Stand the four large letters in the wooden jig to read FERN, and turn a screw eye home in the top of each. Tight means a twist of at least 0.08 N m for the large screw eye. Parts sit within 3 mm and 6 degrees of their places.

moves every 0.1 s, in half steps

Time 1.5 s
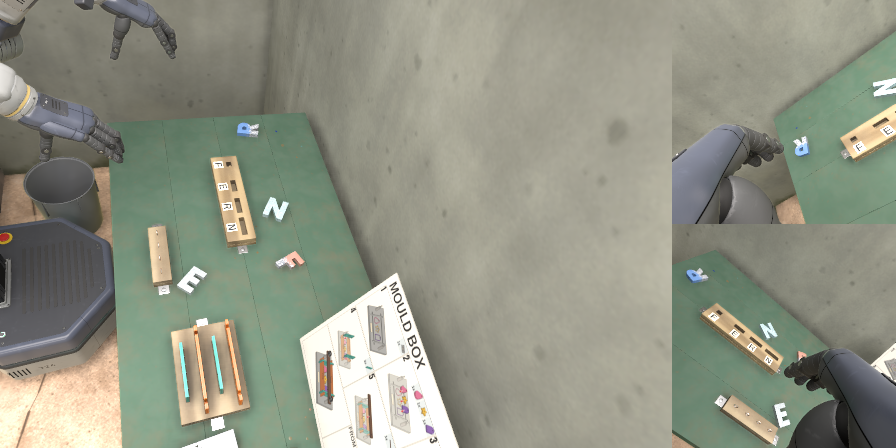C553 R414669398500600500594500534096t515488623i521606624m504606625r487607622l472604602e349681386 L424665472500600500406500466096t515512623i521394624m504394625r487393622l472396602e346670469

R497498501 L497498501
R497504501e501504498 L497504501
R497516501e499516502 L497516501e500516500
R496530503e499532502 L497530501e500532500
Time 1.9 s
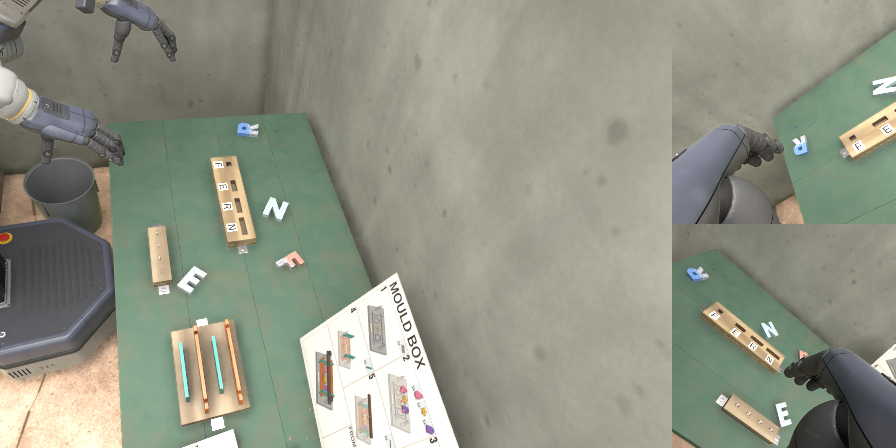C553 R414671398500600500594500535096t515488623i521606624m504606625r487607622l472604602e349682386 L424667472500600500406500465096t515512623i521394624m504394625r487393622l472396602e346671469

R496544503e497542514 L496542503e499542502
R497554501e491546538 L496552503e494548503
R497548501e494544524 L499548502e496544503
R497540501e499542506 L497542501e499542502
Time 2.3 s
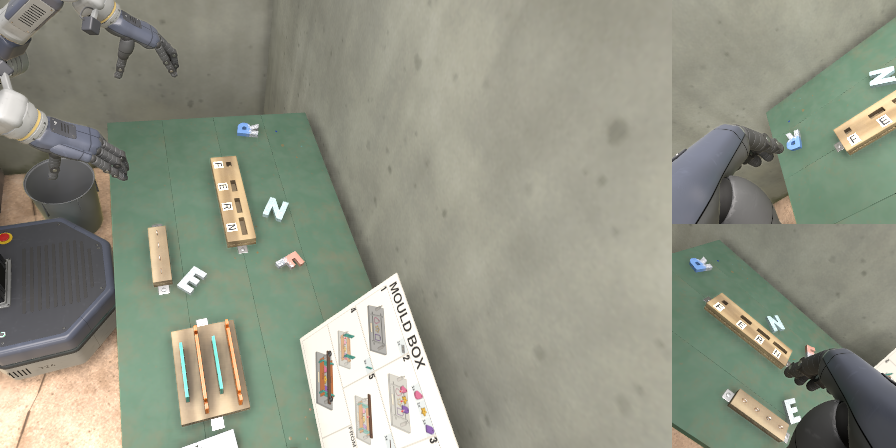C553 R414682398500600500594500534096t515488623i521606624m504606625r487607622l472604602e347692392 L424678472500600500406500465096t515512623i521394624m504394625r487393622l472396602e345681469

R497538501e500540496 L497538501e500540500
R497538501e499540497 L497538501e500540500
R496536500e500540496 L497536501e503538499
R497538501e500540496 L497536501e503538499
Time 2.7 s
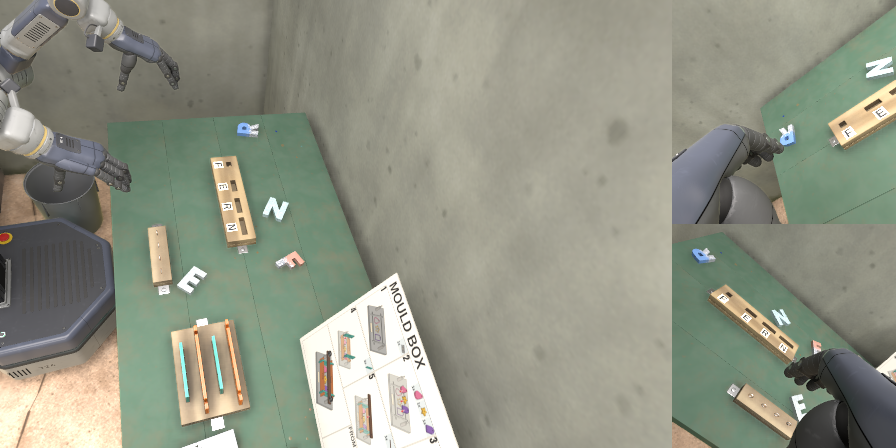C553 R414691398500600500594500534096t515488623i521606624m504606625r487607622l472604602e348701392 L424687472500600500406500465096t515512623i521394624m504394625r487393622l472396602e345690470

R497534501e504540484 L497534501e504538497
R497524501e510534456 L497524501e509532496
Re508518464 Le506516497
hold
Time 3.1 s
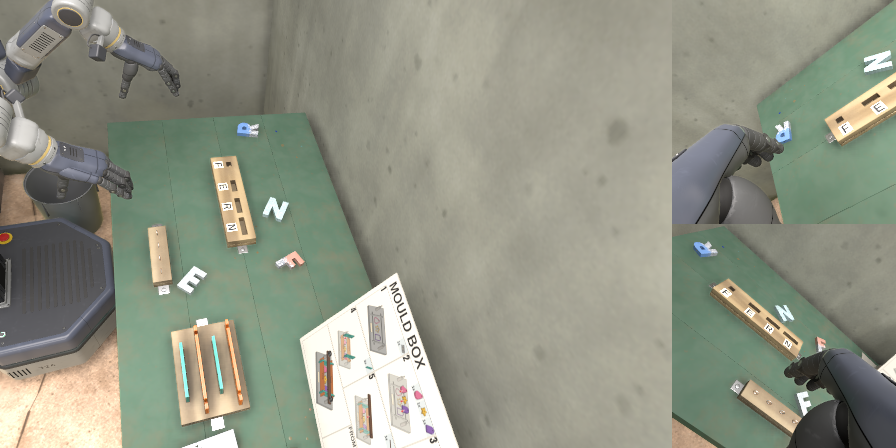C553 R414695398500600500594500534096t515488623i521606624m504606625r487607622l472604602e349707385 L424691472500600500406500465096t515512623i521394624m504394625r487393622l472396602e347696469

hold
hold
hold
hold
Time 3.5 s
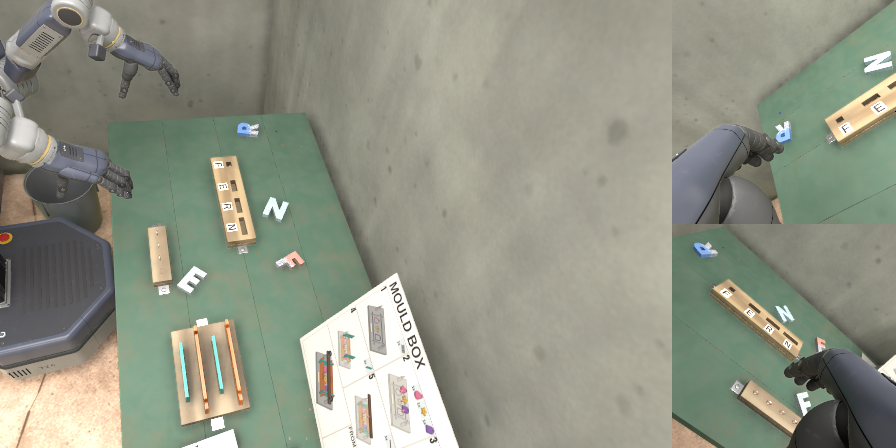C553 R414695398500600500594500534096t515488623i521606624m504606625r487607622l472604602e349707386 L424691472500600500406500465096t515512623i521394624m504394625r487393622l472396602e347696469

B503495500
B507488499
B512480498
B517472497
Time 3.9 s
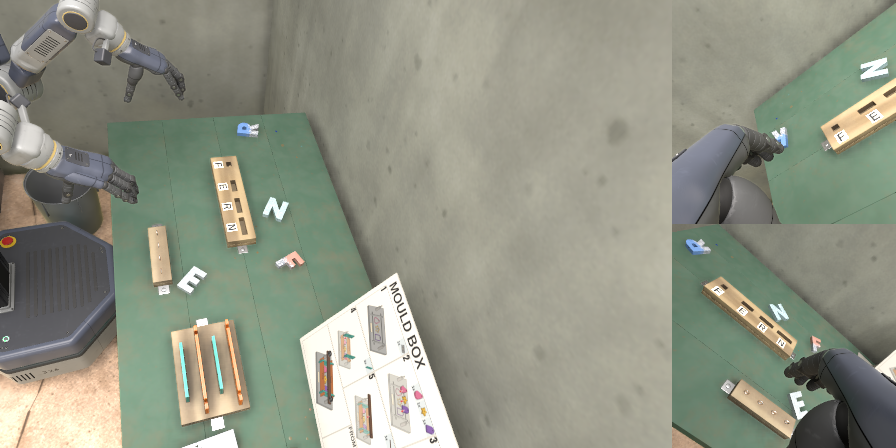C553 R419695394500600500594500534096t515488623i521606624m504606625r487607622l472604602e353707382 L429691468500600500406500466096t515512623i521394624m504394625r487393622l472396602e351696465

B521465497
B525459496
B528453495
B531449495
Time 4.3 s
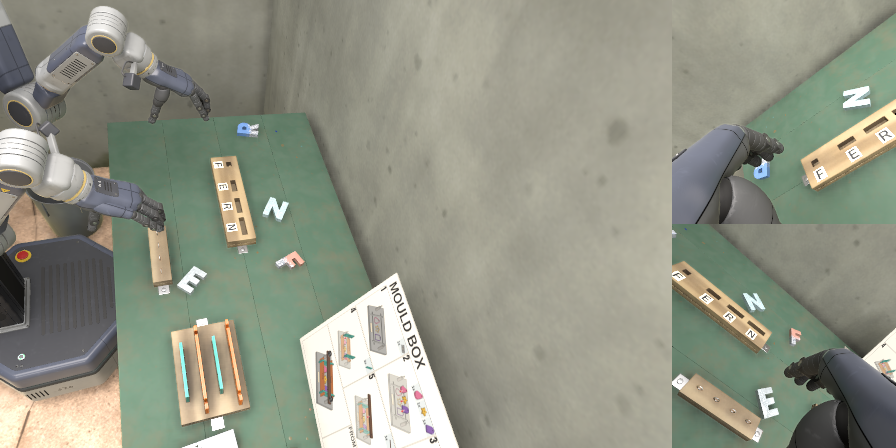C553 R436695378500600500594500533096t515488623i521606624m504606625r487607622l472604602e368707369 L447691452500600500406500467096t515512623i521394624m504394625r487393622l472396602e367696452

B532446495
B534443495
B535441494
B535441494
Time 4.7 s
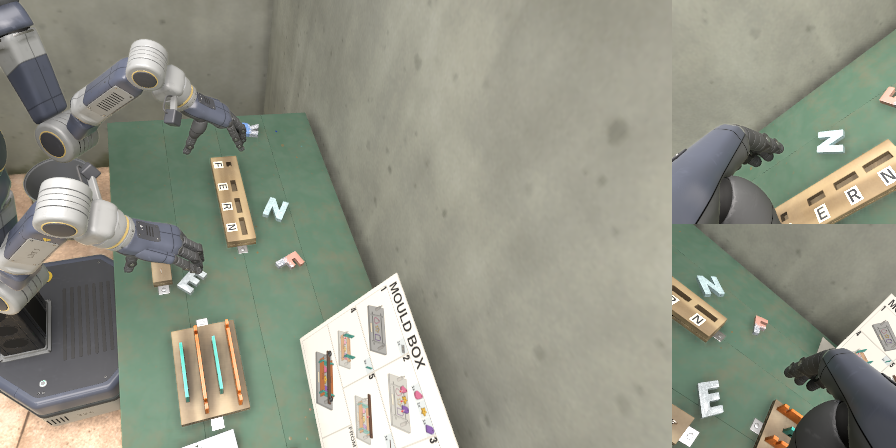C553 R458695357500600500595500531096t515488623i521606624m504606625r487607622l472604602e390707350 L470691431500600500405500469096t515512623i521394624m504394625r487393622l472396602e390696433

B534442495
B534444495
B532447495
B529451495
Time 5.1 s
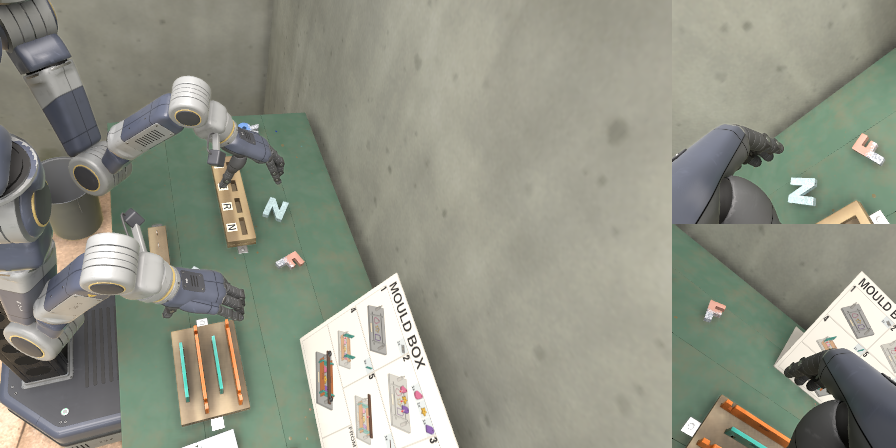C553 R478695337500600500595500530096t515488623i521606624m504606625r487607622l472604602e410707331 L492691411500600500405500470096t515512623i521394624m504394625r487393622l472396602e412696414

B526456496
B523462496
B519469497
B515476498
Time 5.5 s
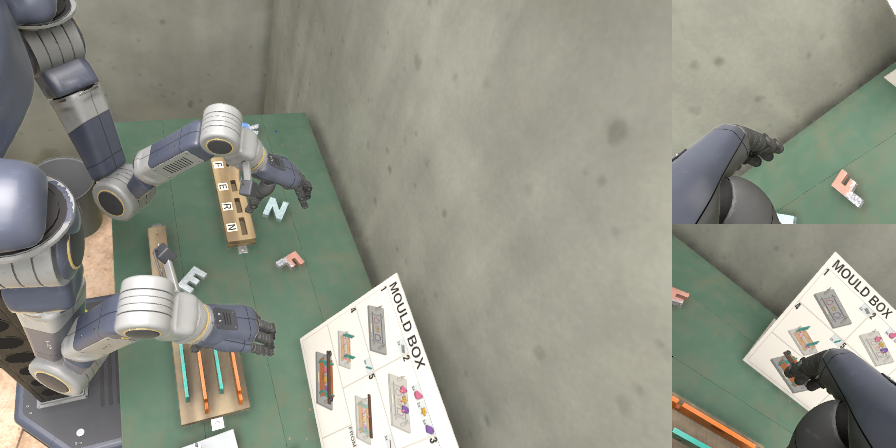C553 R492695324500600500596500529096t515488623i521606624m504606625r487607622l472604602e425707317 L506691397500600500404500471096t515512623i521394624m504394625r487393622l472396602e427696400

B510483499
B505491499
hold
hold
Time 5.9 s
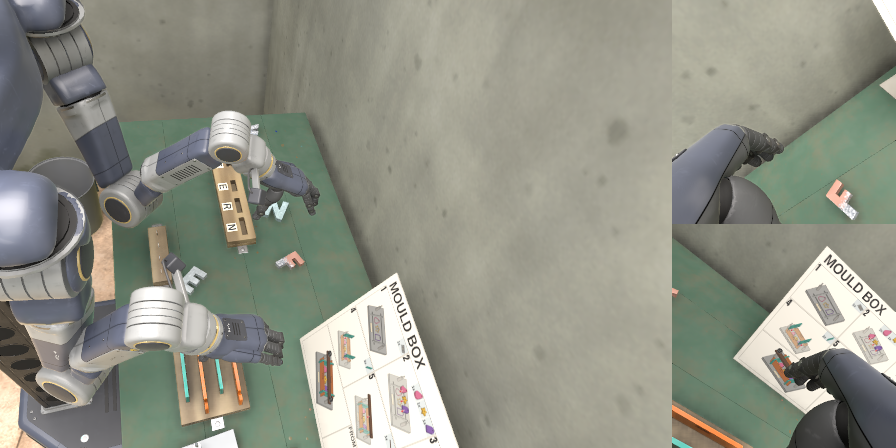C553 R494695321500600500596500529096t515488623i521606624m504606625r487607622l472604602e429707313 L509691395500600500404500471096t515512623i521394624m504394625r487393622l472396602e431696396

hold
hold
hold
hold
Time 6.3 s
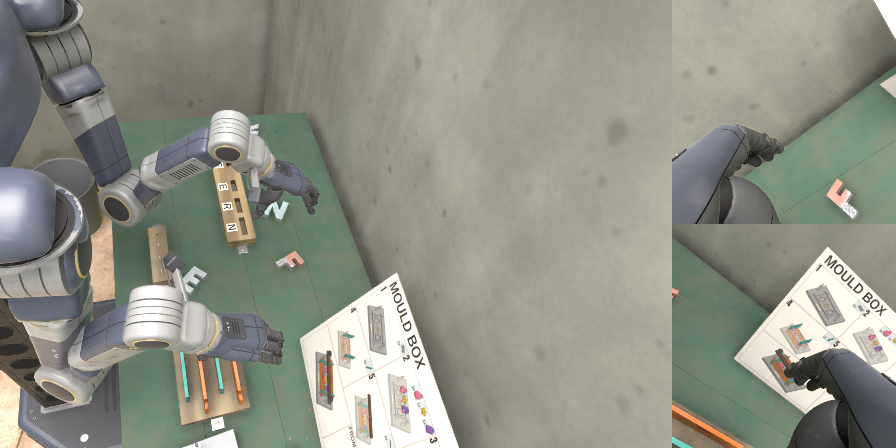C553 R494695321500600500596500529096t515488623i521606624m504606625r487607622l472604602e428707313 L509691395500600500404500471096t515512623i521394624m504394625r487393622l472396602e431696396

hold
hold
hold
Li499500500m500507500r500502500
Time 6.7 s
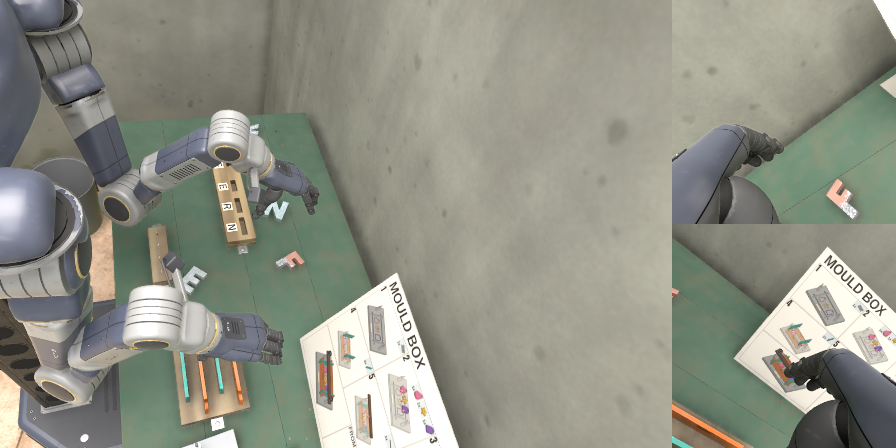C553 R494695321500600500596500529096t515488623i521606624m504606625r487607622l472604602e429707313 L509691395500600500404500471096t515512623i521394624m504394625r487393622l472396602e431696396

Li497500500m500533494r500520501l501508504
Li495500500m501555473r501551487l503537506
Li495500500m502551457r502562458l507561486
Lm502528461r502542447l506553460
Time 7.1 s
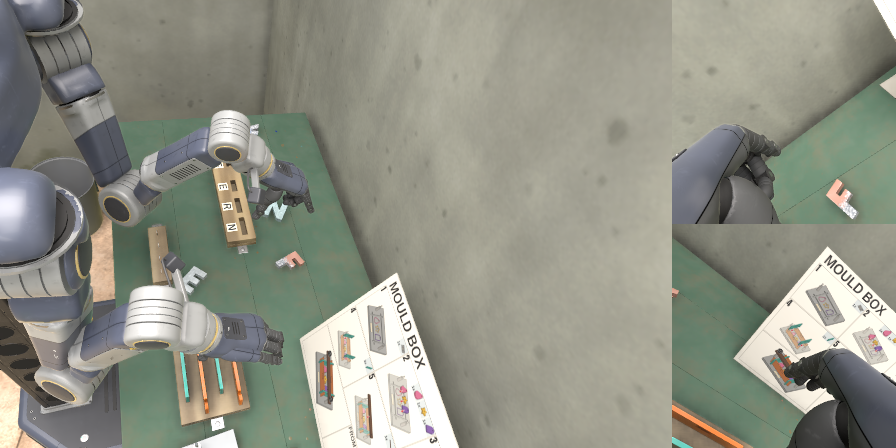C553 R494695321500600500596500529096t515488623i521606624m504606625r487607622l472604602e429707313 L509691395500600500404500471073t515512623i516395624m505453591r489455595l476448600e431696396

Lr502515462l505527456
Lm500502492r501501486l501504474
Lm500500495l500500491
Lm500500496r500500498
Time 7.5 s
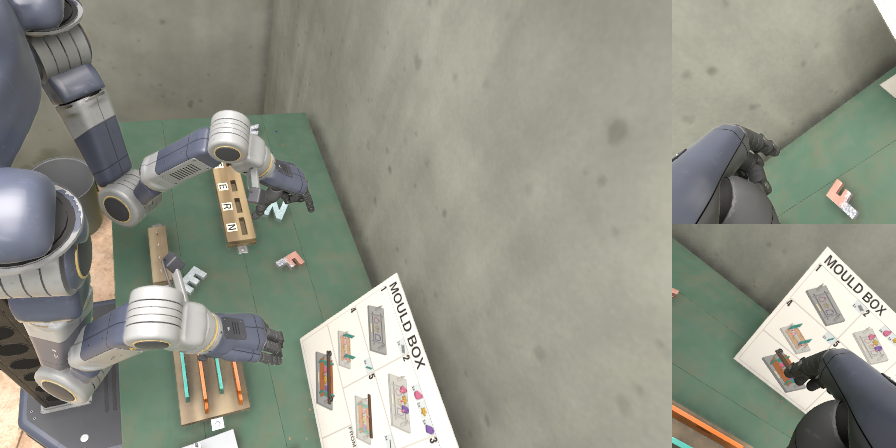C553 R494695321500600500596500529096t515488623i521606624m504606625r487607622l472604602e429707313 L509691395500600500404500471072t515512623i515395624m506457576r490460570l479462563e431696396

Ll500500498
Lr500500498l500500498
Lt500499500i500502501r500500498l500499497
L499504502498504499500t500491502i500515502
L503510504494512499500t500488501i500517501
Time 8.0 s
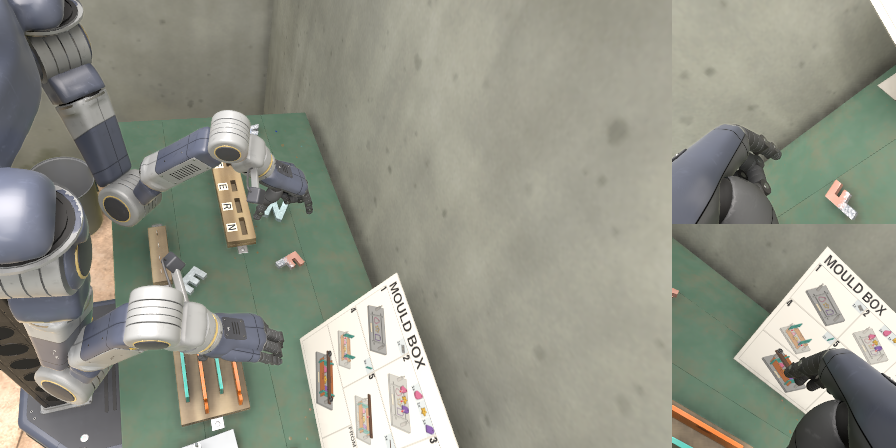C553 R494695321500600500596500529096t515488623i521606624m504606625r487607622l472604602e429707313 L509692395500600499404500474062t515507624i515404626m506457575r490460566l479461560e431696396

L509524509488526498500t500485501i500513500
L516538513480540496500t500489500i500510500
L522550514474550498500t500489500i500506500
L524556515472556501500t500495500i500505500
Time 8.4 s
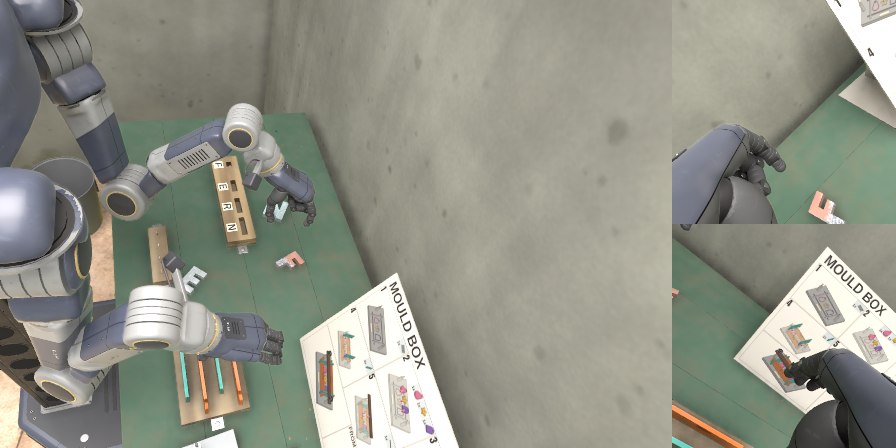C553 R494695321500600500596500529096t515488623i521606624m504606625r487607622l472604602e429707313 L513701396498599484400499505040t515492625i515417625m506457575r490460566l479461560e429699402

L526560516470558505500t500496500
L528564515469558506500t500501500i500501500
L529564513471558507500t500493500i500509500m500500498r500499499l500500499
L529564513472558510500t500498500i500501500m500500499r500499500l501500500
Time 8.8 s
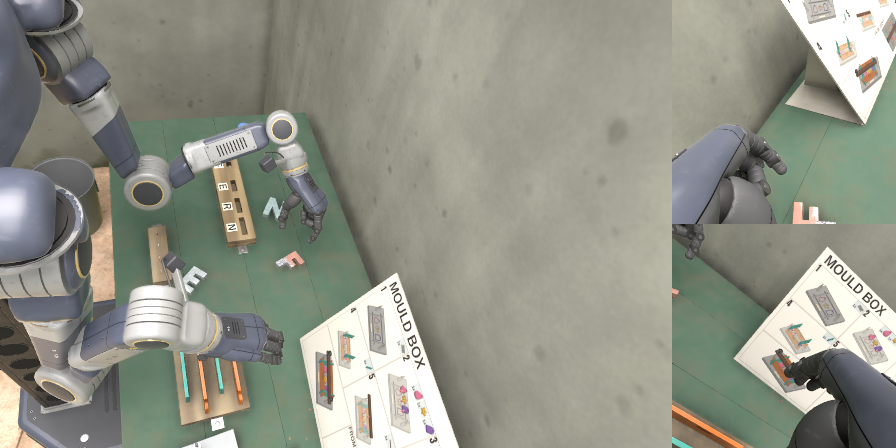C553 R494695321500600500596500529096t515488623i521606624m504606625r487607622l472604602e429707313 L519715399481593467412499548034t515488625i515422625m506457574r490460566l479461559e437697408

L526560511476552512500t500493500i500506500r500500499l500500499
L522554509483542511500t500501500i500495500m500500501r500500501l500500501
L518552505487536511500
L512544504491528509500
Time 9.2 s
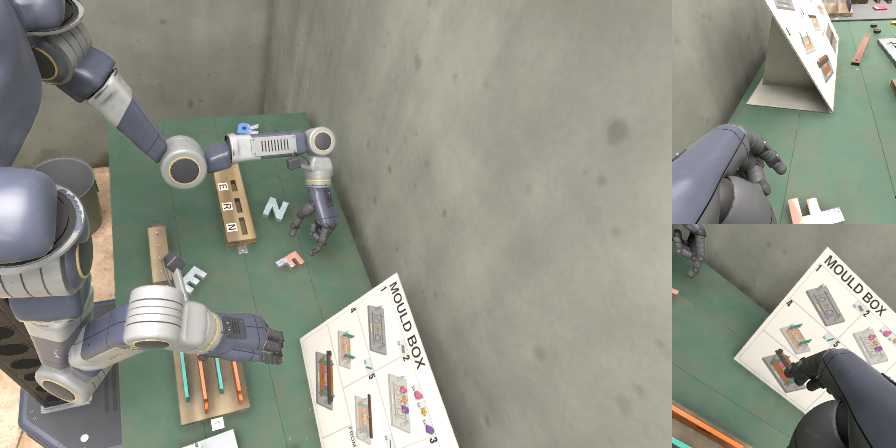C553 R494695321500600500596500529096t515488623i521606624m504606625r487607622l472604602e428707313 L524726400462585464431500573035t515488625i515419625m506457574r490460566l478461560e453687416

L505536503494518506500
L499522502
L497508501500502500500
hold
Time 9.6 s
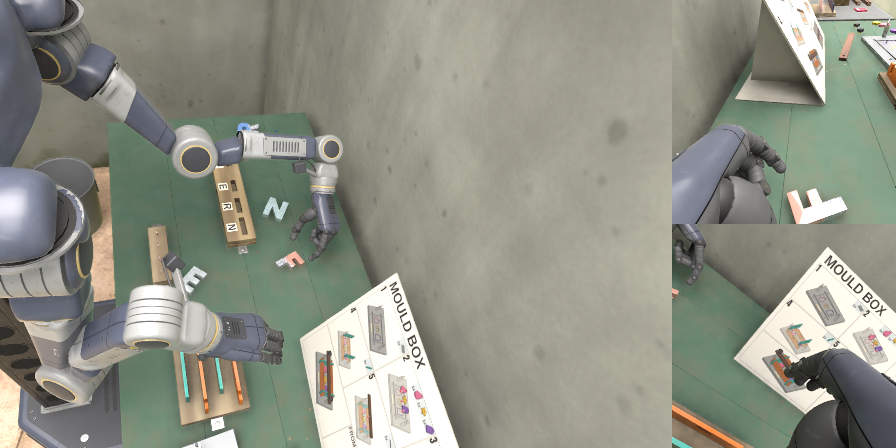C553 R494695321500600500596500529096t515488623i521606624m504606625r487607622l472604602e428707313 L524730401458584465436500577036t515488625i515418625m506457574r490460567l478461560e458682421

hold
hold
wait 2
L496496500
hold
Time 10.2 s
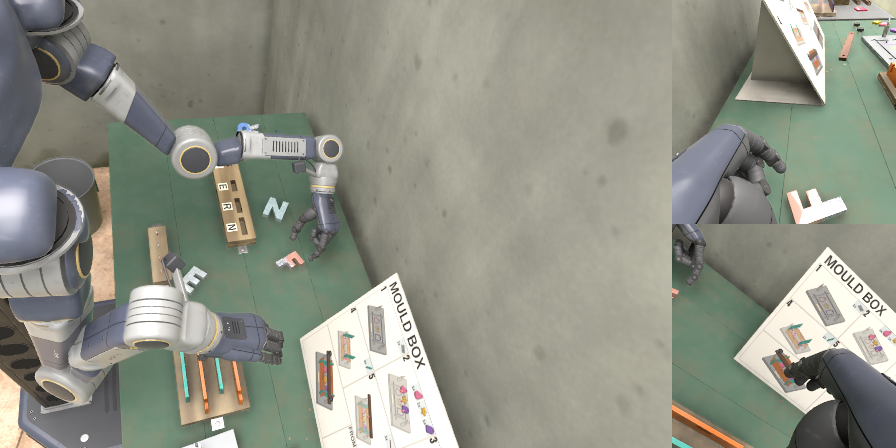C553 R494695321500600500596500529096t515488623i521606624m504606625r487607622l472604602e429707313 L524730401458584465436500577036t515488625i515418625m506457574r490460567l478461560e458683420

hold
hold
L496504498
L495510497
L491520495
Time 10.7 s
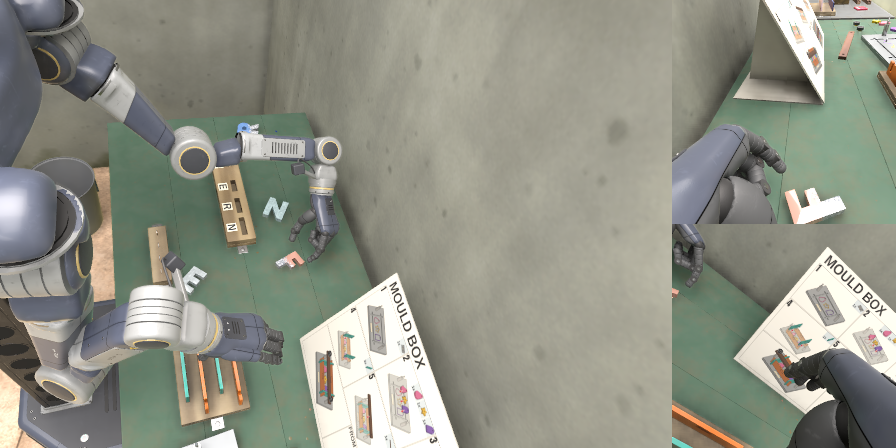C553 R494695321500600500596500529096t515488623i521606624m504606625r487607622l472604602e429707313 L523732400458584465436500577036t515488625i515418625m506457574r490460567l478461560e457683420

L492528494
L492532494
L493532496
L496524500
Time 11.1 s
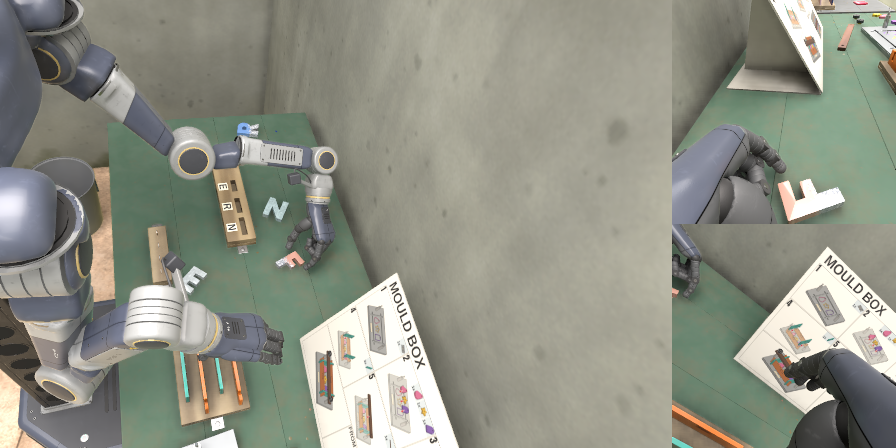C553 R494695321500600500596500529096t515488623i521606624m504606625r487607622l472604602e429707313 L522739399458584465436500577036t515488625i515418625m506457574r490460567l478461560e456684421

L497514501t500495500i500504500
Li500505500
Lt500495500i500505500
Lt499496500i500505500
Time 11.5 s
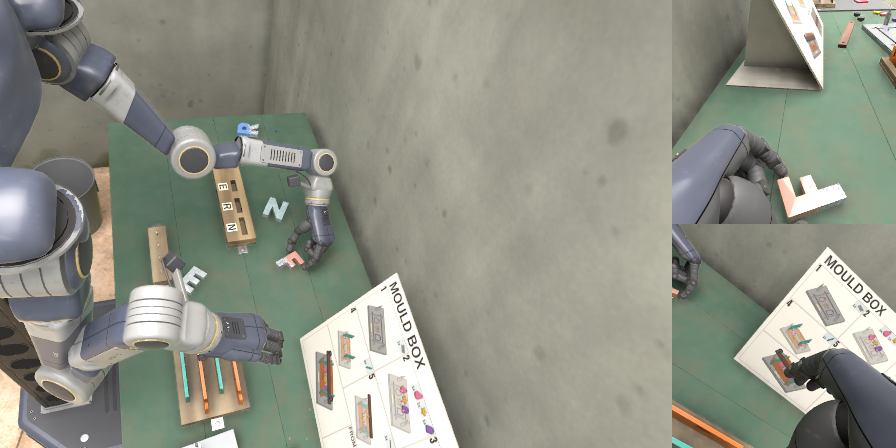C553 R494695321500600500596500529096t515488623i521606624m504606625r487607622l472604602e429707313 L522740399458584465436500577029t516484625i515423625m506457574r490460567l478461560e457684421

Lt499496500i500505500
Lt499496500i500505500
Lt499495500i500505500
Lt500495500i500505500
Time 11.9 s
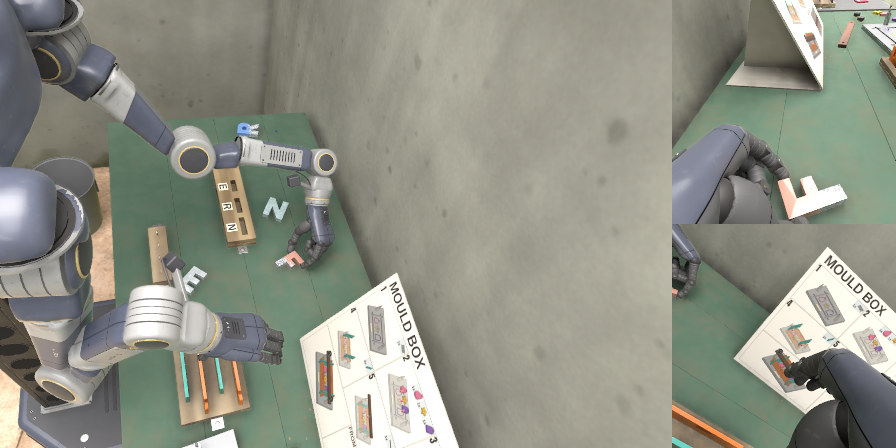C553 R494695321500600500596500529096t515488623i521606624m504606625r487607622l472604602e429707313 L522740399458584465436500577023t516480625i515429626m506457574r490460567l478461560e457684421

Lt500494500i500505500
L498494499t499495499i500505499r500500499l500500499
L498484499t500487497i501512497m500500497r500500497l500500498
L497472501t501485496i502515496l501500497
L497466501t501491498i501509498m500500497r500500497
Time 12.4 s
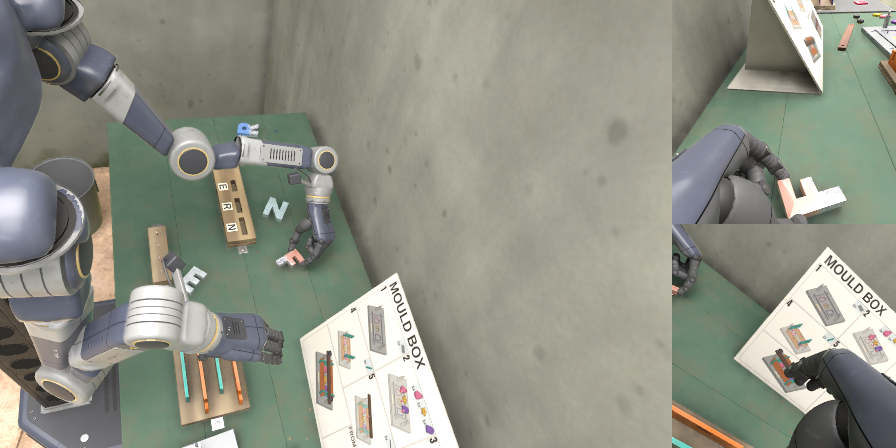C553 R494695321500600500596500529096t515488623i521606624m504606625r487607622l472604602e429707313 L522737399458584465436500576020t515478625i515430625m506457572r490460564l479461558e456684420

L497470501m500500497r500500497l501499497
L497480501m500500497r500500497
L497490501m500500497r500500497l500500498
Lm500500497r500500497l500500498
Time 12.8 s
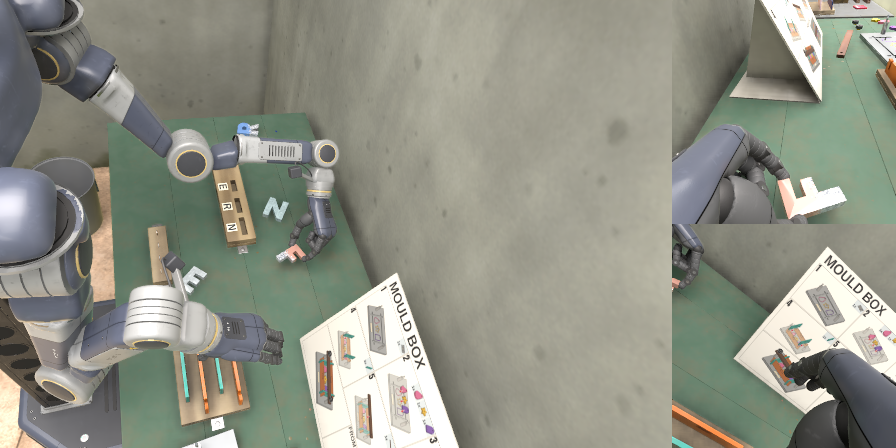C553 R494695321500600500596500529096t515488623i521606624m504606625r487607622l472604602e429707313 L522733399458584465436500577021t515479624i515430625m506457568r490460561l479460555e456684419

hold
Lm500500497r500499497l500499498
L497496501
L494486503502502496500
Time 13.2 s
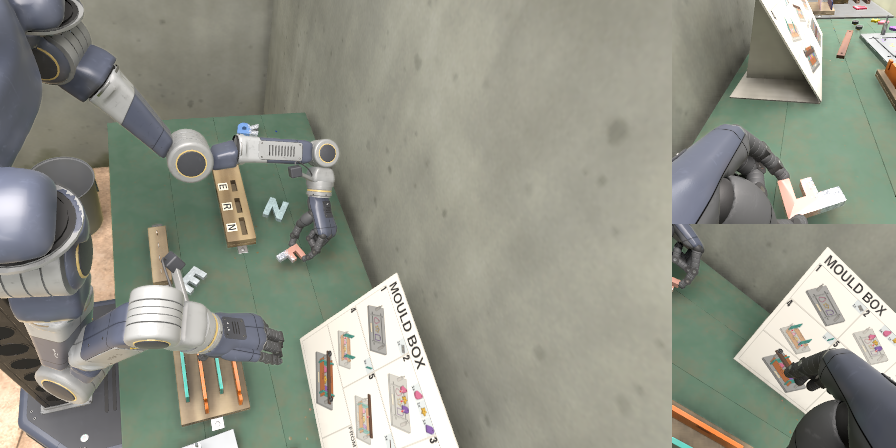C553 R494695321500600500596500529096t515488623i521606624m504606625r487607622l472604602e429707313 L522732399458584465436500577021t515479624i515430625m506457565r491459557l479459553e456684419

L488472510504502493500m500499498r499499499l500499498
L472460528513506484500e471526482
L454454548521510473500t501489498i501510498r499499499e453540482
L439454565527512462500t501486497i502512497m500499499r500499499
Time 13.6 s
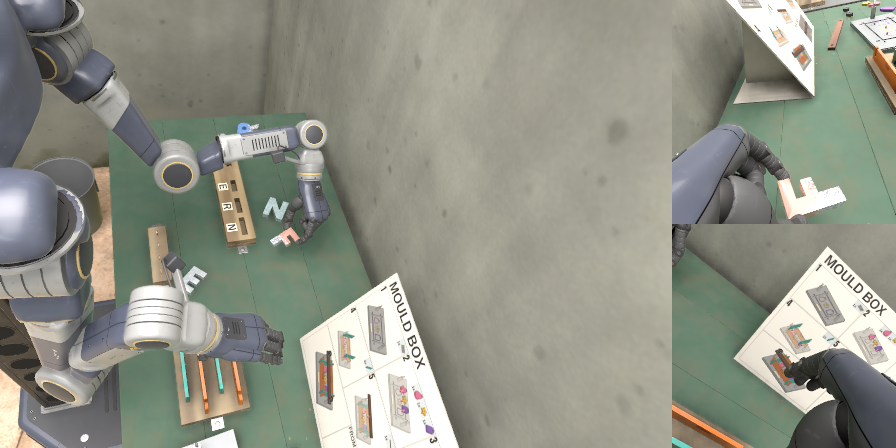C553 R494695321500600500596500529096t515488623i521606624m504606625r487607622l472604602e429707313 L516724407471593477440501580021t515479624i515430625m506456563r490458556l478458551e449690416

L427460574530514457500t501484496i502514496
L422466579532516453500t501483496i502516496
L421472580532516452500t502481496i503518495
L420480582531516451500t502480495i503520494r500499500
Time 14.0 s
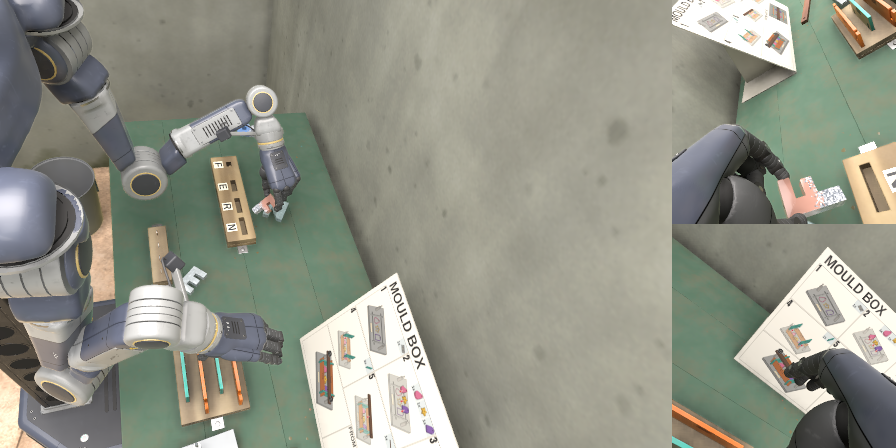C553 R494695321500600500596500529096t515488623i521606624m504606625r487607622l472604602e429707313 L501717425506600502449501586021t515478624i516430625m506455563r490457556l478458551e431702418

L420486582528516451500
L419490584526516451500
L422494583525516448500
L422500583524516447500
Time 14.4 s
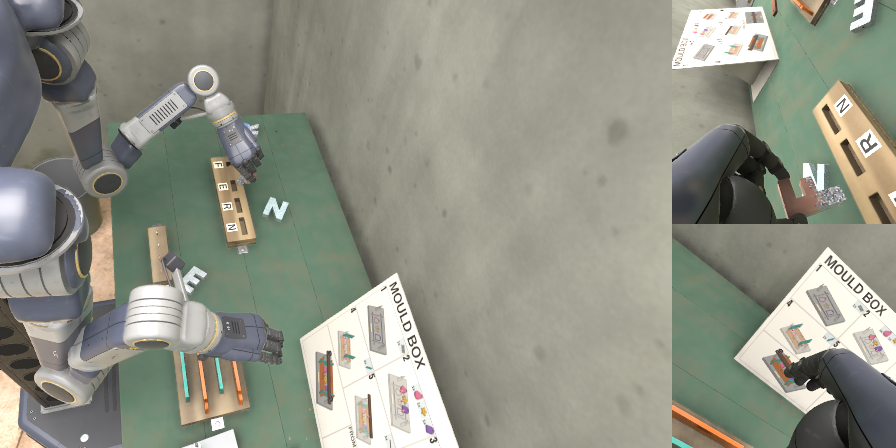C553 R494695321500600500596500529096t515488623i521606624m504606625r487607622l472604602e429707313 L485715444545588518460501592021t516478624i515430625m506455563r490457556l478458551e408708421

L424504584522516446500
L428510580518514449500
L437518571517512455500
L458522550512508468500t501483496i502517496
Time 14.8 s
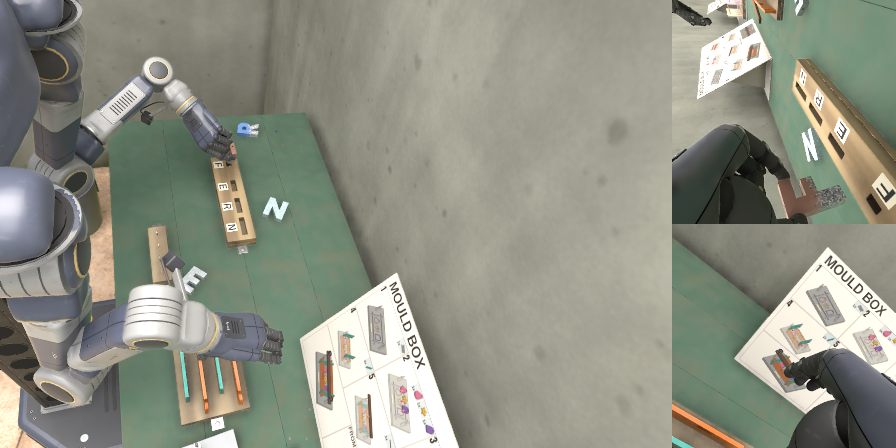C553 R494695321500600500596500529096t515488623i521606624m504606625r487607622l472604602e429707313 L471717460574563523469501595021t516478624i515430625m506455563r490457556l478458551e389707417

L477522526508504481500t501482496i502518495e476494494
L491514509t501483496i502517496
L497504501501502498500t501489498i502511498
Lt500492498i501508498
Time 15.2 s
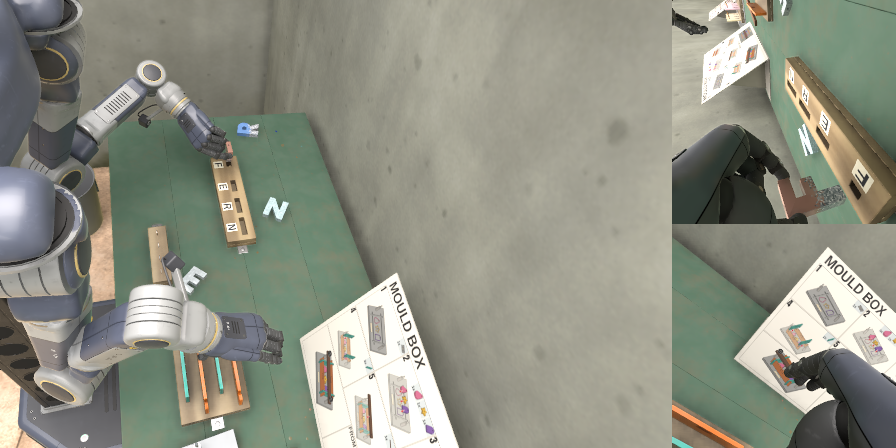C553 R494695321500600500596500529096t515488623i521606624m504606625r487607622l472604602e429707313 L470719462578559523471501596021t516478624i515430625m506455563r490457556l478458551e386706416

Li501509498
hold
Lt501491499
hold
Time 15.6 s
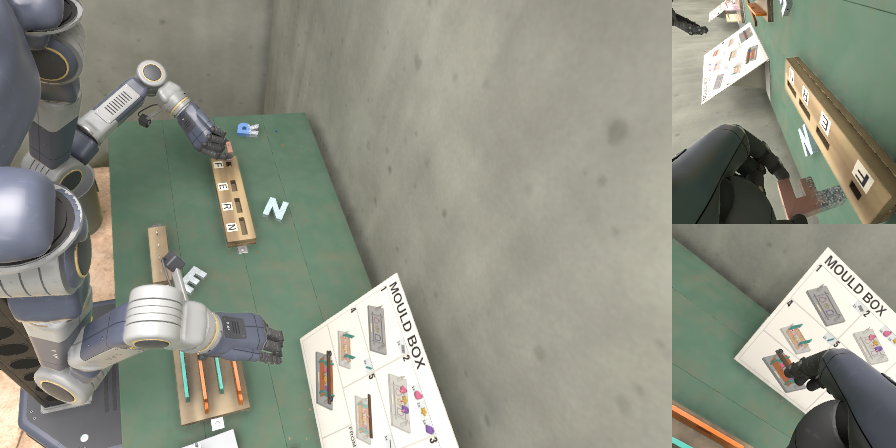C553 R494695321500600500596500529096t515488623i521606624m504606625r487607622l472604602e429707313 L470719462578559523471501596022t516479624i515430625m506455563r490457556l478458551e386706416

L499498497
hold
hold
hold
L497502501
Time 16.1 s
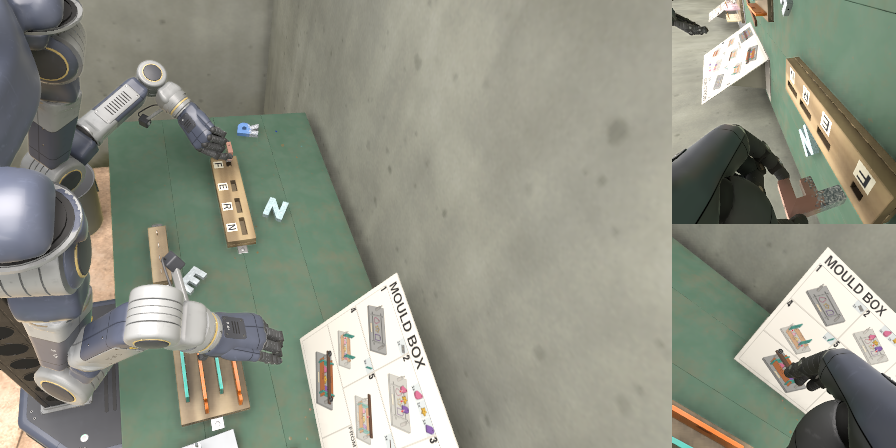C553 R494695321500600500596500529096t515488623i521606624m504606625r487607622l472604602e429707313 L470719462578559523471501596022t516479624i515430625m506455563r490457556l478458551e386706416

L497504501
L498508499503500499500
L498510499
L498510499501500498500
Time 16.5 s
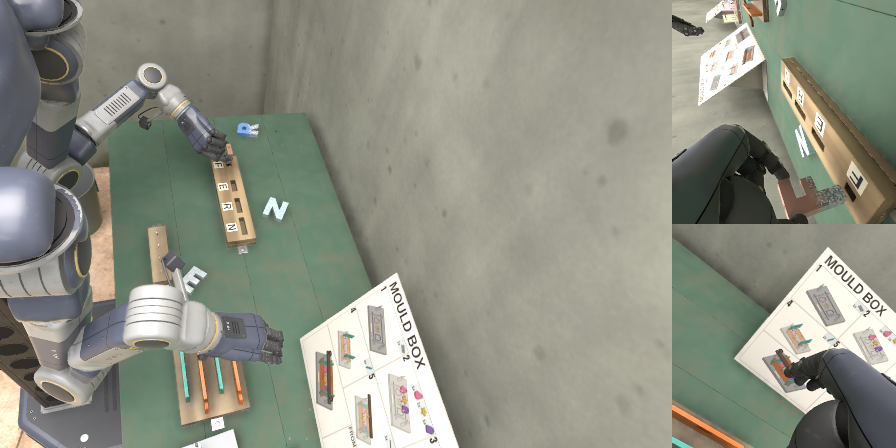C553 R494695321500600500596500529096t515488623i521606624m504606625r487607622l472604602e429707313 L470721462578558524471500596022t516479624i515430625m506455563r490457556l478458551e385706416

L498510499501500498500
L498510499
L498510499
L497510501
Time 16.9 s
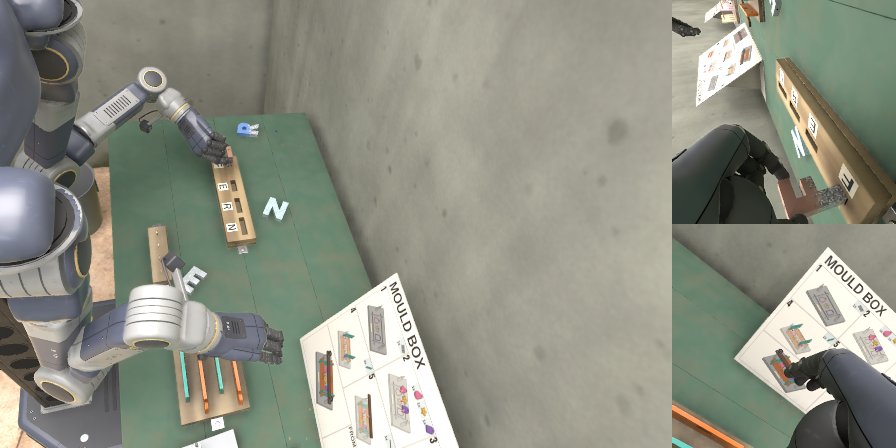C553 R494695321500600500596500529096t515488623i521606624m504606625r487607622l472604602e429707313 L470723462578558524471499596022t516479624i515430625m506455563r490457556l478458551e384705416

L497510501
L498510499
L498510499
L498510499
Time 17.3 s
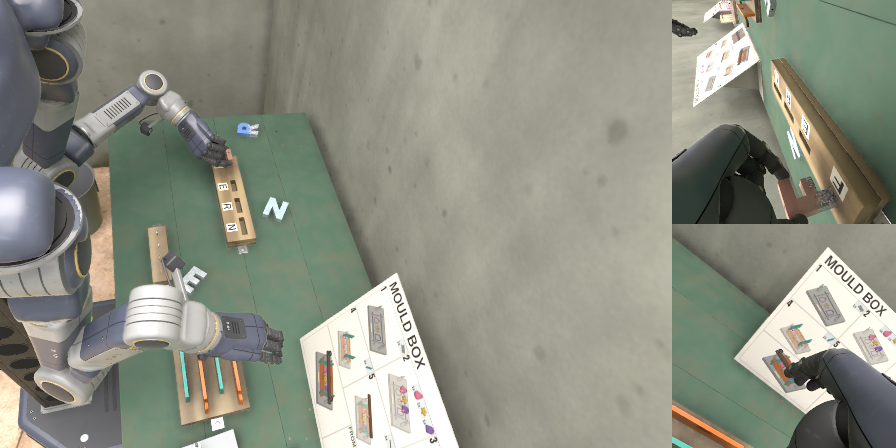C553 R494695321500600500596500529096t515488623i521606624m504606625r487607622l472604602e429707313 L470726462578558524471500596022t516479624i515430625m506455563r490457556l478458551e383705415

L498510499
L498508499
L498506499
hold
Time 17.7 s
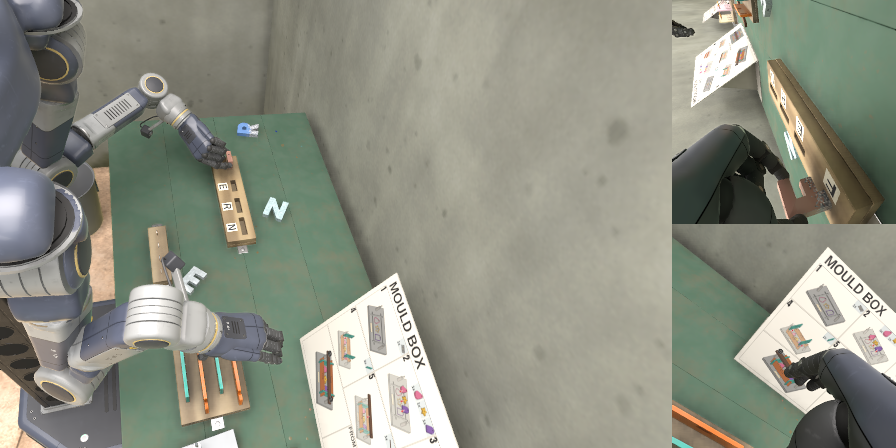C553 R494695321500600500596500529096t515488623i521606624m504606625r487607622l472604602e429707313 L470728462578558524471499596022t516479624i515430625m506455563r490457556l478458551e382705415

hold
Lt500492499i501508499
Lt500496499i500504499
Lt500501500i500499500
Lt500502500i500498500
Lt500503500i500497500
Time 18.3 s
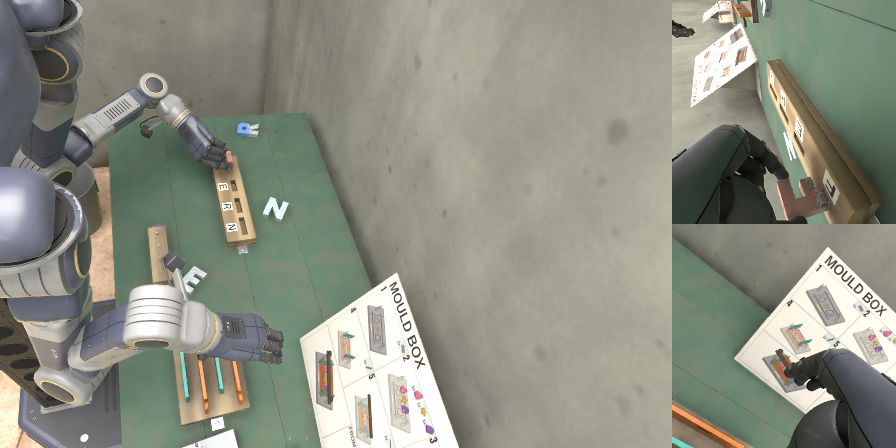C553 R494695321500600500596500529096t515488623i521606624m504606625r487607622l472604602e429707313 L470728462578558524471499596024t515480624i515428625m506455563r490457556l478458551e382705415

L497498501t500504500i500496500
L496492500t500504500i500495500m500501504r500501502l500501501
L494482499m500501506r500502506l501502505
L487470495m500500506r500501504l500501504
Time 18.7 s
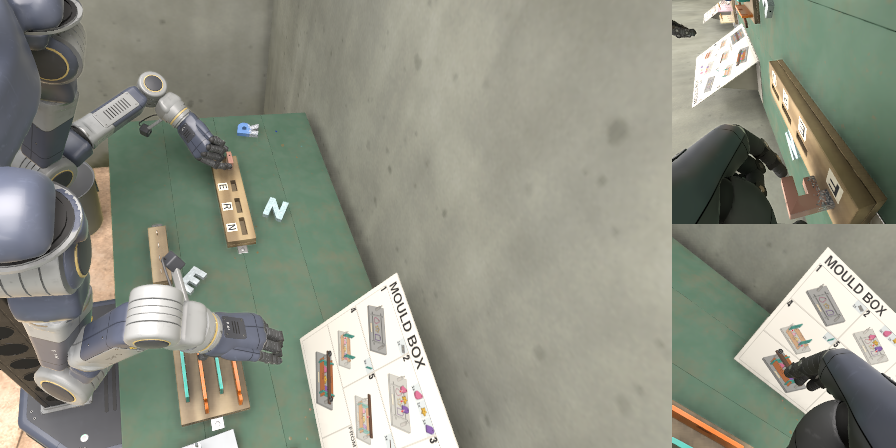C553 R494695321500600500596500529096t515488623i521606624m504606625r487607622l472604602e429707313 L469726462578558524471499596030t515484624i515423625m506456566r490458558l478459552e382705415

L483458493502496501500m500500506r500503504l500501503
L489450487496480512500i500499500m500500505r500502504l500500502
L497446480491462522500m500501504
L503450477487452525500m500501503l500500502
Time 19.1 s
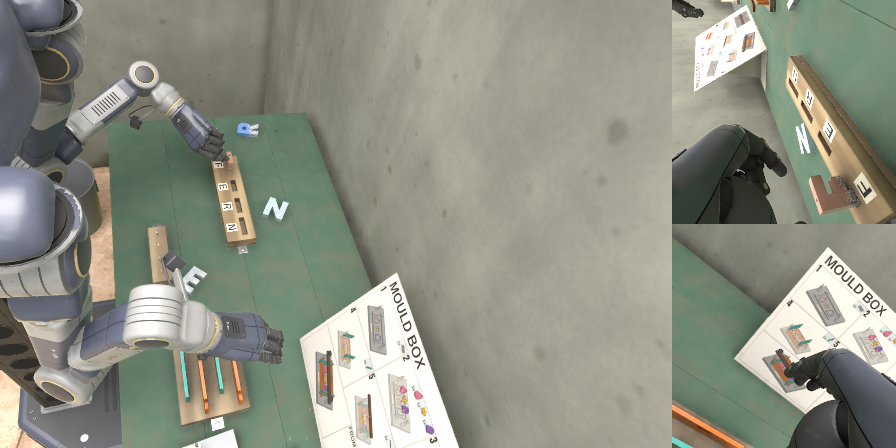C553 R494695322500600500596500529096t515488623i521606624m504606625r487607622l472604602e429707313 L467716460568565533458499591031t515485624i515422625m506456573r490461564l478460556e377703414

L508458477484448526500r500500502
L510464481481448524500l500500502
L511466483477448522500r500499501
L511468483475448521500l501501502
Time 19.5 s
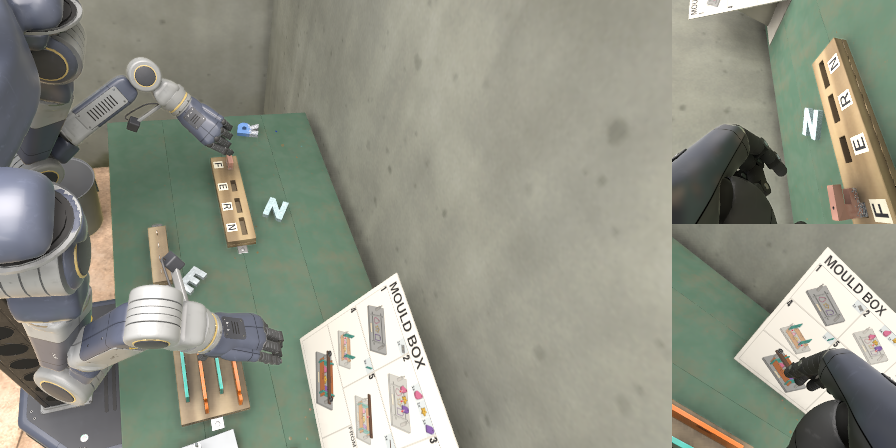C553 R494695321500600500596500529096t515488623i521606624m504606625r487607622l472604602e429707313 L468708456540581544427499568031t515485624i515422625m506457574r490460566l478460558e378704416

L511468483475448518500
L510470485472448515500
L509470487470448514500
L509470487469448511500
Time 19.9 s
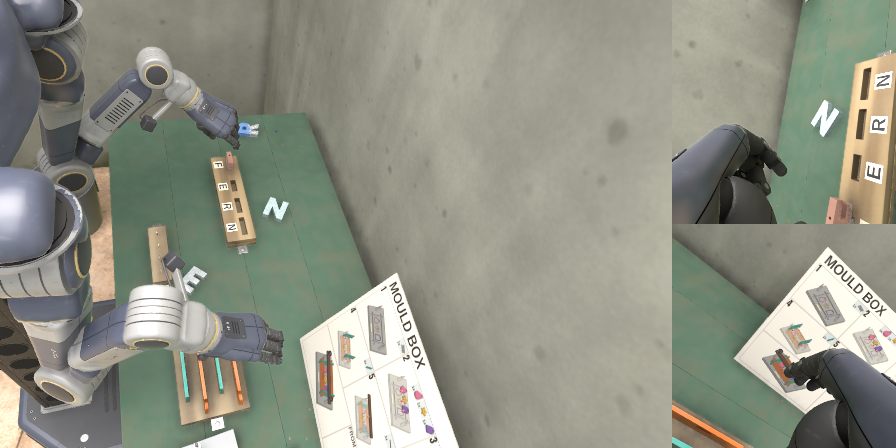C553 R494695321500600500596500529096t515488623i521606624m504606625r487607622l472604602e429707313 L470702452513592536406500535031t515485624i515422625m506457574r490460566l479461560e393707420

L509472487468448508500
L508474489469448504500
L508474489468448501500
L506474489470452497500
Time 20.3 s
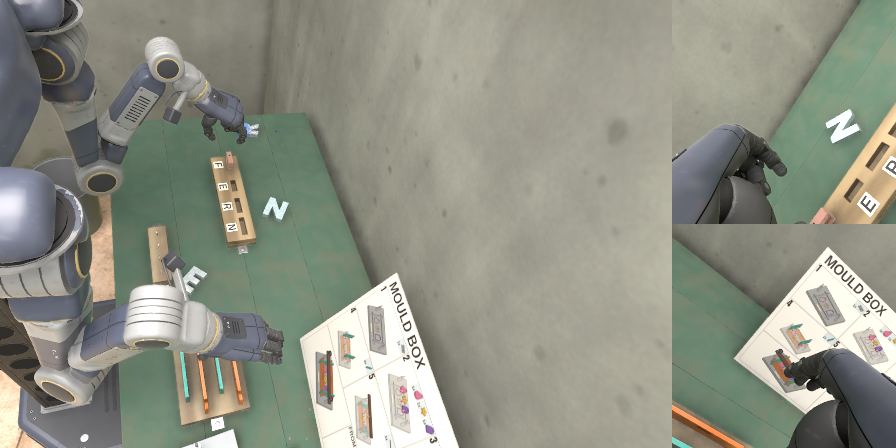C553 R494695321500600500596500529096t515488623i521606624m504606625r487607622l472604602e429707313 L472697449500599515400500496031t515485624i515422625m506457574r490460566l479461560e407708422

L505478491474458498500
L502486492481470497500
L500492496490482497500
L498494499496492498500
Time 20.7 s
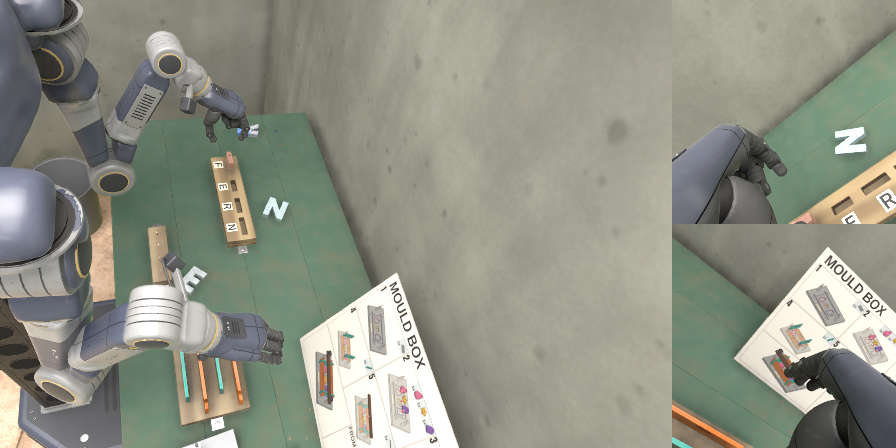C553 R494695321500600500596500529096t515488623i521606624m504606625r487607622l472604602e429707313 L473694447500600501404500473031t515485624i515422625m506457574r490460566l479461560e412707423

L498496499498498499500
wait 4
L497500501
hold
hold
hold
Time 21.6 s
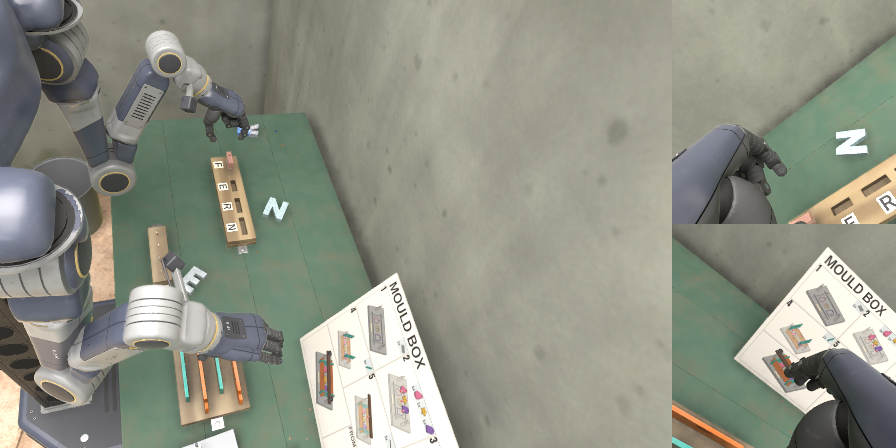C553 R494695321500600500596500529096t515488623i521606624m504606625r487607622l472604602e429707313 L473693447500600500404500472031t515485624i515422625m506457574r490460566l479461560e413707423

B496502500
L498500499 B485507501
B471513502
B459518502
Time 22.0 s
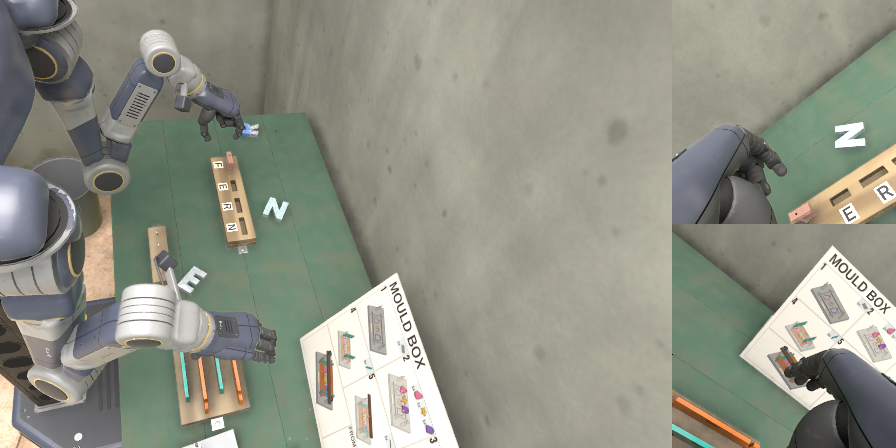C553 R489696322499600500596501529096t515488623i521606624m504606625r487607622l472604602e422707314 L467694447500600500404500472031t515485624i515422625m506457574r490460566l479461560e406707424

B454521502
B455521502
B463517502
B476511502
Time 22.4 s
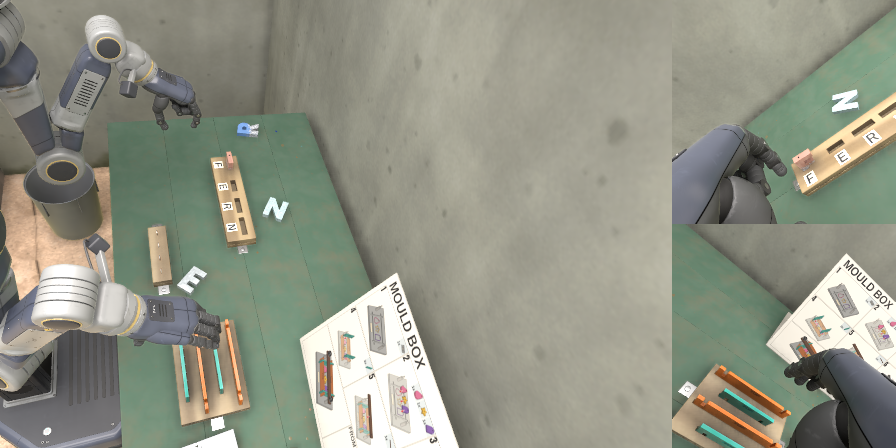C553 R465694326500600500596500529096t515488623i521606624m504606625r487607622l472604602e402707317 L443693451501600500404501471031t515485624i515422625m506457574r490460566l479461560e385707426

hold
hold
hold
hold
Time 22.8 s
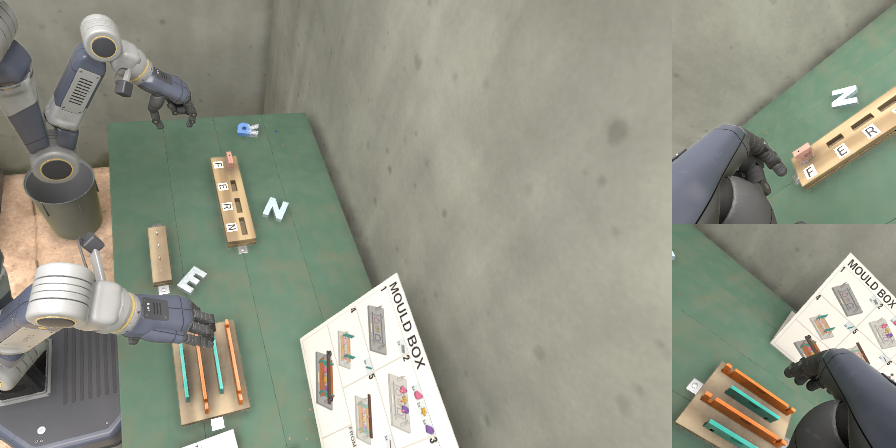C553 R466695326499600500595501530096t515488623i521606624m504606625r487607622l472604602e400707317 L443694451500600500404500471031t515485624i515422625m506457574r490460566l479461560e382707427

hold
hold
hold
hold
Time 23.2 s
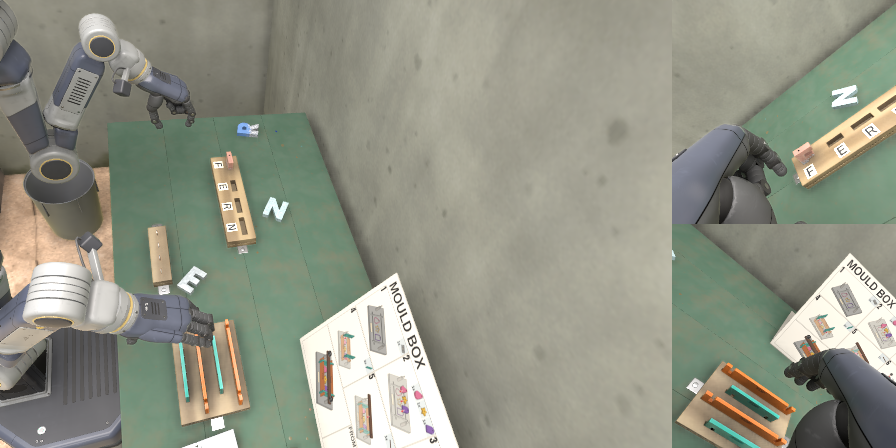C553 R464695326500600500596500530096t515488623i521606624m504606625r487607622l472604602e400707317 L442693451500600500404500471031t515485624i515422625m506457574r490460566l479461560e382707427

hold
hold
L500504487496504498500t500502500i500497500
L506512472492510498500
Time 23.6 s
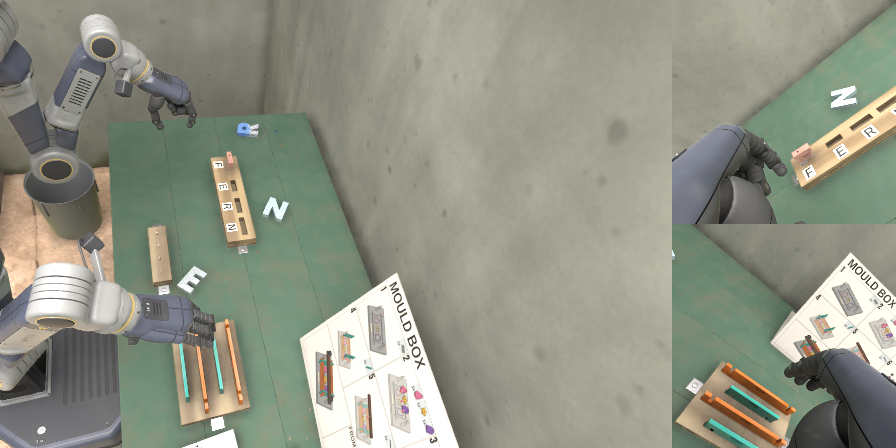C553 R465695326500600500595500530096t515488623i521606624m504606625r487607622l472604602e400707317 L443694450501600499404500472031t515485624i515421625m506457574r490460566l479461560e381707427

L516524448484518496500t500502500
L526536425478526495500
L531544412472532497500
L532546406470534497500
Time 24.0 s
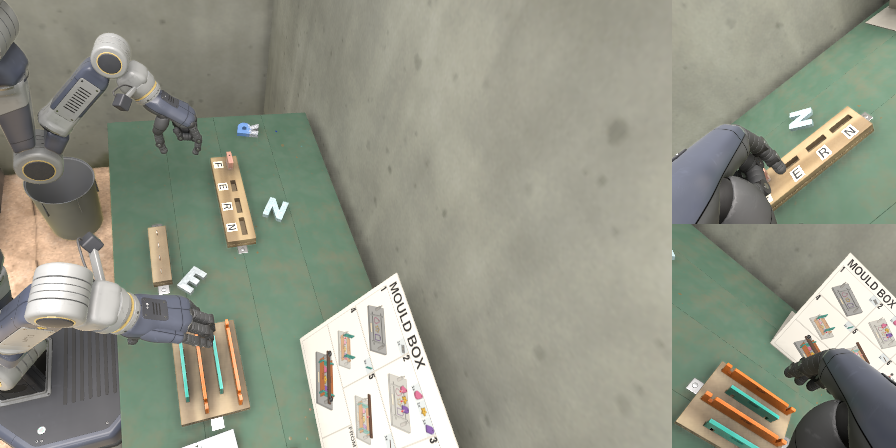C553 R465695326500600500596500530096t515488623i521606624m504606625r487607622l472604602e400707317 L448701435501599483400500490034t515487624i515419625m506457574r490460566l479461560e374708426

L534548402469534499500
L536550402469534499500
L536550402468534501500
L535552403469534504500
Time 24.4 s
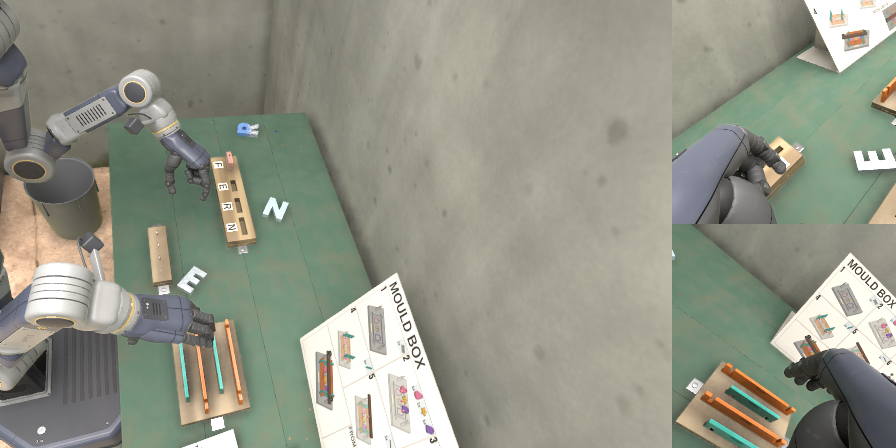C553 R465695326500600500596500530096t515488623i521606624m504606625r487607622l472604602e400707317 L456712413493592462401500516034t515487624i515419625m506457574r490460566l479461560e371708426

L537554404469534506500
L538556407471532507500
L534556414476530507500
L529554425480526508500
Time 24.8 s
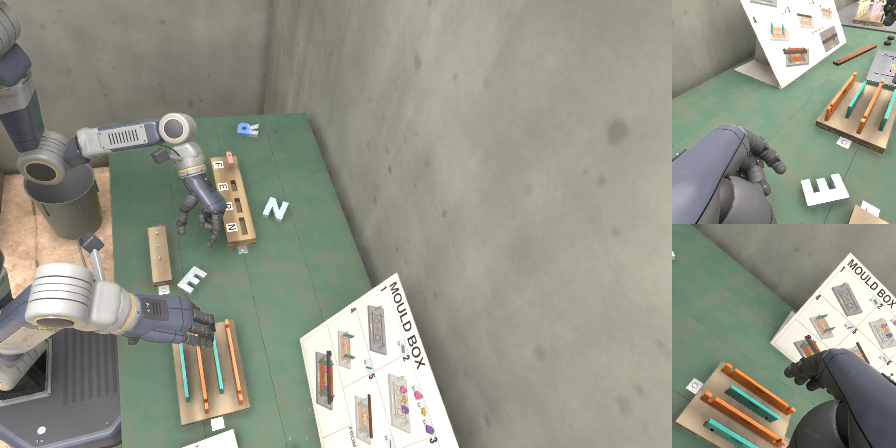C553 R465695326500600500596500530096t515488623i521606624m504606625r487607622l472604602e400707317 L464724392477581447408499540034t515487624i515419625m506457574r490460566l479461560e380707426

L518542449486516506500
L510528473492508502500
L503514490
hold
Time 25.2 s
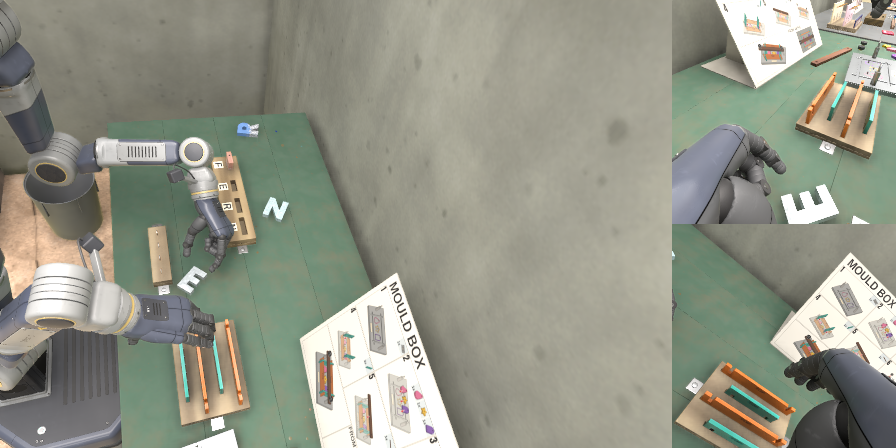C553 R465695326500600500596500530096t515488623i521606624m504606625r487607622l472604602e399707317 L466730385469577443412500547034t515487624i515419625m506457574r490460566l479461560e384707425

hold
L498504499
L497512496
L496520495
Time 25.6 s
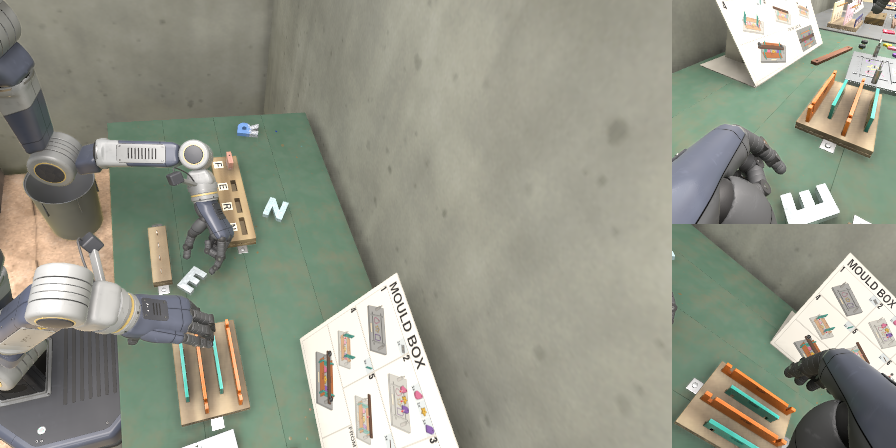C553 R465695326500600500596500530096t515488623i521606624m504606625r487607622l472604602e399707317 L466732384470577444412500547034t515487624i515419625m506457574r490460566l479461560e384707425

L496528495
L496532495
L496532498
L496524498
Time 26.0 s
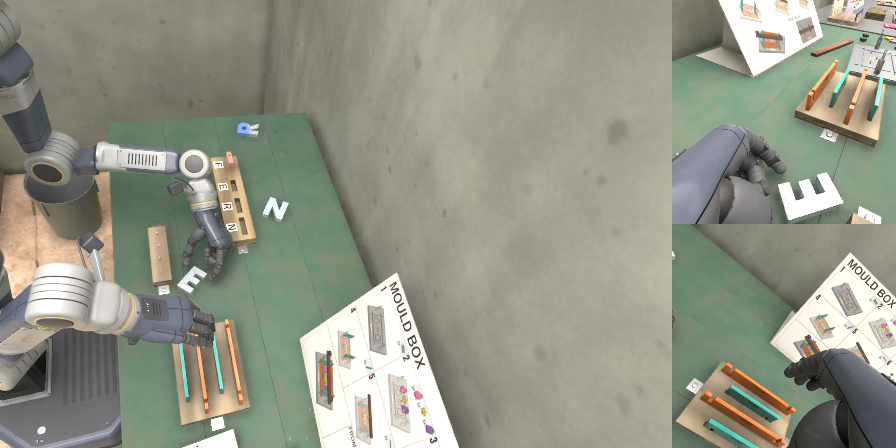C553 R465695326500600500596500530096t515488623i521606624m504606625r487607622l472604602e400707317 L466739383469577444412500547034t515487624i515419625m506457574r490460566l479461560e383707425

L498514499t500495500i500504500
L497506501500498500500i500505500
Lt500495500i500505500
Lt500496500i500505500
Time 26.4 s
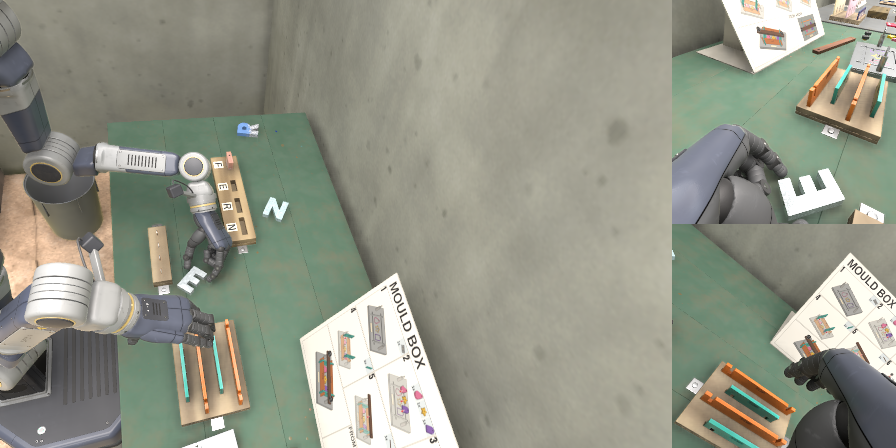C553 R465695326500600500596500530096t515488623i521606624m504606625r487607622l472604602e399707317 L466740383470577443411500546027t515482625i515424625m506457574r490460566l479461560e382707425

Lt500496500i500505500
Lt499496500i500505500
Lt499496500i500505500
Lt499495500i500505500
L498498499t499495500i500505500
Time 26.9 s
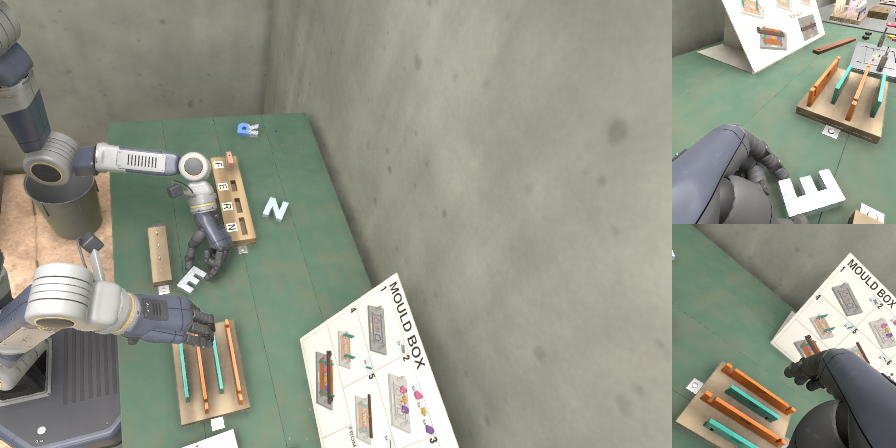C553 R465695326500600500596500530096t515488623i521606624m504606625r487607622l472604602e399707317 L466740383470577443411500546021t516478625i515429626m506457574r490460566l479461560e382707425

L498492499t499498500i500502500
L498486499t500491498i501509498m500500499r500500499l500500499
L499474502t502485496i502515496m500500497r500500497l501500497
L499466502t501491498i501509498
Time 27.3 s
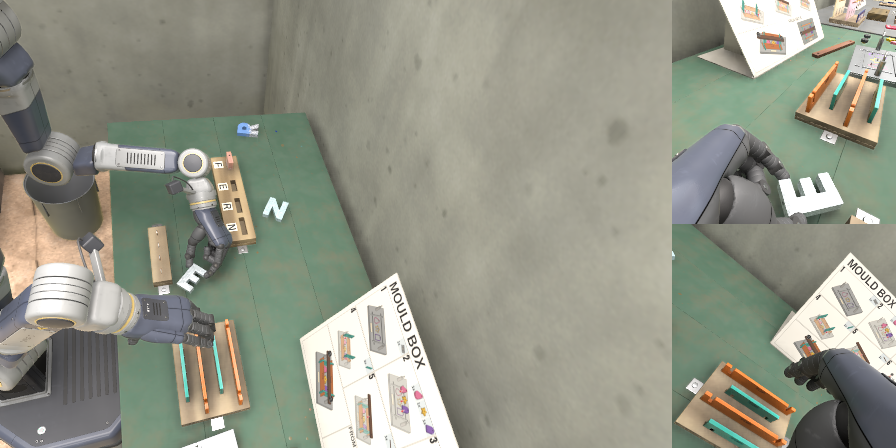C553 R465695326500600500596500530096t515488623i521606624m504606625r487607622l472604602e400707317 L466736383470577443411500546019t515477624i515431625m506457572r490460564l479461558e382707425

L497470501m500500497r500500497l501500497
L498480499m500500497r500500497l500500497
L498490499m500500497
Lm500500497r500500497l500500498
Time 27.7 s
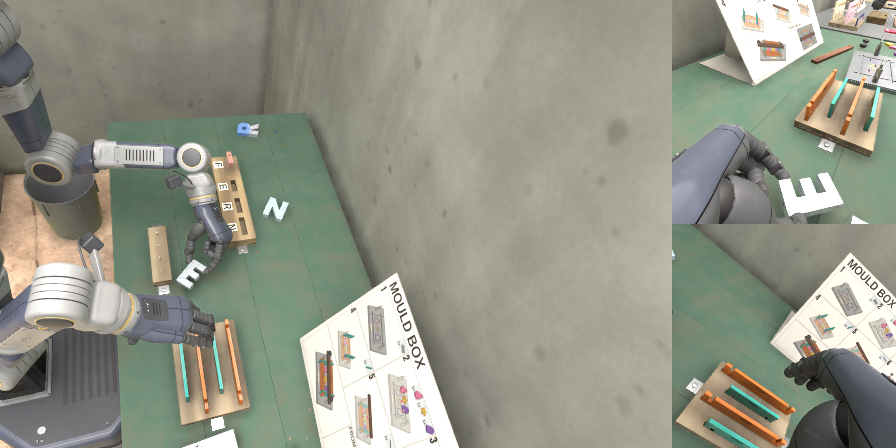C553 R465695326500600500596500530096t515488623i521606624m504606625r487607622l472604602e400707317 L466733383470577443411500546019t515477624i515430625m506457568r491460560l479461554e383707425

Lm500500497r500500497l500499498
hold
L498498504m500500497r500499498l500499498
L500490509505504496500
L501480519511508492500
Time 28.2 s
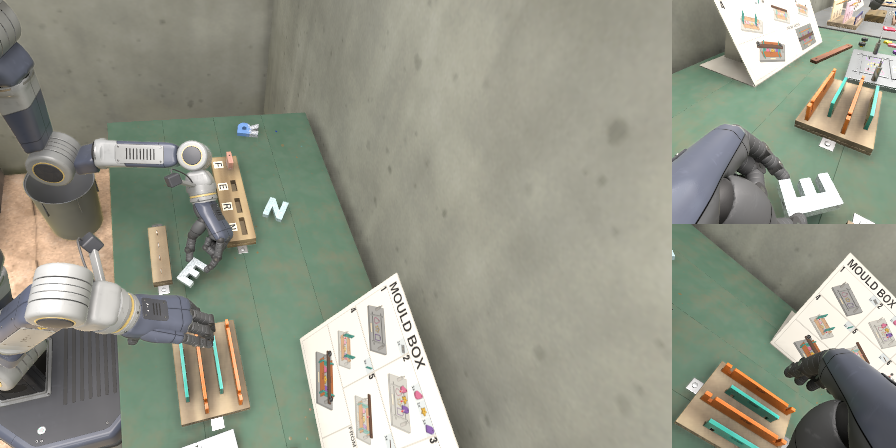C553 R465695326500600500596500530096t515488623i521606624m504606625r487607622l472604602e400707317 L466732384470579446412500548019t515477624i515430625m507457565r491459557l479460552e383707425

L504470539524514485500m500499498r499499499l500499499
L507464556535522478500t501490498i501510498
L507464567540526471500t502488497i502512497m500499499r499499499
L507466572540528467500t502486497i502514497r500499499l500499500
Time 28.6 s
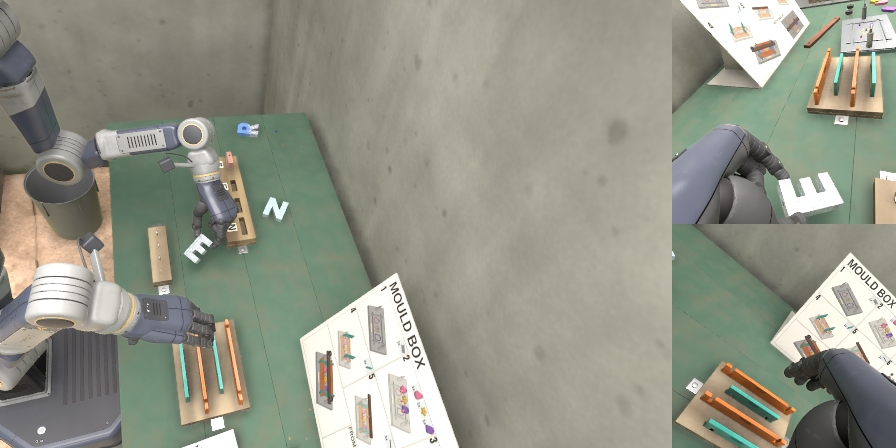C553 R465695326500600500596500530096t515488623i521606624m504606625r487607622l472604602e399707317 L468725398480594473421501562019t516477624i515431625m507456563r490458557l478459551e388706426

L506470574539528464500t501484496i502516496
L506472574538528463500t501482496i502517495r500499499
L505474575536528462500t501484496i502515496
L504478577535528460500t501487497i502513497
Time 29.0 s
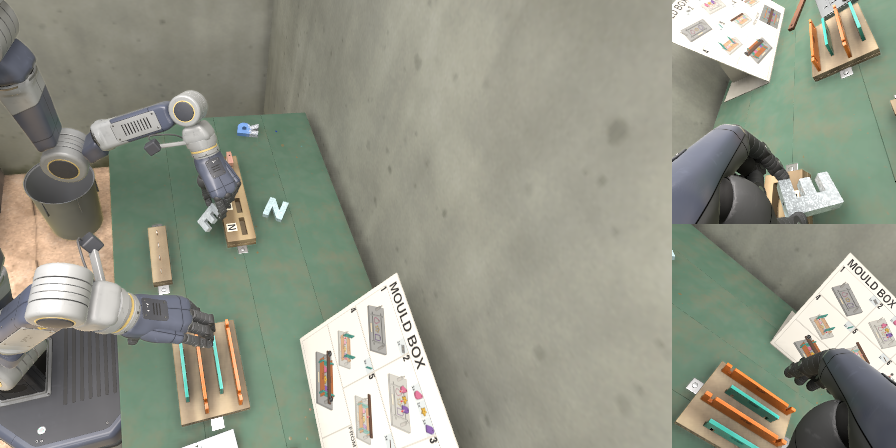C553 R465695326500600500596500530096t515488623i521606624m504606625r487607622l472604602e399707317 L471719416505600502437502577019t516477624i515431625m507456563r490457556l478458551e389706428

L503482576532528456500t500492498i501508498m500499499
L503484576529528454500t500491498i501509498
L504488577527528453500i501508498
L504492579525528452500
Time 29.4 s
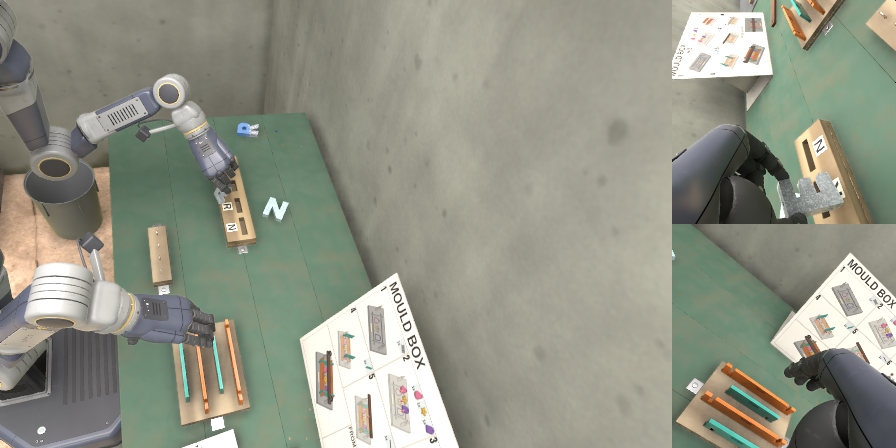C553 R465695326500600500596500530096t515488623i521606624m504606625r487607622l472604602e399707317 L473716433541590518455502589020t516478624i514431625m506455562r490457556l478458551e382707429

L504500574522526455500
L502508564517524459500
L501514546511516472500
L499516527507508483500
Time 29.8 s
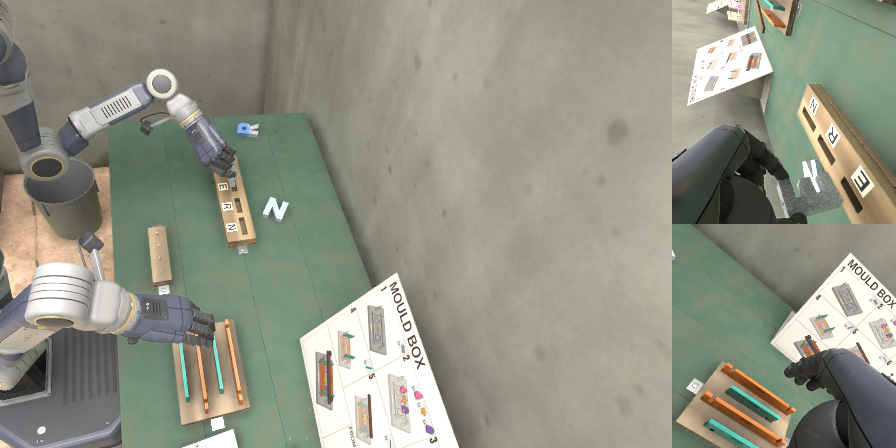C553 R465695327500600500596500530096t515488623i521606624m504606625r487607622l472604602e400707317 L475718445565574519469502595020t516477624i514431625m506455562r490457556l478458551e376708428

L499512511
hold
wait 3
L501498498
hold
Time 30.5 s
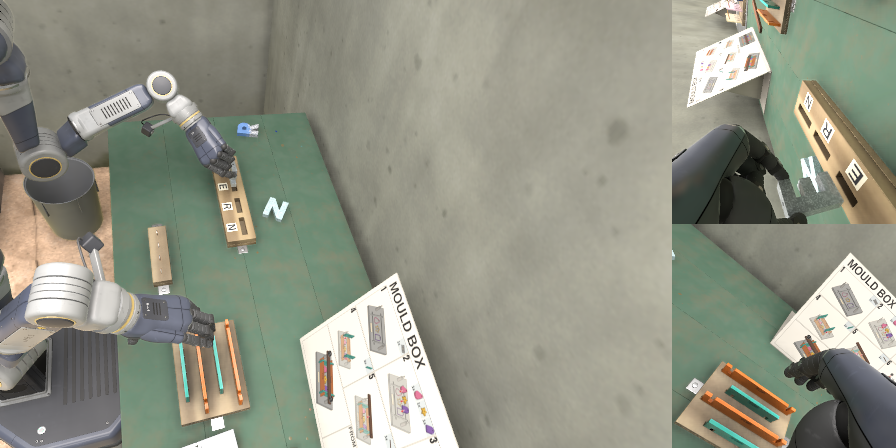C553 R465695327500600500596500530096t515488623i521606624m504606625r487607622l472604602e400707317 L475719446566573520470502595020t516477624i514431625m506455562r490457556l478458551e375708428

hold
L498498499
hold
L498498499501502498500
L497500501
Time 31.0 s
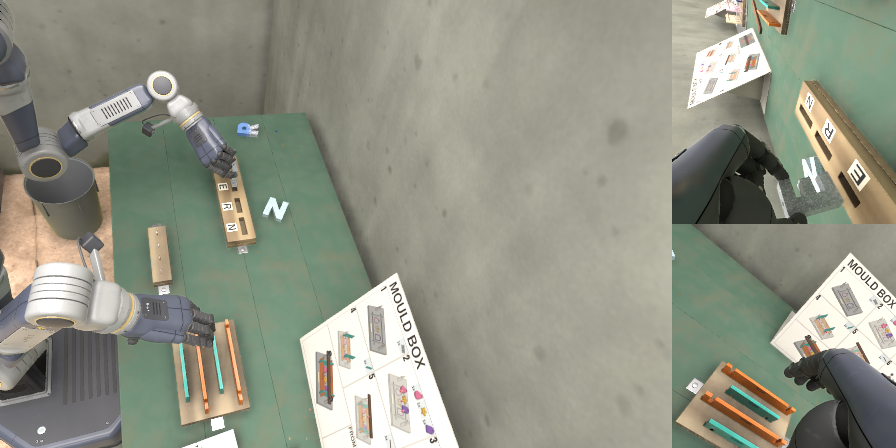C553 R465695326500600500596500530096t515488623i521606624m504606625r487607622l472604602e400707317 L475718446567572519470502596020t516477624i514431625m506455562r490457556l478458551e375708428

L497506501501500498500
L497508501501500498500
L498510499502500496500
L497510501502500496500
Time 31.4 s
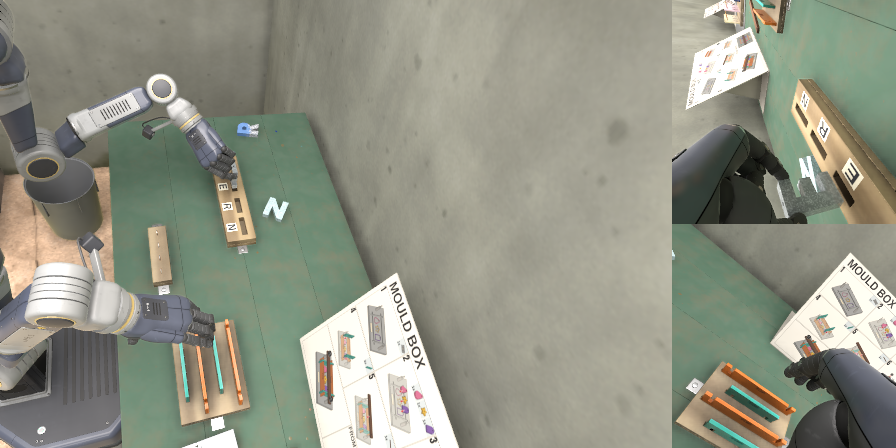C553 R465695327500600500596500530096t515488623i521606624m504606625r487607622l472604602e400707317 L475720446568571520470501595020t516477624i514431625m506455562r490457556l478458551e374708427

L498510499
L497510501501500498500
L498510499
L498510499
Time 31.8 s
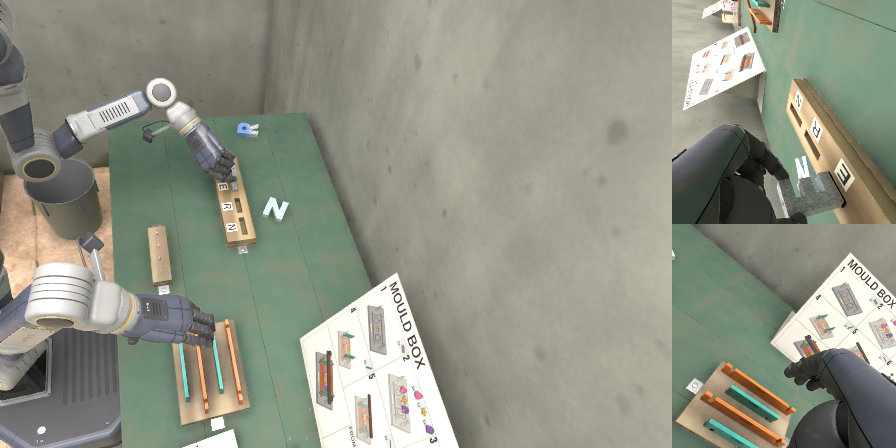C553 R465695327500600500596500530096t515488623i521606624m504606625r487607622l472604602e400707317 L475723446568570521470501596020t516477624i514431625m506455562r490457556l478458551e372708427

L498510499
L498512499
L498512499
L498510499
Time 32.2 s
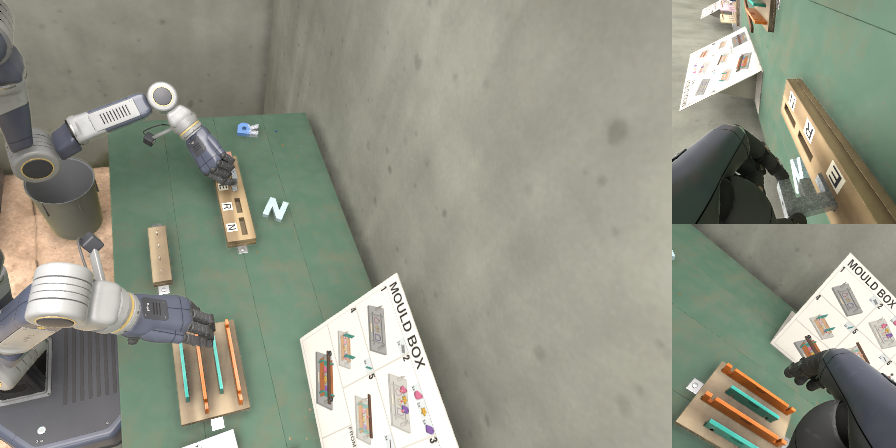C553 R465695327500600500596500530096t515488623i521606624m504606625r487607622l472604602e400707317 L475725446568570521470501596020t515477624i514431625m506455562r490457556l478458551e371708427

L497508501
L497508501
L498506499
hold
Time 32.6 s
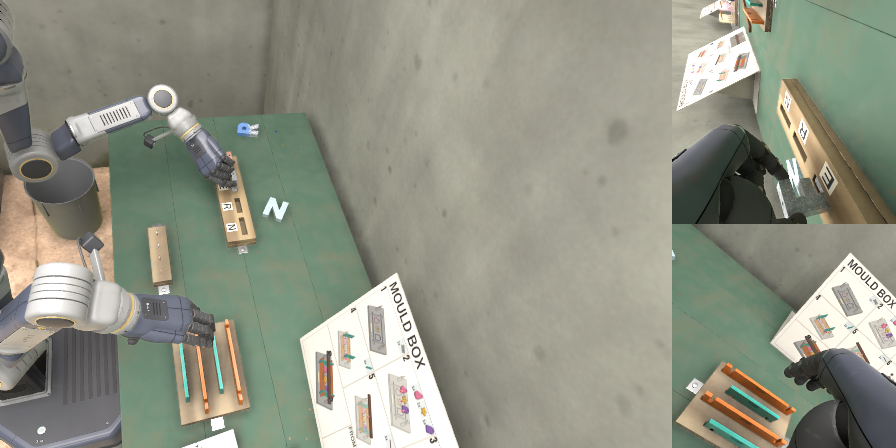C553 R465695327500600500596500530096t515488623i521606624m504606625r487607622l472604602e400707317 L475727446568570521470501596020t515477624i514431625m506455562r490457556l478458551e371708426

hold
hold
Lt500496499i501504499
L500498500500502500500t501500500i500501500
L500498500500500500500t500501500i500498500
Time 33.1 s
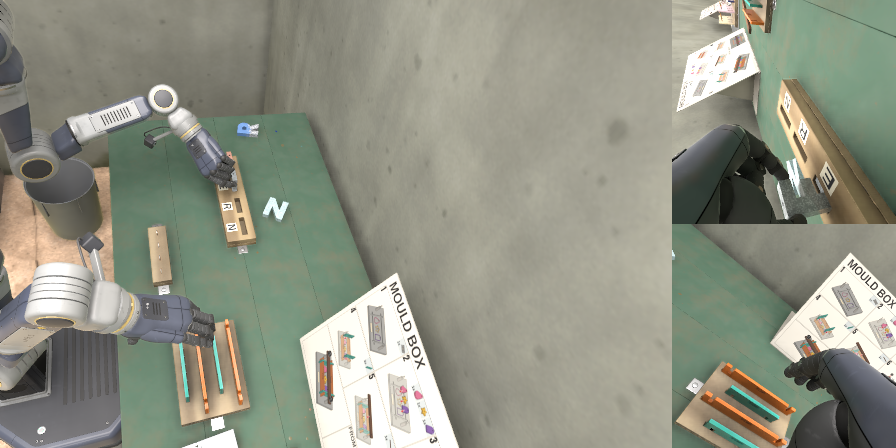C553 R465695326500600500596500530096t515488623i521606624m504606625r487607622l472604602e400707317 L475727446568570520471501596022t515479624i515430625m506455562r490457556l478458551e371708427

L497500501t500502500i500497500
Lt500503500i500496500
L497498501t500505500i500495500m500501503r500501502l500501501
L496492500i500496500m500502507r500503503l501502505
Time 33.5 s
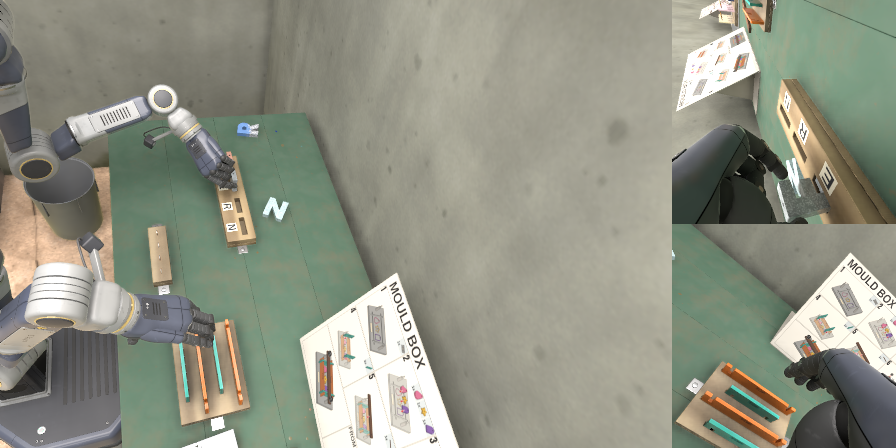C553 R465695326500600500596500530096t515488623i521606624m504606625r487607622l472604602e400707317 L475727446568570521470501596028t515483624i514425625m506455564r490458557l478459552e371708426

L492482498t500502500m500502508r500502506l500501503
L487470495m500501507r500501504l501501505
L483458498499498502500t500503500i500496500m500500505l501501504
L485450510495480509500t500508500i500492500r500500502
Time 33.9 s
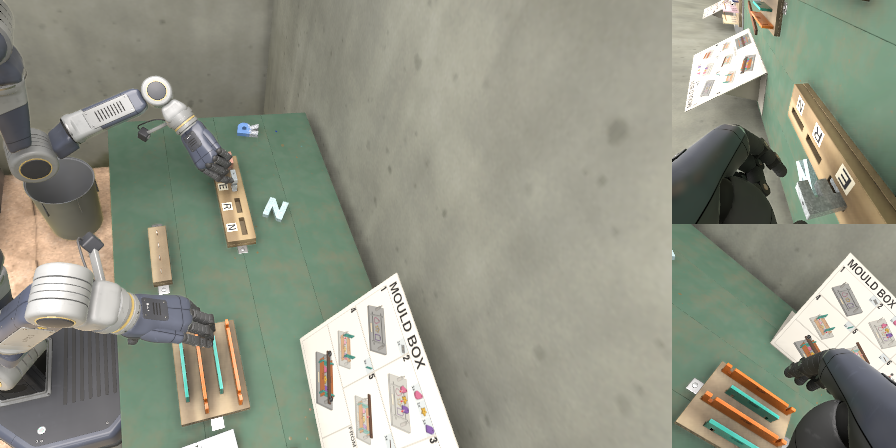C553 R465695326500600500596500530096t515488623i521606624m504606625r487607622l472604602e400707317 L472720446567571522468501595031t515485624i515421625m506457573r490460562l479461557e371708426

L494450524492460519500t500507500m500500502r500500502l500501502
L500466530488450523500r500500502l500500502
L504482536485446524500r500500502
L505490537483446523500r500500502
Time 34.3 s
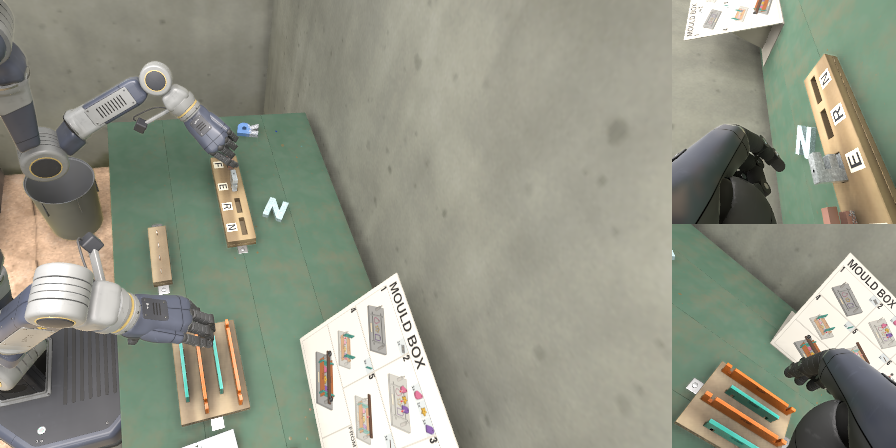C553 R465695326500600500596500530096t515488623i521606624m504606625r487607622l472604602e400707317 L472714454542583535435501576040t515491624i514416625m506457574r490460565l478461560e376708428

L505494537481446519500r500500502
L504496539477444517500
L504498540476444515500e542494502
L504500543475446514500
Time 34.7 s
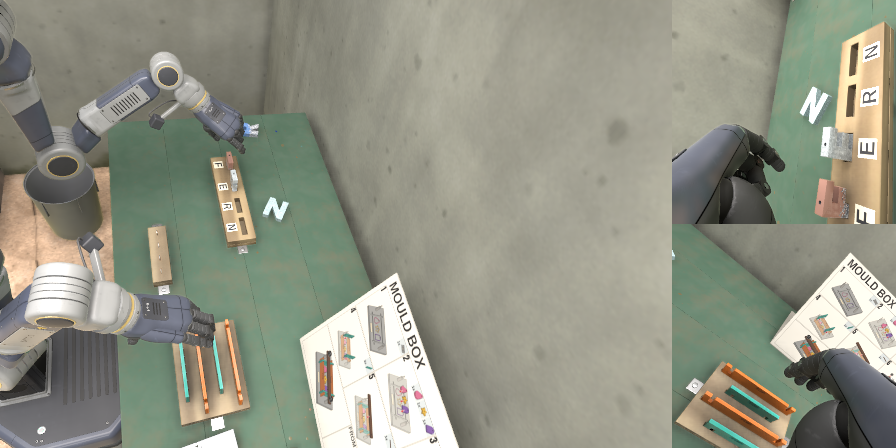C553 R465695327500600500596500530096t515488623i521606624m504606625r487607622l472604602e400707317 L472714462517593532410501543040t515491624i514416625m506457574r490460566l479461560e384707430

L504502540474446511500
L502504544473446508500
L502506544472446506500
L502506544474446502500
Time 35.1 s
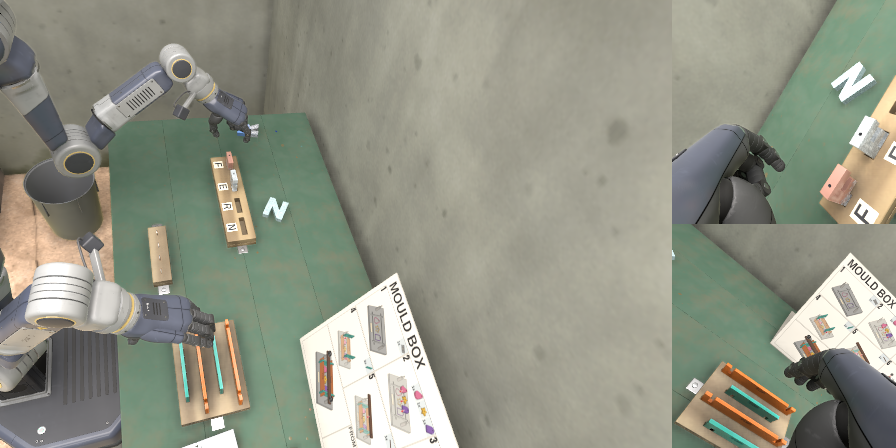C553 R465695327500600500596500530096t515488623i521606624m504606625r487607622l472604602e400707317 L472715471501599515400500503040t515491624i514416625m506457574r490460566l479461560e392705431

L502506544473446499500
L500508543473446495500
L500508543474446493500
L499508545473446490500
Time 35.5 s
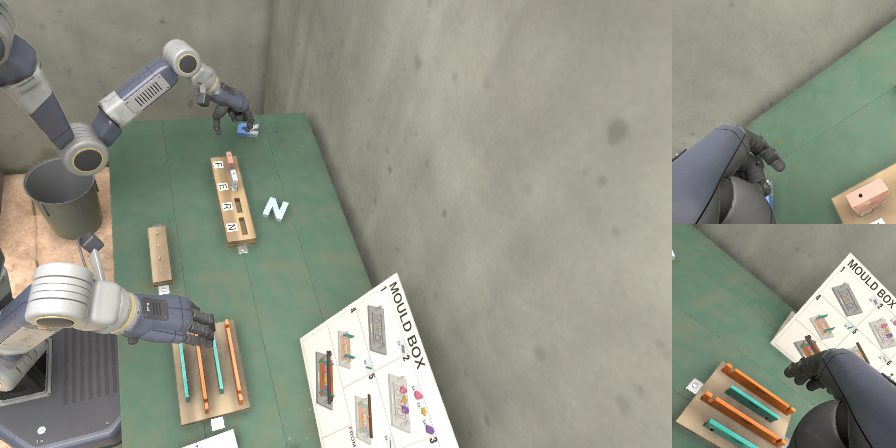C553 R465695327500600500596500530096t515488623i521606624m504606625r487607622l472604602e400707317 L473717480503600495407500463040t515491624i514416625m506457574r490460566l479461560e395704432

L497510544475444487500
L495512543476444485500
L496512541477446483500
L496514541481446481500
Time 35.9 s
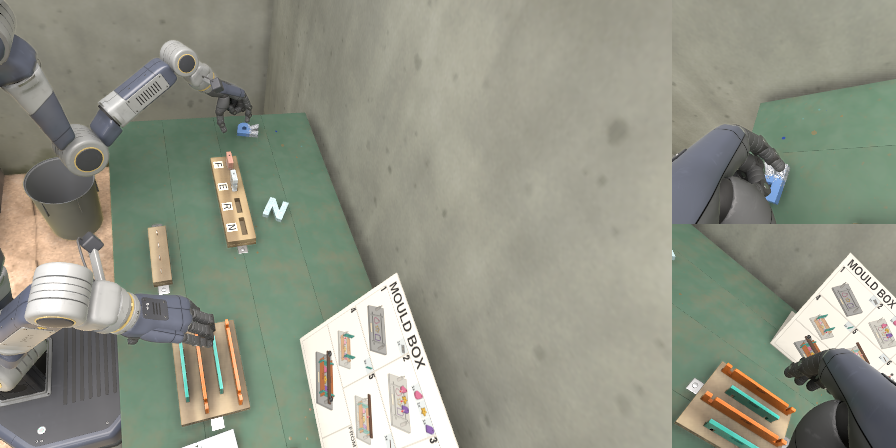C553 R465695327500600500596500530096t515488623i521606624m504606625r487607622l472604602e400707317 L473720489520596481430500428040t515491624i514416625m506457574r490460566l479461560e395704431

L497516539483446480500
L496516537485446476500
L496516538486446475500
L496520538489446474500
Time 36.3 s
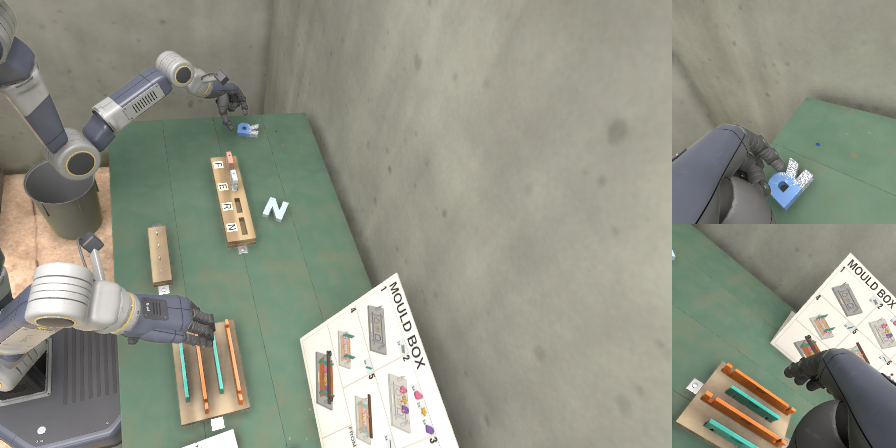C553 R465695327500600500596500530096t515488623i521606624m504606625r487607622l472604602e400707317 L474724498544588484465500406040t515491624i514416625m506457574r490460566l479461560e391705429

L496520537492446473500
L497522532495450475500
L497524528497454476500
L499522520499466481500
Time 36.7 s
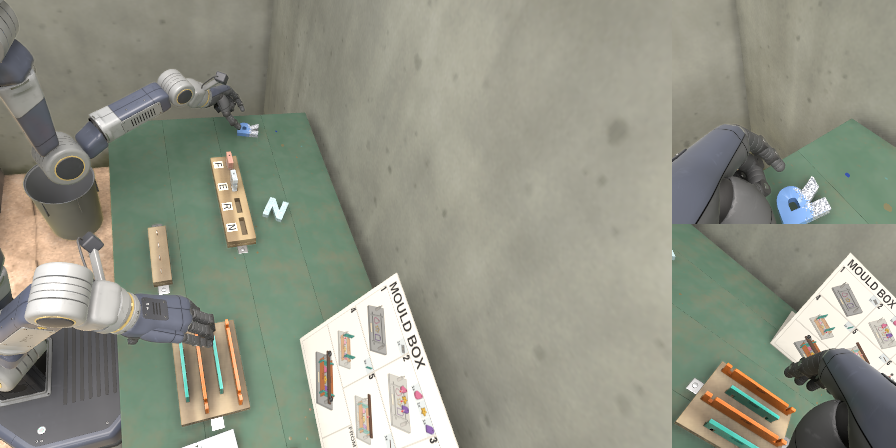C553 R465695327500600500596500530096t515488623i521606624m504606625r487607622l472604602e400707317 L474729505562578500500500400040t515491624i514416625m506457574r490460566l479461560e386707426

L499518511500480491500
L498508504500492496500
hold
hold
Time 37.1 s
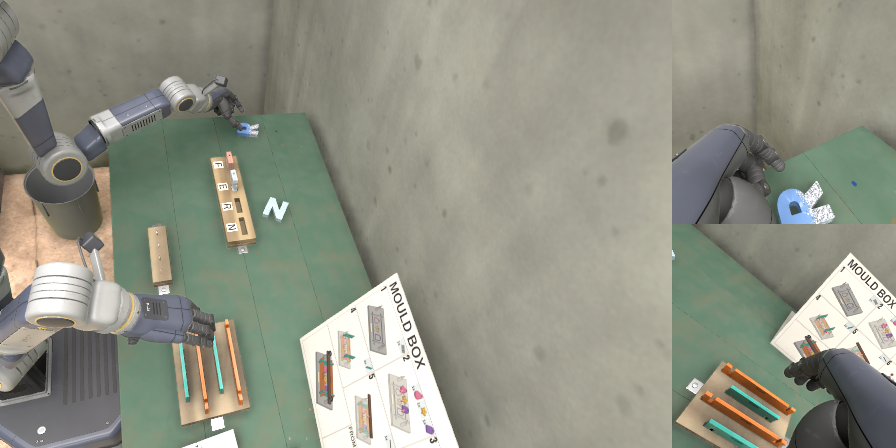C553 R465695327500600500596500530096t515488623i521606624m504606625r487607622l472604602e400707317 L474730506565576503506500400040t515491624i514416625m506457574r490460566l479461560e385707425

hold
L502504501
L504510500
L506520501
L506528501
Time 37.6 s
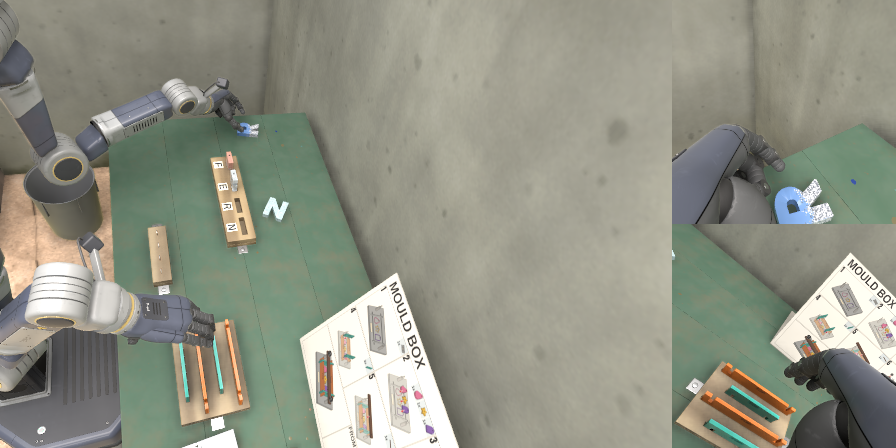C553 R465695327500600500596500530096t515488623i521606624m504606625r487607622l472604602e400707317 L475733506565576503505500400040t515491624i514416625m506457574r490460566l479461560e386707425

L506534501500498500500
L504532500
L503522499
L498514499t500496500i501505500
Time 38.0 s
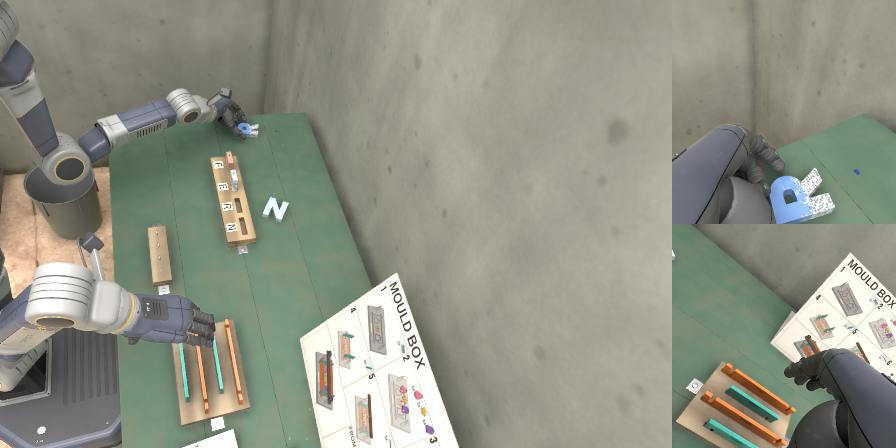C553 R465695327500600500596500530096t515488623i521606624m504606625r487607622l472604602e400707317 L476739507565576504506500400040t515491624i514416625m506457574r490460566l479461560e386706425

Lt500495500
Lt500495500i500506500
Lt500496500i500505500
L499498502500502500500t500496500i500505500
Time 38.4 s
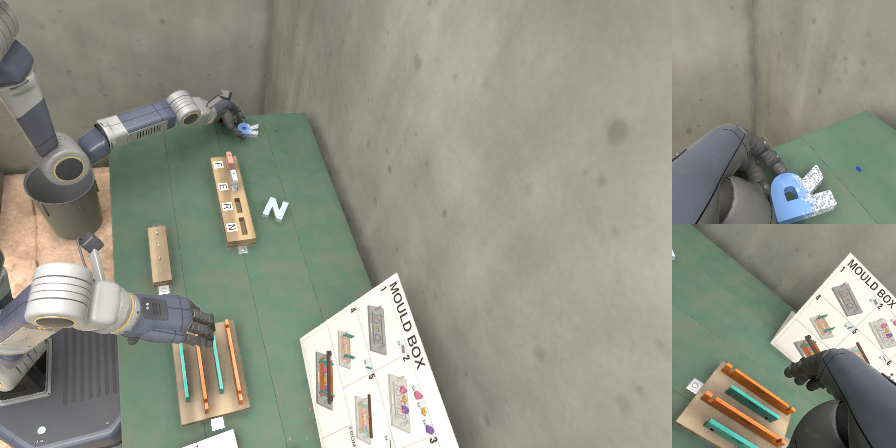C553 R465695327500600500596500530096t515488623i521606624m504606625r487607622l472604602e400707317 L476740507565576504506500400032t515486624i515422625m506457574r490460566l479461560e386707425

L499498502500500500500i500505500
L498500499t500496500i500504500
Lt500496500i500504500
L498498499
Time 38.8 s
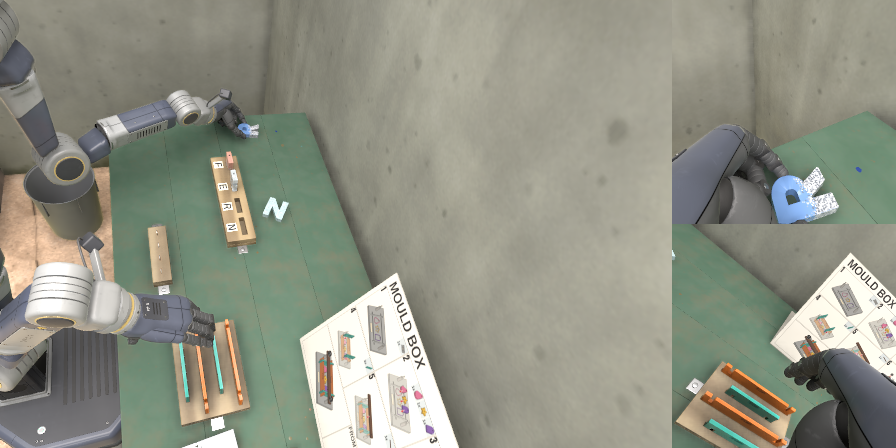C553 R465695327500600500596500530096t515488623i521606624m504606625r487607622l472604602e400707317 L476740507565576504506500400027t515483624i515426625m506457574r490460566l479461560e386706425

L498492499t500489498i501511498m500500498r500500498l500500498
L498484499t501482497i502518496m500500497r500500497l501500497
L498474499t501481496i502519495m500500497
L498466499t501479496i502521495m500500497r500500497l501499497
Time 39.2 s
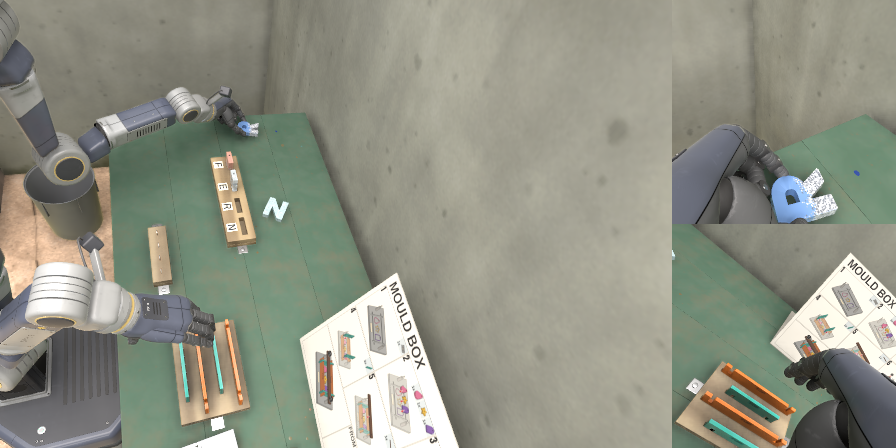C553 R465695327500600500596500530096t515488623i521606624m504606625r487607622l472604602e400707317 L476737507564576504506500400025t515482624i515427625m507457571r490460563l479461557e386706425

L500470500m500500497r500500497
L500480500i503520495m500500497l500500498
Lt501485497i503514497m500500497r500500497l500500498
L497496501t501491499i502509499m500500497l500500498
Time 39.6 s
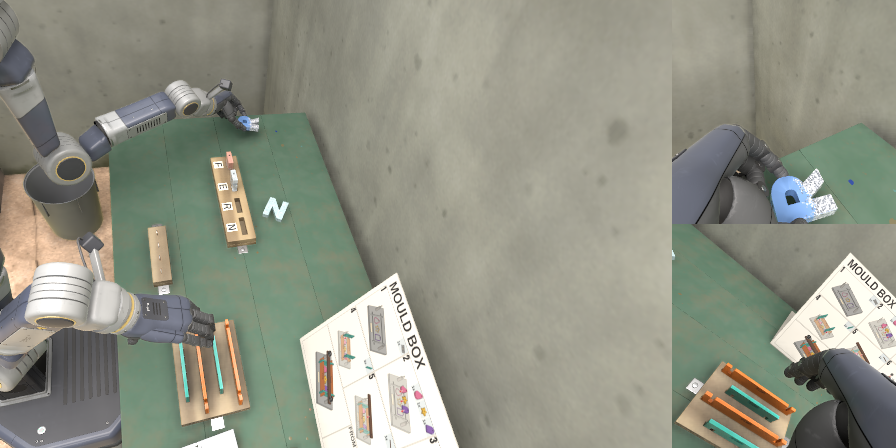C553 R465695327500600500596500530096t515488623i521606624m504606625r487607622l472604602e400707317 L476733507564576504506500400025t515482624i515427625m507457567r490460560l479460555e387706425

Lm500500497r500499497l500499498
Lm500500497l500499498
Lm500499498l500499498
Lr500499499
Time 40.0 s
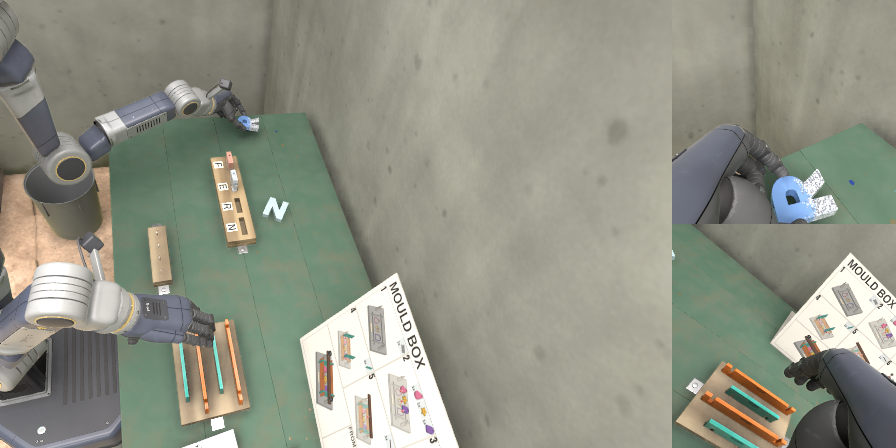C553 R465695327500600500596500530096t515488623i521606624m504606625r487607622l472604602e400707317 L476733507564576504506500400026t515482624i515427626m507456564r490459557l478459552e387706425

L500494496501504503500
L500484491500510504500m500499499r499499499
L500472482501522512500
L502464471501536519500
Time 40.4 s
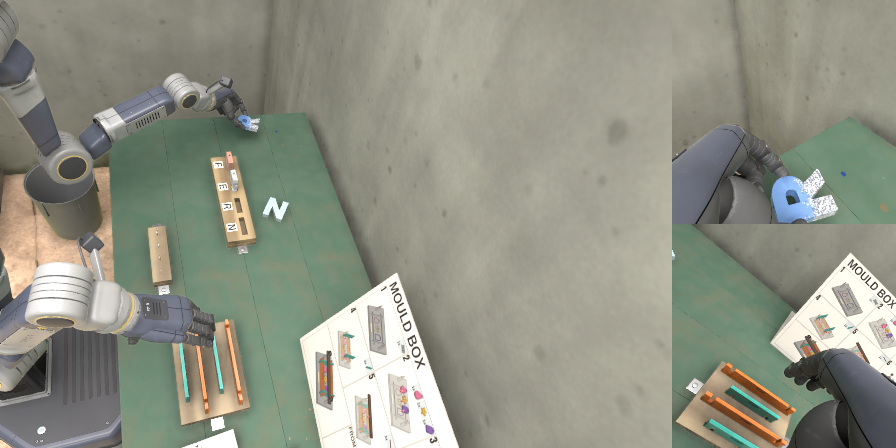C553 R465695327500600500596500530096t515488623i521606624m504606625r487607622l472604602e400707317 L476729504559581497494500400027t515482624i515427626m507455563r490458556l478459551e388706426

L504458462504546522500r500498499
L506456455507552526500
L506458451508556527500
L507460449511556526500t501488498i501512497
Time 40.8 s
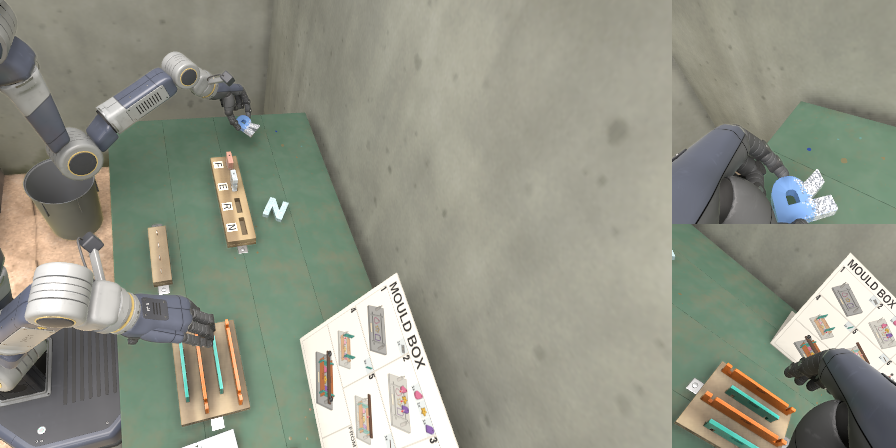C553 R465695327500600500596500530096t515488623i521606624m504606625r487607622l472604602e400707317 L477721493538591482456500410027t515482624i515427626m507455563r490457556l478459551e392705429

L505462448515556526500t501489498i501511498
L505462448517556523500t501490498i501509498e533488506
L505466448518556521500t501490499
L506466446522556518500
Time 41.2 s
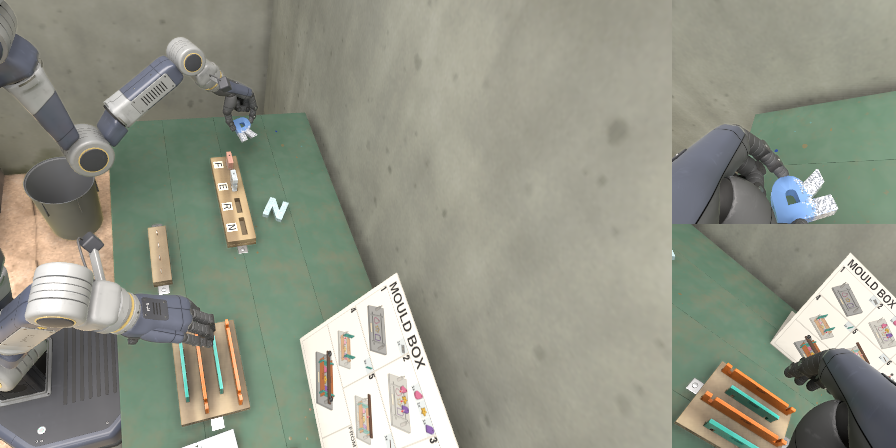C553 R465695327500600500596500530096t515488623i521606624m504606625r487607622l472604602e400707317 L478713482514598484423500436027t515483624i515427625m507455563r490457556l478459551e399703431

L503468447525556518500t501489498i501511498
L503470447525556513500t501487498i501512498
L502472445526556511500t501490499i501509499
L500476444527556510500
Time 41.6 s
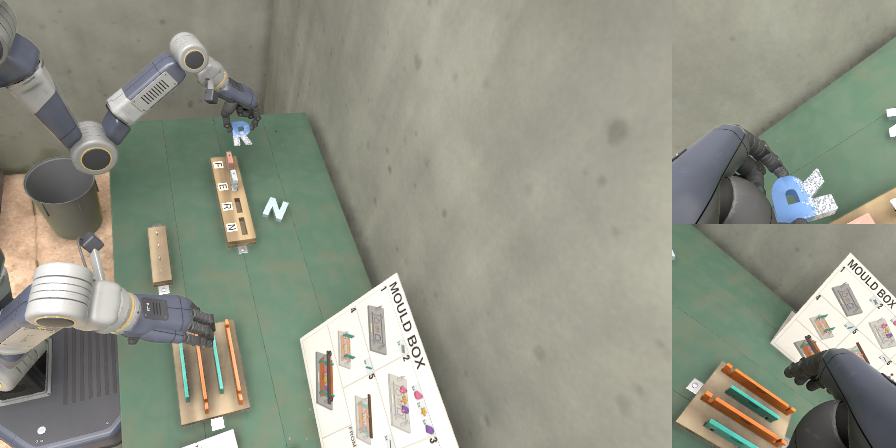C553 R465695327500600500596500530096t515488623i521606624m504606625r487607622l472604602e400707317 L478707470500600501404500474026t515482624i515427626m507455563r490457556l478459551e401702432

L500478444527556505500i501510498
L500478445529554502500
L500480445528554499500
L498484444527556496500
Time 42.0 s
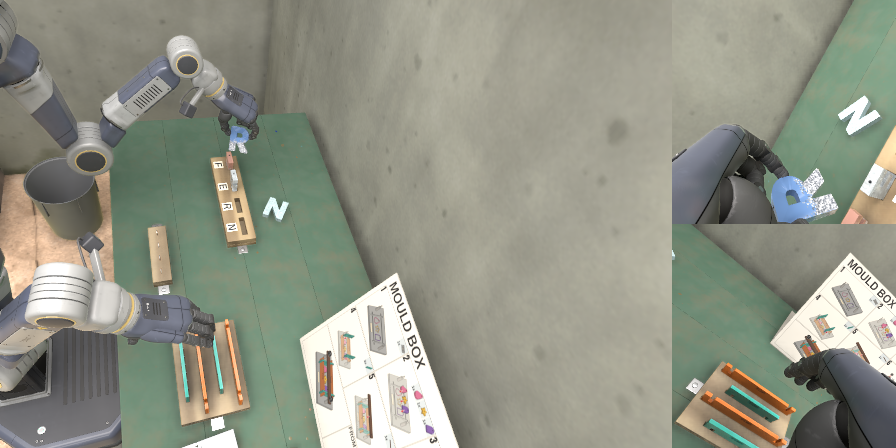C553 R465695326500600500596500530096t515488623i521606624m504606625r487607622l472604602e400707317 L479703459504597522401501516027t515483625i515427625m507455563r490457556l478459551e400702431

L497486446528556494500
L497490446528554490500
L497494446525554486500
L494498447524556485500
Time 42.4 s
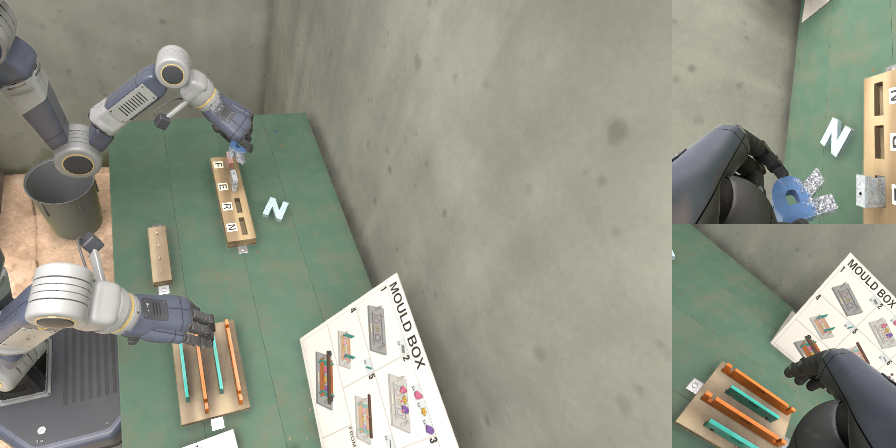C553 R465695326500600500596500530096t515488623i521606624m504606625r487607622l472604602e400707317 L479701448524590537416500555027t515483625i515427625m507455563r490457556l478459551e394704431

L493504449521556482500t500488498i501511498
L494510452519556481500t501486497i502513497
L493522453518554478500t500483497i502515497
L493538453516554474500t501482496i503518496
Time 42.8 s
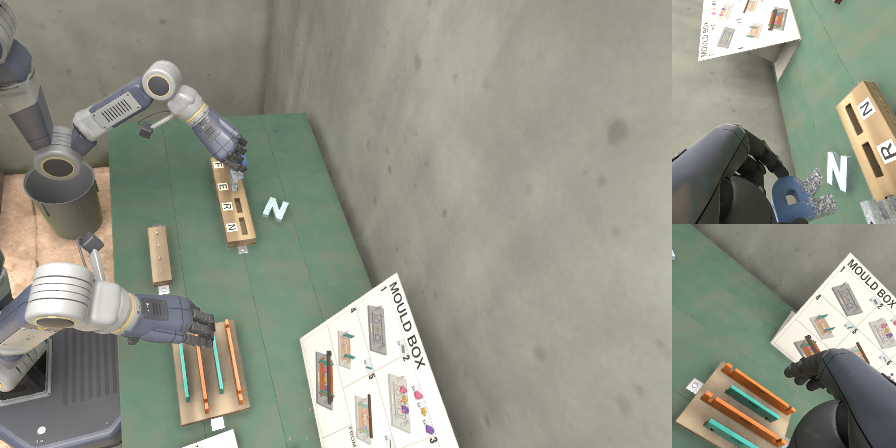C553 R465695326500600500596500530096t515488623i521606624m504606625r487607622l472604602e400707317 L480704437552578533446500584026t515482624i515427625m507455563r490457556l478459551e384707430

L495558459512550477500t501480496i503519495
L496578469509538482500t501479496i502520495
L499574481504524488500t501486498i501515497
L498552492501512494500t500491499i500509499
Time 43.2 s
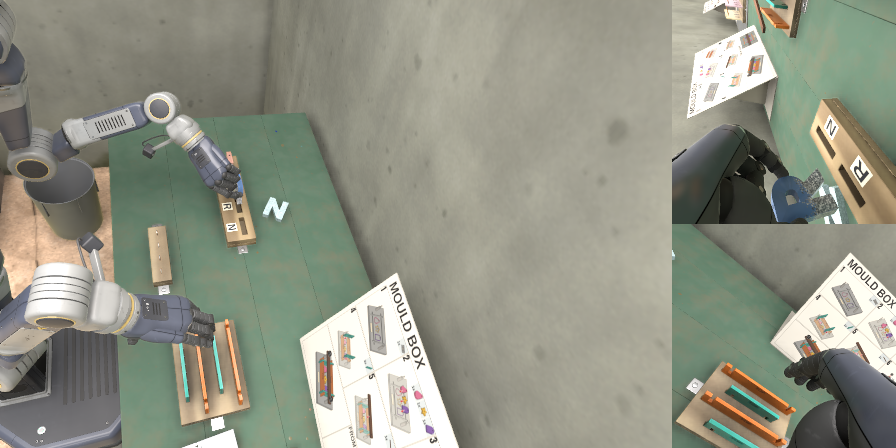C553 R465695326500600500596500530096t515488623i521606624m504606625r487607622l472604602e400707317 L480719430568570522468501595026t515482624i515427625m507455563r490457556l478459551e372708427

L498528499
L498512499
Lt501490499i501510498
hold
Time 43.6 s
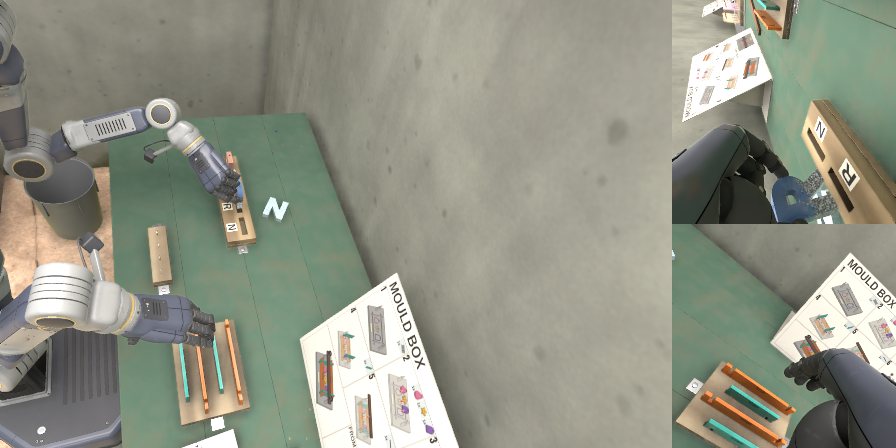C553 R465695326500600500596500530096t515488623i521606624m504606625r487607622l472604602e400707317 L480721430568570522469501595027t515483625i515427626m507455563r490457556l478459551e370708427

hold
hold
hold
L496496503
hold
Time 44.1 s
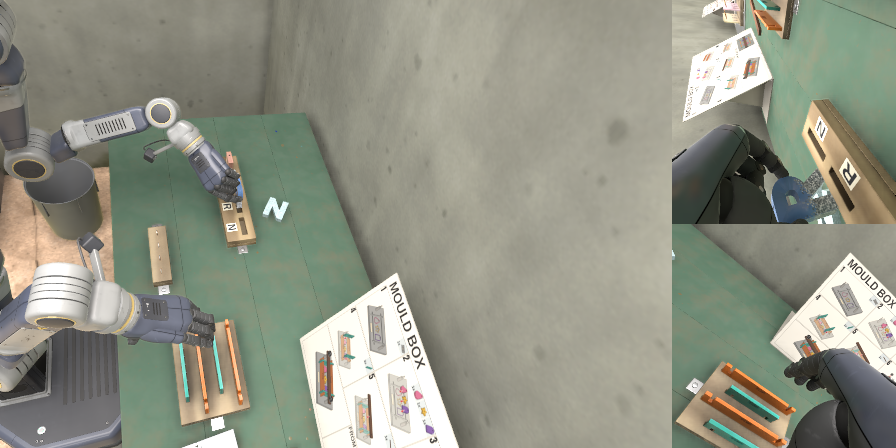C553 R465695326500600500596500530096t515488623i521606624m504606625r487607622l472604602e400707317 L480721430568570522469501595027t515483625i515427625m507455563r490457556l478459551e370708427

hold
hold
L498502499
L498506499503500499500
L498508499504500497500
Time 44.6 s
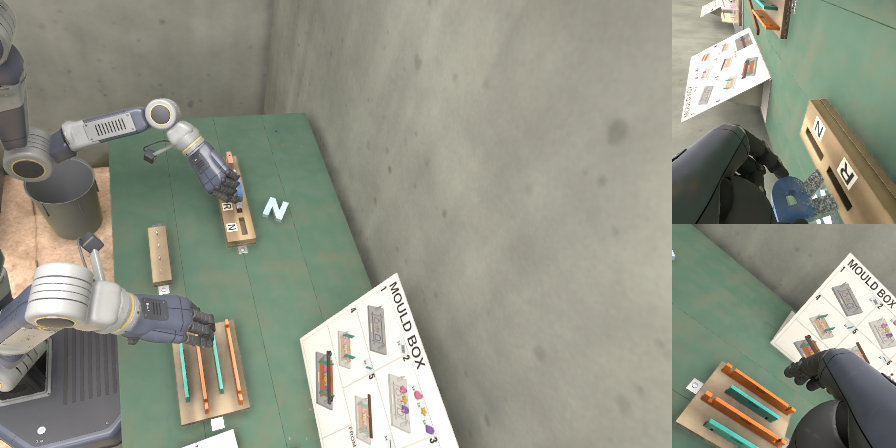C553 R465695326500600500596500530096t515488623i521606624m504606625r487607622l472604602e400707317 L480722430569569523469500595027t515483625i515427625m507455563r490457556l478459551e370708427

L498510499502500496500
L496510498
L497510501502500496500
L497510501
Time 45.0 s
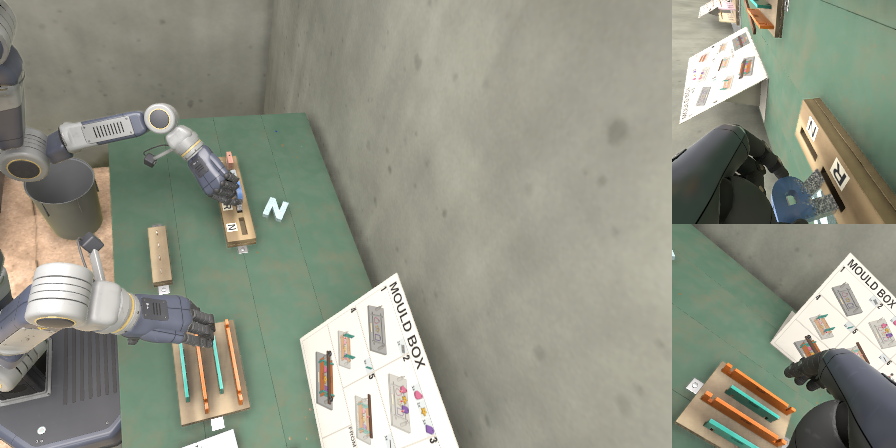C553 R465695326500600500596500530096t515488623i521606624m504606625r487607622l472604602e400707317 L480724430570567524469499595027t515483625i515427625m507455563r490457556l478459551e368708426

L497512501
L498510499
L498510499
L498510499
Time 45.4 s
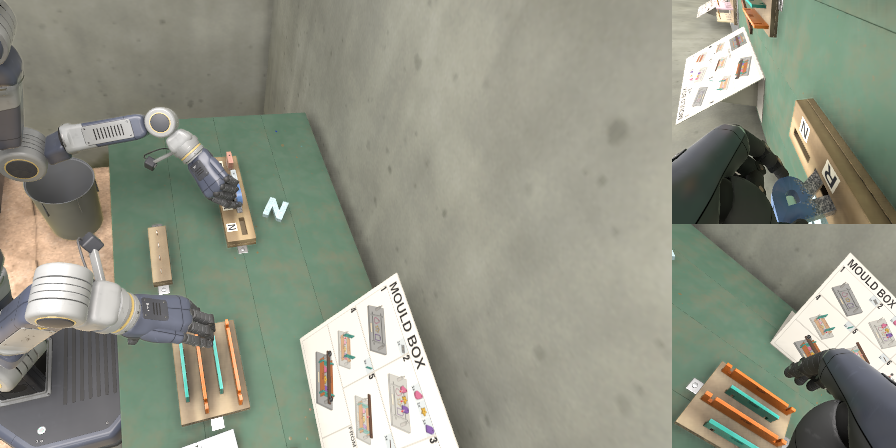C553 R465695326500600500596500530096t515488623i521606624m504606625r487607622l472604602e400707317 L480727430570567524469499595027t515483625i515427625m507455563r490457556l478459551e367708426

L497510501
L497510501
L497510501
L498508499
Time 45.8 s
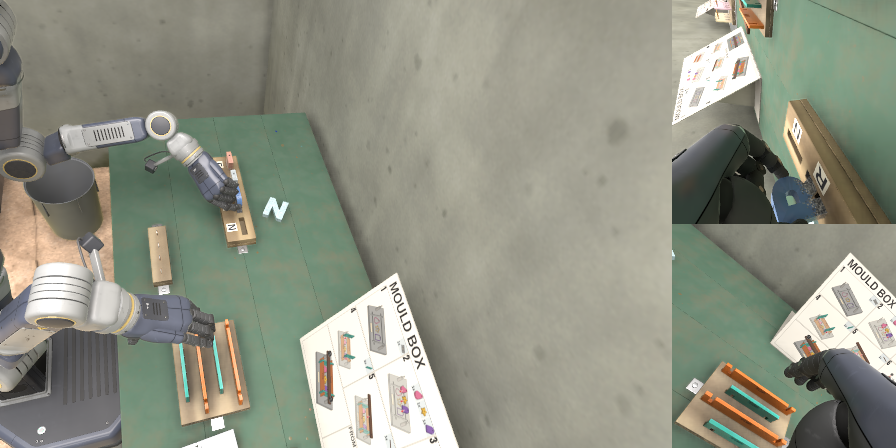C553 R465695326500600500596500530096t515488623i521606624m504606625r487607622l472604602e400707317 L480729430570567524469499595027t515483625i515427625m507455563r490457556l478459551e366708426

L498506499
hold
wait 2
Rm500499500
Ri498500500m500485500r500492501l500499501
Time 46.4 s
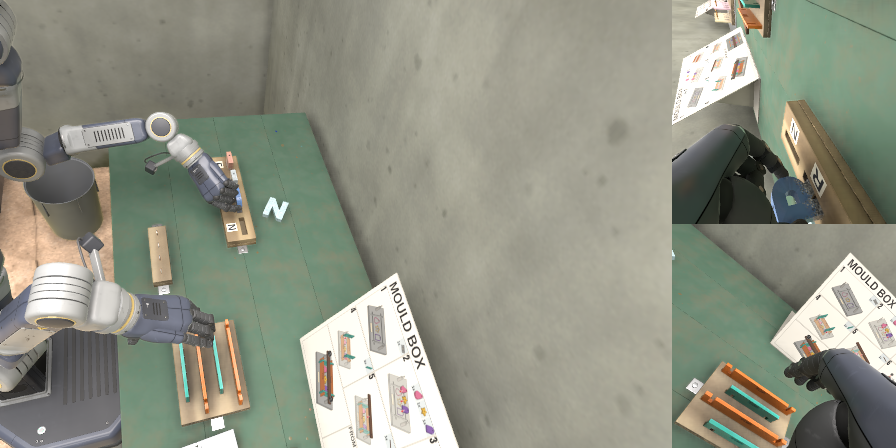C553 R465695326500600500596500530096t515488623i521606624m504606625r487607622l472604602e400707317 L480730430570567524469499595027t515483625i515428625m507455563r490457556l478459551e366708426

Ri496500500m500453485r500462496l502480507 Lt500489498
Ri495500500m501445465r502437471l505448498
Rm502459453r502447450l507438471
Ri498500500m502483464r502474452l505459452
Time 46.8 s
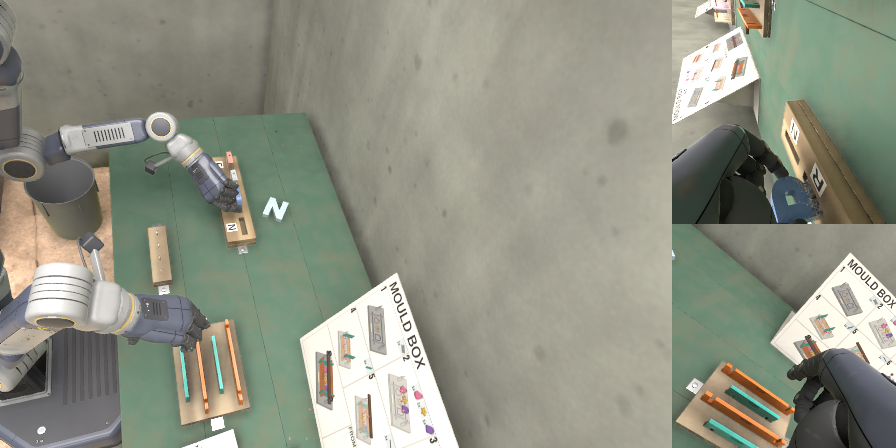C553 R465695326500600500596500530073t515488623i516605624m505549592r489544594l477552600e400707317 L480730430570567524469499595027t515482624i515427625m507455563r490457556l478459551e366708426

Rm501495483r501496473l502486462
Rm501498495l500500483
hold
Rt500508501i500492501r500500499l501501498 Lt500495499i501505499
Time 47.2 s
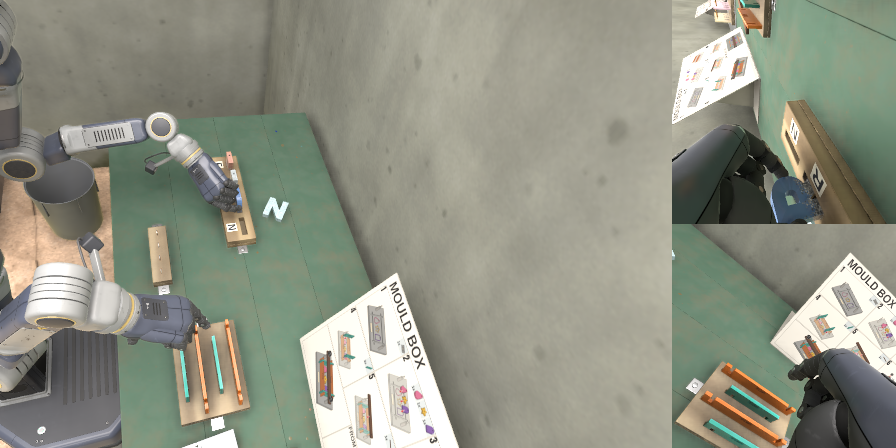C553 R465695326500600500596500530071t515488623i515605624m506543575r490540567l478538561e400707317 L480730430570567524469499595027t515482624i515427625m507455563r490457556l478459551e366708426

Rt500512501i500489501r500500499 L499498502500502500500t500501500i500501500
Rt500513501i500487501 Lt500501500i500499500
Rt500506501i500494501m500500499r500500499l500500499 L498500499500500500500t500502500i500497500
Rt500521500i500478500m500500497r500500497l500500498 L498500499500498500500t500503500i500496500
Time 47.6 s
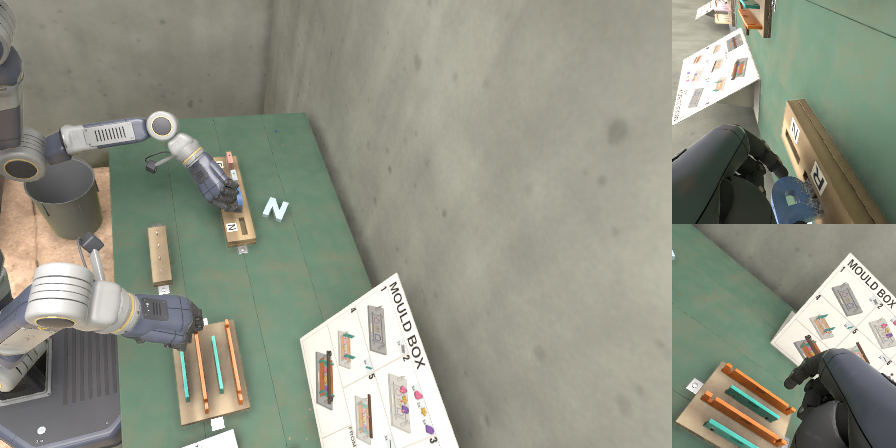C553 R465695326500600500596500530051t515501625i516592626m507543574r490540566l479539560e400707317 L480730430570567523469499595030t515484624i515425626m507455563r490457556l478459551e366708426

Rt500503500i500497500m499500500r500500499l500500499 Lt500506500i500493500m500501503r500501502l500501502
Rt501518499i501483499m500500499r500500499l500500499 L496494500t500503500m500501507r500502505l500501504
Rt500495499i500507499m500500502r500500502l500500501 L494488499m500502507r500501504l500501503
R501500507502502501500t499494499i499507499 L492476498i500499500m500501507r500502506l501501505
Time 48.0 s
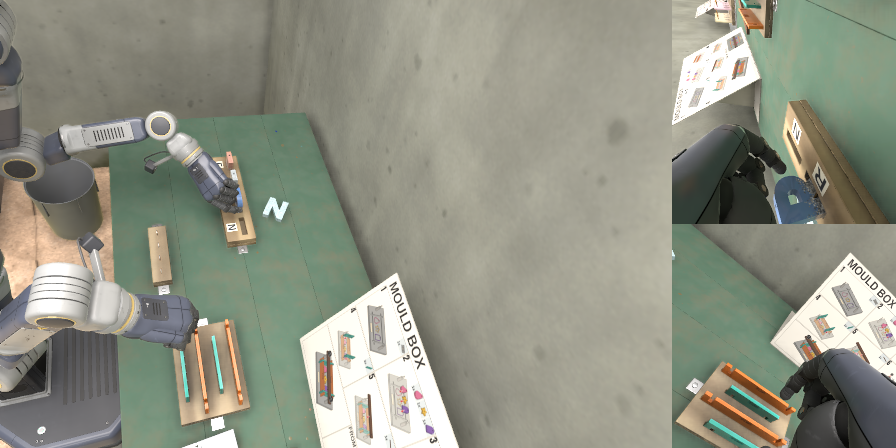C553 R465695326500600500596500530030t516515625i516578626m506543573r490540565l479539559e400707317 L479729430570567524469499595036t514488624i515419626m507457569r490458560l478460554e366708426

R507500522504504500500t499490500i499511500m500500501r500500501e506500506 L488462496m500500505r500501505l501501504
R516502542508506502500e512500504 L479448505499494502500l501501504
R527504569514510503500e519496485 L467440519495484509500r500500502
R535504588519516503500 L456440540492470516500r500500502
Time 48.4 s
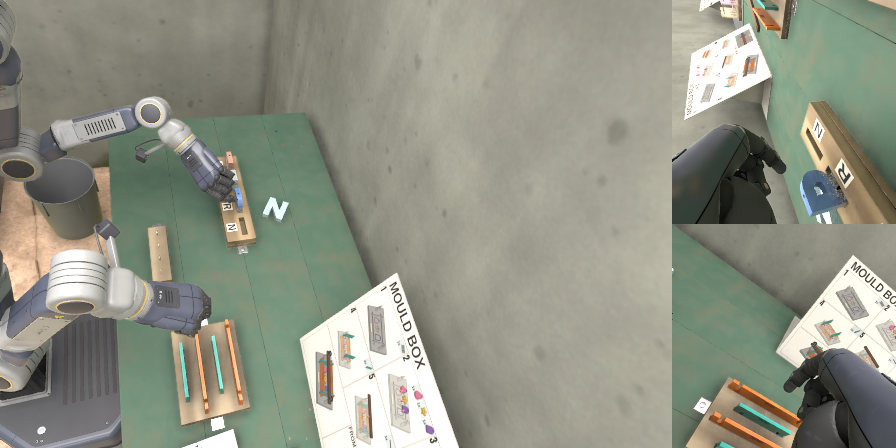C553 R469696336498600506597500525046t515505625i515589626m506543574r490540566l479539560e402707316 L475718432567569526464500593036t514488624i515418626m507457574r490459565l479461559e365708426

R538506599520518504500 L449446559489456521500m500500501
R541510606521518502500 L445452570485448524500
R540512607522518501500 L445456575483446523500
R540512607522518501500 L444458577482444522500
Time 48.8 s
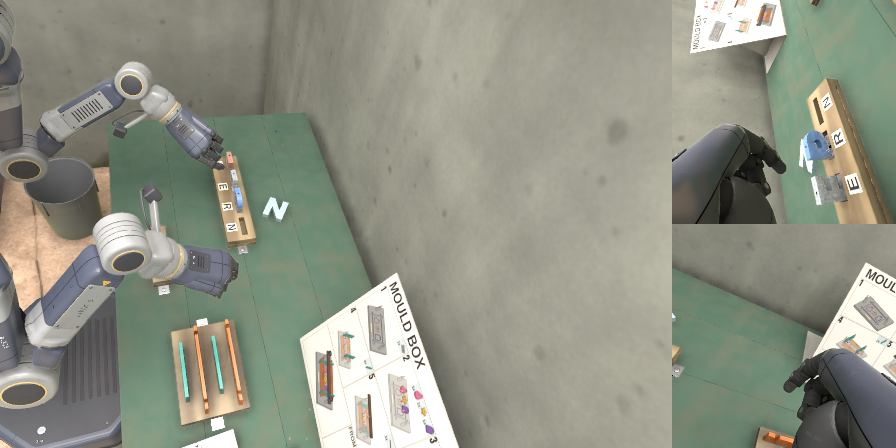C553 R477698359497598522599500512046t515505625i515589626m506543574r490540566l479539560e413705310 L463708446543582538433500574036t514488624i515418626m507457574r490459566l479461559e368708426

R541514606522518501500 L444460577478444520500
R541518606525518500500 L445462577475446516500
R540522605525518500500e548490516 L444462579474446515500
R539524602523518499500e549488519 L444462579473446513500
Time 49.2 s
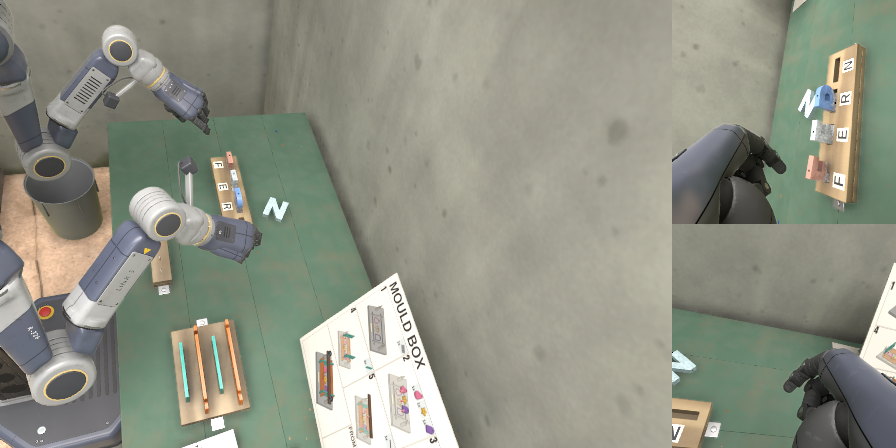C553 R487702383500592538600501499046t515505625i515589626m506543574r490540566l479539560e425703312 L449700463516593534409501541036t514488624i515418626m507457574r490459566l479461559e378708429

R539528602522518498500e544488528 L444464581474446511500
R533526588520516497500e532490529 L450470569477454506500
R523520560515512497500 L466478548483468502500
R516516538511508497500 L474484532487478502500
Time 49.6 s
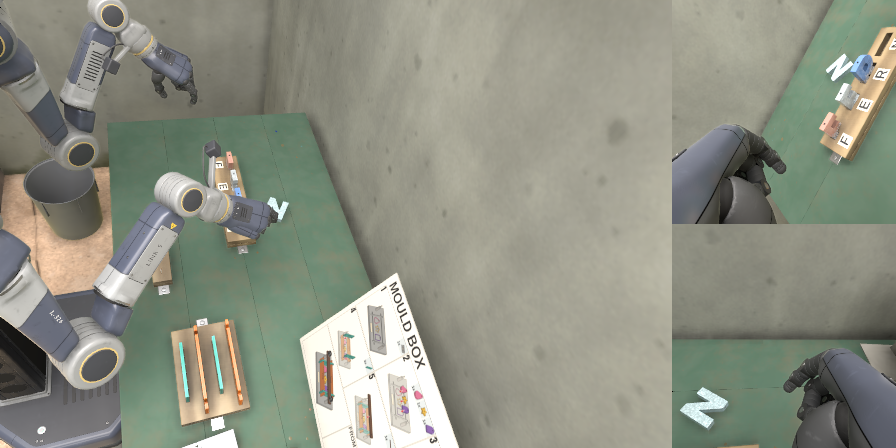C553 R494707402506587550599500488046t515505625i515589626m506543574r490540566l479539560e433701318 L439694477502598520400501509036t514488624i515418626m507457574r490459566l479461559e389705436

R514516533508506498500 L477486526490480502500
R514516533507506499500 L481486528491480500500e505494534
R514516534507508499500 L480486530491480500500e475498555
R516524542510508498500 L474484536488478501500e456496565
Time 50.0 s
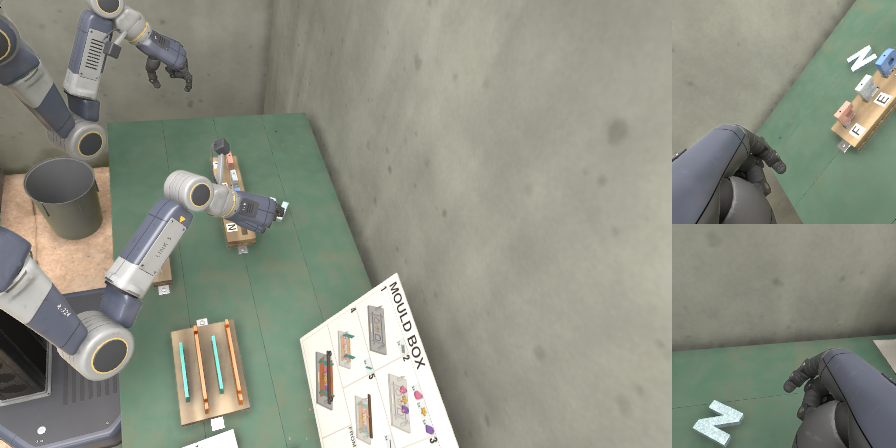C553 R497711410509584554599500483046t515505625i515589626m506543574r490540566l479539560e436700321 L434691483500599513400500493036t514488624i515418626m507457574r490459566l479461559e389704444

R519534553511508497500 L468484539485474499500e452490565
R520542556511510497500 L467482541486472497500e456488558
R518556551511510497500 L471486534488476496500e466490543
R517570545511508497500 L478488525492482498500e478492529
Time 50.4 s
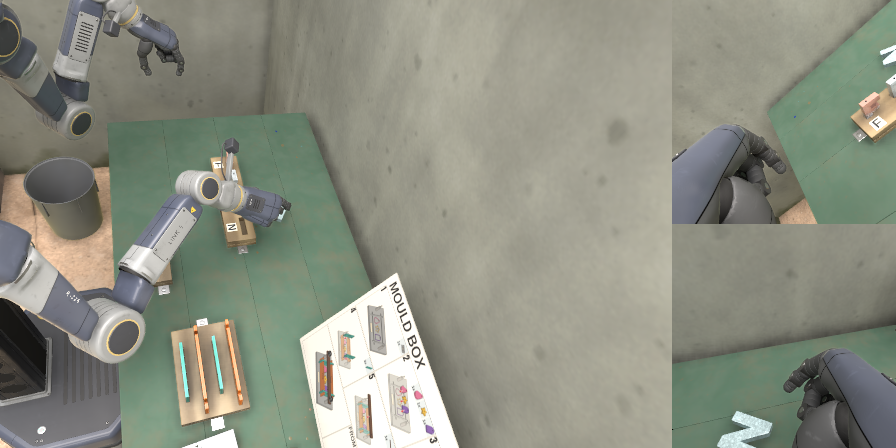C553 R502720423514579560597500476046t515505625i515589626m506543574r490540566l479539560e439699327 L428688491500600502403500474036t514488624i515418626m507457574r490459566l479461559e379702456

R510562528508506498500 L489492512496490500500e490494515
R504540509
R498520499
hold
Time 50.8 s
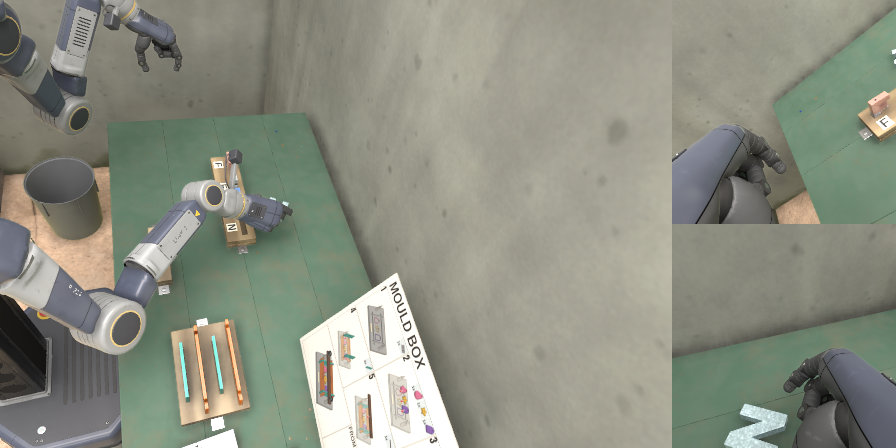C553 R503730427517577562597500474046t515505625i515589626m506543574r490540566l479539560e438699330 L427687493500600500405500470036t514488624i515418626m507457574r490459566l479461559e378701458

R499500497
hold
hold
hold
R497496496 L497498496
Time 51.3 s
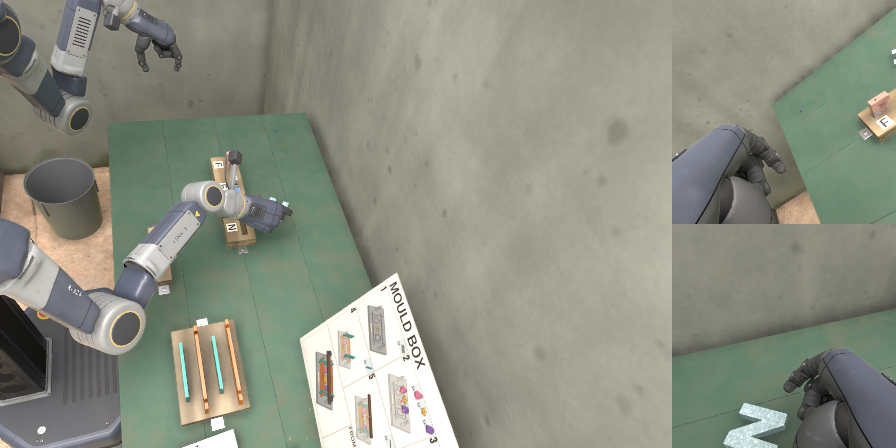C553 R504730427517577562597500474046t515505625i515589626m506543574r490540566l479539560e438699330 L427687493500600500405500470036t514488624i515418626m507457574r490459566l479461559e378701458

L498500495
hold
R499498497
hold
R499498497
R499500497
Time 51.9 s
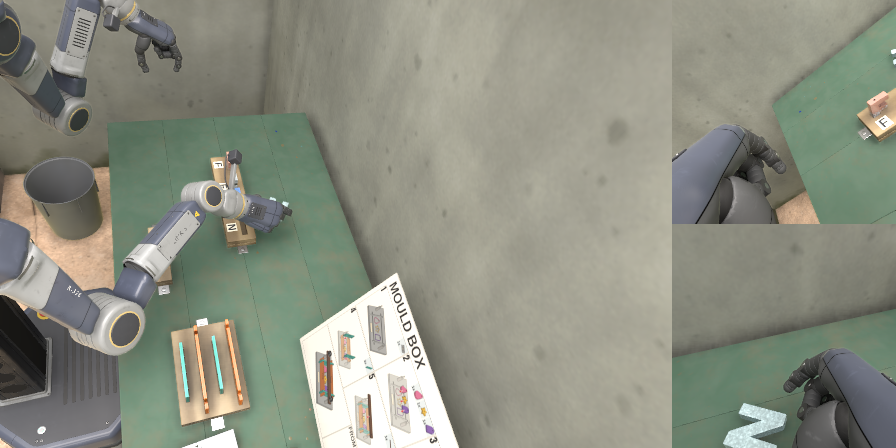C553 R503730427517577562597500474046t515505625i515589626m506543574r490540566l479539560e438699330 L427688492500600500405500470036t514488624i515418626m507457574r490459566l479461559e378701457

R500506500
R501514503
R502524505
R502530505
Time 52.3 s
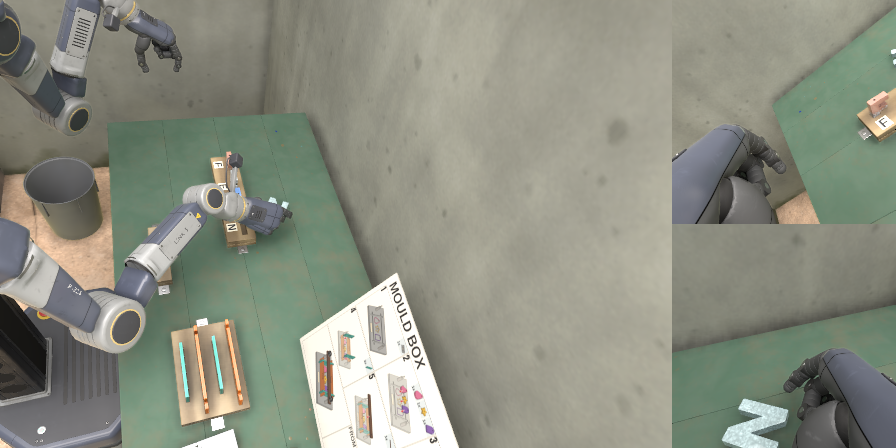C553 R504734428517577562597500474046t515505625i515589626m506543574r490540566l479539560e438699331 L427687492500600500405500470036t514488624i515418626m507457574r490459566l479461559e378701457

R500532504
R499528502
R498520499
R499510497t500503500i500496500
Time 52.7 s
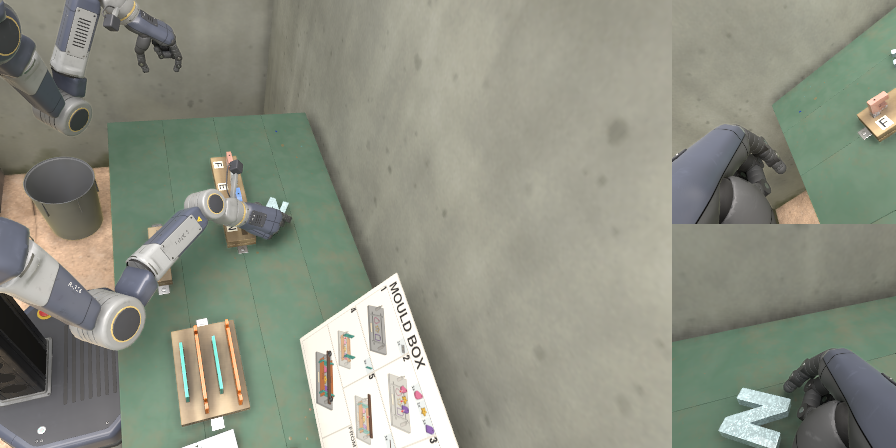C553 R504740428517577562597500474045t515505625i515589626m506543574r490540566l479539560e437699332 L427688492500600500405500470036t514488624i515418626m507457574r490459566l479461559e378701457

hold
Rt500503500i500496500
R499498497500502500500t500503500i500496500
Rt500503500i500496500
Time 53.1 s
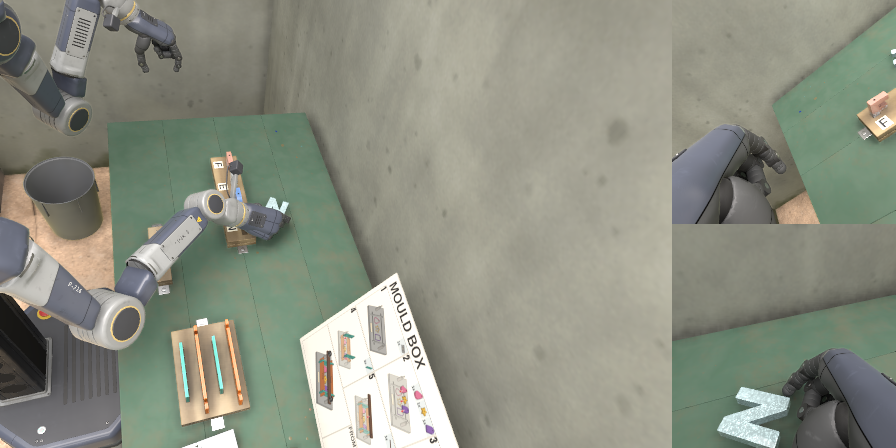C553 R504740428517577562596500473039t515509625i515583626m506543574r490540566l479539560e437699332 L427687492500600500405500470036t514488624i515418626m507457574r490459566l479461559e378701457

Rt500503500i500496500
R499498497500498500500t500503500i500495500
Rt500503500i500495500
R498496499t500503500i500495500
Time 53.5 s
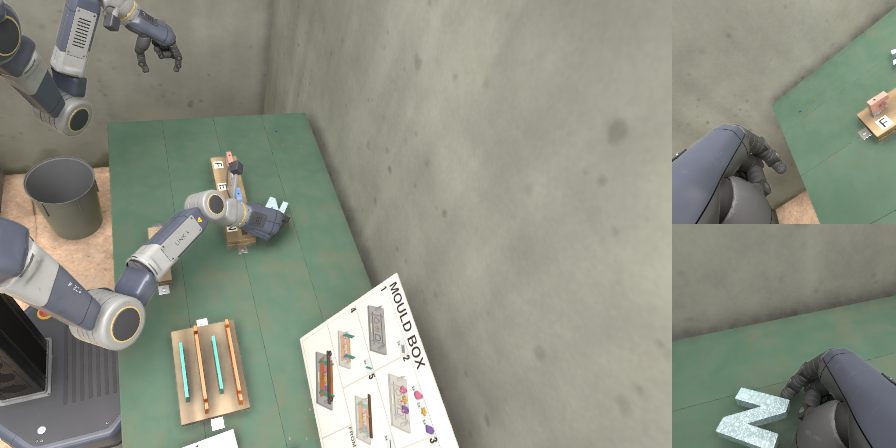C553 R504740428517577562597500474033t515512625i515578626m506543574r490540566l479539560e437699332 L427688492500600500405500470036t514488624i515418626m507457574r490459566l479461559e378701457

R498490499t500504500i500494500
R499480497t500502500i500497500
R499468497t501510499i501490498m500500498r500500498l500500498e511496497
R498466499t502518497i502483496m500500497r500500497l501500497
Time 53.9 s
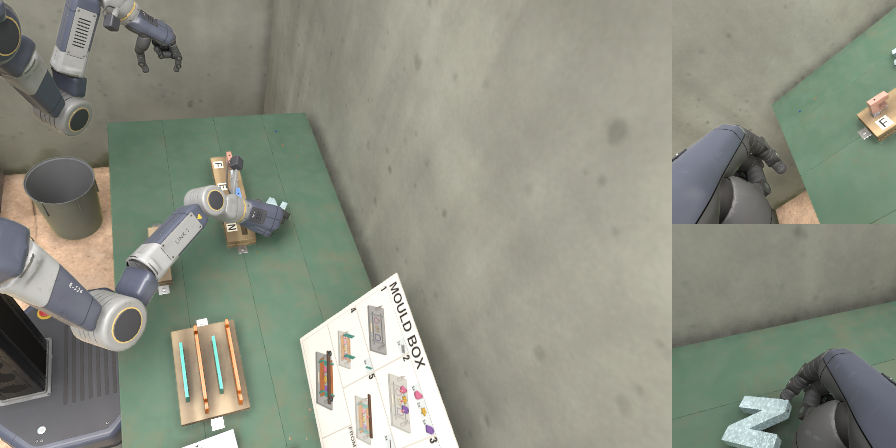C553 R504735428517577562597500474031t515513625i515575625m506543573r490540565l478539559e438699331 L427688492500600500405500470036t514488624i515418626m507457574r490459566l479461559e378701457

R498474499t502521497i502481496m500500497r500500497
R499484497t502522496i503479495m500500497r500500497l501501497
Rm500500497r500500497
Rm500500497r500500497l500500498
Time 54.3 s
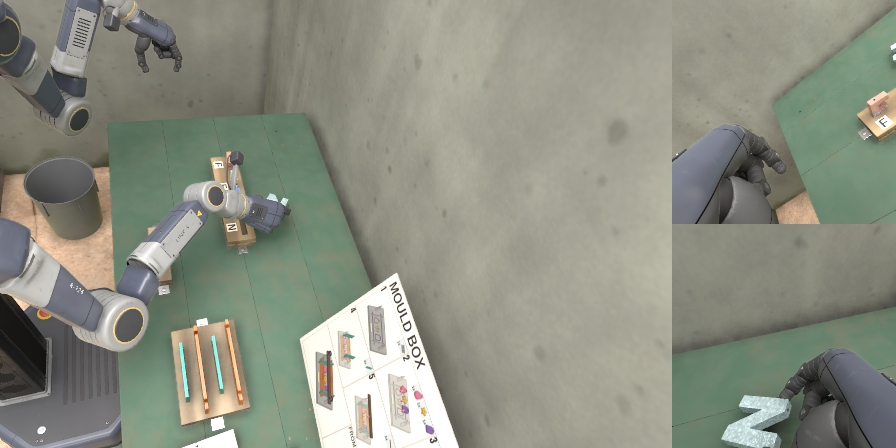C553 R504732428517577562597500474030t515514624i516575625m506543569r490540561l479540555e439699331 L427687492500600500405500470036t514488624i515418626m507457574r490459566l479461559e378701457

Ri502479495m500500497r500500497l500500498
hold
R498492499m500500497r500501497l500501498
R498478499500498500500
R497458496495490502500m500500497l500501498
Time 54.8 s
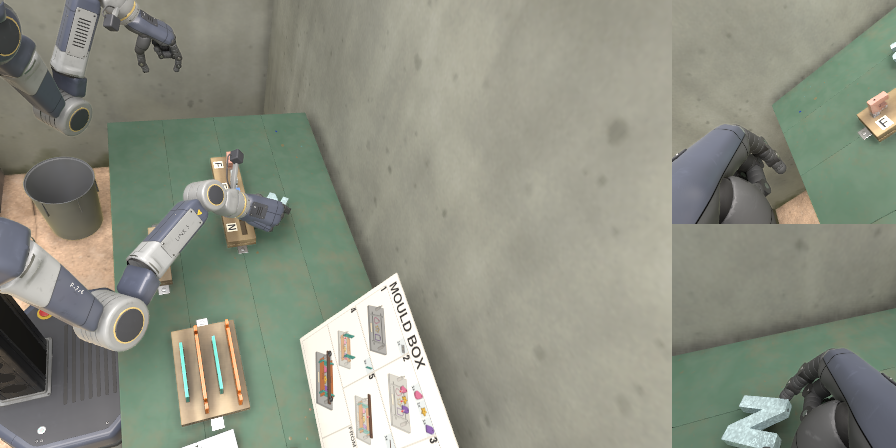C553 R504731428516577562597500475030t515514624i515575625m506543565r490541558l478540553e439698331 L427688492500600500405500470036t514488624i515418626m507457574r490459566l479461559e378701457

R495434493485476503500
R490424493476460503500m500501498r499501499l500501499e551466484
R487432491470452500500e560456484
R487444491467448498500
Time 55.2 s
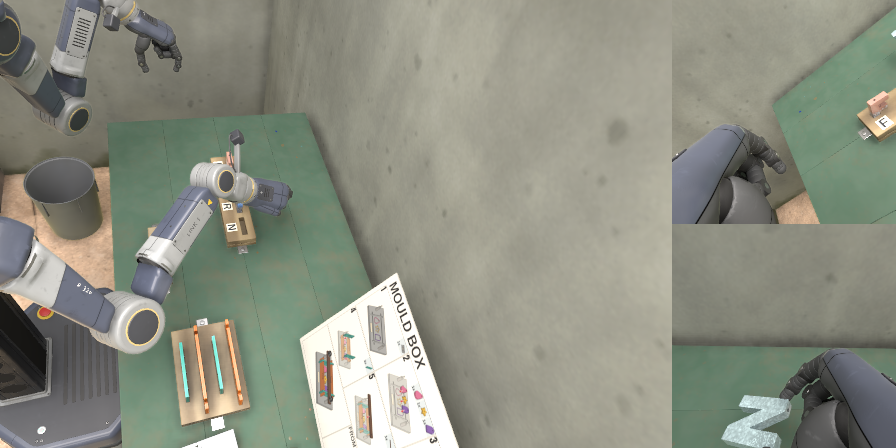C553 R502717427500586551600499500030t515514624i515575625m506544563r490542557l478542551e448692328 L427687492500600500405500470036t514488624i515418626m507457574r490459566l479461559e378701457

R484452492468446497500m500501500r500502499
R484458492467446494500
R484464492469448490500
R481470492471448487500
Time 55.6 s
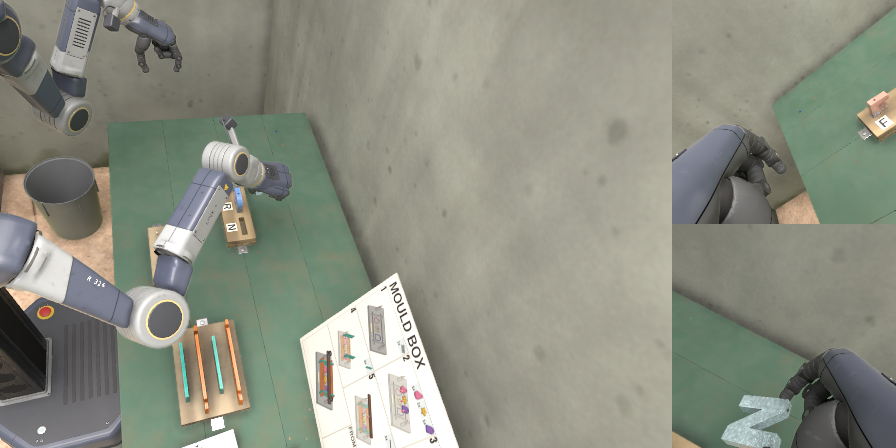C553 R498708424490596525592500539031t515514624i515575625m506545563r490543556l478542551e459682327 L427688492500600500405500470036t514488624i515418626m507457574r490459566l479461559e378701457

R480474491472446485500e536456496
R480476491474446481500e532458495
R480480491475448478500e525466495
R478484491476448476500e517472493
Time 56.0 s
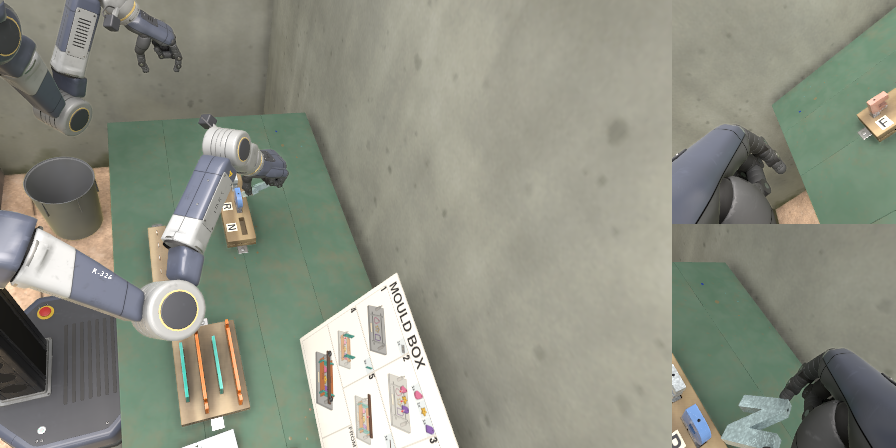C553 R494704422498600502569500572031t515514624i515575625m506545563r490543556l478542551e466674327 L427688492500600500405500470036t514488624i515418626m507457574r490459566l479461559e378702457

R479486489480448474500e513476489
R479490489483448473500e510482481
R477496488485448472500e506488476
R478500486489448469500e503494470
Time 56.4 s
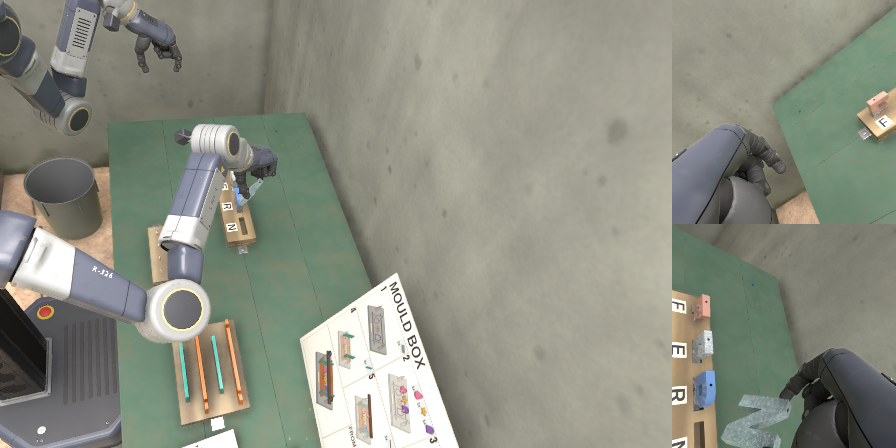C553 R491702419520598492536500593031t515514624i515575625m506545563r490543556l478542551e468670323 L427687492500600500405500470036t514488624i515418626m507457574r490459566l479461559e378701457

R476506485494446469500e497498462
R477514483496446469500e492502455
R477524483499448468500
R479540484501452469500
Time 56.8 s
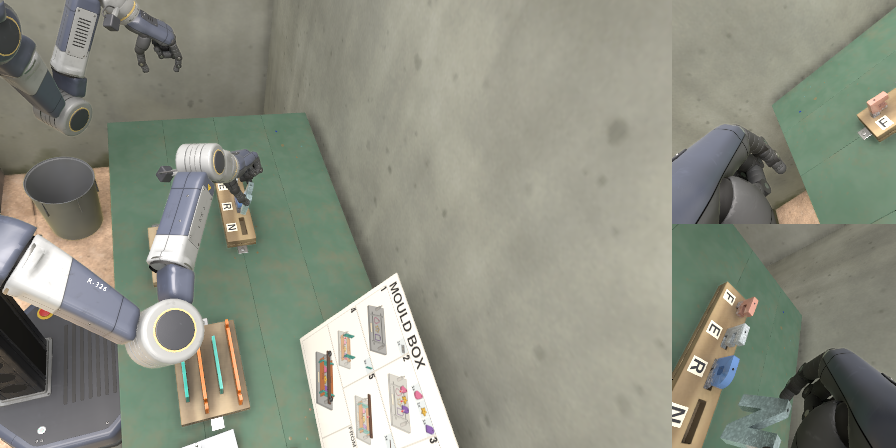C553 R487705417545589502496500600031t515514624i515575625m506545563r490543556l478542551e466670313 L427687492500600500405500470036t514488624i515418626m507457574r490459566l479461559e378701457

R483558484502458474500
R486562488503468481500
R492550494503484490500 L498498499
R497530496502494496500
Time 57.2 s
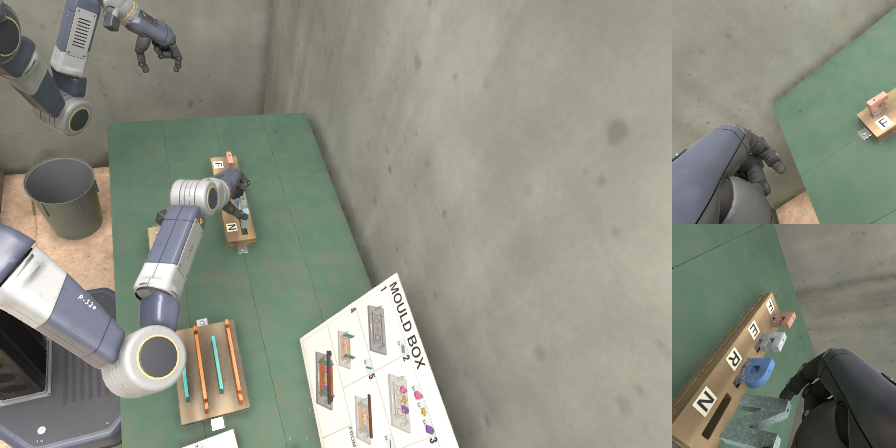C553 R485716415556582516473500596031t515514624i515575625m506545563r490543556l478542551e461675306 L427687492500600500405500470036t514488624i515418626m507457574r490459566l479461559e378701457

R498512499500498500500
hold
hold
hold
hold
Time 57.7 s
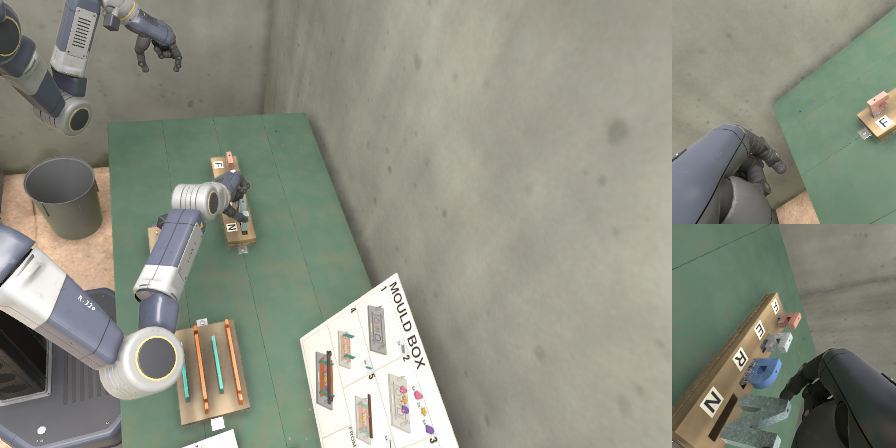C553 R485718415555582516472500596031t515514624i515575625m506545563r490543556l478542551e460675306 L427687492500600500405500470036t514488624i515418626m507457574r490459566l479461559e378701457

R496502498499500497500
R496508498500500496500
R496510498500500496500
R499510497
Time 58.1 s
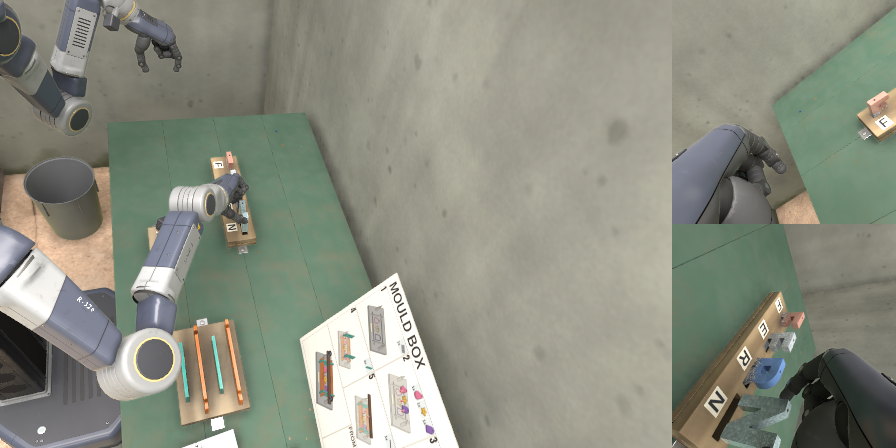C553 R485720415558580516472501596031t515514624i515575625m506545563r490543556l478542551e459677306 L427687492500600500405500470036t514488624i515418626m507457574r490459566l479461559e378701457

R498510499499500497500
R498510499
R496510498501500498500
R499510497
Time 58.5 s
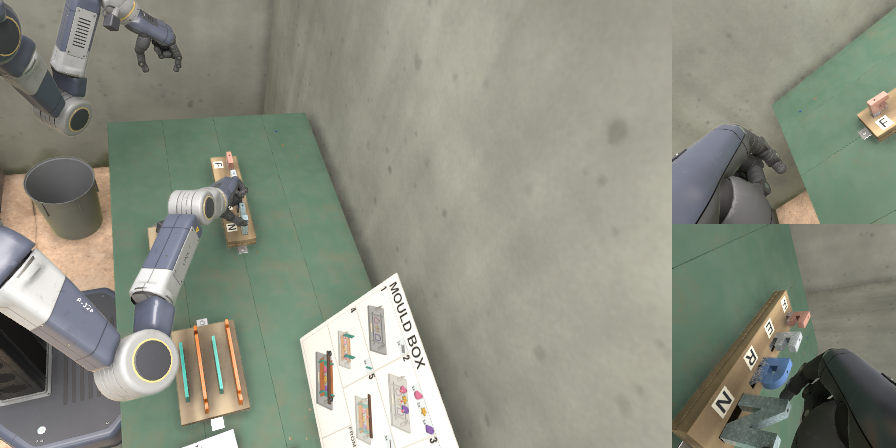C553 R485722415559580516472502596031t515514624i515575625m506545563r490543556l478542551e458678306 L427687493500600500405500470036t514488624i515418626m507457574r490459566l479461559e378701457

R498510499
R498510499
R498510499
R499510497
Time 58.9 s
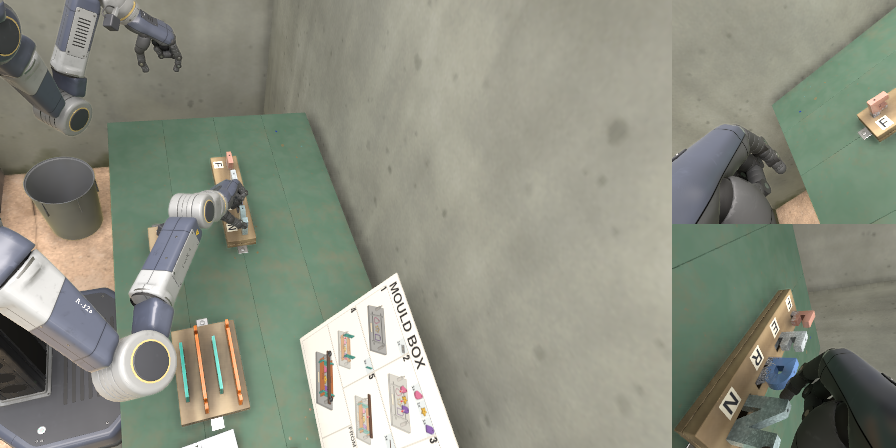C553 R485725415559579516472501596031t515514624i515575625m506545563r490543556l478542551e457679306 L427687492500600500405500470036t514488624i515418626m507457574r490459566l479461559e378701457

R499510497
R498508499
R498506499
hold
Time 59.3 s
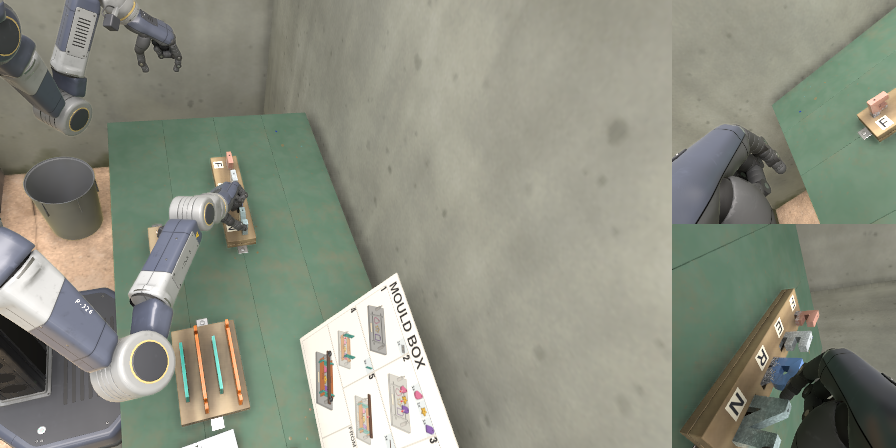C553 R485727415559579516472501596031t515514624i515575625m506545563r490543556l478542551e457680306 L427687492500600500405500470036t514488624i515418626m507457574r490459566l479461559e378701457

hold
Rt501515498i501485497
Rt500504500i500496500
Rt500499500i500501500
Rt500498500i500502500
Rt501497500i501503500
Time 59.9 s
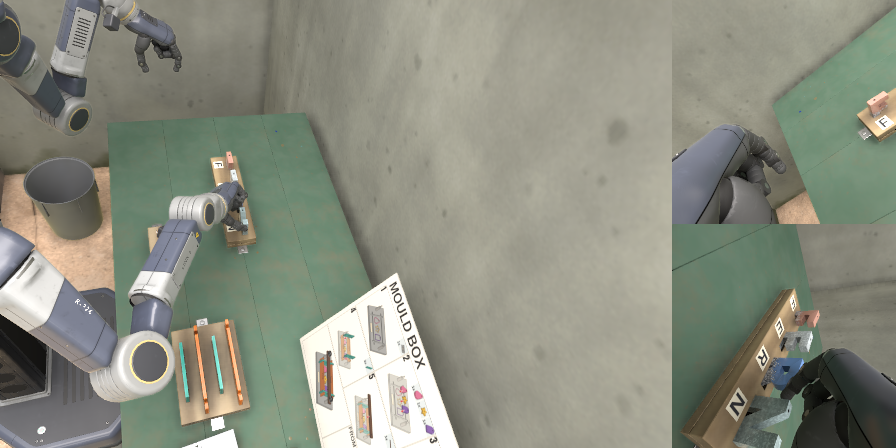C553 R485727415559579516472501596034t515512624i515577625m506545563r490543556l478542551e457680306 L427687492500600500405500470036t514488624i515418626m507457574r490459566l479461559e378701457

R499498497t501496500i501505500m500500501
R495492497t500495500i500507500m500499505r500499502l500500503e507492499
R493482496t500498500m500498507r500498506l501498505
R487468495m500499508r500498504l500499503
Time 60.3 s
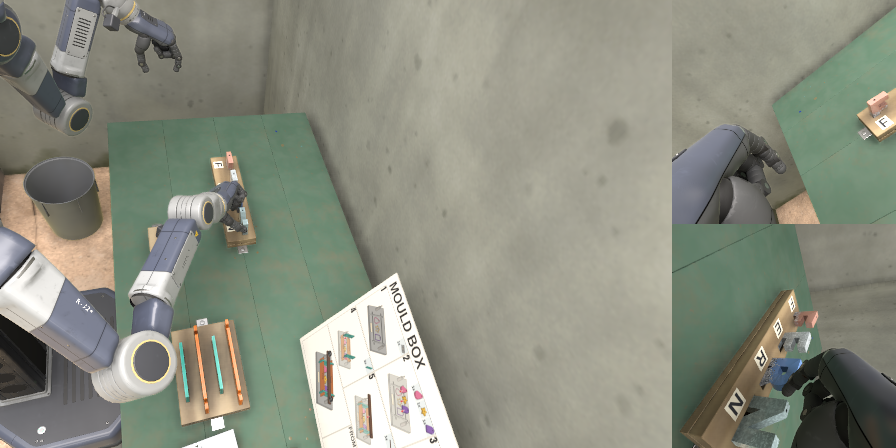C553 R484725415559580516472502596041t515508624i515584625m506544567r490542558l478541554e457679305 L427687492500600500405500470036t514488624i515418626m507457574r490459566l479461559e378701458

R481456488500502500500t500501500m500500506r500498506l501498505
R485450456499516506500r500499505
R492448421497532514500m500500502
R496454401498542517500r500500502l500500502
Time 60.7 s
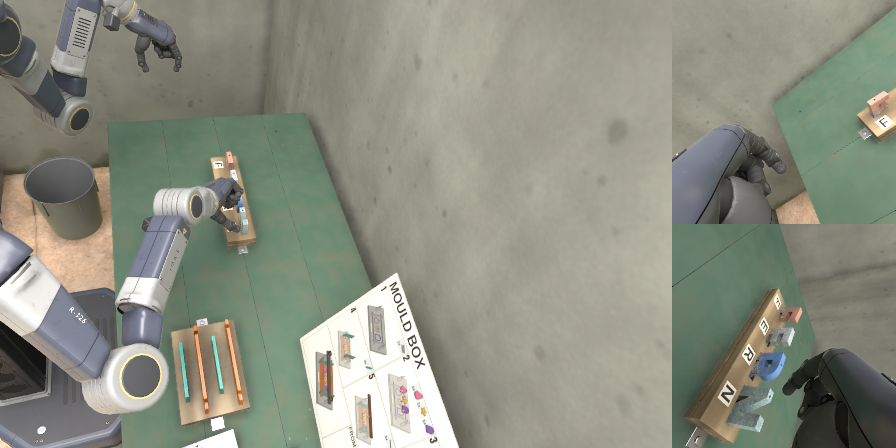C553 R481715406556583508483501599040t515508624i515585625m506544573r490540565l479539559e455679299 L427687493500600500405500470036t514488624i515418626m507457574r490459566l479461559e378701458

R502460394500546518500r500500501
R503464391501546519500
R503466391500546521500e454498446
R505468392503546520500e453494448
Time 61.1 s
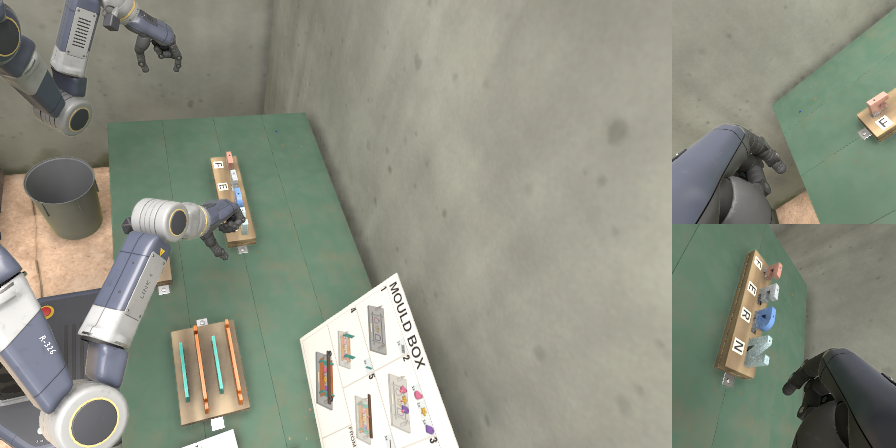C553 R482707382544590492517500599040t515508624i515585625m506543574r490540566l478539560e444681287 L427687492500600500405500470036t514488624i515418626m507457574r490459566l479461559e378701457

R506468390504546518500
R504468389506546519500
R504468389509546518500
R507468388509548516500
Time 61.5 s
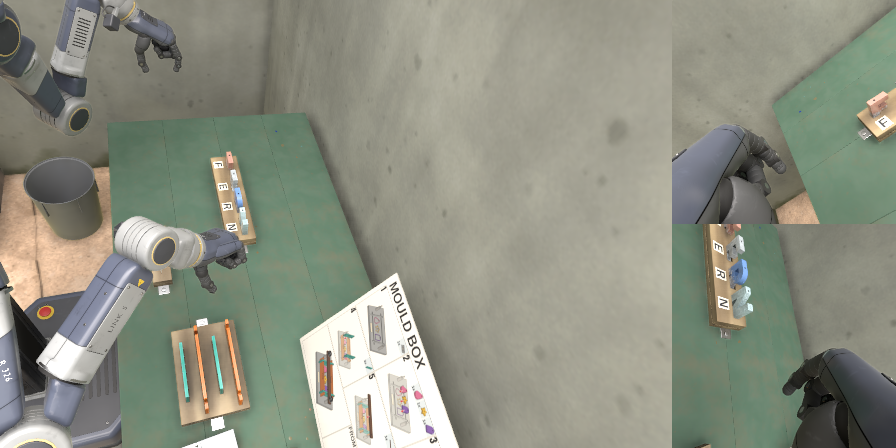C553 R482701358527595485549500587040t515508624i515585625m506543574r490540566l478539560e430680276 L427687492500600500405500470036t514488624i515418626m507457574r490459566l479461559e378701458

R507470388509548516500
R505470387512546515500e435490470
R505470387513546514500
R505470387514546512500
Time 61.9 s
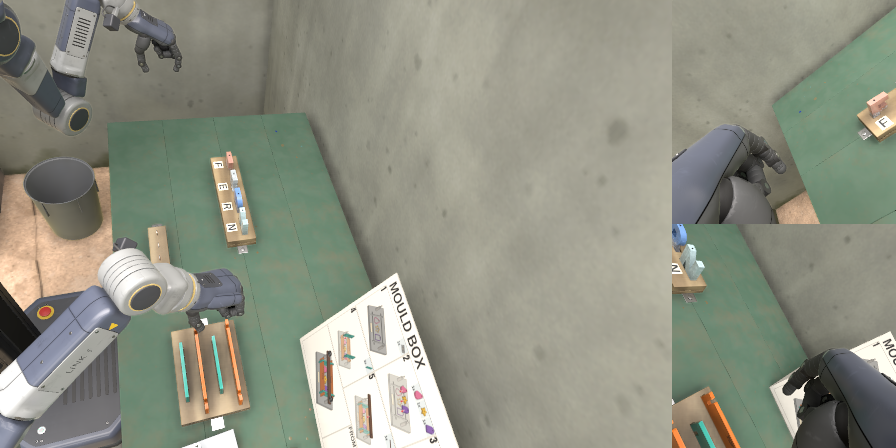C553 R484694334511599487577500564040t515508624i515585625m506543574r490540566l478539560e415679270 L427687492500600500405500470036t514488624i515418626m507457574r490459566l479461559e378701457

R505472387515544510500
R504474394516542508500
R504476407514538507500
R502482433509528505500e488514510
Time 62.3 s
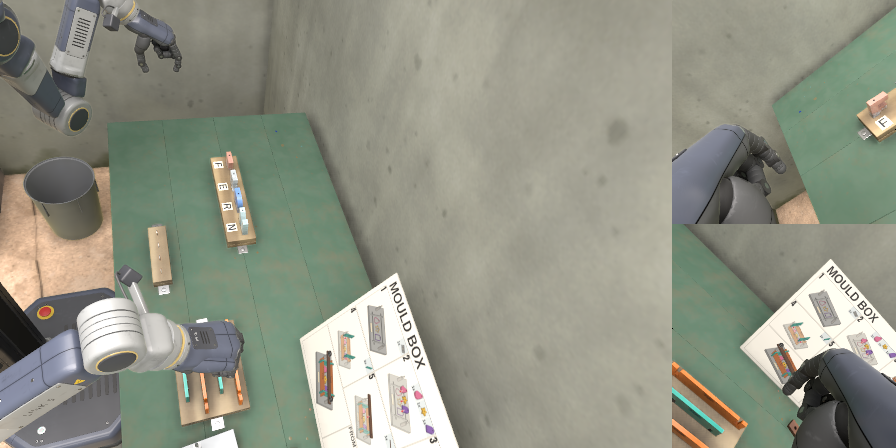C553 R485688311501600498593500537040t515508624i515585625m506543574r490540566l478539560e404679268 L427687492500600500405500470036t514488624i515418626m507457574r490459566l479461559e378701457

R501490460505516503500e502524522
R499496484502508501500e505518516
hold
hold
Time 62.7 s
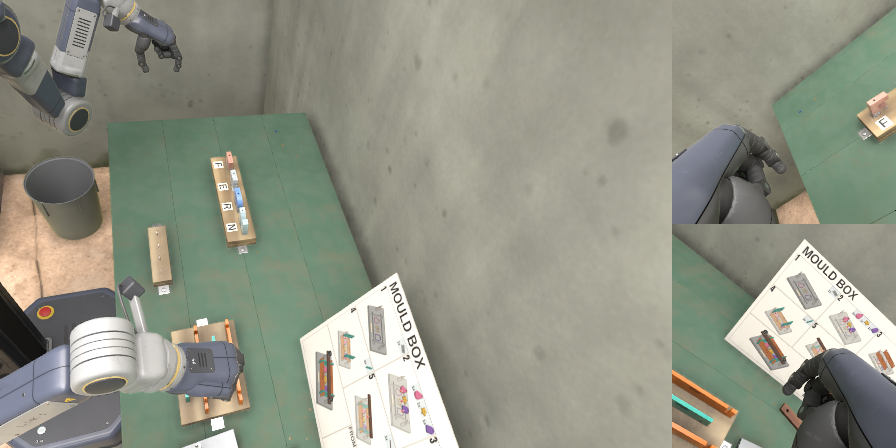C553 R485687306500600500596500529040t515508624i515585625m506543574r490540566l478539560e404683271 L427687492499600500405500470036t514488624i515418626m507457574r490459566l479461559e378701457

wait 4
R497500501
hold
R497500501
hold
hold
Li500499500
Lt500505501i500493501
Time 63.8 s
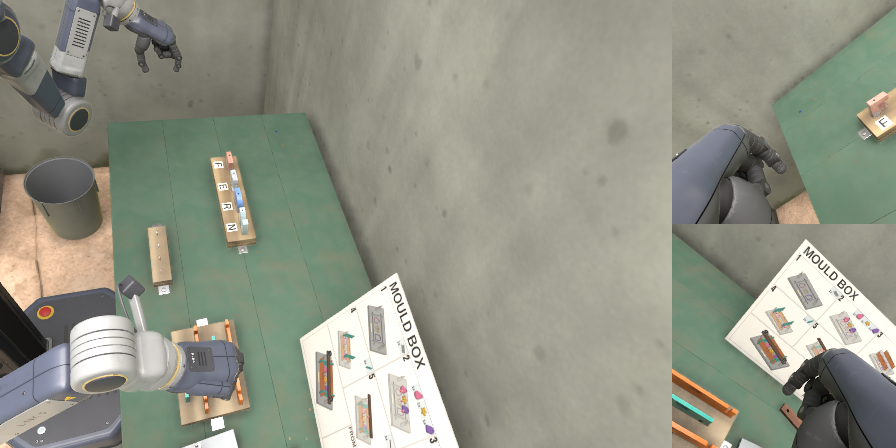C553 R485687306500600500596500530040t515508624i515585625m506543574r490540566l478539560e404683271 L427687492500600500405500470036t514488624i515418626m507457574r490459566l479461559e378701457

Lt500514501i500484500
Lt501520499i501480498
Lt501518498i501484498
hold
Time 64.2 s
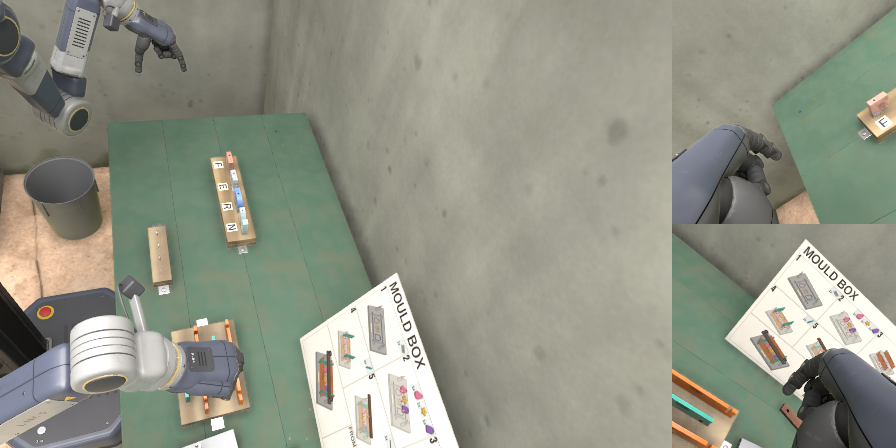C553 R485687306500600500596500530040t515508624i515585625m506543574r490540566l478539560e404683271 L427687492500600500405500470065t515507624i515398624m507457574r490459566l479461559e378701457

hold
hold
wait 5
L502500496
L509504491497500501500
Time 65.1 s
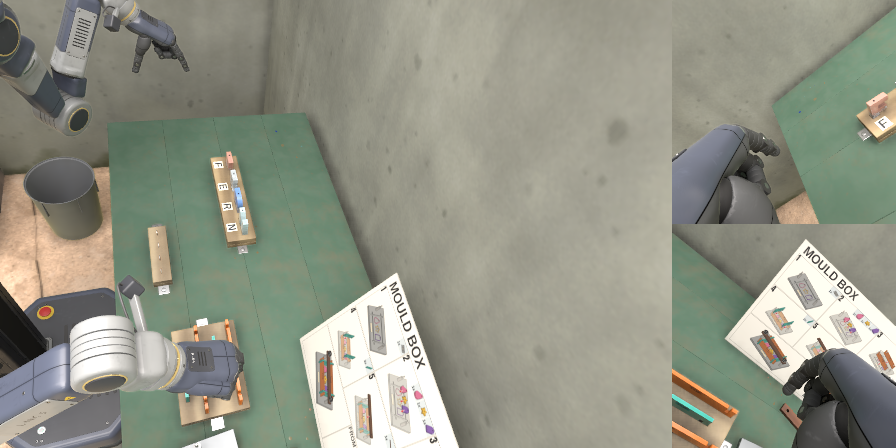C553 R485687306500600500596500530040t515508624i515585625m506543574r490540566l478539560e404683271 L427687492499600500405499470071t515512623i516395624m507457574r490459566l479461559e378701457

L519508481496498503500
L531512471497498505500e501500498
L539516460497498510500e499500502
L547520450497496510500e504500500
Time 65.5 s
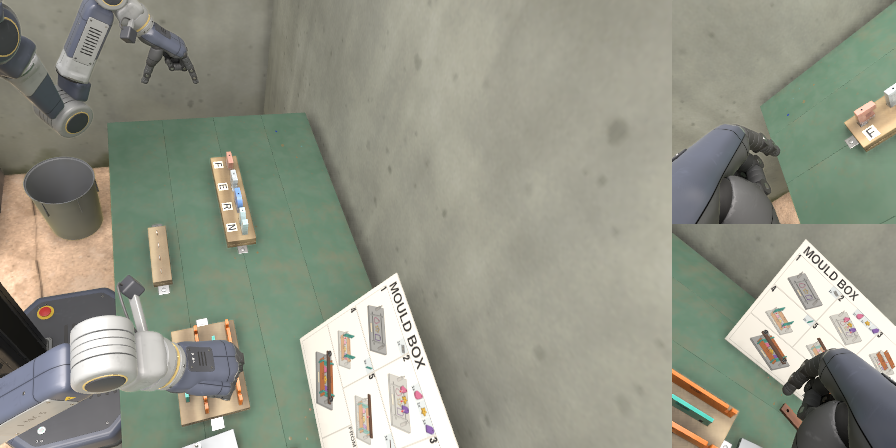C553 R485687306500600500596500530040t515508624i515585625m506543574r490540566l478539560e404683271 L435691485494600497405493469071t515512623i516395624m507457574r490459566l479461559e379702457

L553522438497496510500e508502498
L555526425498496508500e508500498
L554528415501496507500e507500495
L551530405502496505500e509500496
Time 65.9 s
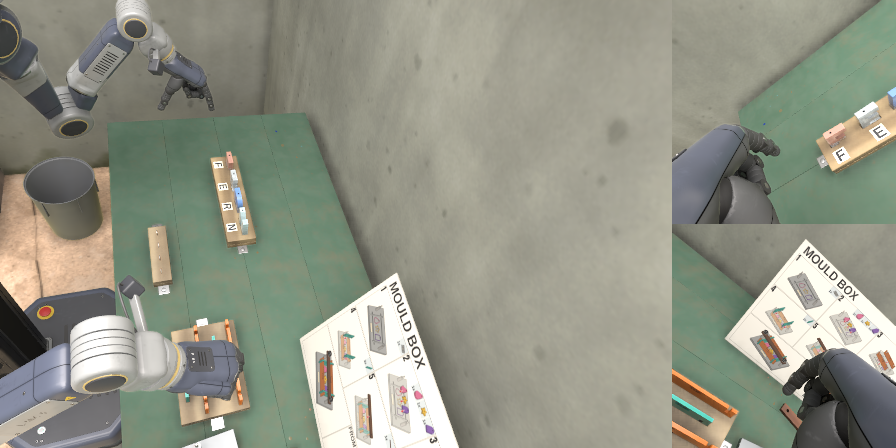C553 R485687306500600500596500530040t515508624i515585625m506543574r490540566l478539560e404683271 L447697468487599497407487466071t515512623i516395624m507457574r490459566l479461559e380702456

L545532397503498504500e511500497
L539532392504498500500e512500495
L532530388505500496500e512500495
L521528387504502493500e511500497
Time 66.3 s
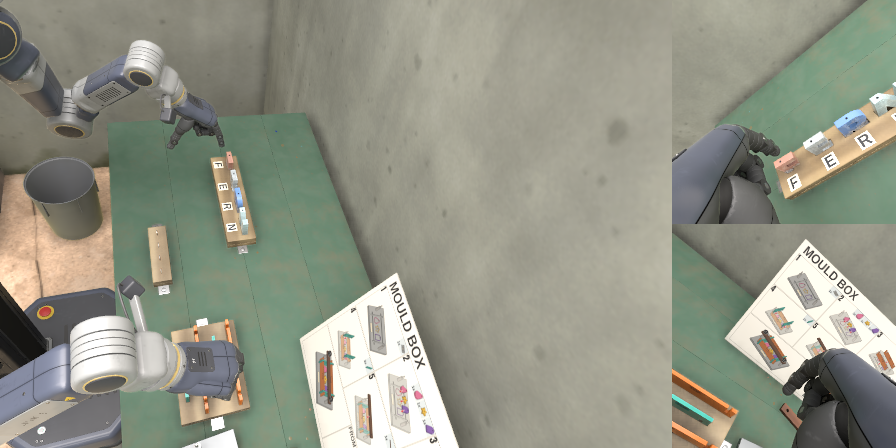C553 R485688306500600500596500530040t515508624i515585625m506543574r490540566l478539560e404683271 L456704444488599500407488465071t515512623i516395624m507457574r490459566l479461559e383701456

L511528390502502492500e511500497
L503526395500504491500e512500495
L495522402500504491500e512500495
L491518414498506490500e509500496
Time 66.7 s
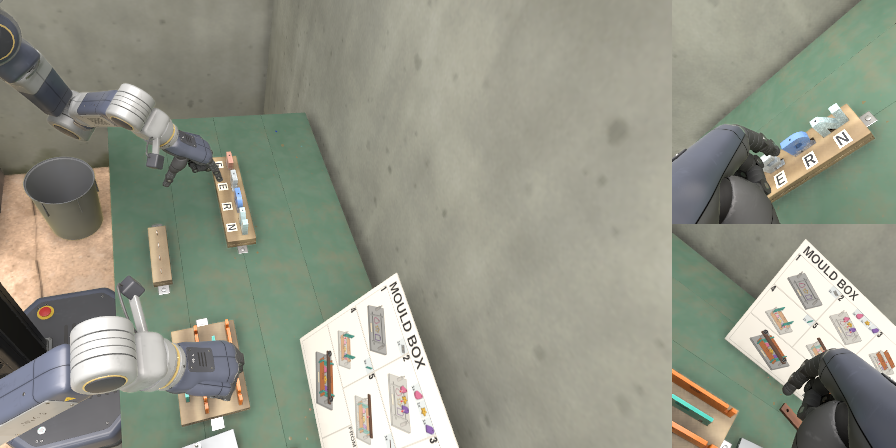C553 R485687306500600500596500530040t515508624i515585625m506543574r490540566l478539560e404683271 L457709421494600502406495467071t515512623i516395624m507457574r490459566l479461559e386701455

L488516428498506490500e506500497
L485512442498504492500e505500498
L488508459497504494500e504498500
L491504475
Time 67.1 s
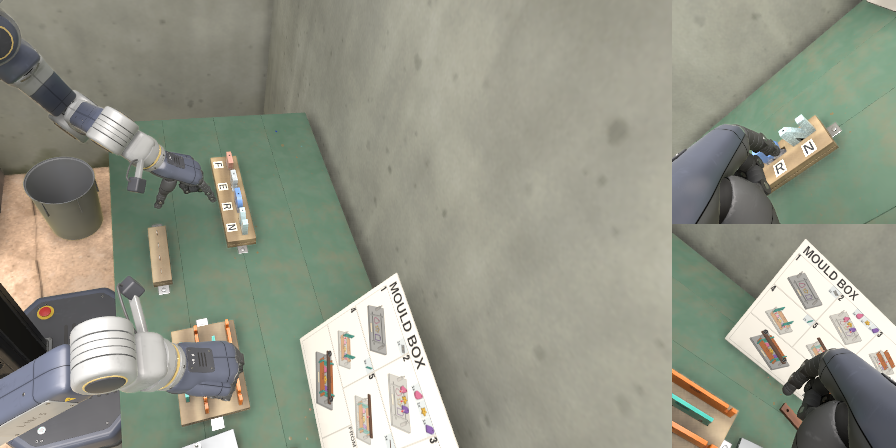C553 R485688306500600500596500530040t515508624i515585625m506543574r490540566l478539560e404683271 L455712410500600501404500471071t515512623i516395624m507457574r490459566l479461559e387701454

hold
hold
hold
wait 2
L497500505
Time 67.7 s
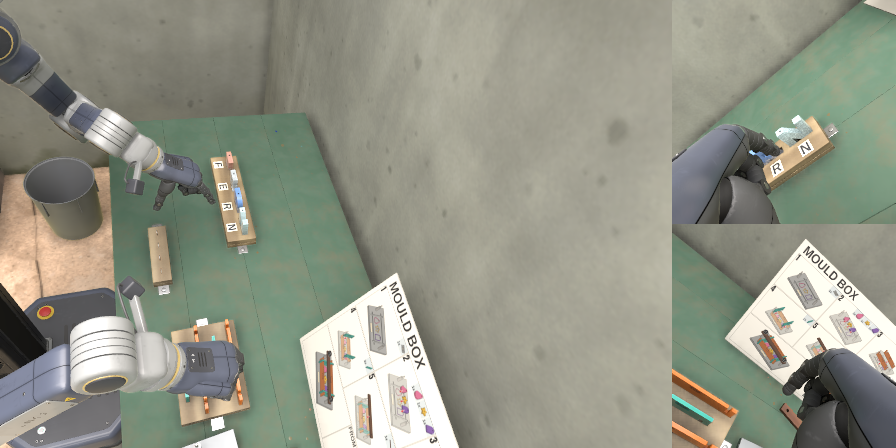C553 R485688306500600500596500530040t515508624i515585625m506543574r490540566l478539560e404683271 L455712409500600500404500471071t515512623i516395624m507457574r490459566l479461559e388701454

hold
hold
hold
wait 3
L493502501t500494501i500506501
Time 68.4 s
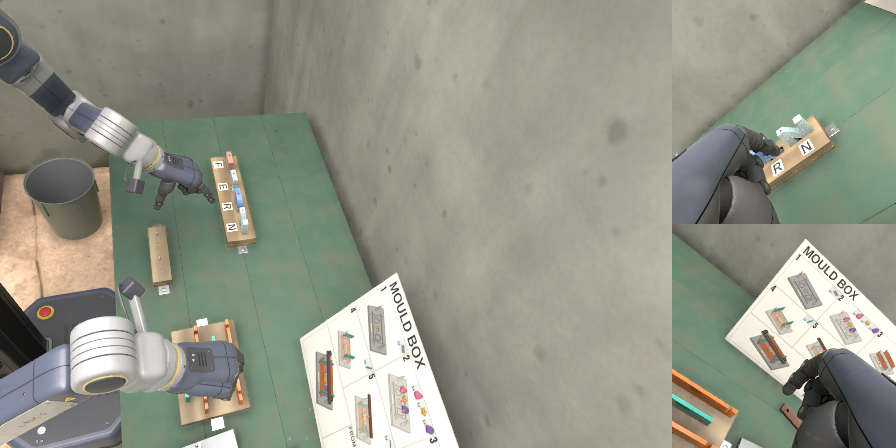C553 R485688306500600500596500530040t515508624i515585625m506543574r490540566l478539560e404683271 L455712409500600500404500471071t515512623i516395624m507457574r490459566l479461559e387701454

L489504499t500485501i500516500
L488508498t500485499i500517496
L486510497t499488495i499515489
L482514495t500490489i501513484
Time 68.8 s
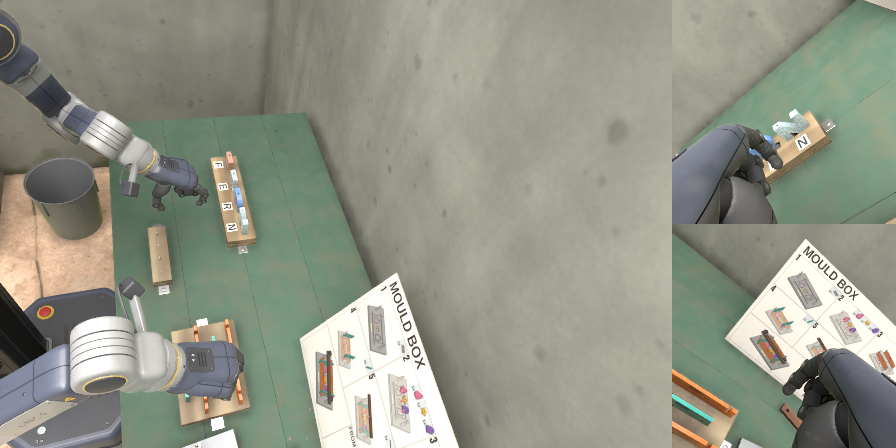C553 R485688306500600500596500530040t515508624i515585625m506543574r490540566l478539560e404683271 L452714409500600500404500471042t515494621i515417617m507457574r490459566l479461559e384702453

L478518495t501489485i501511488
L475520496t501489487i501510494
L473522495t501487492i501509498
L474524493i502512500
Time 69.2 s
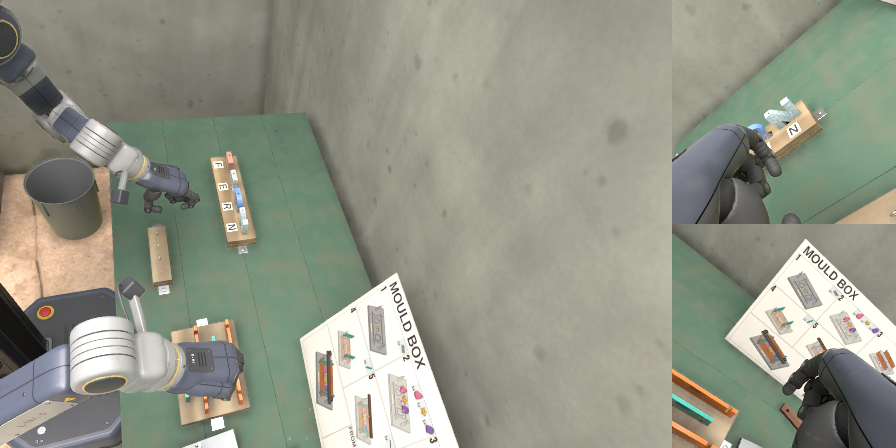C553 R485688306500600500596500530040t515508624i515585625m506543574r490540566l478539560e404683271 L447719407500600500404500471021t517479607i517430608m507457574r490459566l479461559e378703454

L476524494t501489499i501505500
L475526496i501505500
L475526496i500502500
L478526495t500503500i500502499
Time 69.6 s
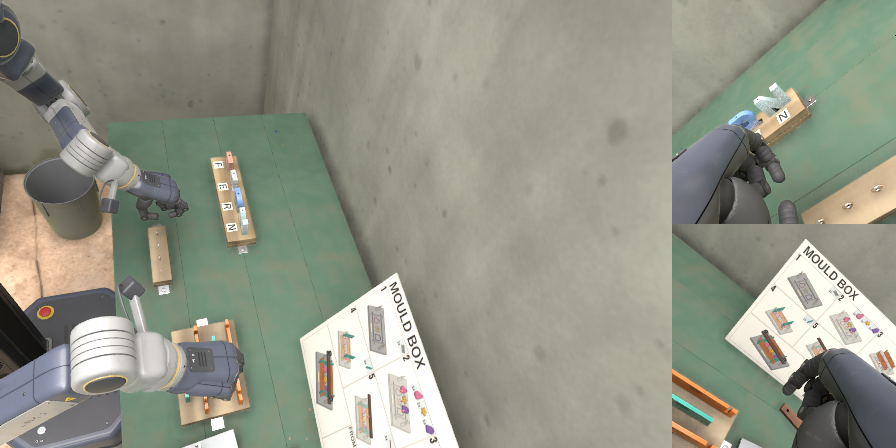C553 R485688306500600500596500530040t515508624i515585625m506543574r490540566l478539560e404683271 L442724406500600500404500471009t517470606i518437608m507457574r490459566l479461559e377700460

L480526496t500501499i501505498m500500498r500500498l500500499
L481526497t500498500i500501500m499500500r500501500l500500501
L484524496
L489520499t500498500i500501500m500500501r499500500l501500500
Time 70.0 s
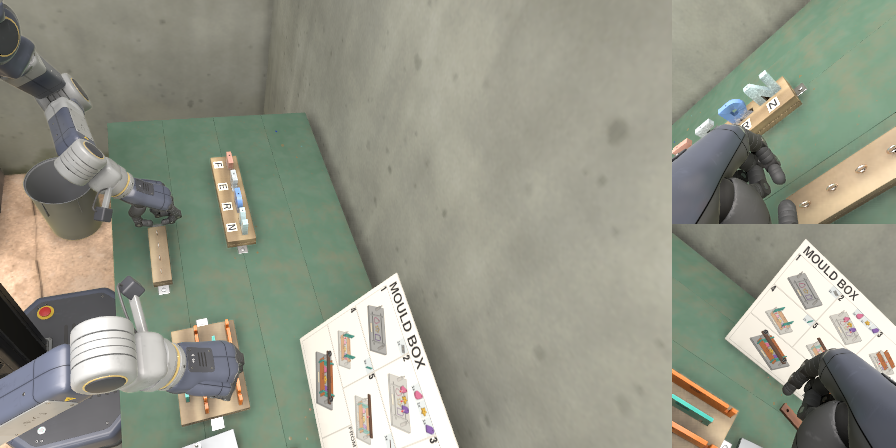C553 R485688306500600500596500530040t515508624i515585625m506543574r490540566l478539560e404683271 L439730405500600500404500471007t517469606i518438607m506457574r490460566l479461560e377698464

L493516501t500499500i499499500r500499500
L494512499
L496508498
L497504501
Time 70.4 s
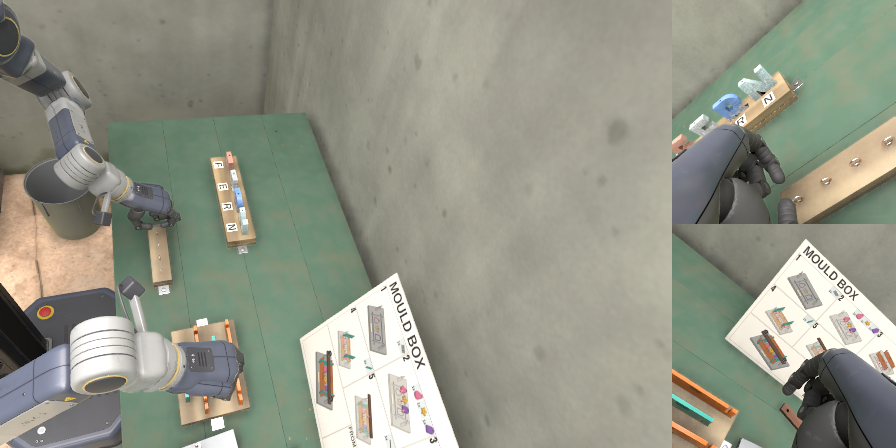C553 R485688306500600500596500530040t515508624i515585625m506543574r490540566l478539560e404683271 L438733404500600500404500471007t517469606i518438607m506457574r490459566l479461559e377698465

hold
hold
hold
L497502501
L497508501
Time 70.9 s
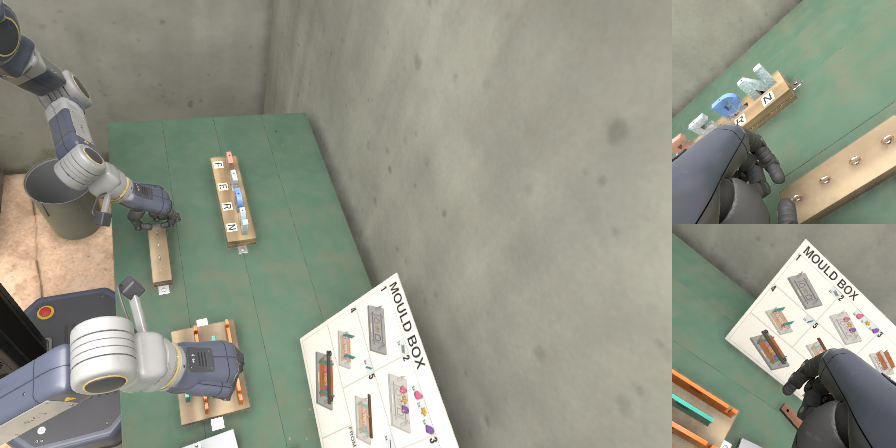C553 R485688306500600500596500530040t515508624i515585625m506543574r490540566l478539560e404683271 L438733404500600500404500471007t517469606i518438607m506457574r490459566l479461559e377697465

L499514502
L499520502
L497522501
L497520501
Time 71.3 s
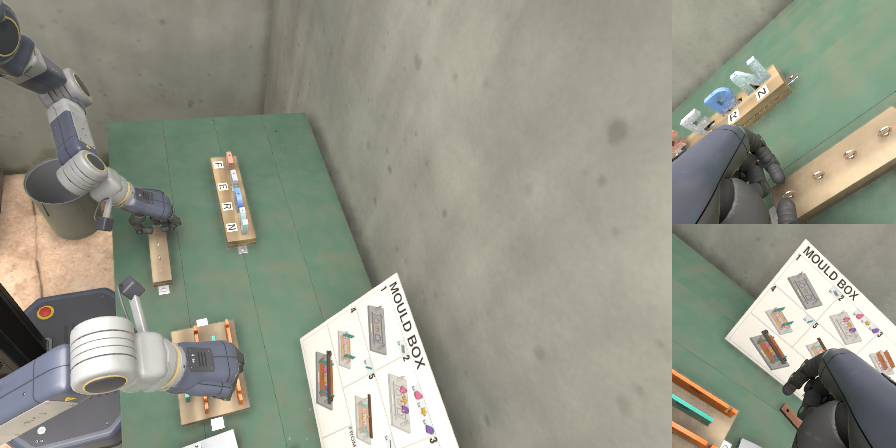C553 R485688306500600500596500530040t515508624i515585625m506543574r490540566l478539560e404683271 L438738405500600500404500471007t517469606i518438607m506457574r490459566l479461559e377697467

L499514502
L497510501t500496500i500504500
Lt500495500
L498500499498502499500i500505500
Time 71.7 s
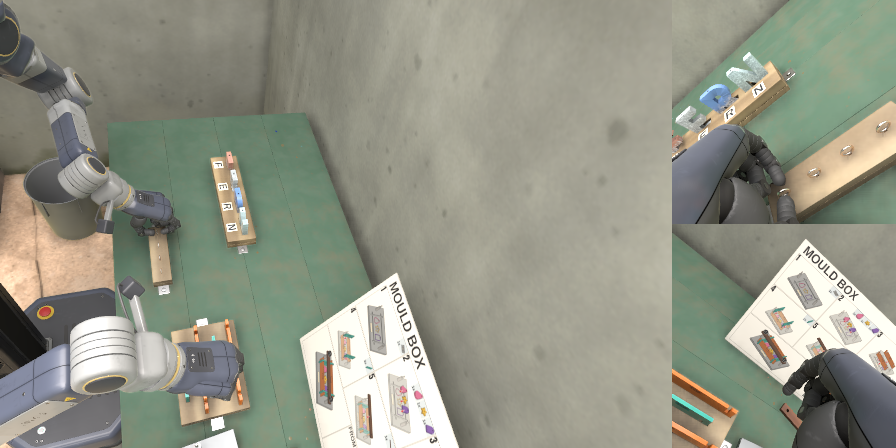C553 R485688306500600500596500530040t515508624i515585625m506543574r490540566l478539560e404683271 L438739405500600500404500471002t517465606i518441607m506457574r490459566l479461559e377696467

L498500499498500499500i500504500
L499500502i500504500
Lt500499500i500505500
Lt500498500
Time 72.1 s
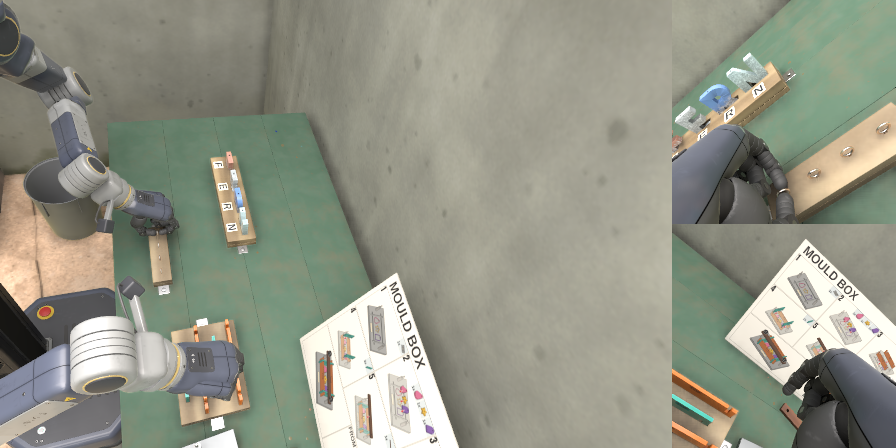C553 R485688306500600500596500530040t515508624i515585625m506543574r490540566l478539560e404683271 L438739405500600499404500471000t517463606i519446608m506457574r490459566l479461559e377696467

L497500501t500497500i500504500
Lt500496500i500503500
Lt500496500
Lt500500499i500501499
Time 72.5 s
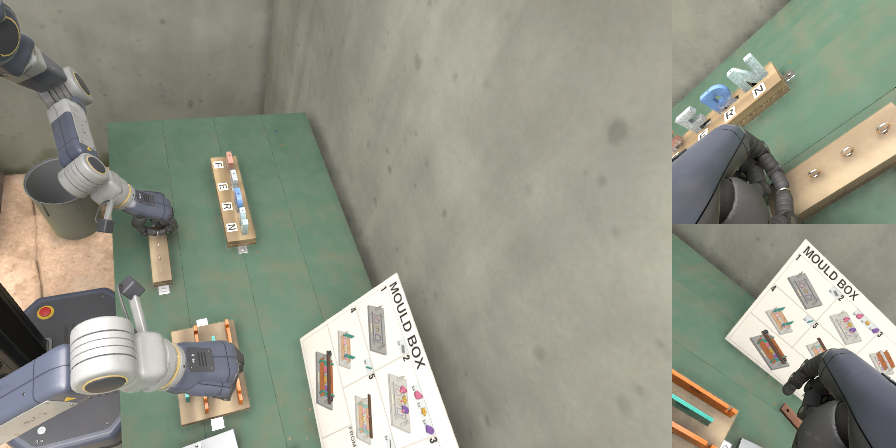C553 R485688306500600500596500530040t515508624i515585625m506543574r490540566l478539560e404683271 L438739405500600499404500471000t517461607i519447608m506457574r490459566l479461559e377696467

L497496501t501498498i501503498m500500498r500500499l500500499
L497490501t501496496i501506496m500500497r500500497l500500497
L497480501t501495497m500500497
L497476501m500500497r500500497l501500497
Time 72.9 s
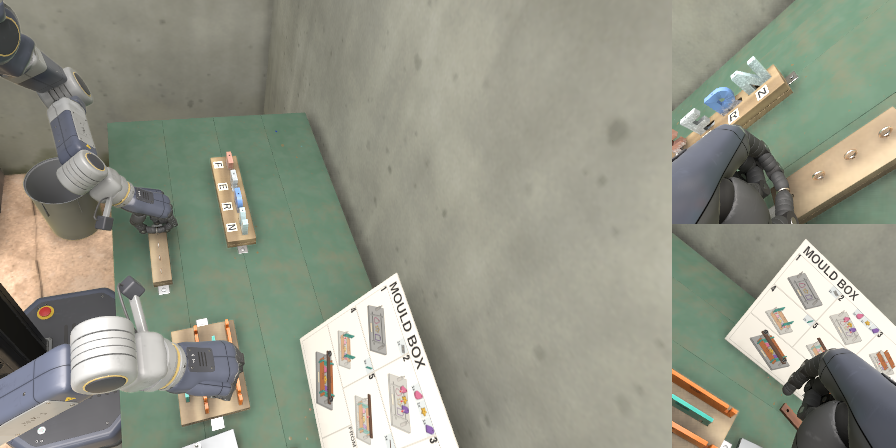C553 R485688306500600500596500530040t515508624i515585625m506543574r490540566l478539560e404683271 L438736405500600499404500471000t518461606i519448607m507457571r490460563l479461557e377696467

L497478501t501494497i501505497m500500497r500500497l501499498
L500486500m500500497l501499498
L500492500m500500497r500500497l500500498
hold
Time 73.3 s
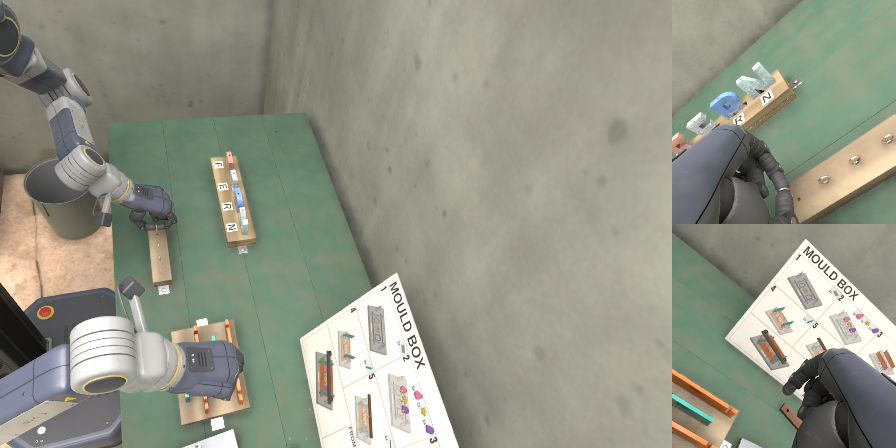C553 R485688306500600500596500530040t515508624i515585625m506543574r490540566l478539560e404683271 L438734405500600500404500471000t518461606i519448607m507456567r490460560l479460554e377697466

Lm500500497r500499497l500500498
hold
L499500502m500500497r499499498
L503494511m500499498r499499498l500499499
L512488524
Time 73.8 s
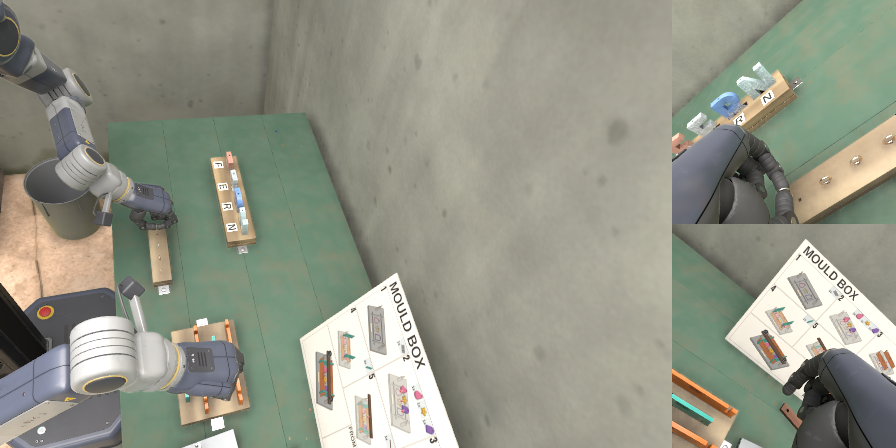C553 R485688306500600500596500530040t515508624i515585625m506543574r490540566l478539560e404683271 L439733405500600500404500471000t518461606i519448607m507456564r490459557l479460552e377697467

L523484546
L534480568m500499499r500499499l500499499
L544478580
L547478586
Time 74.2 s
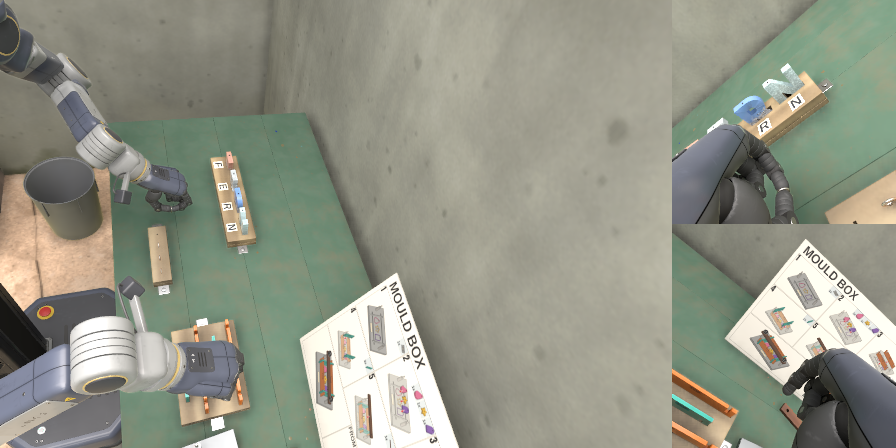C553 R485688306500600500596500530040t515508624i515585625m506543574r490540566l478539560e404683271 L446730418500600499404500471000t518461606i519448607m507455563r490458556l478459551e375692474

L548480589
L548480589
L548480589
L548480589
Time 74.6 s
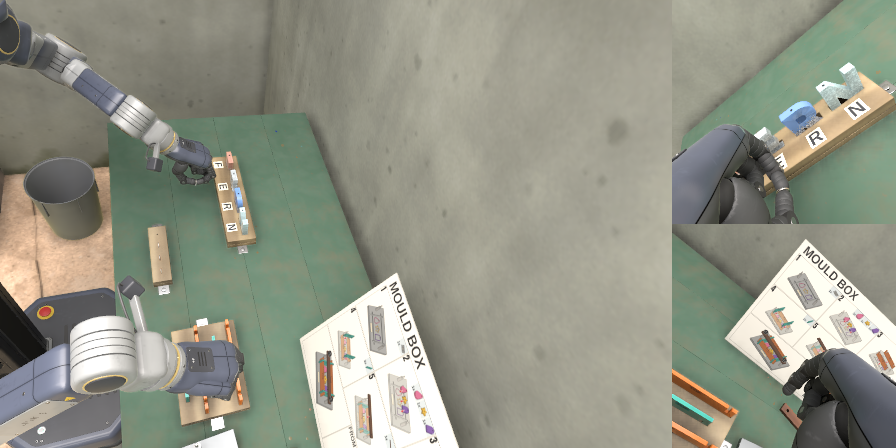C553 R485687306500600500596500530040t515508624i515585625m506543574r490540566l478539560e404683271 L457725438500600499404500471000t518461606i519448607m507455563r490457556l478459551e372685482

L548480589
L547480586
L544482580
L539484572
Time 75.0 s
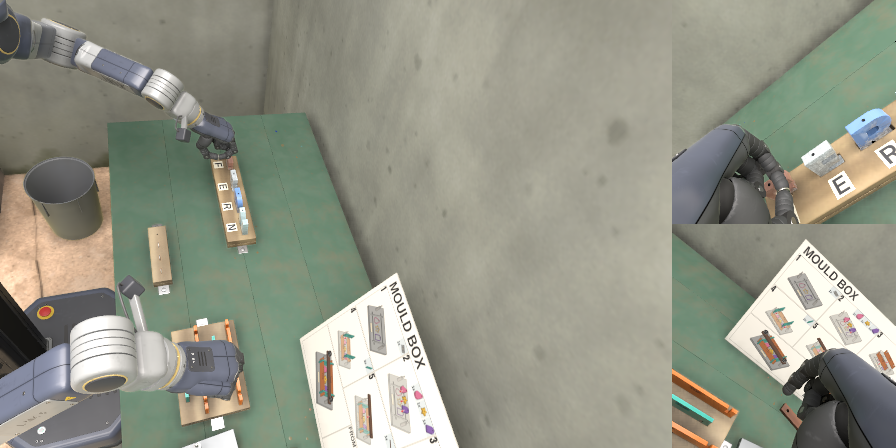C553 R485687306500600500596500530040t515508624i515585625m506543574r490540566l478539560e404683271 L468721457500600499404500471000t518461606i519448607m507455563r490457556l478459551e373678488

L528488553
L517492532
L507496513
L500498504503500499500
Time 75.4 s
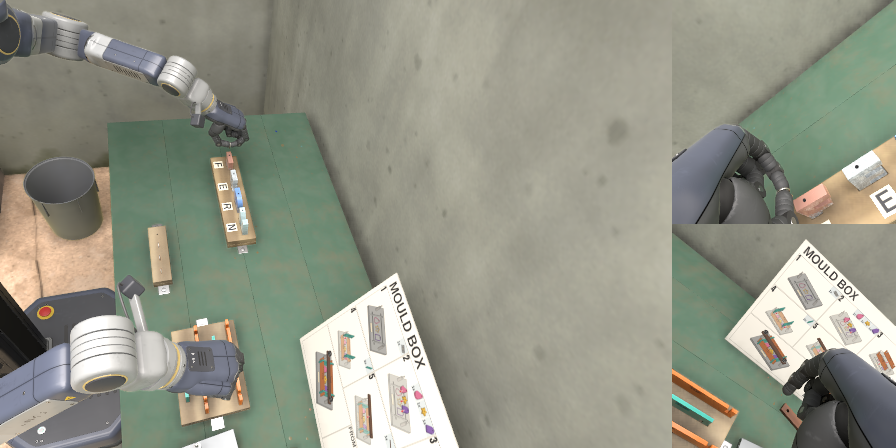C553 R485687306500600500596500530040t515508624i515585625m506543574r490540566l478539560e404683271 L472720465500600499404500471000t518461606i519448607m507455563r490457556l478459551e375675490

hold
L496500498
hold
L498504499
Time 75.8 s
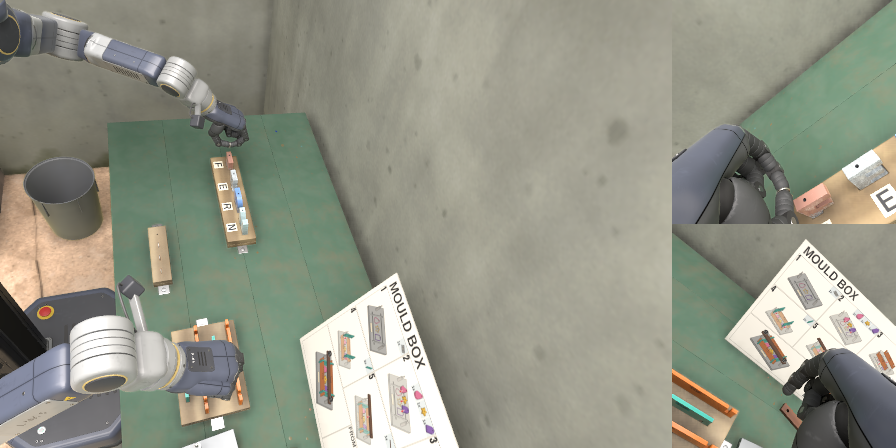C553 R485687306500600500596500530040t515508624i515585625m506543574r490540566l478539560e404683271 L472720465500600500404500471000t518461606i519448607m507455563r490457556l478459551e375675490

L497510501
L497516501
L498522499e496504498
L496522498
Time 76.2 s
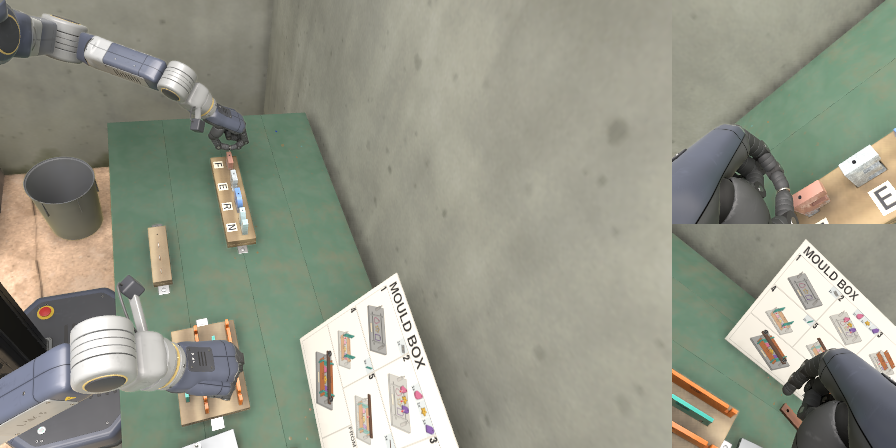C553 R485687306500600500596500530040t515508624i515585625m506543574r490540566l478539560e404683271 L472723465500600500404500471000t518461606i519448607m507455563r490457556l478459551e374676489

L498518499
L498512499
L498508499
hold
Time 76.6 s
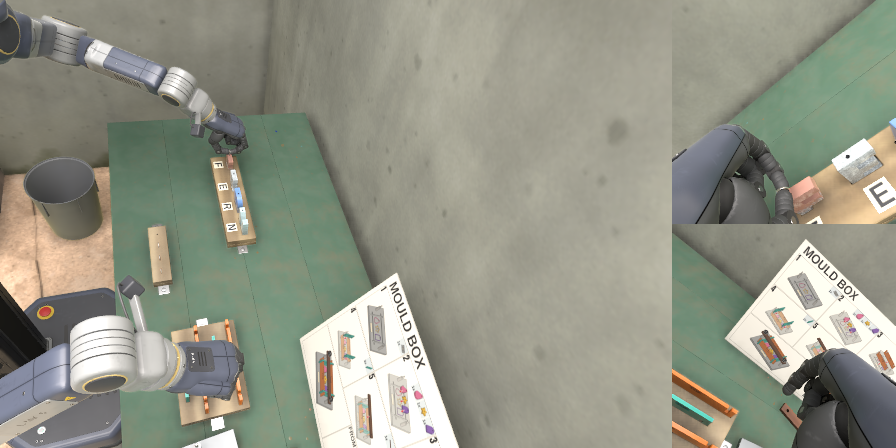C553 R485687306500600500596500530040t515508624i515585625m506543574r490540566l478539560e404683271 L472726465500600500404500471000t518461606i519448607m507455563r490457556l478459551e374677488

L497502501
hold
Lt500495498i501506497
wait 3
Lt501492497i502508495
L497502501500502500500t501491496i502510494
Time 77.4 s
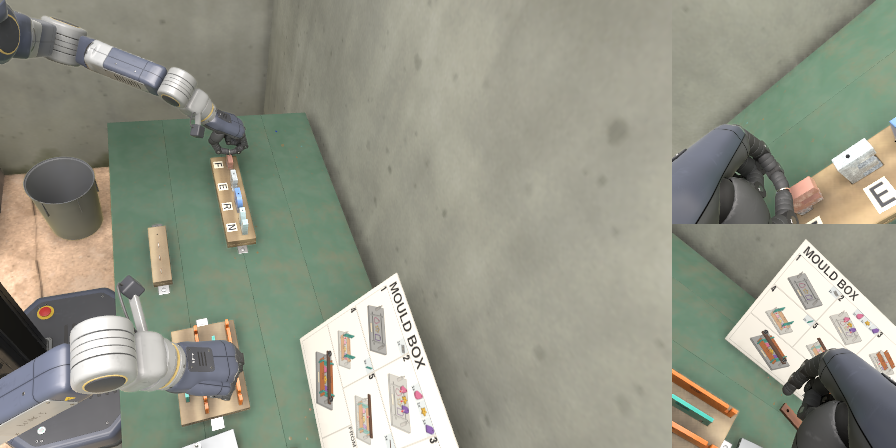C553 R485687306500600500596500530040t515508624i515585625m506543574r490540566l478539560e404683271 L472726465500600500404500471000t518461606i519448608m507455563r490457556l478459551e374677488

Li502510493
L498502499499504502500t501491495
L500502500499522502500
L500502500500542500500
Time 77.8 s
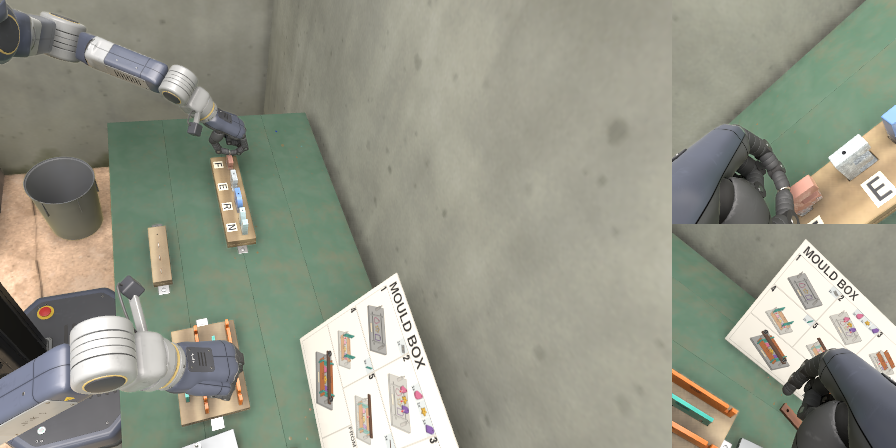C553 R485687306500600500596500530040t515508624i515585625m506543574r490540566l478539560e404683271 L472726465500600500402500482000t518461606i520448607m507455563r490457556l478459551e373676489

L498504499500558500500
L499502497500568500500
L499502497499572502500
L499502497500574500500
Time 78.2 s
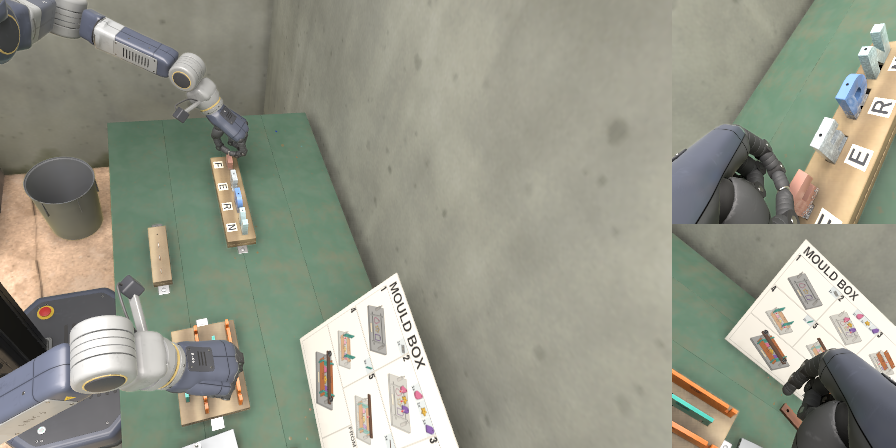C553 R485687306500600500596500530040t515508624i515585625m506543574r490540566l478539560e404683271 L473727464499600501405499532000t518461606i520448607m507455563r490457556l478459551e375664496

L499502497498574499500
L499502497498572499500
L500502496498580499500
L498502495500596500500e574502485
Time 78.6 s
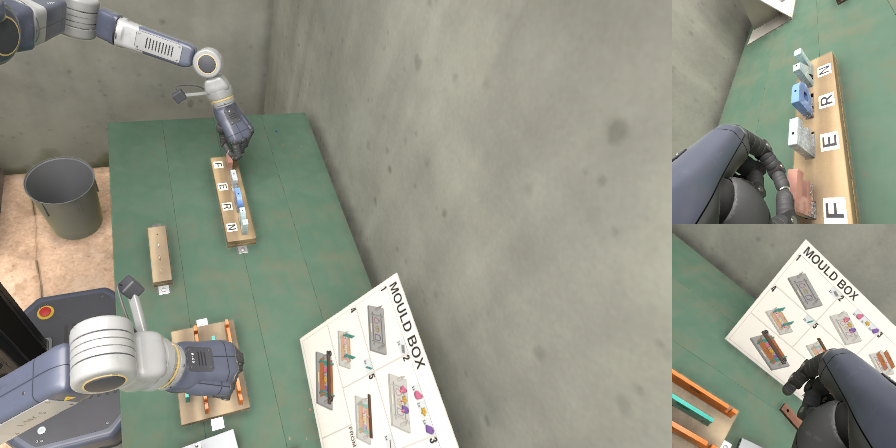C553 R485687306500600500596500530040t515508624i515585625m506543574r490540566l478539560e404683271 L473727464500600500438500579000t518461606i520448607m507455563r490457556l478459551e382663495

L499502493500608500500
L498502495500616500500e614480468
L497502494499620502500
L495502493499620502500
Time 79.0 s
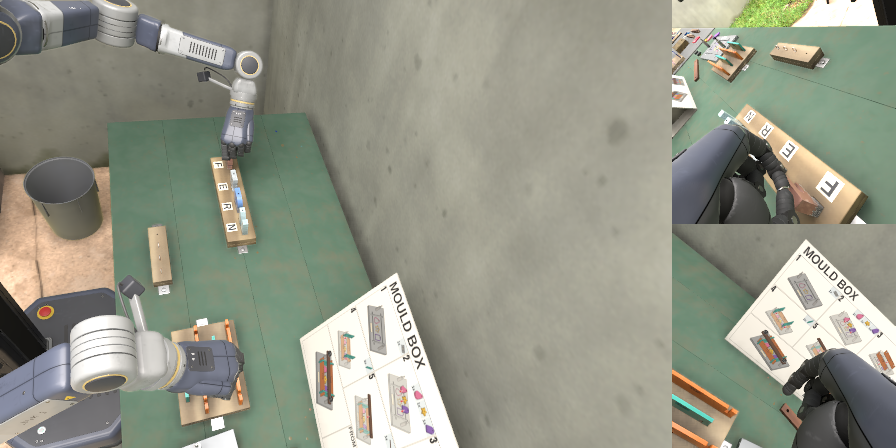C553 R485687306500600500596500530040t515508624i515585625m506543574r490540566l478539560e404683271 L473727463500600501519499598000t518461606i520448607m507455563r490457556l478459551e405659489

L495500493499606502500t500494497i501507496e602474441
L496498498500560500500t500498499i500502499e559480466
L496496503500504500500t500501500i500499500
L497498505500444500500t500503500i499497500
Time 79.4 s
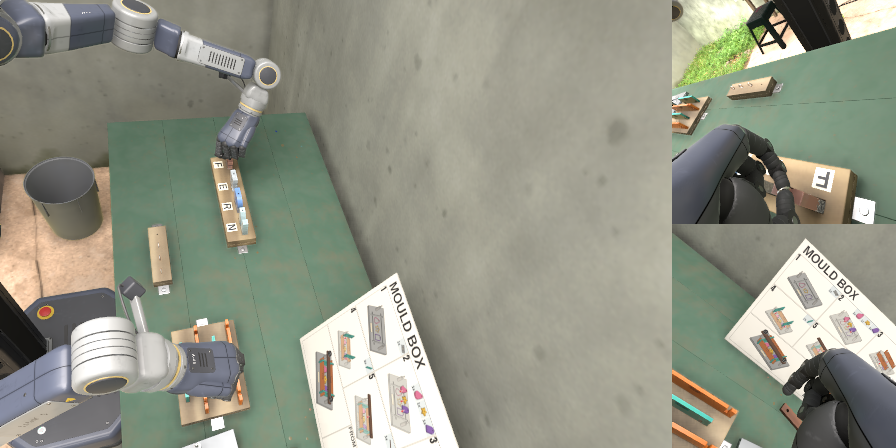C553 R485688306500600500596500530040t515508624i515585625m506543574r490540566l478539560e404683271 L473726463500600500545500589000t519461606i520448607m507455563r490457556l478459551e416656483

L497500505500402500500t500504500i500496500e412524551
L497498505500384500500t500506500i499493500m500500501r500500501l500500501
L497498501498382499500t499507501i498490500m500501505r500500503l500501504e382526544
L499496502499384497500i498492501m500502507r500501504l501503504
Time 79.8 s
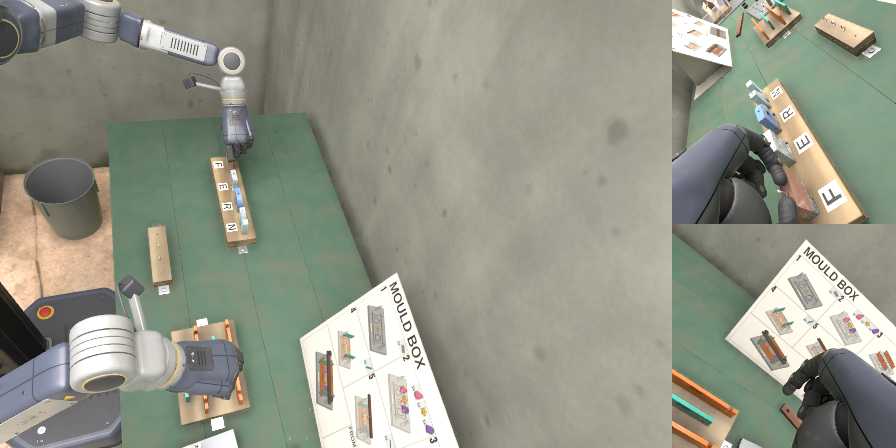C553 R485687306500600500596500530040t515508624i515585625m506543574r490540566l478539560e404683271 L473727464499600500463499593006t518468606i519439607m507456566r490458558l478459553e394661493

L499496502501390498500i498495501m500502508r500502507l501502505e402506523
L498498499498404499500m500500506r500501504l500500503
L496500498498418499500m500500504r500499503l500500503
L496500498500424500500r500500502e458524494
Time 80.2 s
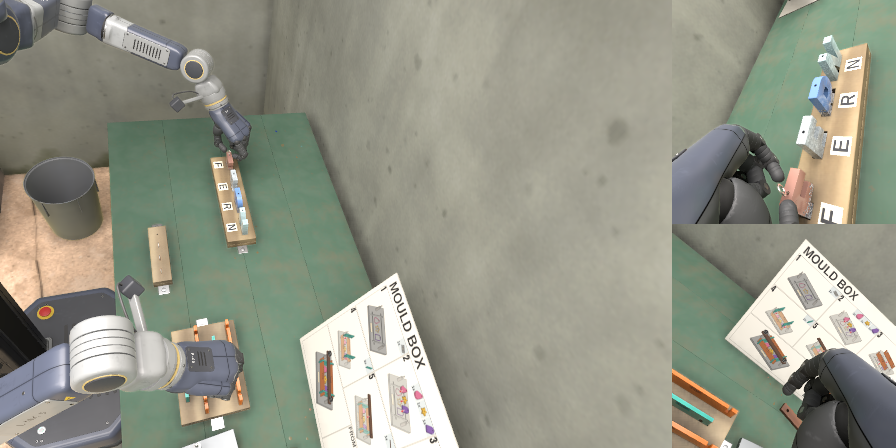C553 R485687306500600500596500530040t515508624i515585625m506543574r490540566l478539560e404683271 L472727464499600501412499548009t518470607i518436608m507457573r490458563l478461557e378661497

L496498500500424500500r500501503e463554476
L497498501500422500500m499500501l501500502
L497498501500422500500t500497500i500502500
L499500502501412498500t500495500i501505500
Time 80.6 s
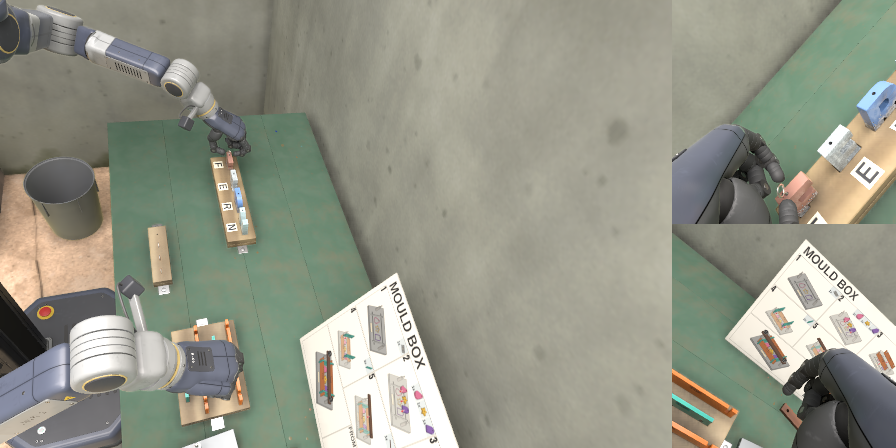C553 R485687306500600500596500530040t515508624i515585625m506543574r490540566l478539560e404683271 L472726464500600499400500491007t518469607i518436608m506457574r490460566l479461559e372673491

L500500504503398499500
L500498504502388501500i501505500e557570435
L496500503502384501500i500505500
L493502501502398501500t500499500i500505500e579532449
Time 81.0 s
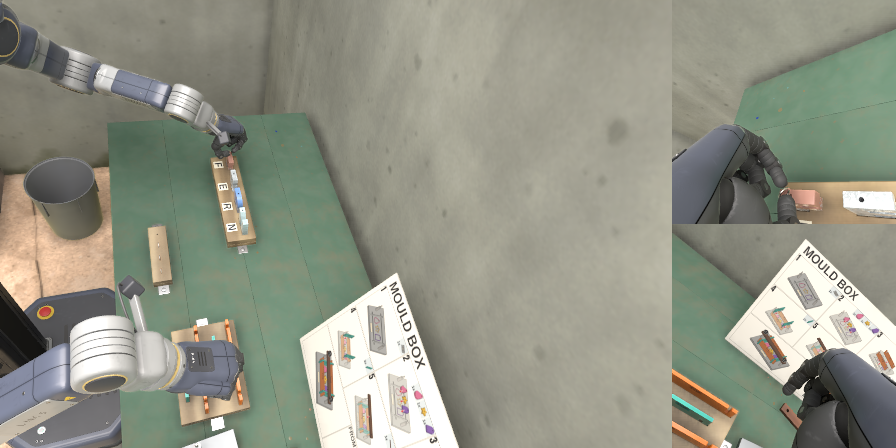C553 R485688306500600500596500529040t515508624i515585625m506543574r490540566l478539560e404683271 L472726464501600499438500421000t518465607i519443608m506457574r490460566l479461560e382688477

L492502498502422501500t500498500i500505500
L496500500501454503500t500497500i501505500
L496500500501482503500t500497499i501504499
Lt499497499
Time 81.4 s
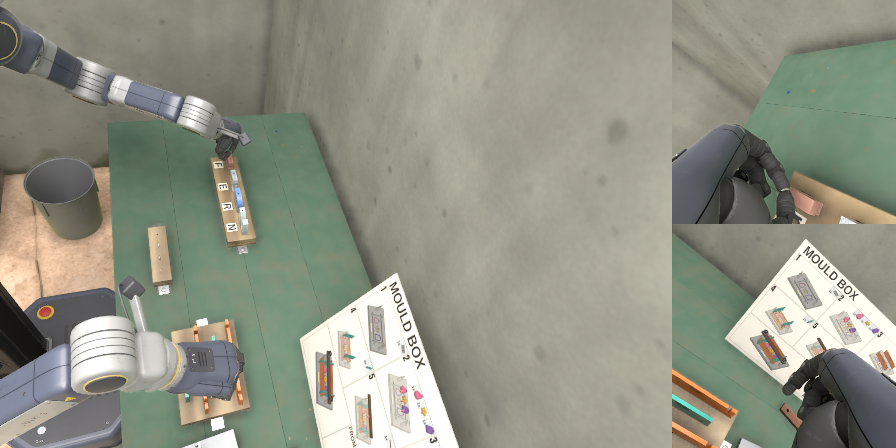C553 R485687306500600500596500530040t515508624i515585625m506543574r490540566l478539560e404683271 L471726464500600500464500407000t518462607i519448608m506457574r490460566l479461560e391690472

L497500501500502500500t500496500
L499500502500516500500t500499499i500503499
L499500502500536500500t501495496i501507496m500500498r500500498l500500498e472492519
L502500501500566500500t501491494i502510494m501500497r500500497
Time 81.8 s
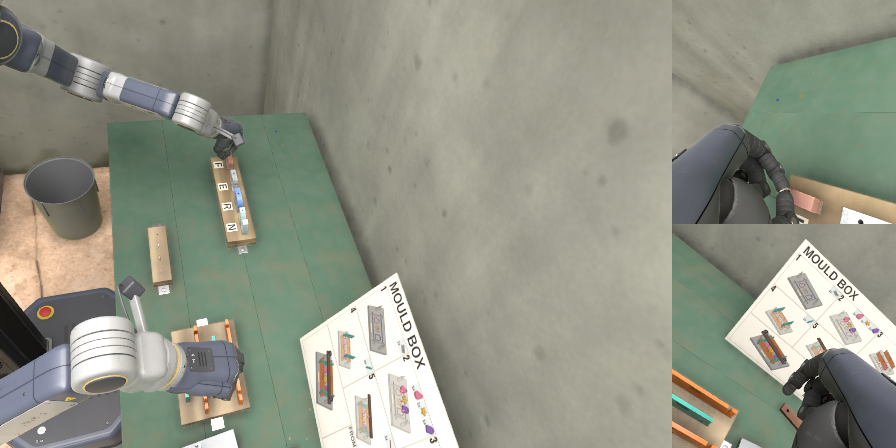C553 R485688306500600500596500530040t515508624i515585625m506543574r490540566l478539560e404683271 L472726464500600500446500416000t518461606i519449608m506457573r490460565l479461559e388689474

L502500501500598500500t501490494i502510494m501500497l501500497e426472549
L501500498500612500500t501492495i502508495m500500497r500500497
L501500498498612499500t501491494i502509494m500500497r500500497l501499497e444436563
L500500496497604501500m500500497
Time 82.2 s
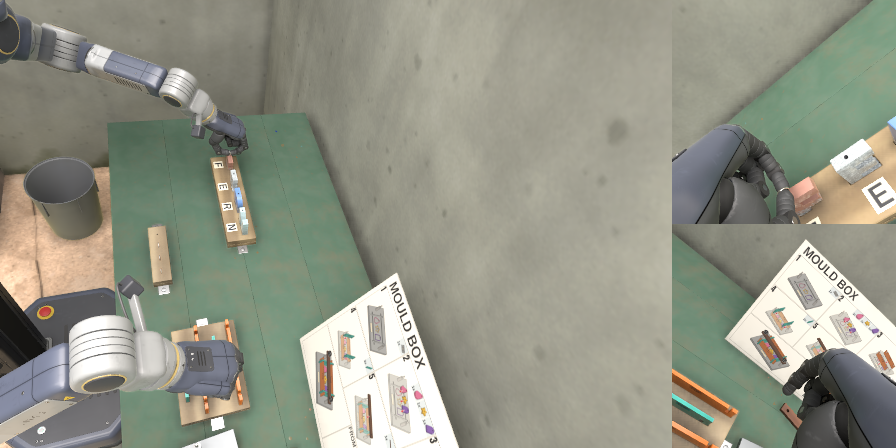C553 R485687306500600500596500529040t515508624i515585625m506543574r490540566l478539560e404683271 L472727464500600501402500481000t519461606i519449607m507457569r490460561l479460555e374680486

L501500498498590499500m500500497r500500497l500500498
L501500498498580499500m500500497l500500498
L500498500498576499500t500491495m500500497r500499497l500500498
L501498498500576500500
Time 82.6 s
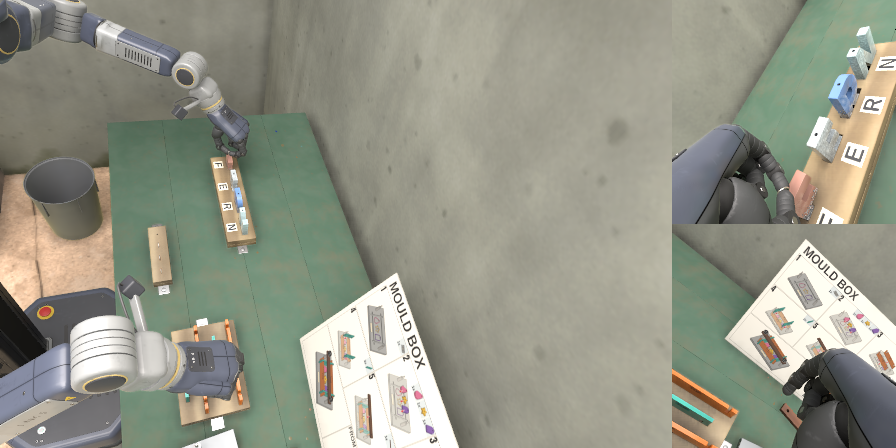C553 R485688306500600500596500530040t515508624i515585625m506543574r490540566l478539560e404683271 L473727464500600500408499540000t519462606i519449607m507457565r490460558l479460553e374666495

L499498497500578500500m500499498l500499498
L500498496498582499500m500499498r499499498
L499498493498594499500
L499498493500606500500
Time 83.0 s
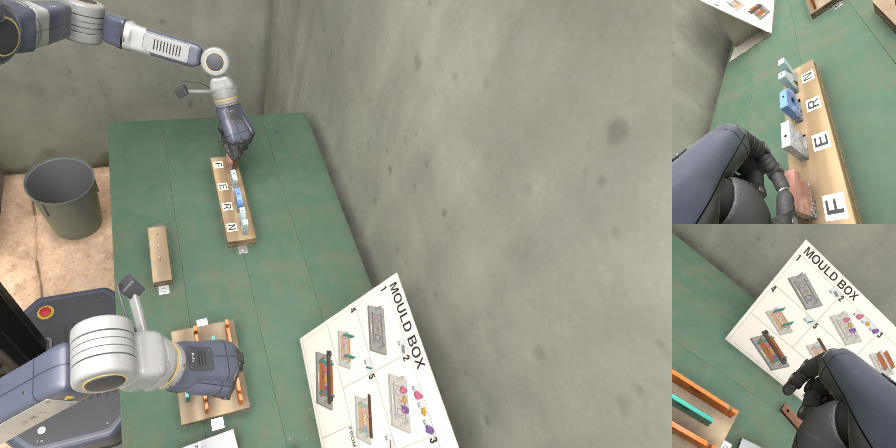C553 R485687306500600500596500530040t515508624i515585625m506543574r490540566l478539560e404683271 L473727464500600500452500588000t519461606i519449607m507456563r490459556l478459551e385665494

L498498495500614500500m500499499r500498499l500499500e611474475
L497498494500618500500
L496498495500620500500e618464449
L496498495500612500500t500493496i502507496
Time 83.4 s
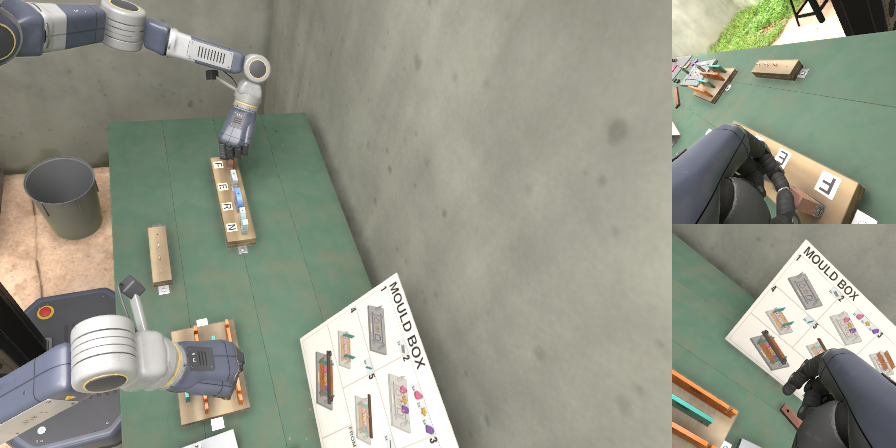C553 R485687306500600500596500530040t515508624i515585625m506543574r490540566l478539560e404683271 L473727463500600499536501593000t519461606i519449607m507455562r490457556l478458551e410659486

L498498499500568500500t500498499i501502499
L498498504502516501500t500501500i500499500r500501500
L496500507503454499500t500502500i500498500e465506527
L496502507503406499500t499504500i499497500e414520552
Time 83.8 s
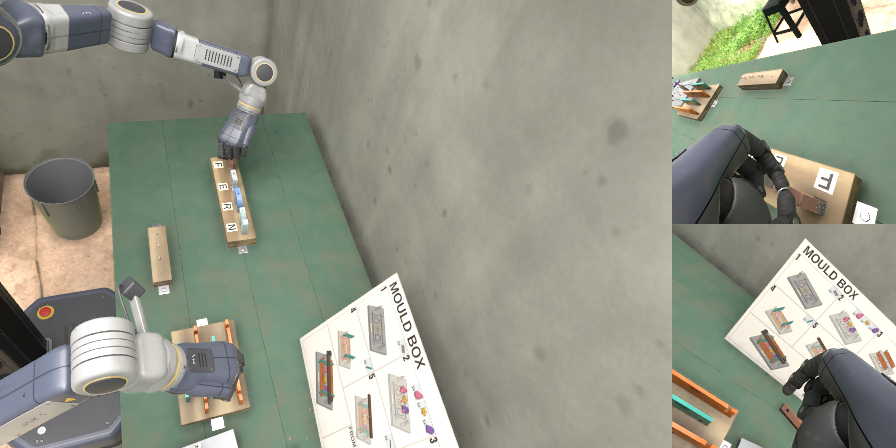C553 R485688306500600500596500530040t515508624i515585625m506543574r490540566l478539560e404683271 L473727463500600500532500595000t519463606i519447607m507455562r490458556l478458551e414658484

L497500505500384500500t500505501i499496500e388532554
L498498504500380500500t499509501i498489500m500501505r500501504l501502503
L496500503500384500500t499505501i499490500m500501506l500501503e382528530
L497498501501388498500t499503500m500500506r500501507l501502505
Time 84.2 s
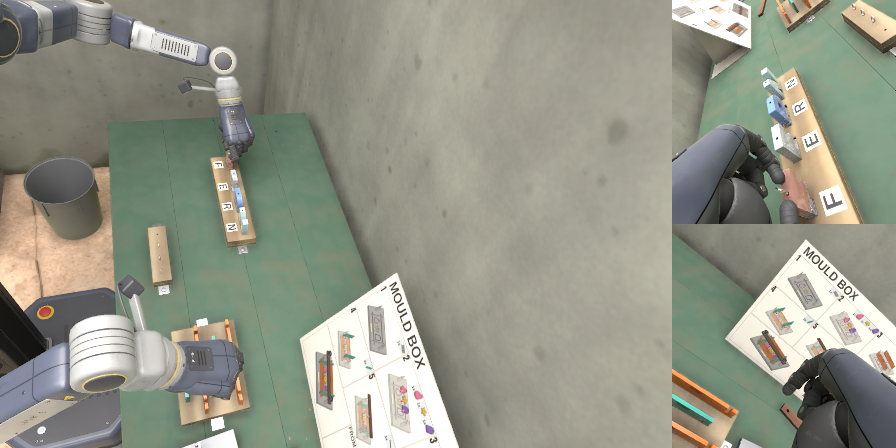C553 R485687306500600500596500529040t515508624i515585625m506543574r490540566l478539560e404683271 L472727464499600501448499585009t518471607i518437608m507456567r490459560l478460554e389664493

L497498501499400497500m500500506r500501505l500501503e417504515
L496498500499412497500m500500505r500501505e440504507
L496500500500418500500m500501504r500500502l500500502e451536485
L496498498498418499500r500500502e461562468
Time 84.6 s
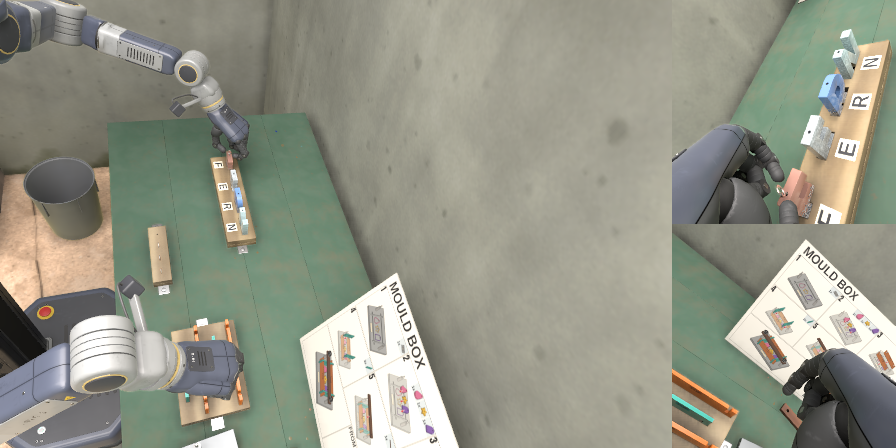C553 R485687306500600500596500530040t515508624i515585625m506543574r490540566l478539560e404683271 L472727464499600500406499535010t518471607i518436608m507456573r490460565l478461557e374668494

L498498499500418500500
L499498502501418498500t500496500i500503500m499500501l501500502
L498500504503410499500t499495500i500505500
L498500504502398501500t500495500
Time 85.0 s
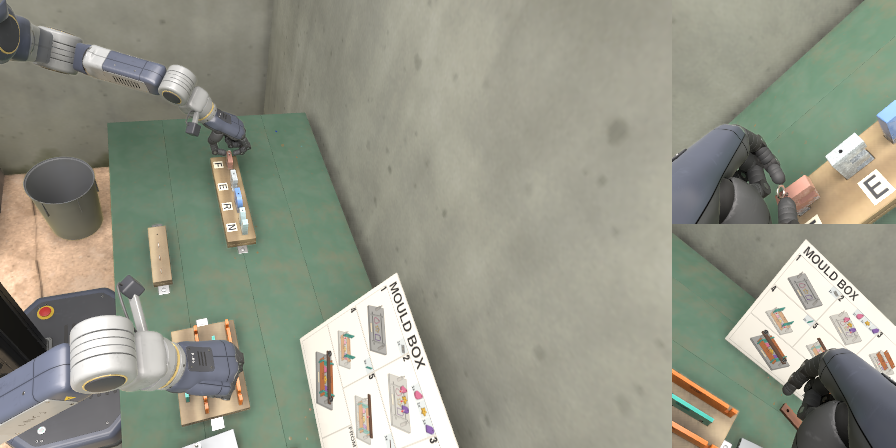C553 R485687306500600500596500530040t515508624i515585625m506543574r490540566l478539560e404683271 L472726464500600500404500471004t517467607i518439608m506457574r490460566l479461559e372682485

L498498504500388500500i501505500
L496500503502384501500i500505500e580542438
L493502501501400503500t500499500i501505500
L494502499502426501500t500498500i501505500
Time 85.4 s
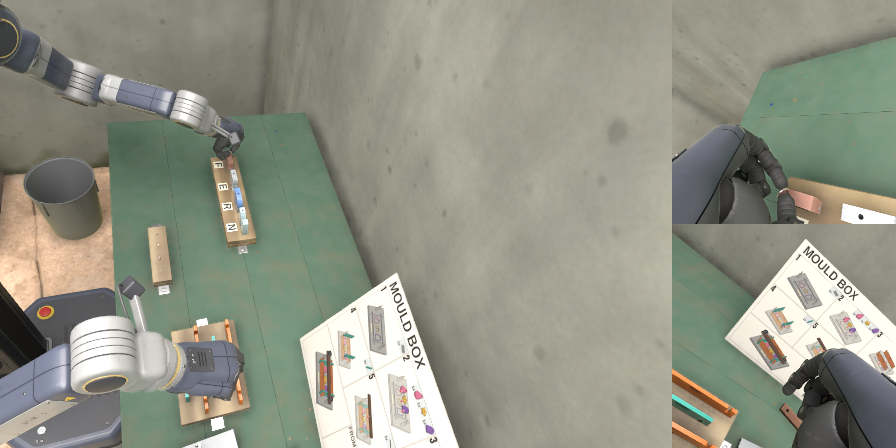C553 R485688306500600500596500530040t515508624i515585625m506543574r490540566l478539560e404683271 L472726464501600499452500412000t518465607i519444608m506457574r490460566l479461559e385692472

L494502499502456501500t500497500i501505500
L496500500t500497500i500504500
Lt500497500
Lt500499499i500501499
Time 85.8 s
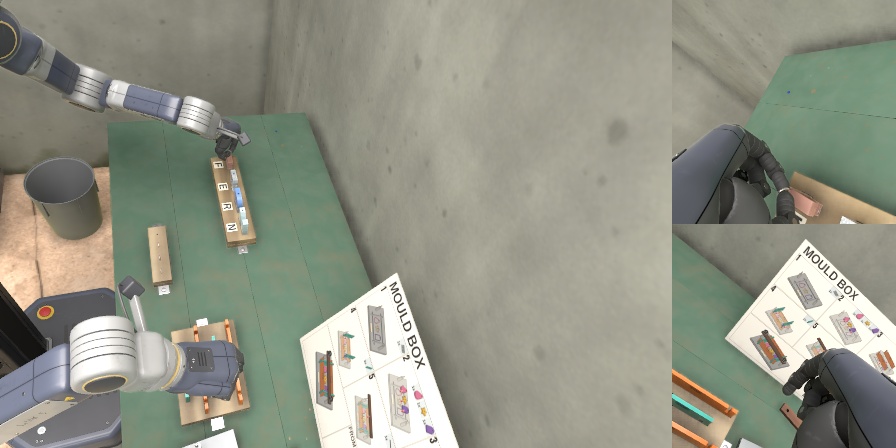C553 R485687306500600500596500530040t515508624i515585625m506543574r490540566l478539560e404683271 L471726464501600500464500407000t518462607i519447609m506457574r490460566l479461559e390692469

L498500499499500502500t500498497i501504497m500500499
Lt501494495i502508495m500500497r500500497l500500498
L498498499500500500500t501490494i502510494
Lm501500497r500500497l501500497
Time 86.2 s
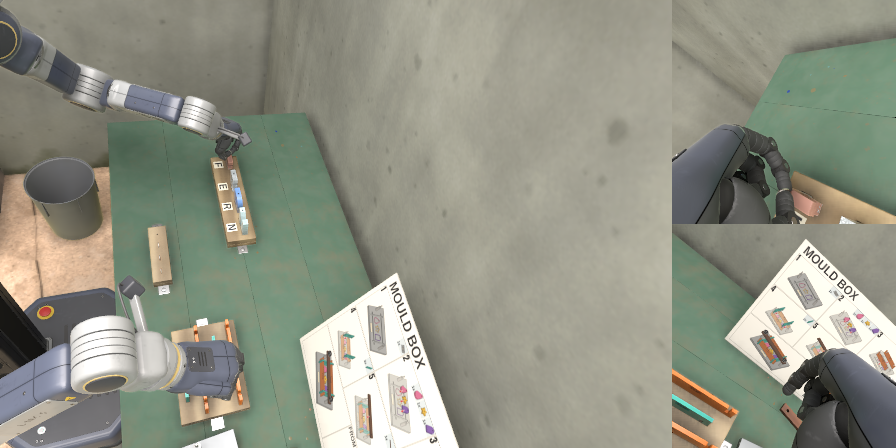C553 R485688306500600500596500530040t515508624i515585625m506543574r490540566l478539560e404683271 L471726464500600500464500407000t518461606i521449607m506457571r490460563l479461558e390692469

R497498501 L498498499500508500500t501490495i500509494m501500497r500500497
L499500502500528500500m500500497r500500497l501500498e479496518
L499500502500554500500m500500497r500500497l500500498
L501500503500586500500m500500497r500500497l500500498e431484540
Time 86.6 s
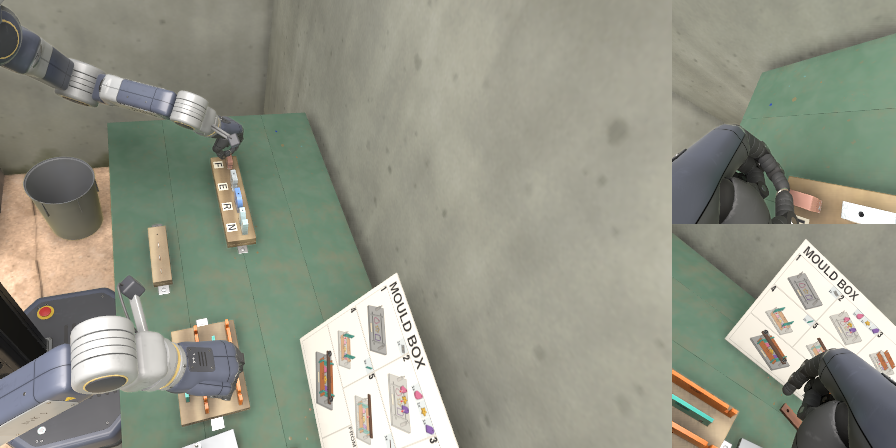C553 R485687306500600500596500530040t515508624i515585625m506543574r490540566l478539560e405683271 L472727464500600500438500421000t518461606i519449608m507456568r490460560l479461555e385692472

L502498501500608500500
L500498500498612499500m500500497r500499497l500499498e435448563
L501500498498610499500
L501500498498598499500
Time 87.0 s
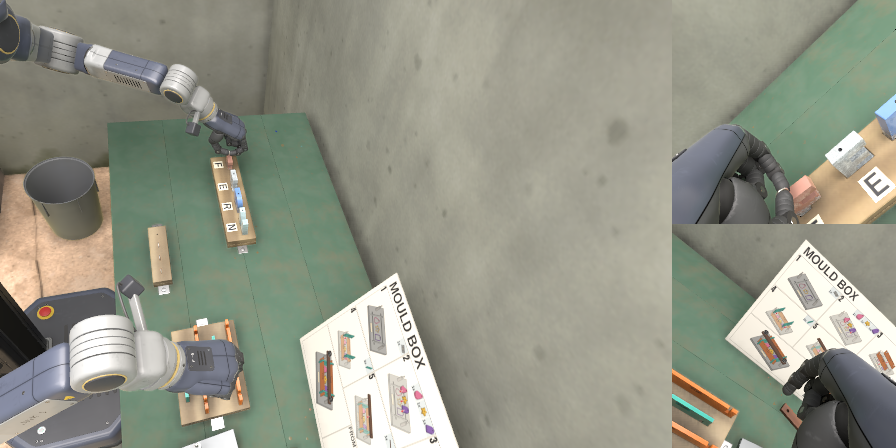C553 R485687306500600500596500530040t515508624i515585625m506543574r490540566l478539560e404683271 L472727464499600501400499492000t518461606i519449608m507456564r491459557l479460553e372681485

L501498498498588499500m500499498r499499499l500499499
L501498498498582499500
L503498499500582500500
L501498498500582500500r500499499l500499499
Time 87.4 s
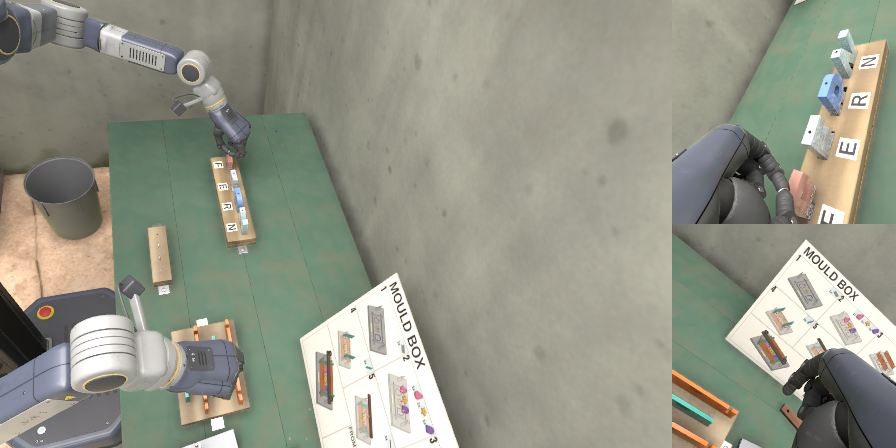C553 R485687306500600500596500530040t515508624i515585625m506543574r490540566l478539560e405683271 L473727464499600501414499551000t518461606i519449608m507455563r490459557l478459552e375669493

L500498496498586499500
L499498493498596499500
L499498493498606499500
L498498495498614499500e611468479
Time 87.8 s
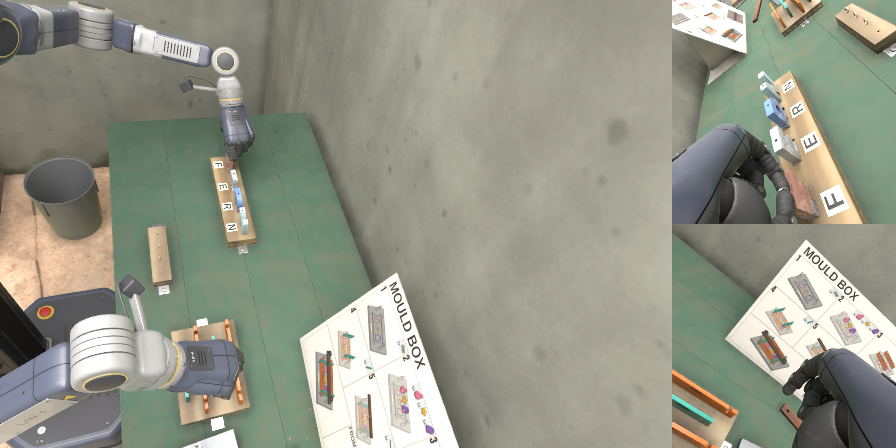C553 R485687307500600500596500530040t515508624i515585625m506543574r490540566l478539560e404683271 L473727463500600500471500596000t518461606i519449608m507455563r490458556l478458551e390667492

L497498494500618500500
L497498494501620498500
L496498495500612500500t500493496i502508495r500499500e607464443
L496498500500570500500t500498499i501503499
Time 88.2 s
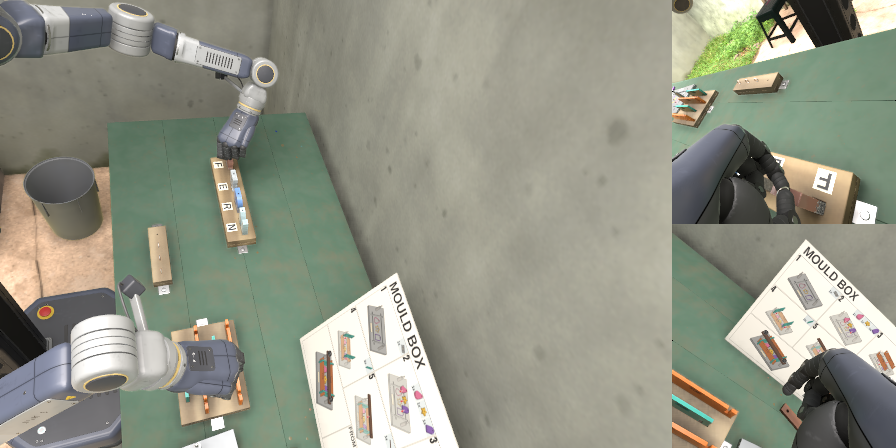C553 R485687306500600500596500530040t515508624i515585625m506543574r490540566l478539560e404683271 L473727462500600499550501586000t519461606i519449608m507455563r490457556l478458551e414659483

L496498503502516501500t500501500i500499500r500501500
L497500505502454501500t500502500i500498500r500501500
L497502505502406501500t499503500i499496500e417526546
L496500507500384500500t499505500i499495500
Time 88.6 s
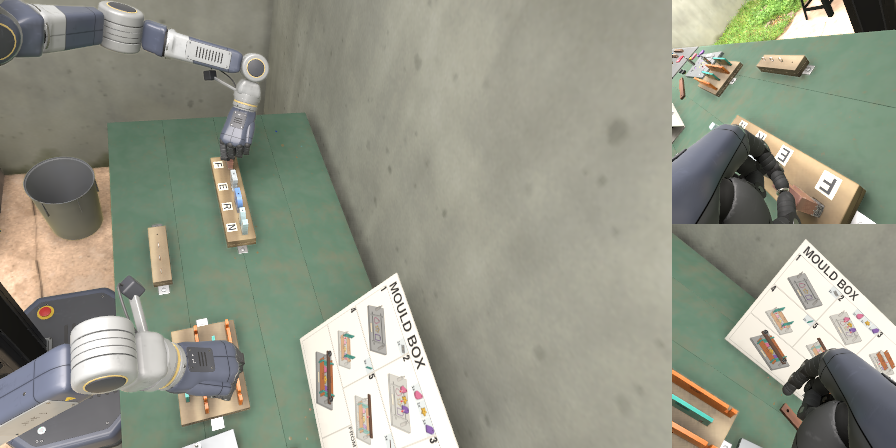C553 R485687306500600500596500530040t515508624i515585625m506543574r490540566l478539560e404683271 L473727463499600500510500599000t519464606i519446608m507455563r490458556l478458551e408661487

L497500505501382498500t499509500i498489500m500501505r500500503l501502502e379536540
L498498504501384498500t499506500m500502507r500501503l500501503
L497498501500390500500m500502507r500501507l501502506e396522517
L498498499498400499500m500500506l500501503
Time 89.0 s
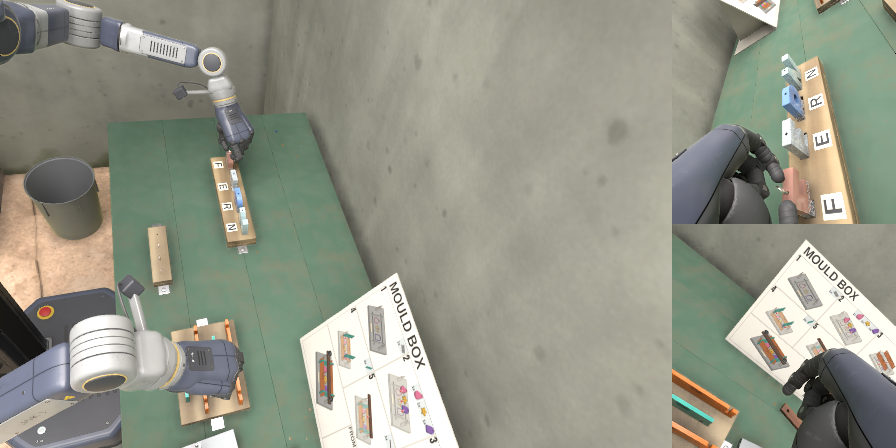C553 R485687306500600500596500530040t515508624i515585625m506543574r490540566l478539560e404683271 L472727464499600500432499574009t518471606i518436608m507458570r490460561l479460556e384668493

L496500498498412499500i500499500m500499504l501502503e437522496
L496500500500416500500m499499503r500500502l500501503e451532485
L497498501500418500500r500500502
L497498501500418500500m500500501r500500502
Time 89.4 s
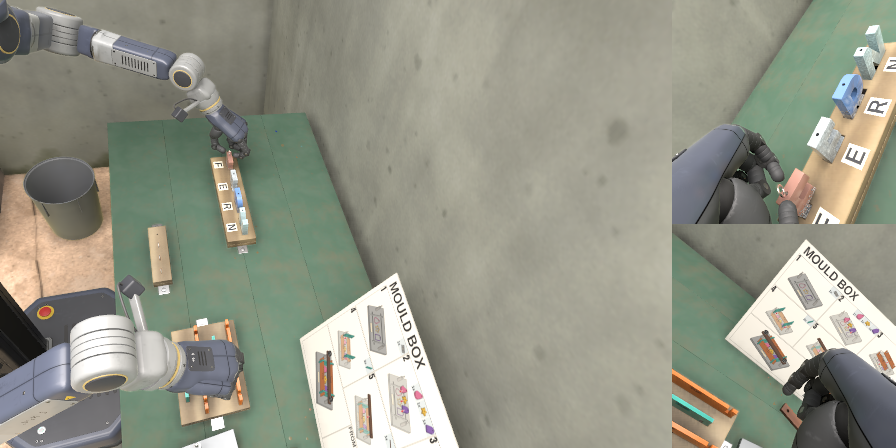C553 R485687306500600500596500530040t515508624i515585625m506543574r490540566l478539560e404683271 L472727464499600500402500520010t518471606i518435608m506457574r490460565l478461559e372673491

L497498501501416498500t500496501i501504500
L499500502503406499500i501505500
L500498504502396501500t500496500i500505500
L496500503500388500500i500505500
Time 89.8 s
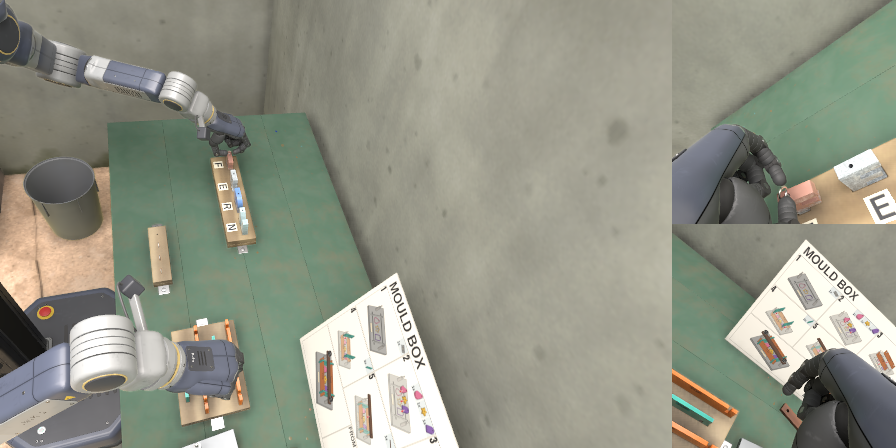C553 R485687306500600500596500529040t515508624i515585625m506543574r490540566l478539560e404683271 L472726464500600499413500450003t518467607i518440608m506457574r490460566l478461559e374687480

L495500502502384501500t500498500i500505500e579540440
L493502501501400503500t500498500i501505500
L494502499501428503500t500497500i501505500
L494502499501460503500t500497500i501505500
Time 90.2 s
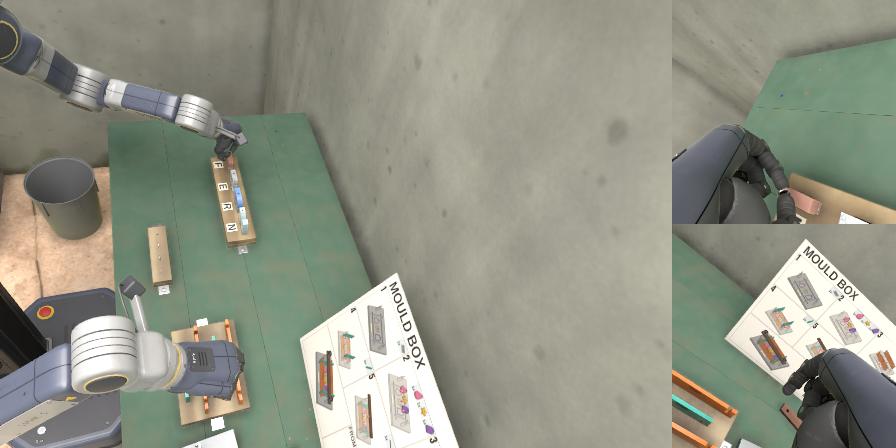C553 R485688306500600500596500530040t515508624i515585625m506543574r490540566l478539560e404683271 L472727464500600499461500408000t518464607i519446608m507457574r490460566l478461559e388693469

L496500500502486501500t500497500
Lt500497500
L497500501500504500500t500500499i500502499
L499500502500520500500t501496497i501506496m500500498r500500498l501499499e486496513
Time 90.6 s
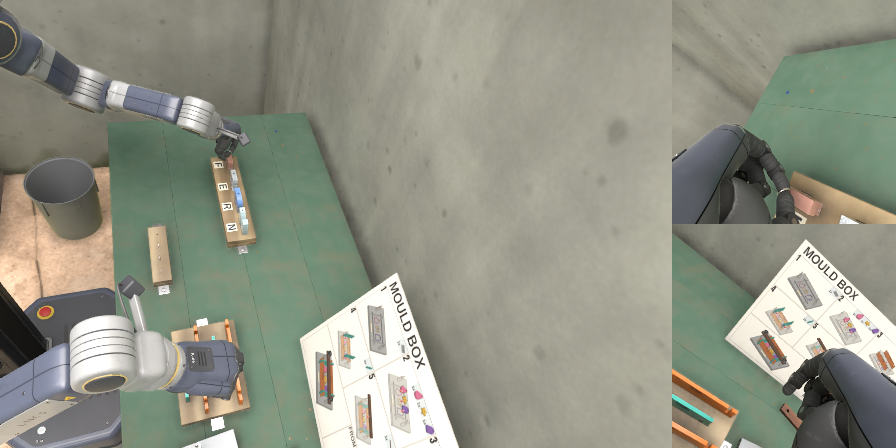C553 R485687306500600500596500530040t515508624i515585625m506543574r490540566l478539560e404683271 L471727464500600500461500408000t518463607i519448608m507457574r490460566l478461559e390693468

L499500502500542500500t501492494i502510493m500500497r500500497l501500497
L501500503500574500500t501490494i502510493m500500497l501500497e442490533
L503500499499602502500t500489494i502510493m500500497r500500497l501500497
L501498498500614500500m500500497r500500497e431458558
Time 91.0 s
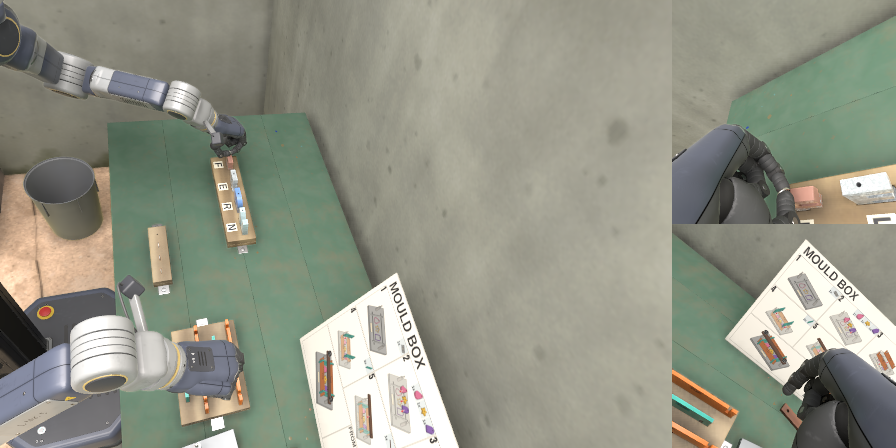C553 R485687306500600500596500530040t515508624i515585625m506543574r490540566l478539560e405683271 L472727465499600500415499447000t519462606i519449607m507457570r490460562l479461556e378690475

L501498498498614499500m500500497l500500498
L501498498498604499500t500490494m500500497r500500497l500500498
L501500498498592499500
L501500498498584499500m500500497r500499497l500499498
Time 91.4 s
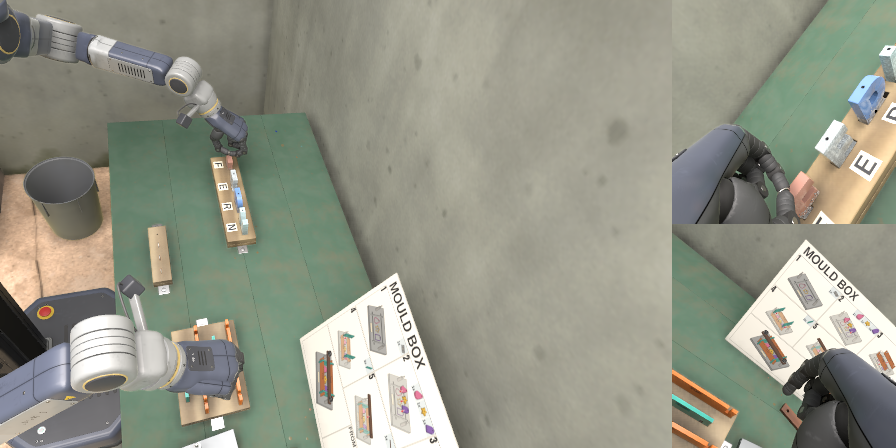C553 R485687306500600500596500530040t515508624i515585625m506543574r490540566l478539560e405683271 L473727464500600501402499519000t519462606i519449607m507457567r491460559l479461553e372677489

L501498498498582499500
L501498498500582500500
L500498496498584499500m500499498r499499499l500499499
L498498495498592499500
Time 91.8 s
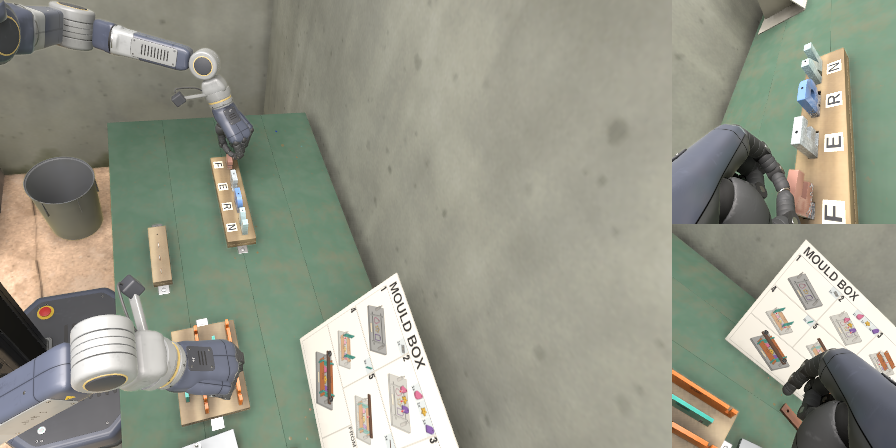C553 R485687307500600500596500530040t515508624i515585625m506543574r490540566l478539560e405683271 L473727464500600500431500573000t519462606i519449607m507456564r490458557l479459552e379670493

L498498495500604500500e591478491
L499498493500612500500m500499499r500499499l500499499
L498498495500616500500e620462471
L497498494500620500500
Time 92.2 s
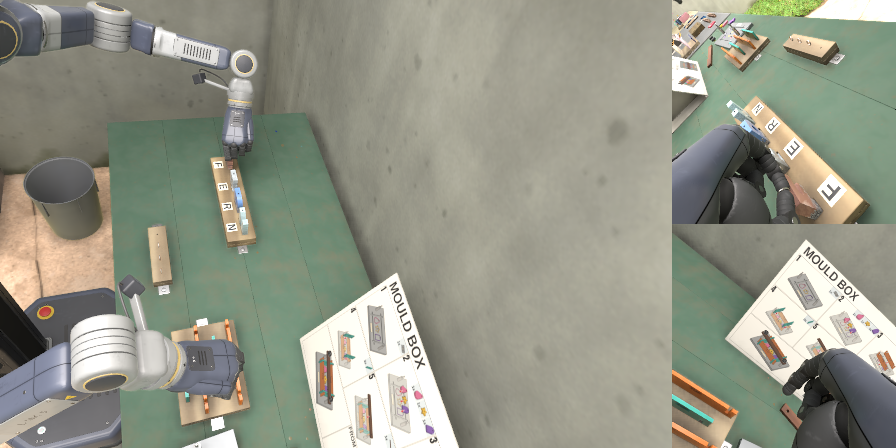C553 R485687307500600500596500530040t515508624i515585625m506543574r490540566l478539560e404683271 L473727463500600500508500600000t519462606i519449607m507455563r490458556l478458551e401664489

L496498495500618500500t500491495i502509494
L496498498500584500500t500496498i501504498e578472455
Lt500501500i500499500
L497500505503472499500t500502500i500498500
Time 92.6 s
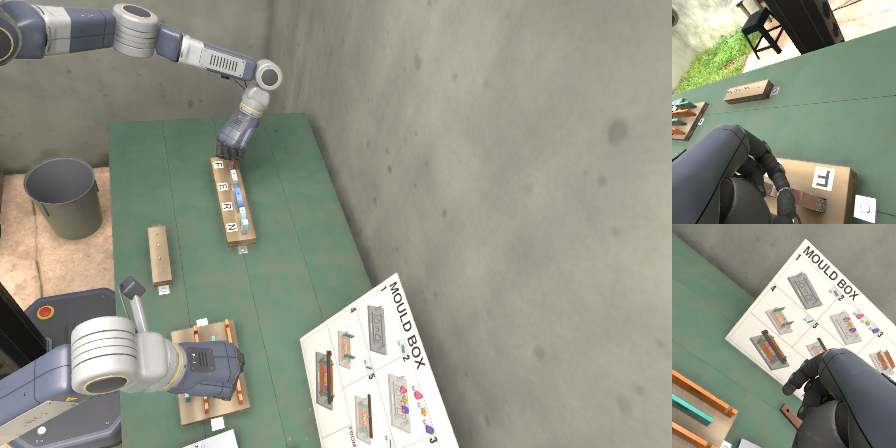C553 R485688306500600500596500530040t515508624i515585625m506543574r490540566l478539560e404683271 L473727462500600500551500586000t519463606i519448608m507455563r490458556l478458551e417658481

L496502507500416500500t499503500i499497500e427524543
L496502507500388500500t499504500i499496500e394534550
L497498505500382500500t499509500i498488500m500501504r500501502l500501501e381538541
L499498502501384498500t500507501m500501506r500502506l501502505
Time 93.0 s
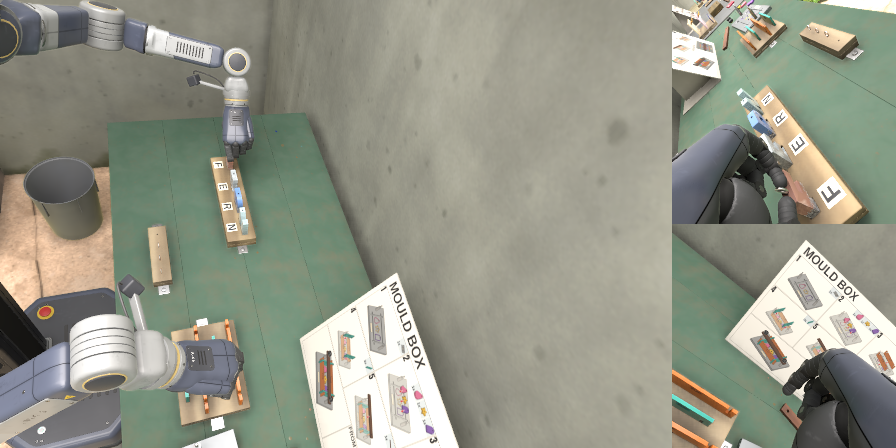C553 R485687307500600500596500530040t515508624i515585625m506543574r490540566l478539560e404683271 L473727464499600501473499596007t518469606i518440608m507455565r490458557l478459551e397665490

L497498501501388498500t499503500m500500506r500500505l500502504e390528519
L497498501499396497500m499500506r500501503l501502504
L497498501498406499500m499501505r500500502l500501504e428522498
L496500498498412499500m500501504r500500502e447534485
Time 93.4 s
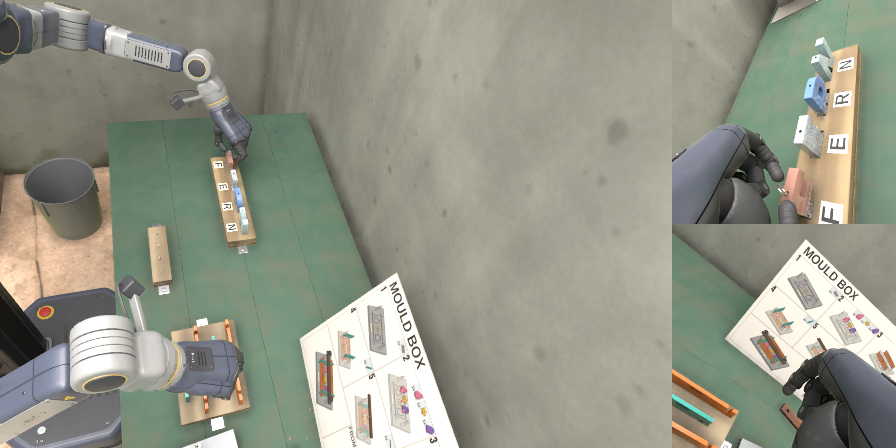C553 R485687306500600500596500530040t515508624i515585625m506543574r490540566l478539560e404683271 L472727464500600500414500552010t517470606i517435608m506456572r490459562l478461557e377670492

L496500500500416500500m500500502r500500502l500499503
L497498501500416500500m500500502r500500502l501500502
L497498501500416500500t500498500i500502500r500501503
L499500502500408500500t500495500i500505500
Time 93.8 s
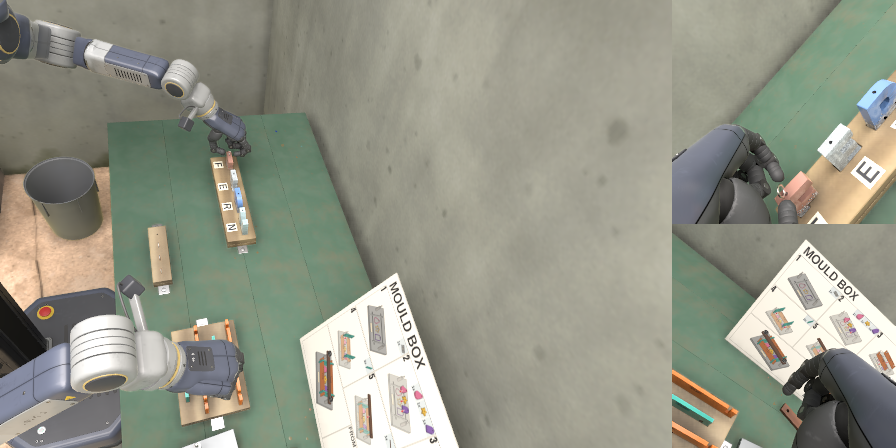C553 R485687306500600500596500530040t515508624i515585625m506543574r490540566l478539560e405683271 L472727464500600499400500491008t517469606i518436608m506457574r490460565l479461560e371679487

L500500504500398500500
L498500504502390501500i500505500
L495500502502384501500i500505500e578542437
L493500501502396501500t500499500i501505500
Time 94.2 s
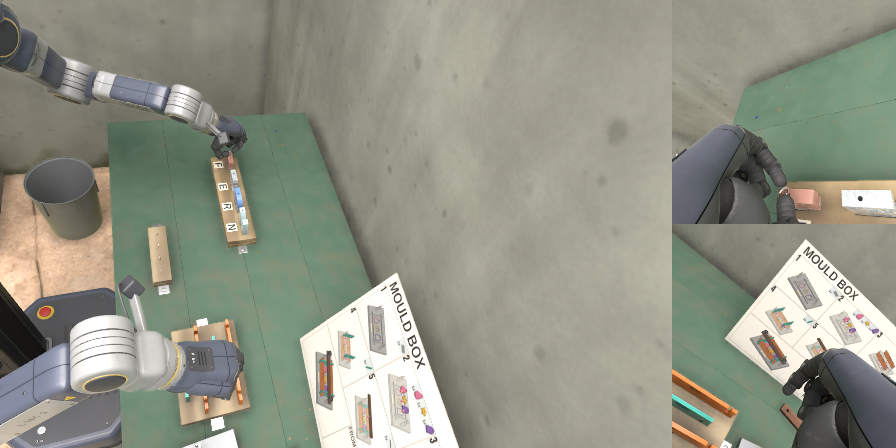C553 R485687306500600500596500529040t515508624i515585625m506543574r490540566l478539560e405683271 L472726464501600499438500421001t517465606i518442608m506457574r490460566l479461560e381692473

L493500501501422503500t500498500i501505500
L494502499501454503500t500498500i501505499
L496502500502480501500t500497500i500505499
Lt500497500
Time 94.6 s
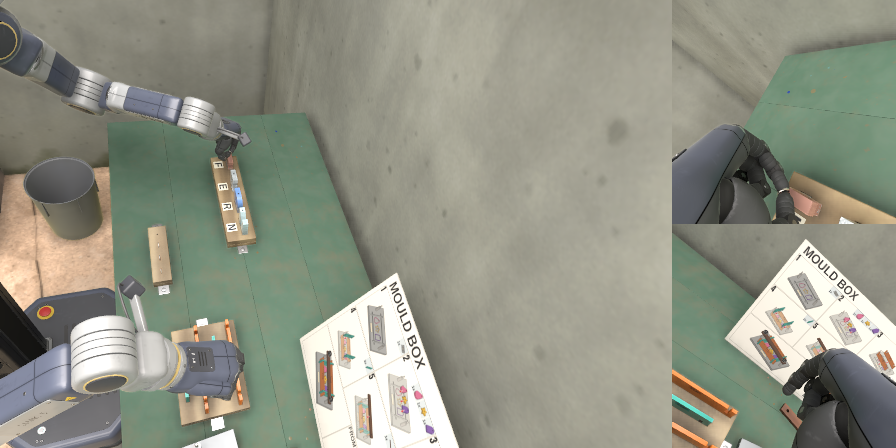C553 R485687306500600500596500530040t515508624i515585625m506543574r490540566l478539560e404683271 L471727464501600500465500406000t517463606i519448608m506457574r490460566l479461560e390694468

Lt500497500i500502500
Lt500499499i500502499
Lt501495497i501505497m500500498r500499498l500499498
L498500499t501492494i502509494m500500497r500500497l500500497
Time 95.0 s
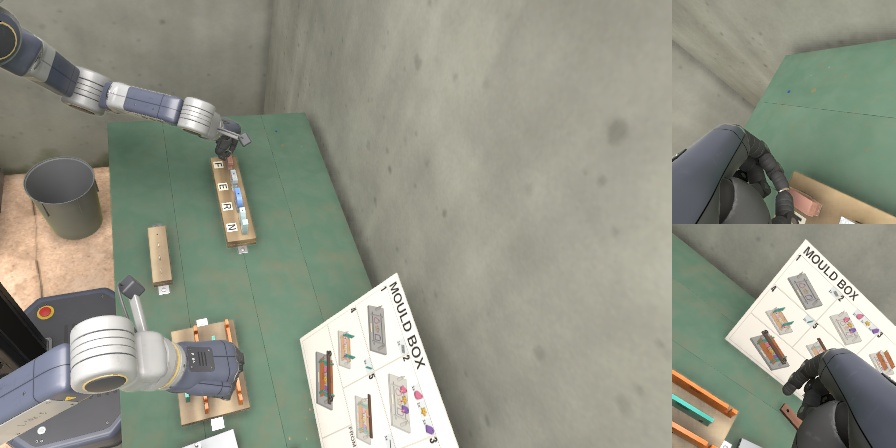C553 R485687306500600500596500530040t515508624i515585625m506543574r490540566l478539560e404683271 L471727464501600500464500407000t518461606i519448607m506457573r490459565l479461559e390694468

L498500499t501491494i502510494m500500497r500500497l501500497
L498500499t501490494i502510494m500500497r500500497l501500497
Lm500500497r500500497
Lm500500497r500500497l500500498
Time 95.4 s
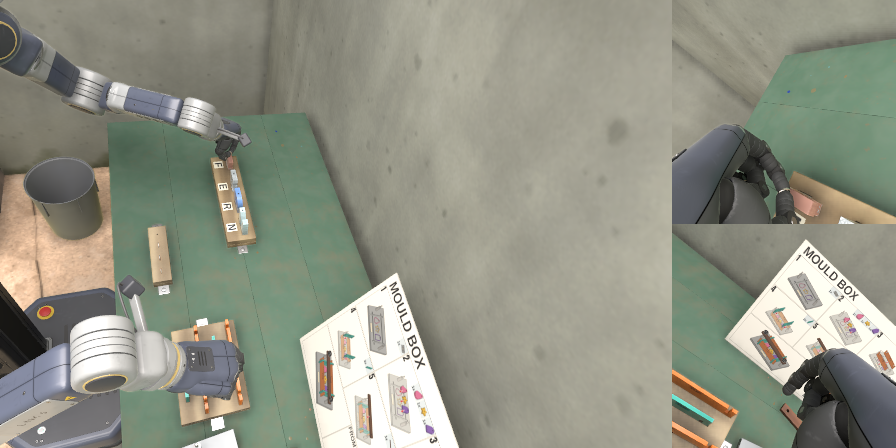C553 R485687306500600500596500530040t515508624i515585625m506543574r490540566l478539560e404683271 L471727464501600500464501407000t518461606i520449607m506457569r490460561l479461555e390694468

Lm500500497r500500497l500500498
L498500499499506502500
L498500499499526502500m500500497r500499497l500499498e481496515
L500500500500552500500
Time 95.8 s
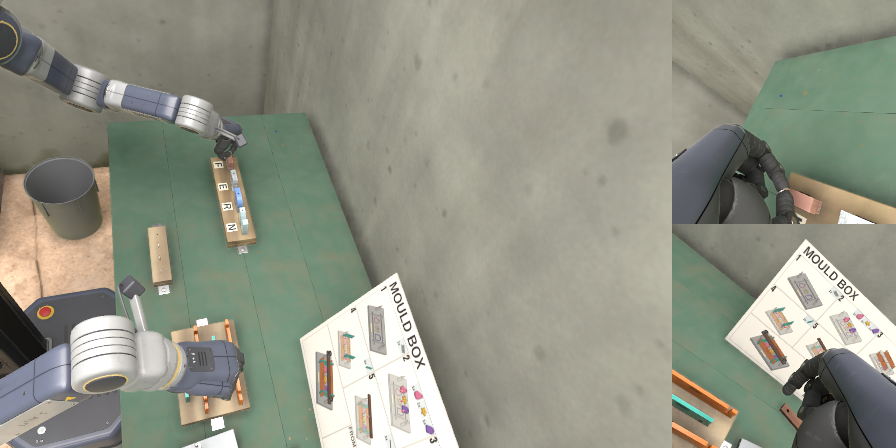C553 R485688306500600500596500530040t515508624i515585625m506543574r490540566l478539560e404683271 L472727464500600500452500412000t518461606i520449607m506457566r491459558l479460553e388693469

L502500501498584499500m500500497l500499498e431490536
L502500501498608499500m500499498r499499499
L501500498500616500500e433454562
L501500498500612500500
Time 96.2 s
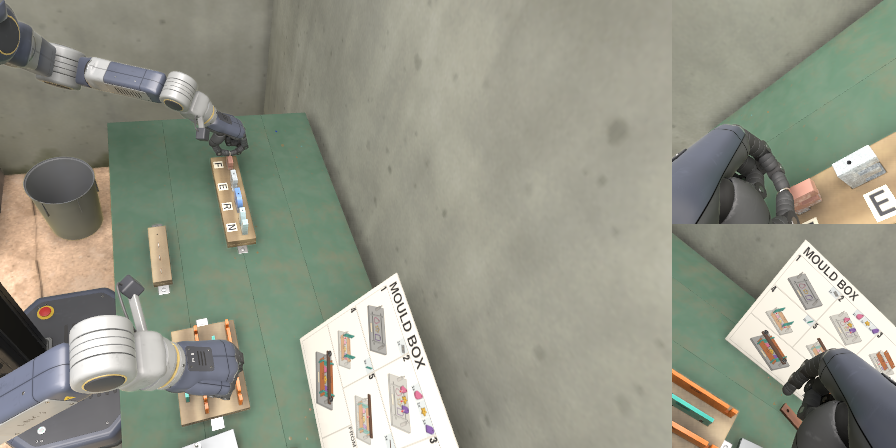C553 R485687306500600500596500529040t515508624i515585625m506543574r490540566l478539560e405683271 L472727464499600501404499472000t518461606i520449607m506456564r490458557l478459551e374688479

L501500498498602499500m500499499r500498499l500499499
L499500497498592499500
L499500497500586500500
L501500498500584500500
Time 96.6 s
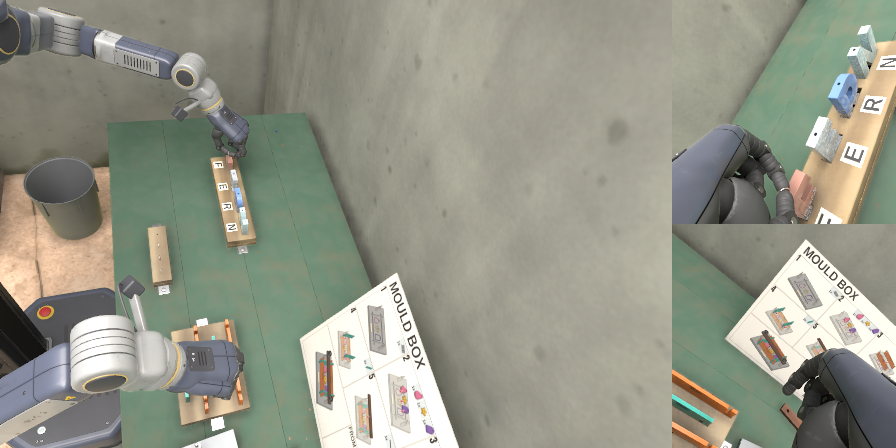C553 R485687306500600500596500530040t515508624i515585625m506543574r490540566l478539560e405683271 L473727464499600501408499539000t518461606i520449607m506455563r490457556l478458551e373673491

L502500496498584499500
L500500496498590499500
L498500495500600500500
L498500495500608500500e601472488
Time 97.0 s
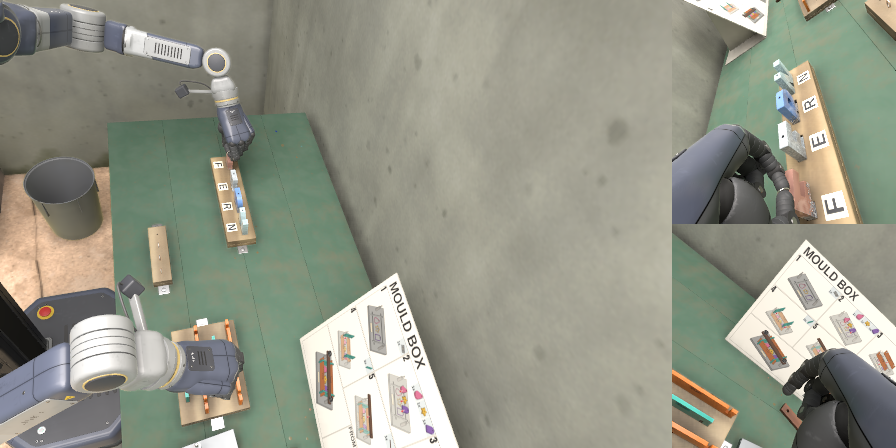C553 R485687306500600500596500530040t515508624i515585625m506543574r490540566l478539560e405683271 L473727464500600501455499589000t518462606i520449607m506455563r490457556l478458551e386669492

L498500495500616500500
L497500494500620500500
L497500494500620500500e621458451
L496500495500604500500t500493496i501506496
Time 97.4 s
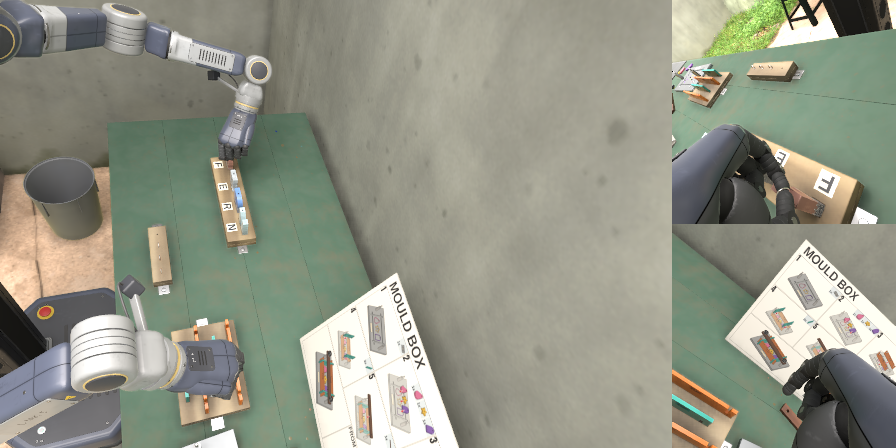C553 R485687306500600500596500529040t515508624i515585625m506543574r490540566l478539560e404683271 L473727463501600500539500592000t518462606i520449607m506455563r490457556l478458551e410661485

L498498499500560500500t500498499i500502499
L496498503502504501500t500501500i500499500
L495500504502444501500t500503500i500497500e455514528
L497502505502400501500t500504500i500496500
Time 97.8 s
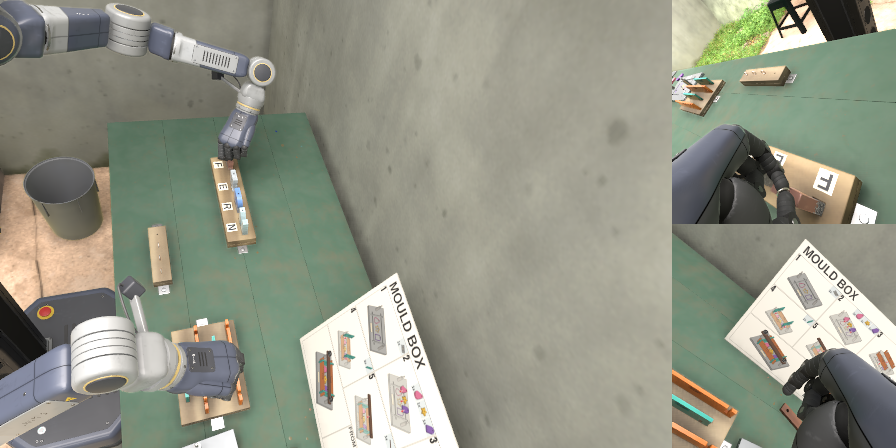C553 R485687306500600500596500530040t515508624i515585625m506543574r490540566l478539560e404683271 L473727463500600500527500596000t519463606i519447607m506455563r490457556l478458551e412660484

L497500505500384500500t499506500i499493500m500500501r500501501l500500501e384538547
L498498504500382500500t499508501i498489500m500501505r500502504l500501503
L498498504500384500500t499505501m500501506r500501503l501503504e386534523
L497498501499390497500t500502500m500500506r500502506l500501504
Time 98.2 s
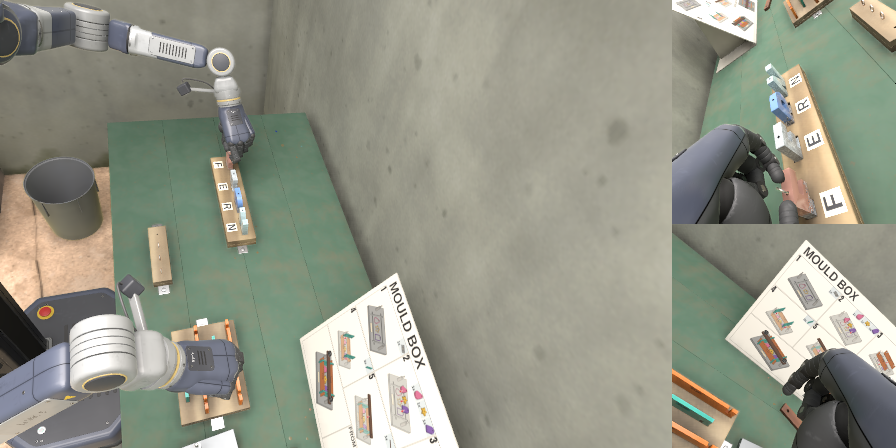C553 R485687306500600500596500530040t515508624i515585625m506543574r490540566l478539560e404683271 L473727464499600500444499583010t518471607i518436607m506456568r490458559l478461554e388668492

L497498501499402497500m500500506r500501504l500501502
L496498498500412500500m500501505l500500502e438528490
L496500500500414500500r500500502
L497500501500414500500m500500502r500500502l501500502e467540473
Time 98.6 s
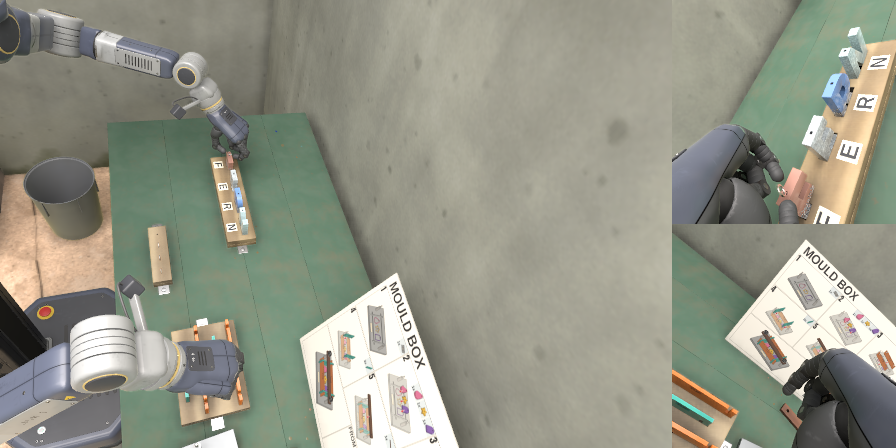C553 R485687306500600500596500530040t515508624i515585625m506543574r490540566l478539560e404683271 L472727464500600500405500530010t518470606i518435607m506457573r490460563l478461556e373674490

L497500501500414500500r500500502
L497498501500410500500t500495500i501504500r500500502l501500503
L498498504500402500500r500500502
L498500504502392501500i501504500e545562436
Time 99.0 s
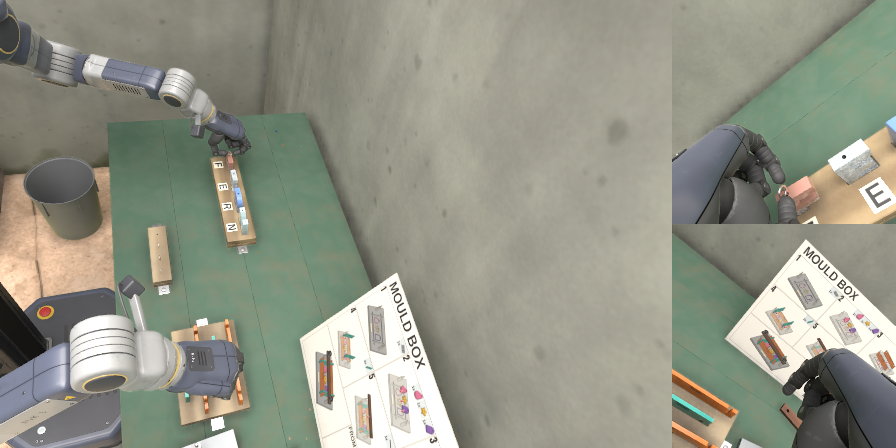C553 R485687306500600500596500529040t515508624i515585625m506543574r490540566l478539560e404683271 L472727464500600499408500461004t518466606i518438607m506456574r490460566l479461559e372687480

L496500503502384501500i500504500
L496500500502388501500i500504500e582526448
L494502499502412501500t500499500i500504500
L493502501503442504500t500498500i501505500
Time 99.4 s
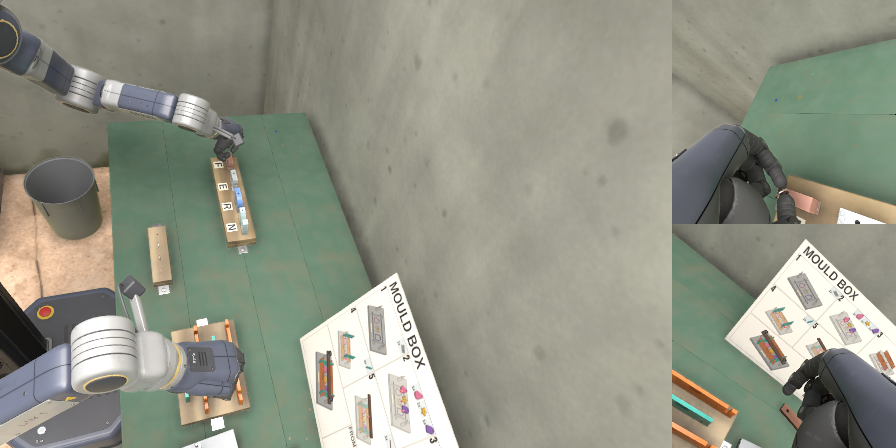C553 R485688306500600500596500530040t515508624i515585625m506543574r490540566l478539560e404683271 L472727464501600500457500410000t518465606i519443608m506456574r490460566l479461560e386694469

L495502502501472503500t500497500
Lt500497500i501505500
Lt500497500i500504500
L498500499499508502500
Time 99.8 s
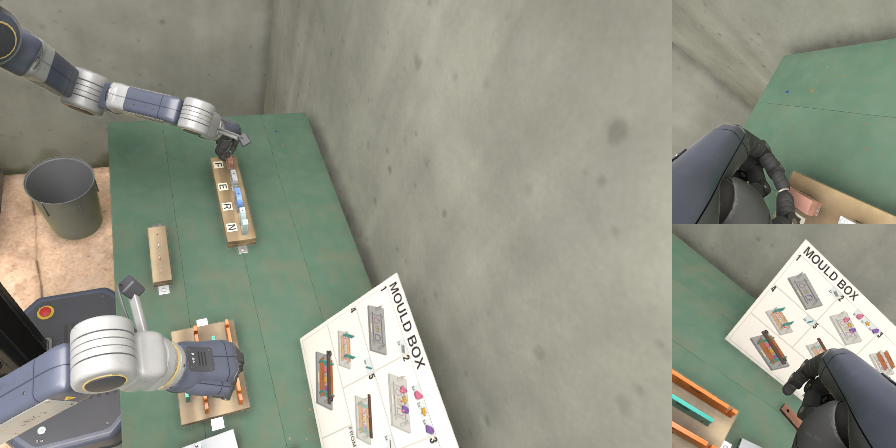C553 R485687306500600500596500530040t515508624i515585625m506543574r490540566l478539560e404683271 L471727464500600500463500407000t518462607i519448608m506456574r490460566l479461560e390694467

L498500499500528500500t500500499i500501499
L499500502500554500500t500496497i501504497m500500498r500500498l500500499e457498522
L501500503500586500500t501492495i502508495m500500497r500500497l500500497
L502498501500608500500t501490494i502509494m500500497e425472551
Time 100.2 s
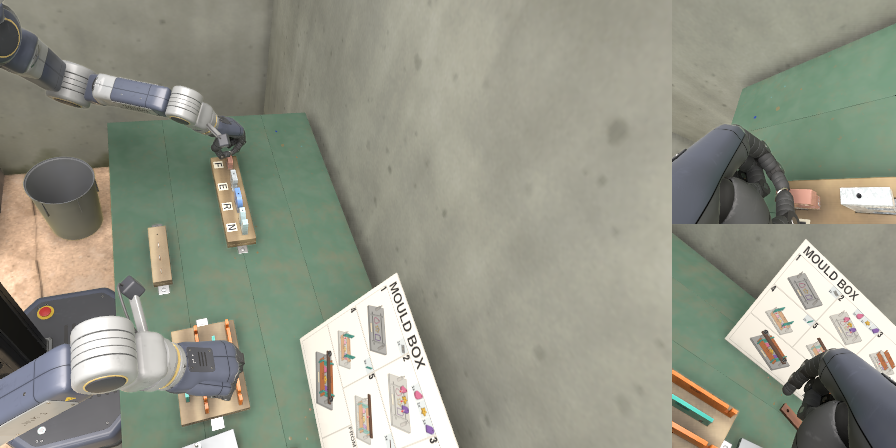C553 R485687306500600500596500530040t515508624i515585625m506543574r490540566l478539560e404683271 L472727464500600500423500436000t518461606i519448607m506456572r490460564l479461558e380693471

L501498498500614500500m500500497r500500497l501500497
L501498498498612499500i502510494m500500497r500500497e459434573
L501500498498602499500t500490495m500500497r500500497l501499498
L500498500498590499500m500500497r500500497l500500498
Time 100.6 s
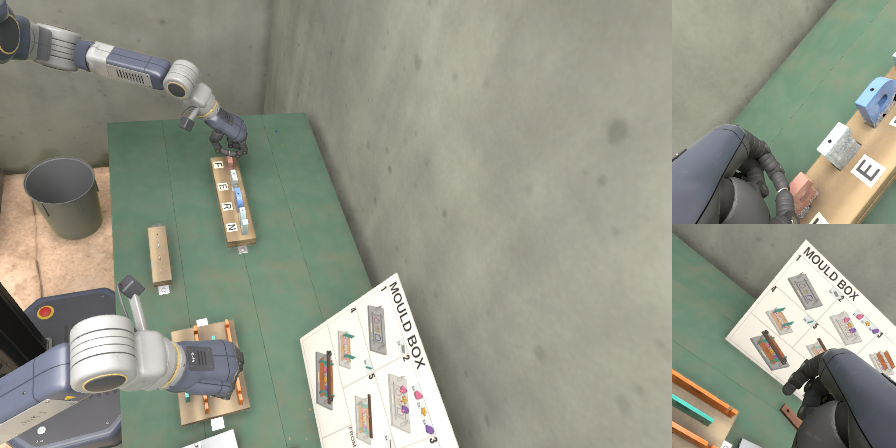C553 R485687306500600500596500530040t515508624i515585625m506543574r490540566l478539560e405683271 L472727464499600500401499510000t518461606i519449607m507456568r490460561l479460555e371681486

L501498498498586499500
L503500499498584499500m500500497r500499497l500500498
L502498496498584499500
L500498496498592499500m500500497l500499498
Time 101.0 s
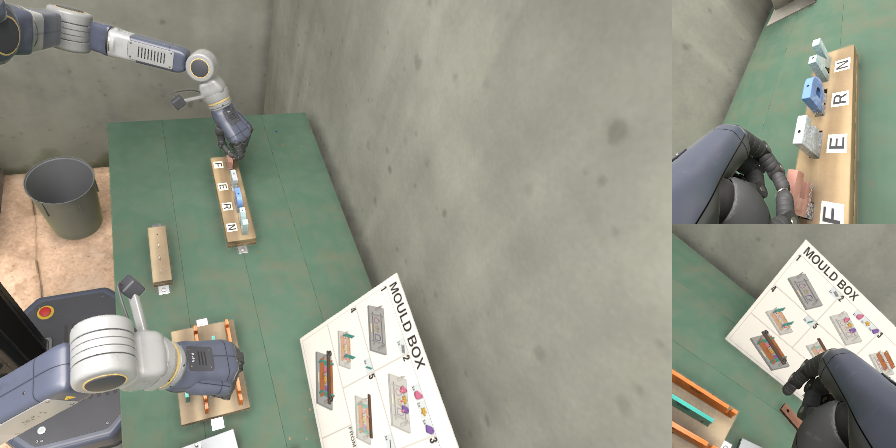C553 R485687306500600500596500530040t515508624i515585625m506543574r490540566l478539560e405683271 L473727464499600500426499567000t518461606i520449608m507456565r490459558l479460553e378671492

L499500493500604500500m500499498r499499498
L499500493501614498500e606470488
L498500492498618499500
L497500494498620499500m500500499r500498499l500499499e624458462
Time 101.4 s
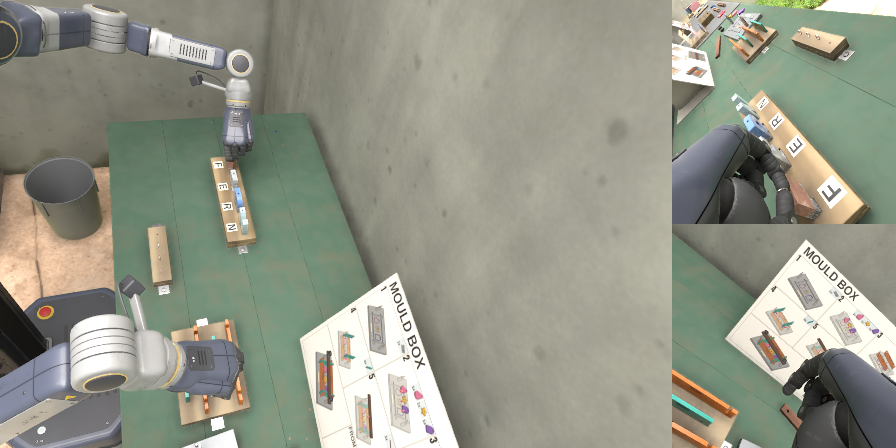C553 R485687307500600500596500530040t515508624i515585625m506543574r490540566l478539560e405683271 L473727463500600500501500600000t518461606i520449608m507455563r490458556l479459551e399666489

L495500493500622500500
L496498495502598501500t500494497i501506496r500499500
L496498498502550501500t500499500i500501500m500500501r500501500l500501501
L496498503502492501500t500501500i500499500m500500501
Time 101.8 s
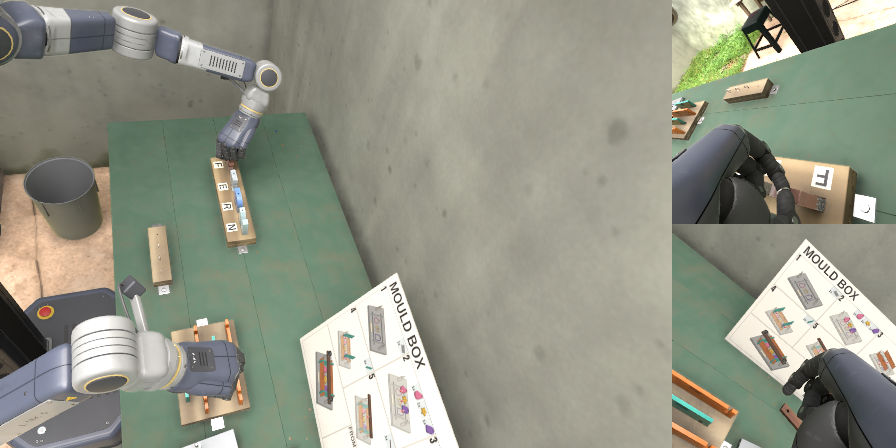C553 R485688306500600500596500530040t515508624i515585625m506543574r490540566l478539560e404683271 L473727462501600500552500585000t519462606i519449608m507455563r490457556l478459551e417659481

L495500504502432501500t499503500i500497500r500501500e446516534
L497502505500394500500t499504500i500496500
L497500505500382500500t499507500i499490500m500500502r500501502l501500502e384540545
L496498503500382500500t499508500i498489500m500501505r500501504l501502503
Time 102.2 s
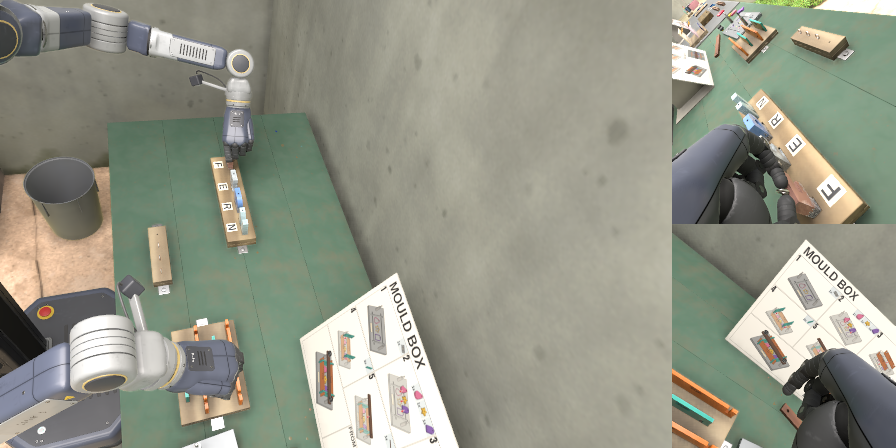C553 R485687307500600500596500530040t515508624i515585625m506543574r490540566l478539560e404683271 L473727464500600501479499598004t518467606i519441608m507455565r490459557l478460553e399665489

L497498501498386499500m500500506l501501505e388534520
L497498501498392499500t500502500m500500506r500501506l500501503
L496498500500402500500m500500505l500500502
L496500500500410500500m500501504r500500504l500500502e439536483
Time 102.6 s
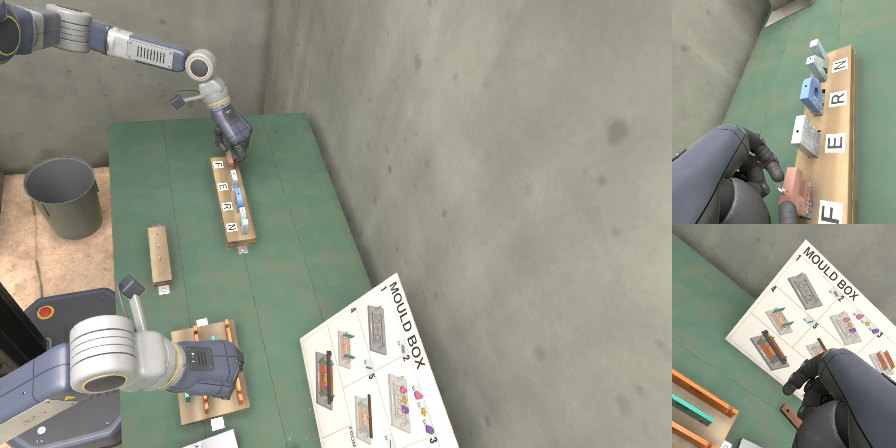C553 R485687306500600500596500529040t515508624i515585625m506543574r490540566l478539560e404683271 L472727464499600501416499555010t518471606i517435608m507456572r490460564l478461557e378671492

L497500501500412500500r500500502
L498498499501414498500r500500502l501500502e470548466
L498498499501414498500t500499500i500502500l501500502
L497500501500406500500t500495500i501505500
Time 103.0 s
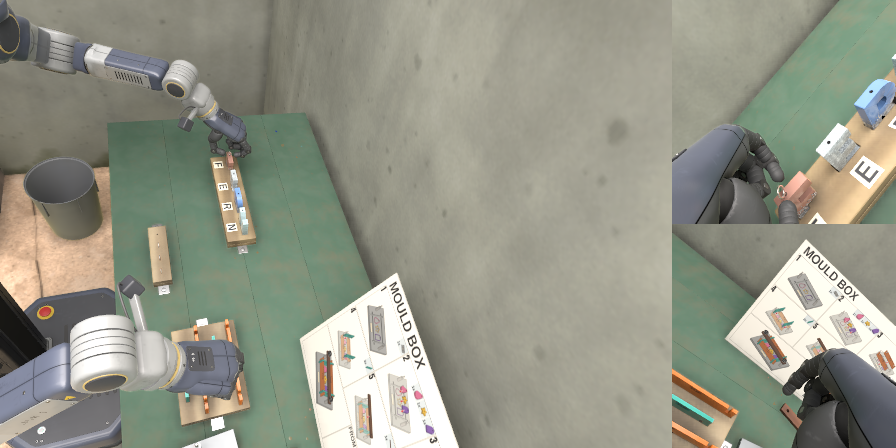C553 R485687306500600500596500530040t515508624i515585625m506543574r490540566l478539560e404683271 L472727464500600500400500493009t518470606i518436608m507457574r490460566l479461559e370682484

L497500505500398500500l500500501
L497500505502390501500i501505500e552554437
L496500503501384503500i500505500
L496500500502394501500t500499500i500505500e582518457
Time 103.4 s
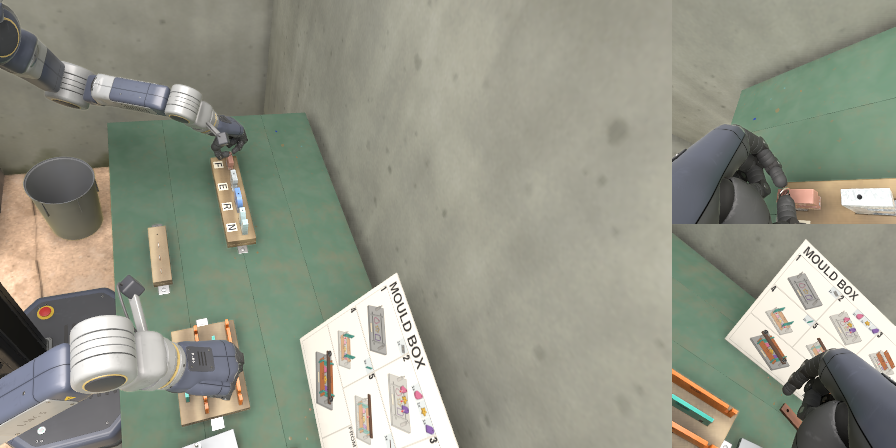C553 R485687306500600500596500529040t515508624i515585625m506543574r490540566l478539560e405683271 L472727464501600499437500422001t518466606i518443608m507457574r490460566l479461560e380694471

L492502498502420501500t500498500i500505500
L493502501501450503500t500497500i501505500
L496502500501478503500t500497500i501504499
Lt500497500
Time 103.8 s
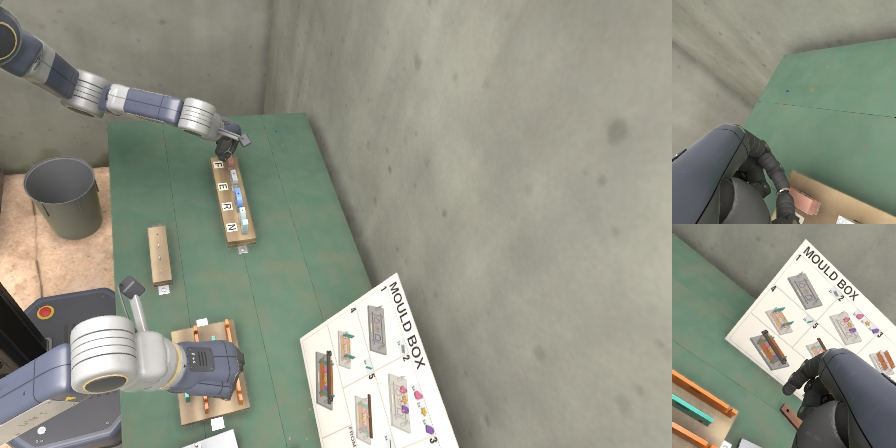C553 R485687306500600500596500530040t515508624i515585625m506543574r490540566l478539560e404683271 L472727464500600500464500407000t518463606i519448608m507457574r490460566l479461560e390694466

Lt500497500i500501500
Lt500500499i500501499
Lt501496497i501505497m500500499r500500498l500499498
L497500501500514500500t501492494i502509494m500500497r500500497l501500497
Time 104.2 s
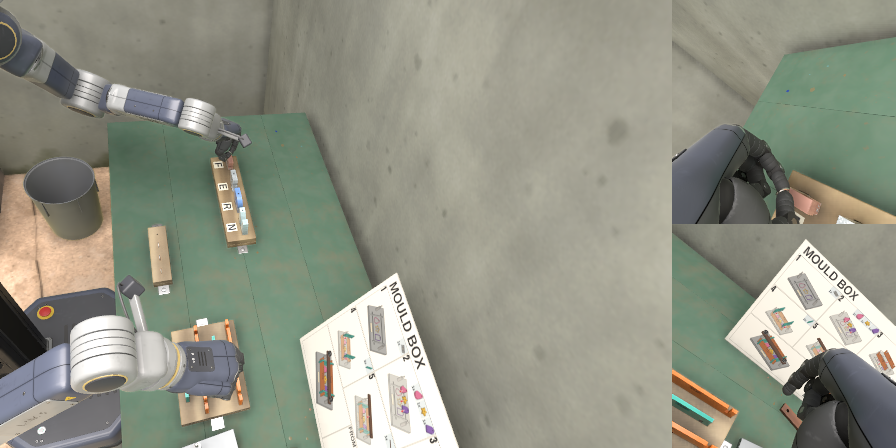C553 R485687306500600500596500530040t515508624i515585625m506543574r490540566l478539560e404683271 L472727464500600500463500407000t518462606i520448607m507457573r490460565l478461559e390694466

L499498502500536500500t501490494i502510494l501500497
L500498500500564500500t501490495m500500497r500500497l501499497e447496526
L502500501498594499500m500500497r500500497l501500498
L502500501498612499500m500500497r500500497l500500498e426470554
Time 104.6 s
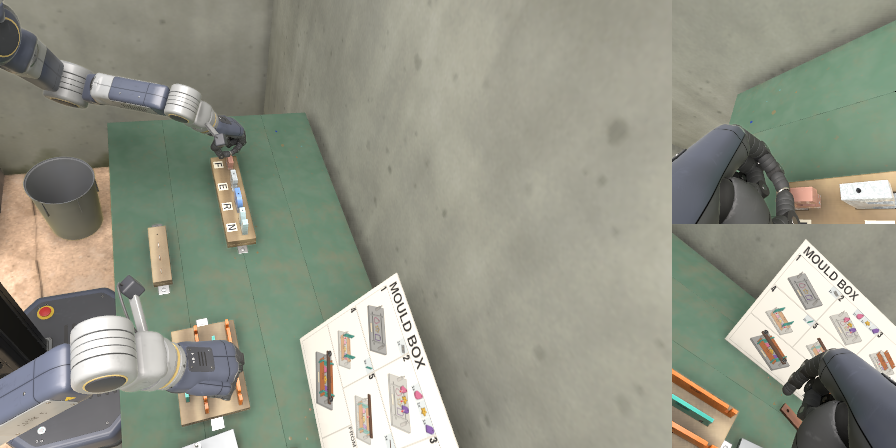C553 R485687306500600500596500530040t515508624i515585625m506543574r490540566l478539560e404683271 L472727464500600500419500441000t518461606i519449607m507457569r490460561l479460555e379694471

L501498498500616500500i502510494m500500497r500500497l500500498
L501500498500610500500
L501500498498598499500m500500497r500499497l500499498
L499500497498592499500
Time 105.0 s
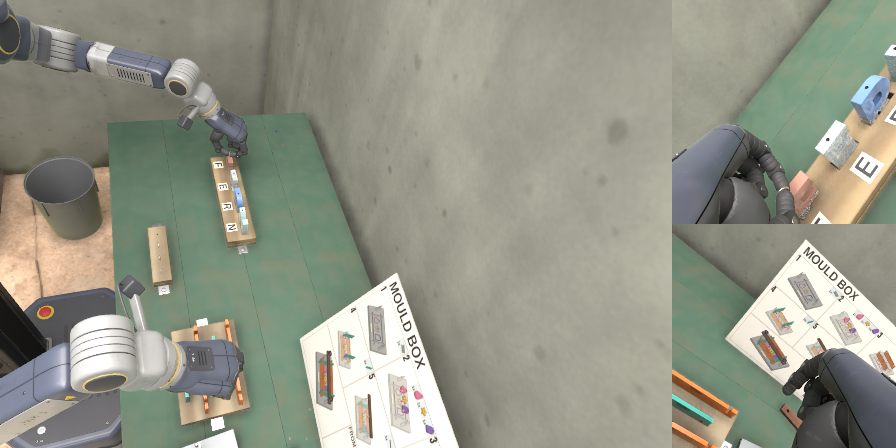C553 R485687306500600500596500530040t515508624i515585625m506543574r490540566l478539560e405683271 L473727464500600501401500516000t519461606i519449607m507456566r490459558l479460553e371681485

L501500498497588501500t500491495m500500497l500499498
L501500498500588500500m500499498r499499499
L502498496500590500500
L500500496498600499500
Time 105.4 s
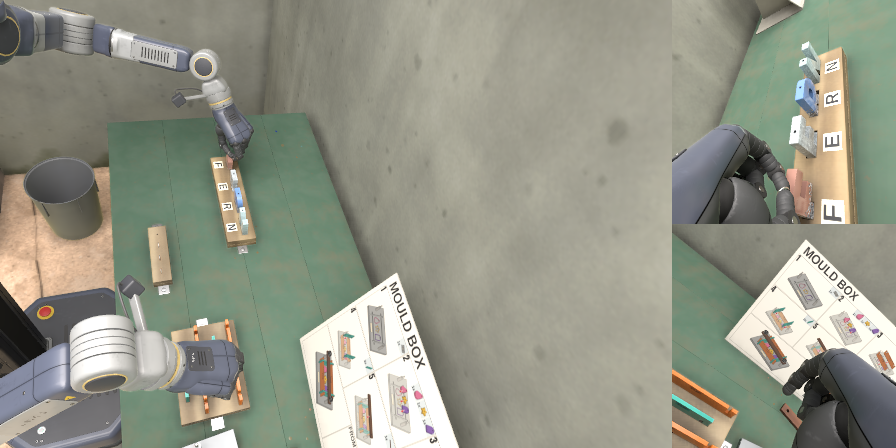C553 R485687306500600500596500530040t515508624i515585625m506543574r490540566l478539560e405683271 L473727464499600501432499574000t519461606i520449608m507456563r490459557l478459551e379672491

L499500493498610499500m500499499r500499499l500499500
L498500492500616500500e615460484
L497500494500620500500
L496498495500620500500
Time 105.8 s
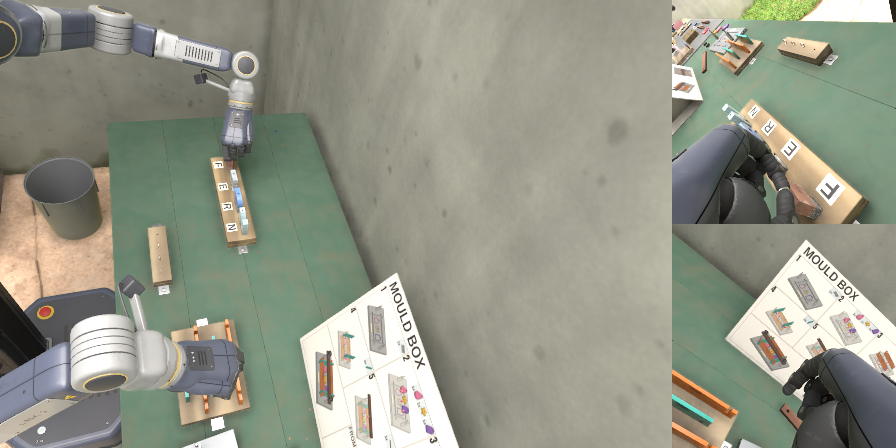C553 R485687307500600500596500530040t515508624i515585625m506543574r490540566l478539560e404683271 L473727463500600500513500599000t519461606i520449608m507455562r490458556l478458551e402665488

L496498495500614500500t500492496i502508495r500499499e611460448
L497498496500576500500t500497498i501503498r500499500
L499498502502524501500t500501500i500499500r500501500
L498500504502460501500t499502500i500498500r500501500
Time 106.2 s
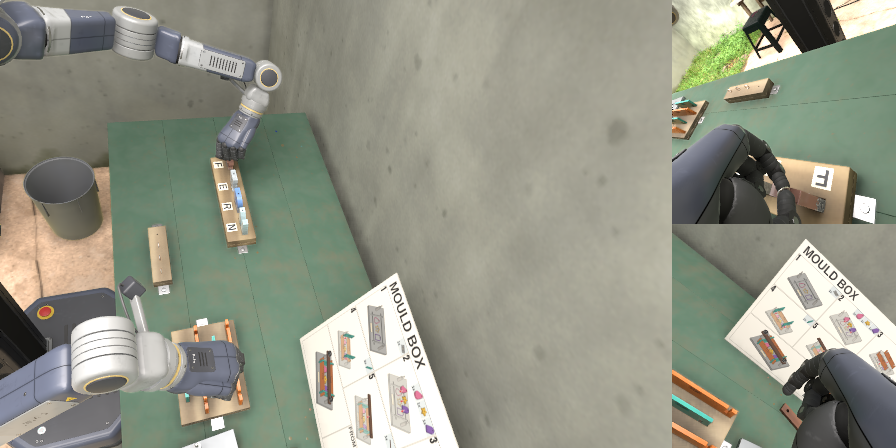C553 R485688306500600500596500530040t515508624i515585625m506543574r490540566l478539560e404683271 L473727462500600500549500587000t519462606i519448608m507455562r490458556l478458551e417659481

L497500505502408501500t499503500i499497500e420528544
L494500506500386500500t500505501i500496500
L495500504500382500500t500510501i499488500m500501505r500501502l500500502e380540538
L499500502500382500500t500508501i499489500m500501506r500501506l501502505
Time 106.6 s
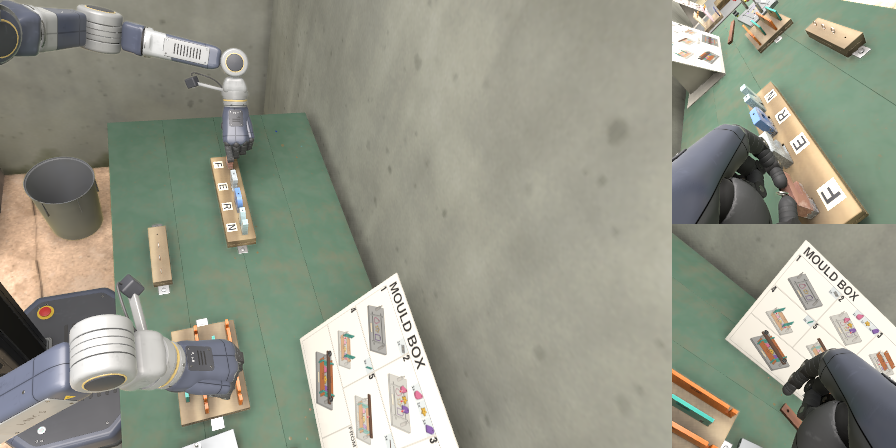C553 R484687307500600500596500530040t515508624i515585625m506543574r490540566l478539560e404683271 L473727464499600501468499595007t519469606i519440607m507456565r490459557l478458552e395667490

L499500502501386498500t499506501i499491500m499500506r500501505l500501503e391532513
L497498501499394497500t499503500i499495500m499500506l501502505
L496500500498404499500t499502500i499498501m500500505r500500502e430542483
L496500500500410500500t499500499i499500500m500501505r500500505l501501504
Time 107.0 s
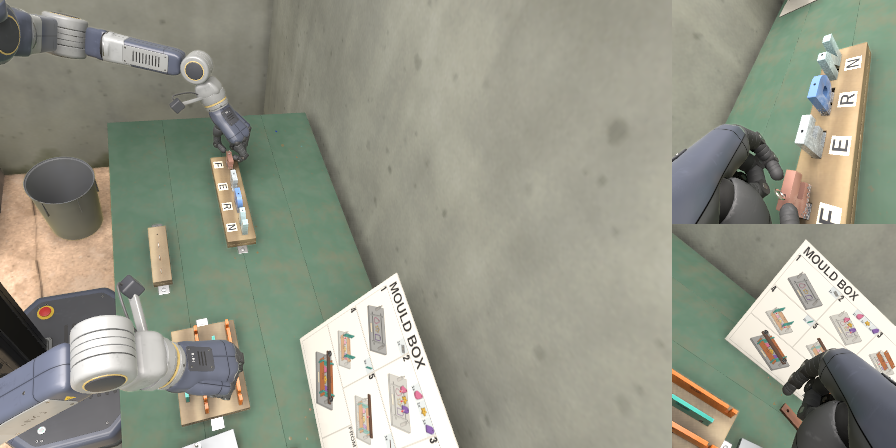C553 R485687306500600500596500530040t515508624i515585625m506543574r490540566l478539560e405683271 L472727464500600500411500546014t517473606i518434607m506456572r490460563l479461558e375674490

L497500501500412500500t500495499i500504499m500501501r500500503l500500501e466542471
L497500501500412500500t501491497i502508497m500500497r500500499l500500498
L497498501500408500500i501507497m500500497
L498498504502396501500t500499501i500503502m500500502r500500502l500500501
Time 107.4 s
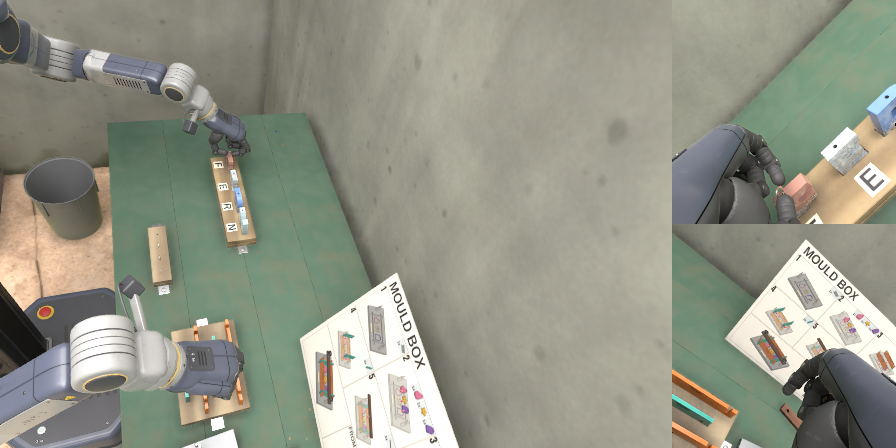C553 R485687306500600500596500530040t515508624i515585625m506543574r490540566l478539560e405683271 L472727464500600499402500480002t518465604i519441605m506456571r490460563l479461557e370685481

L498500504502388501500t499501502i499502503
L496500503502382501500t499501502i500502502e569542437
L494502499502390501500t500498501i501505500
L494502499502414501500t500496500i500505500
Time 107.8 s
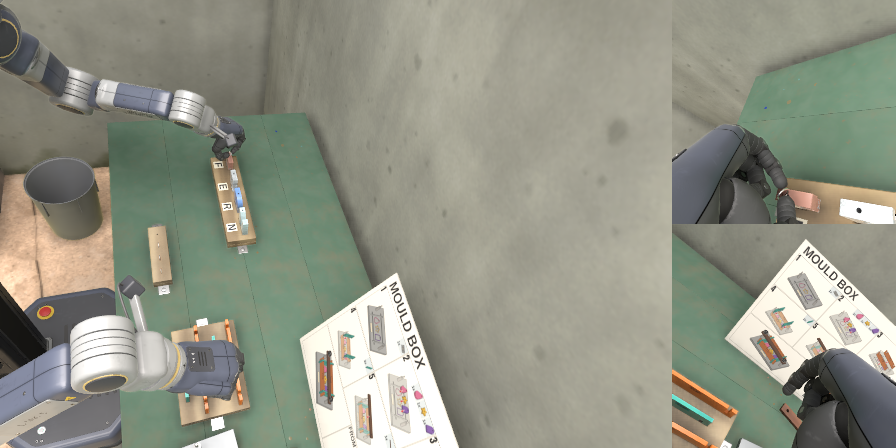C553 R485687306500600500596500530040t515508624i515585625m506543574r490540566l478539560e405683271 L472727464501600499448500415000t517466606i519444608m506457574r490460566l478461559e383695468

L494502499501444503500t500496500i500505500
L496500500501474503500t500496500i500504500
hold
Lt500498500
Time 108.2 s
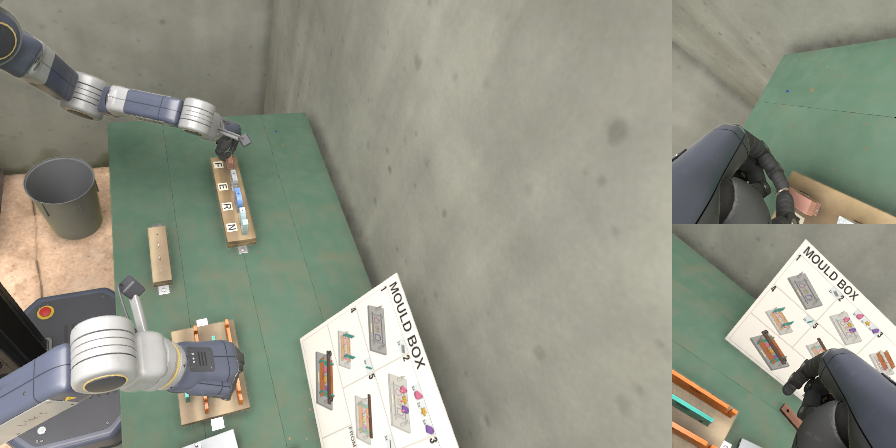C553 R485687306500600500596500530040t515508624i515585625m506543574r490540566l478539560e404683271 L472727464500600500464500407000t517462607i519447608m506457574r490460566l478461559e389695465

L497500501500510500500t501498498i501504498m500500499r500500499e493496510
L499500502500530500500t501494495i502507495m500500497r500500497l501500498
L499500502500558500500t501491494i502510493
L500500500500590500500m500500497r500500497l501500497e431494531
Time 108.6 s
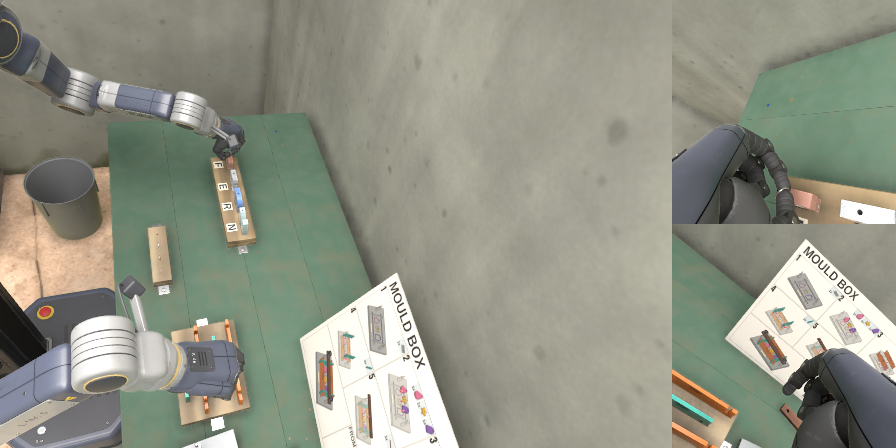C553 R485688306500600500596500530040t515508624i515585625m506543574r490540566l478539560e404683271 L472727464500600500436500423000t518461606i520448607m506457571r490460564l479461557e384695467

L503498499500610500500t501490495i501510494m500500497r500500497
L503498499500614500500t500490495m500500497r500500497l500500498e439454563
L501498498498612499500m500500497r500500497l500500498
L501500498498602499500m500500497r500500497l500500498
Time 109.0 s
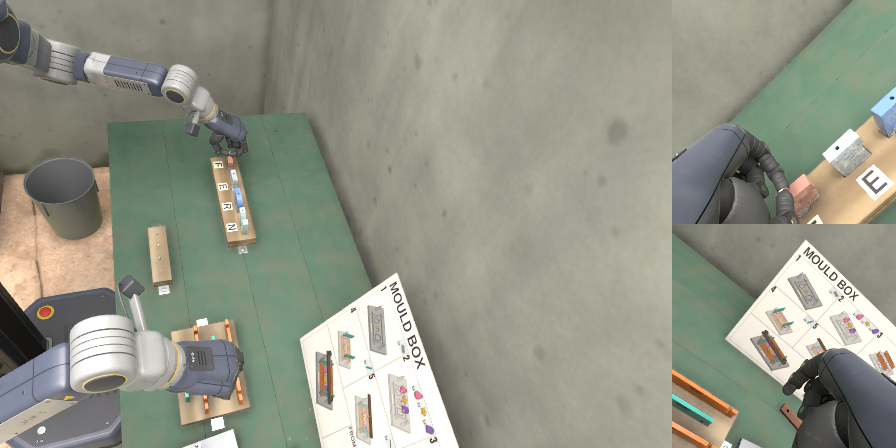C553 R485687306500600500596500530040t515508624i515585625m506543574r490540566l478539560e404683271 L472727464499600501400499496000t518461606i519449608m506457568r490460560l479461555e371686480

L501500498498592499500
L500500500498588499500t501490494m500500497r500499497l500499498
L500500500500588500500
L501500498500590500500
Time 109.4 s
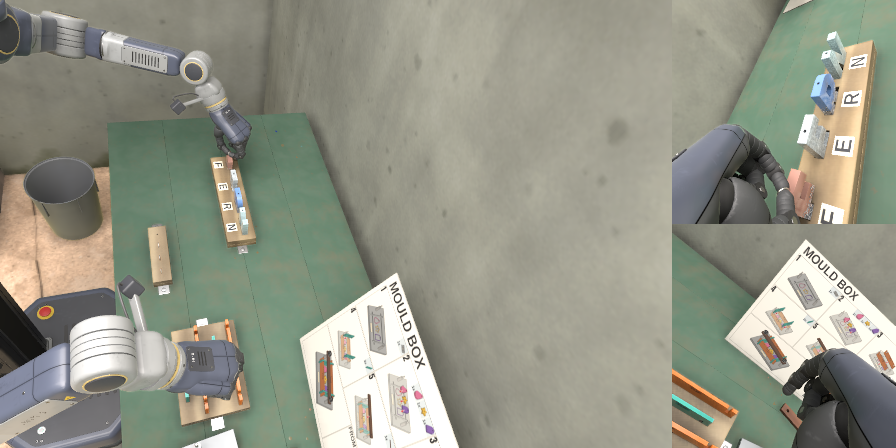C553 R485687306500600500596500530040t515508624i515585625m506543574r490540566l478539560e404683271 L473727464500600501419499558000t519461606i519449608m507457564r491459557l479460552e375674490

L500500496500598500500m500499498r499499499l500499499
L499500493500608500500
L498500492499616502500
L497500494499618502500m500499500r500499499l500499499e621456476
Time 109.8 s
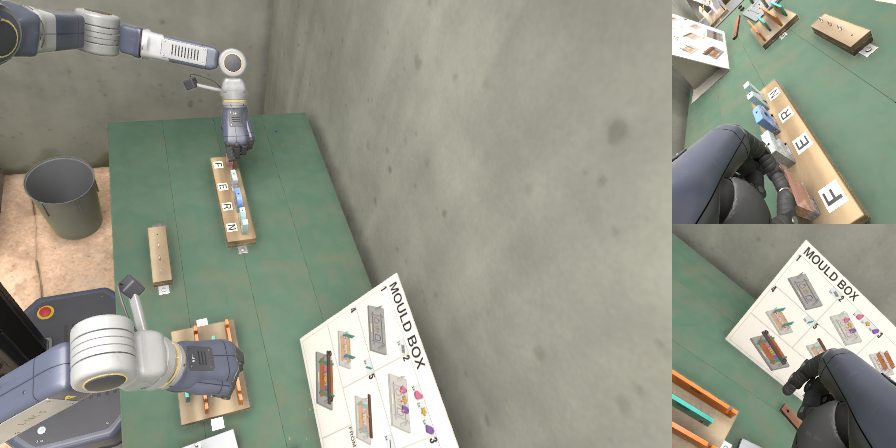C553 R485687307500600500596500530040t515508624i515585625m506543574r490540566l478539560e404683271 L473727463500600500486500599000t519461606i519449608m507456563r490458557l478459552e394668489

L497500494500620500500
L496500495500620500500t500491495i502509495
L496498498500584500500t500496498i501504498
Lt499500500i500499500m500501500r500501501l500501501
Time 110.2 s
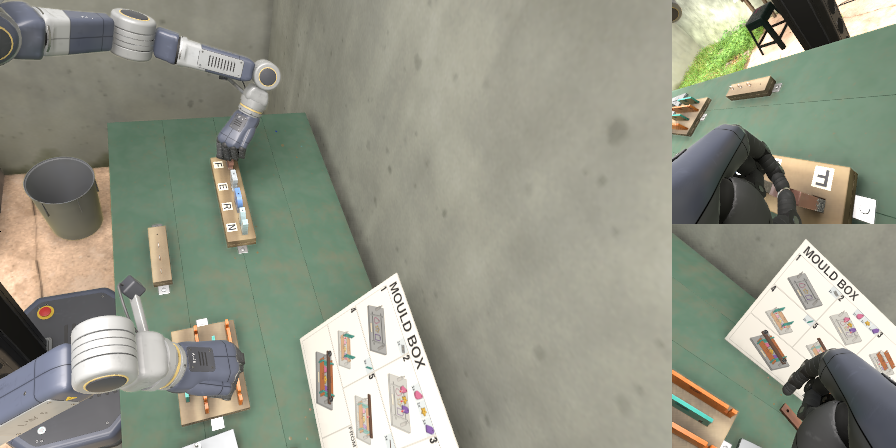C553 R485688306500600500596500530040t515508624i515585625m506543574r490540566l478539560e404683271 L473727463501600499553500585000t520462607i519449608m507455563r490458556l478458551e416661481

L496500503502474501500t500502500i500498500e484502514
L497502505502418501500t499503500i499497500
L495502504500388500500t499505500i499496500e398538548
L497500505500382500500t499510501i498487500m500500502r500501502l501501502
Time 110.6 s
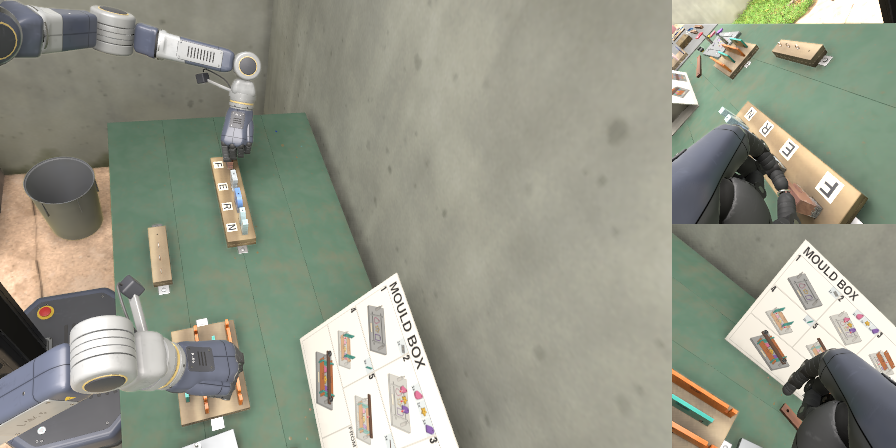C553 R485687306500600500596500530040t515508624i515585625m506543574r490540566l478539560e404683271 L473727463500600501495499600000t519465606i519445607m507456563r490459557l478459552e403665488

L498500504500382500500t499512502i498486500m500501507r500501504l501501504
L499500502498384499500t499511502i499488500m500502507e387538513
L497500501498392499500t499508500i499493500m500501507r500500506
L496500500500404500500t499501500i499498501m500499506r500500506l501501505
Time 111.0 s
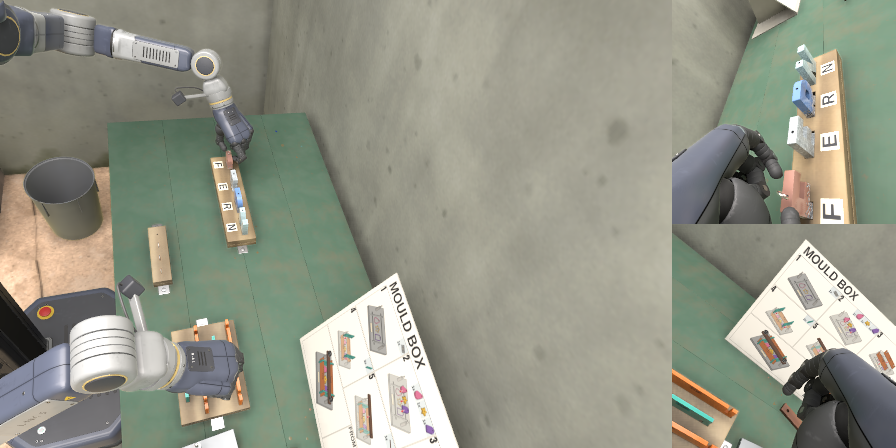C553 R485687306500600500596500530040t515508624i515585625m506543574r490540566l478539560e405683271 L472728464499600500422499563018t517477607i517431607m507458571r490460563l478460556e380672491

L496500500501414498500t500494498i501505499m500499503r500500503l501501503
L496500500501416498500t501488497i502510497m500499498r500499498l500500499
L496498498500416500500t500496500i500503500m500500501r500500501l500500501
L498498499500412500500t500500501i500500501m500500501r500500501l500500501
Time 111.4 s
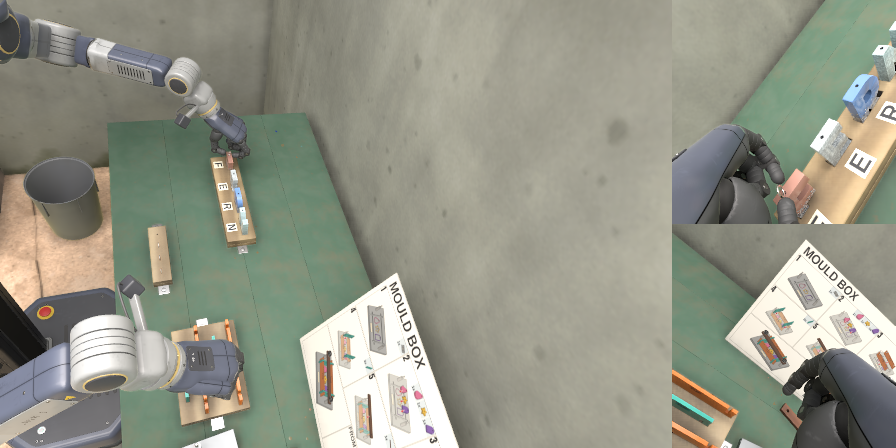C553 R485687306500600500596500530040t515508624i515585625m506543574r490540566l478539560e405683271 L472727464499600500400499505007t518469606i518437606m507457573r490460565l479461558e371679487

L498498504500404500500t500503501i500501502r500500502l500500502
L500498504501396498500t500499500i500504501l500500501
L498500504502388501500t500496500e557552435
L495500502502384501500i500505500
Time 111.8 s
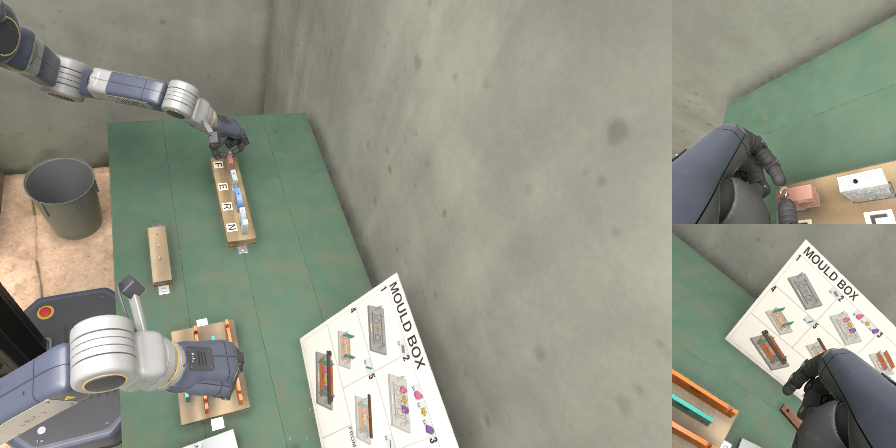C553 R485687306500600500596500530040t515508624i515585625m506543574r490540566l478539560e405683271 L472727464500600499426500432005t517468606i518440608m507457574r490459566l478461560e377692474

L495500502502402501500t500496500i501505500e578516460
L494502499502428501500t500497500i501505500
L496500500502458501500t500497500i501505500
Lt500497500i500505500
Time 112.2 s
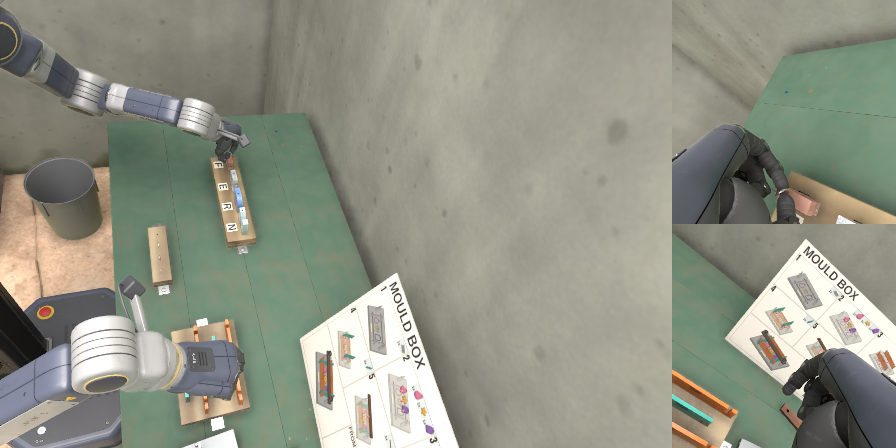C553 R485688306500600500596500530040t515508624i515585625m506543574r490540566l478539560e405683271 L472727464501600500464500407000t517464606i519446608m507457574r490459566l478461560e389694467

Lt500497500
Lt500497500
Lt500499498i500503498
Lt501495496i502507496m500500498r500500498l500500498
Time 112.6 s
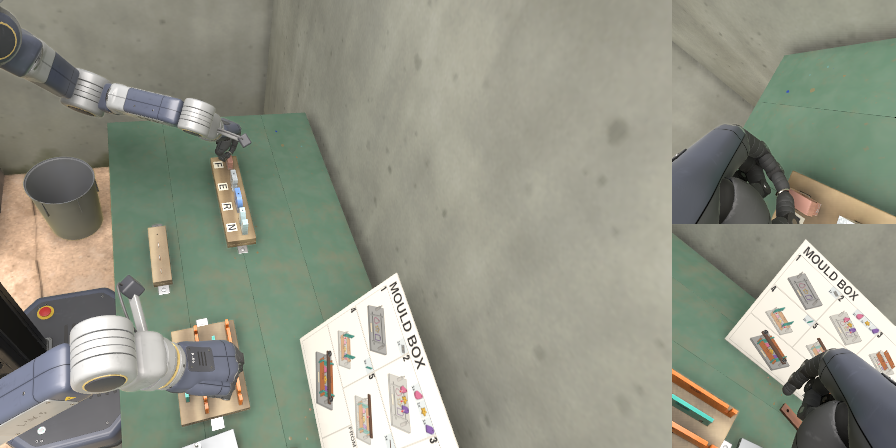C553 R485687306500600500596500530040t515508624i515585625m506543574r490540566l478539560e405683271 L472727464500600500464500407000t518463606i519449608m507457574r490459566l478461560e390694467

Lt501490493i502511492m500500497r500500497l501500497
Lt501487492i502513491m500500497
L498500499m500500497r500500497l501499497
L498500499499504502500t502486493i502513491m500500497r500500497
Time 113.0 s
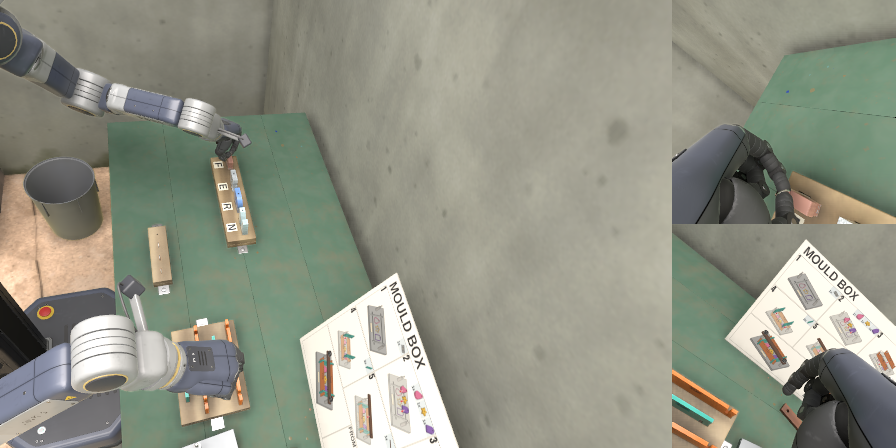C553 R485687306500600500596500530040t515508624i515585625m506543574r490540566l478539560e405683271 L472727464500600500464501407000t517462606i520449607m507456570r490459562l479460556e390694467

L498500499499530502500m500500497l500500498
L500500500500564500500t502486492m500500497r500500497l500500498e446496526
L499500502498582499500
L499500502498586499500m500500497r500499497l500499498e435482538
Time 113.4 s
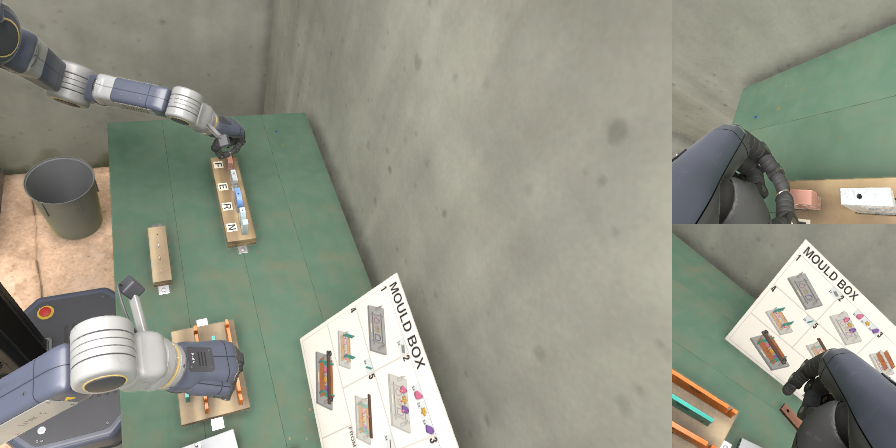C553 R485687306500600500596500530040t515508624i515585625m506543574r490540566l478539560e404683271 L472727465500600500425500434000t518462606i519449608m507456566r490460559l479460553e380693471

L501500498500586500500
L501500498500588500500e460456554
L501500498498588499500m500499498r499499498l500499498
L500500500498588499500
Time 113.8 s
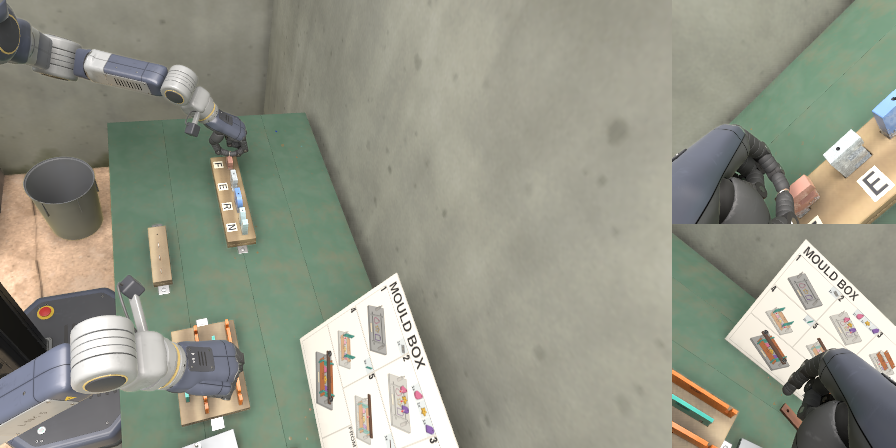C553 R485687306500600500596500530040t515508624i515585625m506543574r490540566l478539560e405683271 L473727464500600500400500494000t518462606i519449608m507456564r490458557l478459551e371684482

L499500497499588502500
L501500498499586502500
L501500498498586499500
L499500497498586499500
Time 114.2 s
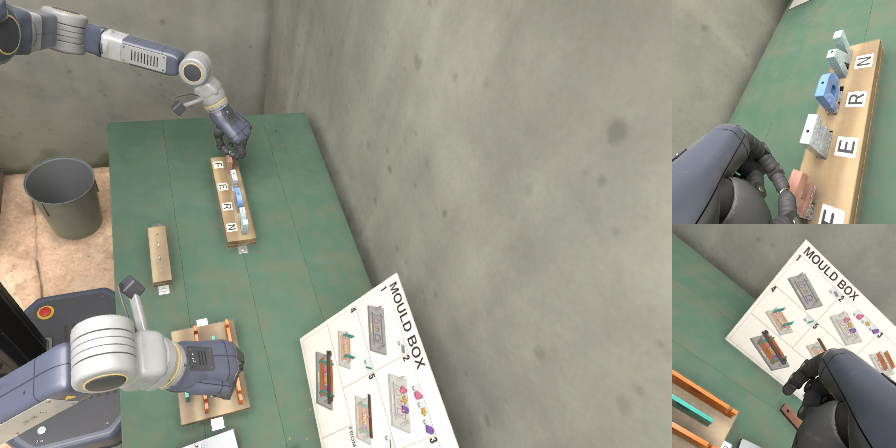C553 R485687307500600500596500530040t515508624i515585625m506543574r490540566l478539560e405683271 L473727464500600500416500555000t520463607i519449608m507455563r490458556l478458551e375672491

L498500495498560499500
L498500495500526500500
hold
hold
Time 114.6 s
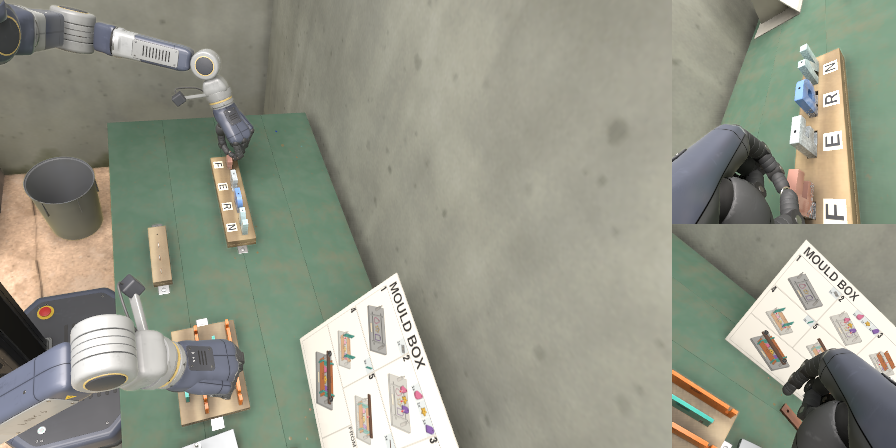C553 R485687307500600500596500530040t515508624i515585625m506543574r490540566l478539560e404683271 L473727464501600500428500569000t522463606i519449608m507455563r490458556l478458551e380671492

L496500495t498491495i502509495r500499500
L495500497499500502500t499498499i500502499r500499500
Lt500501500i500499500r500501500
Lt500503500i500498500r500501500
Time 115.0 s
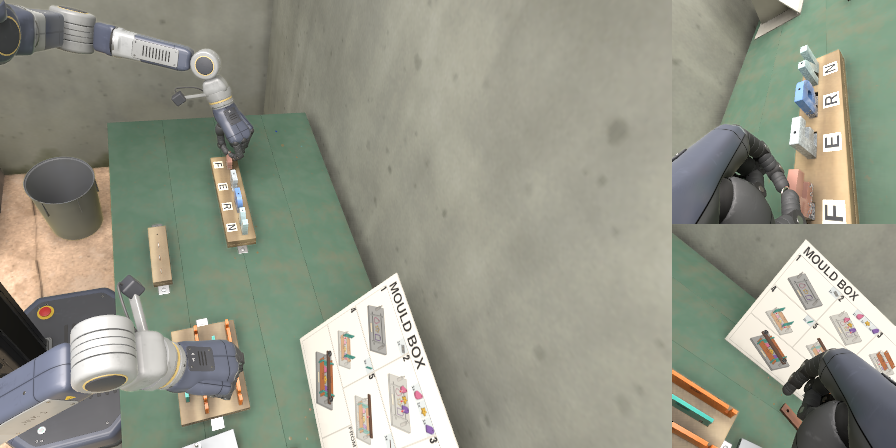C553 R485687306500600500596500530040t515508624i515585625m506543574r490540566l478539560e404683271 L473727464500600500428500569000t523464607i519447608m507455563r490458556l478458551e380671492

L496500498500498500500t499504500i500497500
Lt498506500i499492499m500500502r500500501l500501501
Lt496510499i498486499m500501506r500501504l500501503
Lt494512500i498487499m500502507r500499505l500501503
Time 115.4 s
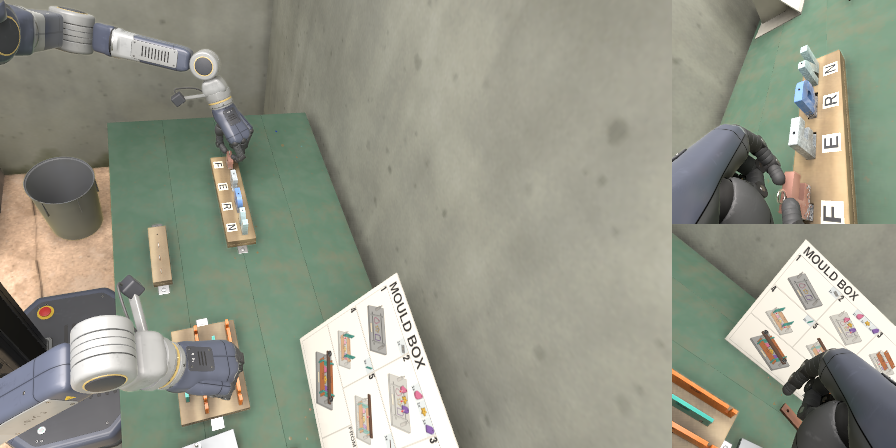C553 R485687306500600500596500530040t515508624i515585625m506543574r490540566l478539560e404683271 L473727464500600500427500568011t520472606i518436607m507456567r490459558l478459553e379672491

Lt496505500i499494500m499501507r500501506l501501506
Lt498498500i500500501m499500505l501501504
Lt500495500m500499504r500502504l500500503
Lr500500502l500500502
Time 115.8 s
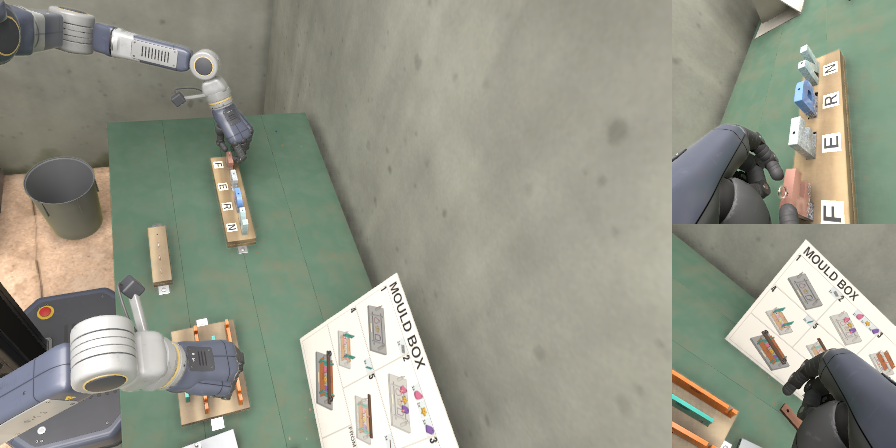C553 R485687306500600500596500530040t515508624i515585625m506543574r490540566l478539560e404683271 L473727464500600500427500568013t517473606i517434608m506457573r490460564l478460557e379672491

Lr500500502
hold
Lr500500501l501500501
hold
Ll500501501
hold
L498498499500490500500t500499500i500502499
L496498500503472499500t500496499i501505498m500500498r500499498l501500498
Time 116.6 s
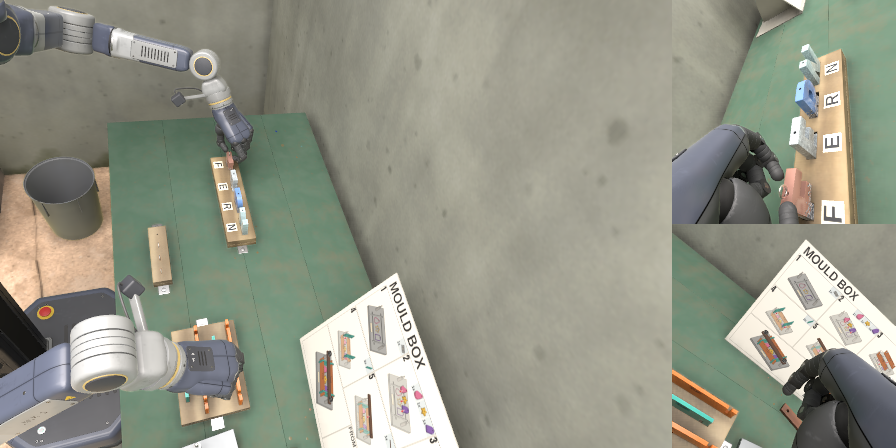C553 R485687306500600500596500530040t515508624i515585625m506543574r490540566l478539560e404683271 L473727464500600500425500566011t517472606i517434608m507456574r490460566l478461560e379672491

L496500500503452499500t500499500i500501500m499500500r500500501l501500500e470500502
L496500500503434499500m500500501r500500501
L496498500505424498500l500500501
L496498498505420498500
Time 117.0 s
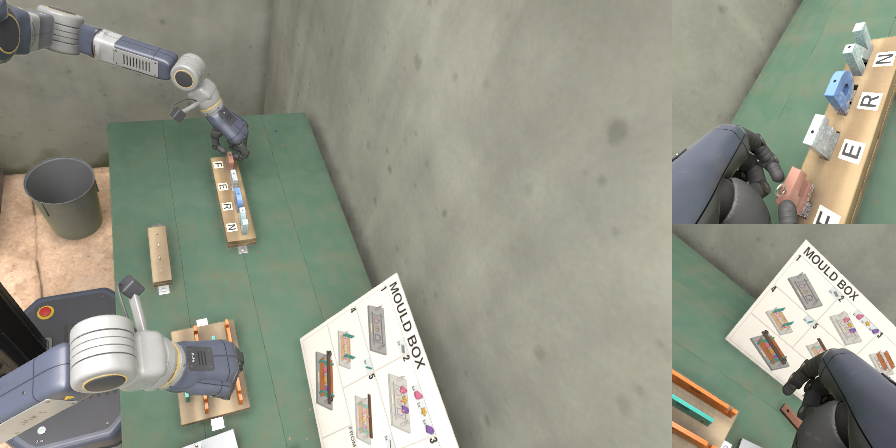C553 R485687306500600500596500530040t515508624i515585625m506543574r490540566l478539560e404683271 L472727464500600503404499527010t517470606i518435608m506456574r490460566l479461560e372673491

L500498500503424499500
L499498502503438499500
L498498504503458499500t500495500i501505500
L501498503
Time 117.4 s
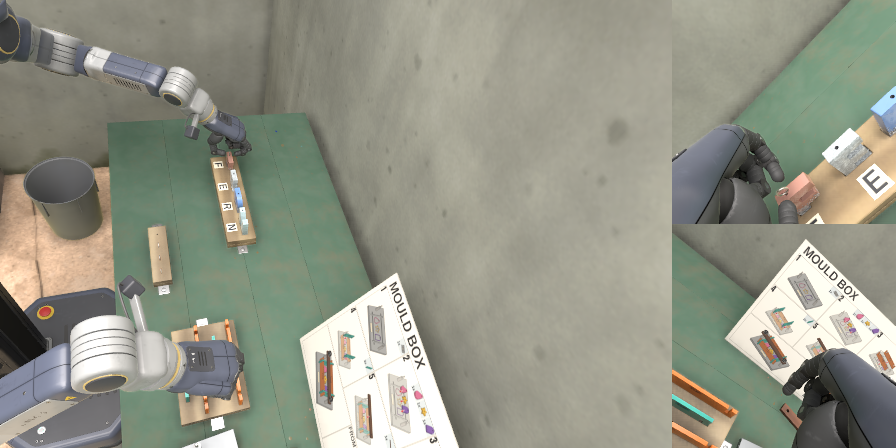C553 R485687306500600500596500530040t515508624i515585625m506543574r490540566l478539560e404683271 L472727464499600504402500481009t517470606i518436608m507456575r490460566l479461560e372683483

L501500503502496501500i501505500
Li500505500
Lt500499500i500505500
L497500501500500500500t500499500i500505500
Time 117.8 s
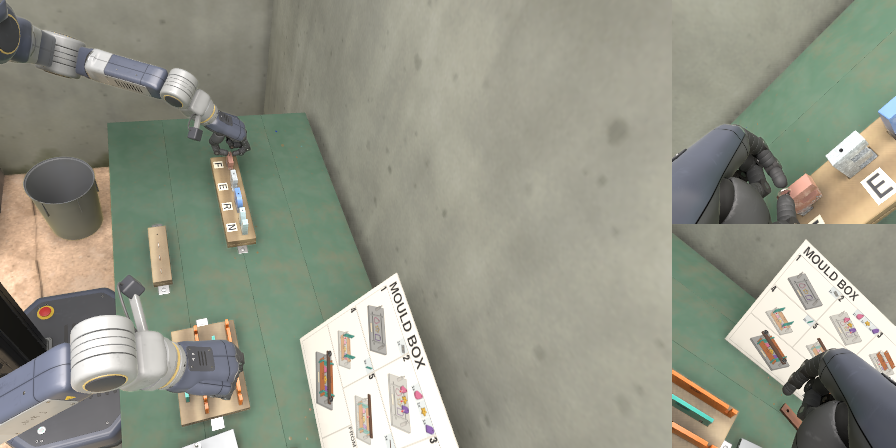C553 R485687306500600500596500530040t515508624i515585625m506543574r490540566l478539560e404683271 L472727465499600505402500480001t517465606i518443608m507456575r490460566l479461560e373683483

Lt500498500i501505499
Lt500497500i501505499
Lt500501500i500501500
L498500499498500499500t500498498i500503498m500500499r500500499l500500499
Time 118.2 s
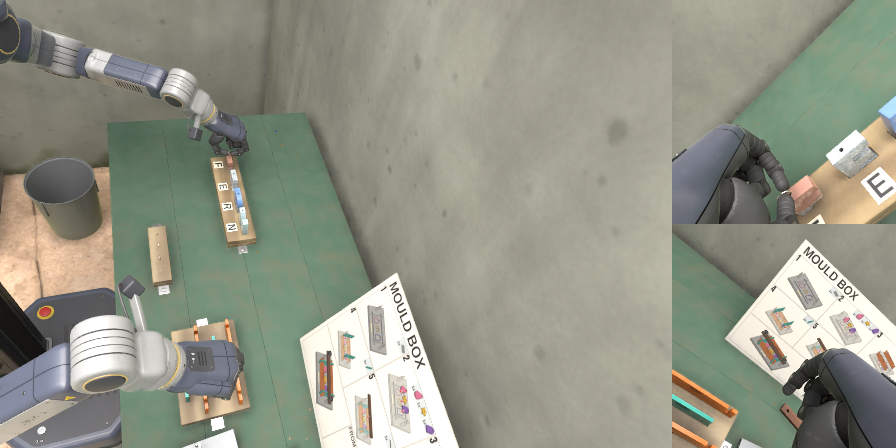C553 R485687306500600500596500530040t515508624i515585625m506543574r490540566l478539560e404683271 L472727465499600505402500479000t517465607i519446609m507456575r490460566l479461560e373683483

L497500501494500499500t501496497i501505497m500500497r500500497l500500498
L498500504490500497500t501494496i501506496l501500497
L498498504488500496500t501494497m500500497r500500497
L496498503487500495500i501506497m500500497r500500497l501499497
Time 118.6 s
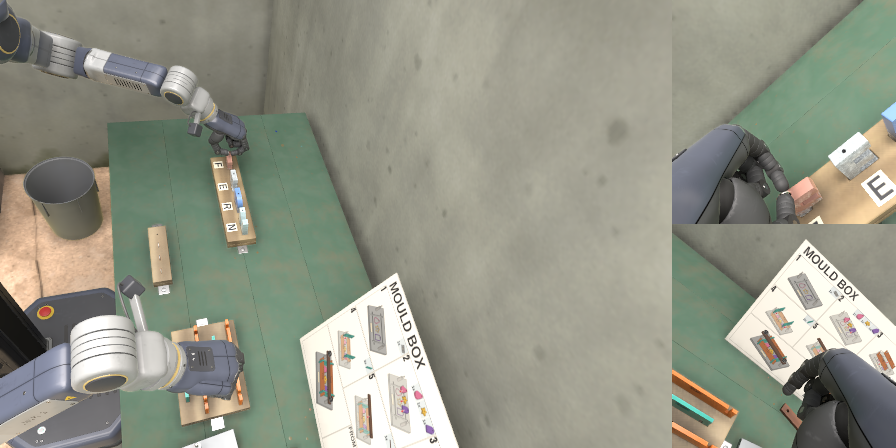C553 R485687306500600500596500530040t515508624i515585625m506543574r490540566l478539560e404683271 L473727465500600499402500479000t518464606i519447608m507456572r490460563l479461557e371683483

L497498501487500495500m500500497r500500497
L497500501492500498500m500500497r500500497l500500498
L497500501496500500500m500500497r500500497l500500498
Li501506496m500500497l500500498
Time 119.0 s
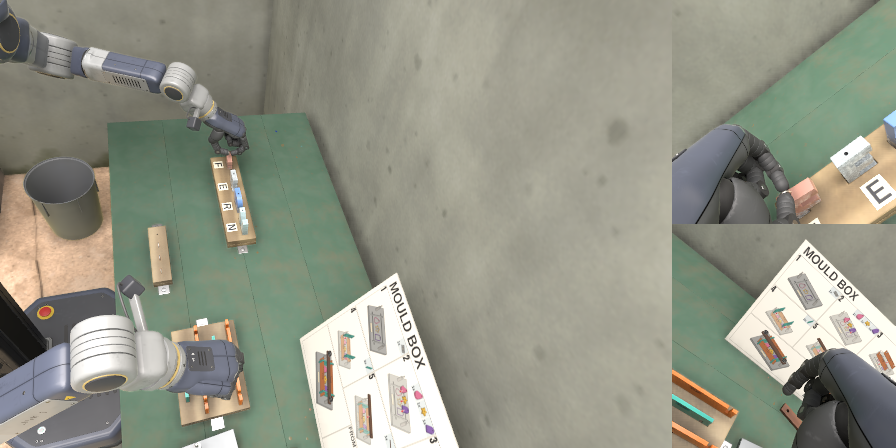C553 R485687306500600500596500530040t515508624i515585625m506543574r490540566l478539560e404683271 L473727465503600492402501479000t518464606i519447608m507456568r490460560l479461554e369684482

Lm500500497r500499497l500499498
Lm500500497l500499498
hold
Lt500496498i501504498
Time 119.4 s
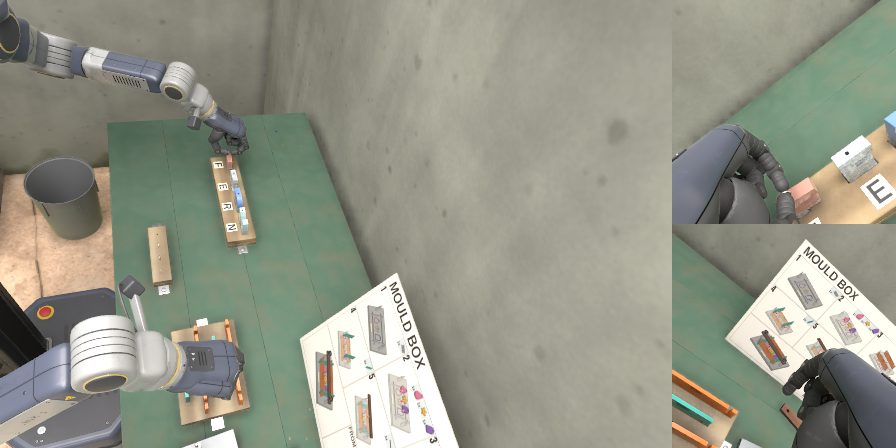C553 R485687306500600500596500530040t515508624i515585625m506543574r490540566l478539560e404683271 L473727465502600492402501479000t518464606i519447608m507456564r490459557l479459551e369684482

Lt500499500i500501500m500500501r500500501l500500501
Lt500501500i500499500
Lt500503500i500497500
Lt500504500i499496500m500500501
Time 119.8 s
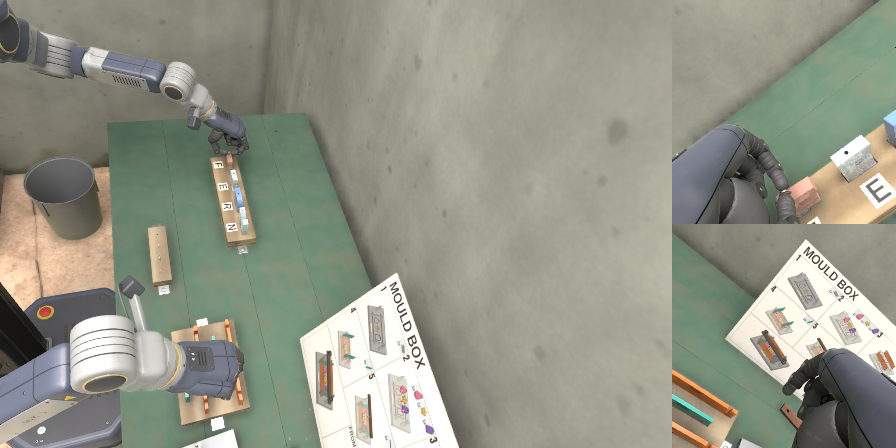C553 R485687306500600500596500530040t515508624i515585625m506543574r490540566l478539560e404683271 L472727465502600492402500479000t518466606i519445608m507456565r491459558l478459552e369684482

Lt500506500i499491500m500500502r500501501l500501501
L498496499i499492500m500501505r500502503l500500502
L498492499503500499500m499500506r500500506l501502503
L498484499506500501500m499500506r499499504l501501505
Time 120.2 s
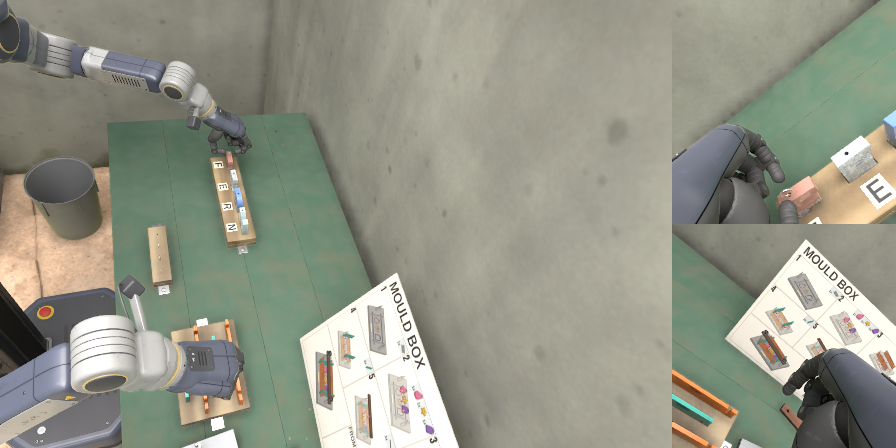C553 R485687306500600500596500530040t515508624i515585625m506543574r490540566l478539560e404683271 L472726465502600493402501479010t518471606i518436608m506457571r491460562l479461555e369684483

L496476498510500503500r500499503
L496472498510500503500m500500502r500500502
L496478498508500502500m500500502r500500502l500500502
L497486501
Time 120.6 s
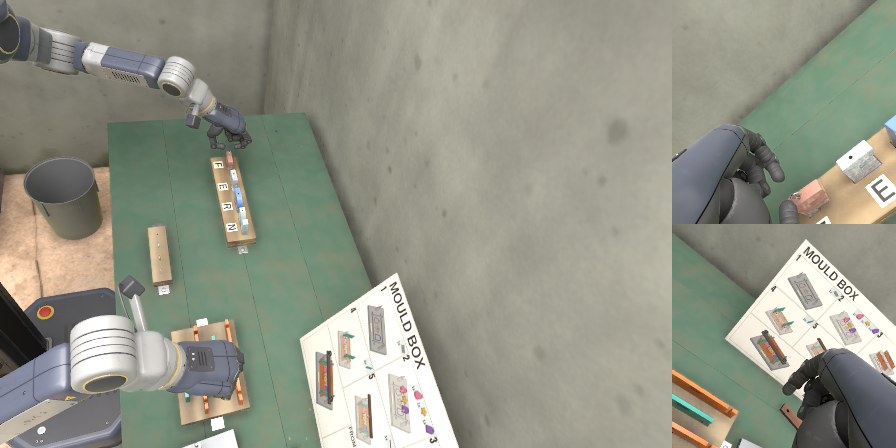C553 R485687306500600500596500530040t515508624i515585625m506543574r490540566l478539560e404683271 L472722465500600500402500479010t518471606i518436608m506457574r490460565l479461559e372682484

Lr500500501
L498498499r500500501
hold
hold
L494490490t499499500i500502499
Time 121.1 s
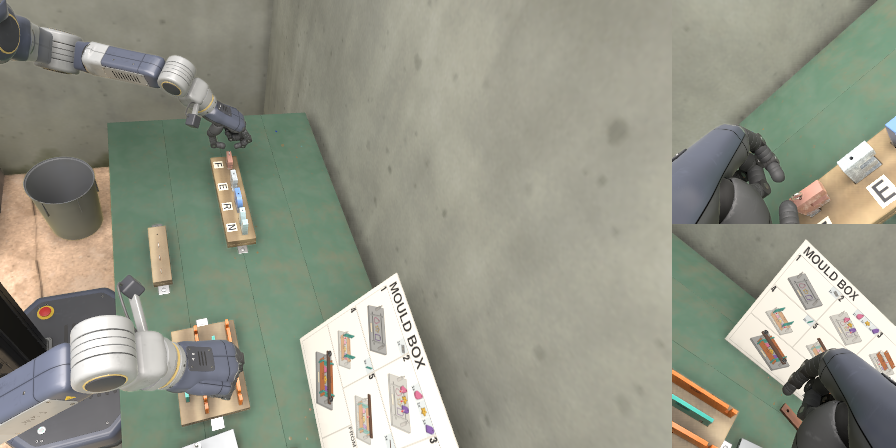C553 R485687306500600500596500530040t515508624i515585625m506543574r490540566l478539560e404683271 L472721465500600500402500479010t518471606i518436608m506457574r490460566l479461560e372682484

L487482477t500497499i501504498m500500499r500500499l500500499
L474482450502498501500t499499500i500502499m500499500r499500500l500499500e503506495
L462488423502496501500t500497499i500503499m500500499r500500499l500500499e503518486
L456498404500496500500t500500501i500500501m500500501r500500501l500500501e502528474
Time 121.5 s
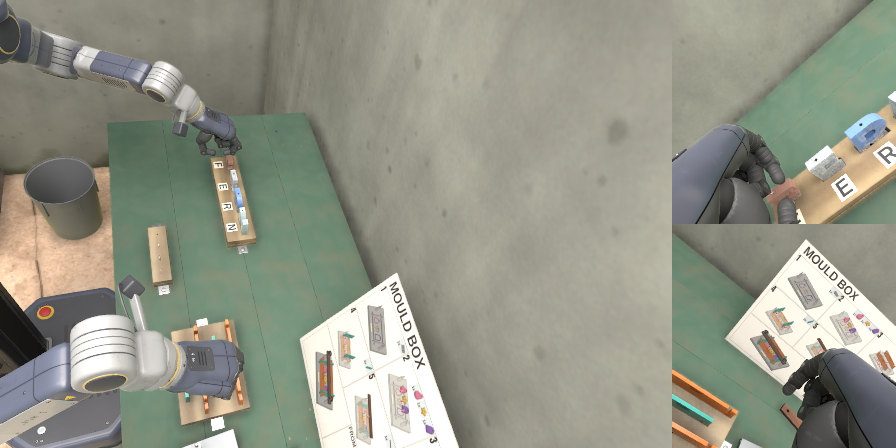C553 R485687306500600500596500530040t515508624i515585625m506543574r490540566l478539560e404683271 L466718452500600500403500478006t517468605i518439607m506457573r490460565l478461559e372684483

L453506396t500500501i500499501e504534466
L451512395500496500500e509536462
L451516397e513536459
L451518397500496500500e516534457
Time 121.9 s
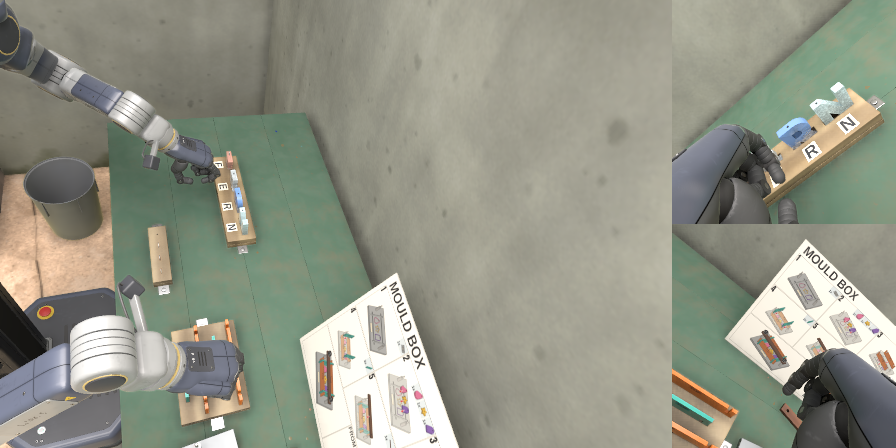C553 R485687306500600500596500530040t515508624i515585625m506543574r490540566l478539560e405683271 L456721429500600500403500475007t517469607i518437608m506457574r490460566l478461560e373691475

L451522397
L451526397500496500500
L451528400
L456532409499498502500
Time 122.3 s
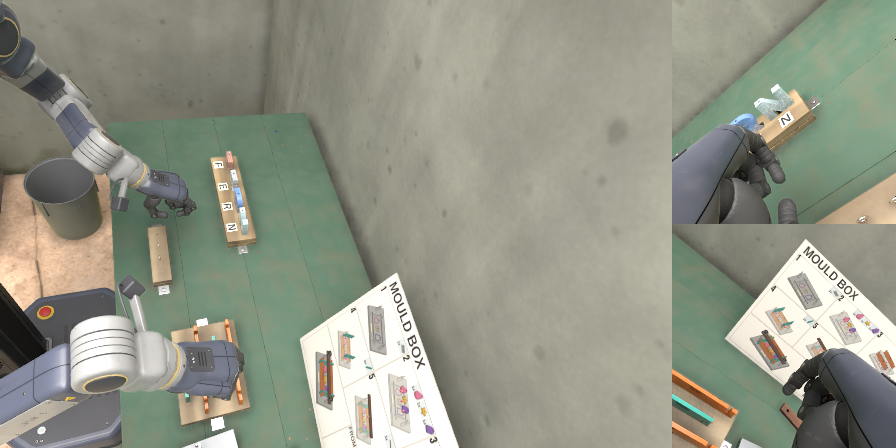C553 R485687306500600500596500530040t515508624i515585625m506543574r490540566l478539560e405683271 L446727406501600500404501472007t517469607i518437608m506457574r490460566l478461560e377699463

L462534421499498502500
L474530447500498500500
L485522472
L492512489
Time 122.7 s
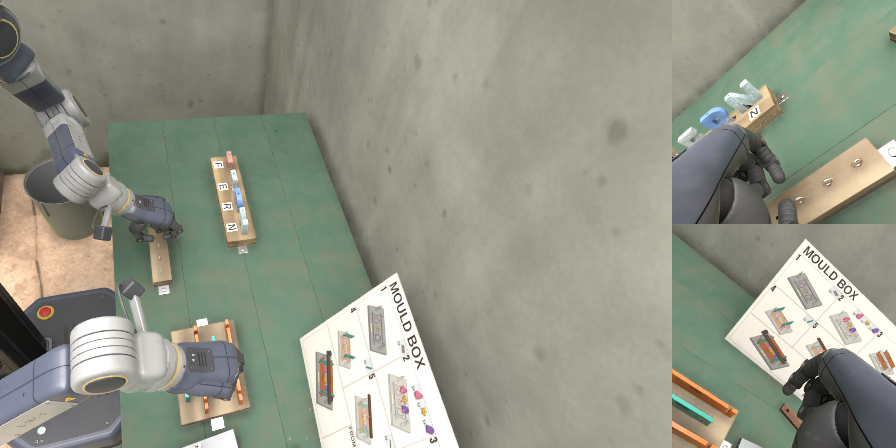C553 R485688306500600500596500530040t515508624i515585625m506543574r490540566l478539560e405683271 L441733396500600500404500471007t517469607i518437608m506457574r490460566l478461560e378702455

hold
hold
hold
L499504502
L498508504
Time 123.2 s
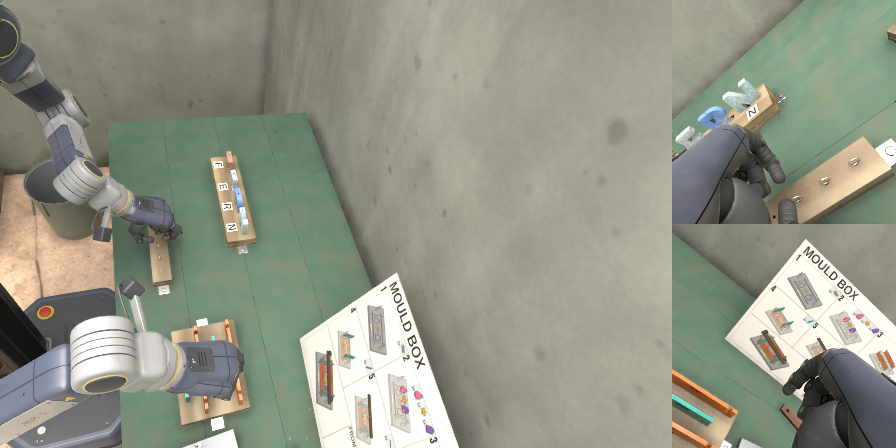C553 R485687306500600500596500530040t515508624i515585625m506543574r490540566l478539560e405683271 L441733396500600500404500471007t517469607i518437608m506457574r490460566l478461560e378702455

L496514503
L496518503
L498522504
L497520501
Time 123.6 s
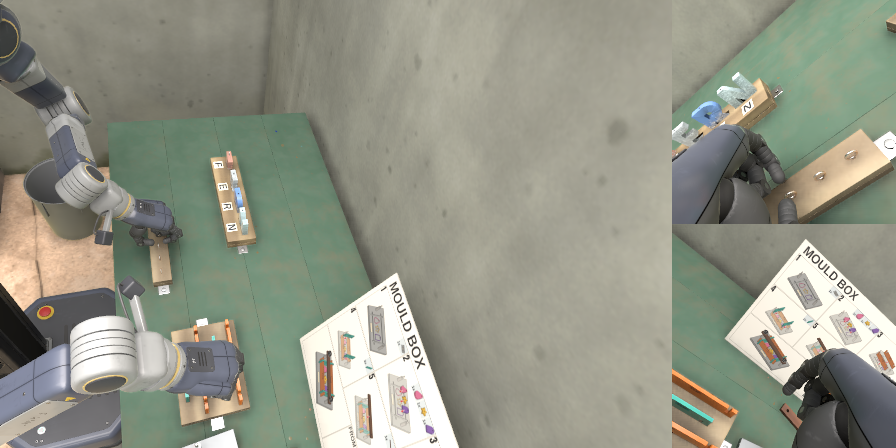C553 R485687306500600500596500530040t515508624i515585625m506543574r490540566l478539560e405683271 L441737396500600500404500471007t517469607i518437608m506457574r490460566l478461560e379701457

L497514501
L497508501t500496500i500504500
L497504501t500495500i500505500
Li500505500
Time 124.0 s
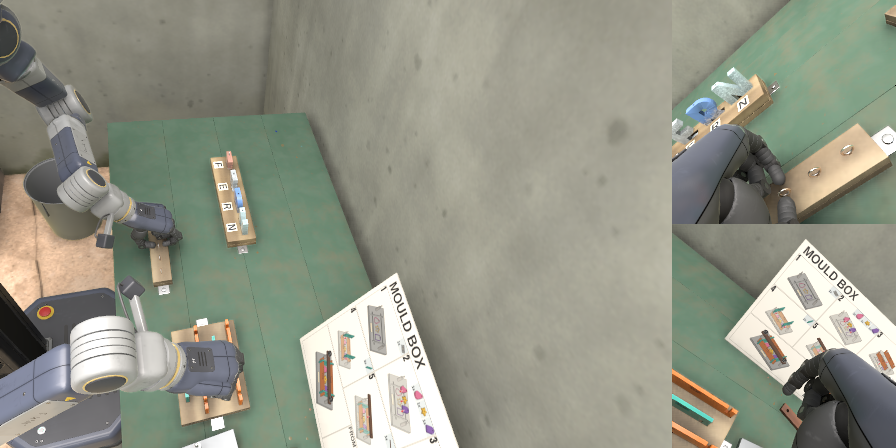C553 R485687306500600500596500530040t515508624i515585625m506543574r490540566l478539560e405683271 L441739396500600500404500471003t517466607i518440608m506457574r490460566l478461560e379701458

Li501505500
L497500501500498500500t500499500i501505500
L497500501500500500500t500499500i501505500
Lt500498500i500505500
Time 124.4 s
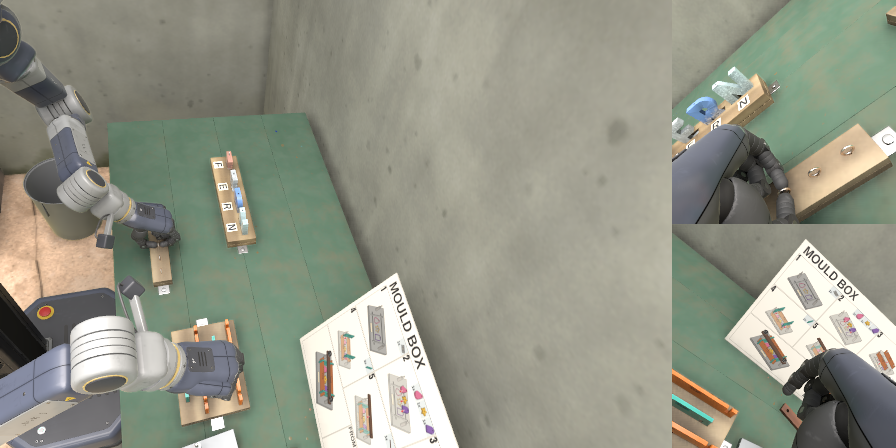C553 R485688306500600500596500530040t515508624i515585625m506543574r490540566l478539560e405683271 L441739396500600500404500471000t517463607i519446608m506457574r490460566l478461560e379701458

Lt500497500
L499500502500498500500t500496500
Lt500500499i500501500
L497500501500500500500t501498498i501503498m500500499r500500498l501500499
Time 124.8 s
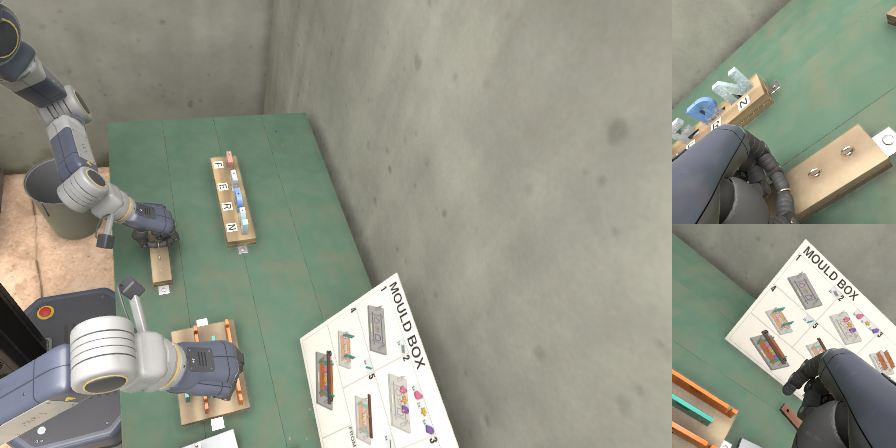C553 R485687306500600500596500530040t515508624i515585625m506543574r490540566l478539560e405683271 L441739396500600500404500470000t517462607i519448608m506457574r490460566l478461560e379701457

L497496501t501496497i501505497m500500497r500500497l501500497
L497490501t501495497i501506497
L497480501t500494497i501506497m500500497r500500497l501500497
L497476501m500500497r500500497l501500497
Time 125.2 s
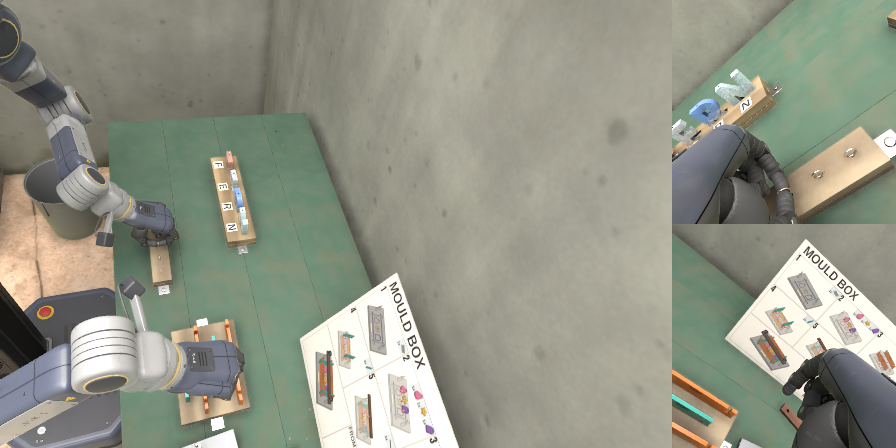C553 R485688306500600500596500530040t515508624i515585625m506543574r490540566l478539560e405683271 L441737396500600500404500471000t518462606i519449608m506457571r490460563l479461557e379701457

L498480499m500500497r500500497
L499486502i501506496m500500497r500500497l500500498
L499492502m500500497r500500497l500500498
hold
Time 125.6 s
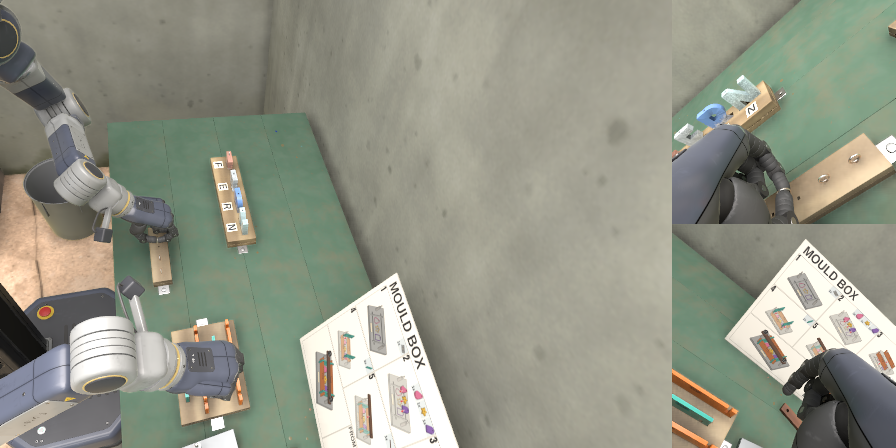C553 R485687306500600500596500530040t515508624i515585625m506543574r490540566l478539560e405683271 L441734396500600500404500471000t518461606i519449608m506457567r490460560l479461554e378702456

Lm500500497r500499498l500499498
hold
L498498504
L505494512m500499498r499499499l500499499
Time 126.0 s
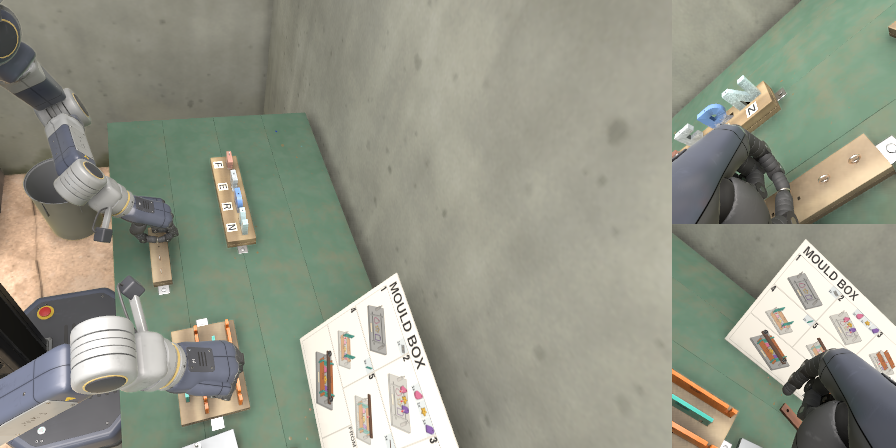C553 R485687306500600500596500530040t515508624i515585625m506543574r490540566l478539560e405683271 L441734396500600500404500471000t517461606i519449608m506457565r490459558l479460552e378702456

L516488525
L531482548
L547476570t501495498m500499499r500499499l500499499
L556474586
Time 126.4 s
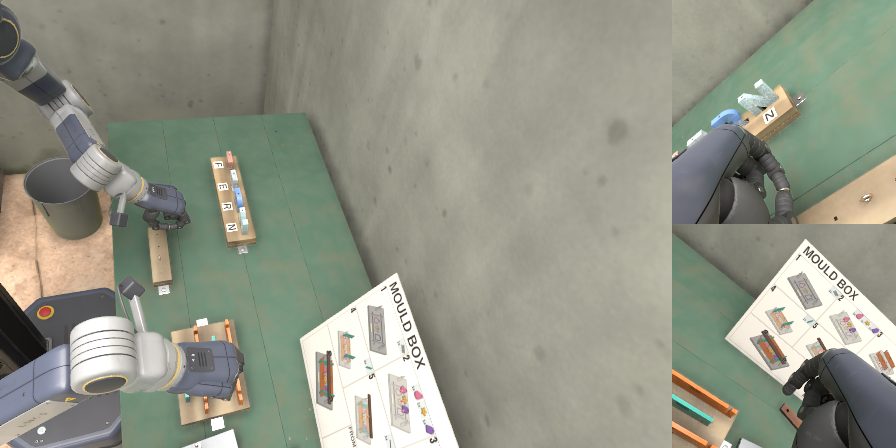C553 R485688306500600500596500530040t515508624i515585625m506543574r490540566l478539560e405683271 L448730406500600500404500471000t517461606i519449608m506455563r490458557l478459551e378700461

L559474590
L562476592
L562476592
L561476594
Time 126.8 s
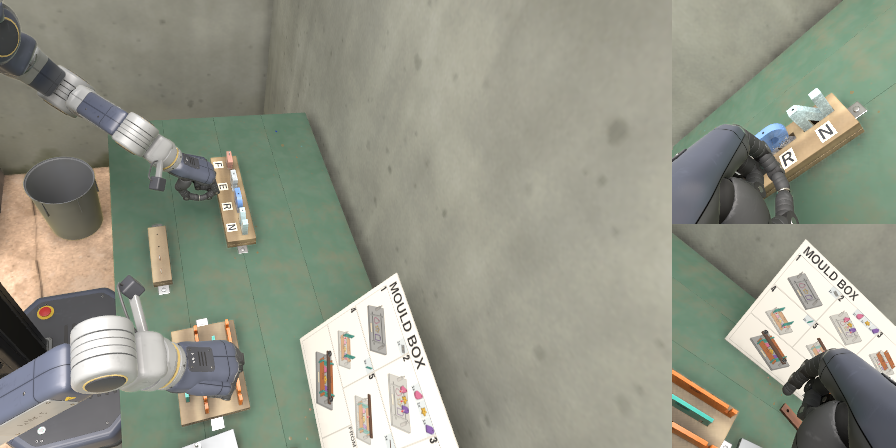C553 R485687306500600500596500530040t515508624i515585625m506543574r490540566l478539560e405683271 L461725426500600500404500471000t518461606i519449608m506455562r490458556l478458551e379695468

L562478592
L559480585
L550480576e521468534
L534486554
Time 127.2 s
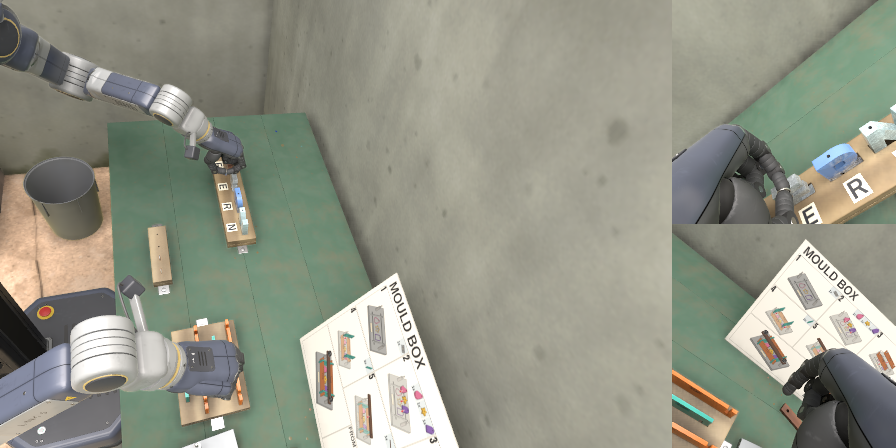C553 R485687306500600500596500530040t515508624i515585625m506543574r490540566l478539560e404683271 L474721445500600500404500471000t518461606i519449608m506455562r490458556l478458551e383689476

L521490534
L508496515
hold
hold
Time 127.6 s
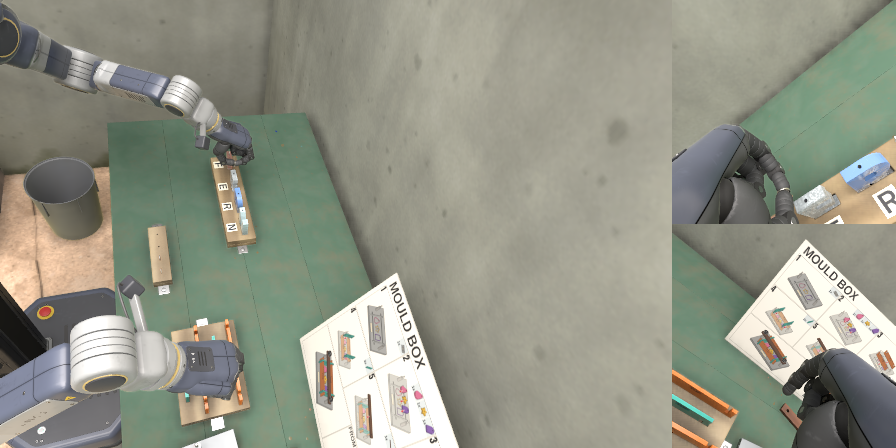C553 R485687306500600500596500530040t515508624i515585625m506543574r490540566l478539560e404683271 L477720449500600500404500471000t518461606i519449608m506455562r490458556l478458551e384687478

hold
hold
hold
L498502499
L498508499
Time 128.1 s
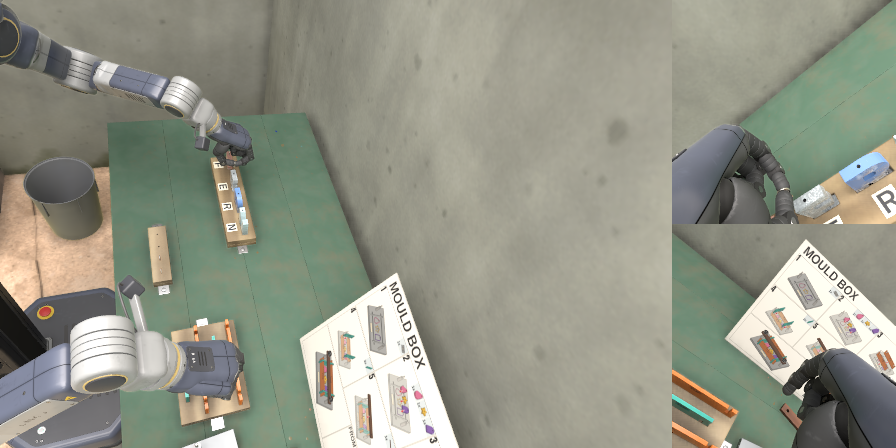C553 R485687306500600500596500530040t515508624i515585625m506543574r490540566l478539560e404683271 L477720449500600500404500471000t518461606i519449608m506455562r490458556l478458551e384688477

L498516499
L497522501
L497522501t501496498i501507495r500499499
L497518501
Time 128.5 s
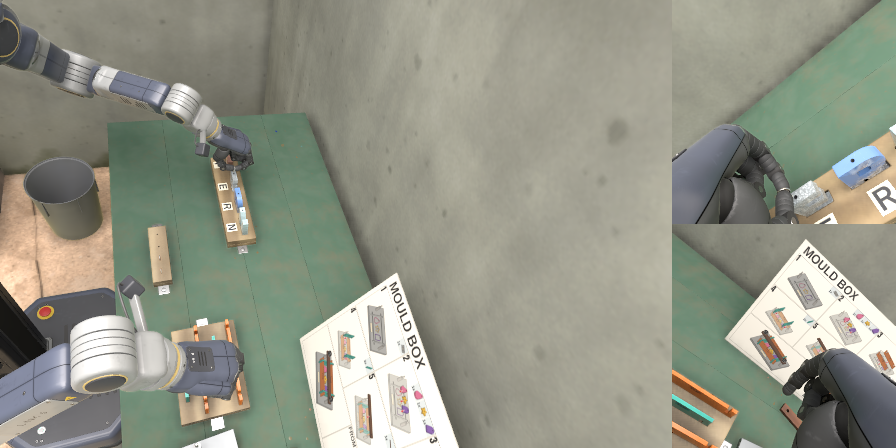C553 R485687306500600500596500530040t515508624i515585625m506543574r490540566l478539560e404683271 L477725449500600500404500471000t518461606i519449608m506455562r490457556l478458551e382689476

L497512501
L497506501
L500502500
L500502500
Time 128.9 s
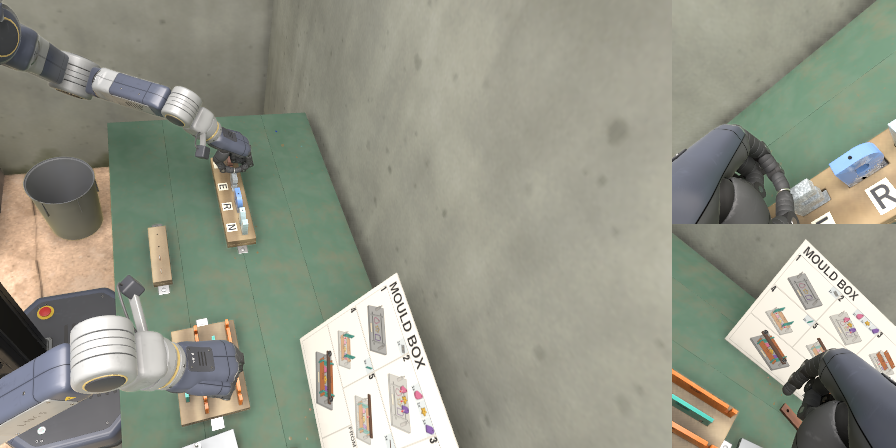C553 R485687306500600500596500530040t515508624i515585625m506543574r490540566l478539560e404683271 L477726449500600500404500471000t518462606i519449608m506455562r490457556l478458551e382690475

hold
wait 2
Lt501492497i502509494m500500501
L497502501500502500500t501491496i502510492
Lt501490496
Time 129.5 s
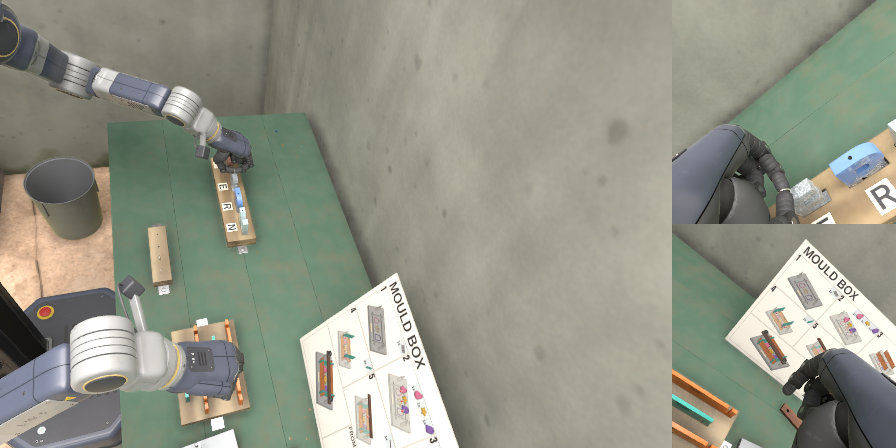C553 R485687306500600500596500530040t515508624i515585625m506543574r490540566l478539560e404683271 L477726449500600500404500472000t518462606i520449607m506455563r490457556l478458551e382690475

L497502501499504502500i502511492
L498502499499522502500m500500499
L498502499500544500500e489472533
L498504499500566500500
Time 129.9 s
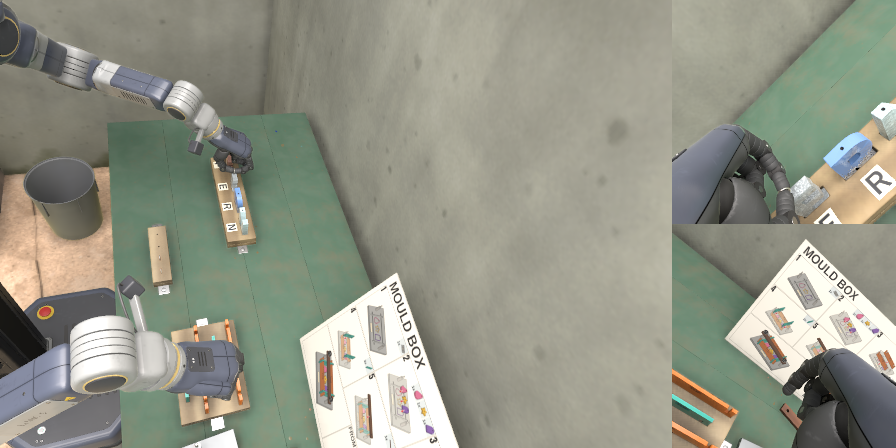C553 R485687306500600500596500530040t515508624i515585625m506543574r490540566l478539560e404683271 L477726449500600500400500494000t518461606i520449607m506455562r490457556l478458551e381687479

L499504497499584502500
L499504497499590502500
L499504497498588499500
L496504498498586499500
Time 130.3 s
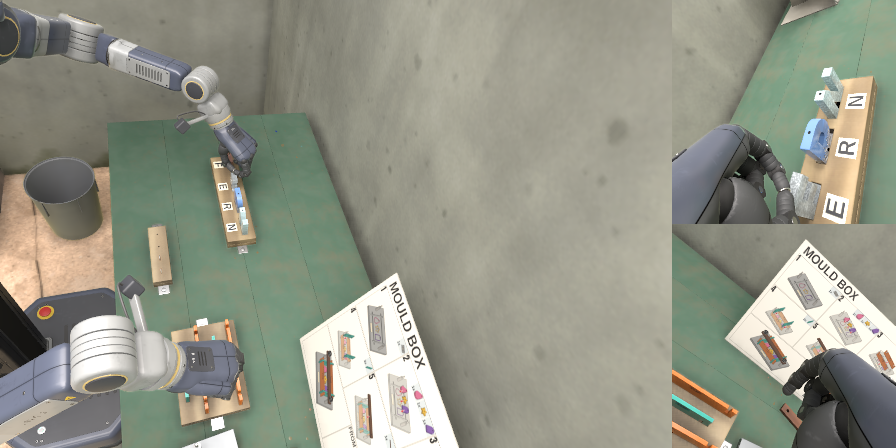C553 R485687306500600500596500530040t515508624i515585625m506543574r490540566l478539560e404683271 L478726448500600500417500556000t518461606i520449607m506455562r490457556l478458551e383674489

L496504498500590500500
L497504496500596500500
L497504496497602501500
L496504495499612502500e602468470
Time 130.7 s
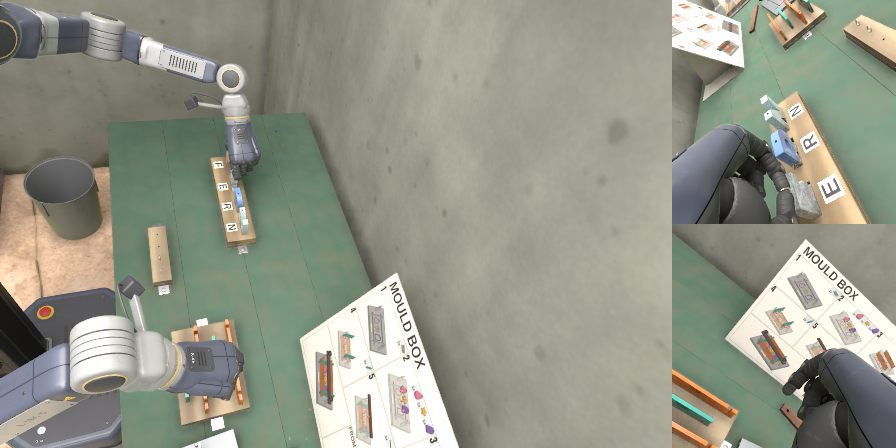C553 R485687306500600500596500529040t515508624i515585625m506543574r490540566l478539560e404683271 L478726448500600500475500597000t518461606i520449607m506455562r490457556l478458551e397670488

L493504496500618500500
L493504496500620500500
L494502499499606502500t500494497i501507495e598460439
L495500502499562502500t500499499i500502499
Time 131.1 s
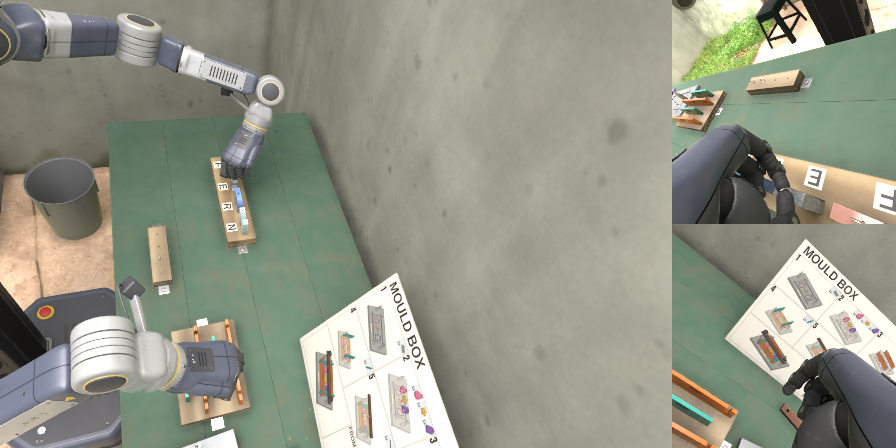C553 R485688306500600500596500529040t515508624i515585625m506543574r490540566l478539560e404683271 L478726447500600500551500586000t518462606i520449607m506455562r490457556l478458551e420661477

L496498503500506500500t500501500i500499500
L497498505500444500500t500503500i500497500
L497500505500400500500t500504500i500496500e412534555
L497498505500382500500t500506500i499493500m500500501r500500501l500500501
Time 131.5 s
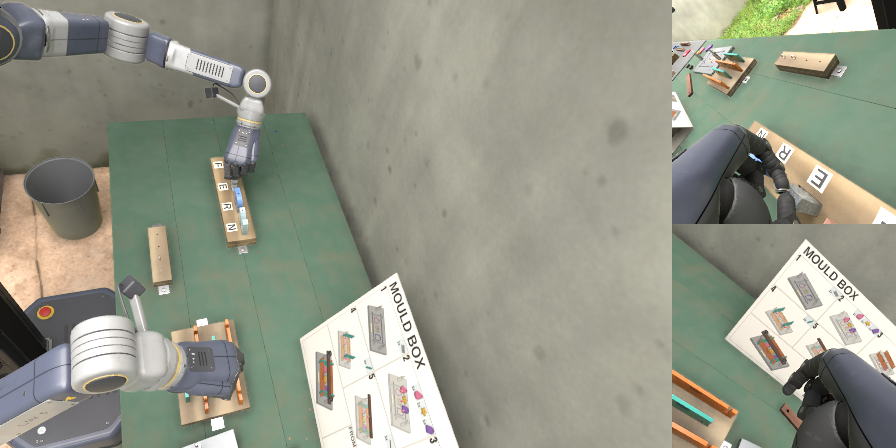C553 R485687306500600500596500530040t515508624i515585625m506543574r490540566l478539560e404683271 L477727448500600501506499600000t518465606i520446607m506455562r490457556l478458551e411664483

L498496504500382500500t499507500i498489500m500501505r500502504l500501504e387538542
L499496502498390499500t499505501m500502507r500503505l501503504
L497498501499398497500t499502500m500502508r500502506l500501504e413522519
L496500500500404500500m500500506l500500502e428534500
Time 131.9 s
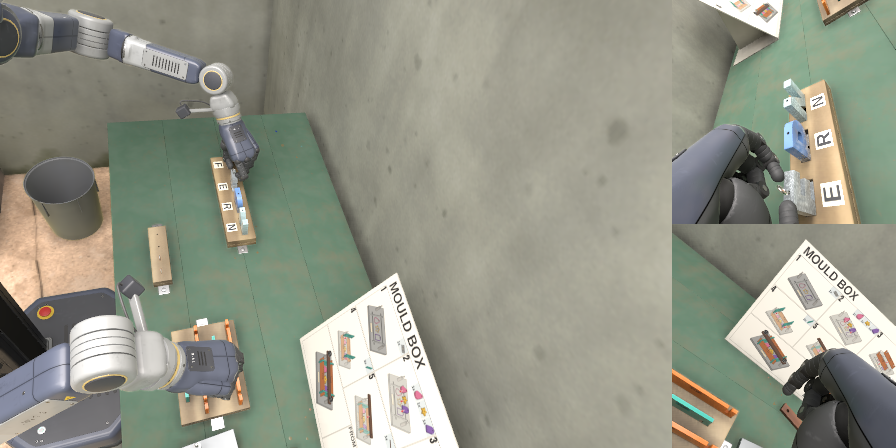C553 R485687306500600500596500530040t515508624i515585625m506543574r490540566l478539560e404683271 L477726449500600501432499573009t518470606i518436607m506457570r490460562l478460555e389671490

L496500500500410500500m500500504l500500502
L497498501500410500500m500499503r500500502e460544477
L497498501500410500500m500500502r500500502l500500502
L497498501500408500500r500500502l501500502
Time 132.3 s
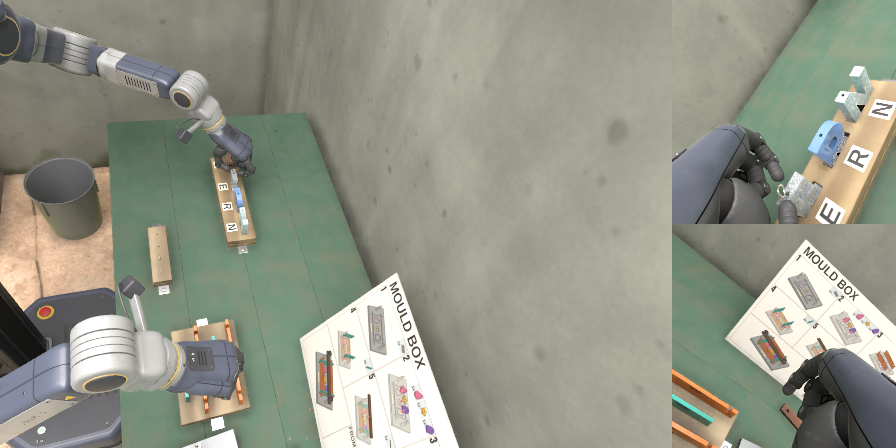C553 R485687306500600500596500530040t515508624i515585625m506543574r490540566l478539560e404683271 L477726448499600500401499515010t517470606i518435607m506456574r490460564l478460557e380681485

L499500502501402498500t500495500i500504500r500500502l501501503
L498500504502390501500e533558429
L498500504502382501500i500504500
L496502503502380501500i500504500e581524437
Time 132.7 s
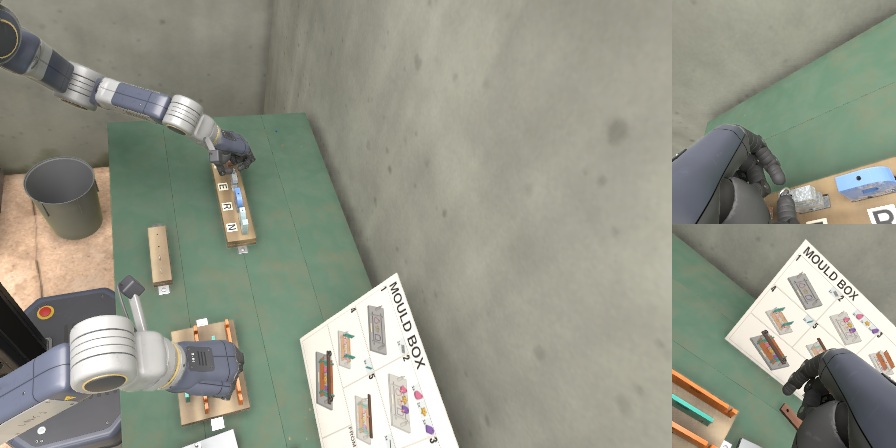C553 R485687306500600500596500529040t515508624i515585625m506543574r490540566l478539560e405683271 L477726449501600499422500437003t517466606i518439607m506457574r490460566l479461560e386693470

L493504501502394501500i500504500
L494500499502420501500t500499500i500505500
L494500499501450503500t500498500i500505500
Lt500497500i500505500
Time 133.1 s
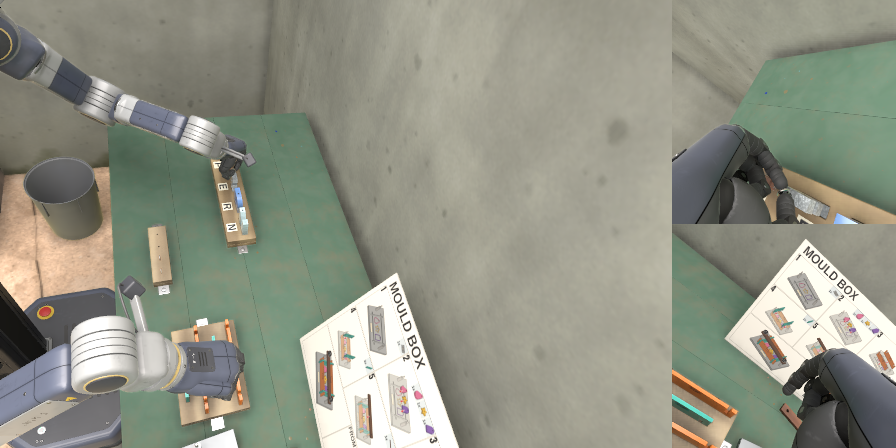C553 R485688306500600500596500530040t515508624i515585625m506543574r490540566l478539560e405683271 L476726449501600500463500407000t517464606i519445608m506457574r490460566l479461560e399694461

Lt500497500i501505500
Lt500497500
L497500501502514501500t500497500
L499500502500534500500t500499499i500502499e475498521
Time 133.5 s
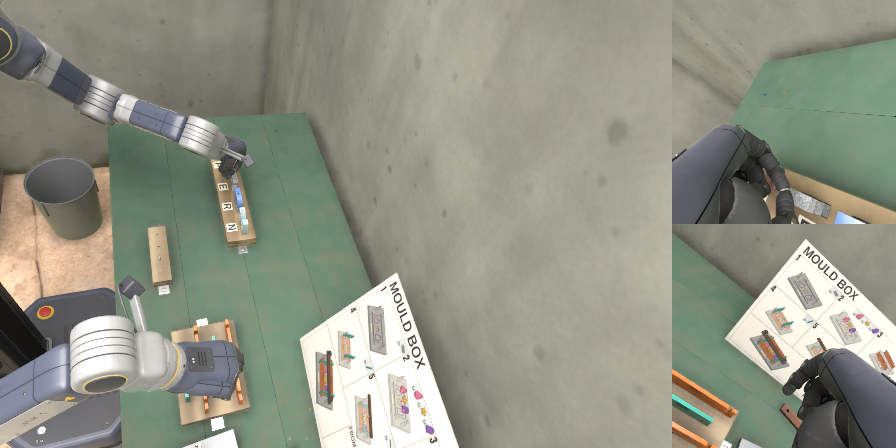C553 R485687306500600500596500530040t515508624i515585625m506543574r490540566l478539560e404683271 L476726449500600500457500410000t517462607i519448608m506457574r490460566l479461560e399694462

L501500503500562500500t501495496i501506496m500500497r500499498l500499498
L501500503500594500500t502491494i502509494r500500497l501500497e426496545
L500500500498614499500t501490494i502509494m500500497l501500497
L500498500498620499500i502510494m500500497r500500497l501500497e435466567
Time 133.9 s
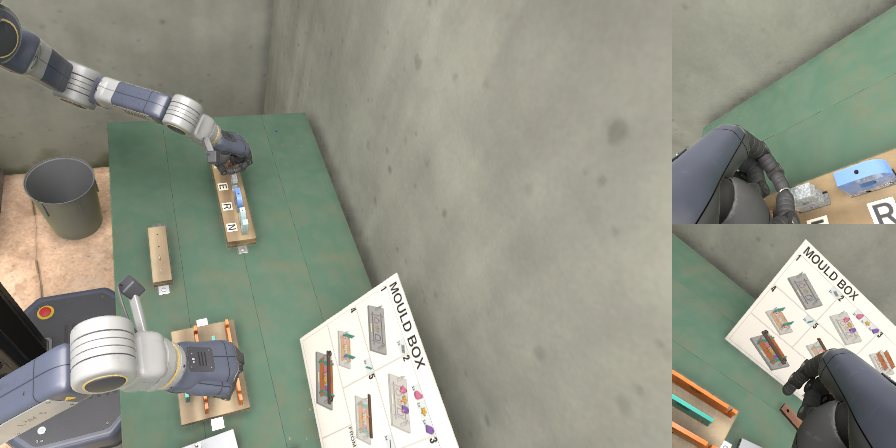C553 R485687306500600500596500530040t515508624i515585625m506543574r490540566l478539560e404683271 L477726449499600500408500461000t518461606i519449607m507457571r490460563l479461557e385693471

L501498498498614499500t500489494m500500497r500500497
L501500498498602499500m500500497r500500497l500500498
L501500498498594499500m500500497r500500497l500500498
L501500498499590502500
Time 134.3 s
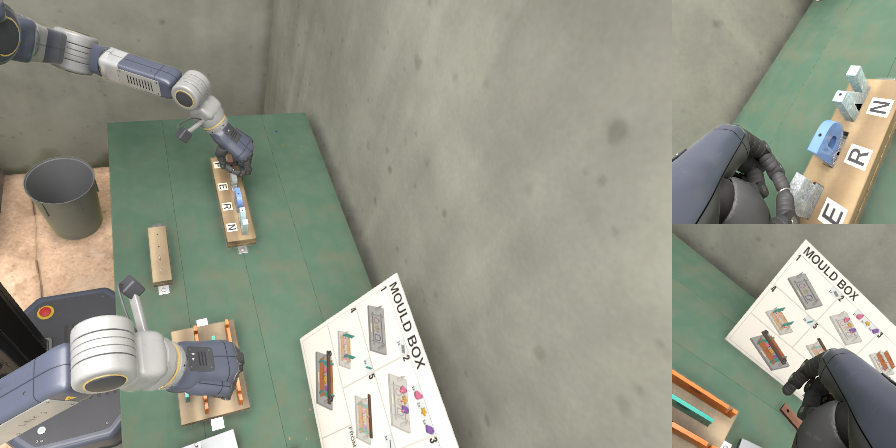C553 R485687306500600500596500530040t515508624i515585625m506543574r490540566l478539560e405683271 L477726449500600501406499535000t518461606i520449608m507456567r490460560l479461554e380681485

L501500498499588502500m500500497r500499497l500499498
L499500497498590499500
L499498497498594499500m500500497l500499498
L499498497498600499500m500499498r499499499l500499499
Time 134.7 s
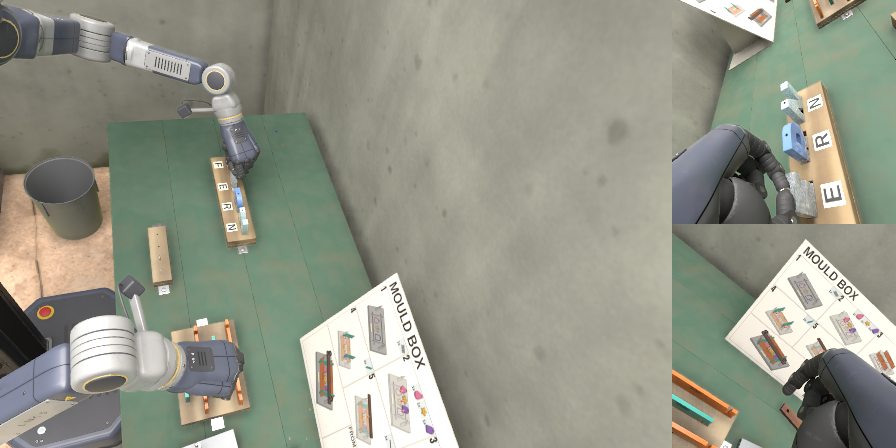C553 R485687306500600500596500530040t515508624i515585625m506543574r490540566l478539560e405683271 L478726448500600501450499586000t518461606i520449608m507456564r491459557l479460552e390672489

L498500495498608499500e597466479
L496500495500614500500
L496500495500618500500m500499499r500499499l500499499
L496500495500616500500t500491495i501509495e610454438
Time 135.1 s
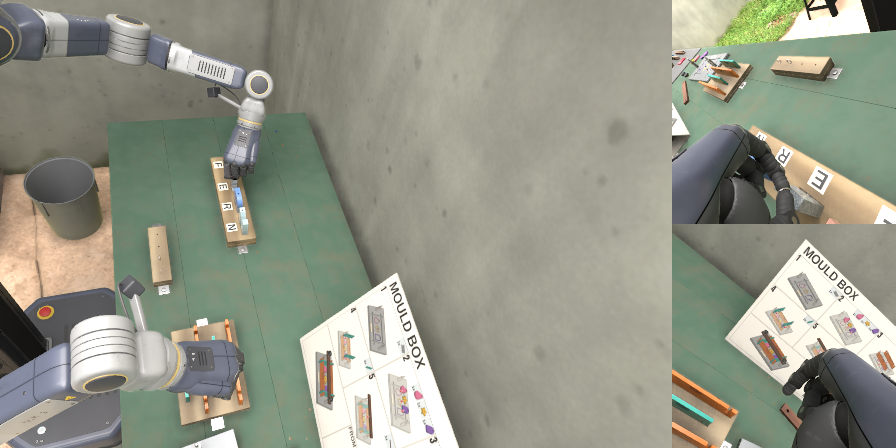C553 R485687306500600500596500530040t515508624i515585625m506543574r490540566l478539560e404683271 L477726447500600500532500595000t518461606i520449608m507455563r490458556l478458551e412665482

L496498500500580500500t500496498i500504498
L498498504500528500500t500501500i500499500m500501501r500501501l500501501
L497500505500466500500t500502500i499498500
L497500505503412499500t500503500i500497500
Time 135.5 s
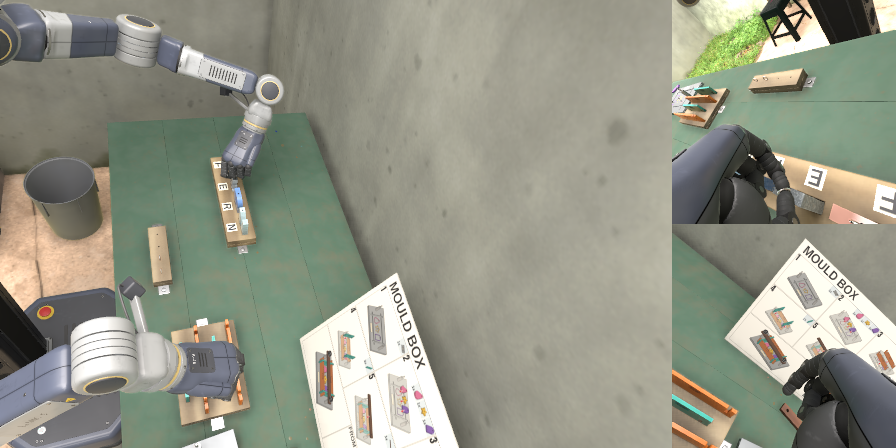C553 R485688306500600500596500530040t515508624i515585625m506543574r490540566l478539560e404683271 L477726447500600500536500593000t518463607i520447608m507456563r490459557l478459552e419662478

L496500507502386501500t500504500i499496500e392540558
L497498505500380500500t500509500i499488500m500501504r500500502l501501502e386538548
L499498502499386497500t500507500i499490500m500500506r500499504l501501504
L500498500499396497500i499493500m500500506r500501505l501501503e407530521
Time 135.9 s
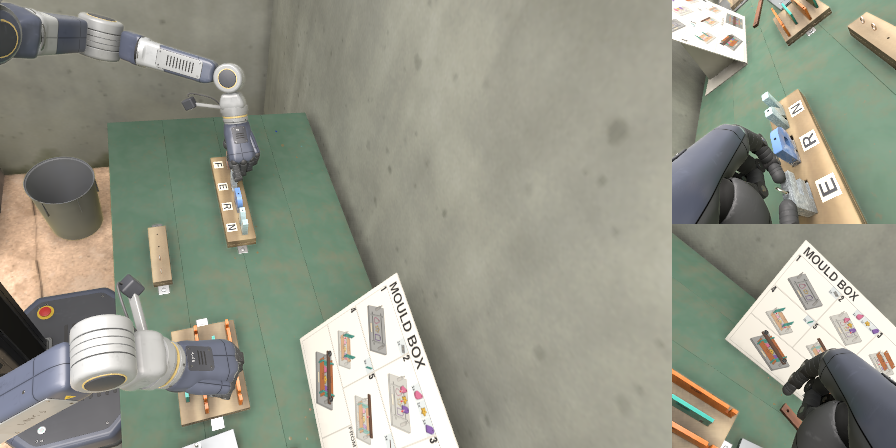C553 R485687306500600500596500530040t515508624i515585625m506543574r490540566l478539560e404683271 L477726448500600501452499588009t518471606i518437608m507456568r490459560l478460555e396670488

L497498501498402499500m500500506l501502503
L497498501500408500500m500500505r500500502l501501503
L497498501500414500500r500500502
L496500500500414500500r500500502
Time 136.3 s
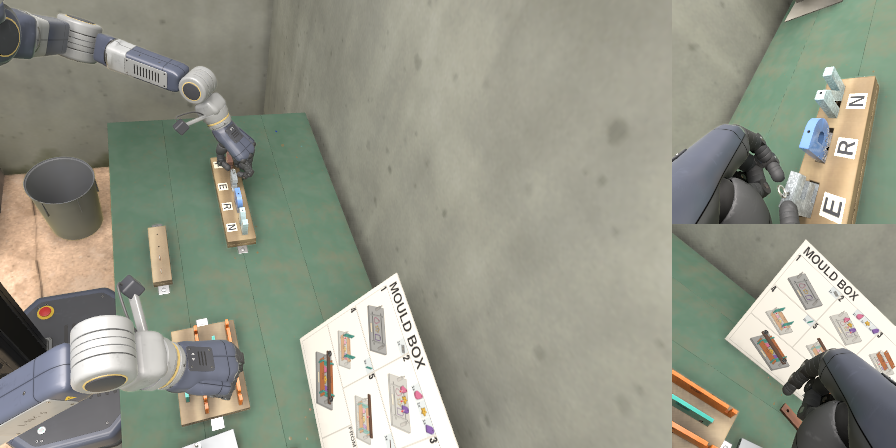C553 R485687306500600500596500530040t515508624i515585625m506543574r490540566l478539560e405683271 L477726449499600500408499539010t518471606i518436608m507456574r490460564l479461558e382675489

L496500500500412500500r500500502l500500501
L497498501501410498500t499497500i500504500r500500502l500500502
L498498504501400498500t499495500i500505500
L498500504502388501500i501505500e544558426
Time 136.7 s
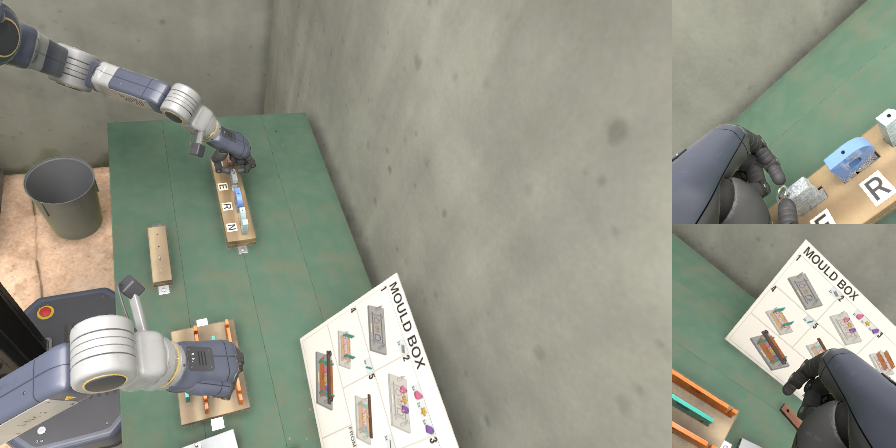C553 R485687306500600500596500530040t515508624i515585625m506543574r490540566l478539560e405683271 L477726449500600499405500469005t517468607i518439608m507456574r490460566l479462560e381687479

L498500504501380503500t500497500i501505500
L495502502502382501500t500498500i500505500e585520434
L493502501502404501500t500498500i500505500
L493500501502430501500t500498500i500505500
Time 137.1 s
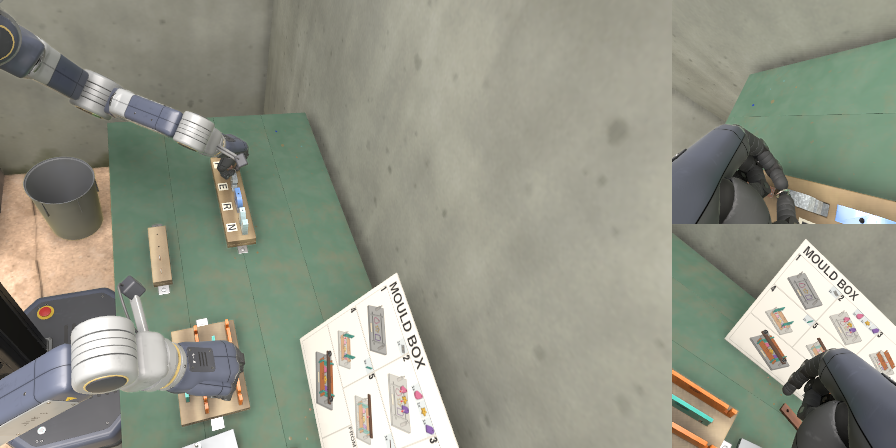C553 R485688306500600500596500530040t515508624i515585625m506543574r490540566l478539560e404683271 L477726449501600499454500411000t517465607i519445608m507456574r490460566l479461560e396693465

L493502501501462503500t500497500i500505500
L496500500501486503500t500497500
L497500501t500497500i500502499
Lt500500499
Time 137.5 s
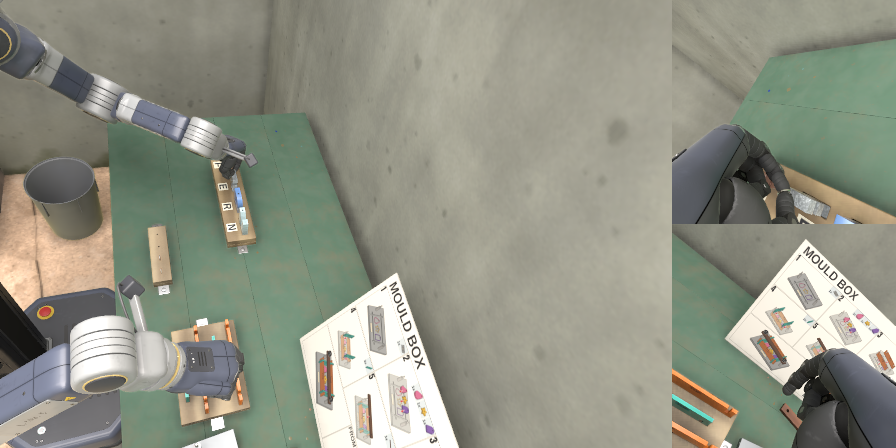C553 R485687306500600500596500530040t515508624i515585625m506543574r490540566l478539560e404683271 L476726449500600500465500406000t517462607i519448608m507456574r490460566l479461560e400693462

L497500501t501497498i501505497r500500499l500499499
Lt501493496i502509495m500500497r500500497l500500498
Lt501489494i502511493l501500497
Lm500500497r500500497l501500497
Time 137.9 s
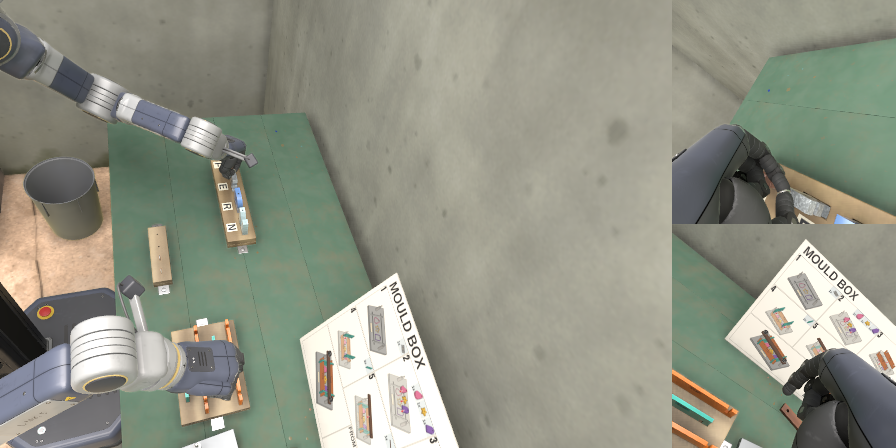C553 R485687306500600500596500530040t515508624i515585625m506543574r490540566l478539560e404683271 L476726449500600500464500407000t518462606i519450608m507456571r490460563l479461557e400693462

L497500501500512500500m500500497r500500497
L499500502500534500500t501489494m500500497r500500497l501500497e475500521
L499500502498562499500m500500497r500500497
L502498501498592499500e429494548
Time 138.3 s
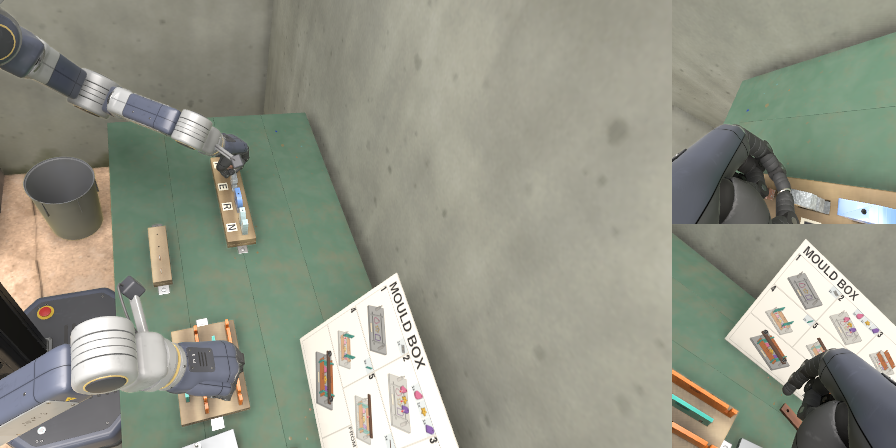C553 R485688306500600500596500530040t515508624i515585625m506543574r490540566l478539560e404683271 L477726449500600500435500424000t518462606i520449608m507456568r491460560l480461554e394693466

L502498501500612500500m500500497r500499497l500499498
L502500501500618500500e434462569
L501498498498614499500
L499500497498604499500m500499498r499499499l500499499
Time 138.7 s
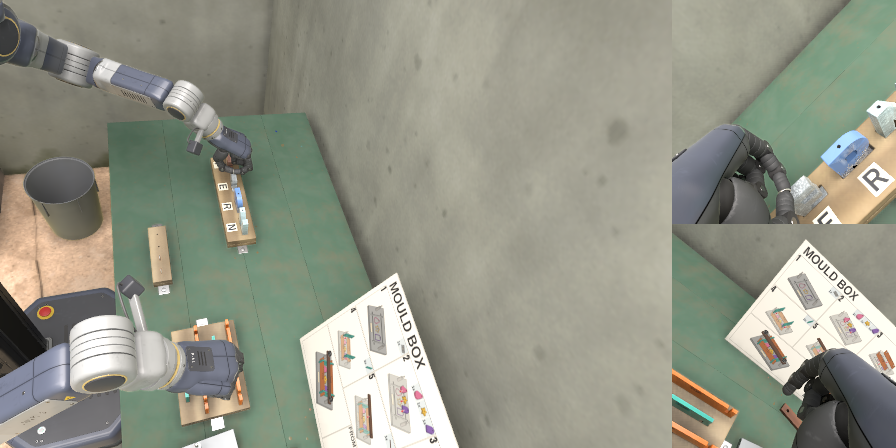C553 R485687306500600500596500530040t515508624i515585625m506543574r490540566l478539560e404683271 L477726449499600501400499499000t518462606i520449608m507456565r491459557l479460552e381686480

L501500498498594499500
L501500498497588501500
L500500500499586502500m500500499r500499499l500499499
L501500498500588500500
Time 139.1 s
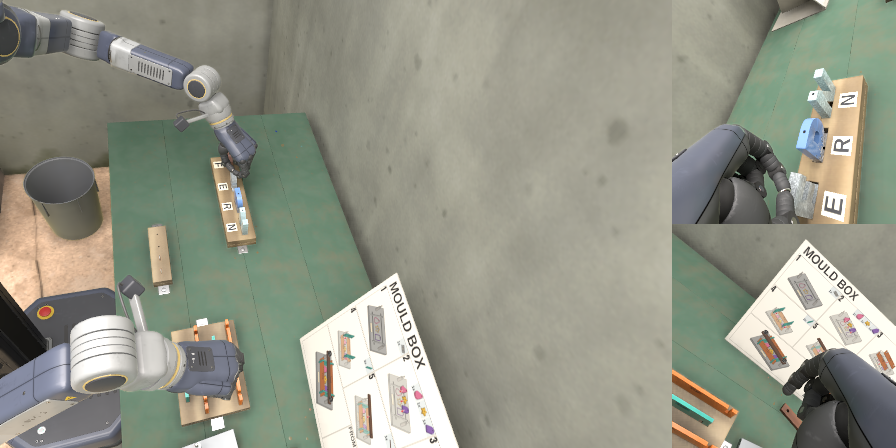C553 R485687306500600500596500530040t515508624i515585625m506543574r490540566l478539560e404683271 L478727448499600501421499561000t518462606i520449608m507455563r490458556l479459551e384673490

L499500497498592499500
L499498497497596501500
L497500496499606502500e595472478
L497500496500614500500
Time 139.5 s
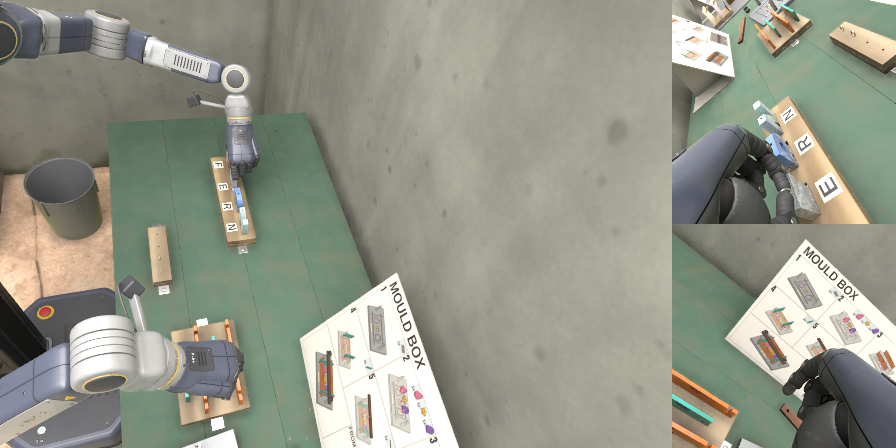C553 R485687306500600500596500529040t515508624i515585625m506543574r490540566l478539560e404683271 L478727448500600500484500599000t518462606i520449608m507455563r490458556l478458551e400668488

L496500495500618500500e615458450
L495500497500620500500t501490494r500499500
L496498500500588500500t500495497i500505497
L497498501500538500500t500501500i500500501r500501500
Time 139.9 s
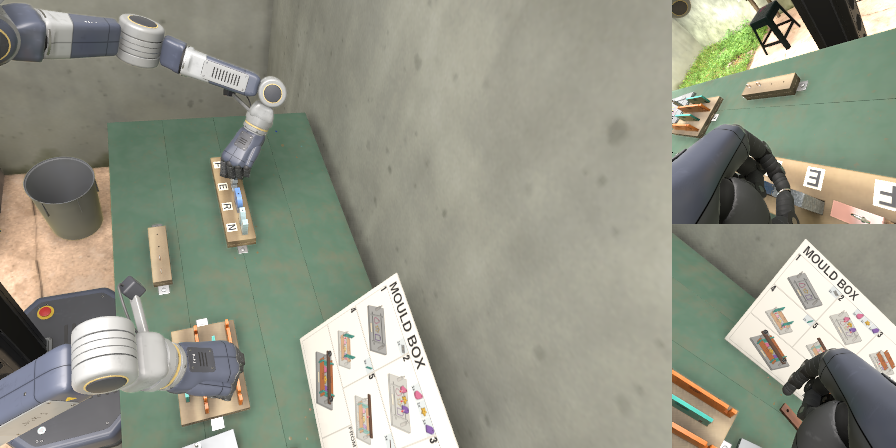C553 R485688306500600500596500530040t515508624i515585625m506543574r490540566l478539560e404683271 L477726447500600500553501585000t518462606i519449608m507455563r490457556l478458551e421661477

L497498505501478498500t500502500i500498500r500501500
L499500506501422498500t500503500i500497500e434522549
L497500505500390500500t500504500i500496500
L497500505500382500500t500508501i499488500m500501503r500501502l500501501e389538552
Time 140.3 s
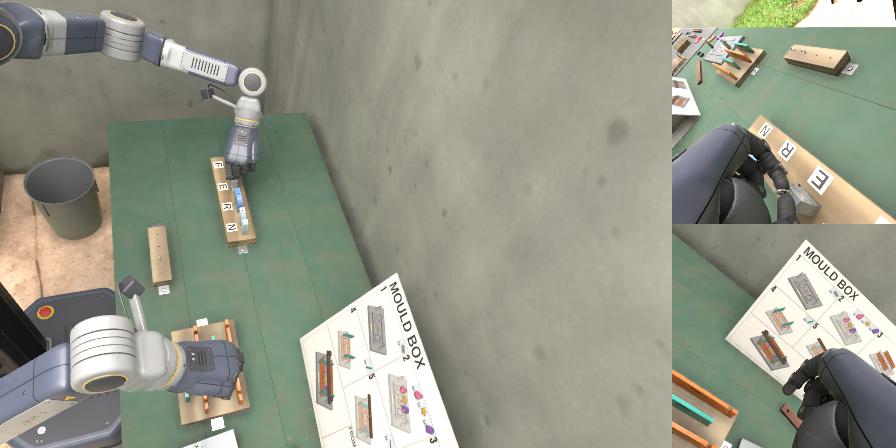C553 R485687306500600500596500530040t515508624i515585625m506543574r490540566l478539560e404683271 L477727448500600501497499600000t518466607i519445608m507455563r490458556l478458551e409665484

L499498502498386499500i499489500m500501507r500501504l500501503
L498496499498394499500t500503500m500502507l501503504e407524526
L498498499500400500500i499497500m499500506r500501506l501501505e421524512
L497500501500408500500m499500505e435538495
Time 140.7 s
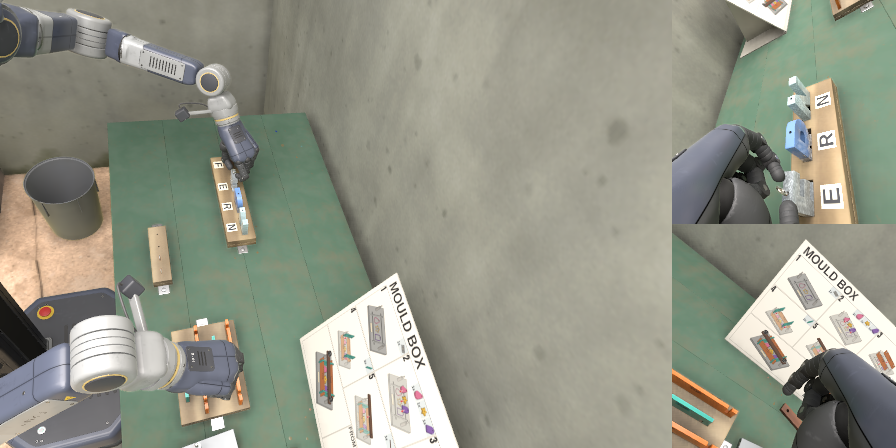C553 R485687306500600500596500530040t515508624i515585625m506543574r490540566l478539560e404683271 L477727448499600500427499568009t518470607i518435608m506457571r490460562l479461556e388671490

L497498501500412500500r500500504l500501503
L496498500500414500500r500500502l500500502
L497498501501414498500r500500502l500500502e477552463
L496500503501412498500t500498500i500502500
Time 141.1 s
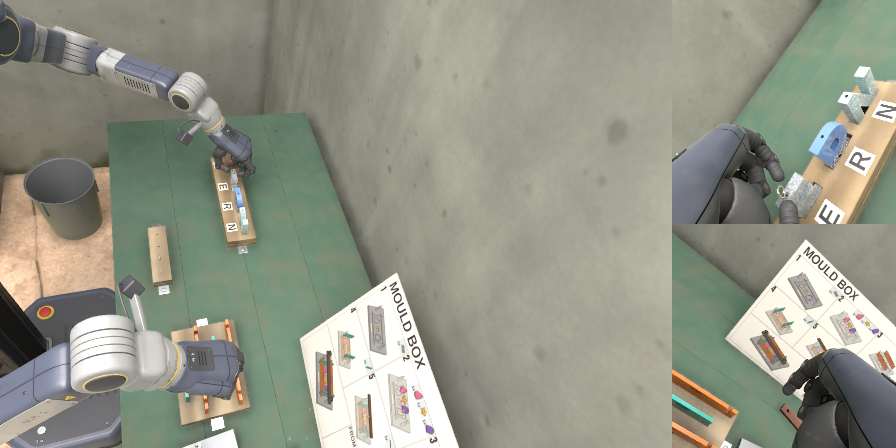C553 R485687306500600500596500530040t515508624i515585625m506543574r490540566l478539560e405683271 L477726448500600500401500511010t518470607i518435608m506457574r490460565l479461559e380681485

L498500504500400500500t499495500i500505500
L498500504502388501500i500505500e542554429
L498500504502382501500t500497500i501506500
L496500503502380501500i501506500e583520438
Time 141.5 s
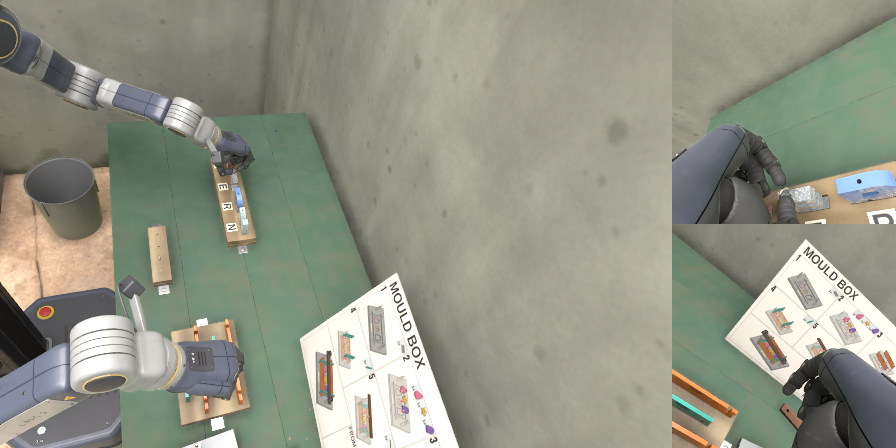C553 R485687306500600500596500530040t515508624i515585625m506543574r490540566l478539560e404683271 L477726449501600499425500434002t517466607i518441609m506457574r490460566l479461559e386693470

L493502501501398503500t501499500i501506500
L493500501502426501500t500498499i500506499
L494500499502458501500t500497499i501505499
L496500500501484503500i500504499
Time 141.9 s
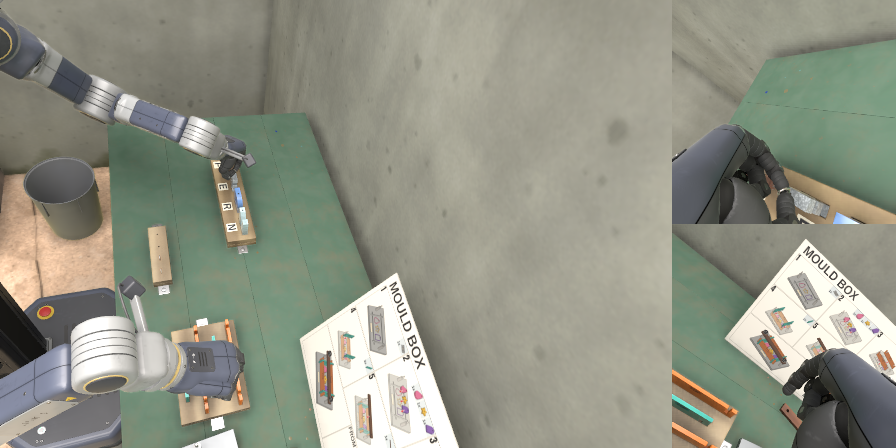C553 R485688306500600500596500530040t515508624i515585625m506543574r490540566l478539560e404683272 L476726448501600500463500407000t518463606i519447608m506457574r490460566l479461559e399694462

Lt499497500
L498500504500502500500t500502500i500501500
L499500502500518500500t500497498i501504497m500500499r500500499l500500499
L499500502500540500500t501493496i502508495m500500497r500500497l500500497e472502523
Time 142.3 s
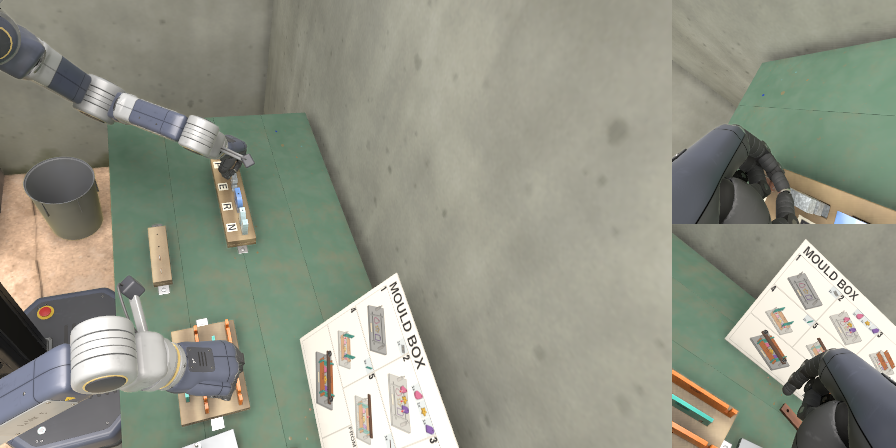C553 R485688306500600500596500530040t515508624i515585625m506543574r490540566l478539560e404683271 L476726449500600500455500411000t518463606i519449607m506457573r490460565l479461559e398693462

L499500502500570500500t501490495i502510494l501500497
L502500501500598500500m500500497r500500497e426494549
L501498498500614500500t501490494i502510494m500500497r500500497l501499498
L501498498498620499500t501489494m500500497l500499498e439456572
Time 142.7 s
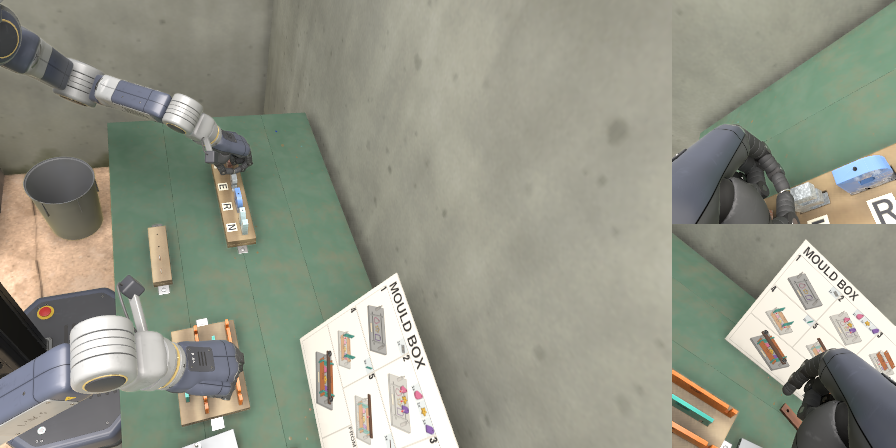C553 R485687306500600500596500530040t515508624i515585625m506543574r490540566l478539560e405683271 L477727449499600501406499465000t518462606i520450607m506457569r491460561l479460555e385692472

L501500498498612499500m500500497r500500497l500500498
L500500500498600499500m500500497r499500497l500500498
L499500497497594501500
L499500497497590501500m500500497r500499498l500499498
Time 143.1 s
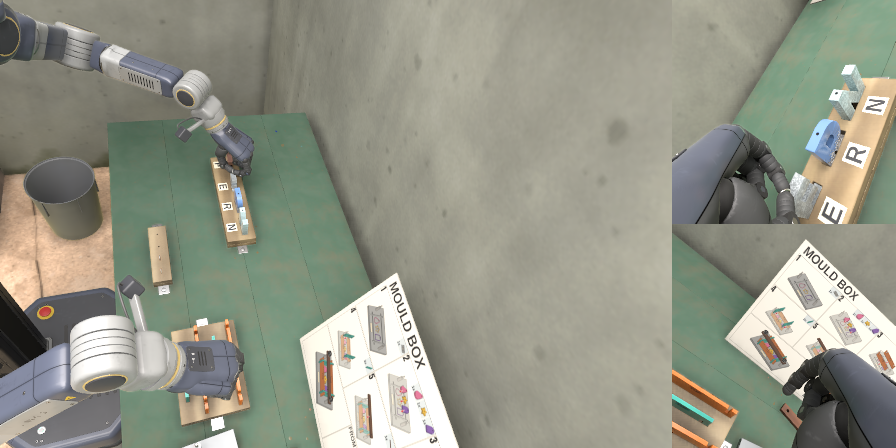C553 R485687306500600500596500530040t515508624i515585625m506543574r490540566l478539560e404683271 L477727448499600501408499538000t518462606i520450607m506457566r490460559l479460553e381678486

L501500498498588499500
L501498498498590499500
L499498497499596502500m500499499r500499499l500499499
L497500496499600502500
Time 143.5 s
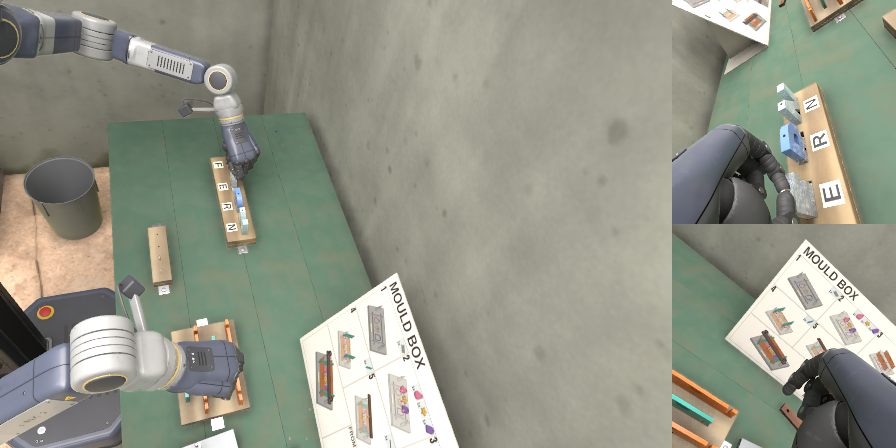C553 R485687306500600500596500530040t515508624i515585625m506543574r490540566l478539560e404683271 L478727448499600501453499588000t518462606i520450607m506456563r490459557l478459551e392671489

L497500496498608499500
L497500496500616500500m500499499r499499499e611458461
L496500495500620500500
L496498498500612500500t500492496i501507496
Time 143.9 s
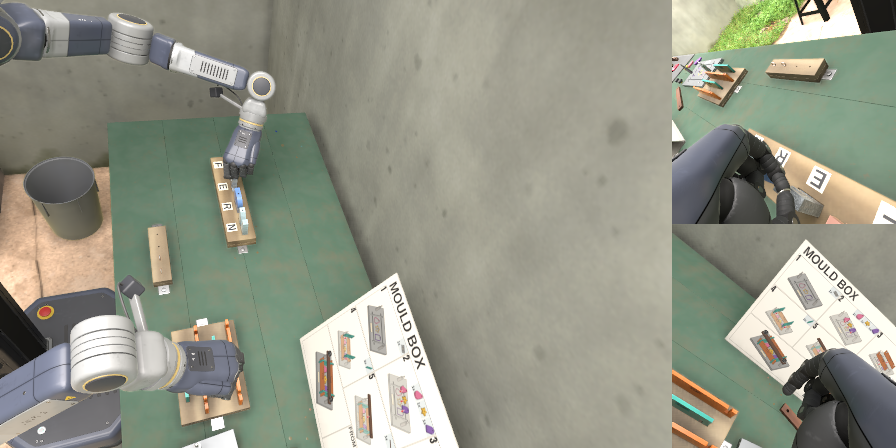C553 R485687306500600500596500530040t515508624i515585625m506543574r490540566l478539560e404683271 L477727447500600500536500593000t518462606i520450607m506455562r490458556l478458551e414664481

L496498500500570500500t500497499i500503499r501500500
L498498504500516500500t500501500i500499500m500501501
L496500507501454498500t500503500i499498500e463510530
L497500505501406498500t500504500i499497500e417526558
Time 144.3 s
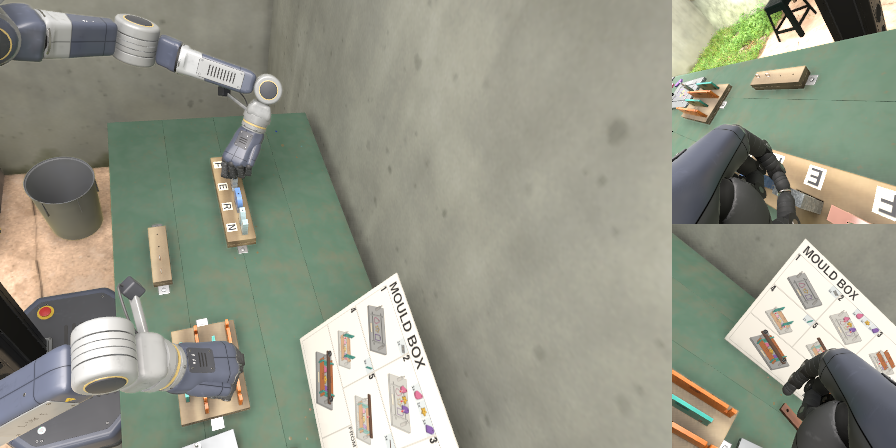C553 R485688306500600500596500530040t515508624i515585625m506543574r490540566l478539560e404683271 L477727448500600501532499595000t518464606i520448608m506456563r491458556l478458551e418662479

L497500505500384500500t500505500i499496500
L498500504500380500500t499509500i498488500m500501505r499501504l500502504e386542544
L499498502498386499500t500505500m500500503l500501503
L497496501499396497500t499502500m500500508r499501507l500502506e410526520
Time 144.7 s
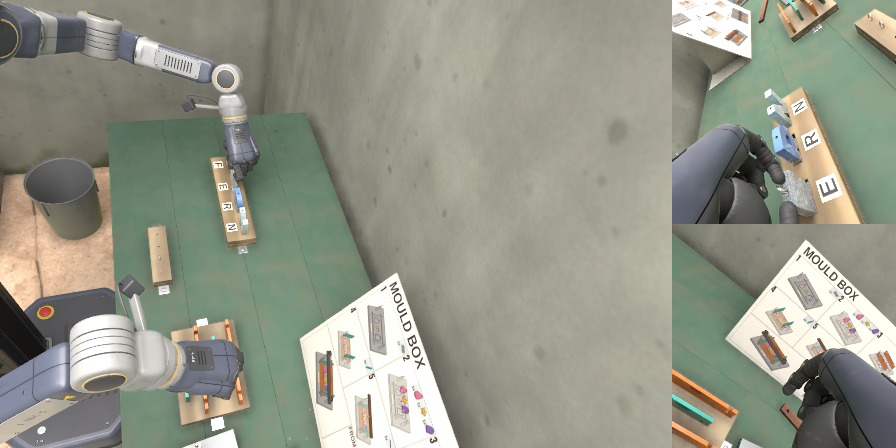C553 R485687306500600500596500530040t515508624i515585625m506543574r490540566l478539560e404683271 L477727448499600500449499586010t518471606i518437608m506457567r490459560l478460554e395670488

L496498500500404500500m500500506e424534503
L496498500500408500500m500500506r500501505l501501504e441542487
L498498499498410499500m500500502r500500502
L497498501500410500500m500500502r500500502l501500502
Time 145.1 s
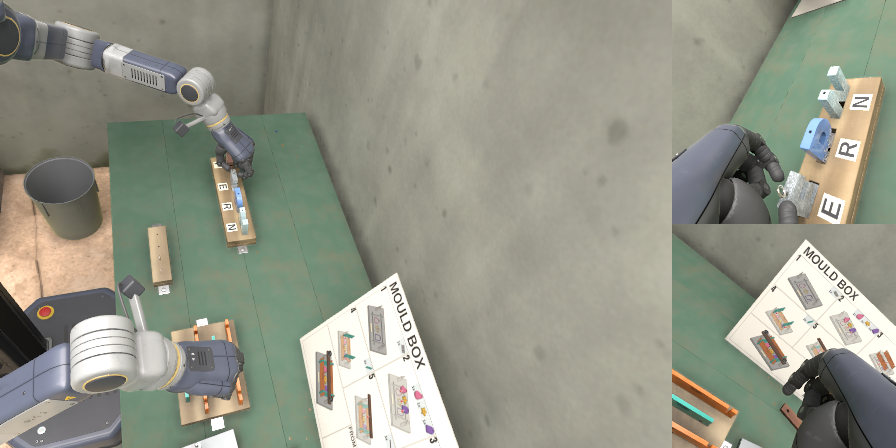C553 R485687306500600500596500530040t515508624i515585625m506543574r490540566l478539560e405683271 L477727448499600500406500534010t517471606i518435608m506457573r490460565l479461559e381678487

L497500501500410500500
L498500504501404498500t500495500i500505500
L498500504502392501500
L498500504502382501500i500505500e555548427
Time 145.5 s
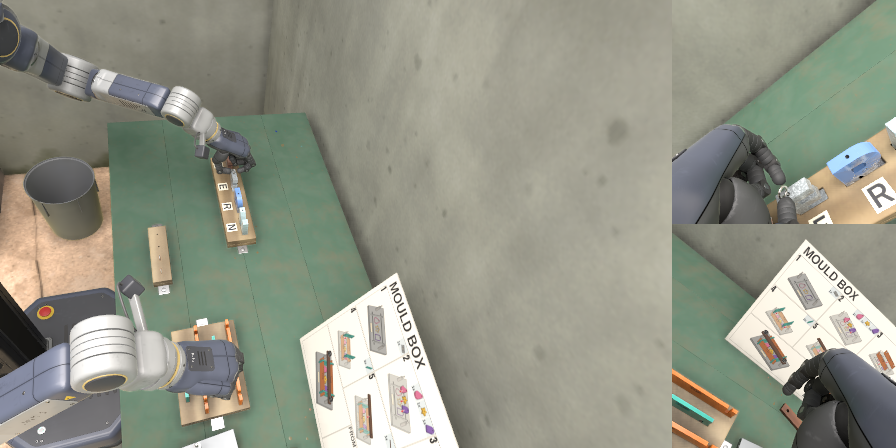C553 R485687306500600500596500530040t515508624i515585625m506543574r490540566l478539560e405683271 L477726449500600499408499460004t517467606i518439608m506457574r490460566l479461560e381691474

L496500503502380501500i500505500
L495500502502390501500t500499500i501505500e584508445
L492502498502414501500t500499500i501505500
L493500501504444502500t500497500i501505500
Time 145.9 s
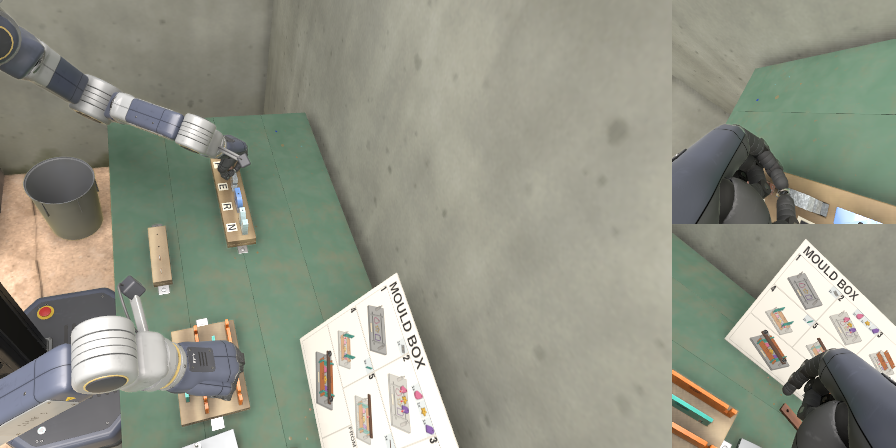C553 R485688306500600500596500530040t515508624i515585625m506543574r490540566l478539560e404683271 L476726449501600500458500409000t517465607i519445608m506457574r490460566l479461560e396694463

L495500502501474503500t500497500i500505500
Lt500497500
L497500501t500497500
Lt500499499i500502498
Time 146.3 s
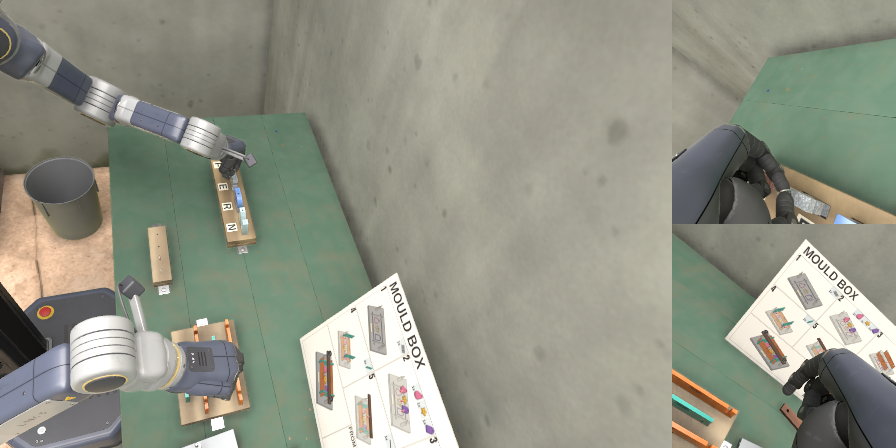C553 R485687306500600500596500530040t515508624i515585625m506543574r490540566l478539560e404683272 L476726449500600500464500407000t517462607i519448609m506457574r490460566l479461560e399694461

Lt501495497i501506496m500500498r500500498l500500498
Lt501492494i502510493m500500497r500500497
Lt501490494i502510493m500500497l501500497
Li502511493m500500497r500500497l501499497
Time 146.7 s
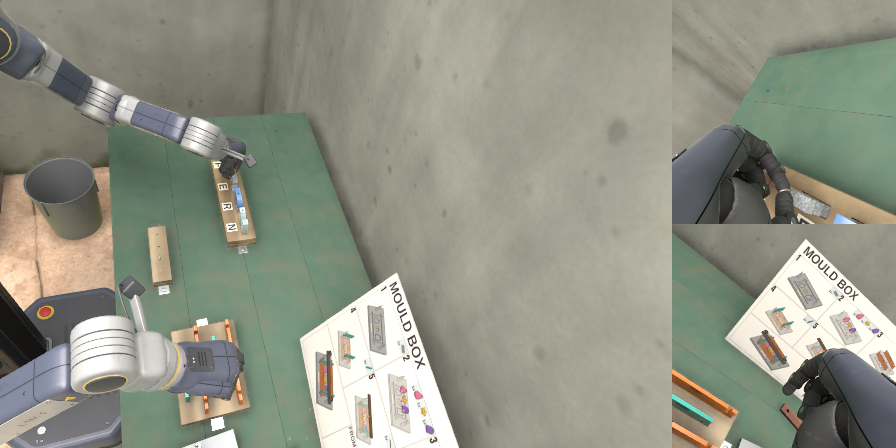C553 R485687306500600500596500530040t515508624i515585625m506543574r490540566l478539560e404683272 L476727449500600500464500407000t518461606i520449608m506457571r490460564l479461557e399694461

L499498502500518500500m500500497r500500497
L499500502500544500500m500500497r500500497l500500498e467502523
L499500502500574500500m500500497r500500497l500500498
L502500501498602499500e423496547
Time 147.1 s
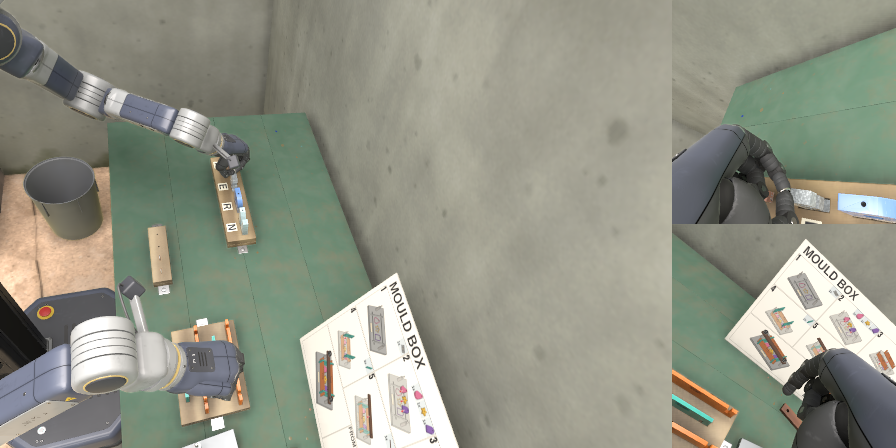C553 R485688306500600500596500530040t515508624i515585625m506543574r490540566l478539560e404683271 L477727449499600500429500430000t518462606i520449608m506457567r490460560l479460554e392694465

L503498499498616499500t501490494m500500497r500499497l500499498
L501498498498618499500e442458571
L501498498498612499500
L500500500498602499500m500499498r500499498l500499498
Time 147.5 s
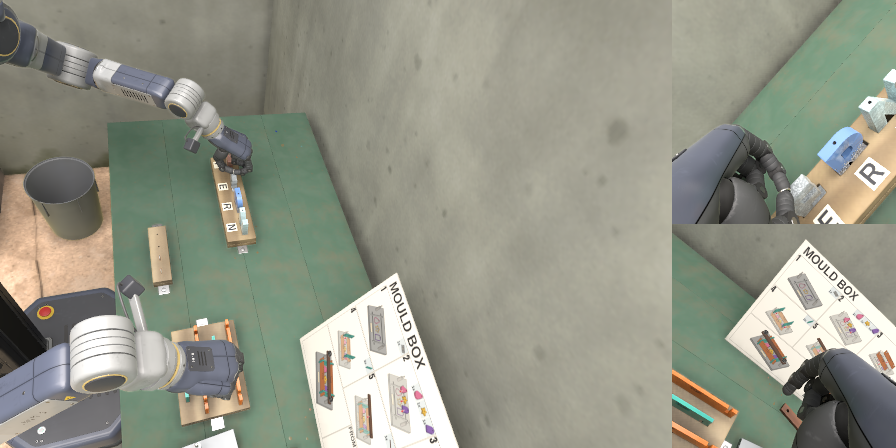C553 R485687306500600500596500530040t515508624i515585625m506543574r490540566l478539560e404683271 L477727449499600500400499507000t518462606i520449608m506457565r490459558l478459553e380686479

L501500498498596499500
L499500497500592500500
L499498497499588502500m500499499r499499499
L499498497497590501500
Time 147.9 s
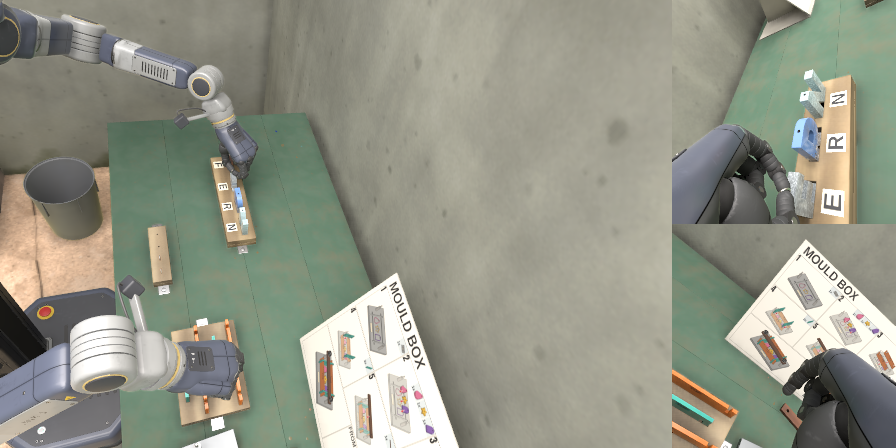C553 R485687306500600500596500530040t515508624i515585625m506543574r490540566l478539560e404683271 L477727448499600501427499568000t518462606i520449608m506455563r490458556l478459551e385674489

L499498497498596499500
L499498497498602499500t500493496i501507496r500499500
L497498496500610500500t500496497i500505497
L496498495500618500500e615454462
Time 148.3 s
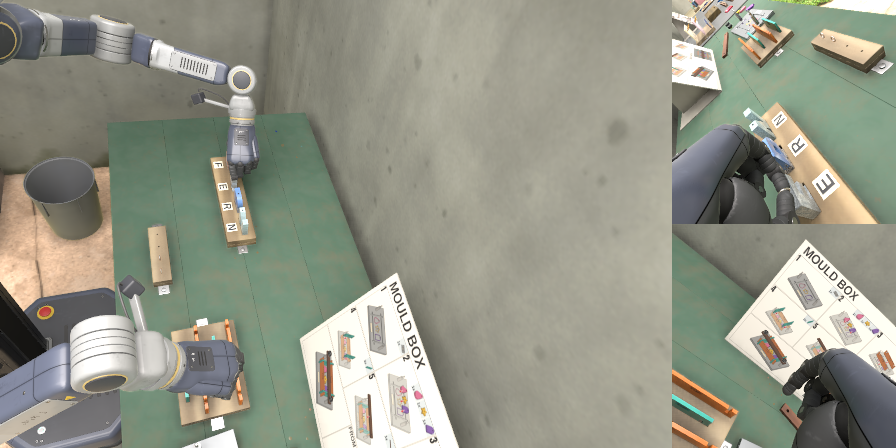C553 R485687306500600500596500530040t515508624i515585625m506543574r490540566l478539560e404683271 L477727447500600500497500600000t519462606i519449608m506455563r490457556l478459551e403669485

L496500495500620500500
L496498498500604500500t500497498i501503498
L497496501500560500500t500499500i500501500
L497498505500504500500t500501500i500499500
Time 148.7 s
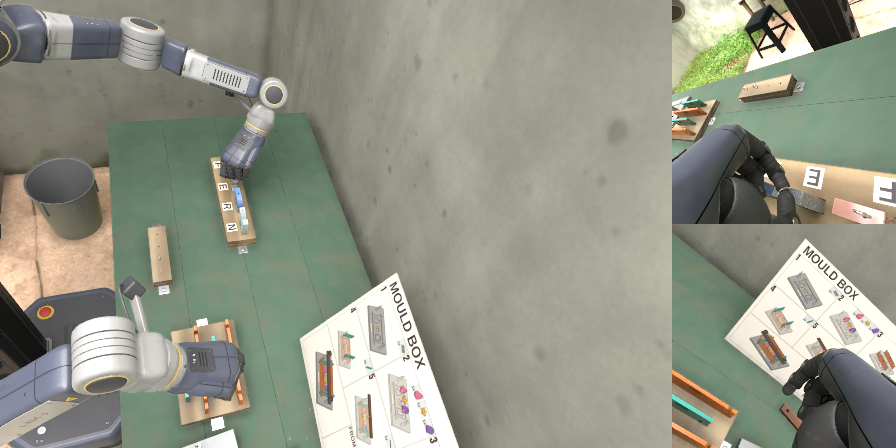C553 R485688306500600500596500530040t515508624i515585625m506543574r490540566l478539560e404683271 L478726447500600500553500585000t519463606i519449608m506455563r490457556l478459551e421661476

L496500507500442500500t500502500i500498500e452514536
L496502507500398500500t500504500i500497500e410532559
L497500505500382500500t500505500i499493500m500500501r500501501l500500501e390542555
L498498504501382498500t499508500i498488500m500501505r500502503l500500503
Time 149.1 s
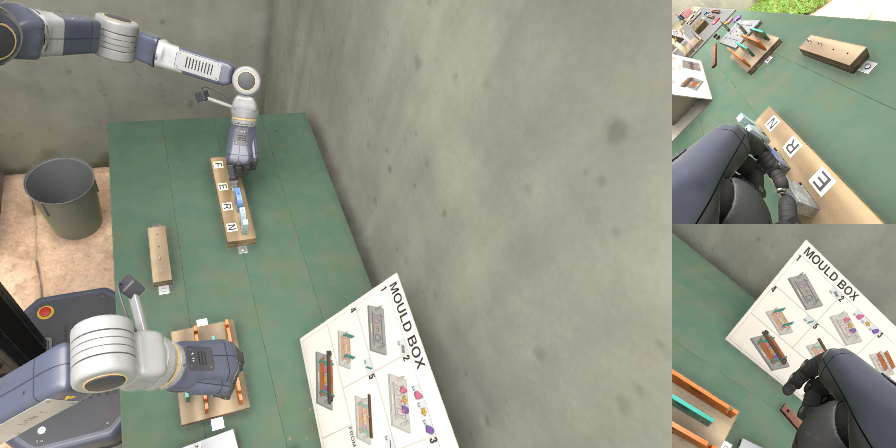C553 R485687307500600500596500530040t515508624i515585625m506543574r490540566l478539560e404683271 L477727448499600501484499599003t519467606i519443608m506455563r490458557l478459551e405667485

L499498502501390498500t499505500m500501506r500503504l500501503e396536526
L497498501499398497500t499502500m500500506r500501506l501502505
L497498501498404499500m500500506l501501503
L497498501498410499500m500500505r500500503l500500503e449516502
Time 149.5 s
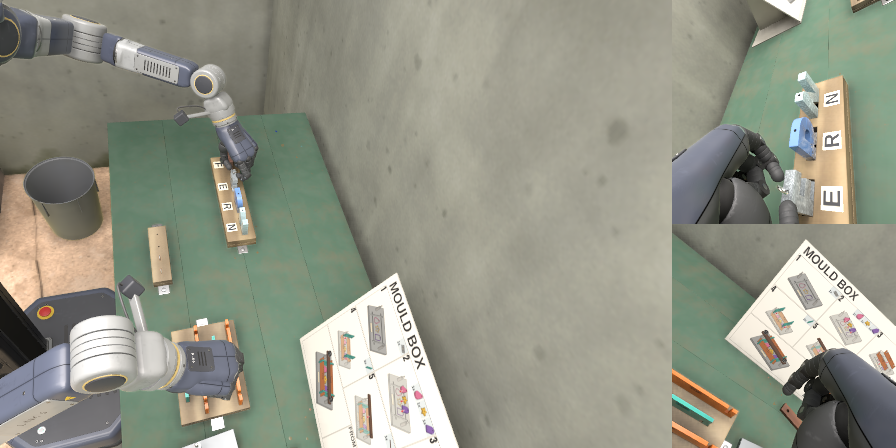C553 R485687306500600500596500530040t515508624i515585625m506543574r490540566l478539560e404683271 L477727449499600500420499561010t518470606i517435608m506456571r490459563l478460556e386674489

L496500500500414500500r500500502l500500502
L496500498500414500500r500500502
L498498499500412500500m500500501r500500502l501500501
L498498504500406500500t500495500i501506500r500500502l501501502
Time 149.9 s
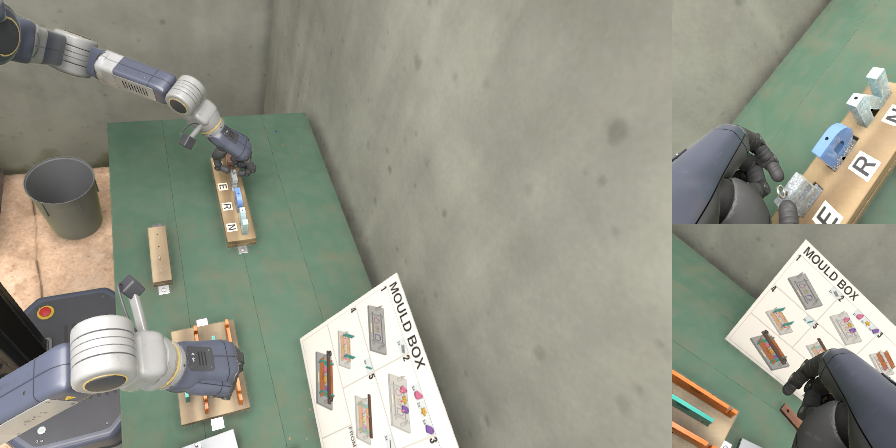C553 R485687306500600500596500530040t515508624i515585625m506543574r490540566l478539560e405683271 L477727448500600499400500500010t518470606i517435608m506456574r490460565l478460558e380682484

L498498504502394501500
L498500504502384501500
L496500503502380501500i501506499e575532431
L493502501502388501500
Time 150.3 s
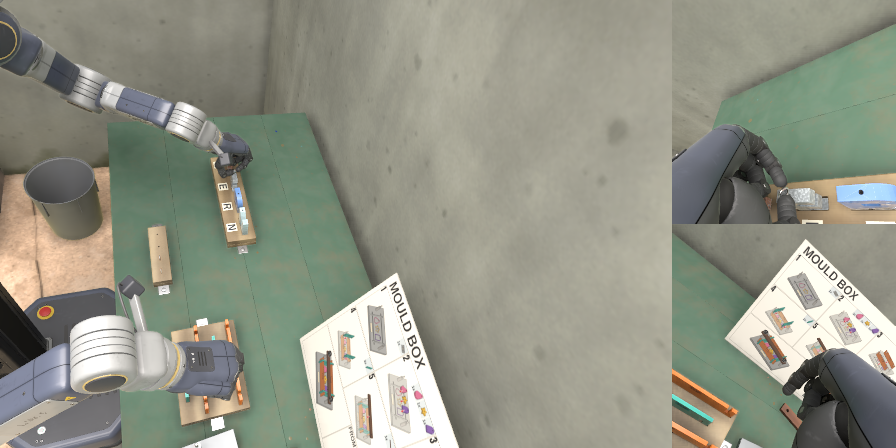C553 R485687306500600500596500530040t515508624i515585625m506543574r490540566l478539560e405683271 L477726449501600499434499425001t518465606i519443608m506456574r490460566l479461560e389693469

L493502501502414501500t500499500i501505500
L493502501502444501500t500498500i500505500
L495500502501474503500t500497500
L497498501501494503500t500497500
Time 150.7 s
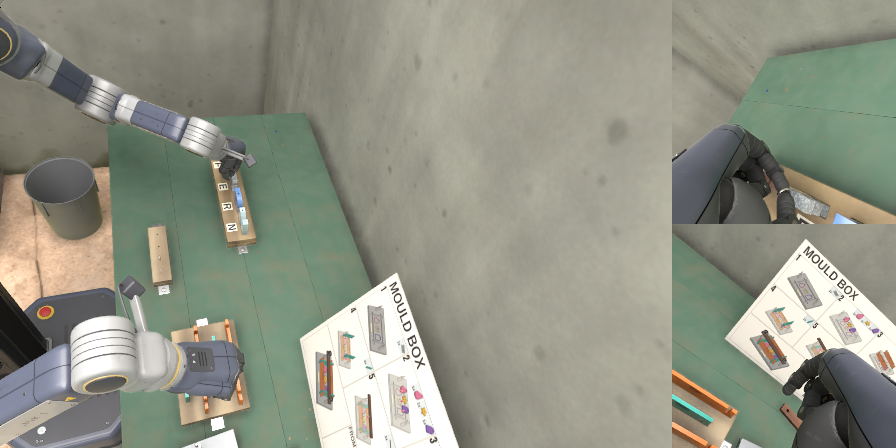C553 R485688306500600500596500530040t515508624i515585625m506543574r490540566l478539560e405683271 L476727449500600500464500407000t518463606i519448608m507456574r490460566l479461560e399694462

Lt500496500
L497500501500510500500t500499499i501502499e494496511
L499500502500530500500t500496497i501506497m500500498r500500498l500499498e478498520
L501500503500558500500t501492495i502510494m500500497r500500497l501500497
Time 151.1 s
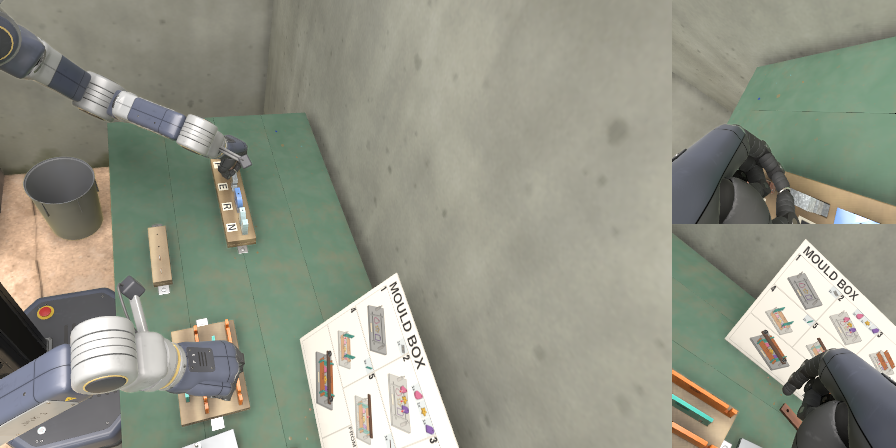C553 R485688306500600500596500530040t515508624i515585625m506543574r490540566l478539560e404683271 L477727449500600500449500414000t518462606i519449608m507456573r490460565l479461559e398693464

L501500503500588500500t501490494i502510493m500500497l501500497e432498543
L500500500500610500500t501489494i502510493m500500497r500500497l501500497
L501498498498618499500m500500497r500500497e432464568
L501498498498616499500i502510494m500500497l500500498
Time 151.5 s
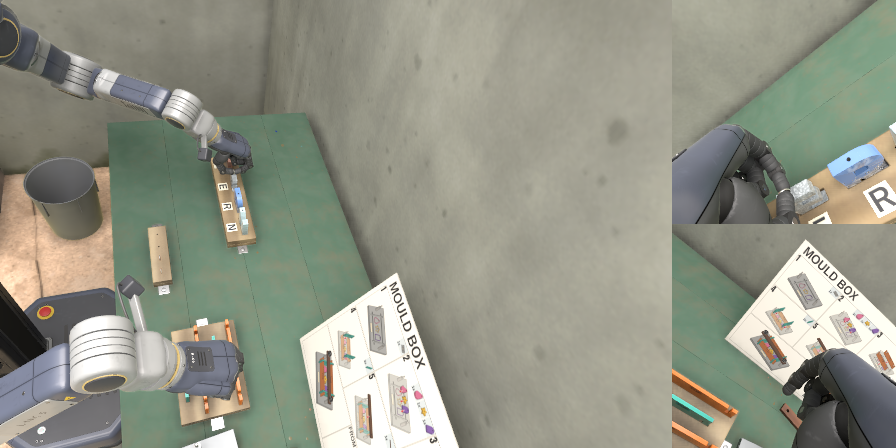C553 R485687306500600500596500530040t515508624i515585625m506543574r490540566l478539560e404683271 L477727449499600500403500477000t518462606i520449607m507456569r490460561l479461555e383690475

L500500500498604499500m500500497r500500497l500500498
L501500498498596499500
L499500497497590501500m500500497r500499497l500499498
L498500499499586502500
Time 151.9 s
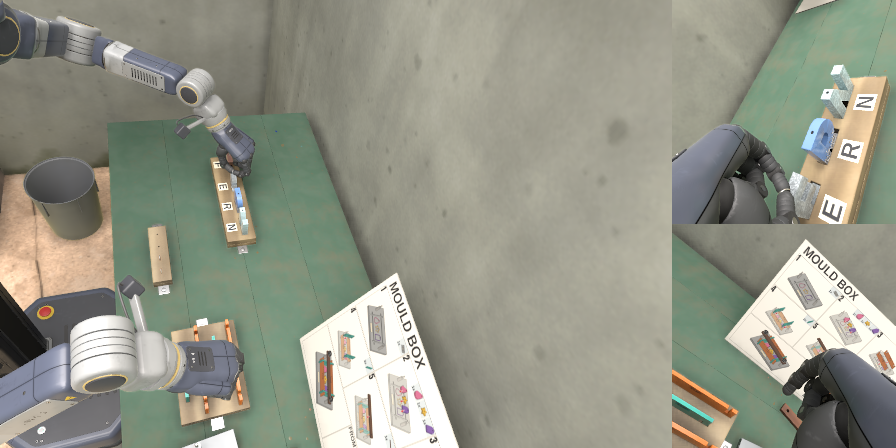C553 R485687306500600500596500530040t515508624i515585625m506543574r490540566l478539560e404683271 L477727448499600501411499546000t518462606i519449607m507456566r490459558l479460553e382676488

L501500498500586500500m500500497r500499498l500499498
L501498498498592499500
L499498497497598501500
L497500496497604501500m500499499r499499499l500499499
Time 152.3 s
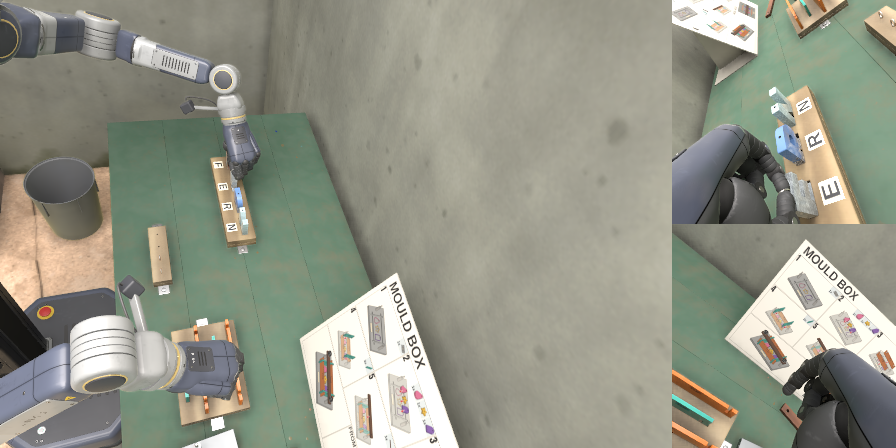C553 R485687306500600500596500530040t515508624i515585625m506543574r490540566l478539560e404683271 L478727448500600500462500593000t518462606i519450608m507456563r490459557l478459551e394670489

L497500494500612500500t500490494i502509494e610464468
L496500495500618500500t500491495i502508495r500499499
L495500497500620500500t500490494i502509494r500498499
L496498498500592500500t500495497i501505497r500499500
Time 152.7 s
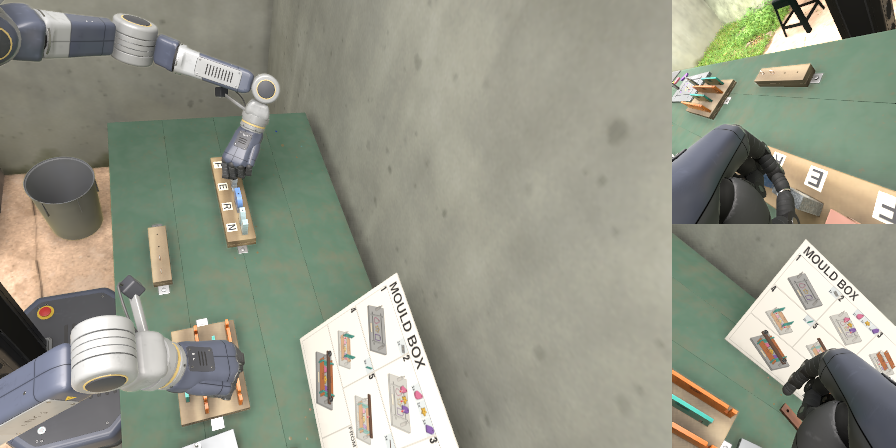C553 R485688306500600500596500530040t515508624i515585625m506543574r490540566l478539560e404683271 L477727447500600500545500589000t518462606i519450608m507455563r490457556l478458551e417663479

L497498501500544500500t501500500i500501500r500501500
L497498505500484500500t500502500i500499500e493496510
L498500508500426500500t500503500i500497500
L497500505500392500500t500504500i500496500
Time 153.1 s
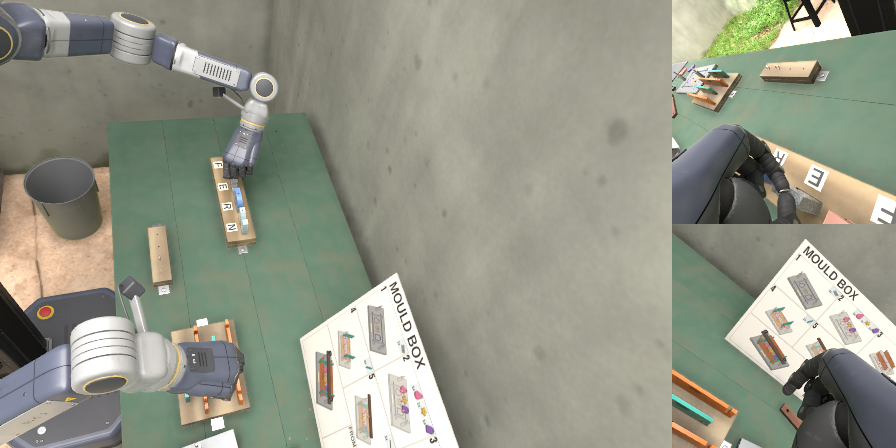C553 R485687306500600500596500530040t515508624i515585625m506543574r490540566l478539560e404683272 L477727448500600500521500598000t518464606i519448608m507455563r490458556l478458551e415663480

L498498504501382498500t499507500i498489500m500501503r500501502l500501501e388540554
L499498502501384498500t499507500i498489500m500501507r500501503l500501503
L497498501498392499500t499504500m500502507r500501507l501503504e404526528
L497498501498400499500m499501507l501501506e418526513
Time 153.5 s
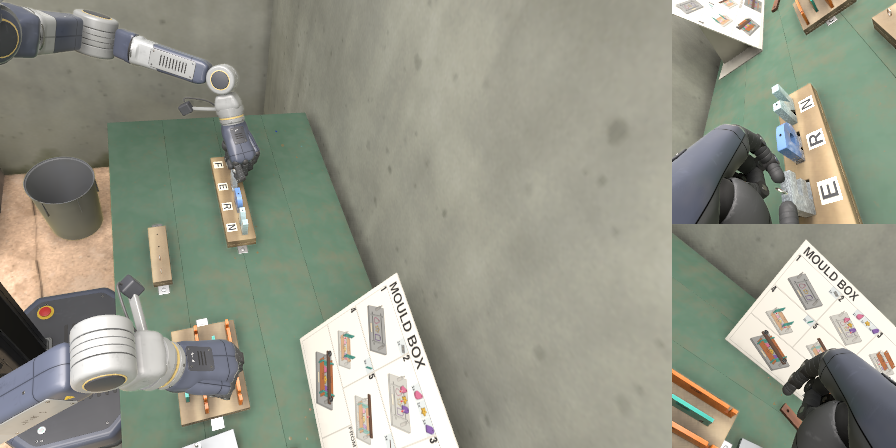C553 R485687306500600500596500530040t515508624i515585625m506543574r490540566l478539560e404683271 L477727448499600500441499581010t518471606i518436608m507457570r490460561l478461554e392670489

L497498501500406500500m499500505l500500504e433538494
L497498501500410500500r500500502l500500503
L496498500500410500500r500500502l500500502
L496500500500410500500r500500502
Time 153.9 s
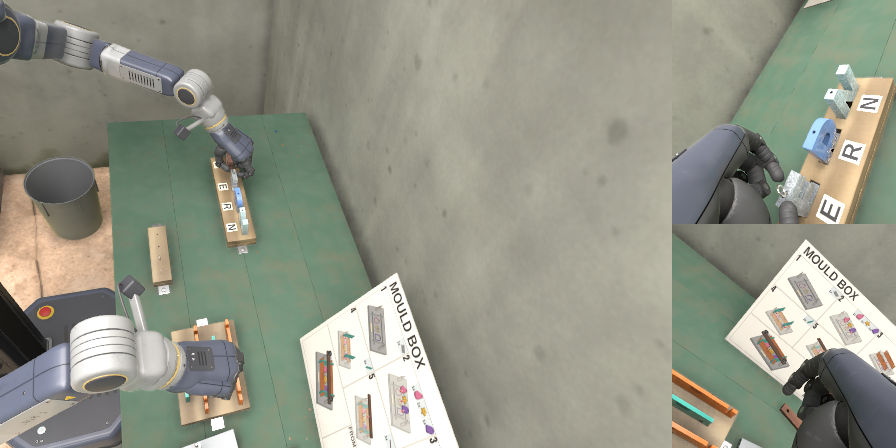C553 R485687306500600500596500530040t515508624i515585625m506543574r490540566l478539560e404683271 L477727448499600500403499526010t518471607i517435608m506457573r490460565l478461558e381678487

L497500501501408498500t500497500i500503500m500500501r500500502l501500502
L498498504503398499500t500495500i501505500
L500498504502386501500i501505500
L498502504502380501500t500497500i501505500e566542426
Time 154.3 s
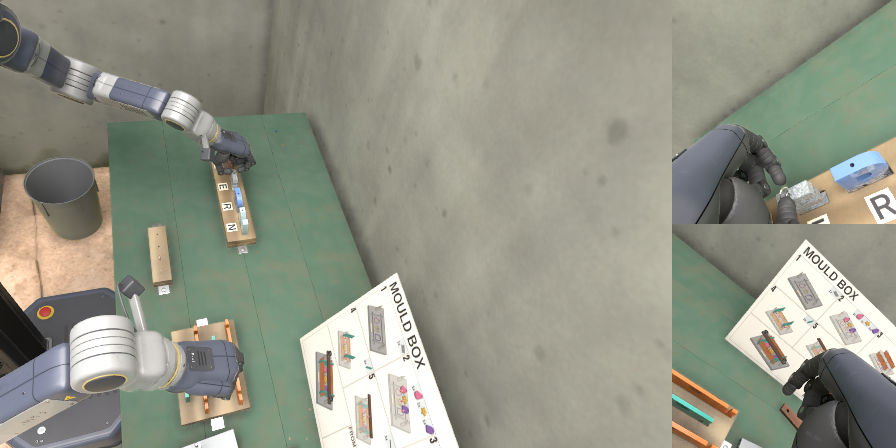C553 R485687306500600500596500529040t515508624i515585625m506543574r490540566l478539560e404683271 L477726449500600499413500450003t518467607i518440608m506457574r490460566l479461560e383691473

L495502502502382501500i500505500
L493502501502402501500t500498500i500505500e577504453
L492502498501428503500t500498500i500505500
L493500501501460503500t500497500i501505500
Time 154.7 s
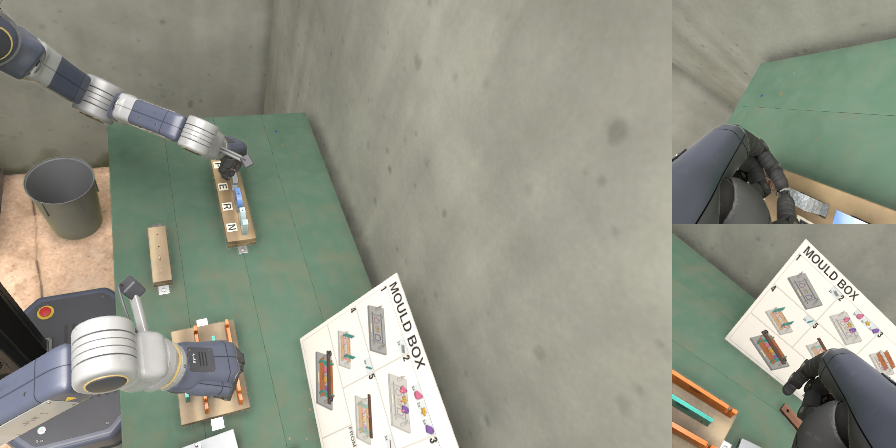C553 R485688306500600500596500530040t515508624i515585625m506543574r490540566l478539560e405683271 L476727449500600500461500408000t518464607i519445609m506457574r490460566l479461560e398694462

L496500500502486501500t500497500
Lt500497499i500503499
Lt500496499
Lt500500499i500502499
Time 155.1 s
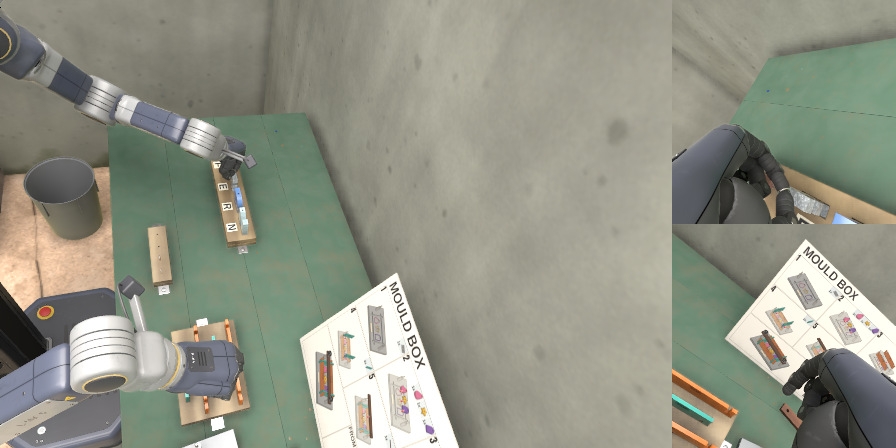C553 R485687306500600500596500530040t515508624i515585625m506543574r490540566l478539560e404683271 L476727449500600500464501407000t518462607i519448608m506457574r490460566l479461560e399694461

Lt500496497i501506496m500500499r500500498l500500498
L499498502499508502500t501492495i502509494m500500497r500500497l500500497
L499498502500530500500t501490494i502510493m500500497
L499500502498558499500m500500497r500500497l501500497e453502529
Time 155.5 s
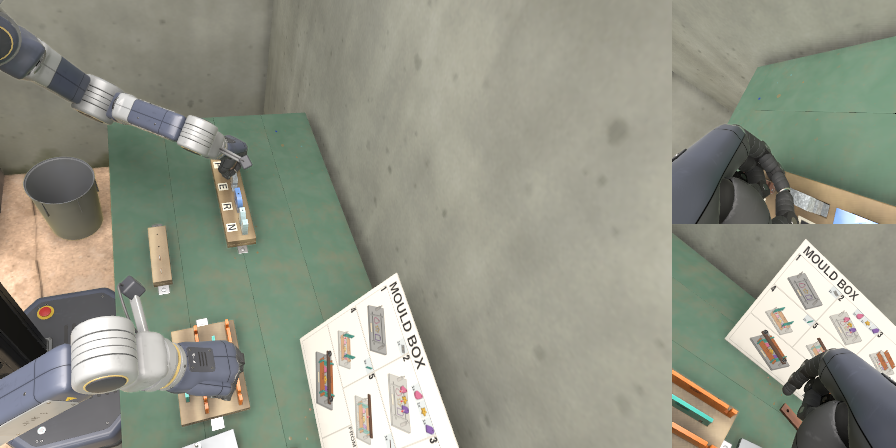C553 R485688306500600500596500530040t515508624i515585625m506543574r490540566l478539560e404683271 L476727449500600500449500414000t518462606i520449607m506457571r490460563l479461557e397694462

L499500502498590499500i502510494m500500497r500500497
L502500501500610500500m500500497r500500497l501499498e421488555
L501498498500618500500m500500497r500500497l500500498
L501498498498616499500e455448576
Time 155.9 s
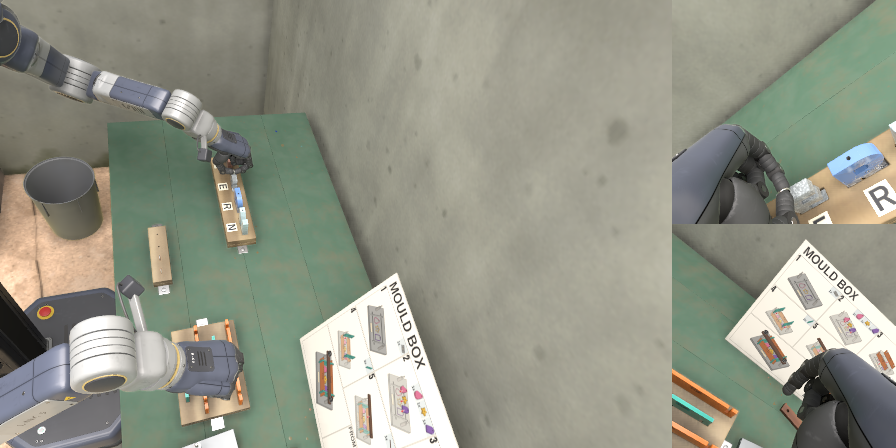C553 R485687306500600500596500530040t515508624i515585625m506543574r490540566l478539560e404683271 L477727449499600501403500477000t518462606i519449608m506457568r490460560l479460554e382691474

L501498498498604499500t501489494m500500497r500499497l500500498
L500500500497596501500
L499500497497592501500m500500497l500499498
L501498498498588499500
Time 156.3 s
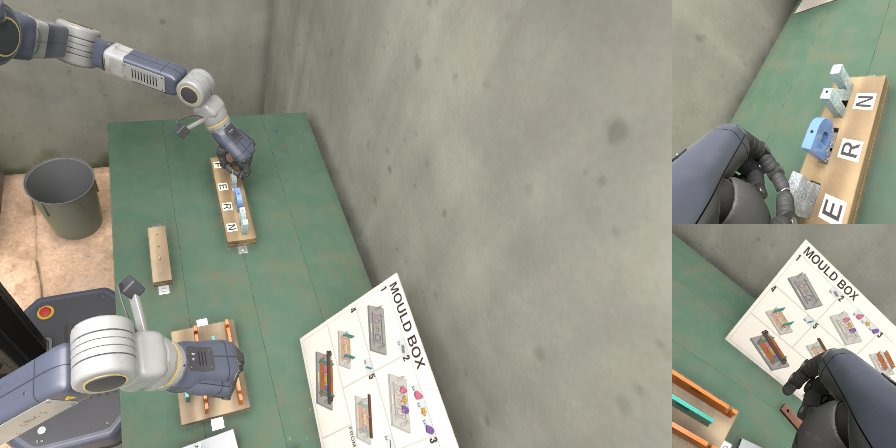C553 R485687306500600500596500530040t515508624i515585625m506543574r490540566l478539560e405683271 L477727448500600501412499547000t518462606i519449607m506457564r491459558l479460552e382677487

L501498498498588499500m500499498r499499499l500499499
L499498497500594500500
L497498496500598500500
L498498495499606502500m500499500r500499499l500499499
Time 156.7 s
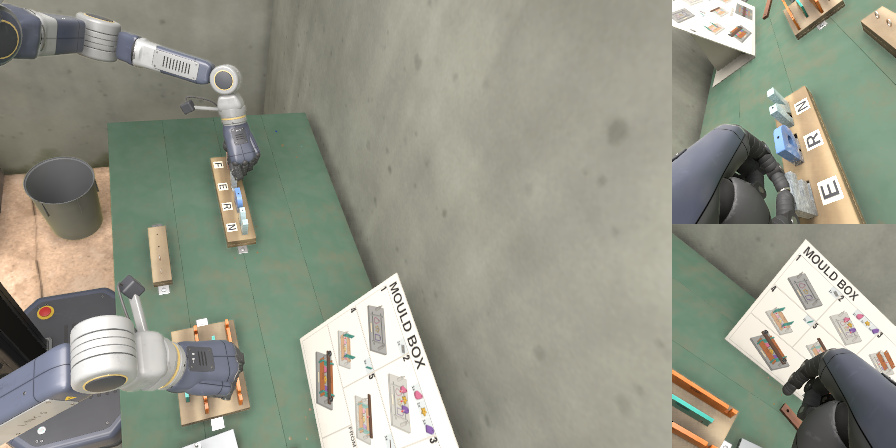C553 R485687306500600500596500530040t515508624i515585625m506543574r490540566l478539560e405683271 L478727448500600501464499593000t518461606i519449608m506456563r490458557l478459551e394671488

L497498496500614500500e611462466
L497498496498618499500
L495498497498618499500t500490494r500499499e611454439
L494498499500588500500t500495497i501505497
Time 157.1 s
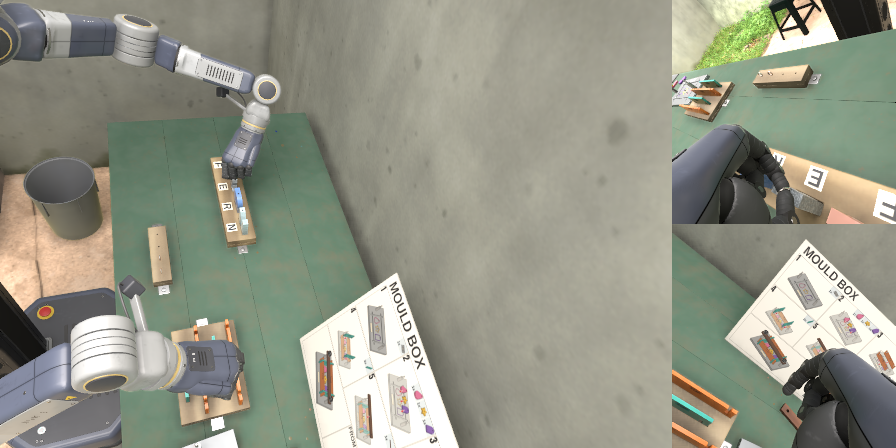C553 R485687306500600500596500530040t515508624i515585625m506543574r490540566l478539560e404683271 L477727447500600499547500589000t518461606i519449608m506455563r490457556l478458551e417663479

L496498503500538500500t500501500i500500501r500501500
L497500505502478501500t500502500i500498500r500501501
L499500506502422501500t500503500i500497500e433524546
L498500508501390498500t500504500i499496500
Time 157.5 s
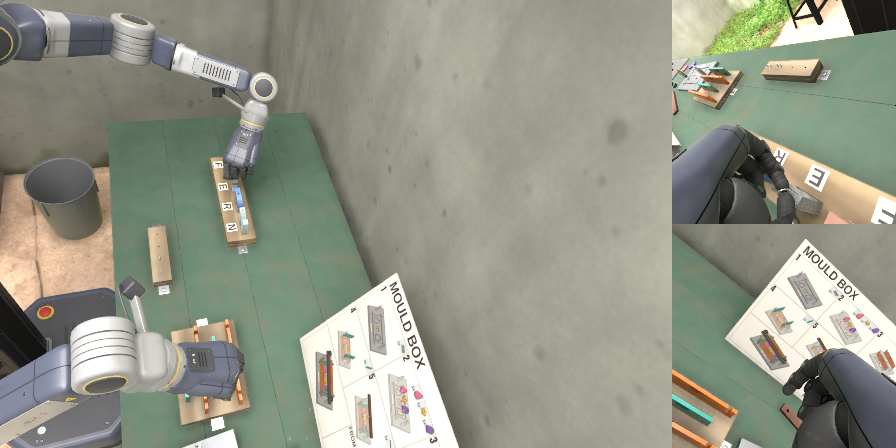C553 R485688306500600500596500530040t515508624i515585625m506543574r490540566l478539560e404683272 L478727448499600501519499598000t518464606i519447608m506455563r490458556l478458551e415663480

L497500505501380498500t500508501i499490500m500501503r500501502l500502502e384544552
L496498503498384499500t500507500i499490500m500500506r500501504l501502505
L497498501498394499500t500504500i499491500m500502507l500501504e404530524
L498498499498400499500t499501500m500501507r500501506l500501502e420528510
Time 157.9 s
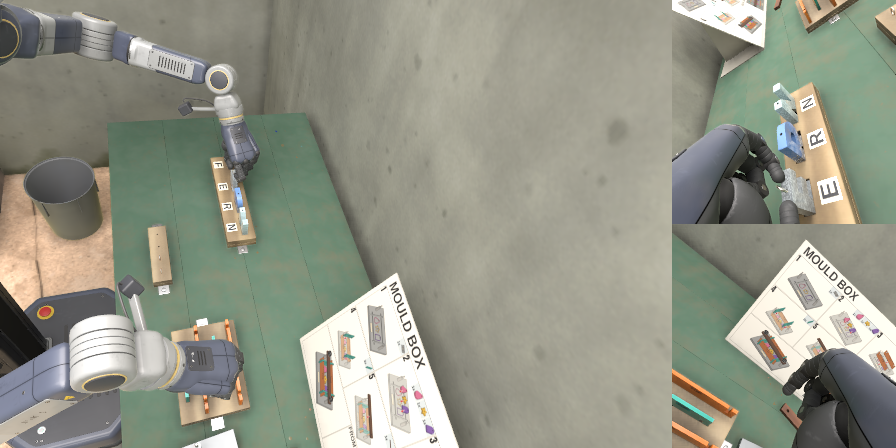C553 R485687306500600500596500530040t515508624i515585625m506543574r490540566l478539560e404683271 L477727449499600501440499580010t518471607i518436608m506457570r490459560l478460555e392671489

L498500499500406500500t499500500m500500505l500500502e433540489
L497498501500410500500r500500504
L496498500500412500500i500501500r500500502
L496498503500410500500i500501500m500500501r500500502l500500502
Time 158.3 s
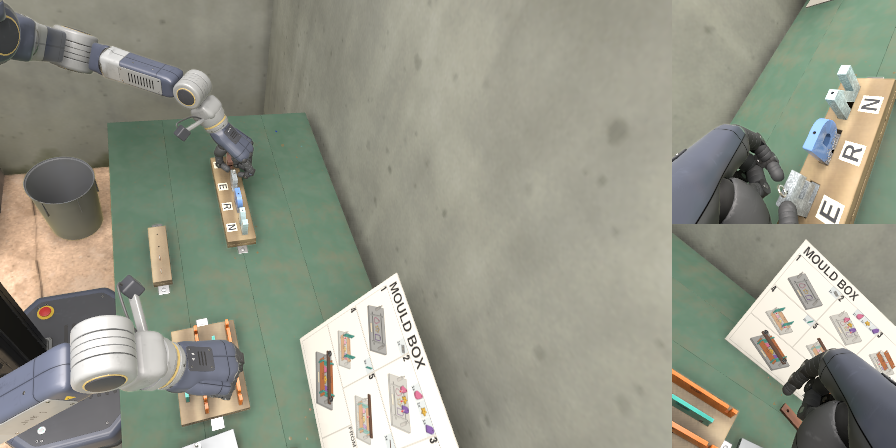C553 R485687306500600500596500530040t515508624i515585625m506543574r490540566l478539560e404683272 L477727448499600500403500525010t517471607i518435608m506456573r490460565l478460557e380680485

L496500503501406498500t500497500i500503500l501501503
L498500504503396499500t500495500i500505500
L498500504502386501500
L496500503501382503500i501505500e570536433
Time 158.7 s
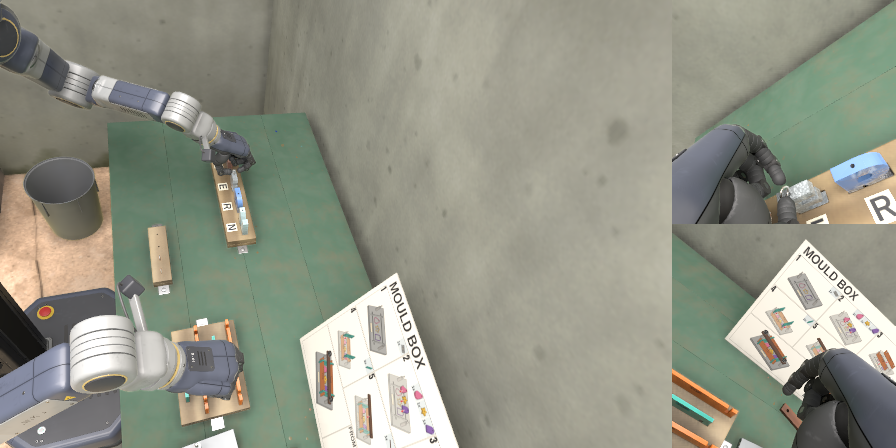C553 R485687306500600500596500529040t515508624i515585625m506543574r490540566l478539560e404683272 L477727449500600499414500448004t517466607i518439608m506456574r490460566l479461559e383693471

L495502502501382503500i501505500
L495502502502404501500t500499500i501505500e579500458
L494500499502432501500t500498500i500505500
L495498502502462501500t500497500i500505500
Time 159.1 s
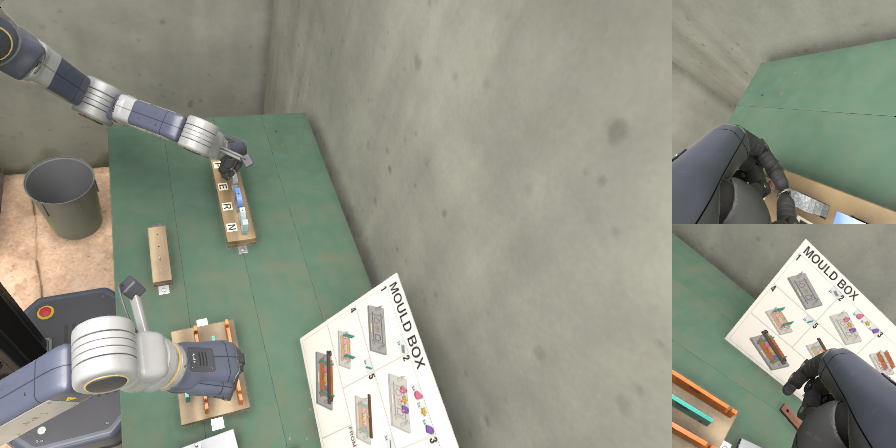C553 R485688306500600500596500530040t515508624i515585625m506543574r490540566l478539560e405683271 L476727449501600500462500408000t517465607i519445608m506456574r490460566l479461559e397695462

L496500500t500497500i500504500
Lt500497499
L497500501501504503500t500496499
L499500502501522503500t500500499i500502498
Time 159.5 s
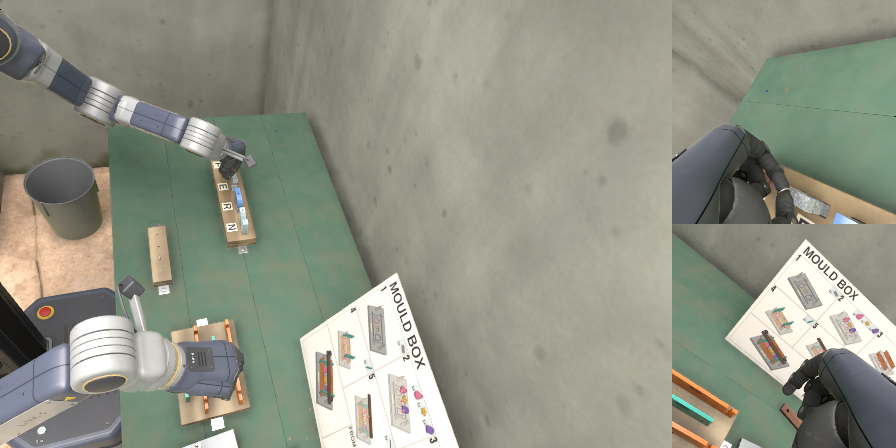C553 R485687306500600500596500530040t515508624i515585625m506543574r490540566l478539560e404683271 L476727449500600500461500408000t517462606i519448609m506456574r490460566l479461559e399694461

L499500502500546500500t501496497i501506496m500500499r500499498l500499499
L499500502498576499500t501492495i502510494m500500497r500500497l500500497e437502534
L501500503498604499500t501490494i502510493
L502500501500616500500i502510494m500500497r500500497l501500497e427478561
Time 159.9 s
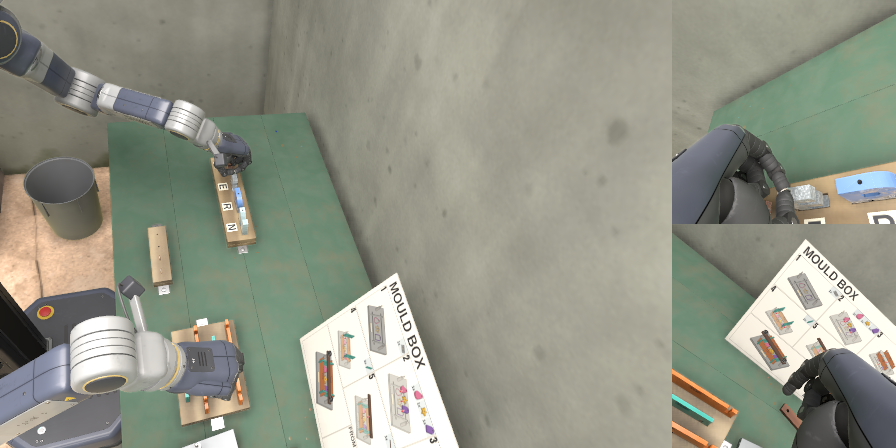C553 R485687306500600500596500530040t515508624i515585625m506543574r490540566l478539560e404683272 L477727449499600500414499449000t518462606i520449607m506456571r490460563l479461557e387694467

L501498498500618500500m500500497r500500497
L501500498498610499500t501489494m500500497r500500497l501499498
L501500498498602499500m500500497r500500497l500500498
L499500497497596501500
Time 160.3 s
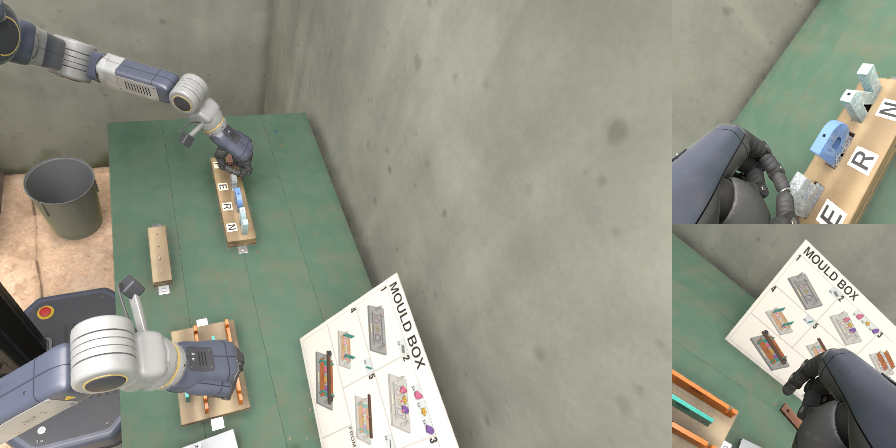C553 R485687306500600500596500530040t515508624i515585625m506543574r490540566l478539560e404683271 L477727449499600501404499527000t518462606i520449607m506456567r491460560l479460554e380684482

L499500497497592501500m500500497r500500497l500500498
L501500498498590499500
L499498497498592499500m500500497r499499498l500499498
L499498497498596499500
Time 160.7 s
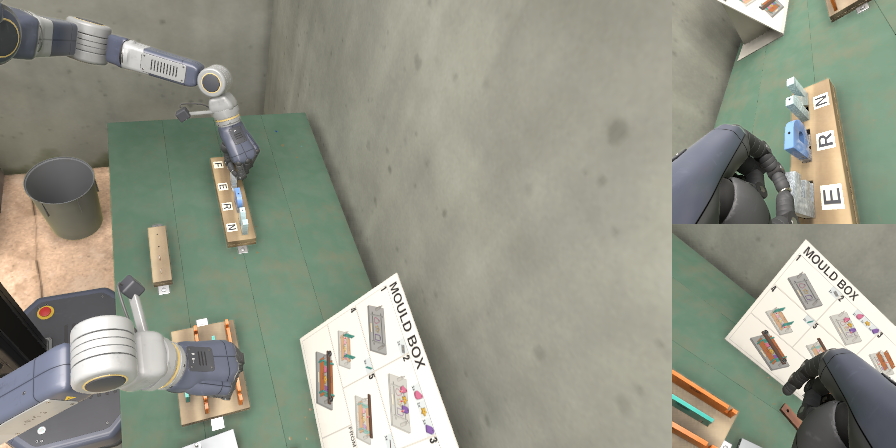C553 R485687306500600500596500530040t515508624i515585625m506543574r490540566l478539560e404683271 L478727448500600500442500582000t518462606i520449608m507456564r490460557l479460552e388674488

L499500497500602500500
L497500496500610500500m500499499r500498499l500499499e608458476
L496500495500618500500
L495500497500620500500
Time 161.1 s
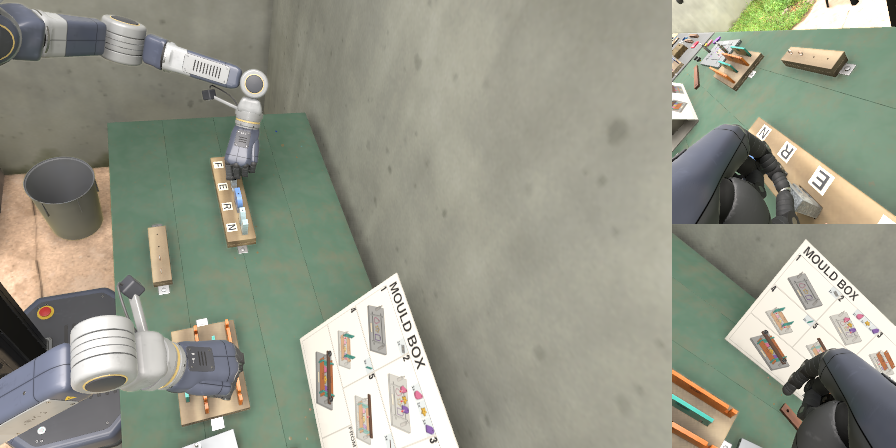C553 R485687306500600500596500530040t515508624i515585625m506543574r490540566l478539560e404683271 L477727447500600500522500597000t518462606i520449608m507455563r490458556l478459551e410666483

L496498498500600500500t500494497i501506497e593460443
L497498501500554500500t500499499i500501499r500501500
L497498505500498500500t500501500i500499500
L496500507501438498500t500503500i500497500
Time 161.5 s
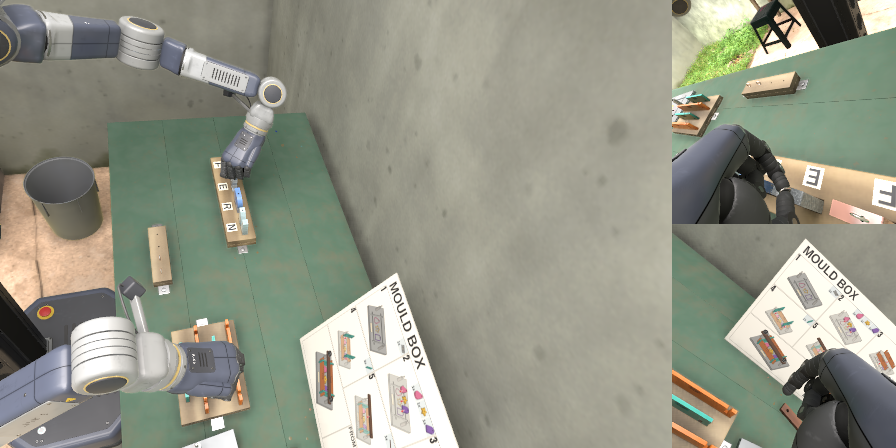C553 R485688306500600500596500530040t515508624i515585625m506543574r490540566l478539560e405683271 L478727447500600500545500590000t518463606i519448608m507455563r490459556l478459551e421662476

L496502507501396498500t500504500i500496500e404538558
L497500505500380500500t500506500i499492500m500501502r500500502l500501501e388540554
L498498504500382500500t499508501i498488500m500501506r500501504l500501503
L499498502498390499500t500505500i498489500m500502507l501502507
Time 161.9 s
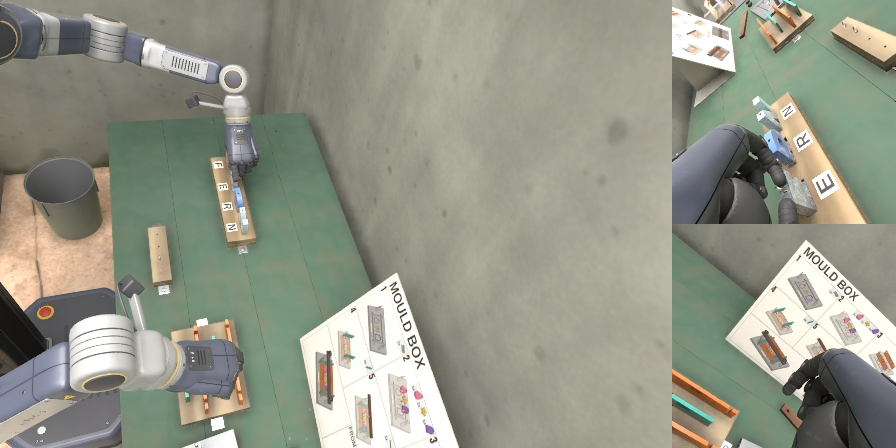C553 R485687307500600500596500530040t515508624i515585625m506543574r490540566l478539560e404683271 L477727449499600501461499592008t518470607i518438608m507457567r490459559l478460553e398670487

L498498499498398499500t500502500m500501507r500501506e416526514
L497498501500406500500i499498500m500500505l500500503
L497498501500412500500i500501500m500499504r500500504l500500502
L496500500500414500500l500500502
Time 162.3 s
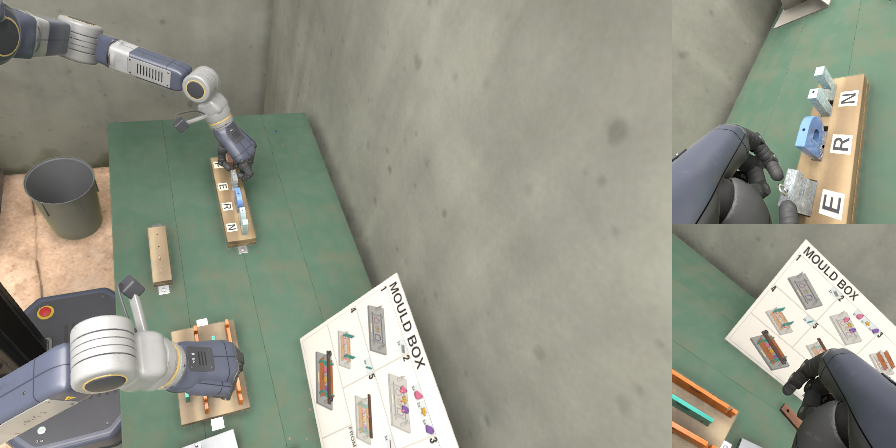C553 R485687306500600500596500530040t515508624i515585625m506543574r490540566l478539560e404683271 L477727449499600500411499546010t518471606i517434607m507457573r490460564l478461558e383675489

L496500500500414500500r500500502
L497498501501412498500
L499498502501406498500t500495500i501505500
L498500504500392500500
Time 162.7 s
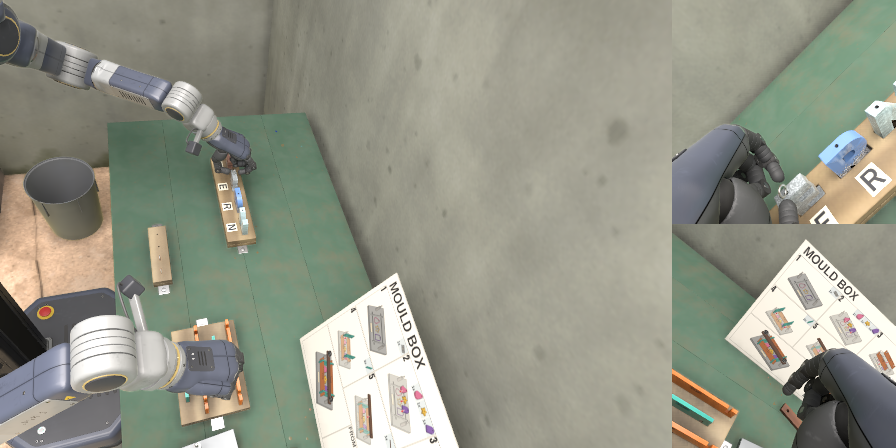C553 R485687306500600500596500530040t515508624i515585625m506543574r490540566l478539560e404683271 L477727448500600499402500479007t518469606i518437608m507457574r490460566l479461559e380686479

L497500505502382501500e557550426
L496500503502380501500i500505500
L495502502502392501500e584510445
L491502500501416503500t499499500i500505500
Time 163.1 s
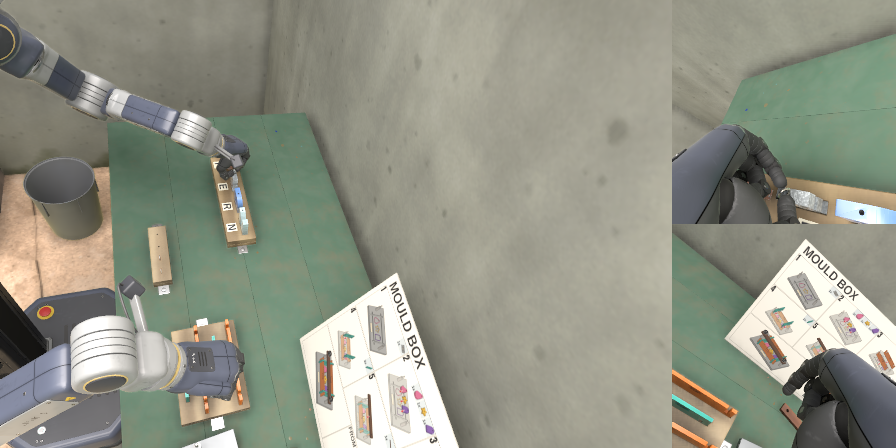C553 R485687306500600500596500530040t515508624i515585625m506543574r490540566l478539560e405683271 L477727449501600499449500414001t518466606i518443608m507457574r490460566l479461559e393694465

L494500499501446503500t500498500i501505500
L496500500501476503500t500497500i501505500
L496500503502494501500t500497500i500504500
Lt500497500
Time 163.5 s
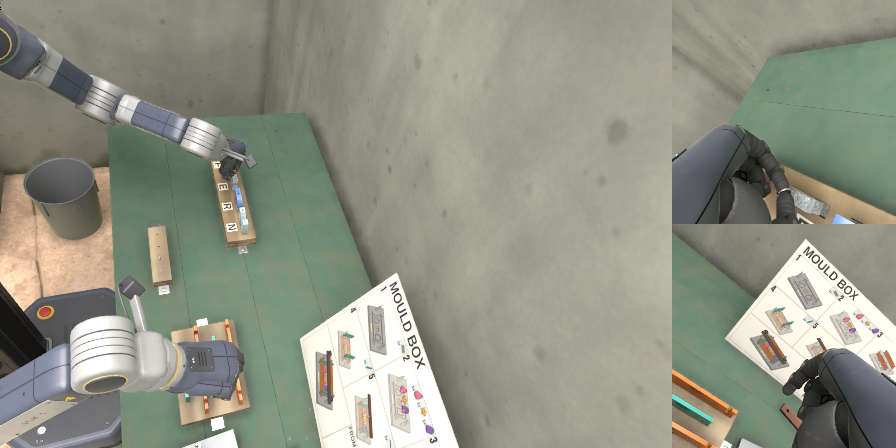C553 R485687306500600500596500530040t515508624i515585625m506543574r490540566l478539560e404683271 L476727449500600500464500407000t518463607i519448608m507457574r490460566l479461559e400694462

Lt500496500
Lt500499499i500502499
Lt500496496i501506496m500500498r500499498l500500498
Lt501493495i502509494m500500497r500500497l501500497
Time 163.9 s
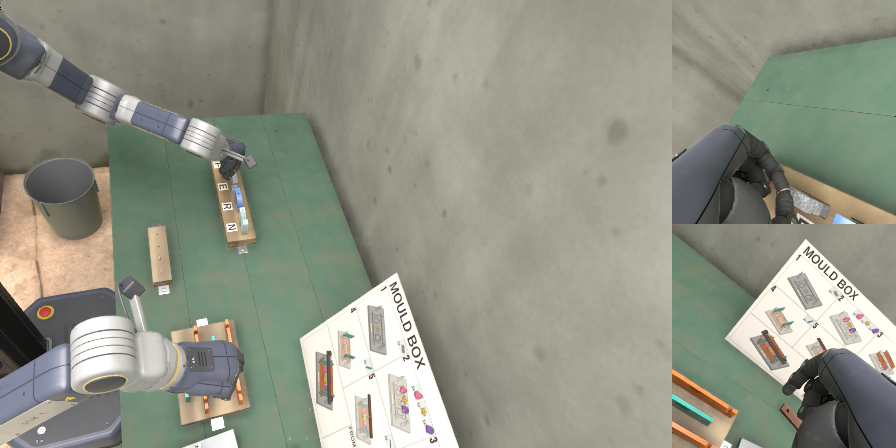C553 R485687306500600500596500530040t515508624i515585625m506543574r490540566l478539560e404683271 L476727449500600500464500407000t517462606i519449608m507457573r490460565l478461558e400694462

Lt501492495i502509494m500500497
Lt501493496i502508495m500500497r500500497l501499497
Lt500496498i501505497m500500497r500500497
Lm500500497l500500498
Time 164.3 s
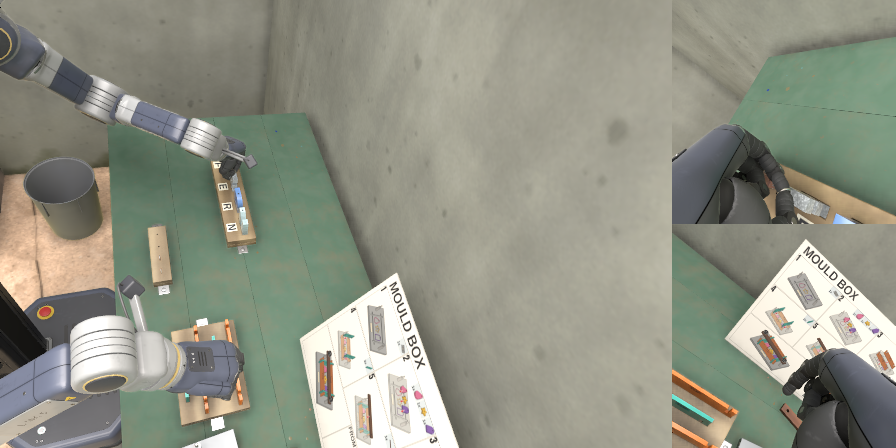C553 R485687306500600500596500530040t515508624i515585625m506543574r490540566l478539560e405683271 L476727449500600500464500407000t518462606i519449607m507456569r490460561l479460555e399694462

Lm500500497r500500497l500500498
Lm500500497l500500498
Lm500500497r500499497l500499498
Lt500495498i501506497m500500497l500499498
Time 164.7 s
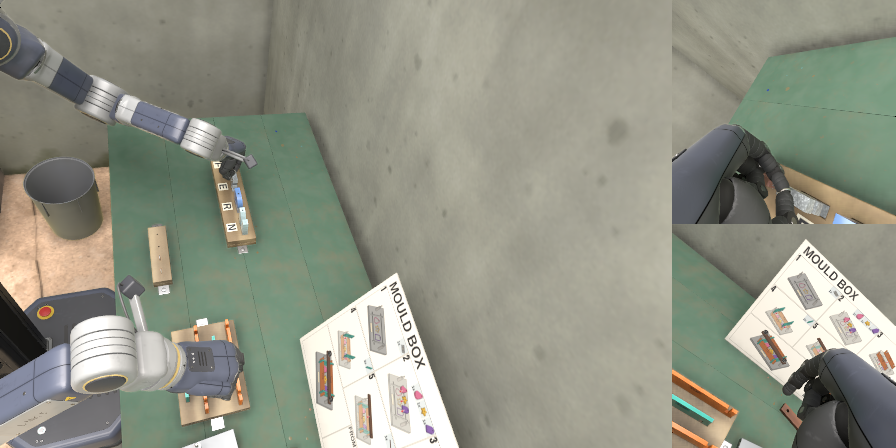C553 R485687306500600500596500530040t515508624i515585625m506543574r490540566l478539560e405683271 L476727449500600500464500407000t518462606i519449607m507456565r491459558l479460552e399694462

Lt500494497
L499500502500502500500i501506496m500499498r499499499l500499499
L499500502500506500500
L499500502500534500500
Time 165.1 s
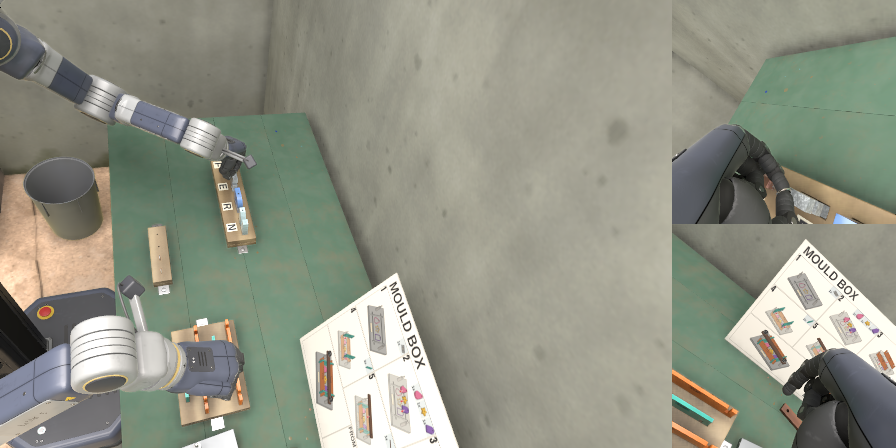C553 R485687306500600500596500530040t515508624i515585625m506543574r490540566l478539560e405683271 L476727449500600500459500409000t518462606i519449608m507455563r490458557l478458551e399694462

L500498500498566499500r500499499e448502534
L499498502498582499500
L499500502500586500500i501507496r500499499e436490543
L500500500500586500500t501493496
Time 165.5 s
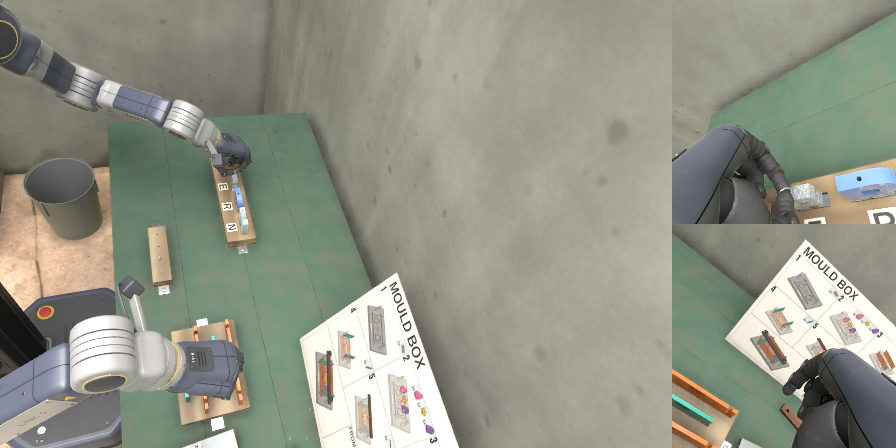C553 R485687306500600500596500530040t515508624i515585625m506543574r490540566l478539560e405683271 L477727449500600500414500449000t518462606i519449608m507455563r490458556l478458551e386693470

L501498498500586500500t501492496i502509495e457468552
L501498498498588499500t500490494i502510493
L500500500497588501500t501489493i503511492r500499500
L500500500499588502500t501487492i503512491
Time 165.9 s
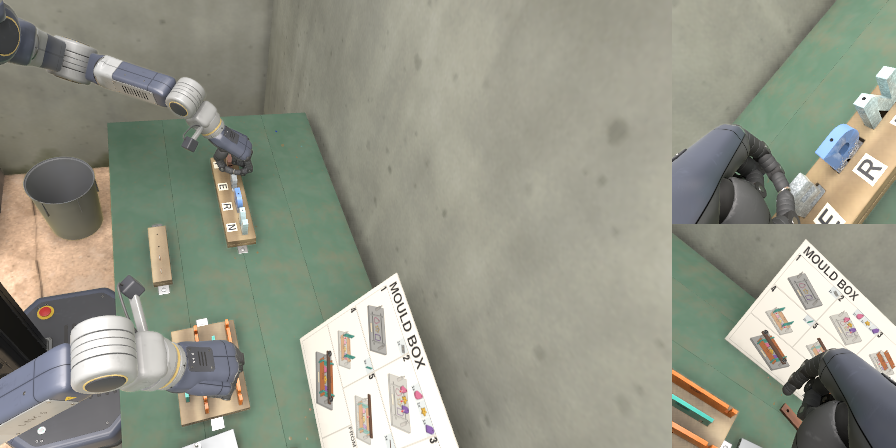C553 R485687306500600500596500530040t515508624i515585625m506543574r490540566l478539560e404683271 L477727449500600500401500512000t519462606i519449608m507455563r490457556l478458551e380684481

L499500497500588500500t501486492i503513491
L498500499499586502500
L498500499499582502500i503514490
L499500497497556501500
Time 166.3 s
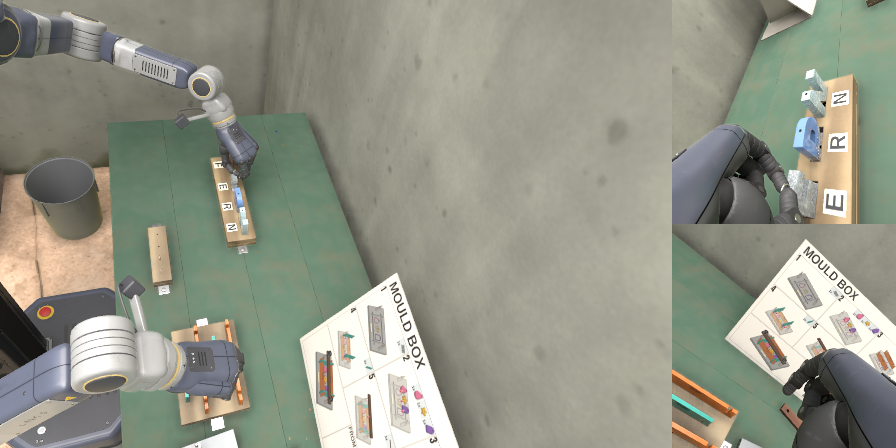C553 R485687306500600500596500529040t515508624i515585625m506543574r490540566l478539560e404683271 L478727448500600500425500566000t522461606i519448608m507455563r490457556l478458551e385673489

hold
L496500500500506500500t495488491
hold
hold
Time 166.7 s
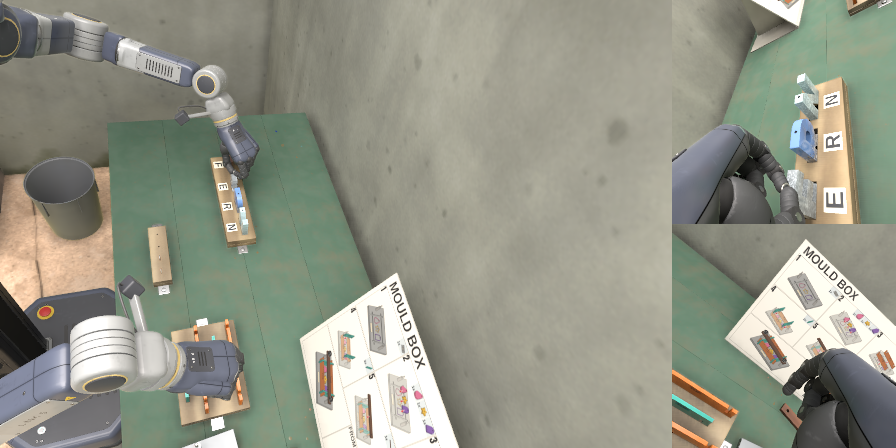C553 R485687306500600500596500530040t515508624i515585625m506543574r490540566l478539560e404683272 L478727448501600500428501569000t523461606i519448608m507455563r490457556l478458551e386673489

L496500500501500503500t497490494i503512492
L493500501t498496498i501505497
Lt500501500i500499500
Lt500502500i500498500
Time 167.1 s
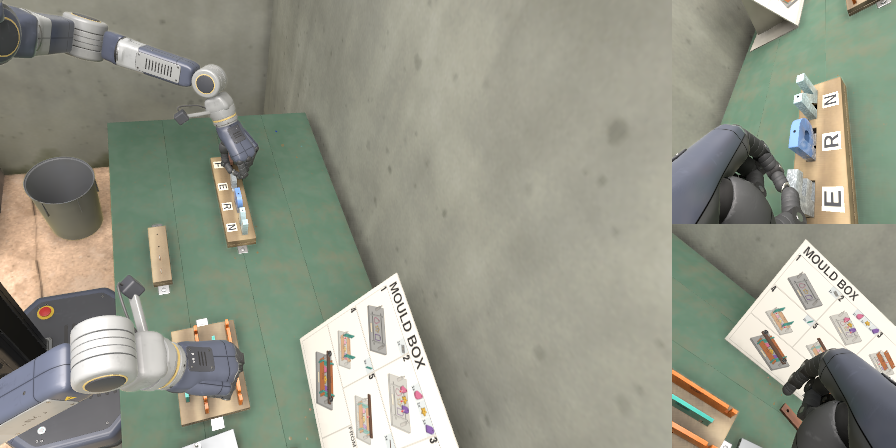C553 R485687306500600500596500530040t515508624i515585625m506543574r490540566l478539560e404683271 L477727449500600500428500569000t524462607i519447609m507455563r490457556l478458551e386673489

L498502499500498500500t499503500i499497500
Lt499504500i499496500
L498500499t496511500i498487500m500501505r500500503l501502502
Lt494513500i498486499m500500506r500502506l500502505
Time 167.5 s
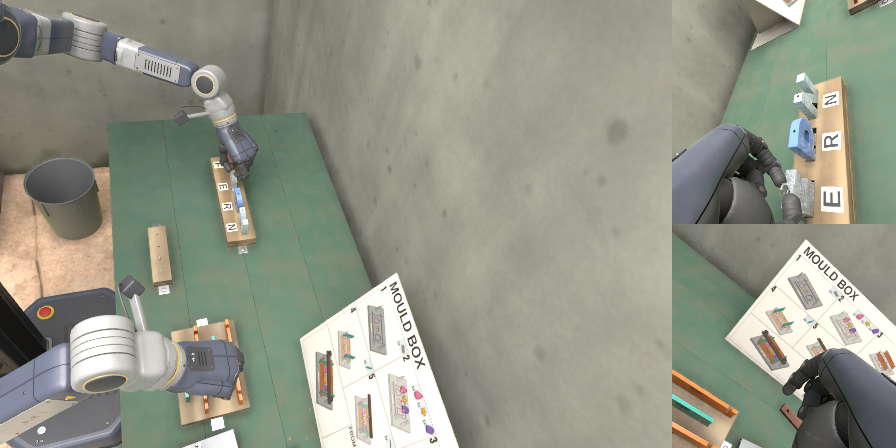C553 R485687306500600500596500530040t515508624i515585625m506543574r490540566l478539560e404683272 L477727448500600500427500568008t522470607i518438608m507456566r490457558l479460552e386673489

Lt494510501i498488499m499500506r500501504l500501504
Lt497501499i499495499m499500506r500502505l500501503
Lt499496499i500501500m500501505r500502504l500500502
Lt500496499i500504500
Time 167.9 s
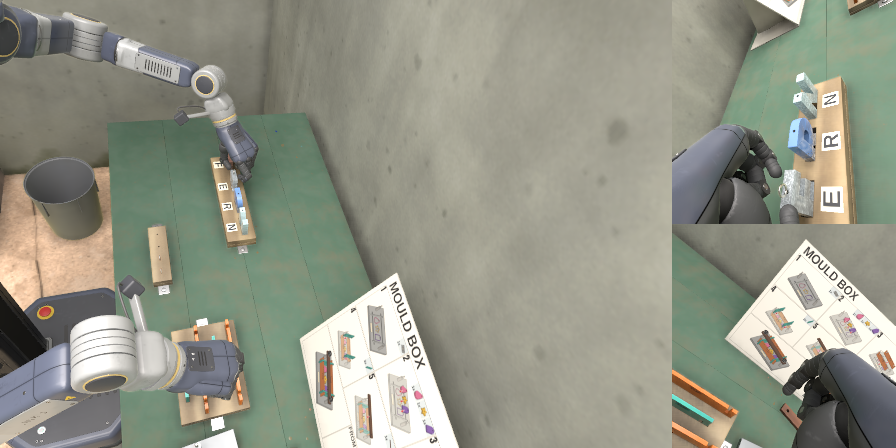C553 R485687306500600500596500530040t515508624i515585625m506543574r490540566l478539560e404683271 L477727448500600500427500568014t517473606i517431607m506457573r490460564l478461557e386673489

Li500504501m500500502r500500502l501500502
L498498499l501500502
Lr500500501
Ll500500502
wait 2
L497496501500488500500
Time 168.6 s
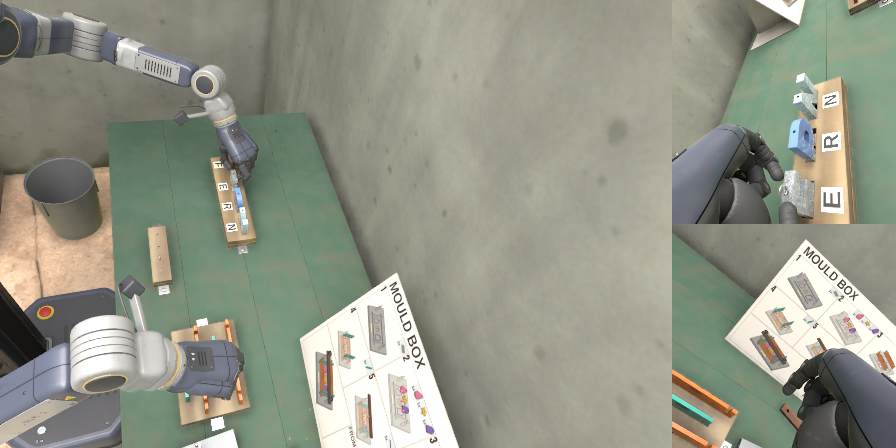C553 R485687306500600500596500530040t515508624i515585625m506543574r490540566l478539560e404683271 L477727448500600500427500568012t517472606i517434608m506456574r490460566l479461560e386673489

L497492501500474500500e490496506
L496488500500454500500
L497486501502436501500
L496484498500424500500
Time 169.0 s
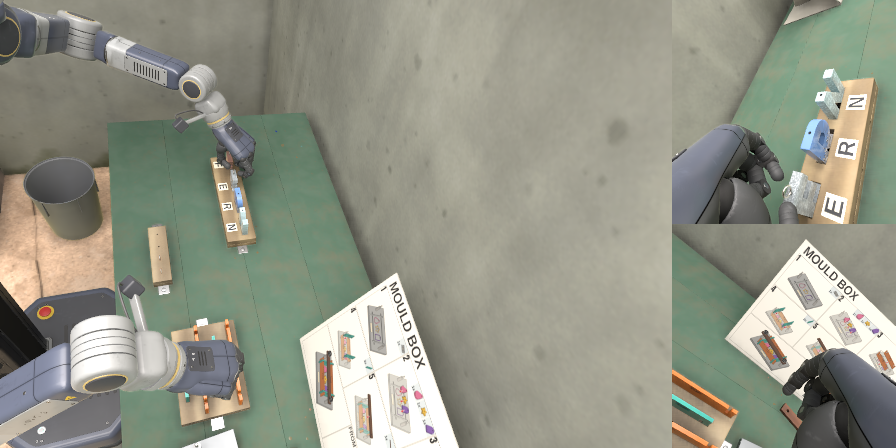C553 R485687306500600500596500530040t515508624i515585625m506543574r490540566l478539560e405683271 L477725449500600500409499541012t517472606i517434608m506456574r490460566l479461560e382674490

L496482500500416500500t500497500i500503499
L497480501500412500500t500497499i500504498l500500499
L496476498500416500500t500498500i500503500l501500500
L483466473500446500500t500497499i500503499m500500499l500500499
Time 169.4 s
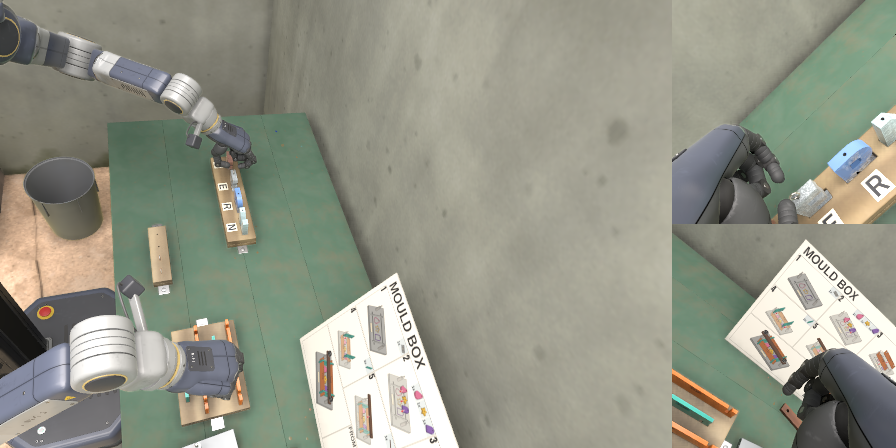C553 R485687306500600500596500530040t515508624i515585625m506543574r490540566l478539560e405683271 L477721448500600499402500480008t517469606i518437607m506456574r490460566l479461559e383683482

L464456440500478500500t500500501i500500501m500500501l501500500
L449470416502496501500t500498500i500503499m500500499
L444494405t500501501i500499501m500500501e520518475
L443512402e520522467
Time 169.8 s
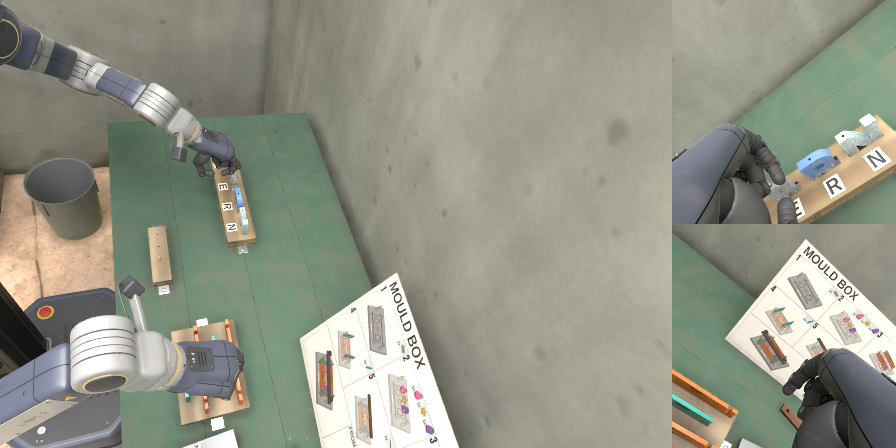C553 R485687306500600500596500530040t515508624i515585625m506543574r490540566l478539560e405683271 L467715432500600500404500471005t517468606i518439607m506457574r490460566l479461559e387688476

L445520403e519526460
L445526403500500500500e518530453
L444528405e517530450
L444532405e516528445
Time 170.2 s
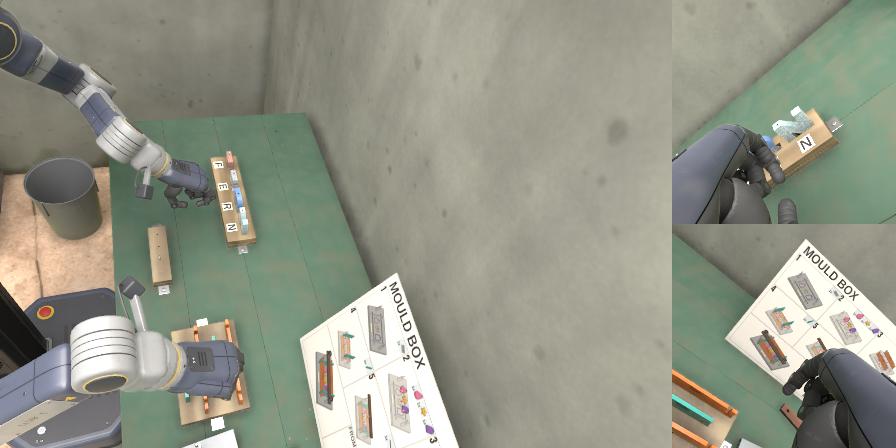C553 R485688306500600500596500530040t515508624i515585625m506543574r490540566l478539560e405683271 L456720410500600500404500471007t517469607i518437608m506457575r490460566l479461559e391694467

L447536408e511528440
L452542416e505526444
L457542427e499524450
L470536450e497516467
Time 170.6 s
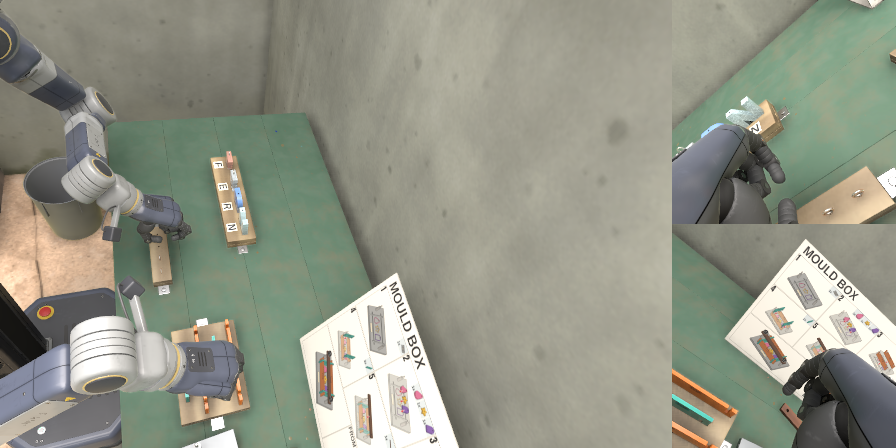C553 R485688306500600500596500530040t515508624i515585625m506543574r490540566l478539560e405683271 L446729392500600500404500471007t517469607i518437608m506457575r490460566l479461559e393700455

L482528475
L491514491
hold
L499500502
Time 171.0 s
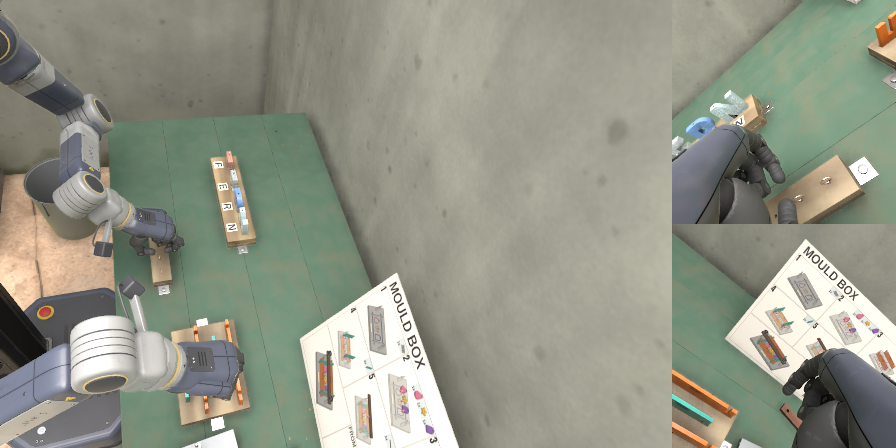C553 R485687306500600500596500530040t515508624i515585625m506543574r490540566l478539560e405683271 L443733388500600500404500471007t517469607i518437608m506457575r490460566l479461559e392701452

hold
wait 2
L497502501
L497506501
L497514501
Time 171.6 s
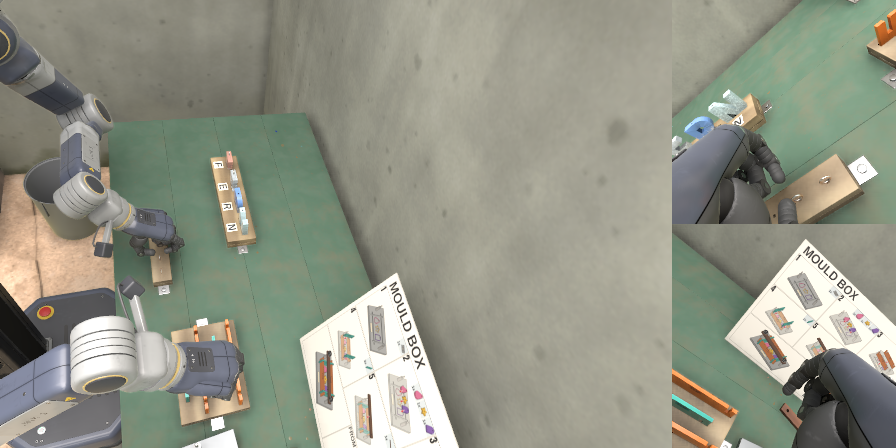C553 R485687306500600500596500530040t515508624i515585625m506543574r490540566l478539560e405683271 L443734388500600500404500471007t517469607i518437608m506457575r490460566l479461559e392701452

L497520501
L497522501
L497520501
L497514501
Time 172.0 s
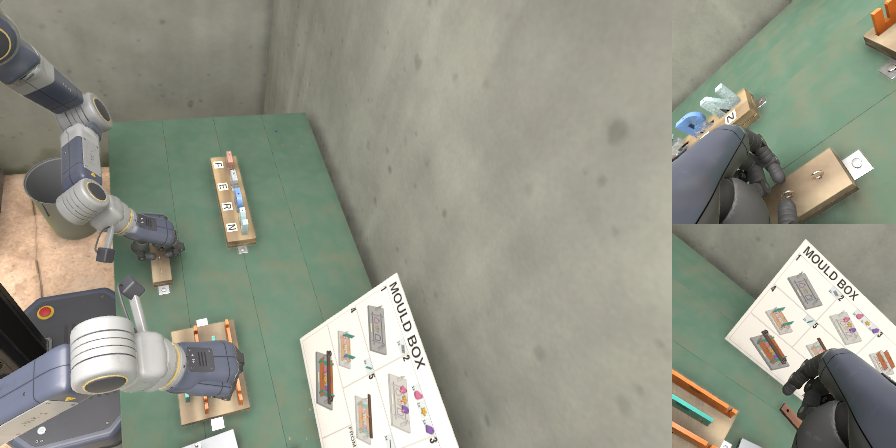C553 R485687306500600500596500530040t515508624i515585625m506543574r490540566l478539560e405683271 L443738388500600500404500471007t517469607i518437608m506457575r490460566l479461559e391701453

L497508501t500496500i500505500
Lt500495500
Li500505500
Li501505500
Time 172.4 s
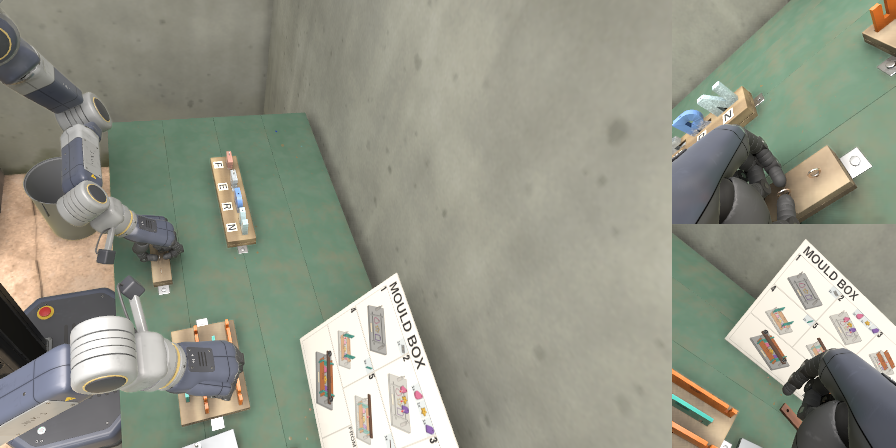C553 R485687306500600500596500530040t515508624i515585625m506543574r490540566l478539560e405683271 L443739388500600500404500471001t517465607i518441608m506457575r490460566l479461559e391701453

Lt500499500i501505500
Lt500499500i501505500
Lt500498500i500505500
Lt500497500
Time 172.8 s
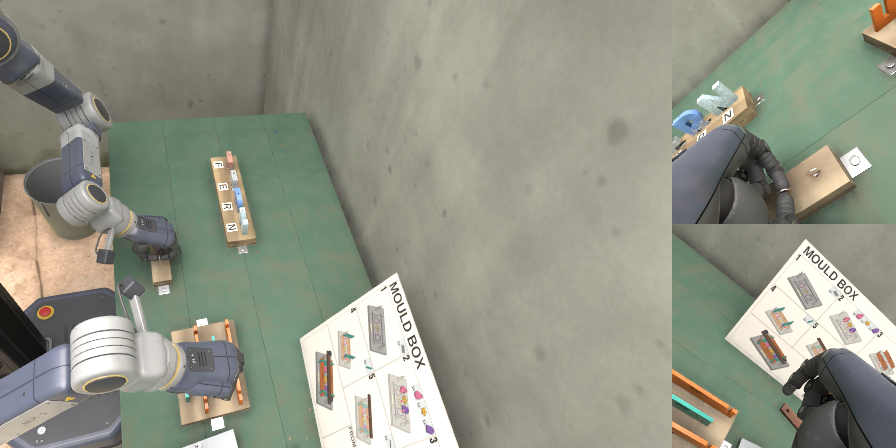C553 R485688306500600500596500530040t515508624i515585625m506543574r490540566l478539560e405683271 L443739388500600500404500471000t517463607i519447608m506457575r490460566l479461559e391701453

Lt500496500
Lt500499499i500502499
Lt501498497i501504497m500500498r500500499l500500499
L499496502t501495496i501506496m500500497r500500497l500500497
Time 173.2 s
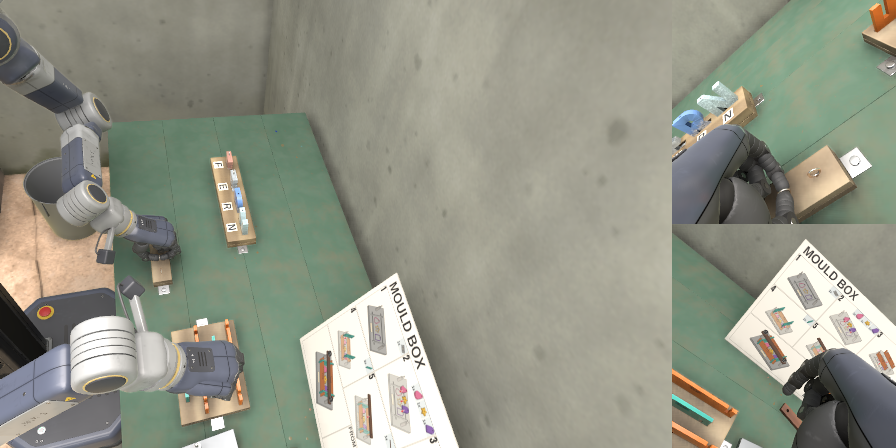C553 R485688306500600500596500530040t515508624i515585625m506543574r490540566l478539560e405683271 L443739388500600500404500471000t517462606i519448608m506457574r490460566l479461559e391701453

L499490502m500500497
L497480501i501506497m500500497r500500497l500500497
L497474501m500500497r500500497l500500498
L497478501m500500497r500500497l501499498
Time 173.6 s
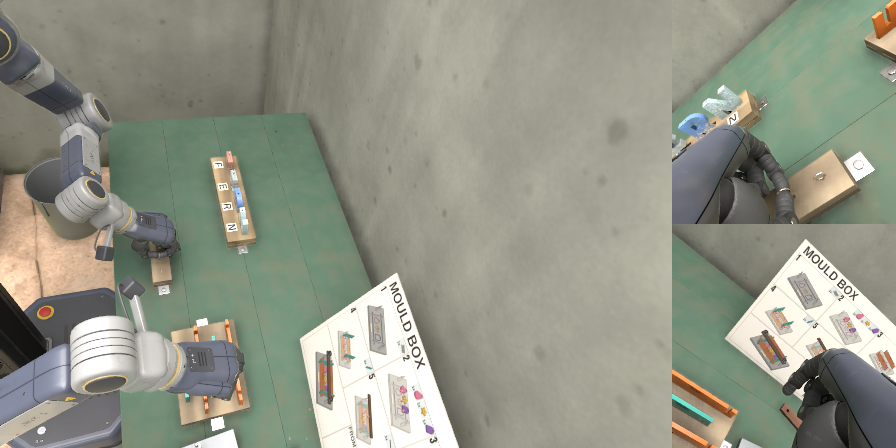C553 R485687306500600500596500530040t515508624i515585625m506543574r490540566l478539560e405683271 L443736388500600500404500471000t518462606i519449608m506456570r490460562l479461556e391701453

L497486501m500500497r500500497l501499498
hold
Lm500500497r500499497l500500498
hold
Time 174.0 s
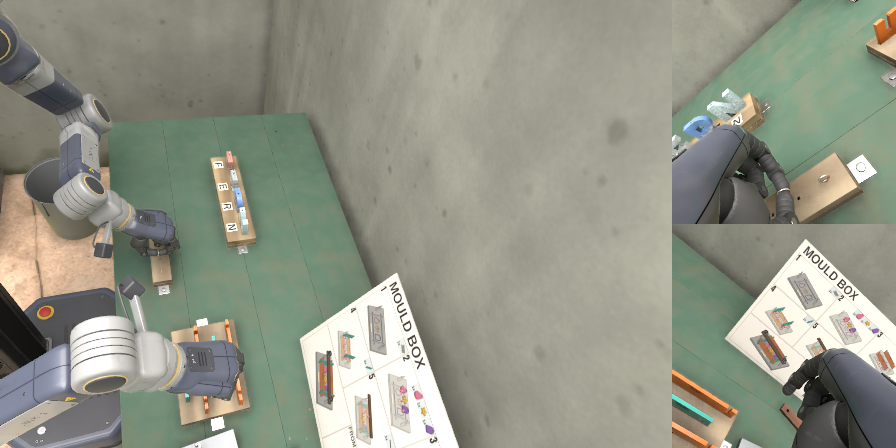C553 R485687306500600500596500530040t515508624i515585625m506543574r490540566l478539560e405683271 L443734388500600500404500471000t518462606i519449608m507456566r491460558l479460553e391701452

Lm500500497l500500498
L501498503
L506492510m500499498r499499499l500499499
L516488522
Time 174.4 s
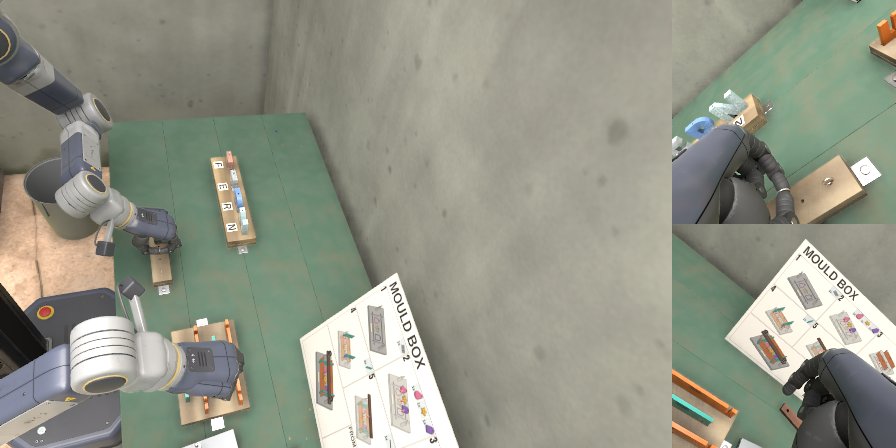C553 R485687306500600500596500530040t515508624i515585625m506543574r490540566l478539560e405683271 L444733389500600500404500471000t518462606i519449608m507456563r490459557l479459551e391701453

L534482543
L550476560r500498499
L559474572e509474548
L563474578e509472548
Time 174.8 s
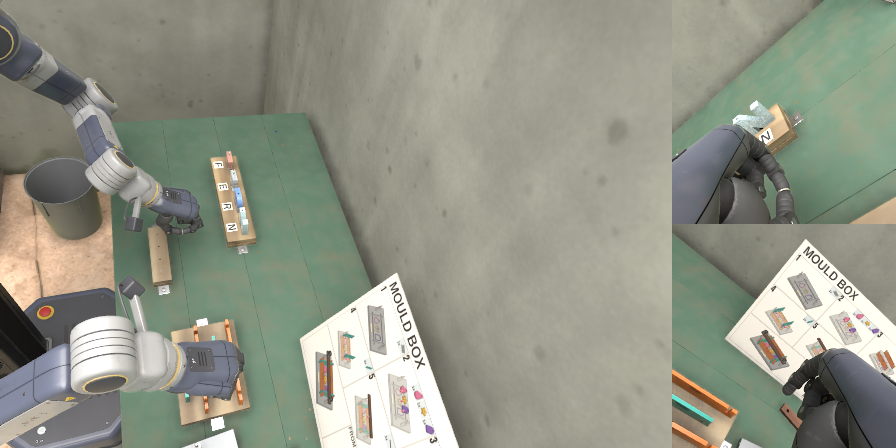C553 R485687306500600500596500530040t515508624i515585625m506543574r490540566l478539560e405683271 L456728403500600500404500471000t518462606i519449608m507455563r490457556l478459551e393697461

L566476580e506472544
L566476580e506474540
L566476580e508472536
L565478578e510472532
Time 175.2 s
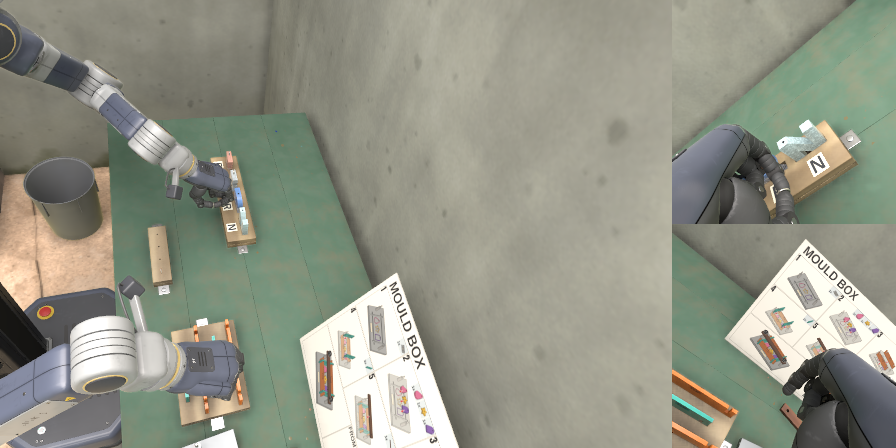C553 R485687306500600500596500530040t515508624i515585625m506543574r490540566l478539560e405683271 L471723420500600500404500471000t518462606i519449608m507455563r490457556l479459551e394691470

L561478573e512472529
L553480567e512474524
L537486549e509480516
L521492529
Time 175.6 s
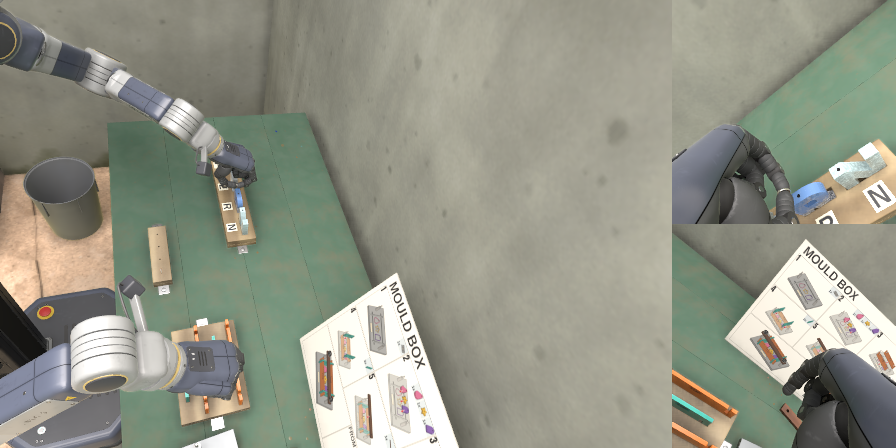C553 R485687306500600500596500530040t515508624i515585625m506543574r490540566l478539560e404683271 L481720432500600500404500471000t518462606i519449608m507455563r490457556l479459551e397685475

L510496512
hold
hold
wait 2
L497504501
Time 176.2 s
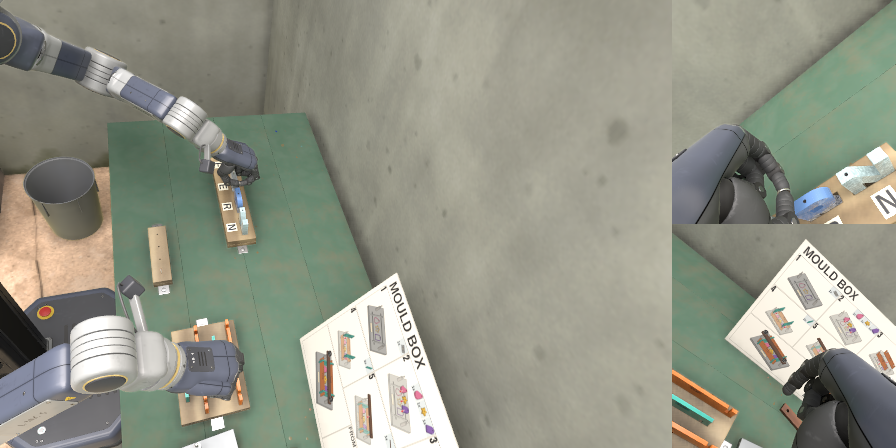C553 R485687306500600500596500530040t515508624i515585625m506543574r490540566l478539560e404683272 L482720433500600500404500471000t518462606i519449608m507455563r490457556l478459551e397685475

L497508501
L497516501
L496522500
L496522500
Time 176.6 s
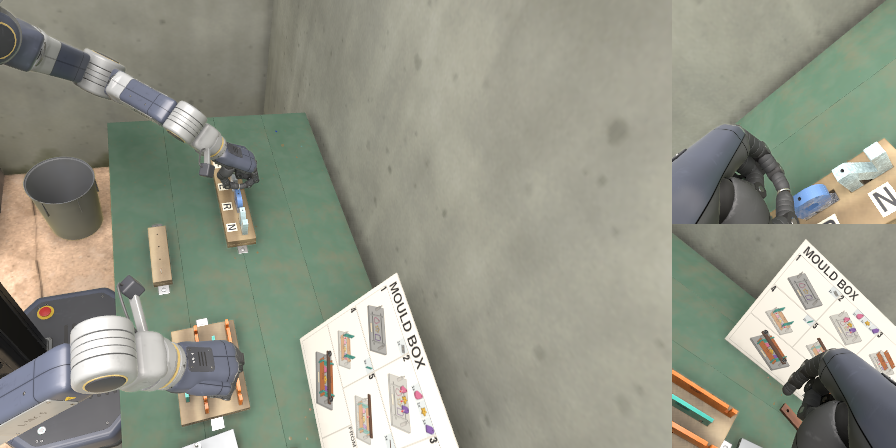C553 R485687306500600500596500530040t515508624i515585625m506543574r490540566l478539560e404683272 L482723433500600500404500471000t518462606i519449608m507455563r490457556l479459551e396686475

L497518501
L500512500
L498506499
L497504501
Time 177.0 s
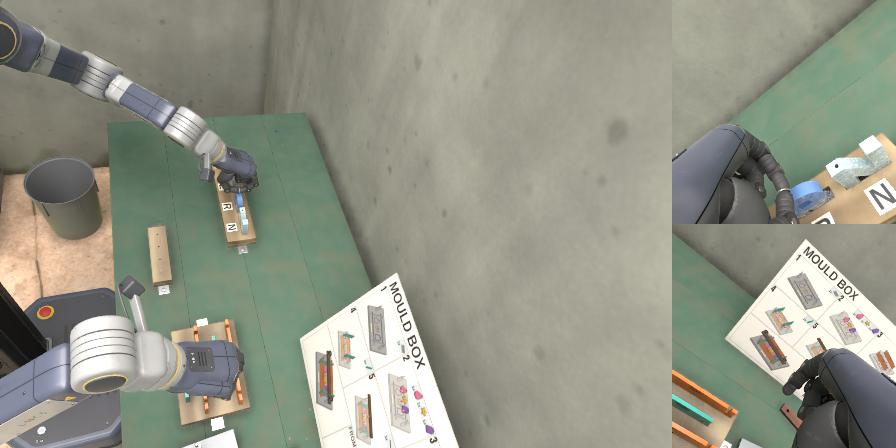C553 R485687306500600500596500530040t515508624i515585625m506543574r490540566l478539560e404683272 L482726433500600500404500471000t518462606i519449608m507455563r490457556l479459551e395687474

L497502501
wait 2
Lt500492495i502509494
Lt500490494i502510493
L497502501500502500500
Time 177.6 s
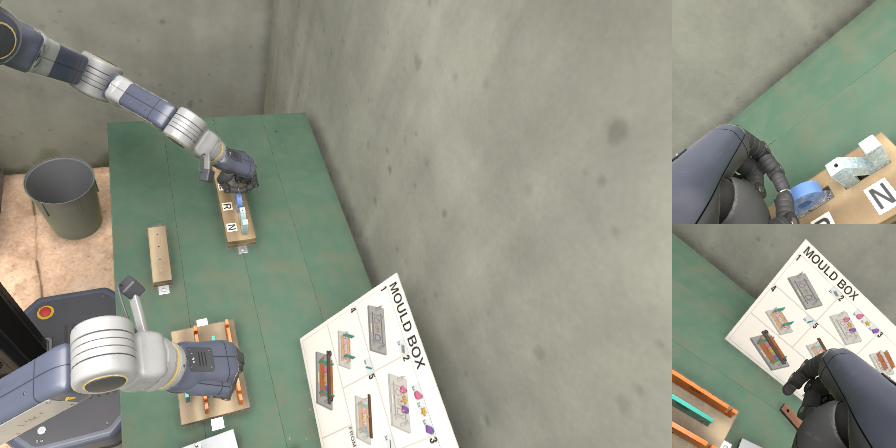C553 R485687306500600500596500530040t515508624i515585625m506543574r490540566l478539560e404683272 L482726433500600500404500471000t518462606i520449607m507455563r490457556l479459551e394687474

L497502501500506500500
L498500499500522500500
L500500500500542500500e489476533
L500502500500568500500
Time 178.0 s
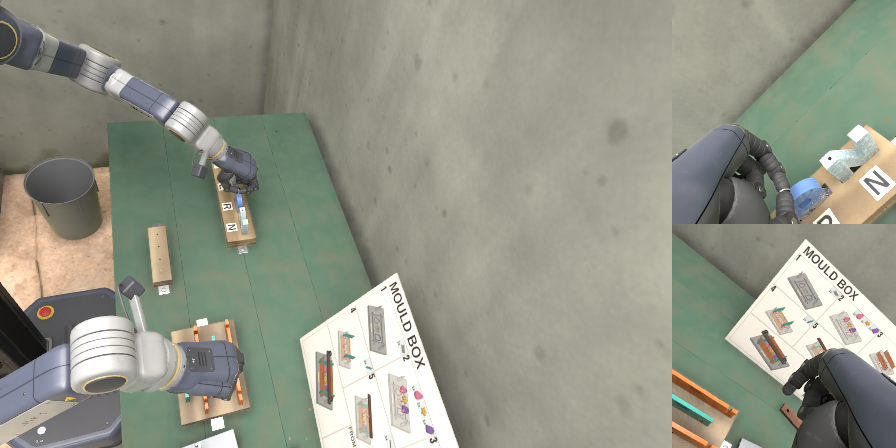C553 R485688306500600500596500530040t515508624i515585625m506543574r490540566l478539560e404683271 L482726433500600500400500494000t518462606i520449607m507455563r490457556l479459551e393685477

L498502499499586502500
L496502498499590502500
L498502499500586500500
L500502500498582499500
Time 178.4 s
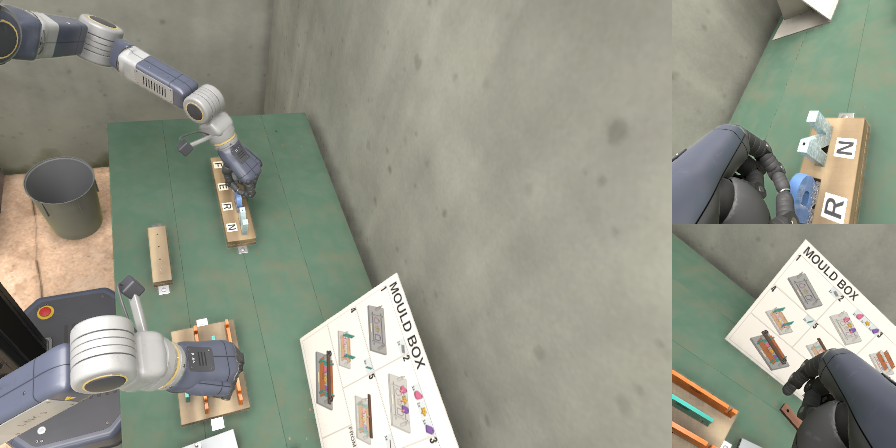C553 R485687306500600500596500530040t515508624i515585625m506543574r490540566l478539560e404683271 L483726432500600501417499556000t518462606i520449607m507455563r490457556l478459551e394672487

L499502497497582501500
L497502496500586500500
L497502496500590500500
L495502497499600502500
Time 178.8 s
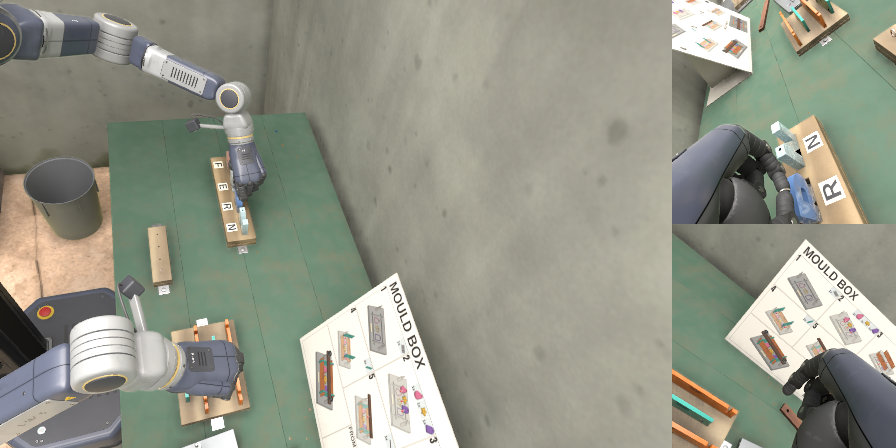C553 R485687306500600500596500530040t515508624i515585625m506543574r490540566l478539560e404683271 L483726432500600501468499595000t518462606i520449607m507455563r490457556l479459551e404668485

L495502497499612502500e595472449
L495502497500620500500
L495502497500618500500t500491496i501509495
L494498499499580502500t500496498i500504498e569470437
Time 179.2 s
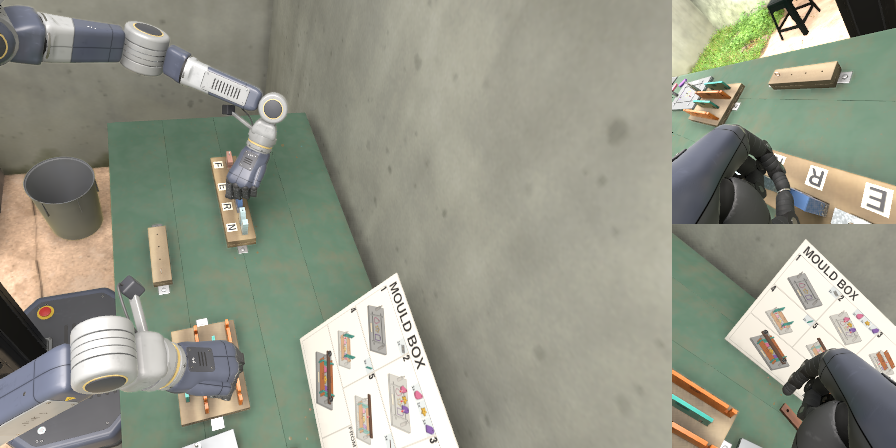C553 R485688306500600500596500530040t515508624i515585625m506543574r490540566l478539560e405683271 L482726431501600500548500588000t518462606i520449607m507455563r490457556l478459551e424662472

L496498503499530502500t500501500i500499500
L497498505500468500500t500502500i500498500
L497498505500414500500t500504500i500497500
L496498507500386500500t500505500i500496500e402536575
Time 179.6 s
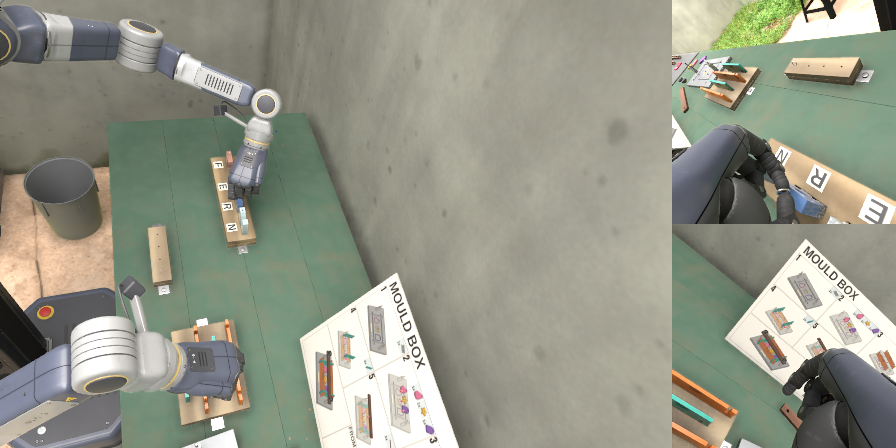C553 R485687306500600500596500530040t515508624i515585625m506543574r490540566l478539560e404683271 L482726432500600500514500599000t518465606i520447607m507455563r490457556l478459551e420663476

L498498504500380500500t500509501i499489500m500501504r500501504l500500502e397528566
L497498501498390499500t500505501i499490500m500500506l500501503
L498498499498402499500i498493500m500500506r500502507l501503504
L496498498500408500500m500500506l500502505e436538509
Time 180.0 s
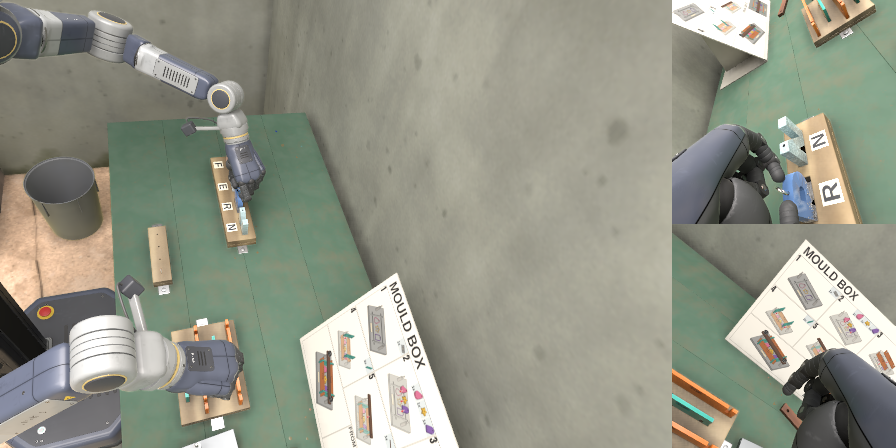C553 R485687306500600500596500530040t515508624i515585625m506543574r490540566l478539560e404683272 L482726432499600500439499580010t518471607i518436607m507456569r490459562l479461555e401668487

L496498500500412500500m500501505r500499503l500500503e443558488
L497498501500414500500r500500502l500500503
L496498503500412500500r500500502
L496500503501408498500m500500501r500501502
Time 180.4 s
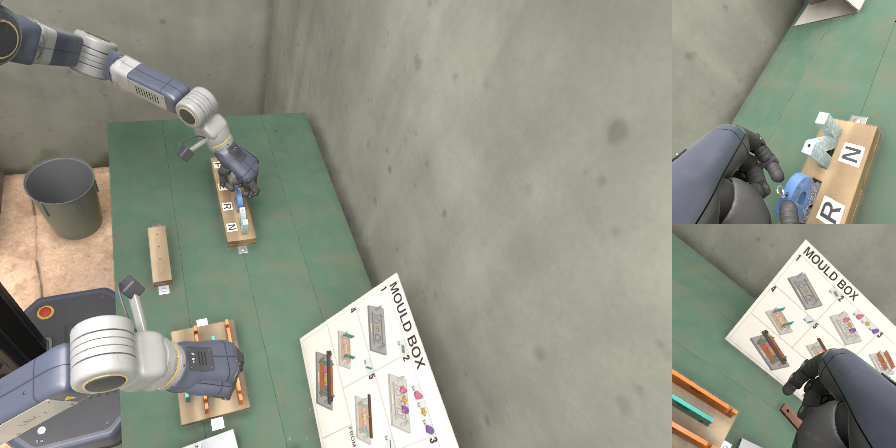C553 R485687306500600500596500530040t515508624i515585625m506543574r490540566l478539560e405683271 L482726432500600499403500526009t518471607i518436607m507457573r490459565l478461559e391680483

L498500504501404498500t499496499i500503500l500500501
L498500504502394501500t499495499i500504500
L498500504501386503500i501504501e552540423
L496502503502380501500i500505500
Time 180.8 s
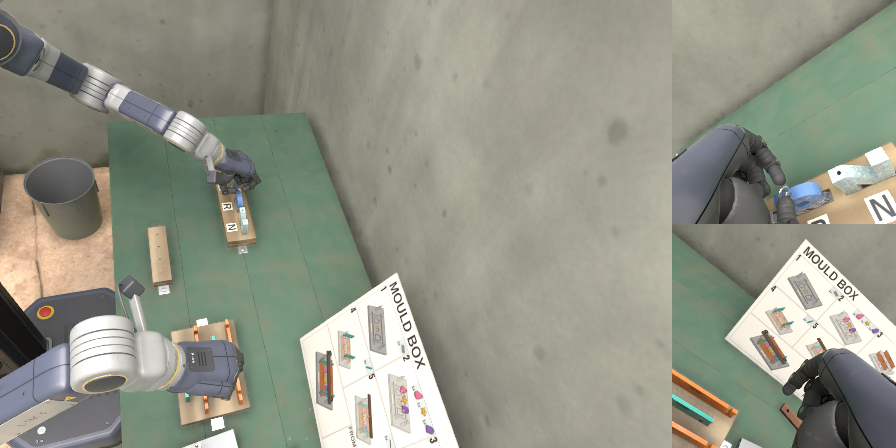C553 R485687306500600500596500529040t515508624i515585625m506543574r490540566l478539560e405683271 L482726433500600499414499448003t517466606i518440608m507457574r490459566l478461559e395691469

L495502502504382502500t500499500i500505500e582504426
L492502498504404502500t500499501i500505500
L494500499502432501500t501498500i501505500
L495500502502464501500t501497500i501505500
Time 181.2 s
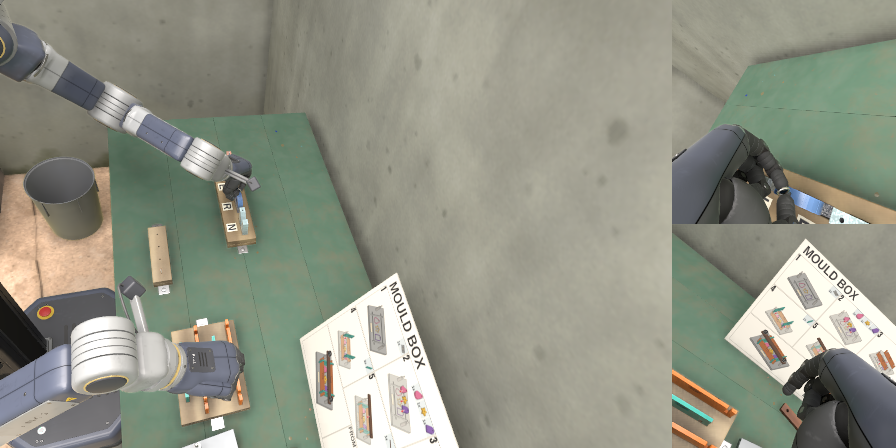C553 R485688306500600500596500530040t515508624i515585625m506543574r490540566l478539560e405683271 L481726433501600500462500408000t518464606i519446608m507457574r490459566l478461559e409692455

Lt500497500
Lt500497500
L497500501499504502500t500496500
L498500499499520502500t500499499i500502499
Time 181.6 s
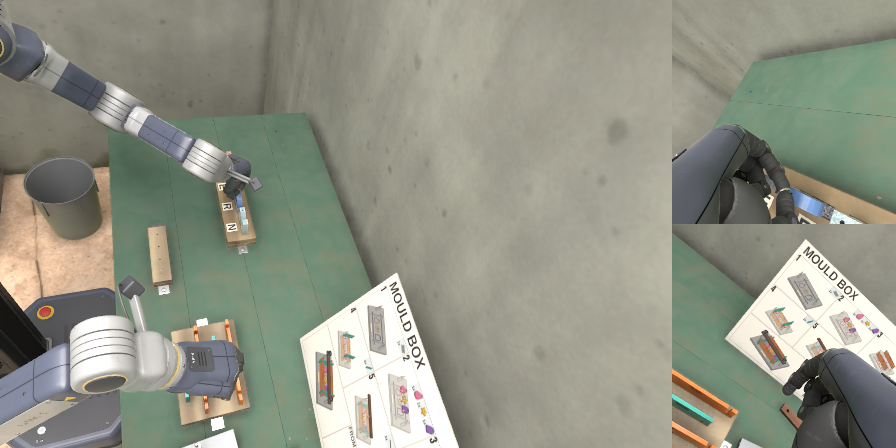C553 R485687306500600500596500530040t515508624i515585625m506543574r490540566l478539560e404683271 L481726433500600500461500408000t518461607i519448608m507457574r490459566l478461559e410691454

L499500502500544500500t501496496i501506496m500500498r500500498l501499498e472502531
L501500503500576500500t501492494i502510493m500500497r500500497
L501500503500604500500t501490494i502510493m500500497l501499497e429500566
L502498501498616499500i502510494m500500497r500500497
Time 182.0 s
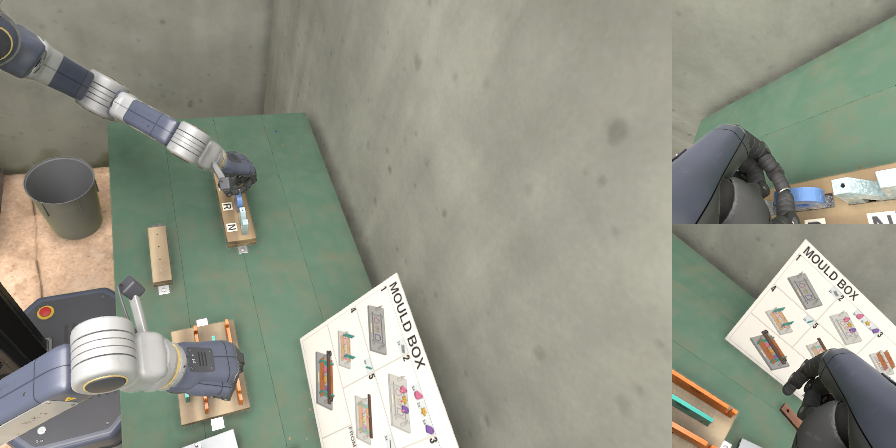C553 R485687306500600500596500530040t515508624i515585625m506543574r490540566l478539560e404683271 L482726433499600501414500449000t519462606i519449607m507457571r490459563l479460557e399692464

L501498498498618499500m500500497r500500497l500500498e440472575
L501498498498612499500m500500497l500500498
L501498498498604499500m500500497r500500497l500500498
L499500497497598501500
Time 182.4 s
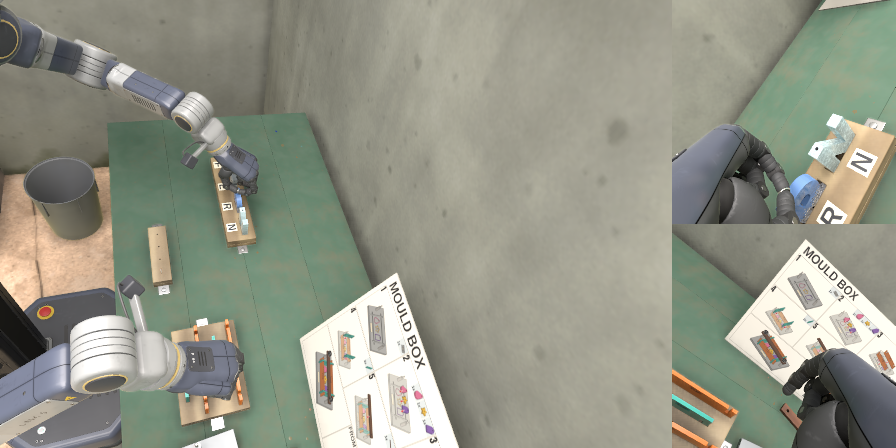C553 R485687306500600500596500530040t515508624i515585625m506543574r490540566l478539560e404683271 L482726432500600501404500527000t519462606i519449607m507457567r490459560l479460554e391684479

L498500499499594502500m500500497r500499497l500499498
L500498500500590500500
L501498498498590499500
L499498497497590501500m500499498r499499498l500499498
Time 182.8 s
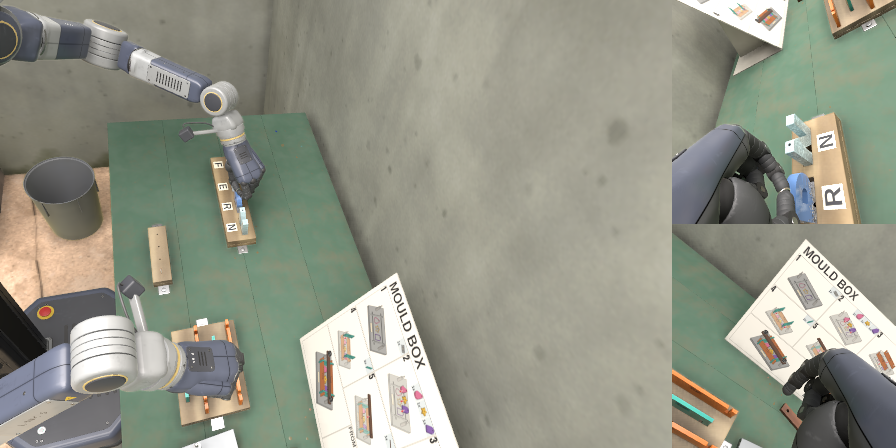C553 R485687306500600500596500530040t515508624i515585625m506543574r490540566l478539560e404683271 L483726432500600501442499582000t519462606i519449607m507457565r490459557l478459552e397673485

L497498496497596501500
L497498496500606500500
L497500496500616500500e605458447
L496500495500620500500
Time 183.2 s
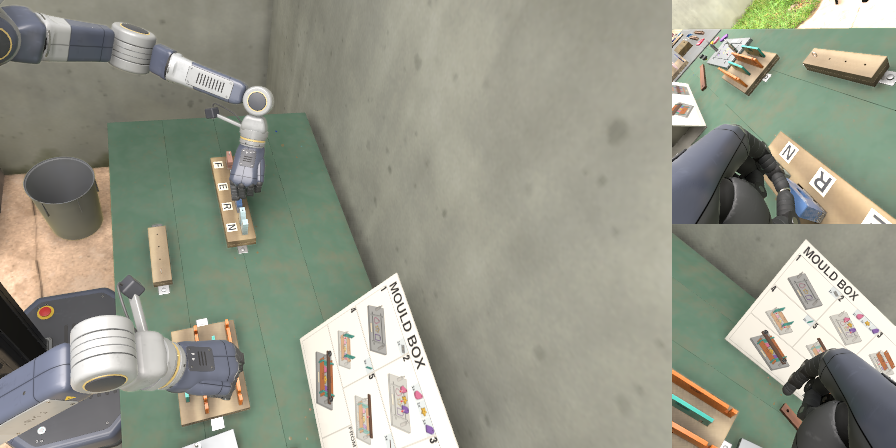C553 R485687306500600500596500529040t515508624i515585625m506543574r490540566l478539560e404683271 L482726431500600500520500598000t519462606i519449607m507456563r490458556l478458551e416667478

L496498498500604500500t500493496i501506496r500499500
L497496501500558500500t500498499i500502499r500499500
L497498505500504500500t500501500i500499500r500501500e506492497
L496500507500444500500t500503500i500498500r500501500e454516544
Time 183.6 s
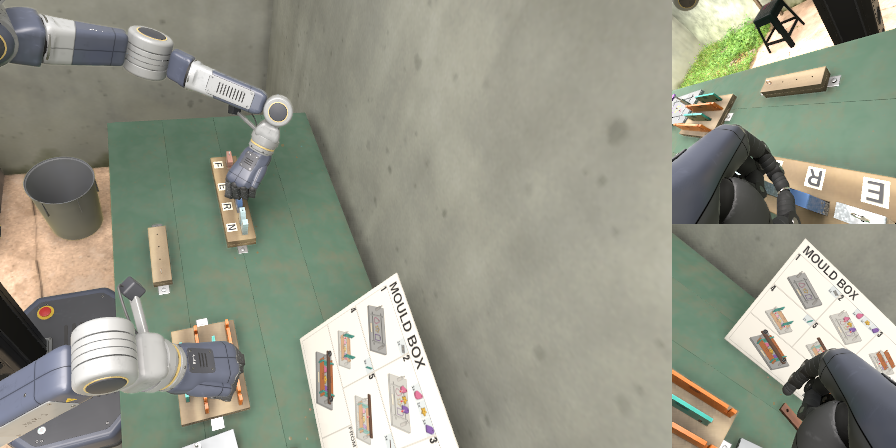C553 R485688306500600500596500530040t515508624i515585625m506543574r490540566l478539560e404683271 L482726431500600500546500589000t519463606i519448608m507456563r490458556l478458551e427662469

L496500507501400498500t500504500i500496500e413536570
L497500505501382498500t500506500i499493500m500500501r500500501l500500501e395544569
L498498504500382500500t499508500i498489500m500501505r500501502l500502504
L499498502498392499500t499505500m500502507r500501505l500501503
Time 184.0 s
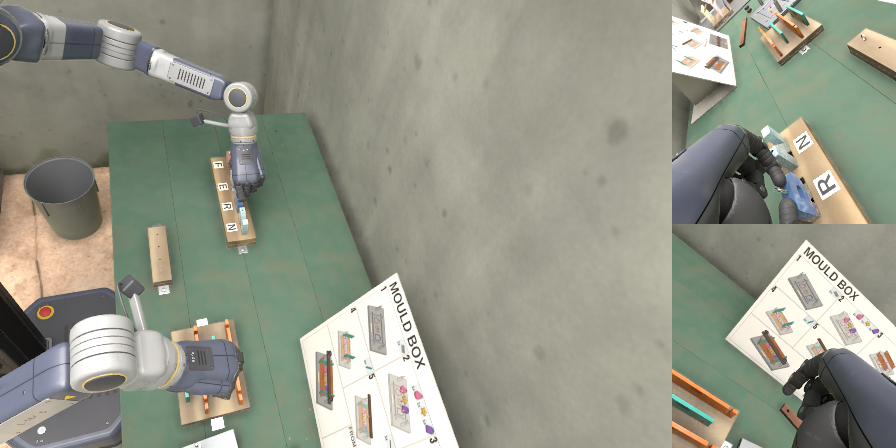C553 R485687307500600500596500530040t515508624i515585625m506543574r490540566l478539560e404683271 L482726432499600501463499593008t518470606i518439607m507456566r490459558l478459553e406670483

L497498501498400499500t499502500i499494500m499501507l501502505
L496498500498406499500m499500506l501500503e436540500
L496498500500410500500r500500505l500500503
L497498501500410500500l500500502
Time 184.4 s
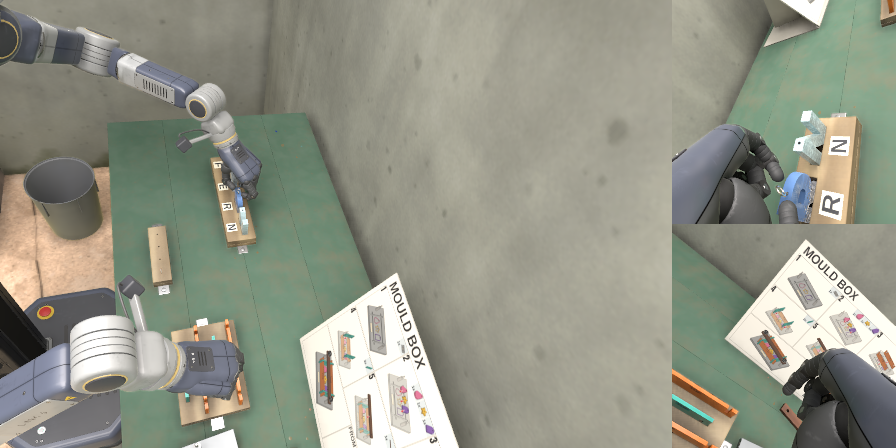C553 R485687306500600500596500530040t515508624i515585625m506543574r490540566l478539560e405683271 L482726432499600500412499548010t518471606i517435608m506457573r490460563l478460557e392678484

L497498501501406498500r500500504
L497500501501402498500t500499500m500499501l501501502
L498500504500396500500t500495500i501505500
L498500504502386501500
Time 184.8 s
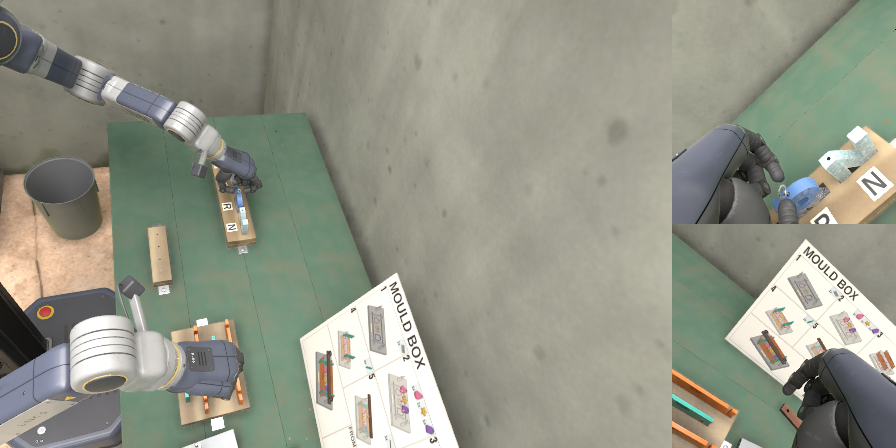C553 R485687306500600500596500530040t515508624i515585625m506543574r490540566l478539560e405683271 L482726433500600499403500475006t518468606i518437608m506456574r490460566l479461559e391690472

L498502504502380501500i501505500e568522427
L494502503502380501500i500505500
L495500502502396501500t500499500i500505500
L492500498503422504500t500499500i500505500
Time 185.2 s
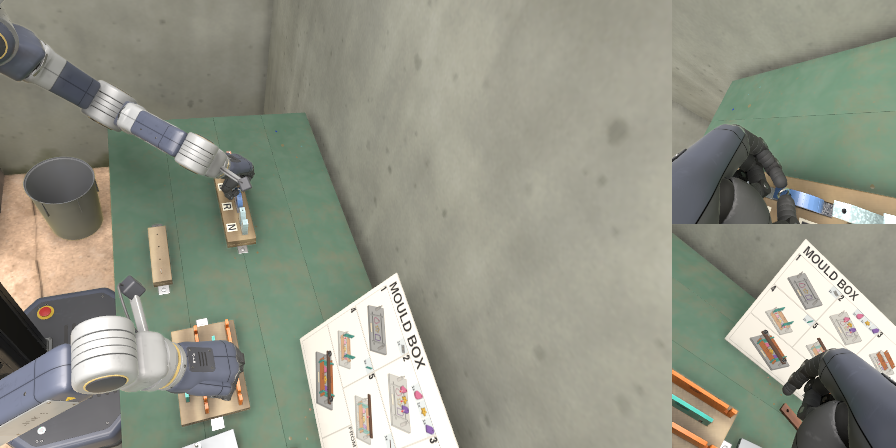C553 R485688306500600500596500530040t515508624i515585625m506543574r490540566l478539560e405683271 L481726433501600499452500413001t518465606i518443608m506456574r490460566l479461559e405693457

L494500499501454503500t500498500i501505500
L496500500502482501500t500497500i501505500e517492493
L496500503t500497500
Lt500497500
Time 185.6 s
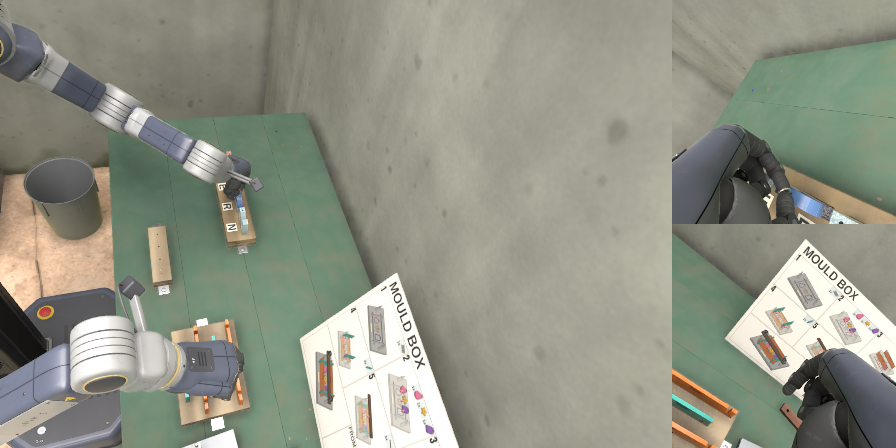C553 R485687306500600500596500530040t515508624i515585625m506543574r490540566l478539560e404683271 L481726433500600500464500407000t518463607i519448608m506456574r490460566l479461559e410692454

Lt500496500
Lt500498498i500503498m500500499
Lt500495496i501507495m500500497r500500497l500500498
Lt501491494i502511493l501500497
Lm500500497r500500497
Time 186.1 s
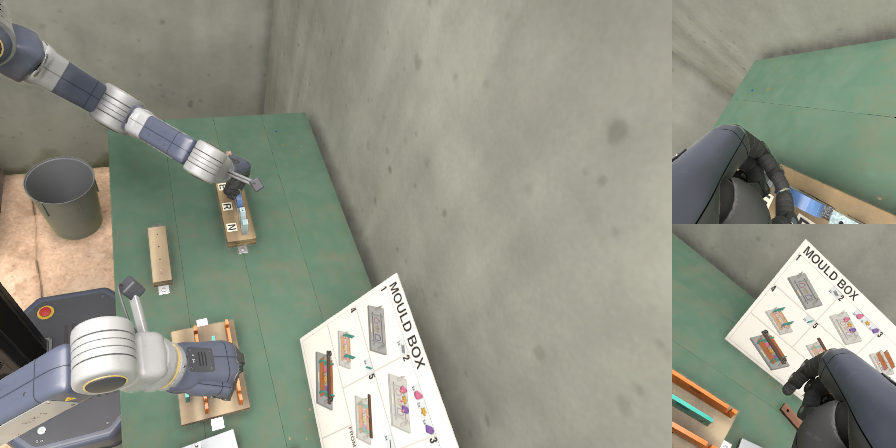C553 R485688306500600500596500530040t515508624i515585625m506543574r490540566l478539560e404683271 L481726433500600500464500407000t518462606i519449607m506456572r490460564l479461558e410692454

L497500501t501490494m500500497r500500497l501499497
Lm500500497r500500497
Lm500500497r500500497l500500498
L497500501498504499500m500500497r500500497l500500498
L499500502498526499500
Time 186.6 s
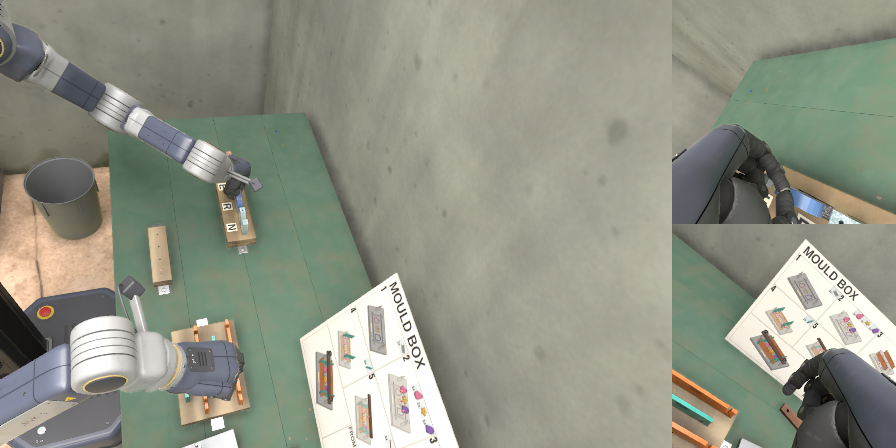C553 R485688306500600500596500530040t515508624i515585625m506543574r490540566l478539560e404683271 L481726433500600500461500408000t518462606i520449607m506456567r490460559l479460554e410692454

L499500502500552500500m500500497r500499497l500499498
L501500503500584500500e442506551
L502500501499608502500m500500497
L500500500500618500500m500499498r499499499l500499499e427490570
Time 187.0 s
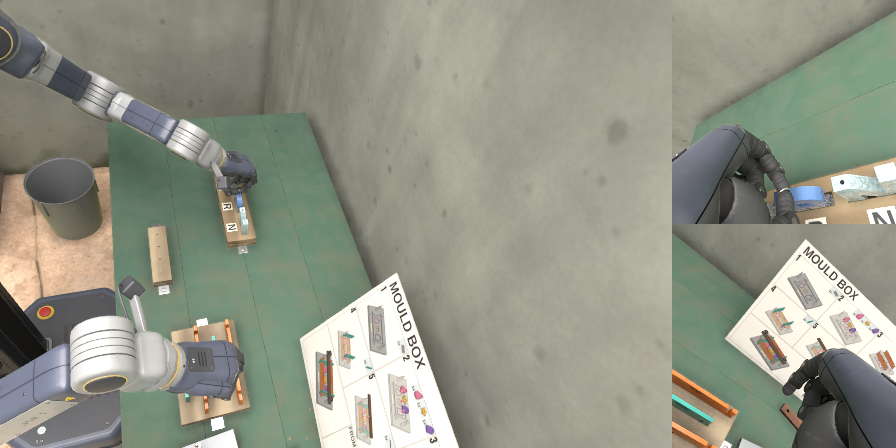C553 R485687306500600500596500530040t515508624i515585625m506543574r490540566l478539560e404683271 L482727433499600500412499453000t518462606i519449607m506456564r490459557l479459552e398693464

L501500498498618499500
L501500498498610499500e468454573
L501500498498602499500r500499499
L498500499497596501500
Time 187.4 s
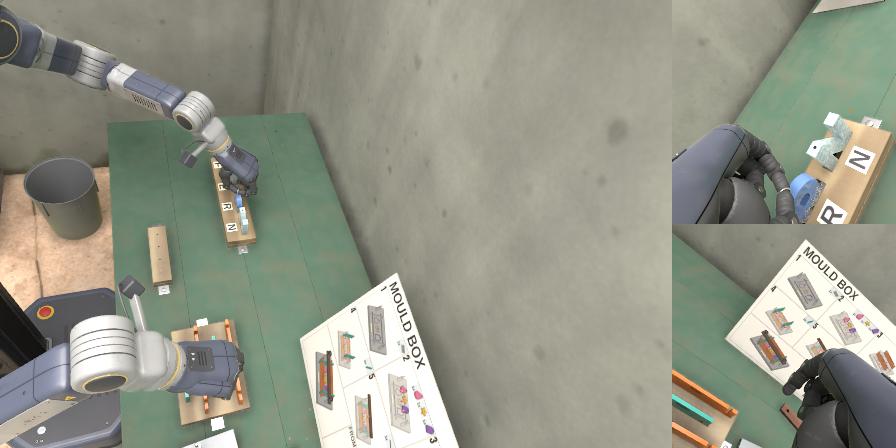C553 R485687306500600500596500530040t515508624i515585625m506543574r490540566l478539560e405683271 L482727432500600501405500531000t518462606i520449607m506455563r490458556l478458551e390684479

L498500499499592502500
L500500500500590500500
L499500497498592499500
L499500497497594501500
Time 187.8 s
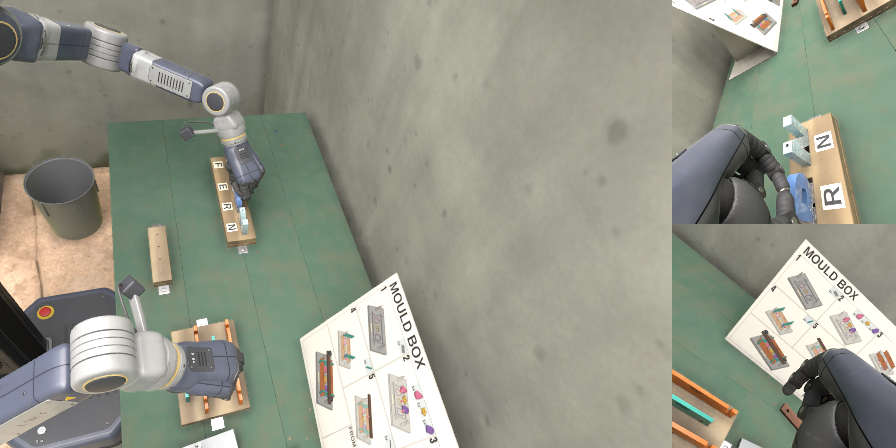C553 R485687306500600500596500530040t515508624i515585625m506543574r490540566l478539560e404683271 L482727432500600500446500584000t518462606i520449607m506455563r490458556l478458551e398674485

L499500497499600502500
L497500496500612500500
L495500497500618500500e607454443
L495500497500620500500
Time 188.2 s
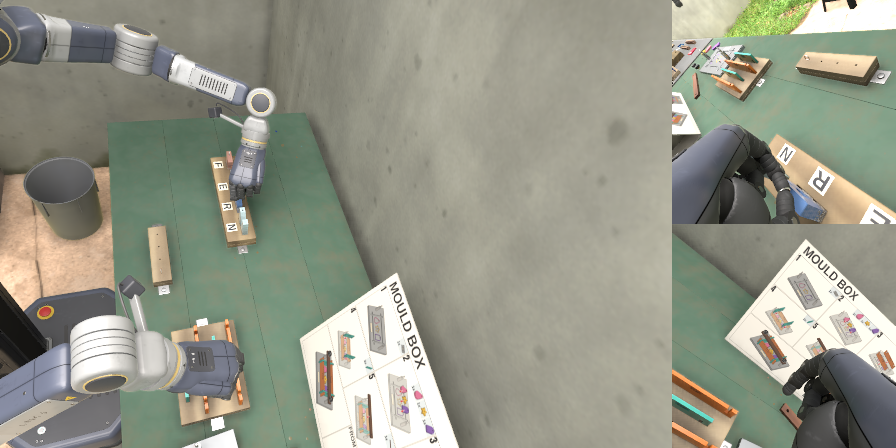C553 R485687306500600500596500530040t515508624i515585625m506543574r490540566l478539560e404683271 L482727431500600500526500597000t518462606i519449607m506455563r490458556l478458551e417667476

L496498500500594500500t500495497i501505497
L496498503500544500500t500500501i500501500
L497500505500484500500t500502500i500499500
L497500505501426498500t500503500i500497500e441524555
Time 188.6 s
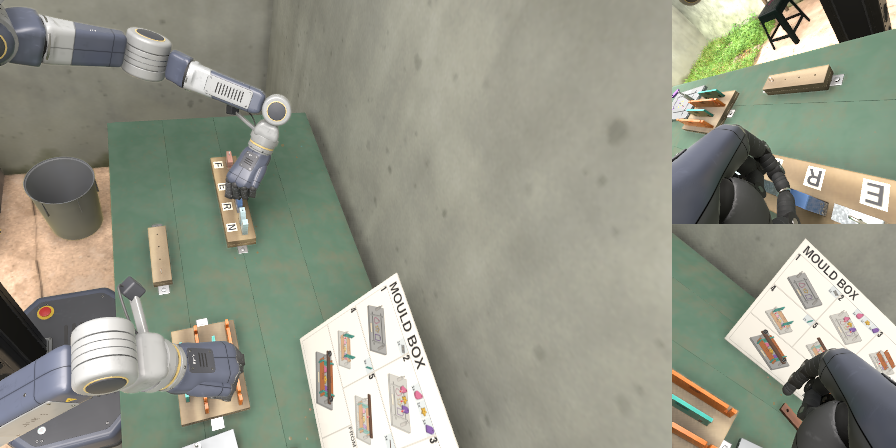C553 R485688306500600500596500530040t515508624i515585625m506543574r490540566l478539560e404683272 L482727431500600500541500591000t518463606i520448607m506455563r490458556l478458551e426663470

L497500505501392498500t500504499i500496500
L497498505500382500500t500508501i499489500m500501503r500501502l500501501
L499498502498386499500t499507500i498489500m500501507r500503503l500501504e403538546
L500498500498400499500t499504500m500502507r500501506l500501503
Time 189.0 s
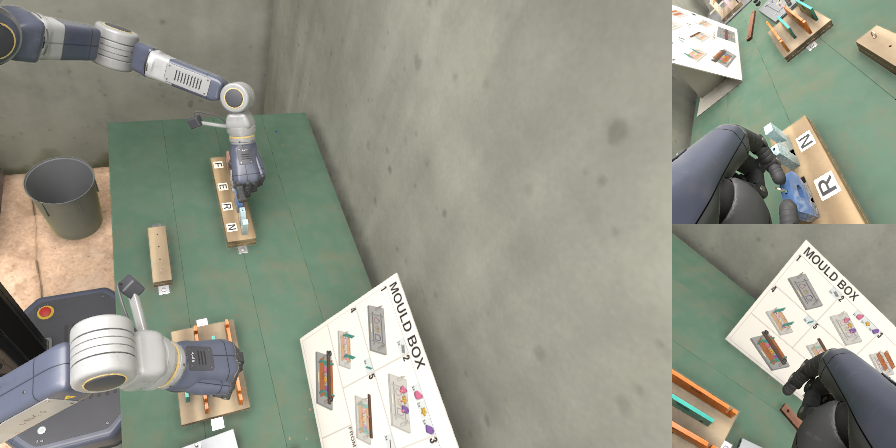C553 R485687306500600500596500530040t515508624i515585625m506543574r490540566l478539560e404683272 L482727432500600500459499591009t518471606i518437607m506456568r490460559l478460553e405671483

L497498501500408500500m500500506r500501504l501501506
L497498501500412500500m500500505r500500503l501501504
L496498500498414499500r500500502l501501504
L496498500500414500500r500500502
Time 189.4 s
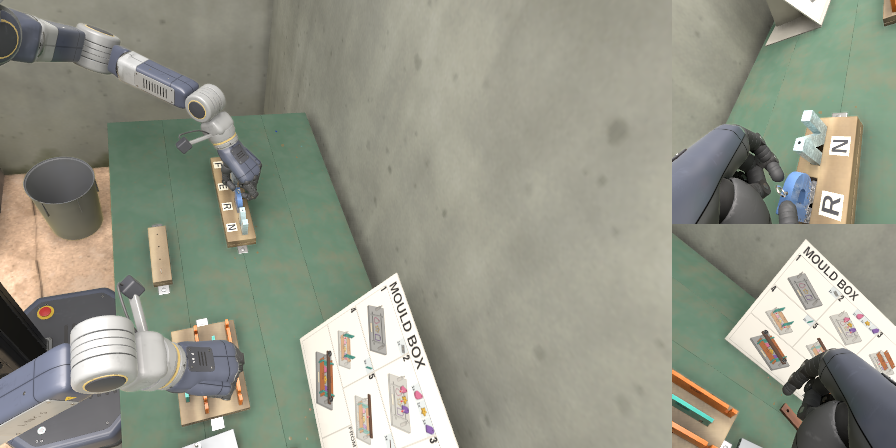C553 R485687306500600500596500530040t515508624i515585625m506543574r490540566l478539560e404683271 L482727432499600500412500547010t517471606i518435607m506457574r490460563l479461558e393676485

L497498501500410500500r500500502
L496500503501406498500r500500502
L498500504502400501500t500495500i500505500r500500502
L498500504502390501500e543544428
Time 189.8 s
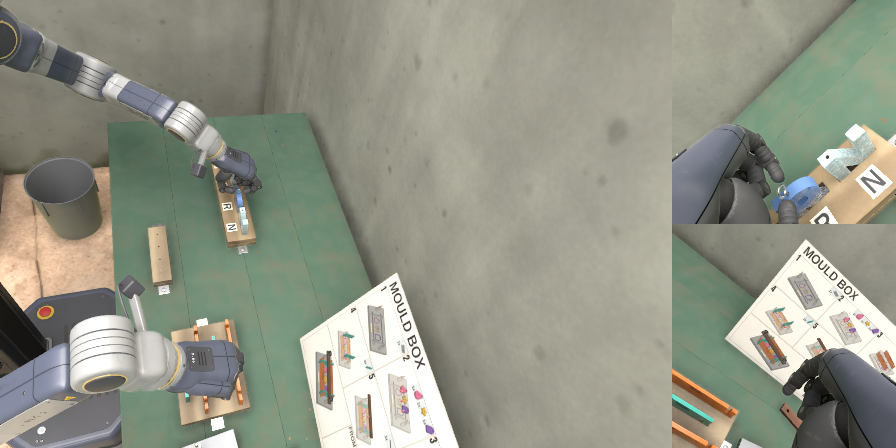C553 R485687306500600500596500530040t515508624i515585625m506543574r490540566l478539560e405683271 L482726433500600499403500477007t517469606i518438608m506457574r490460565l479461559e391688474

L497502505502382501500
L495502504502378501500i501505500e581510425
L493500501502392501500t500499500i501505500
L494498499504420502500t500499500i501505500
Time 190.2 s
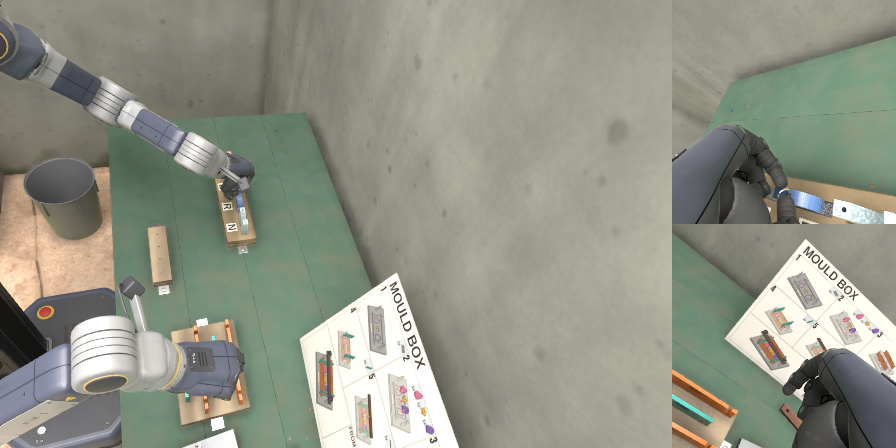C553 R485688306500600500596500530040t515508624i515585625m506543574r490540566l478539560e405683271 L481726433501600499450500413000t518465606i519443608m506457574r490460566l479461559e405692459

L494500499501452503500t500497500i500505500
L495500502501480503500t500497500i500505500
Lt500497500
L497500501500500500500t500497500
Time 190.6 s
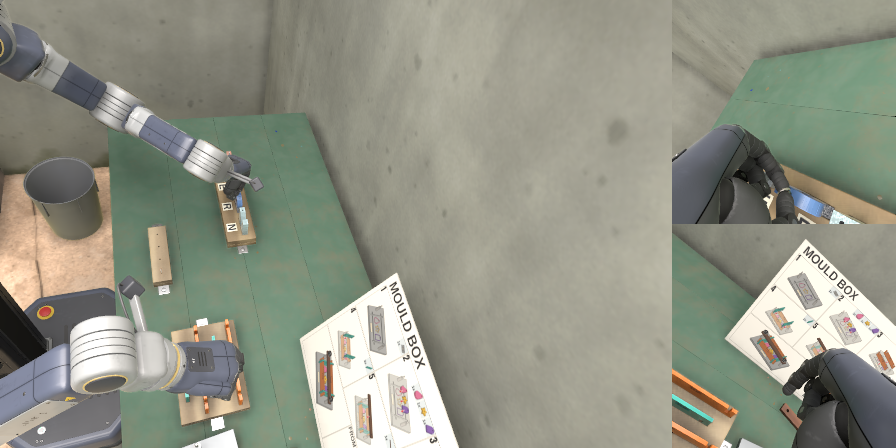C553 R485687306500600500596500530040t515508624i515585625m506543574r490540566l478539560e404683271 L481726433500600500464500407000t518463606i519448608m506457574r490460566l479461559e410691455

L497500501500514500500t500496500
L499500502500534500500t501498498i501504498e478502525
L501500503500564500500t501496496i502506496m500500497r500500497l500500498
L501500503500594500500t501494495i502508495l501500497e434502560
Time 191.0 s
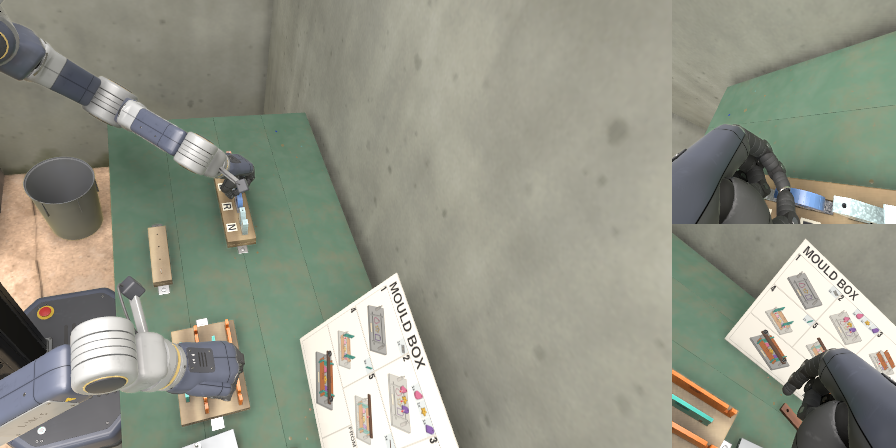C553 R485688306500600500596500530040t515508624i515585625m506543574r490540566l478539560e404683271 L481727433499600500433500425000t519462606i521449608m506457572r490460564l479461558e405692459

L500500500498612499500t500493496i501508495m500500497r500500497
L501498498498618499500t499494497i499506496m500500497r500500497l501499497e433478575
L501498498498614499500t500493497i499507496m500500497r500500497
L501498498498606499500t500492496i500508495m500500497r500500497l500500498
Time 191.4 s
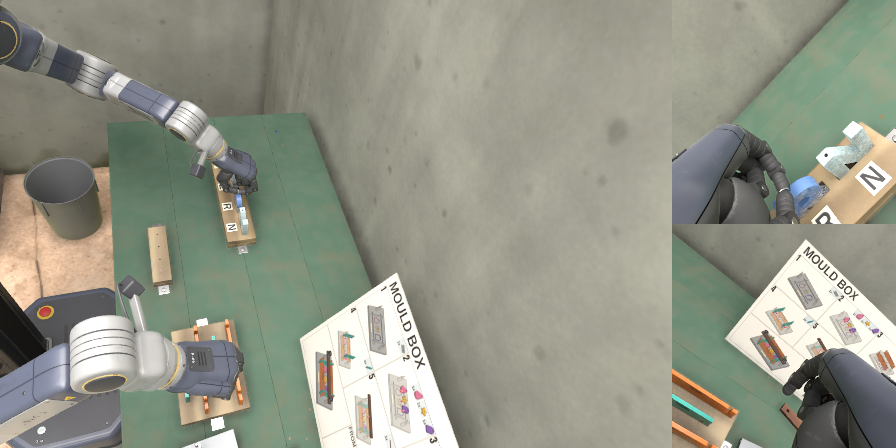C553 R485687306500600500596500530040t515508624i515585625m506543574r490540566l478539560e404683272 L482727433500600500400500501000t518462606i519449608m506457568r490460561l479460555e391688475

L501500498498598499500t501491495i502509494m500500497r500499497l500500498
L500500500500592500500m500500497l500500498
L500500500499586502500t500491495m500500497r500499498l500499498
L501498498497586501500r500499498
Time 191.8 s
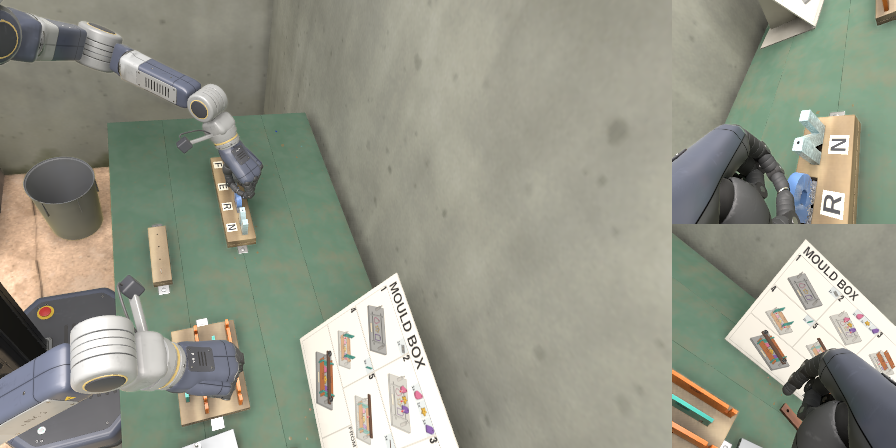C553 R485687306500600500596500530040t515508624i515585625m506543574r490540566l478539560e404683271 L482727432499600501423499564000t519462606i519449608m506457565r490459558l479460552e394675485

L501498498497588501500m500499498l500499499
L499498497498592499500
L497498496498600499500t500492496i502508495r499499499l500499499
L497498496500610500500t499496498i501505497m500499499e598464457
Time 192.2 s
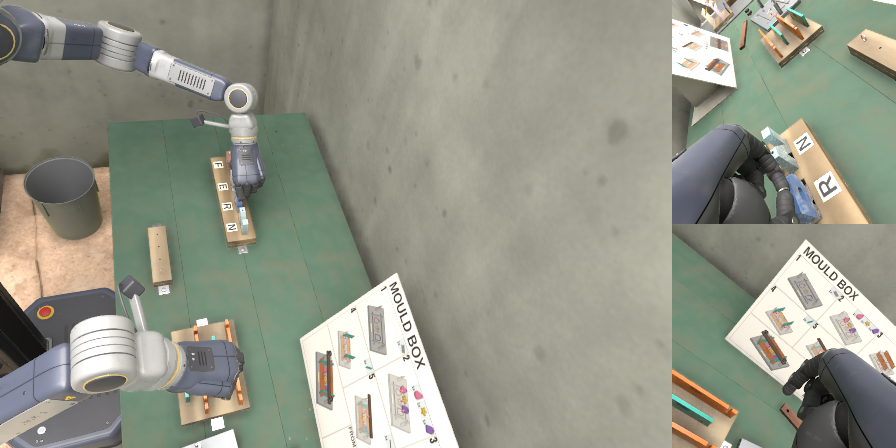C553 R485687306500600500596500530040t515508624i515585625m506543574r490540566l478539560e404683272 L482727432500600500484500599000t519462606i519449608m506456563r490458556l478459551e406670482

L496498495500618500500r500499499
L496498495500620500500i501504497
L496498498498588499500t500498499i501502499e578464435
L496498503500538500500t500500499i500499500m500501501
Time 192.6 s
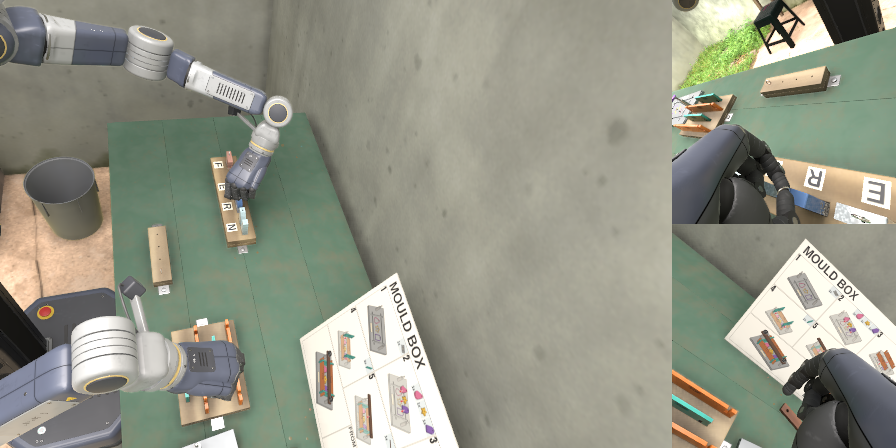C553 R485688306500600500596500530040t515508624i515585625m506543574r490540566l478539560e404683271 L482727431500600499553501585000t519462606i520449608m506455563r490458556l478458551e427662469

L496500507503478499500t500502500i500499500
L498500508503422499500t500503500i500497500r499500500
L498500508500390500500t500504501i499496500e405540572
L497500505498380499500t499508501i498489500m500500503r500502502l500501502e395538566
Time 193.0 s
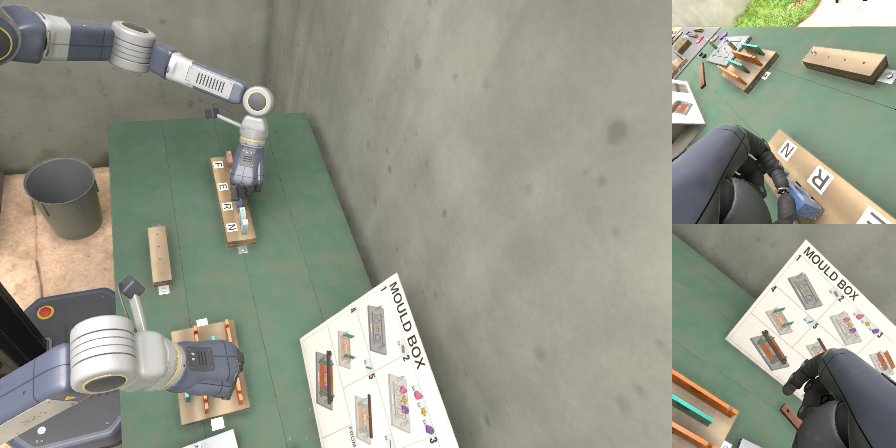C553 R485687307500600500596500530040t515508624i515585625m506543574r490540566l478539560e404683272 L482727432499600501497499600000t519466606i519445608m507456564r490458556l478458551e415666478

L497498501498386499500i498490500m500500506r500502506l500501503
L497496501499398497500t499504500m500501507r500500505l501503504
L497498501501408498500m500500506r500500503l501501505e431536511
L497500501500412500500m500500505r500500502l500500503
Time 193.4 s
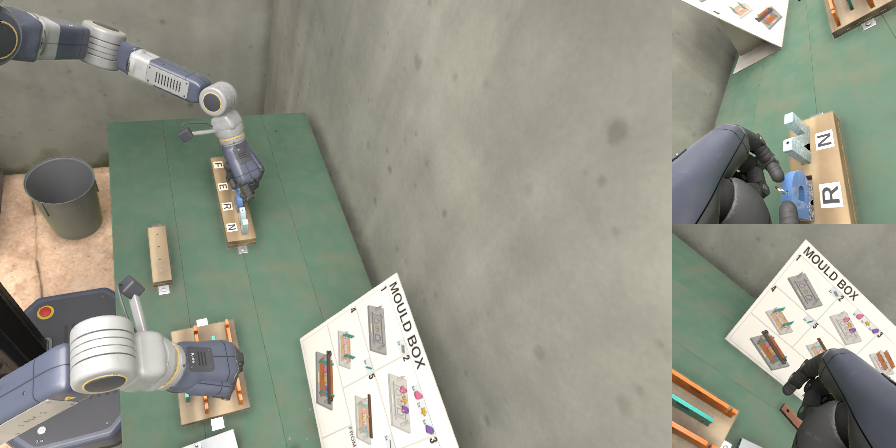C553 R485687306500600500596500530040t515508624i515585625m506543574r490540566l478539560e404683271 L482727432500600501429499571010t518471607i518436608m507456571r490459561l479461556e397674485

L497500501498414499500r500500502l500500503
L496498500500412500500r500500502e471546473
L497498501500408500500r500500502
L499498502500402500500t500497500i500503500r500501503l501500502
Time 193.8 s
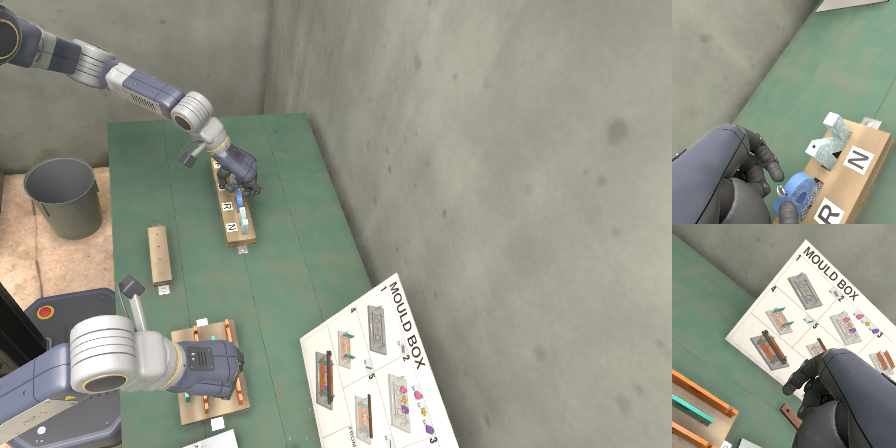C553 R485687306500600500596500530040t515508624i515585625m506543574r490540566l478539560e405683271 L482727432500600499401500511010t518471606i518436608m507456574r490459564l478461558e390684480

L498500504502392501500t500495500i501505500
L497500505502384501500i501505500e547538425
L495500504502380501500t500497500i501505500
L495502502502382501500i500505500e583504429
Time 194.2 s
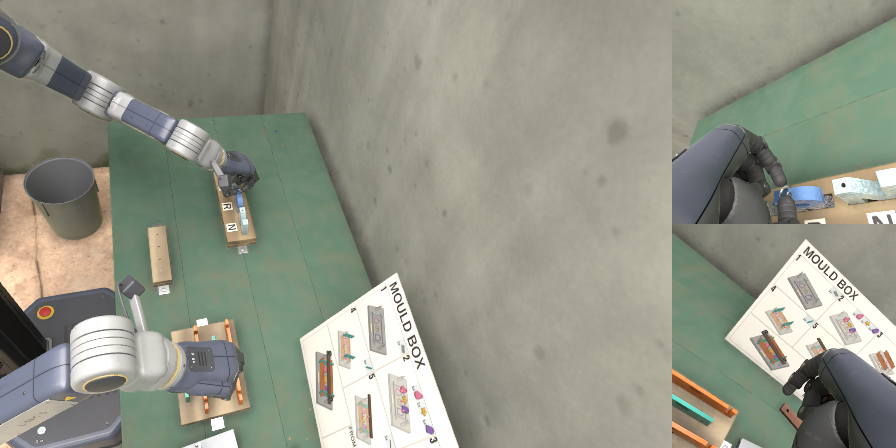C553 R485687306500600500596500530040t515508624i515585625m506543574r490540566l478539560e404683272 L481726433500600499427499432002t518466607i519442608m507456574r490460566l479461560e398693464

L494502499502402501500t500498500i500505500
L494500499504428502500t500498500i501505500
L494500499504460502500t500497500i501505500
L496498500502486501500t500497500
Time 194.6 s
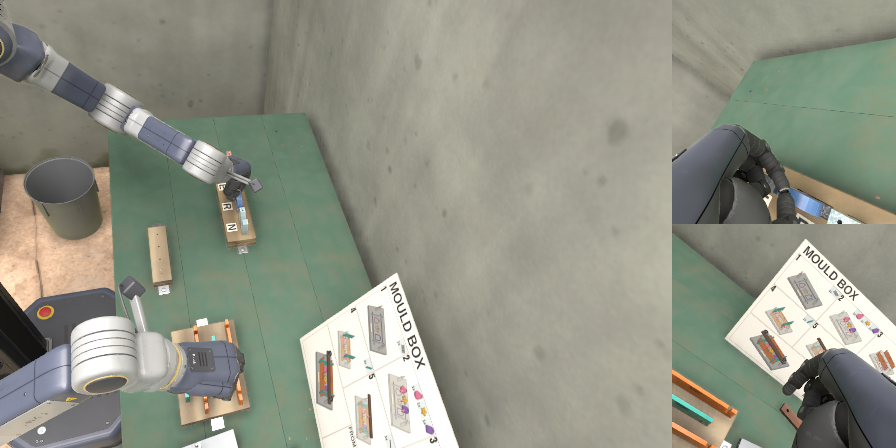C553 R485688306500600500596500530040t515508624i515585625m506543574r490540566l478539560e405683271 L481727433500600500464501407000t518463607i519448608m507456574r490460566l479461560e409692454

Lt500497500
Lt500500499i500502499
Lt501496497i501506496m500500499r500499498l500500498
L499500502500518500500t501492495i502509494m500500497r500500497l500500497
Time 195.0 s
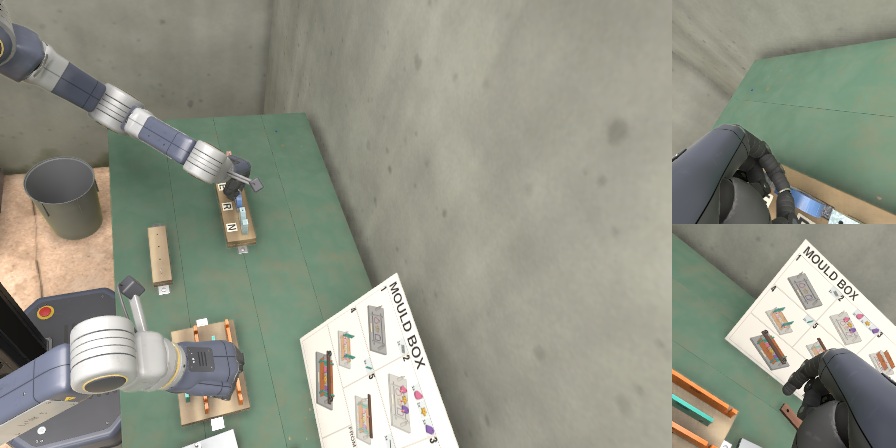C553 R485687306500600500596500530040t515508624i515585625m506543574r490540566l478539560e405683271 L481727433500600500462500407000t518463606i519449608m507456573r490460565l479461559e410692454

L499500502500544500500t501489494i502510494r500500497e471504530
L501500503497576501500i502509494m500500497r500500497l501500497
L501500503497602501500t500489494i502510494m500500497r500500497e428502564
L500500500498616499500m500500497r500500497l501499498
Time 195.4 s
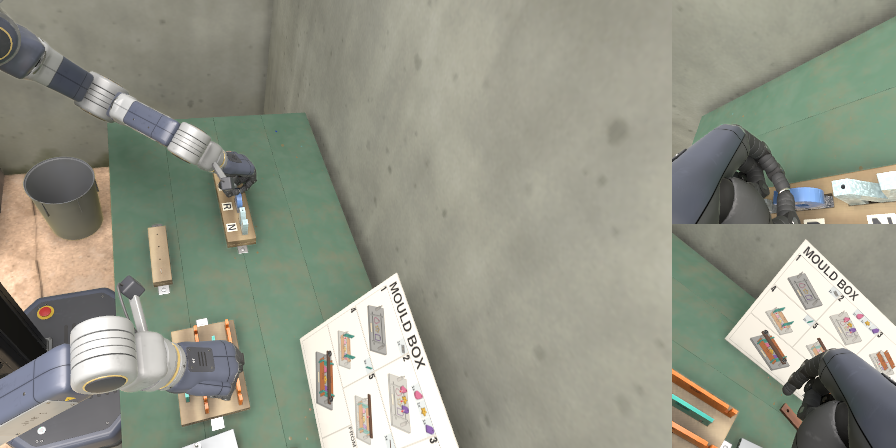C553 R485687306500600500596500530040t515508624i515585625m506543574r490540566l478539560e404683272 L482727433499600500415499447000t519462606i519450608m507456569r490460561l479461556e399693463

L501500498500618500500m500500497r500500497l500500498e438476574
L501500498500612500500
L501500498498606499500m500500497r500499497l500500498
L499500497498600499500
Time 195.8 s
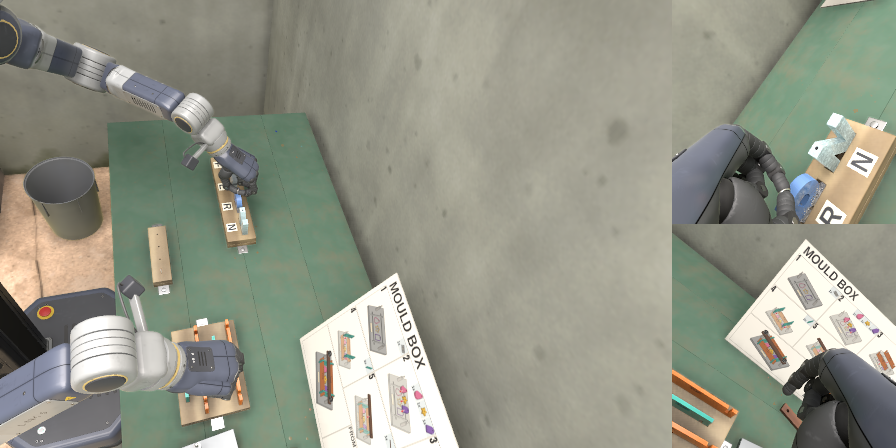C553 R485687306500600500596500530040t515508624i515585625m506543574r490540566l478539560e405683272 L482727433500600501404499526000t519462606i520449608m507456566r490460558l479460553e390685478

L498500499497592501500m500500497l500499498
L500500500497588501500
L501500498497590501500m500499498r500499499l500499499
L499500497498592499500
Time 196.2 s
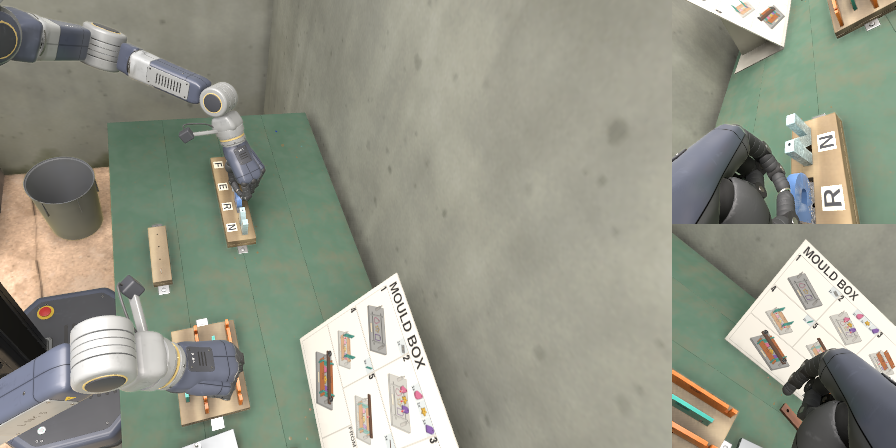C553 R485687306500600500596500530040t515508624i515585625m506543574r490540566l478539560e404683271 L483727432500600500441500581000t518462606i520449608m507455563r490459557l478459552e397674485

L497500496500594500500
L497500496500604500500r499499499l500499499e592464467
L496500498499616502500
L496500498500620500500
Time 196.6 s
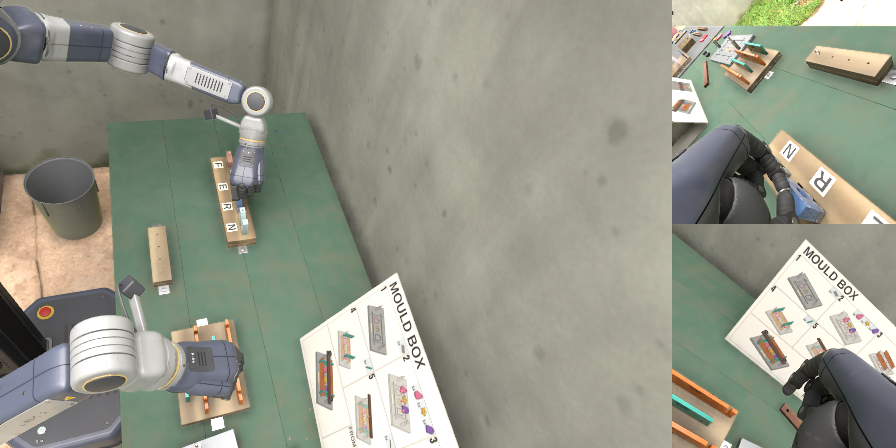C553 R485687306500600500596500529040t515508624i515585625m506543574r490540566l478539560e404683271 L482727431500600500517500598000t518462606i520449608m507455563r490458556l478458551e415667478

L495500497500608500500t500492496i501507496
L496498500500564500500t500498499i500502499
L498498504500510500500t500501500i500499500e514488491
L496500507502450501500t500503500i499498500e462512538
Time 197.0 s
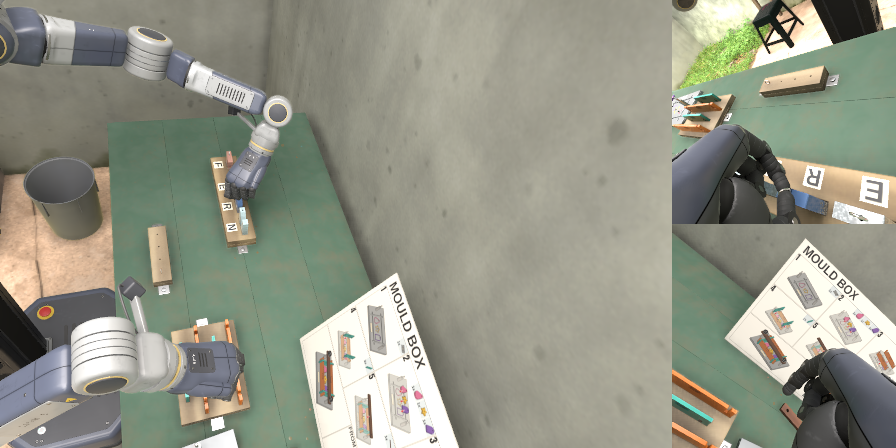C553 R485688306500600500596500530040t515508624i515585625m506543574r490540566l478539560e404683271 L482727431500600500547500588000t519463607i520449608m507455563r490458556l478458551e427662469

L496500507502404501500t500504500i500496500e420536566
L497500505500382500500t500505500i499494500m500500501r500500501l500501501e396544567
L498498504499382497500t499509501i498487500m500501505r500500503l501502503
L499496502499390497500t499505501i498490500m500502507r500501504l501502506
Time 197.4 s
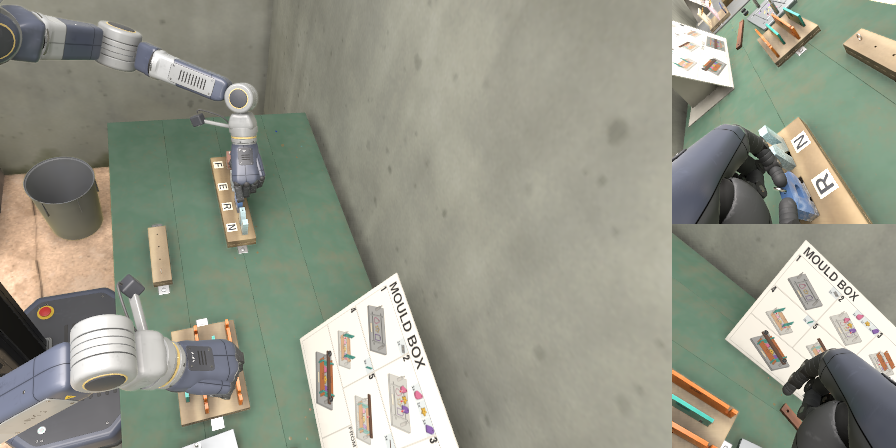C553 R485687307500600500596500530040t515508624i515585625m506543574r490540566l478539560e404683272 L482727433500600501465499594008t518470607i518439608m507456566r490458558l478460553e406670482

L498498499498400499500t499502500m500502508r500502507l500500504
L498498499498406499500m499500506r500500504l500500502e438540501
L497498501500410500500r500500503l500500502
L497498501500410500500m500499502r500500502
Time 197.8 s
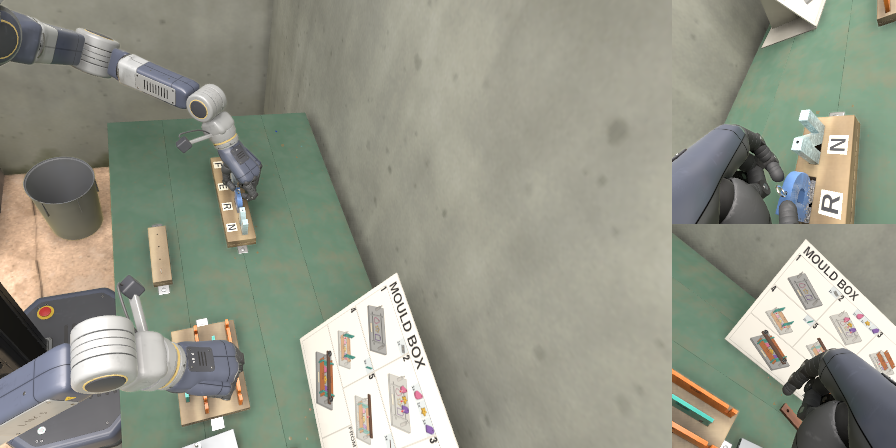C553 R485687306500600500596500530040t515508624i515585625m506543574r490540566l478539560e405683271 L482727433499600500413499549010t517470607i517435608m506457573r490459563l478460557e392678483

L497498501500406500500r500501503
L496500503500402500500m500500501r500500502l501500502
L498500504503396499500t500495500i501505500r500500502l501501502
L498500504502388501500r500500501
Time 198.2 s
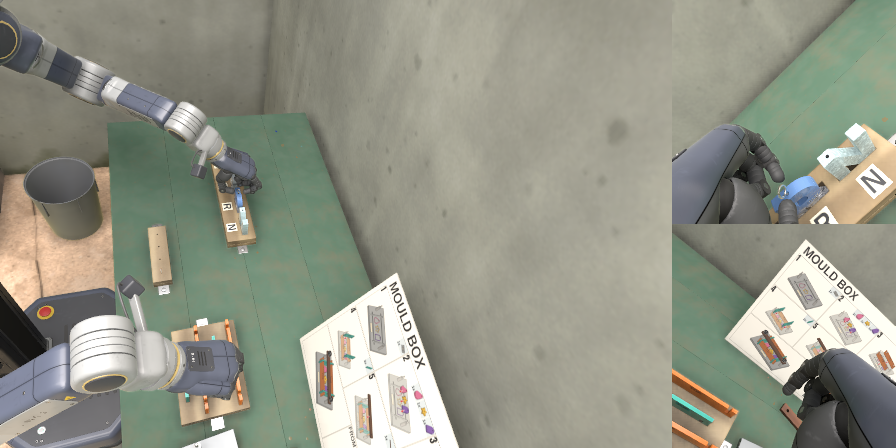C553 R485687306500600500596500530040t515508624i515585625m506543574r490540566l478539560e405683271 L482727433500600499403500477006t517468607i518437608m506457574r490460566l479461559e390690472

L496500503502382501500i500505500e562526426
L494502503502380501500i500505500
L495500502502394501500i500505500
L494502499502420501500t500499500i501505500e564488452
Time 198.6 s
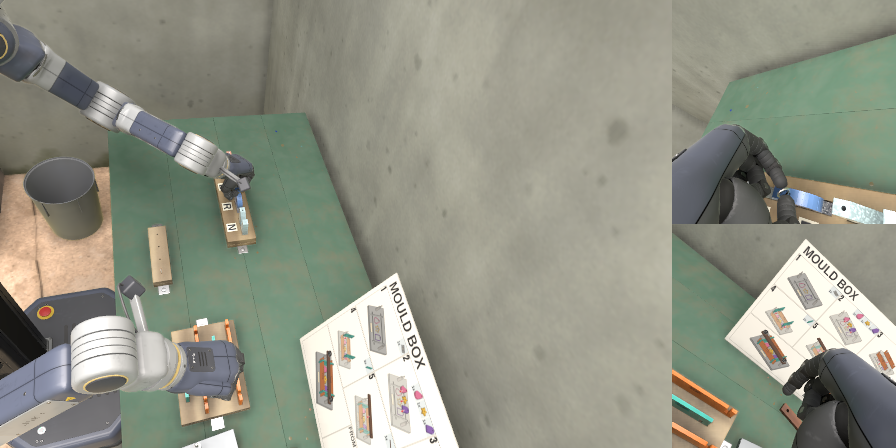C553 R485688306500600500596500530040t515508624i515585625m506543574r490540566l478539560e405683271 L481727433501600499450500413000t517465607i518443608m506457574r490460566l479461559e404694457

L494500499504450502500t500497500i501505500
Li501505500
L496500503499496502500t500497499i500504499
Lt500497499
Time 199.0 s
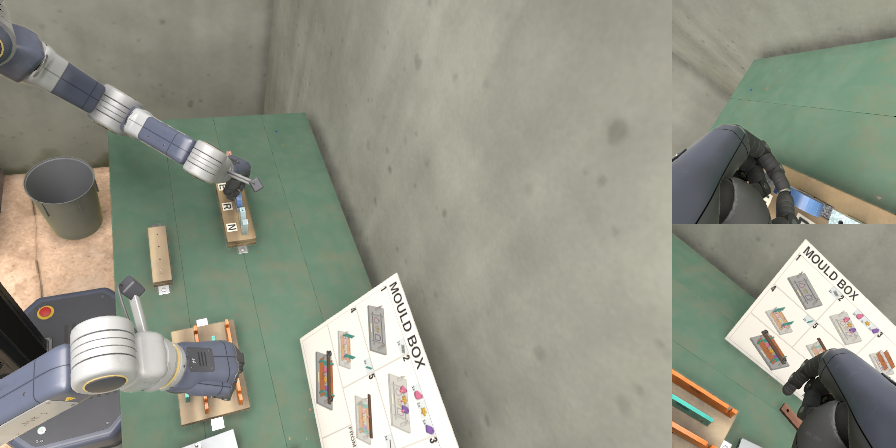C553 R485687306500600500596500530040t515508624i515585625m506543574r490540566l478539560e405683271 L481727433500600500464500407000t517462607i519448608m506457574r490460566l479461559e409692454

L499500502500514500500t500499500
L500498500500534500500t501498498i501504498r500500499l500500499
L499498502500564500500t501494496i502507496m500500497r500500497l501500498
L501500503500594500500t501491494i502509494l501500497e432506557
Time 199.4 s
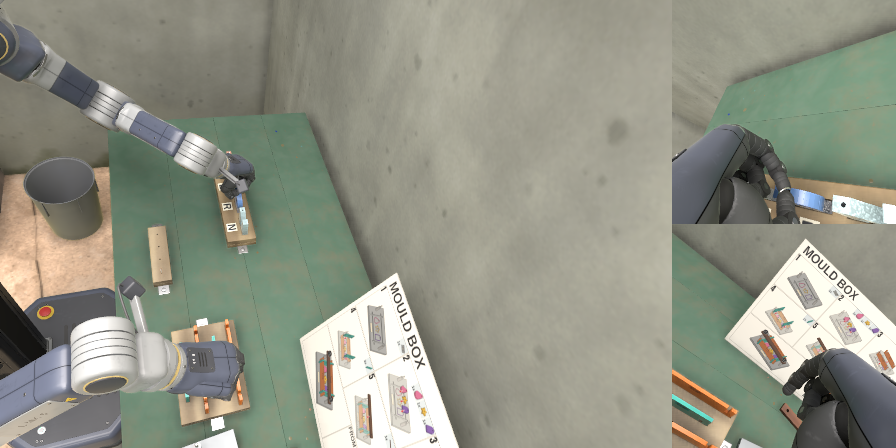C553 R485688306500600500596500530040t515508624i515585625m506543574r490540566l478539560e405683271 L481727433499600500433500425000t519462606i521449608m506457572r490460565l479461558e404694458

L501500503498612499500i501509494m500500497r500500497
L502498501498618499500t500490495i500509494m500500497r500500497l501500497e433484571
L501498498498616499500m500500497r500500497
L501498498498608499500m500500497r500500497l500500498e479448573
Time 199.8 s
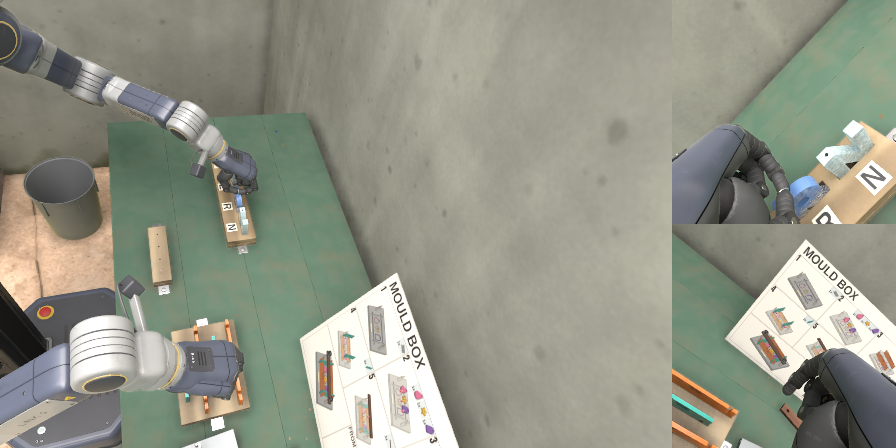C553 R485687306500600500596500530040t515508624i515585625m506543574r490540566l478539560e405683271 L482727433499600500400499502000t518462606i519449608m506456568r490460561l479461555e390690472

L499500497498600499500m500500497r500500497l500500498
L499500497498594499500
L498500499499590502500m500500497r500499497l500499498
L500498500499590502500
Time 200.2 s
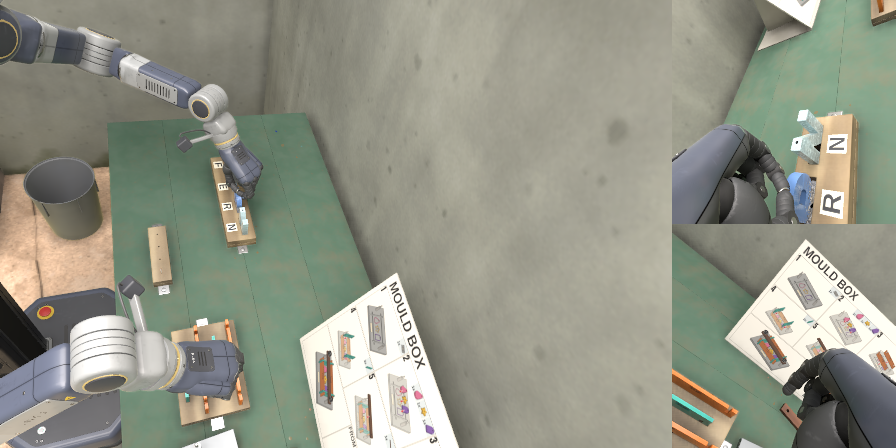C553 R485687306500600500596500530040t515508624i515585625m506543574r490540566l478539560e404683272 L482727432499600501425499566000t518461606i519449608m506456565r490460558l479460552e393678484

L501498498497594501500
L500498496498596499500i502510493m500499498r500499499l500499499
L497500496498604499500
L496500495500614500500t500494496i502507495r500499499l500499499
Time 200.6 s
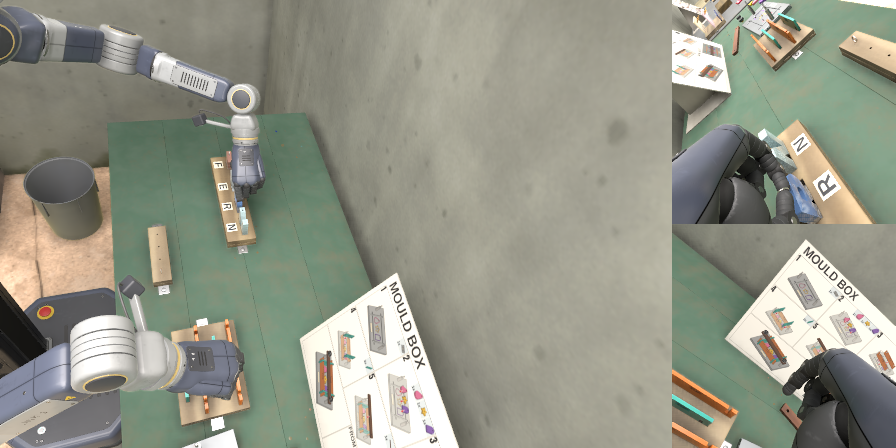C553 R485687306500600500596500530040t515508624i515585625m506543574r490540566l478539560e404683272 L482727432500600500490500600000t518461606i520449608m506455563r490459557l478459551e408671481

L496498495500620500500t500495497i501506496m500499499r499499499l500499499e612450437
L495498497500616500500t500496498i501505497l500499500
L497496501498574499500t500498499i501502499r500500501
L498498504500522500500t500501500i500499500m500501501r501501501l500501501
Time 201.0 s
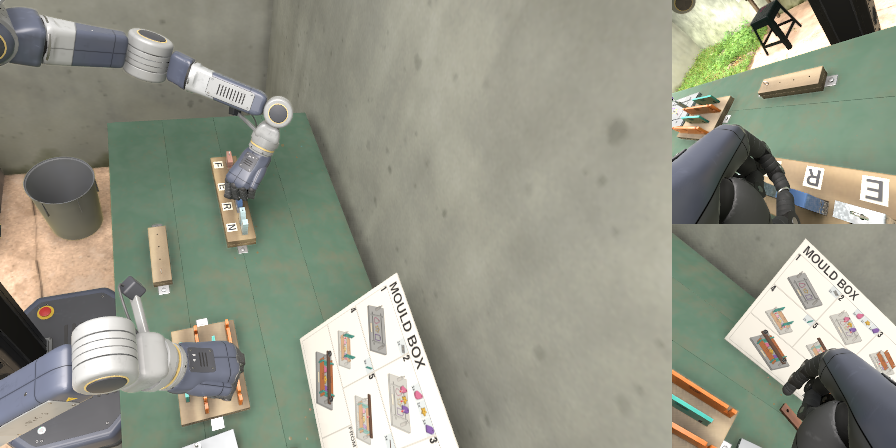C553 R485688306500600500596500530040t515508624i515585625m506543574r490540566l478539560e404683272 L482727431500600500553500585000t519462606i520449608m506455562r490458557l478458551e427663468

L497500505502460501500t500502500i500498500e472510528
L497500505500408500500t500503500i500497500
L496500507500384500500t500504501i500496500e397546570
L497498505500382500500t499509501i498488500m500501504r499500503l501500502e395542557
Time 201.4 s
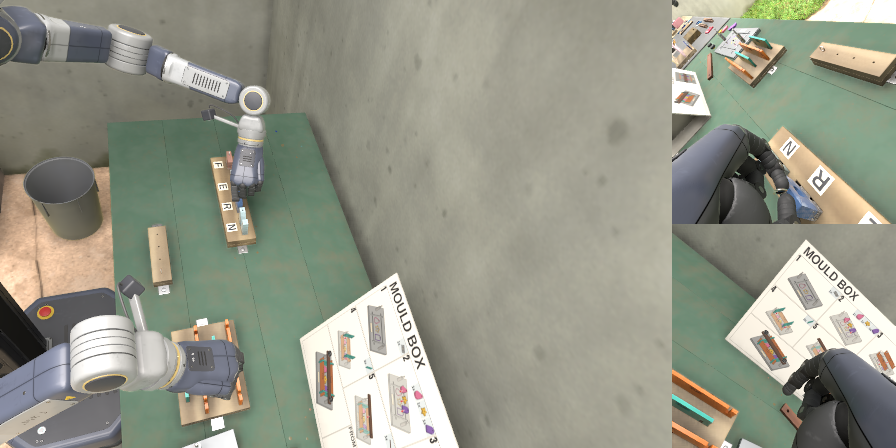C553 R485687307500600500596500530040t515508624i515585625m506543574r490540566l478539560e404683271 L482727432499600501490499599001t518466606i519445608m506456563r491459557l478459552e413669478

L499498502499390497500t499506501m500501507r499501504l501501505
L500498500499402497500t499503500m500500508
L497498501500408500500m500500506r500501505l500501502
L496498500500412500500m500500504r500500504l500500502
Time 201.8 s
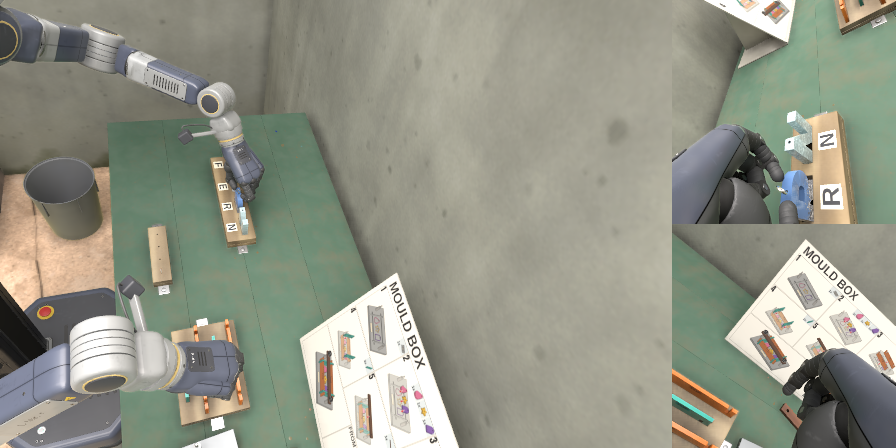C553 R485687306500600500596500529040t515508624i515585625m506543574r490540566l478539560e405683271 L482727433499600501426499567010t517470607i517435608m506457572r490460563l478461556e396676484

L496498500498414499500
L497500501500412500500r500500502
L496500503500408500500l500500502
L498498504501404498500t500496500i500504500m500500501r500500501l501501502e503552443
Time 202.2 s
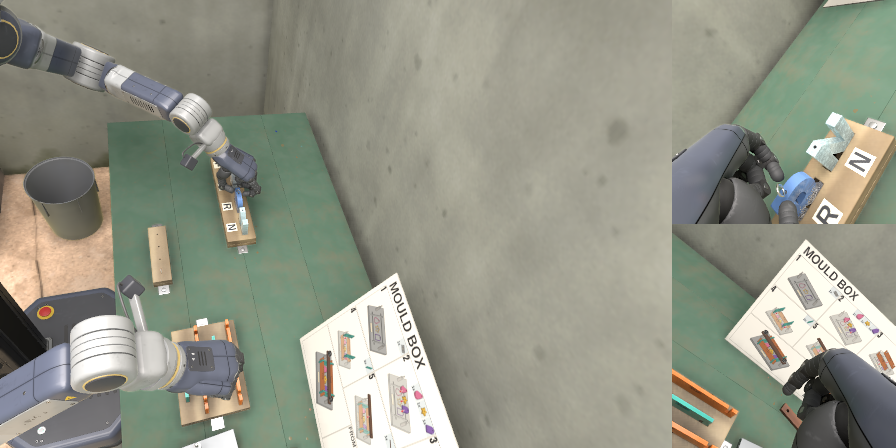C553 R485687306500600500596500530040t515508624i515585625m506543574r490540566l478539560e405683271 L481727433500600499400500506010t517470607i517435608m506457573r490460566l478460558e390685479

L498498504502394501500t500495500i501505500
L498500504502384501500i501505500e555534427
L496502503502380501500i501505500
L496500503502384501500i500505500e581502428
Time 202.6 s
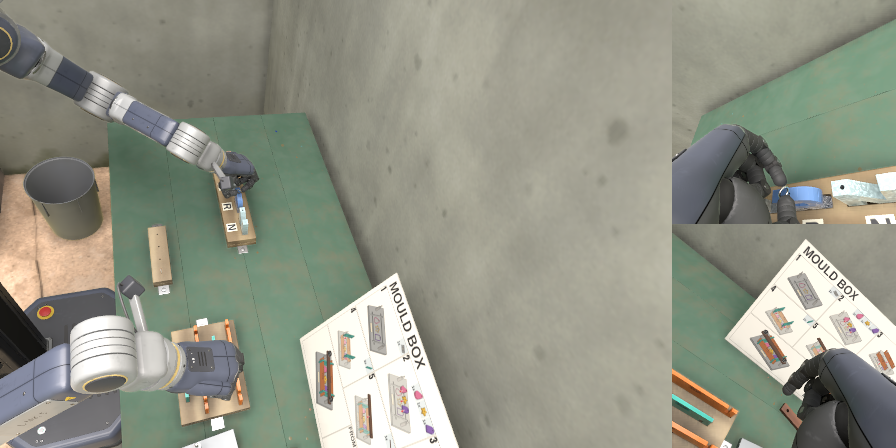C553 R485687306500600500596500529040t515508624i515585625m506543574r490540566l478539560e405683271 L482727433500600499429499429002t517466607i519441608m506457574r490460566l479461559e399693464

L493500501502406501500t500499500i500505500
L493500501502434501500t500498500i500505500
L495500502502466501500t500497500i501505500
L497500501501488503500t500497499
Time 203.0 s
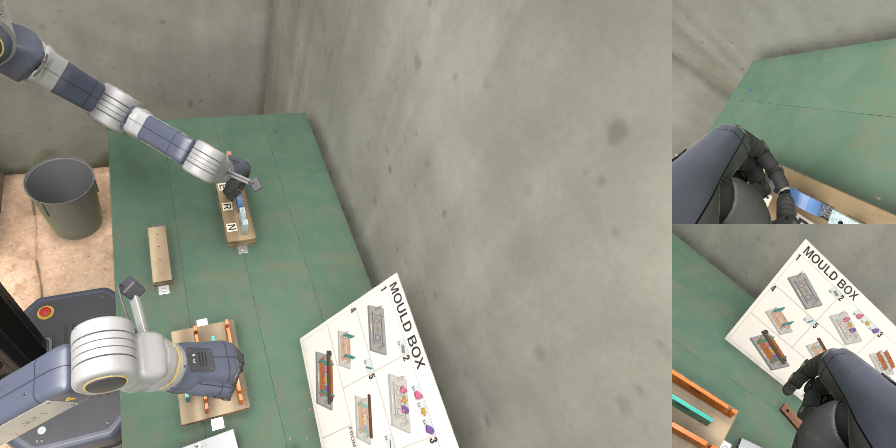C553 R485688306500600500596500530040t515508624i515585625m506543574r490540566l478539560e404683272 L481727433501600500464500407000t517463607i519447608m506457574r490460566l479461559e409692454

L497500501t500497499
Lt500499500
Lt501497498i501504497m500500499r500500499l500500499
L497500501500506500500t501493496i501508495m500500497r500500497l500500498
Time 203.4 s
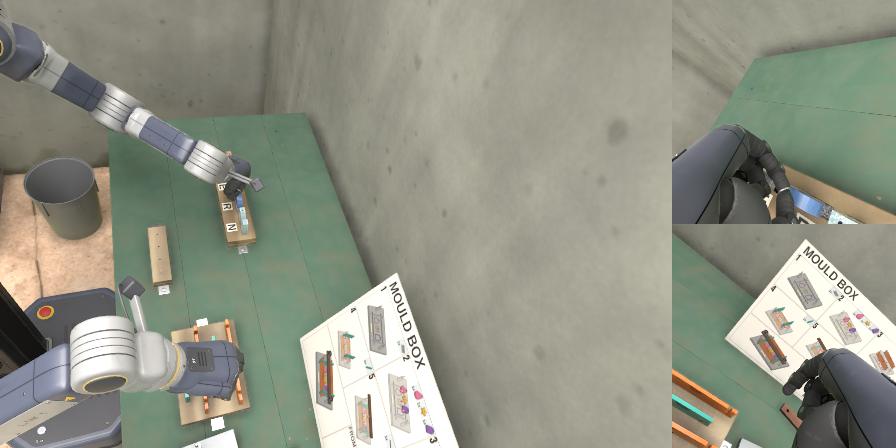C553 R485687306500600500596500530040t515508624i515585625m506543574r490540566l478539560e404683272 L481727433500600500464500407000t518462606i520449608m506457574r490460565l479461559e410691454

L499500502500524500500t501490494i502511493l501500497
L499498502500548500500i502510494m500500497r500500497e468504535
L499498502498580499500t500489494i502510494m500500497r500500497l501499497
L501500503498606499500m500500497r500500497e426502567
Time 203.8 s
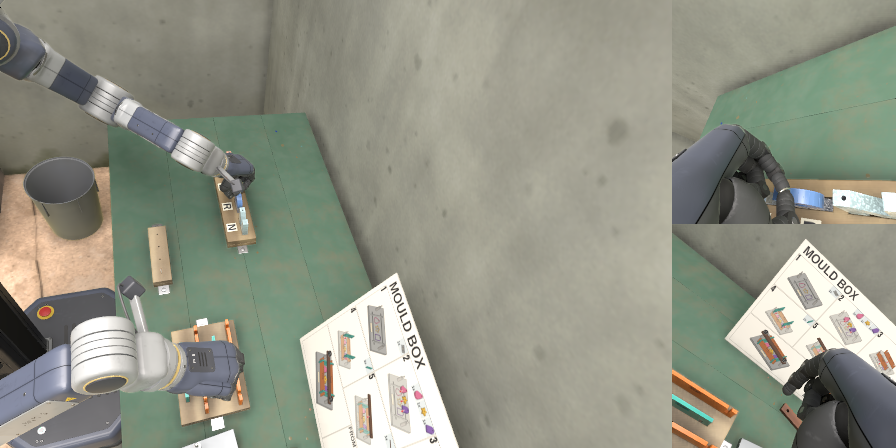C553 R485688306500600500596500530040t515508624i515585625m506543574r490540566l478539560e404683272 L481727433499600500426500432000t518462606i519449608m507457570r490460562l479461555e403693460

L502500501498618499500m500500497r500500497l500500498
L501498498500618500500m500500497r500499497l500500498e443470574
L501498498498612499500
L501500498498604499500m500500497r500499498l500499498
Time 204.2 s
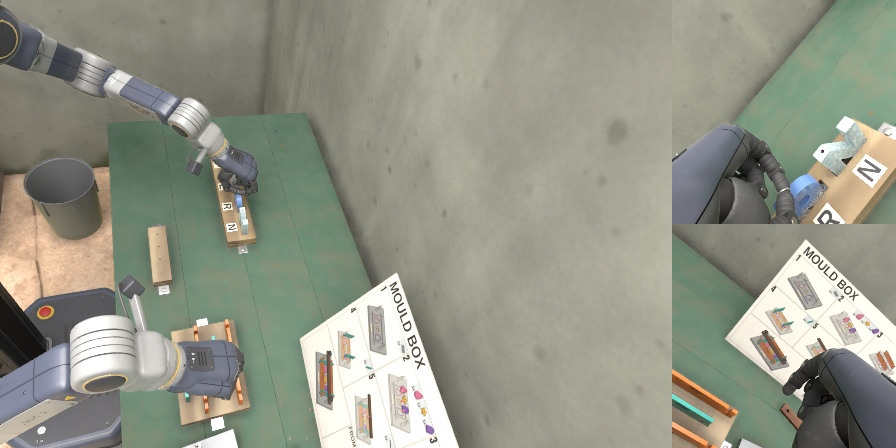C553 R485687306500600500596500530040t515508624i515585625m506543574r490540566l478539560e404683272 L482727433500600501401499512000t518462606i519449608m507457566r490459558l479460553e391687476

L499500497498596499500
L498500499499590502500
L498500499499586502500m500499498r500499499l500499499
L501500498497588501500
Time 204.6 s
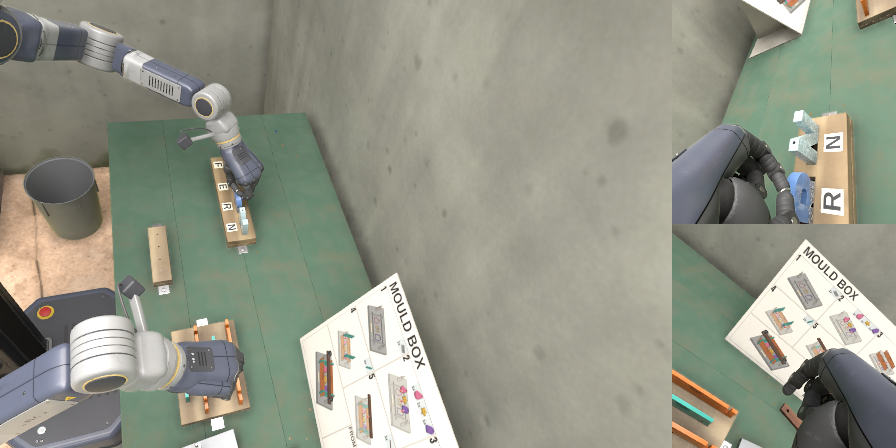C553 R485687306500600500596500530040t515508624i515585625m506543574r490540566l478539560e404683272 L482727432500600501430499571000t518461606i519449608m507456564r490459557l478459552e395675485

L499500497497590501500
L497500496500596500500m500499499r499499499l500499499
L497500496500606500500
L497500496499616502500e608456446
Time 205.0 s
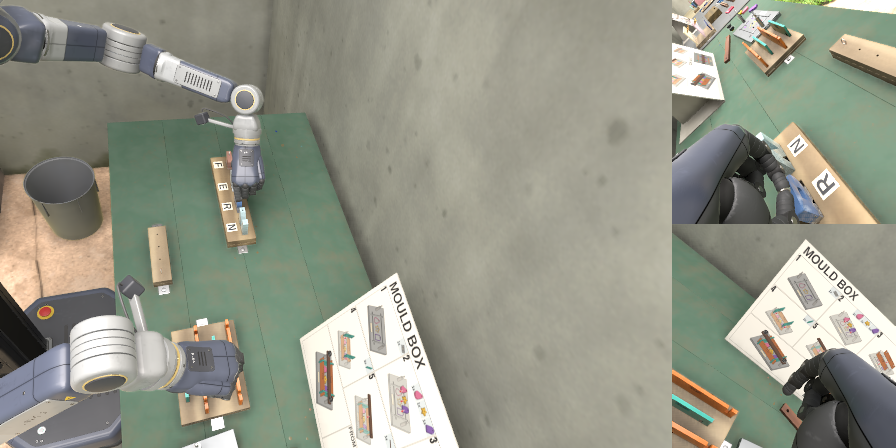C553 R485687306500600500596500530040t515508624i515585625m506543574r490540566l478539560e404683272 L482727431500600500497500600000t518461606i519449608m507455562r490458556l478458551e410670480

L495500497500620500500
L496498498500604500500t500493496i501507496
L497498501500560500500t500498499i500502499
L498498504500504500500t500501500i500499500
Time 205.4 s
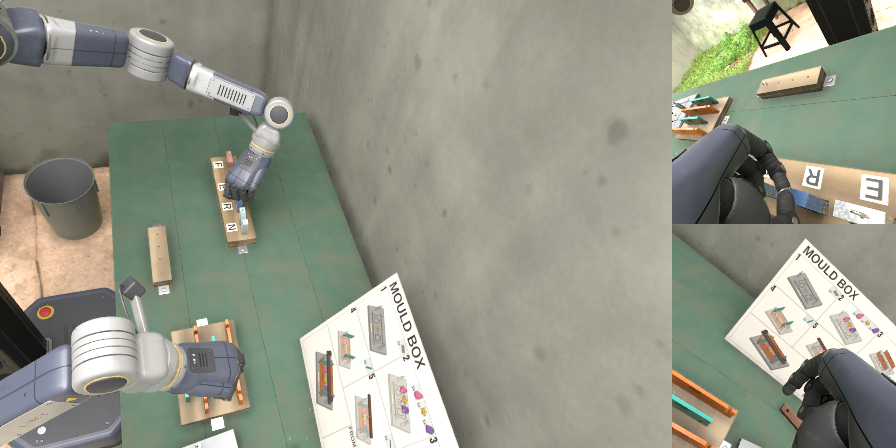C553 R485688306500600500596500530040t515508624i515585625m506543574r490540566l478539560e404683272 L482727431500600500553500585000t519462607i520449608m507455562r490458556l478458551e427662468

L496500507500442500500t499503500i499497500e456516545
L496500507500400500500t500504500i500496500e415534570
L497500505500382500500t500506500i499493500m500500501r500500501l500501501e395542569
L498498504501382498500t499511501i498487500m500501505r500500503l500502504
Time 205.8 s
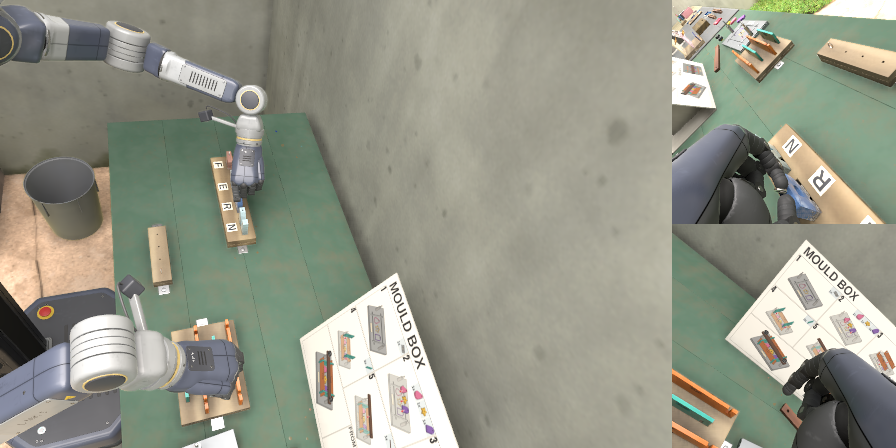C553 R485687307500600500596500530040t515508624i515585625m506543574r490540566l478539560e404683272 L482727432499600501483499599003t518467606i519443607m507455563r490458557l478459551e412668480

L497498501499392497500t499510501i498487500m500502507r500501504l500501503
L498498499498400499500t499506500i498492500m500502508r500502507l501501505e424536516
L498498499500406500500i500499500m500500506e439538499
L497500501500410500500t500500499i500502500m500499505r500499503
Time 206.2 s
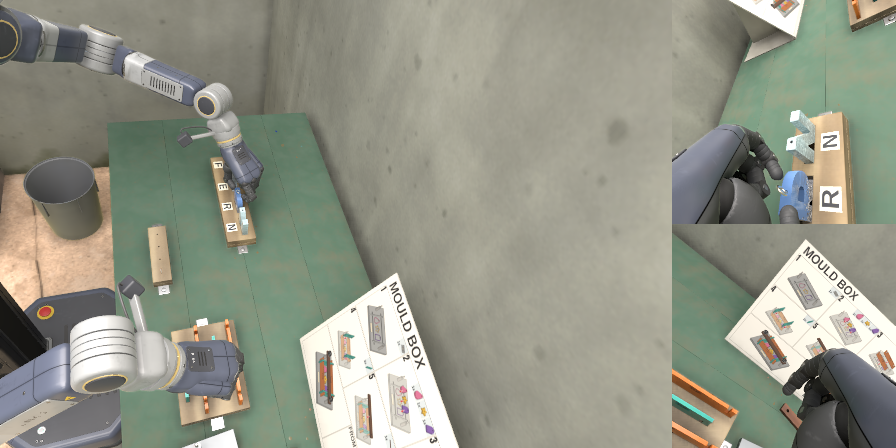C553 R485687306500600500596500530040t515508624i515585625m506543574r490540566l478539560e404683272 L482727432499600501421499562014t517474607i517434607m507457572r490460564l478460557e395676484

L497500501498410499500t500497500r500500502l500500502
L497498501500406500500t500496500r500500502
L496498503501402498500t500498500l501501502
L498498504503396499500t500496500i500505500
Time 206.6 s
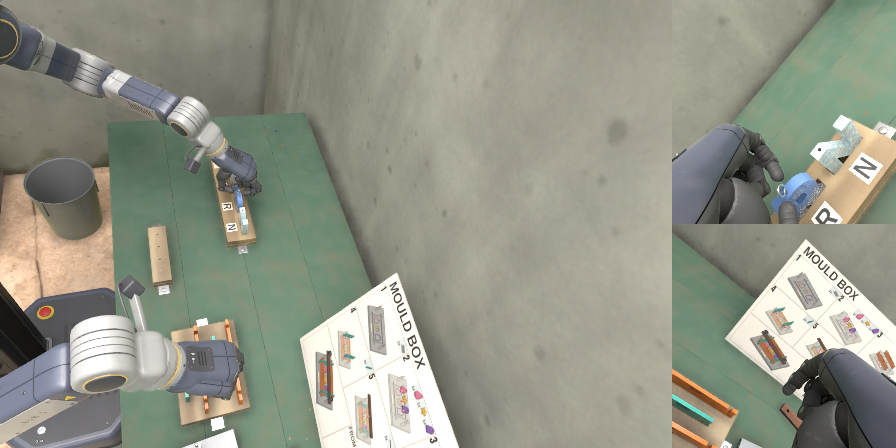C553 R485687306500600500596500530040t515508624i515585625m506543574r490540566l478539560e404683272 L482727433500600499400500495011t517471606i518435607m507456574r490460566l479461559e389687476

L498500504502388501500e544542426
L496500503502380501500t500497500i500505500
L495500504502378501500t500497500i500505500e580506429
L493500501502396501500i500505500
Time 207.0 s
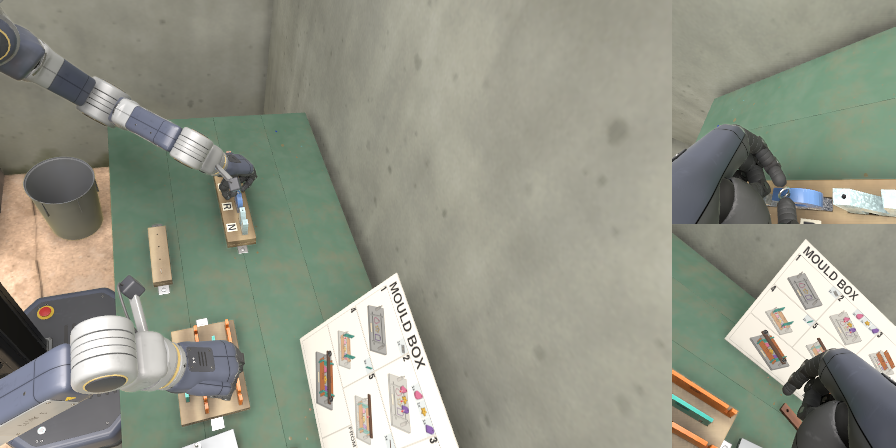C553 R485687306500600500596500530040t515508624i515585625m506543574r490540566l478539560e405683271 L481727433501600499439500421003t517467607i518442608m507456574r490460566l479461559e401694460

L494500499502424501500t500498500i500505500
L494500499501454503500t501497500i501505500
Lt501497500i501505500
Lt500497500
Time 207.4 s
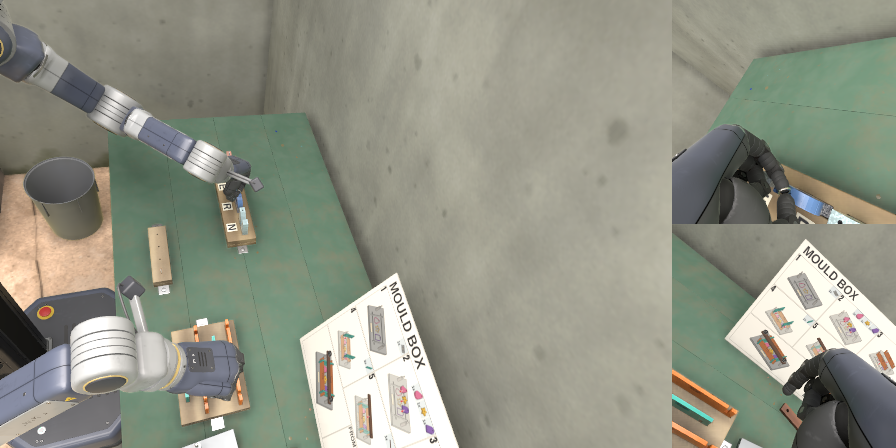C553 R485688306500600500596500530040t515508624i515585625m506543574r490540566l478539560e404683272 L481727433500600500464500407000t518464607i519448608m507456574r490460566l479461559e409692453

L499500502500502500500t500497500
L499500502500516500500t500497500
L499500502500536500500t500500499e477502526
L499500502500566500500t500497497i500505497m500500499r500500499l500500499
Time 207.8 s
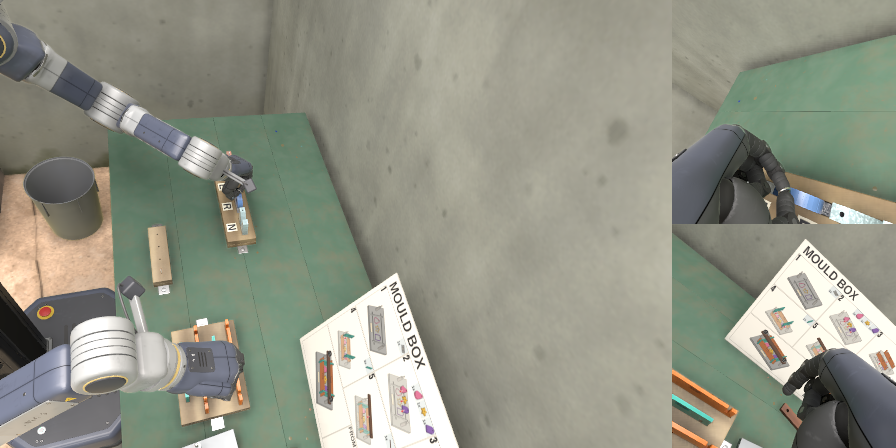C553 R485688306500600500596500530040t515508624i515585625m506543574r490540566l478539560e404683272 L481727433500600500446500416000t518463607i519448608m507456574r490460566l479461559e407693456

L501500503500598500500t500493495i501508495m500500497r500500497l500500497e431506558
L502500501500614500500t501490495i502510494
L500500500498618499500t501492496i502509495m500500497r500500497l501499497e435482572
L501498498498614499500t501491496i501509494m500500497r500500497l501499498
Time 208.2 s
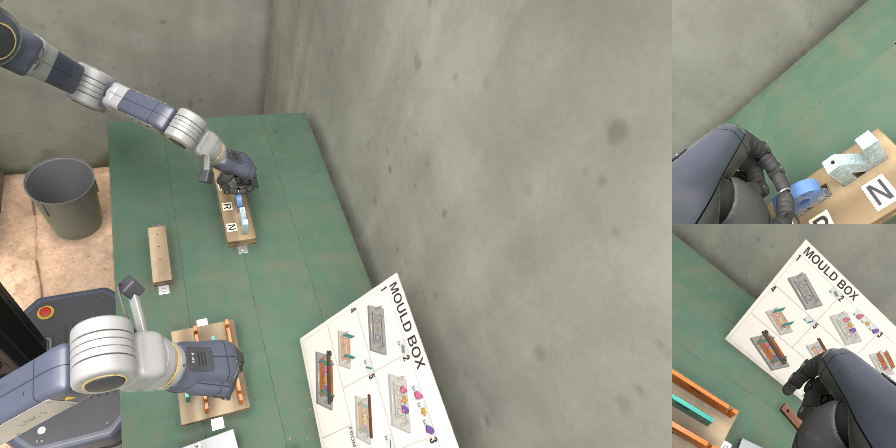C553 R485687306500600500596500530040t515508624i515585625m506543574r490540566l478539560e405683271 L482727433499600500401499484000t519462606i519449608m507456571r490460562l479460556e392692469

L501498498498606499500t501490494i502510493m500500497l501499498
L499500497498600499500t500490494m500500497r500500497l500500498
L499500497499594502500m500500497l500500498
L498500499499590502500m500500497r500499497l500500498
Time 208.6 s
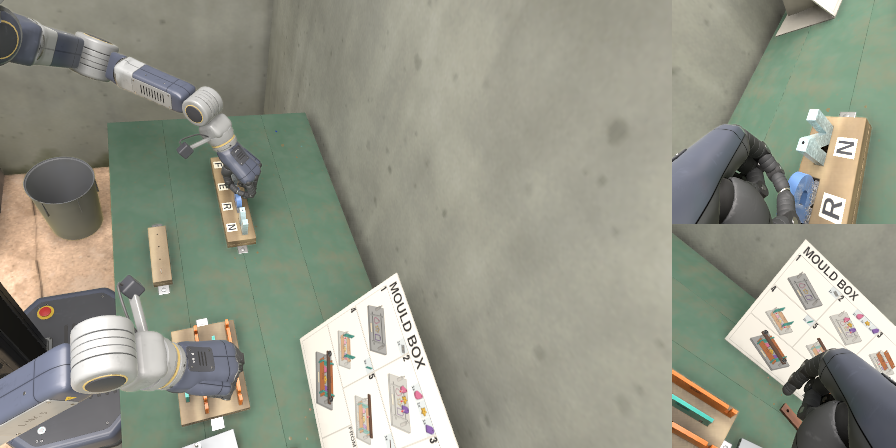C553 R485687306500600500596500530040t515508624i515585625m506543574r490540566l478539560e405683271 L482727432499600501416499554000t519462606i519449607m507456567r490460559l479460553e392680482

L499500497497590501500
L499498497497594501500m500500497r500499498l500499498
L499498497500598500500
L497500496500606500500e591462469
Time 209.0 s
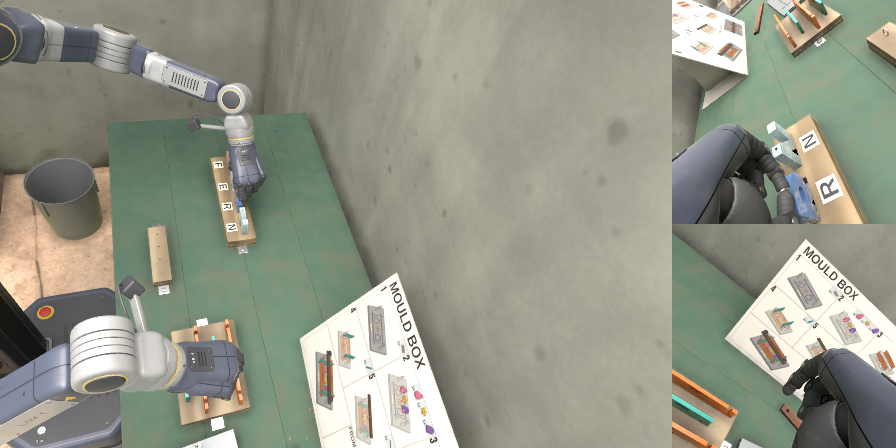C553 R485687306500600500596500530040t515508624i515585625m506543574r490540566l478539560e405683271 L482727432500600501471499596000t519462606i519449607m507456564r490459557l478459551e403673482

L496500495499616502500m500499499r500499499l500499500
L495498497500620500500
L495498497498612499500t500493496i502507496
L497498501498568499500t500497499i501503499m500501500e561468449
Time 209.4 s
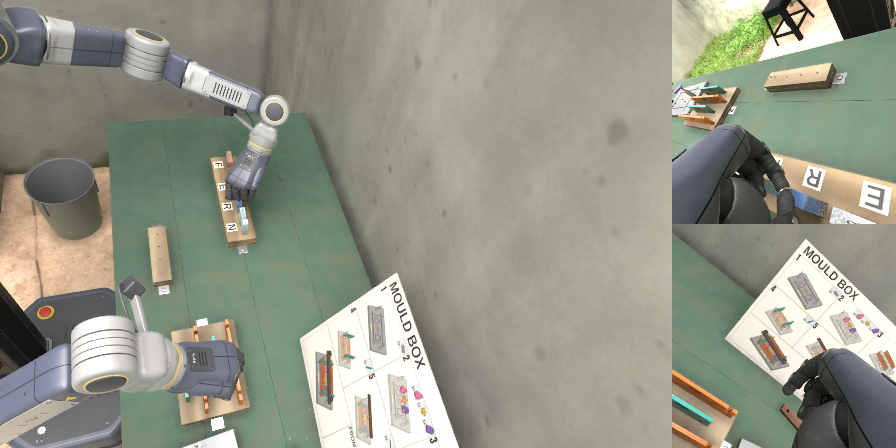C553 R485688306500600500596500530040t515508624i515585625m506543574r490540566l478539560e404683272 L482727431500600499551501586000t519462606i519449607m507455563r490458556l478458551e425664470

L498498504500516500500t500501500i500499500r500501500l500501500
L496500507502454501500t500502500i500498500
L498500508502406501500t500504500i500497500e418538565
L499500506501384498500t500505501i499496500e396544572
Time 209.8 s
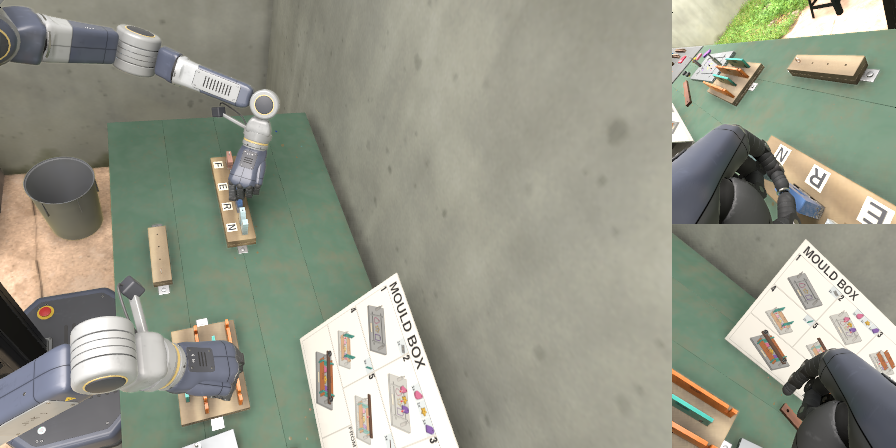C553 R485687306500600500596500530040t515508624i515585625m506543574r490540566l478539560e404683272 L482727432499600501511499599000t519465606i519447608m507456563r490459557l478459551e419666475

L498500504501380498500t499509500i498487500m500501505r500501502l500500501
L496498503498388499500t499508500i498486499m500502507r500501506l501501505
L497498501498400499500t499507500i498487500m499501507r500500505
L497498501498406499500t499502500i499497500m499499506r500500504l501501503e435542499
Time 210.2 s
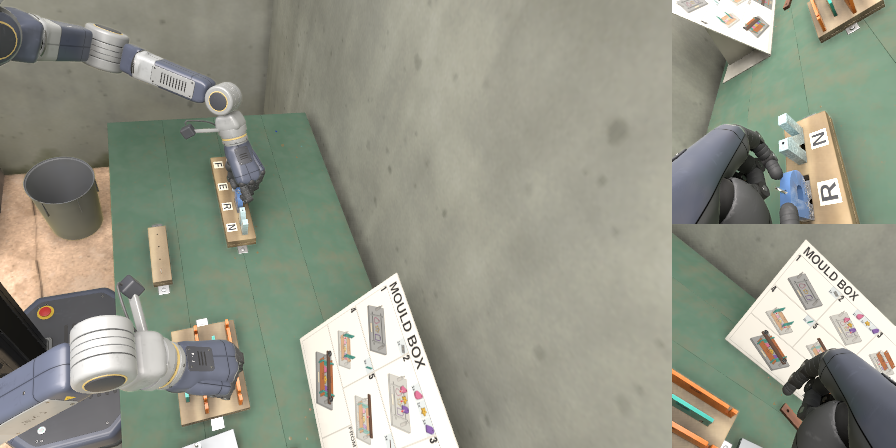C553 R485687306500600500596500530040t515508624i515585625m506543574r490540566l478539560e405683271 L482727433499600501436499577014t518473606i517432607m506458570r490460562l479460556e398674484

L496498500499408497500t500498500i500502501r500500502l500500502
L497498501501410498500t500497500m500499503r500500502
L497498501500408500500r500500502l500500502
L497500501500404500500r500500502
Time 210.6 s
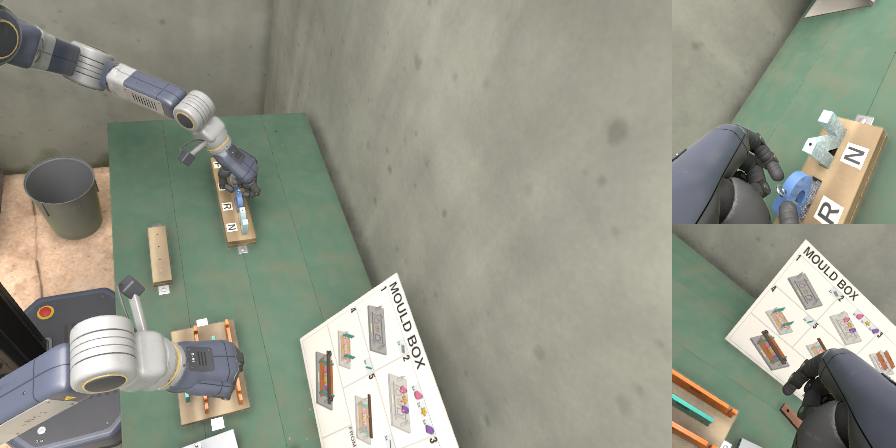C553 R485687306500600500596500530040t515508624i515585625m506543574r490540566l478539560e405683271 L482727432500600499402500518011t518471606i517434608m506456574r490460564l478460558e389685479

L499500502500396500500t500497500i501505500r500500502l501501502
L498500504502388501500
L495500504502382501500t500497500i501505500e561522428
L494502503502380501500t500497500i501505500l500500501
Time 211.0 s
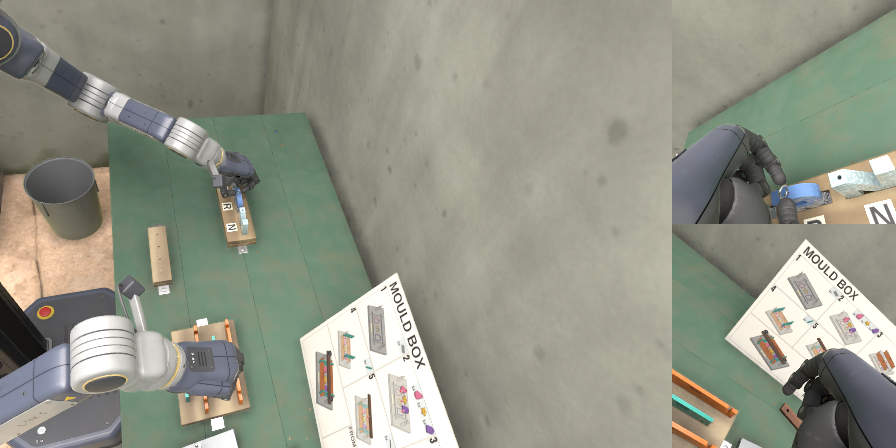C553 R485687306500600500596500530040t515508624i515585625m506543574r490540566l478539560e405683271 L482727433501600499421500439005t518468606i518440608m506456574r490460566l479461559e395694464

L495500502502392501500i500505500
L494500499504418502500t500498500i500505500e568488452
L494500499503448504500t500497500i500505500
L496500500501476503500t500497500i501505500
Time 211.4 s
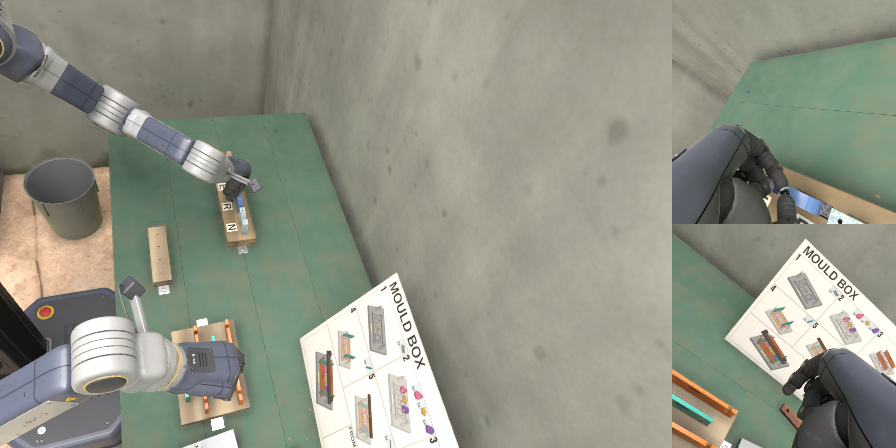C553 R485688306500600500596500530040t515508624i515585625m506543574r490540566l478539560e405683272 L481727433500600500463500407000t518465606i519446608m506456574r490460566l479461560e408693453

Lt500497500i501504499
L497500501500500500500t500497500
Lt500497500
Lt500498498i500504498l500500499
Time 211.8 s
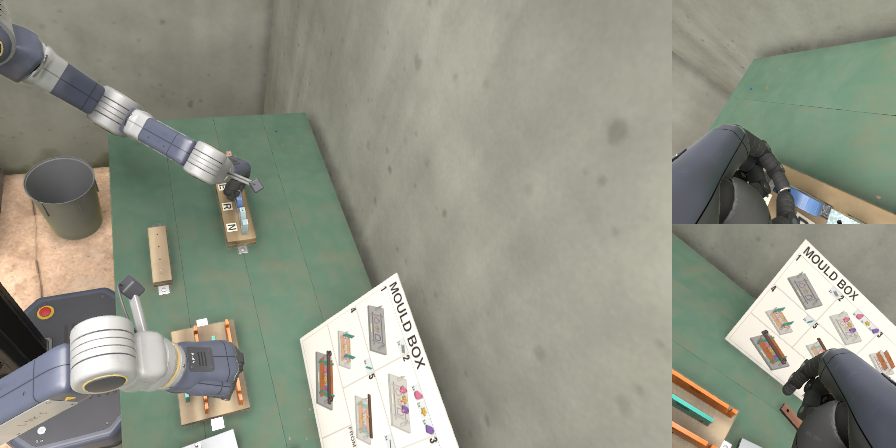C553 R485687306500600500596500530040t515508624i515585625m506543574r490540566l478539560e405683272 L481727433500600500464500407000t518462607i519448608m506456574r490460566l479461560e409693453

Lt501493495i502509495m500500497r500500497l500500498
Lt502488491i503513491l501500497
L499498502500502500500t501487492i503513491m500500497r500500497
L499498502500518500500t501486491i503513491m500500497r500500497l501499497
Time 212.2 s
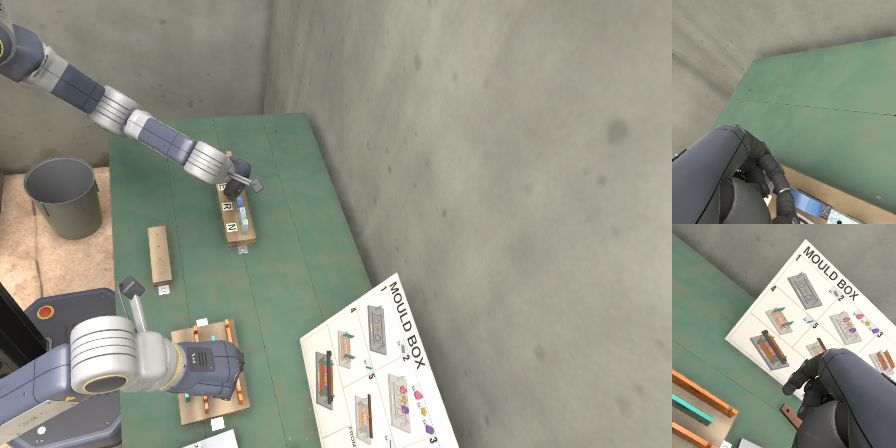C553 R485688306500600500596500530040t515508624i515585625m506543574r490540566l478539560e405683271 L481727433500600500462500408000t518462606i519449607m506456571r491460563l479461557e409693453

L499498502498550499500m500500497
L499500502498576499500m500500497r500500497l500500498e444510545
L499500502500584500500m500500497r499500497l500500498
L499498502500586500500e441500548
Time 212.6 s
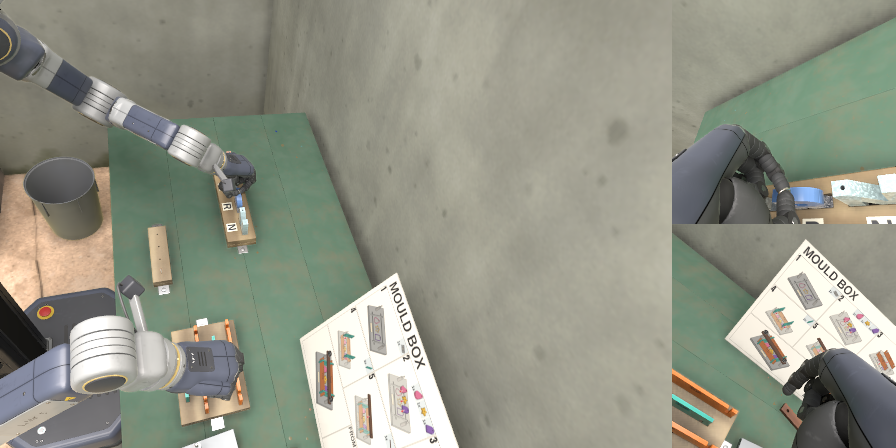C553 R485687306500600500596500530040t515508624i515585625m506543574r490540566l478539560e405683271 L481727433499600500419500441000t519462606i519449607m506456567r490460559l479460554e399694461

L500498500498588499500m500500497r500499497l500499498
L501498498498588499500e457482552
L501498498498588499500
L500500500500588500500m500499498r499499499l500499499
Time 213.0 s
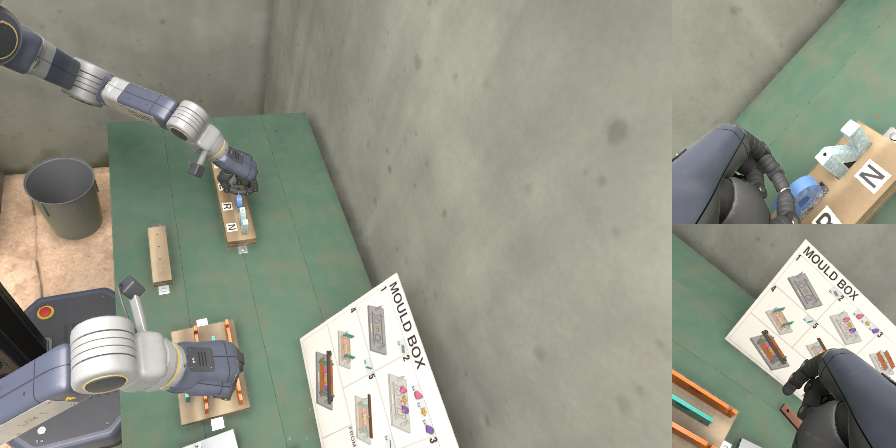C553 R485687306500600500596500530040t515508624i515585625m506543574r490540566l478539560e405683271 L482727433500600500400500504000t519462606i519449607m507456564r490459557l479460552e389691472

L498500499499586502500
L496500498499586502500
L496502498499588502500t499486491i503514490r500498499l500499499
L498500499499572502500e534456525
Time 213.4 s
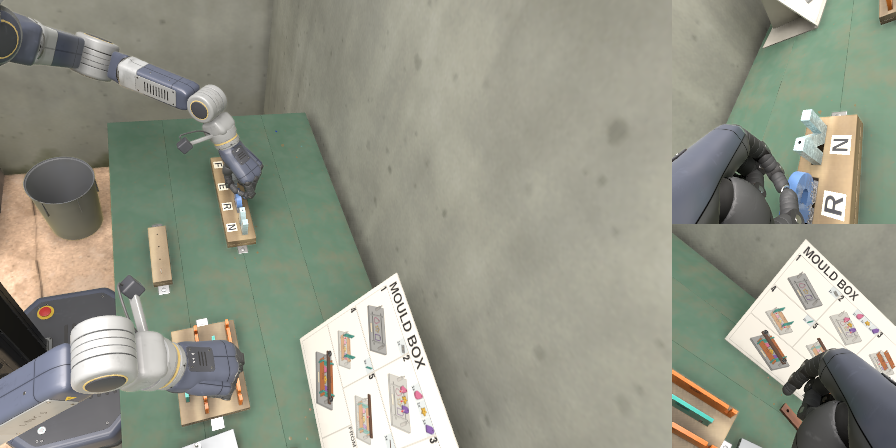C553 R485687306500600500596500530040t515508624i515585625m506543574r490540566l478539560e405683272 L483727432500600501421500562000t522462606i519449608m507455563r490457556l478458551e392680482

L498500499497538501500
L496500498
hold
hold
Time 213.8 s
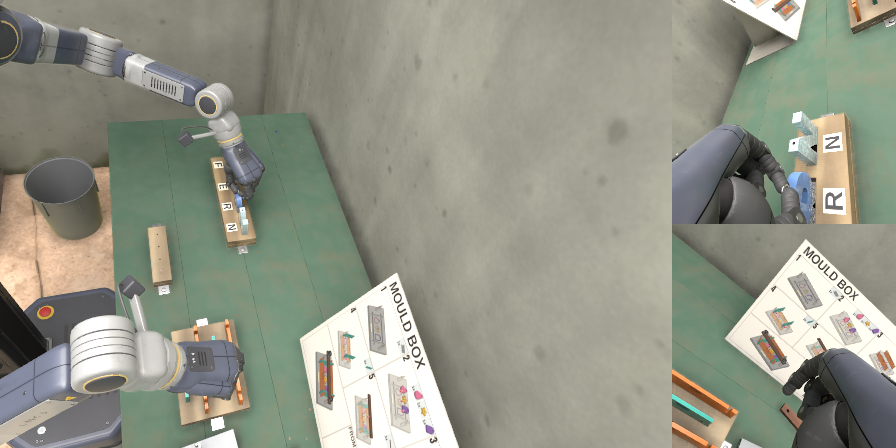C553 R485687306500600500596500530040t515508624i515585625m506543574r490540566l478539560e405683272 L483727432501600499428501569000t524462606i519449608m507455563r490457556l478458551e394677483

Lt494486491
L496500500t497492496i502509495
Lt499499500i500501500
L493500501t500502500i500499500
L496500500502500501500t499503500i499497500
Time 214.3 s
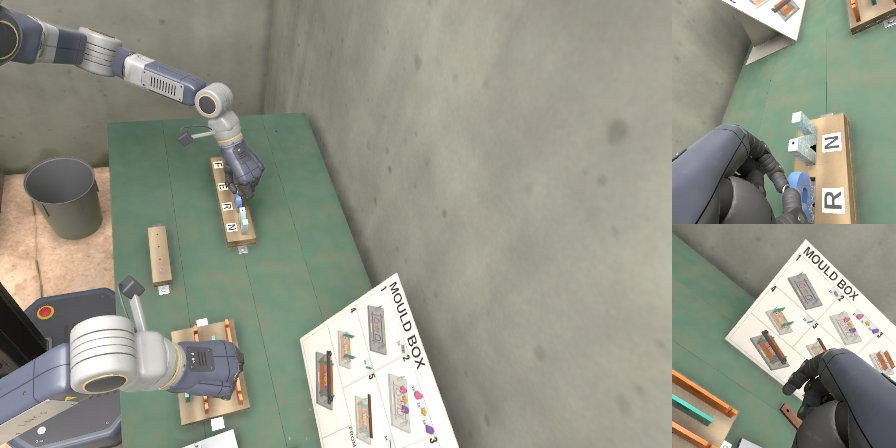C553 R485687306500600500596500530040t515508624i515585625m506543574r490540566l478539560e405683271 L482727432500600499428501569000t525463607i519447609m507455563r490457556l478458551e394678483

Lt499503500i500497500
L498500499t498506499i499491499m500501502r500501502l500501501
L497500501500498500500t495511500i498486499m500501506r500502504l500501503
Lt494511501i498486499r500503505l500501504
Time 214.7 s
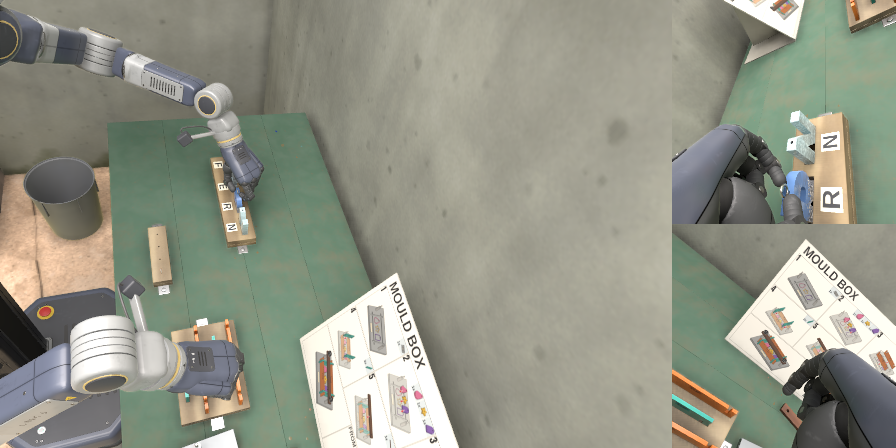C553 R485687306500600500596500530040t515508624i515585625m506543574r490540566l478539560e405683271 L482727432500600500427500569008t522470606i518438607m507456565r490458558l478459552e394678483

Lt495503500i499495500m500500506r500501506l501502506
Lt498498500m500500506
Lt499496499i500503500r500499503l500500502
Li500502500r500500502l500500502
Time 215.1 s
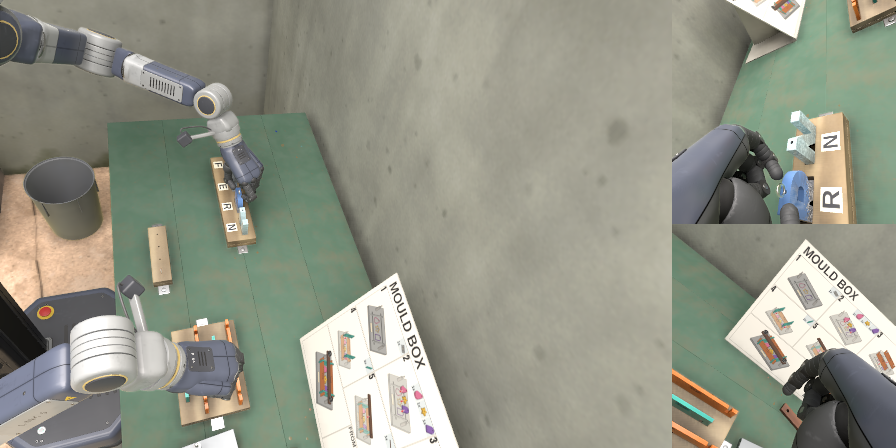C553 R485687306500600500596500530040t515508624i515585625m506543574r490540566l478539560e405683271 L482727432500600500427500568013t518473607i517433607m507456573r490459564l478460558e394678483

hold
Lm500500501
Lr500501501
hold
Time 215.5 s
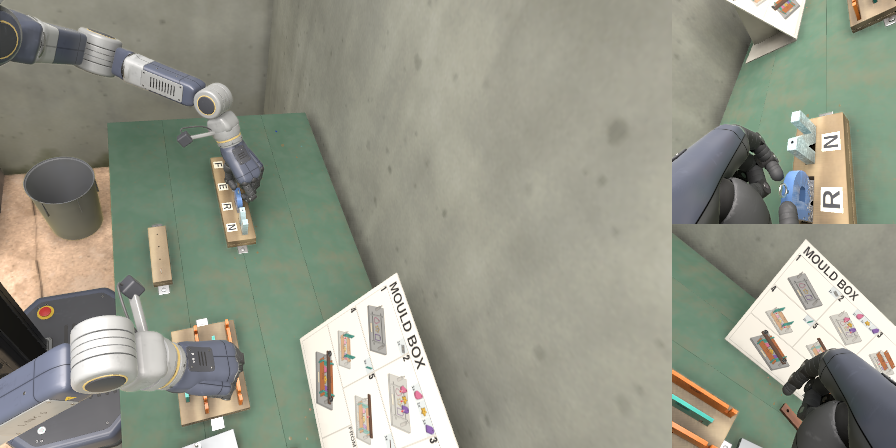C553 R485687306500600500596500530040t515508624i515585625m506543574r490540566l478539560e405683271 L482727432500600500427500568011t517471606i517434607m507457574r490459565l478461559e394678483

hold
L498496499500490500500
L497494501500476500500
L495490502500456500500
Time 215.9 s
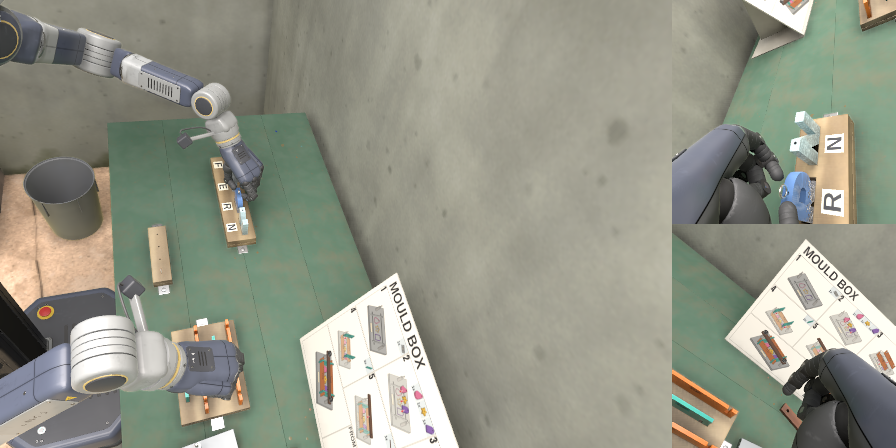C553 R485687306500600500596500530040t515508624i515585625m506543574r490540566l478539560e405683271 L482727432500600500421500562011t517471606i517434607m507457574r490460566l478460559e393678483

L496486500500436500500
L496484500500424500500
L497482501500418500500e501536464
L499480502500416500500e515534458
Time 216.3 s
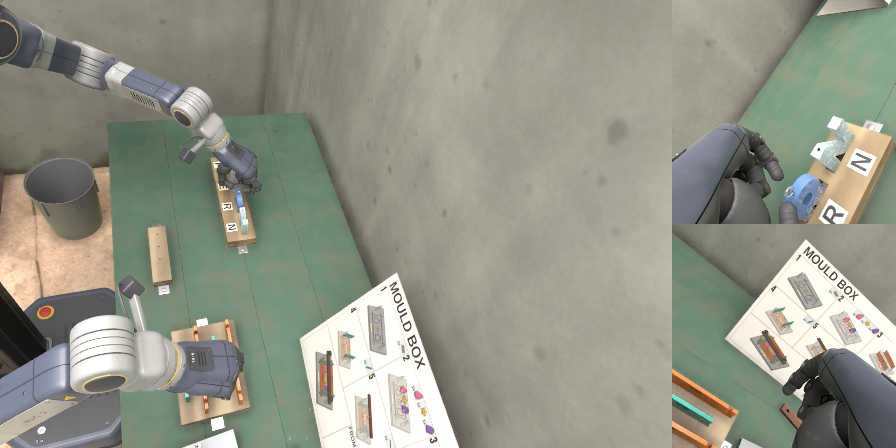C553 R485687306500600500596500530040t515508624i515585625m506543574r490540566l478539560e405683271 L481724433500600500401500513011t517471606i517434607m507457574r490460566l478460559e390685478

L496478498500420500500t500497500i500503500e531528455
L480466478502444501500t500496499i500503499m500500499l501500500e534514466
L464456452502474501500t500498500i500503500m499500500
L451470431500492500500t501497499i501504499m500500499r500500499
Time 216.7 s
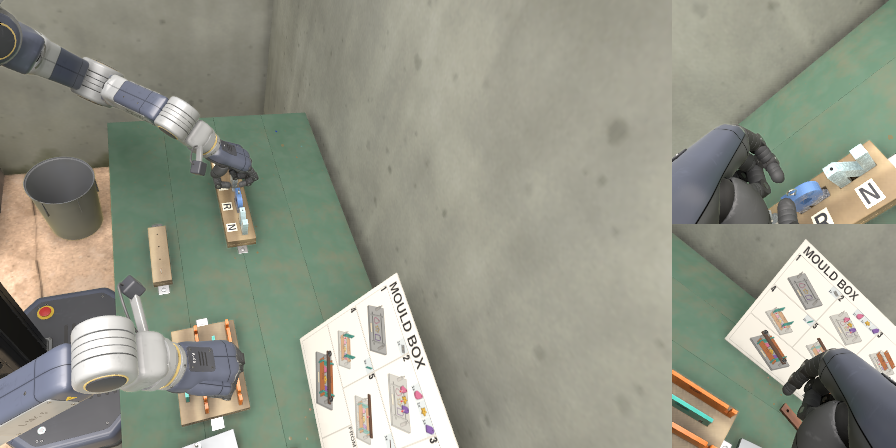C553 R485687306500600500596500530040t515508624i515585625m506543574r490540566l478539560e405683272 L478716428500600500404500472007t517468606i518437607m506457574r490460566l479460559e396689471

L440492416500498500500t500500501i500500501m500500501r500500501
L438510413t500497499i500504499m500500499r500500499e512518464
L438520413t500501501i500499501m500500501r500500501e513518462
L439526414e512520456
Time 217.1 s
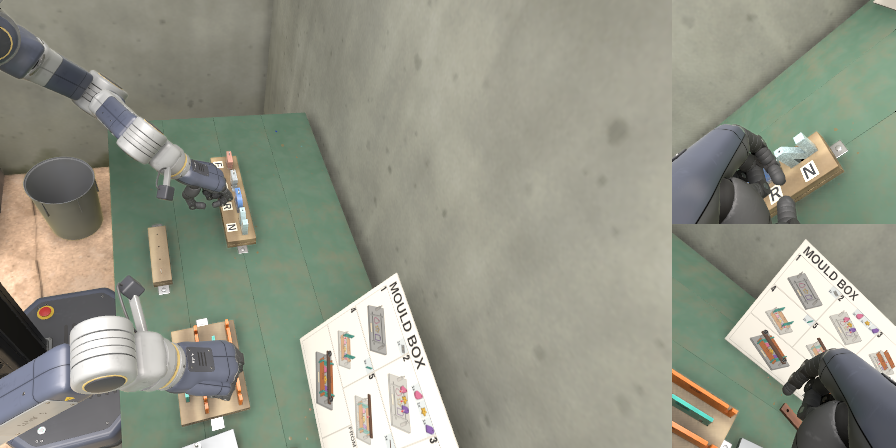C553 R485687306500600500596500530040t515508624i515585625m506543574r490540566l478539560e405683271 L465717409500600500404500471004t518466606i518439607m506457573r490460565l479460559e398693463

L439530414t500502501e509520453
L440534416
L441538419
L446540426
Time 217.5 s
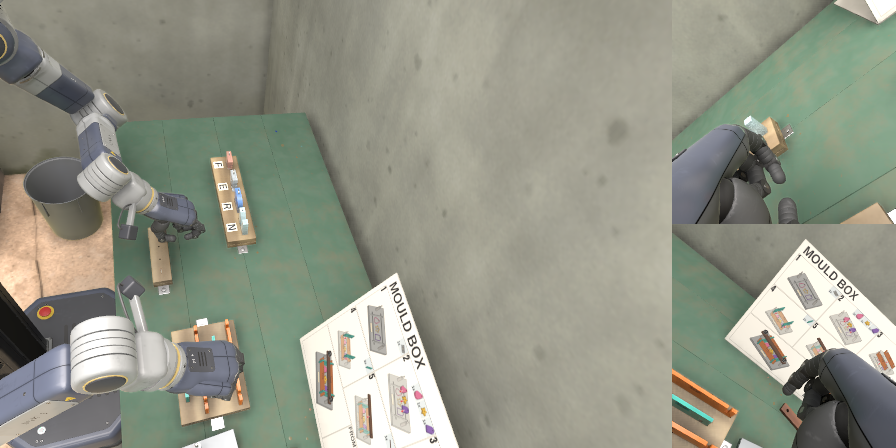C553 R485687306500600500596500530040t515508624i515585625m506543574r490540566l478539560e405683271 L453725390500600500404500471006t518468607i518438608m506457574r490460566l479460559e399698452

L455542435
L470536459
L483526480e501502489
L492512494
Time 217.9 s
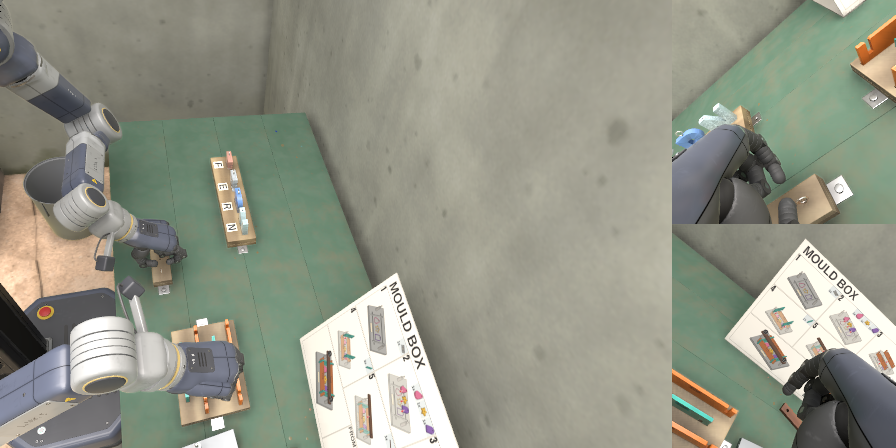C553 R485688306500600500596500530040t515508624i515585625m506543574r490540566l478539560e405683271 L446733380500600500404500471006t518468607i518438608m506457574r490460566l479460559e399700446

hold
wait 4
L499498502
hold
hold
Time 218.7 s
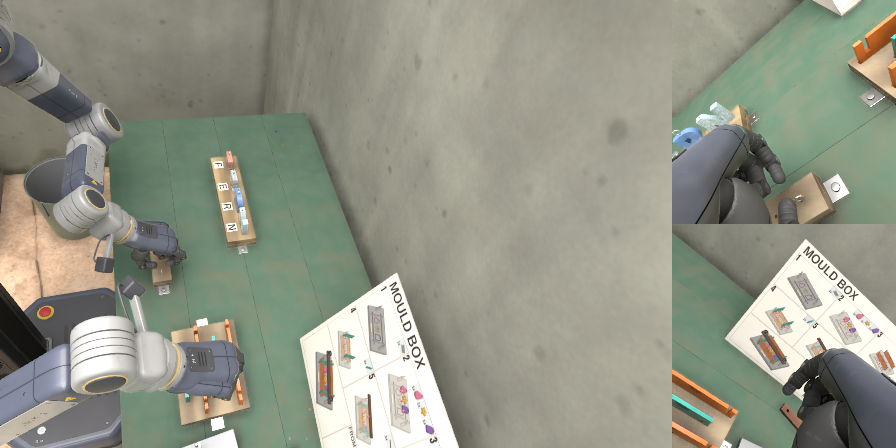C553 R485687306500600500596500530040t515508624i515585625m506543574r490540566l478539560e405683271 L446733380500600500404500471006t518468607i518438608m506457574r490460566l479460559e399700446

hold
L497502501
L497506501
L497514501
L497520501
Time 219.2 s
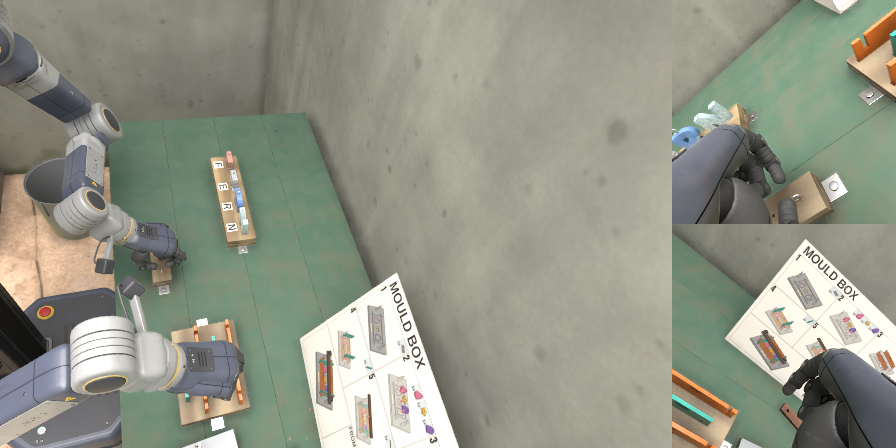C553 R485687306500600500596500530040t515508624i515585625m506543574r490540566l478539560e405683271 L446735380500600500404500471006t518468607i518438608m506457574r490460566l479460559e398700446

L497522501
L497520501
L497514501
L497508501t500496500i500504500
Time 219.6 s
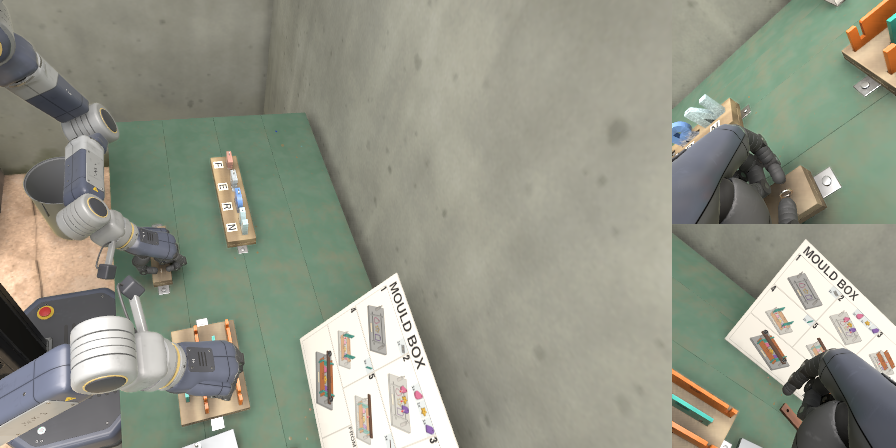C553 R485687306500600500596500530040t515508624i515585625m506543574r490540566l478539560e405683271 L446739380500600500404500471006t518468607i518438608m506457574r490460566l479460559e397701446

Lt500495500i500505500
Li500505500
Li501505500
Li501505500
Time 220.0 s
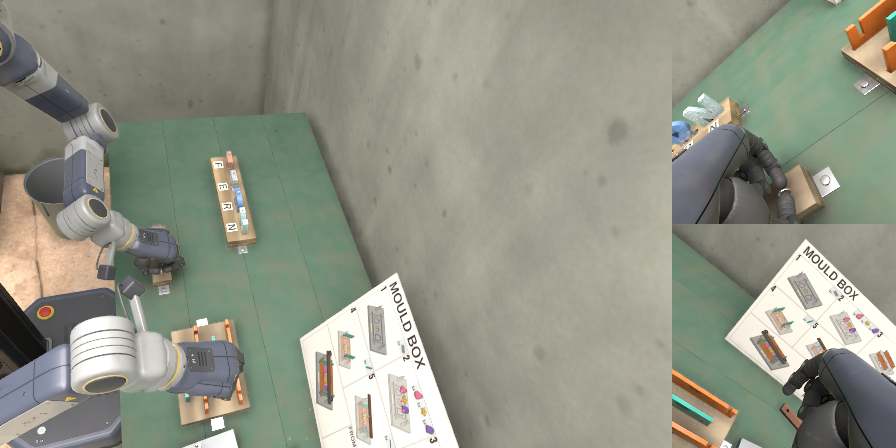C553 R485687306500600500596500530040t515508624i515585625m506543574r490540566l478539560e405683271 L446739380500600500404500471000t518464607i519443608m506457574r490460566l479460559e396701446

Lt500499500i501505500
Lt500498500i500504500
Lt500497500
Lt500496500
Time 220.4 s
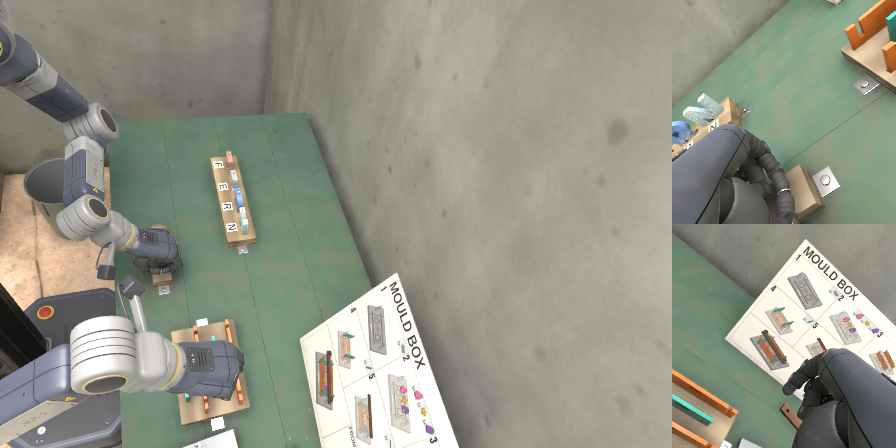C553 R485687306500600500596500530040t515508624i515585625m506543574r490540566l478539560e405683271 L446739380500600500404500471000t518462607i519448608m506457574r490460566l479460559e396701446

Lt500499499i500502499
Lt500497497i501504497m500500498r500499498l500500499
L499496502t500495496i501506496m500500497r500500497l500500497
L497490501m500500497r500500497
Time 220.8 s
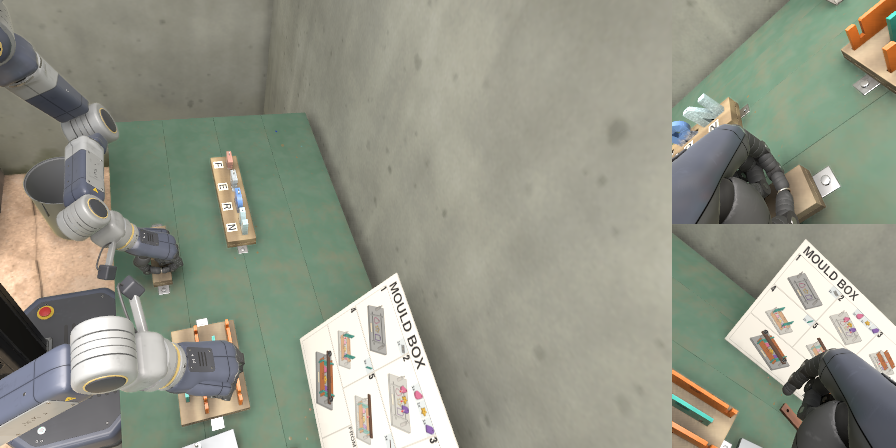C553 R485688306500600500596500530040t515508624i515585625m506543574r490540566l478539560e405683271 L446739380500600500404500471000t518461606i519448608m506457573r490460565l479460558e396701446

L497480501i501506497m500500497r500500497
L497474501m500500497r500500497l501499498
L497478501m500500497r500500497l501499498
L497486501t501494497m500500497r500500497l500499498
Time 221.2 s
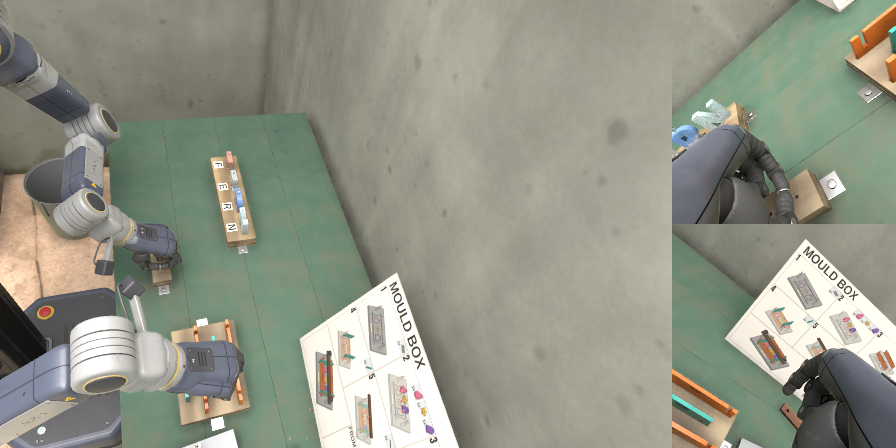C553 R485687306500600500596500530040t515508624i515585625m506543574r490540566l478539560e405683271 L446735380500600500404500471000t518462606i519449608m507456569r490460561l479460555e397701446

hold
Lm500500497r500499497l500500498
hold
Lm500500497l500499498
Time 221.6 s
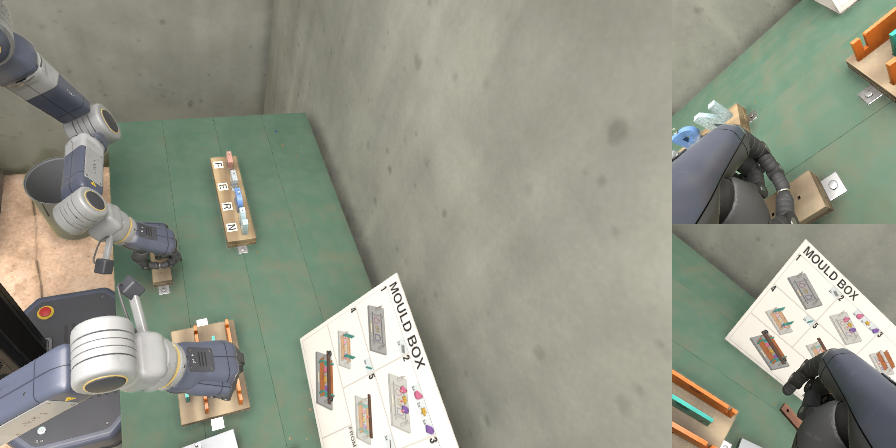C553 R485687306500600500596500530040t515508624i515585625m506543574r490540566l478539560e405683271 L446734380500600500404500471000t518462606i519449608m507456566r490459558l479459553e398701445

L501498503m500499498r499499498
L506494510
L517488520
L534480538m500499499r500498499l500500499e511488526
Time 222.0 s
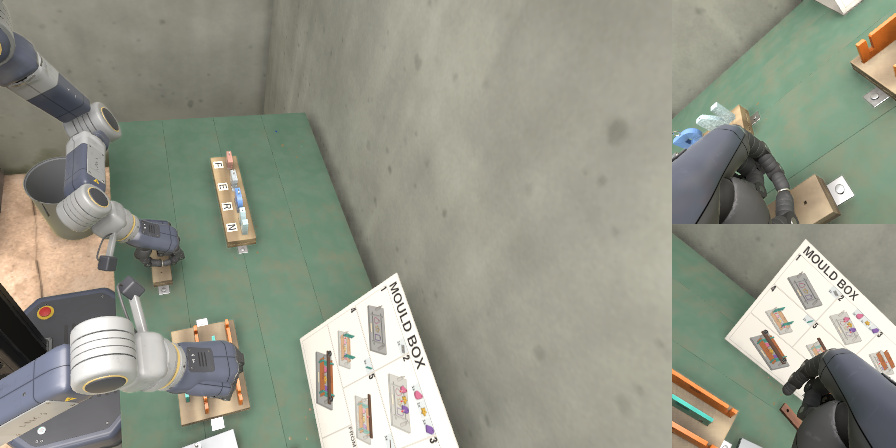C553 R485687306500600500596500530040t515508624i515585625m506543574r490540566l478539560e405683271 L448733382500600500404500471000t518462606i519449608m507455564r490458556l478458551e398700447

L551476554e513482536
L561474564e511480540
L566474571
L568476572
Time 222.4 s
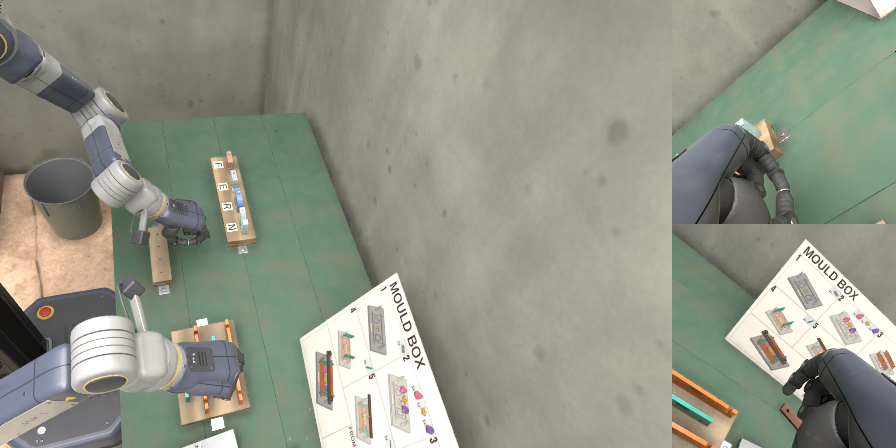C553 R485688306500600500596500530040t515508624i515585625m506543574r490540566l478539560e405683271 L461728395500600500404500471000t518462606i519449608m507455563r490457555l478458551e400696455

L568476572
L568476572e515474535
L568476572e520470535
L564478568501500498500e518472530
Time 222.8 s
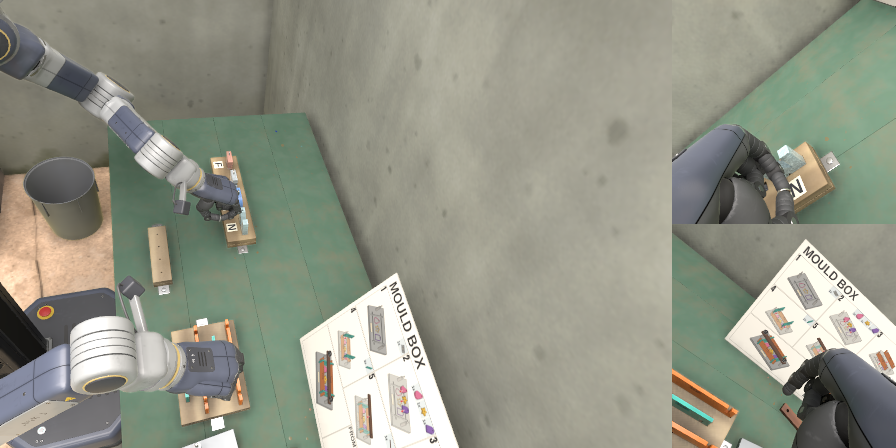C553 R485688306500600500596500530040t515508624i515585625m506543574r490540566l478539560e405683271 L476723411499600500404499471000t518462606i519449608m507455563r490457555l478458551e403691463

L556480561
L538486543
L523492526
L510496512
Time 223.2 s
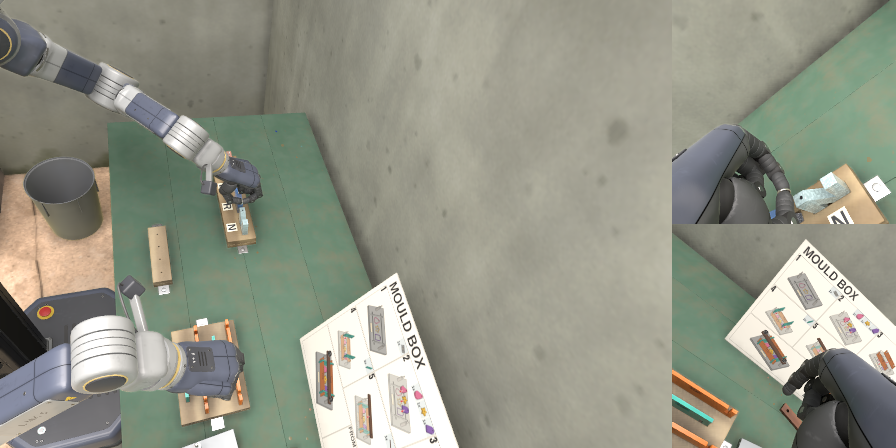C553 R485687306500600500596500530040t515508624i515585625m506543574r490540566l478539560e405683271 L486720420500600500404500471000t518462606i519449608m507455563r490457555l478458551e405687467

hold
hold
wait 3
L496500500
hold
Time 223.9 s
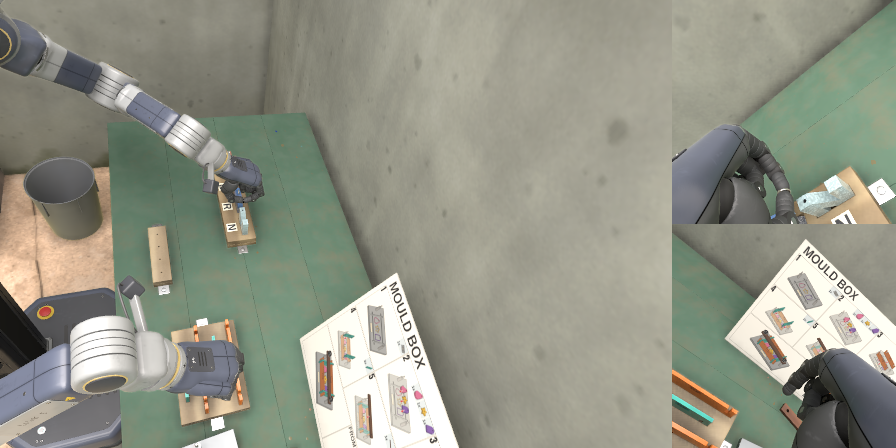C553 R485687306500600500596500530040t515508624i515585625m506543574r490540566l478539560e405683271 L486720421500600500404500471000t518462606i519449608m507455563r490457555l478458551e405687467

hold
hold
L497504501
L497508501
L497516501
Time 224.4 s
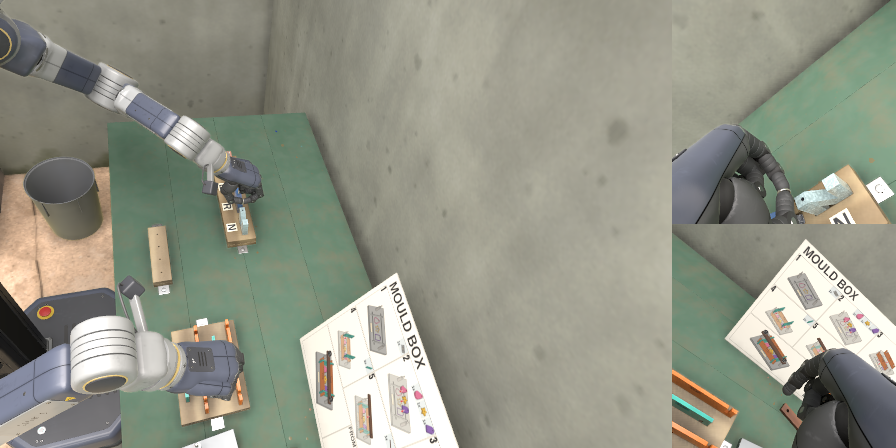C553 R485687306500600500596500530040t515508624i515585625m506543574r490540566l478539560e405683271 L486721421500600500404500471000t518462606i519449608m507455563r490457555l478458551e404688466

L497522501
L498522499
L500516500
L497510501
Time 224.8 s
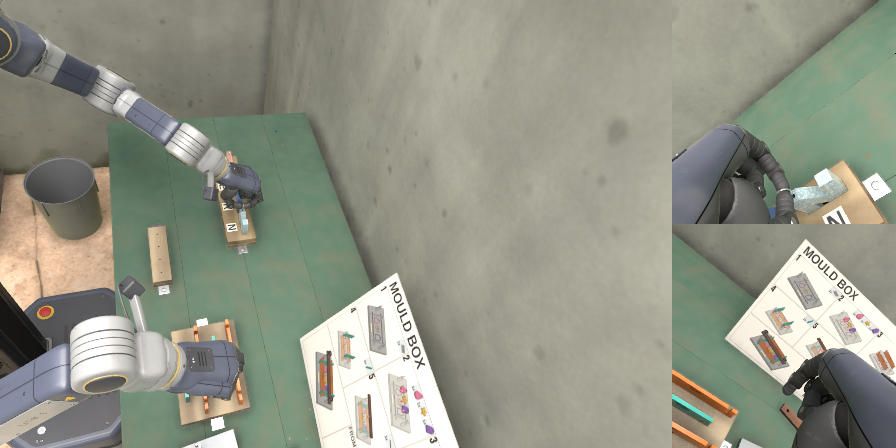C553 R485687306500600500596500530040t515508624i515585625m506543574r490540566l478539560e405683271 L486725420500600500404500471000t518462606i519449608m507455563r490457555l478458551e403689465

L497508501
hold
L497502501
Lt501495498i502506496
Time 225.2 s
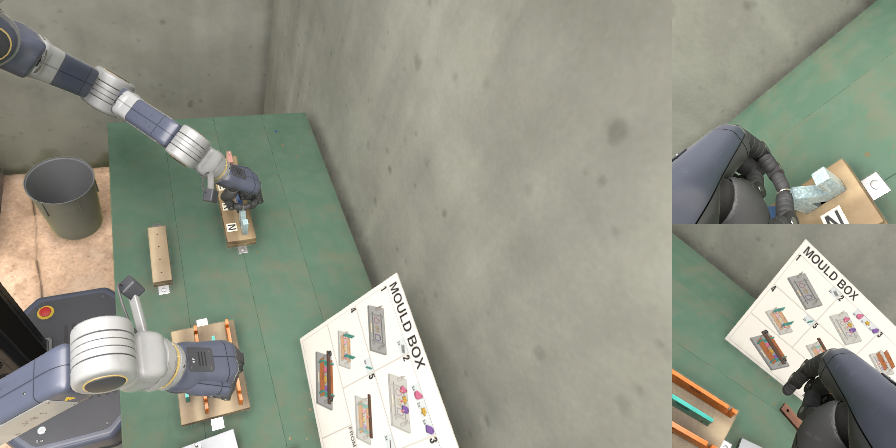C553 R485687306500600500596500530040t515508624i515585625m506543574r490540566l478539560e405683271 L486726420500600500404500471000t518461606i519449608m507455563r490457555l478458551e402690465

hold
hold
Lt500492496i499509494r500500501
Lt501491495i499510493
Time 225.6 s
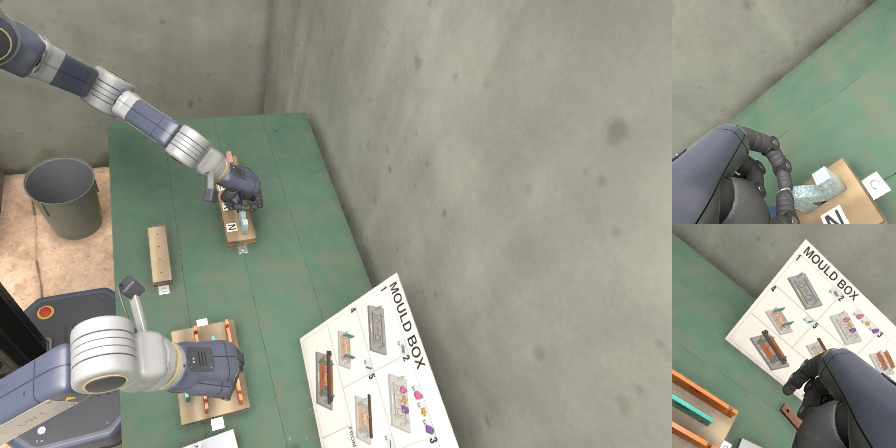C553 R485687306500600500596500530040t515508624i515585625m506543574r490540566l478539560e405683271 L486726421500600500404500471000t518461606i522449608m507455563r490457556l478458551e402690465

L497502501500502500500t501490495
L497502501500506500500
L499500502500522500500r500500499e495490518
L500500500499544502500
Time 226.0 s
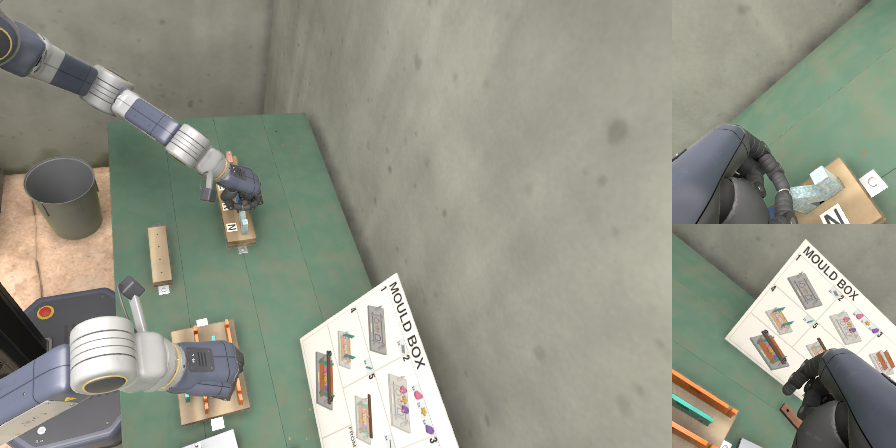C553 R485687306500600500596500530040t515508624i515585625m506543574r490540566l478539560e405683271 L486726420500600500402500478000t517461606i519449608m507455563r490457556l478458551e402689467

L500502500499572502500e485470549
L498502499500592500500
L498502499500596500500
L498502499500592500500
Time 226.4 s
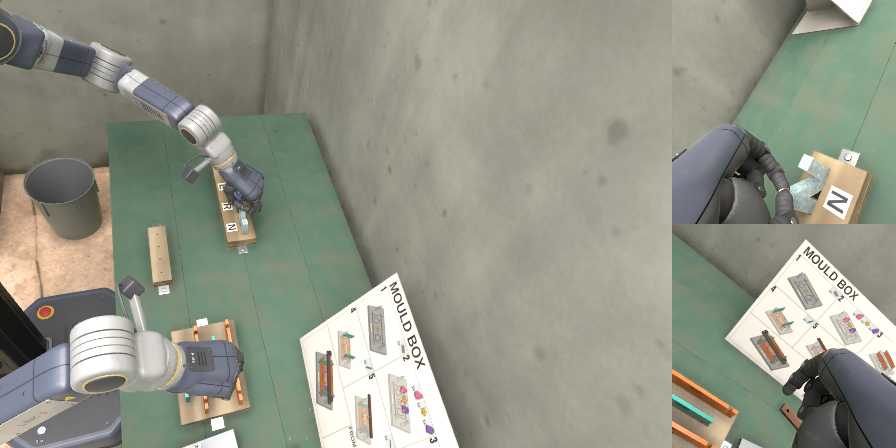C553 R485687306500600500596500530040t515508624i515585625m506543574r490540566l478539560e405683272 L486726420499600501408499539000t518461606i519449608m507455563r490457556l478458550e401680478

L498502499498588499500
L499502497497586501500
L499502497499588502500
L497502496500592500500
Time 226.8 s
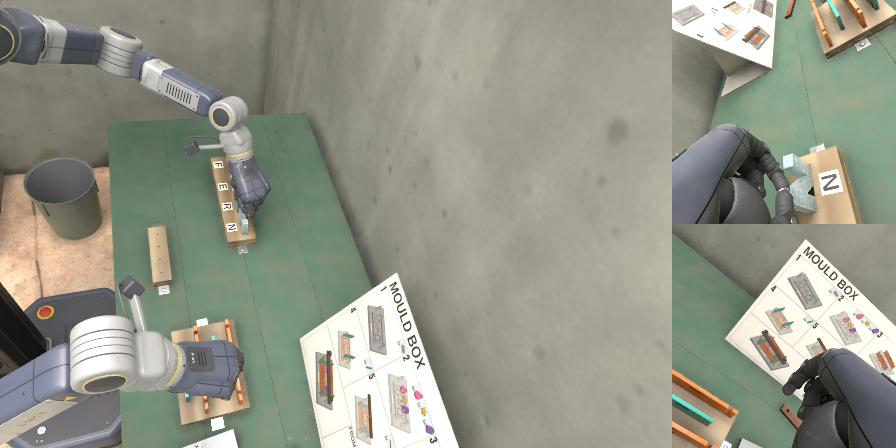C553 R485687306500600500596500530040t515508624i515585625m506543574r490540566l478539560e405683272 L486726420499600501450499587000t518461606i519449608m507455563r490457556l478458550e408672480

L496502495498602499500
L496502495499612502500e589462439
L494502494499618502500
L493500496500608500500t501493497i502508495
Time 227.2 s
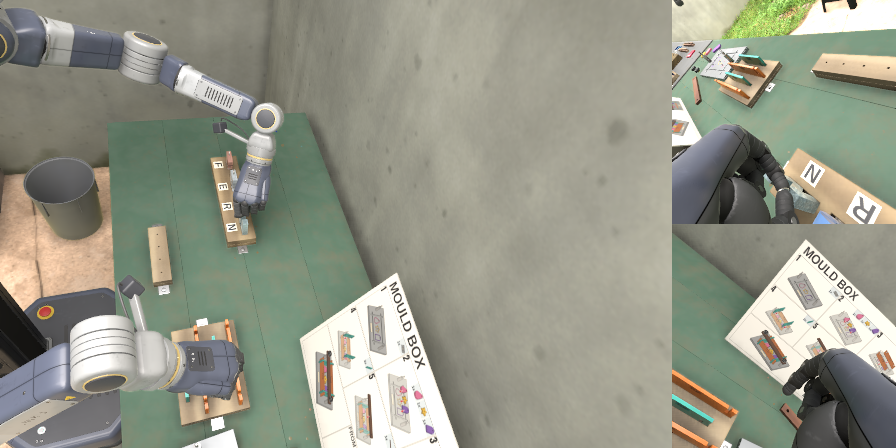C553 R485687306500600500596500530040t515508624i515585625m506543574r490540566l478539560e405683271 L486726419500600500528500596000t518461606i519449608m507455563r490457556l478458550e426665467

L494498499500566500500t500498499i500502499
L496498503499512502500t500501500i500499500
L497498505500450500500t500503500i500498500e468514544
L497500505502404501500t500504500i500496500
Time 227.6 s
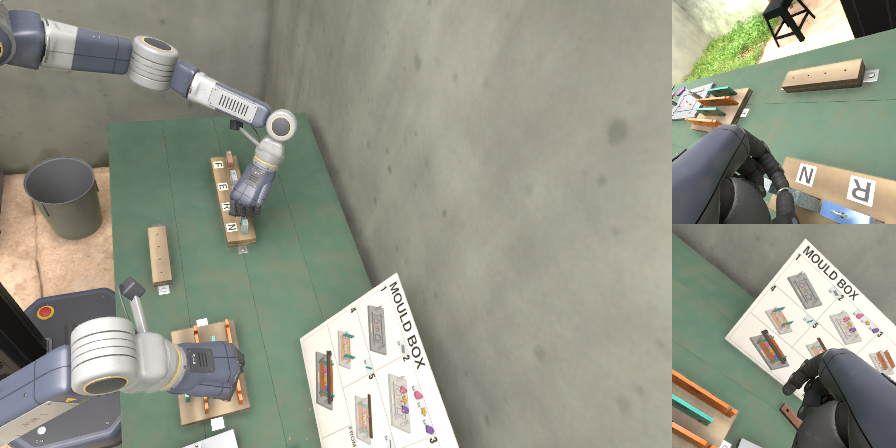C553 R485688306500600500596500530040t515508624i515585625m506543574r490540566l478539560e404683271 L486726419500600500539500592000t518463606i519448608m507455563r490457556l478458550e429664465

L495500504500386500500t500505500i499494500m500500501r500500501e407540582
L498496504498386499500t499508500i498489500m500501505r500501502l500501501
L497496501498396499500t500505500m500501506r500502506l501502505
L496498500500406500500m500500506r500501504l500501504e435534524
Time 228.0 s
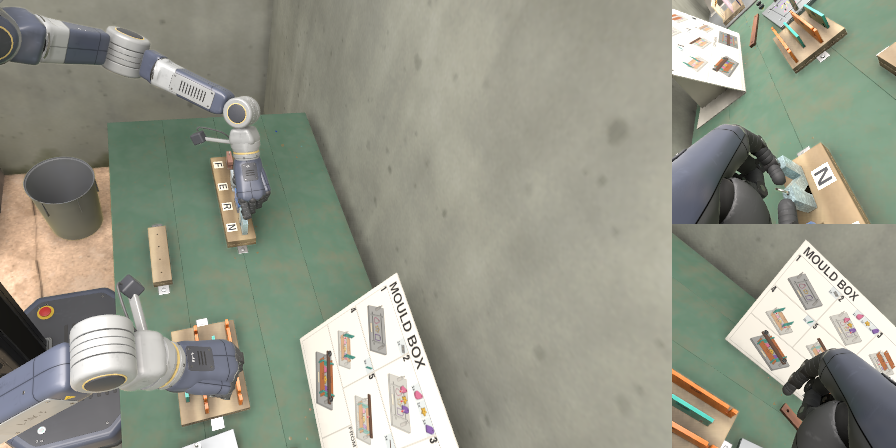C553 R485687306500600500596500530040t515508624i515585625m506543574r490540566l478539560e404683272 L486726420500600500459500591009t518470606i518437608m507456567r490458558l478459552e410671479

L497500501500412500500i500498500m499500506r500501506l501501506e447538506
L497498501500414500500m499501505r500501505
L497498501500414500500l501501504
L496500503501410498500l500500502
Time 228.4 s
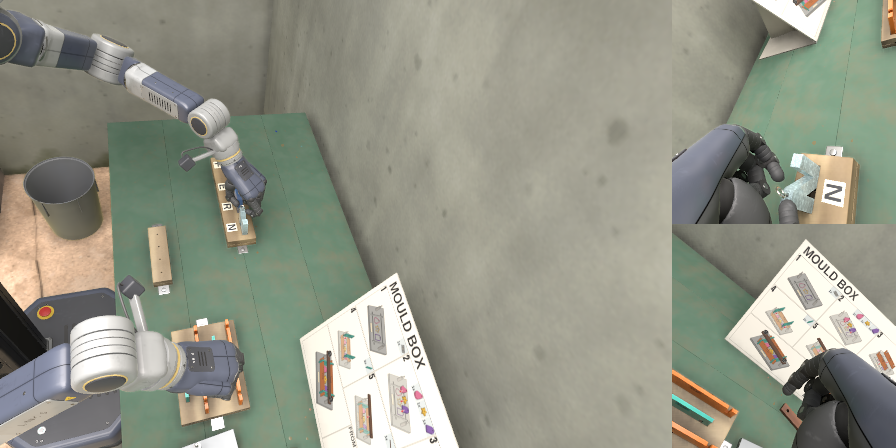C553 R485687306500600500596500530040t515508624i515585625m506543574r490540566l478539560e404683272 L486726420499600500412499548010t518470606i518435608m506457573r490460565l479461558e400679479

L496500503501406498500m500500501r500500501
L497498501500400500500t499495501i500505500
L498500504502390501500e537536427
L497502505502382501500t500496500i501505500
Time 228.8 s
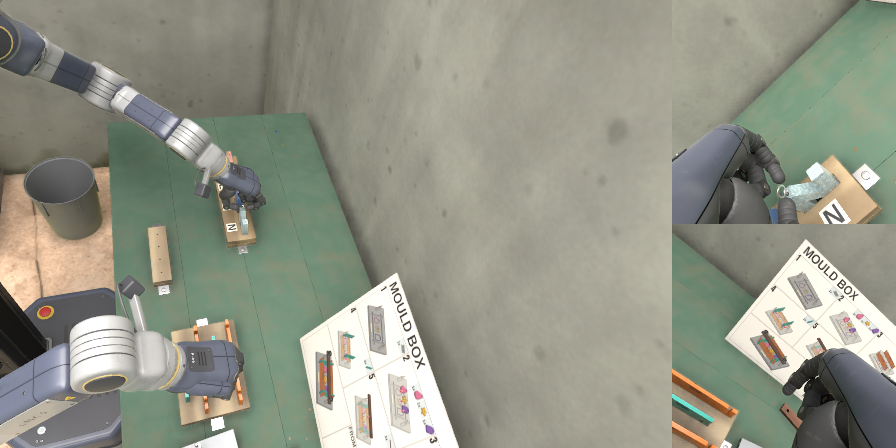C553 R485687306500600500596500529040t515508624i515585625m506543574r490540566l478539560e405683271 L485726420500600499403500475005t517467607i518438608m506457574r490460566l478461559e402690466

L497502505502380501500i501505500e571504418
L495500502502386501500i500505500
L494498499504410502500t500499500i500505500
L492500498504438502500t500498500i501505499
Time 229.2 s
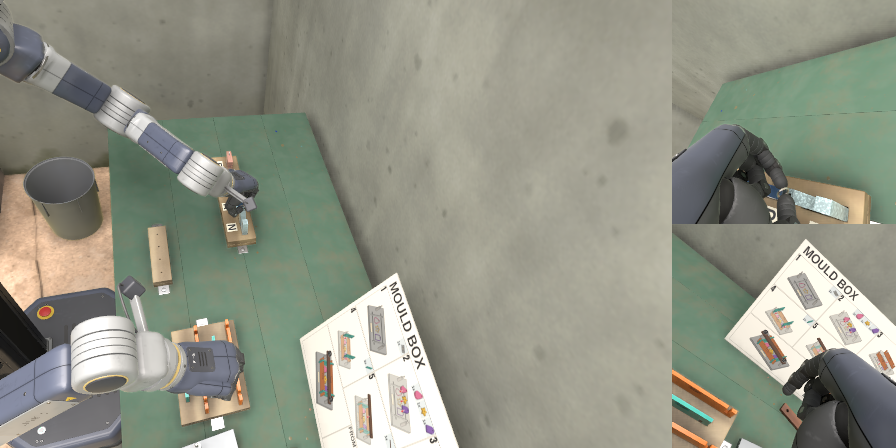C553 R485688306500600500596500530040t515508624i515585625m506543574r490540566l478539560e405683271 L485726420500600500451500413000t518465606i518444608m506457574r490460566l478461559e415690450

L495500502502468501500t500497500i501506499
Lt500497500
Lt500497500i500502500
L497500501499508502500t500501500
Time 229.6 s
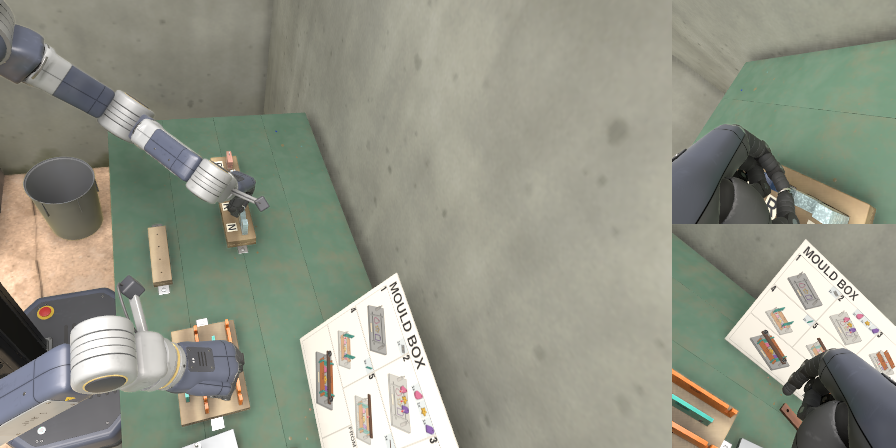C553 R485687306500600500596500530040t515508624i515585625m506543574r490540566l478539560e405683271 L485726420500600500464500407000t518462607i519448608m506457574r490460566l478461559e417689446

L497500501499526502500t500497497i501504497m500500499r500500499l500500499e490500524
L499500502500550500500t501493495i502508495m500500497r500500497l501500497
L501500503500582500500t501490494i502510494
L502498501498608499500m500500497r500500497e435508576
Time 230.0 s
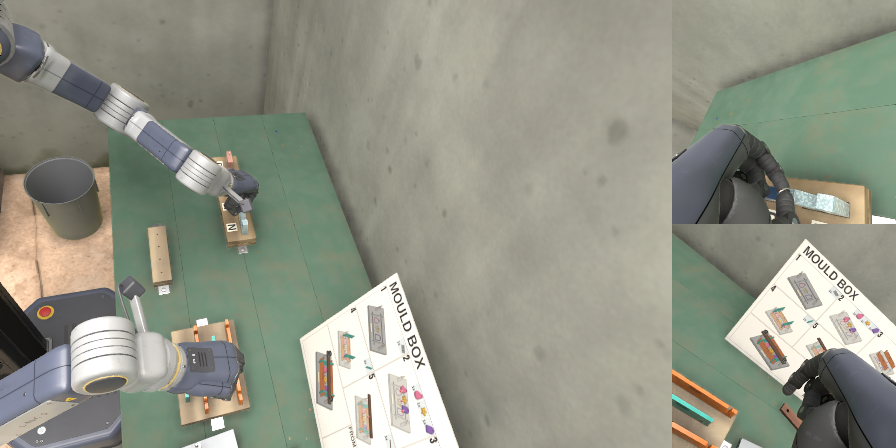C553 R485688306500600500596500530040t515508624i515585625m506543574r490540566l478539560e405683271 L485726420499600500432500427000t518462606i519449607m506457572r490460563l479461557e411690454

L500498500498618499500t500489495m500500497r500500497l500500498
L501498498500618500500m500500497l500500498e443482578
L501498498500612500500m500500497r500500497l500499498
L501500498498606499500m500500497r500500497l501499498e486452569
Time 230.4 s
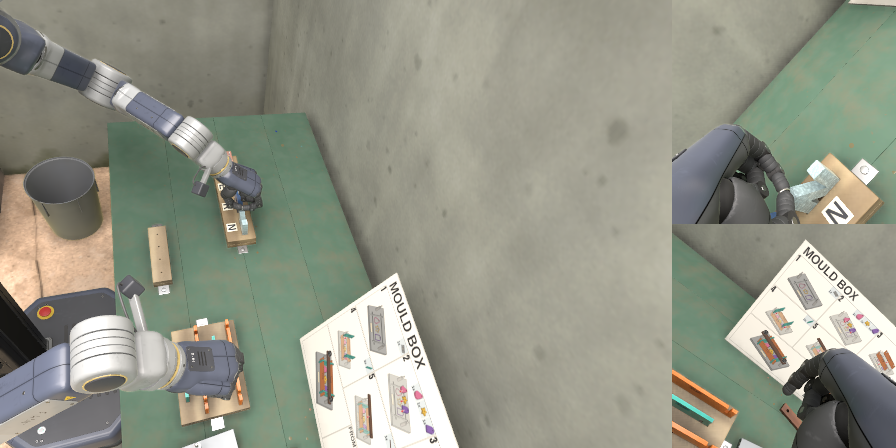C553 R485687306500600500596500530040t515508624i515585625m506543574r490540566l478539560e404683272 L486726420499600501400499504000t518462606i519449608m506457568r490460560l479460555e400687471

L501500498497600501500
L499500497497592501500m500500497r500499498l500499498
L498500499500588500500
L498500499500588500500
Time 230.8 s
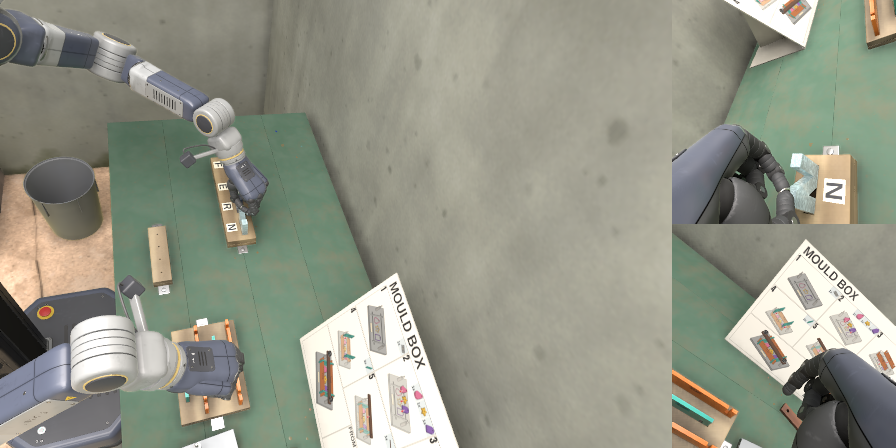C553 R485687306500600500596500530040t515508624i515585625m506543574r490540566l478539560e405683271 L486726420500600501427499568000t518462606i519449608m506456565r491459558l479459552e403676480

L499500497497588501500m500499498r499499499l500499499
L497500496497594501500
L496500495500604500500
L496500495500614500500t500490494m500499500r500499499
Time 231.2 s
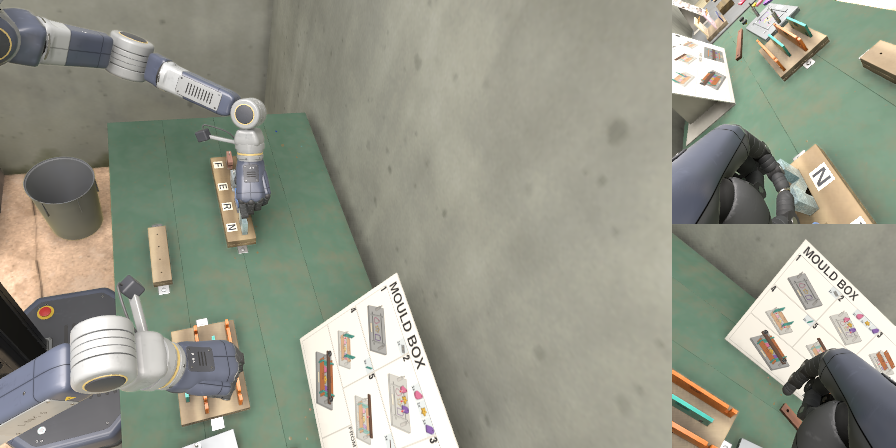C553 R485687306500600500596500530040t515508624i515585625m506543574r490540566l478539560e405683271 L486726419500600501489499599000t518462606i519449608m506456563r490458557l478458551e417670474

L495500497500618500500e600448417
L495498497498600499500t500494496i501506496
L497498501500554500500t500499499i500501499m500501500r500501500
L497500505500498500500t500501500i500499500
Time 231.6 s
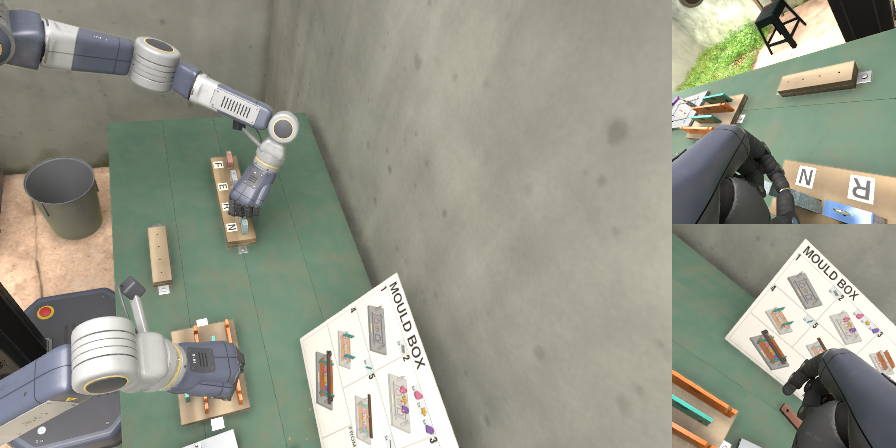C553 R485688306500600500596500530040t515508624i515585625m506543574r490540566l478539560e404683272 L486726418500600500553500585000t518462606i519449607m506455563r490458556l478458551e432662460

L498500508501438498500t500503500i500497500
L498500508501398498500t500504500i500496500e418540583
L497498505500384500500t500506500i499491500m500500502r500500502l500501501e406540579
L496498503500388500500t499508501i498488500m500501506r500501504l500500503
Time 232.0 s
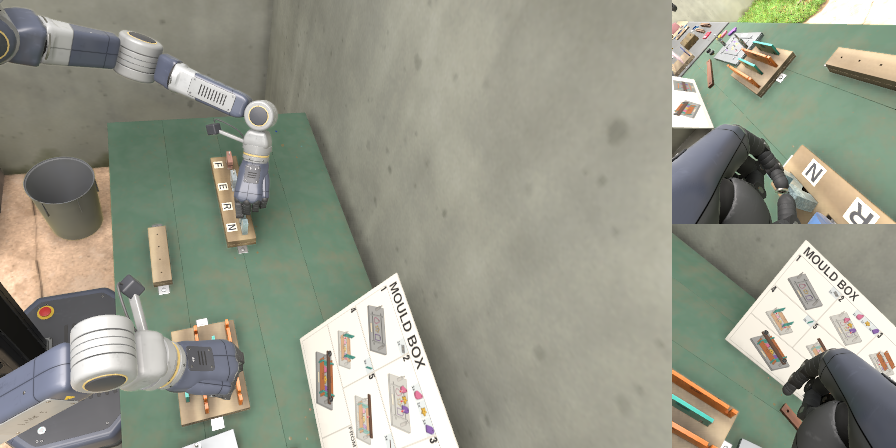C553 R485687307500600500596500530040t515508624i515585625m506543574r490540566l478539560e404683272 L486727420499600501493499600001t518466606i519444607m506456563r490459557l478458551e417669474

L498498499498398499500t499505500i498491500m500501508l500501504
L498498499498404499500m500501507r500501506l501503504e433542516
L497498501500408500500i500499500m500500505l501503504
L496498503500410500500m500499503r500500504e460540490
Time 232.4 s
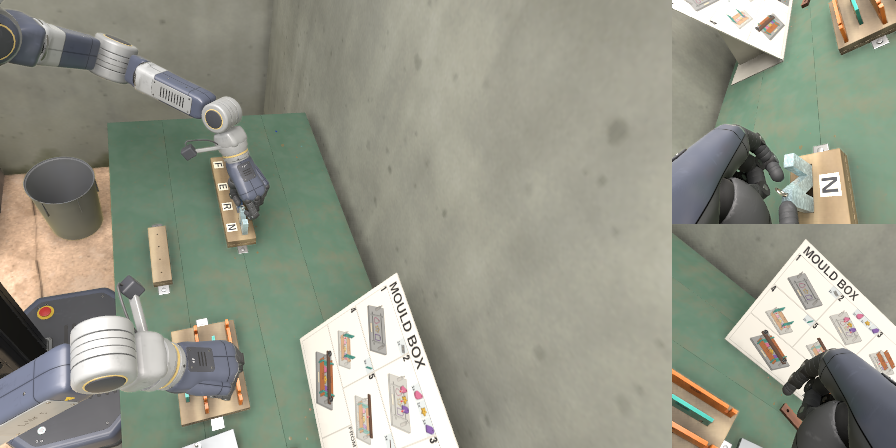C553 R485687306500600500596500530040t515508624i515585625m506543574r490540566l478539560e405683272 L486727420499600500428499569010t517471606i518435608m506457572r490460563l479461557e403677479

L496498503501410498500m500499502r500500502l500500502
L497500501501406498500r500500502
L497498501500400500500t500499500m500500501l500500502
L496500503502392501500t500495500i500505500
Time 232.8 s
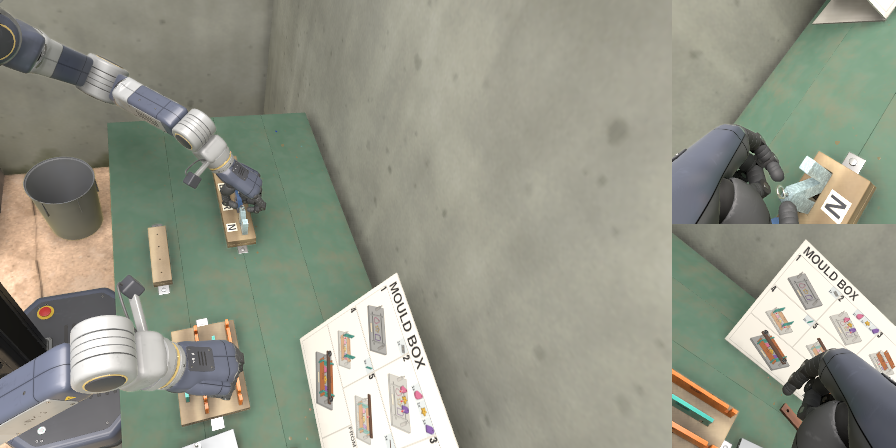C553 R485687306500600500596500530040t515508624i515585625m506543574r490540566l478539560e405683271 L485726420500600499400500506010t517471606i518435608m506456574r490460566l479461559e398688470

L497502505502384501500e547524425
L497502505502380501500
L495502502502380501500t500498500i501505500e576494420
L492500498502396501500i501505500
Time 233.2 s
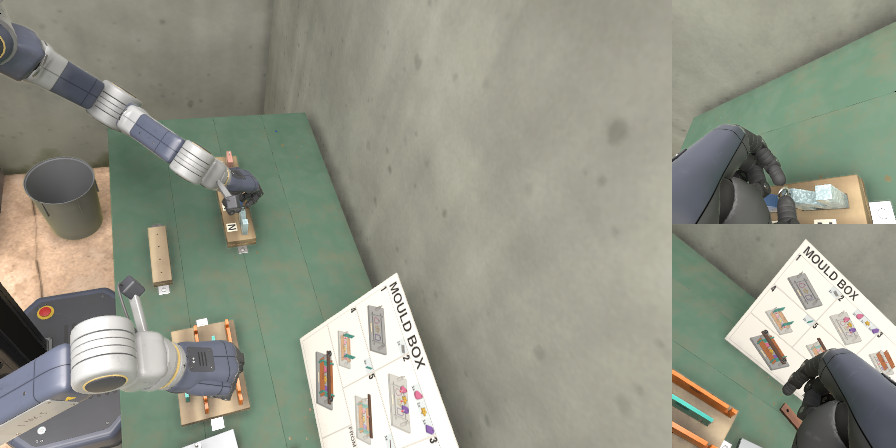C553 R485688306500600500596500530040t515508624i515585625m506543574r490540566l478539560e405683272 L485726420500600499431499427003t517466606i518440608m506457574r490460566l479461560e410691454

L494498499504422502500t500498500i501505500
L493500501501454503500t500498500i500505500
L495500502502482501500t500497500i500505500
Lt500497500
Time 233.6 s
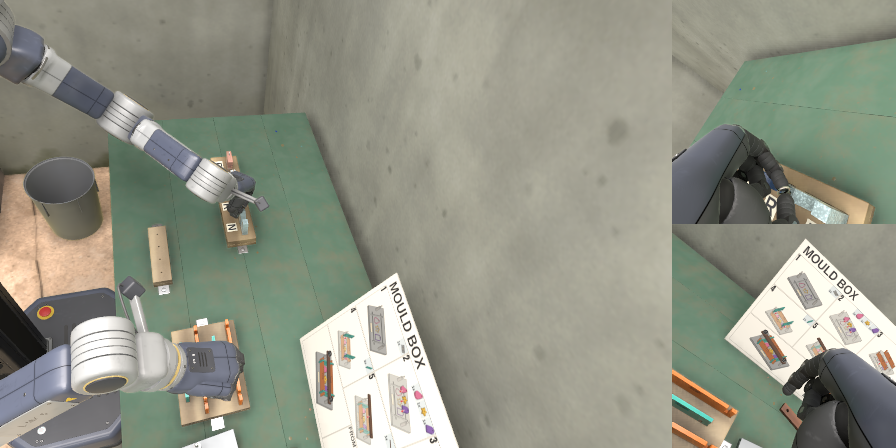C553 R485688306500600500596500530040t515508624i515585625m506543574r490540566l478539560e405683271 L485726420500600500464500407000t517464607i519447608m506457574r490460566l479461560e417690446

L497498501500500500500t500497500
Lt500496500
L499500502500514500500t500498498i500503498l500500499
L499500502500538500500t501495496i502507496m500500497r500500498l501499498
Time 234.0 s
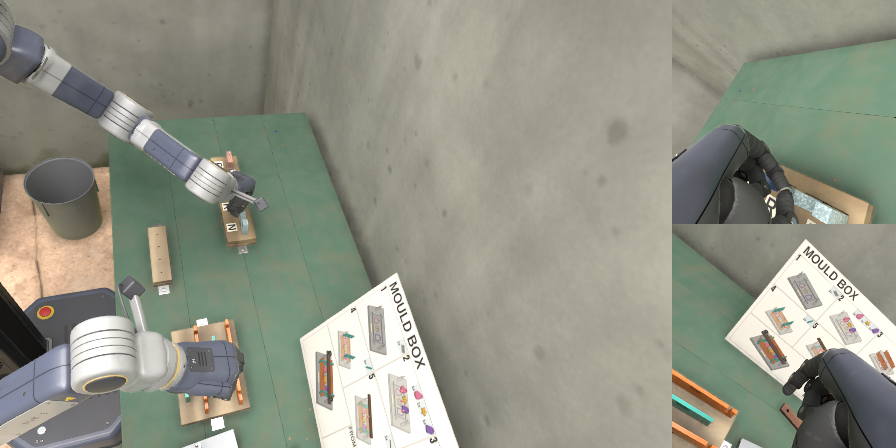C553 R485688306500600500596500530040t515508624i515585625m506543574r490540566l478539560e405683271 L485726420500600500460500408000t518461607i519448608m506457574r490460566l479461560e416690447

L501500503499568502500t501491493i502511493r500500497l501500497e461508552
L501500503499598502500m500500497r500500497l501499497
L501500503500614500500t501490494m500500497r500500497e431506579
L501498498498620499500m500500497r500500497l500500498
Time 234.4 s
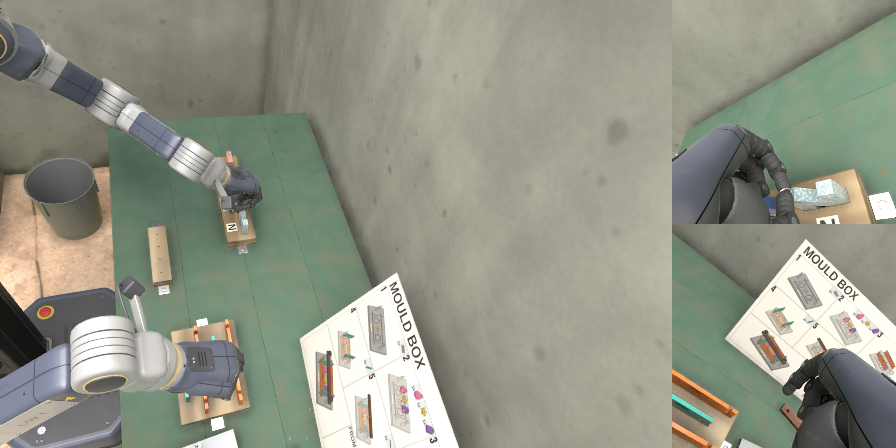C553 R485688306500600500596500530040t515508624i515585625m506543574r490540566l478539560e405683272 L486727421499600501412500452000t518462606i520449608m506457570r490460563l479460556e405692460

L501498498498616499500m500500497r500500497l500500498e453478575
L499498497498610499500m500500497r500500497l500500498
L499500497498602499500
L501500498497594501500m500500497r500499497l500499498
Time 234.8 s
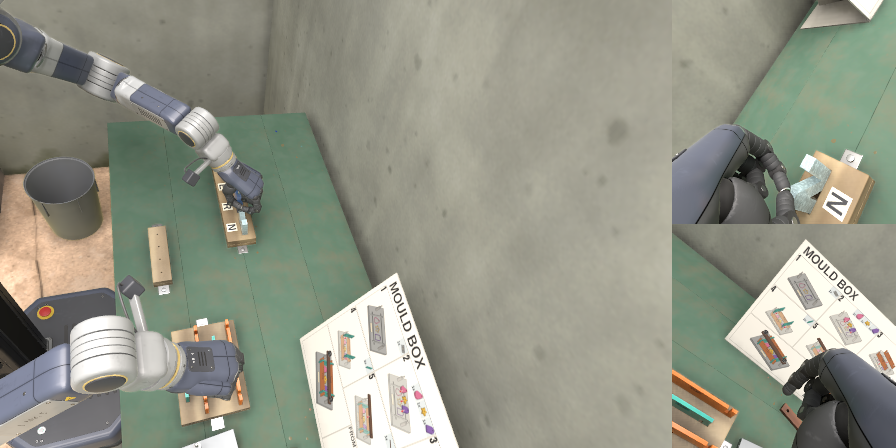C553 R485687306500600500596500530040t515508624i515585625m506543574r490540566l478539560e405683271 L486727420500600501405500533000t518462606i520449607m506456567r490460559l479460554e399685475

L501500498499590502500
L499500497500590500500
L499498497498592499500i501510494m500499498r499499499l500499498
L497498496498594499500
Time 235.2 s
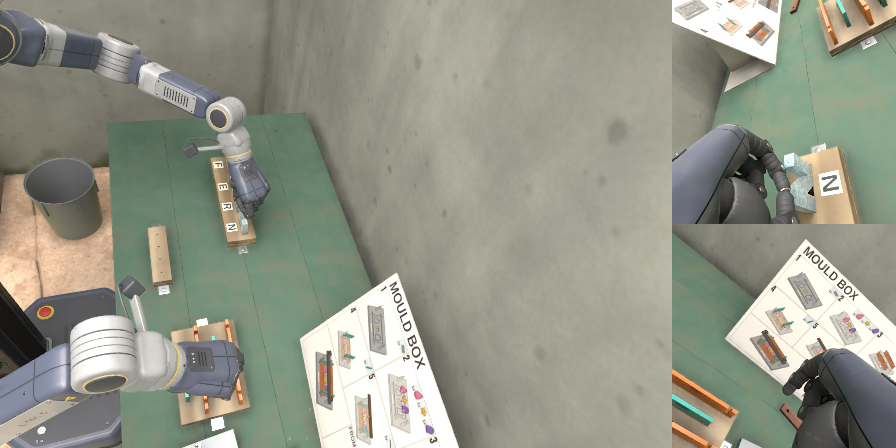C553 R485687306500600500596500530040t515508624i515585625m506543574r490540566l478539560e405683271 L486727420500600501447499585000t518462606i520449607m506456564r490459557l478459552e407675478

L497498496500602500500
L496498495500610500500m500499499r500499499e591454448
L495498497497616501500
L495498497498612499500t500491495i501508495
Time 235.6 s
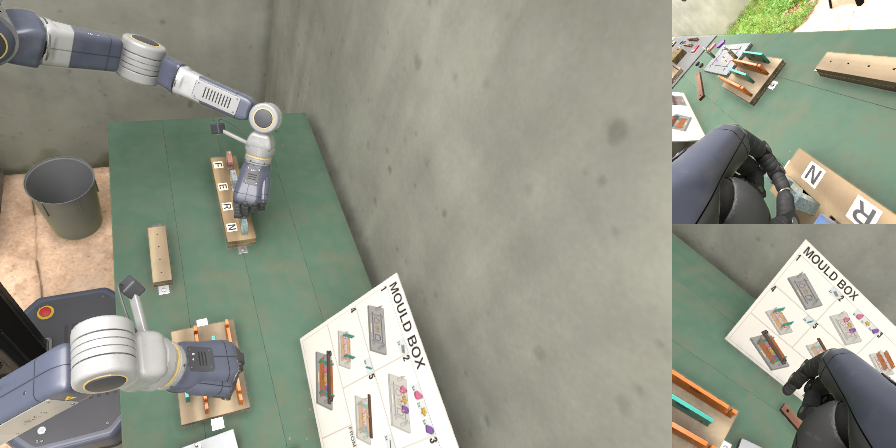C553 R485687306500600500596500530040t515508624i515585625m506543574r490540566l478539560e404683272 L486727419500600500525500597000t518462606i520449608m506455563r490458556l478459551e425667468

L496498500500572500500t500497498i500503498
L497498505500522500500t500501500i500499500m500501501r500501501
L498500508502460501500t500502500i499498500e472512535
L498502508503410499500t500504500i500497500e430534576
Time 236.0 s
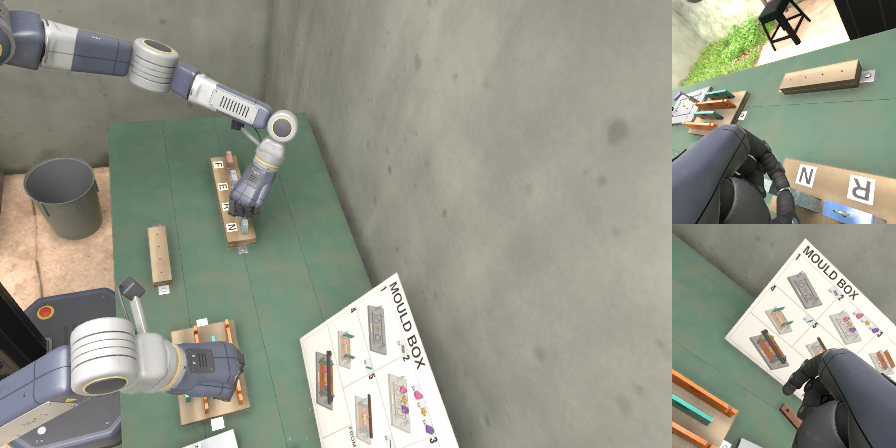C553 R485688306500600500596500529040t515508624i515585625m506543574r490540566l478539560e404683272 L486726418500600500542500591000t518463606i520448608m506455563r490459557l478459551e429664463

L496500507501388498500t500505500i500496500e407546582
L497498505498384499500t500509501i499488500m500501504r500500502l500500503e404546567
L497498501498392499500t499506501m500501507r500501506l500501503
L498498499498402499500t499503500i498493500m500501507l501502506e429540523
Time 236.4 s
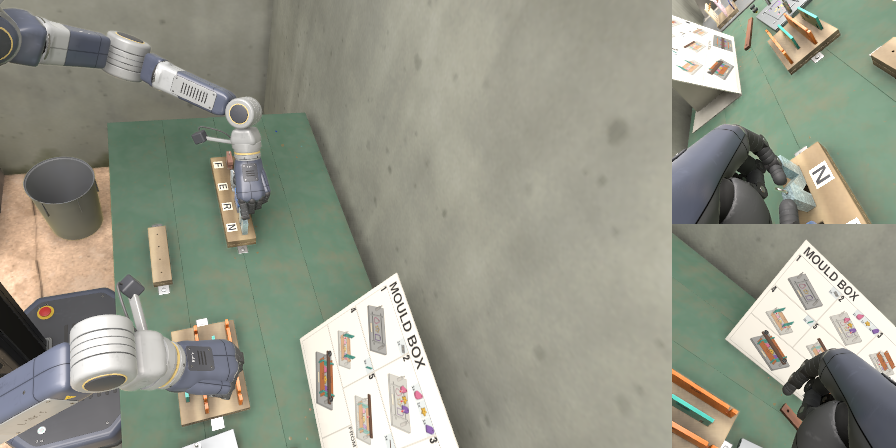C553 R485687306500600500596500530040t515508624i515585625m506543574r490540566l478539560e405683271 L486727420499600501462499592009t518471607i519438608m506457567r490459559l478459553e410673478

L497498501500408500500m500500506r500500503l500501503e440546502
L496498503500410500500m500500504r500500502l500500503
L496498503501410498500r500500502l500500502
L497498501501408498500
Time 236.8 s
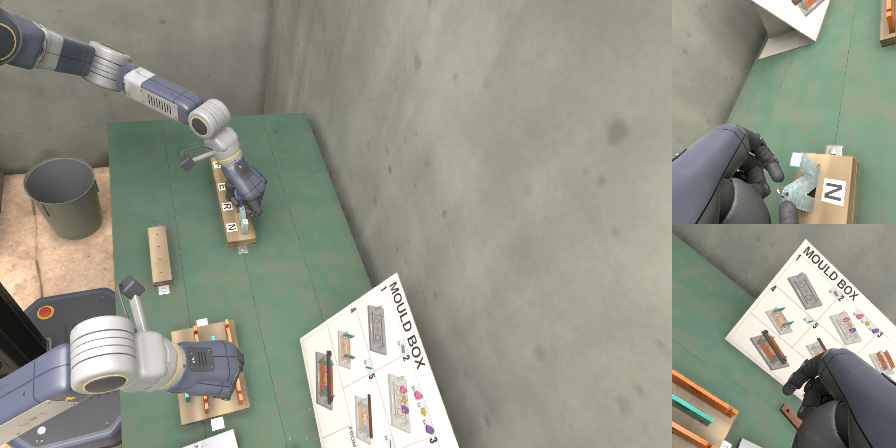C553 R485687306500600500596500530040t515508624i515585625m506543574r490540566l478539560e405683271 L486726420500600500412499548010t517471606i518436608m506457573r490460564l478460557e399683476

L497500501500402500500r500500502
L496500503500396500500t500495500i500505500m500499501r500500502l501501502
L498500504502388501500e534530427
L497502505502382501500i501505500
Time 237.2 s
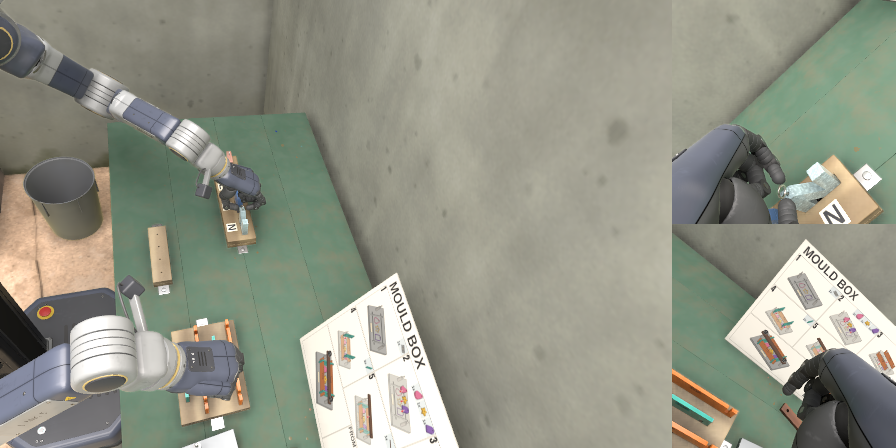C553 R485687306500600500596500530040t515508624i515585625m506543574r490540566l478539560e405683271 L485726420500600499404500473005t517467607i518439608m507456574r490460566l479461559e401692463

L495502504502378501500t500498500i501505500e574496424
L493502501502386501500i501505500
L494498499504412502500t500498500i500505500
L494498499504442502500t500497500i500505500
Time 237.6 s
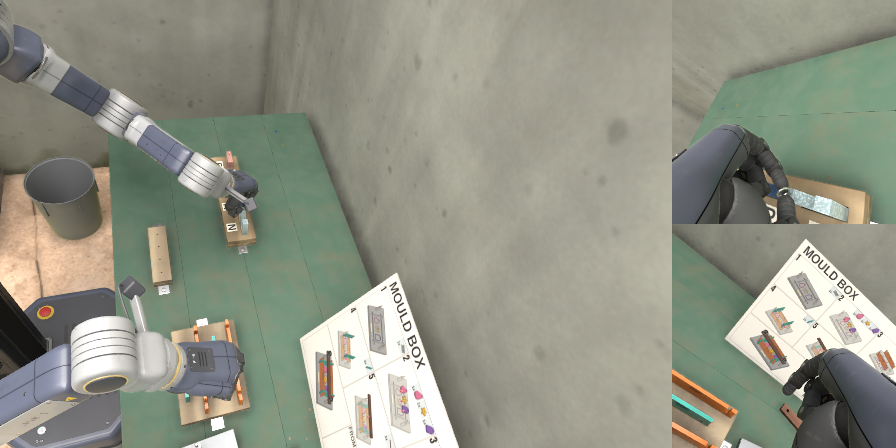C553 R485688306500600500596500530040t515508624i515585625m506543574r490540566l478539560e405683272 L485726420500600500452500412000t517465607i519445608m507456574r490460566l479461560e414691448

L496498500502472501500t500497500i500504500
Lt500497500
L496500503t500496500
L499500502500508500500t500500499i500501499
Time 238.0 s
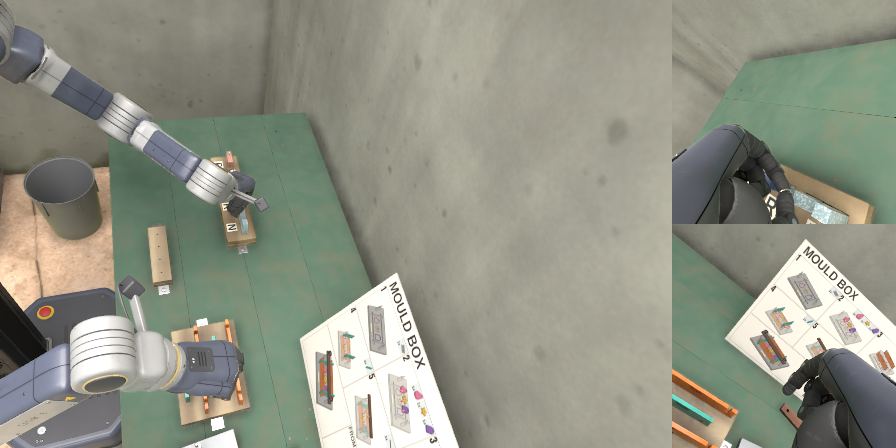C553 R485687306500600500596500530040t515508624i515585625m506543574r490540566l478539560e405683272 L485726420500600500464500407000t517462607i519448608m507456574r490460566l479461560e416690445

L499500502500528500500t501496497i501505497m500500499r500500499l500499499
L499500502499554502500t501493495i502509494m500500497r500500497l500500497e470508540
L501500503499586502500t501490494i502511493l501500497
L501500503498610499500m500500497r500500497l501500497e431510574
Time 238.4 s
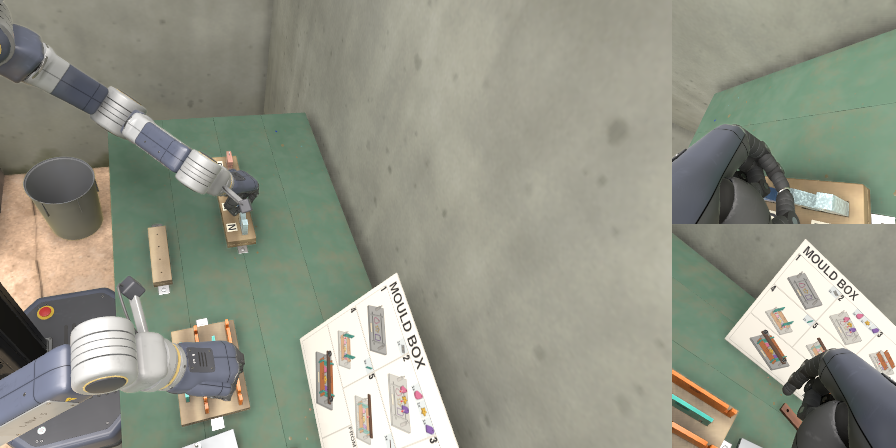C553 R485688306500600500596500530040t515508624i515585625m506543574r490540566l478539560e405683272 L485727420499600500430500428000t518462606i519449607m507456572r490460564l479461557e410692453

L500498500498618499500m500500497r500500497l501499497
L499498497498616499500t500489494m500500497r500500497e445488573
L502498496498612499500m500500497r500500497l500500498
L501498498498606499500m500500497r500500497l500500498
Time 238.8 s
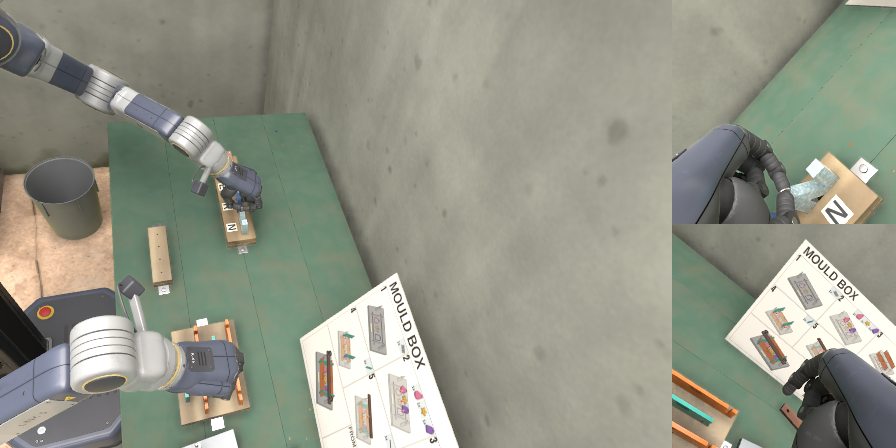C553 R485687306500600500596500530040t515508624i515585625m506543574r490540566l478539560e405683272 L486727420499600500400499506000t518462606i520449608m507456568r490460560l479460554e398690469

L499500497498600499500
L499500497500594500500m500500497r500499498l500499498
L499500497499592502500
L499500497499592502500
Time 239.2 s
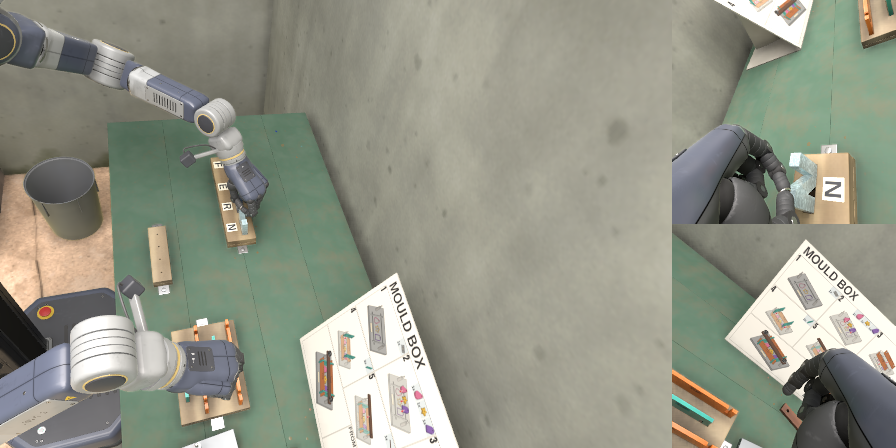C553 R485687306500600500596500530040t515508624i515585625m506543574r490540566l478539560e405683271 L486727420499600501429499571000t518461606i520449608m507456565r491460558l479459552e403679478

L499498497498592499500m500499498r499499499l500499499
L497500496498600499500
L496500495500608500500e587456456
L495500497500614500500r500499499
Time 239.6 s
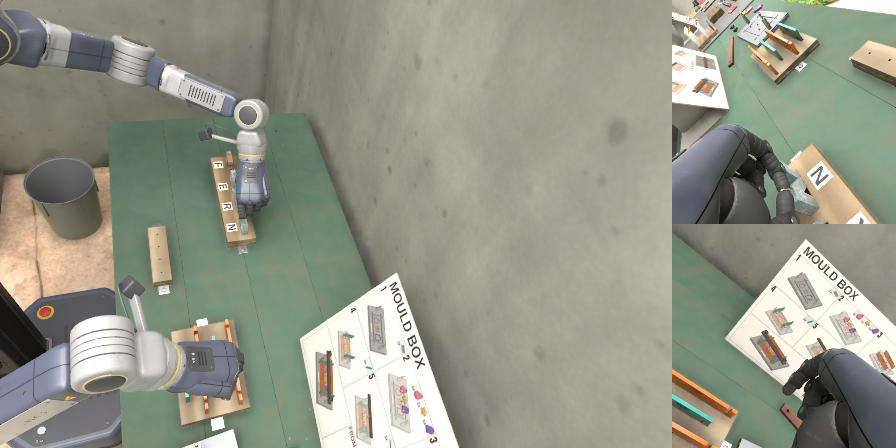C553 R485687306500600500596500530040t515508624i515585625m506543574r490540566l478539560e405683272 L486727419500600501496499600000t518461606i520449608m507455563r490459557l478459551e418671473

L495500497499618502500t500490494
L496498498497588501500t500495497i500505497
L497498501498538499500t500501500i500500501r500501500
L496500507501478498500t500502500i500498500e485504524
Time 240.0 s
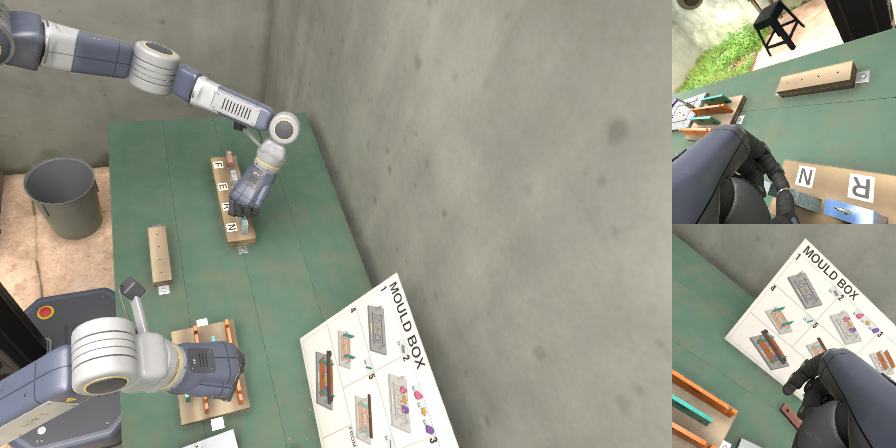C553 R485688306500600500596500530040t515508624i515585625m506543574r490540566l478539560e404683272 L486726418500600499554501584000t518462606i519449608m507455563r490458556l478458551e432664459

L497502510503422499500t500503500i500497500e441530568
L498500508500392500500t500504500i500496500e413548578
L498498504500384500500t500508501i499488500m500501503r500501502l500501502e404550567
L497498501500388500500t500506500i499489500m500501506r500501506l500501503
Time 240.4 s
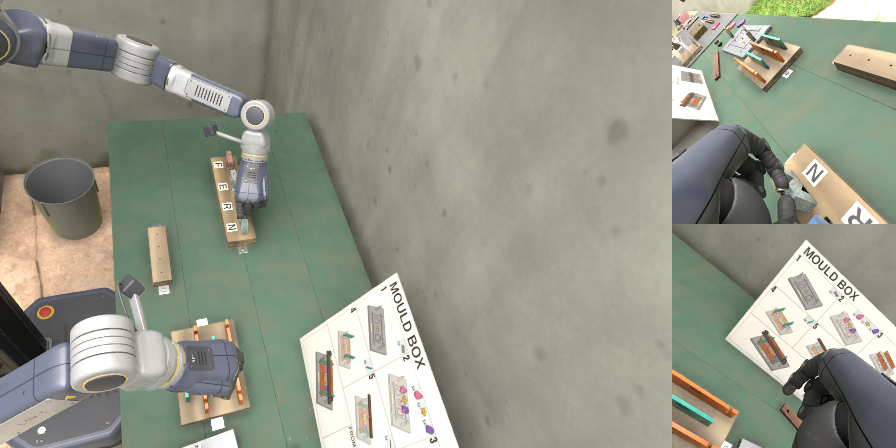C553 R485687307500600500596500530040t515508624i515585625m506543574r490540566l478539560e404683272 L486727420499600501487499599003t518467607i519443608m507455563r490459557l478459551e415672474

L497498501498398499500r500500505l501503504
L497498501498404499500i499498500m500500506r500500503l501501505e434548506
L497498501500406500500t499500500m500500506r500500502l500500503
L497498501500408500500i499500500r500500502l500500503
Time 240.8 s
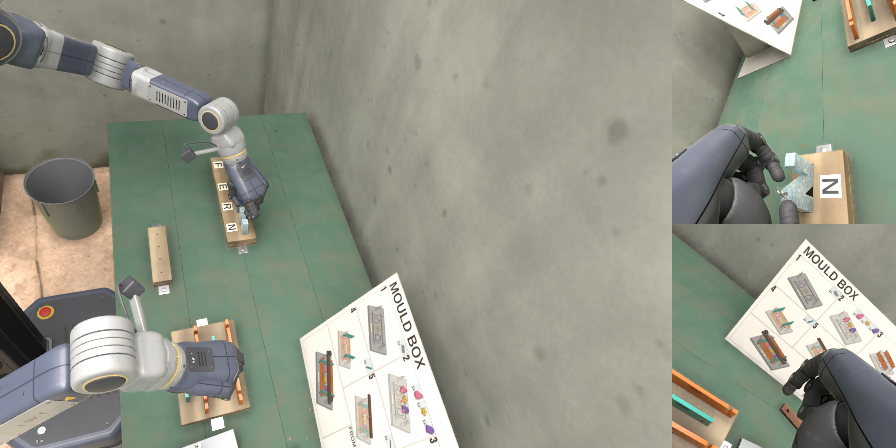C553 R485687306500600500596500530040t515508624i515585625m506543574r490540566l478539560e405683271 L486727420499600500423499564010t518470606i518436608m507456572r490460562l479461557e401681477

L497498501501406498500r500500502
L496500503501400498500r500500502l500500502
L496500503502396501500t500495500i500505500r500500502
L496500503502388501500r500500502
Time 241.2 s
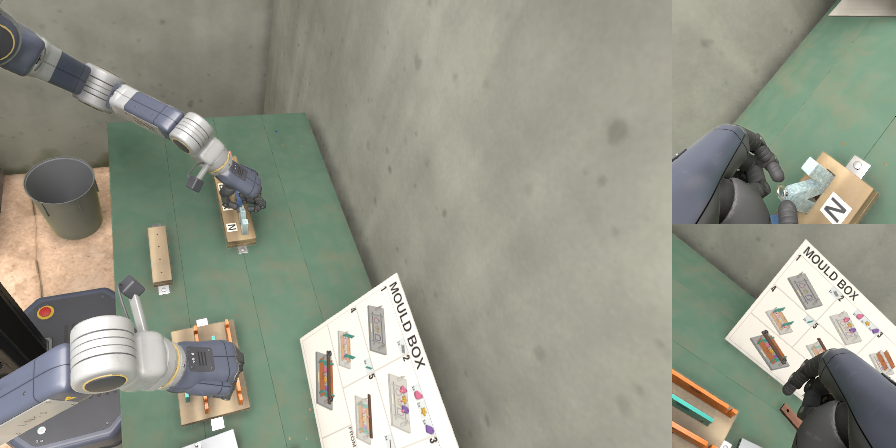C553 R485687306500600500596500530040t515508624i515585625m506543574r490540566l478539560e405683271 L485726420500600499400500496008t517469607i518436608m507456574r490460565l478461559e398692466

L497500505502382501500i500505500e557512426
L495502504502380501500i500505500
L495500502502386501500t500499500i501505500e577484428
L492500498502408501500t500499500i501505500
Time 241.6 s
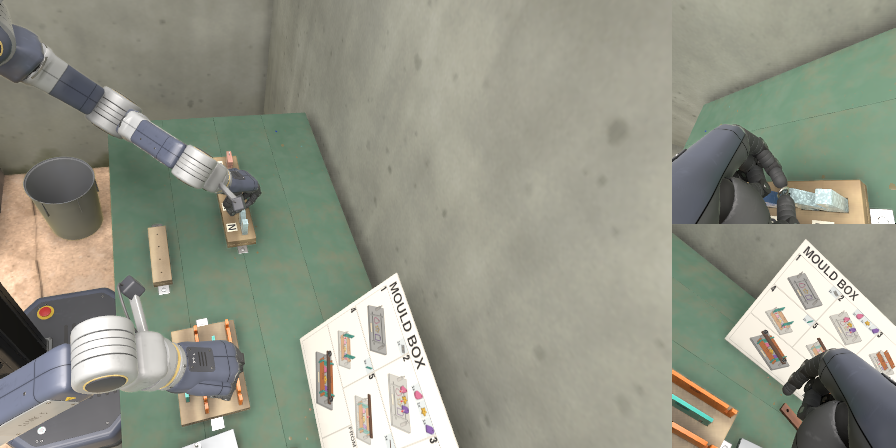C553 R485688306500600500596500530040t515508624i515585625m506543574r490540566l478539560e405683272 L485726420501600499438500421000t517465607i518443608m507456574r490460566l478461559e411692451

L494500499504438502500t500498500i501505500
L495500502501468503500t500497500i500505500
Lt500497500
Lt500497500
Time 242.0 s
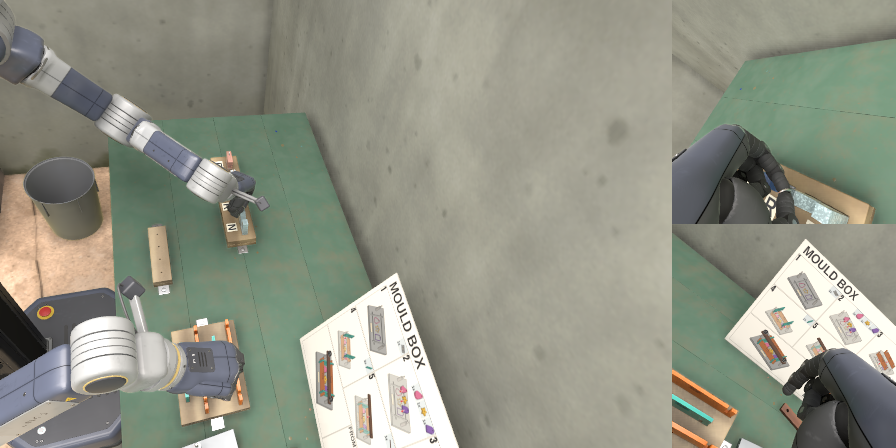C553 R485688306500600500596500530040t515508624i515585625m506543574r490540566l478539560e405683272 L485726420500600500464500407000t517463607i519448609m507456574r490460566l478461559e416691445

Lt501498499i501503498
L498500499500506500500t501495496i502507495m500500498r500499498l501500498
L498500499500526500500t501491494i502510493m500500497r500500497
L499500502500552500500t501490494i501510493m500500497r500500497l501500497
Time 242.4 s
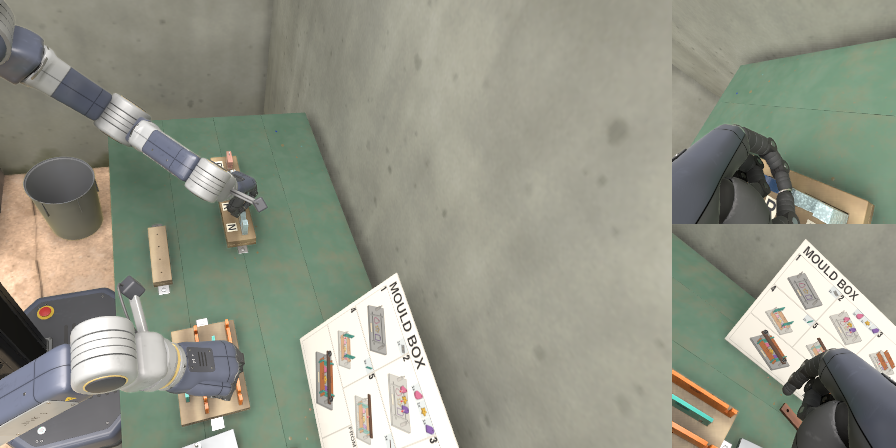C553 R485688306500600500596500530040t515508624i515585625m506543574r490540566l478539560e405683272 L485726420500600500456500410000t518462606i522449607m507456572r490460564l479461558e415691446

L501500503500584500500m500500497r500500497e449512559
L501500503500608500500t501490494m500500497r500500497l500500498
L500498500500616500500m500500497r500500497l500500498e432504573
L501498498498618499500m500500497r500500497l500499498
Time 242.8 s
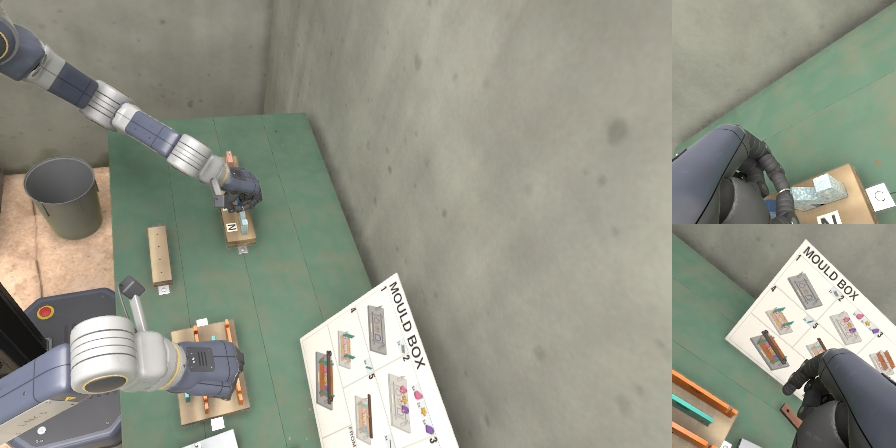C553 R485687306500600500596500530040t515508624i515585625m506543574r490540566l478539560e404683272 L486727420499600501407500462000t518462606i519449607m507456568r490460561l479460555e402693460

L501498498498614499500e465474570
L501498498498606499500m500500497r500499497l500499498
L500500500497600501500
L498500499499594502500m500500497l500499498
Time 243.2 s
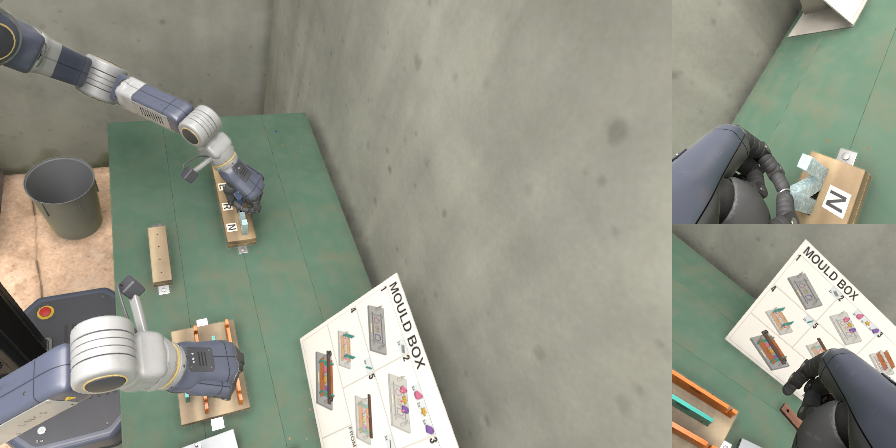C553 R485687306500600500596500530040t515508624i515585625m506543574r490540566l478539560e404683272 L486727420500600501409499541000t518462606i519449607m507456565r490459558l479459553e398686473

L498498499500592500500m500499498r499499499
L499498497497594501500
L501498498497596501500
L499498497498604499500r500499499l500500499
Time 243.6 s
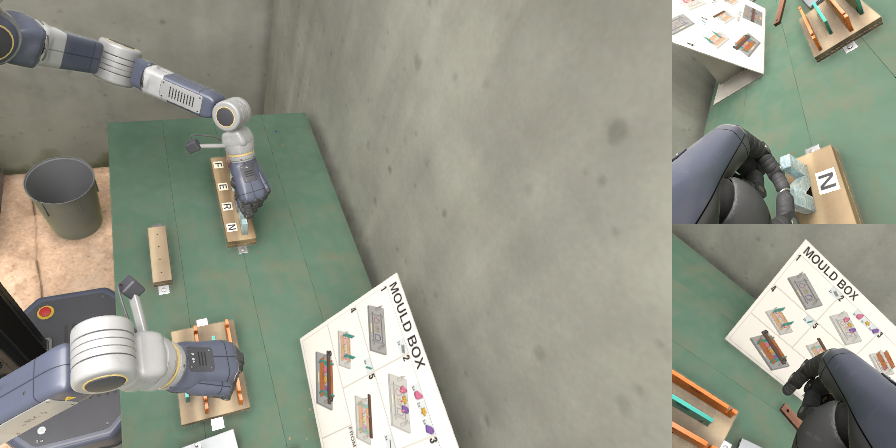C553 R485687306500600500596500530040t515508624i515585625m506543574r490540566l478539560e404683272 L486727419499600501457499590000t518462606i519449607m507455563r490458557l478458552e408676476

L497498496500612500500
L496498495500618500500
L495498497498618499500i502509495r500499500e600440417
L496498500498584499500t500496498i501504498
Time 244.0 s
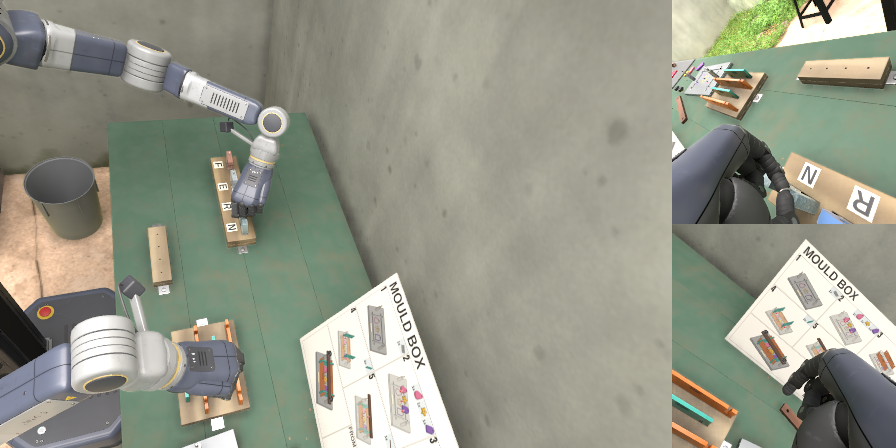C553 R485687306500600500596500530040t515508624i515585625m506543574r490540566l478539560e404683272 L486727418500600500541500591000t518462606i519449607m507455563r490458556l478458551e428666463

L498498504t500501500i500499500r500501500
L496500507502472501500t500502500i500498500r500501500
L498500508502416501500t500503500i500497500
L498500508501390498500t500504501i499496500e408550580
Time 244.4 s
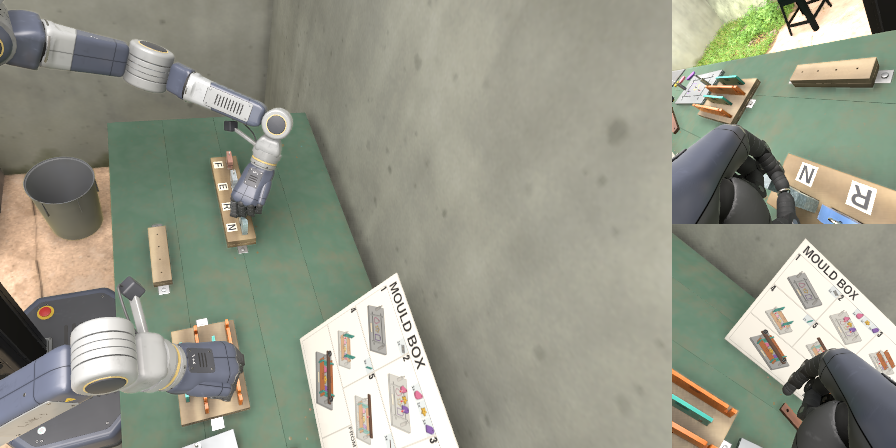C553 R485688306500600500596500530040t515508624i515585625m506543574r490540566l478539560e404683272 L486727419499600501527499596000t518464606i519447608m507455563r490458556l478458551e425668466

L497498505499384497500t499509500i498488500m500501504r500501502l500500502e402546570
L496498503498390499500t499507501m500500506r500501506l500501503
L497498501498400499500t500503499m500500506r500501506l501502506
L497500501500408500500m499500506l501501503
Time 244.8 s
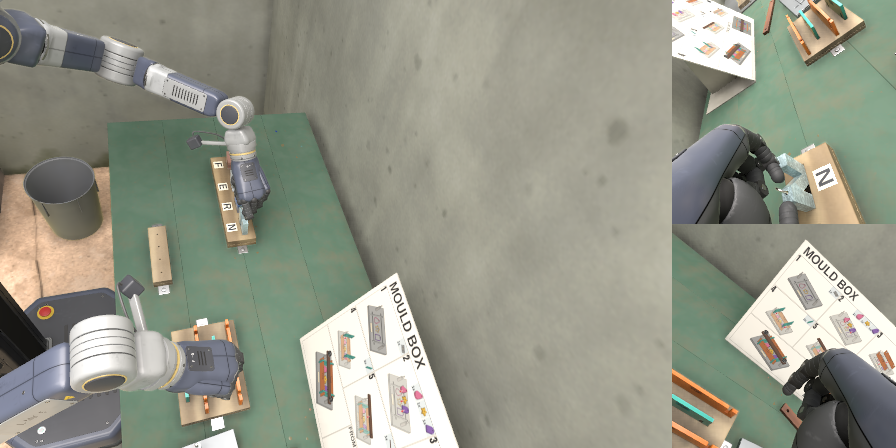C553 R485687306500600500596500529040t515508624i515585625m506543574r490540566l478539560e404683272 L486727420500600501449499586011t517471607i518436608m507455568r490459561l478460554e406677477

L497500501500410500500m499501505r500500502
L496498500500412500500r500500502l500500502
L497498501500410500500m500500502r500500502
L496498503500402500500r500500502
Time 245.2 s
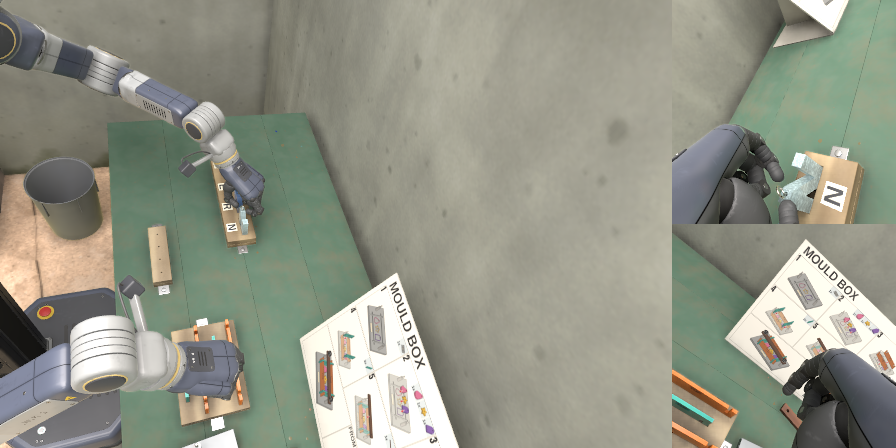C553 R485687306500600500596500530040t515508624i515585625m506543574r490540566l478539560e404683272 L486727420499600500407499536010t518470606i517435608m506457573r490459564l478460557e398685474

L496500503500396500500t500496500i501504500m500500501r500500502l501501503e509544439
L498500504503388499500i501505500
L498500504502382501500t500496500i501505500e555516425
L495502504502380501500i500505500
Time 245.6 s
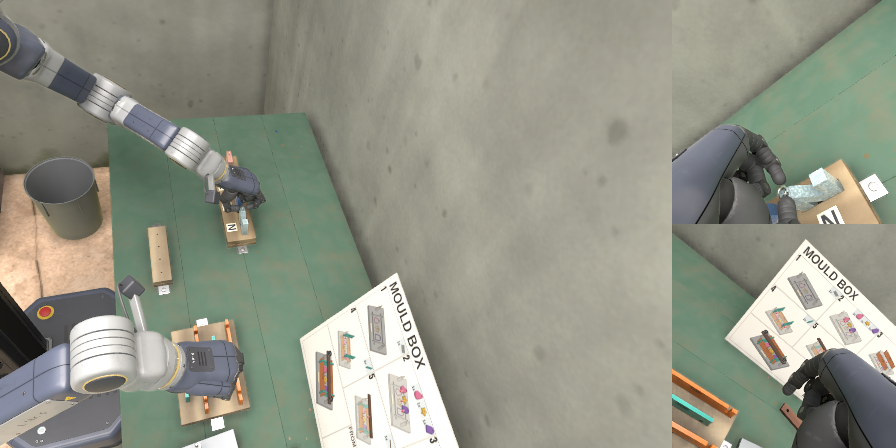C553 R485687306500600500596500530040t515508624i515585625m506543574r490540566l478539560e405683272 L485726420500600499410499456004t518467606i518439608m506457574r490460566l479461560e403693460

L494502503502384501500i500505500e577488423
L494500499504406502500t499498500i500505500
L496498500504436502500t500498500i501505500
L495498502502466501500t500497500i501505499
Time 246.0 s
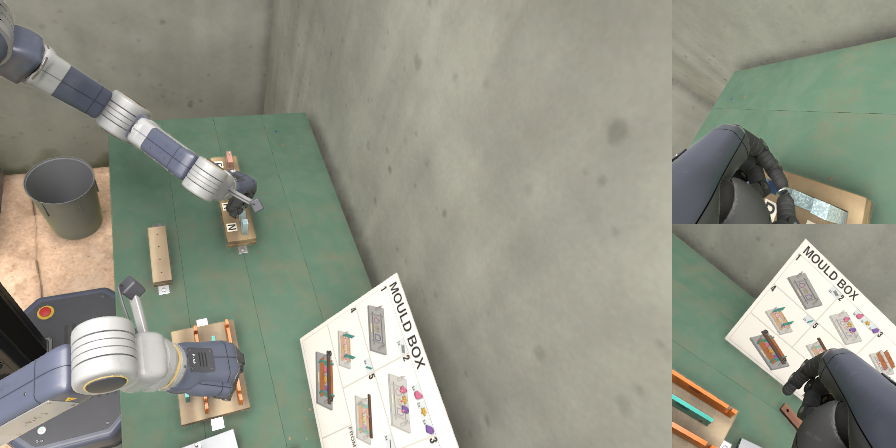C553 R485688306500600500596500530040t515508624i515585625m506543574r490540566l478539560e405683272 L485727420500600500459500409000t517464606i519445608m506457574r490460566l479461560e416690447

Lt500497500
Lt500497500i500503500
L497500501499506502500t500496500
L500500500499524502500t500499499i500502499l500500499
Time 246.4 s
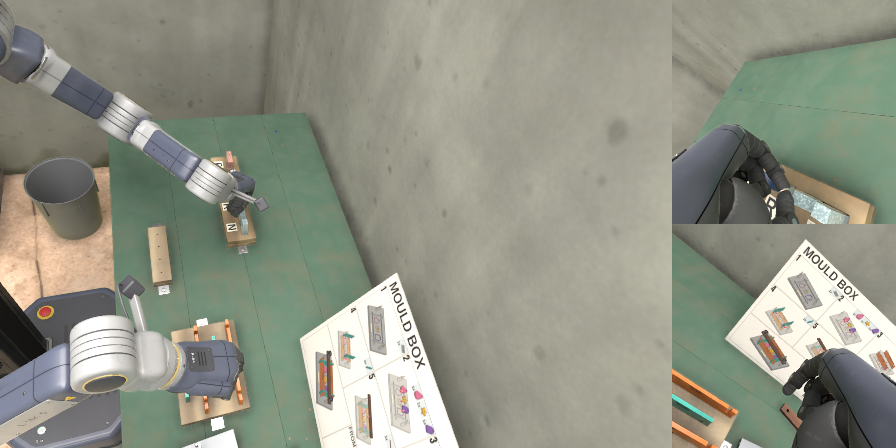C553 R485687306500600500596500530040t515508624i515585625m506543574r490540566l478539560e405683272 L485727420500600500463500407000t518462607i519448608m506457574r490460566l479461560e416690446

L499500502500548500500t500495496i501506495m500500497r500500498l500500498
L501500503500580500500t501492494i502510493r500500497l501500497e451512558
L501500503498606499500t501491494m500500497
L500500500498616499500t501490494i502510494m500500497r500500497l501500497e430504576
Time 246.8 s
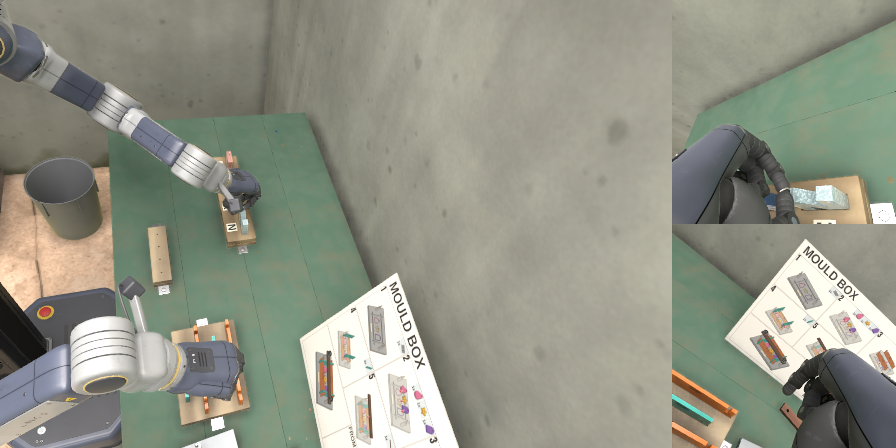C553 R485687306500600500596500530040t515508624i515585625m506543574r490540566l478539560e405683272 L485727421499600500419500441000t518462606i520449607m506457571r490460563l479461557e406693457

L501498498500618500500m500500497r500500497
L501498498500614500500m500500497l500500497e464472572
L501498498498608499500m500500497r500500497
L499500497497600501500
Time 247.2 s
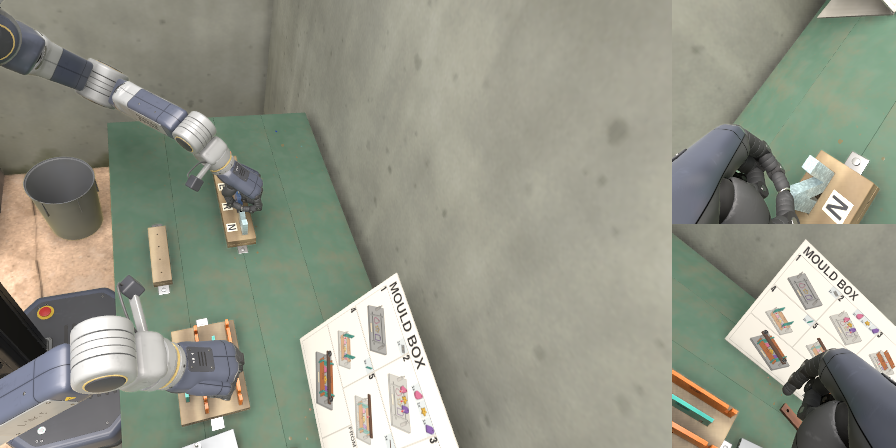C553 R485687306500600500596500530040t515508624i515585625m506543574r490540566l478539560e405683272 L486727420500600501403499522000t518462606i520449607m506456567r490460560l479461554e398687472

L499500497497594501500m500500497r500499497l500499498
L498500499497592501500
L498498499498592499500
L499498497498592499500m500499498r499499498l500499499
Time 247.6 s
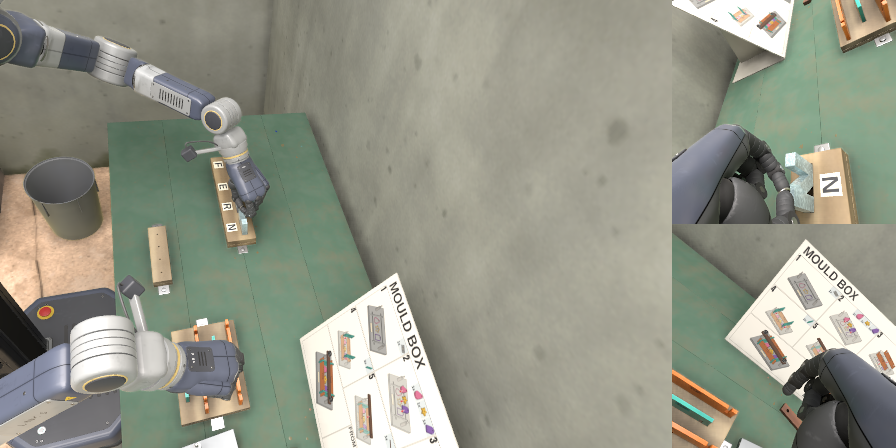C553 R485687306500600500596500530040t515508624i515585625m506543574r490540566l478539560e405683271 L486727420500600501440499580000t518462606i520449607m506456565r491459558l479460552e404677478

L499498497500598500500
L497498496500606500500
L497498496500614500500r500498499l500499499e598448439
L495498497500618500500
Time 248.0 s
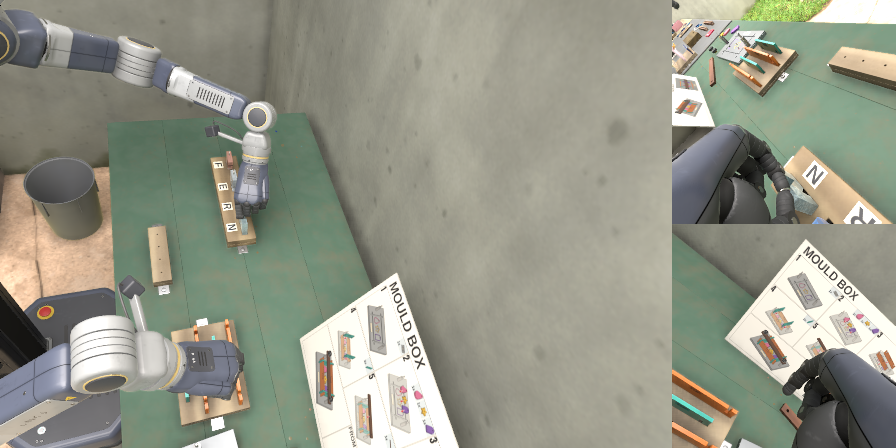C553 R485687306500600500596500530040t515508624i515585625m506543574r490540566l478539560e405683272 L486727419500600501513499599000t518462606i520449607m506455563r490458556l478459551e422669470

L496498498500596500500t500494497i501505497r500499500
L497498501500548500500t500499500i500501500r500501500l500501501
L497498505500490500500t500501500i500499500
L497500510500432500500t500503500i500497500r500501500e448528560
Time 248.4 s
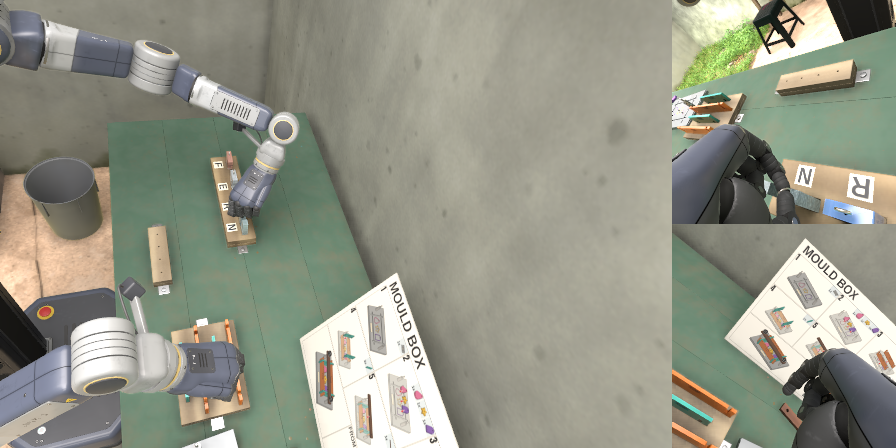C553 R485688306500600500596500530040t515508624i515585625m506543574r490540566l478539560e404683272 L486727418500600500549500587000t518462606i520449608m506455563r490458556l478459551e431664461

L497502510500396500500t500504500i500496500e416542582
L497500505500384500500t500507500i499490500m500501502r500501502l501500502e404546574
L497498501501388498500t499507501i498489500m500501506r500501504l501502503
L498496499499396497500t499504500m500502507l501501505
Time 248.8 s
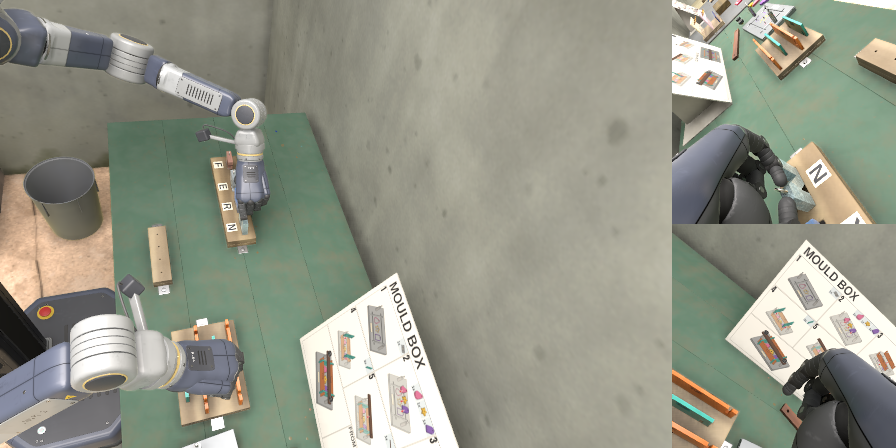C553 R485687307500600500596500530040t515508624i515585625m506543574r490540566l478539560e404683272 L486727420499600501471499596006t518469606i519439607m506456565r490459558l478460553e412673476

L497498501498402499500m500500506r500501506e429548510
L496498503500406500500m500500505l500500502
L497498501500408500500m500499504r500500504l500500502e458546480
L497498501500406500500r500500502
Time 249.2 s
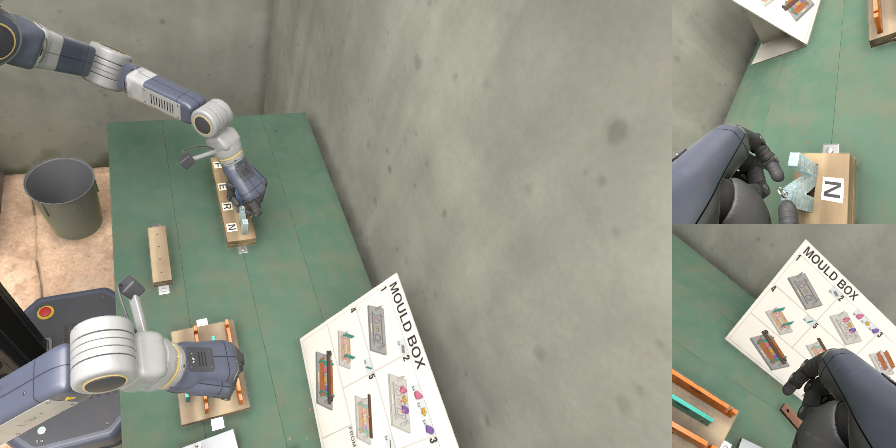C553 R485687306500600500596500530040t515508624i515585625m506543574r490540566l478539560e405683272 L486727420500600500415499553009t517470606i518435607m506457573r490460564l478461557e399683476

L496500503500400500500r500500502l501500502
L496500503501396498500t500497500i500503500m500500501l501500502
L496500503502390501500t500495500i500505500e528532431
L497502505502384501500l500500501
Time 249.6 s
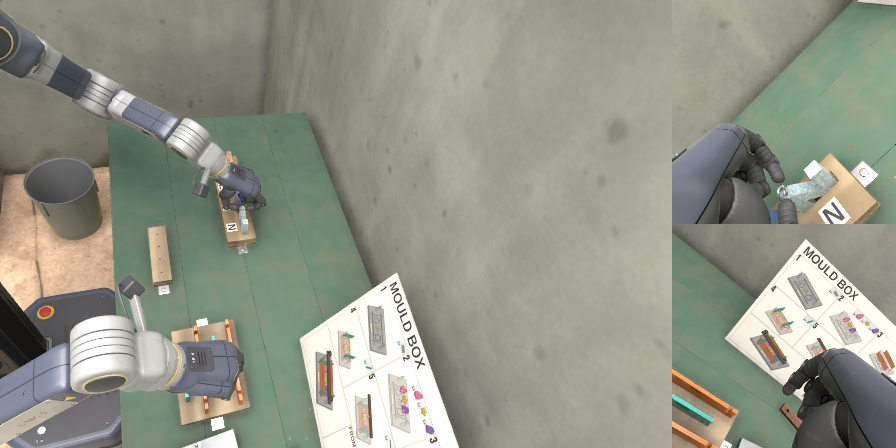C553 R485687306500600500596500530040t515508624i515585625m506543574r490540566l478539560e405683272 L485726420500600499402500479006t517468606i518438608m506457574r490460566l479461559e399693463

L497502505502380501500i500505500e571500427
L495502502502382501500i500505500
L494500499504404502500t500499500i501505500
L492500498504432502500t500498500i501505500
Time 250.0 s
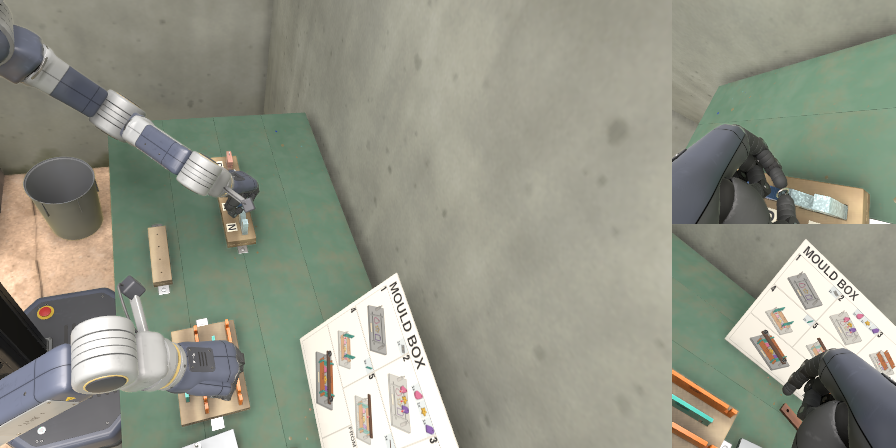C553 R485688306500600500596500530040t515508624i515585625m506543574r490540566l478539560e405683272 L485727420501600499449500414000t517465606i518443608m506457574r490460566l479461560e413692448

L493498501502462501500t500497500i501505500
Lt500497500i500504500
Lt500497500
Lt500496500
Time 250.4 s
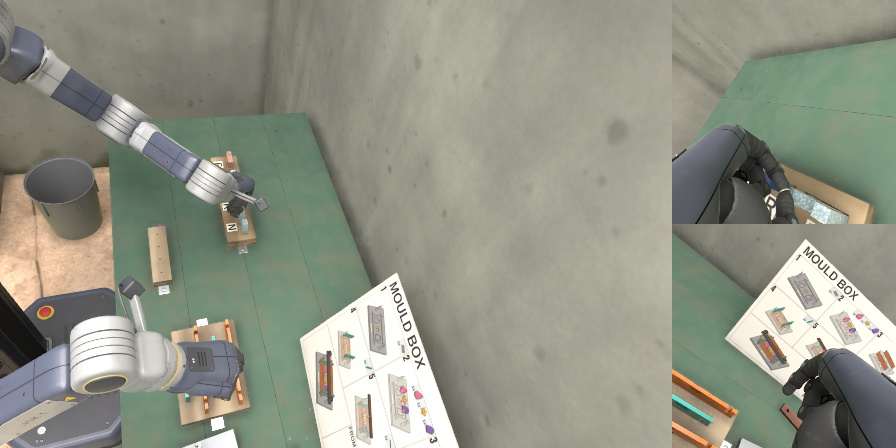C553 R485687306500600500596500530040t515508624i515585625m506543574r490540566l478539560e405683272 L485727420500600500464500407000t517462607i519448608m506457574r490460566l479461560e416691444

L498500499499504502500t501498498i501504498m500500499r500500499l500500499
L500500500499522502500t501494495i502508495m500500497r500500497l500500498e492500519
L501500503500546500500t501491493i502511492l501500497
L500500504500576500500i501510493m500500497r500500497
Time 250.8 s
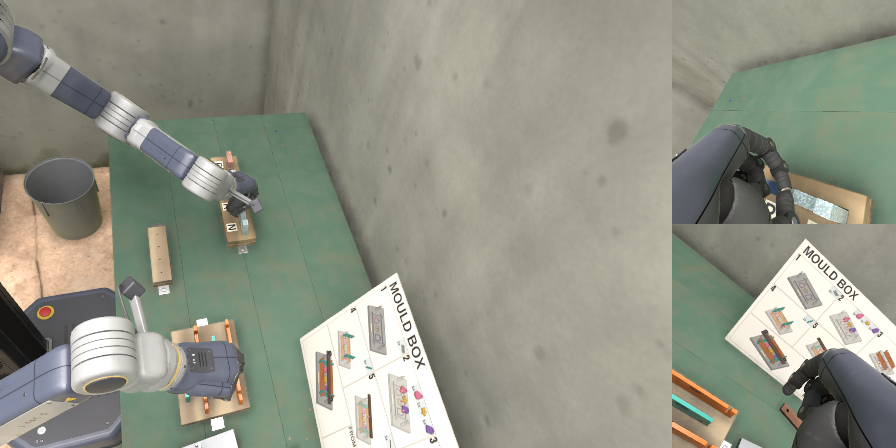C553 R485688306500600500596500530040t515508624i515585625m506543574r490540566l478539560e405683272 L485727420500600500449500414000t518461606i522449608m506457572r490460564l479461558e413691448

L501500503498604499500t501490495m500500497r500500497l501499497e434514569
L500498500498616499500i501510494m500500497r500500497
L501498498500618500500m500500497r500500497l500500498e439492572
L501498498500614500500m500500497r500500497l500500498
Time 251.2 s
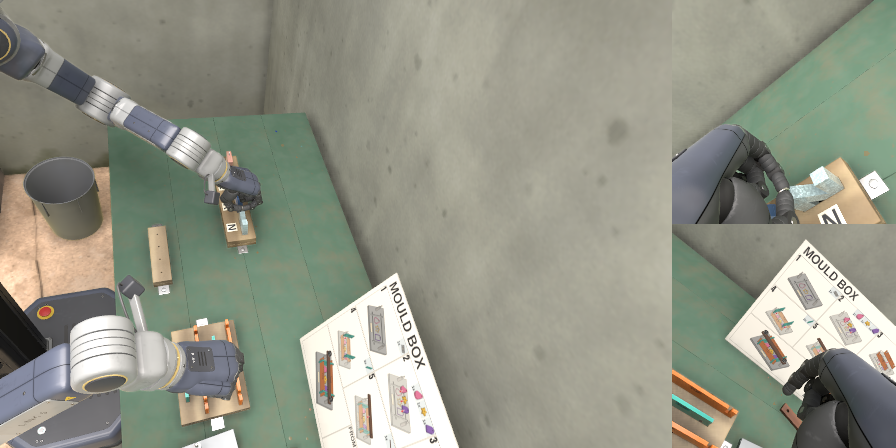C553 R485687306500600500596500530040t515508624i515585625m506543574r490540566l478539560e405683272 L486727420499600501402499479000t518461606i519449607m506457568r490460560l479460555e400693463

L501498498498608499500
L501498498498602499500m500500497r500499498l500499498e505450564
L498500499497596501500
L498500499499592502500
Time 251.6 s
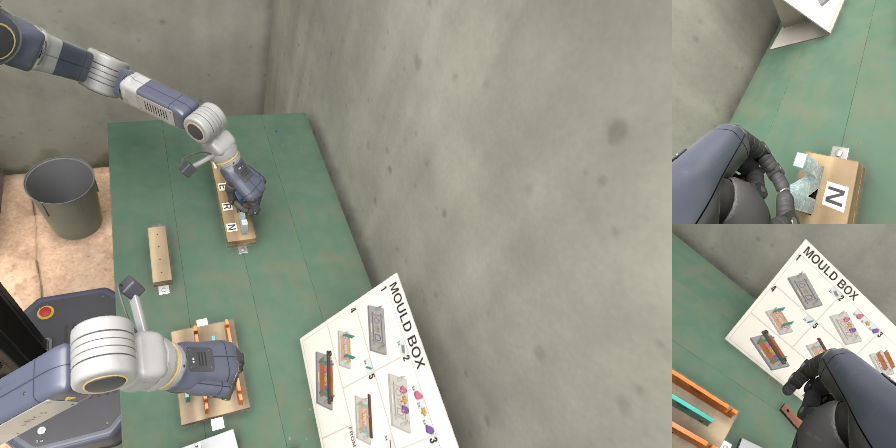C553 R485687306500600500596500529040t515508624i515585625m506543574r490540566l478539560e404683272 L486727420500600501416499554000t518462606i519449608m507456565r491459558l479460552e399683476

L500498500499592502500m500499498r499499499l500499499
L499498497497596501500
L499498497498600499500
L497498496498608499500m500499499r500499499l500499499
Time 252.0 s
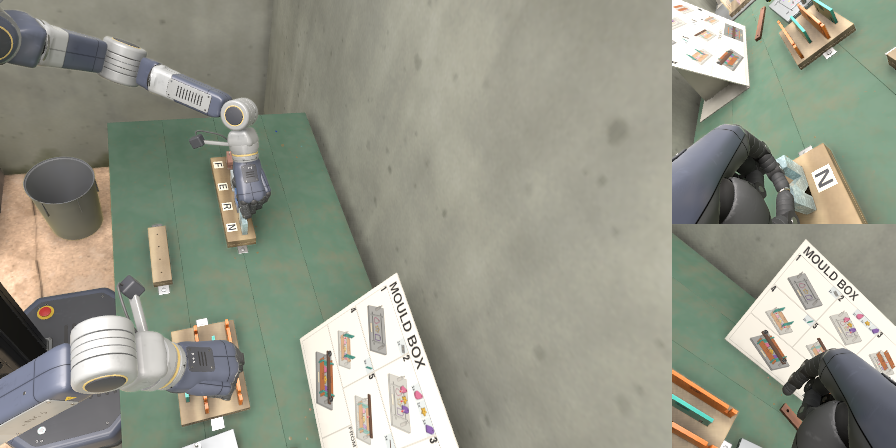C553 R485687306500600500596500530040t515508624i515585625m506543574r490540566l478539560e404683272 L486727419500600501471499596000t518462606i519449608m507455563r490459557l478459552e412675475

L496498495500614500500
L495498497500618500500
L496498498498596499500t500494497i501506497e581448425
L497498501498548499500t500499500i500501500
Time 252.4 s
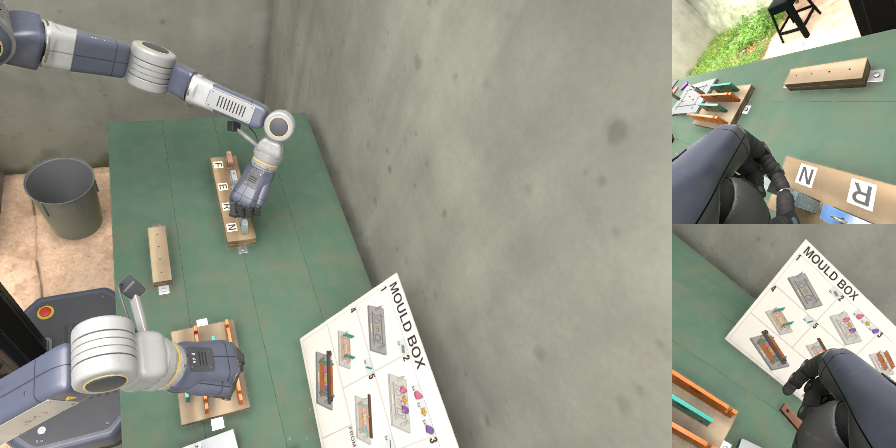C553 R485688306500600500596500530040t515508624i515585625m506543574r490540566l478539560e404683272 L486727418500600500549500587000t518462606i519449608m507455562r490458556l478458551e431664461

L496500507500490500500t500501500i500499500
L497502510502432501500t500503500i500497500
L498500508502396501500t500504500i500496500
L497498505501384498500t500507500i499490500m500501503r500501502l500501502e403550573
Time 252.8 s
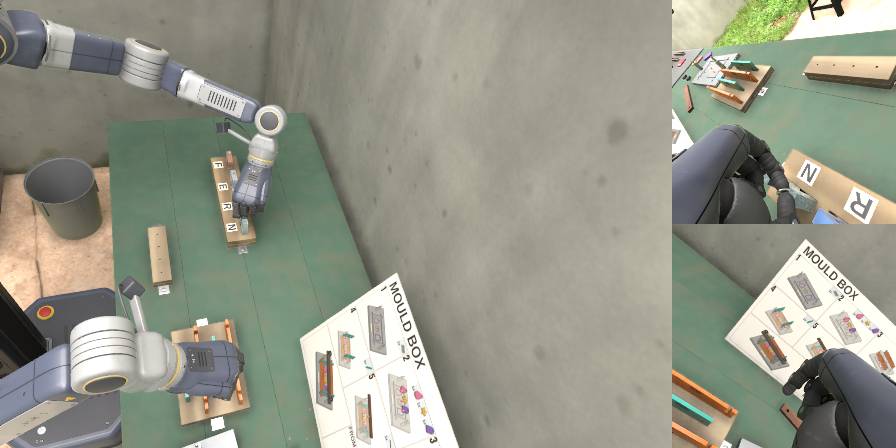C553 R485687306500600500596500530040t515508624i515585625m506543574r490540566l478539560e404683272 L486727419499600501513499599000t518464607i519446608m507455562r490458556l478458551e422670469

L498498504499388497500t499507500i498488500m500502507r500501504l500501503
L497498501498398499500i498491500m500502507l501502505
L497498501500406500500i499496500m500501507r500501506l501503504e439526522
L497498501500410500500m500500505l501502503
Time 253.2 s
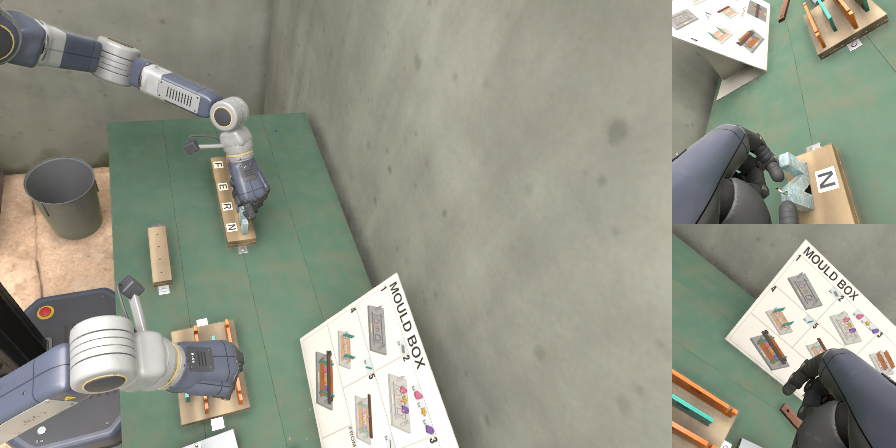C553 R485687306500600500596500529040t515508624i515585625m506543574r490540566l478539560e404683272 L486727420499600501439499579010t517471607i517435608m507457570r490459561l479460556e404678478

L496500500498410499500r500500504l501501503
L496500500498410499500m500499502r500500502
L497498501500404500500r500500502
L499498502502398501500t500498500i500502500l500500501
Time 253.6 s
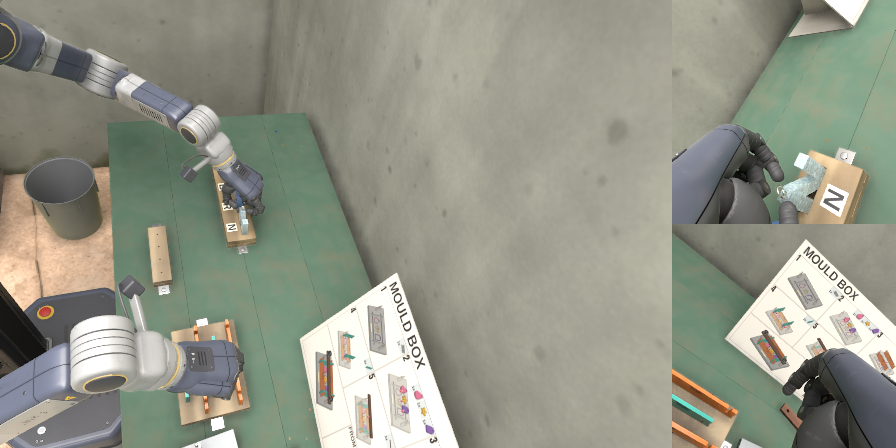C553 R485687306500600500596500530040t515508624i515585625m506543574r490540566l478539560e405683272 L485727420500600499403500523011t517471607i517435608m507456574r490460565l479461558e397687473

L498500504502392501500t500495500i501505500e525538432
L497500505502384501500i501505500
L497500505502380501500i501505500e567506425
L494502503502380501500t500498500i500505500
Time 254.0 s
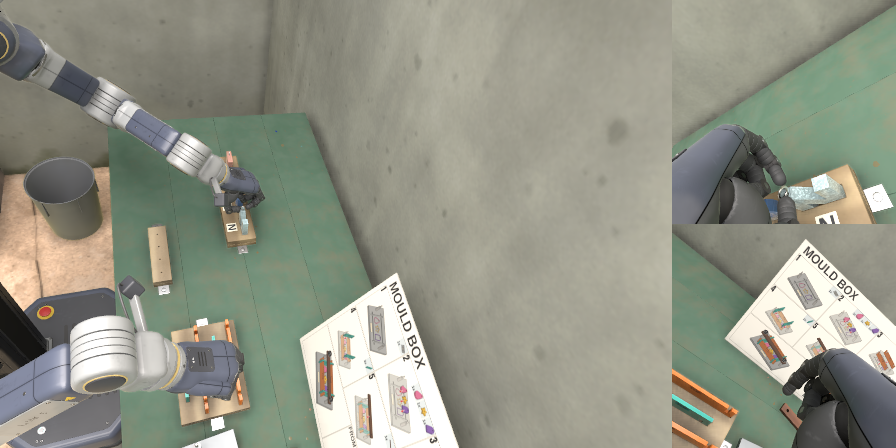C553 R485687306500600500596500530040t515508624i515585625m506543574r490540566l478539560e405683272 L485727420500600498418499443004t517466607i518440608m507456574r490460566l479461559e406692457

L493500501504398502500i500505500
L494500499504426502500t500498500i500505500
L496500500502458501500t500497500i501505500
Lt500497500i501504500
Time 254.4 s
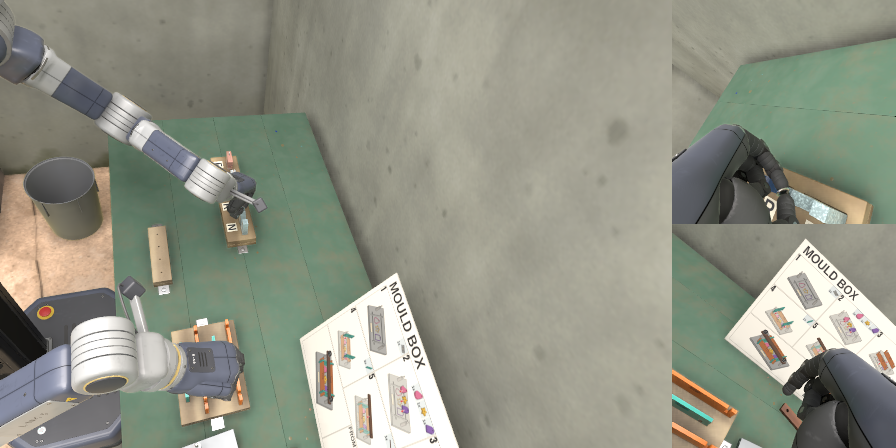C553 R485688306500600500596500530040t515508624i515585625m506543574r490540566l478539560e405683271 L485727420501600500462500407000t517464607i519446608m507456574r490460566l479461559e416690446

Lt500497500
Lt500496499
L497498501500516500500t500498498i500503498e496498516
L499498502500540500500t501495496i501507495m500500498r500500498l500499498
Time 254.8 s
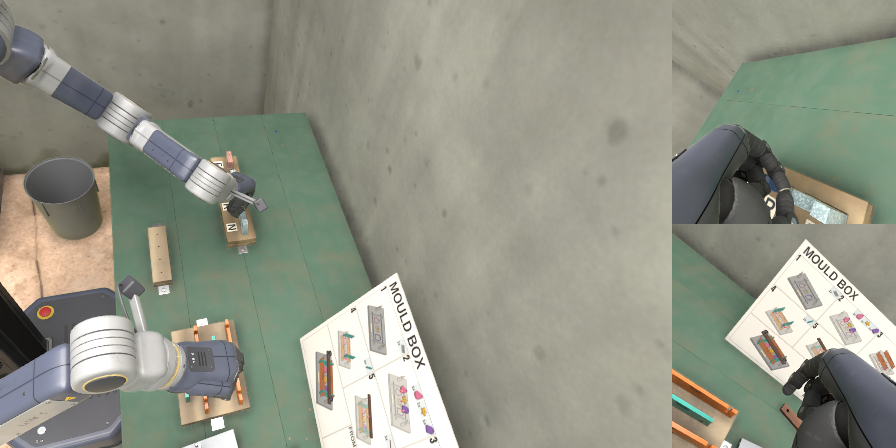C553 R485687306500600500596500530040t515508624i515585625m506543574r490540566l478539560e405683272 L485727420500600500459500409000t517461607i519448609m507456574r490460566l479461559e416690447

L500500504500570500500t501491494i502510493m500500497r500500497l501500497
L501500503499598502500i502510493m500500497l501500497e438512567
L500498500500614500500t500490494i502510494m500500497r500500497l501499497
L501498498500620500500m500500497r500500497l500500498e437492575
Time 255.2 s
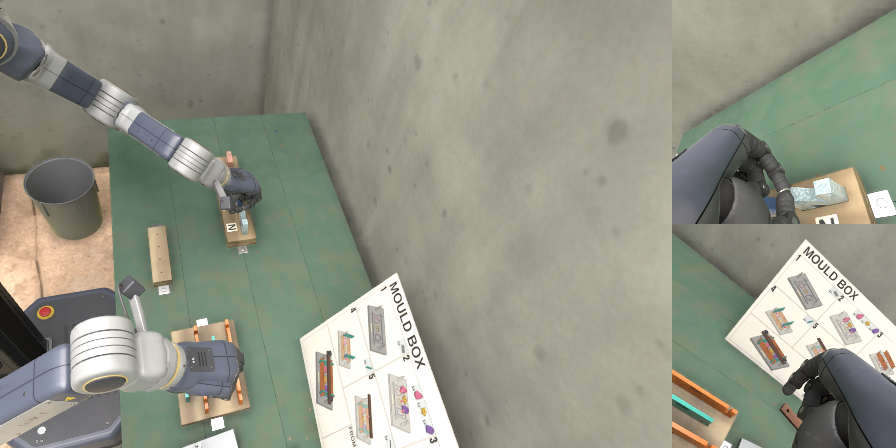C553 R485687306500600500596500530040t515508624i515585625m506543574r490540566l478539560e405683272 L486727420499600500411500454000t518462606i520449607m507456570r490460563l479461556e404692459

L501498498498616499500m500500497l500500498
L501498498498608499500m500500497r500500497l500500498e479460573
L501498498498602499500
L500500500497596501500m500500497r500499497l500499498
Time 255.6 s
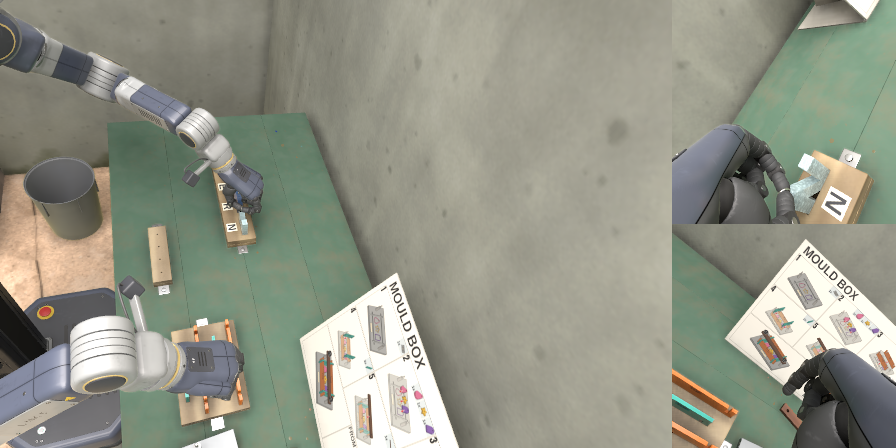C553 R485688306500600500596500529040t515508624i515585625m506543574r490540566l478539560e405683272 L486727420500600501406499534000t518462606i520449608m507456567r490460559l479461553e399685474

L500500500497590501500
L498498499499588502500m500500497l500499499
L499498497500590500500m500499498r499499499l500499499
L499498497498594499500
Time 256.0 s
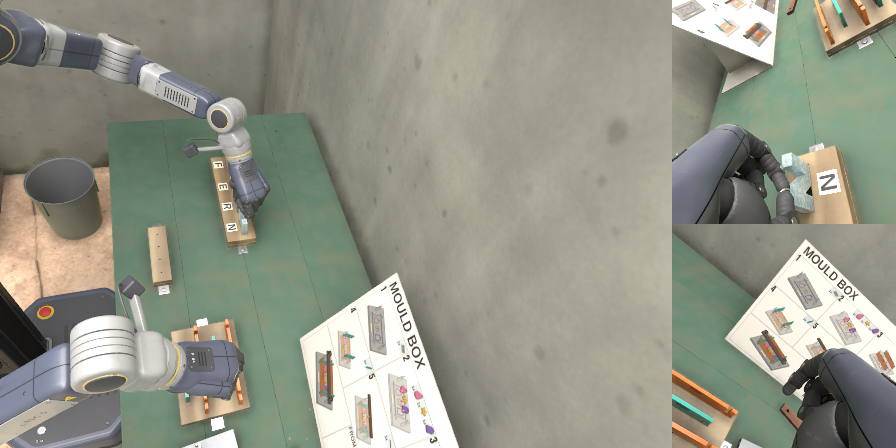C553 R485687306500600500596500530040t515508624i515585625m506543574r490540566l478539560e405683272 L486727419500600501448499585000t518462606i520449608m507456564r490459557l478459552e407675478

L497498496498602499500
L497498496500612500500r500499499l500499500
L495498497500616500500
L495498497498610499500t500492495i501508495e592446415
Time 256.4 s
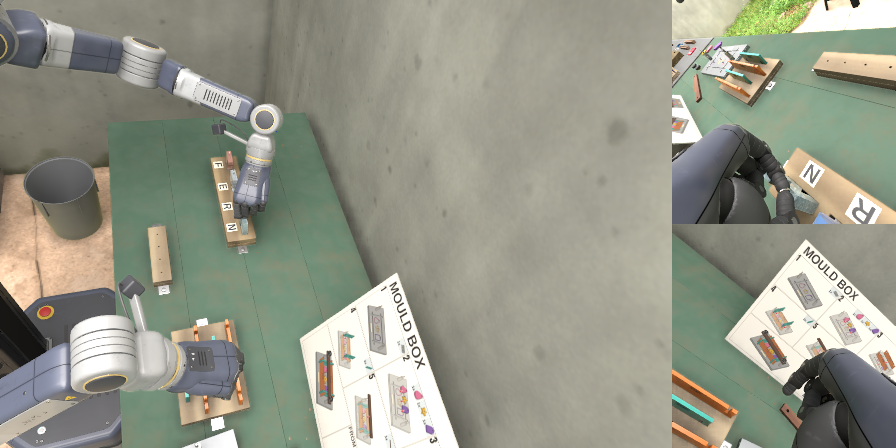C553 R485687306500600500596500530040t515508624i515585625m506543574r490540566l478539560e405683272 L486727419500600501526499596000t518462606i520449608m507455563r490458556l478458551e425668467

L496496500498570499500t500497499i500503499
L498498504500516500500t500501500i500499500r500501500l500501500
L498502508502454501500t500502500i499498500
L497502510502406501500t500504500i499496500e426542576
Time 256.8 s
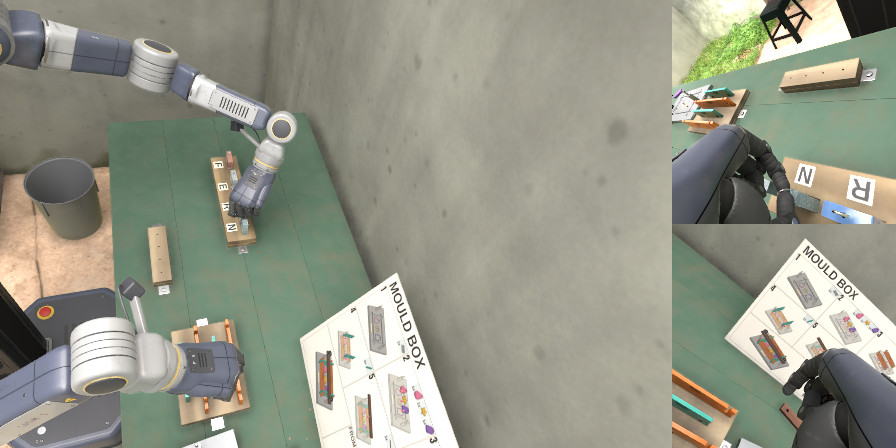C553 R485688306500600500596500530040t515508624i515585625m506543574r490540566l478539560e404683272 L486727418500600500541500591000t518463606i520448608m507455563r490459556l478459551e429665463

L498498508500386500500t500505500i499495500e405548581
L498498504501386498500t499510500i498487500m500501505r500501502l501501504e405544565
L497498501499394497500t499506500i498487500m500500506r500501506l501501503
L497498501498404499500t500502500i499491500m500500506r500500505l500500504
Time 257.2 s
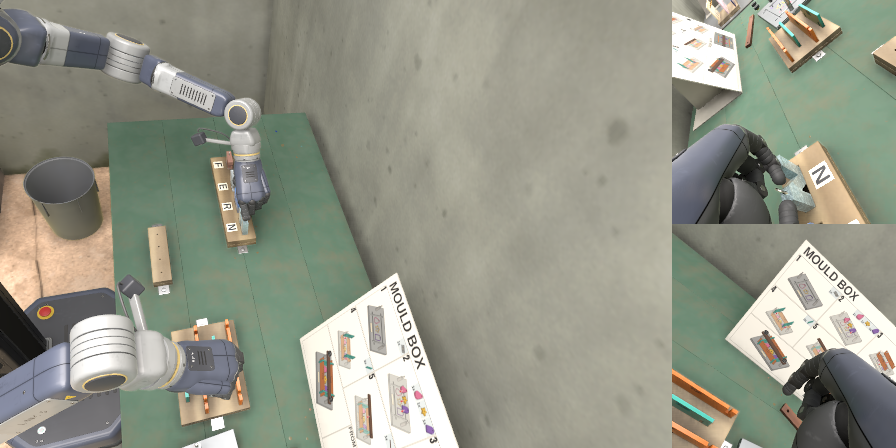C553 R485687306500600500596500530040t515508624i515585625m506543574r490540566l478539560e405683272 L486727420500600501461499592010t518471606i518436608m507456567r490460559l478460554e409674477

L497498501500410500500i500498500m499500506r500500503l501501504
L496498500500414500500i500502500r500500502l501501504
L496498500498416499500i500502500m500501504r500500502
L496500503500412500500r500500502l500500502
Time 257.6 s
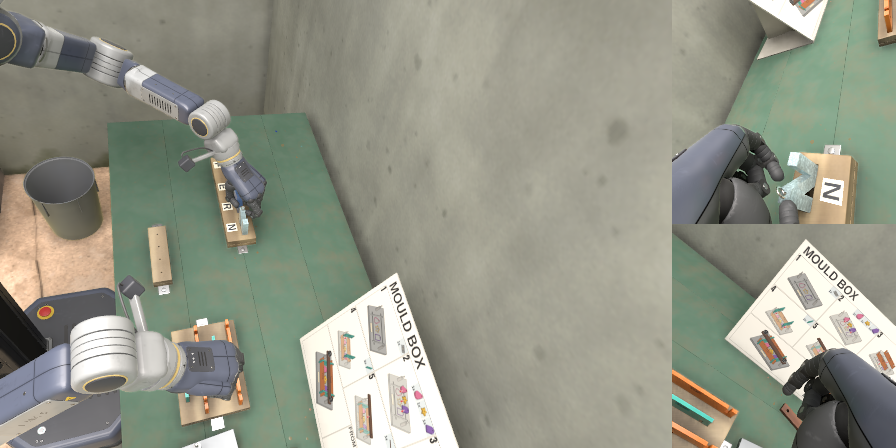C553 R485687306500600500596500530040t515508624i515585625m506543574r490540566l478539560e405683272 L485727420499600500413500549010t518470606i518435608m506456573r490460563l479461558e400681478

L498500504500406500500r500500502
L499498502501400498500t499497500i500504500r500500502l500500501e511544440
L498500504502392501500t500496500i501505500r500500502
L497500505502384501500t500496500i501505500e555518423
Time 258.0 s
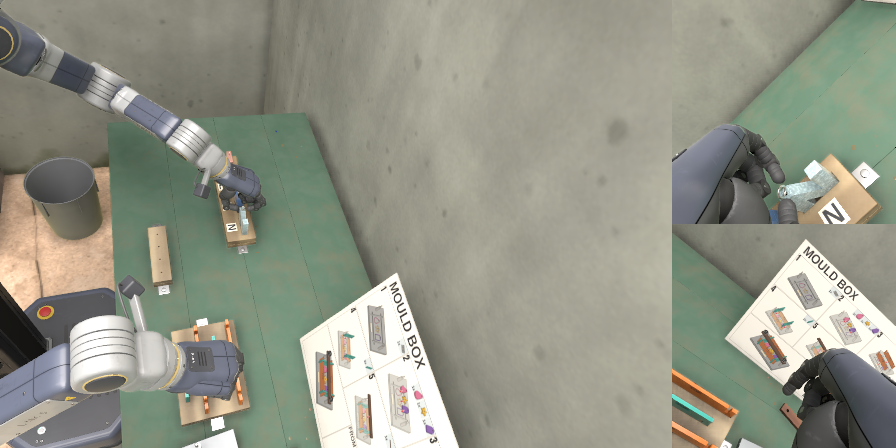C553 R485687306500600500596500530040t515508624i515585625m506543574r490540566l478539560e405683271 L486727420500600499403500477006t518468606i518438608m507457574r490460566l479461559e401690466

L495502504502380501500i501505500
L495500502502384501500t500498500i501505500e575492418
L492502498504406502500i500505500
L494500499504434502500t500498500i500505500
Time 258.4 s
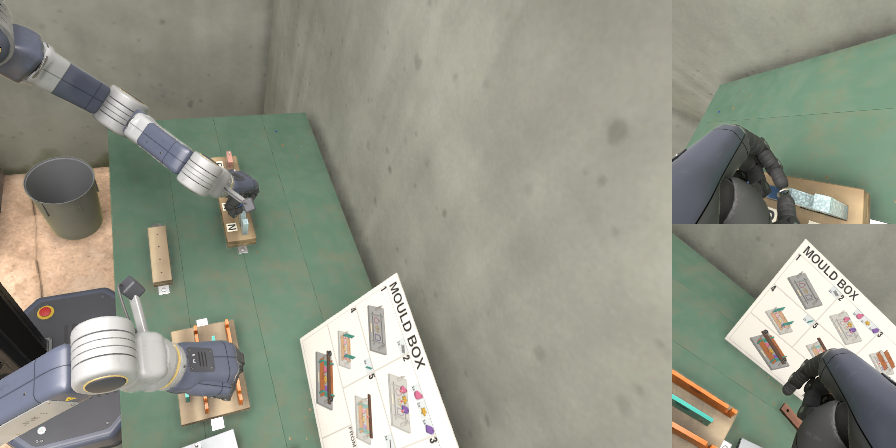C553 R485688306500600500596500529040t515508624i515585625m506543574r490540566l478539560e405683272 L485727420501600500450500413000t518465606i519444608m507457574r490460566l479461559e414690450

L495500502502464501500t500497500i500505500
L495498502t500497500
Lt500497500
Lt500501499
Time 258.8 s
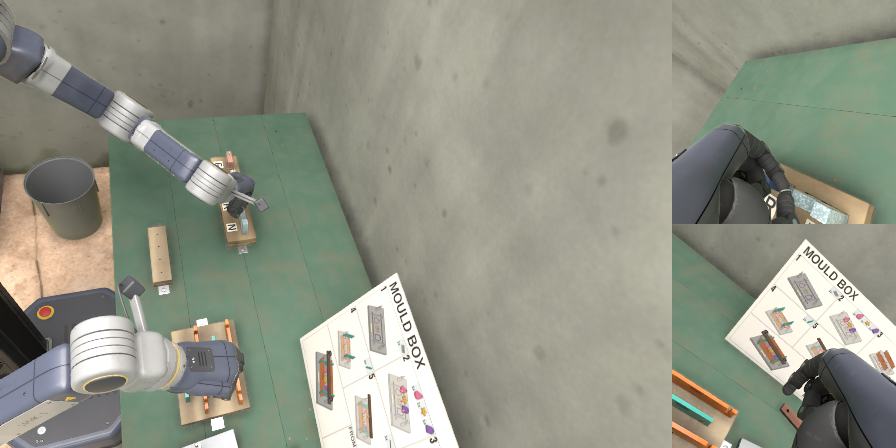C553 R485687306500600500596500530040t515508624i515585625m506543574r490540566l478539560e405683272 L485727420500600500464501407000t518463607i519448609m507457574r490460566l479461559e417689446

Lt500497498i501505497m500500499r500500499l500500499
Lt501493495i502508494m500500497r500500497l500500497
Lt501489494i502510493l501500497
Lm500500497r500500497
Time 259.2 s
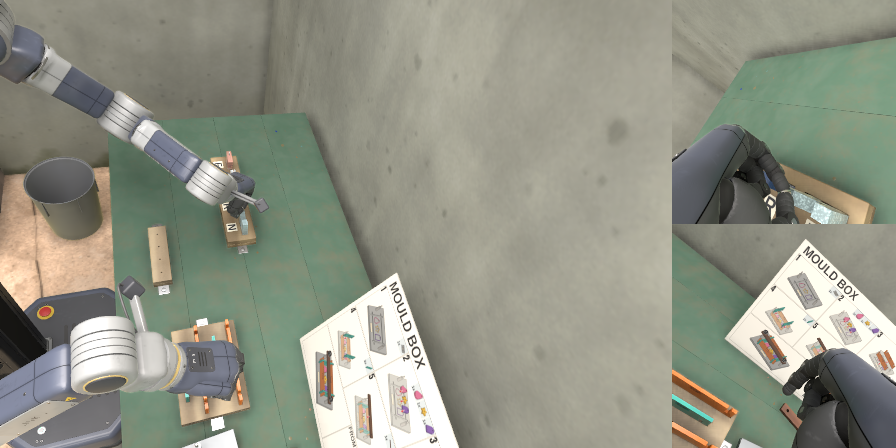C553 R485688306500600500596500530040t515508624i515585625m506543574r490540566l478539560e405683272 L485727420500600501464501407000t518462606i519449608m507457572r490460564l479461557e417689446

Lt501488493i502512492m500500497r500500497l501499498
Lt502487492i503513491m500500497l501499498
Lt502486492m500500497r500500497l500500498
L500500500497502501500i503514490m500500497r500500497l500500498
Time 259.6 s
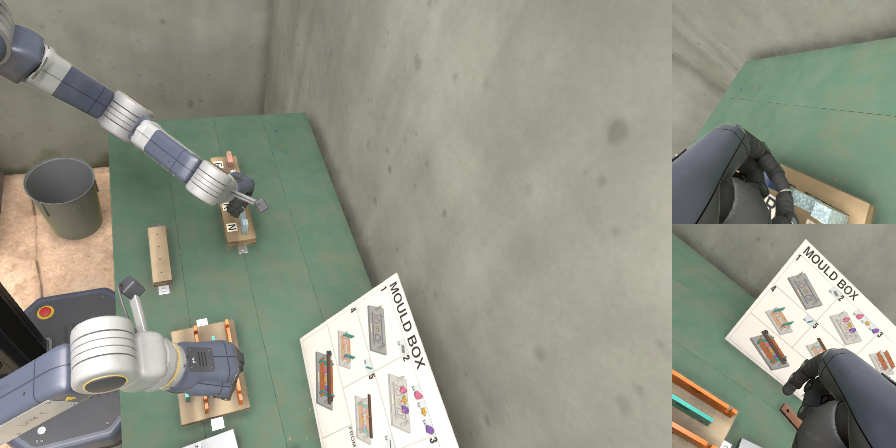C553 R485687306500600500596500530040t515508624i515585625m506543574r490540566l478539560e405683272 L485727420500600501464501407000t518462606i519449608m507456568r490460561l479460555e417689446

L500500500497508501500m500500497l500500498
L499498502500536500500m500500497r500499497l500499498
L499498502500568500500e461508552
L499500502500584500500m500499498l500499499
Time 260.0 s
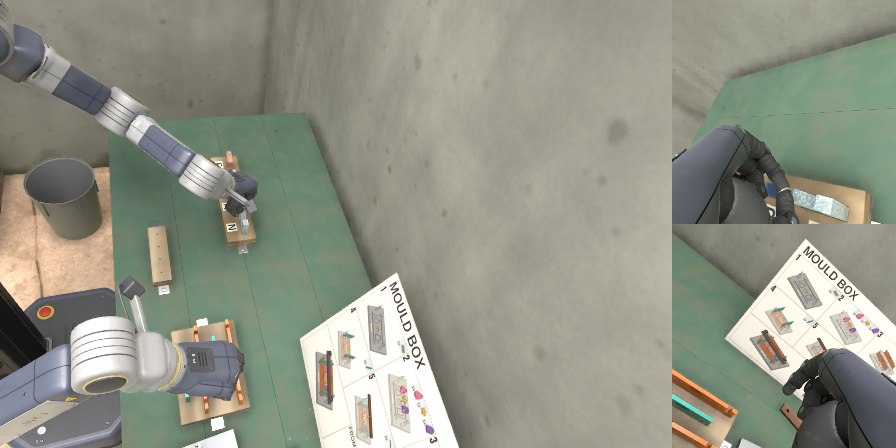C553 R485688306500600500596500530040t515508624i515585625m506543574r490540566l478539560e405683272 L485727420500600500440500420000t518461606i519449608m507456565r490459557l479459552e413690452

L499500502498586499500t501488493i503512492m500499498r499499499l500499499e448506560
L500498500498586499500t500490494i502511493
L501498498500586500500t500491495i502509494m500499499r500499499l500499499
L501498498500588500500t500489494i502510493r500498499e466482556
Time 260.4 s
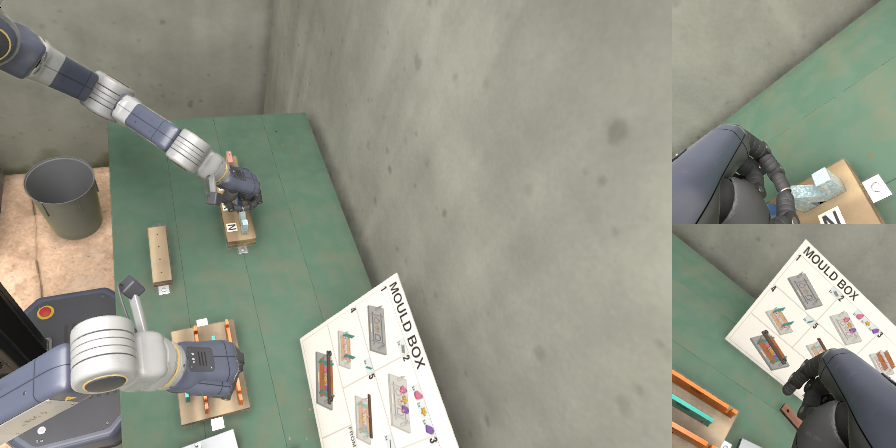C553 R485687306500600500596500530040t515508624i515585625m506543574r490540566l478539560e405683272 L486727420500600500404500472000t518462606i519449608m507455563r490458556l478458551e402691464

L499498497500588500500t501488493i503512492
L499500497498588499500t501489494i502511493
L499500497499588502500t501488492i503512491e508448554
L498502499499588502500t500487491i503513490
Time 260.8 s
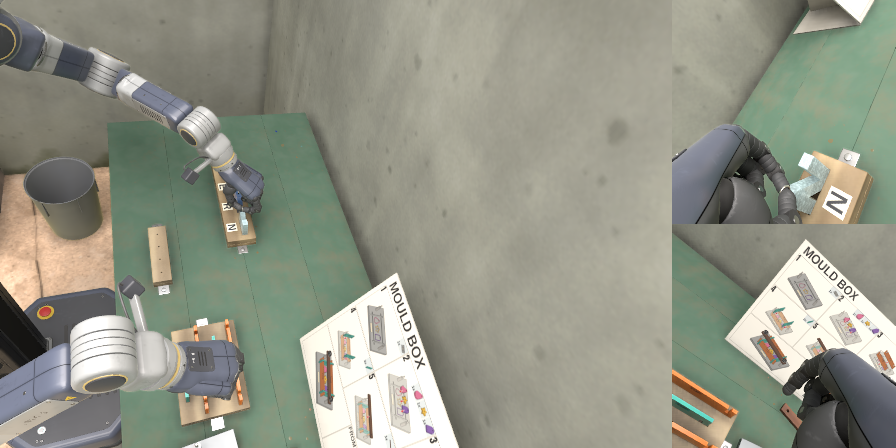C553 R485687306500600500596500530040t515508624i515585625m506543574r490540566l478539560e405683272 L486727420500600501407500537000t521462607i519449608m507455562r490457556l478458551e399683476

L498500499499580502500t498486491i503514490
L499498497498550499500
L497498496498520499500
hold
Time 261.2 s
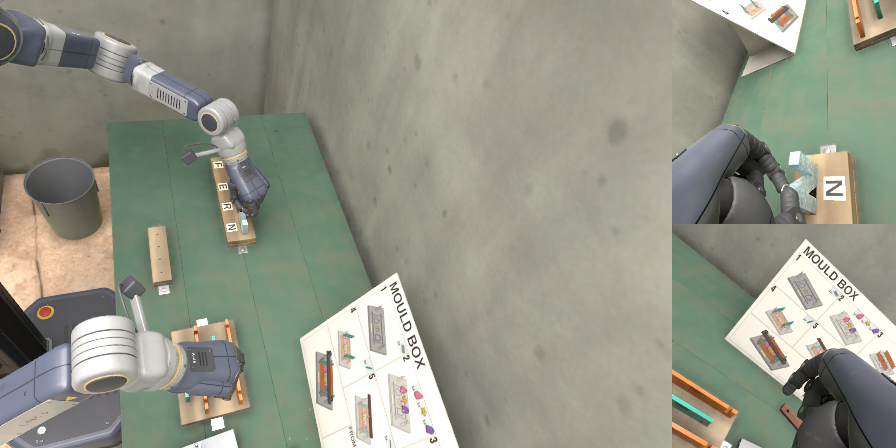C553 R485688306500600500596500530040t515508624i515585625m506543574r490540566l478539560e405683272 L487727420500600500428500569000t523461606i519449608m507455562r490457556l478458551e403677480

L496500500
Lt497490494i502511493
L496500500t498496498i501504498
L495500502t500501500i500499500
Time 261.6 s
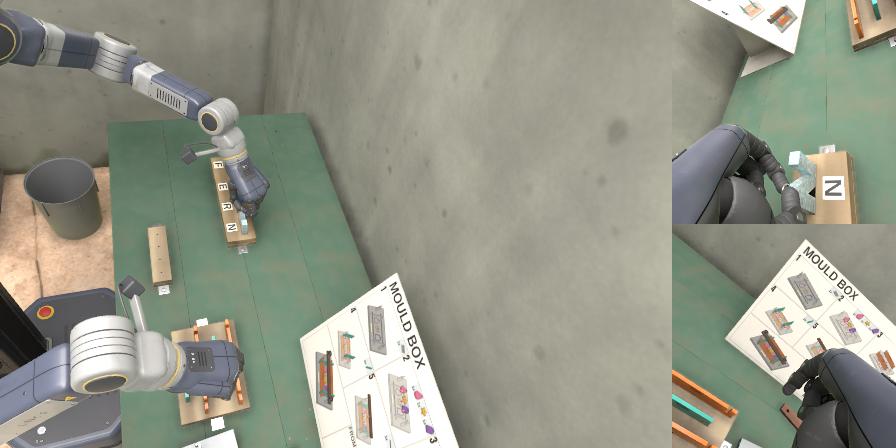C553 R485687306500600500596500530040t515508624i515585625m506543574r490540566l478539560e405683272 L486727420500600500428500569000t524461606i519449608m507455562r490457556l478458551e403677480

L495500502500500500500t499502500i499498500
L496500500500498500500t499503499i500497500
Lt499504499i500497500
Lt496510498i499486499m500501505r500502504l500502503
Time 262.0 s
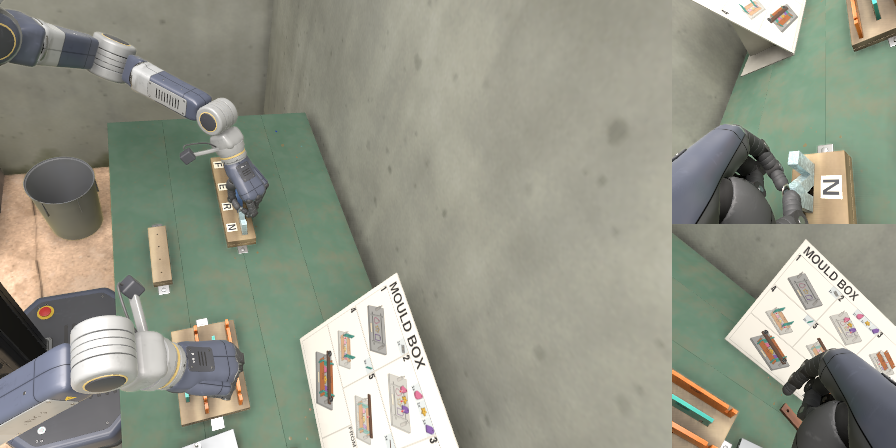C553 R485687306500600500596500530040t515508624i515585625m506543574r490540566l478539560e405683272 L486727420500600500427500569000t524465606i519445608m507455562r490457556l478458551e402677480

Lt495513500i498485499m500502507r500501503l500501503
Lt495507501i498489499m500502507r500502507l501502506
Lt497499501i499498500m499500506r500501504l501501503
Lt498496500i500502500m499500505r500500504
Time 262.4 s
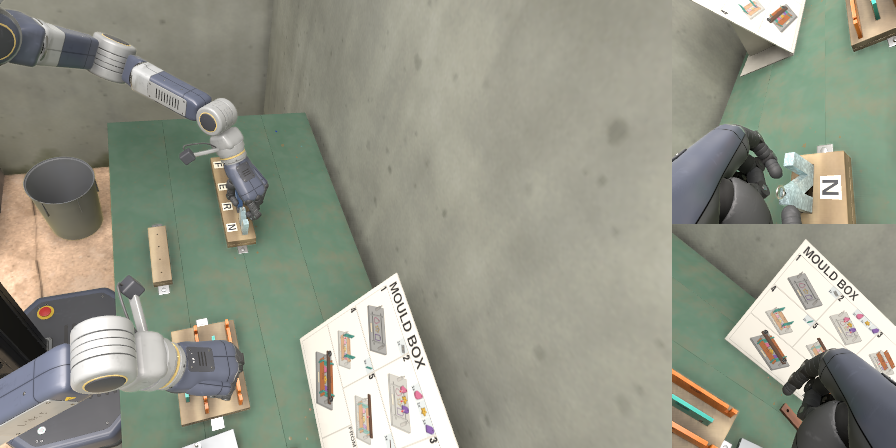C553 R485687306500600500596500530040t515508624i515585625m506543574r490540566l478539560e405683272 L486727420500600500427500569016t519475607i517431607m507457571r490459562l479460556e402677480

Lt499497500i500503500r500500502l500500502
Lm500500502r500500502
L499498502i500501500r500500502
Lr500500502l500500502
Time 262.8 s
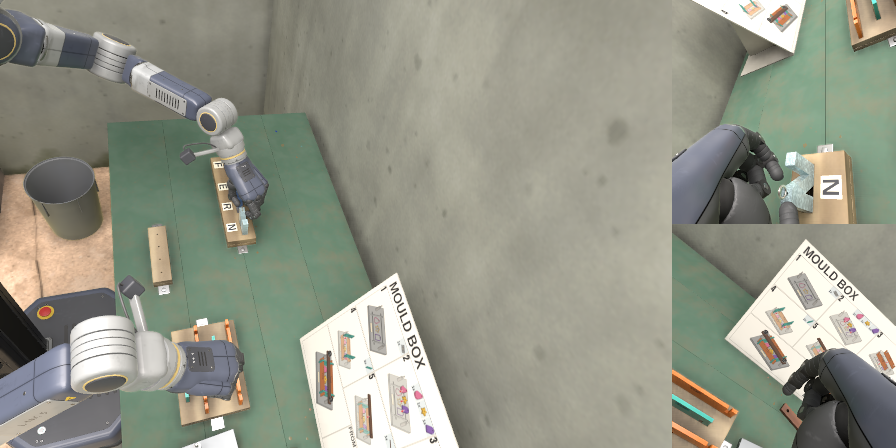C553 R485687306500600500596500530040t515508624i515585625m506543574r490540566l478539560e405683272 L486727420500600500427500569012t518472607i517434608m506457574r490459565l478460558e402677480

L499498502r500501501
Lr500501501
hold
Ll501501500
hold
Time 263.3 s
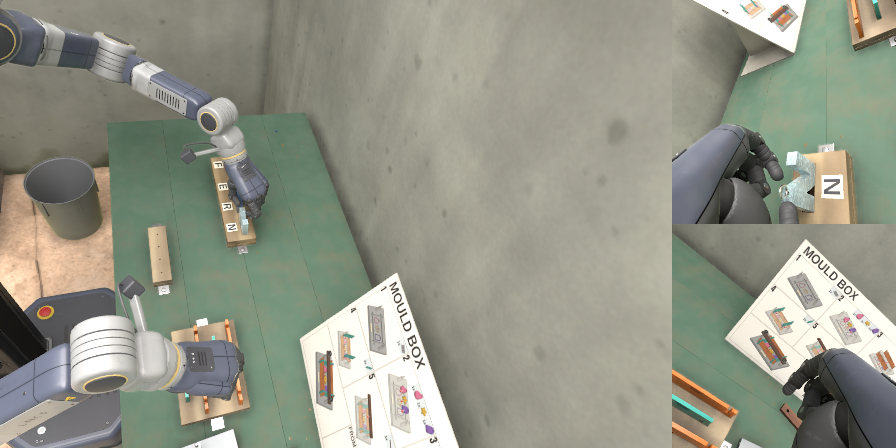C553 R485687306500600500596500530040t515508624i515585625m506543574r490540566l478539560e405683272 L486727420500600500427500569011t517472607i517434608m506457574r490460566l479461560e402677480

hold
L497490501
L497480501t499505500i499496500
L494460508500498500500t498513501i499488500e501480514
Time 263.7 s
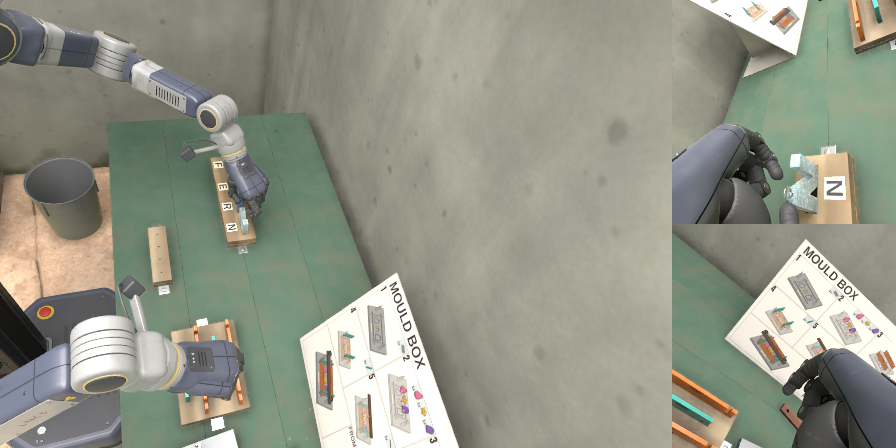C553 R485687306500600500596500530040t515508624i515585625m506543574r490540566l478539560e405683272 L486724420500600500427500569015t517474607i517432608m506457574r490460566l479461559e403676480

L485444519t498513502i498488501e494474524
L471442541500498500500e472478531
R497498501 L459446560500496500500e453484534
L451452571500496500500e441486534
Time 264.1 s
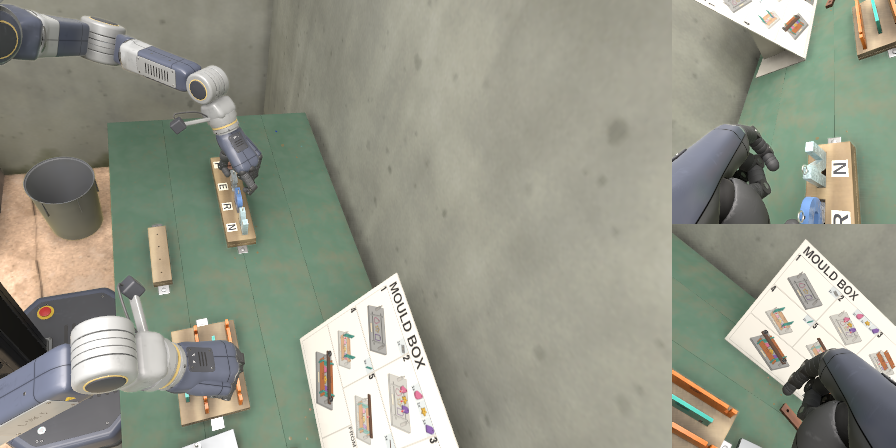C553 R485687306500600500596500530040t515508624i515585625m506543574r490540566l478539560e404683272 L479712430500600500425500567032t515485608i516421609m506457574r490460566l479461559e397672487

L447458574500496500500e436488532
L446464576500496500500
L448466577499496502500
L448468577499496502500
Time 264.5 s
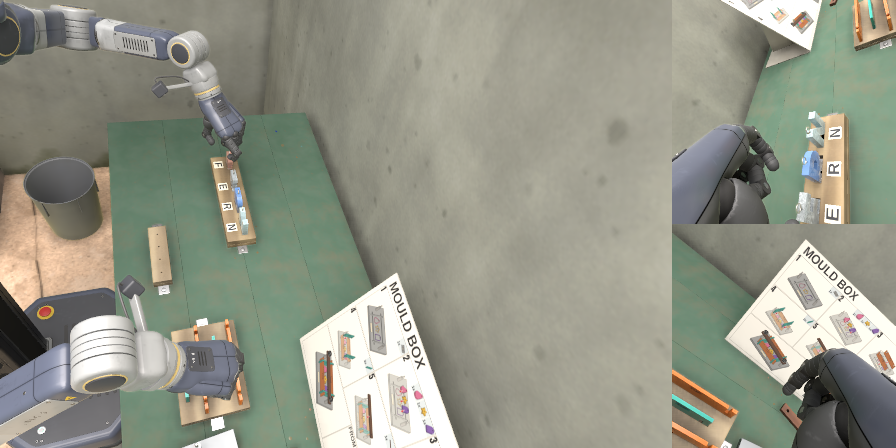C553 R485687306500600500596500530040t515508624i515585625m506543574r490540566l478539560e405683271 L468704447500600500423501564032t515485608i516421609m506457574r490460566l479461559e381670492

L448470577502496501500e436486514
L451474571502496501500e440484511
L456478562e450488505
L467484546499498502500e465494502
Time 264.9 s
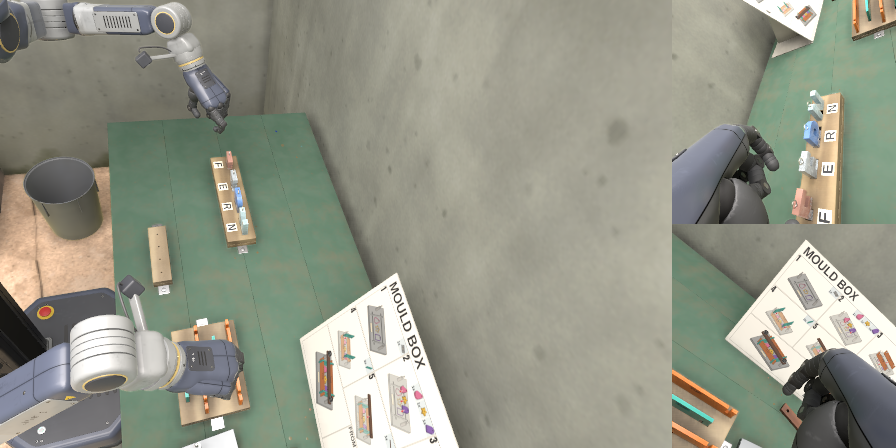C553 R485687306500600500596500530040t515508624i515585625m506543574r490540566l478539560e405683272 L458699461500600500422500562032t515485608i516421609m506457574r490460566l479461559e367668494

L481490528e479496500
L492496511e493496501
hold
L498500499
hold
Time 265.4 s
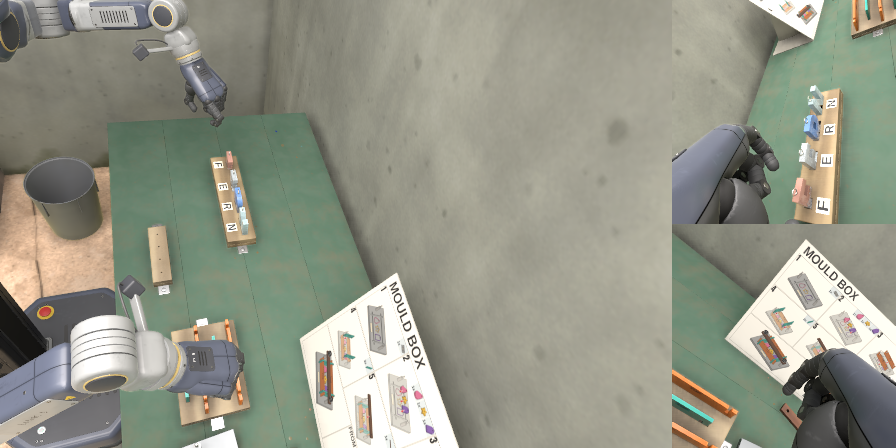C553 R485687306500600500596500530040t515508624i515585625m506543574r490540566l478539560e405683272 L456698464500600500422500562032t515485608i516421609m506457574r490460566l479461559e365667494

hold
hold
hold
L499500497
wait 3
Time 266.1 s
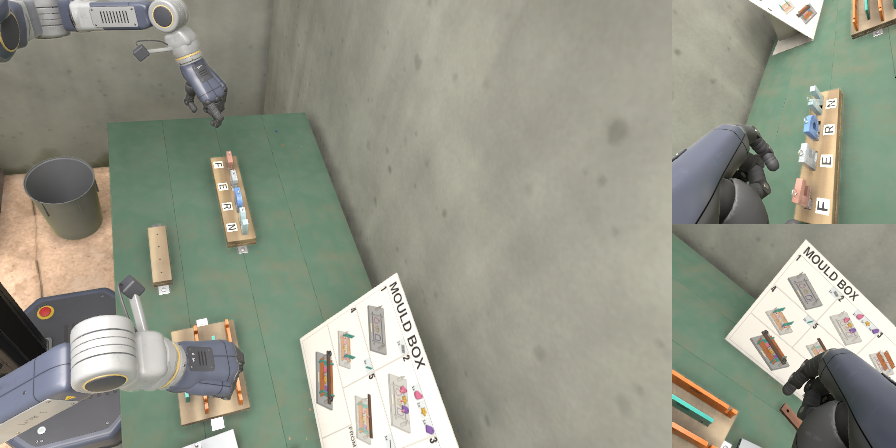C553 R485687306500600500596500530040t515508624i515585625m506543574r490540566l478539560e405683272 L457698464500600500422500562032t515485608i516421609m506457574r490460566l479461559e365667494

hold
hold
hold
hold
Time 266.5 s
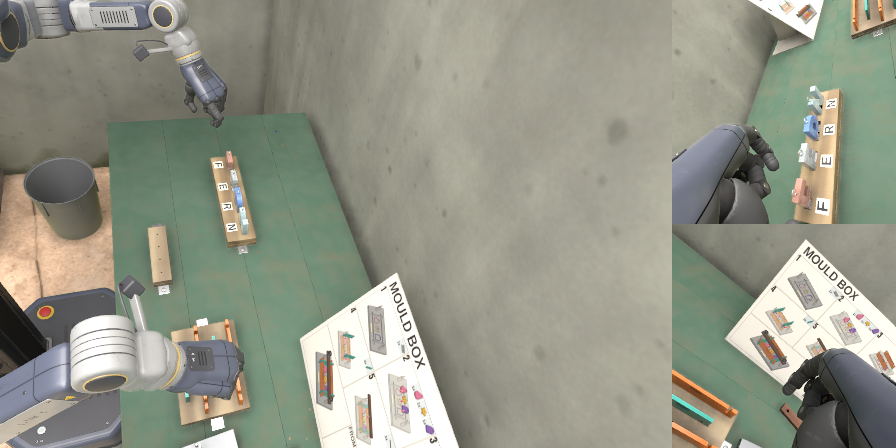C553 R485687306500600500596500530040t515508624i515585625m506543574r490540566l478539560e405683272 L457698464500600500422500562032t515485608i516421609m506457574r490460566l479461559e365667494

hold
hold
hold
hold
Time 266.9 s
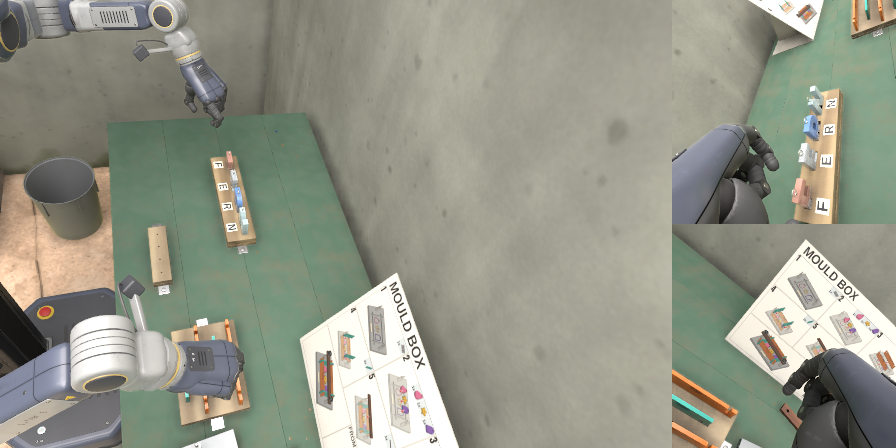C553 R485687306500600500596500530040t515508624i515585625m506543574r490540566l478539560e405683272 L457698464500600500422500562032t515485608i516421609m506457574r490460566l479461559e365667494

done
